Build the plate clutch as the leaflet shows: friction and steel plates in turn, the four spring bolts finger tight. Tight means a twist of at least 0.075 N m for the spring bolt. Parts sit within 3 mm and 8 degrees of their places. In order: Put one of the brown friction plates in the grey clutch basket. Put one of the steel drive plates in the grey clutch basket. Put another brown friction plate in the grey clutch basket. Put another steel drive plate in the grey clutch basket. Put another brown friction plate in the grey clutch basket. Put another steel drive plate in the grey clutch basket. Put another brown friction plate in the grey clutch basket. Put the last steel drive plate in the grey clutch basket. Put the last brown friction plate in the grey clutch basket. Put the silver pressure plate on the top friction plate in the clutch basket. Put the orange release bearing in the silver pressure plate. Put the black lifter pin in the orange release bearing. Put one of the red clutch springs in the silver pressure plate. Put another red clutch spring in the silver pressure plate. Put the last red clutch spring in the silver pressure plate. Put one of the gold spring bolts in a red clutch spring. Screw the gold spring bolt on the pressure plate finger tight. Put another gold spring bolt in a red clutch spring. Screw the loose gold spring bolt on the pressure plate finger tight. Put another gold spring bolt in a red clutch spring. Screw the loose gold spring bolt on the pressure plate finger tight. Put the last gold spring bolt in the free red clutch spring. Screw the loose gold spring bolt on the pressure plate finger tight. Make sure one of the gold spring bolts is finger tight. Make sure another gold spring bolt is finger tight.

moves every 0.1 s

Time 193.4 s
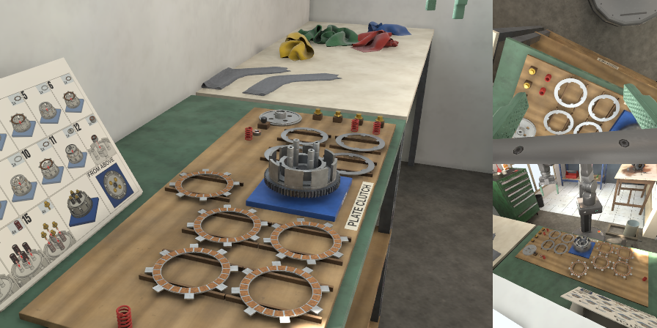C525 R607549549500600500517500401110e664459483

R500499499
B503502496
B510506485
R500500498 B521512470
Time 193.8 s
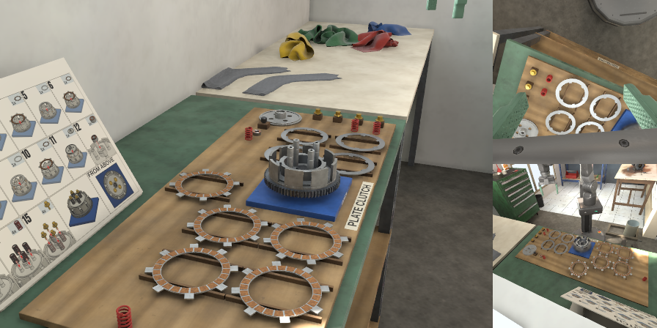C525 R607549550500600500514500401110e662459482

B531518456
B539522445
B545525436
B550527430
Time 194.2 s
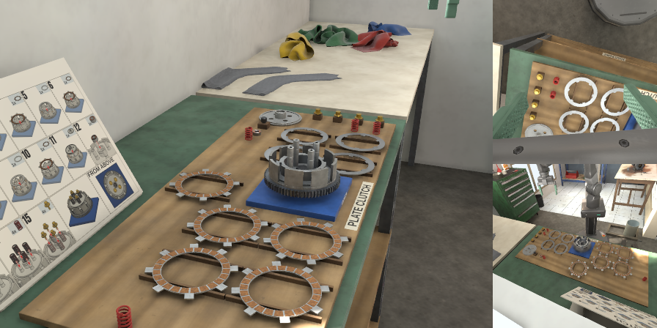C525 R606549552500600500497500400110e650459477

B552528427
B552527427
B549526431
B543524438
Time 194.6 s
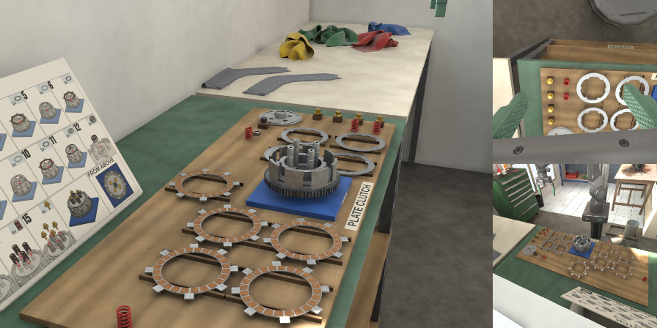C525 R605549555500600500476500403110e633459472

B536520448
B527515461
B517510475
B507504489
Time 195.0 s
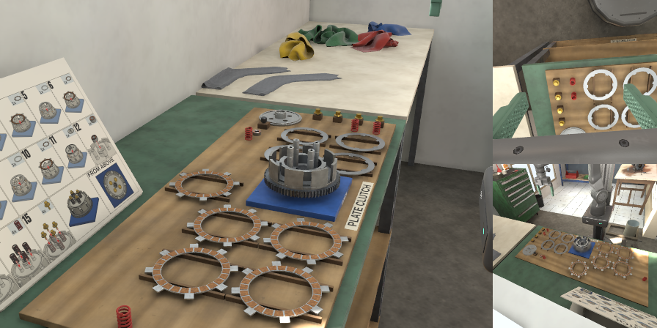C525 R605549557500600500466500406110e622459472

hold
hold
hold
hold
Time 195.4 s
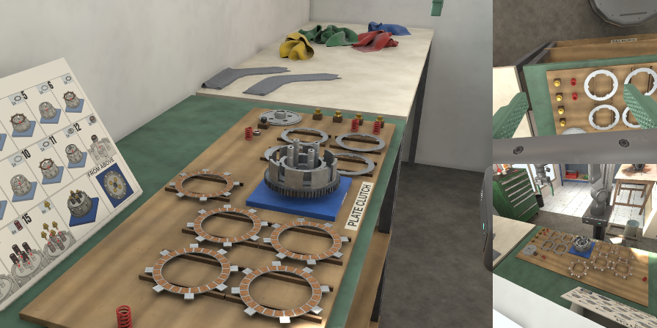C525 R606549557500600500466500406110e622459472

hold
hold
R493503495500494500460
R485506491500488500460
R475511486500486500460
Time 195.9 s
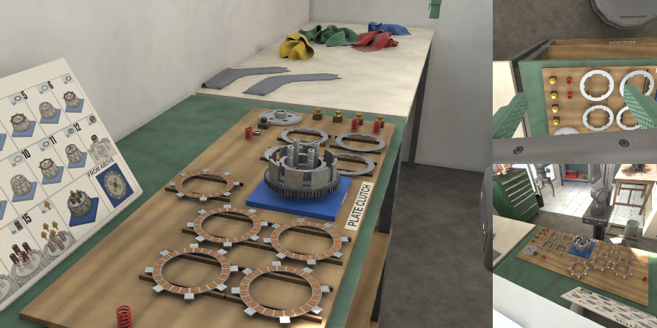C525 R603550556500600500474500403110e622459471

R467515481500486500500
R460519478500486500460
R456520476500486500475
R455521475500487501500
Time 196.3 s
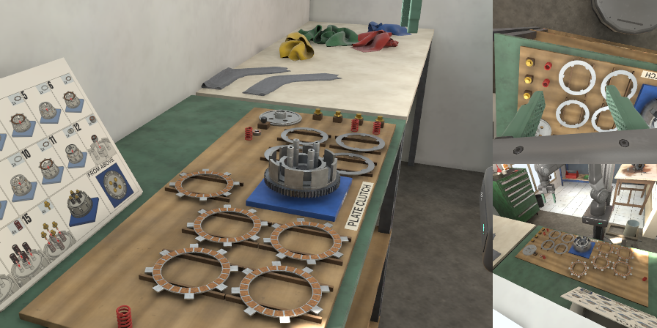C525 R586558547501600500495500400070e617459470

R455521475500487501500
R456521476500486501500
R455520476500486501500
R455520476500486500500
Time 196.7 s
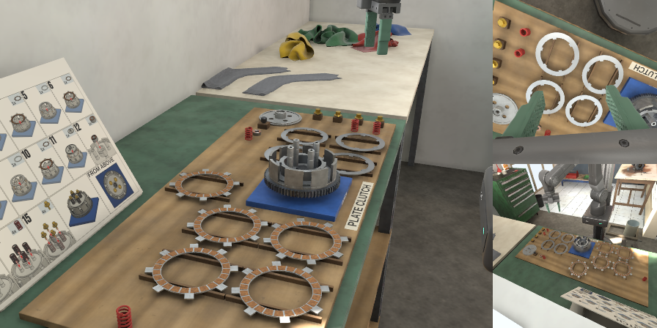C525 R567568537500600500516500401070e610461470

R456520476500486500500
R456521476500486501500
R456521476500486501500
R455521475500486501500
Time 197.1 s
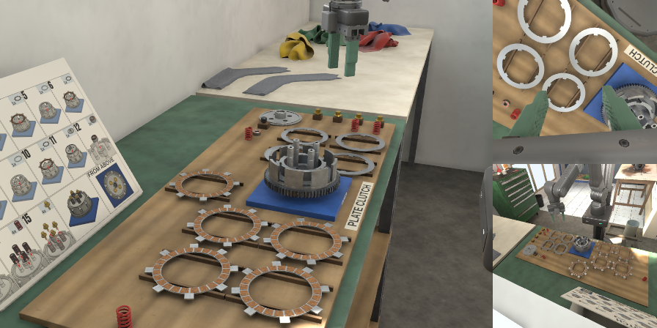C525 R548577526501600500536500407062e598464471

R455521476500487501500
R456520476500487501500
R456520476500486501500
R456520476500486500500
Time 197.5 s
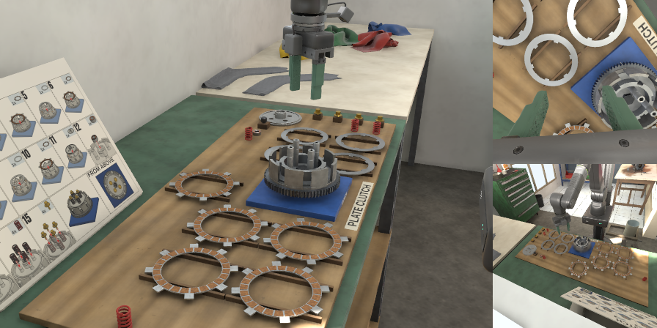C525 R528586516500600500554500416062e585469470

R456521477500486500500
R456521477499486501500
R457521476499486501500
R458523477500486501500
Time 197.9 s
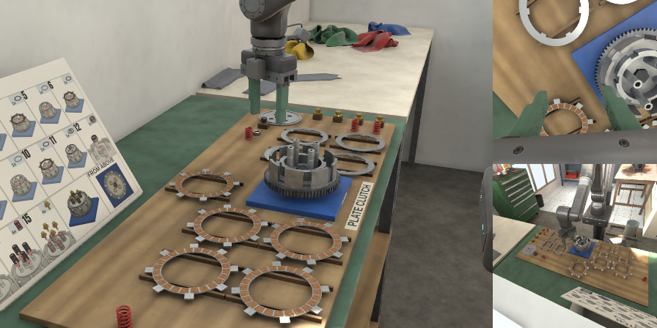C525 R509595506501600500571499429062e570478468

R458525477500486501500
R458526478500487501500
R459526478500487501500
R462525480500486500500
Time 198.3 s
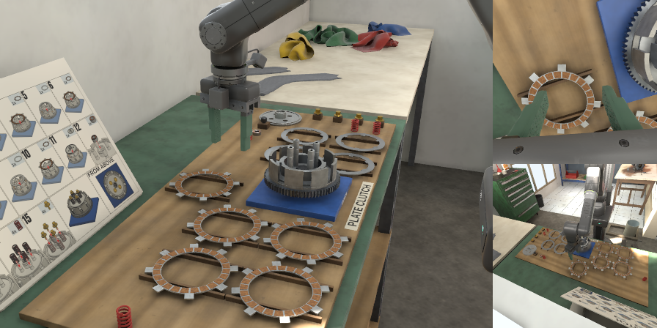C525 R491607496500600500584500445062e555489465

R467523482500486500500
R478520488500486501500
R489516493500487501500
R496508498500492501500
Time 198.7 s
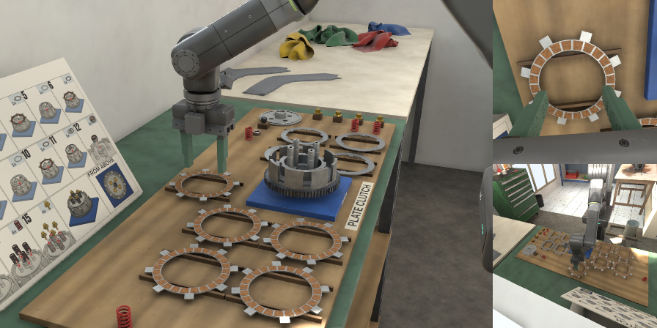C525 R480616490501600500593499464062e547499462

hold
hold
R501499500
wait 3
R502499500
hold
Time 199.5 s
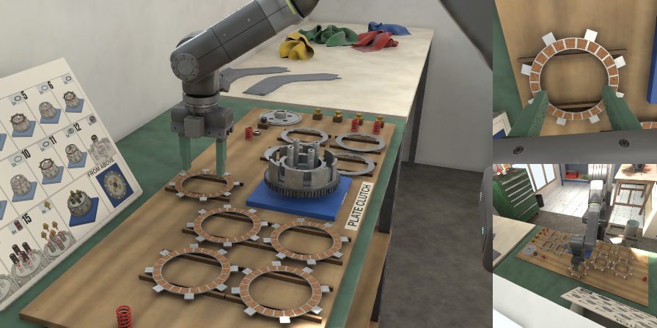C525 R480617490500600500594500466062e546499462

hold
hold
R501503502
R501508503499500500500
R501512503
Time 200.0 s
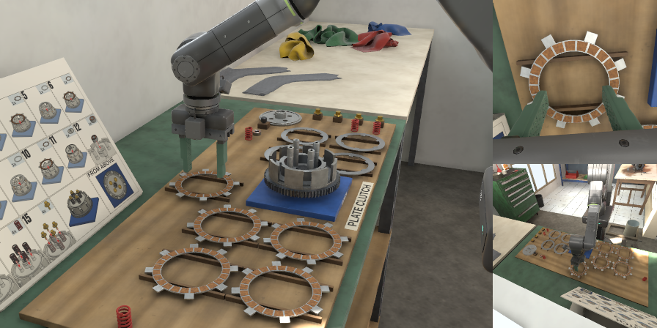C525 R480618491500600500594500466062e546500463

R501514501
R501513500
R501509500
R501505500
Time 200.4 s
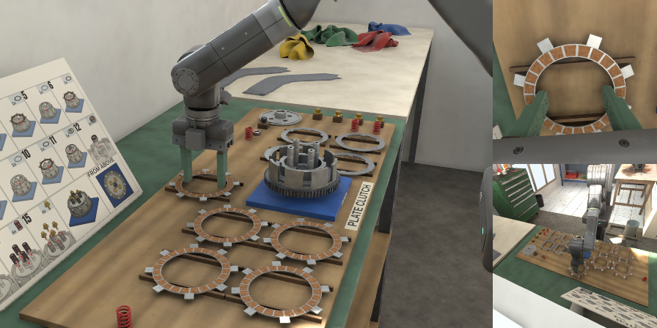C525 R480624491500600500594500466062e544503464

R501502500500500500512
hold
hold
hold
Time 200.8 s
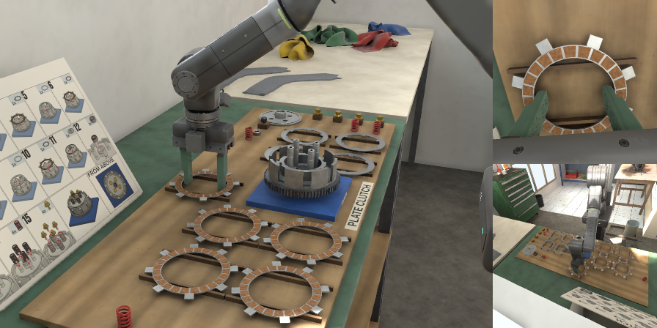C525 R480624491500600500594500466065e543504464

hold
hold
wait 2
R501492500500500500506
R501483500
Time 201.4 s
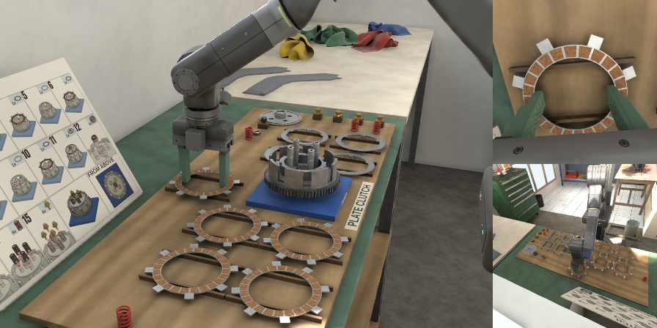C525 R480622491500600500594500466070e544503464

R502473500
R505466499
R514463498
R525463497
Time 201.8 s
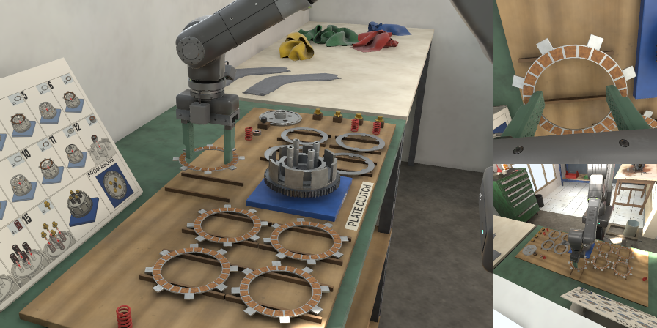C525 R484608491500600500594500466071e550494462

R535466496
R541470495
R545478495500500500500
R548484494
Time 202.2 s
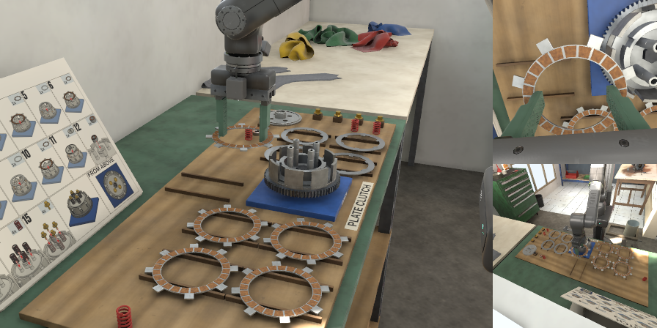C525 R502597489500600500594500466071e565480460

R550491494
R550497494
R546500494
R540502494
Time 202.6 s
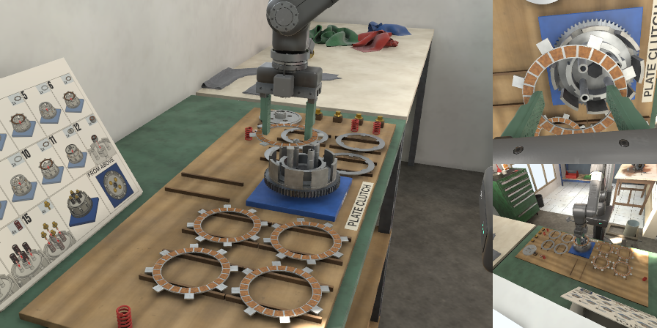C525 R522596486499600500594500466071e578471459

R528505496
R517508498
R508506499
hold
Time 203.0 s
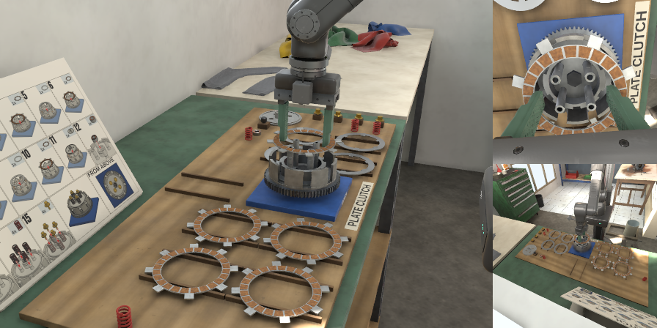C525 R528599485500600500594500466071e581469458

hold
hold
R500503500
R500508500
R501512500
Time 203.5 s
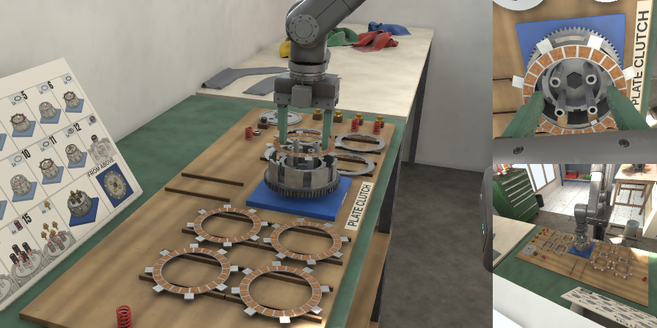C525 R528601485500600500594500466071e580470459

R501513500
R501512500
R501509500
R501506500
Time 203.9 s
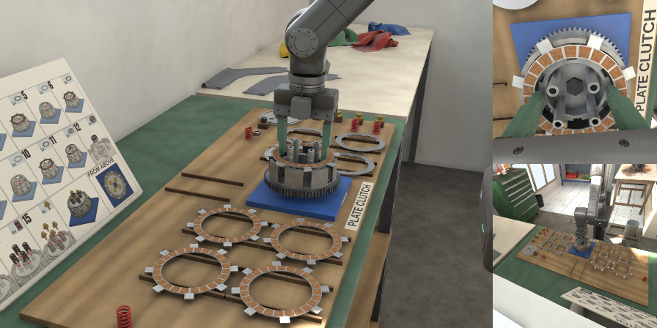C525 R528606486500600500594500466071e576472459

R501504500
R501505500
R501505500
R501503500
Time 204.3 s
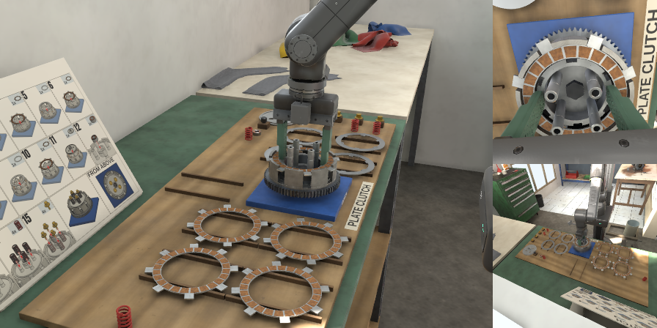C525 R528608486500600500594500466071e574473460

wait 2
R501499499500500500490
R501499500500500500490
R501499500500500500490
hold
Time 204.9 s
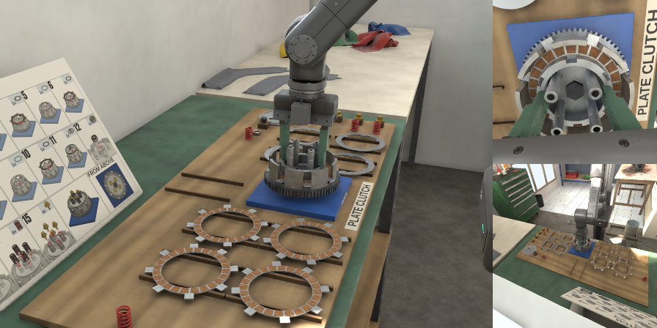C525 R528608486500600500594500466061e574473460

hold
hold
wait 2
R501499500500500500505
hold
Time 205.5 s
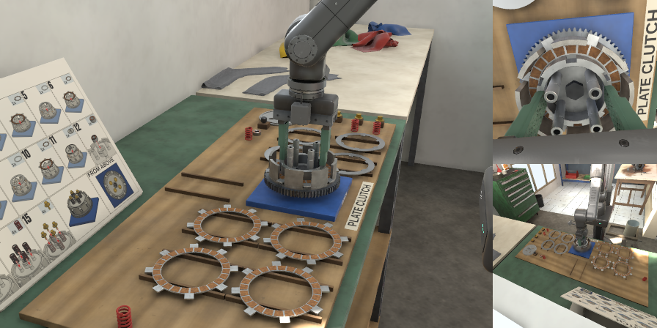C525 R528608486500600500594500466066e574473460

R501500500500500501497
hold
hold
R501492499501500500507
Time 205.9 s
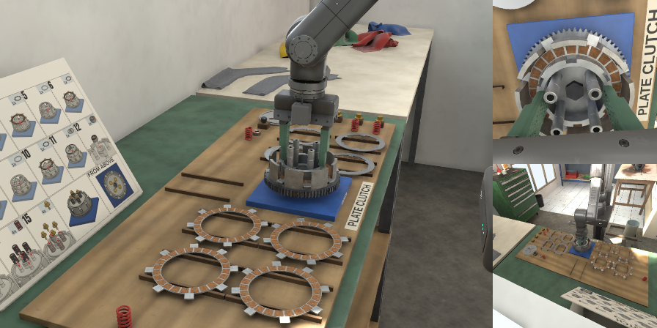C525 R528608486500600500594500466063e574473460

R501483499
R501476500500500500500
R502475502
R507479507
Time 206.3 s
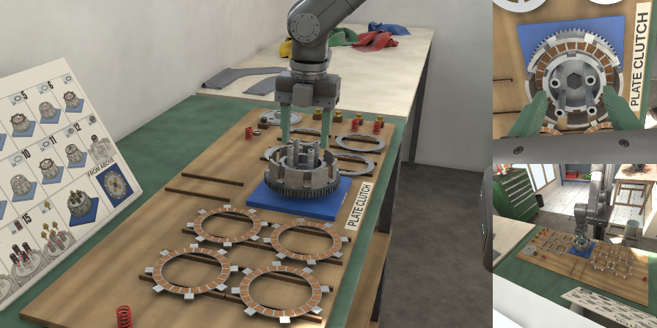C525 R529599486500600500594500466063e580469459

R514486515500500500503
R522494524
R528501531500500500496
R531511534
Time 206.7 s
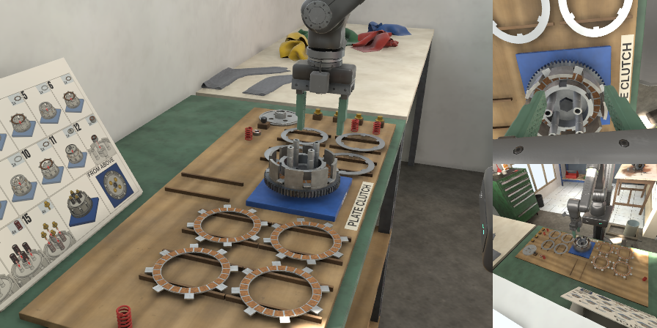C525 R538597497499600500594500466066e586467463

R531519534
R530525533500500500506
R529527532
R526526528
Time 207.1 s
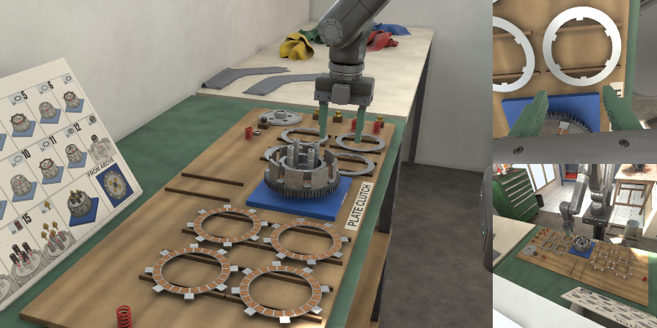C525 R551608512499600499594500466062e584470474

R522524523
R515520516
R509515509501501499500
R504508503
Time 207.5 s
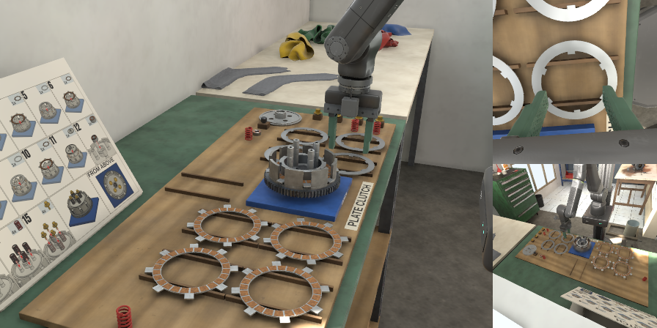C525 R556616518500600500594500465062e580475482

R501502500501500500500
hold
R501499499
R501500499
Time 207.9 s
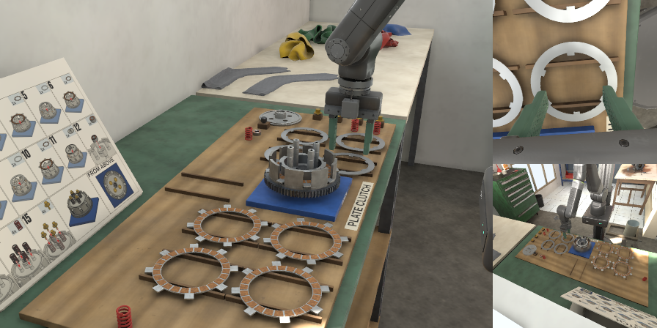C525 R556617518500600500594500466062e580476482

R500503499
R499508499
R499512499
R500515499
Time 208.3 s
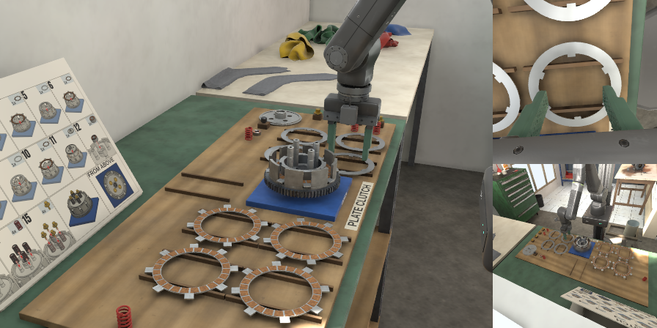C525 R556621518500600500594500465062e577478484

R501512500
R501509500
R501504499
R501502499500500500511
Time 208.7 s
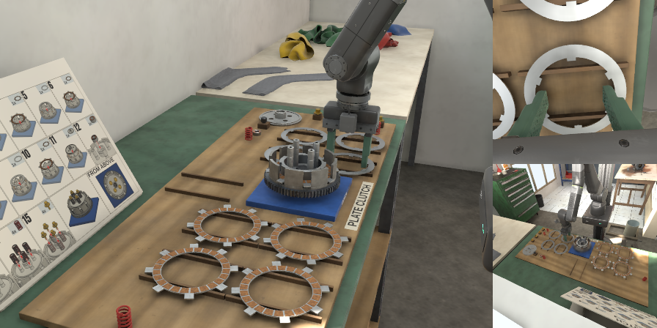C525 R556624518500600500594500465062e574480486

hold
hold
hold
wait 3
R500491499500500500507
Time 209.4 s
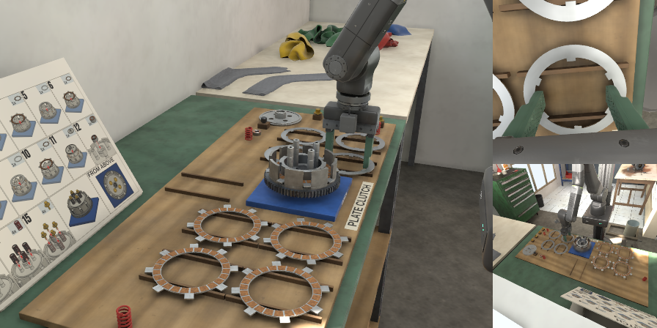C525 R556624518500600500594500465070e574481486

R500480499
R501468499
R500459498
R493456491
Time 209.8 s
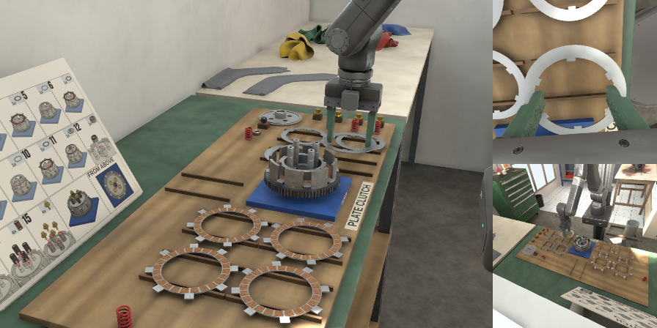C525 R555610517500600500594500465070e583473480

R485459482
R476467472
R470474464
R466485459
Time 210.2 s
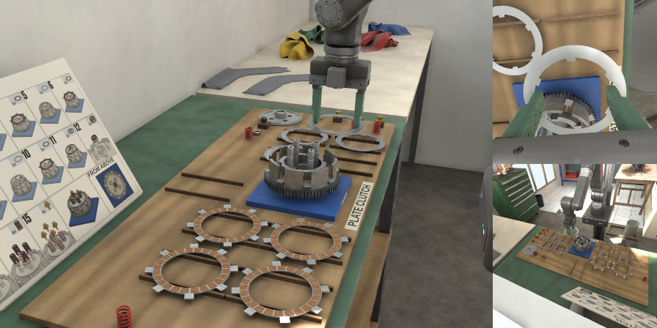C525 R544596504500600500594500465070e589466468

R465494458
R466499460
R470502464
R478506474
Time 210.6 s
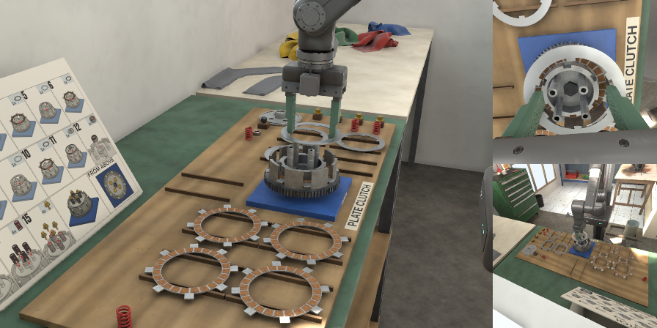C525 R531596488500600501594500465070e585467460

R487509485
R494506493
R499502498
hold
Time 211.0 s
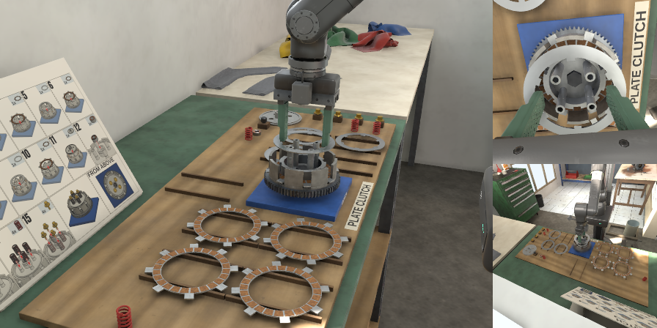C525 R528599485500600500594500465070e581469458

hold
R501503500
R500508500
R500512500
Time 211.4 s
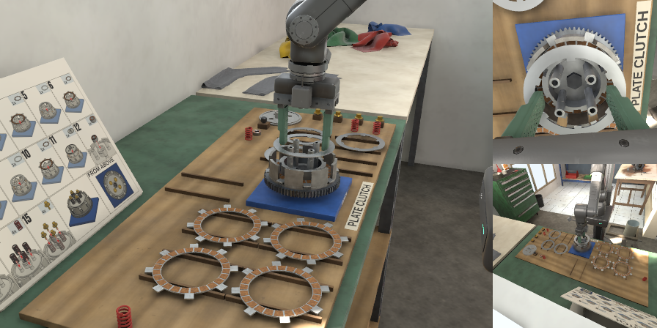C525 R528601486500600500594500465071e580470458

R500513500
R501512499
R501509499
R501506500
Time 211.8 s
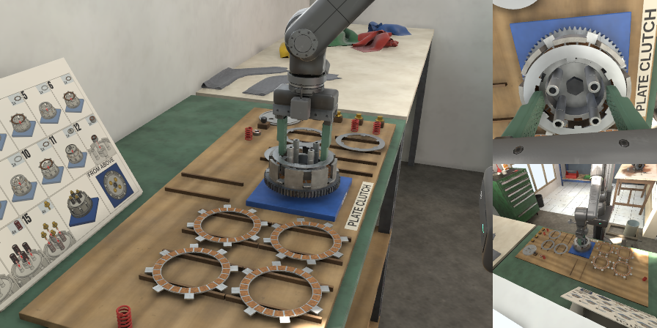C525 R528606485500600500594500465071e576472459

R502505500
R501505500
R501504500
R501502500
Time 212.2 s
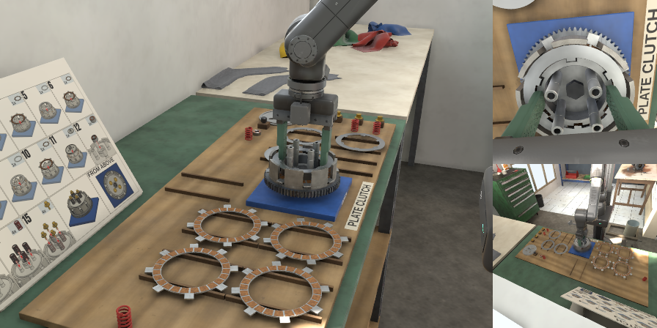C525 R528608486500600500594500465071e574473460

hold
hold
R501499500500500501490
R501499500500500500490
R501499499500500500490
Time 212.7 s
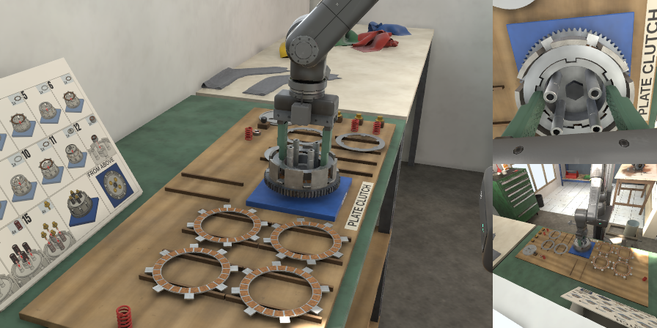C525 R528608486500600500594500465071e574473460

hold
hold
hold
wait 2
R501492500
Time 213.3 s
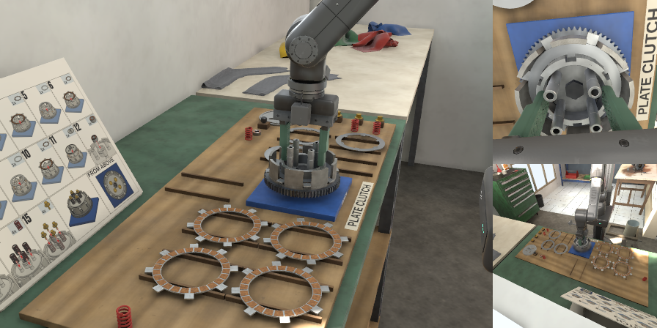C525 R528608485500600500594500466061e574473460

R501483500500500500504
R501476500
R501474497
R500479488
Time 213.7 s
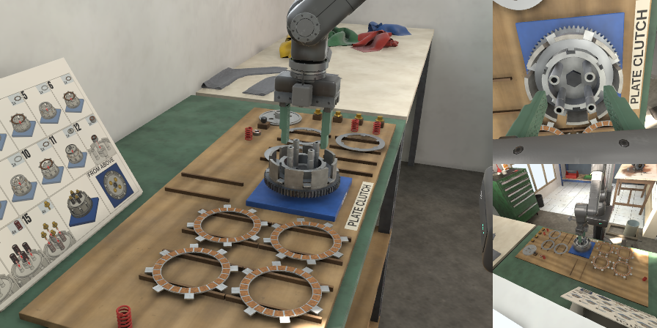C525 R528598484500600500594500465065e581469458

R499486477
R499495465
R498503455
R498512452
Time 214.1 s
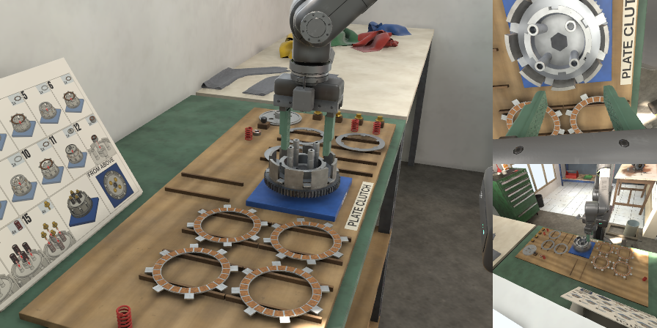C525 R527598468500600500594500466065e584467451

R498519452500500500503
R499525454
R499526455
R499525459499500500495
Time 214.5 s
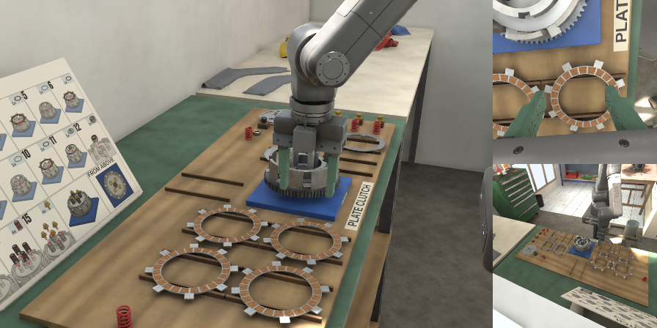C525 R526608449500600501594500465068e577471441

R499524465
R499520477
R500515487499500501504
R501508495
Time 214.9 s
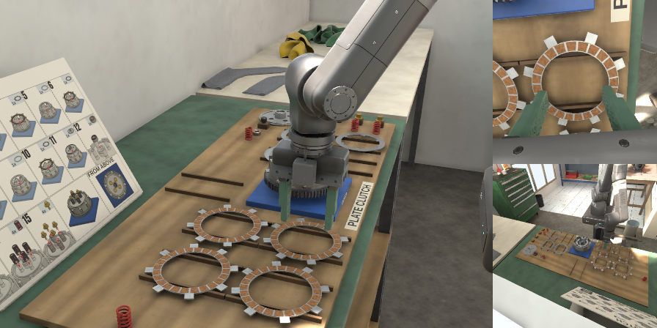C525 R526616439500600500594500466062e571476434

R501503499
R501500500500500500500
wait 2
R501499501
hold
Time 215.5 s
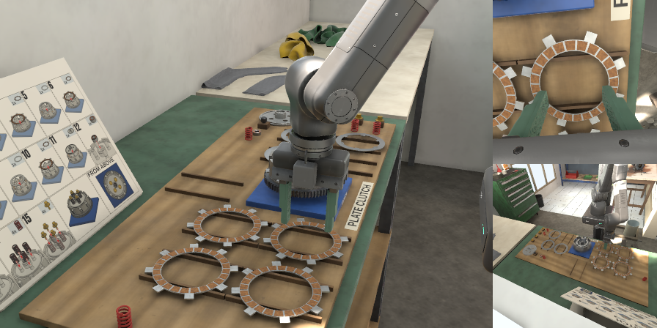C525 R526617439500600500594500466062e570476433

hold
hold
R501503501
R500508501
R500513501
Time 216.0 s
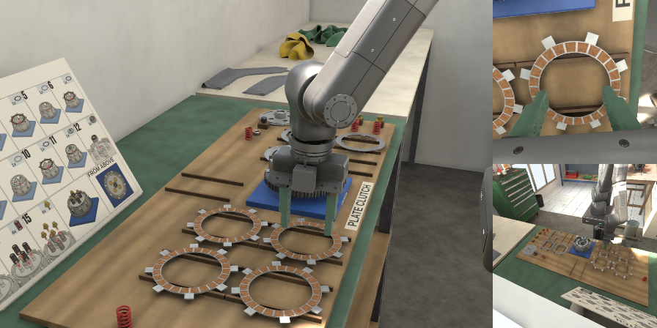C525 R526619440500600500594500466062e568478433

R501515501
R501513500
R501508500
R501504500
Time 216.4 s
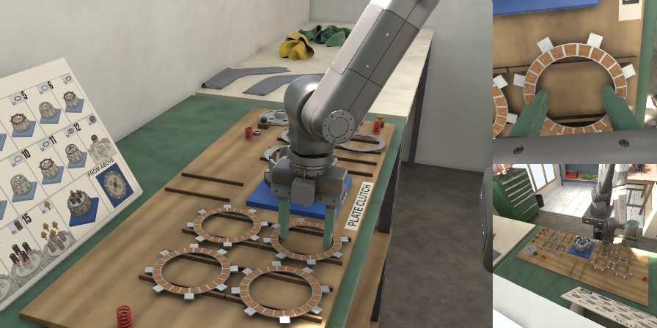C525 R526624440500600500594500466062e564481432

R501502501500500500512
hold
hold
hold
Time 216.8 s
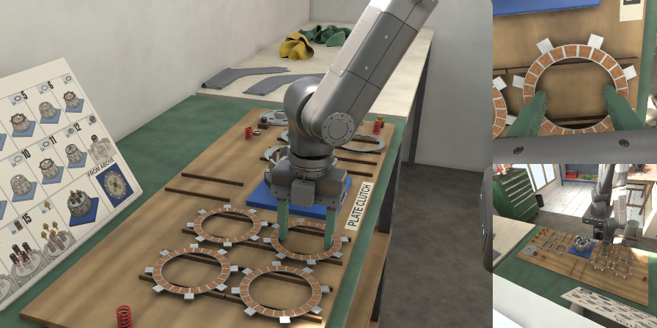C525 R526625440500600500594500466071e564482432

hold
R501499500
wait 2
R501492500500500500506
R501483500
R501473501
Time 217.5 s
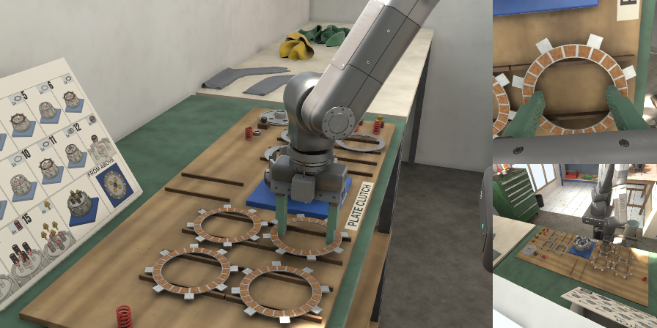C525 R526621439500600500594500466070e566479432

R502467503
R502463510
R502463519
R502466530
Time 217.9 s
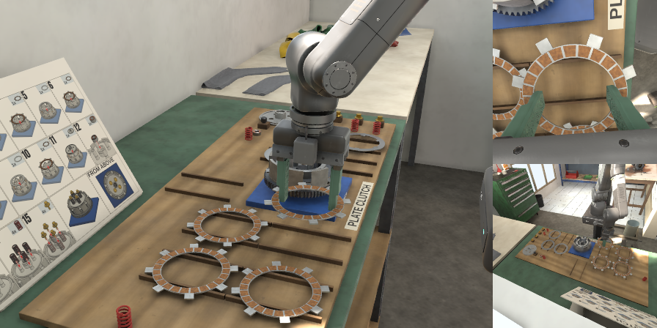C525 R526606444500600500594500466071e578471437

R503470538
R503478544
R503485547
R503493549
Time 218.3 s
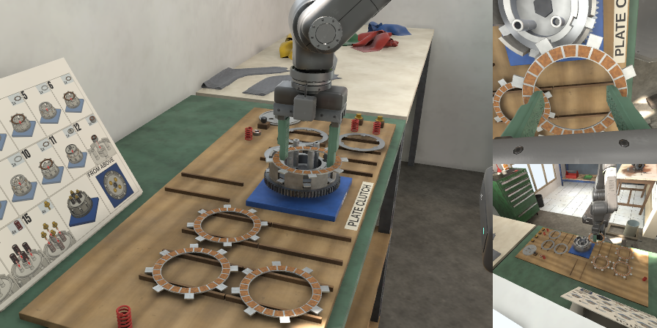C525 R527596462500600500594500465071e585467447

R504497549
R504501546
R503503539
R502506527
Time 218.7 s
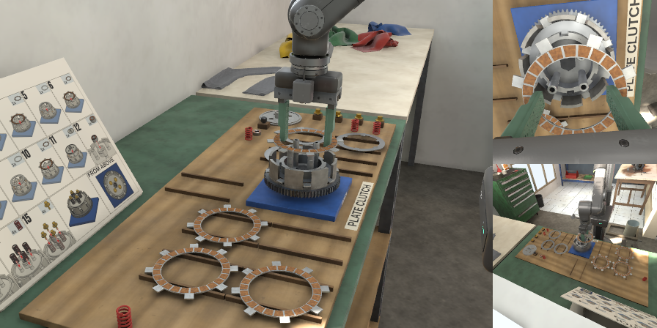C525 R528596481500600499594500465071e583468456

R501508516
R501505507
hold
hold
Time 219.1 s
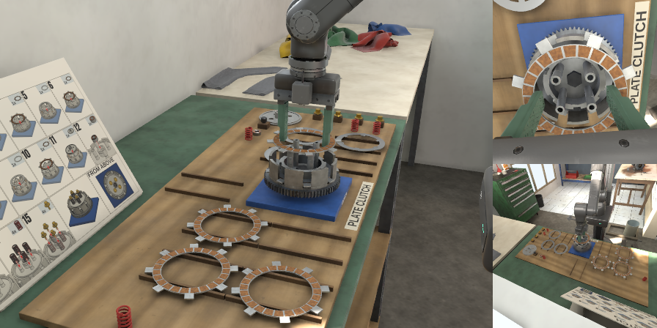C525 R528599485500600500594500466071e581469458

hold
R500504500
R500508500
R501512499
R501513499
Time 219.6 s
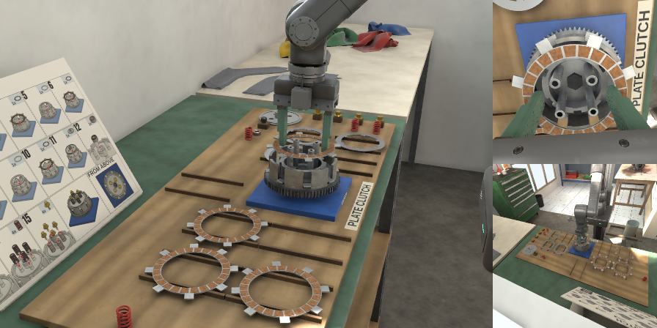C525 R528602485500600500594500465071e579470459

R501512500
R501509500
R501506500
R501504499
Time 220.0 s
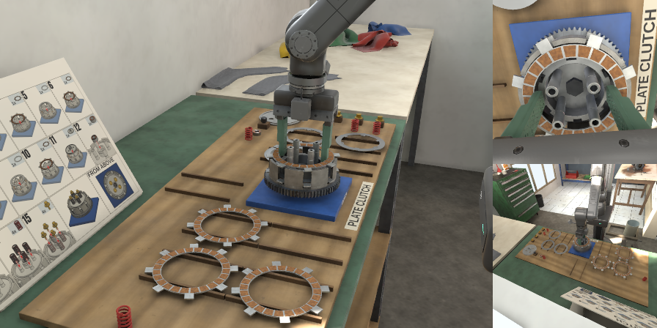C525 R528607485500600500594500466071e575472459

R501504500
R501505500
hold
hold
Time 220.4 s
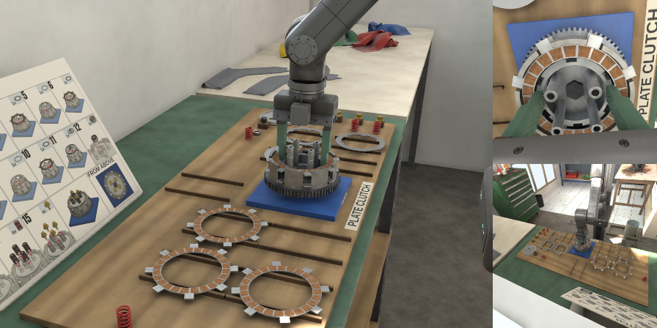C525 R528609485500600500594500466071e574473460

R501499499500500501490
R501499500500500501490
R501499500500500500490
hold
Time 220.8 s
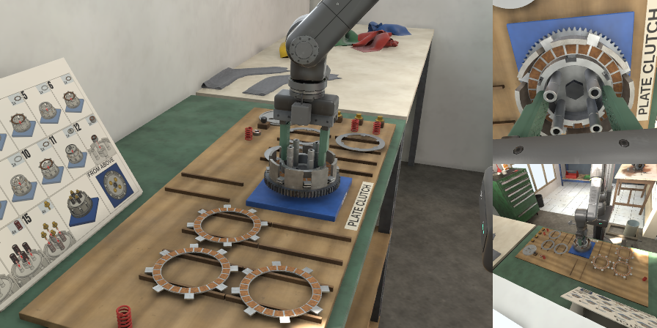C525 R528608485500600500594500466061e574473460

hold
hold
hold
R501500500500500500505
hold
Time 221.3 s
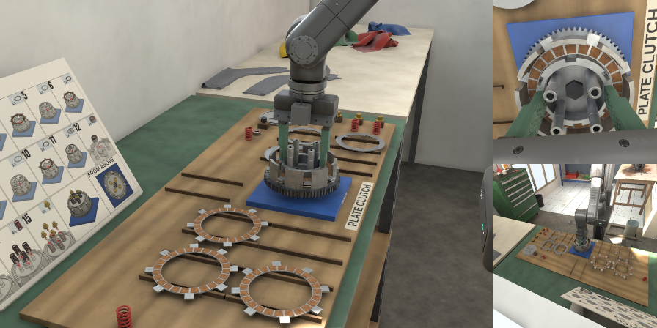C525 R528609485500600500594500466066e574473460

R501499500500500500497
hold
R501495500
R501488499500500500507
R501481500
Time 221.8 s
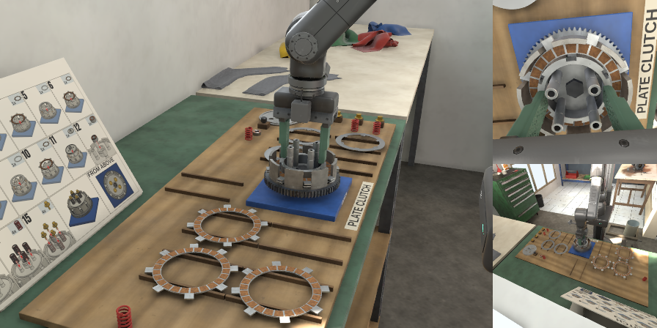C525 R528606485500600500594500465063e576472459

R501475500
R500476506
R500482515
R499491527500500500503
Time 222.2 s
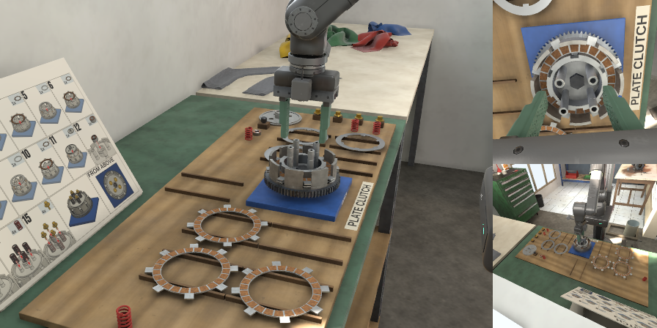C525 R528597488500600500594500465063e582469459

R499498538
R498506545500500500496
R498515547
R498523546
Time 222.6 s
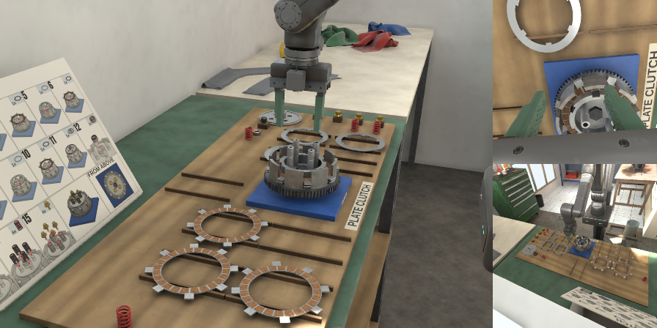C525 R527600506500600499594500466062e578473469

R499526544
R499526540
R499525536
R499522527
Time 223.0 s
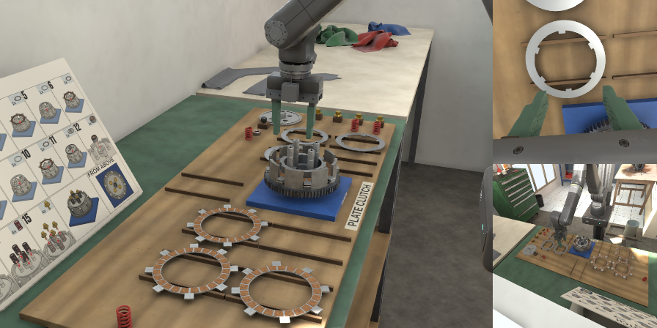C525 R526611524500600499594500466062e570482482

R500518517
R500511508
hold
hold
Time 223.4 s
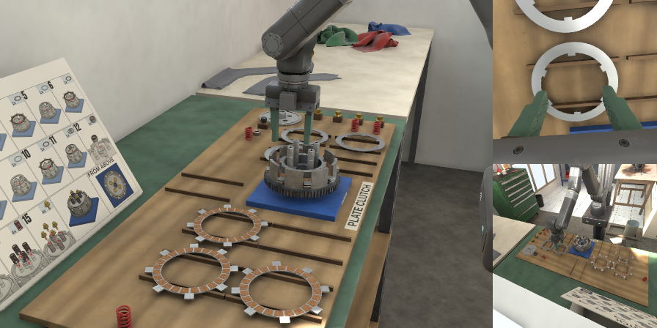C525 R526616529500600500594500466062e567487486

hold
hold
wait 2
R500500498
hold
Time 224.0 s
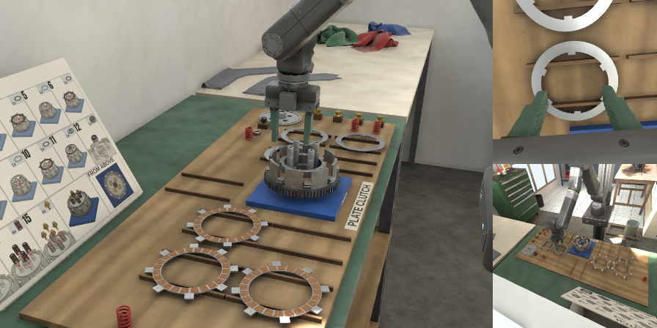C525 R525617529500600500594500466062e567486486

hold
hold
R501503500
R501508499
R501513499
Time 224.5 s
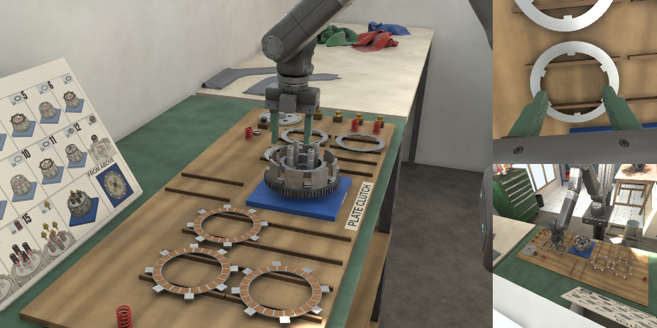C525 R525618529500600500594500466062e566487487

R500515499
R500512500
R501509500
R501505499
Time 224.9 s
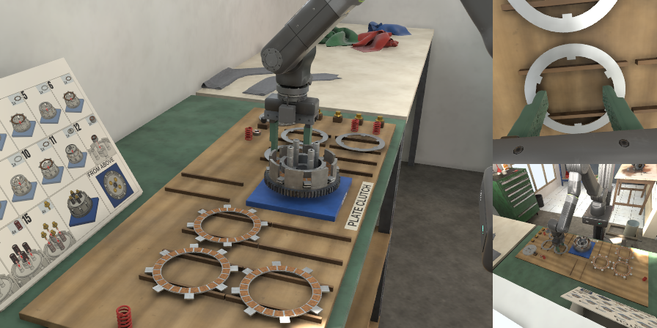C525 R525624529500600500594500466062e563491488

R501502499500500500511
hold
hold
hold
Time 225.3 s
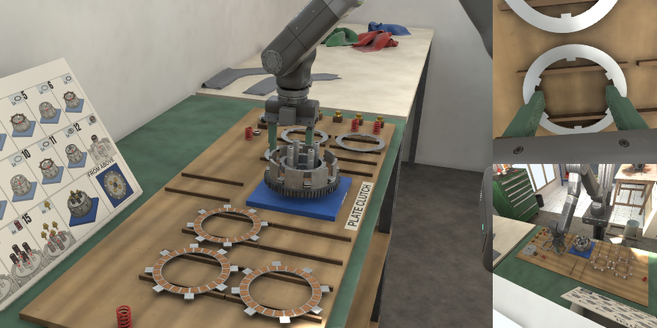C525 R525625529500600500594500466070e563491488

hold
hold
R500492499500500500507
R500483499
R501473500
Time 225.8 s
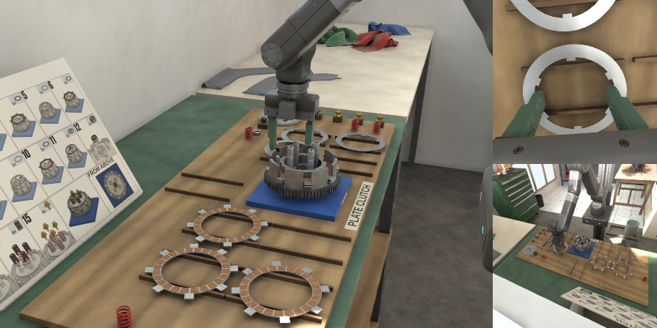C525 R525620529500600500594500466070e564489487

R501466499
R501462493
R501462485
R502465474
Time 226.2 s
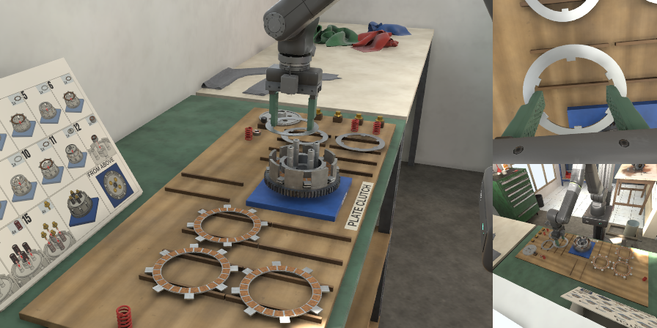C525 R526604525500600500594500465070e572480481

R503470464
R503477456
R503485453
R504493451
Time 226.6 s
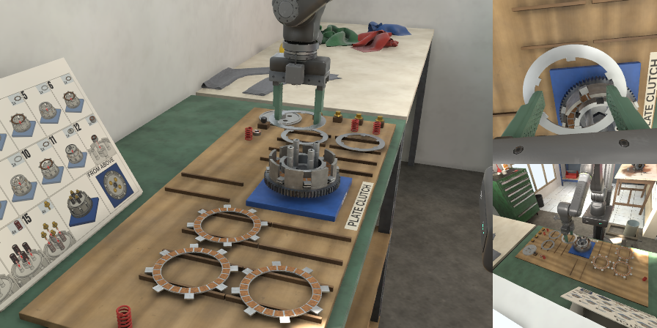C525 R527596506500600500594500465070e579472469

R504498451
R503500455
R503502461
R502505473
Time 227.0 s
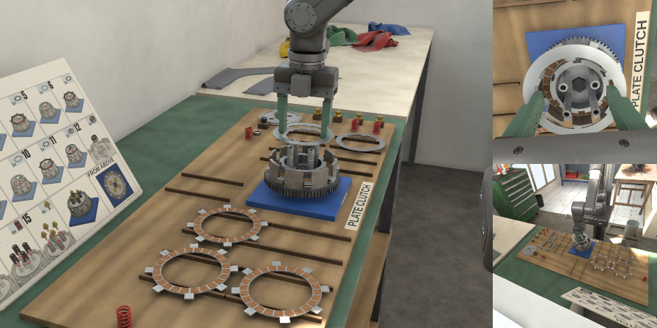C525 R528597488500600500594500465070e582469460

R502508484
hold
R501501498
hold
hold
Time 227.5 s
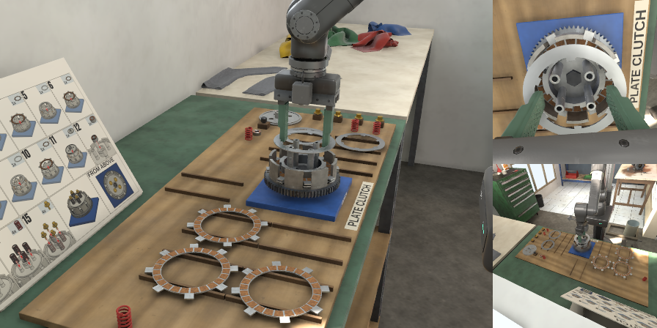C525 R528599485500600500594500466071e581469458

R500503500
R500508500
R500512499
R500513499
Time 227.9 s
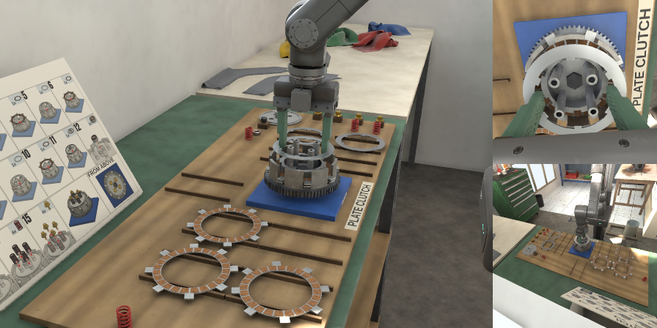C525 R528603485500600500594500466071e579470459

R501512500
R501510500
R501506500
R501504500
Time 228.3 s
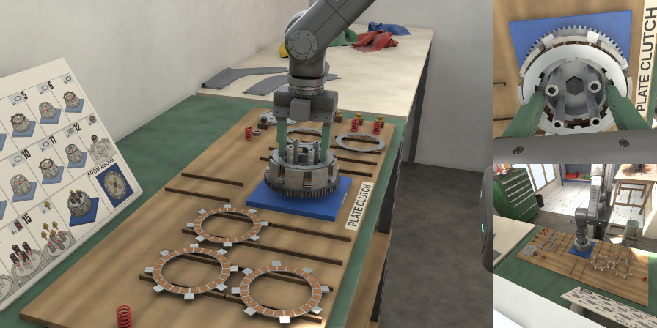C525 R528607485500600500594500466071e575473459

R501504500
R501504500
R501502499
hold
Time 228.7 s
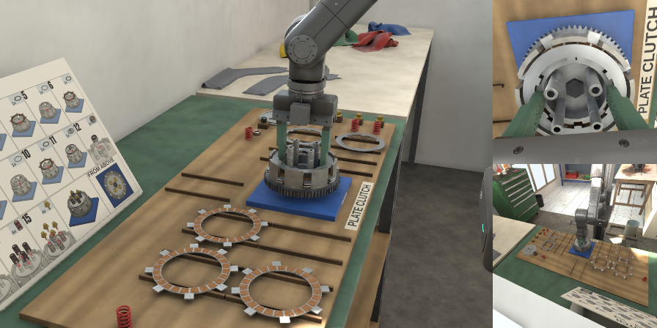C525 R528608485500600500594500466071e574473459

hold
R501499500500500501490
R501500500500500501490
R501499500500500500490
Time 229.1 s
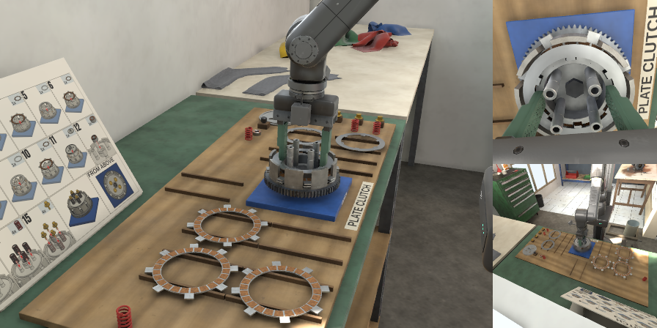C525 R528609485499600500594500466061e574473459

R501499500500500500490
hold
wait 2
R501499500500500500504
hold
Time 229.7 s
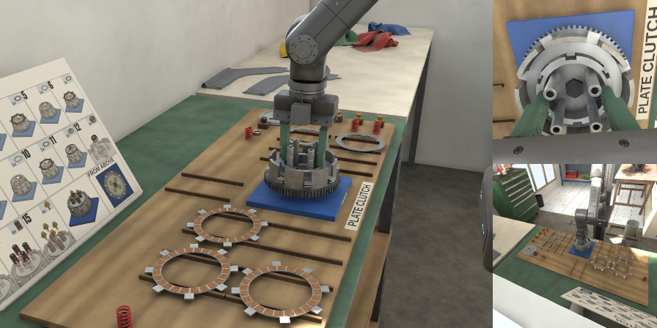C525 R528608485500600500594500466059e574473459

hold
R501492500
R501483500
R501476499
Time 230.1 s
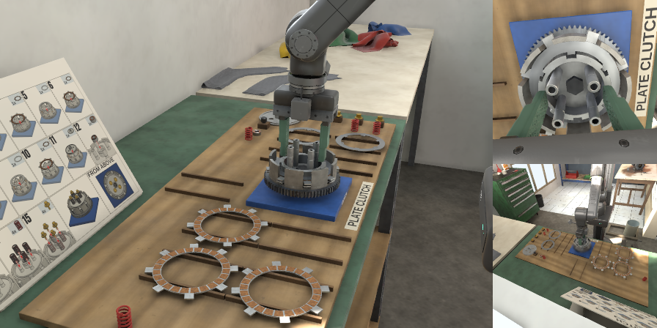C525 R528605485499600500594500466063e577472459

R499474497
R491479491
R482487483500500500503
R473497474
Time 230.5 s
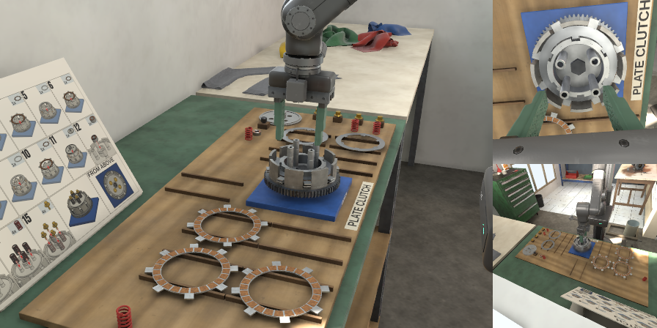C525 R524596481499600500594500465063e581469456

R467504467
R464513465500500500496
R465519466
R466523467
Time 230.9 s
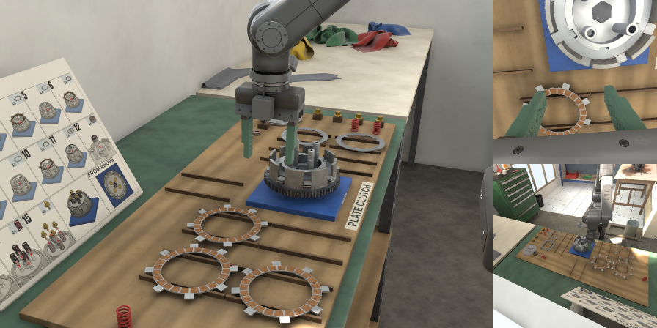C525 R509601467500600500594500465066e570475449

R467524468500500501506
R470524470
R474523474
R482520483
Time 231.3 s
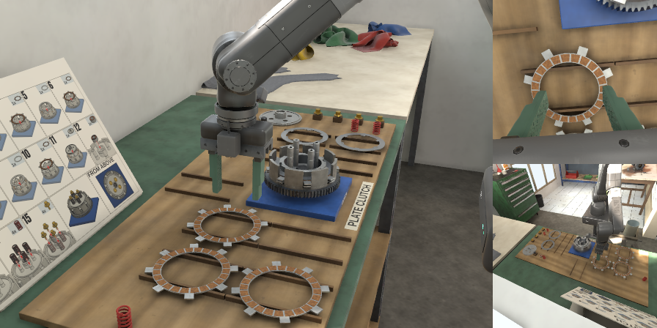C525 R496612454500600501594500465062e558485442

R491516491
R497508496
hold
hold
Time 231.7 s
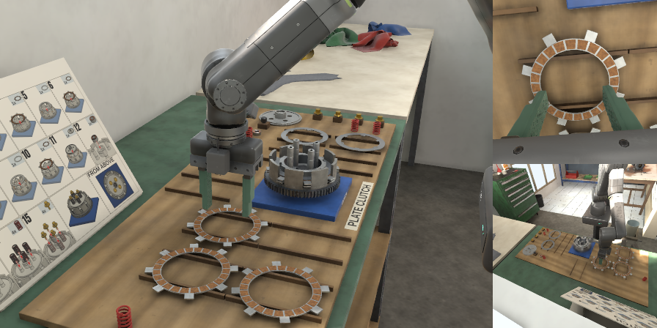C525 R493616451500600500594501465062e554489441

hold
hold
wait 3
R501499502
hold
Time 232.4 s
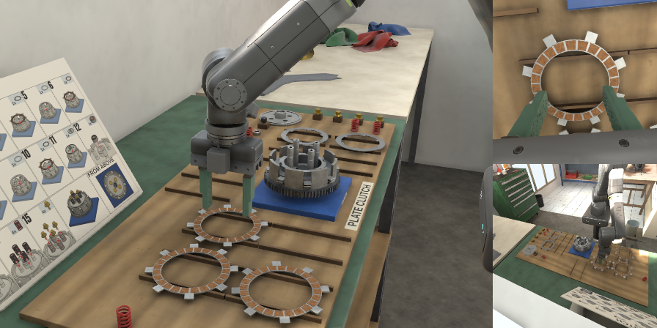C525 R493616452499600500594501465062e554489441

hold
hold
R501503501
R501508501
R501513501
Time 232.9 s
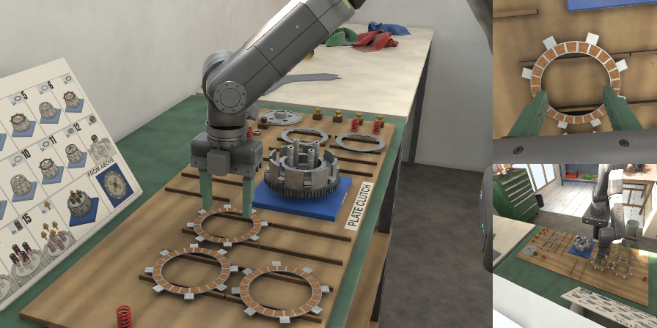C525 R493618452499600500594501465062e554490441

R501515500
R501513500
R501509500
R501504501
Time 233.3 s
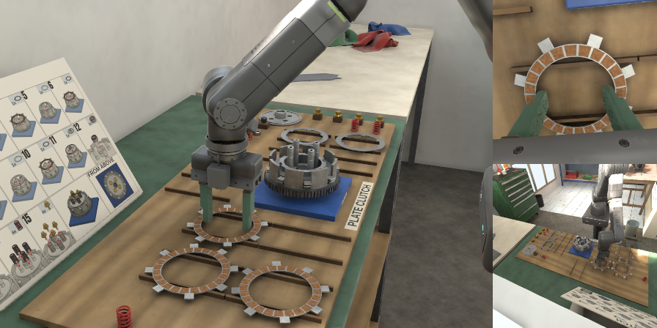C525 R493624452500600500594501465062e551493441

R501501501500500500511
hold
hold
R501499500
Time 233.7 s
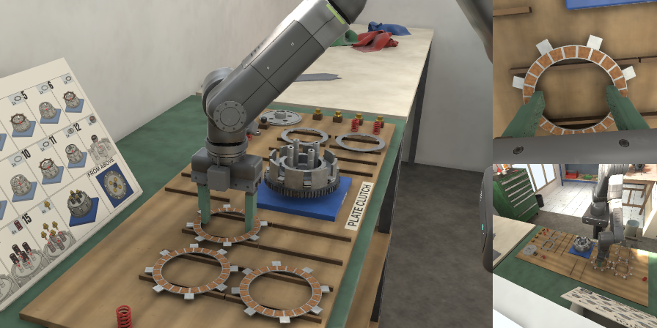C525 R493624452500600500594500465070e550493441

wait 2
R501492500500500500507
R501483500
R502473501
R504467503
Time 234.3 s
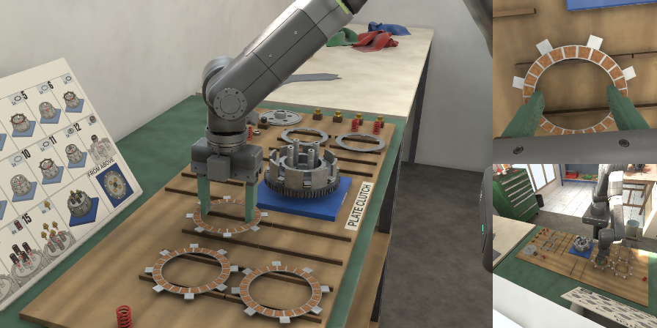C525 R493618452500600500594500465071e554489441

R511463510
R519463518
R526466524
R530470528
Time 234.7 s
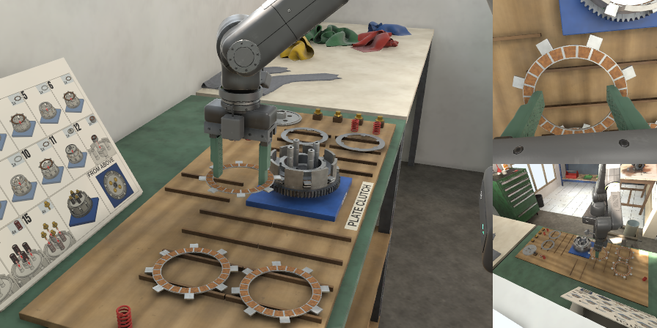C525 R500603459499600500594501465071e565479445

R534477531
R536484533
R537492534
R537497534
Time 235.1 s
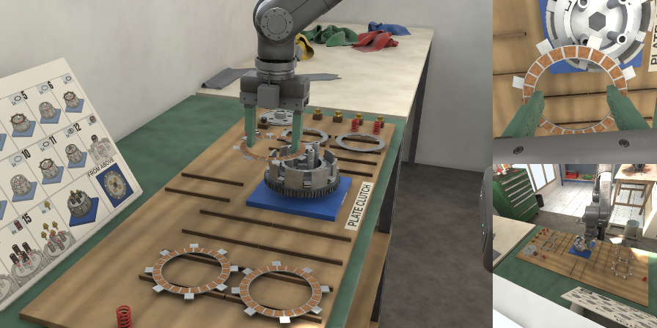C525 R515596473499600500594501465071e577471452

R534500532
R530502527
R521505519
R513508511
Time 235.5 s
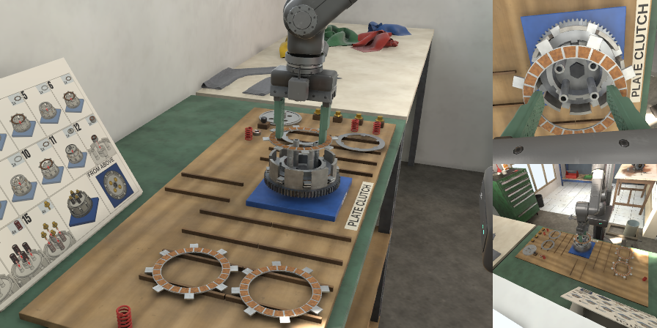C525 R527597484499600500594501465071e582468457

R506506505
hold
hold
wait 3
R501499499
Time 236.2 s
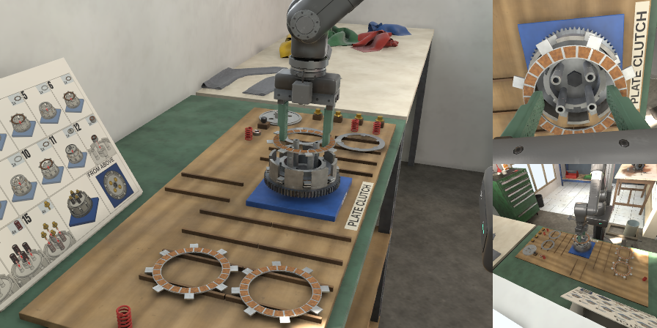C525 R528599485500600500594500465071e581469458

hold
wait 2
R501504500
R501508500
R500512500
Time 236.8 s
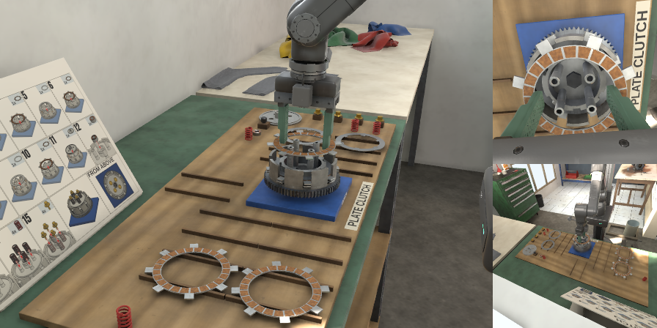C525 R528600485500600500594500465071e580470458

R500513500
R501512500
R501509500
R501506500
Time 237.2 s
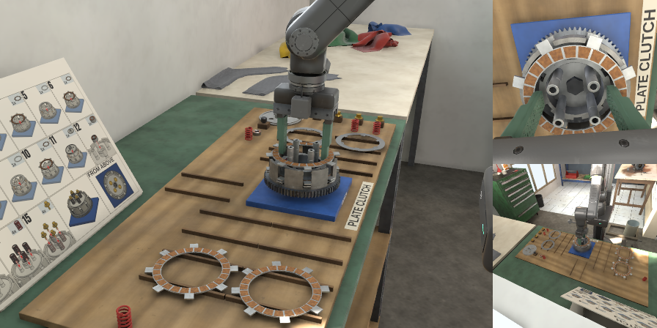C525 R528606485500600500594500465071e576472459

R501505500
R501505500
R501505500
hold
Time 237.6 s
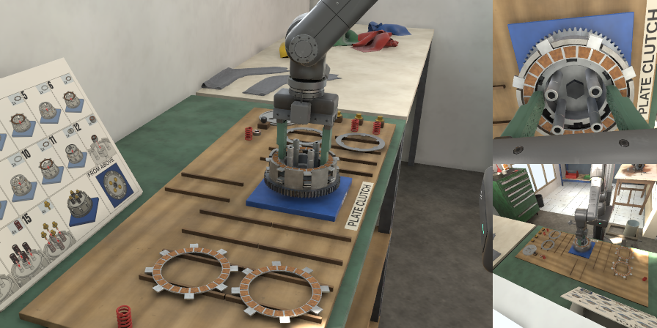C525 R528608486500600500594500465071e574473460

hold
R501499500500500500490
R501499500500500500490
R501499500500500500490
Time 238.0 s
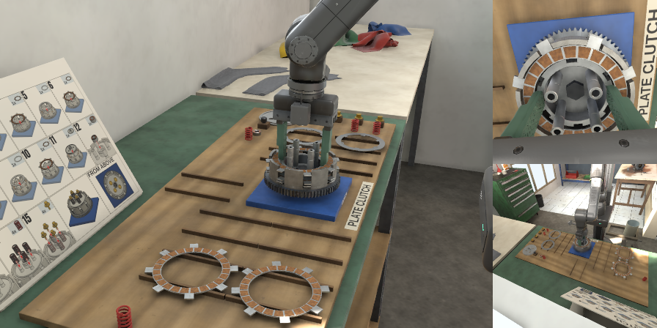C525 R528608486500600500594500465062e574473460

hold
hold
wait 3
R501492499500500500505
R501483499
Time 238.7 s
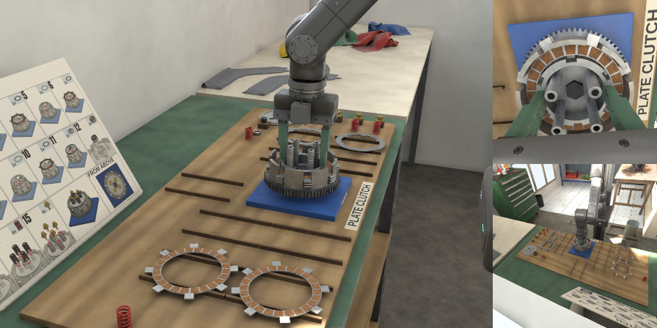C525 R528607486500600500594500465066e575473459

R501476500500500501496
R502474503
R502479513
R503487525500500500506
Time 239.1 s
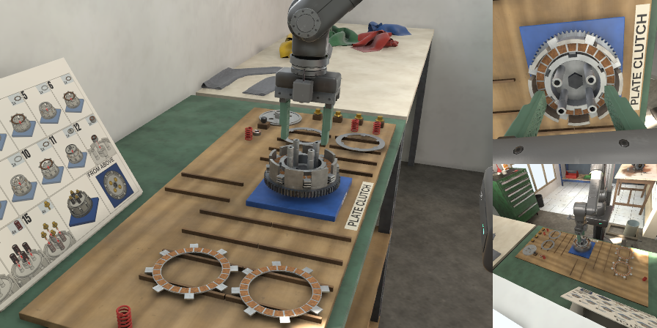C525 R528597488499600500594501465064e582469459

R505496538
R507501547
R507507551
R507512551
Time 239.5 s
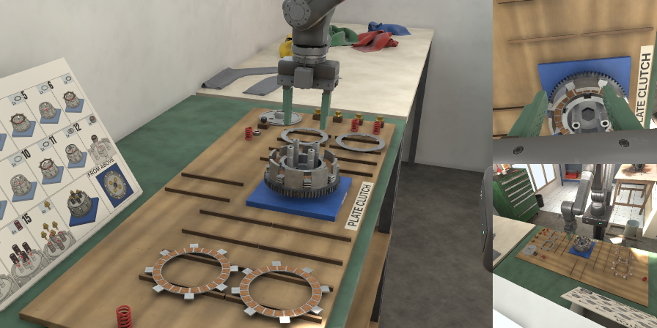C525 R531598507499600500594501465062e581471469

R507515551
R507515551
R507515551
R507515550
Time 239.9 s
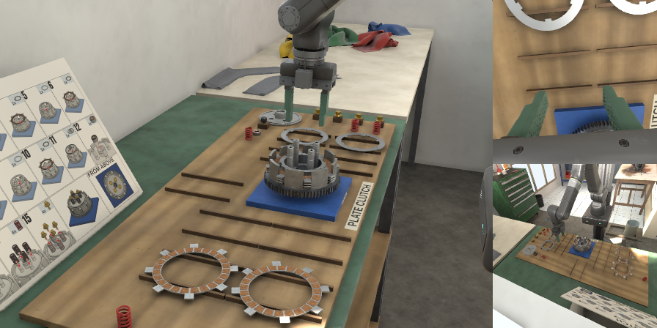C525 R533604529499600499594500466062e576478483

R507515550
R506515550
R506515546
R505514540
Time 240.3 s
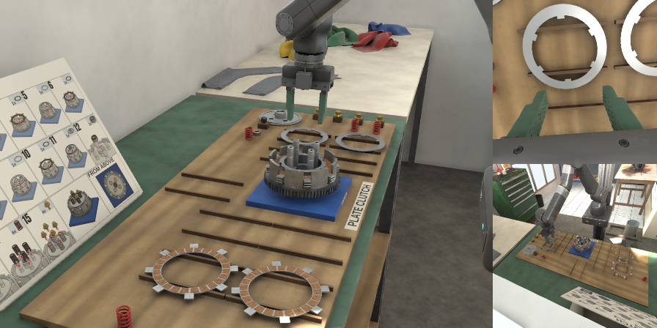C525 R535611550499600499594500466062e574487497

R504514527
R502512515
R501507506
hold
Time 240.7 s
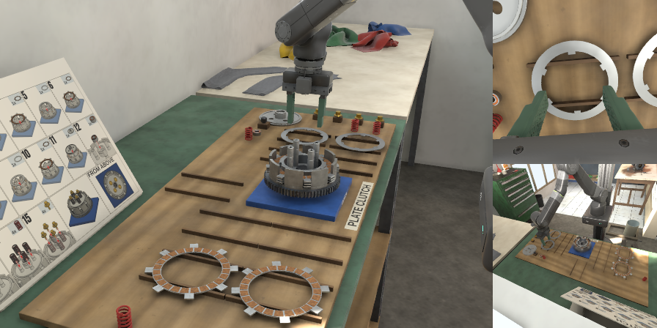C525 R536617559499600500594501466062e572492503

hold
hold
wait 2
R500499498
hold
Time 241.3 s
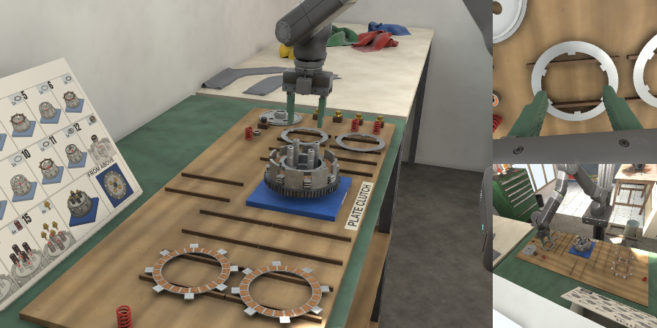C525 R536617559499600500594501466062e572492503

hold
hold
R501503499
R500508499
R500512499
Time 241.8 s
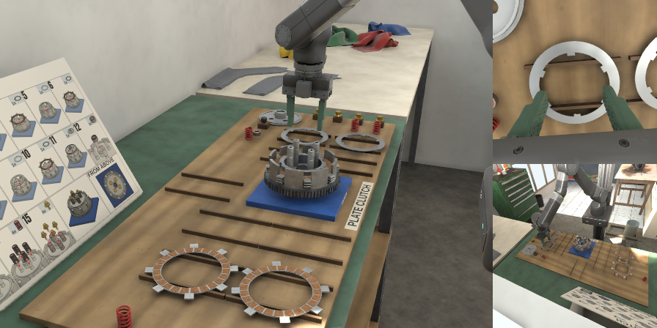C525 R536619559499600500594501466062e572493504

R500514499500500500500
R501512499
R501509499
R500504499
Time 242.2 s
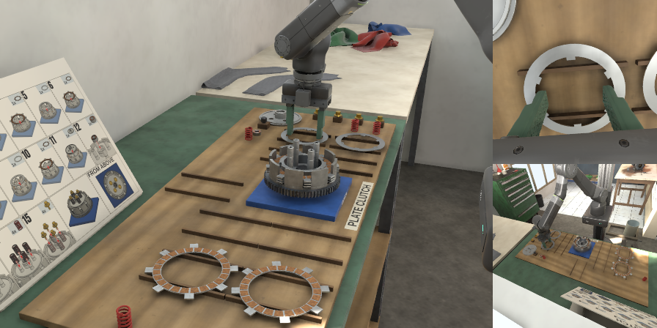C525 R536624559500600500594500465062e570497506

R500502499500500500511
hold
hold
hold
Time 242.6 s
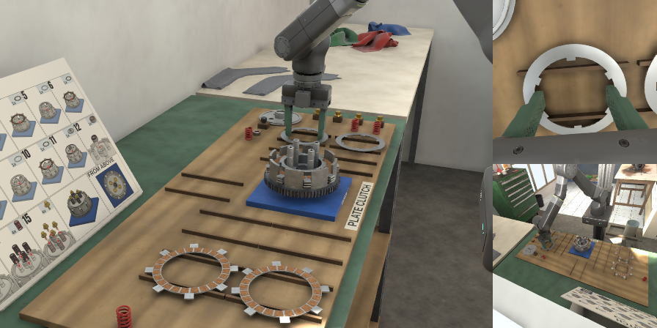C525 R536625559500600500594500465070e569497506

hold
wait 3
R501491499500500500507
R501481497
R500473489
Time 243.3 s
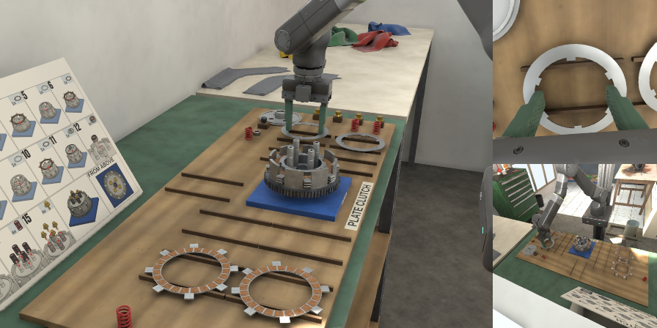C525 R536620558500600499594500465070e571495505

R498469479
R496470466
R495474455
R495477449
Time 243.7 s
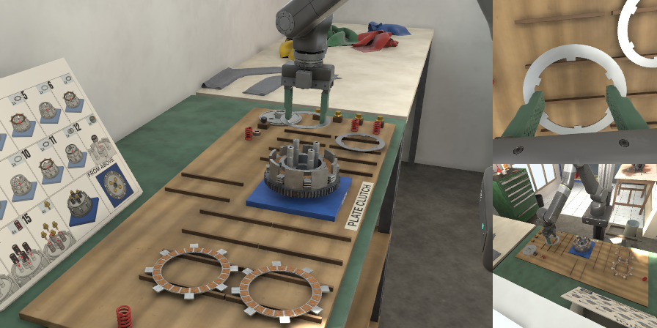C525 R535608542500600500594500465070e574484493

R494478449
R494478449500500500500
R495479448
R495481447
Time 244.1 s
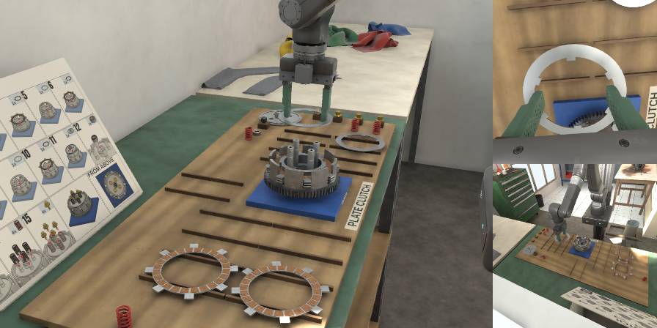C525 R532599520500600500594501465070e579475478

R494485447
R494491447
R494496446
R495499449
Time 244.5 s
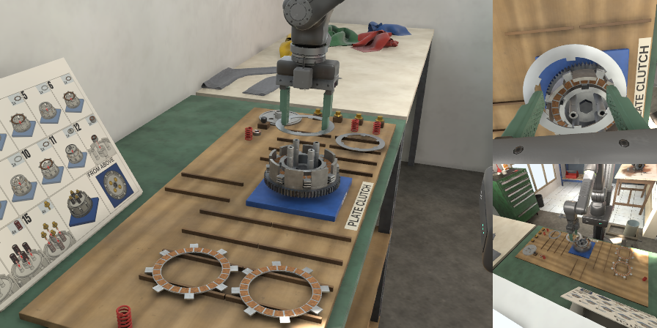C525 R529596497500600500594500466070e582469465

R496501455
R497506468
R498508480
R500506491
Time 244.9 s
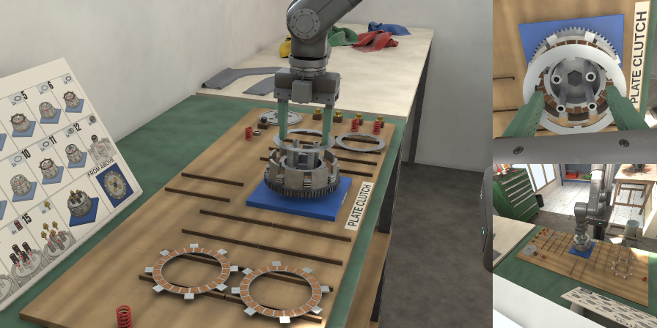C525 R528599485500600500594500465070e581469458

hold
hold
hold
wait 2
R501499501
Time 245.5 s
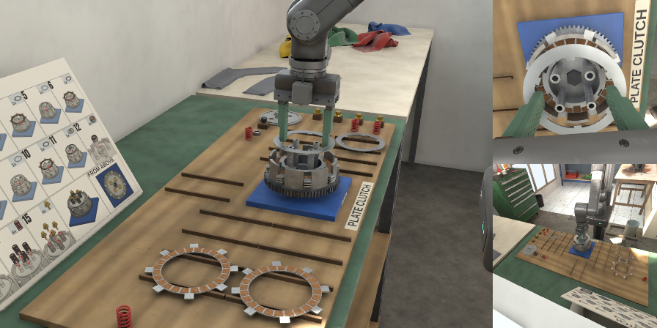C525 R528599485500600500594500466071e581469458

hold
hold
R501500500
hold
hold
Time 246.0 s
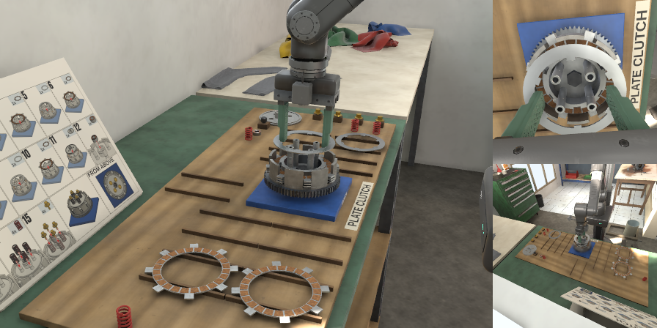C525 R528599485500600500594500466071e581469458

R501502500
R500506500
R500511499
R500514499
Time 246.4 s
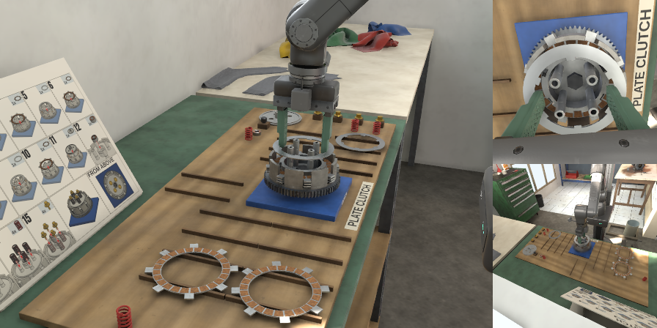C525 R528603485500600500594500466071e579470459

R501512500
R501509500
R501506500
R501505500
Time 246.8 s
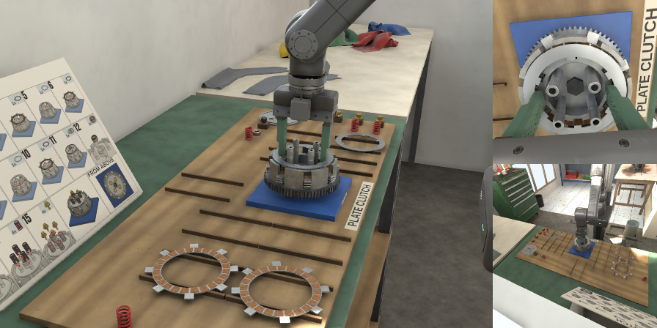C525 R528607485500600500594500466071e575472459

R501504500
R501504499
R501503499
hold
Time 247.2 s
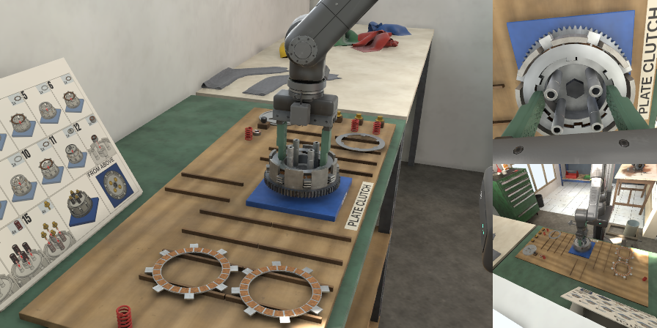C525 R528609485500600500594500466071e574473459

hold
R502499500500500500490
R501499500500500500490
R501499500500500500490
hold
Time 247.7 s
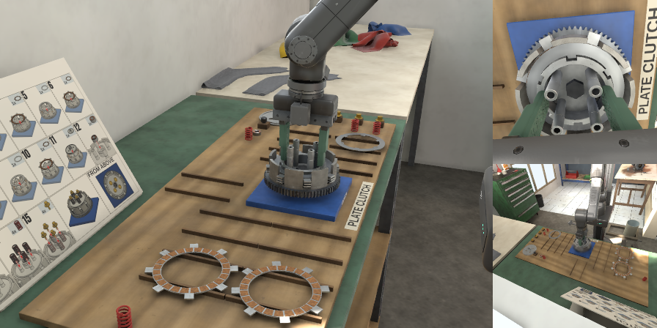C525 R528608485500600500594500466061e574473460

hold
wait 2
R501499500500500500505
hold
hold
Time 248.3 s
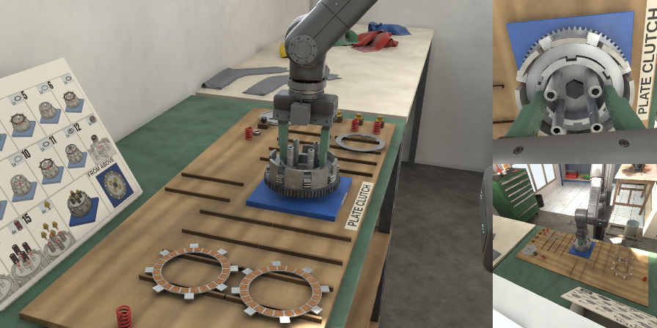C525 R528608485500600500594500466066e574473460

R501492500
R501484500500500501496
R501477499
R501474497
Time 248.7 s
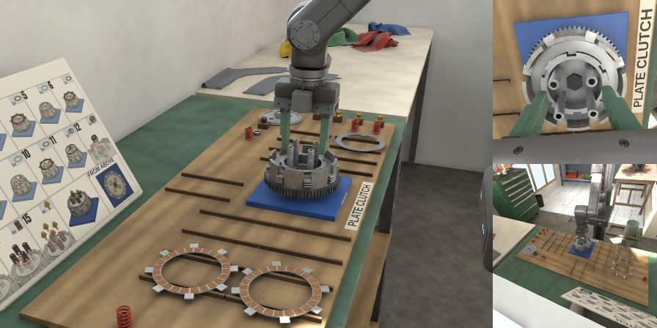C525 R528601485499600500594501466062e578470459

R499478489
R496486479
R494494467
R492499457
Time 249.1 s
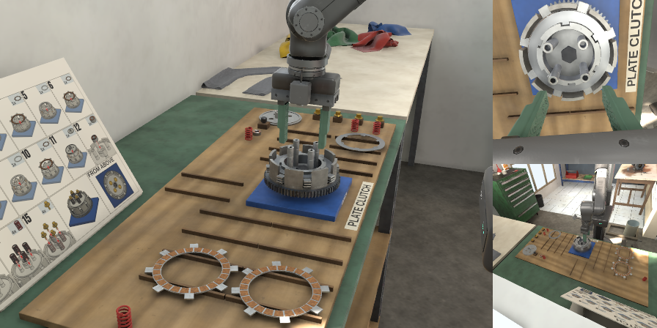C525 R526596474499600500594501466062e583468454

R492505452
R492509451
R492512451
R492513451
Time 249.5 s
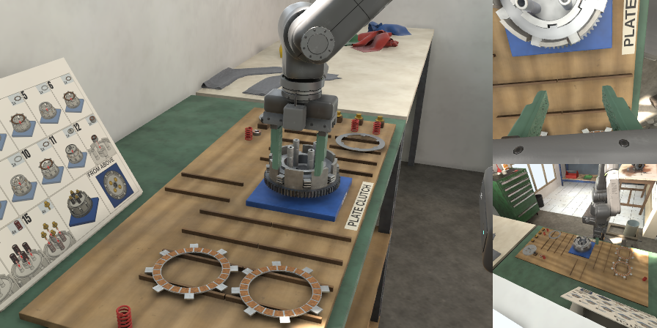C525 R522600453499600500594501466062e580469444

R492513451
R491513451
R491513451
R491513451
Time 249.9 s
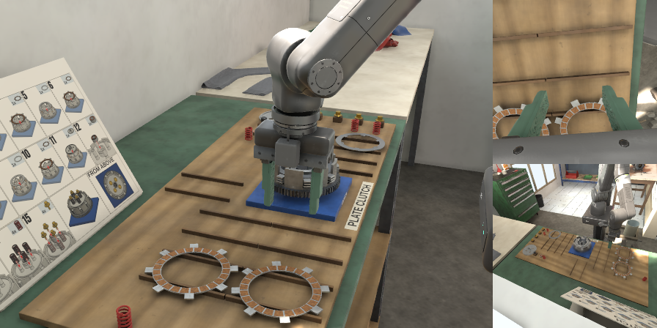C525 R518606432500600500594501465062e575473433

R492513451
R492513452
R492513456
R494513463
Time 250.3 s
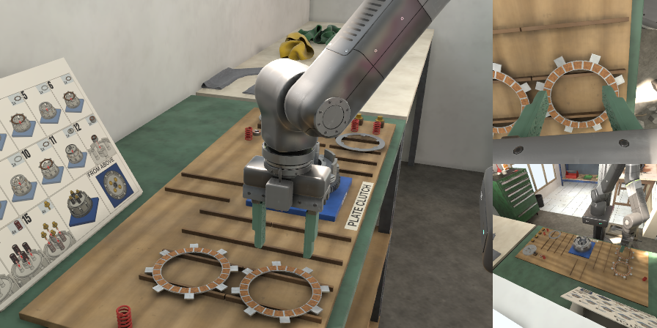C525 R515612412499600501594501465062e571479421

R496513475
R498511486
R500506494
hold
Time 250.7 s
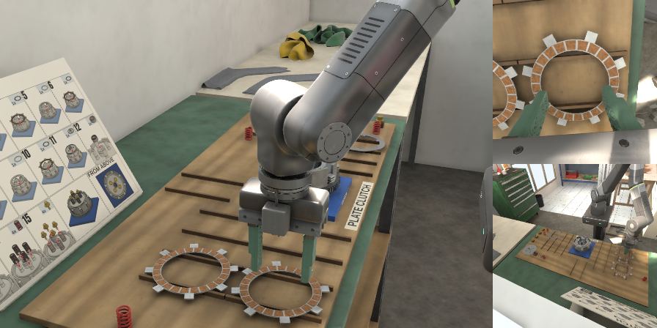C525 R514616406499600500594501466062e568483415

hold
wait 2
R500504501
R500509502
R501513501
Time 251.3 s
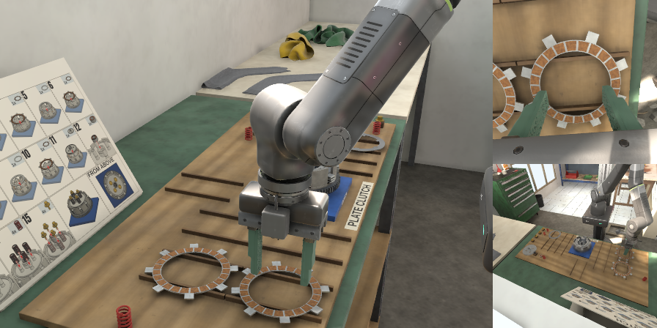C525 R513618406499600500594501466062e567484415

R501514501
R501512501
R501508501500500500500
R501505500
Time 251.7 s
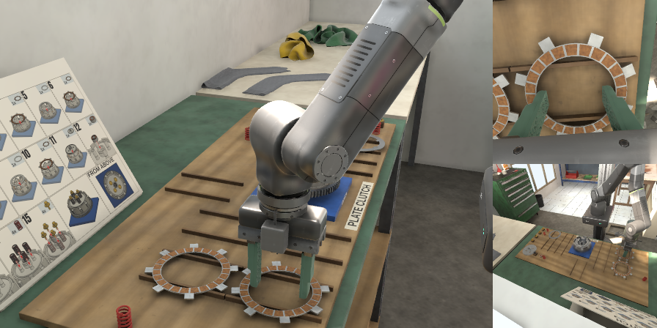C525 R513624406499600500594500466062e564487414

R501502500500500500512
hold
hold
hold
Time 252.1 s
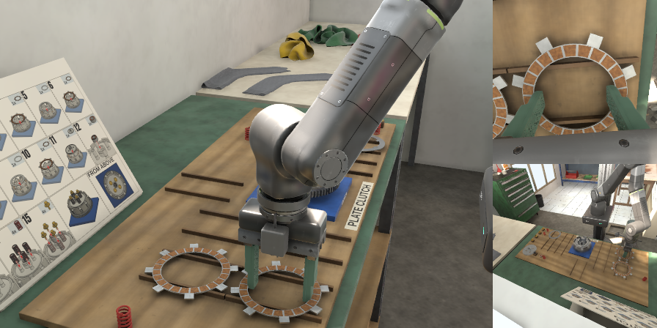C525 R513624406500600500594500466071e563488413

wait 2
R501492500500500500506
R501483502
R503475508
R504472517
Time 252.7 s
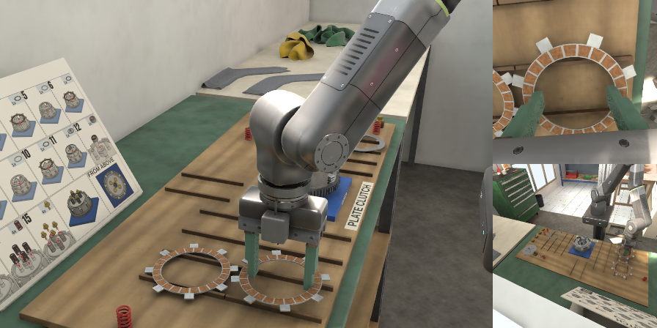C525 R514618407500600500594500466071e567484416

R507473531
R509477542
R510480547
R510481548
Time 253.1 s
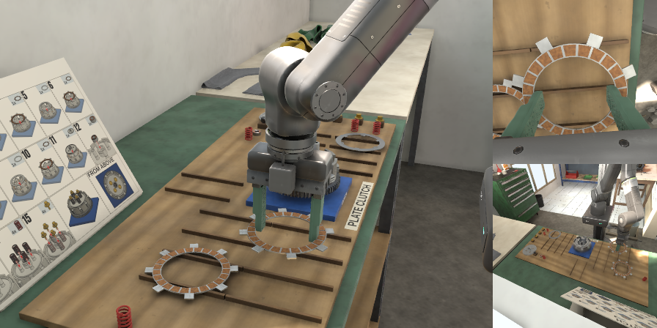C525 R517608423500600500594500466071e573476427

R510482549
R510482549
R511481549
R511482549
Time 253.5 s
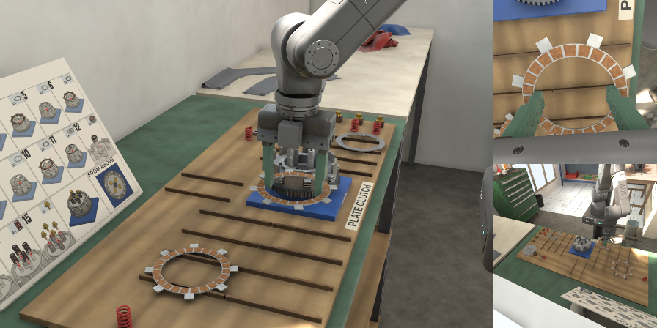C525 R521600444500600500594500466071e579470439

R510485549
R510489550
R510494551
R510498551
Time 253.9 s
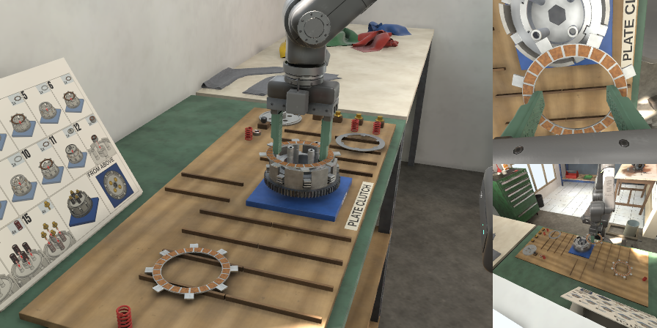C525 R525596466500600499594500466071e583467449

R510500547
R509502541
R506506530
R503509518
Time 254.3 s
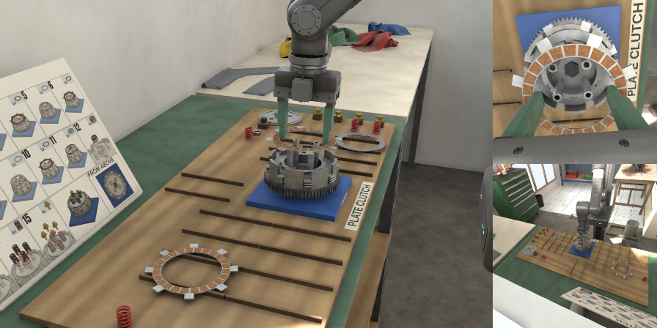C525 R528597483500600499594500466071e582468457

R501506507
hold
hold
R501499500
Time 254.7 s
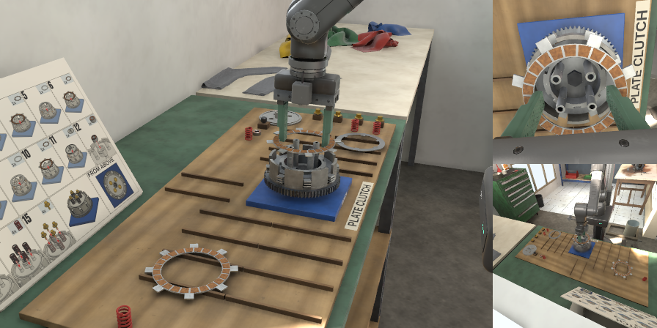C525 R528599485500600500594500466071e581469458

R501499500
R501501500
R501505499
R501510499
R501513500
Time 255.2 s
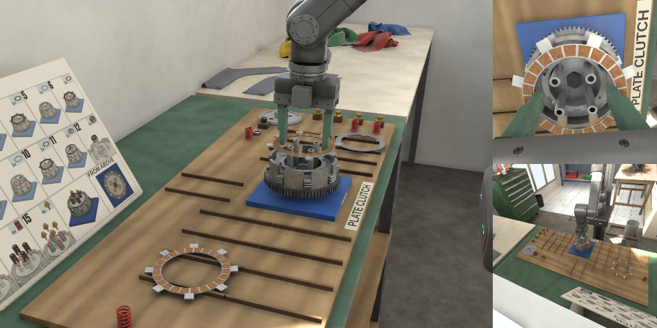C525 R528601485500600500594500466071e579470458

R501513500
R501510500
R501507499
R501505499
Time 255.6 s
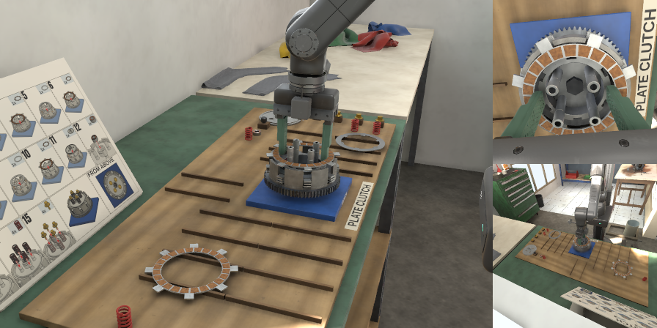C525 R528606485500600500594500466071e576472459

R501505500
R501505500
R501504500
hold
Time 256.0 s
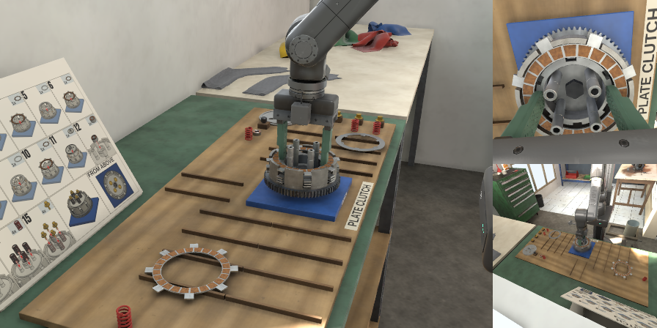C525 R528608485500600500594500466071e574473460

hold
R501499500500500500490
R501499500500500500490
R501499500500500500490
hold
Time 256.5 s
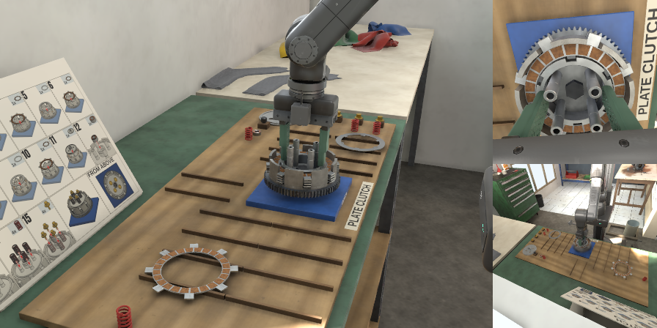C525 R528608485500600500594500466061e574473460

hold
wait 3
R501491499500500500505
R501482500
R501475500500500501496
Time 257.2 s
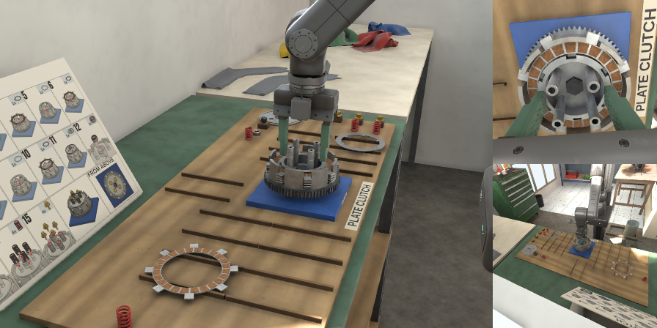C525 R528605485500600500594500466066e577472459

R503474503
R508480512
R515488522
R522496533
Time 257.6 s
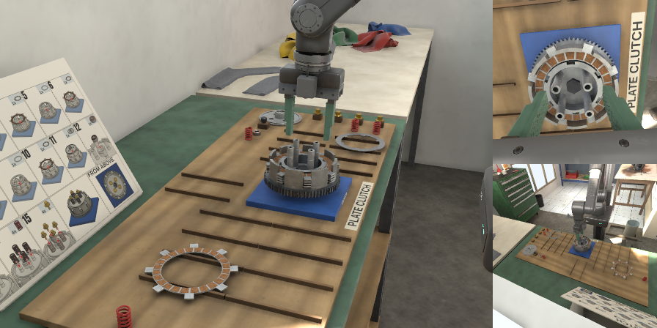C525 R531597490499600500594501465062e584468460

R527501541
R530508545
R530513545
R530515544
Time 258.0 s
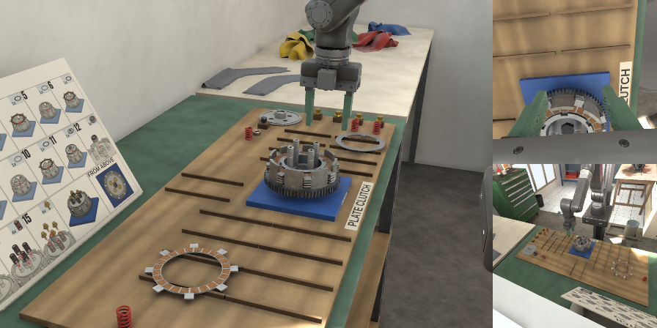C525 R543599509499600499594501465062e586468470

R529515544
R529515544
R529515544
R530515544
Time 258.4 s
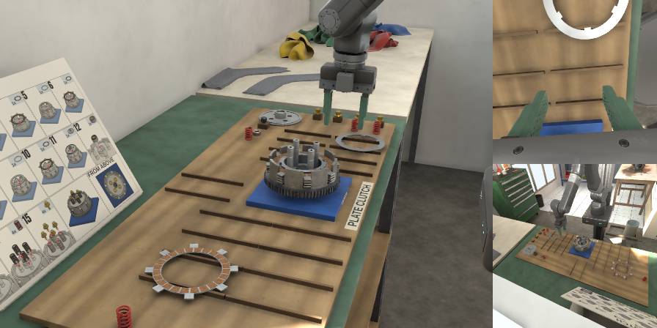C525 R555606528499600499594501466062e587472483

R529515543
R527515540
R523515535
R517515525
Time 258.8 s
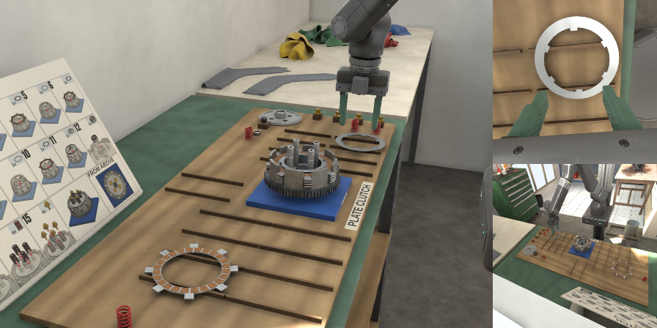C525 R566613545499600499594501466062e588478497

R510513514
R504508505
R501502501
hold
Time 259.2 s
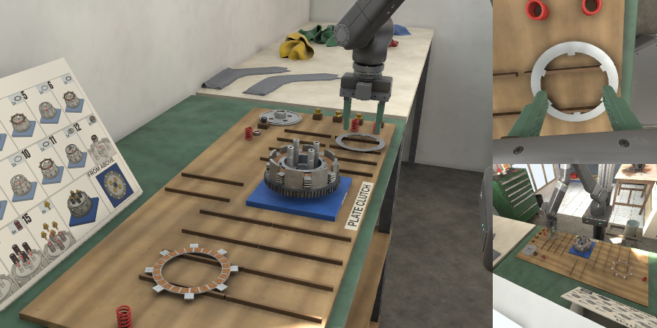C525 R569617550499600500594501466062e588481502

hold
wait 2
R500499498
hold
R500499498
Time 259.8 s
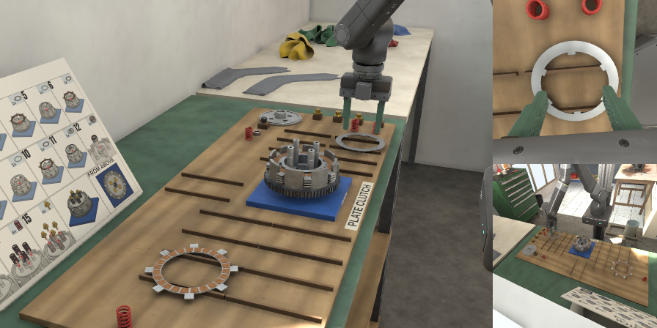C525 R569617549499600500594501466062e588481501

hold
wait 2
R501503499
R501508499
R500512499
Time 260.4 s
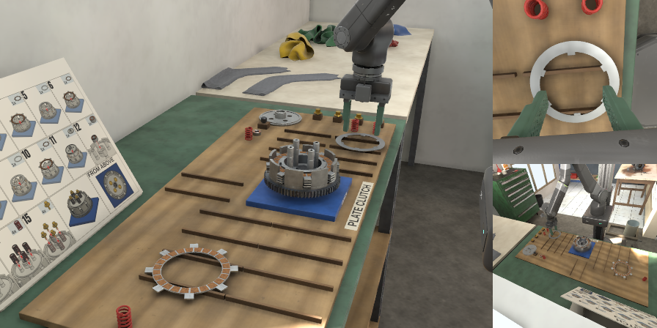C525 R569619549499600500594501466062e587482502

R500514499
R500513499
R501509499
R501504499
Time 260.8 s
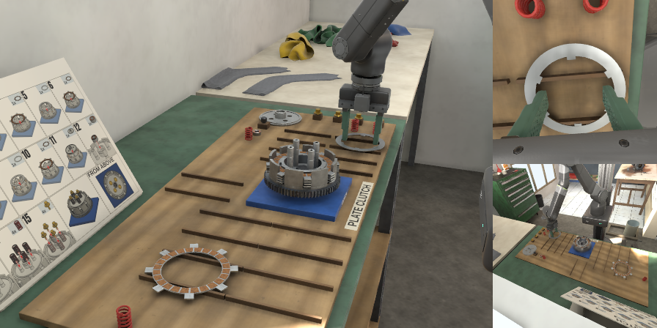C525 R569624549499600500594500466062e585485505

R500501499500500500511
R500500499
hold
hold
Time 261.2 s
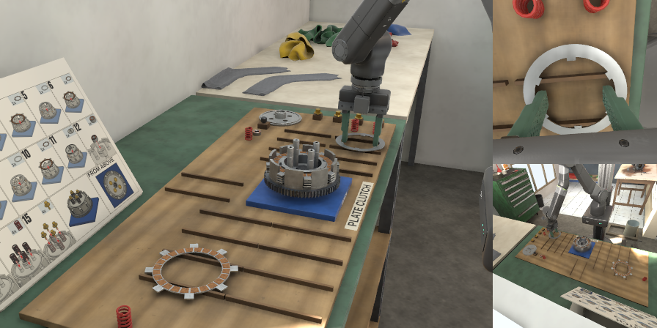C525 R569625549499600499594500466064e584486506

hold
hold
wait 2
R501490499501500500507
R500481497
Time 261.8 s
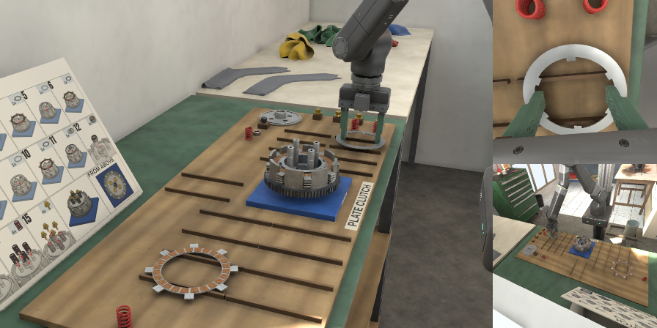C525 R569622549499600500594501466070e585485505

R495473489500500500500
R489470480
R481471469
R475475461
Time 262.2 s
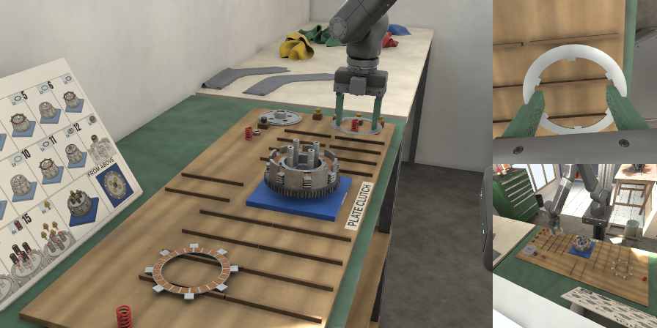C525 R562610539500600500594500465070e587477494

R473478456
R473478455
R473478455
R472479455
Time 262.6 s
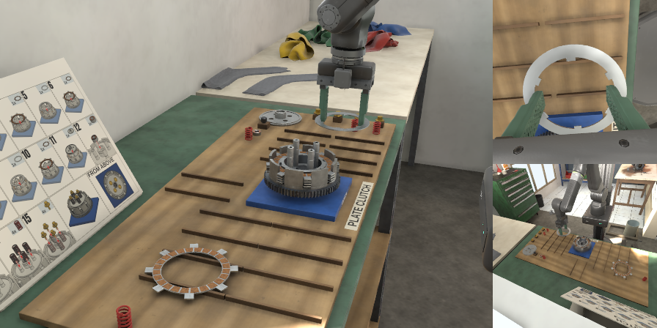C525 R551601521500600500594500466070e588470478

R472482455
R472485454
R471490454
R470496453
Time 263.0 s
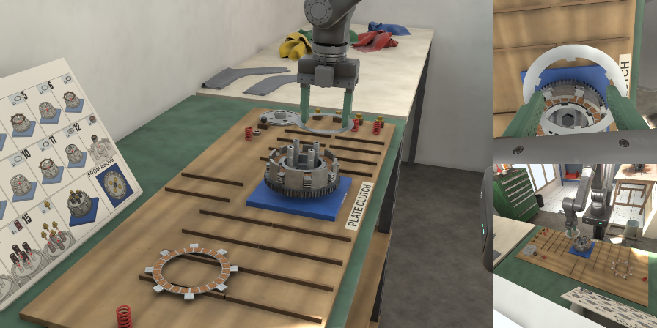C525 R538596501500600500594500465070e587467466

R472500456
R475502460
R482506471
R489509483
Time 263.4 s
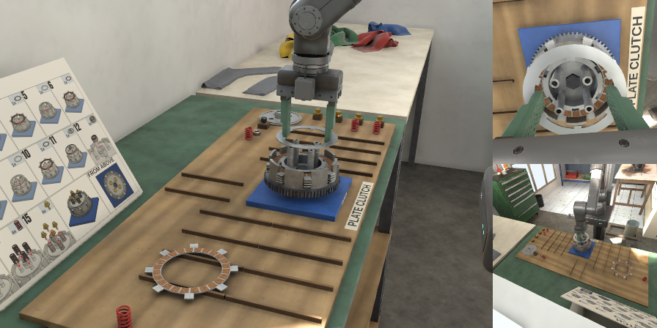C525 R529598486500600500594500466070e583468458

R495507493
hold
hold
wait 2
R501499500
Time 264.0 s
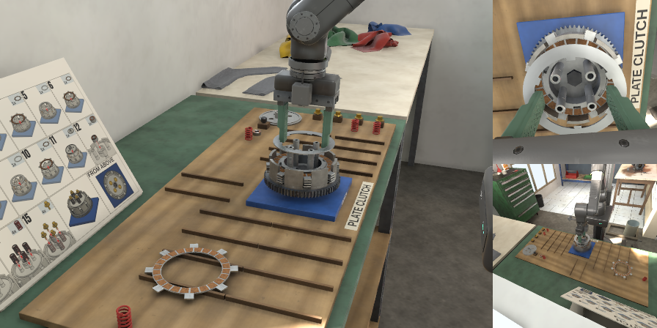C525 R528599485500600500594500466071e581469458

R502499501
hold
hold
hold
R500503500
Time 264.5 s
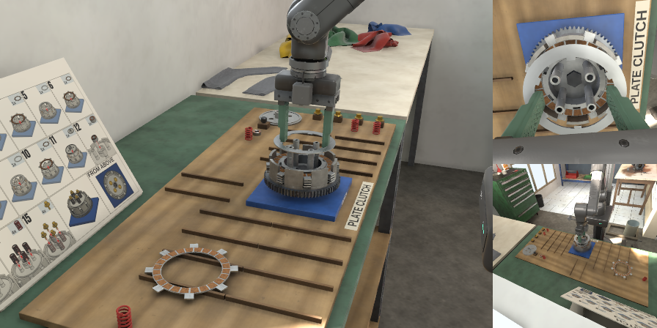C525 R528599485500600500594500466071e581469458

R500507500
R500511500
R501513500
R501512500
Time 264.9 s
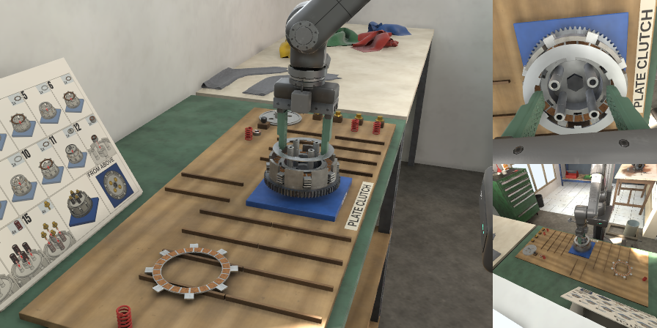C525 R528604485500600500594500466071e577471459

R501509499
R501506499
R501504500
R501504500
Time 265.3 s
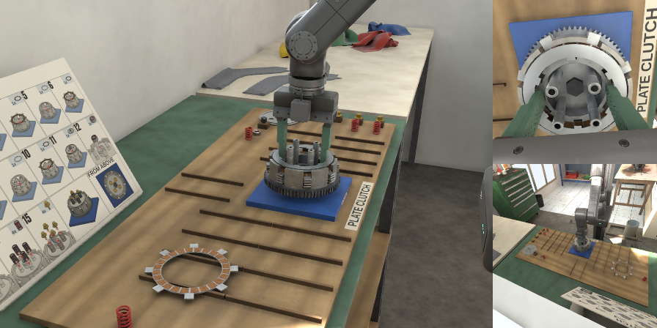C525 R528607485500600500594500466071e575473459

R502505500
hold
R501500500
R500499500500500500490
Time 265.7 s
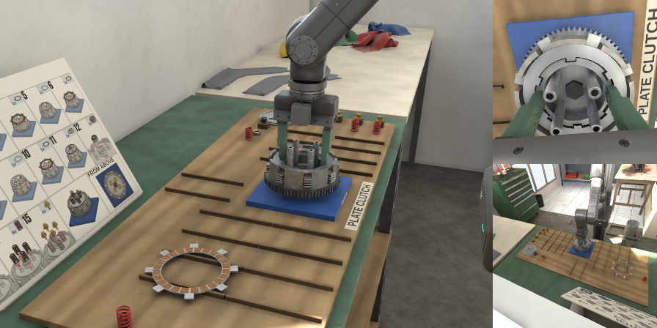C525 R528609485500600500594500466071e574473460

R501499500500500500490
R501499499500500500490
hold
hold
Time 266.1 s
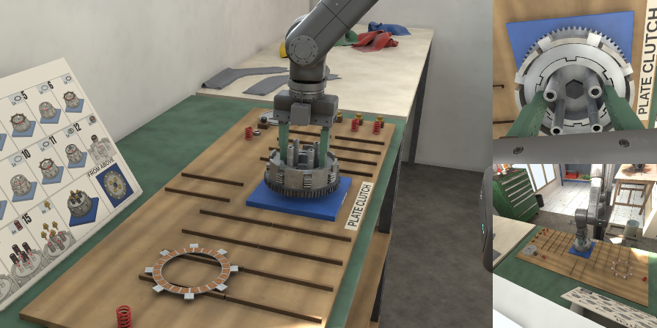C525 R528609485500600500594500465061e574473460

R501499500
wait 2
R501492500
R501483500500500500504
R501476500
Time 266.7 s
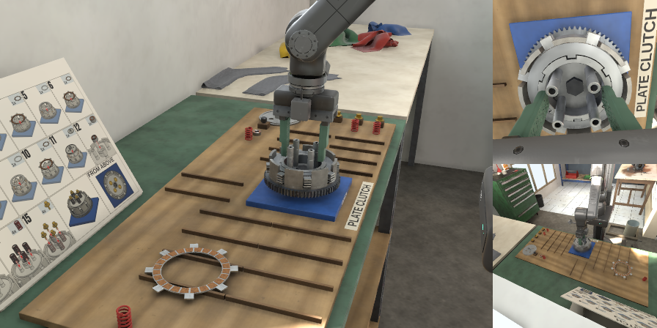C525 R528605485500600500594500466061e576472459

R500474498
R494479490
R487486481
R480494471
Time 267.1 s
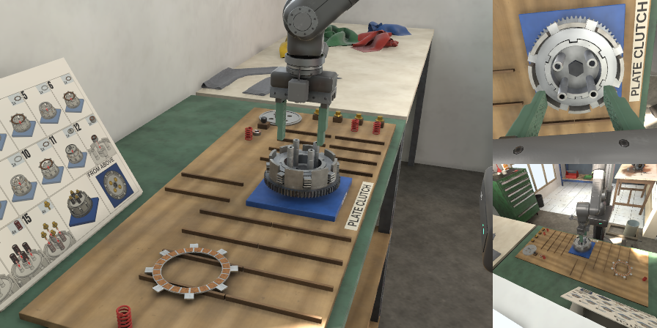C525 R525596481500600500594500465065e581469456

R475500464
R472506460500500501503
R471509458
R471511458
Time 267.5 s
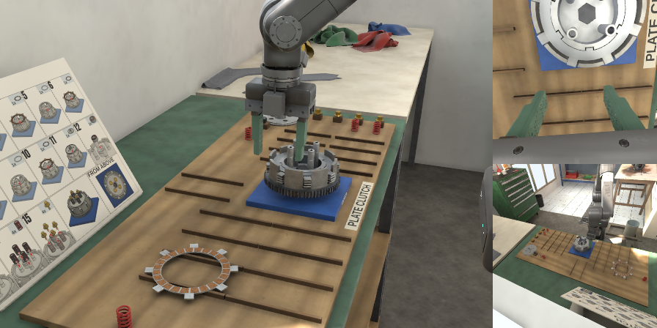C525 R513598465499600500594501465065e575472448

R471512459
R472513459499500500503
R472513459499500500494
R472513459
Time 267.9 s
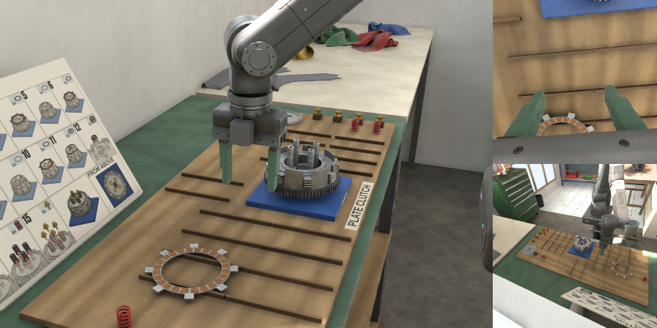C525 R501604447500600500594500465068e565479439

R472512459
R472512459500500501504
R472513460
R474513463
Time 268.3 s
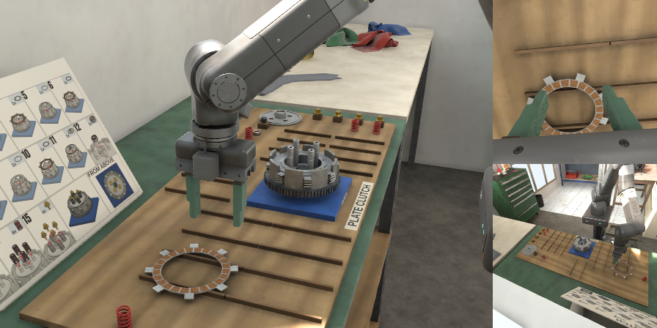C525 R488610429500600500594501465062e557488429

R478513469
R485512479
R492511487
R497506495
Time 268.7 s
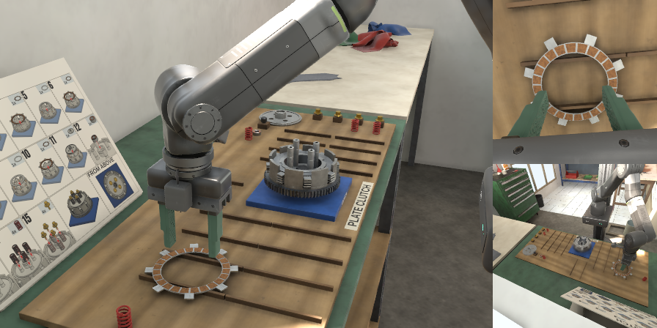C525 R481616418500600500594501465062e551496423

hold
R501499501
hold
hold
hold
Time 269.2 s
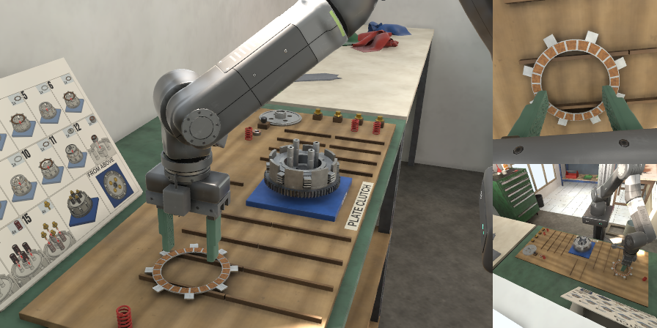C525 R481616418499600500594501465062e551497423

R501503501
R501508501
R501513501
R501515500
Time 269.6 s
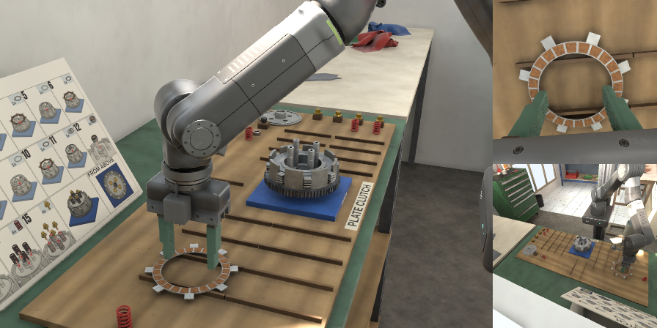C525 R481621418499600500594501465062e549498422

R501512500
R501508501
R501505501
R501502500500500500512
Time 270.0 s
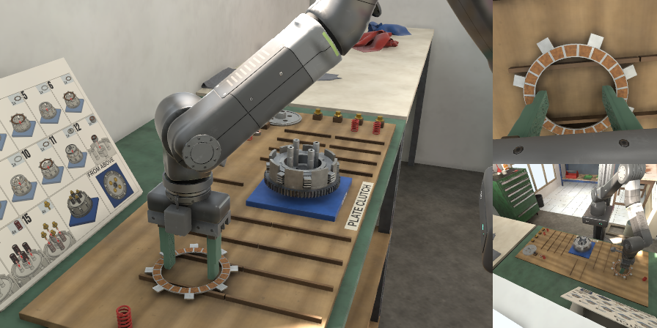C525 R481625418499600500594501465062e548501422

hold
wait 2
R501499501
hold
hold
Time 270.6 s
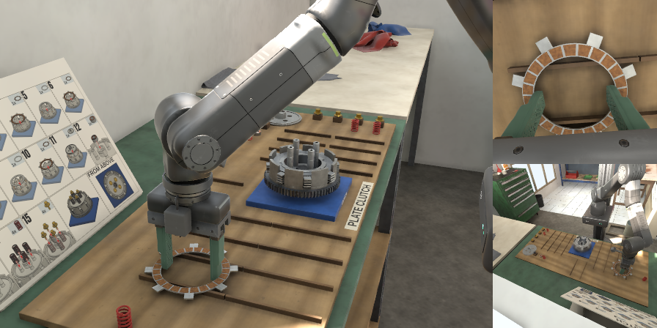C525 R481624418500600500594501465071e548501422

hold
R501491500500500500506
R502482502
R506474507
R512472515
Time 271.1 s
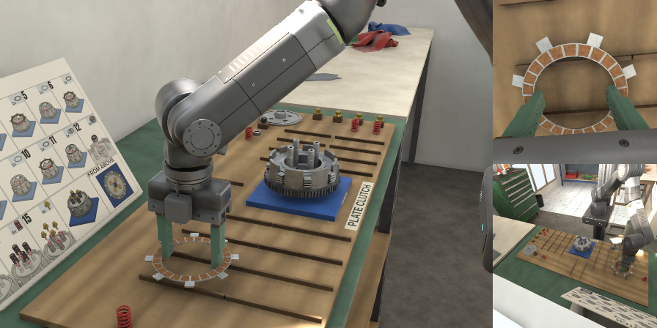C525 R481618419500600500594501465071e550497423

R519473526
R526477535
R530480540
R531481541
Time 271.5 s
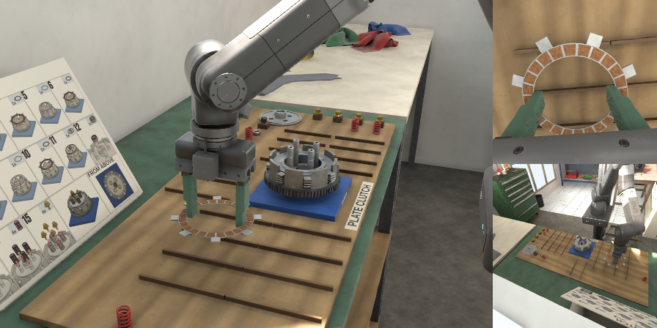C525 R491608433499600500594501465071e559486432

R530482541
R530482541
R530482541
R531482541
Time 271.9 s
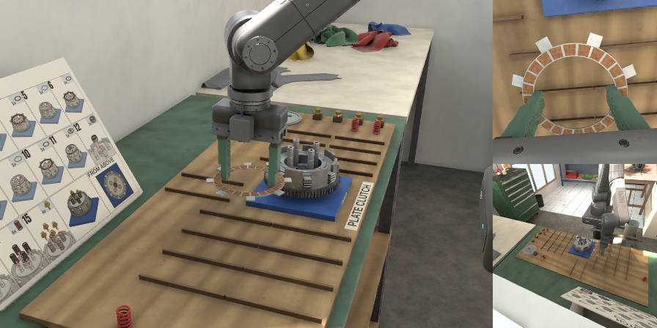C525 R504601451499600500594501465071e569476441

R531485542
R531488543
R531493543
R531497542
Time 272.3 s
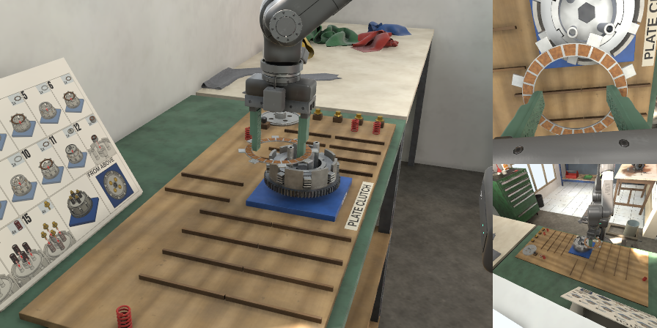C525 R517596469499600500594501465071e578470450

R529500539
R526502535
R519506525
R511508515
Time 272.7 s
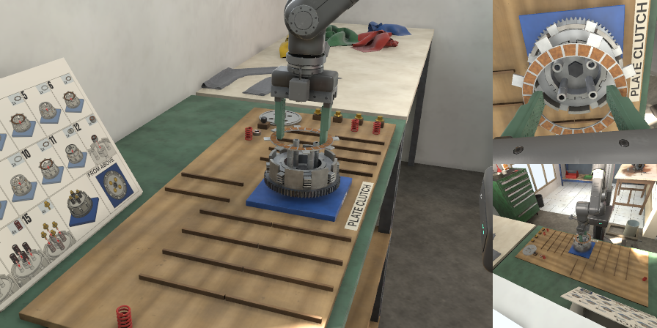C525 R527597484499600500594500465071e582468457

R505506506
hold
R501499500
hold
R501500500
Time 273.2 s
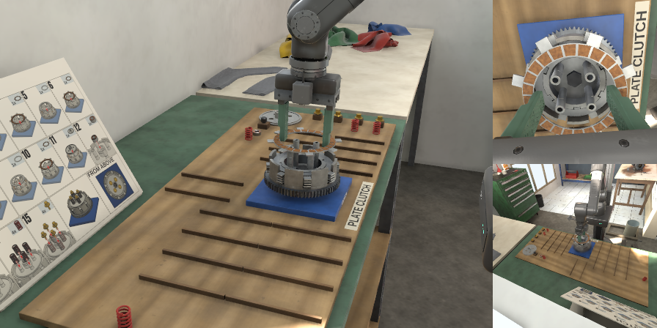C525 R528599485500600500594500465071e581469458

R500503499
R500507499
R500512499
R501514499
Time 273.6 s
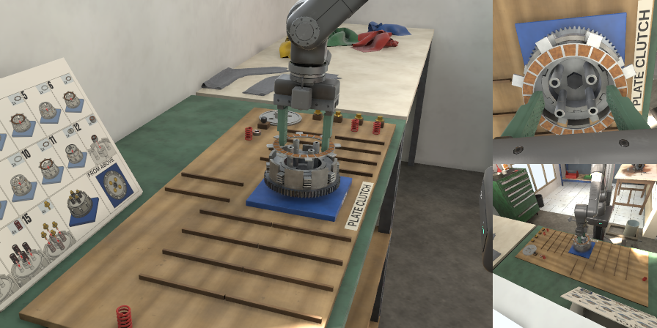C525 R528602485500600500594500465071e579470459

R501512499
R501508500
R501505500
R501505500
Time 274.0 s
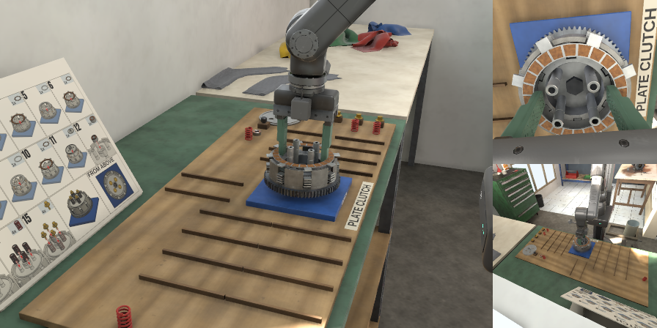C525 R528606485500600500594500465071e576472459

R501505500
R501505500
hold
hold
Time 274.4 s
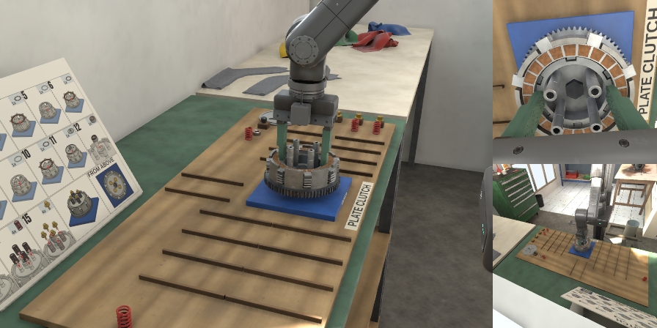C525 R528608485500600500594500465071e574473459

R501499499500500500490
R501500499500500500490
R501500500500500500490
R501499500500500500490
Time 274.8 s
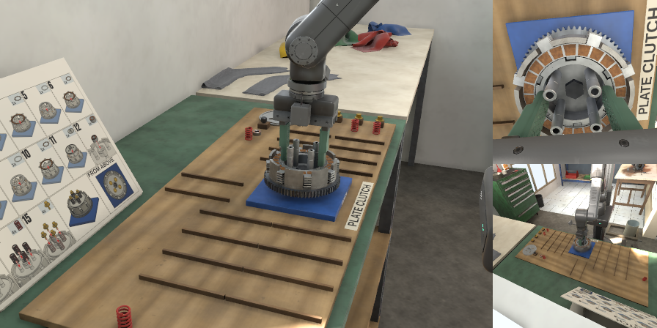C525 R528609485500600500594500465061e574473459

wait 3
R501499500500500500503
hold
hold
R501492500
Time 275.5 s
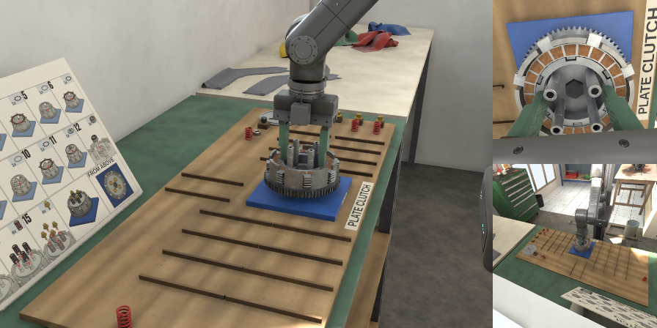C525 R528608485500600500594500465063e574473459

R501483500500500501482
R501475500
R501474503
R500479513
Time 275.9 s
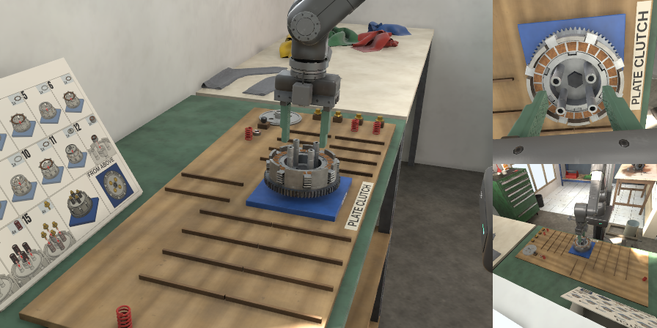C525 R528598486499600500594501465051e581469458

R500487525
R500495539
R499500548
R499505552
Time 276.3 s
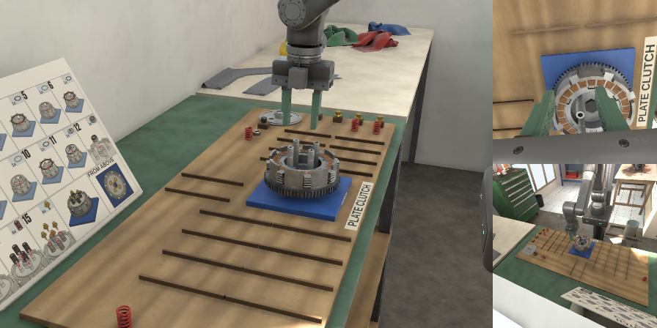C525 R527597504499600500594501465045e581470466

R499507553
R499509553
R499509553
R499509553
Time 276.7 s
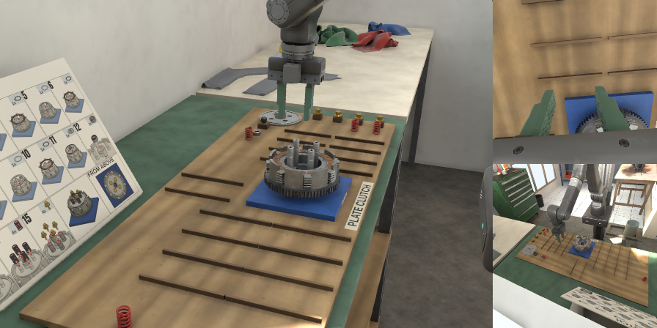C525 R526601527499600499594500465045e576477479

R499509552
R499510552
R499510552
R499509553
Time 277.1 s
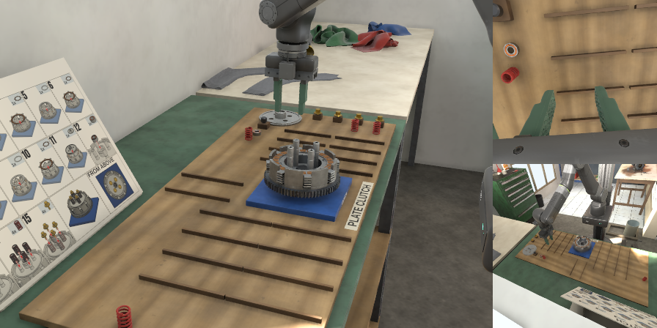C525 R525605550499600499594500465045e572486493

R498509553
R498509552
R499509552
R499509552
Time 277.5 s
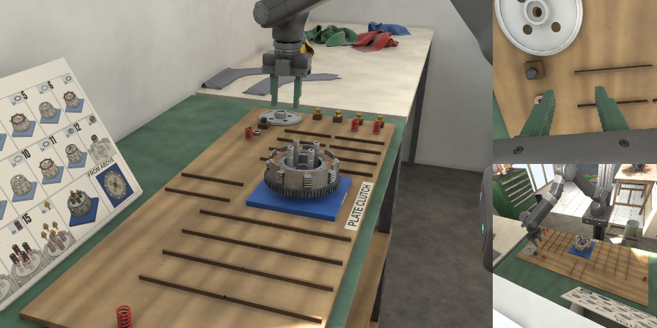C525 R525609573499600499594500465045e569498507

R499509551501501500500
R499509547
R499510542
R499511529
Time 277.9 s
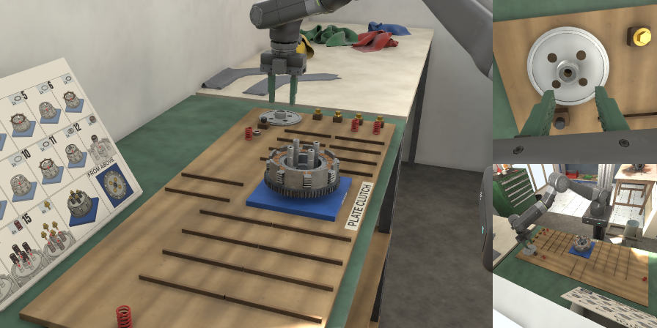C525 R524614593500600500594500465045e567514519

R500511516
R500506506
R500501501500500500500
R500499499
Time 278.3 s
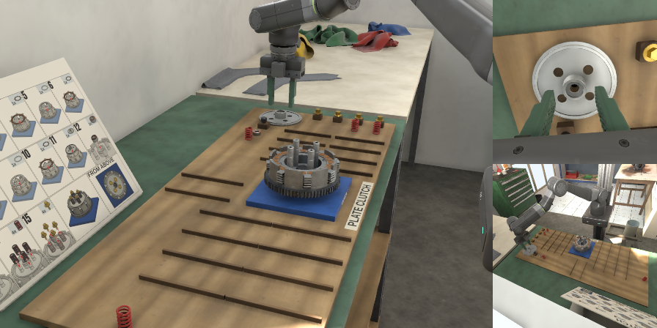C525 R524617596500600500594500465045e567520522

hold
hold
hold
R500498498
hold
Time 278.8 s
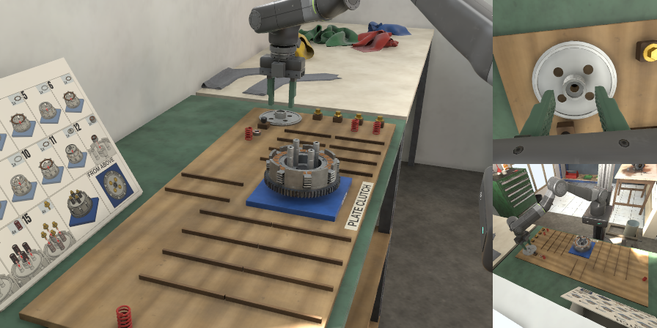C525 R524617596500600500594500465045e567520522

hold
hold
R500503498
R500507498
R500511499
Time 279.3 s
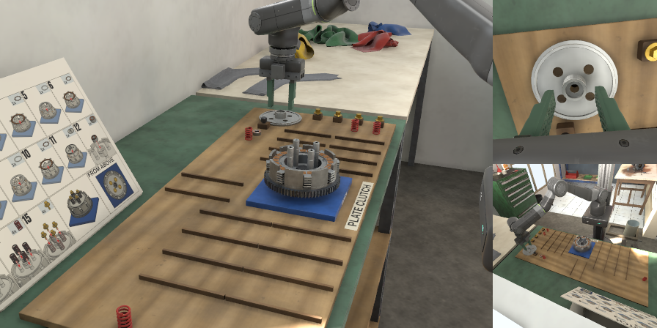C525 R523618595500600500594500465045e566521522

R501513499
R501511499
R500507499
R500503499
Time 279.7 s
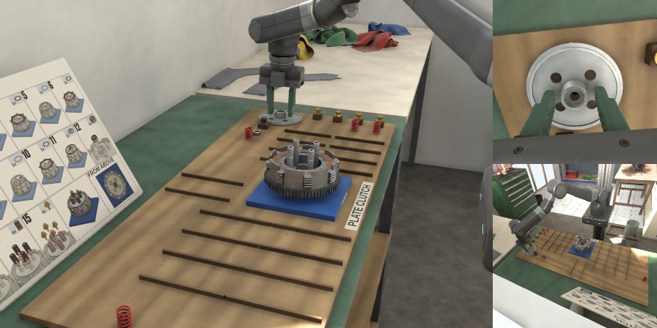C525 R523623595500600500594500465045e565523523

hold
R501499499
R501499499500500500477
hold
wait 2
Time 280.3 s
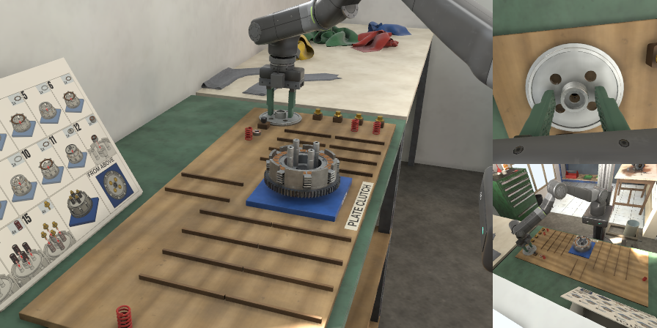C525 R523624595500600500594500465044e565524523

hold
hold
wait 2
R501491499
R501481498
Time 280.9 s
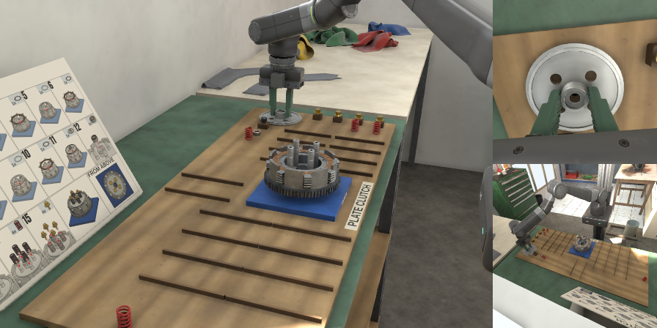C525 R523623595500600499594500465031e566523523

R501472492
R501470483
R501474468
R502479455
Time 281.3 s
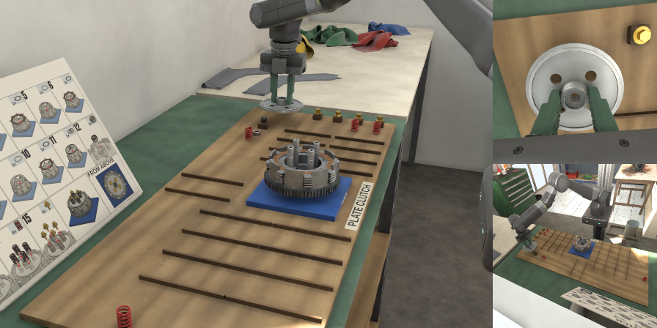C525 R524612588500600500593500464031e567511517

R502483447
R503485445
R503486445
R503486445
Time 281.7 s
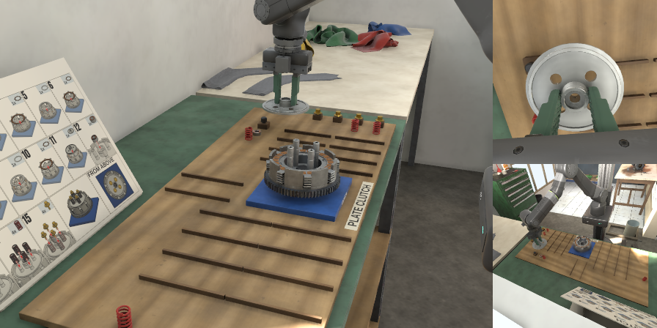C525 R525606565500600500593500465031e570494503

R502486445
R502486445
R503486445
R503486445
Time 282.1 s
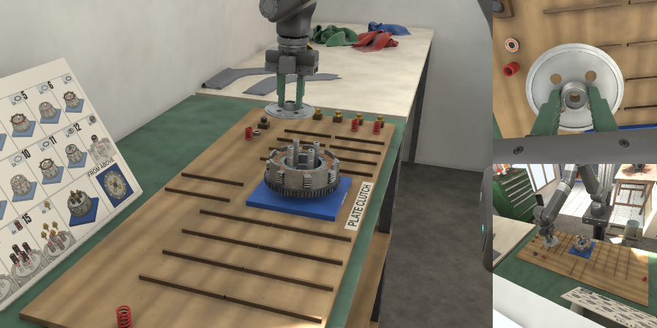C525 R526600542500600500594500465031e574482489

R503486445500499500500
R502486445
R503488445
R503490445
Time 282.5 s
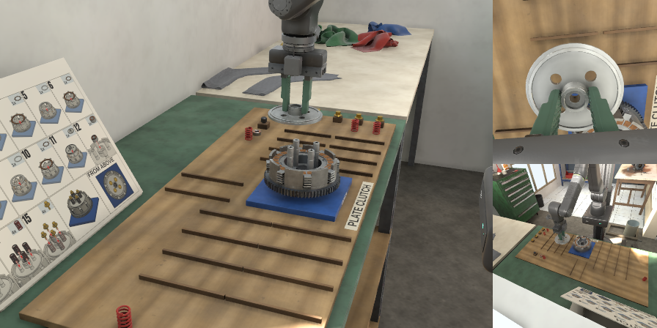C525 R527595519500600501594501465031e579473474

R502493444
R502496444
R503498448
R503500454
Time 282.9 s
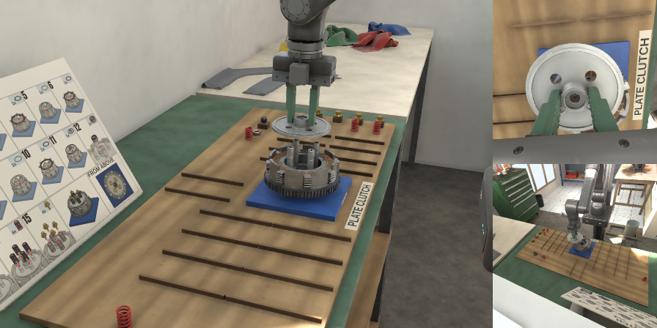C525 R528593495500600501594500465031e584468462

R502504467
R501508480
R500506491
hold
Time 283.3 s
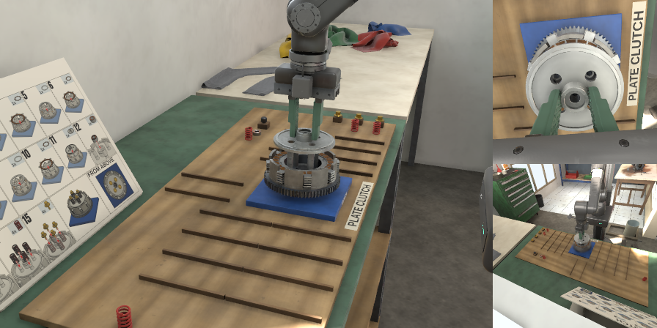C525 R528596485500600500594500465031e583468458

hold
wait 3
R502499501
hold
hold
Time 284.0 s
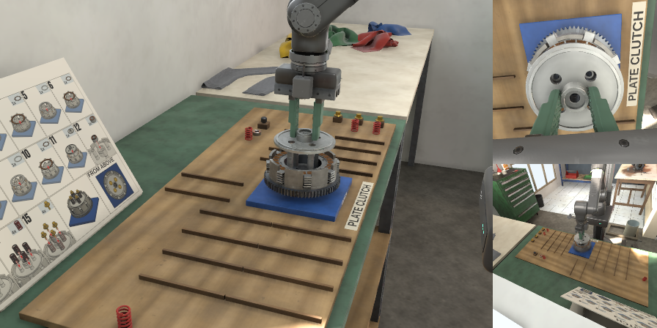C525 R528596485500600500594500465031e583468458

hold
R500501500
R500503500
R500504500
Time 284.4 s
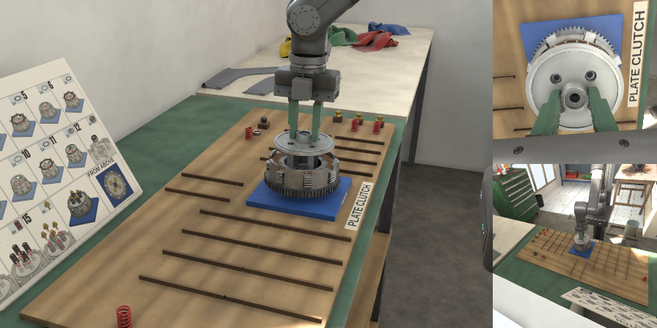C525 R528597485500600500594500465031e582468458

R501505500
R501507500
R501510500
R501513500
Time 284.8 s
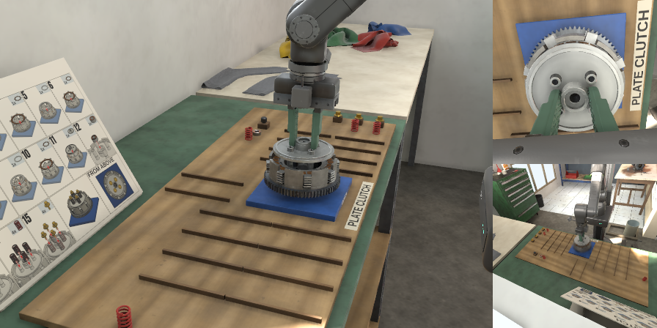C525 R528601485500600500594500465031e580470458

R501514500
R501511500
R501507500
R502503499
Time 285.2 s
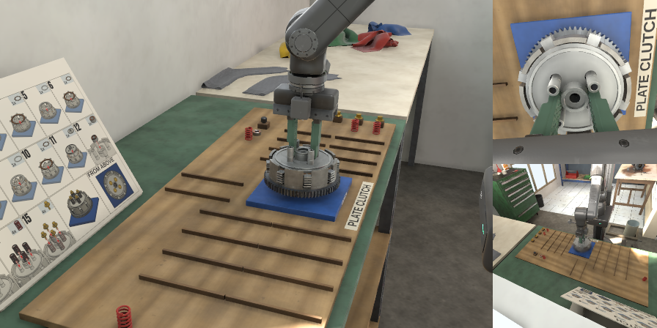C525 R528606485500600500594500465031e576472459

hold
R501500500
hold
R501501500500500501515
R501501500500500501509
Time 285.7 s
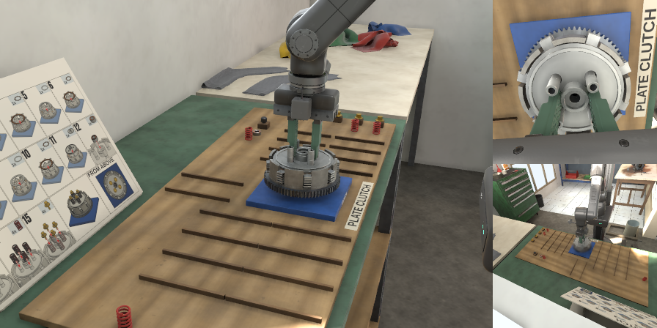C525 R528606485500600500594500465031e576472459

hold
R501500500500500500500
hold
hold
hold
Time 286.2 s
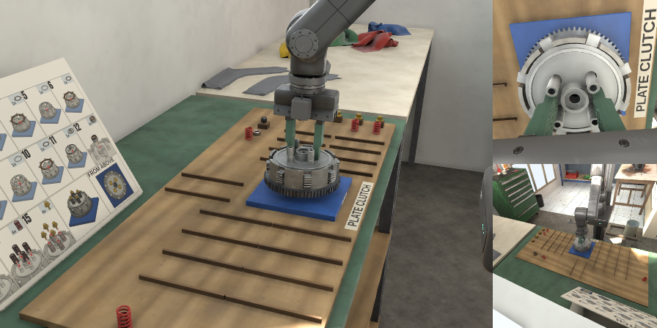C525 R528606485500600500594500465040e576472459

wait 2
R501491500
R500482500500500500496
R500477503
R499479509
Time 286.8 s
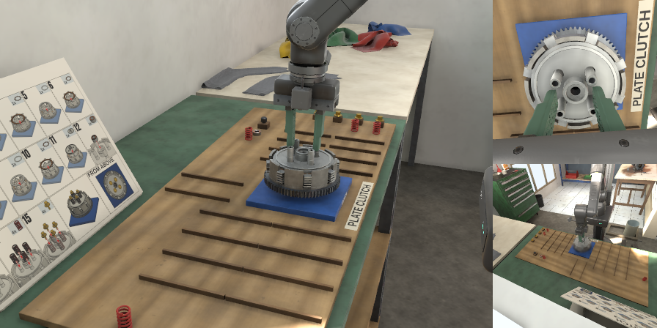C525 R528600486500600500594500465040e580470459

R495485523500500500506
R492493536
R489501547
R487506552
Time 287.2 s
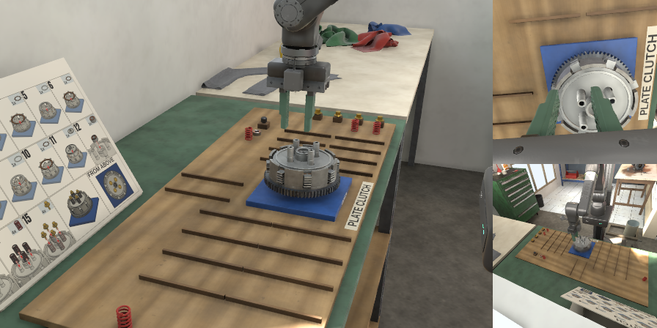C525 R524596500500600500594500465036e579471465

R487510554
R487513553
R487514553
R488514552
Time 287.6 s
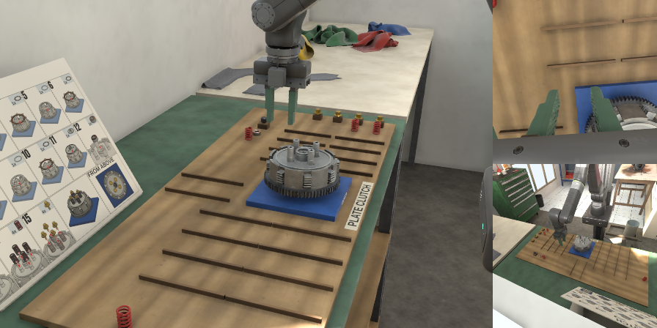C525 R518602523500600499594500465036e570481479

R488513552
R487513552
R487513553
R487514552
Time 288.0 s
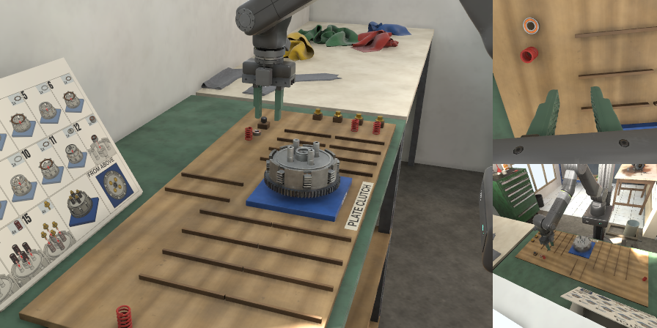C525 R512608546500600499594500466036e564493493

R488514549
R489514543
R493514530
R496513517
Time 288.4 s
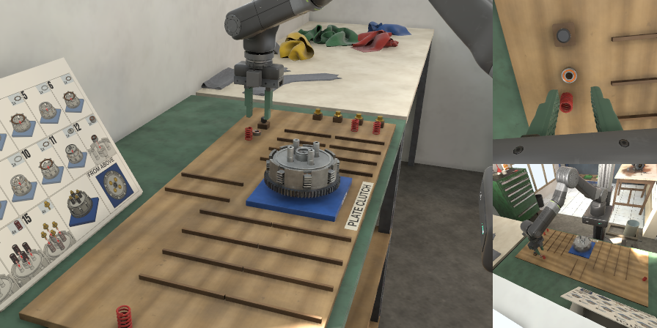C525 R508615564500600499594500465036e559507504

R499507507
R500501501
hold
hold
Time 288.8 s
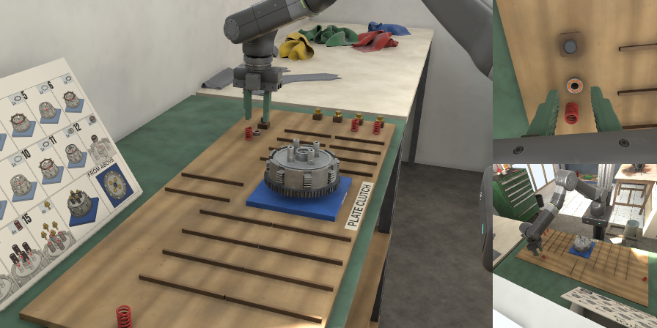C525 R507617566500600500594500465036e558509506

hold
hold
R500499498
hold
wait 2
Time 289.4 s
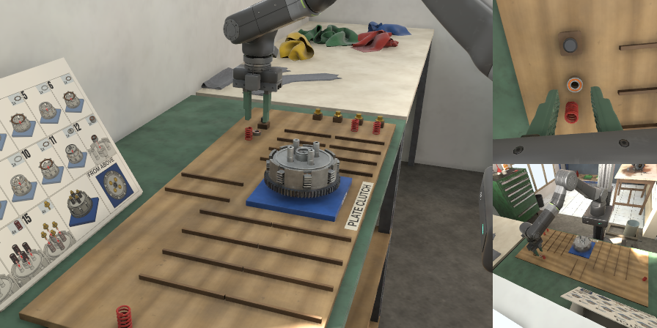C525 R507617566500600500594500465036e558509506

R500503499
R500508499
R501513499
R501515499
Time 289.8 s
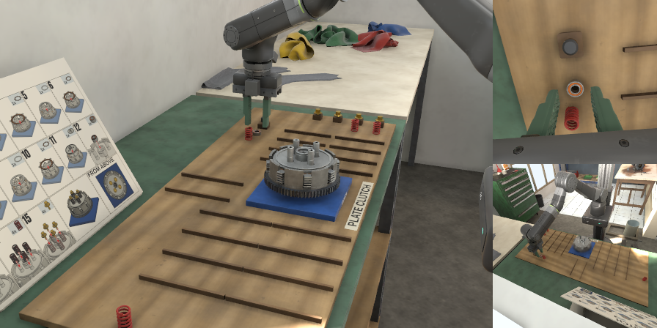C525 R507621566500600500594500465036e557511506

R501514498
R500510499
R500504499
R501501499
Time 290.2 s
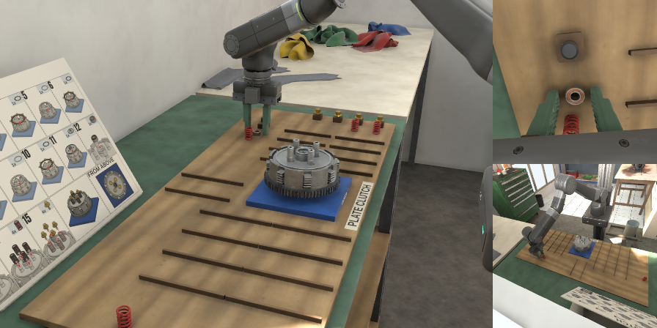C525 R507625566500600500594500465036e556514507

hold
hold
R500499499500500500477
hold
hold
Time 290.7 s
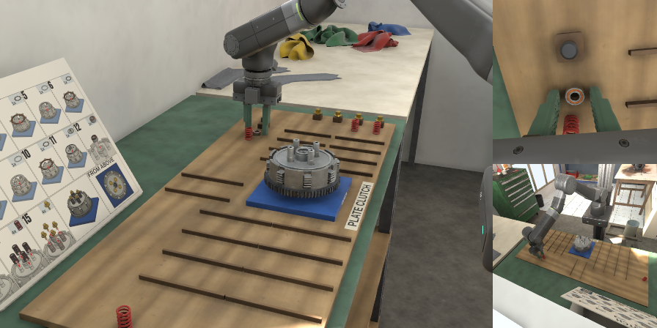C525 R507625566500600500594500465023e556514507

hold
hold
hold
R501491499
R501483498
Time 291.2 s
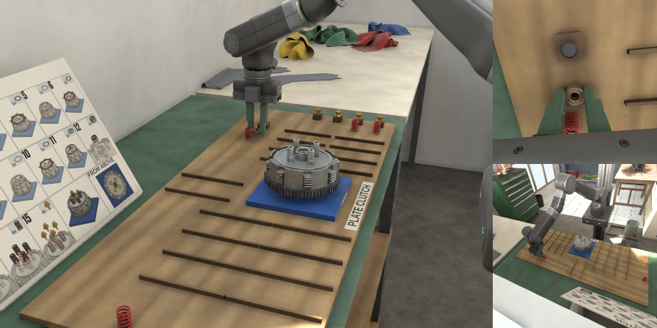C525 R507623566500600500594500465021e557513507

R502475494
R503472488
R507473475
R510478462
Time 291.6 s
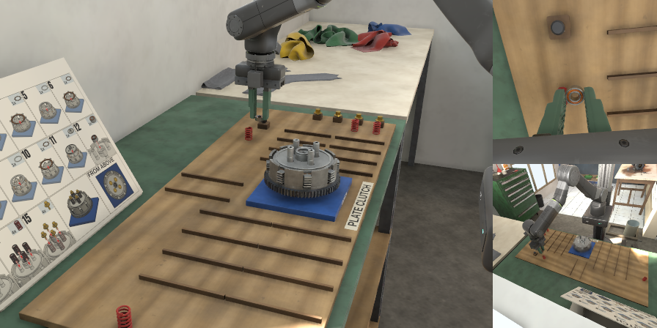C525 R509612559500600500594500465021e560504502

R512482454
R513484452
R513485451
R513485450
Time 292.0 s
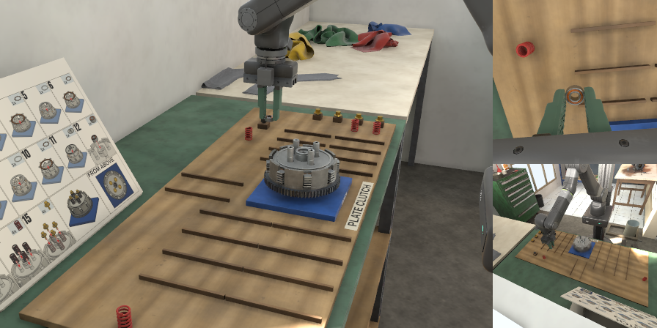C525 R514606538499600500594501465021e565489489

R513485450
R513486451
R513486451
R513486451
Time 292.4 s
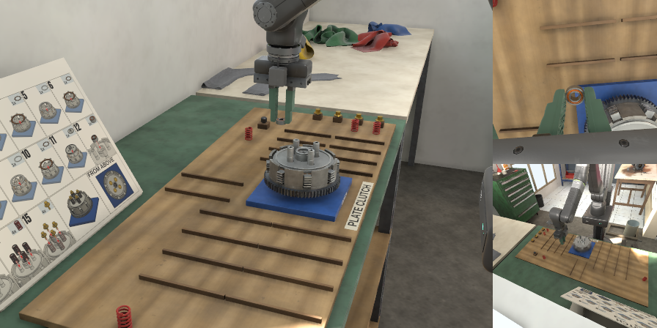C525 R520600517500600500594500465021e572478476

R513486451
R513487451
R513490451
R513494453
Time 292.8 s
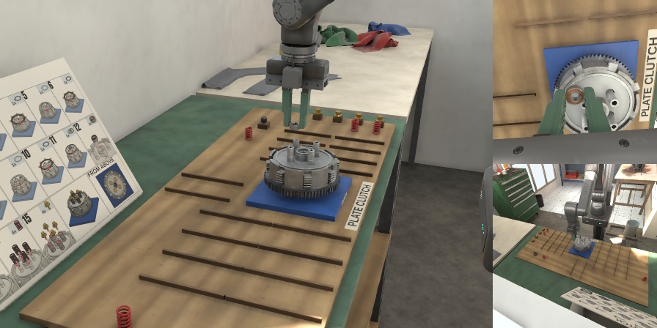C525 R525595496500600500594500465021e580470464

R511501461
R509506470
R505511483
R502513493
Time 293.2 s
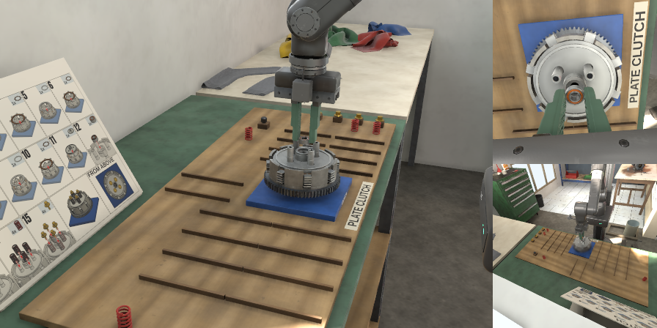C525 R528599485500600500594500465021e582469458

R501509499
hold
R501499500
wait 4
R501500501
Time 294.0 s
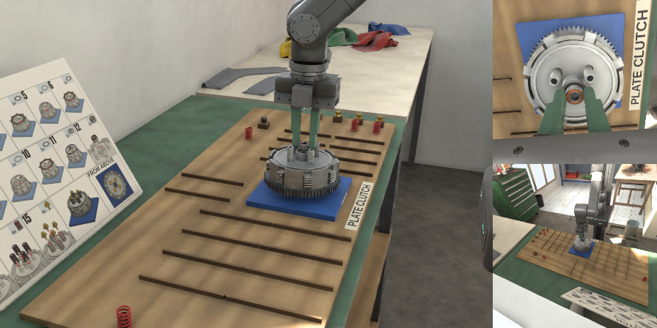C525 R528600485500600500594500465021e580469458

hold
hold
hold
R500501500
R500503500
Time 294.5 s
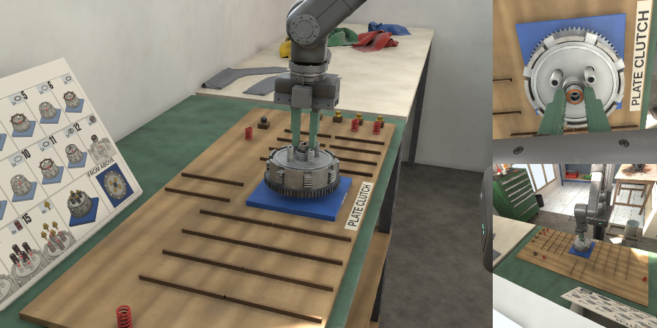C525 R528601486500600500594500465021e580470459

R500505500
R501506499
hold
hold
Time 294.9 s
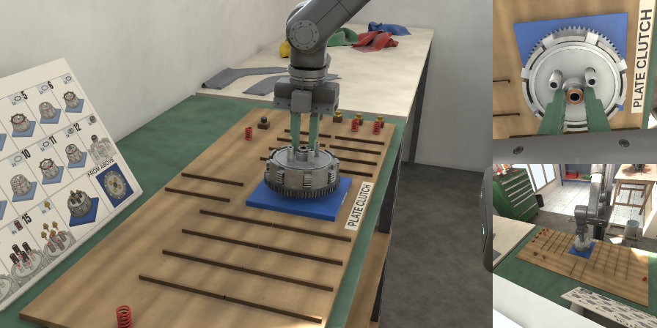C525 R528603485500600500594500465021e578471459

hold
R501500500
hold
hold
R501500500500500500515
R501500500500500500509
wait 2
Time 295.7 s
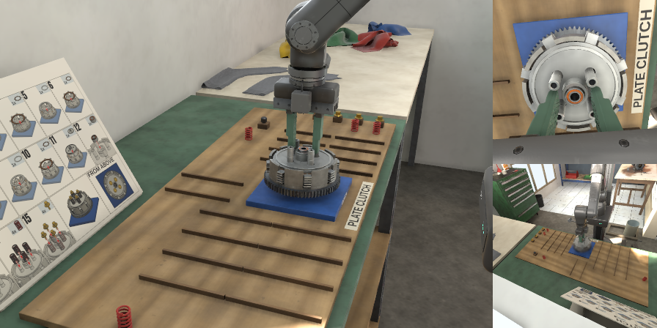C525 R528603485500600500594500465034e578471459

hold
hold
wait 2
R501492500
R501484502
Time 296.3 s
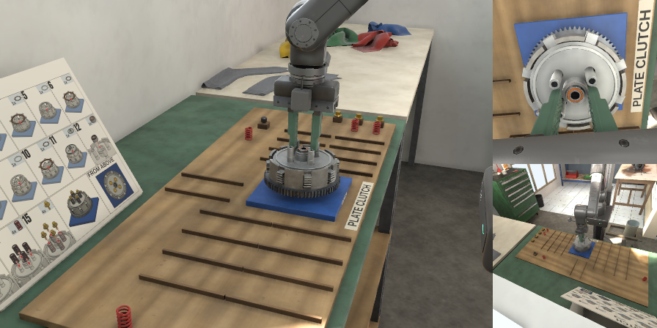C525 R528601485500600500594500465030e579470459

R500482509
R497486519
R495493532
R494499543
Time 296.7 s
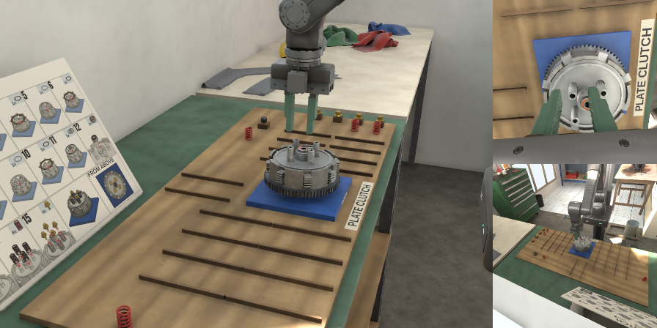C525 R526596496500600500594500465030e581469462

R493504549
R492507551
R492509552
R492511552
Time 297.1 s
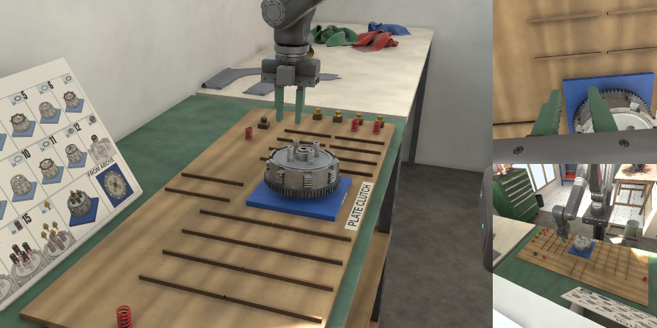C525 R522600518500600499594500465030e575476474

R492511551
R493511551
R492511551
R492511551
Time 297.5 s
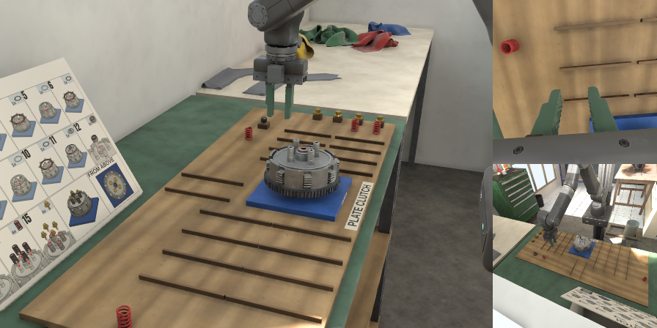C525 R519605540500600499594500465030e569485488

R492511551
R492511551
R492511551
R492510550
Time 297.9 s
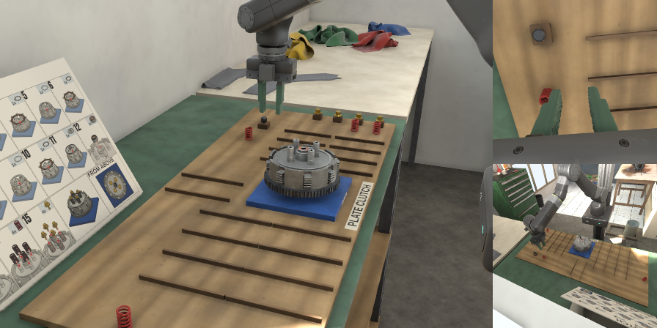C525 R515610563500600499594499466030e564498501

R493511546
R494512540
R495512528
R497511516501500501500
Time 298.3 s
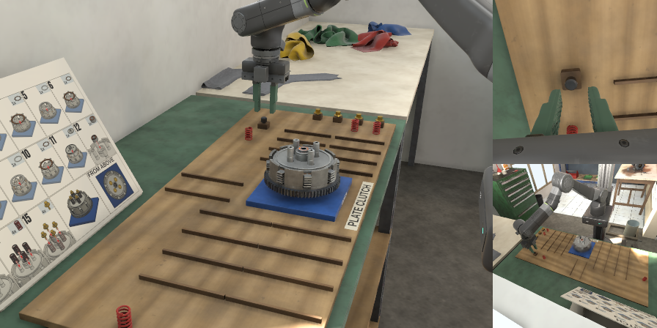C525 R512615578500600499594500466030e561512512

R499506506
hold
hold
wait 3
R500499498
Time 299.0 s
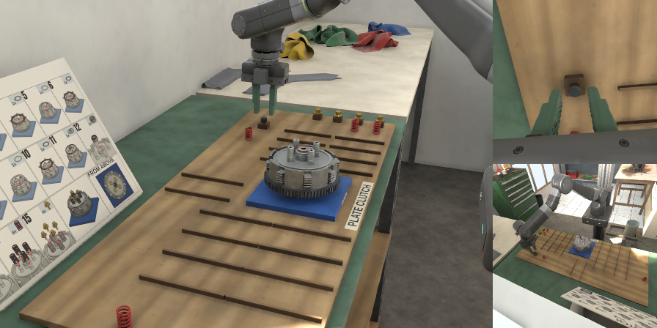C525 R512617579499600500594501465030e561514513

hold
hold
hold
R501503499
R500506499
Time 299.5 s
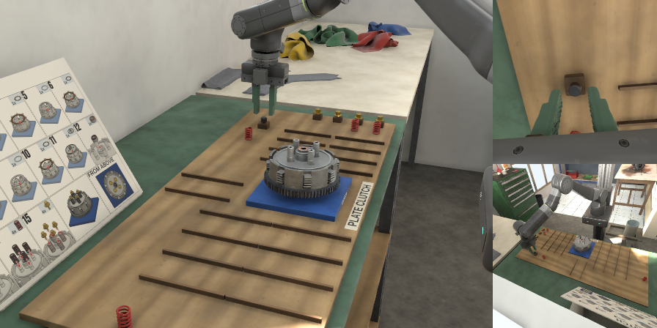C525 R512617579499600500594501465030e561515513

R500506499
R500503499
R501505499
R501507499
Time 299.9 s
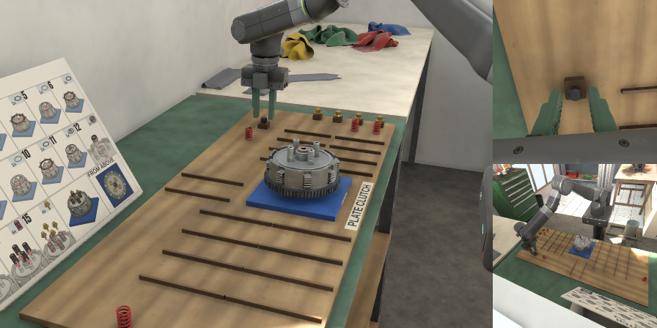C525 R512620579499600500594501465030e560516513

R501505499
hold
hold
R500499498500500500479
hold
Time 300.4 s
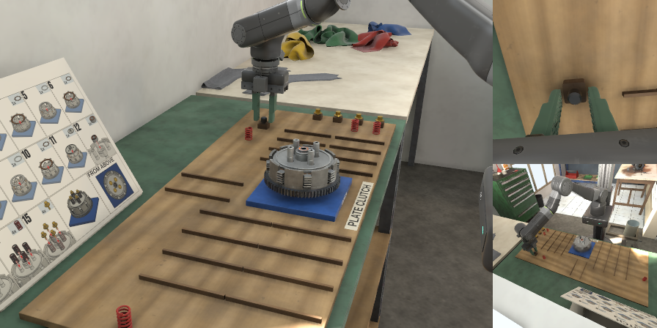C525 R512622579499600500594500465030e560517514

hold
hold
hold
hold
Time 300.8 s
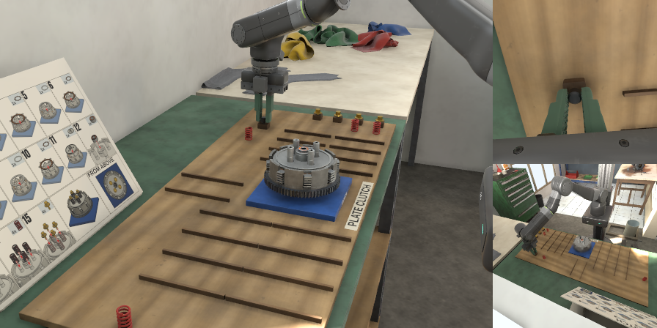C525 R512622579499600500594500465015e560517514

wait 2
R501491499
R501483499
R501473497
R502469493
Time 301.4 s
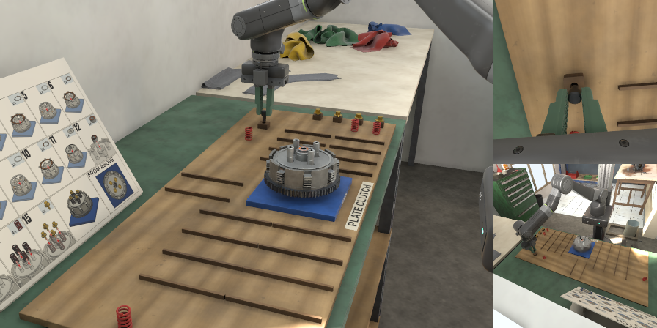C525 R512615579499600500594501465015e561513512

R504472481
R506478468
R507482457
R508486451
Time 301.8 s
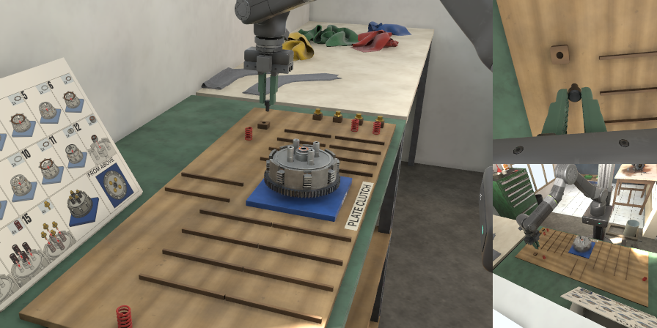C525 R514606567499600500594501465015e565500504

R509488449
R509488449
R509488448
R509489448
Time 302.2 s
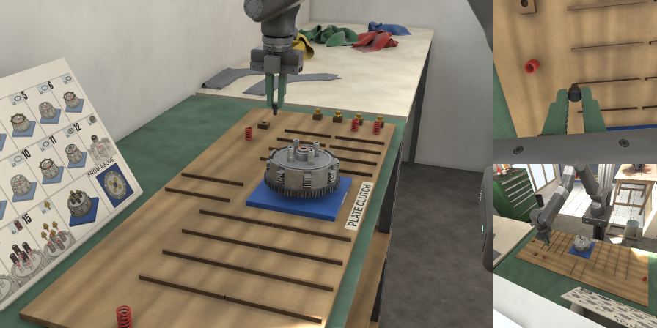C525 R518601545499600500594501465015e569487490

R509489449
R509488449
R510488449
R510489449
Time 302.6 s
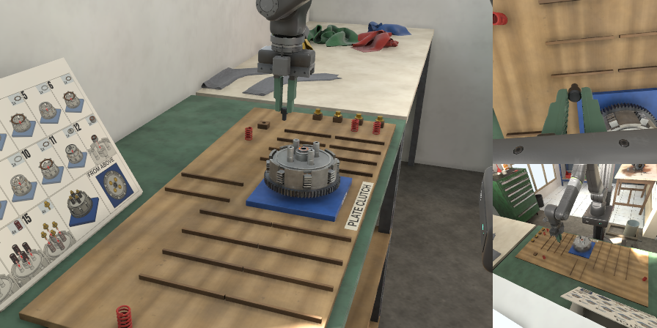C525 R522596523499600500594501465015e575477477

R509489449
R509489449
R509491449
R509494450
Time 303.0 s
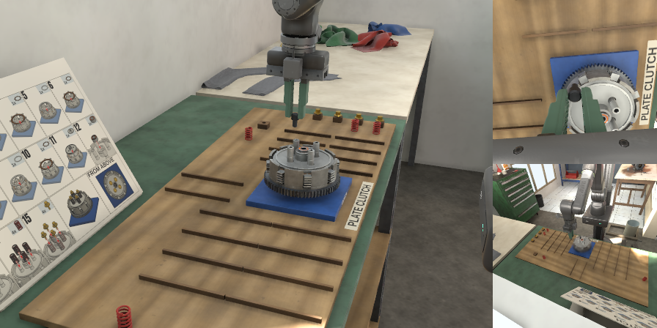C525 R526592501499600500594501465015e582469465

R508499456
R507504464
R504509478
R502511490
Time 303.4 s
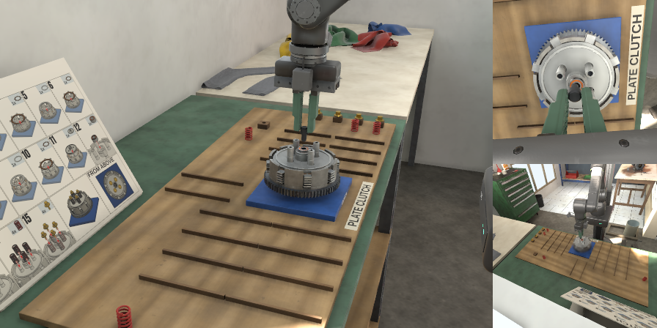C525 R528594486499600500594501466015e585467458

R501508497
hold
hold
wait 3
R501500501
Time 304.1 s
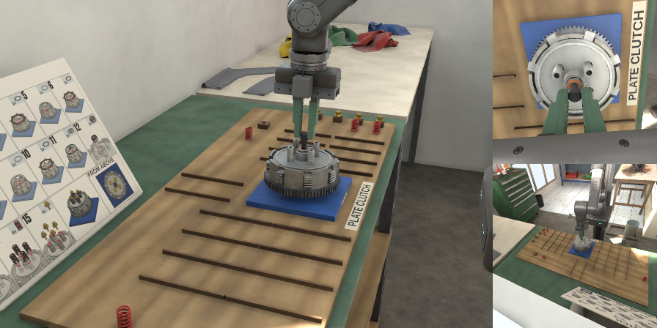C525 R528596485500600500594500465015e583468458

hold
hold
hold
R500499498496500503500
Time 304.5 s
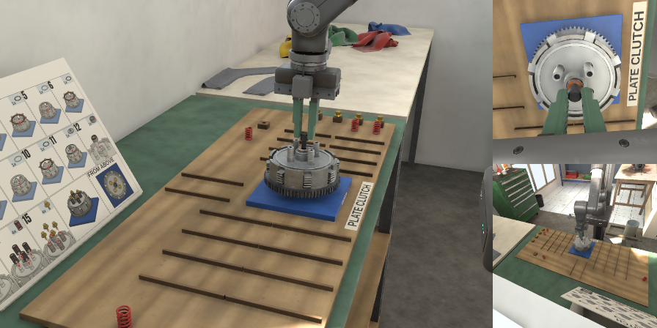C525 R528596485499600499594501466015e583468458

R499499497492500505500
hold
R501499499498500501500
R501499499
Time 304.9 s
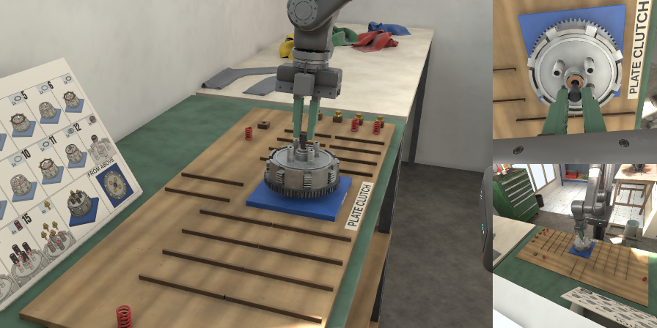C525 R528596485495600492594502465015e584468459

hold
R501500499499500501500
R499503496493500503500
R498505493488500506500
R498504495491500505500
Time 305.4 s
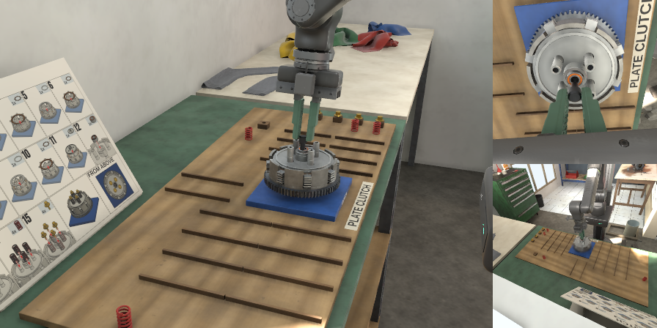C525 R527596483491598483594503465015e584468462

hold
hold
hold
R501506500
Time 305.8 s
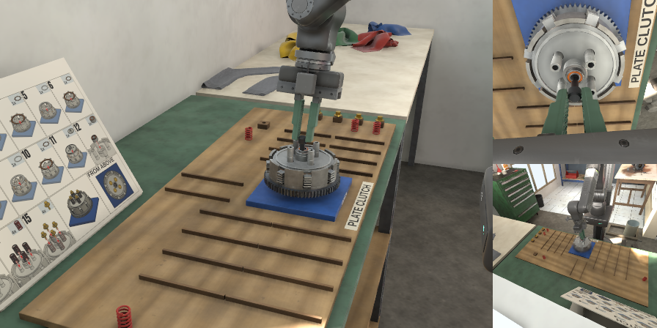C525 R527597483489597481594504465015e584468462

R501509501
R501510501
R501511500
R500512500
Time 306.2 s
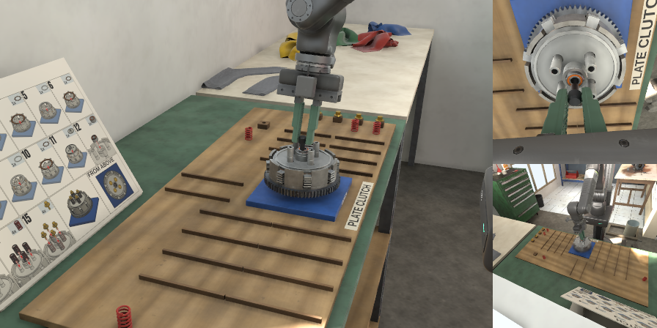C525 R527598483489597480594504465015e583469463

R500514500
R501515499
R501514499
hold
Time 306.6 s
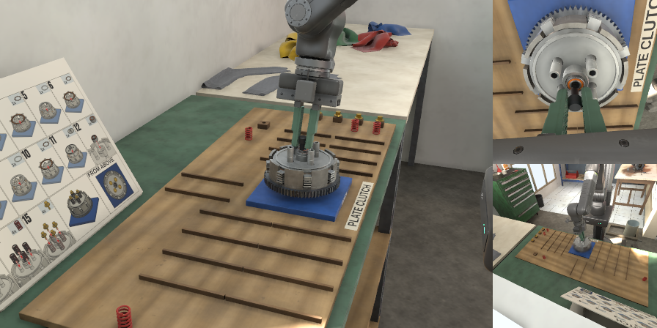C525 R527600483489597480594504465015e581470464

hold
R501508499
R501502499
R501496499
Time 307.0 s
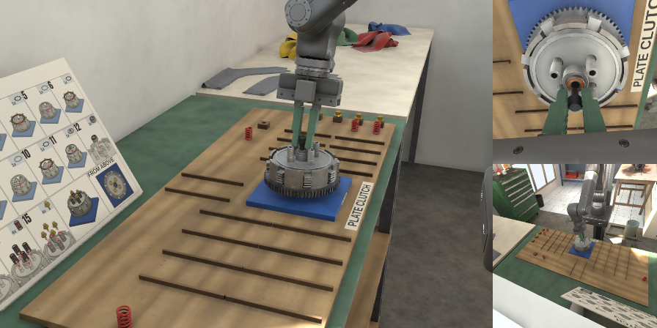C525 R527600483489597480594504465015e582469464

R501491499
R501491500
R501496500
hold
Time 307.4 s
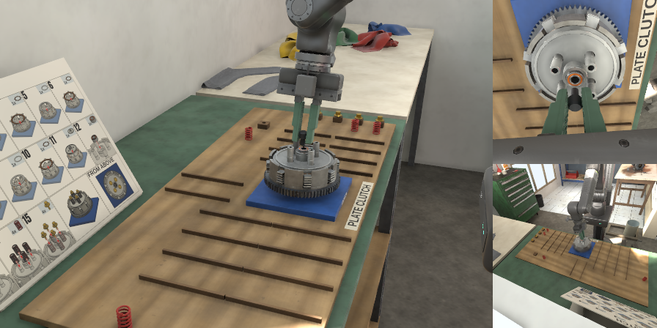C525 R527598483489597481594503465015e584468463

hold
R502504502502500497500
R502508503504500495500
R501506502504500496500
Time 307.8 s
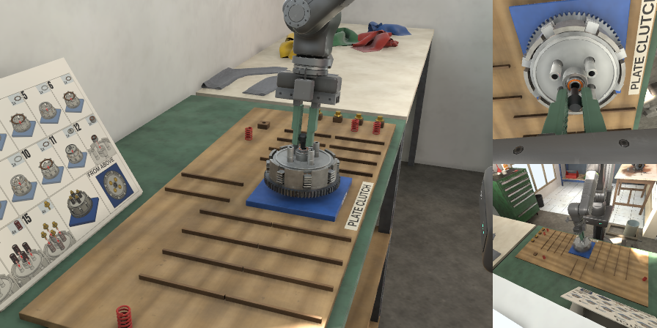C525 R527600484494599484594500465015e582469463

hold
hold
hold
hold
R502499500498500501500
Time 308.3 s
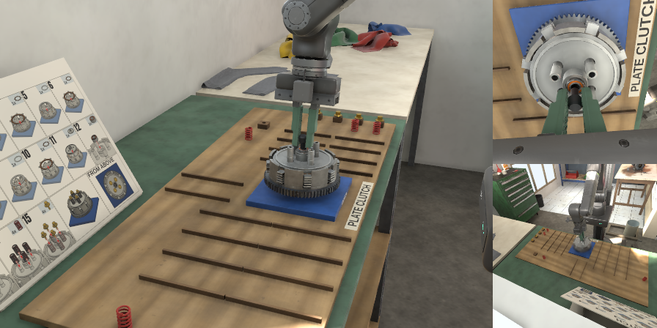C525 R527600484494599485594500465015e581470462

R502498501495500502500
R502498502494500503500
R502499502495500502500
R502499501497500501500
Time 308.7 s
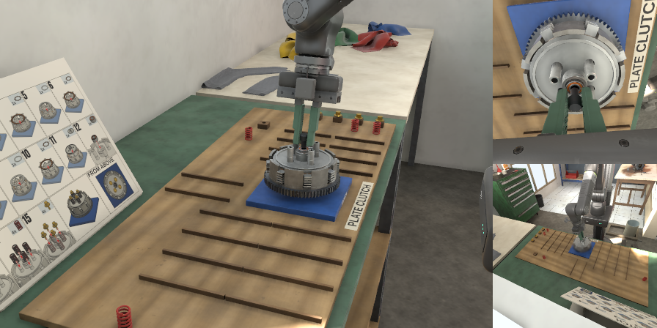C525 R528599485491597478594501465015e582470465

hold
hold
R501500500
R501501499
R501502499
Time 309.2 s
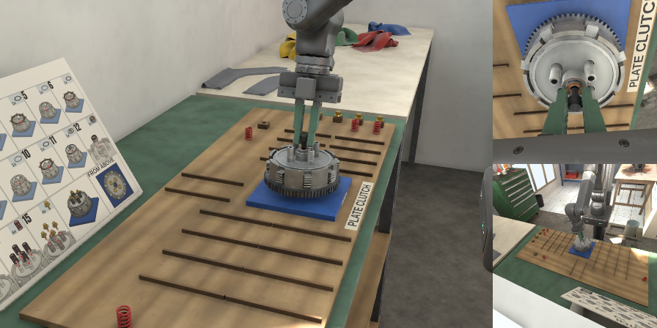C525 R528600485491597477594500465015e581470465

R501503500
R501503500
hold
hold
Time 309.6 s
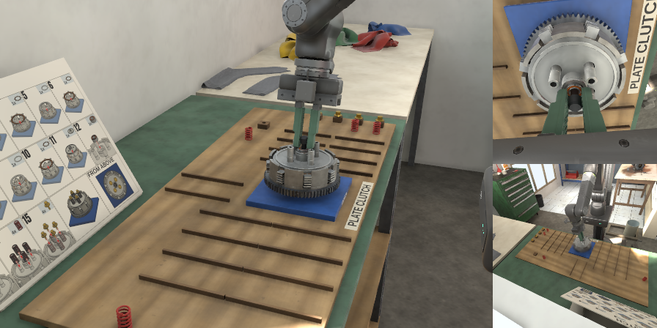C525 R528601485491597477594500465015e581470466

R501500500
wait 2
R501500499
R501501499500500500514
R501501499500500500505
hold
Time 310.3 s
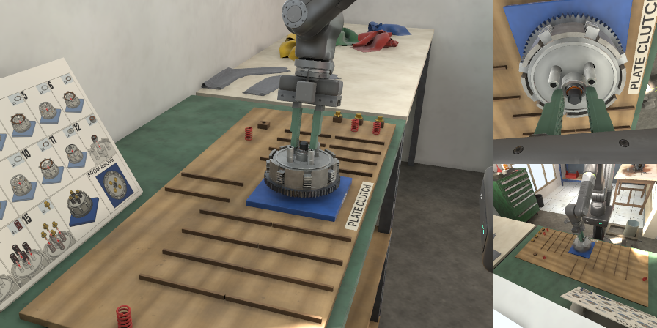C525 R528601485491597477594500465029e580471466

hold
R501499500
hold
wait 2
R501492500
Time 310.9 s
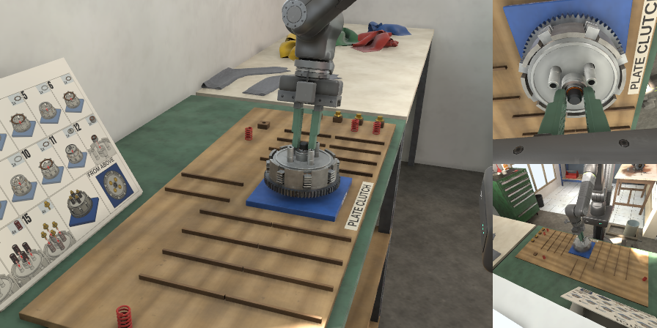C525 R528601485491597477594500465020e580471466

R500484502500499500512
R497483511502497500500
R494487522503495499500
R489495535503494499500
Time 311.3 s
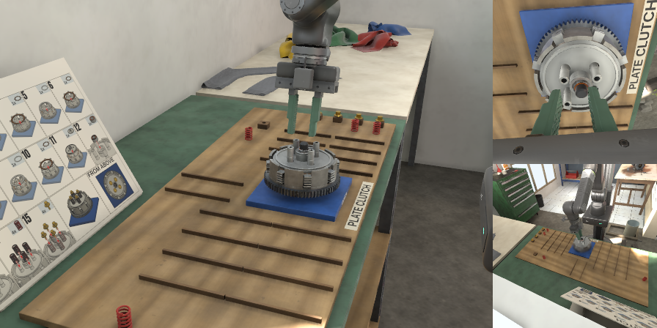C525 R527595490493597479595500469032e583469466

R484502545504493499500
R483508551505493499500
R483512551505494499500
R483515551504494499500
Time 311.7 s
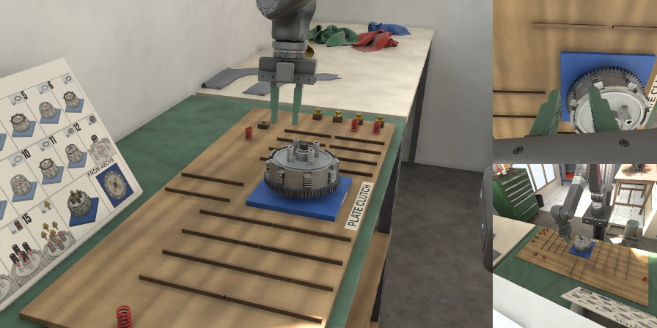C525 R519598510496599484598500478032e574477476

R482516551504494499500
R482516551505493500500
R483515551505493500500
R483515551505494500500
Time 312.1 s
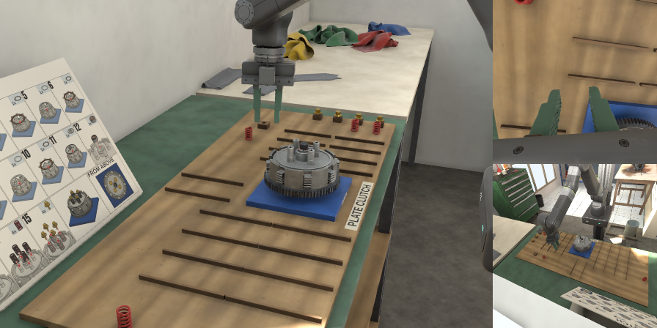C525 R511605533499599490599500488032e565489488

R482515550505494500500
R483516547505493500500
R485515542504493500500
R490515530504494501500
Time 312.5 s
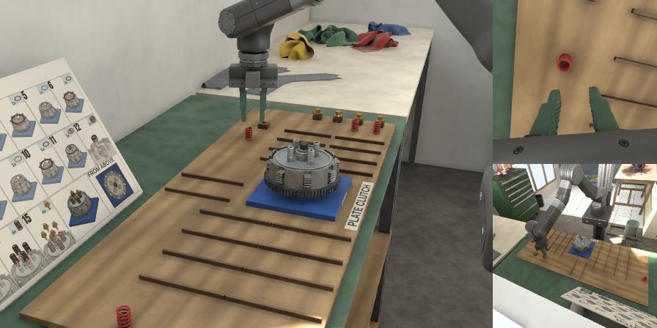C525 R504612553500600495600500498032e558504499

R494513517505494501500
R498507506
hold
hold
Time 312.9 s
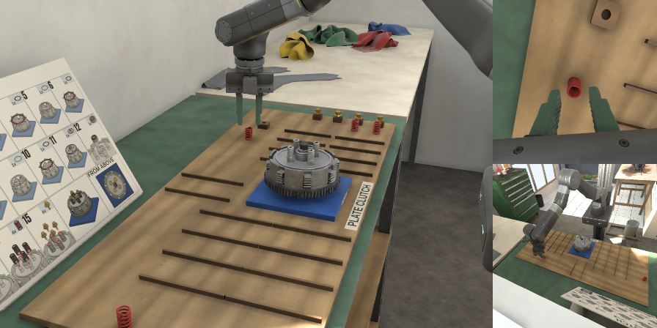C525 R502616558500600499600500504032e556508501

R500499499
R500500499
R500503499
R500506499
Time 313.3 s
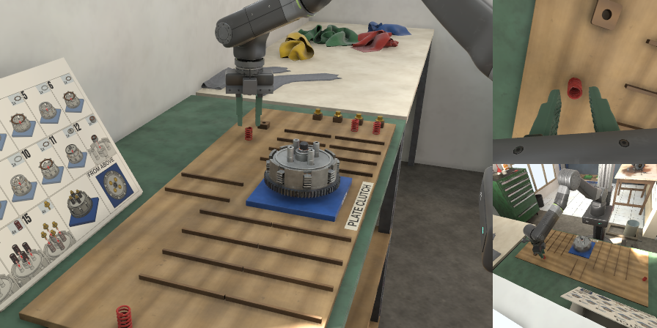C525 R502617558500600500600500503032e556508501

R500509499
R500510499
R501509499
R501506499
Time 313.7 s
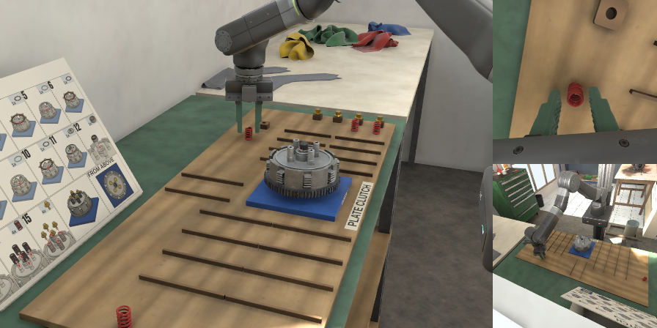C525 R502621558500600500600500503032e555510502

R501503499
hold
hold
R500499499500499500478
hold
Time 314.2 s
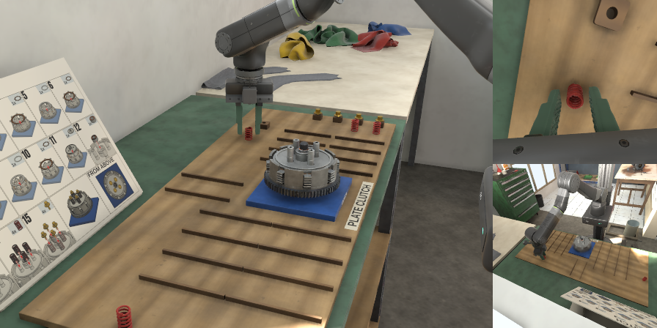C525 R502622558500600500600500504032e554511502

hold
hold
hold
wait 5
R501499498
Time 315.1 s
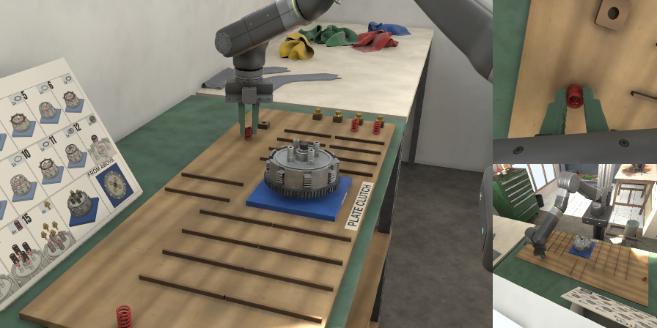C525 R502622558500600500600500504018e554511502

hold
hold
hold
R500491499
R501481498
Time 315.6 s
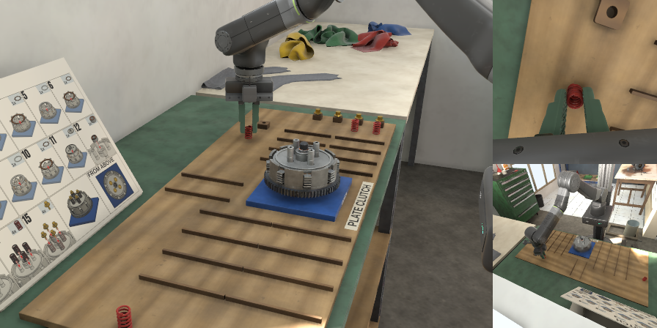C525 R502620558500600499600500504018e555510502

R503472493501499500500
R506470485500498500500
R511472470500496500500
R515477458500494500500
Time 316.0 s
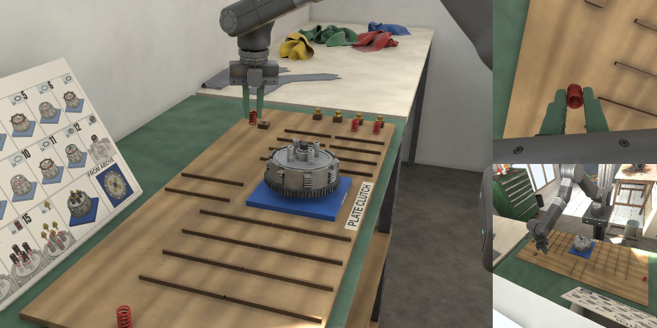C525 R505608549499600500600501509018e559500496

R518480452500494500500
R519482450500494500500
R519482450500494499500
R518482450499494499500
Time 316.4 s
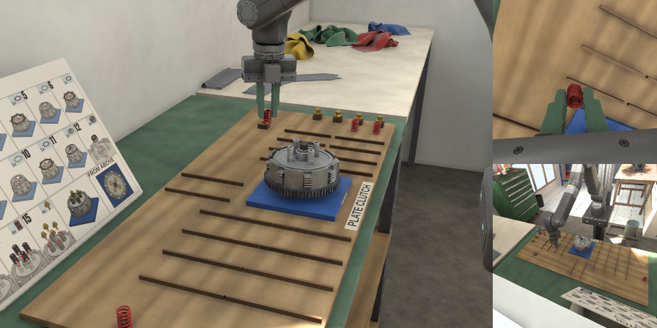C525 R513601528500600501598500518018e567485483

R518483450499494500500
R519483450500494500500
R519483449500493500500
R519484449499493500500
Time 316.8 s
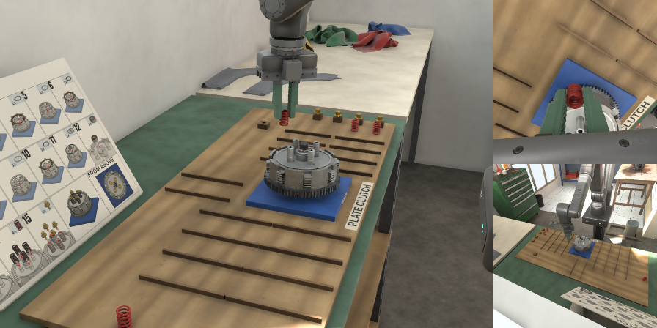C525 R521594506499600500596501527018e577473469

R519488449499494500500
R519493449500494499500
R518498452500494499500
R516502458499494500500
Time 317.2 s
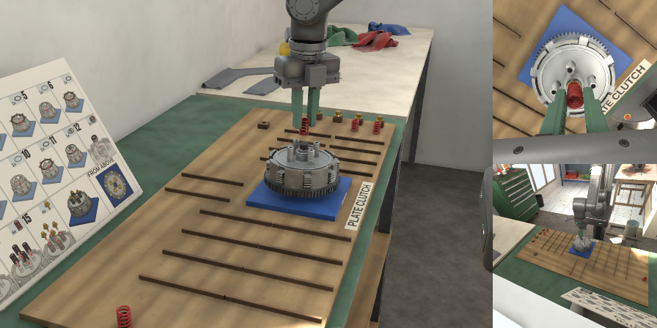C525 R529592485500600501593500536018e586467458

R512506470499494500500
R507509482499494500500
R503507492
R501503498500499500500
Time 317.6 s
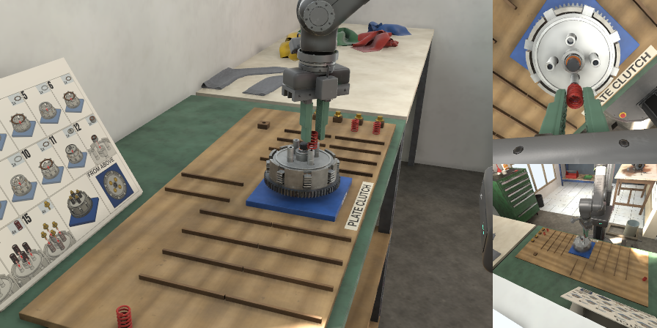C525 R531595478500600500591500542018e587466454

R501500500
hold
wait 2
R501500501
hold
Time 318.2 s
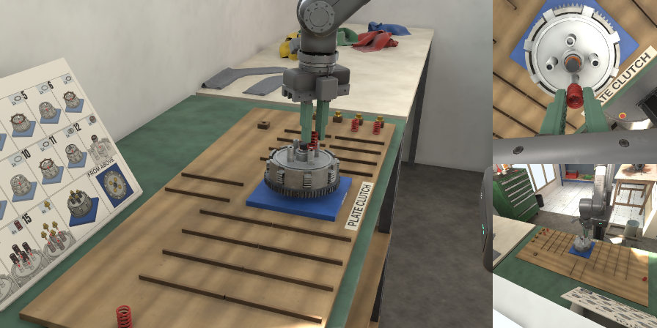C525 R531595479500600500591500542018e587466454

hold
hold
R500501501
R500503502
R500506502
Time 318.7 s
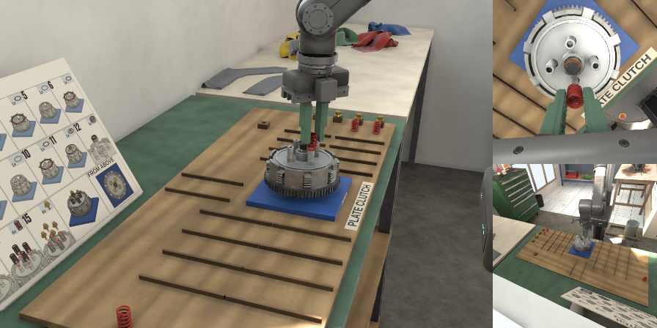C525 R531596479500600500591500542018e586466455

R500508501
R501512500
R501515500
R501513500
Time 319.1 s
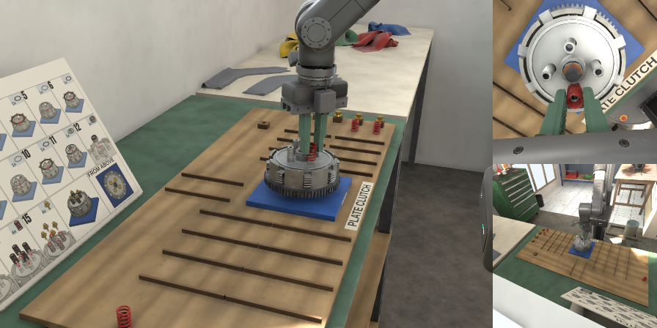C525 R531601479500600500591500542018e582468455

R501509500
R501505500
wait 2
R501501500500500500514
R501501500500500500509
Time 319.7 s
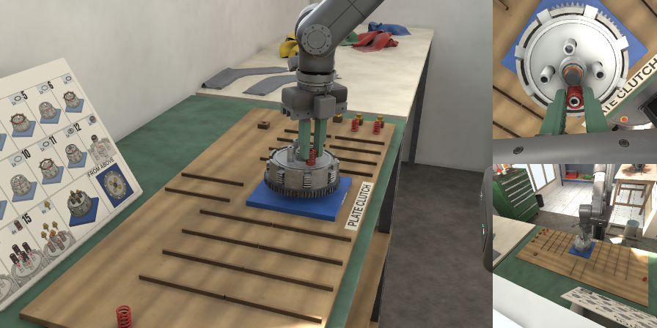C525 R531603479500600500591500542018e580469456

hold
hold
hold
hold
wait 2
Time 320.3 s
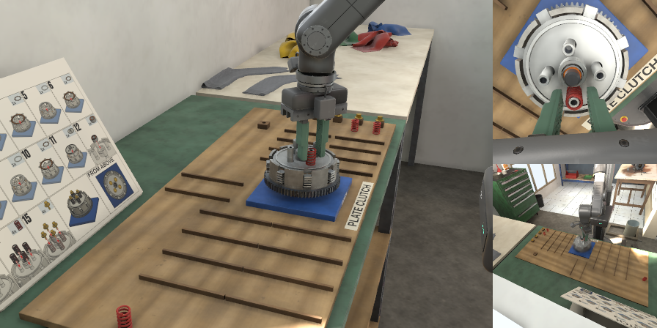C525 R531603479500600500591500542027e580470456

R501491500
R501484501500500500505
R503481505500501500500
R506483512500502500500
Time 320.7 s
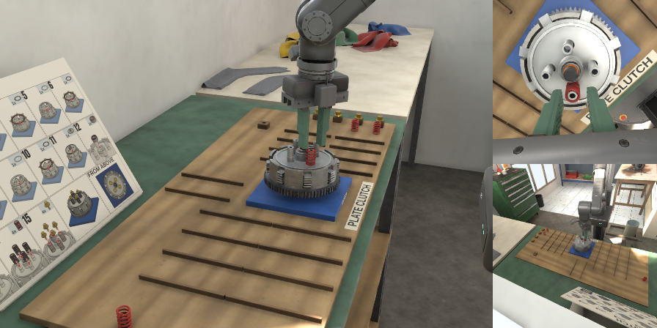C525 R532597481500600500591500541027e584467456

R511489524500502500500
R516495535500503500500
R519500543500504500500
R521503547500503500500
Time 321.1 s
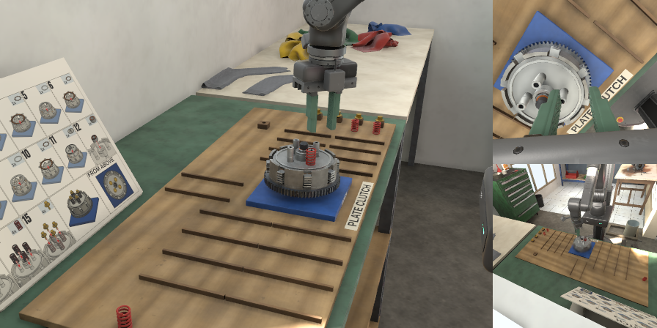C525 R538596497500600499593501537032e588466462

R521507548500503500500
R520509548501503500500
R520511548501503500500
R521511548501503500500
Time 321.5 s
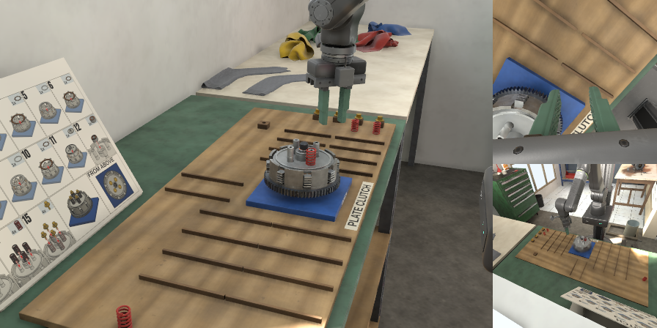C525 R547600517499600499595501533032e587469473

R521511548501503500500
R520511547501503500500
R520511547501503500500
R521511547501504500500
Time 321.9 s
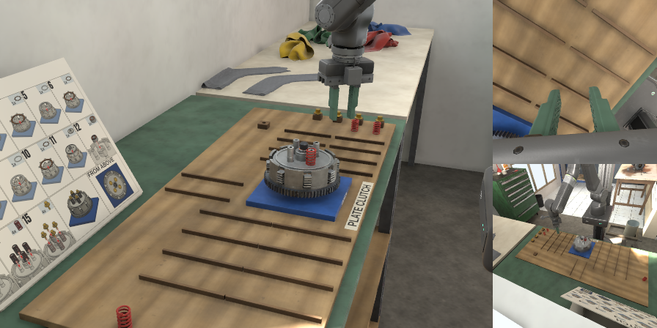C525 R555605538499600500596501528032e587474487

R521511547500504500500
R520511547500503500500
R520511547501503499500
R520510546501503499500
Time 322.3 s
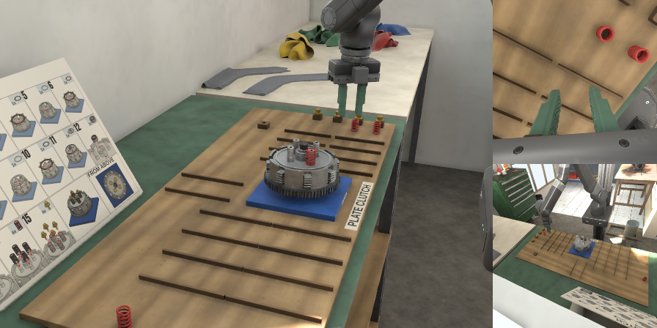C525 R564610559500600499597500523032e588481501

R519511542501503500500
R517511537501503500500
R511512525501503500500
R506511514501503500500
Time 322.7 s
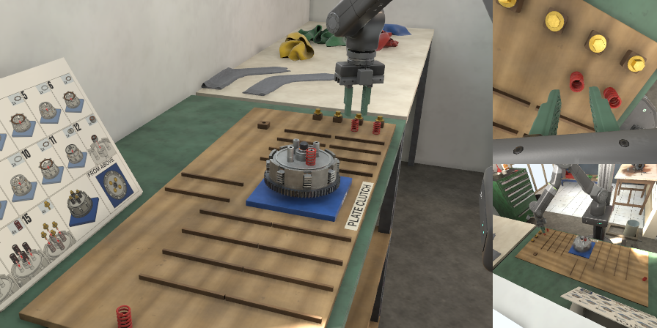C525 R569616573500600500598500519032e589488512

R503506505
R502501501500501500500
hold
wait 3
R500499498
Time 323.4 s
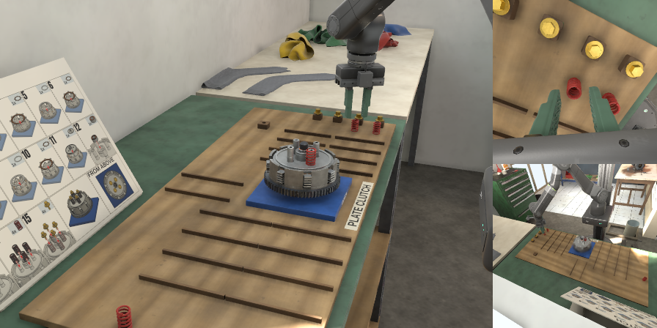C525 R570617574500600500598500517032e589490514

hold
R500499498
hold
hold
hold
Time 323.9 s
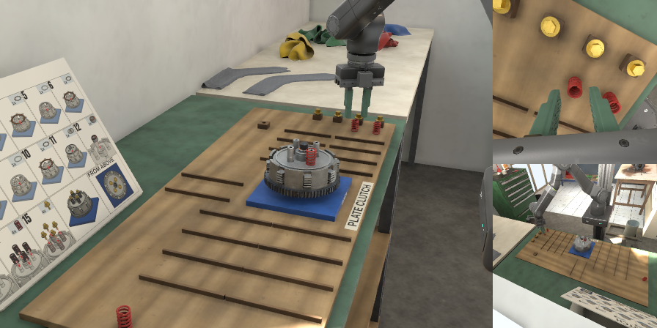C525 R570617574500600500598500517032e589490514

R500502499
R500505499
R500509499
R500510499
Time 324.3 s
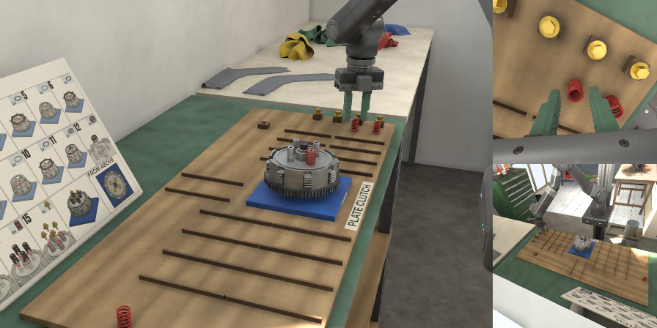C525 R570620574500600500598500517032e588491515

R500508499
R500506499
R501503499
hold
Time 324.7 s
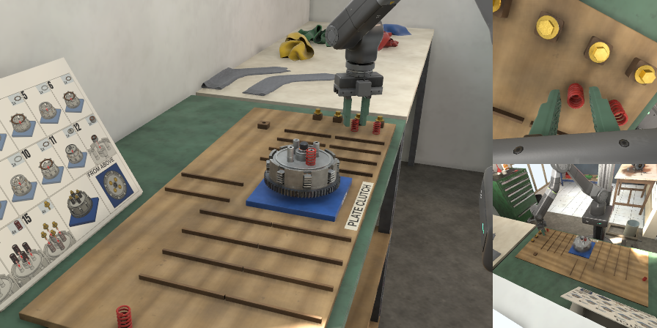C525 R570622574500600499598500517032e587493516

hold
R500499499500500500478
hold
hold
hold
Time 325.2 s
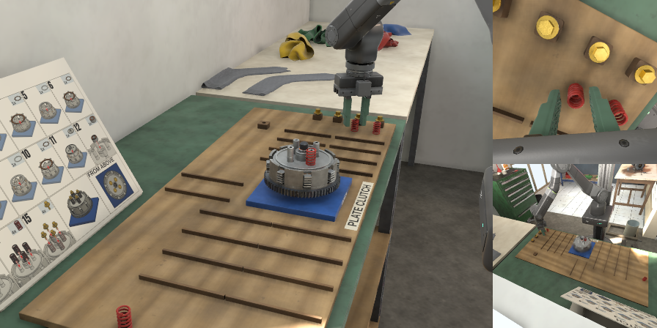C525 R570622574500600499598500517032e587493516

hold
hold
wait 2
R501491499
R500482498
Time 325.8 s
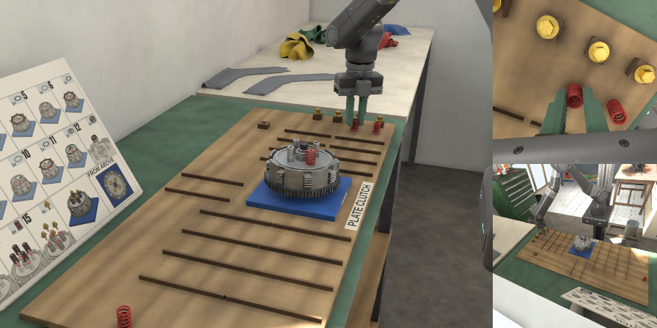C525 R570621574500600499598500517018e588492516

R498474493
R493472486500499500500
R486475473500497500500
R480481462500496500500
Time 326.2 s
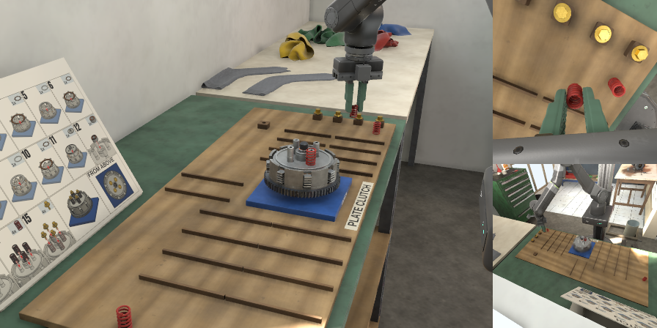C525 R566610568500600500598500519018e589485508

R477484455500496500500
R476486453500496500500
R475487453500497500500
R475487453500497501500
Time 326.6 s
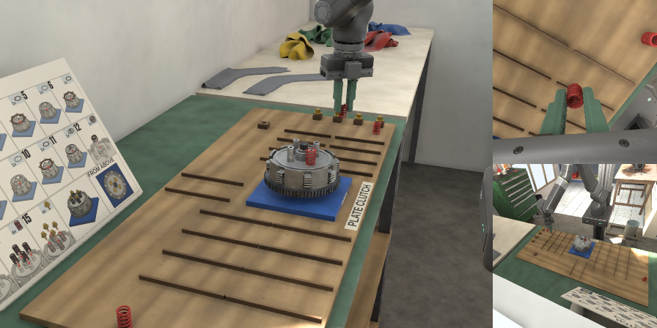C525 R556604548500600500597500525018e586477494

R475486453499496501500
R475486453499496500500
R475487453500496500500
R475487453500496500500
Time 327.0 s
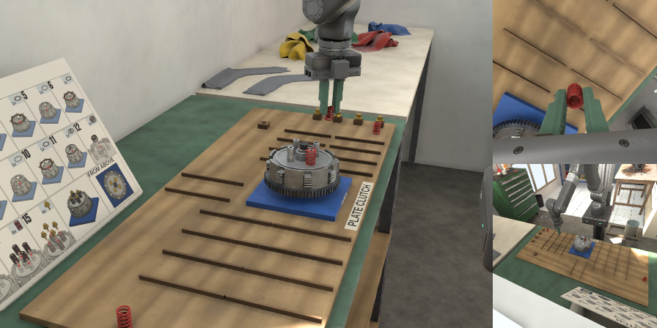C525 R545599528500600500595500530018e585472480

R476487453499497500500
R476487454499497500500
R476487454499496501500
R476488454500496501500
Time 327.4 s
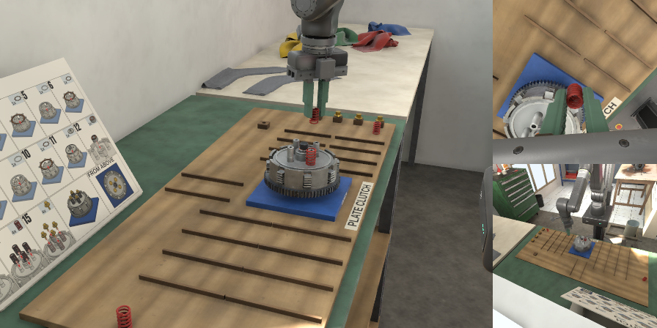C525 R534594509500600500594500535018e585469468

R478492457500496500500
R480497463499496500500
R487504476499496500500
R493509487500497500500
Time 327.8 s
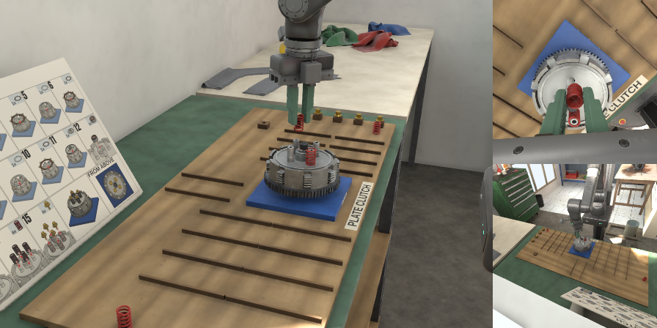C525 R526592493500600500591500541018e583468461

R498507494500498501500
hold
hold
hold
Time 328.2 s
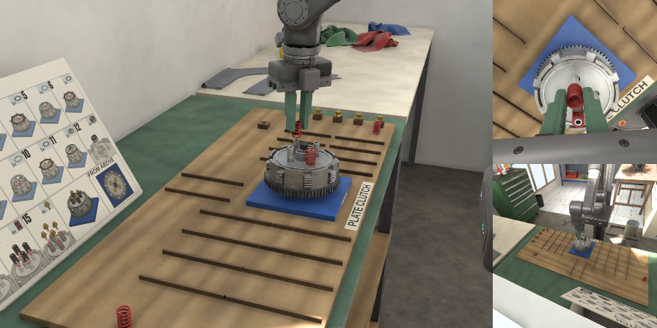C525 R525594492499600500591501542018e582469461

hold
hold
R501500501
hold
hold
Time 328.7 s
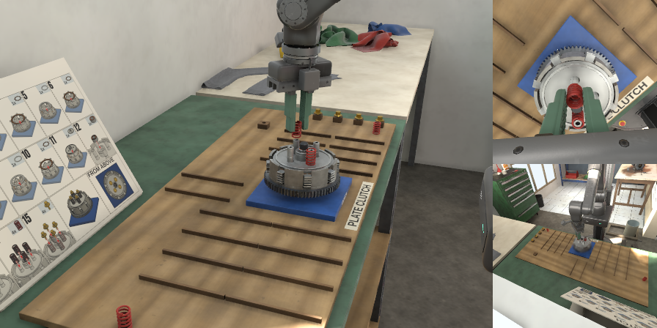C525 R525594492499600500591501542018e582469461

R501499500
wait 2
R501501499
R501503498
R501506498
R501508499
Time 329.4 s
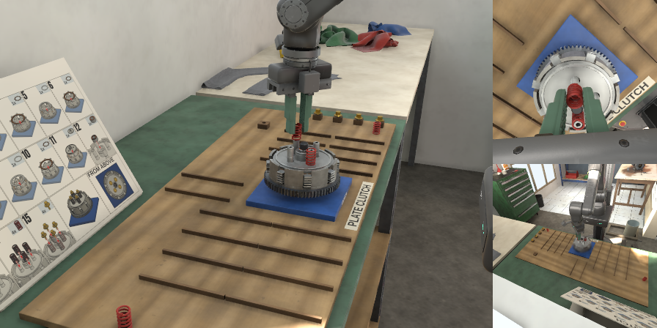C525 R525596492499600500591500542018e581470461

R501512500
R501514500500500500500
R501514500
R501510500
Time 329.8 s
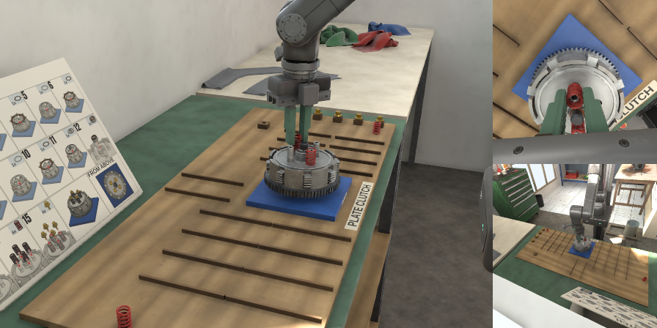C525 R525602492500600500591500542018e577472462

R501505500
hold
hold
R501500500500500500514
R501500500500500500509
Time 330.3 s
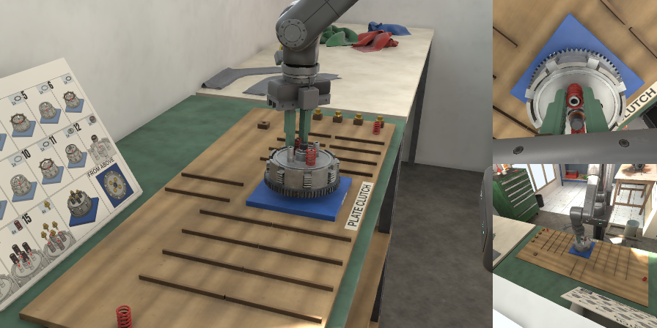C525 R525603492500600500591500542018e576473462

hold
hold
hold
hold
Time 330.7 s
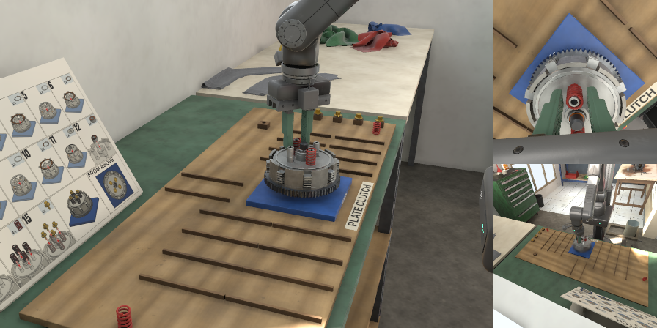C525 R525603492500600500591500542027e576473462

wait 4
R501491499
R502483500500501500505
R505480505500504500500
R509483512500507500500
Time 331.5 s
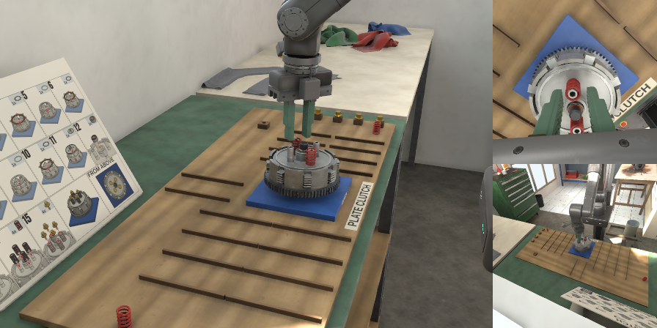C525 R526598493500600500592500540032e580470462

R518491523500509500500
R526498533500510500500
R531505540500510500500
R533509542500511500500
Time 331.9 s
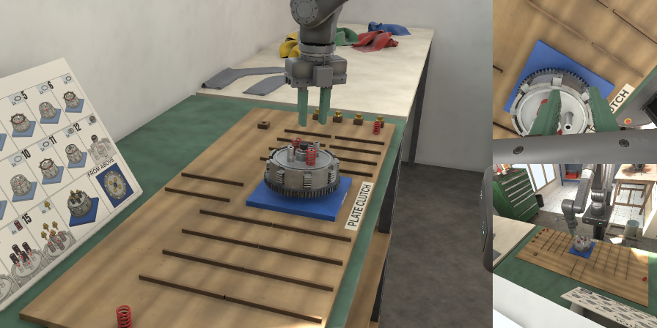C525 R536597506500600500596501527032e584469468

R534511543500511500500
R534511543500510500500
R533511543501510499500
R533511543501511499500
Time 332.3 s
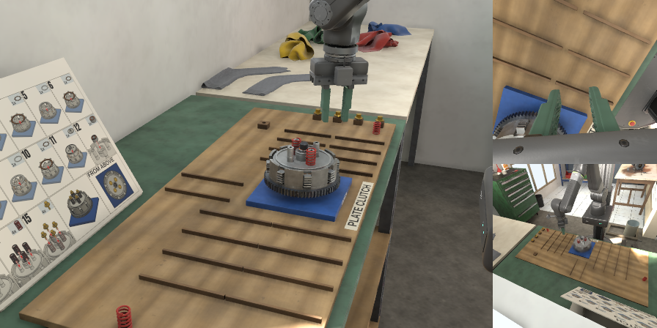C525 R550602524500600499599501511032e587471479

R533511543501511500500
R533511543501511500500
R534511542501511500500
R533511542500511500500
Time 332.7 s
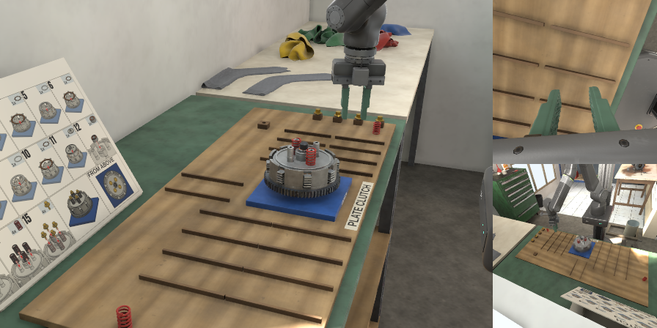C525 R564607543499600499600501494032e590475493

R533511543500510499500
R533511542501510499500
R531511539501511500500
R527511534501511500500
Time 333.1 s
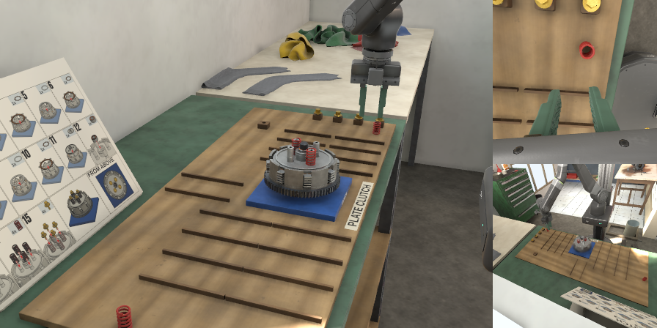C525 R577612562499600499598500479032e594481506

R519512524501511500500
R511512513501510499500
R505507505
R502502501500502500500
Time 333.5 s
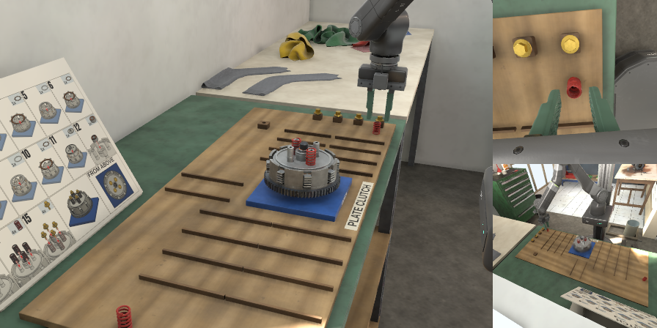C525 R583617569500600500594500466032e596485513

hold
hold
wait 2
R500498498
hold
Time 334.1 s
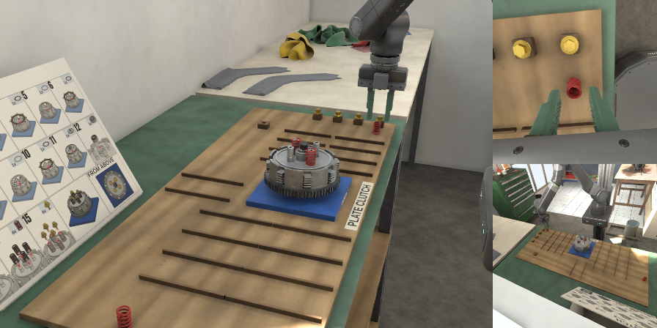C525 R583616569500600500594500466032e596485513

R500499498
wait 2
R500499499
R500501499
R500504499
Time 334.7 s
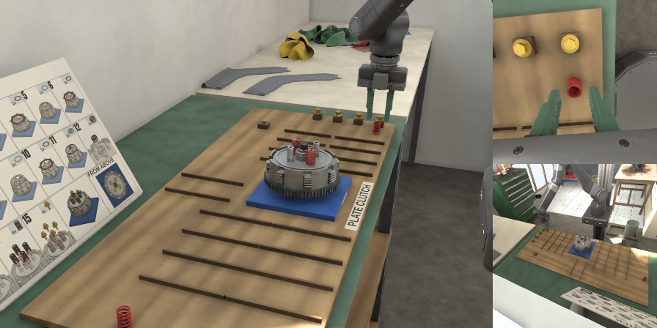C525 R583617569500600500594500466032e596485513

R500507500
R500509500
R500510499
R500508499
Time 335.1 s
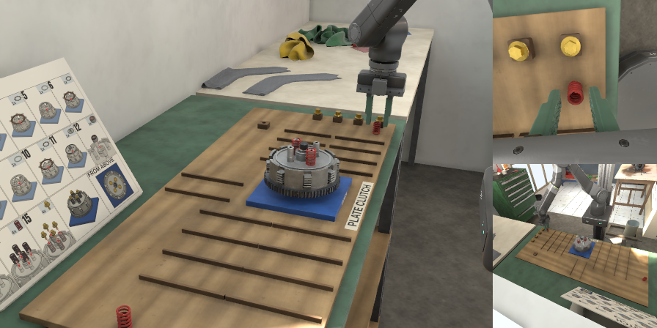C525 R583621569500600499594500466032e594488515

R500504499
R501501499
hold
hold
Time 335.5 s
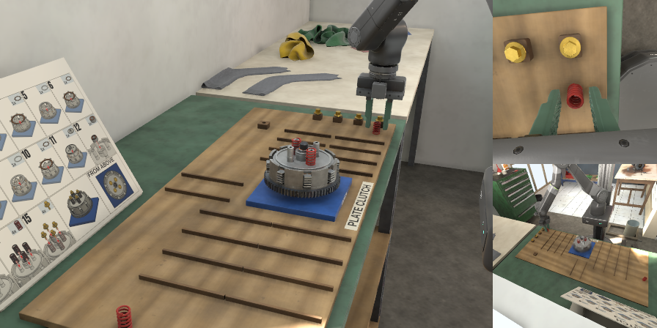C525 R583622569500600499594500466032e594489516

R500499499500500500478
hold
hold
hold
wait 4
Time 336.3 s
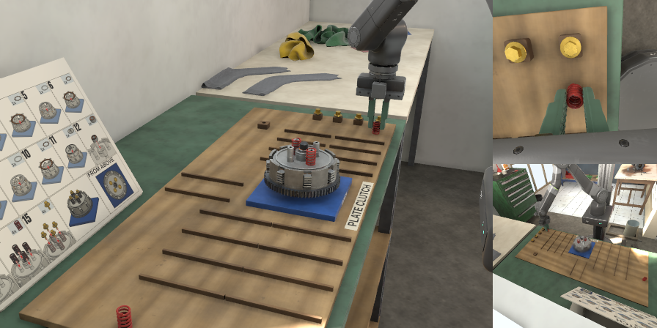C525 R582622569500600499594500466018e594489516

R501491499
R500482498
R497475493501502500500
R492473486500504500500
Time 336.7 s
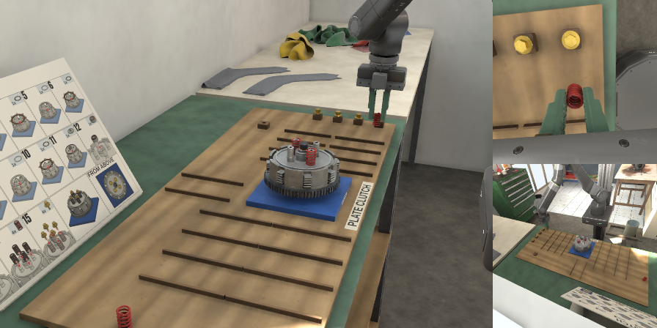C525 R582615567500600500593500464018e595485512

R483475475500507500500
R475480466500509500500
R472485459500510500500
R471487457499510500500
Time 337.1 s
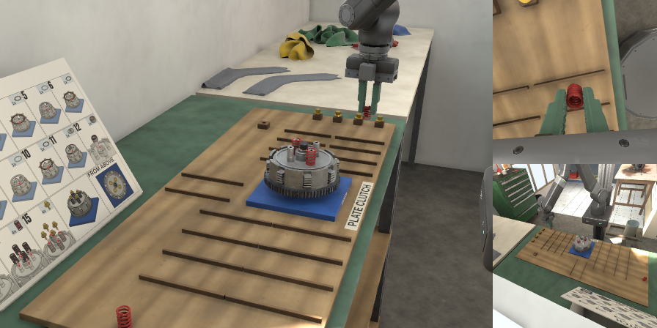C525 R571607553500600500588500452018e593477499

R470487456499510500500
R470487456500510500500
R470487456500510501500
R470487456499510501500
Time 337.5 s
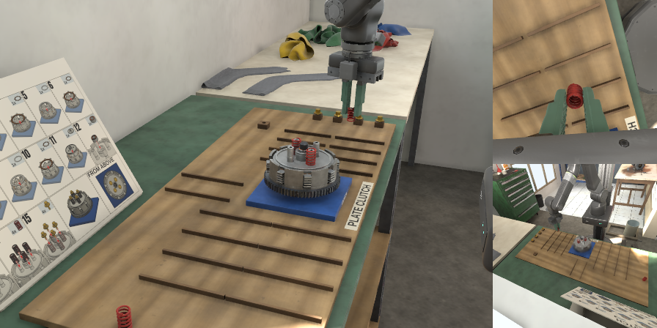C525 R558601534500600500579500439018e590472486

R470487456499510500500
R470487457500509500500
R470487457500509500500
R470487456499510501500
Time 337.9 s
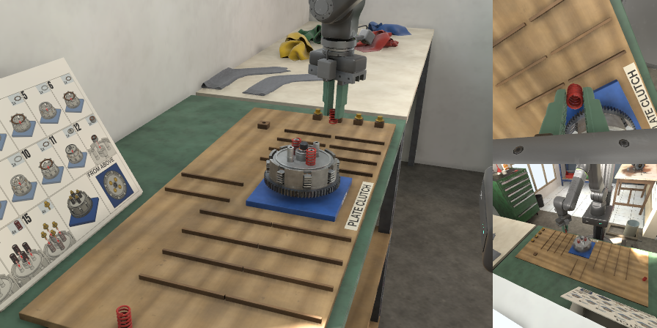C525 R545596515500600500570500428018e589468474

R470487456499510501500
R471488457499510500500
R470491457500510500500
R470494457500510500500
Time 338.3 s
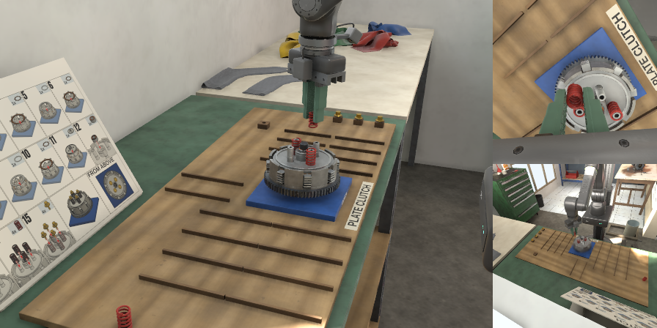C525 R532592497500600501558500418018e587467463

R471497459499510501500
R475501464499510501500
R483506475499510500500
R490509485500509500500
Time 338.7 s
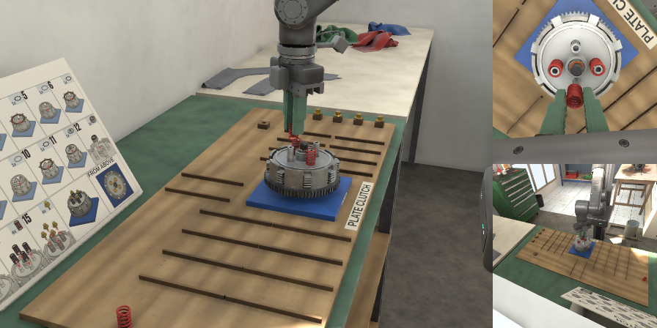C525 R522593483500600500545500411018e582468457

R496507494500506501500
hold
hold
hold
hold
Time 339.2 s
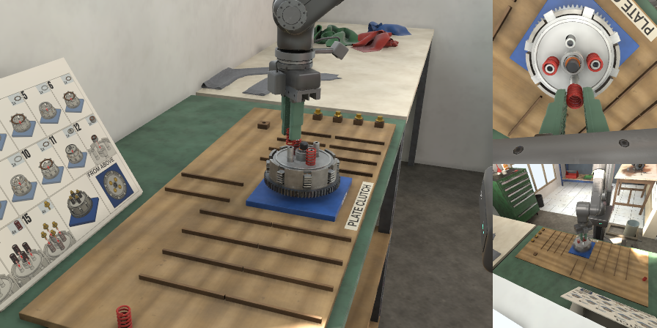C525 R522594482500600500542500409018e581469456

hold
hold
R502499501
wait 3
R500502499
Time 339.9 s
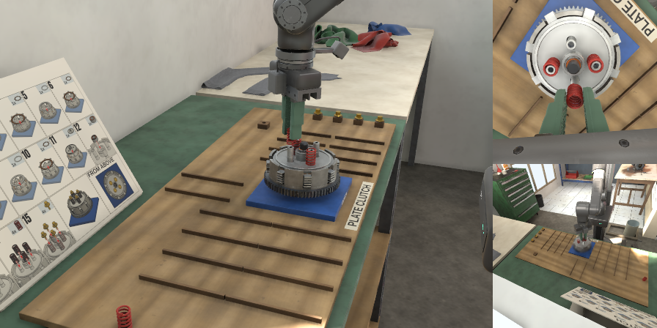C525 R522594483500600500542500409018e581469456

R500504499
R500506500
R501508500
R501511500
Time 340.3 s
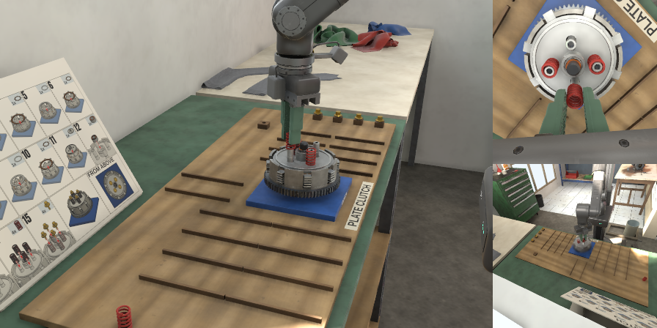C525 R522597483500600500542500409018e579470457

R501514500
R501514500
R501510500
R501505500
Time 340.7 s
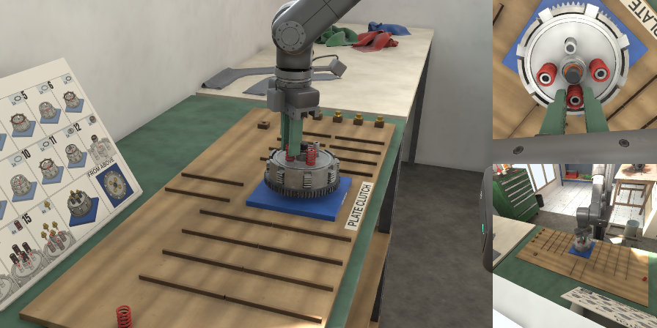C525 R522603483500600500542500409018e575472457

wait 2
R501500499500500500514
R501500499500500500509
hold
R501500500
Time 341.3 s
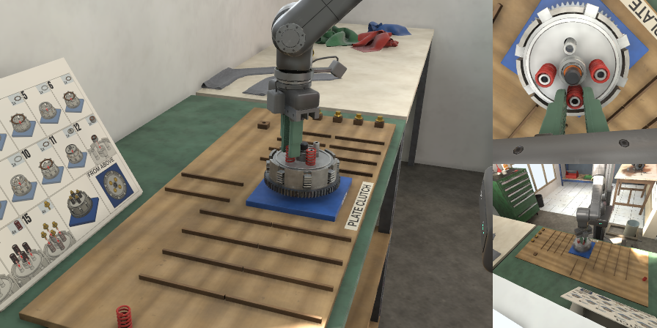C525 R522603482500600500542500409022e575473457

hold
hold
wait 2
R501491500
R500482499500500500505
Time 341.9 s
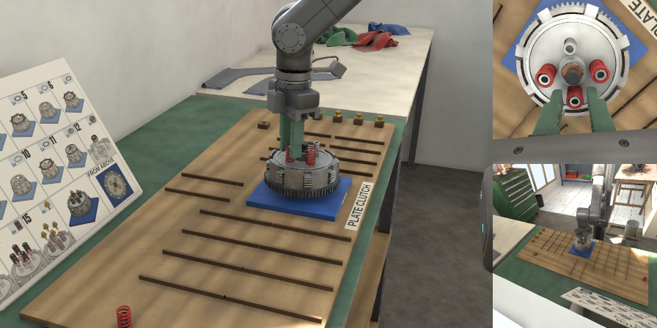C525 R522602482500600500542500409027e575472457

R498479494
R493483487
R485491475
R478499465
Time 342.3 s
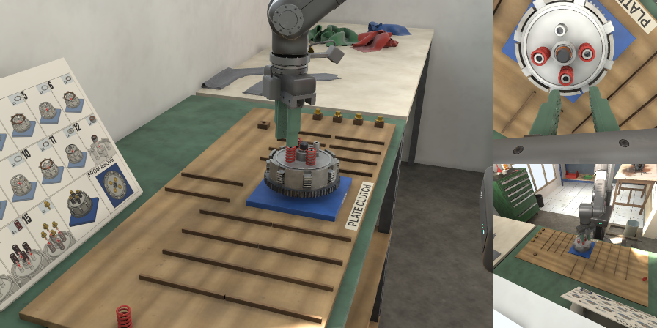C525 R518595477500600500542500409032e578470454

R473505457
R471508454
R471509453
R471509453
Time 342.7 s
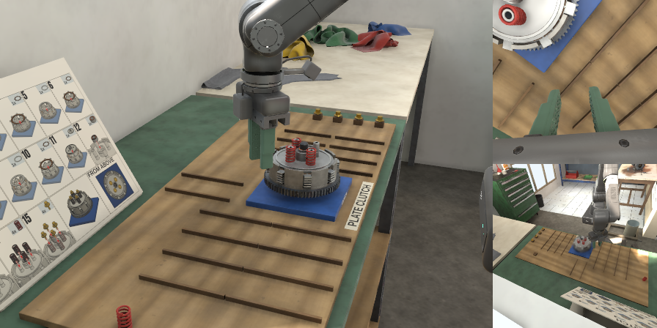C525 R506599457500600500542500409032e571475445

R471509454
R471509454
R471509453
R471509453
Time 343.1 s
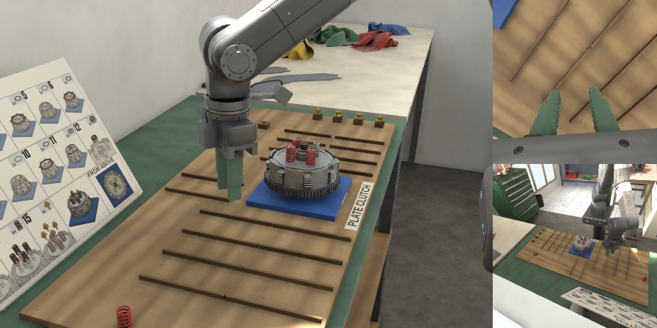C525 R493603437500600500542500409032e562482434

R471509454
R470509454
R471509454
R471509454
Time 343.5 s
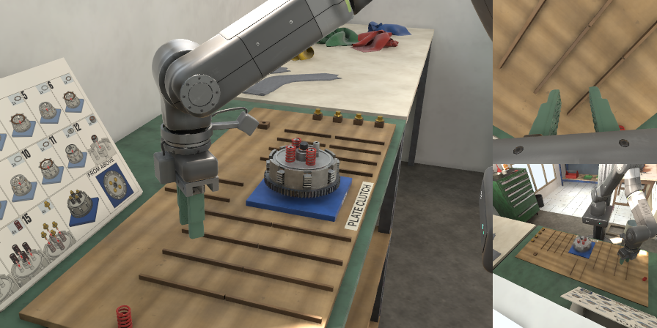C525 R480607417500600500542500409032e554493423

R471508454
R471509454
R473509457
R476510462
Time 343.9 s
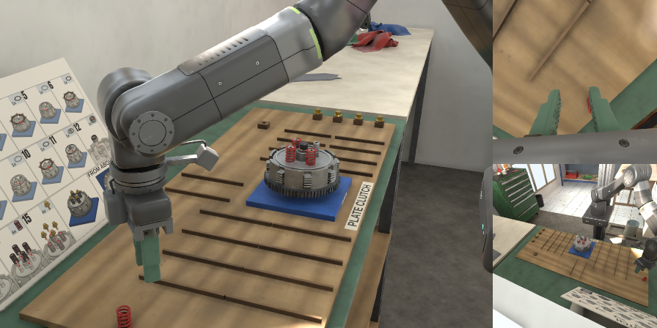C525 R467611397500600500542500409032e547507412

R483511473
R491511484
R496506494
hold
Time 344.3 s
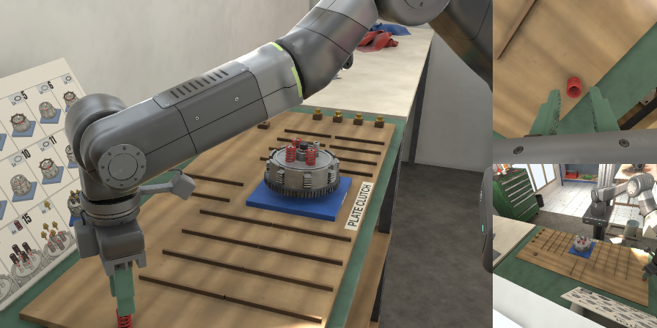C525 R462616388500600500542500409032e543517408

hold
hold
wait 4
R501502502
R501506502
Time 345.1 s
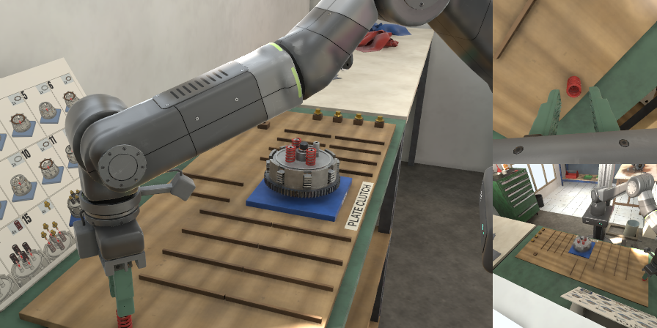C525 R462616389500600500542500409032e543517408

R501510502
R501511501
R501509500
R502506500
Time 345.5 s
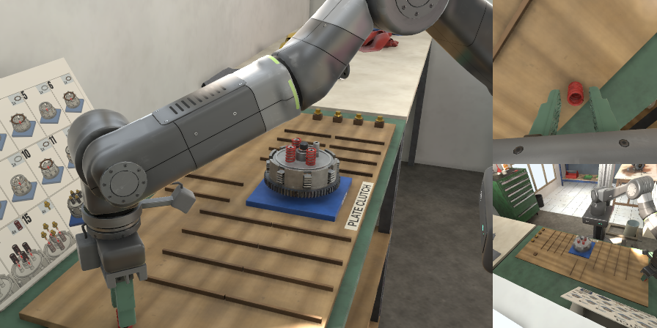C525 R462621389500600500542500409032e542519407

hold
R501500501
hold
R501499501500500500478
hold
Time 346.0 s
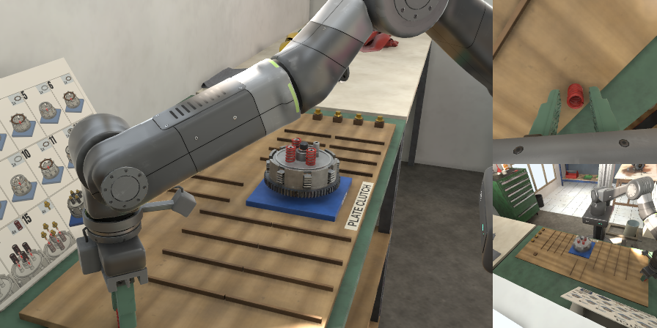C525 R462622389500600500542500409032e542519407

R501499500
hold
hold
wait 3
R501490501
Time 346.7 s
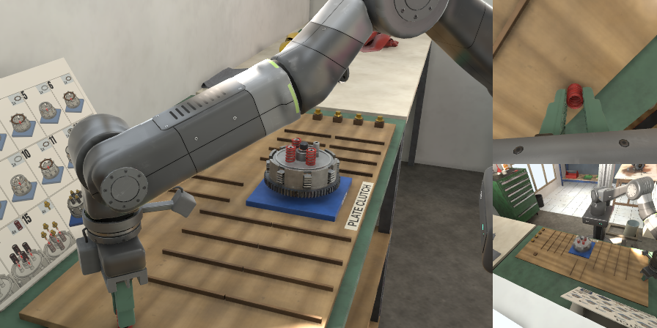C525 R462622389500600500542500409018e542520407

R502481502
R505473506
R510471513
R519475525
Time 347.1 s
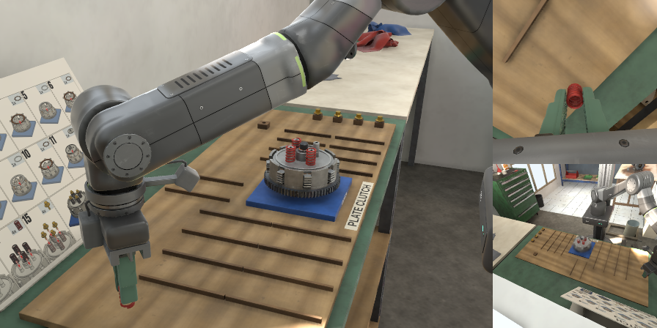C525 R464612392500600500542500409018e545512410

R528481536
R532486542
R533487544
R534489544
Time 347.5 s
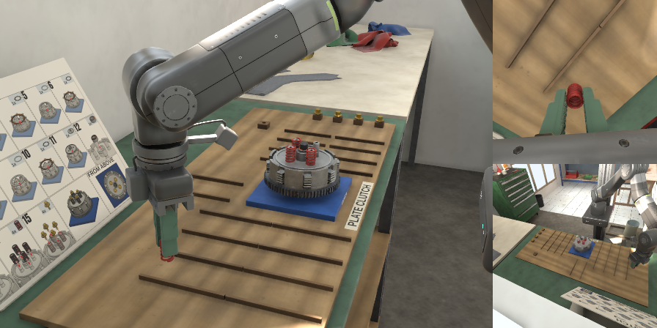C525 R476606408500600500542500409018e553496419

R534488545
R534488545
R534488545
R534489544
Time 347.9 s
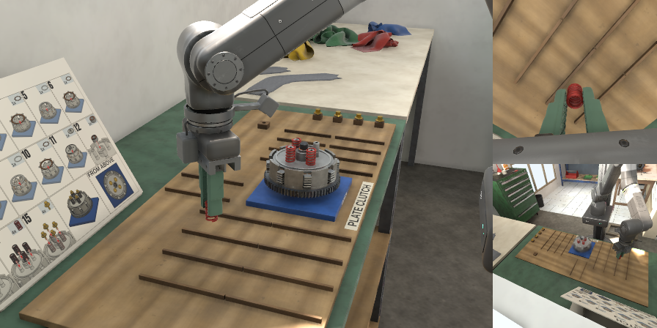C525 R490601428500600500542500409018e562483430

R534489544
R534489545
R534488545
R534488545
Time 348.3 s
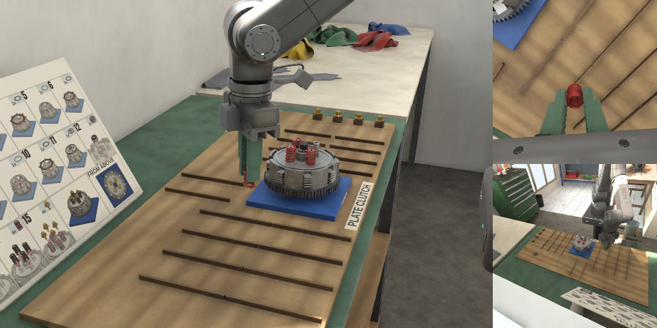C525 R504597447500600500542500409018e572474440

R534489545
R533489544
R533489544
R534491545
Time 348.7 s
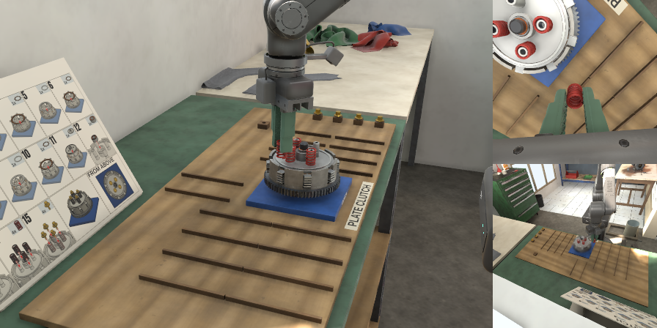C525 R518592466500600500542500409018e582468449

R534495545
R532498542
R528501537
R521506527
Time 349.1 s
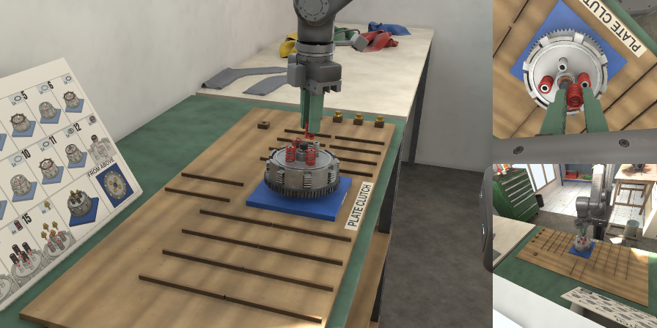C525 R532591484500600499542500409018e589465457

R512509516
R505507507
hold
hold
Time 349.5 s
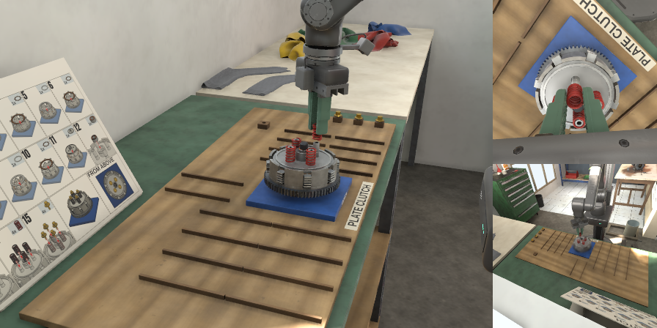C525 R535594489500600500542500409018e588466459

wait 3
R500500499
hold
R501500499
hold
hold
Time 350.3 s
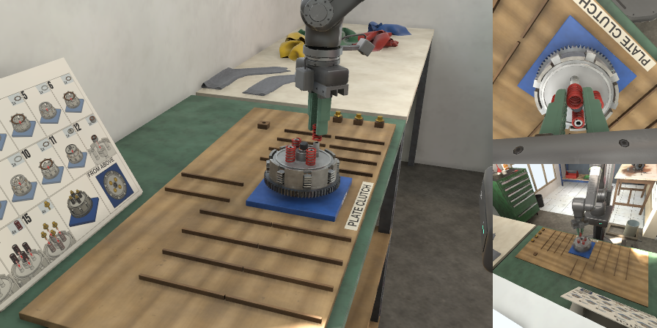C525 R535594488500600500542500409018e588466459

R501501499
R501503499
R501506499
R501508500
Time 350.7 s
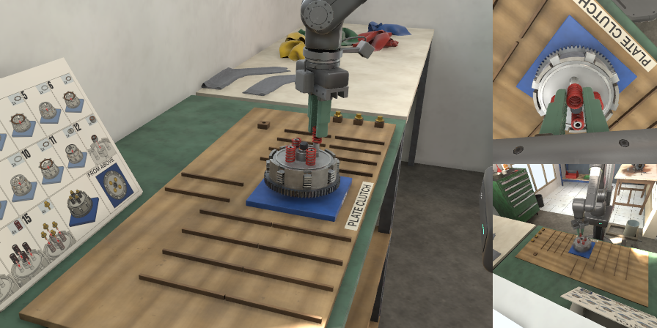C525 R535596488500600500542500409018e587466459

R501512500
R501515500
R501514500
R501510499
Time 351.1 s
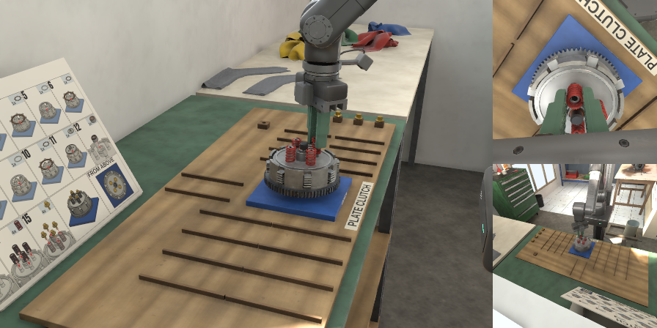C525 R535602488500600500542500409018e582469460

R501505499
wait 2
R501500500500500500514
R501500500500500500509
hold
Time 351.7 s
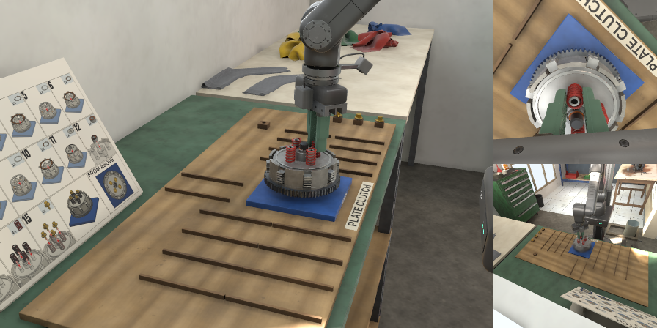C525 R535603488500600500542500409018e581469460

hold
hold
hold
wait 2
R501492500
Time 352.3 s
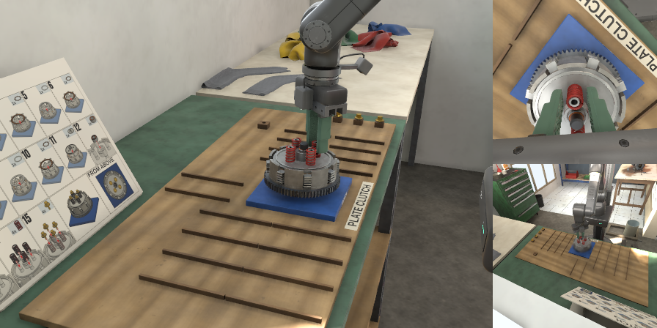C525 R535603488500600500542500409027e581469460

R501484501
R503480506500497500500
R504483513500494500500
R508491526500491500500
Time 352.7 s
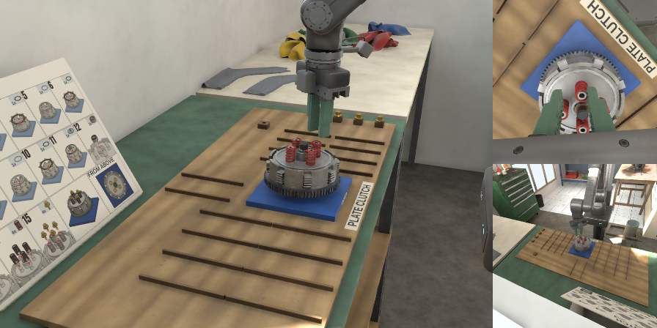C525 R536596492500600500547500412027e586467460

R511499539500490500500
R513505547500490500500
R514508550500491500500
R515509552500491500500
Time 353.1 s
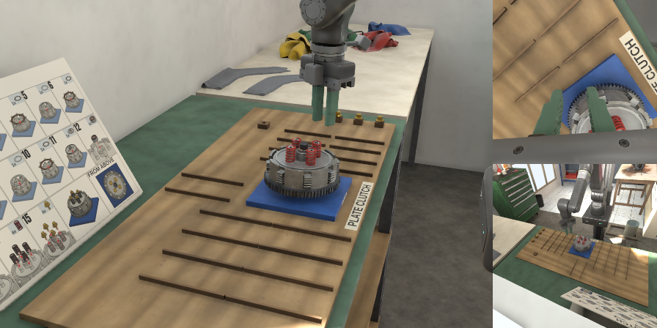C525 R541598513500600499560499420027e586469470

R515510552501490500500
R515510552501490500500
R515510551501490500500
R515510551501490500500
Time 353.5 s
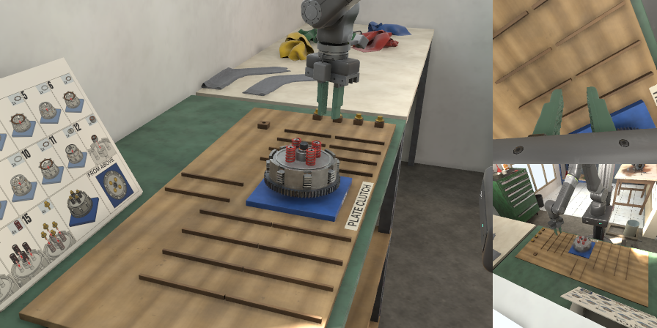C525 R547603535500600499571500430027e584474484

R515510551501490500500
R514510551501491500500
R514510551501491500500
R515510551500490500500
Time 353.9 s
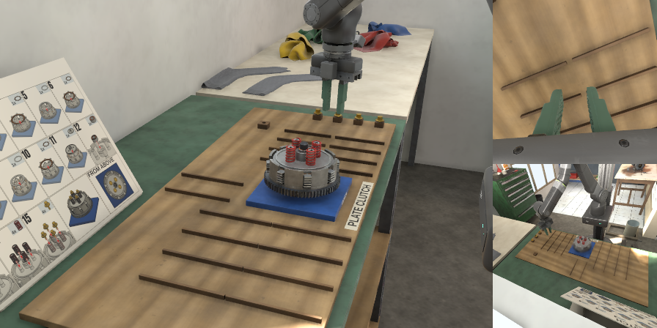C525 R553607558500600499580500441027e583482499

R515509551500490500500
R515509551501491500500
R514510550501491500500
R513510546501490500500
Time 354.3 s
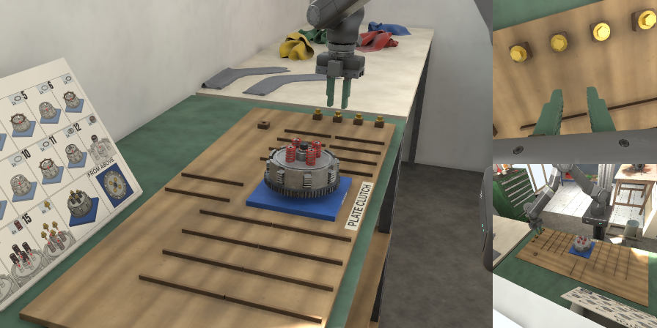C525 R559612580500600499588500453027e585492513

R512510540501490500500
R509511528501491500500
R505511517501491500500
R502507507
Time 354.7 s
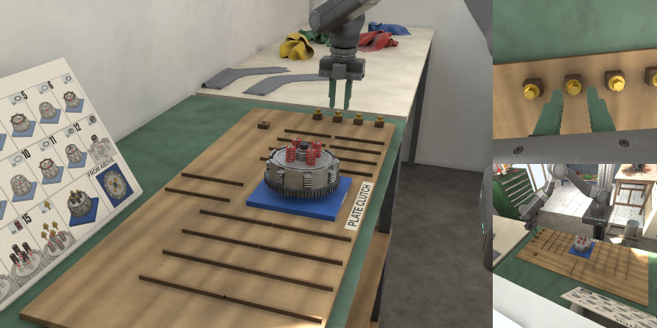C525 R562617592500600499594500465027e586500522

hold
hold
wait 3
R500498498
hold
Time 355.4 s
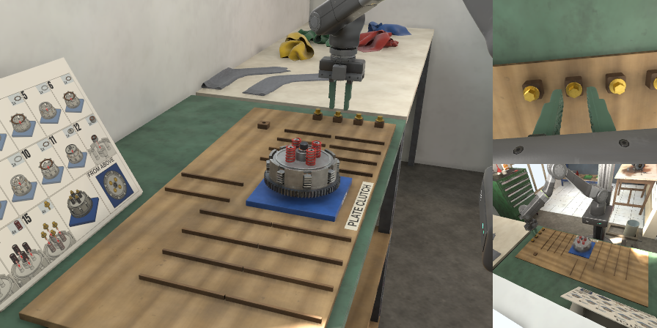C525 R562617592500600500594500465027e585501523

hold
hold
R500502498
R499506498
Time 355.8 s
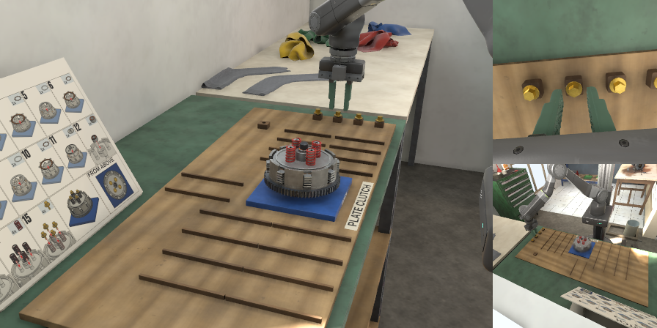C525 R562618591500600500594500465027e585501523

R499507498
R500506499
R501503499
R501501499
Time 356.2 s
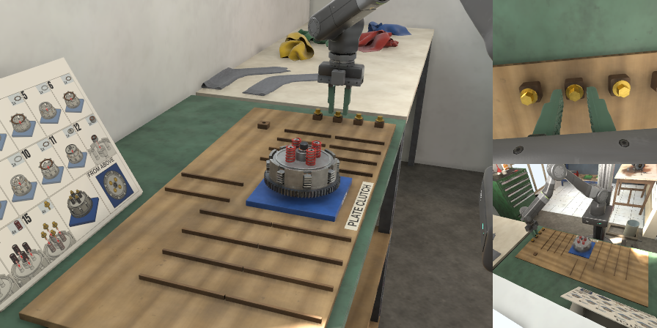C525 R561620591500600500594500465027e585502523

R500500499
R500500499500500500473
hold
hold
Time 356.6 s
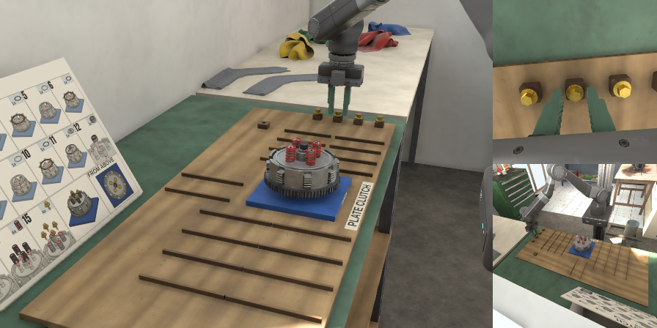C525 R561621591500600500594500465019e584503523

hold
hold
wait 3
R501490499
R500481498
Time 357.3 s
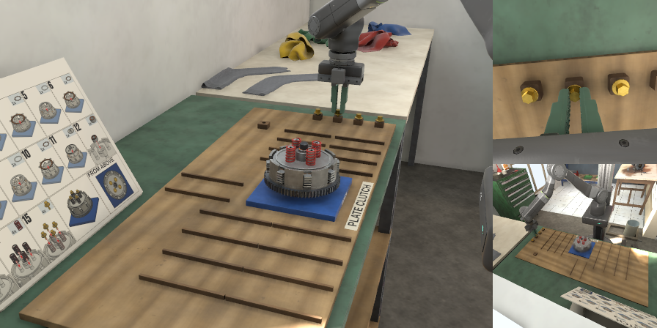C525 R561618591500600500594500465011e585502523

R499472495500499501500
R498469489500496500500
R495473476500490500500
R491480462500485500500
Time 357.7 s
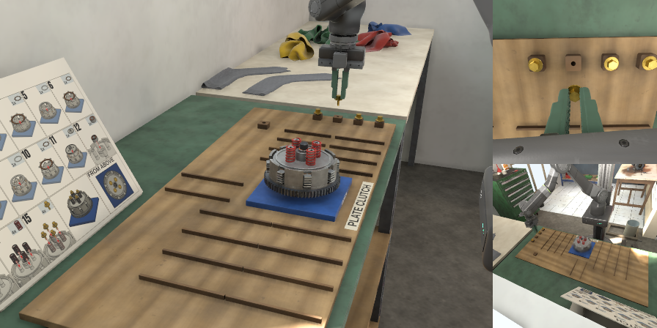C525 R560607584500600500597500475011e587493516

R488485452500483500500
R487487447500482500500
R486489446500482500500
R486489446499482500500
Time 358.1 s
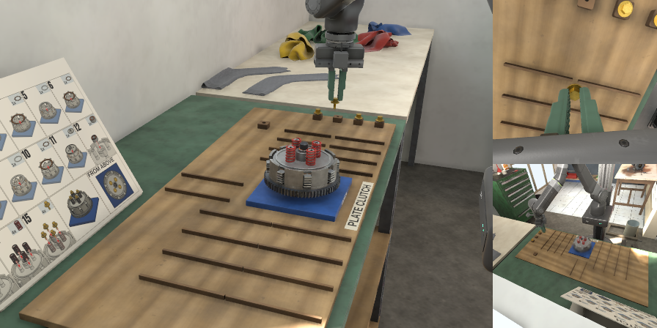C525 R554602562500600500600500502011e586482502

R487489446499482500500
R487489446500482500500
R487489446500482500500
R486489446499482500500
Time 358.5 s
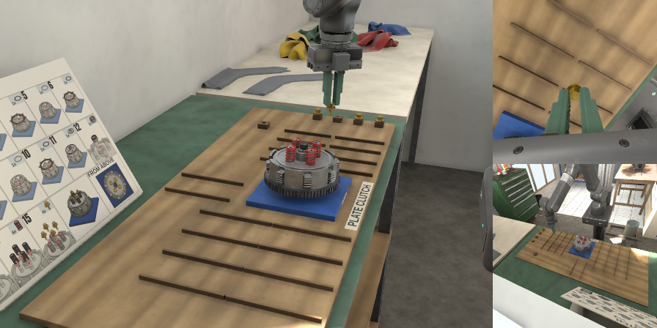C525 R548598539500600500596500529011e586474487

R486489446499482500500
R487489446499482500500
R487489446500482501500
R486489447500482501500
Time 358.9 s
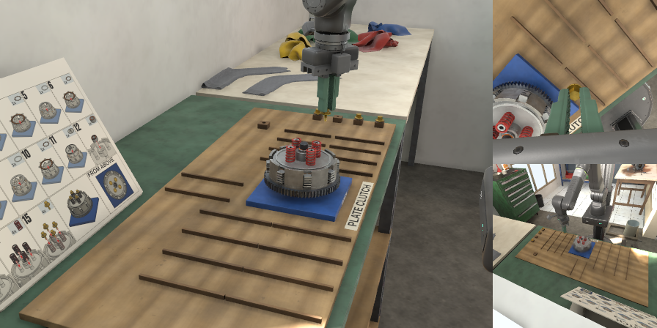C525 R542593516500600501585500553011e588468473

R486489447499483500500
R487491447499483500500
R488494451499482500500
R489497458499482500500
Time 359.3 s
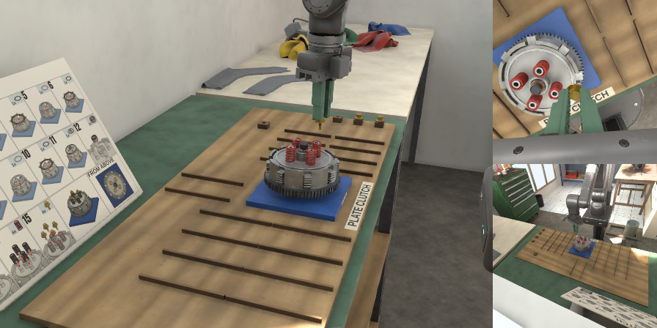C525 R536590494500600500567500574011e591465461

R493504471499482500500
R496509484500483501500
R499508493500490501500
hold
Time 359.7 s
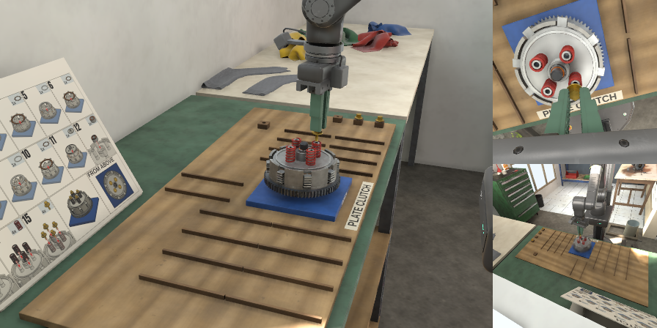C525 R535593488500600500552500585011e589465458

hold
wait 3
R501500501
hold
hold
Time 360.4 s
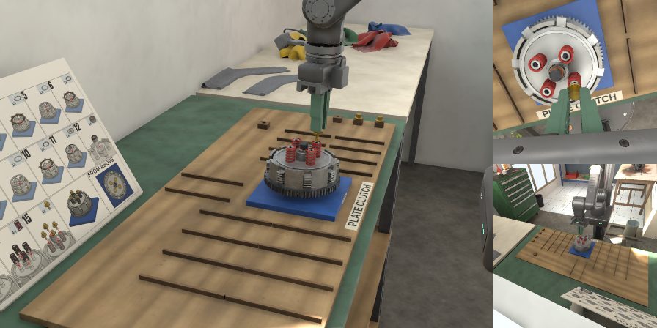C525 R535593488499600500552500585011e589465458

R500499500
hold
R501499500
R501497500
R500495500
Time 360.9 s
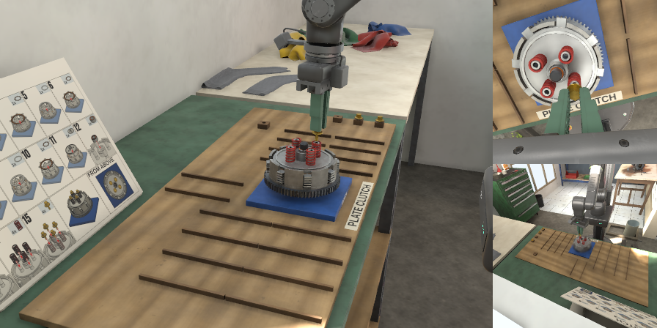C525 R535593488500600500552500585011e589465458

R500496500
hold
hold
R501501500
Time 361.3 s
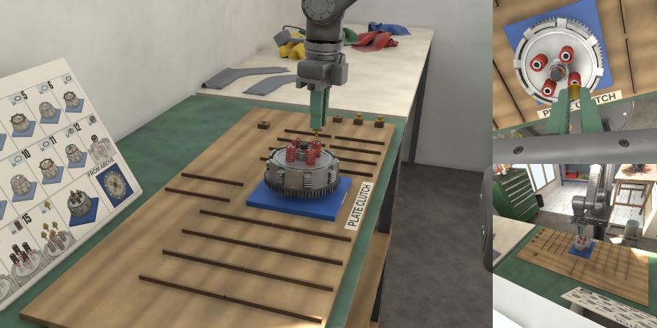C525 R535592488499600500552500585011e590465458

R501503500
R501506500
R501507500
R501508500
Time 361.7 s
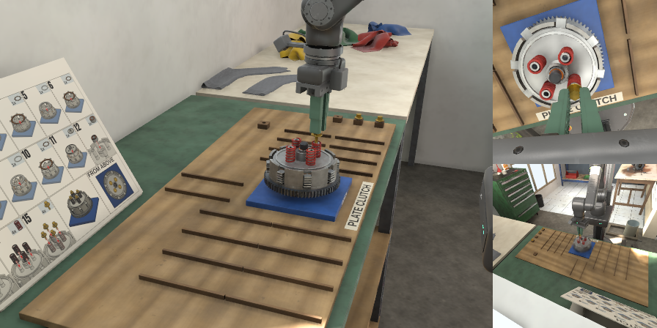C525 R535594488500600500552500585011e588466459

R501508500
R501506500
hold
hold
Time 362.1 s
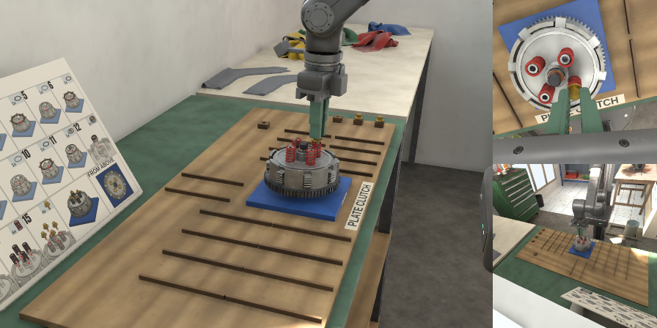C525 R535597488499600500552500585011e586466459

R501499500500524500500
R500499500500548499500
R500499500500558500500
R500499500500559500500
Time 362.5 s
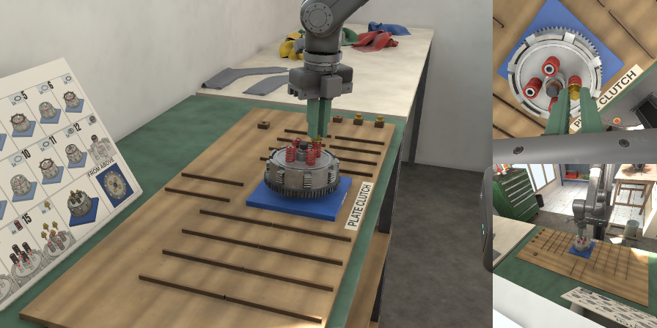C525 R534597488500600500594500534011e586467459

R500499500500559500500
R500499500500559500500
R500499501500560500500
R501499501500560500500
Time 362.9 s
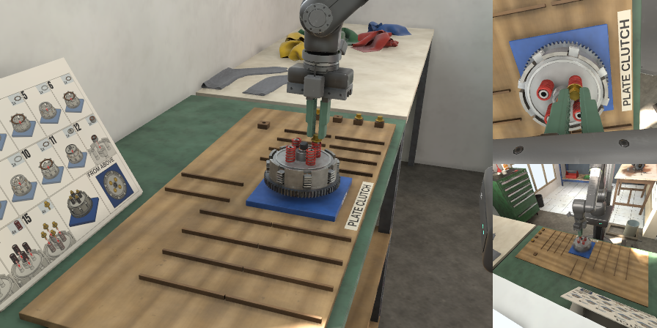C525 R534597488500600500586500448011e586467459

R501499501500559500500
R501499501500559500500
R501499501500559500500
R501499501500559500500
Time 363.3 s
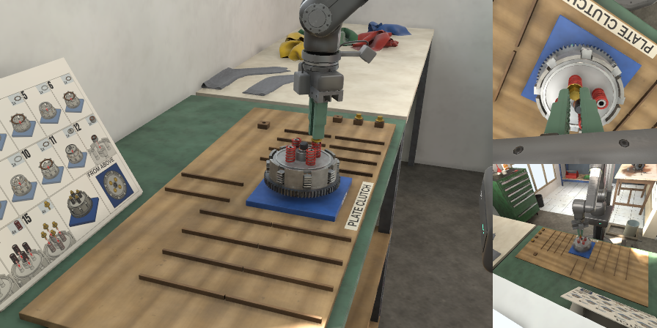C525 R534597488500600500515500401011e586467459

R501499501500559500500
R501499501499559500500
R501499501499559500500
R501499501500560500500
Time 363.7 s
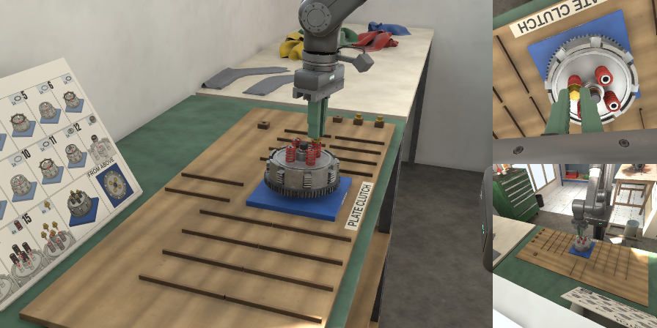C525 R534597489500600499433500425011e586467459

R502499501500560500500
R502499500500559500500
R502499500500559500500
R501499500500559500500
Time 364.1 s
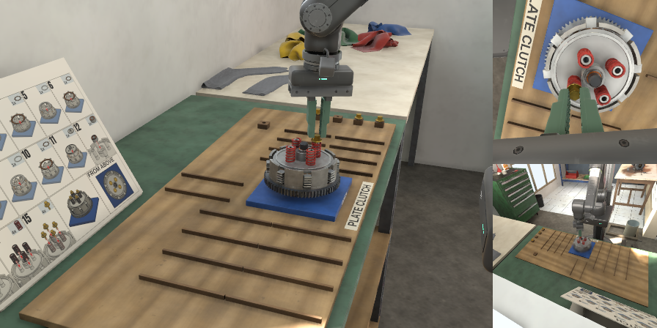C525 R534597489500600500400500504011e586467459

R501499500500559500500
R501499500500559500500
R501499500500559500500
R501499500500559500500
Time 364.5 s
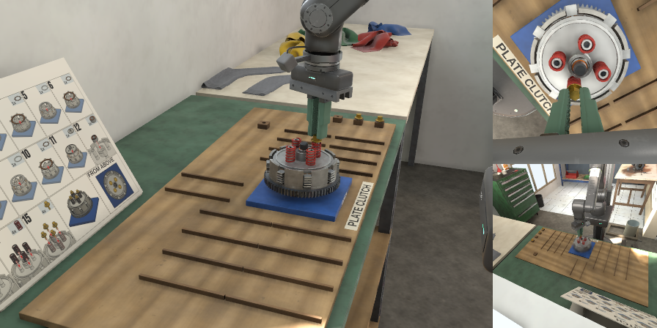C525 R535597489500600500440500580011e586467459

R501499500500559500500
R501499500500555500514
R501499500500535500508
R501499500500513500500
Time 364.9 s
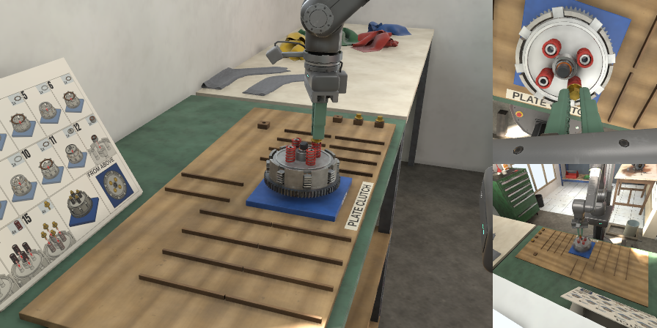C525 R535597488500600500499500600019e586467459

hold
hold
hold
hold
hold
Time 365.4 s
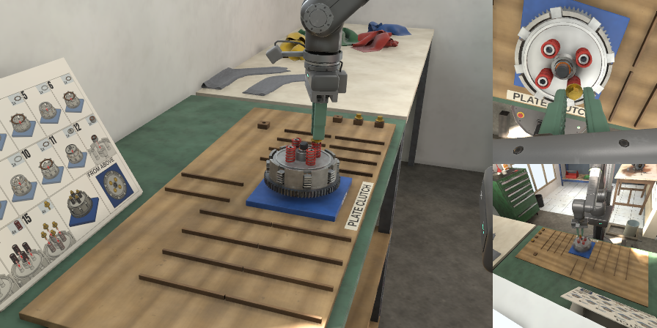C525 R535597488500600500499500600019e586467459

R501500500500476500500
R500500500500452500500
R500500500500442500500
R501500499500441500500
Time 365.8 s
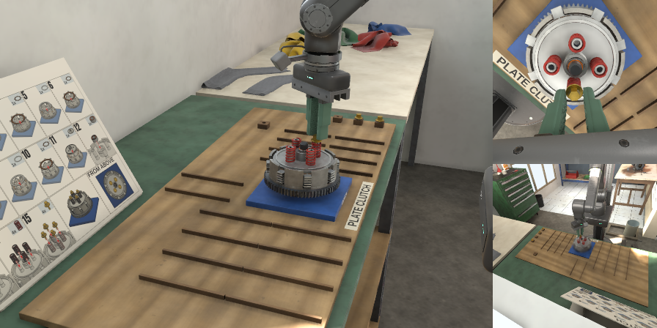C525 R535597489500600500437500578019e586467459

R501500499500442500500
R501499500500442500500
R501499500500441500500
R501500500500441500500
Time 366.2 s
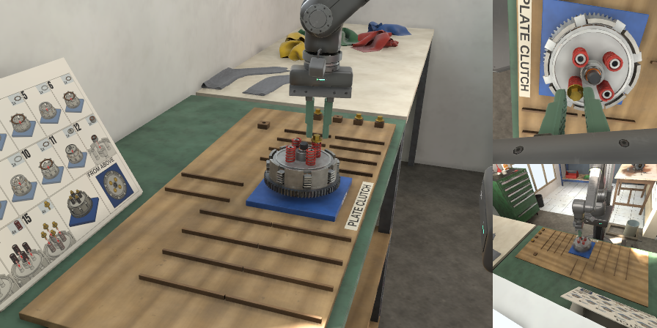C525 R535597488500600500400500502019e586467459

R500500500500442500500
R500500500500442500500
R501500500500441500500
R501500499500441500500
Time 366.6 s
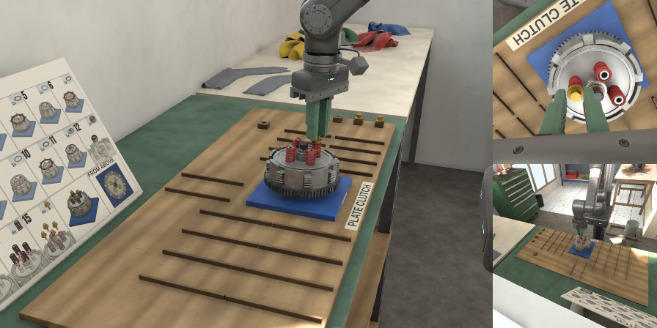C525 R535597488500600500435500424019e586467459

R501499499500442500500
R501499500500442500500
R501500500500441500500
R500500500500441500500
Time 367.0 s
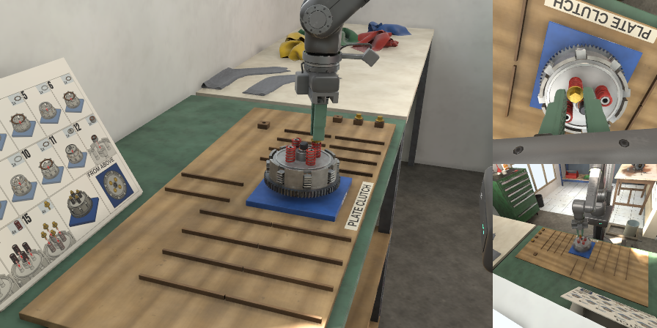C525 R535597488500600500516500401019e586467459

R500500500500441500500
R501500500500442500500
R501500500500442500500
R501499500500441501500
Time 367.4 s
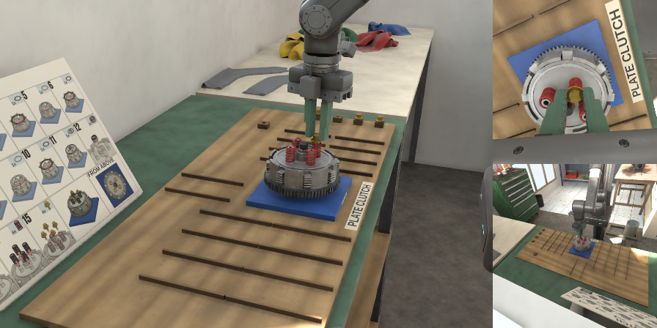C525 R534597488500600500586500448019e585467459

R501499500500441501500
R501500499500442500500
R501500499500442500500
R500500500500445500481
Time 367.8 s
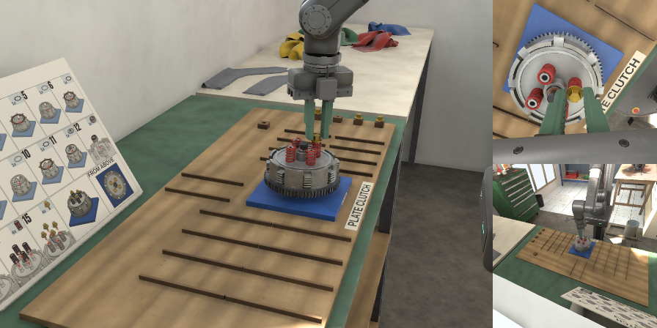C525 R534597488500600499595500532019e585467459

R501499500500465501500
hold
R501499500
hold
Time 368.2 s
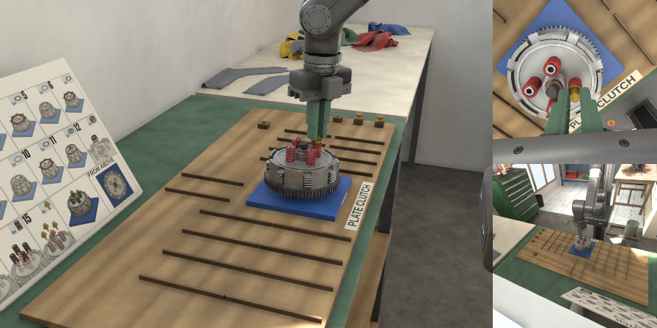C525 R534597488500600499586501550011e585467459

hold
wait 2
R501500500500524500500
R501500500500548499500
R501500500500558499500
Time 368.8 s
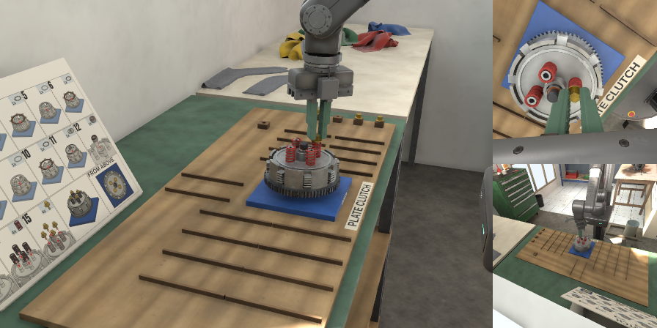C525 R534597488500600499598500518011e585467459

R501500500500558500500
R501500500500559500500
R501500500500559499500
R501500500500559499500
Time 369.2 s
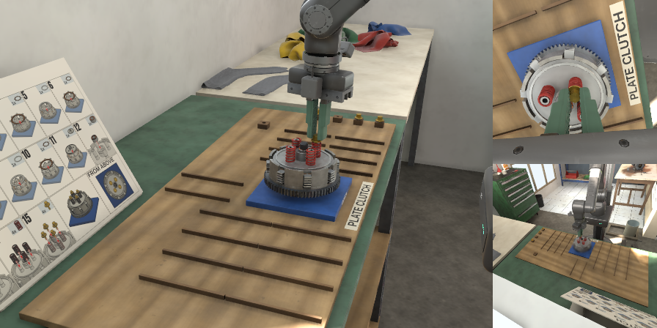C525 R534597488500600500577500436011e585467459

R501500500500559500500
R501500500500559500500
R501500500500558500500
R501500500500558500500
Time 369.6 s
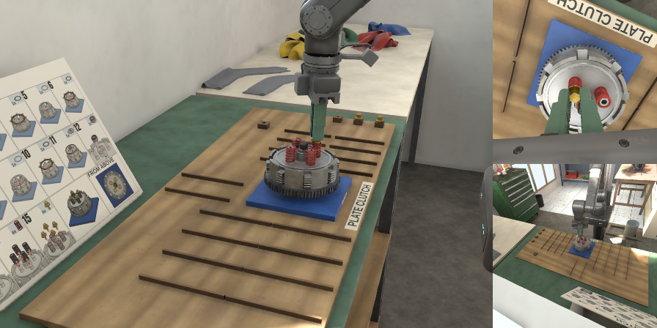C525 R534597488500600500500500400011e585467459

R501500500500559500500
R501500500500559500500
R501500500499559500500
R501500500499559500500
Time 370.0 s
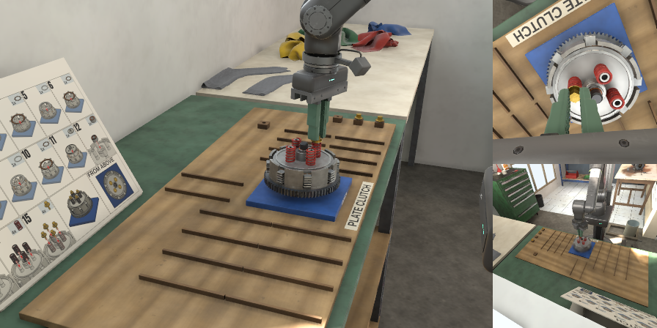C525 R534598488500600500423500436011e585467459

R501500500500559500500
R501500500500558500500
R501500500500558500500
R501500500500559500500
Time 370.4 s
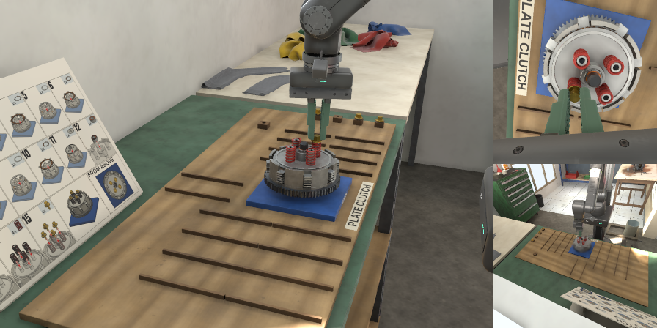C525 R534598488500600500401500517011e585467459

R501500500500559500500
R501500500500559500500
R501500500500559500500
R501500500499559500500
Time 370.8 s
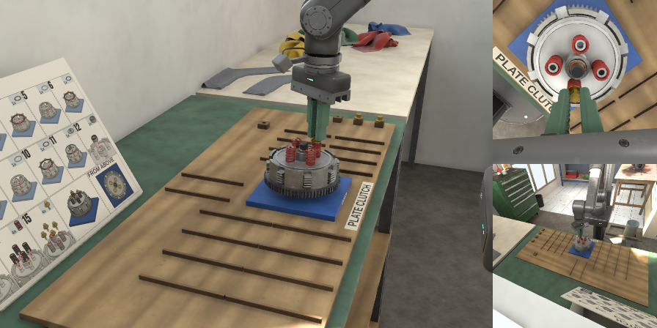C525 R534598488500600500450500587011e585467459

R501500500499554500515
R501500500500534500508
R501500500500513500500
hold
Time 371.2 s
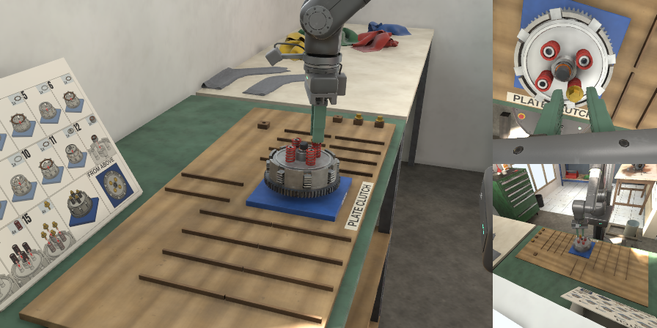C525 R534598488500600500501500600026e585467459

hold
hold
hold
hold
R501499500500475500500
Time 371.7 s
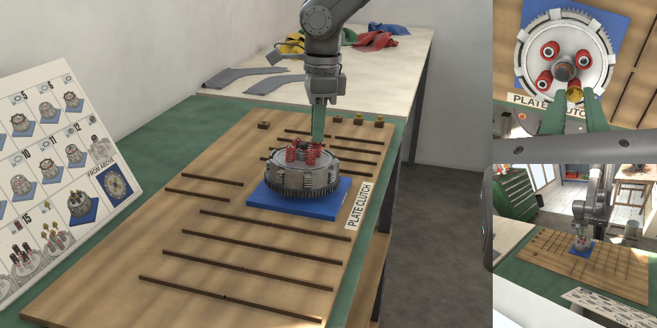C525 R534598488500600499497501600019e585467459

R501499500500451500500
R501499500501442500500
R501499500501442500500
R501500499500442500500
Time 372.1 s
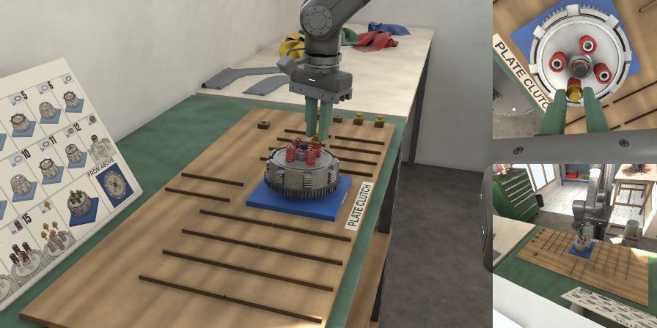C525 R535598488500600500422500563019e585467459

R500500500499442500500
R500499500500441500500
R501499500500441500500
R501500499500441500500
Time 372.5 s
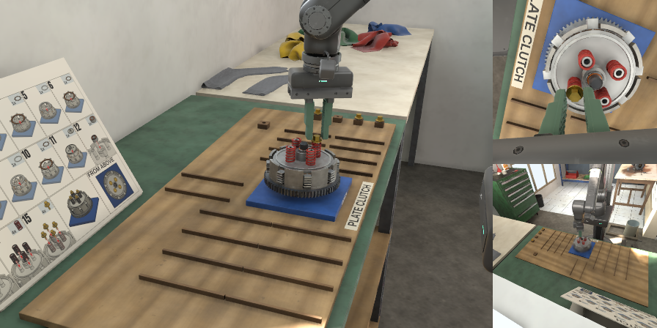C525 R534598488500600500402500481019e585467459

R501500500500442500500
R501499500500442500500
R501499500500441500500
R501499500500441500500
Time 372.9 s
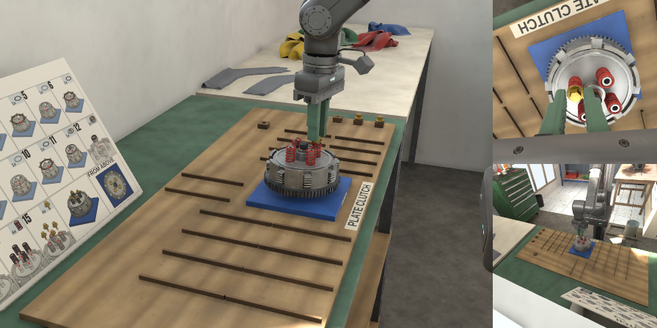C525 R534598488500600500452500412019e585467459

R501500500500442500500
R501500500500442500500
R501500499500441500500
R501499499500441500500
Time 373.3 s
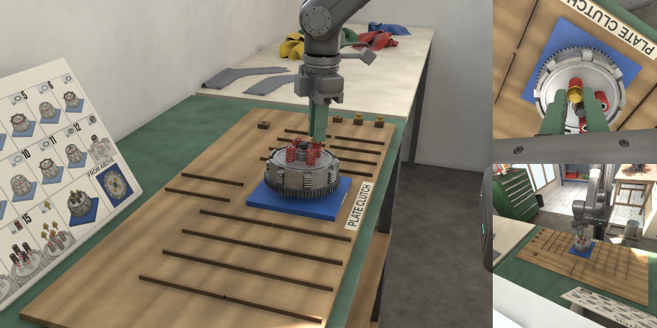C525 R534598488500600500536500407019e585467459

R501499500500442501500
R500499500500442501500
R501499500500441500500
R501500500500441500500
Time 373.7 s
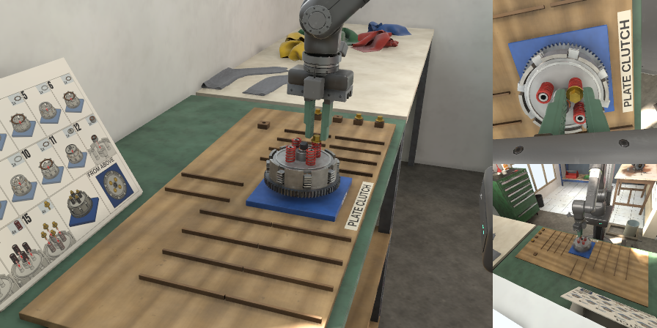C525 R534598488500600500595500468019e585467459

R501500500500442500500
R501499500500442500500
R500499499500445501481
R501499499500465501500
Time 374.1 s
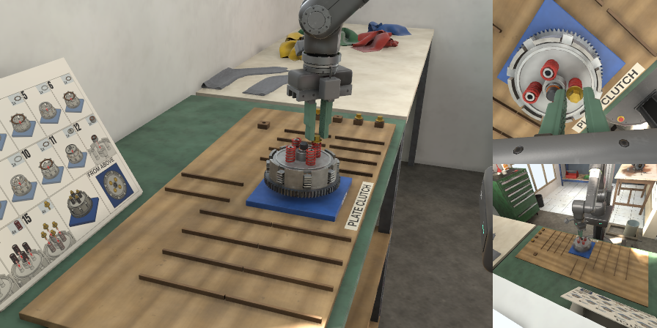C525 R534598488500600499589500546019e585467459

R501500500
hold
hold
hold
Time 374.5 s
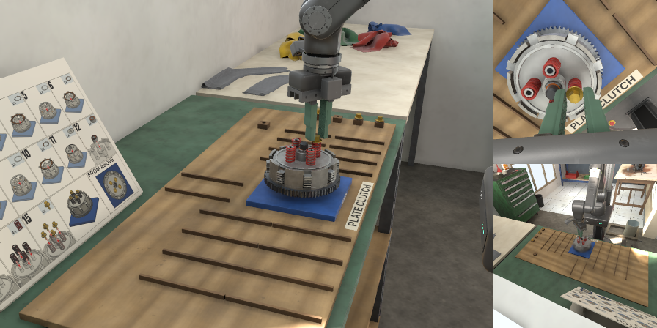C525 R534598488500600499587500549018e585467460

hold
hold
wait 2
R501499500500524500500
R501499500500548500500
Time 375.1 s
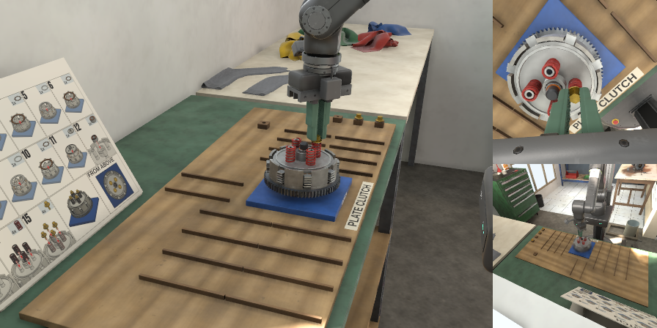C525 R534598488500600499593500537011e585467460

R501499500500557500500
R501499500500558500500
R501499500500559499500
R501499500500559499500
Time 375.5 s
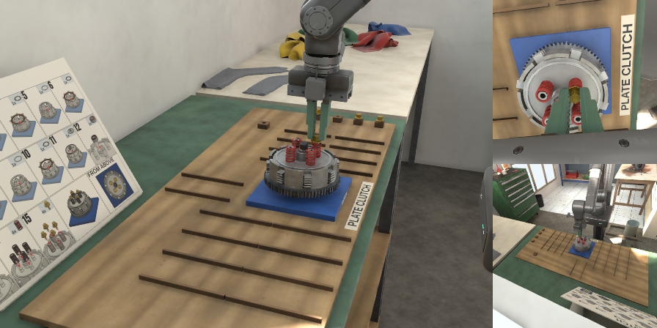C525 R534598488500600500589500454011e585467459

R501499500500558500500
R500499500500558500500
R500499500500559500500
R500499500500559500500
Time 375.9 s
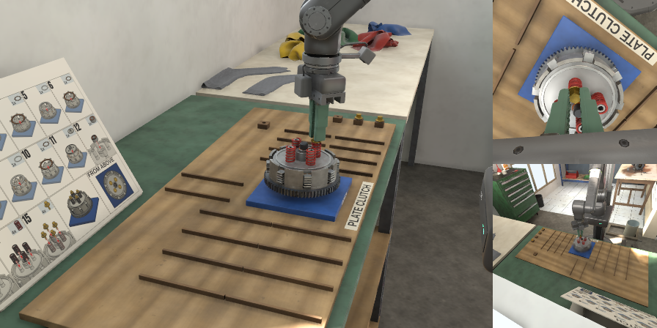C525 R535598488500600500522500402011e585467459

R500499500500559500500
R500499500500558500500
R500499500500558500500
R500499501500559500500
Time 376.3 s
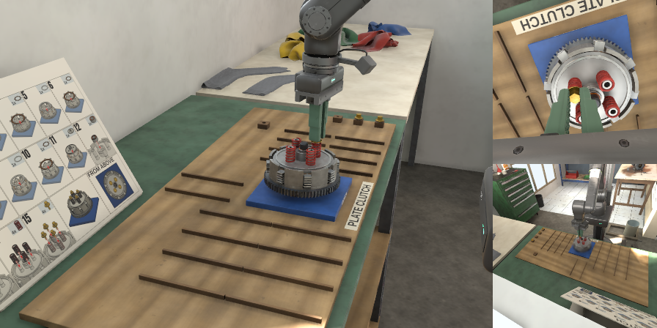C525 R535598488500600500439500421011e585467459

R500499501500559500500
R500499501500558500500
R501499501500558500500
R501499501500559500500
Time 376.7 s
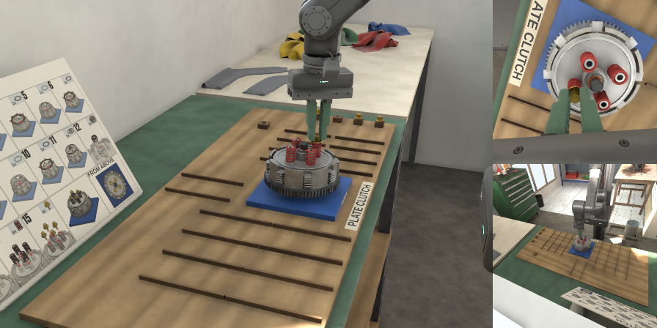C525 R534598488500600499400500495011e585467459

R501499501500559500500
R501499501500558500500
R501499501500558500500
R501499501500559499500
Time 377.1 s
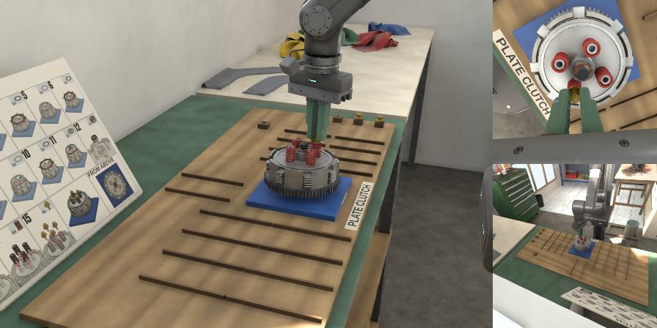C525 R534598488499600499432500573011e585467459

R501499501500559499500
R501499501500555500514
R502499500501534500508
R502499500501512500500
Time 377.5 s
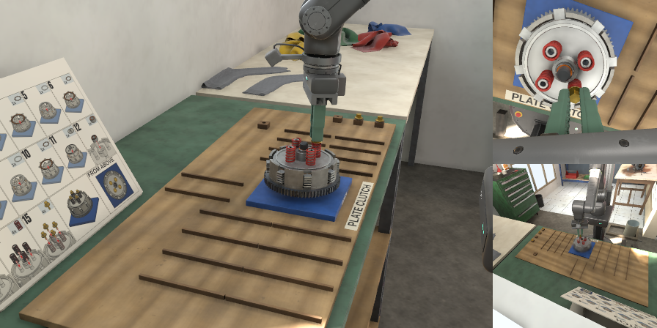C525 R534598488500600500498500600011e585467459

R502499500500502500500
hold
hold
hold
hold
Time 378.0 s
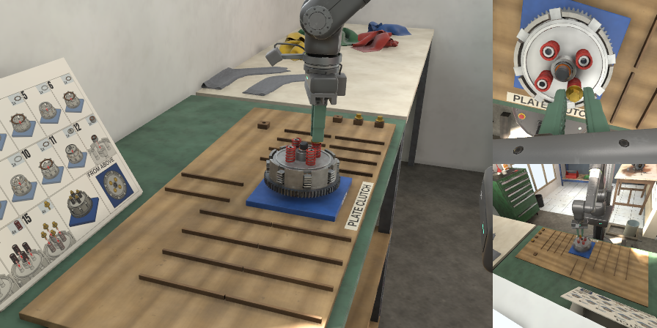C525 R534598488500600500500500600019e585467459

R500500500500476500500
R500500500500451500500
R501499500500442500500
R501499500500442500500
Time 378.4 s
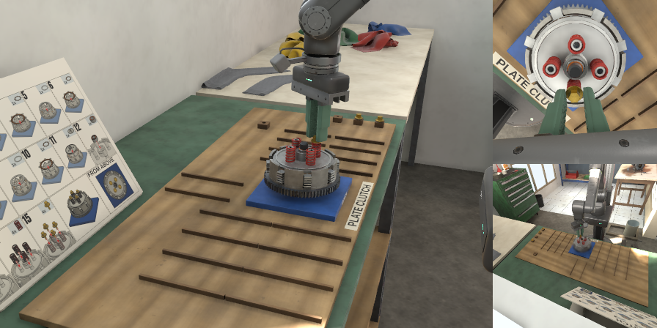C525 R534598488500600500438500578019e585467460

R501499500500442500500
R501500500500441501500
R501500499500441501500
R501499499500441500500
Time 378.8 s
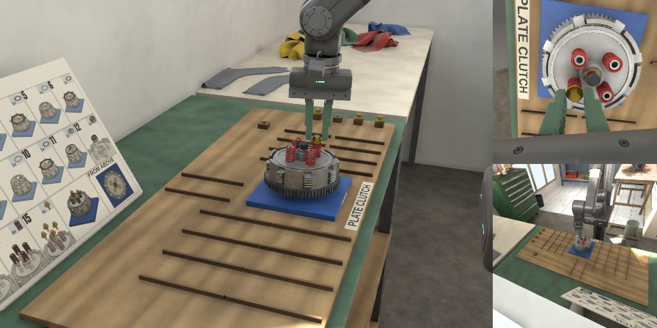C525 R534598488500600500400500502019e585467460

R501499500500441500500
R501499500500442500500
R501500500500442500500
R501500500500441500500
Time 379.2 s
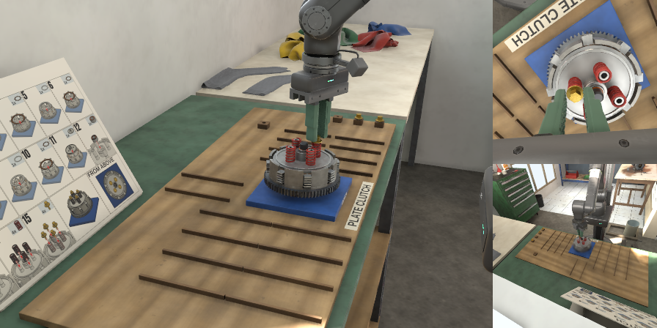C525 R534598488500600499434500425019e585467459

R501499500500441501500
R501499500500442501500
R501499500501442500500
R500500500501441500500
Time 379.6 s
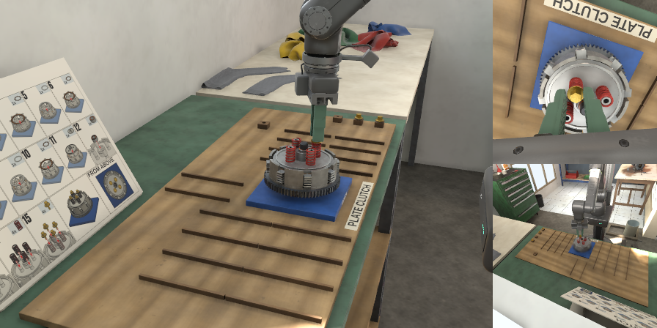C525 R534598489500600500515500401019e585467459

R500500499500441500500
R501499499500442500500
R501499500500442500500
R501499500500441500500
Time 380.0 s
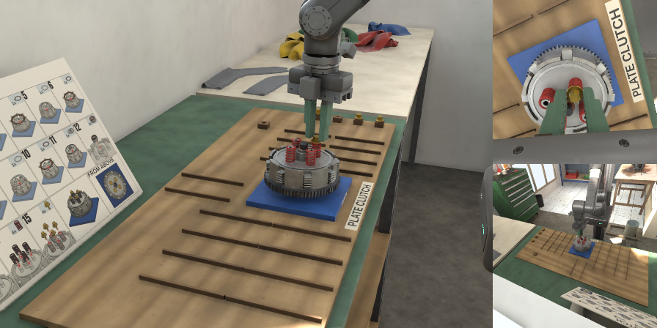C525 R534598488500600500585500448019e585467459

R501500500500441501500
R501500500500442501500
R501499500500442500500
R501499500500445500481
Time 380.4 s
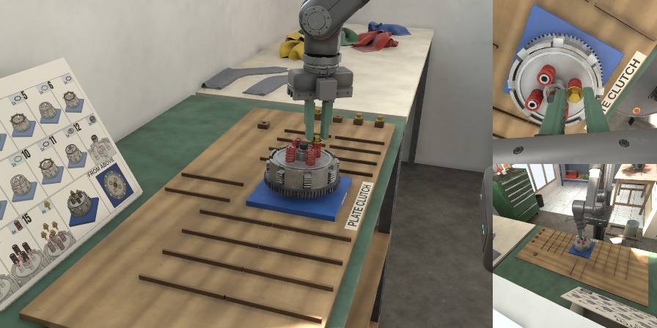C525 R534598489500600500595500531019e585467460

R501500499500465500500
hold
hold
R501499500
hold
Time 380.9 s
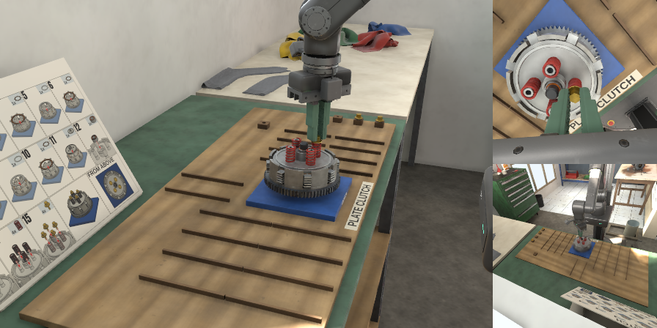C525 R534598488500600500587500550011e585467459

hold
hold
R501499500500524501500
R501499500500548500500
R501499500500558500500
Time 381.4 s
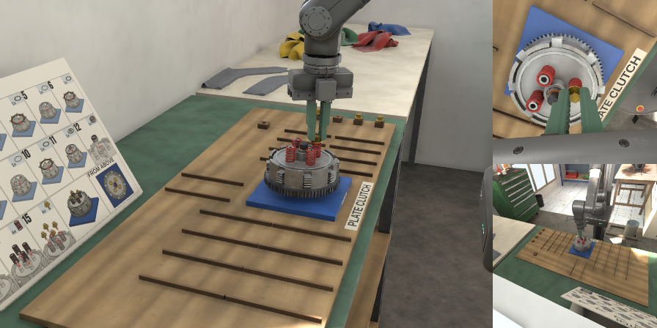C525 R534598488500600499600500507011e585467459

R501499500500558500500
R501499500500558500500
R501499500500559500500
R501499500500559500500
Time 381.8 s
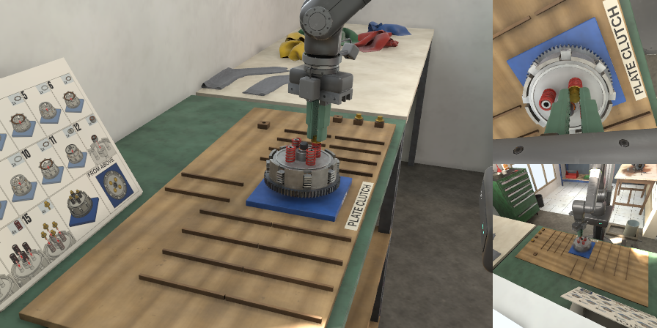C525 R534598488500600500569500428011e585467459

R501499500500558500500
R501499500500558500500
R501499500500559500500
R501499500499559500500
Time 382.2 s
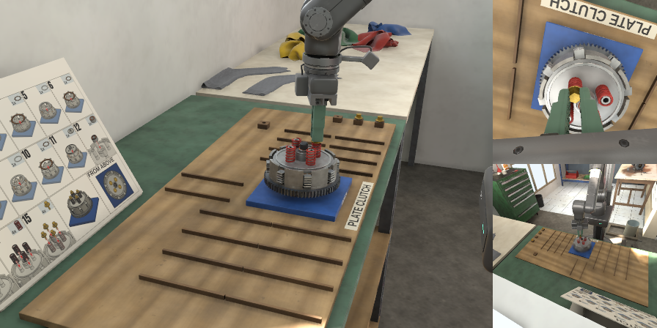C525 R534598488500600500489500401011e585467459

R501499500499558500500
R501499500500558500500
R501499500500559500500
R501499500500559500500
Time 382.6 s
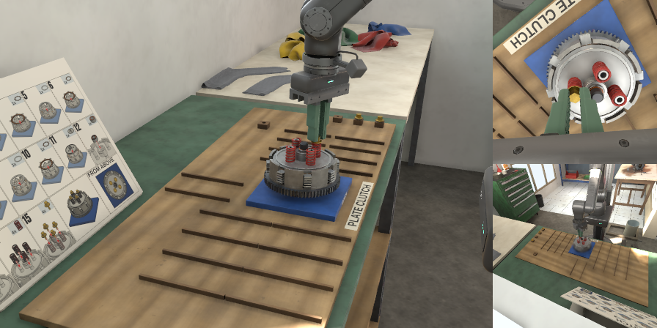C525 R534598488500600500417500444011e585467459

R501499500499559500500
R501499500499558500500
R501499500500558500500
R501499500500559500500
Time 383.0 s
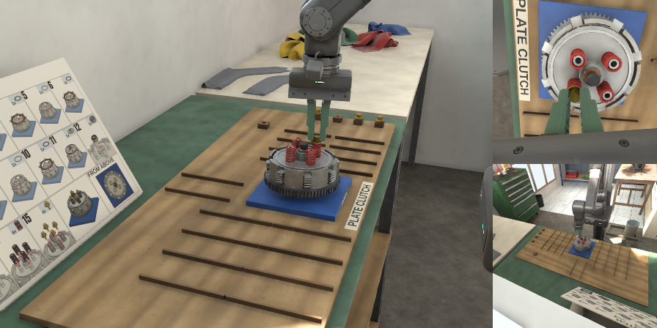C525 R534598488500600500404500527011e585467459

R501499500500559500500
R501499500500558500500
R501499500500558500500
R501499500500559500500
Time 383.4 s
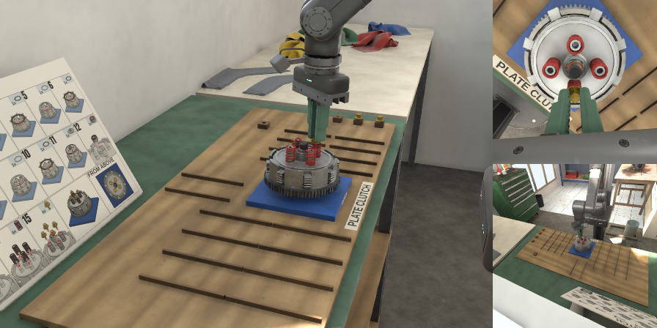C525 R534598488500600500459500591011e585467459

R501499500500555500514
R501499500499534500508
R501499500499513500500
R501499500500502500500
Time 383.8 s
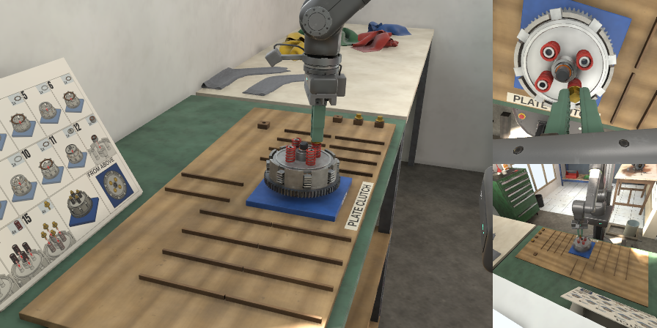C525 R534598488500600499500501600018e585467460

hold
hold
hold
hold
R501499500500476500500
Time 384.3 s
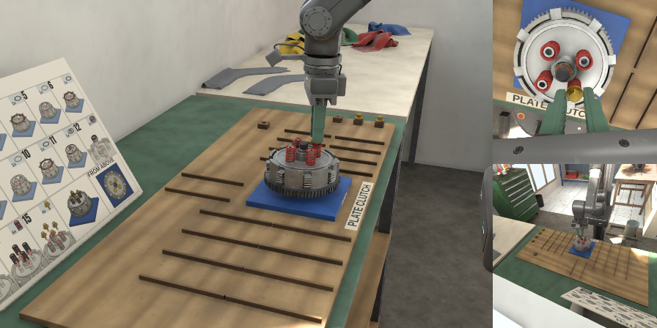C525 R534598488500600500496500600019e585467459

R501499500500452500500
R501500500500442500500
R501500500500441500500
R501500500500441500500
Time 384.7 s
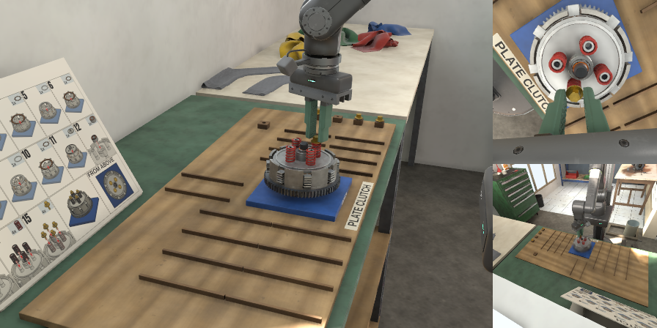C525 R534598489500600500422500562019e585467460

R500499500500442501500
R500499499500442501500
R501499499500442500500
R501500500500441500500
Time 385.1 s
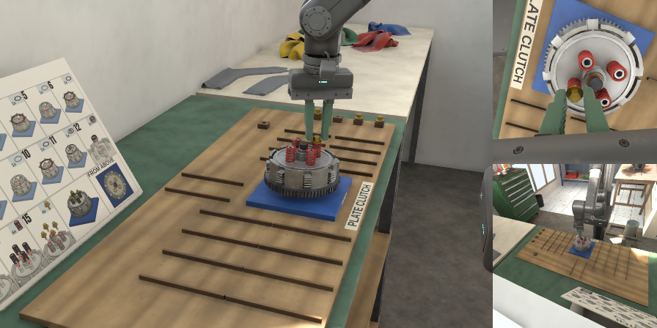C525 R534598488500600500402500481019e585467459

R501500500500441500500
R501499500500441500500
R501499500500442500500
R501499500500442500500
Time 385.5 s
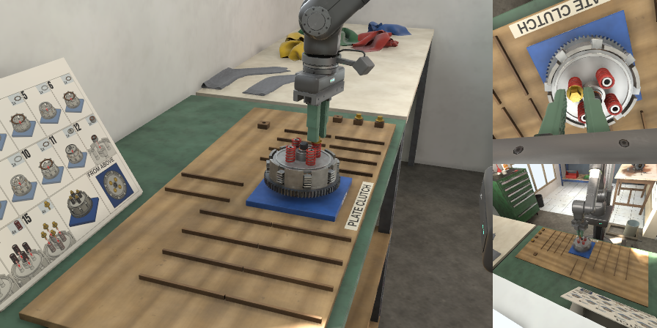C525 R534598488500600499452500412019e585467460

R501500500500441501500
R501500499500441501500
R501499500501442500500
R501499500501442500500
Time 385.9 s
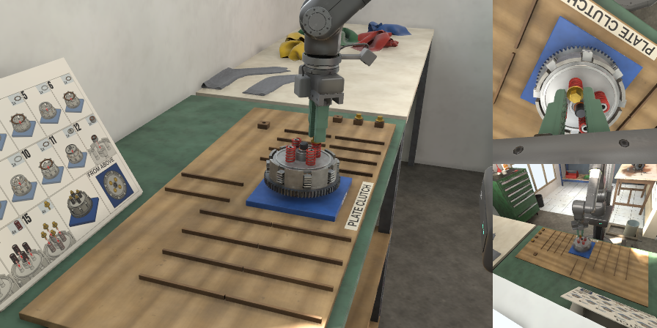C525 R534598489500600500536500407019e585467459

R501499500500441500500
R501500500500441500500
R500500500500442500500
R500499499500442500500
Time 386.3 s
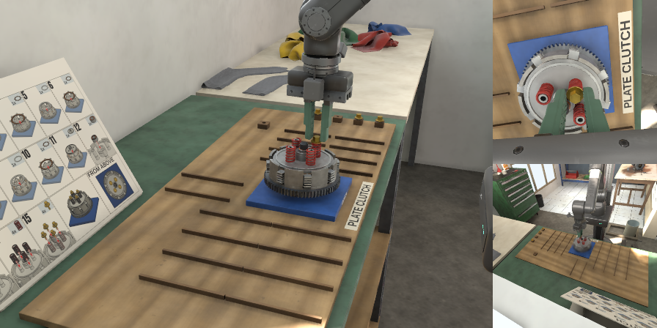C525 R534598489500600500595500468019e585467460

R501499499500441501500
R501499500500441501500
R501500500500446500481
R501500500500466500500
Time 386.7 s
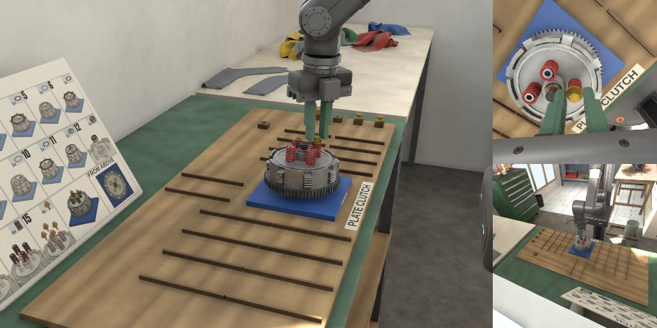C525 R534598488500600500589500546019e585467460

R501499500500487500500
R501499500
hold
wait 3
R501499500500524500500
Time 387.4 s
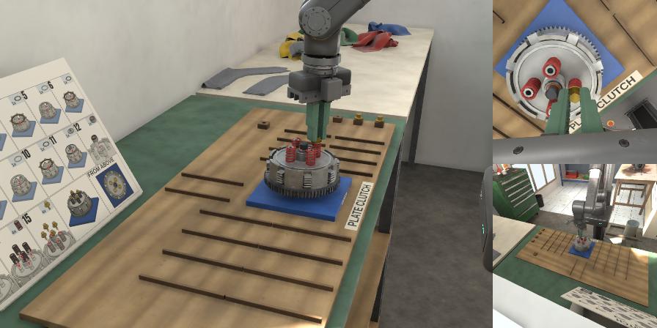C525 R534598488500600500586500550011e585467460

R501499500500549500500
R501499500500558500500
R501499500500558500500
R501499500500559500500
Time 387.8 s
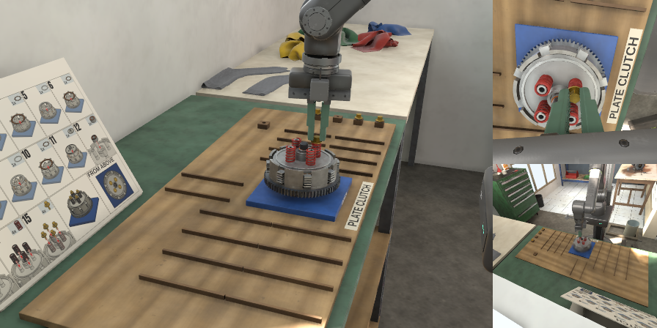C525 R534598488500600500597500475011e585467460

R501499500500559500500
R501499500500559500500
R501499500500558500500
R501499500500558500500
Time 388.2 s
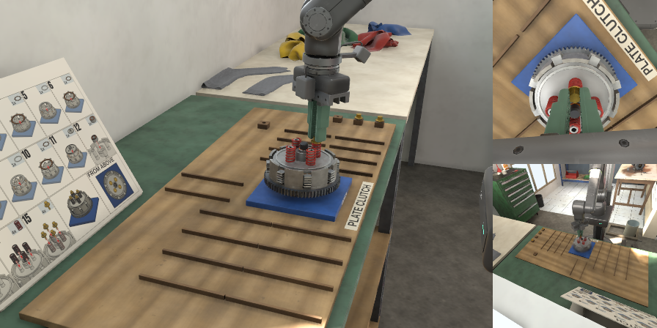C525 R534598488500600500543500410011e585467459

R500499500500559500500
R500499500500559500500
R500499500499559500500
R500499500499559500500
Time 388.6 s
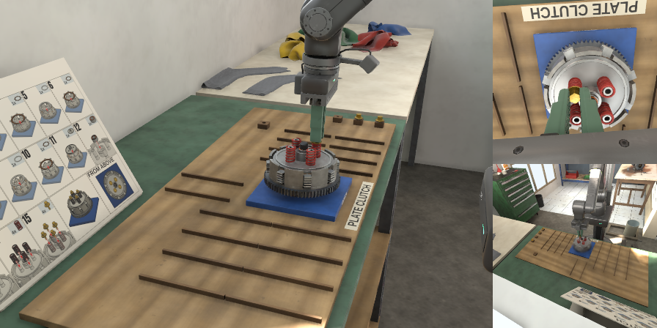C525 R534598488500600500458500409011e585467459

R501499500500559500500
R501499500500559500500
R501499501500559500500
R501499501500558500500
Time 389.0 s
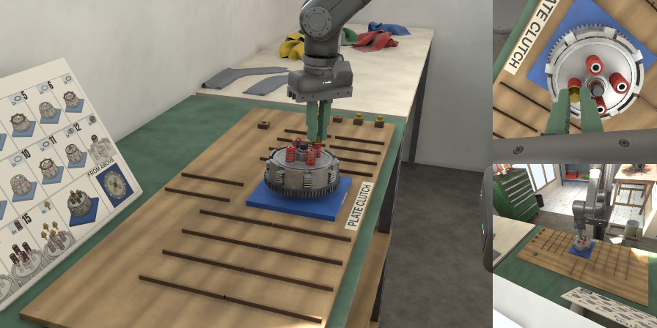C525 R534598488500600500403500474011e585467459

R501499501500558500500
R501499501500559500500
R501499501500559500500
R501499500500559500500
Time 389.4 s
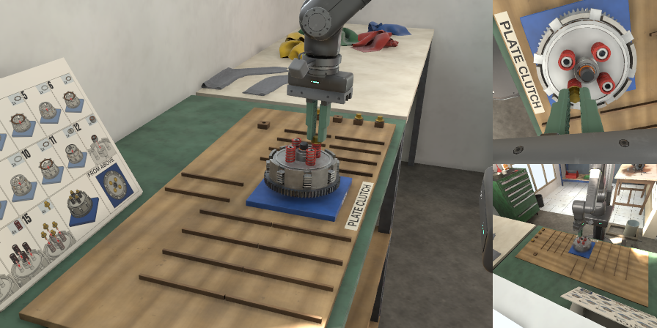C525 R534598488500600500418500557011e585467459

R501499500500559500500
R501499500500559500500
R501499500500555500515
R501499500500535500508
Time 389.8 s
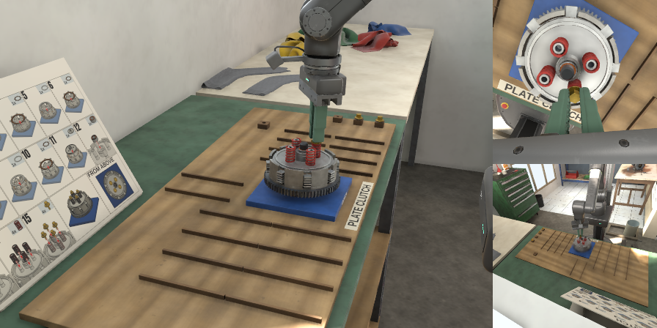C525 R534598488500600500489500599011e585467459

R501499500500513500500
hold
hold
hold
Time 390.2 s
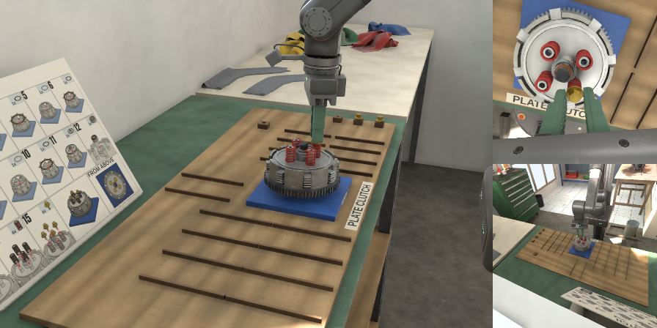C525 R534598488500600500500500600019e585467459

hold
R501500500
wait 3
R501499500500477500500
R501499500500454500500
R501499500500445500500
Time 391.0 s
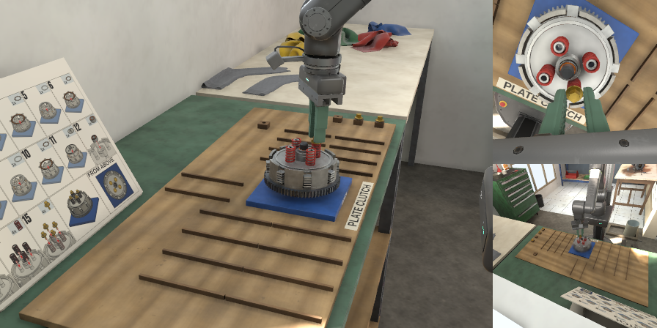C525 R534598488500600500468500595019e585467460

R501500499500444500500
R501500499500443500500
R501499500500443500500
R501499500500444500500
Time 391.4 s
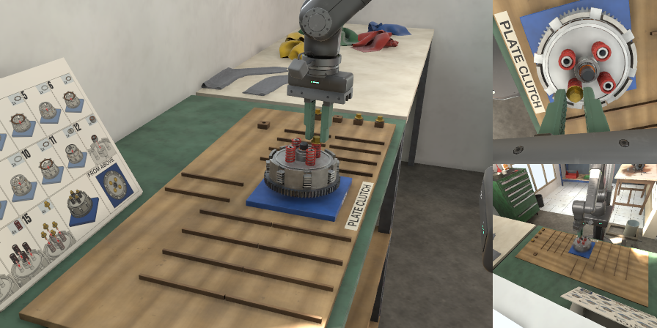C525 R534598488500600500408500539019e585467459

R500499500500444501500
R501500500500444501500
R501500500500444500500
R501499500500444500500
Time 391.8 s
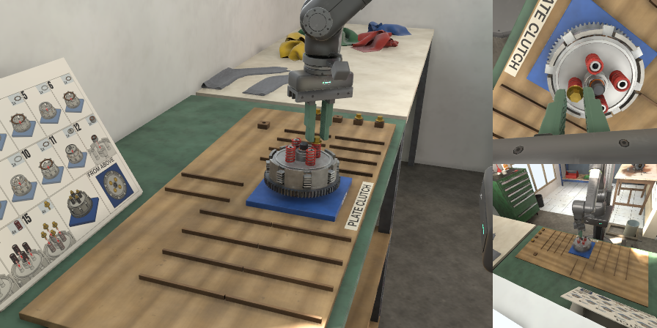C525 R534598488500600500409500458019e585467460

R500499500500444500500
R501499500500444500500
R501500499500444500500
R501500499500444500500
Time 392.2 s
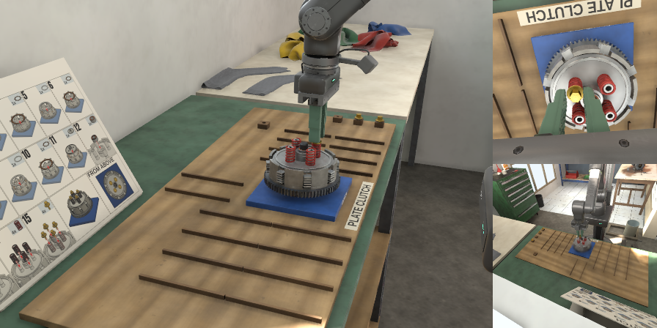C525 R534598488500600499470499404019e585467460

R501499500501443501500
R501499500500443501500
R501499500500444500500
R500500500500444500500
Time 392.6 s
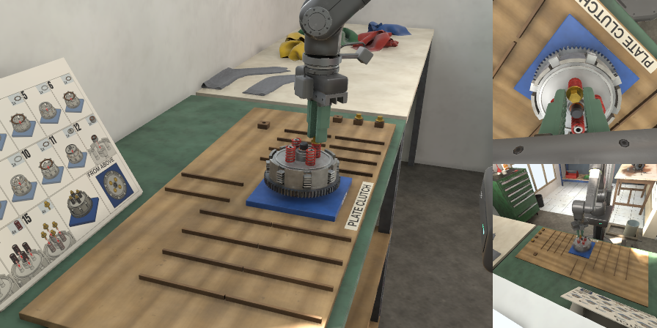C525 R534598488500600499552499414019e585467460

R501500500501448500481
R501499500501467500500
R501499499500488500500
hold
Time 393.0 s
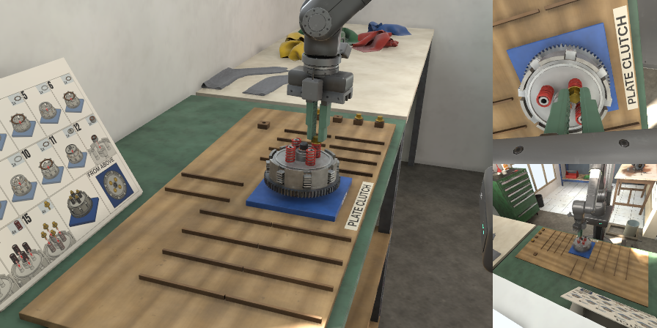C525 R534598488500600500587500450011e585467459

hold
hold
R501500500500522500500
R501500500500543500500
R500500500500552500500
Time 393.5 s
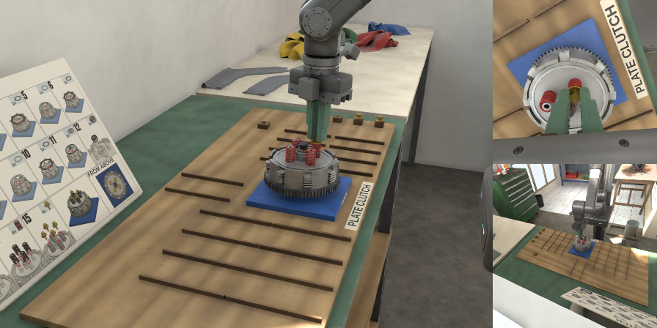C525 R534598488500600500567500426011e585467460

R500500500500553500500
R500500500500553500500
R500500500500552501500
R500500500500552501500
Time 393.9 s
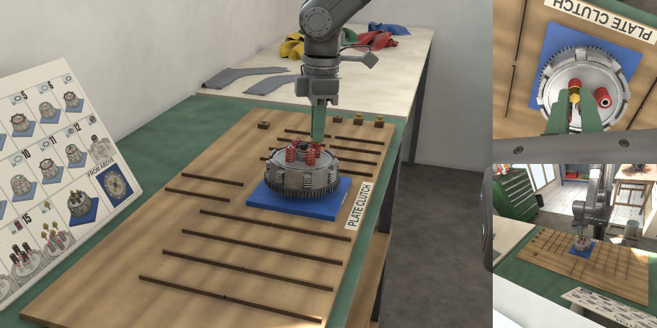C525 R535598488500600500496500400011e585467460

R500500500500549500500
R500500500500532500500
hold
hold
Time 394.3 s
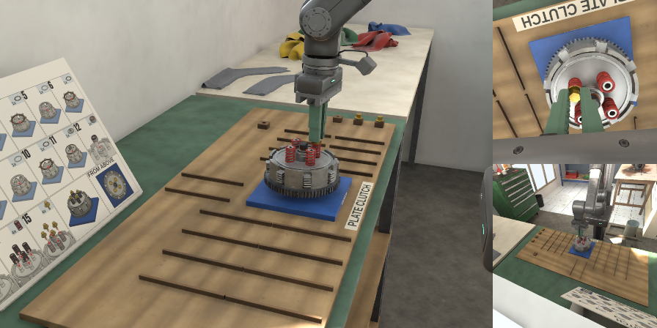C525 R534598488500600500452500412011e585467459

R501499500500501500500
hold
hold
R501500500500501500515
R501500500500500500508
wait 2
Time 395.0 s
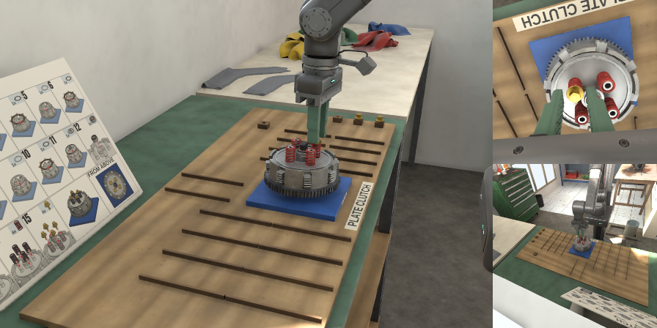C525 R534598488500600500452500413020e585467459

R501499500
hold
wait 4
R501493501500500500507
R502487503500498500500
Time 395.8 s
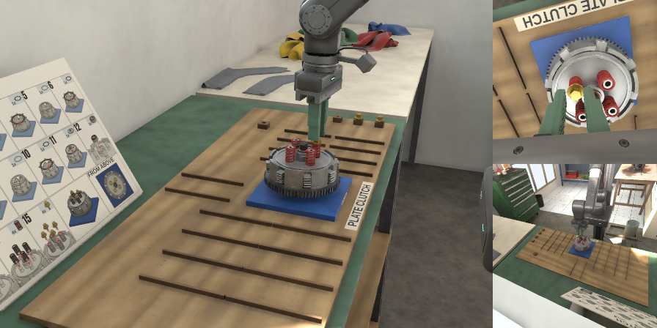C525 R534596489500600500452500412019e585467459

R506487512500495500500
R511491523500493500500
R515498534500493500500
R518504542500492500500
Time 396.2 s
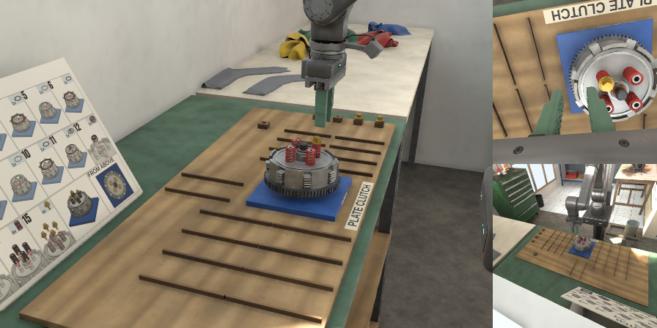C525 R539594500500600500461500408026e589466463

R520508546500492500500
R521510547500492500500
R521511547501492500500
R520511547501492500500
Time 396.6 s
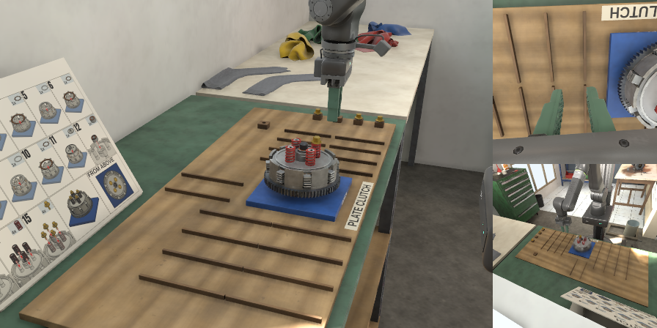C525 R548599521500600499472499404026e588469475

R520510547501492500500
R520510547501492500500
R520511547501492500500
R520510547501492500500
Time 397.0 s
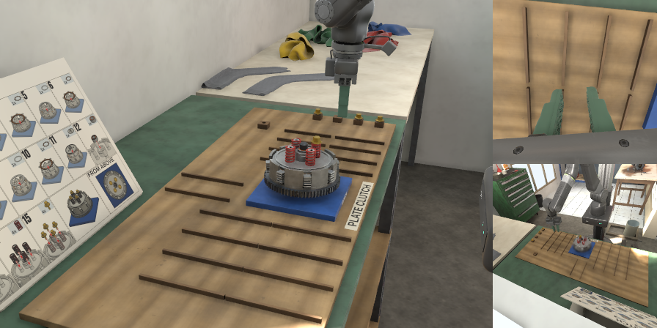C525 R556603541500600499484499401026e587474488

R520510547501492500500
R521510546501492500500
R521510546500492500500
R520510546500492500500
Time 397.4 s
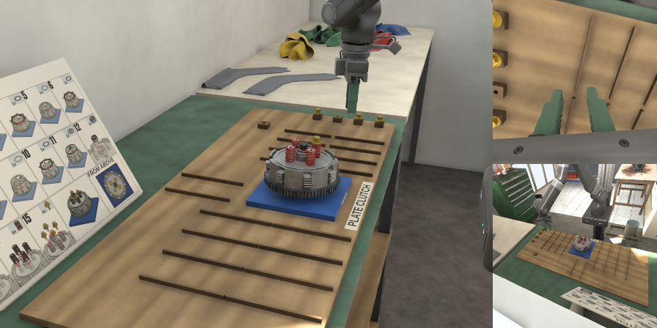C525 R564608562500600499496499400026e589481502

R520511546501492500500
R520510545501492500500
R519510542501492500500
R516511536501492500500
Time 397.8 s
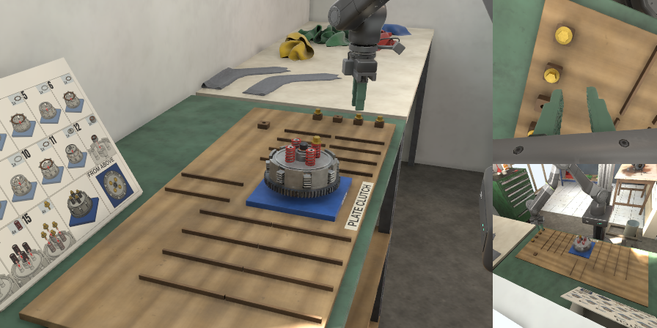C525 R572613581500600499508499400026e591490515

R511512525501492500500
R506511514501493500500
R503506506501495500500
hold
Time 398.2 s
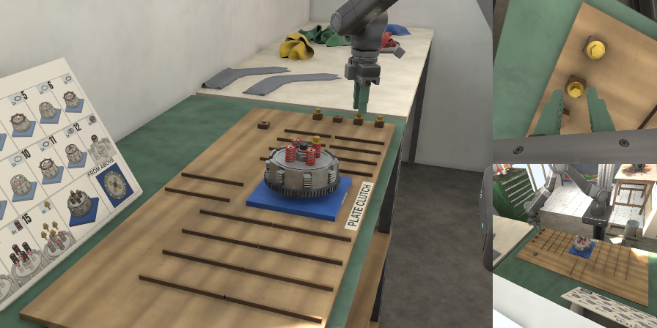C525 R575617587500600500517500402026e592495521

hold
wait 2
R500499498
R500499497
hold
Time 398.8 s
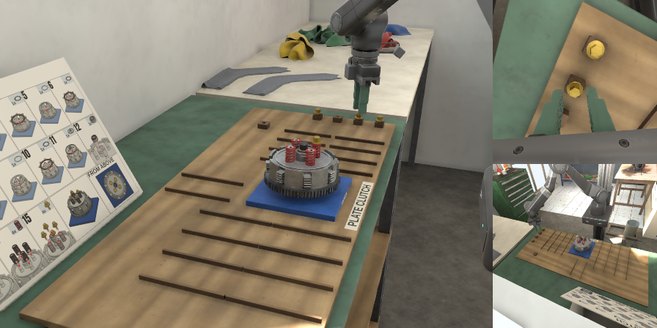C525 R575617587500600500517500401026e592495521

hold
hold
R500502499
R500505499
R500507499
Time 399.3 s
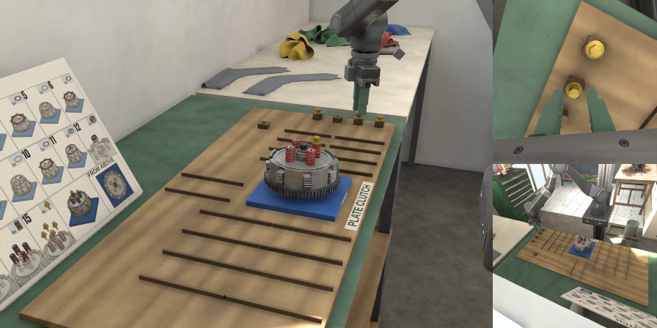C525 R575618587500600500517500401026e592496522

R500506499
R500503499
R500501499
R500500499500500500474
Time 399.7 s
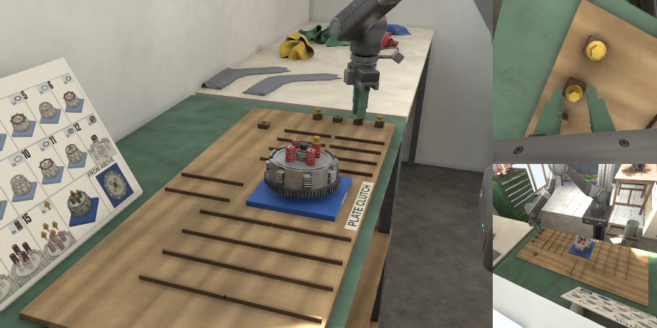C525 R574620587500600500517500401026e591497522

hold
hold
R501499499
hold
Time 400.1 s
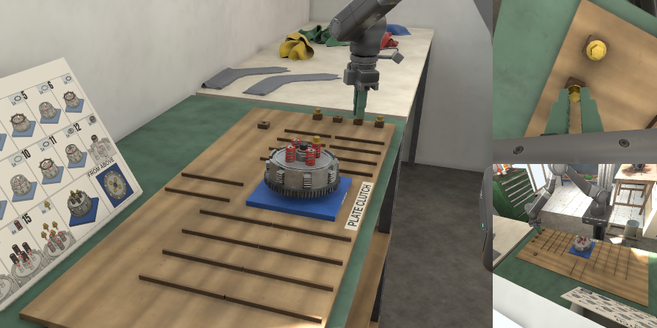C525 R574621587500600500517500401011e591497522

hold
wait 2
R500490499
R500481499
R499472495500497500500
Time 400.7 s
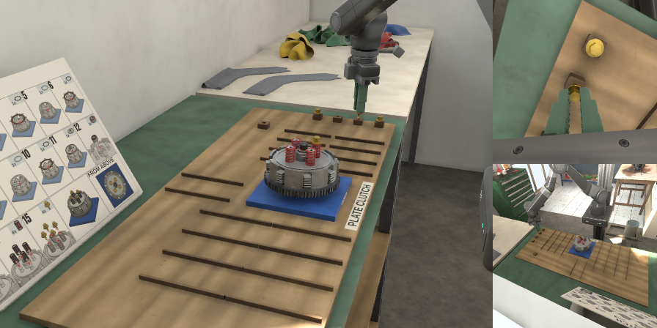C525 R574615586500600500518500402011e592495521

R496469489500493500500
R489472477500484500500
R483479464500475500500
R478484455500471500500
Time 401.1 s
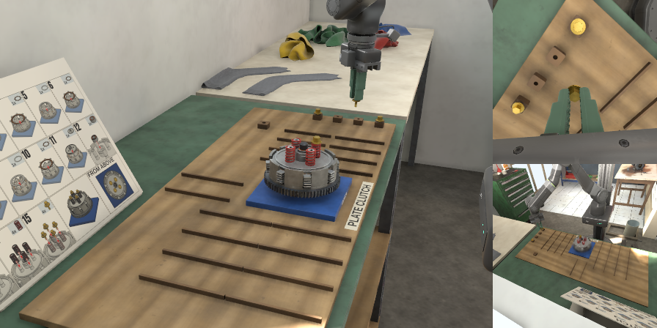C525 R569605575500600500544500410011e592486511

R476486452500471500500
R475488450500471500500
R475488450500471500500
R476488450499470500500
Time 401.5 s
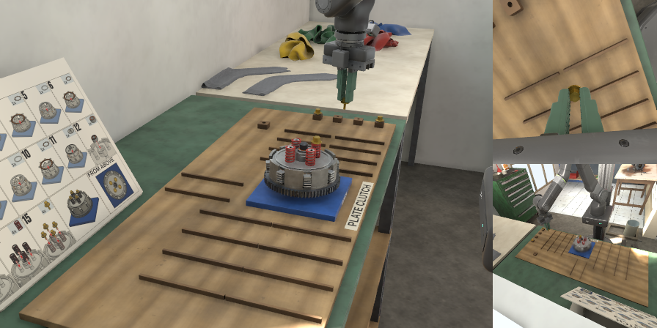C525 R558600554500600500578500438011e589477497

R476488450499470500500
R476488450499471501500
R476488450500471501500
R476488450500471500500
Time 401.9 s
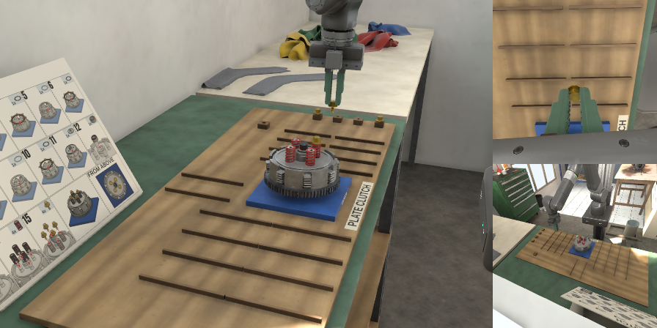C525 R547595533500600500597500478011e588471483

R475488450500471500500
R475488450499471500500
R476488450499470500500
R476489450499470501500
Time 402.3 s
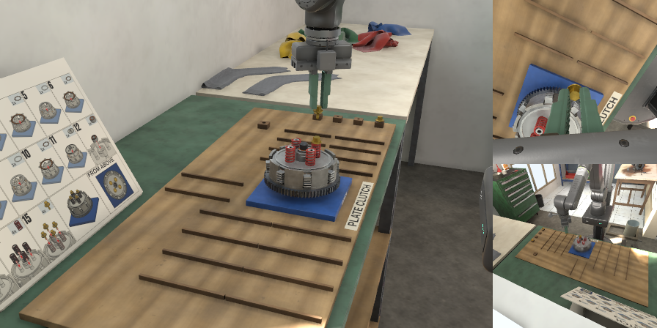C525 R536590511500600500598500522011e588468470

R475490450499471501500
R475493450500471500500
R476496451500471500500
R479500457499471501500
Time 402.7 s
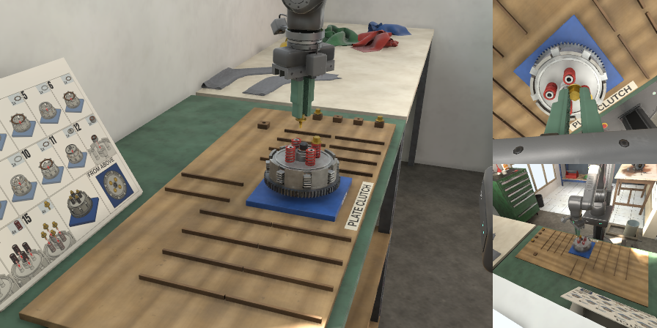C525 R526588490500600500579499561011e587466460

R483504466499471501500
R489510479499471500500
R495513490500472500500
R499509498500483501500
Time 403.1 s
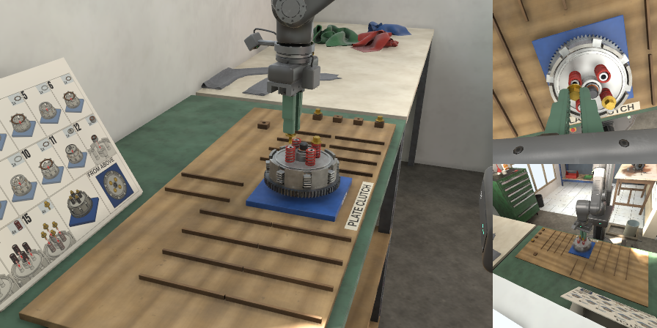C525 R522592482500600500547500588011e582468456

R501502500500494501500
hold
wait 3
R501500500
R502500501
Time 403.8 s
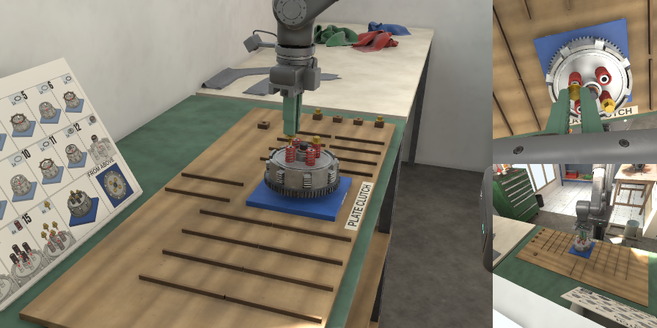C525 R522593482500600500546500589011e582468456

hold
hold
hold
R502501499
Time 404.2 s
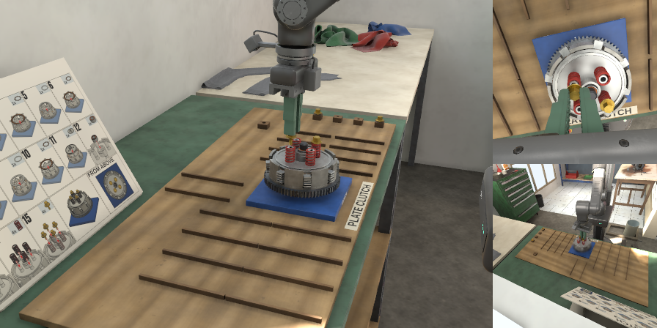C525 R522593483500600500546500589011e582468456

R502504499
R502506499
R501507499
R502509500
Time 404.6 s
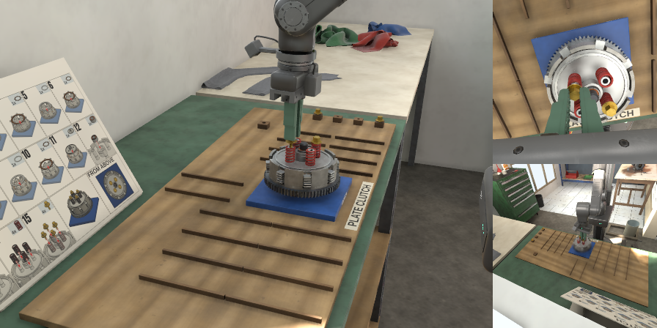C525 R522596482499600500546500589011e581469456

R502508500
R502505500
hold
hold
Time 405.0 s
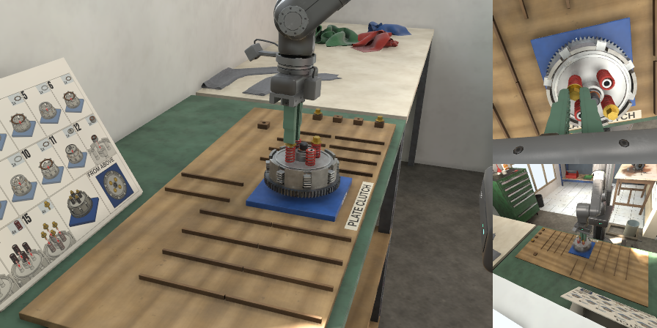C525 R522597482499600500546501589011e579470457

R502503500500525499500
R502503499499549499500
R501503499499558499500
R501503499500559499500
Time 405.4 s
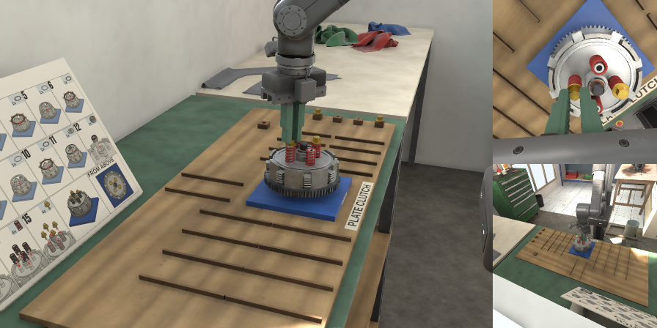C525 R522597482499600500591501541011e579470457

R500503500500560499500
R500503500499560499500
R500503500500560500500
R500503500500560500500
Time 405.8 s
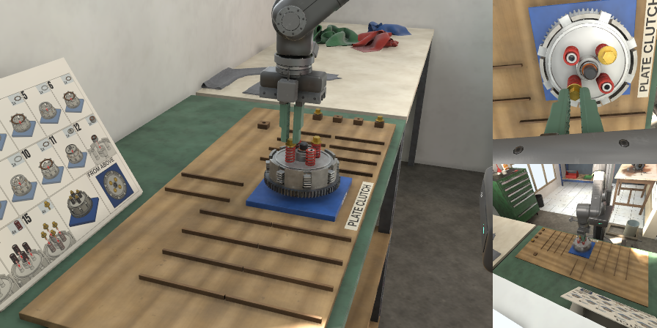C525 R521597482500600500590500456011e579470456

R500503501500560500500
R500503501499560500500
R500503502499560500500
R500503502500560500500
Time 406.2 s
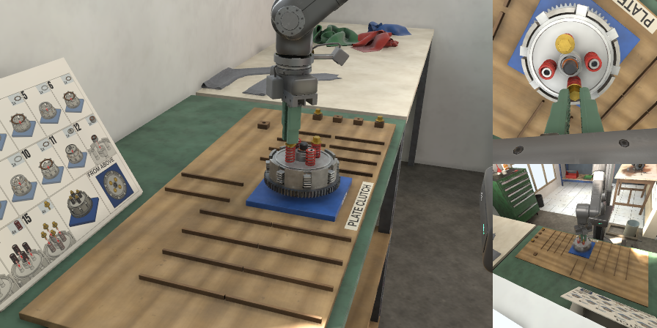C525 R521597482500600499523500403011e579470457

R500503502500560499500
R500503502500560500500
R501503502500560500500
R501503503500560500500
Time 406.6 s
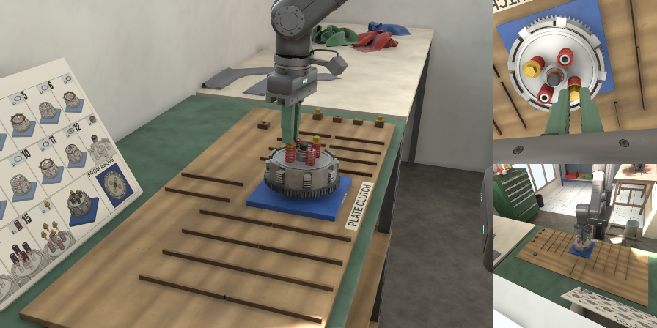C525 R521597483500600499439500421011e579470457

R502503503500560500500
R502503502500560500500
R502503502500560500500
R503503502500559499500
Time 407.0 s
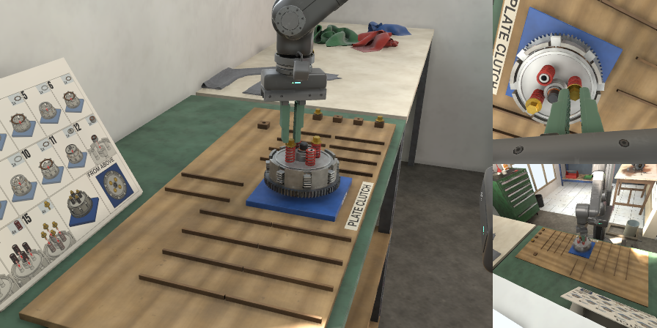C525 R522597483500600499400499497011e579470457

R503503502500559499500
R503503501500560499500
R503503501501560499500
R503503501501560499500
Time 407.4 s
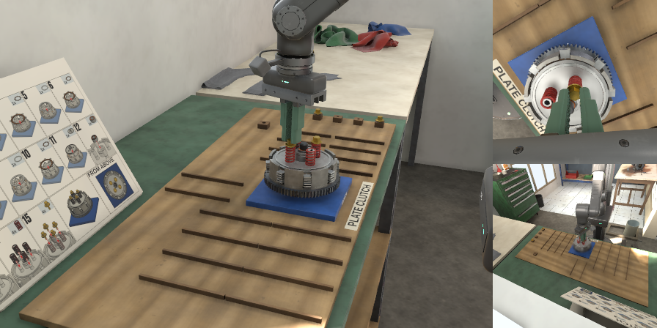C525 R522597483500600500433500575011e579470457

R503503500500560500500
R503503500500556500515
R503503500500536499508
hold
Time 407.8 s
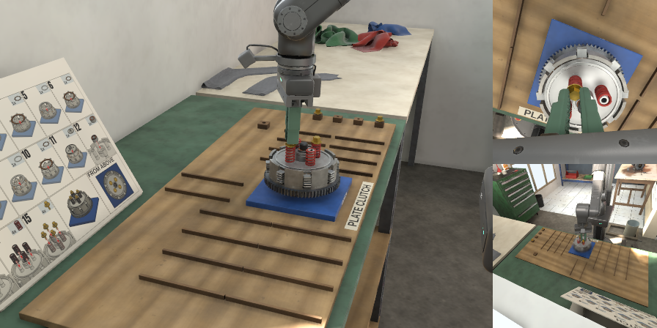C525 R522597482499600499491500600011e579470457

hold
hold
hold
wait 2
R500499500500476500500
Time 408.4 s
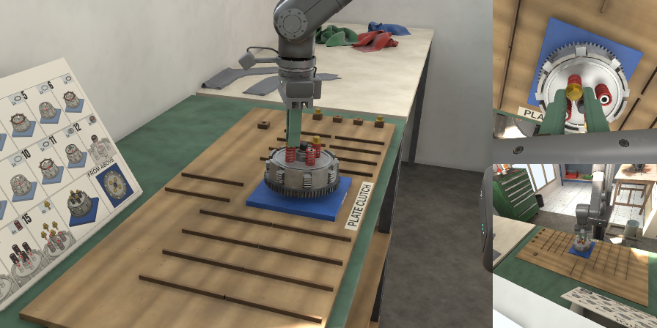C525 R523598483500600500492500600019e579470457

R500499500500452501500
R501499500500443501500
R501499500500442500500
R501499500500441500500
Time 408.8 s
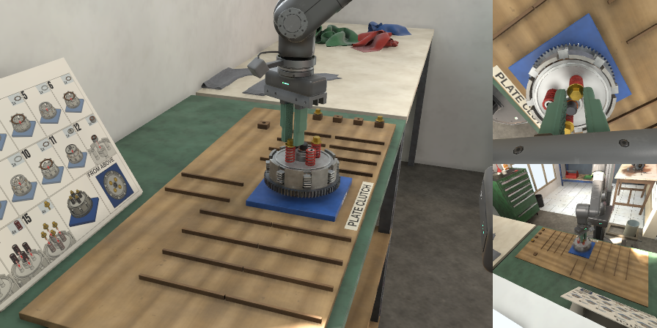C525 R522598483500600500424500565019e579470457

R500499500500441500500
R501499500500441501500
R501499500500442501500
R501499500500442500500
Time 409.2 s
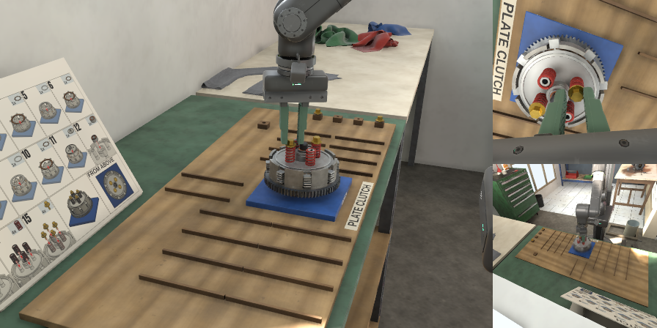C525 R522598483499600500401499484019e579470457

R501499500500441500500
R501500499500441500500
R501500500500442500500
R500499500500442500500
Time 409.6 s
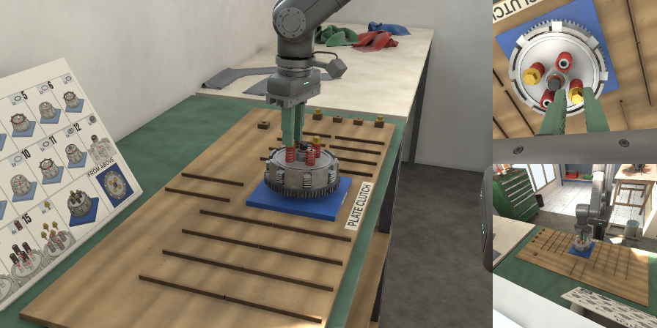C525 R522598483500600499449500414019e579470457

R500499500500441501500
R501499500500441501500
R501499500501442500500
R501499500501442500500
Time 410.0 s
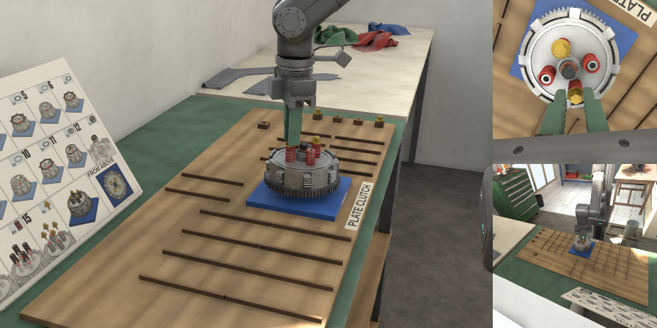C525 R522597483500600500533500406019e579470457

R501500499500441500500
R501499500500441500500
R500499500500442501500
R500499500500442501500
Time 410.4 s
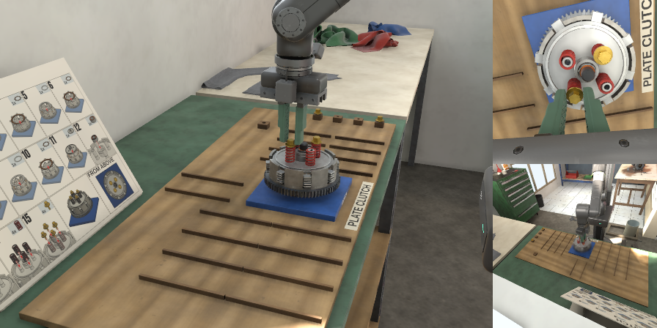C525 R522597483500600500594500465019e579470457

R501499500500441500500
R501499500500441500500
R501500499500446500481
R501500499500466500500
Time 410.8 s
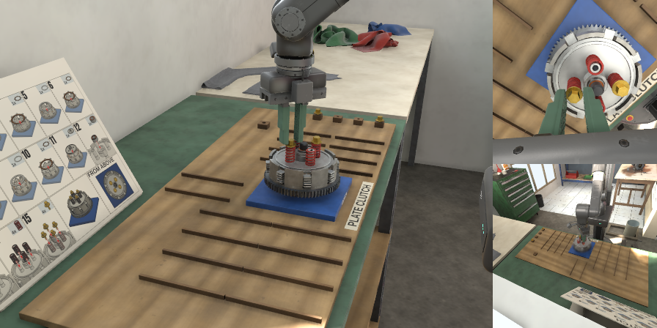C525 R522597483500600500588500547019e579470457

R501499500500487500500
hold
hold
hold
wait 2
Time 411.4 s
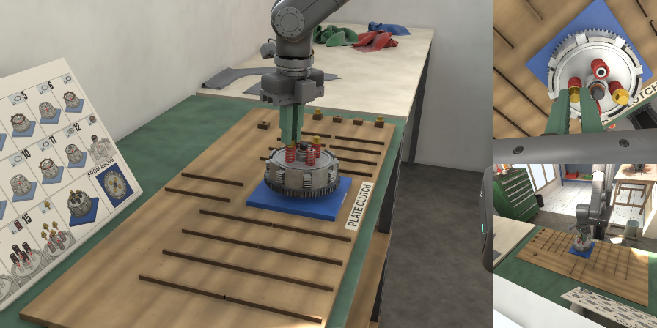C525 R522597483500600500582500557011e578470457

R502499500500525500500
R502499500500549500500
R502499500500558500500
R501499500500559500500
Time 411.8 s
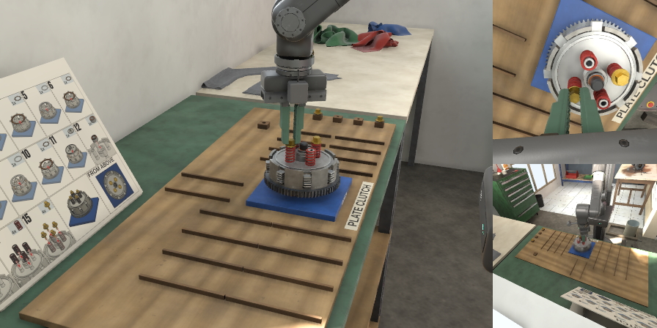C525 R522597483500600500600500504011e579470457

R501499500500560500500
R501499500500559500500
R501499500500558499500
R501499501500559499500
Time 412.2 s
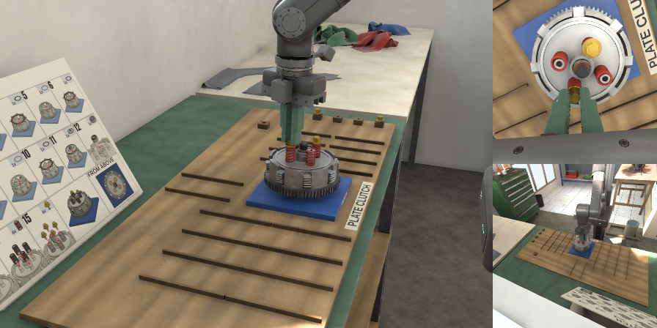C525 R522598483500600500567500426011e579470457

R501499501500559500500
R501499501500559500500
R501499501500559500500
R501499501500559500500
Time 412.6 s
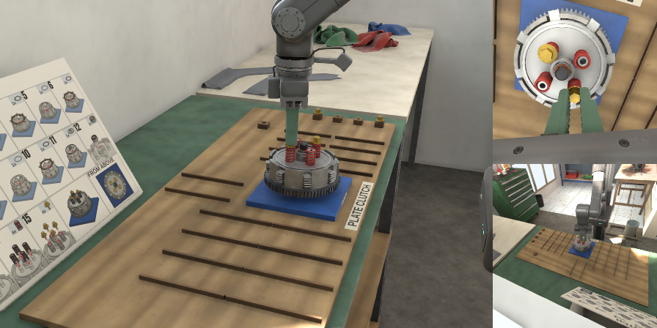C525 R522598482500600500486500401011e578470457

R501499501500558500500
R501499501500558500500
R501499501500559500500
R501499501500559500500
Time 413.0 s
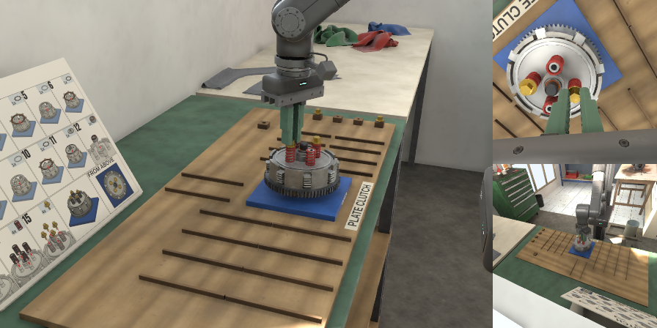C525 R522598482500600499415500447011e578470457

R501499501500559500500
R501499501500559500500
R501499501500559500500
R501499502500558499500
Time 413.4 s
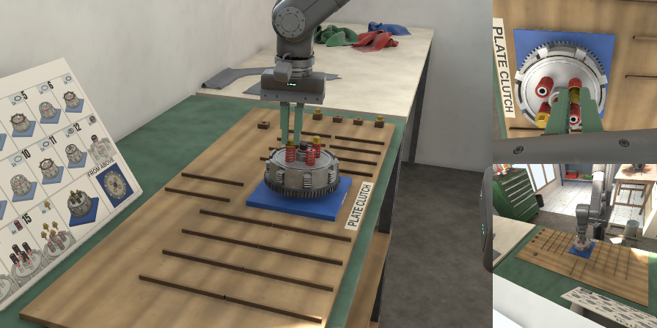C525 R522598482500600499405500532011e579470457

R502499501500558499500
R502499501501559500500
R502499501501559500500
R502499501500555500515
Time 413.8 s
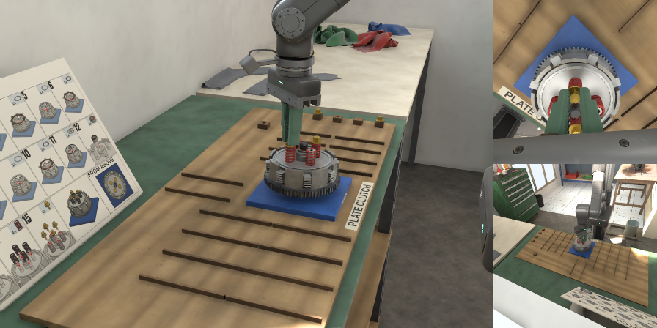C525 R522598482500600500463500593011e579470457

R502499501500534499508
R502499501500513499500
hold
hold
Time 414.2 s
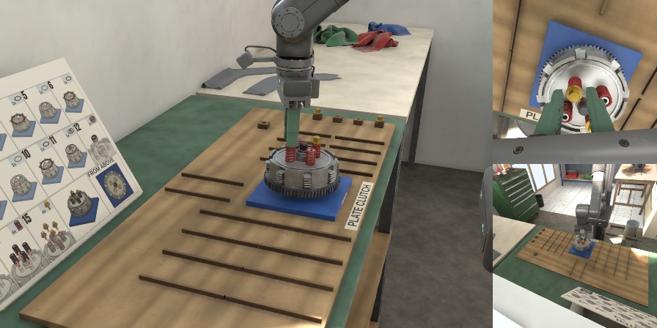C525 R522598483500600499494501600019e578470457

hold
hold
hold
R501499500500475501500
R501499500500451501500
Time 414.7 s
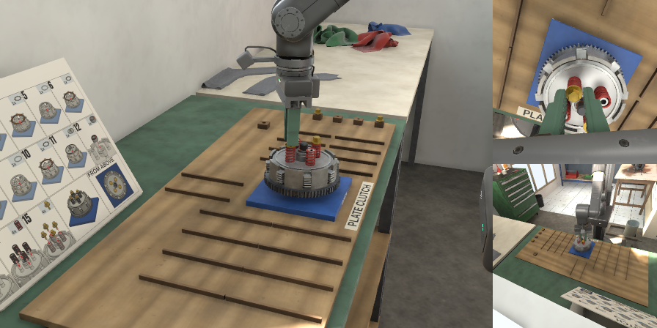C525 R522598483500600499480501598019e579470457

R501500500500442500500
R501500500500442500500
R501499500500442500500
R501499500500441501500
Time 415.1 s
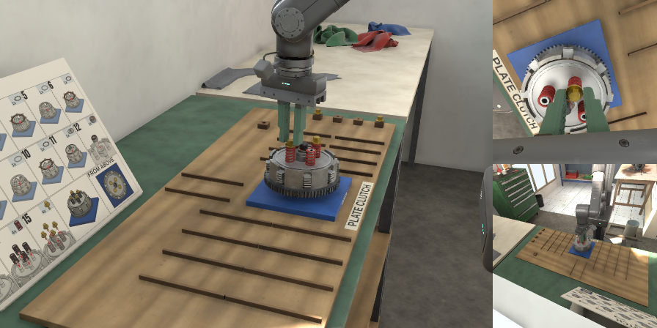C525 R522598483500600500412500548019e578470457

R501499499500441501500
R501499499500442500500
R501499500500442500500
R501500500500441500500
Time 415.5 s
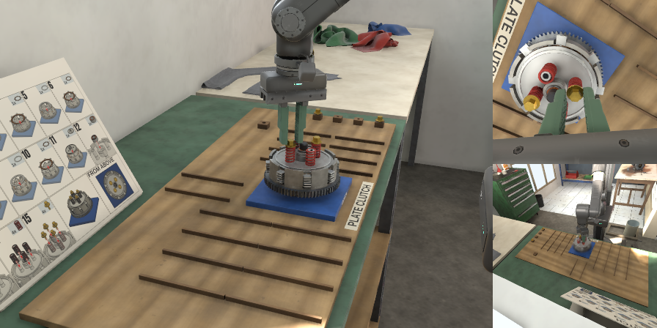C525 R522598483500600499407500464019e578470457

R501500500500441500500
R501499500500441501500
R501499500500442501500
R501499500500442500500
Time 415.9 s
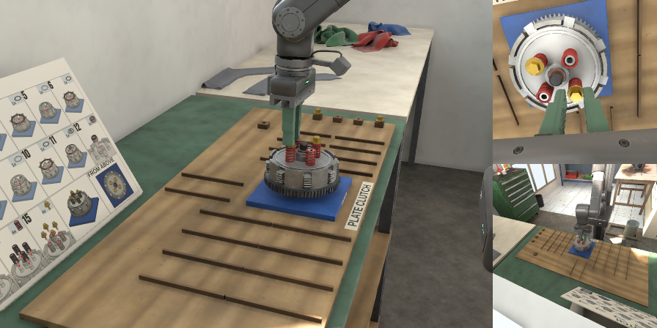C525 R522598483500600499468499405019e579470457

R501499500501441500500
R501499500500441500500
R501500499500442500500
R501500500500442501500
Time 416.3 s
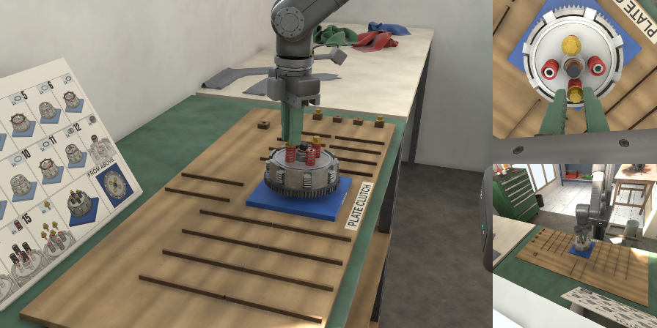C525 R522598483500600499552499415019e578470457

R501499500500441501500
R501499500500441500500
R501499500501441500500
R501499500500442501500
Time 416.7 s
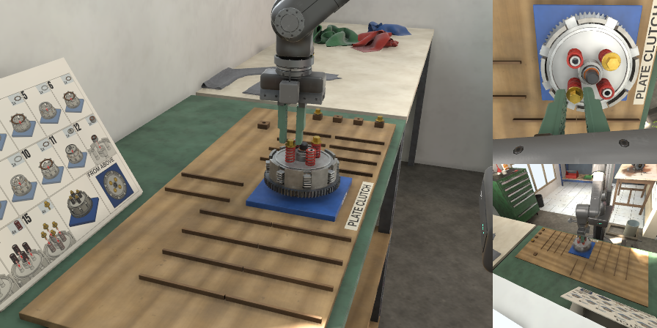C525 R522598483500600500599500485019e578470457

R501499499500442501500
R501500500500445500481
R501500500500465500500
hold
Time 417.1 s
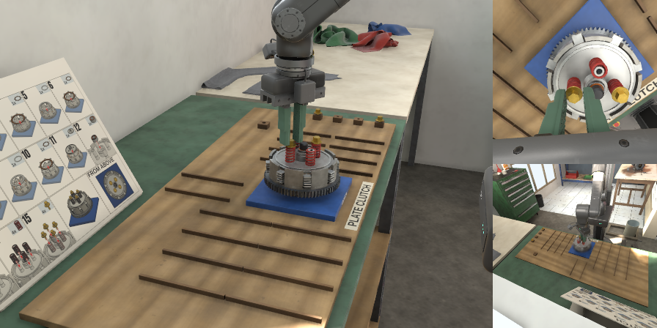C525 R522598483500600500584500555019e578470457

hold
R502499500
hold
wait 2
R502499500500524500500
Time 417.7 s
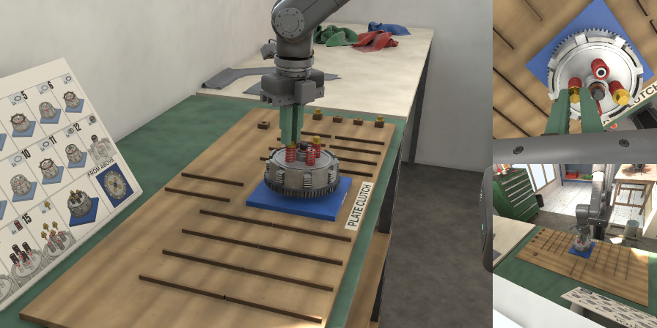C525 R522598483500600499583501556011e578470457

R502499500500548500500
R502499500500558499500
R502499500500560499500
R501499500500559500500
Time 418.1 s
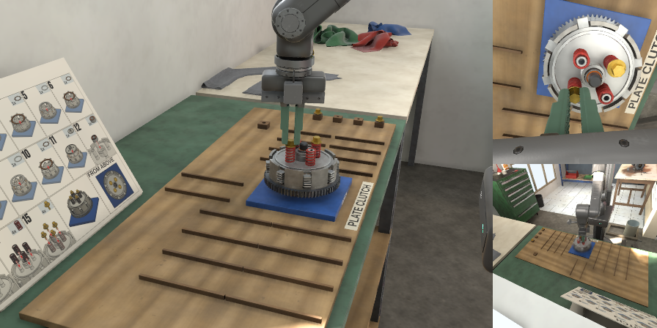C525 R522598483500600500598500481011e578470457

R501499500500558500500
R501499500500559500500
R501499500500559500500
R501499500500559499500
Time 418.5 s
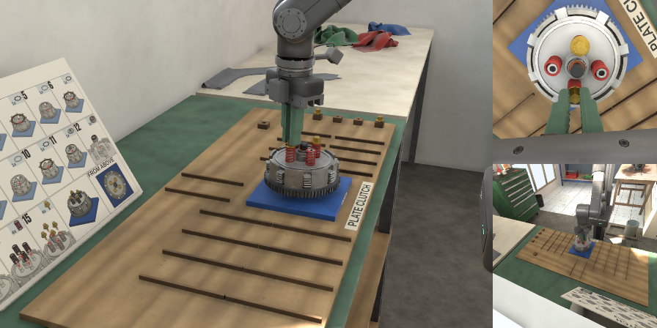C525 R522598483500600500549500413011e579470457

R501499500500558500500
R501499501500558500500
R500499501500559500500
R500499501500559500500
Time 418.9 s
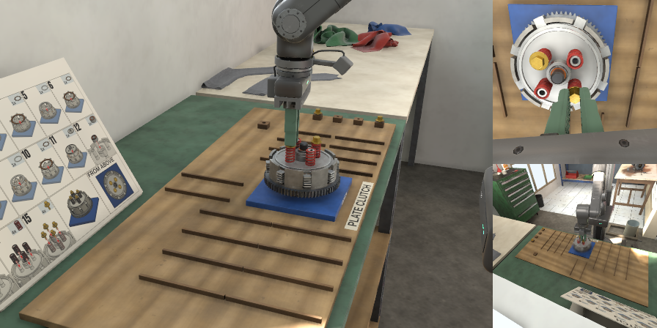C525 R522598482500600500465500407011e578470457

R500499501500559500500
R501499501500558500500
R501499501500558500500
R501499502500559500500
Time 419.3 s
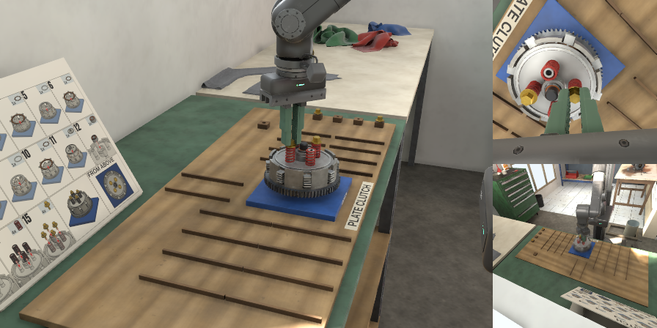C525 R522598482500600499406500467011e578470457

R501499502500559500500
R501499502500559500500
R501499502501559500500
R502499502501558500500
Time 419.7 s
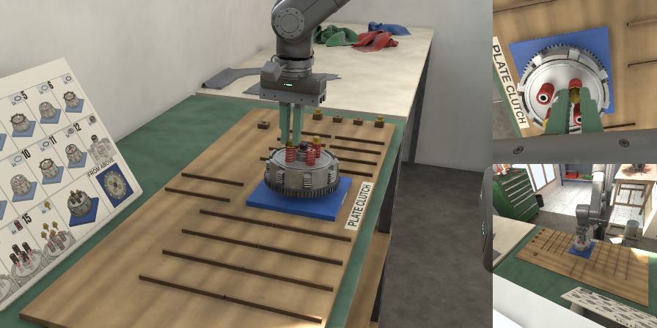C525 R522598482500600499414500552011e578470457

R502499502500558500500
R502499501500559500500
R502499501500555499514
R502499501500534499508
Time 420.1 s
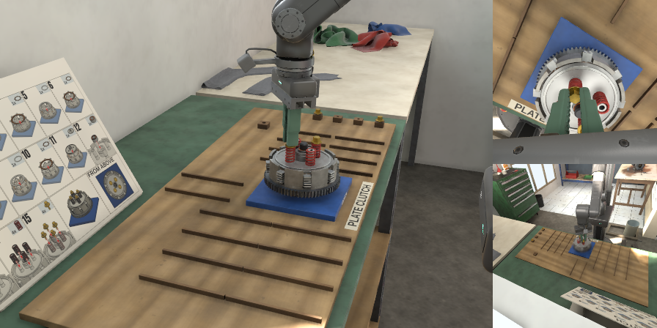C525 R521598482500600499482501598011e578470457

R502499501501512500500
R502499501501502500500
hold
hold
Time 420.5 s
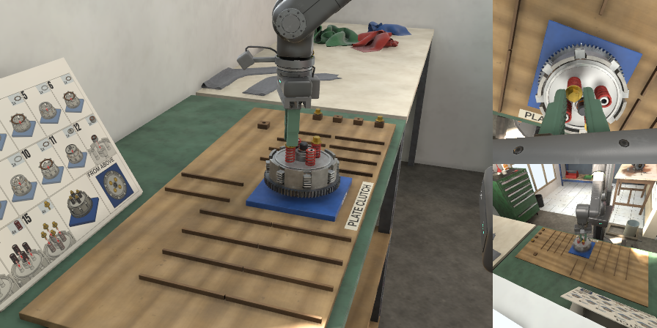C525 R522598483500600500493500600019e578470457

R501499500500475500500
R501499500500451500500
R501499500500442500500
R501500500500442500500
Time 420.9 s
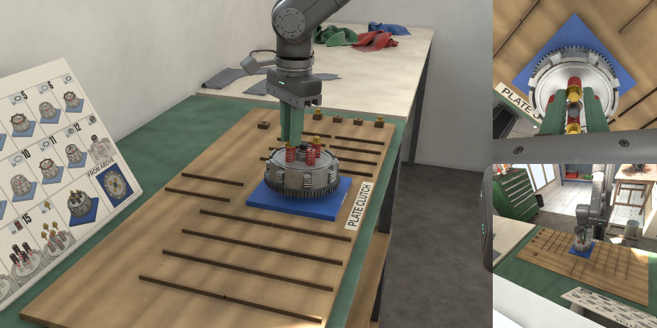C525 R522598483500600500440500580019e578470457

R501500500500442500500
R501499500500442500500
R501499499500441500500
R501499499500441500500
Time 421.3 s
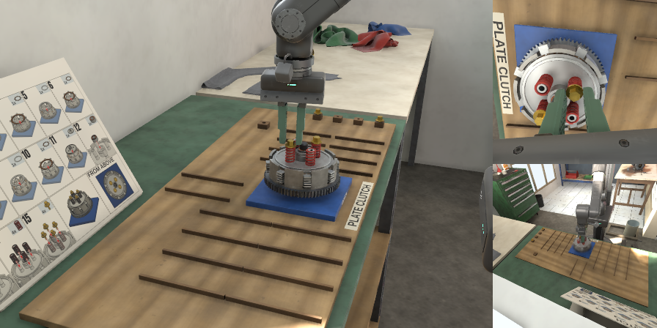C525 R522598483500600500400500506019e578470457

R501499500500441500500
R501499500500442500500
R501500500500442500500
R501500500500441500500
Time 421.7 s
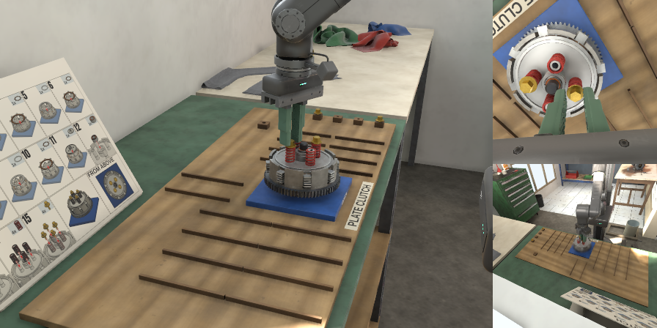C525 R522598483500600500431500428019e578470457

R501499500500441500500
R501499500500442500500
R501499500500442500500
R501499500500441500500
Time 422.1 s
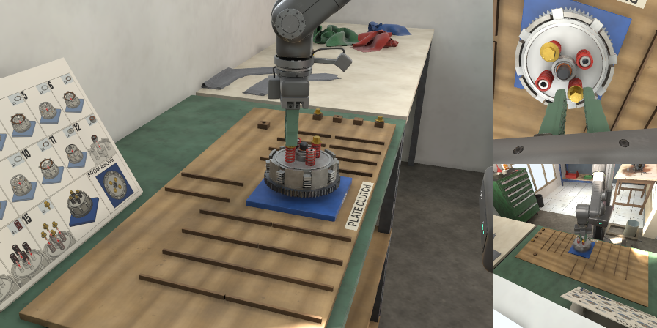C525 R522598483500600500511500401019e578470457

R501499500500441500500
R501500499500442500500
R501500499500442501500
R501499500500441501500
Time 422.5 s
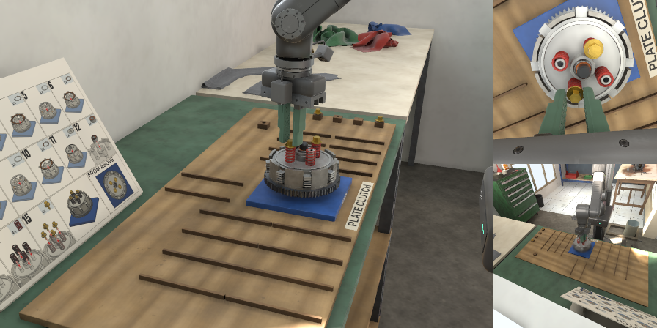C525 R522598483500600500583500445019e578470457

R501499500500441500500
R501499500500442500500
R501499500500442500500
R501499500500445500481
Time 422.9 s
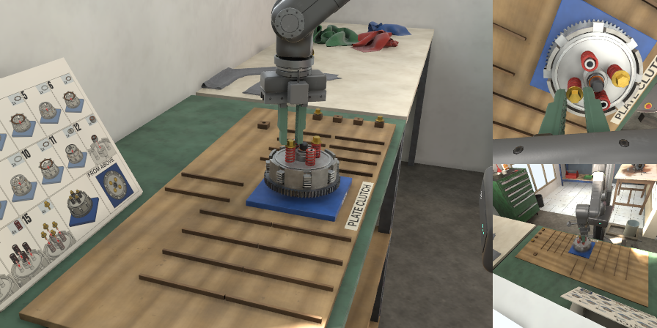C525 R522598483500600500596500528019e578470457

R501500500500465501500
hold
R502499500500498500500
R502499500
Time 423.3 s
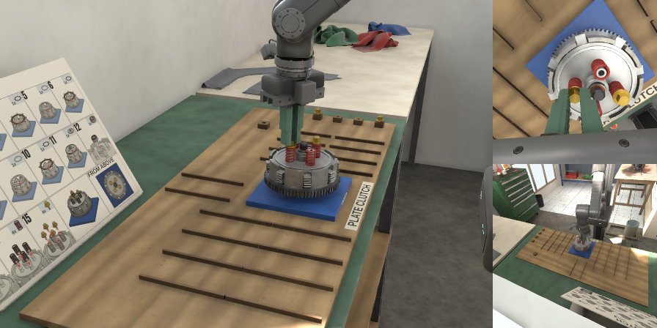C525 R522598483500600499583501556011e578470457

hold
hold
hold
R502499500500525500500
R502499500500549500500
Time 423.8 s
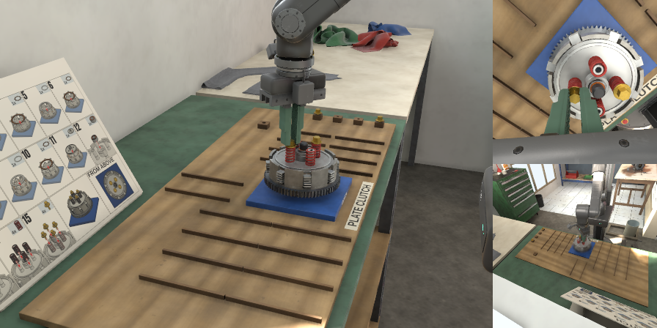C525 R522598483500600499594501535011e578470457

R502499500500559499500
R502499500500559499500
R501499500500559500500
R501499500500559500500
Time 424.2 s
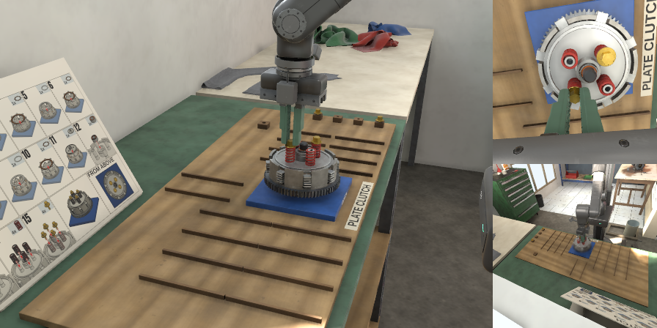C525 R522598483500600500587500451011e578470457

R501499500500559500500
R501499500500558500500
R501499500500558500500
R501499500500559500500
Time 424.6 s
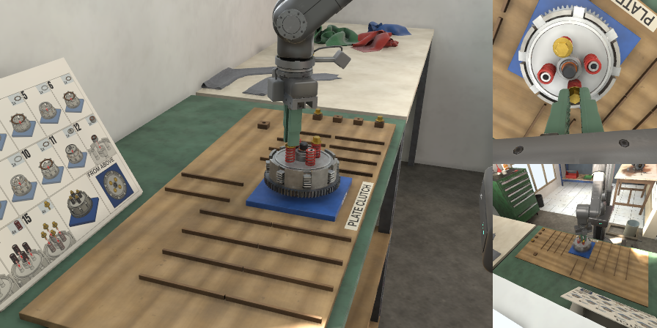C525 R522598482500600500518500402011e578470457

R500499501499559500500
R500499501499559500500
R500499501500559500500
R500499501500558500500
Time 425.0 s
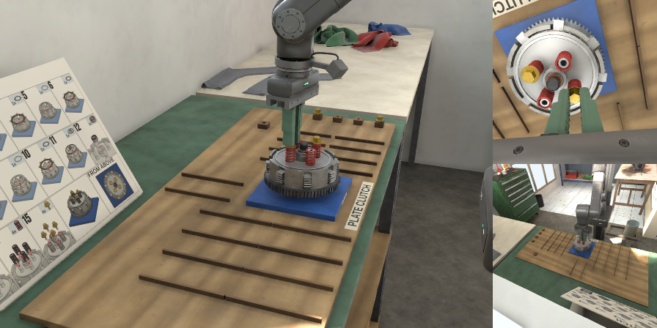C525 R522598482500600499436500423011e578470457

R501499501500558500500
R501499501500559500500
R501499502500559500500
R501499502500559500500
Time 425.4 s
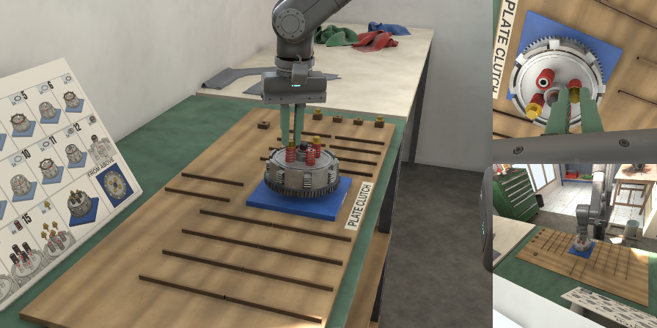C525 R522598482500600499400500500011e578470457

R501499502500559499500
R501499502500558499500
R502499502501558500500
R502499502501559500500
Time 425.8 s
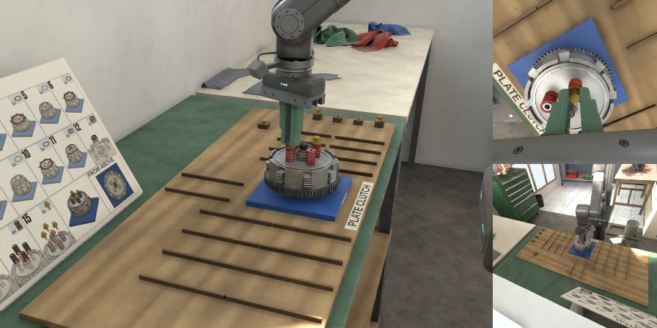C525 R521598482500600499435500576011e578470457

R502499501500559500500
R502499501500555499515
R502499501500534499508
R502499501500512500500
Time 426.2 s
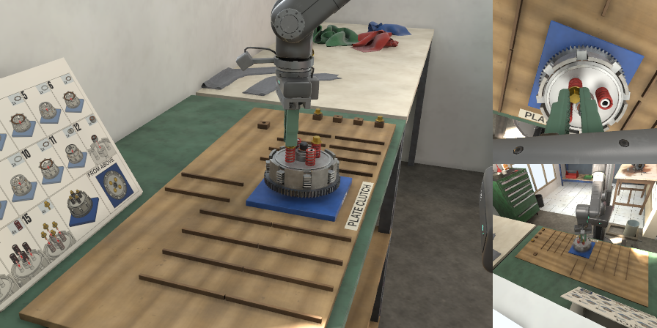C525 R521598482500600499493501600011e578471457

R502499501501502500500
hold
hold
hold
hold
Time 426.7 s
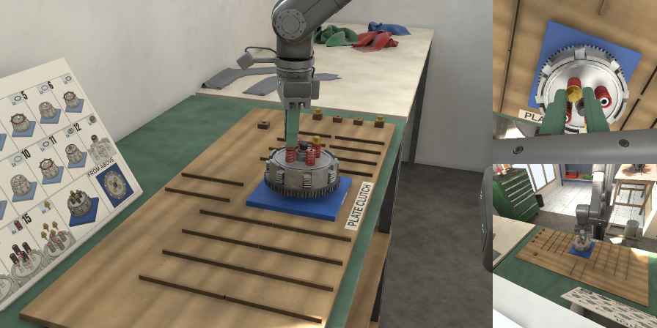C525 R522598483500600500493500600019e578470457

R501499500500476500500
R501499500500451500500
R501499500500442500500
R501500500500442500500
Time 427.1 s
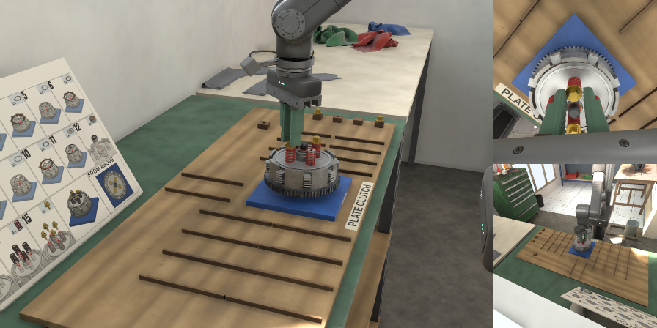C525 R522598483500600500441500581019e578470457

R501500500500441500500
R501499499500441500500
R501499499500442500500
R501499500500442500500
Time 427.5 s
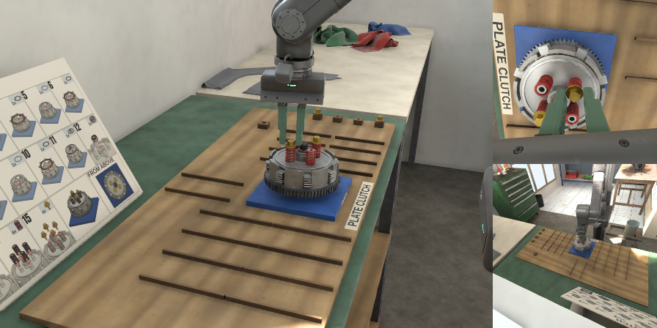C525 R522598483500600500400500507019e578470457

R501499500500441500500
R501499500500441500500
R501500500500442500500
R501500500500442500500
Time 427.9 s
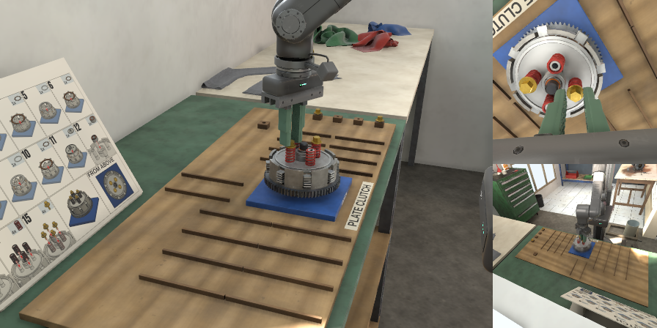C525 R522598483500600500431500428019e578470457

R501499500500441500500
R501499500500441500500
R501499500500442500500
R501499500500442500500
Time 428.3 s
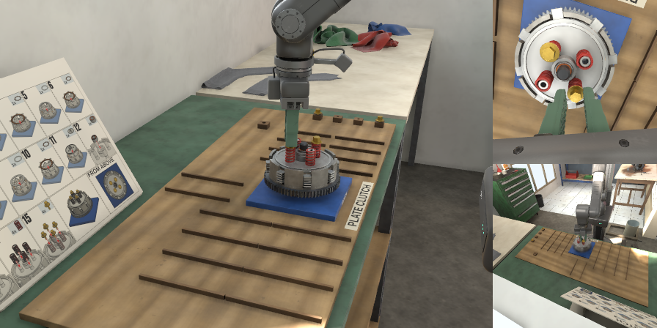C525 R522598483500600500511500401019e578470457

R501499500500441500500
R501500500500441500500
R501500499500442501500
R501499499500442501500
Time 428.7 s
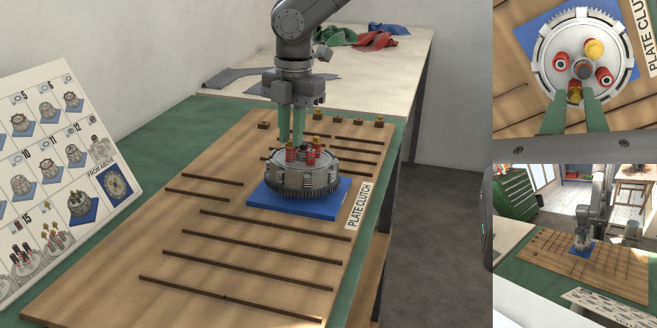C525 R522598483500600500583500444019e578471457

R502499500500441500500
R501499500500441500500
R501499500500442501500
R501499500500446501481
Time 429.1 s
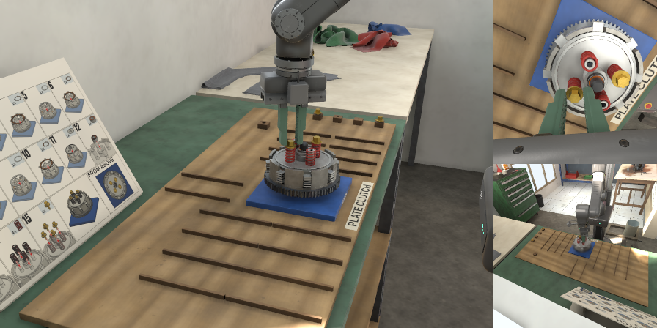C525 R522598483500600499596500528019e578470457

R501500500500465500500
hold
hold
hold
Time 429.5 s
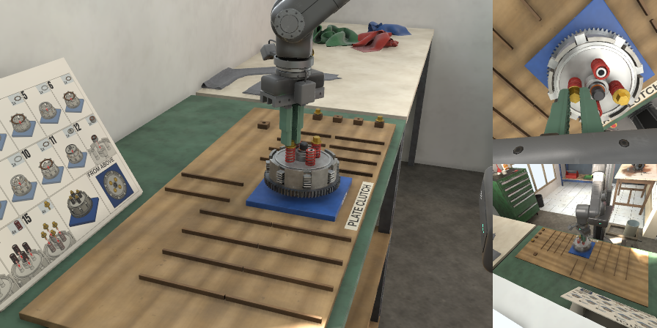C525 R522598483500600499583500556011e578471457

hold
R502499500500524500500
R502499500500548500500
R502499500500558500500
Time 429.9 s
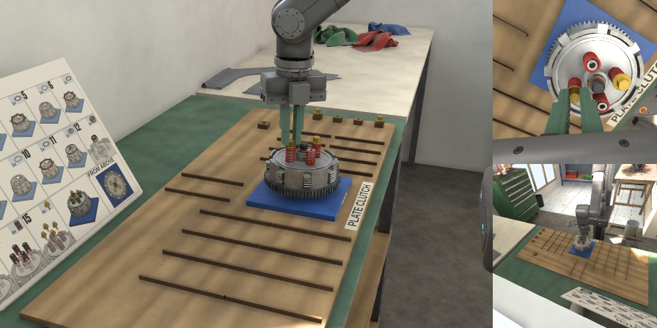C525 R522598483500600499599500514011e578470457

R501499500500559500500
R501499500500559500500
R501499500500558499500
R501499500500558499500
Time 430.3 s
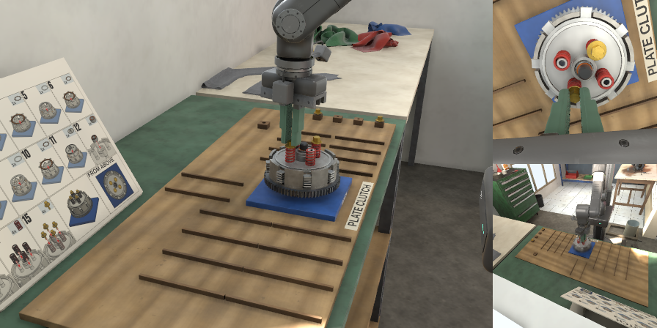C525 R522598483500600500574500433011e578470457

R501499500500559500500
R501499500500559500500
R501499501500558500500
R501499501500558500500
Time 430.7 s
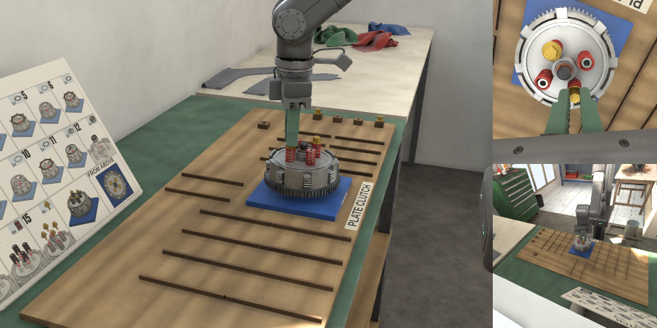C525 R522598482500600500496500400011e578470457

R501499501500559500500
R501499501500559500500
R501499501500558500500
R501499501500558500500
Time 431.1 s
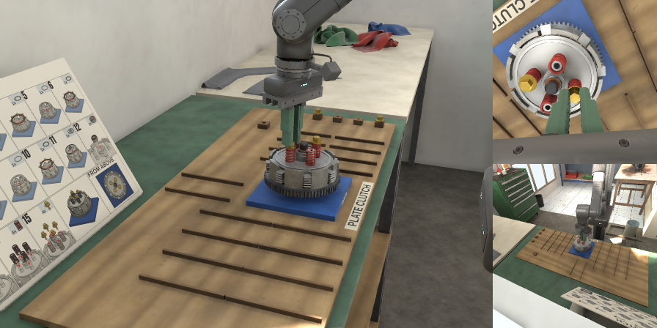C525 R522598482500600500421500438011e578470457

R501499501500559500500
R501499501500559500500
R501499501500559500500
R501499501500559500500
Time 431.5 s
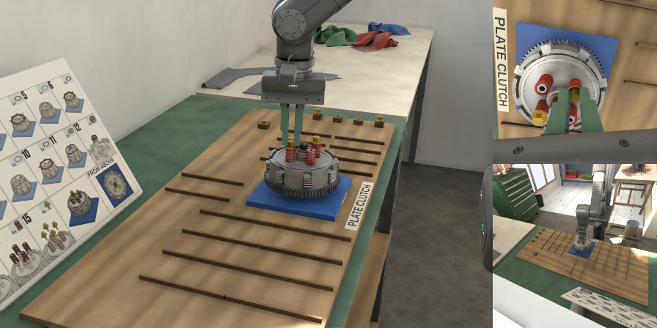C525 R522598482500600500402500521011e578470457

R501499501500558500500
R502499501500558500500
R502499501500559500500
R502499501500559500500
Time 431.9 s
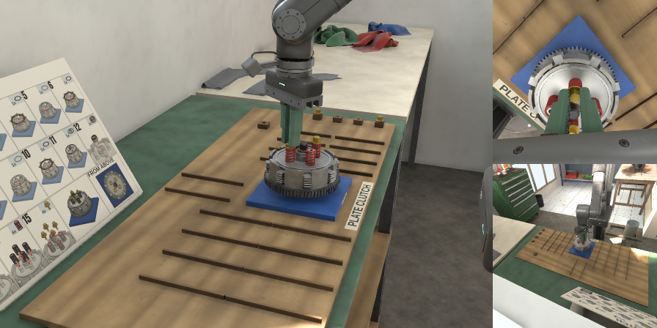C525 R522598482500600500453500588011e578470457

R502499501500554500514
R502499501500534500508
R502499501500513500500
hold
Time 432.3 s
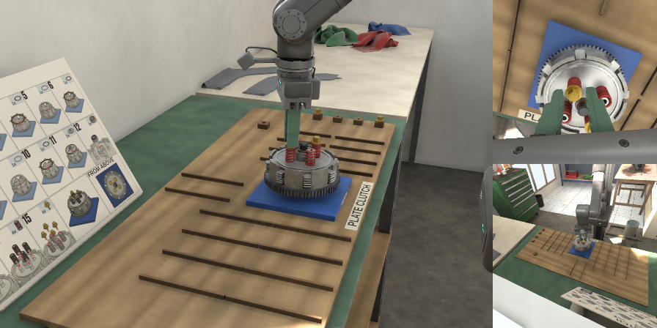C525 R522598483500600500493500600025e578470457

hold
hold
hold
hold
R501500500500476500500
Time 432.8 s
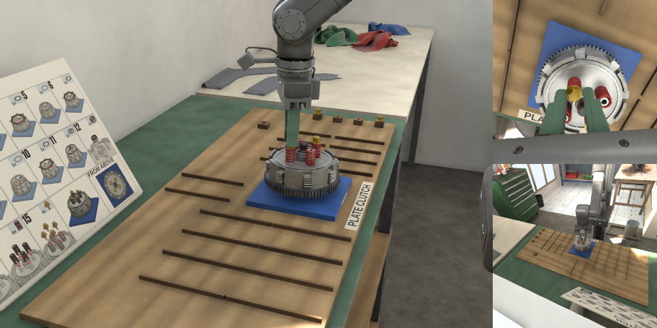C525 R522598483500600500489500599019e578470457

R501500500500452500500
R501499500500442500500
R501499500500441500500
R501499500500441500500
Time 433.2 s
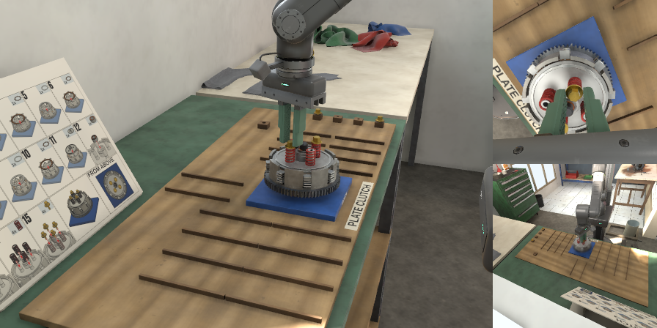C525 R522598483500600500418500557019e578470457

R501499499500442500500
R501499499500442500500
R501500500500441500500
R501500500500441500500
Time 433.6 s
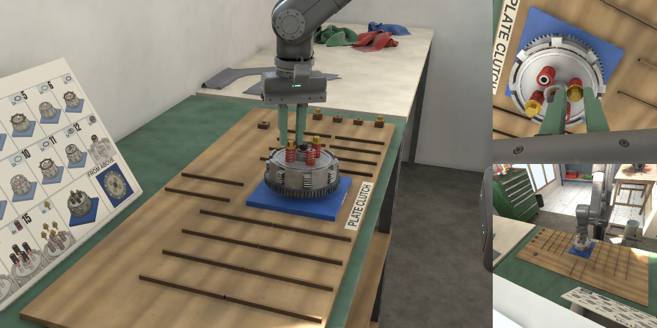C525 R522598483500600500404500474019e578471457

R501499500500442500500
R501499500500442500500
R501499500500441501500
R501500500500441501500
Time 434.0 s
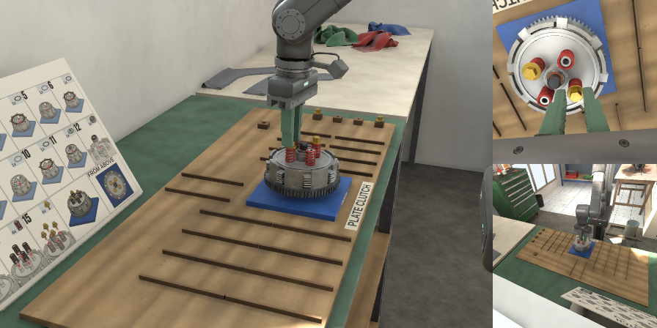C525 R522598483500600500458499409019e578470457

R501499500500441500500
R501499500500442500500
R501499500500442500500
R501500500500441500500
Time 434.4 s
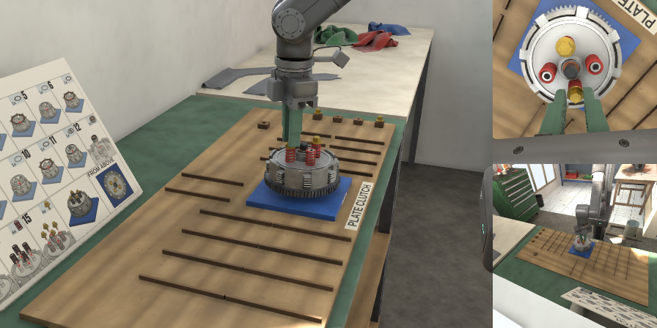C525 R522598483500600499542499409019e578471457

R501500500501441500500
R501499500500442501500
R501499499500442501500
R501499500500441500500
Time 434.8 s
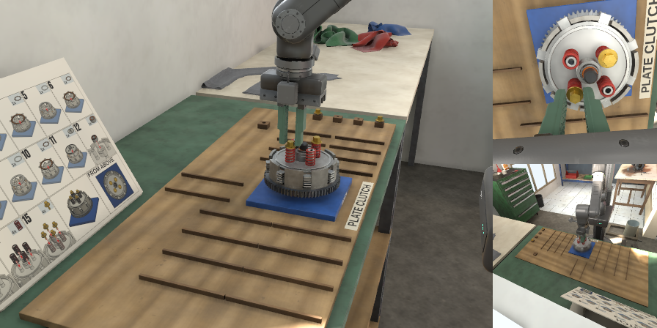C525 R522598483500600500597500474019e578471457

R501499500500441500500
R501499500500442501500
R501500500500446501481
R501499499500465500500
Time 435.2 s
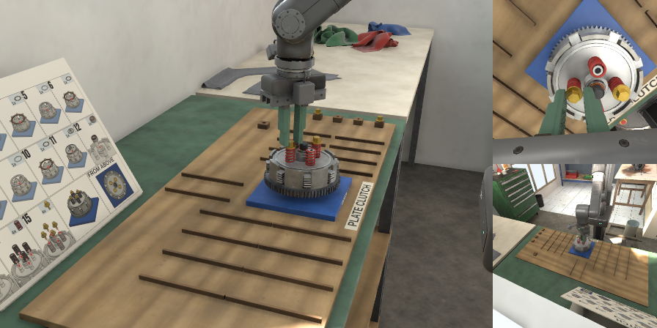C525 R522598483500600499585500552018e578471457

hold
R502499500
hold
hold
R502499500500525500500
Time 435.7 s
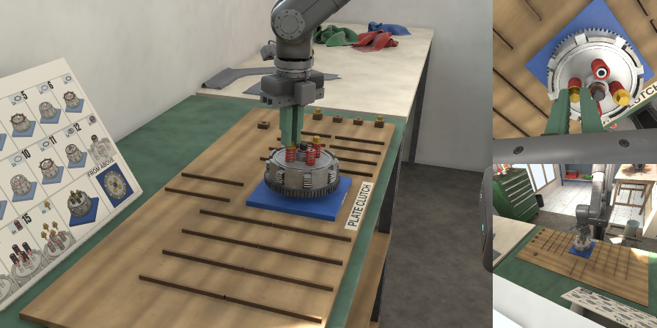C525 R522598483500600499583500556011e578471457

R502499500500550500500
R502499500500560500500
R501499500500561500500
R501499500500561500500
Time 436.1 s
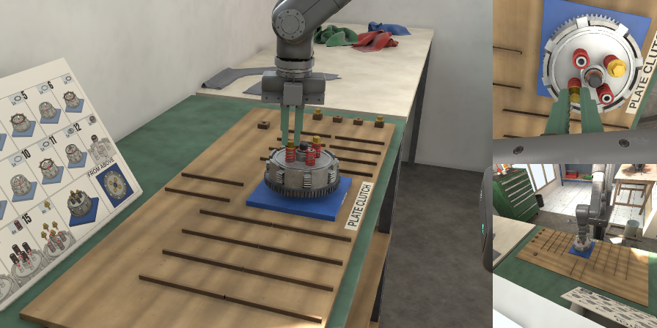C525 R522598483500600499598500480011e578470457

R501499500500561499500
R501499500500561499500
R501499500500561500500
R501499500500561500500
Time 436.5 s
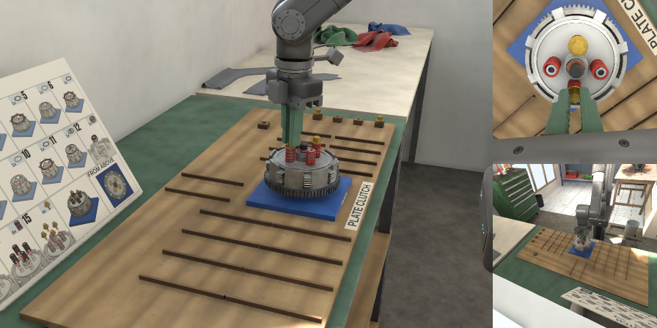C525 R522598483500600500545500411011e578471457

R501499501500561500500
R501499501500561500500
R501499501500561500500
R501499501500561500500
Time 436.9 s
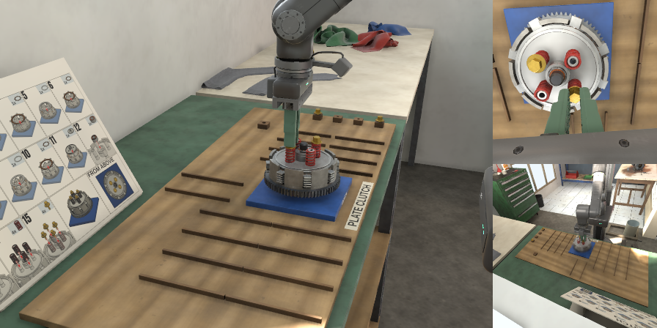C525 R522598482500600500458500409011e578471457

R501499501500557500500
R501499501500536500500
R501499501500514500500
hold
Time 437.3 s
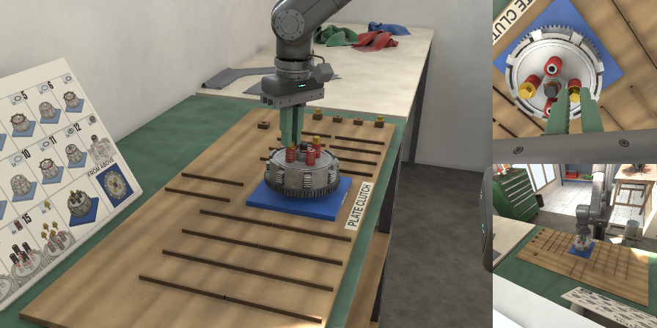C525 R522598482500600499418500443011e578471457

hold
R501499501500525500500
R501499501500546500500
R502499500500535500500
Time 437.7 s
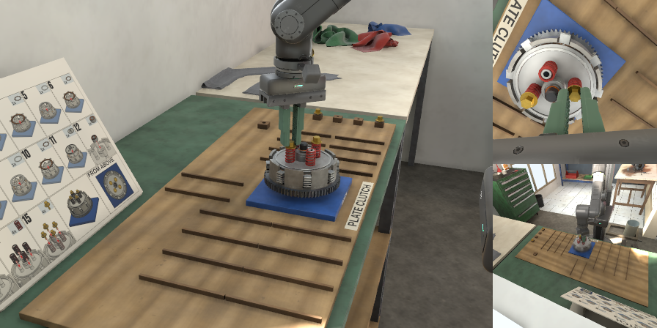C525 R522598483500600499403500474013e578471457

hold
R502499500500502500500
hold
R501499500500500500514
R501499500500500500507
hold
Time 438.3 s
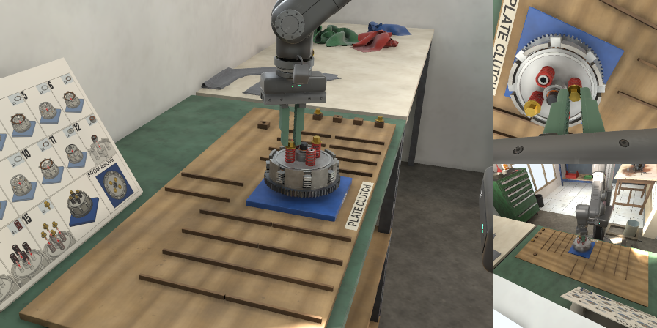C525 R522598483500600499401500485012e578471457

hold
hold
hold
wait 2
R502493501500498500507
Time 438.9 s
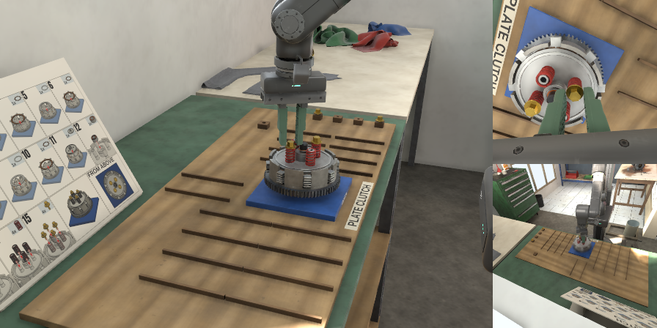C525 R522598483500600499401500485019e578471457

R503486505500495500500
R505486517500489500500
R508491530500484500500
R511497543500482500500
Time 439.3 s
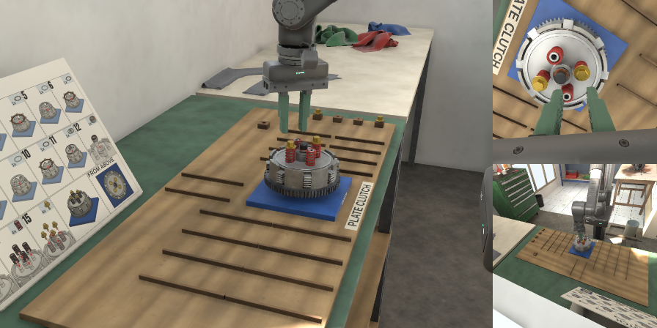C525 R523594490500600499405500470026e581469460

R514500551500481500500
R514505554501481500500
R514508553501481501500
R514511553501481500500
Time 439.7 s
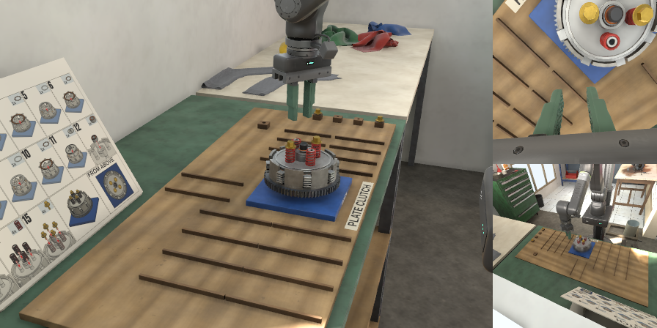C525 R529596512500600499417499445026e580472471

R514511553501481500500
R514511553500481500500
R514511553500481500500
R514511553501482500500
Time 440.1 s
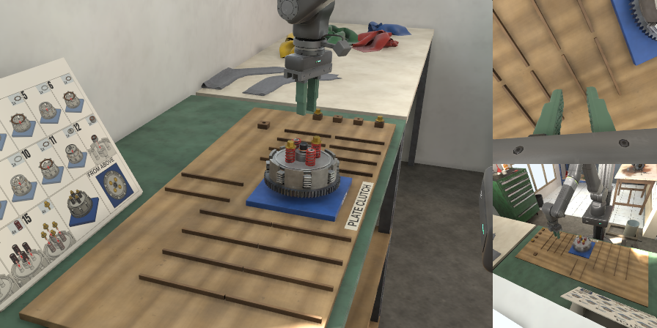C525 R534601536500600499436499424026e578478486

R514511552501482500500
R514511552501481500500
R513511552501481500500
R513511552501481500500
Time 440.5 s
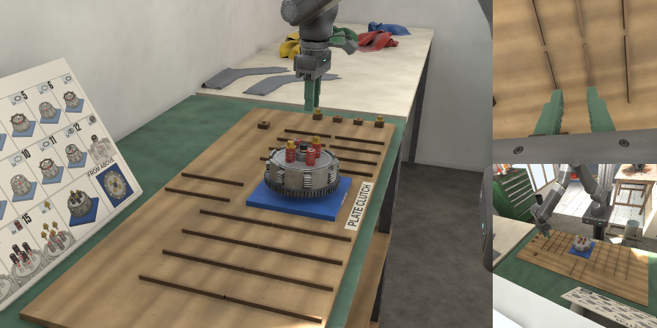C525 R540606559500600499459499409026e578486500

R513511552501481500500
R514511552500481500500
R514510552500481501500
R513511549501481501500
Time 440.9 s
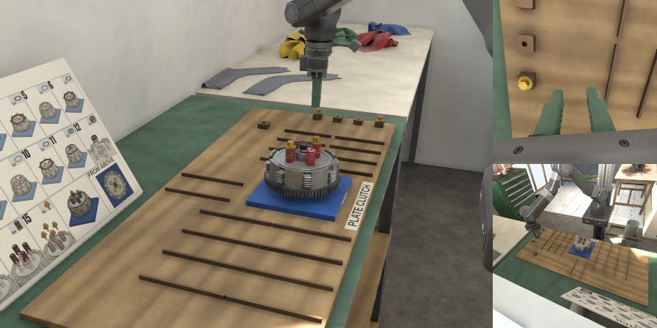C525 R546611582500600499487499401026e579498515

R511511543501482500500
R507512530501482500500
R505512517501482500500
R502507506501489500500
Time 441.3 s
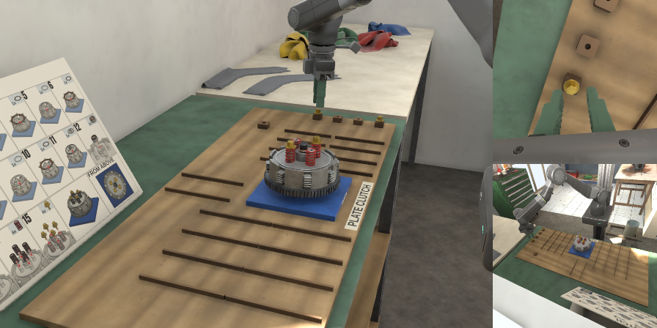C525 R549617596500600499514499401026e579508524

R501501501
hold
hold
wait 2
R500499498
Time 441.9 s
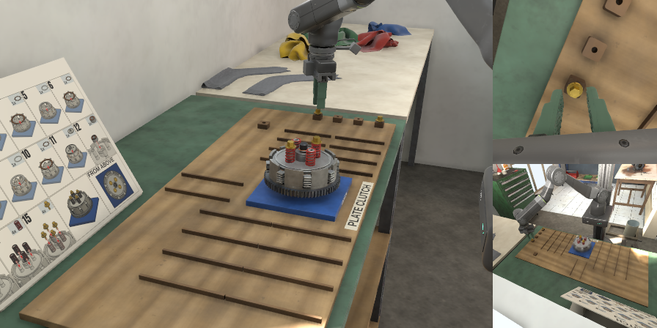C525 R549617596500600500517500401026e579508524

hold
R500498498
hold
hold
hold
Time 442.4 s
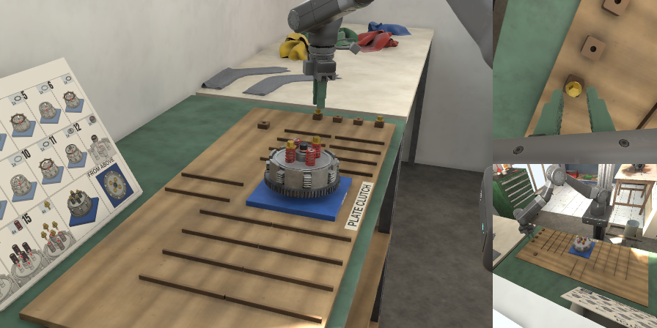C525 R549617596500600500517500401026e579508524

R500503499
R499506500
R499507500
R500506499
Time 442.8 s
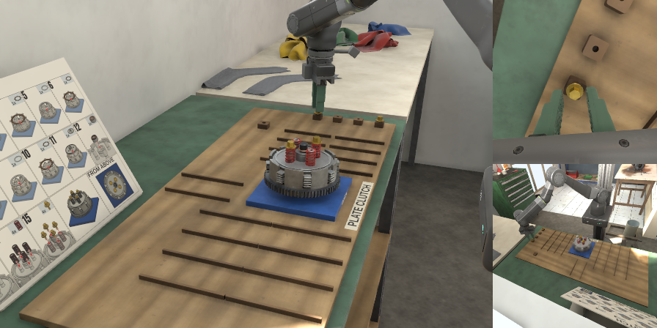C525 R548620596500600499517499401026e578510525

R501504498
hold
hold
R500499500500500500474
hold
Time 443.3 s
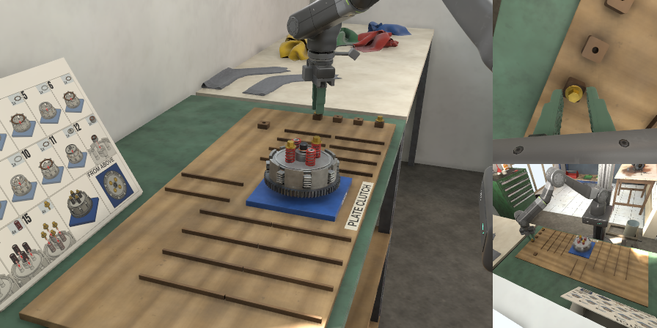C525 R548621596500600499517499401026e578510525

R501499499
hold
hold
hold
R500491499
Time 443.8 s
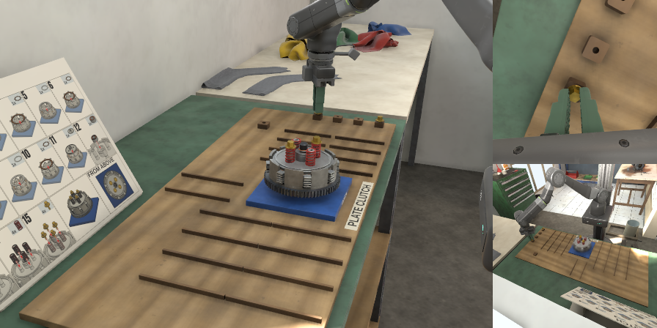C525 R549621596500600499517499401011e578510525

R500482498
R500473496501498500500
R499470491500495500500
R496472479500486500500
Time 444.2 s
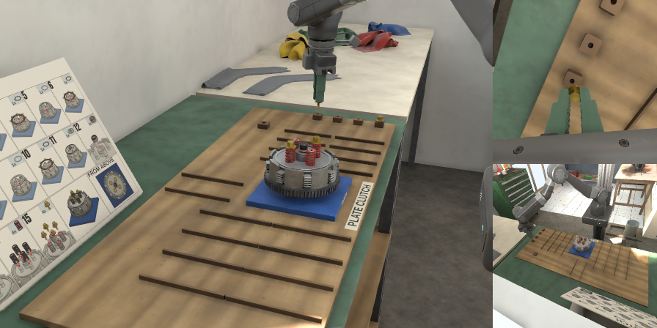C525 R548611595500600500520500402011e580504522

R493479466500477500500
R490484455500472500500
R489487450500471500500
R489488448500471500500
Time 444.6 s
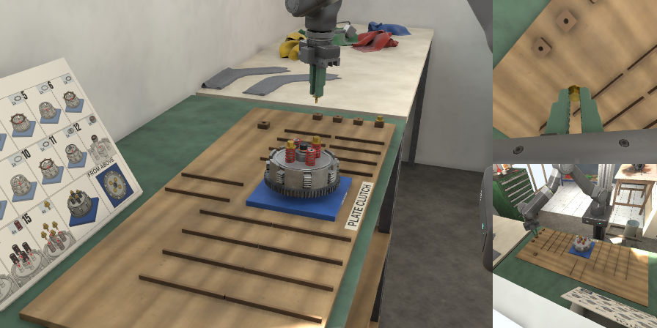C525 R544604577500600500555500417011e580492510

R489488448499471500500
R489489448499471500500
R489489448500471500500
R489488448500471500500
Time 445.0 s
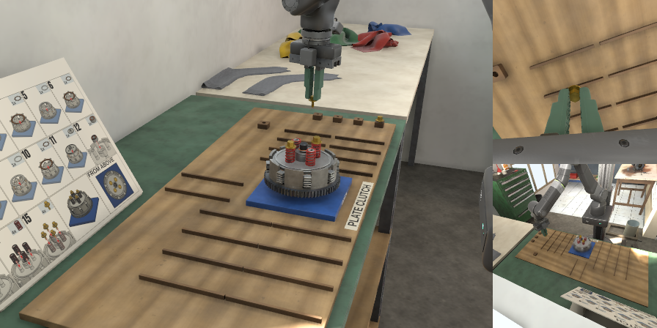C525 R539599555500600500586500448011e580482496

R489488448499472500500
R489489448499472500500
R489489448500471500500
R489489449500471501500
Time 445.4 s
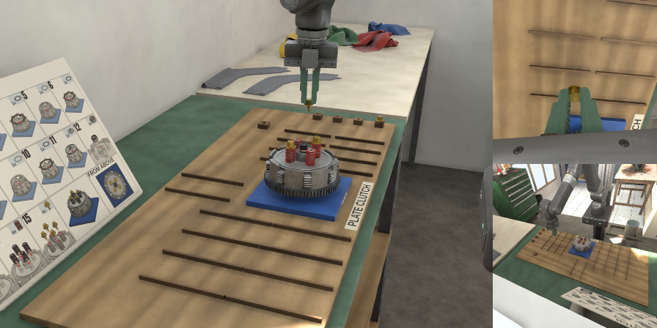C525 R535595533500600500599500489011e581474482

R489489449499472500500
R489489449499472500500
R489489448500471500500
R489489449500471501500
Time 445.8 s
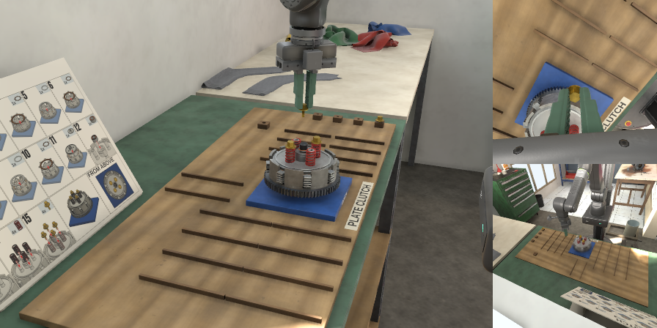C525 R530590511500600500595500532011e584469469

R489491452499472500500
R491498460499472500500
R494504470499471500500
R497510482499471500500
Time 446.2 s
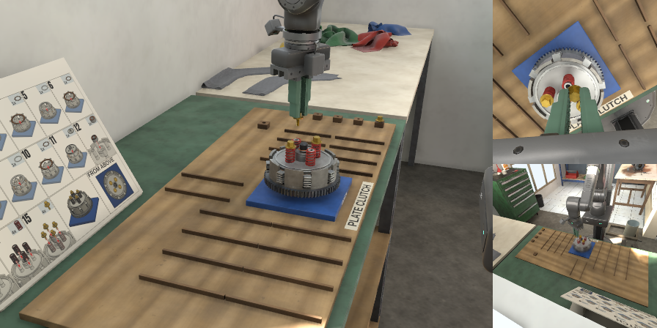C525 R526589494500600500573500569011e585467461

R499513493500474501500
R500509498500484501500
R501502500500494500500
R502499500500499500500
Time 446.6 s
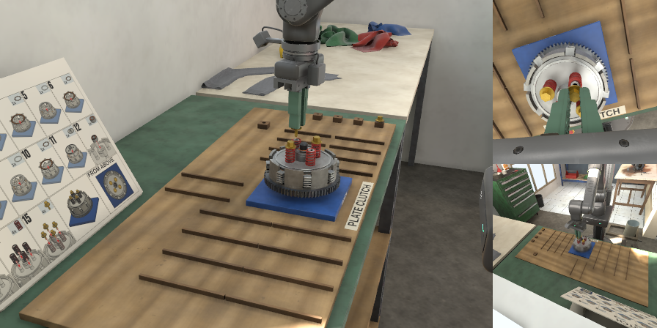C525 R525593492500600500553500585011e583468461

hold
hold
R501502499
R501504499
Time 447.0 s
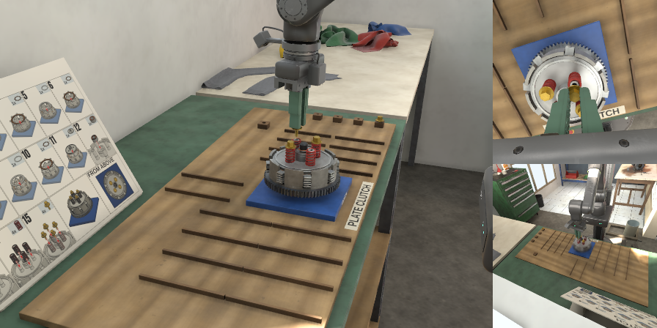C525 R525593492500600500553500585011e582469461

R501506499
R501507499
R501508500
R501507500
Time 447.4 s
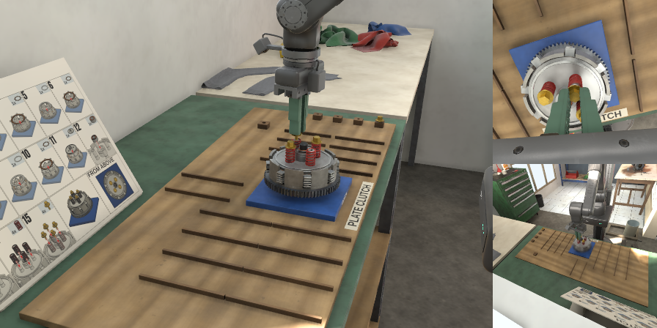C525 R525596492500600500553500585011e580470461

R501504500
hold
hold
R501500499500524500500
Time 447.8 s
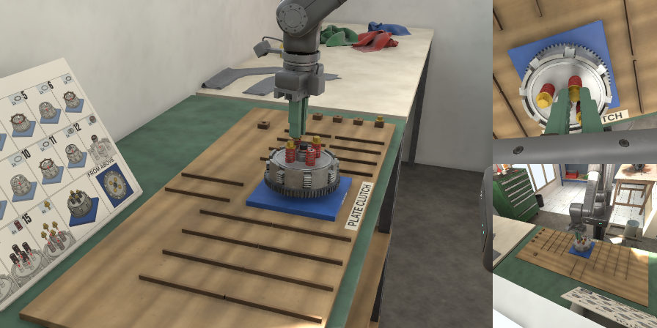C525 R525597492500600500553500585011e580470461

R501500499500549500500
R501500499500558500500
R501500499500559500500
R501500500500559500500
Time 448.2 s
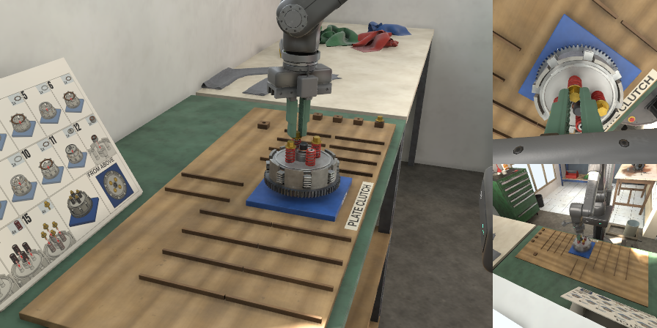C525 R525597491500600500598500522011e580470461

R501500500500559500500
R500500500500559500500
R500500500499560500500
R501500500499560500500
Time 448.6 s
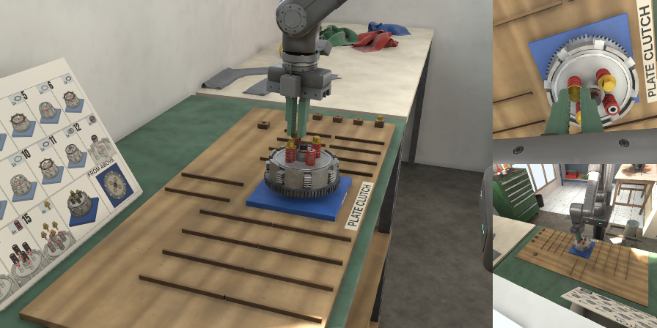C525 R525598492500600500579500439011e579470461

R501500500500559500500
R501500500500559500500
R501500500499559500500
R501500500499559500500
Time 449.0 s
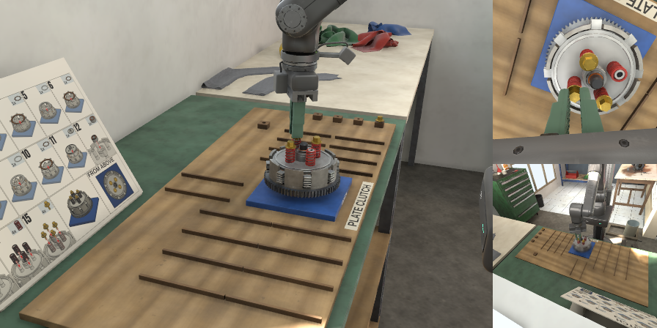C525 R525598492500600500503500400011e579470461

R501500500500559500500
R501500500500559500500
R502500500499559500500
R502500500499560500500
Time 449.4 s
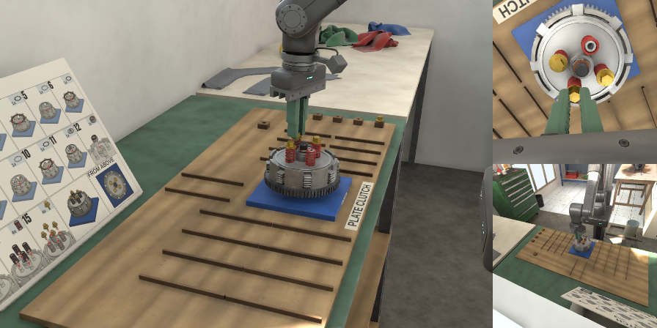C525 R525598492500600500425500434011e579470461

R502500500500560500500
R502500500500559500500
R502500500499559500500
R502500500499559500500
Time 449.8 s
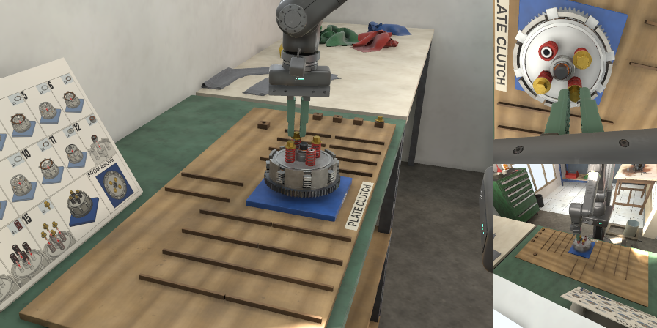C525 R525598492500600500401500516011e580470461

R502500500500559500500
R502500499500559500500
R502500499500559500500
R502500499500559499500
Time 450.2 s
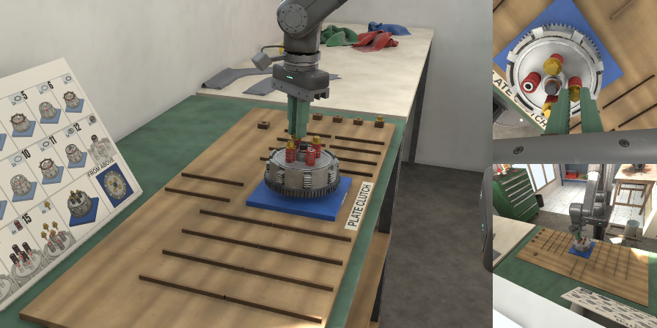C525 R525598492499600500450500586011e580470461

R501500499500555499514
R501500499500535500508
R501500500500513500500
R501500500
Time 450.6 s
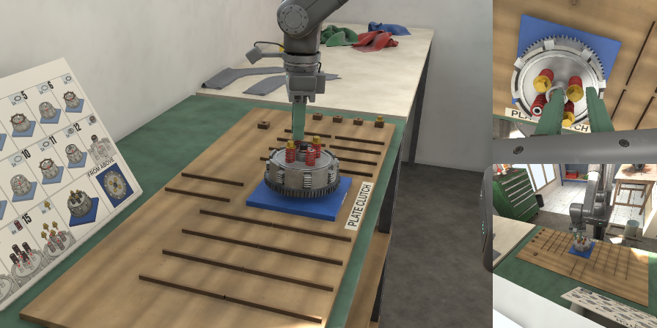C525 R526598492500600500501500600025e579470461

hold
hold
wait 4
R501499501
hold
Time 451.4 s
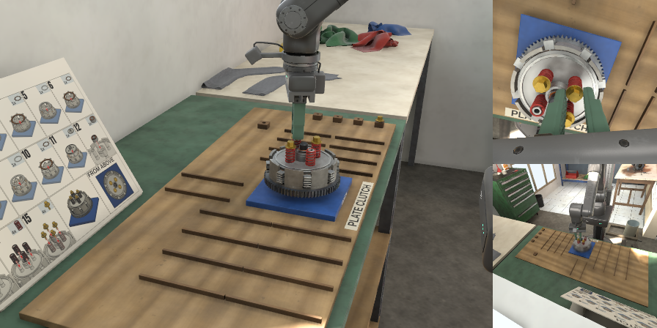C525 R525598492500600500501500600019e579470461

hold
hold
R501500499500476500500
R501500499500452500500
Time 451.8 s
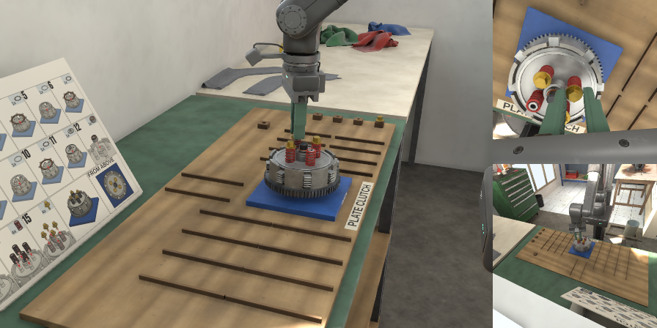C525 R526598492500600500477500597019e579470461

R501499500500442501500
R501499500500441501500
R501499500500441500500
R501499500500442500500
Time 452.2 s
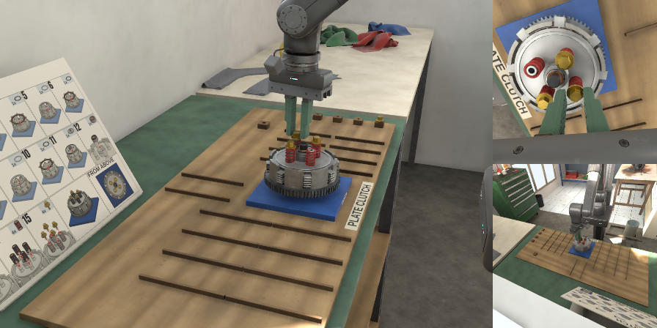C525 R525598492500600500411500545019e579470461

R501499500500442500500
R501499499500441500500
R501499499500441500500
R501499500500442500500
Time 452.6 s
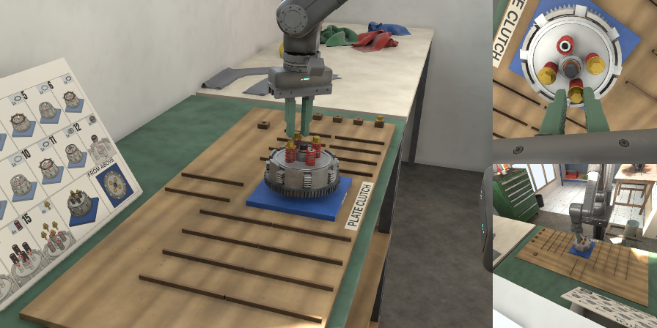C525 R526598492500600500408500460019e579470461

R501499500500442500500
R500499500500441500500
R500499500500441501500
R501499500500442501500
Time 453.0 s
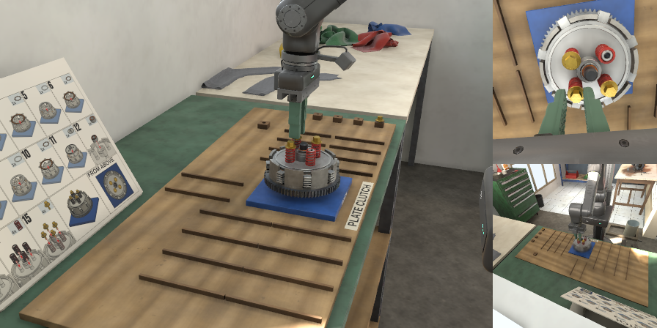C525 R525598492500600499471499404019e580470462

R502499499500442500500
R501499499501441500500
R500499500500441500500
R501499500500442500500
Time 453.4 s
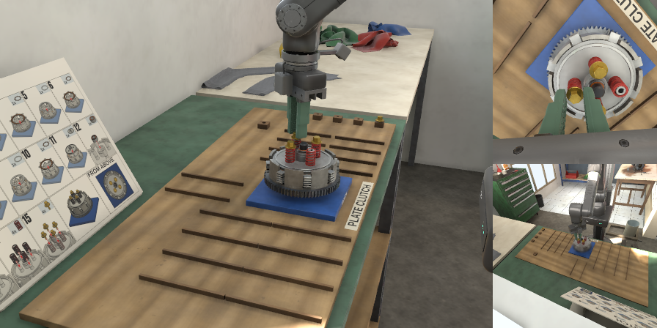C525 R525597492500600499555499416019e580470461

R501500500500442501500
R501499499500441501500
R501499500500441500500
R501499500501441500500
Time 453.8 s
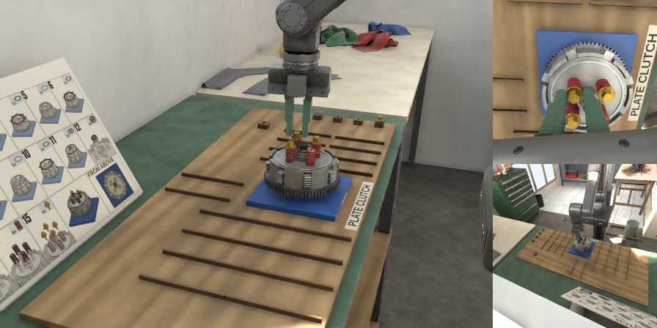C525 R525598492500600499599500488019e580470462

R501499500500442501500
R501499499500446501481
R500499500500466500500
R500499500500487500500
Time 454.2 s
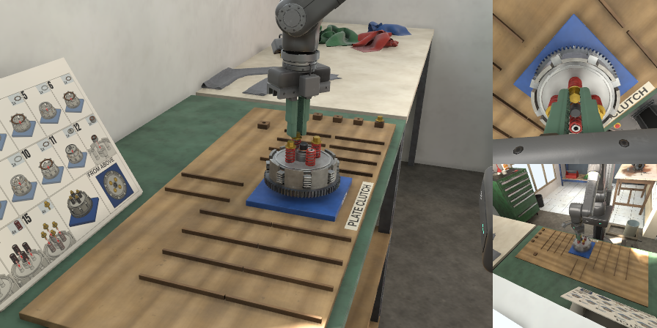C525 R525597492500600499587500549011e580470461

hold
hold
hold
R502499500500525500500
R502499500500549500500
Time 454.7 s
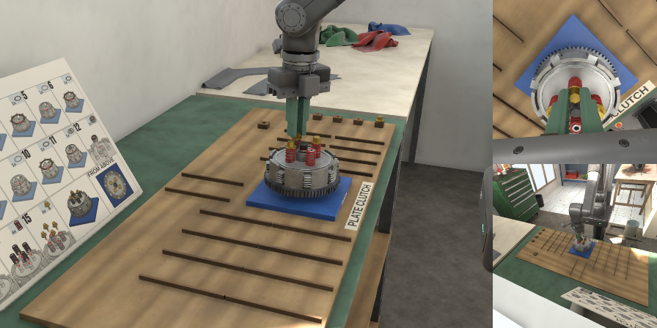C525 R525597492500600499593501538011e580470461

R502499500500558500500
R502499500500559499500
R502499500500560499500
R502499500500560499500
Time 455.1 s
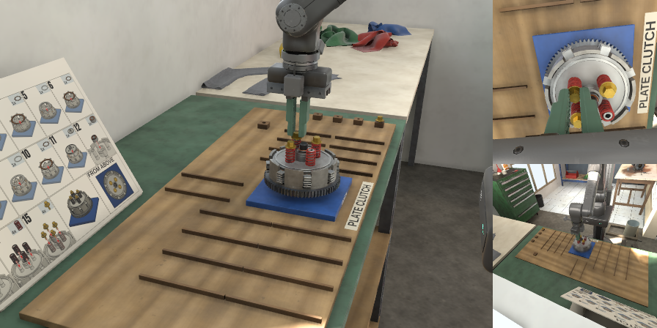C525 R525597492500600500589500454011e580470461

R501499500500559500500
R501499500500559500500
R501499500500559499500
R501499501500559500500
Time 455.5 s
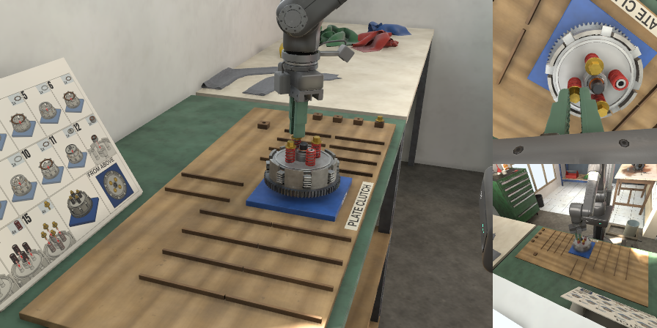C525 R525597492500600500521500402011e580470461

R501499501500559500500
R501499501500559500500
R501499501500559500500
R501499501500559500500
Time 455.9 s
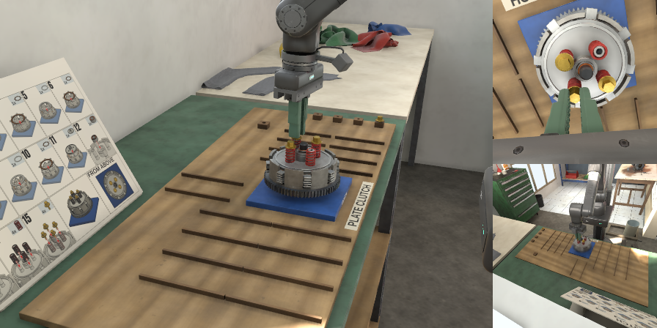C525 R525598492500600500438500421011e580470461

R501499501500559500500
R501500501500558500500
R501499501500558500500
R502499501500559500500
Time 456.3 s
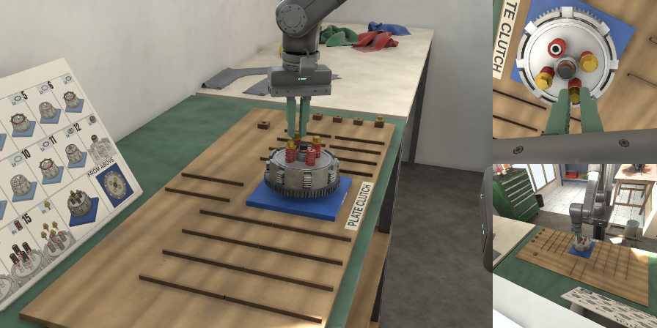C525 R525598492500600500400500497011e579470461

R502499501500559500500
R502499501500559500500
R502499501500559500500
R502500501500559500500
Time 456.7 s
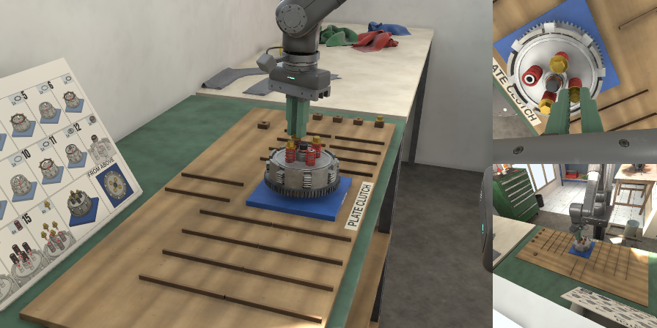C525 R525598492500600500434500575011e580470461

R502499501500559500500
R502499501500555499515
R502499501500534499508
R502499501500512500500
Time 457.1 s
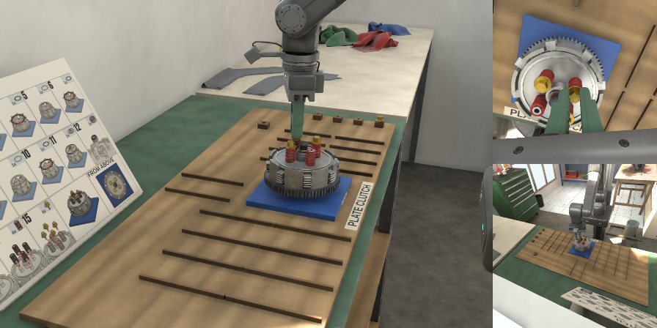C525 R525598492500600500500500600017e579470461

R502499501500502500500
R501500500
hold
hold
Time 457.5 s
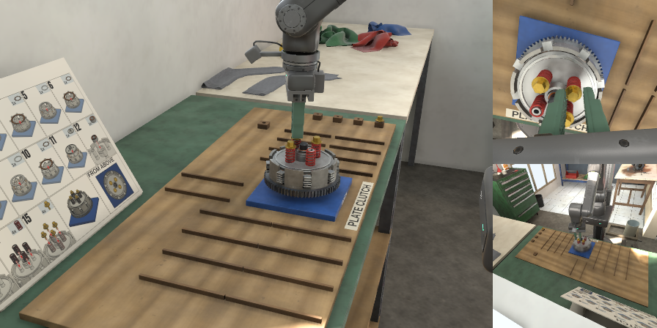C525 R525598492500600500502500600019e579470462

hold
R501499499500476500500
R501499499500452501500
R501499500500442501500
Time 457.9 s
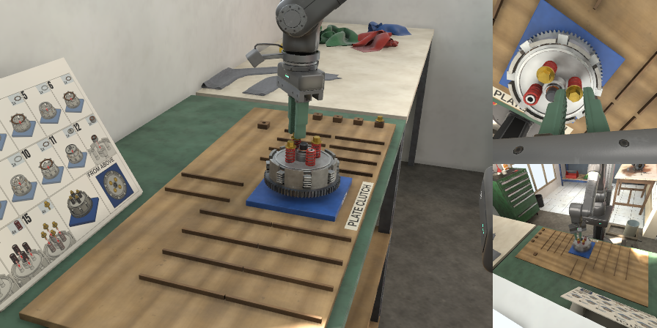C525 R525598492500600500458500591019e580470461

R501499500500441500500
R501499500500441500500
R501500500500442500500
R501500500500442500500
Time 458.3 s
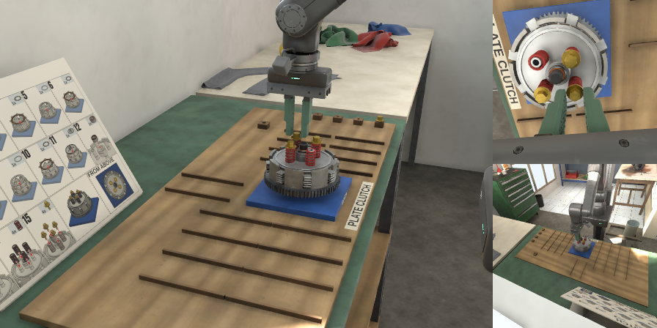C525 R525598492500600500403500526019e579470462

R501499499500441501500
R501499499500441501500
R501499500500442500500
R501499500500442500500
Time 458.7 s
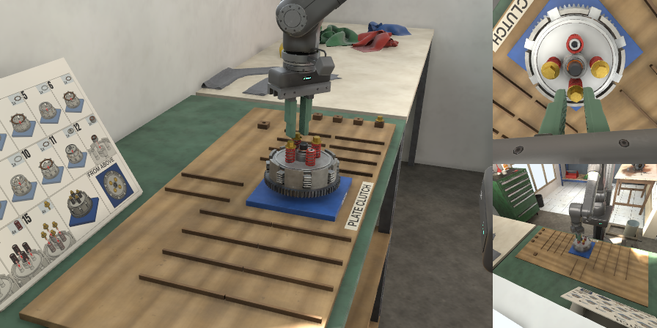C525 R525598492500600499418500443019e580470461

R501500500500441500500
R501500500500441500500
R501499500500441500500
R501499499500442501500
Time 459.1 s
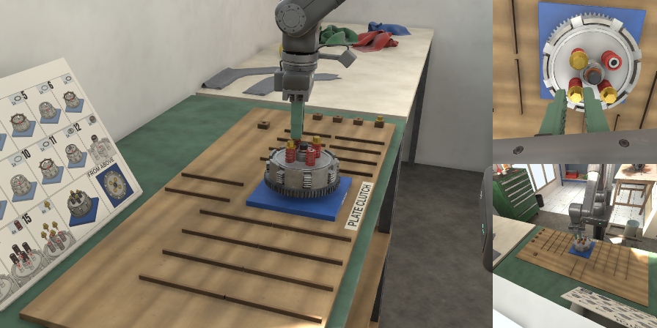C525 R525598492500600499492499400019e579470462

R501499499500442501500
R501499500501441500500
R501499500501441500500
R501500499500442500500
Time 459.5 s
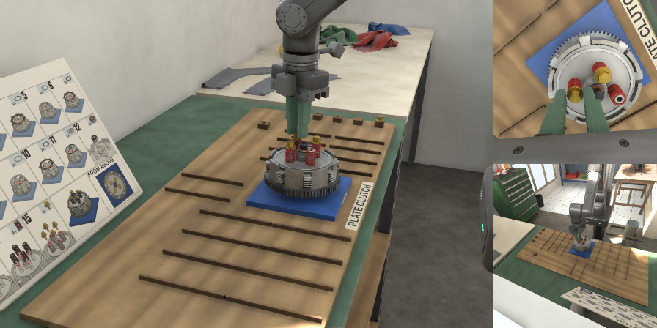C525 R525598492500600500571500429019e579470461

R501500500500442501500
R501499500500441501500
R501499500500441500500
R501499500500442500500
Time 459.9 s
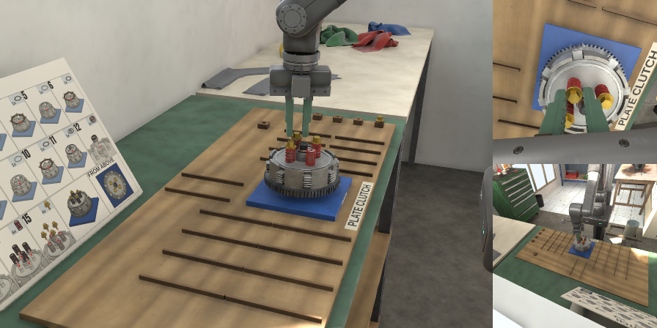C525 R525598492500600500600500509019e579470461

R501499500500446500481
R501499500500466501500
R500500499500487501500
hold
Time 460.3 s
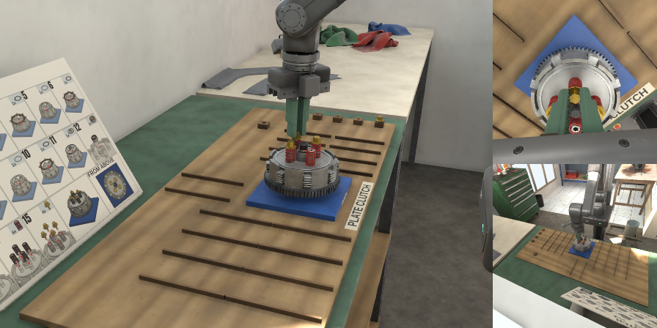C525 R525598492499600499587501549011e580470461

hold
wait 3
R502500500500525499500
R502500500500549499500
R502500500500558499500
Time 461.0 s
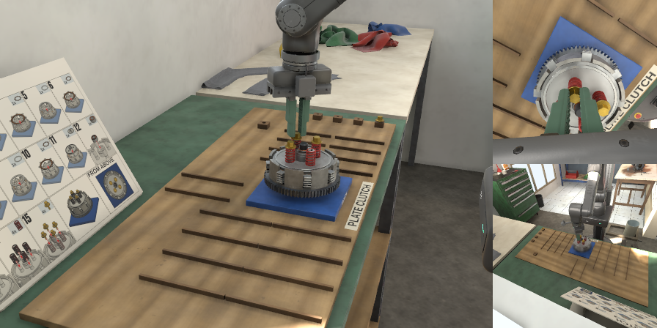C525 R525598492500600500599500515011e580470462

R502500500500558500500
R502500500500558500500
R501500500500559499500
R501500500500559499500
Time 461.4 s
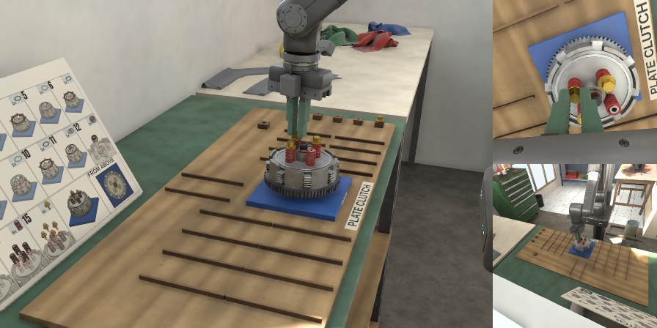C525 R525598492500600500575500434011e580470461

R501500500500559500500
R501500500500558500500
R501500500500558500500
R501500500500559500500
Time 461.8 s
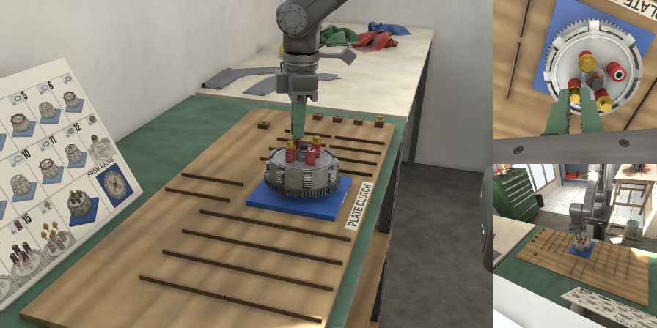C525 R525598492500600500499500400011e579470461

R501500501500559500500
R501500501500558500500
R501500501500558500500
R501500501500559500500
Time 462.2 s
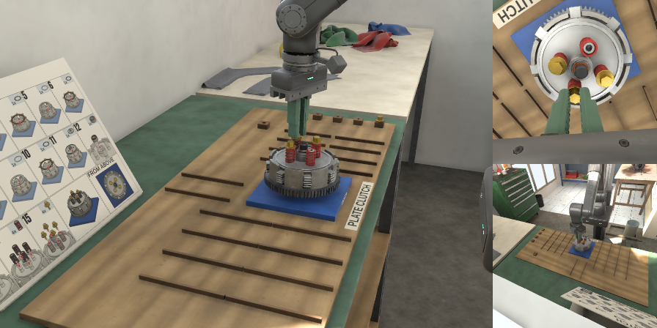C525 R525598492500600500423500437011e579470461

R501500501500559500500
R501500502500559500500
R501500502500559500500
R502500502500559500500
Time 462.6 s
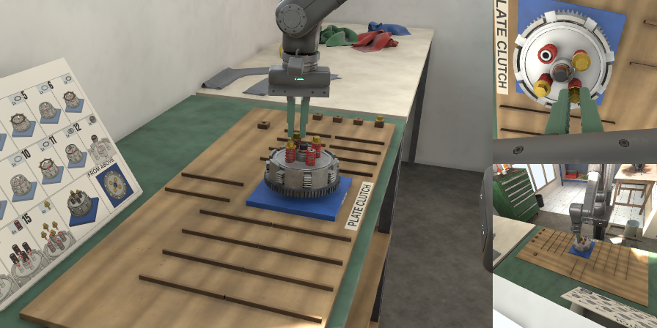C525 R525598491500600499402500519011e579470461

R502500502500558500500
R502500502500558499500
R502500502500559499500
R503500501500559499500
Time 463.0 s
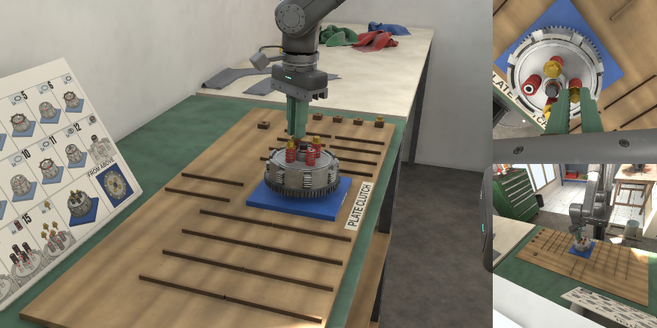C525 R525598492500600499452501588011e579470462

R503500501501554500514
R503500501501534499508
R503499501500513499500
hold
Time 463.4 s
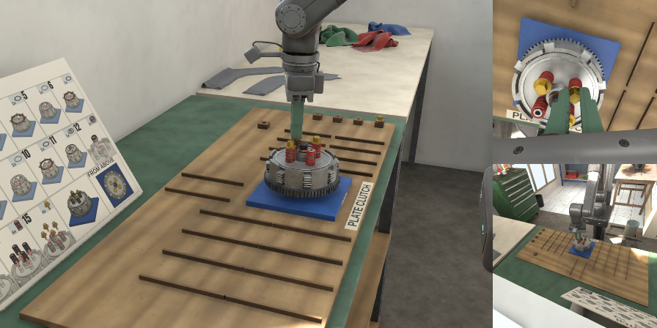C525 R525598492500600500502500600011e579470461

hold
hold
hold
hold
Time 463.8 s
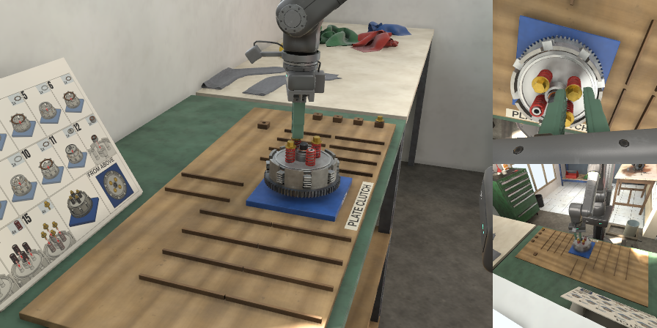C525 R525598492500600500502500600019e579470462

hold
R501500500500476500500
R501500500500451500500
R501499499500442501500
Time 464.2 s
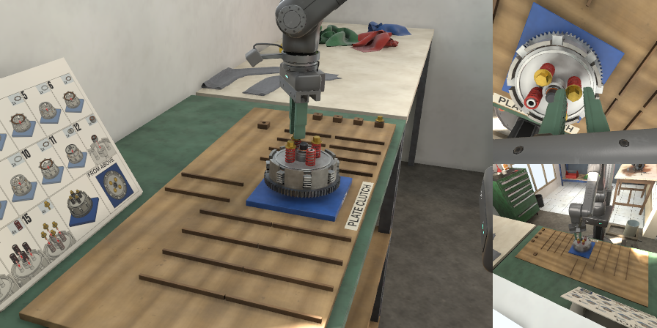C525 R525598492500600500468500595019e579470462

R501499499500442501500
R501499500500441500500
R501500500500441500500
R501500500500442500500
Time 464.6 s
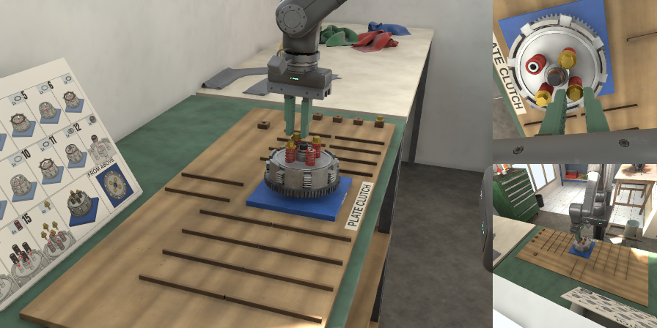C525 R525598492500600500407500536019e579470462

R501499500500442500500
R500499499500441501500
R501499499500441501500
R501499500500441500500
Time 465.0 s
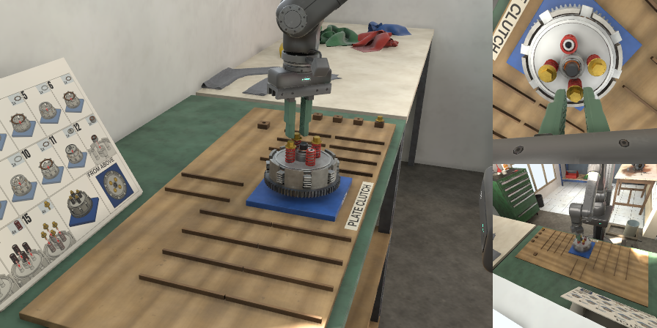C525 R525598492500600500412499452019e579470461

R501499500500442500500
R501500500500442500500
R501500500501441500500
R501499500501441500500
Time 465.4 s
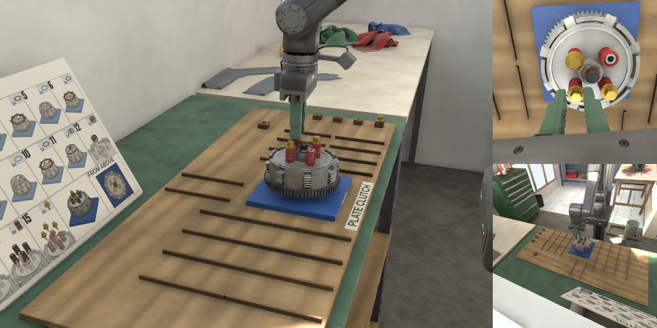C525 R525598492500600500481500402019e579470461

R501499499500442500500
R501499499500442500500
R501500500500441500500
R501499500500441501500
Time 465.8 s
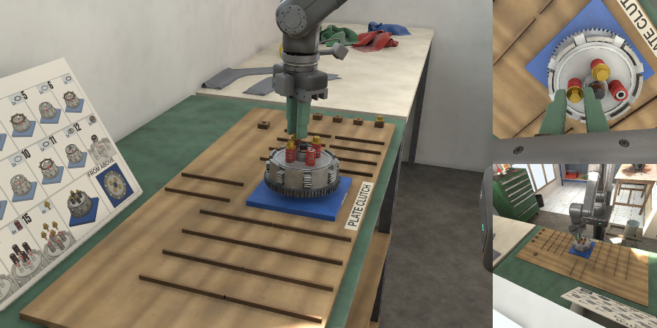C525 R525598492500600500563500422019e579470461

R501499500500442501500
R501499500500442500500
R501500500500441500500
R501500500500441500500
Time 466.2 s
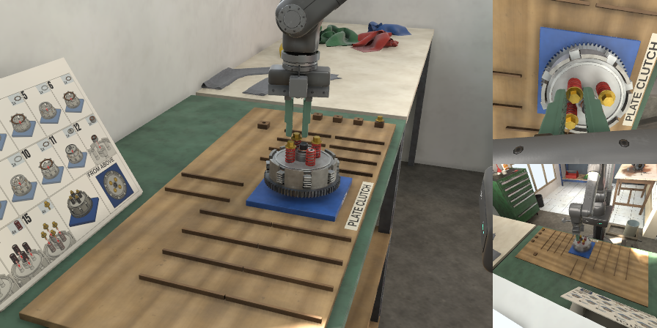C525 R525598492500600499600500498019e579470462

R501499499500446500481
R501499499500466501500
R501499500500487501500
hold
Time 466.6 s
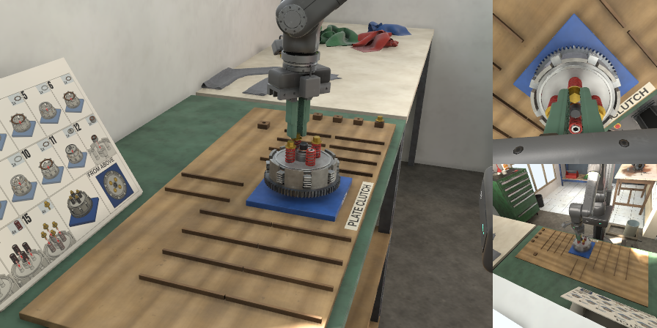C525 R525598492499600499587501549011e579470462

hold
hold
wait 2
R502499500500525499500
R502499500500549499500
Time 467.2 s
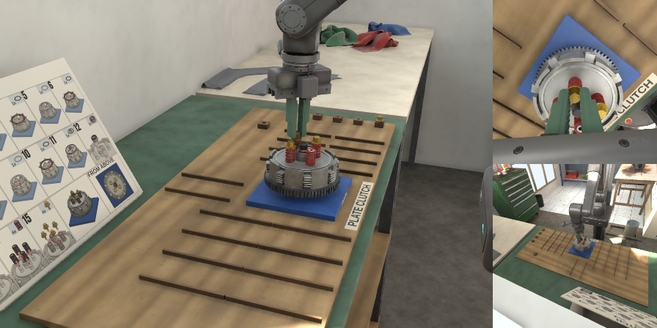C525 R525598492500600499596501527011e579470462

R502499500500558499500
R502499501500559499500
R502499501500560499500
R502499501500560499500
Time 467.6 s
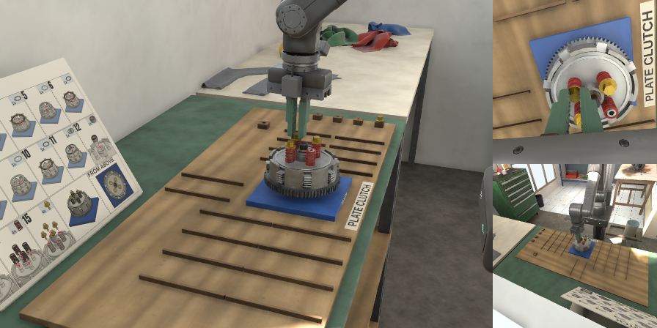C525 R525598492500600499583500444011e579470462

R502499500500560499500
R501499500500560499500
R501499501500559499500
R501499501500559500500
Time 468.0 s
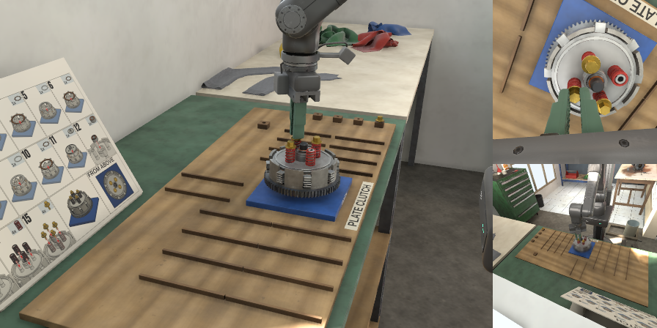C525 R525598492500600499509499400011e579470461

R501499501500559500500
R501499501500559500500
R501499501500558500500
R501499501500558500500
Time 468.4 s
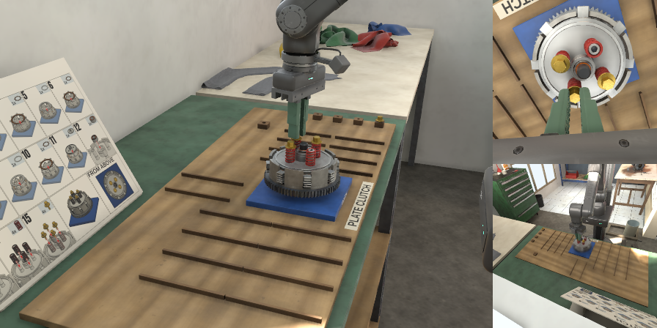C525 R525598492500600500430499429011e579470461

R501499501500559500500
R502499501500559500500
R502499501500559500500
R502499501500559500500
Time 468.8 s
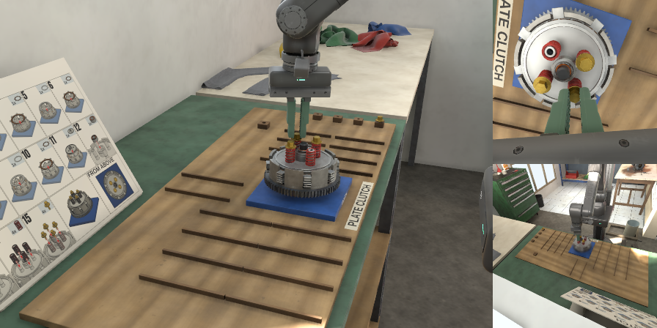C525 R525598492500600500400500508011e579470461

R502499501500559500500
R502499501500559499500
R502499501499559500500
R502499501500559500500
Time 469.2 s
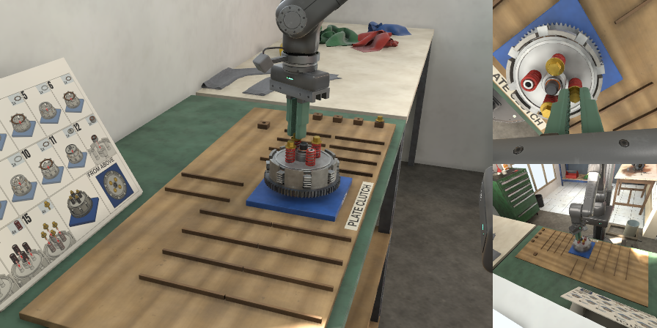C525 R525598492499600499443500582011e579470461

R502499501500558499500
R502499501500554499514
R502499501500535500508
hold
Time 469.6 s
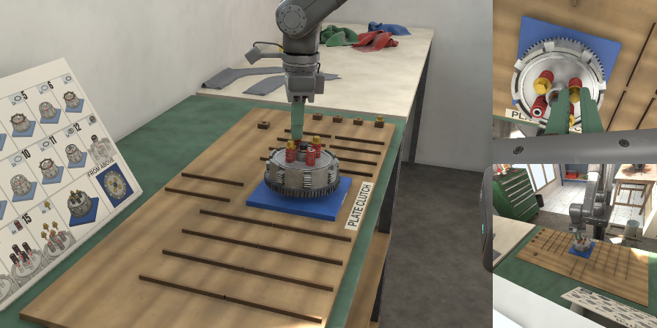C525 R525598492499600499502501600013e579470462

hold
hold
hold
hold
hold
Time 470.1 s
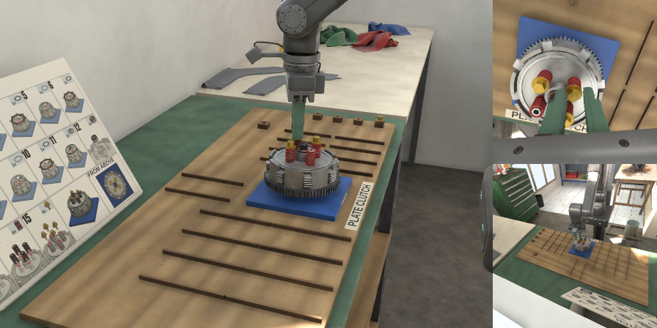C525 R525598492500600500502500600019e579470462

R501499499500476500500
R501499499500452500500
R501500500500442500500
R501500500500442500500
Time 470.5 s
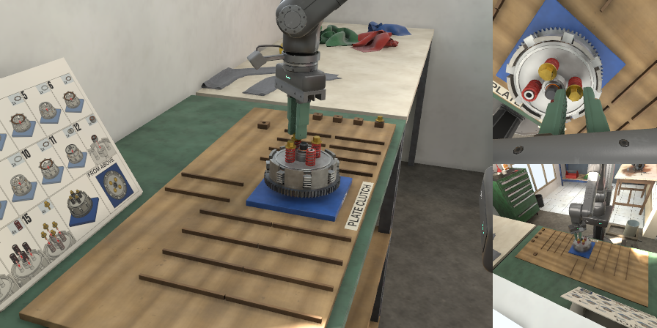C525 R525598492500600500448500585019e579470462

R501499500500442501500
R501499500500441501500
R501499500500441500500
R501499499500442500500
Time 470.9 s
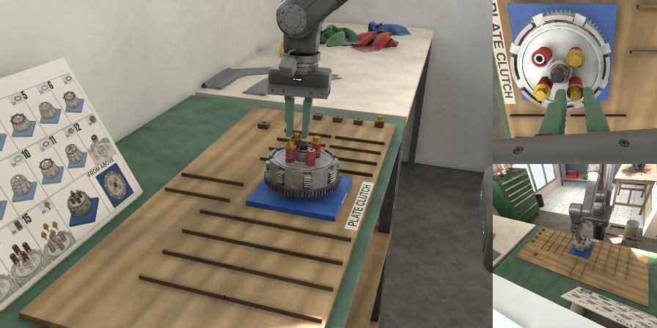C525 R525598492500600500401500515019e579470462

R501499499500442500500
R501500500500441500500
R500500500500441501500
R501499500500442501500
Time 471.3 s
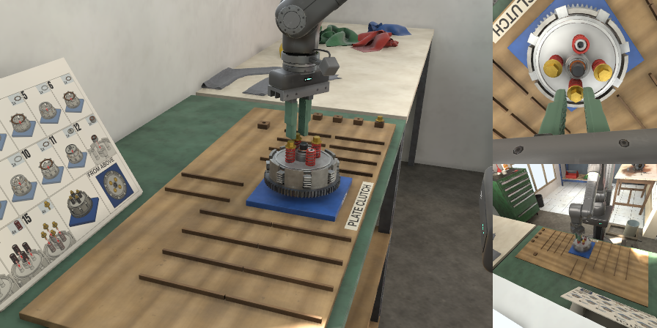C525 R525598492500600499425499434019e579470462

R501499500501442500500
R501499500501441500500
R501499499500441500500
R501499500500442500500
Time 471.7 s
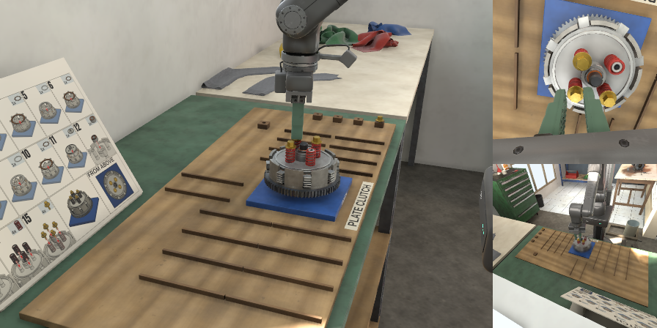C525 R525598492500600500502500400019e579470461

R501500500500442500500
R501500500500441500500
R501499499500441500500
R501499499500441501500
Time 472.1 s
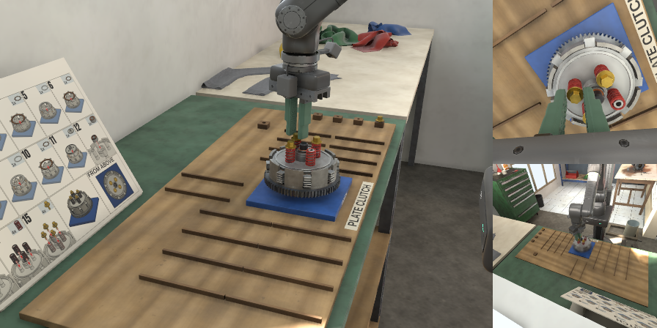C525 R525598492500600500578499437019e579470462

R501499500500442501500
R501499500500442500500
R501499500500441500500
R501500500500445501481
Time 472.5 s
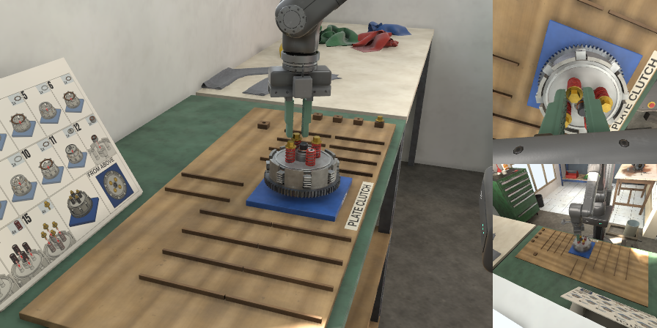C525 R525598492500600499598500519019e579470462

R501500500500466501500
R501499499500488500500
hold
R502499500
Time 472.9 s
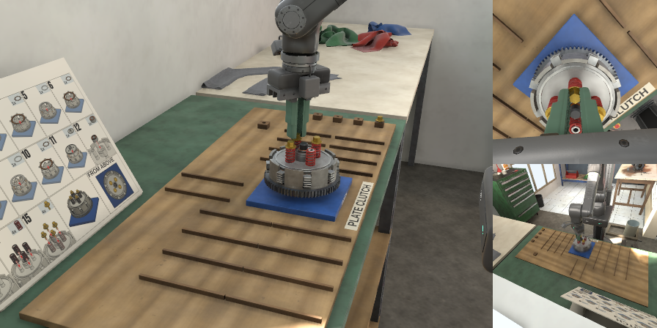C525 R525598492500600499588500548011e579470462

hold
hold
R502499500500524500500
R502499500500549500500
R502499500500559500500
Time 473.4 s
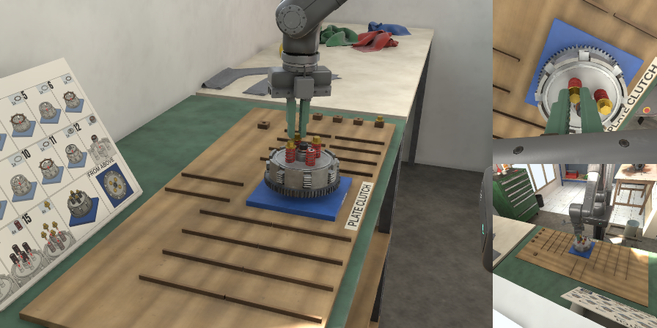C525 R525598492499600499600501505011e579470462

R502499500500559499500
R502499500500559499500
R501499500500559499500
R501499500500559500500
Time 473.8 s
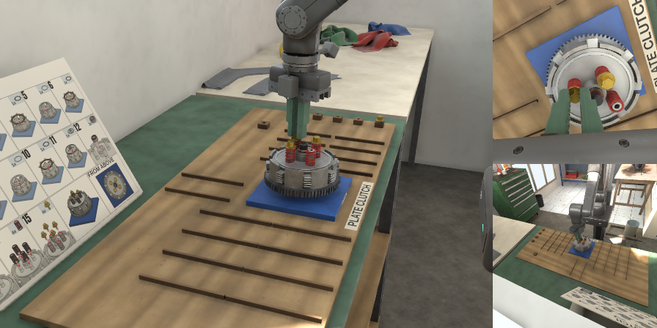C525 R525598492500600500568500427011e579470462

R501499500500559500500
R501499500500559500500
R501499500500558500500
R501499500500558500500
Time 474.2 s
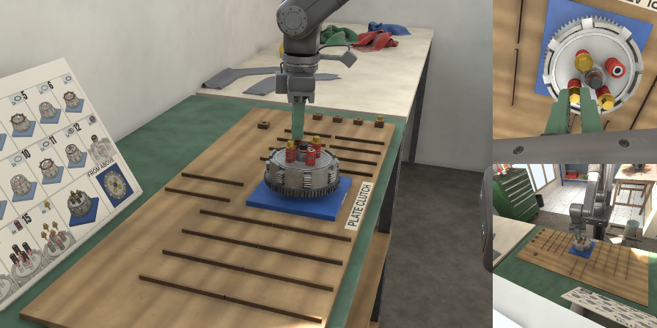C525 R525598492500600500488500401011e579470461

R501499501500559500500
R501499501499559500500
R501499501499558500500
R501499501500558500500
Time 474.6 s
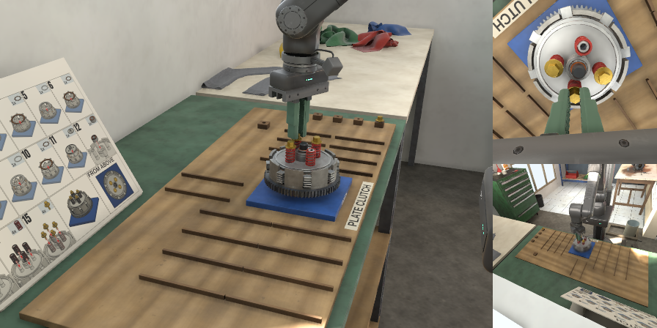C525 R525598492500600499416499446011e579470462

R501499501500559500500
R501499501500559500500
R501499501500558499500
R502499501500558499500
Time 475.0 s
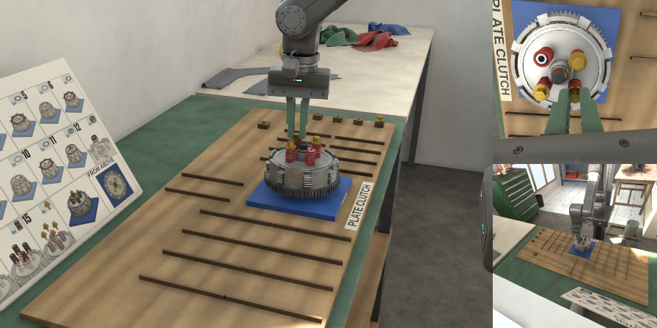C525 R525598492500600499404500529011e579471461

R502499501500559500500
R502499501500559500500
R502499501500559499500
R502499501500558499500
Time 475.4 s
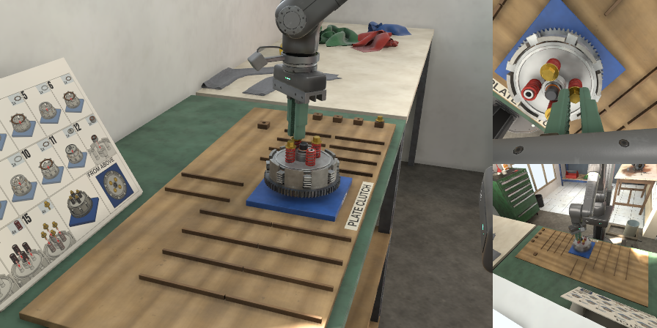C525 R525598492500600499461501592011e579471462

R502499501500554499514
R502499501500534500508
R502499501501513500500
hold
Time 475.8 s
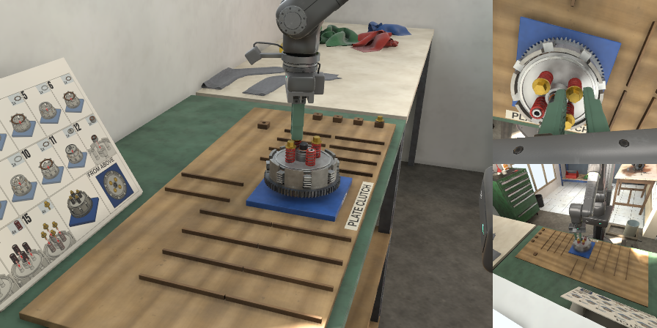C525 R525598492499600500502500600019e579470462

R502499500
hold
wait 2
R501499500500476500500
R501499500500451500500
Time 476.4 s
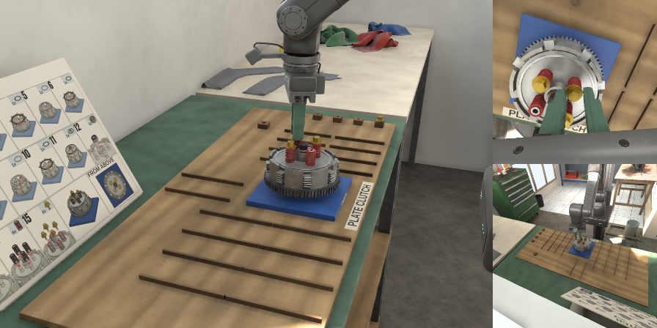C525 R525598492500600500488500599019e579470461

R501499500500442500500
R501500499500442500500
R501500499500442500500
R501499500500441500500
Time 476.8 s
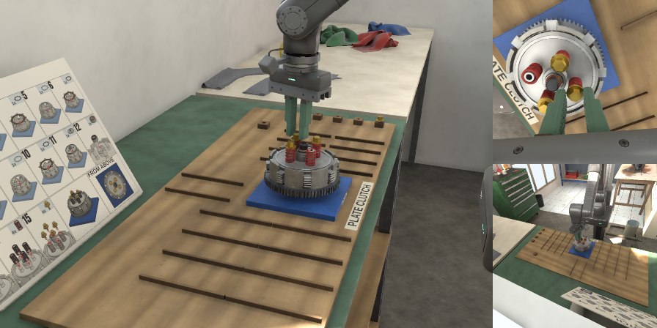C525 R525598492500600500417500556019e579470461

R501499500500441500500
R501499500500441500500
R501500500500442500500
R501499500500442500500
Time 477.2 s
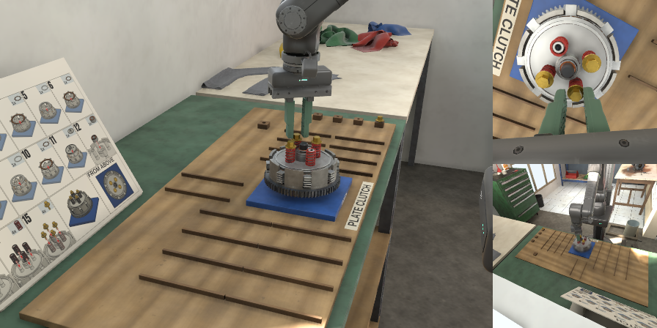C525 R525598492500600500404500472019e579471462

R500499499500441500500
R500499499500441500500
R501500500500442500500
R501500500500442501500
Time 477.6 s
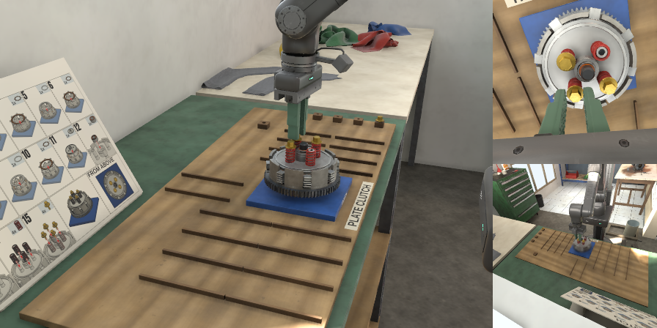C525 R525598492500600500460500408019e579471462

R501499500500441501500
R501499500500441500500
R501499500500442500500
R501499500500442500500
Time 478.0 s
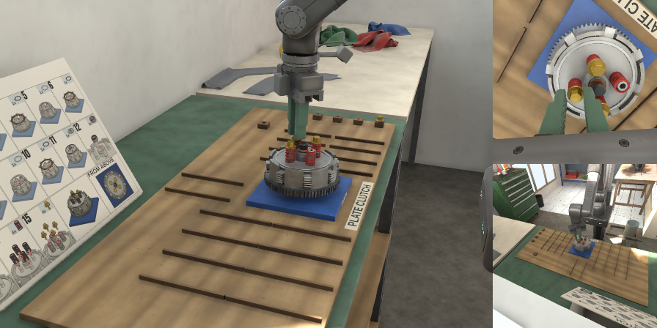C525 R525598492500600499544499410019e579471462

R501499499501441500500
R501500499501441501500
R501500500500442501500
R501499500500442500500
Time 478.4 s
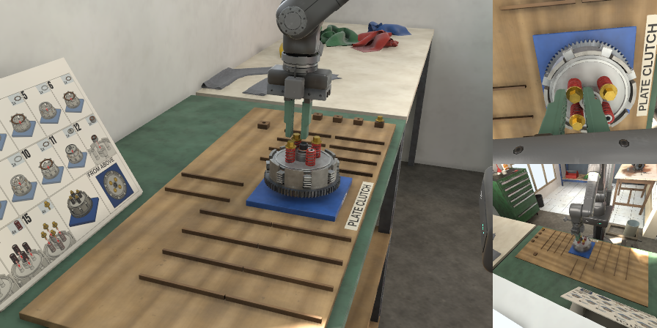C525 R525598492500600500597500476019e579471462

R501499500500441500500
R501499499500445500481
R501499500500466500500
R501499500500487500500
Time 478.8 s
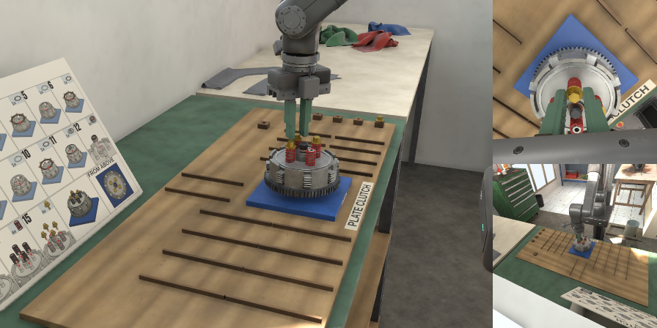C525 R525598492500600500588500547019e579471462

hold
hold
hold
hold
hold
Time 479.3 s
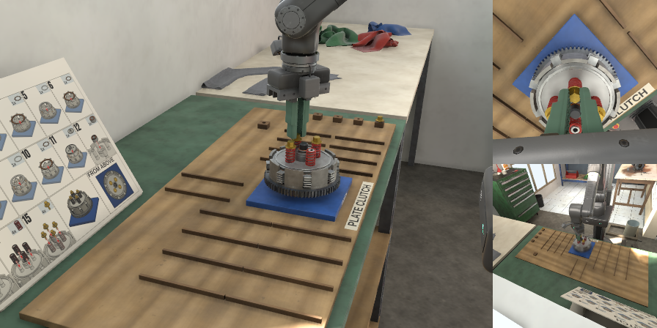C525 R525598492500600499587500549011e579471462

R502500500500524500500
R502500500500548500500
R502500500500557500500
R502500500500557500500
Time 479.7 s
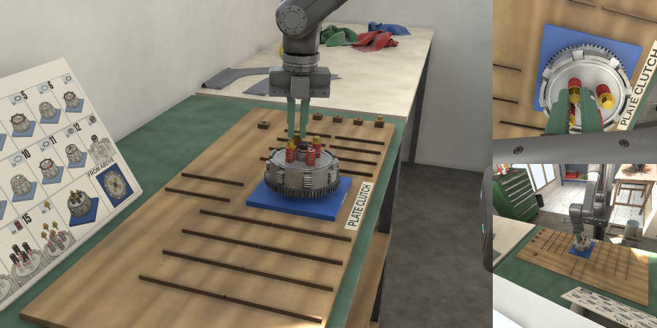C525 R525598492500600500599500486011e579470462

R502500500500557500500
R501500500500558499500
R501500500500558499500
R501500500500557500500
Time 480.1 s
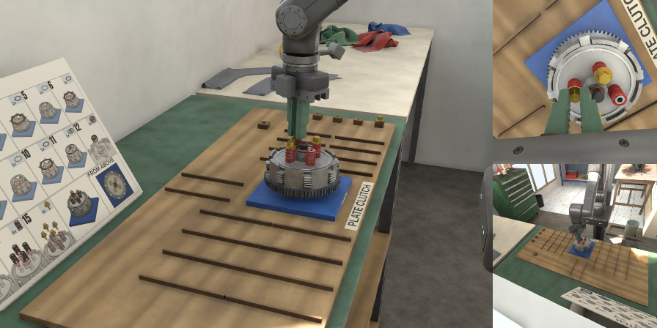C525 R525598492500600500554500416011e579471462

R501500500500557500500
R501500500500557500500
R501500500500557500500
R501500501500557500500
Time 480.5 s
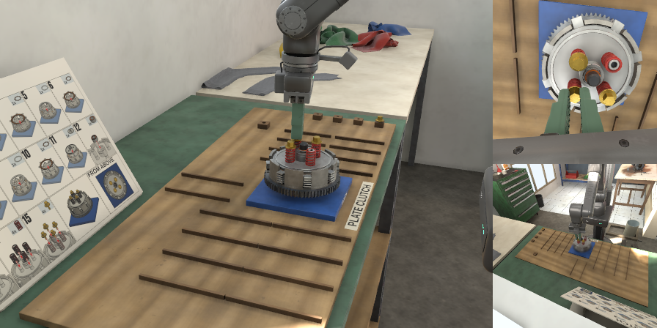C525 R525598492500600500473500404011e579470461

R501500501500557500500
R501500501500558500500
R501500501500558500500
R501500501500557500500
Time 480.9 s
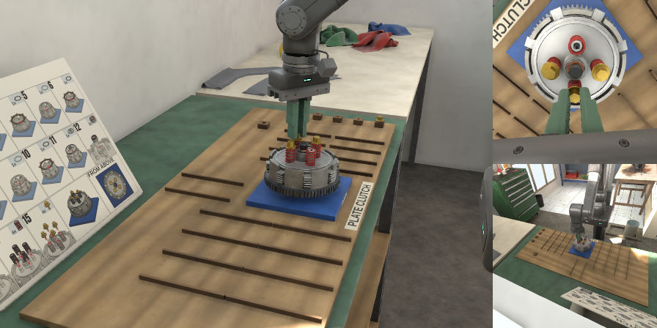C525 R525598492500600500410500456011e579471461

R501500501500557500500
R501500501500554500500
R502500501500535500500
hold
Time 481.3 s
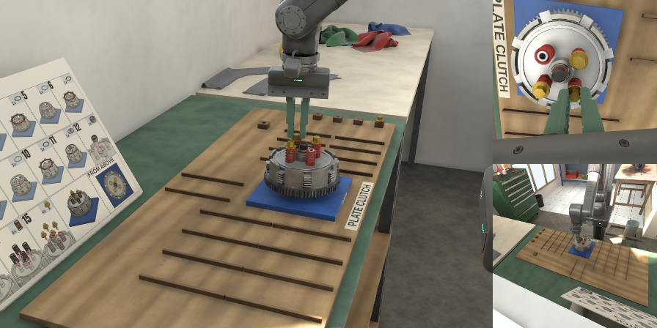C525 R525598492500600499401500516012e579471462

R502500500500503500500
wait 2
R502500500500500500514
R501500500500500500507
hold
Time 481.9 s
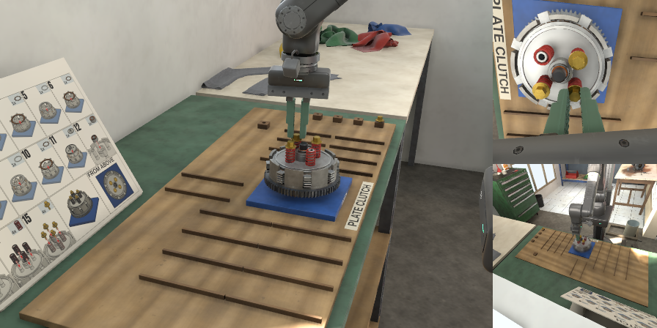C525 R525598492500600499402500517012e579471462

hold
R501499500
hold
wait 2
R502492500500498500507
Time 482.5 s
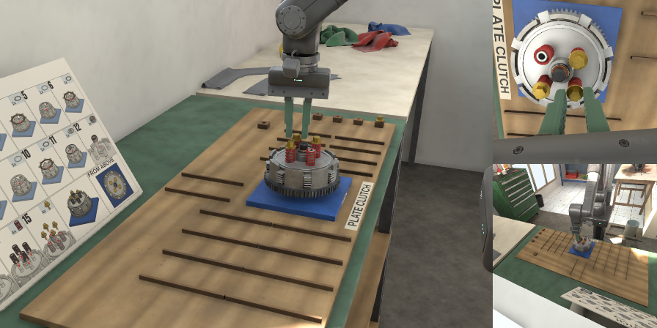C525 R525598492500600499401500517019e579471462

R504486503500494500500
R509486512500487500500
R516491522500481500500
R523499532500478500500
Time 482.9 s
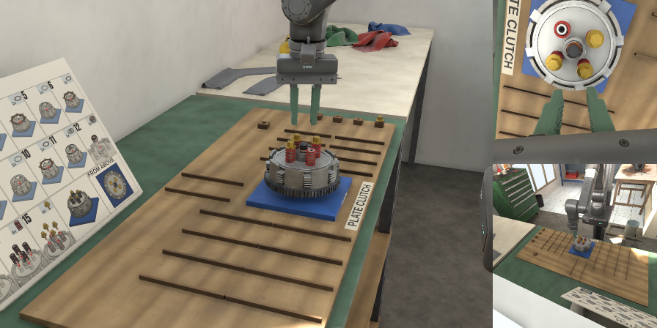C525 R530593499500600499400500495026e583468463

R528504538500477500500
R530508542501477500500
R531509543501477500500
R532510542500478500500
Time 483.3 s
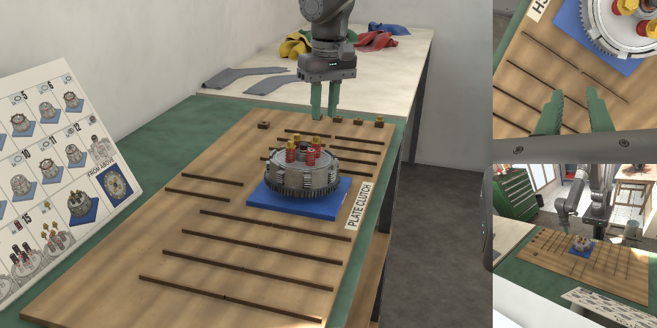C525 R543597517500600499408500462026e586469472

R531511542500478500500
R531511543501477500500
R531510543501477500500
R531510542501477500500
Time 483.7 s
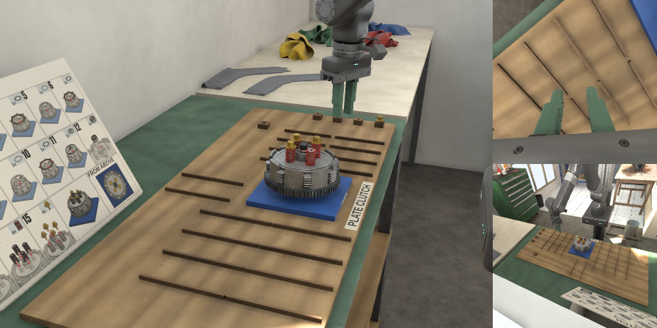C525 R556602536500600499425499433026e588472484

R531510542501477500500
R531511542501477500500
R530510542501477500500
R530510542501477500500
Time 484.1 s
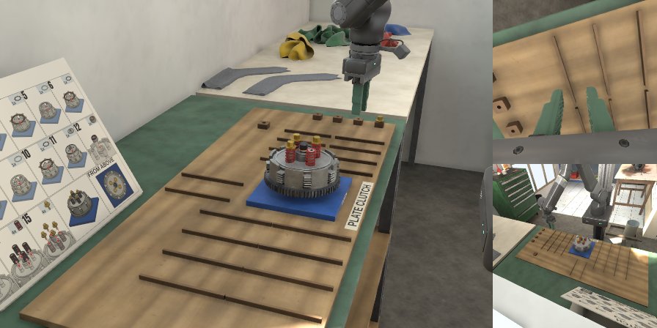C525 R568607554499600499452499412026e591477497

R531510542501477500500
R531511542501477499500
R530510541501477499500
R528510538500478500500
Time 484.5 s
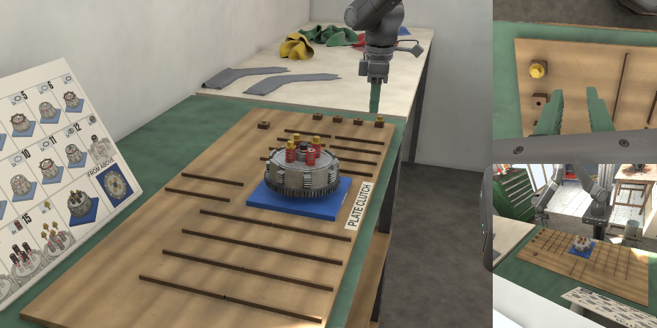C525 R581612573500600499485499401026e596484511

R524511533500478500500
R517512523501477500500
R510511513501478500500
R505506505501487500500
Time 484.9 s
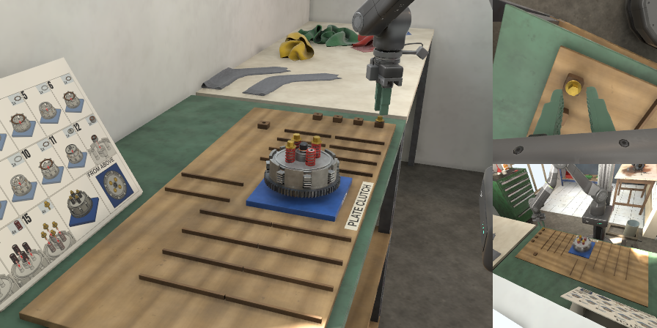C525 R588617582500600499516499401026e599490519

hold
hold
R500499499500500500500
hold
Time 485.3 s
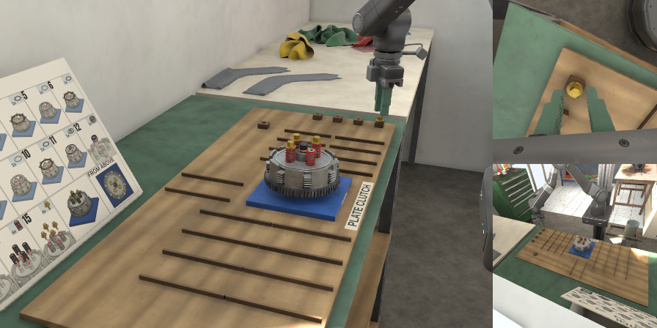C525 R588617582500600499517499402026e599490520

R500501499
R499504498
R499507498
R500507499
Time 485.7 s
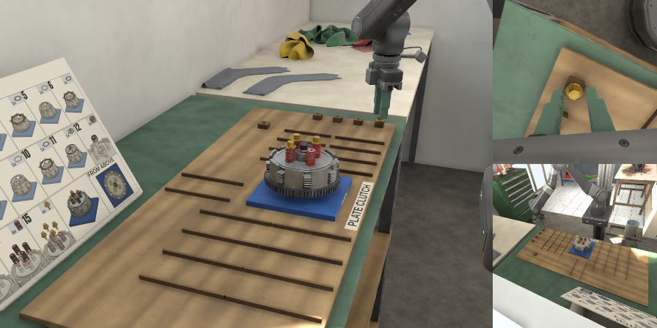C525 R587619582500600499517499402026e598491521

R500505500
R500502499
R500501499
hold
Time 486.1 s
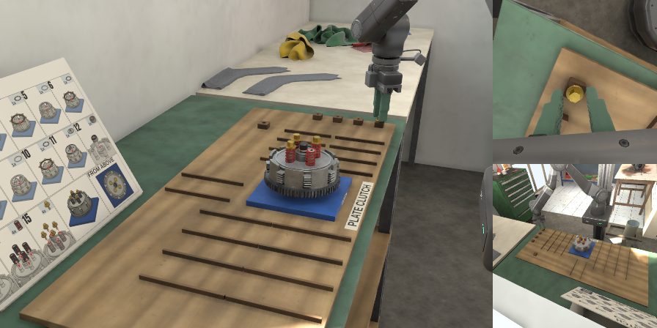C525 R587621582500600499517499402026e598492522

R501499499500500500474
hold
hold
hold
hold
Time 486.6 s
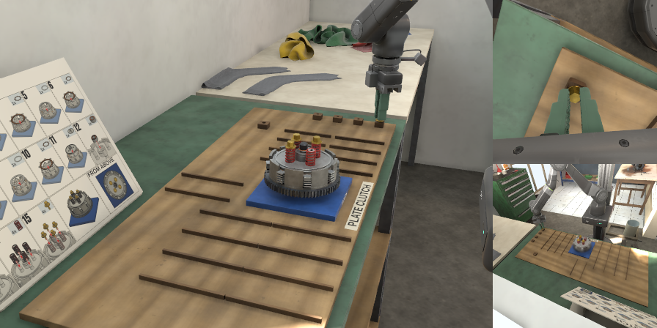C525 R587621582500600499517499402011e598492522

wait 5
R500499498
hold
hold
hold
R500491499
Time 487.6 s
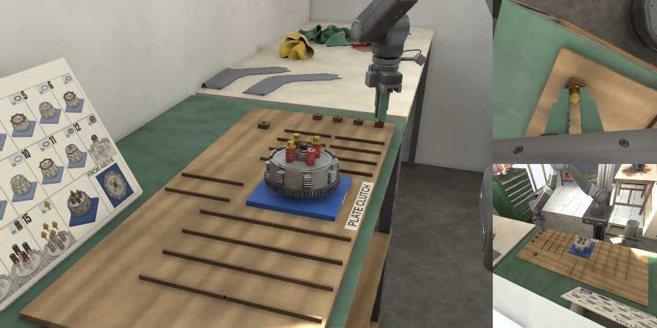C525 R587620582500600499517499402011e598492521

R500481498
R498472495501497500500
R496468490500493500500
R489472478500484500500
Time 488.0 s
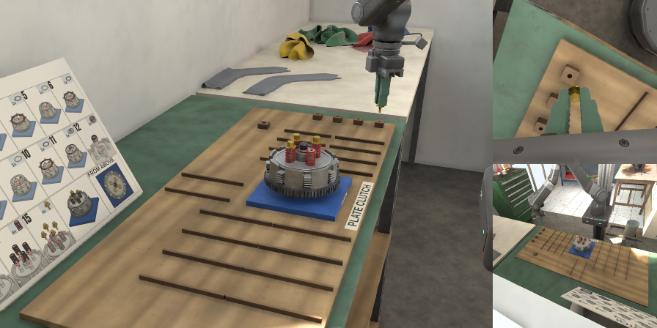C525 R586609579500600500525500403011e599486516

R482479464500476500500
R476484455500471500500
R474487452500470500500
R474489451499470500500
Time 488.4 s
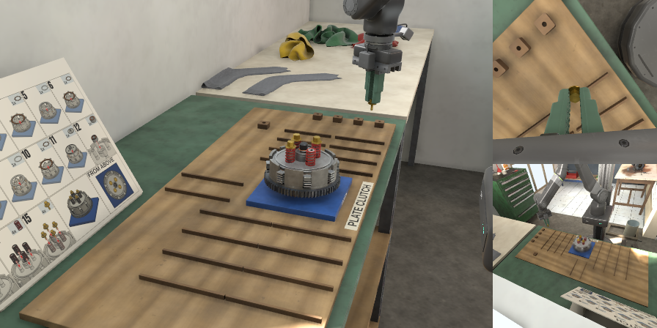C525 R575603560500600500563500422011e597477502

R474488451499471500500
R474488451500471501500
R474488451500470501500
R474489451499470500500
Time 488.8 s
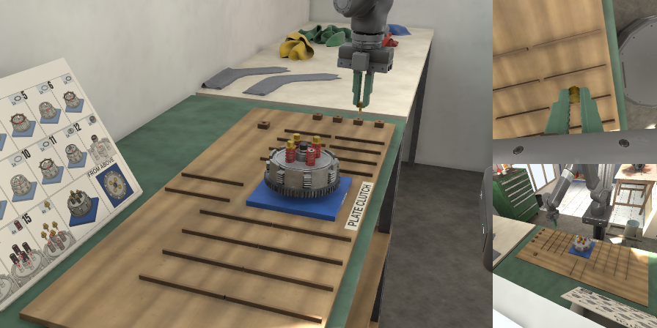C525 R564598539500600500590500457011e595470487

R473489450499471500500
R473488450499471501500
R474488451500470501500
R474488451500470500500
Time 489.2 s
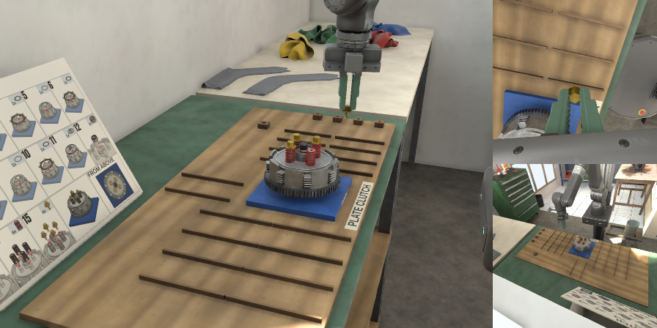C525 R553593518500600500600500501011e594466474

R474488451499471500500
R473488451499471500500
R473490451499470501500
R473492451499470501500
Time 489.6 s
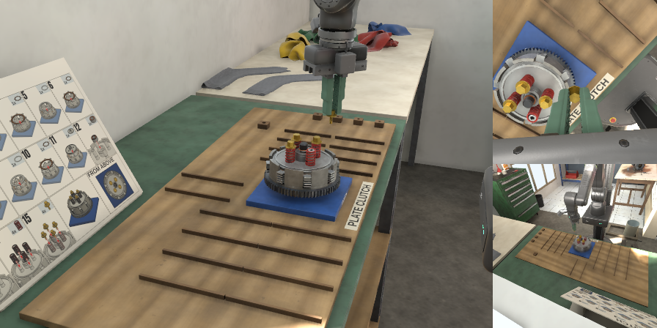C525 R541588497500600500590500544011e595463462

R474495452499471500500
R477500458500471500500
R481505466499471501500
R488511479499470501500
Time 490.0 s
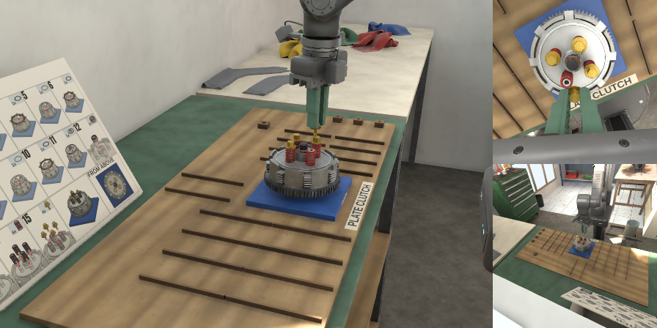C525 R532589480500600500562500578011e592464455

R495513491500472500500
R499509498500483500500
hold
hold
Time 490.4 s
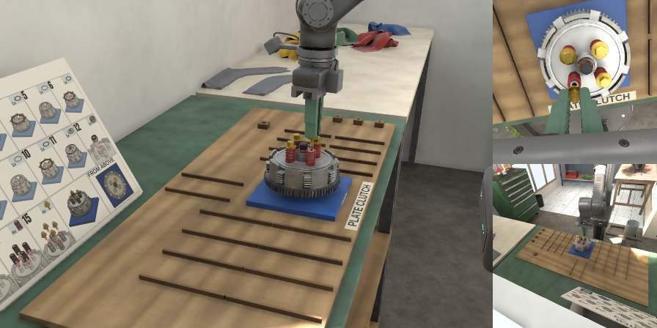C525 R531593479500600500545500589011e588465454

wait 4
R501500501
hold
hold
hold
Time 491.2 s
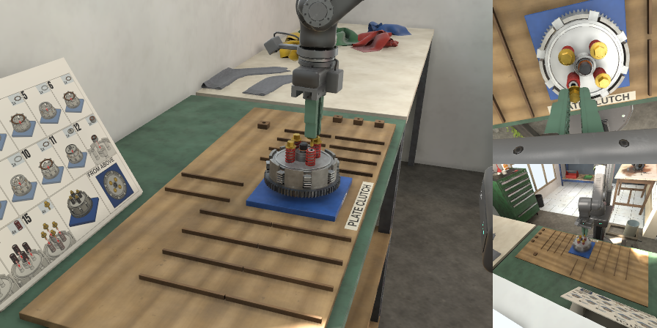C525 R531593480500600500545500589011e588465455

R501501499
R500504499
R500506500
R501507500
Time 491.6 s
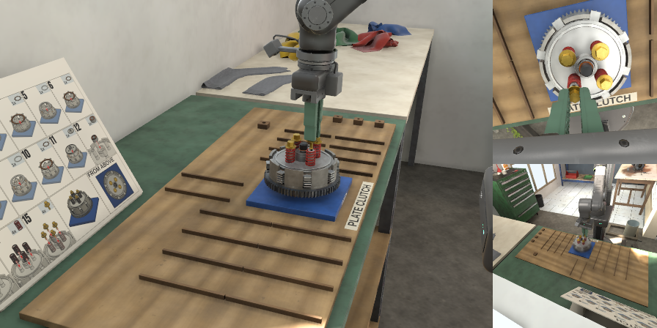C525 R531594479500600500545500589011e587466455

R501508500
R501509500
R501505500
hold
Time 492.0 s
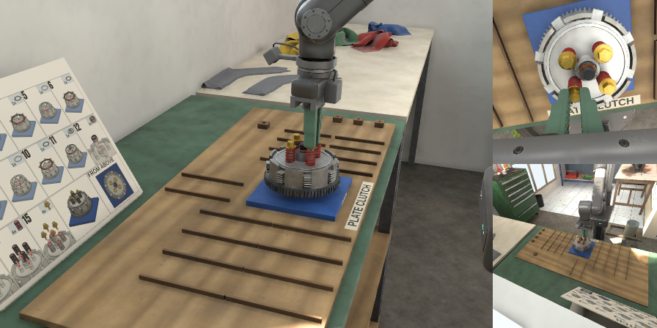C525 R531597479500600499545500589011e584467455

hold
R501500501500524500500
R501500501500548500500
R501500501500558500500
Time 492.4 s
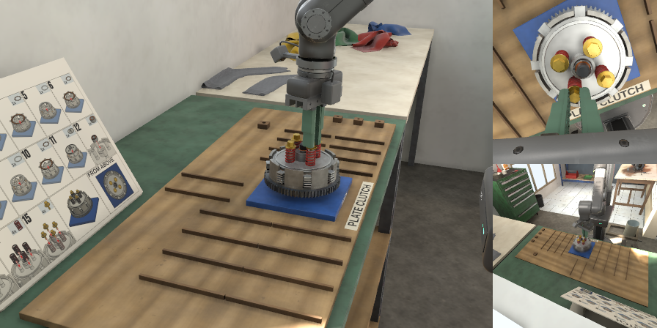C525 R531597479500600499572500569011e584467455

R501500501500560500500
R501500501500560500500
R501500501500559500500
R501500501500559500500
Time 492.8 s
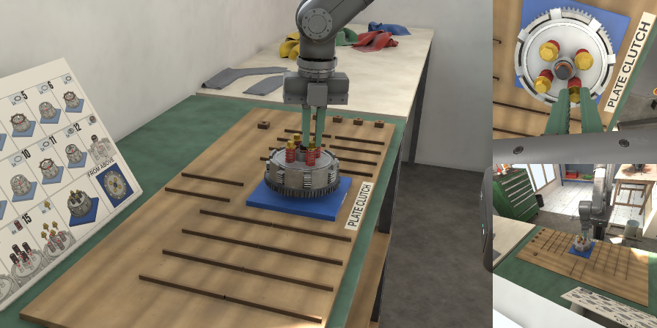C525 R531597479499600499599500488011e585467455

R501500501500560499500
R501500501500560499500
R501500501500560500500
R501500501500560500500
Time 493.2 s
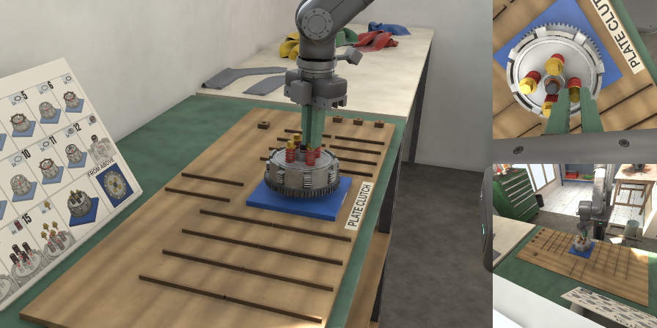C525 R531597479500600500554500416011e584467455

R501500501500560500500
R501500501500559500500
R501500501500559500500
R501500501500560500500
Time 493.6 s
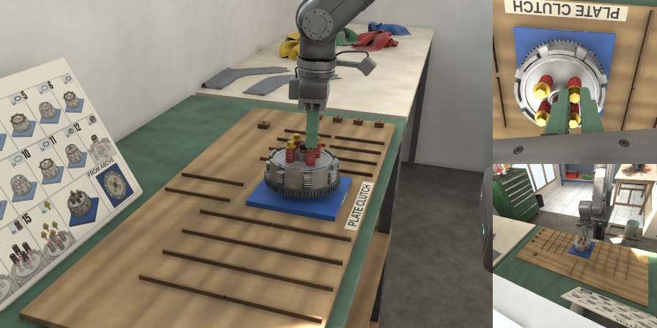C525 R531597479500600500470500405011e584467455

R501500501500560500500
R501500501499560500500
R501500501499560500500
R501500501500560500500
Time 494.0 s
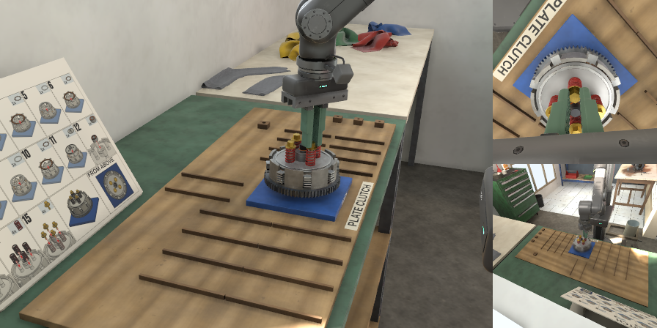C525 R531598479500600499407499463011e584467455

R501500501500559500500
R501500501500559500500
R501500501500560500500
R501500501500560500500
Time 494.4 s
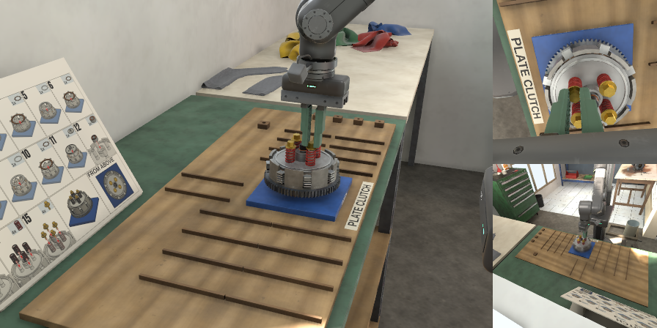C525 R531598479499600500412500548011e584467455

R501500501500559499500
R501500501500559500500
R501500501500556500514
R501500501500535500508
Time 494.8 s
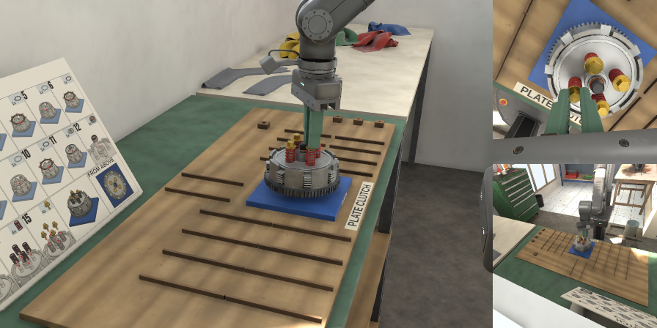C525 R531598479500600500479500598011e584467455

R501500501500513500500
hold
hold
hold
hold
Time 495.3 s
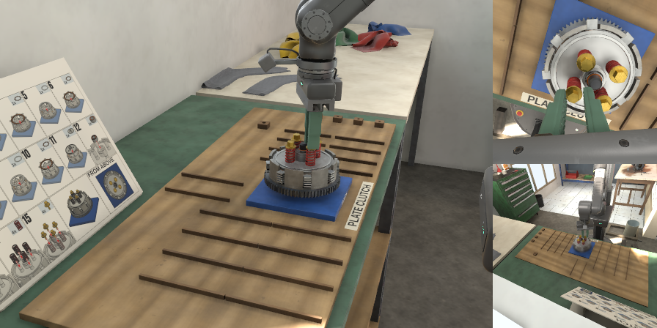C525 R531598479500600500491500600019e584467455

hold
R501500500500476500500
R501499500500452500500
R501499500500442500500
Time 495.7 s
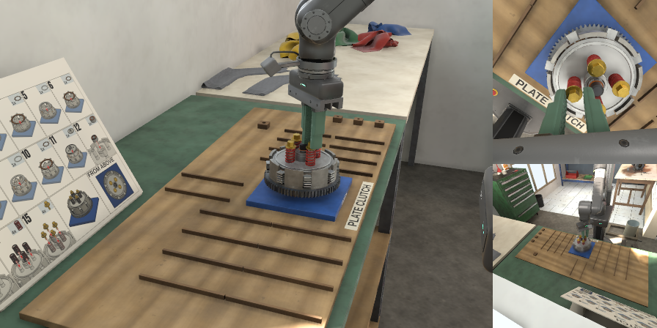C525 R531598479500600500448500585019e584467455

R501499500500441501500
R501500500500441501500
R501499500500442500500
R501499499500442500500
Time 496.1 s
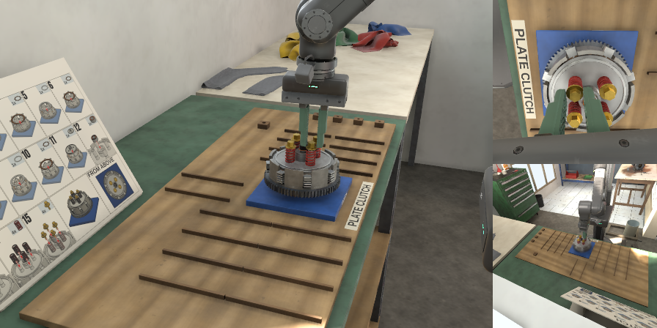C525 R531598479500600500401500515019e584467455

R501499499500441500500
R501499500500441500500
R500499500500442500500
R501500500500442501500
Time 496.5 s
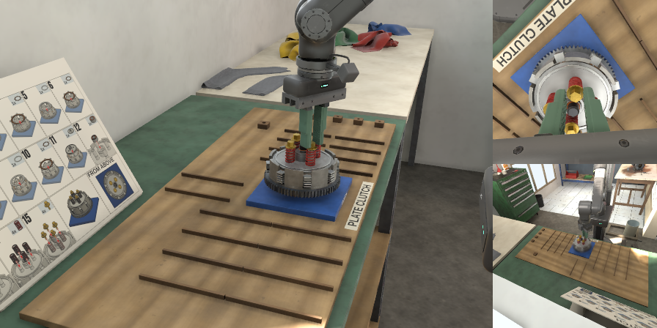C525 R531598479500600499425500434019e584467455

R501500500500441501500
R501499500500441500500
R500499500501442500500
R501499500501442500500
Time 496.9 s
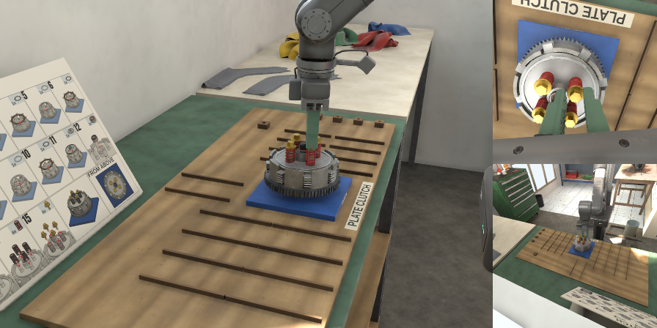C525 R531598479500600500502500400019e584467455

R501499500500441500500
R501499500500441500500
R501500500500442501500
R501500500500442501500
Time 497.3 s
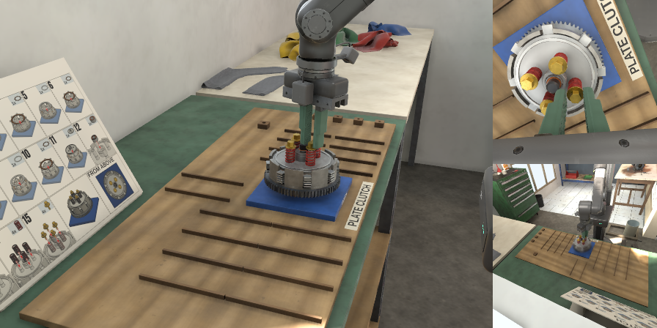C525 R531598479500600500578500438019e584467455

R501499500500441500500
R501499500500441500500
R501499500500442500500
R501499500500442501500
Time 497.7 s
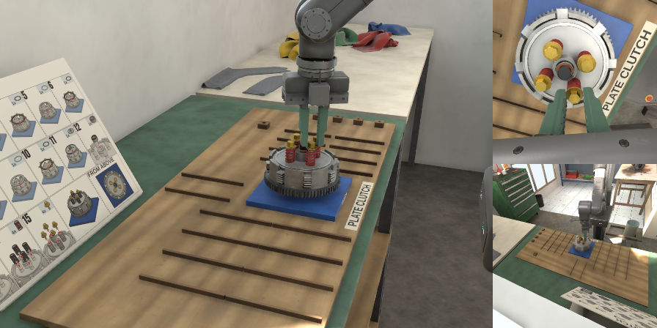C525 R531597479500600499598500520019e584467455

R500499500500445501481
R501499500501465500500
hold
R501500499500498500500
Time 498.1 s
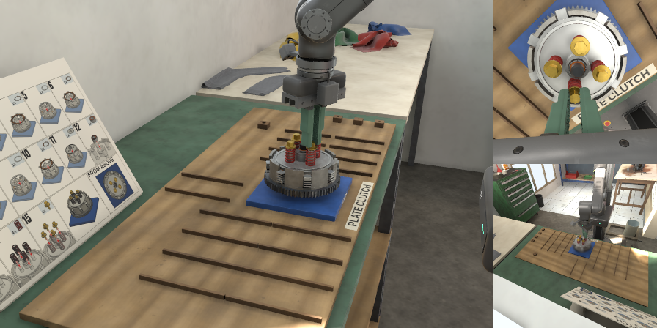C525 R531597479500600500581500558011e584467455

hold
hold
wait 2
R502500500500525500500
R502500500500549500500
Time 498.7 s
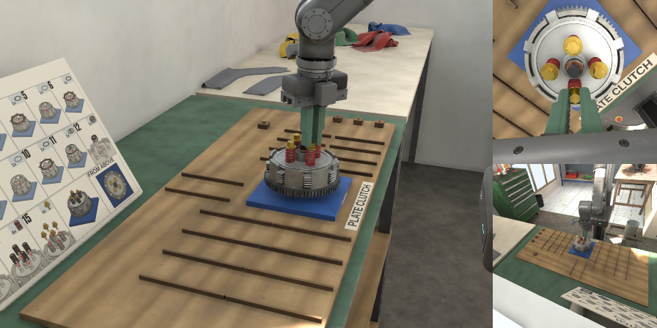C525 R531597479500600500593500537011e585467455

R502500500499558500500
R501500500499559500500
R501500500500559500500
R501500500500558500500
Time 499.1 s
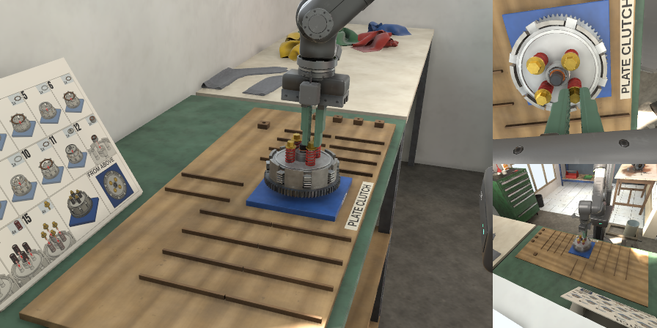C525 R531597479500600500588500453011e585467455

R500500500500558500500
R500500500500559499500
R500500500500559500500
R500500500500559500500
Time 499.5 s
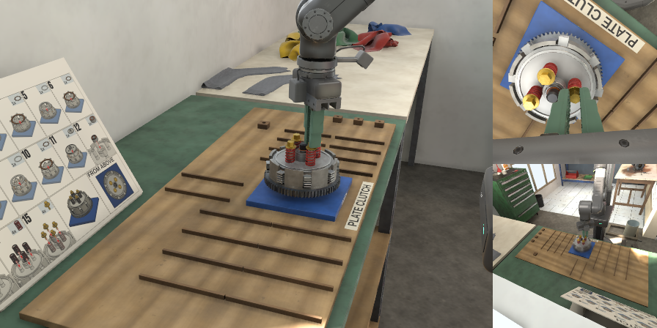C525 R531597479500600500520500402011e585467455

R500500501500559500500
R500500501500558500500
R500500501500558500500
R500500501500559500500
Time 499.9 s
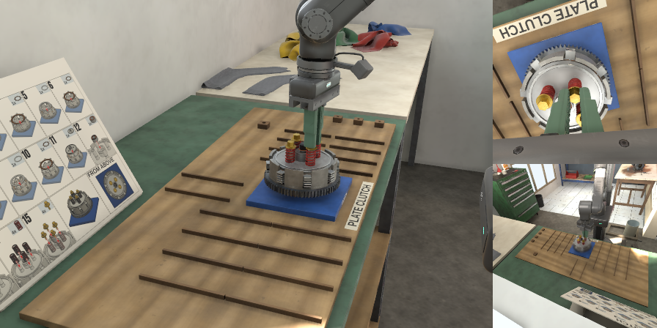C525 R531597479500600500438500421011e584467455

R500500502500559500500
R500500502500559500500
R500500502500558500500
R500500502501558500500
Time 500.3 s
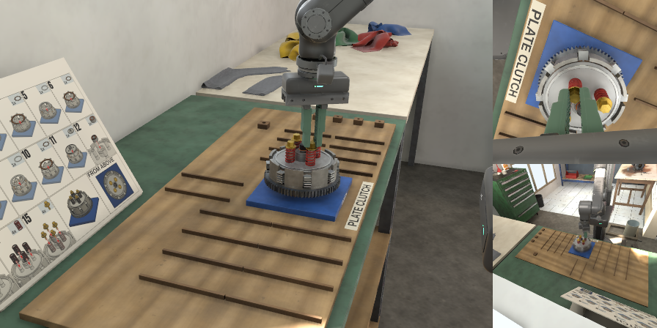C525 R531597479500600499400500497011e584467455

R501500502501559500500
R501500502500559500500
R501500502500559500500
R502500502500558500500
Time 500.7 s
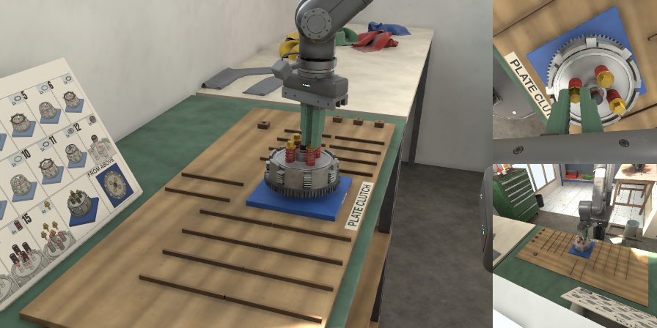C525 R531597479499600499434500575011e584467455

R502500502500558499500
R502500502500555499514
R502500502501535499508
hold
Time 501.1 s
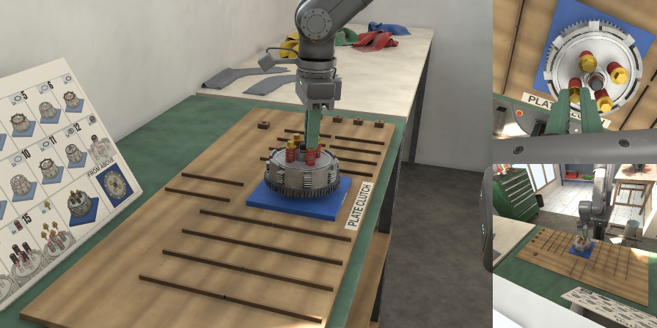C525 R531597479500600499491500600011e584467455

hold
R502500501500500500500
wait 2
R501499500
hold
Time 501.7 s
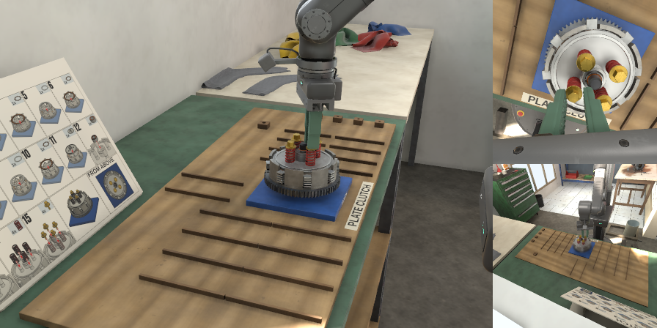C525 R531598479500600499491501600019e584467455

hold
R501499500500475500500
R501499500500451500500
R501500500500442500500
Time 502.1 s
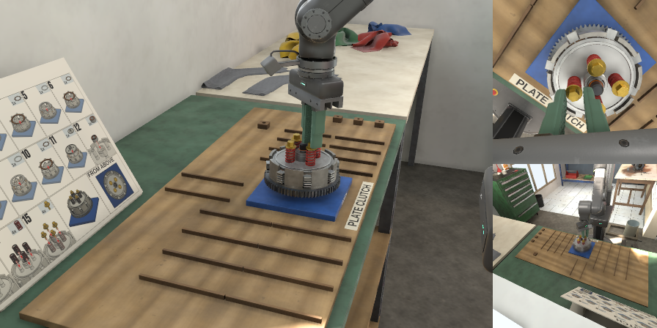C525 R531597479500600500448500585019e584467455

R501500500500442501500
R501500499500442501500
R501499500500442500500
R500499500500441500500
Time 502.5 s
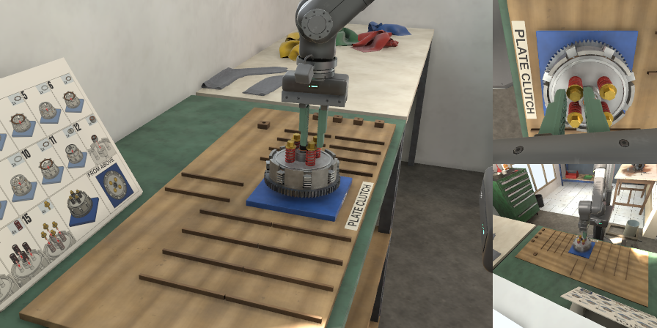C525 R531597479500600500401500515019e584467455

R500499500500441500500
R501500500500441500500
R501500500500442501500
R501499500500442501500
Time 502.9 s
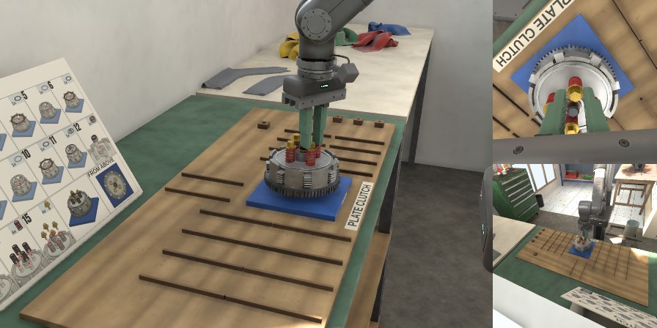C525 R531598479500600499425499434019e584467455

R501499500500441500500
R501499500501441500500
R501500500501442500500
R501500499500442500500
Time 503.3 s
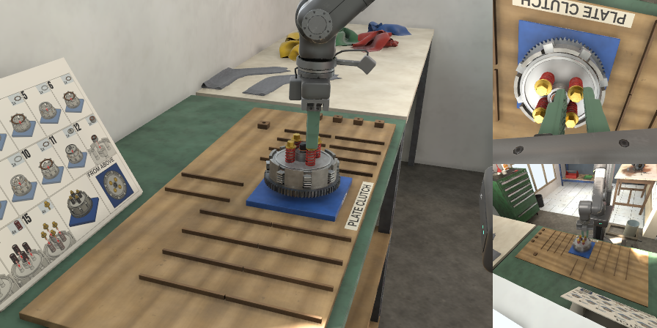C525 R531598479500600500502500400019e584467455

R501500499500441500500
R501499500500441500500
R501499500500442500500
R501499500500442501500
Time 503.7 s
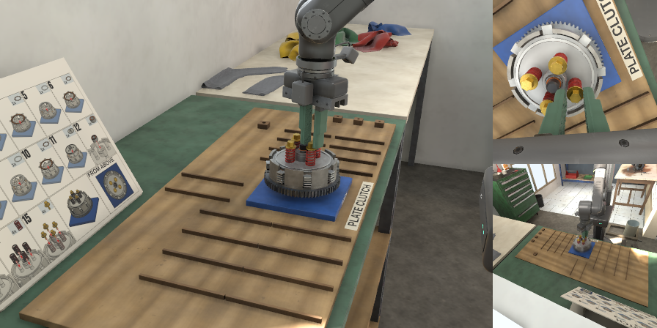C525 R531598479500600500578500437019e584467455

R501500500500441501500
R501499500500441500500
R500499500500442500500
R500499500500442500500
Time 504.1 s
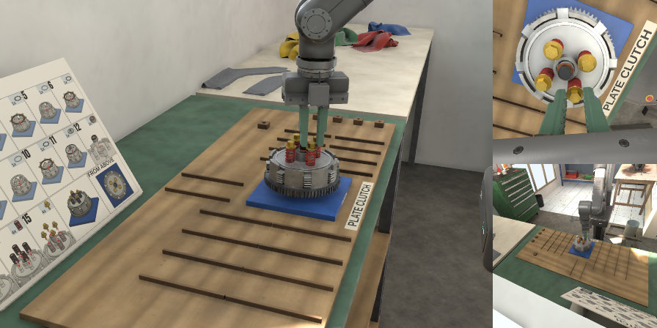C525 R531597479500600499598500519019e584467455

R501500500500445501481
R501500500500465501500
hold
hold
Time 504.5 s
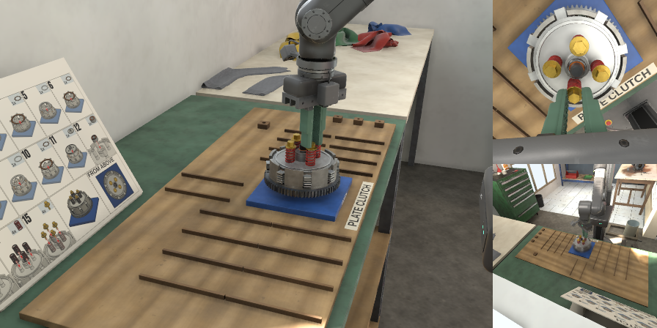C525 R531598479500600499582501558011e584467455

R501499500500500500500
hold
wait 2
R502499500500524500500
R502499500500549499500
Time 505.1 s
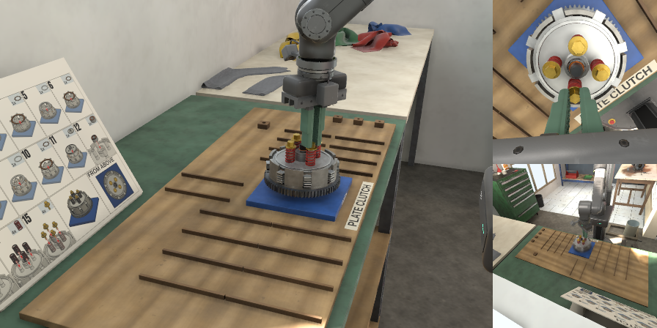C525 R531598479499600499589501546011e584467455

R501499500500558499500
R501499500500559500500
R501499500500559500500
R501499500500558500500
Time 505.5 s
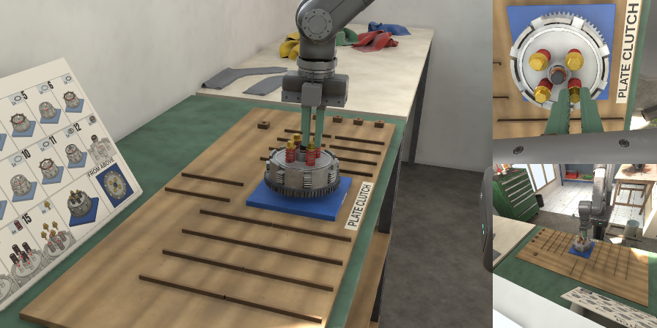C525 R531598479500600500592500462011e584467455

R501499500500558500500
R500499500500559500500
R500499500500559500500
R500499500500559500500
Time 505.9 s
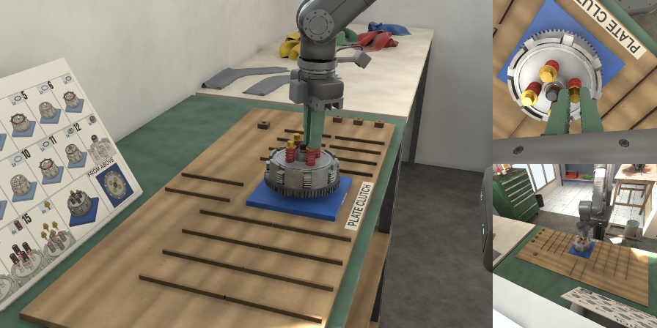C525 R531598479500600500530500405011e584467455

R500499501499559500500
R500499501499558500500
R500499501500558500500
R500499501500559500500
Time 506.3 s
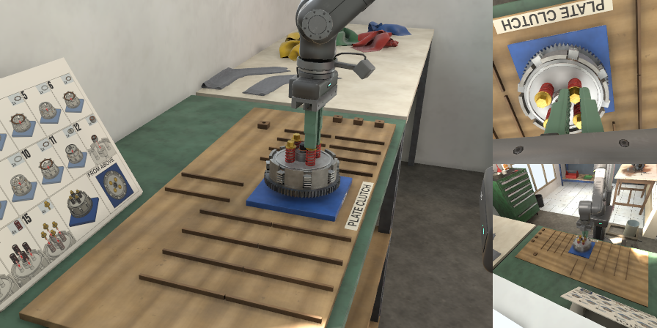C525 R531598479500600499447500415011e584467455

R500499501500559500500
R500499502500559500500
R500499502500559500500
R501499502500559500500
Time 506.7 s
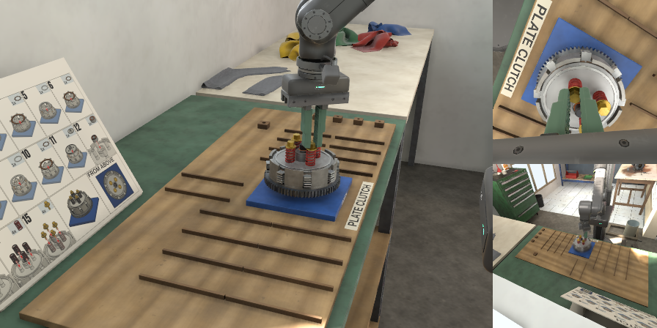C525 R531598479500600499401500487011e584467455

R501499502500558500500
R501499502500558500500
R501499502500559499500
R501499502500559499500
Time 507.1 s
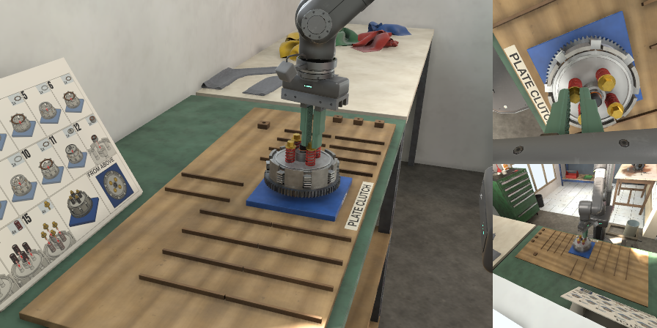C525 R531598479500600499426500568011e584467455

R502499502501559499500
R502499502501555500514
R502499501500534500508
R502499501500512500500
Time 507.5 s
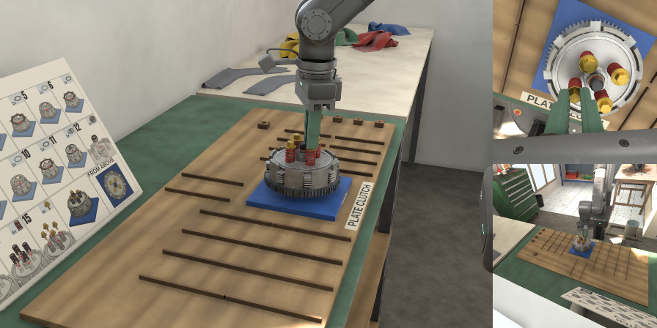C525 R531598479500600499490501599021e584467455

hold
hold
hold
hold
hold
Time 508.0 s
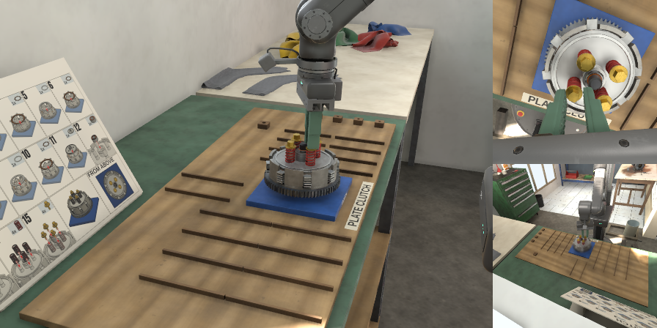C525 R531598479500600499491501600019e584467455

R501500500500476500500
R501500500500452500500
R501499500500443500500
R501499500500442500500
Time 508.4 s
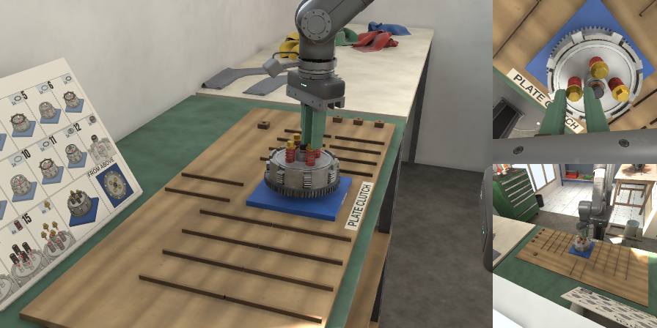C525 R531598479500600499440501580019e584467455

R501499500500441501500
R501500500500441501500
R501500500500441500500
R500500500501442500500
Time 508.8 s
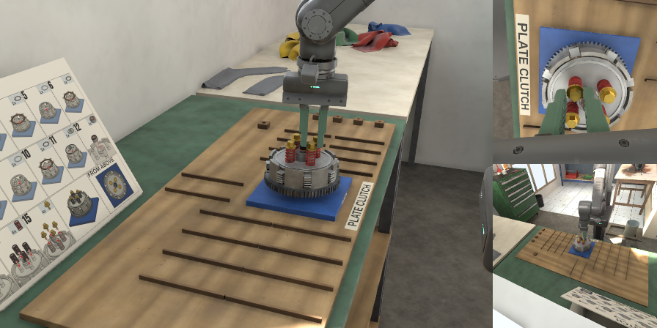C525 R531598479500600499400500505019e584467455

R500499500500442500500
R501499499500441500500
R501499500500441500500
R501499500500442501500
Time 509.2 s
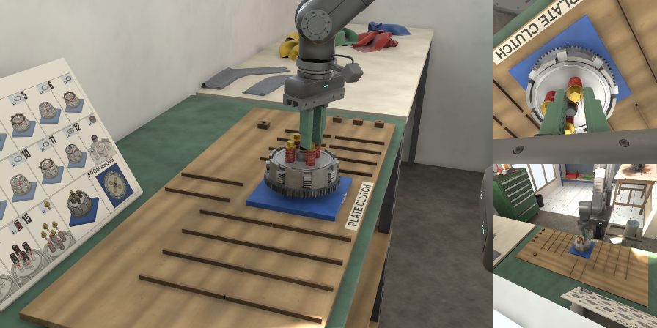C525 R531598479500600500432500426019e584467455

R501500500500442501500
R501500500500441500500
R501499500500441500500
R501499500500442500500
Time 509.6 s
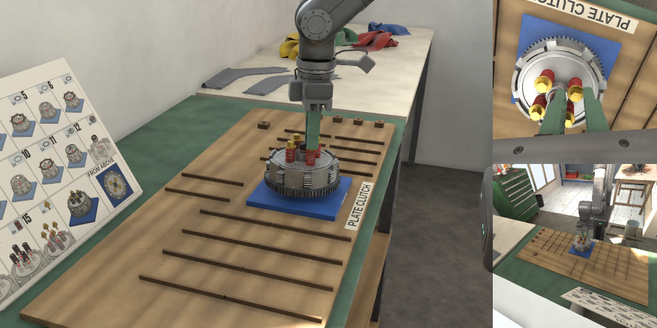C525 R531598479500600499513499401019e584467455

R501499500501442500500
R501500500501441501500
R501500499500441501500
R501499500500442500500
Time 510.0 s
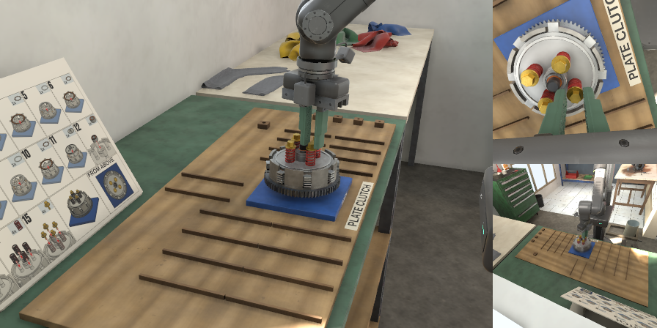C525 R531598479500600500584500446019e584467455

R501499500500442500500
R501500500500441500500
R501500500500441500500
R500499500500445501481
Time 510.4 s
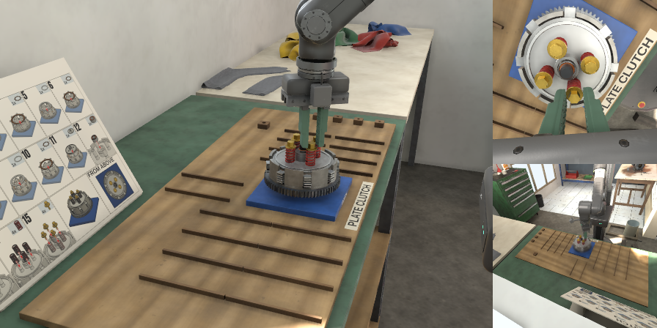C525 R531598479500600499595500530019e584467455

R501499500500466501500
R501499500500488500500
hold
hold
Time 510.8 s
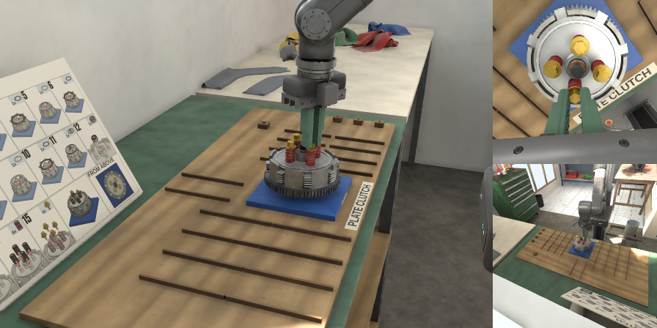C525 R531598479500600499582500557011e584467455

hold
hold
hold
R502500500500524500500
R502500500500548500500
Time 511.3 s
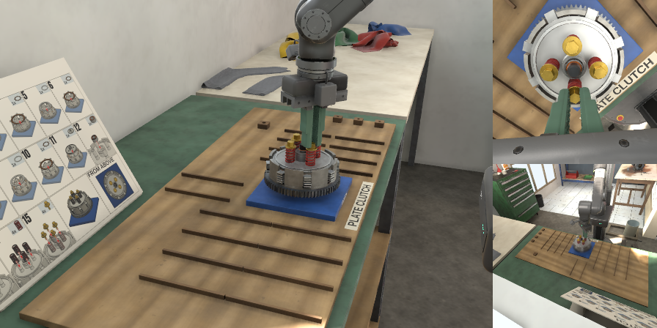C525 R531598479500600499593500536011e584467455

R501500500500558500500
R501500500500559500500
R501500500500558500500
R501500500500558499500
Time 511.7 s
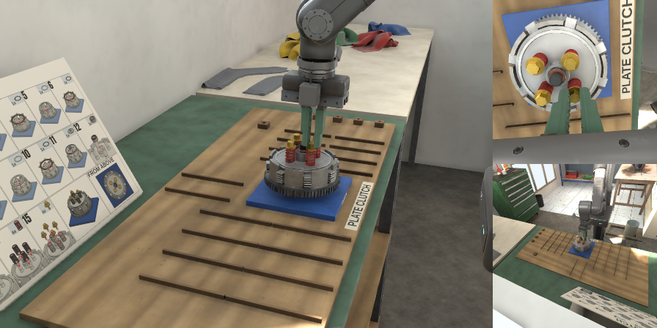C525 R531598479500600500588500452011e584467455

R501500500500559499500
R500500500500559500500
R500500500500558500500
R500500500500558500500
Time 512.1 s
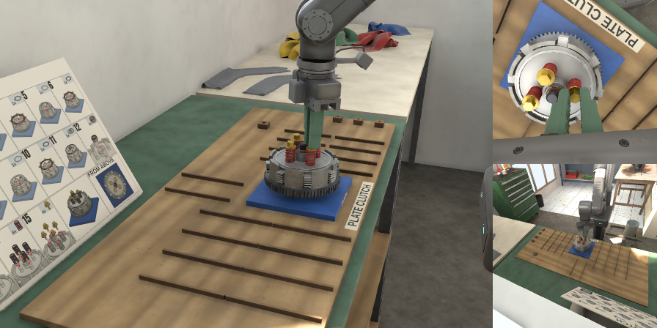C525 R531598479500600500520500402011e584467455

R500500501500559500500
R500500501500559500500
R500500501500559500500
R500500501500558500500
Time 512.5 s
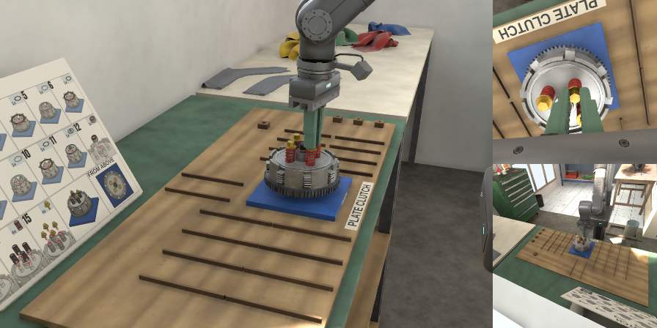C525 R531598479500600500437500422011e584467455

R500500501500558500500
R500500502500559500500
R500500502500559500500
R501500502500558500500
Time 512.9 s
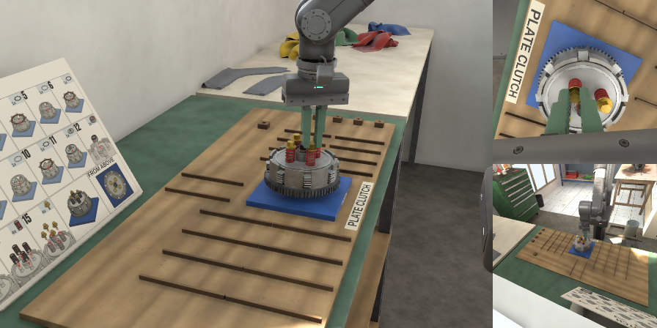C525 R531598479500600499400500498011e584467455

R501500502500558500500
R501500502501559500500
R501500502501559499500
R502500502500559499500
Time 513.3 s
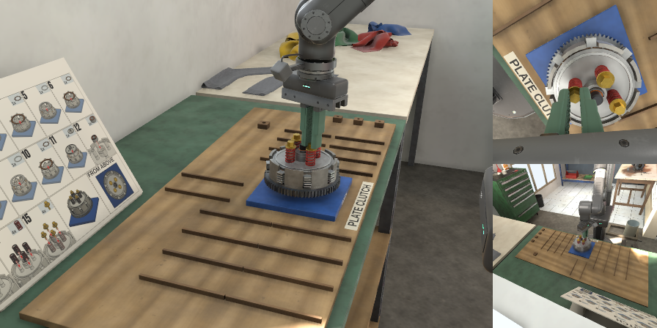C525 R531598479500600499434500575011e584467455

R502500502500558500500
R502500502500554500514
R502500501500535500508
hold
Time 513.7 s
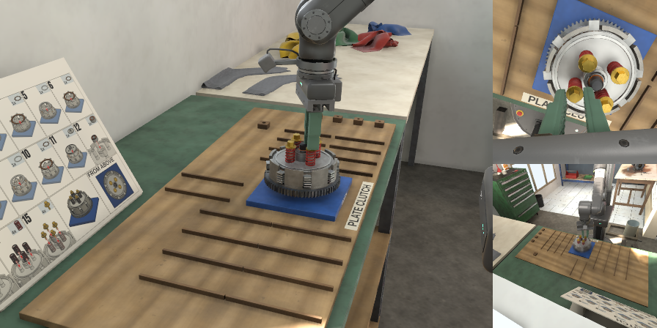C525 R531598479499600499491501600025e584467455

hold
hold
hold
hold
hold
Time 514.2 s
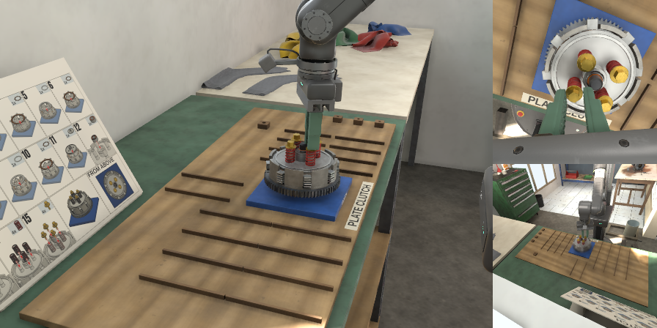C525 R531598479500600499491501600019e584467455

R501499500501476500500
R501499500501452500500
R501499500500442500500
R501500500500442500500
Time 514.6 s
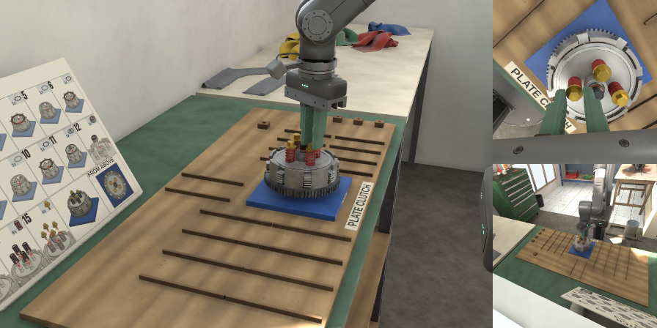C525 R531598479500600500431500572019e584467455

R501500500500442500500
R501499500500441500500
R500499500500441500500
R500499500500442500500
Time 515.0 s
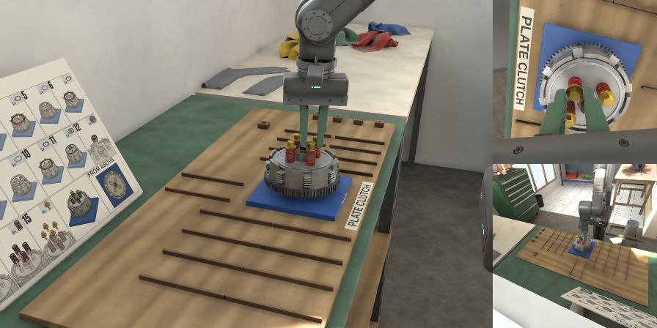C525 R531598479500600500400500494019e584467455

R501500500500442500500
R501500500500441500500
R501500500500441500500
R501499500500441500500
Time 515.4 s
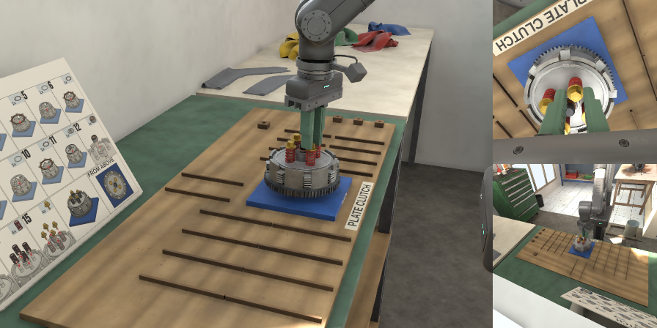C525 R531598479500600500441500419019e584467455

R501499500500442500500
R501499500500442501500
R501500499500441501500
R501500500500441500500
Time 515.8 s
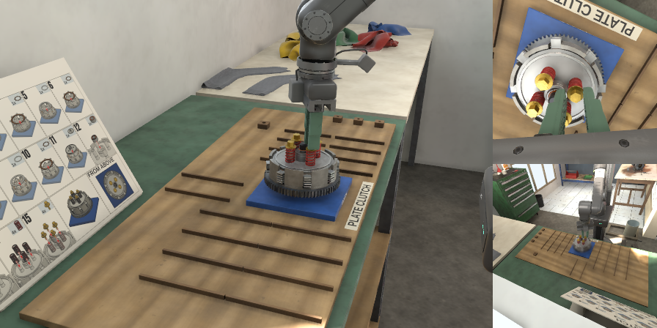C525 R531598479500600499524500403019e584467455

R501499500500442500500
R501499500500442500500
R501499500501441500500
R500500500501441501500
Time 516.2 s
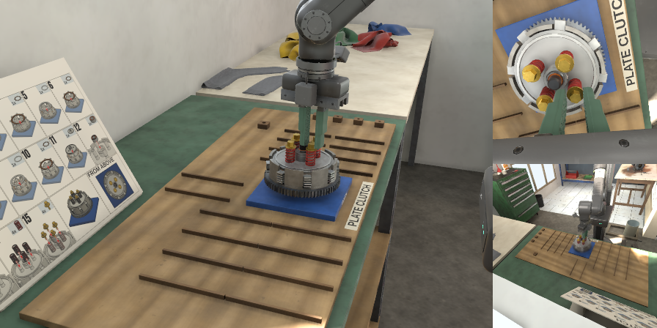C525 R531598479500600500590500456019e584467455

R501500499500442501500
R501499500500442500500
R501499500500441500500
R501500500500445500481
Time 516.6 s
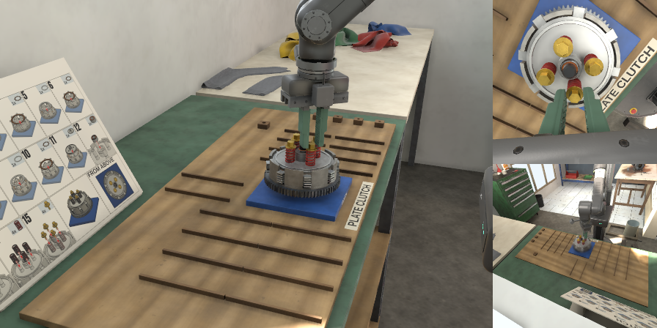C525 R531598479500600500592500540019e584467455

R501500500500466500500
R501499500500488500500
R501499500500498501500
hold
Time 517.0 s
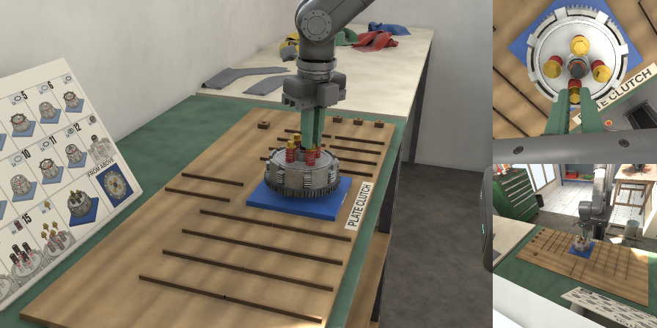C525 R531598479499600500582501558011e584467455

hold
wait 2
R501499500500525499500
R501499500500549499500
R501499500500558500500
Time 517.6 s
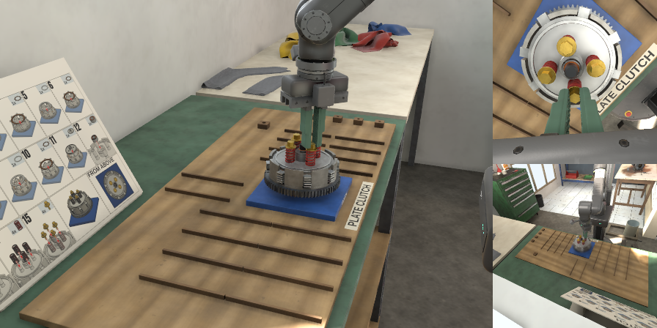C525 R531598479500600500597500526011e584467455

R501499500500558500500
R501499500500558500500
R501499500500559500500
R501499500500559500500
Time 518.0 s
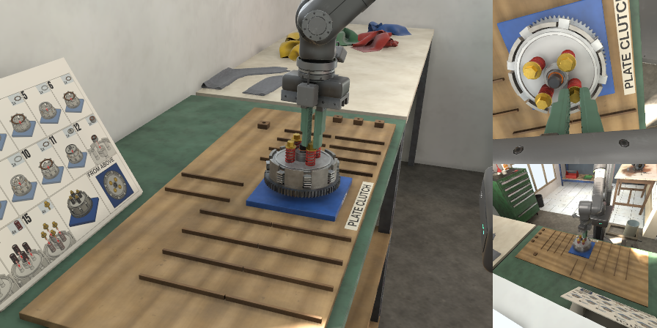C525 R531598479500600500582500443011e584467455

R500499500500558500500
R500499500500558500500
R500499500500559500500
R500499501500559500500
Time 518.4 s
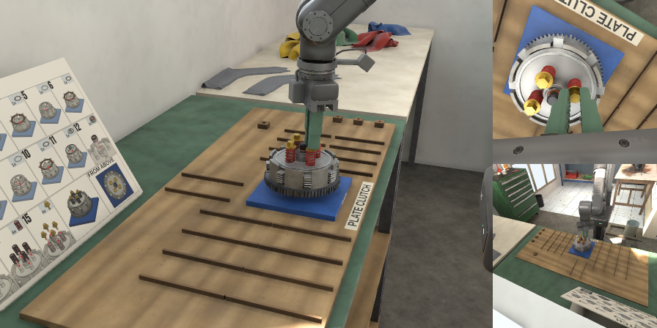C525 R531598479500600500509500400011e584467455

R500499501500559500500
R500499501500559500500
R500499501500558500500
R500499501500558500500
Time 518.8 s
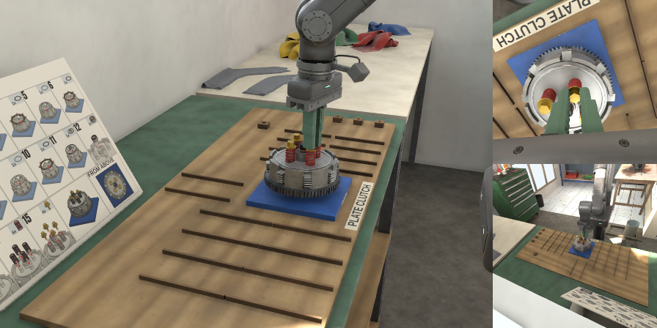C525 R531598479500600500430500429011e584467455

R500499501500559500500
R500499502500559500500
R501499502500559500500
R501499502500559500500
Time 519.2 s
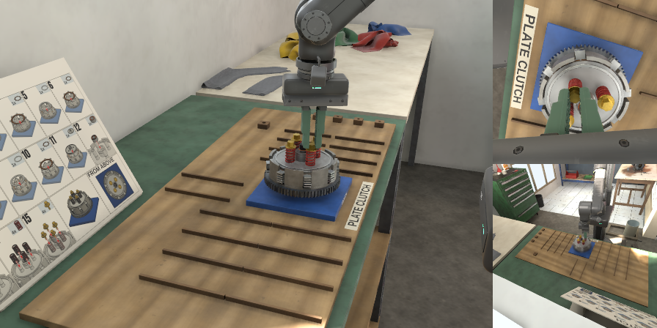C525 R531598479500600499400500509011e584467455

R501499502500558500500
R501499502501558500500
R501500502501559500500
R502499501500559500500
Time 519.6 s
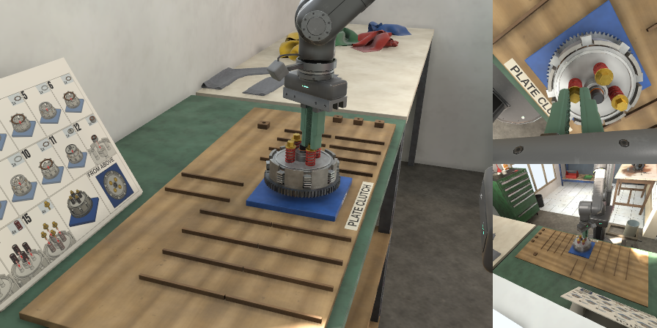C525 R531598479500600499443500582011e584467455

R502499501500555500514
R502499501500534499508
R502499501500512499500
hold
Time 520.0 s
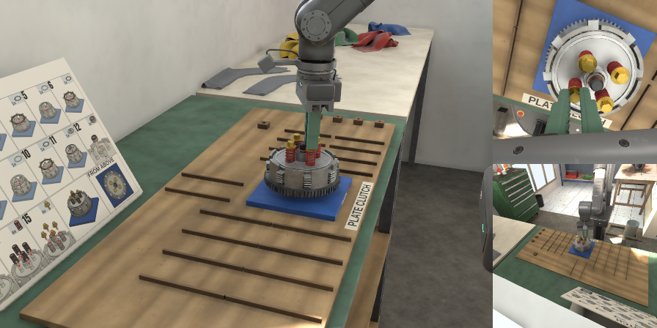C525 R531598479500600499492501600017e584467455

hold
R501500500
hold
hold
hold
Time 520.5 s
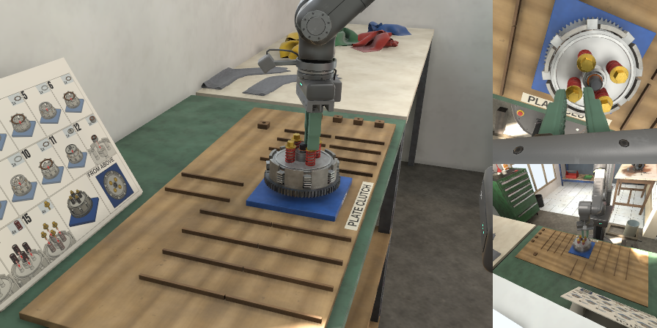C525 R531598479500600499491501600019e584467455

R501499500500476501500
R501499500500452501500
R501499500500442500500
R501500500501442500500
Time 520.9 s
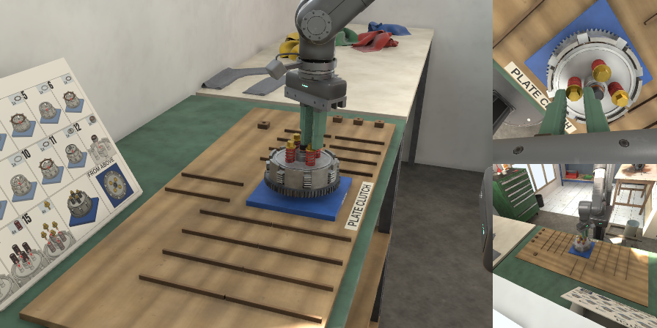C525 R531598479500600500431500572019e584467455

R501500500500442500500
R501499500500441500500
R501499500500441501500
R501500499500441501500
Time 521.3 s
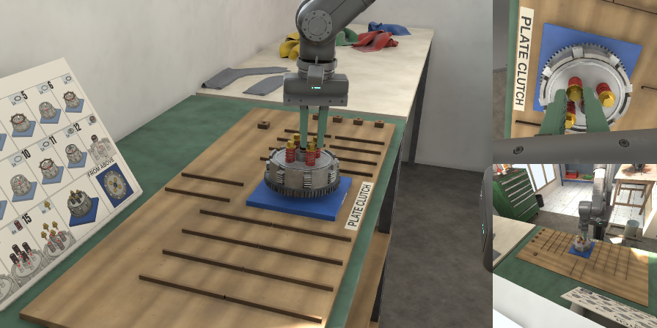C525 R531598479499600500400499494019e584467455

R501500500500442500500
R500499500500442500500
R501499500500441500500
R501499500500441500500
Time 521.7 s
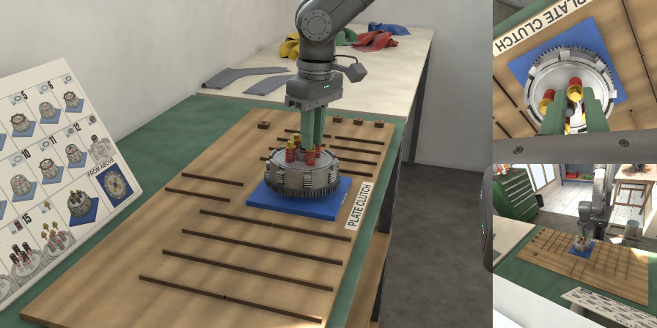C525 R531598479500600499441499419019e584467455

R501500500501442500500
R501500500500442500500
R501499499500441500500
R500499500500441501500
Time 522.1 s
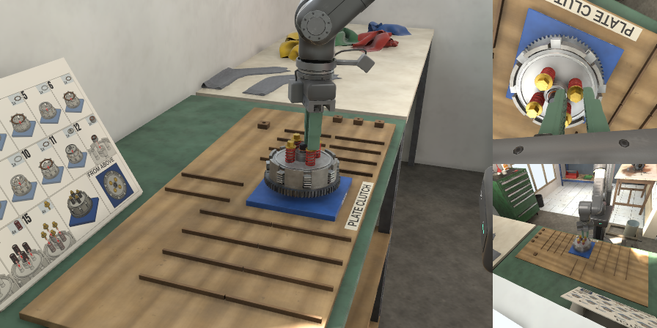C525 R531598479500600500524500403019e584467455

R501499500500442501500
R501500500500442500500
R501500500501441500500
R501499500500441500500
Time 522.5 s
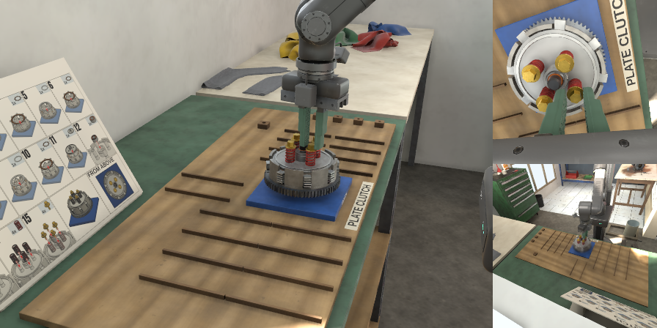C525 R531598479500600500590500456019e584467455

R501499500500442500500
R501499500500442501500
R501500500500441501500
R501500500500445501481
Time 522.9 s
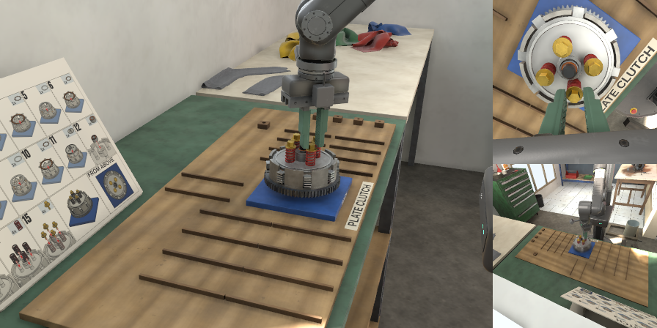C525 R531598479500600500592500540019e584467455

R501500500500466500500
R501499500500488500500
hold
hold
hold
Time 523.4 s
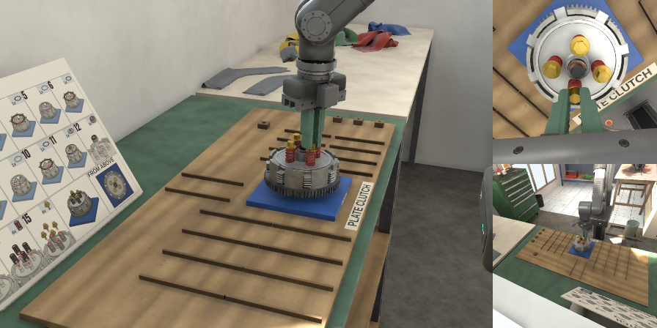C525 R531598479500600499582501557011e584467455

R501499500500525500500
R501499500500549500500
R501499500500559500500
R501499500500560500500
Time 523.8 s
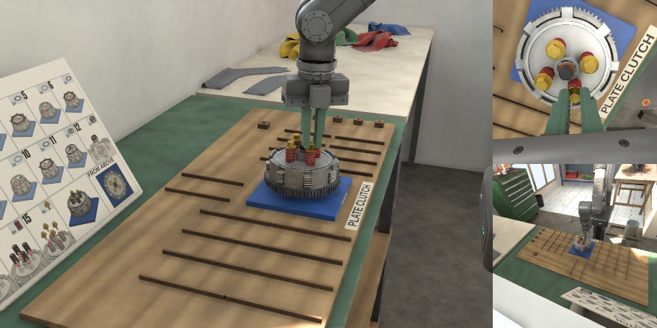C525 R531598479500600500600500503011e584467455

R501499500500560499500
R501499500500559499500
R501499500500559500500
R501499500500560500500
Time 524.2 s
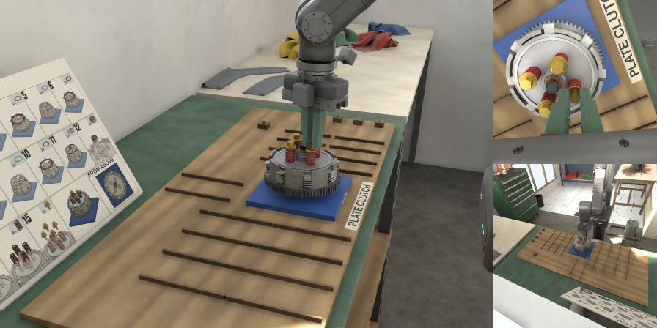C525 R531598479500600500566500425011e584467455

R500499500500560500500
R500499500500560500500
R500499501500560500500
R500499501500560500500
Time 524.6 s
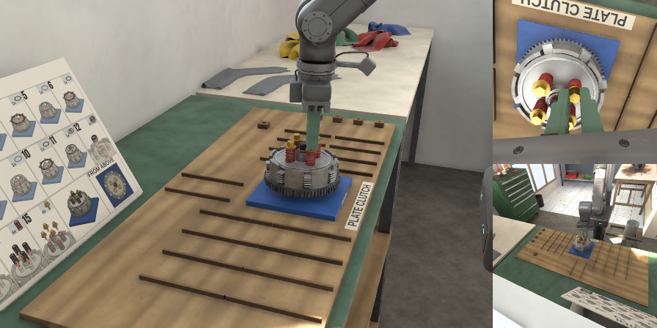C525 R531598479500600500483500401011e584467455

R500499501500560500500
R500499501500560500500
R500499501500560500500
R500499501500560500500
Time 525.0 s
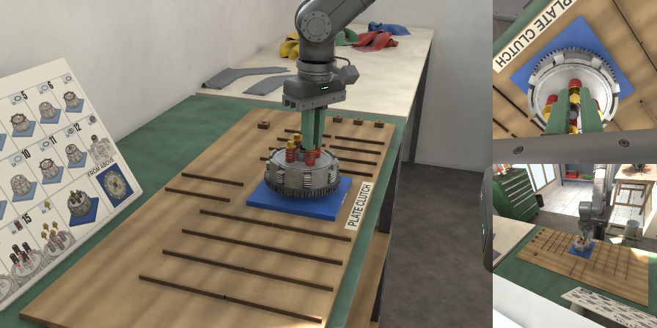C525 R531598479500600499413500451011e584467455

R501499501500560500500
R501499501500557500500
R501499501501536500500
R501499501501514500500
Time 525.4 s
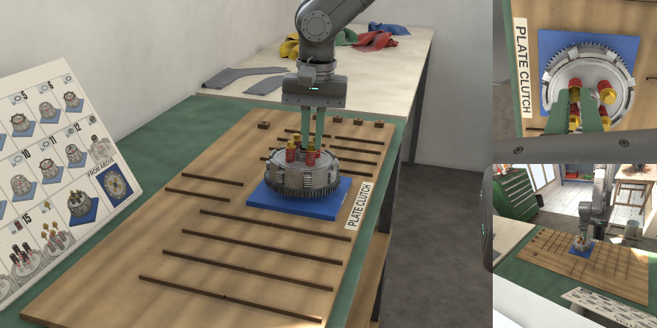C525 R531598479500600499402500522012e584467455

hold
hold
R501499501500500500515
R501499501500500500507
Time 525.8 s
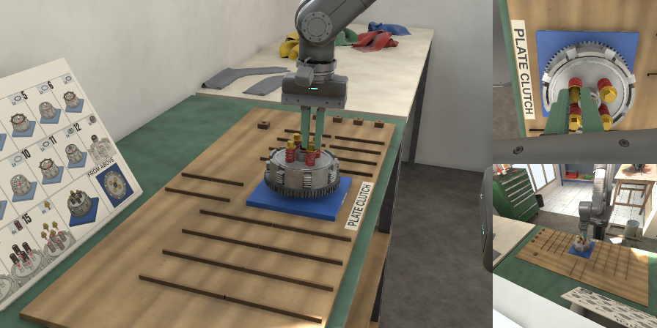C525 R531598479500600500403500524012e584467455

hold
R501499500
hold
hold
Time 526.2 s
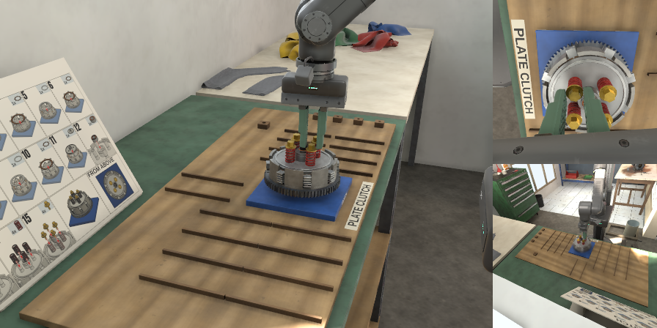C525 R531598479500600500403500524019e584467455

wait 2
R501494500500496500500
R501489501500490500500
R503489505500476501500
R504493508500462501500
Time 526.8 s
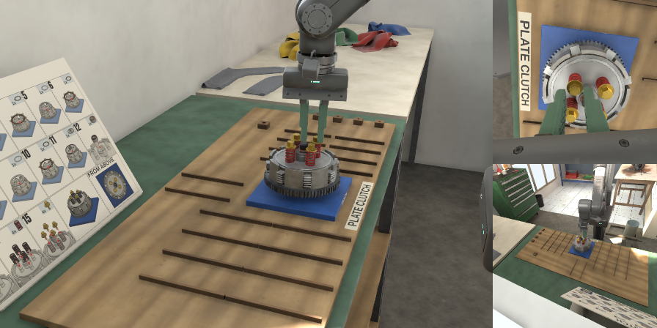C525 R531595480500600500400500506019e586466455

R505496510500455500500
R505498511500453500500
R505499511500453500500
R505501511500453500500
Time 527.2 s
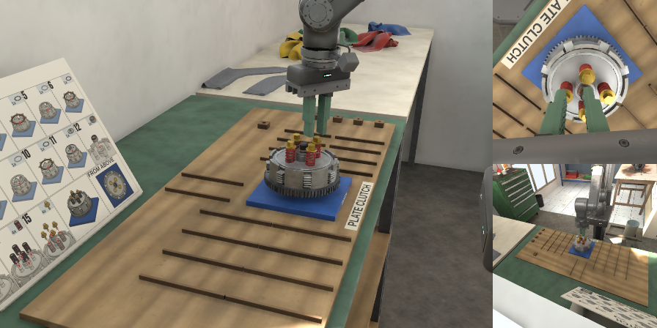C525 R533594485500600499419499442019e588466457

R504503511501453500500
R504504509501456500500
R503507505500470500500
R502510502500486500481
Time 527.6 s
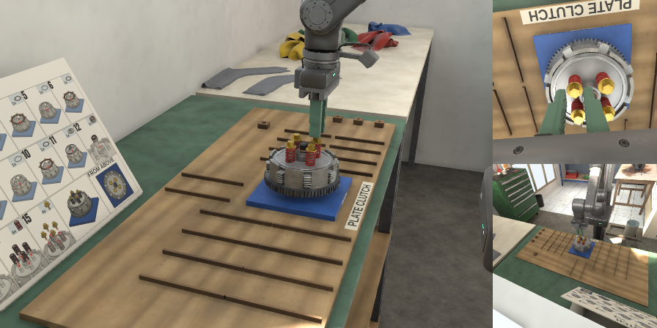C525 R534596489500600499465499406019e586467459

R501507500500495500500
hold
hold
hold
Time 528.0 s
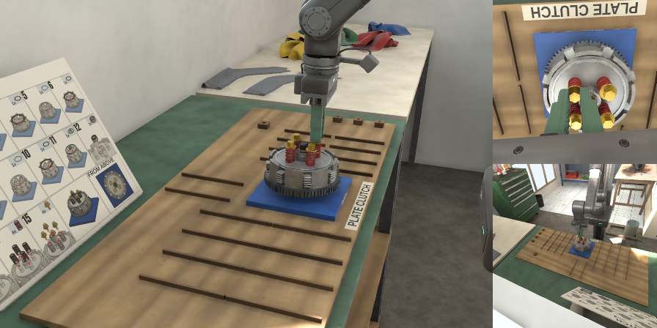C525 R534598488500600499470499405011e585467460

hold
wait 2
R501499501500525500500
R501499501500546500500
R501499501500536500500
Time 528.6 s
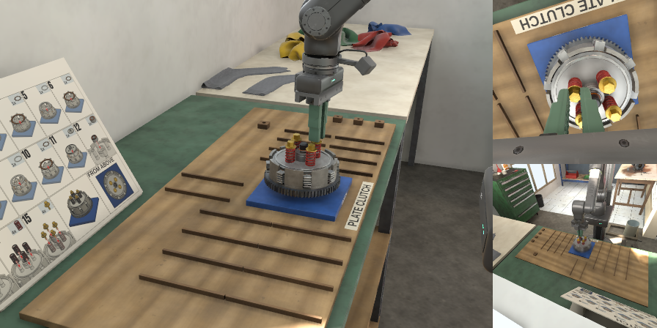C525 R534598488500600499441499419012e585467460

hold
hold
hold
R501499501501501500514
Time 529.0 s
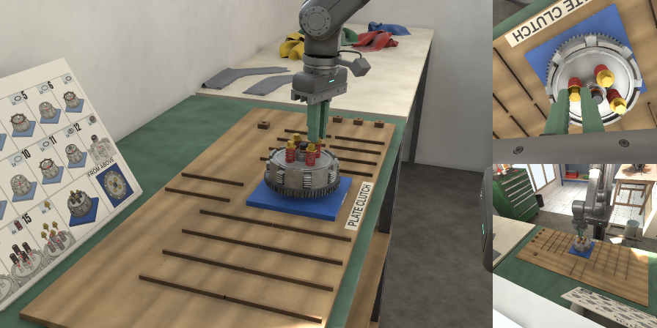C525 R534598488500600499432499427012e585467460

R501499501501501500507
hold
hold
R501500500
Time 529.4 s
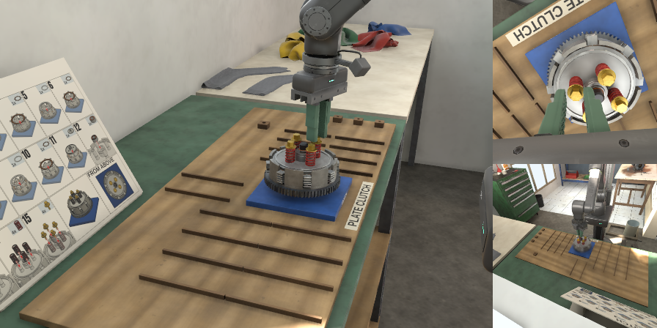C525 R534598489500600500431500427019e585467460

R501500499
hold
hold
hold
R500493499
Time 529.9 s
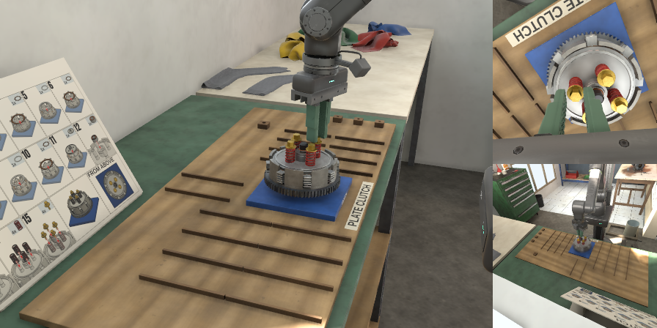C525 R534598489500600500431500427019e585467460

R497488498500501500500
R487489494500502500500
R477494489500503500500
R473499487500503500500
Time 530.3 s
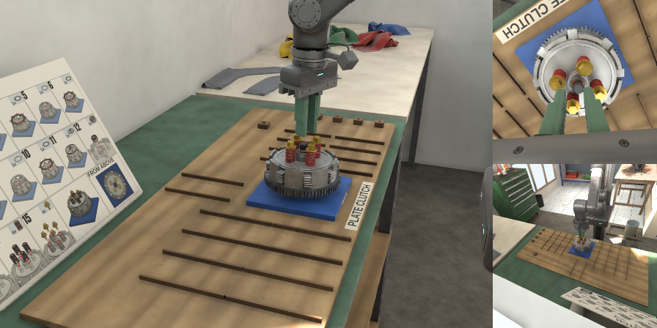C525 R527594485500600500429500430019e585467458

R475503488500503500500
R484508492
R495511497
R501507500
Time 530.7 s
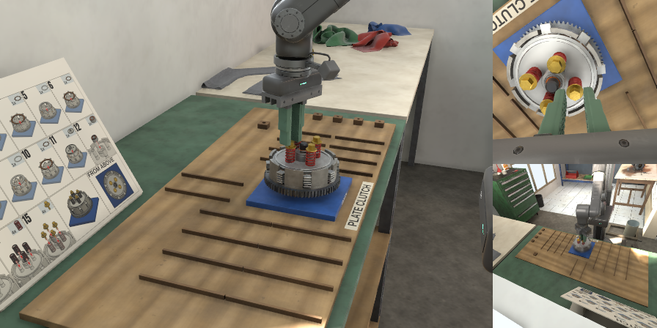C525 R522598483500600500427500431019e578470457

R501502500
hold
R501499500500501500481
hold
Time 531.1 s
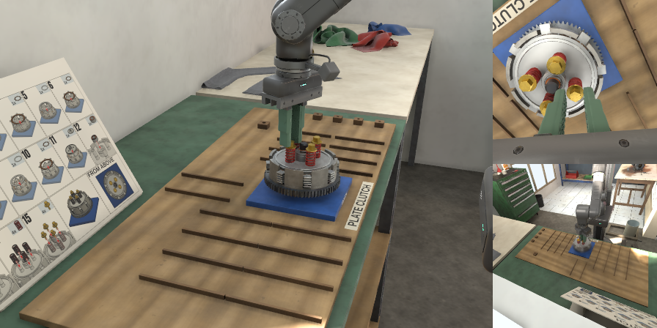C525 R522598483500600500427500432019e578471457

hold
hold
hold
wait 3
R501500500500524500500
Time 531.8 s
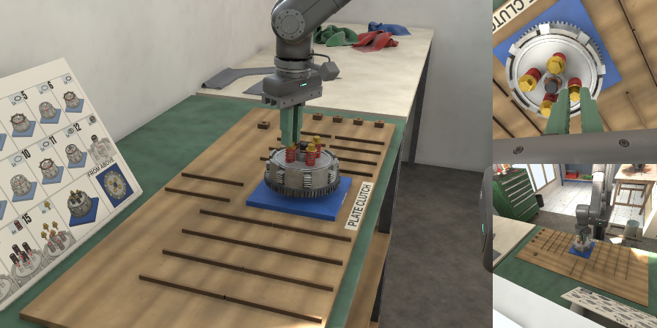C525 R522598483500600500427500432011e578471457

R501500500500549500500
R501500500500559500500
R501500500500556500500
R501500500500535500500
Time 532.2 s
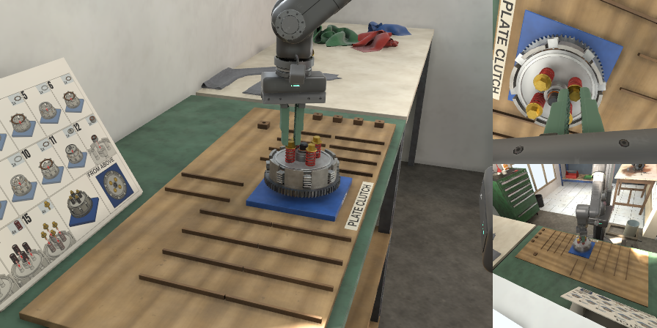C525 R522598483500600500400500502012e578471457

R501500500500513500500
R501499500500503500500
hold
hold
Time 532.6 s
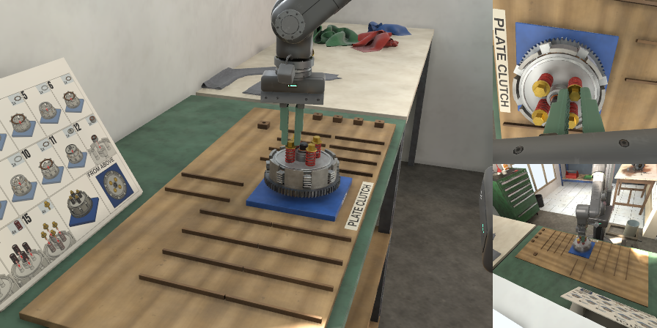C525 R522598483500600500401500513012e578471457

R501499500500500501514
R501499500500500501507
hold
hold
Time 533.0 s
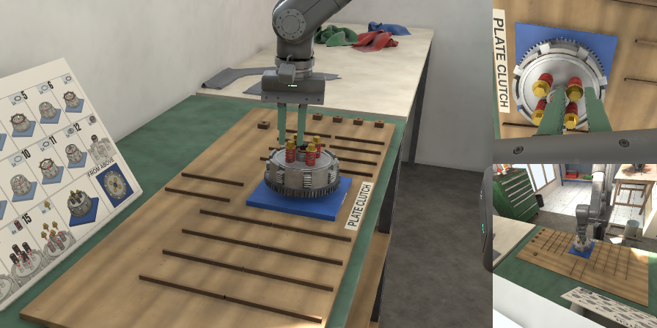C525 R522598483500600500401500513019e578470457

hold
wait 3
R501494500500494500500
R501488502500485500500
R503489507500471500500
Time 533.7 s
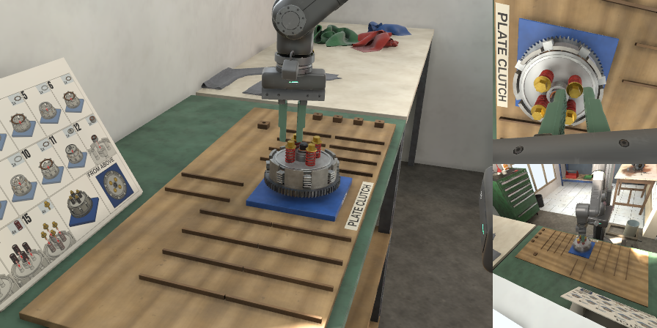C525 R522596483500600500400500503019e580470457

R506494511500458500500
R506498513500452500500
R506499514500451500500
R506501514500451500500
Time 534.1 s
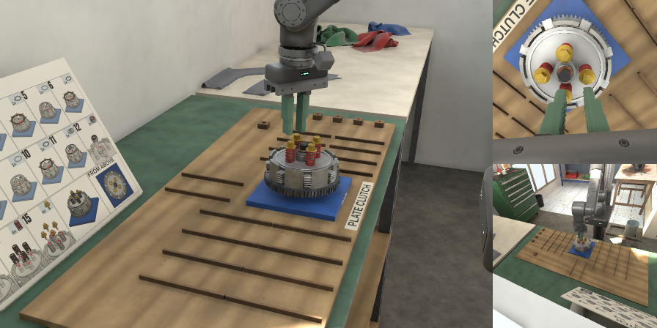C525 R524594489500600499420499440019e581469459

R506504512500453500500
R504508507501467500500
R502510503501482500481
R501507500500493500500
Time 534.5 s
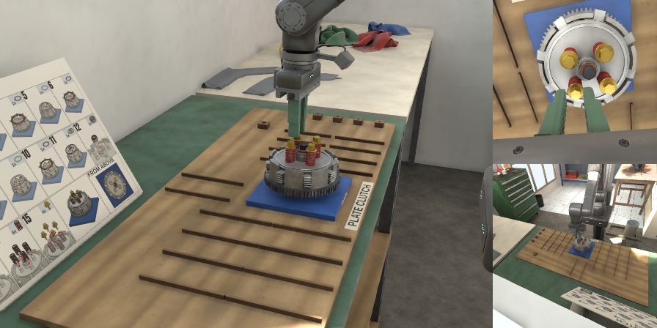C525 R525598492500600500458500409019e579470461

hold
hold
hold
hold
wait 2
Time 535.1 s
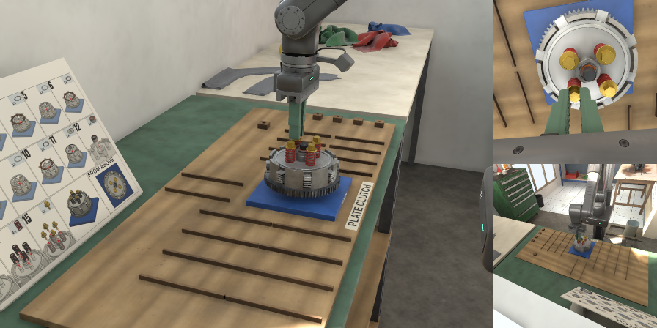C525 R525598492500600499460499409011e579471462

R502499500501519500500
R502499501500539500500
R501499501500547500500
R501499501500545500500
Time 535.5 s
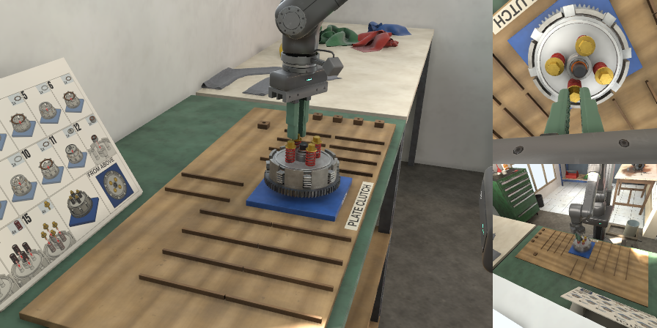C525 R525598492500600500420500441011e579471462

R501499500500529500500
R502499500500512500500
hold
hold
R501499500500501500514
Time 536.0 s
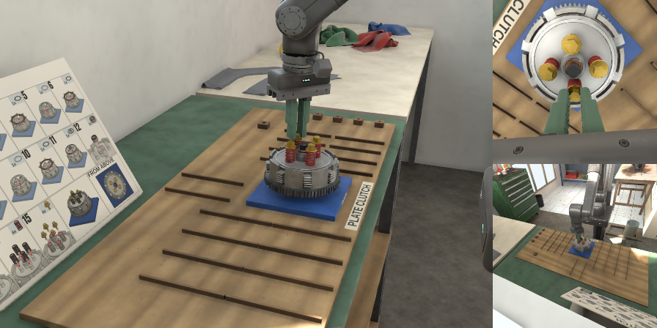C525 R525598492500600500410500455012e579471462

R501499500500500500507
hold
hold
hold
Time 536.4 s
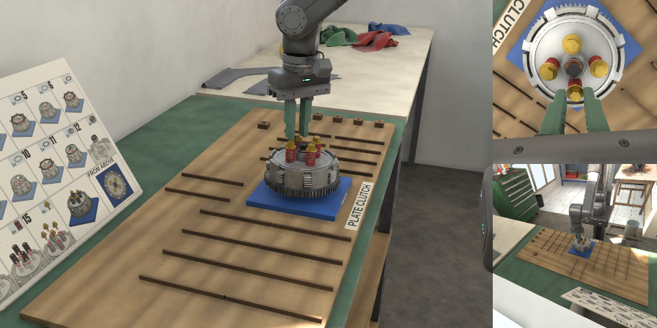C525 R525598492500600500410500455019e579471462

hold
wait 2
R501491500
R502482500500500500540
R505470498500500500540
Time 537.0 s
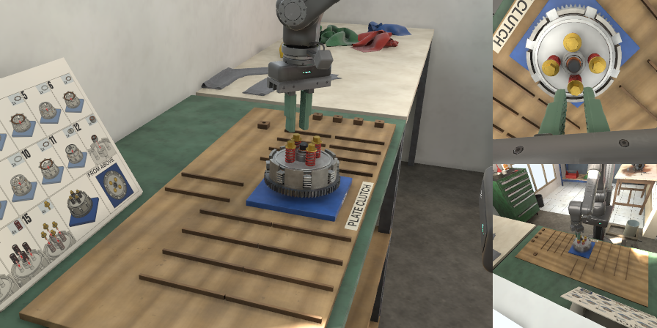C525 R525593492500600500410500455021e581469461

R510462496500500500540
R521460492500500500540
R532464488500500500527
R537470486
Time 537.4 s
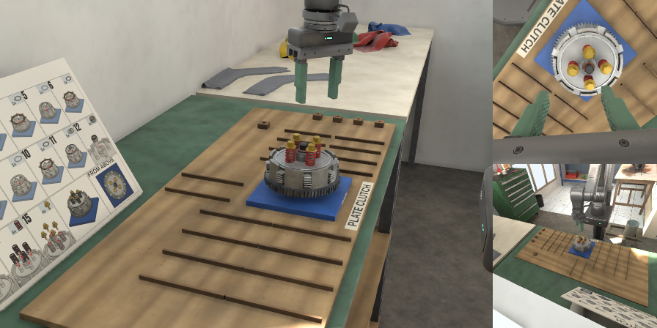C525 R535577488499600500411499455059e598462456

R536477487
R528484490
R520489493
R510494497
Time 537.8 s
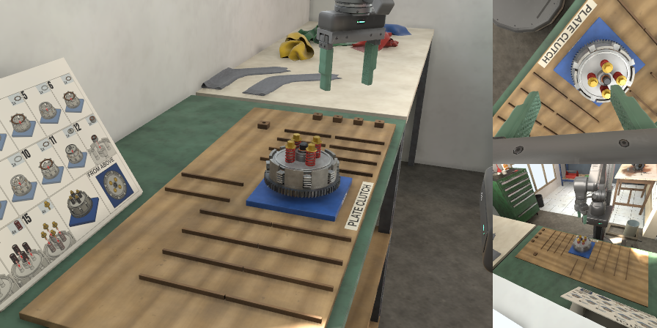C525 R546571484499600500410499455080e613458452

R503498499
hold
hold
hold
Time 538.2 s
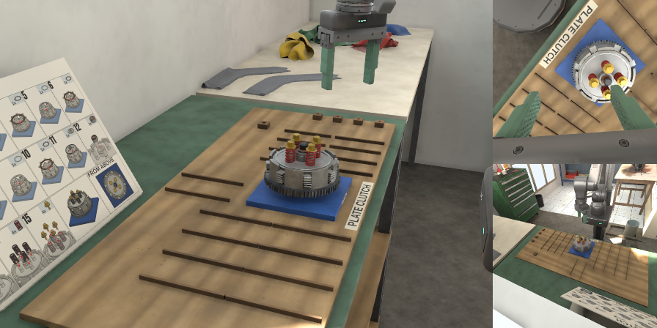C525 R546571484500600500410500455080e614457452

hold
hold
hold
hold
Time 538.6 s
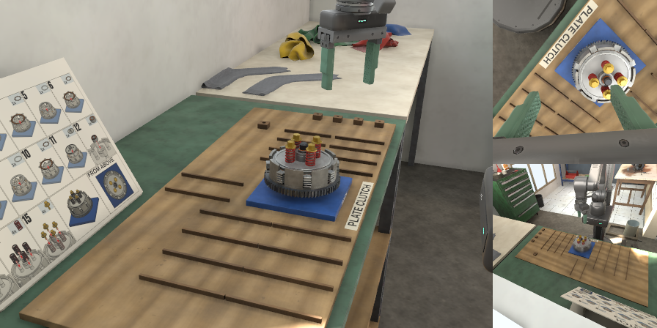C525 R546571484500600500410500455080e614457452

hold
hold
hold
hold
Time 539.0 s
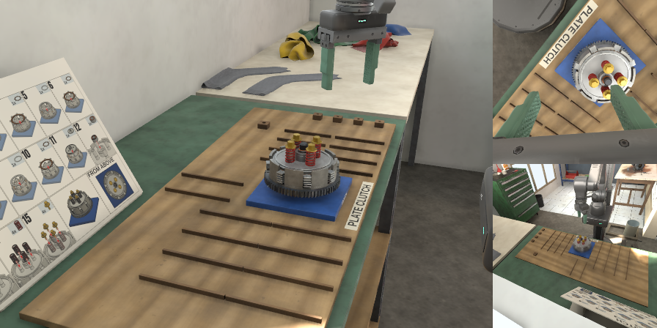C525 R546571484500600500410500455080e614457452

done
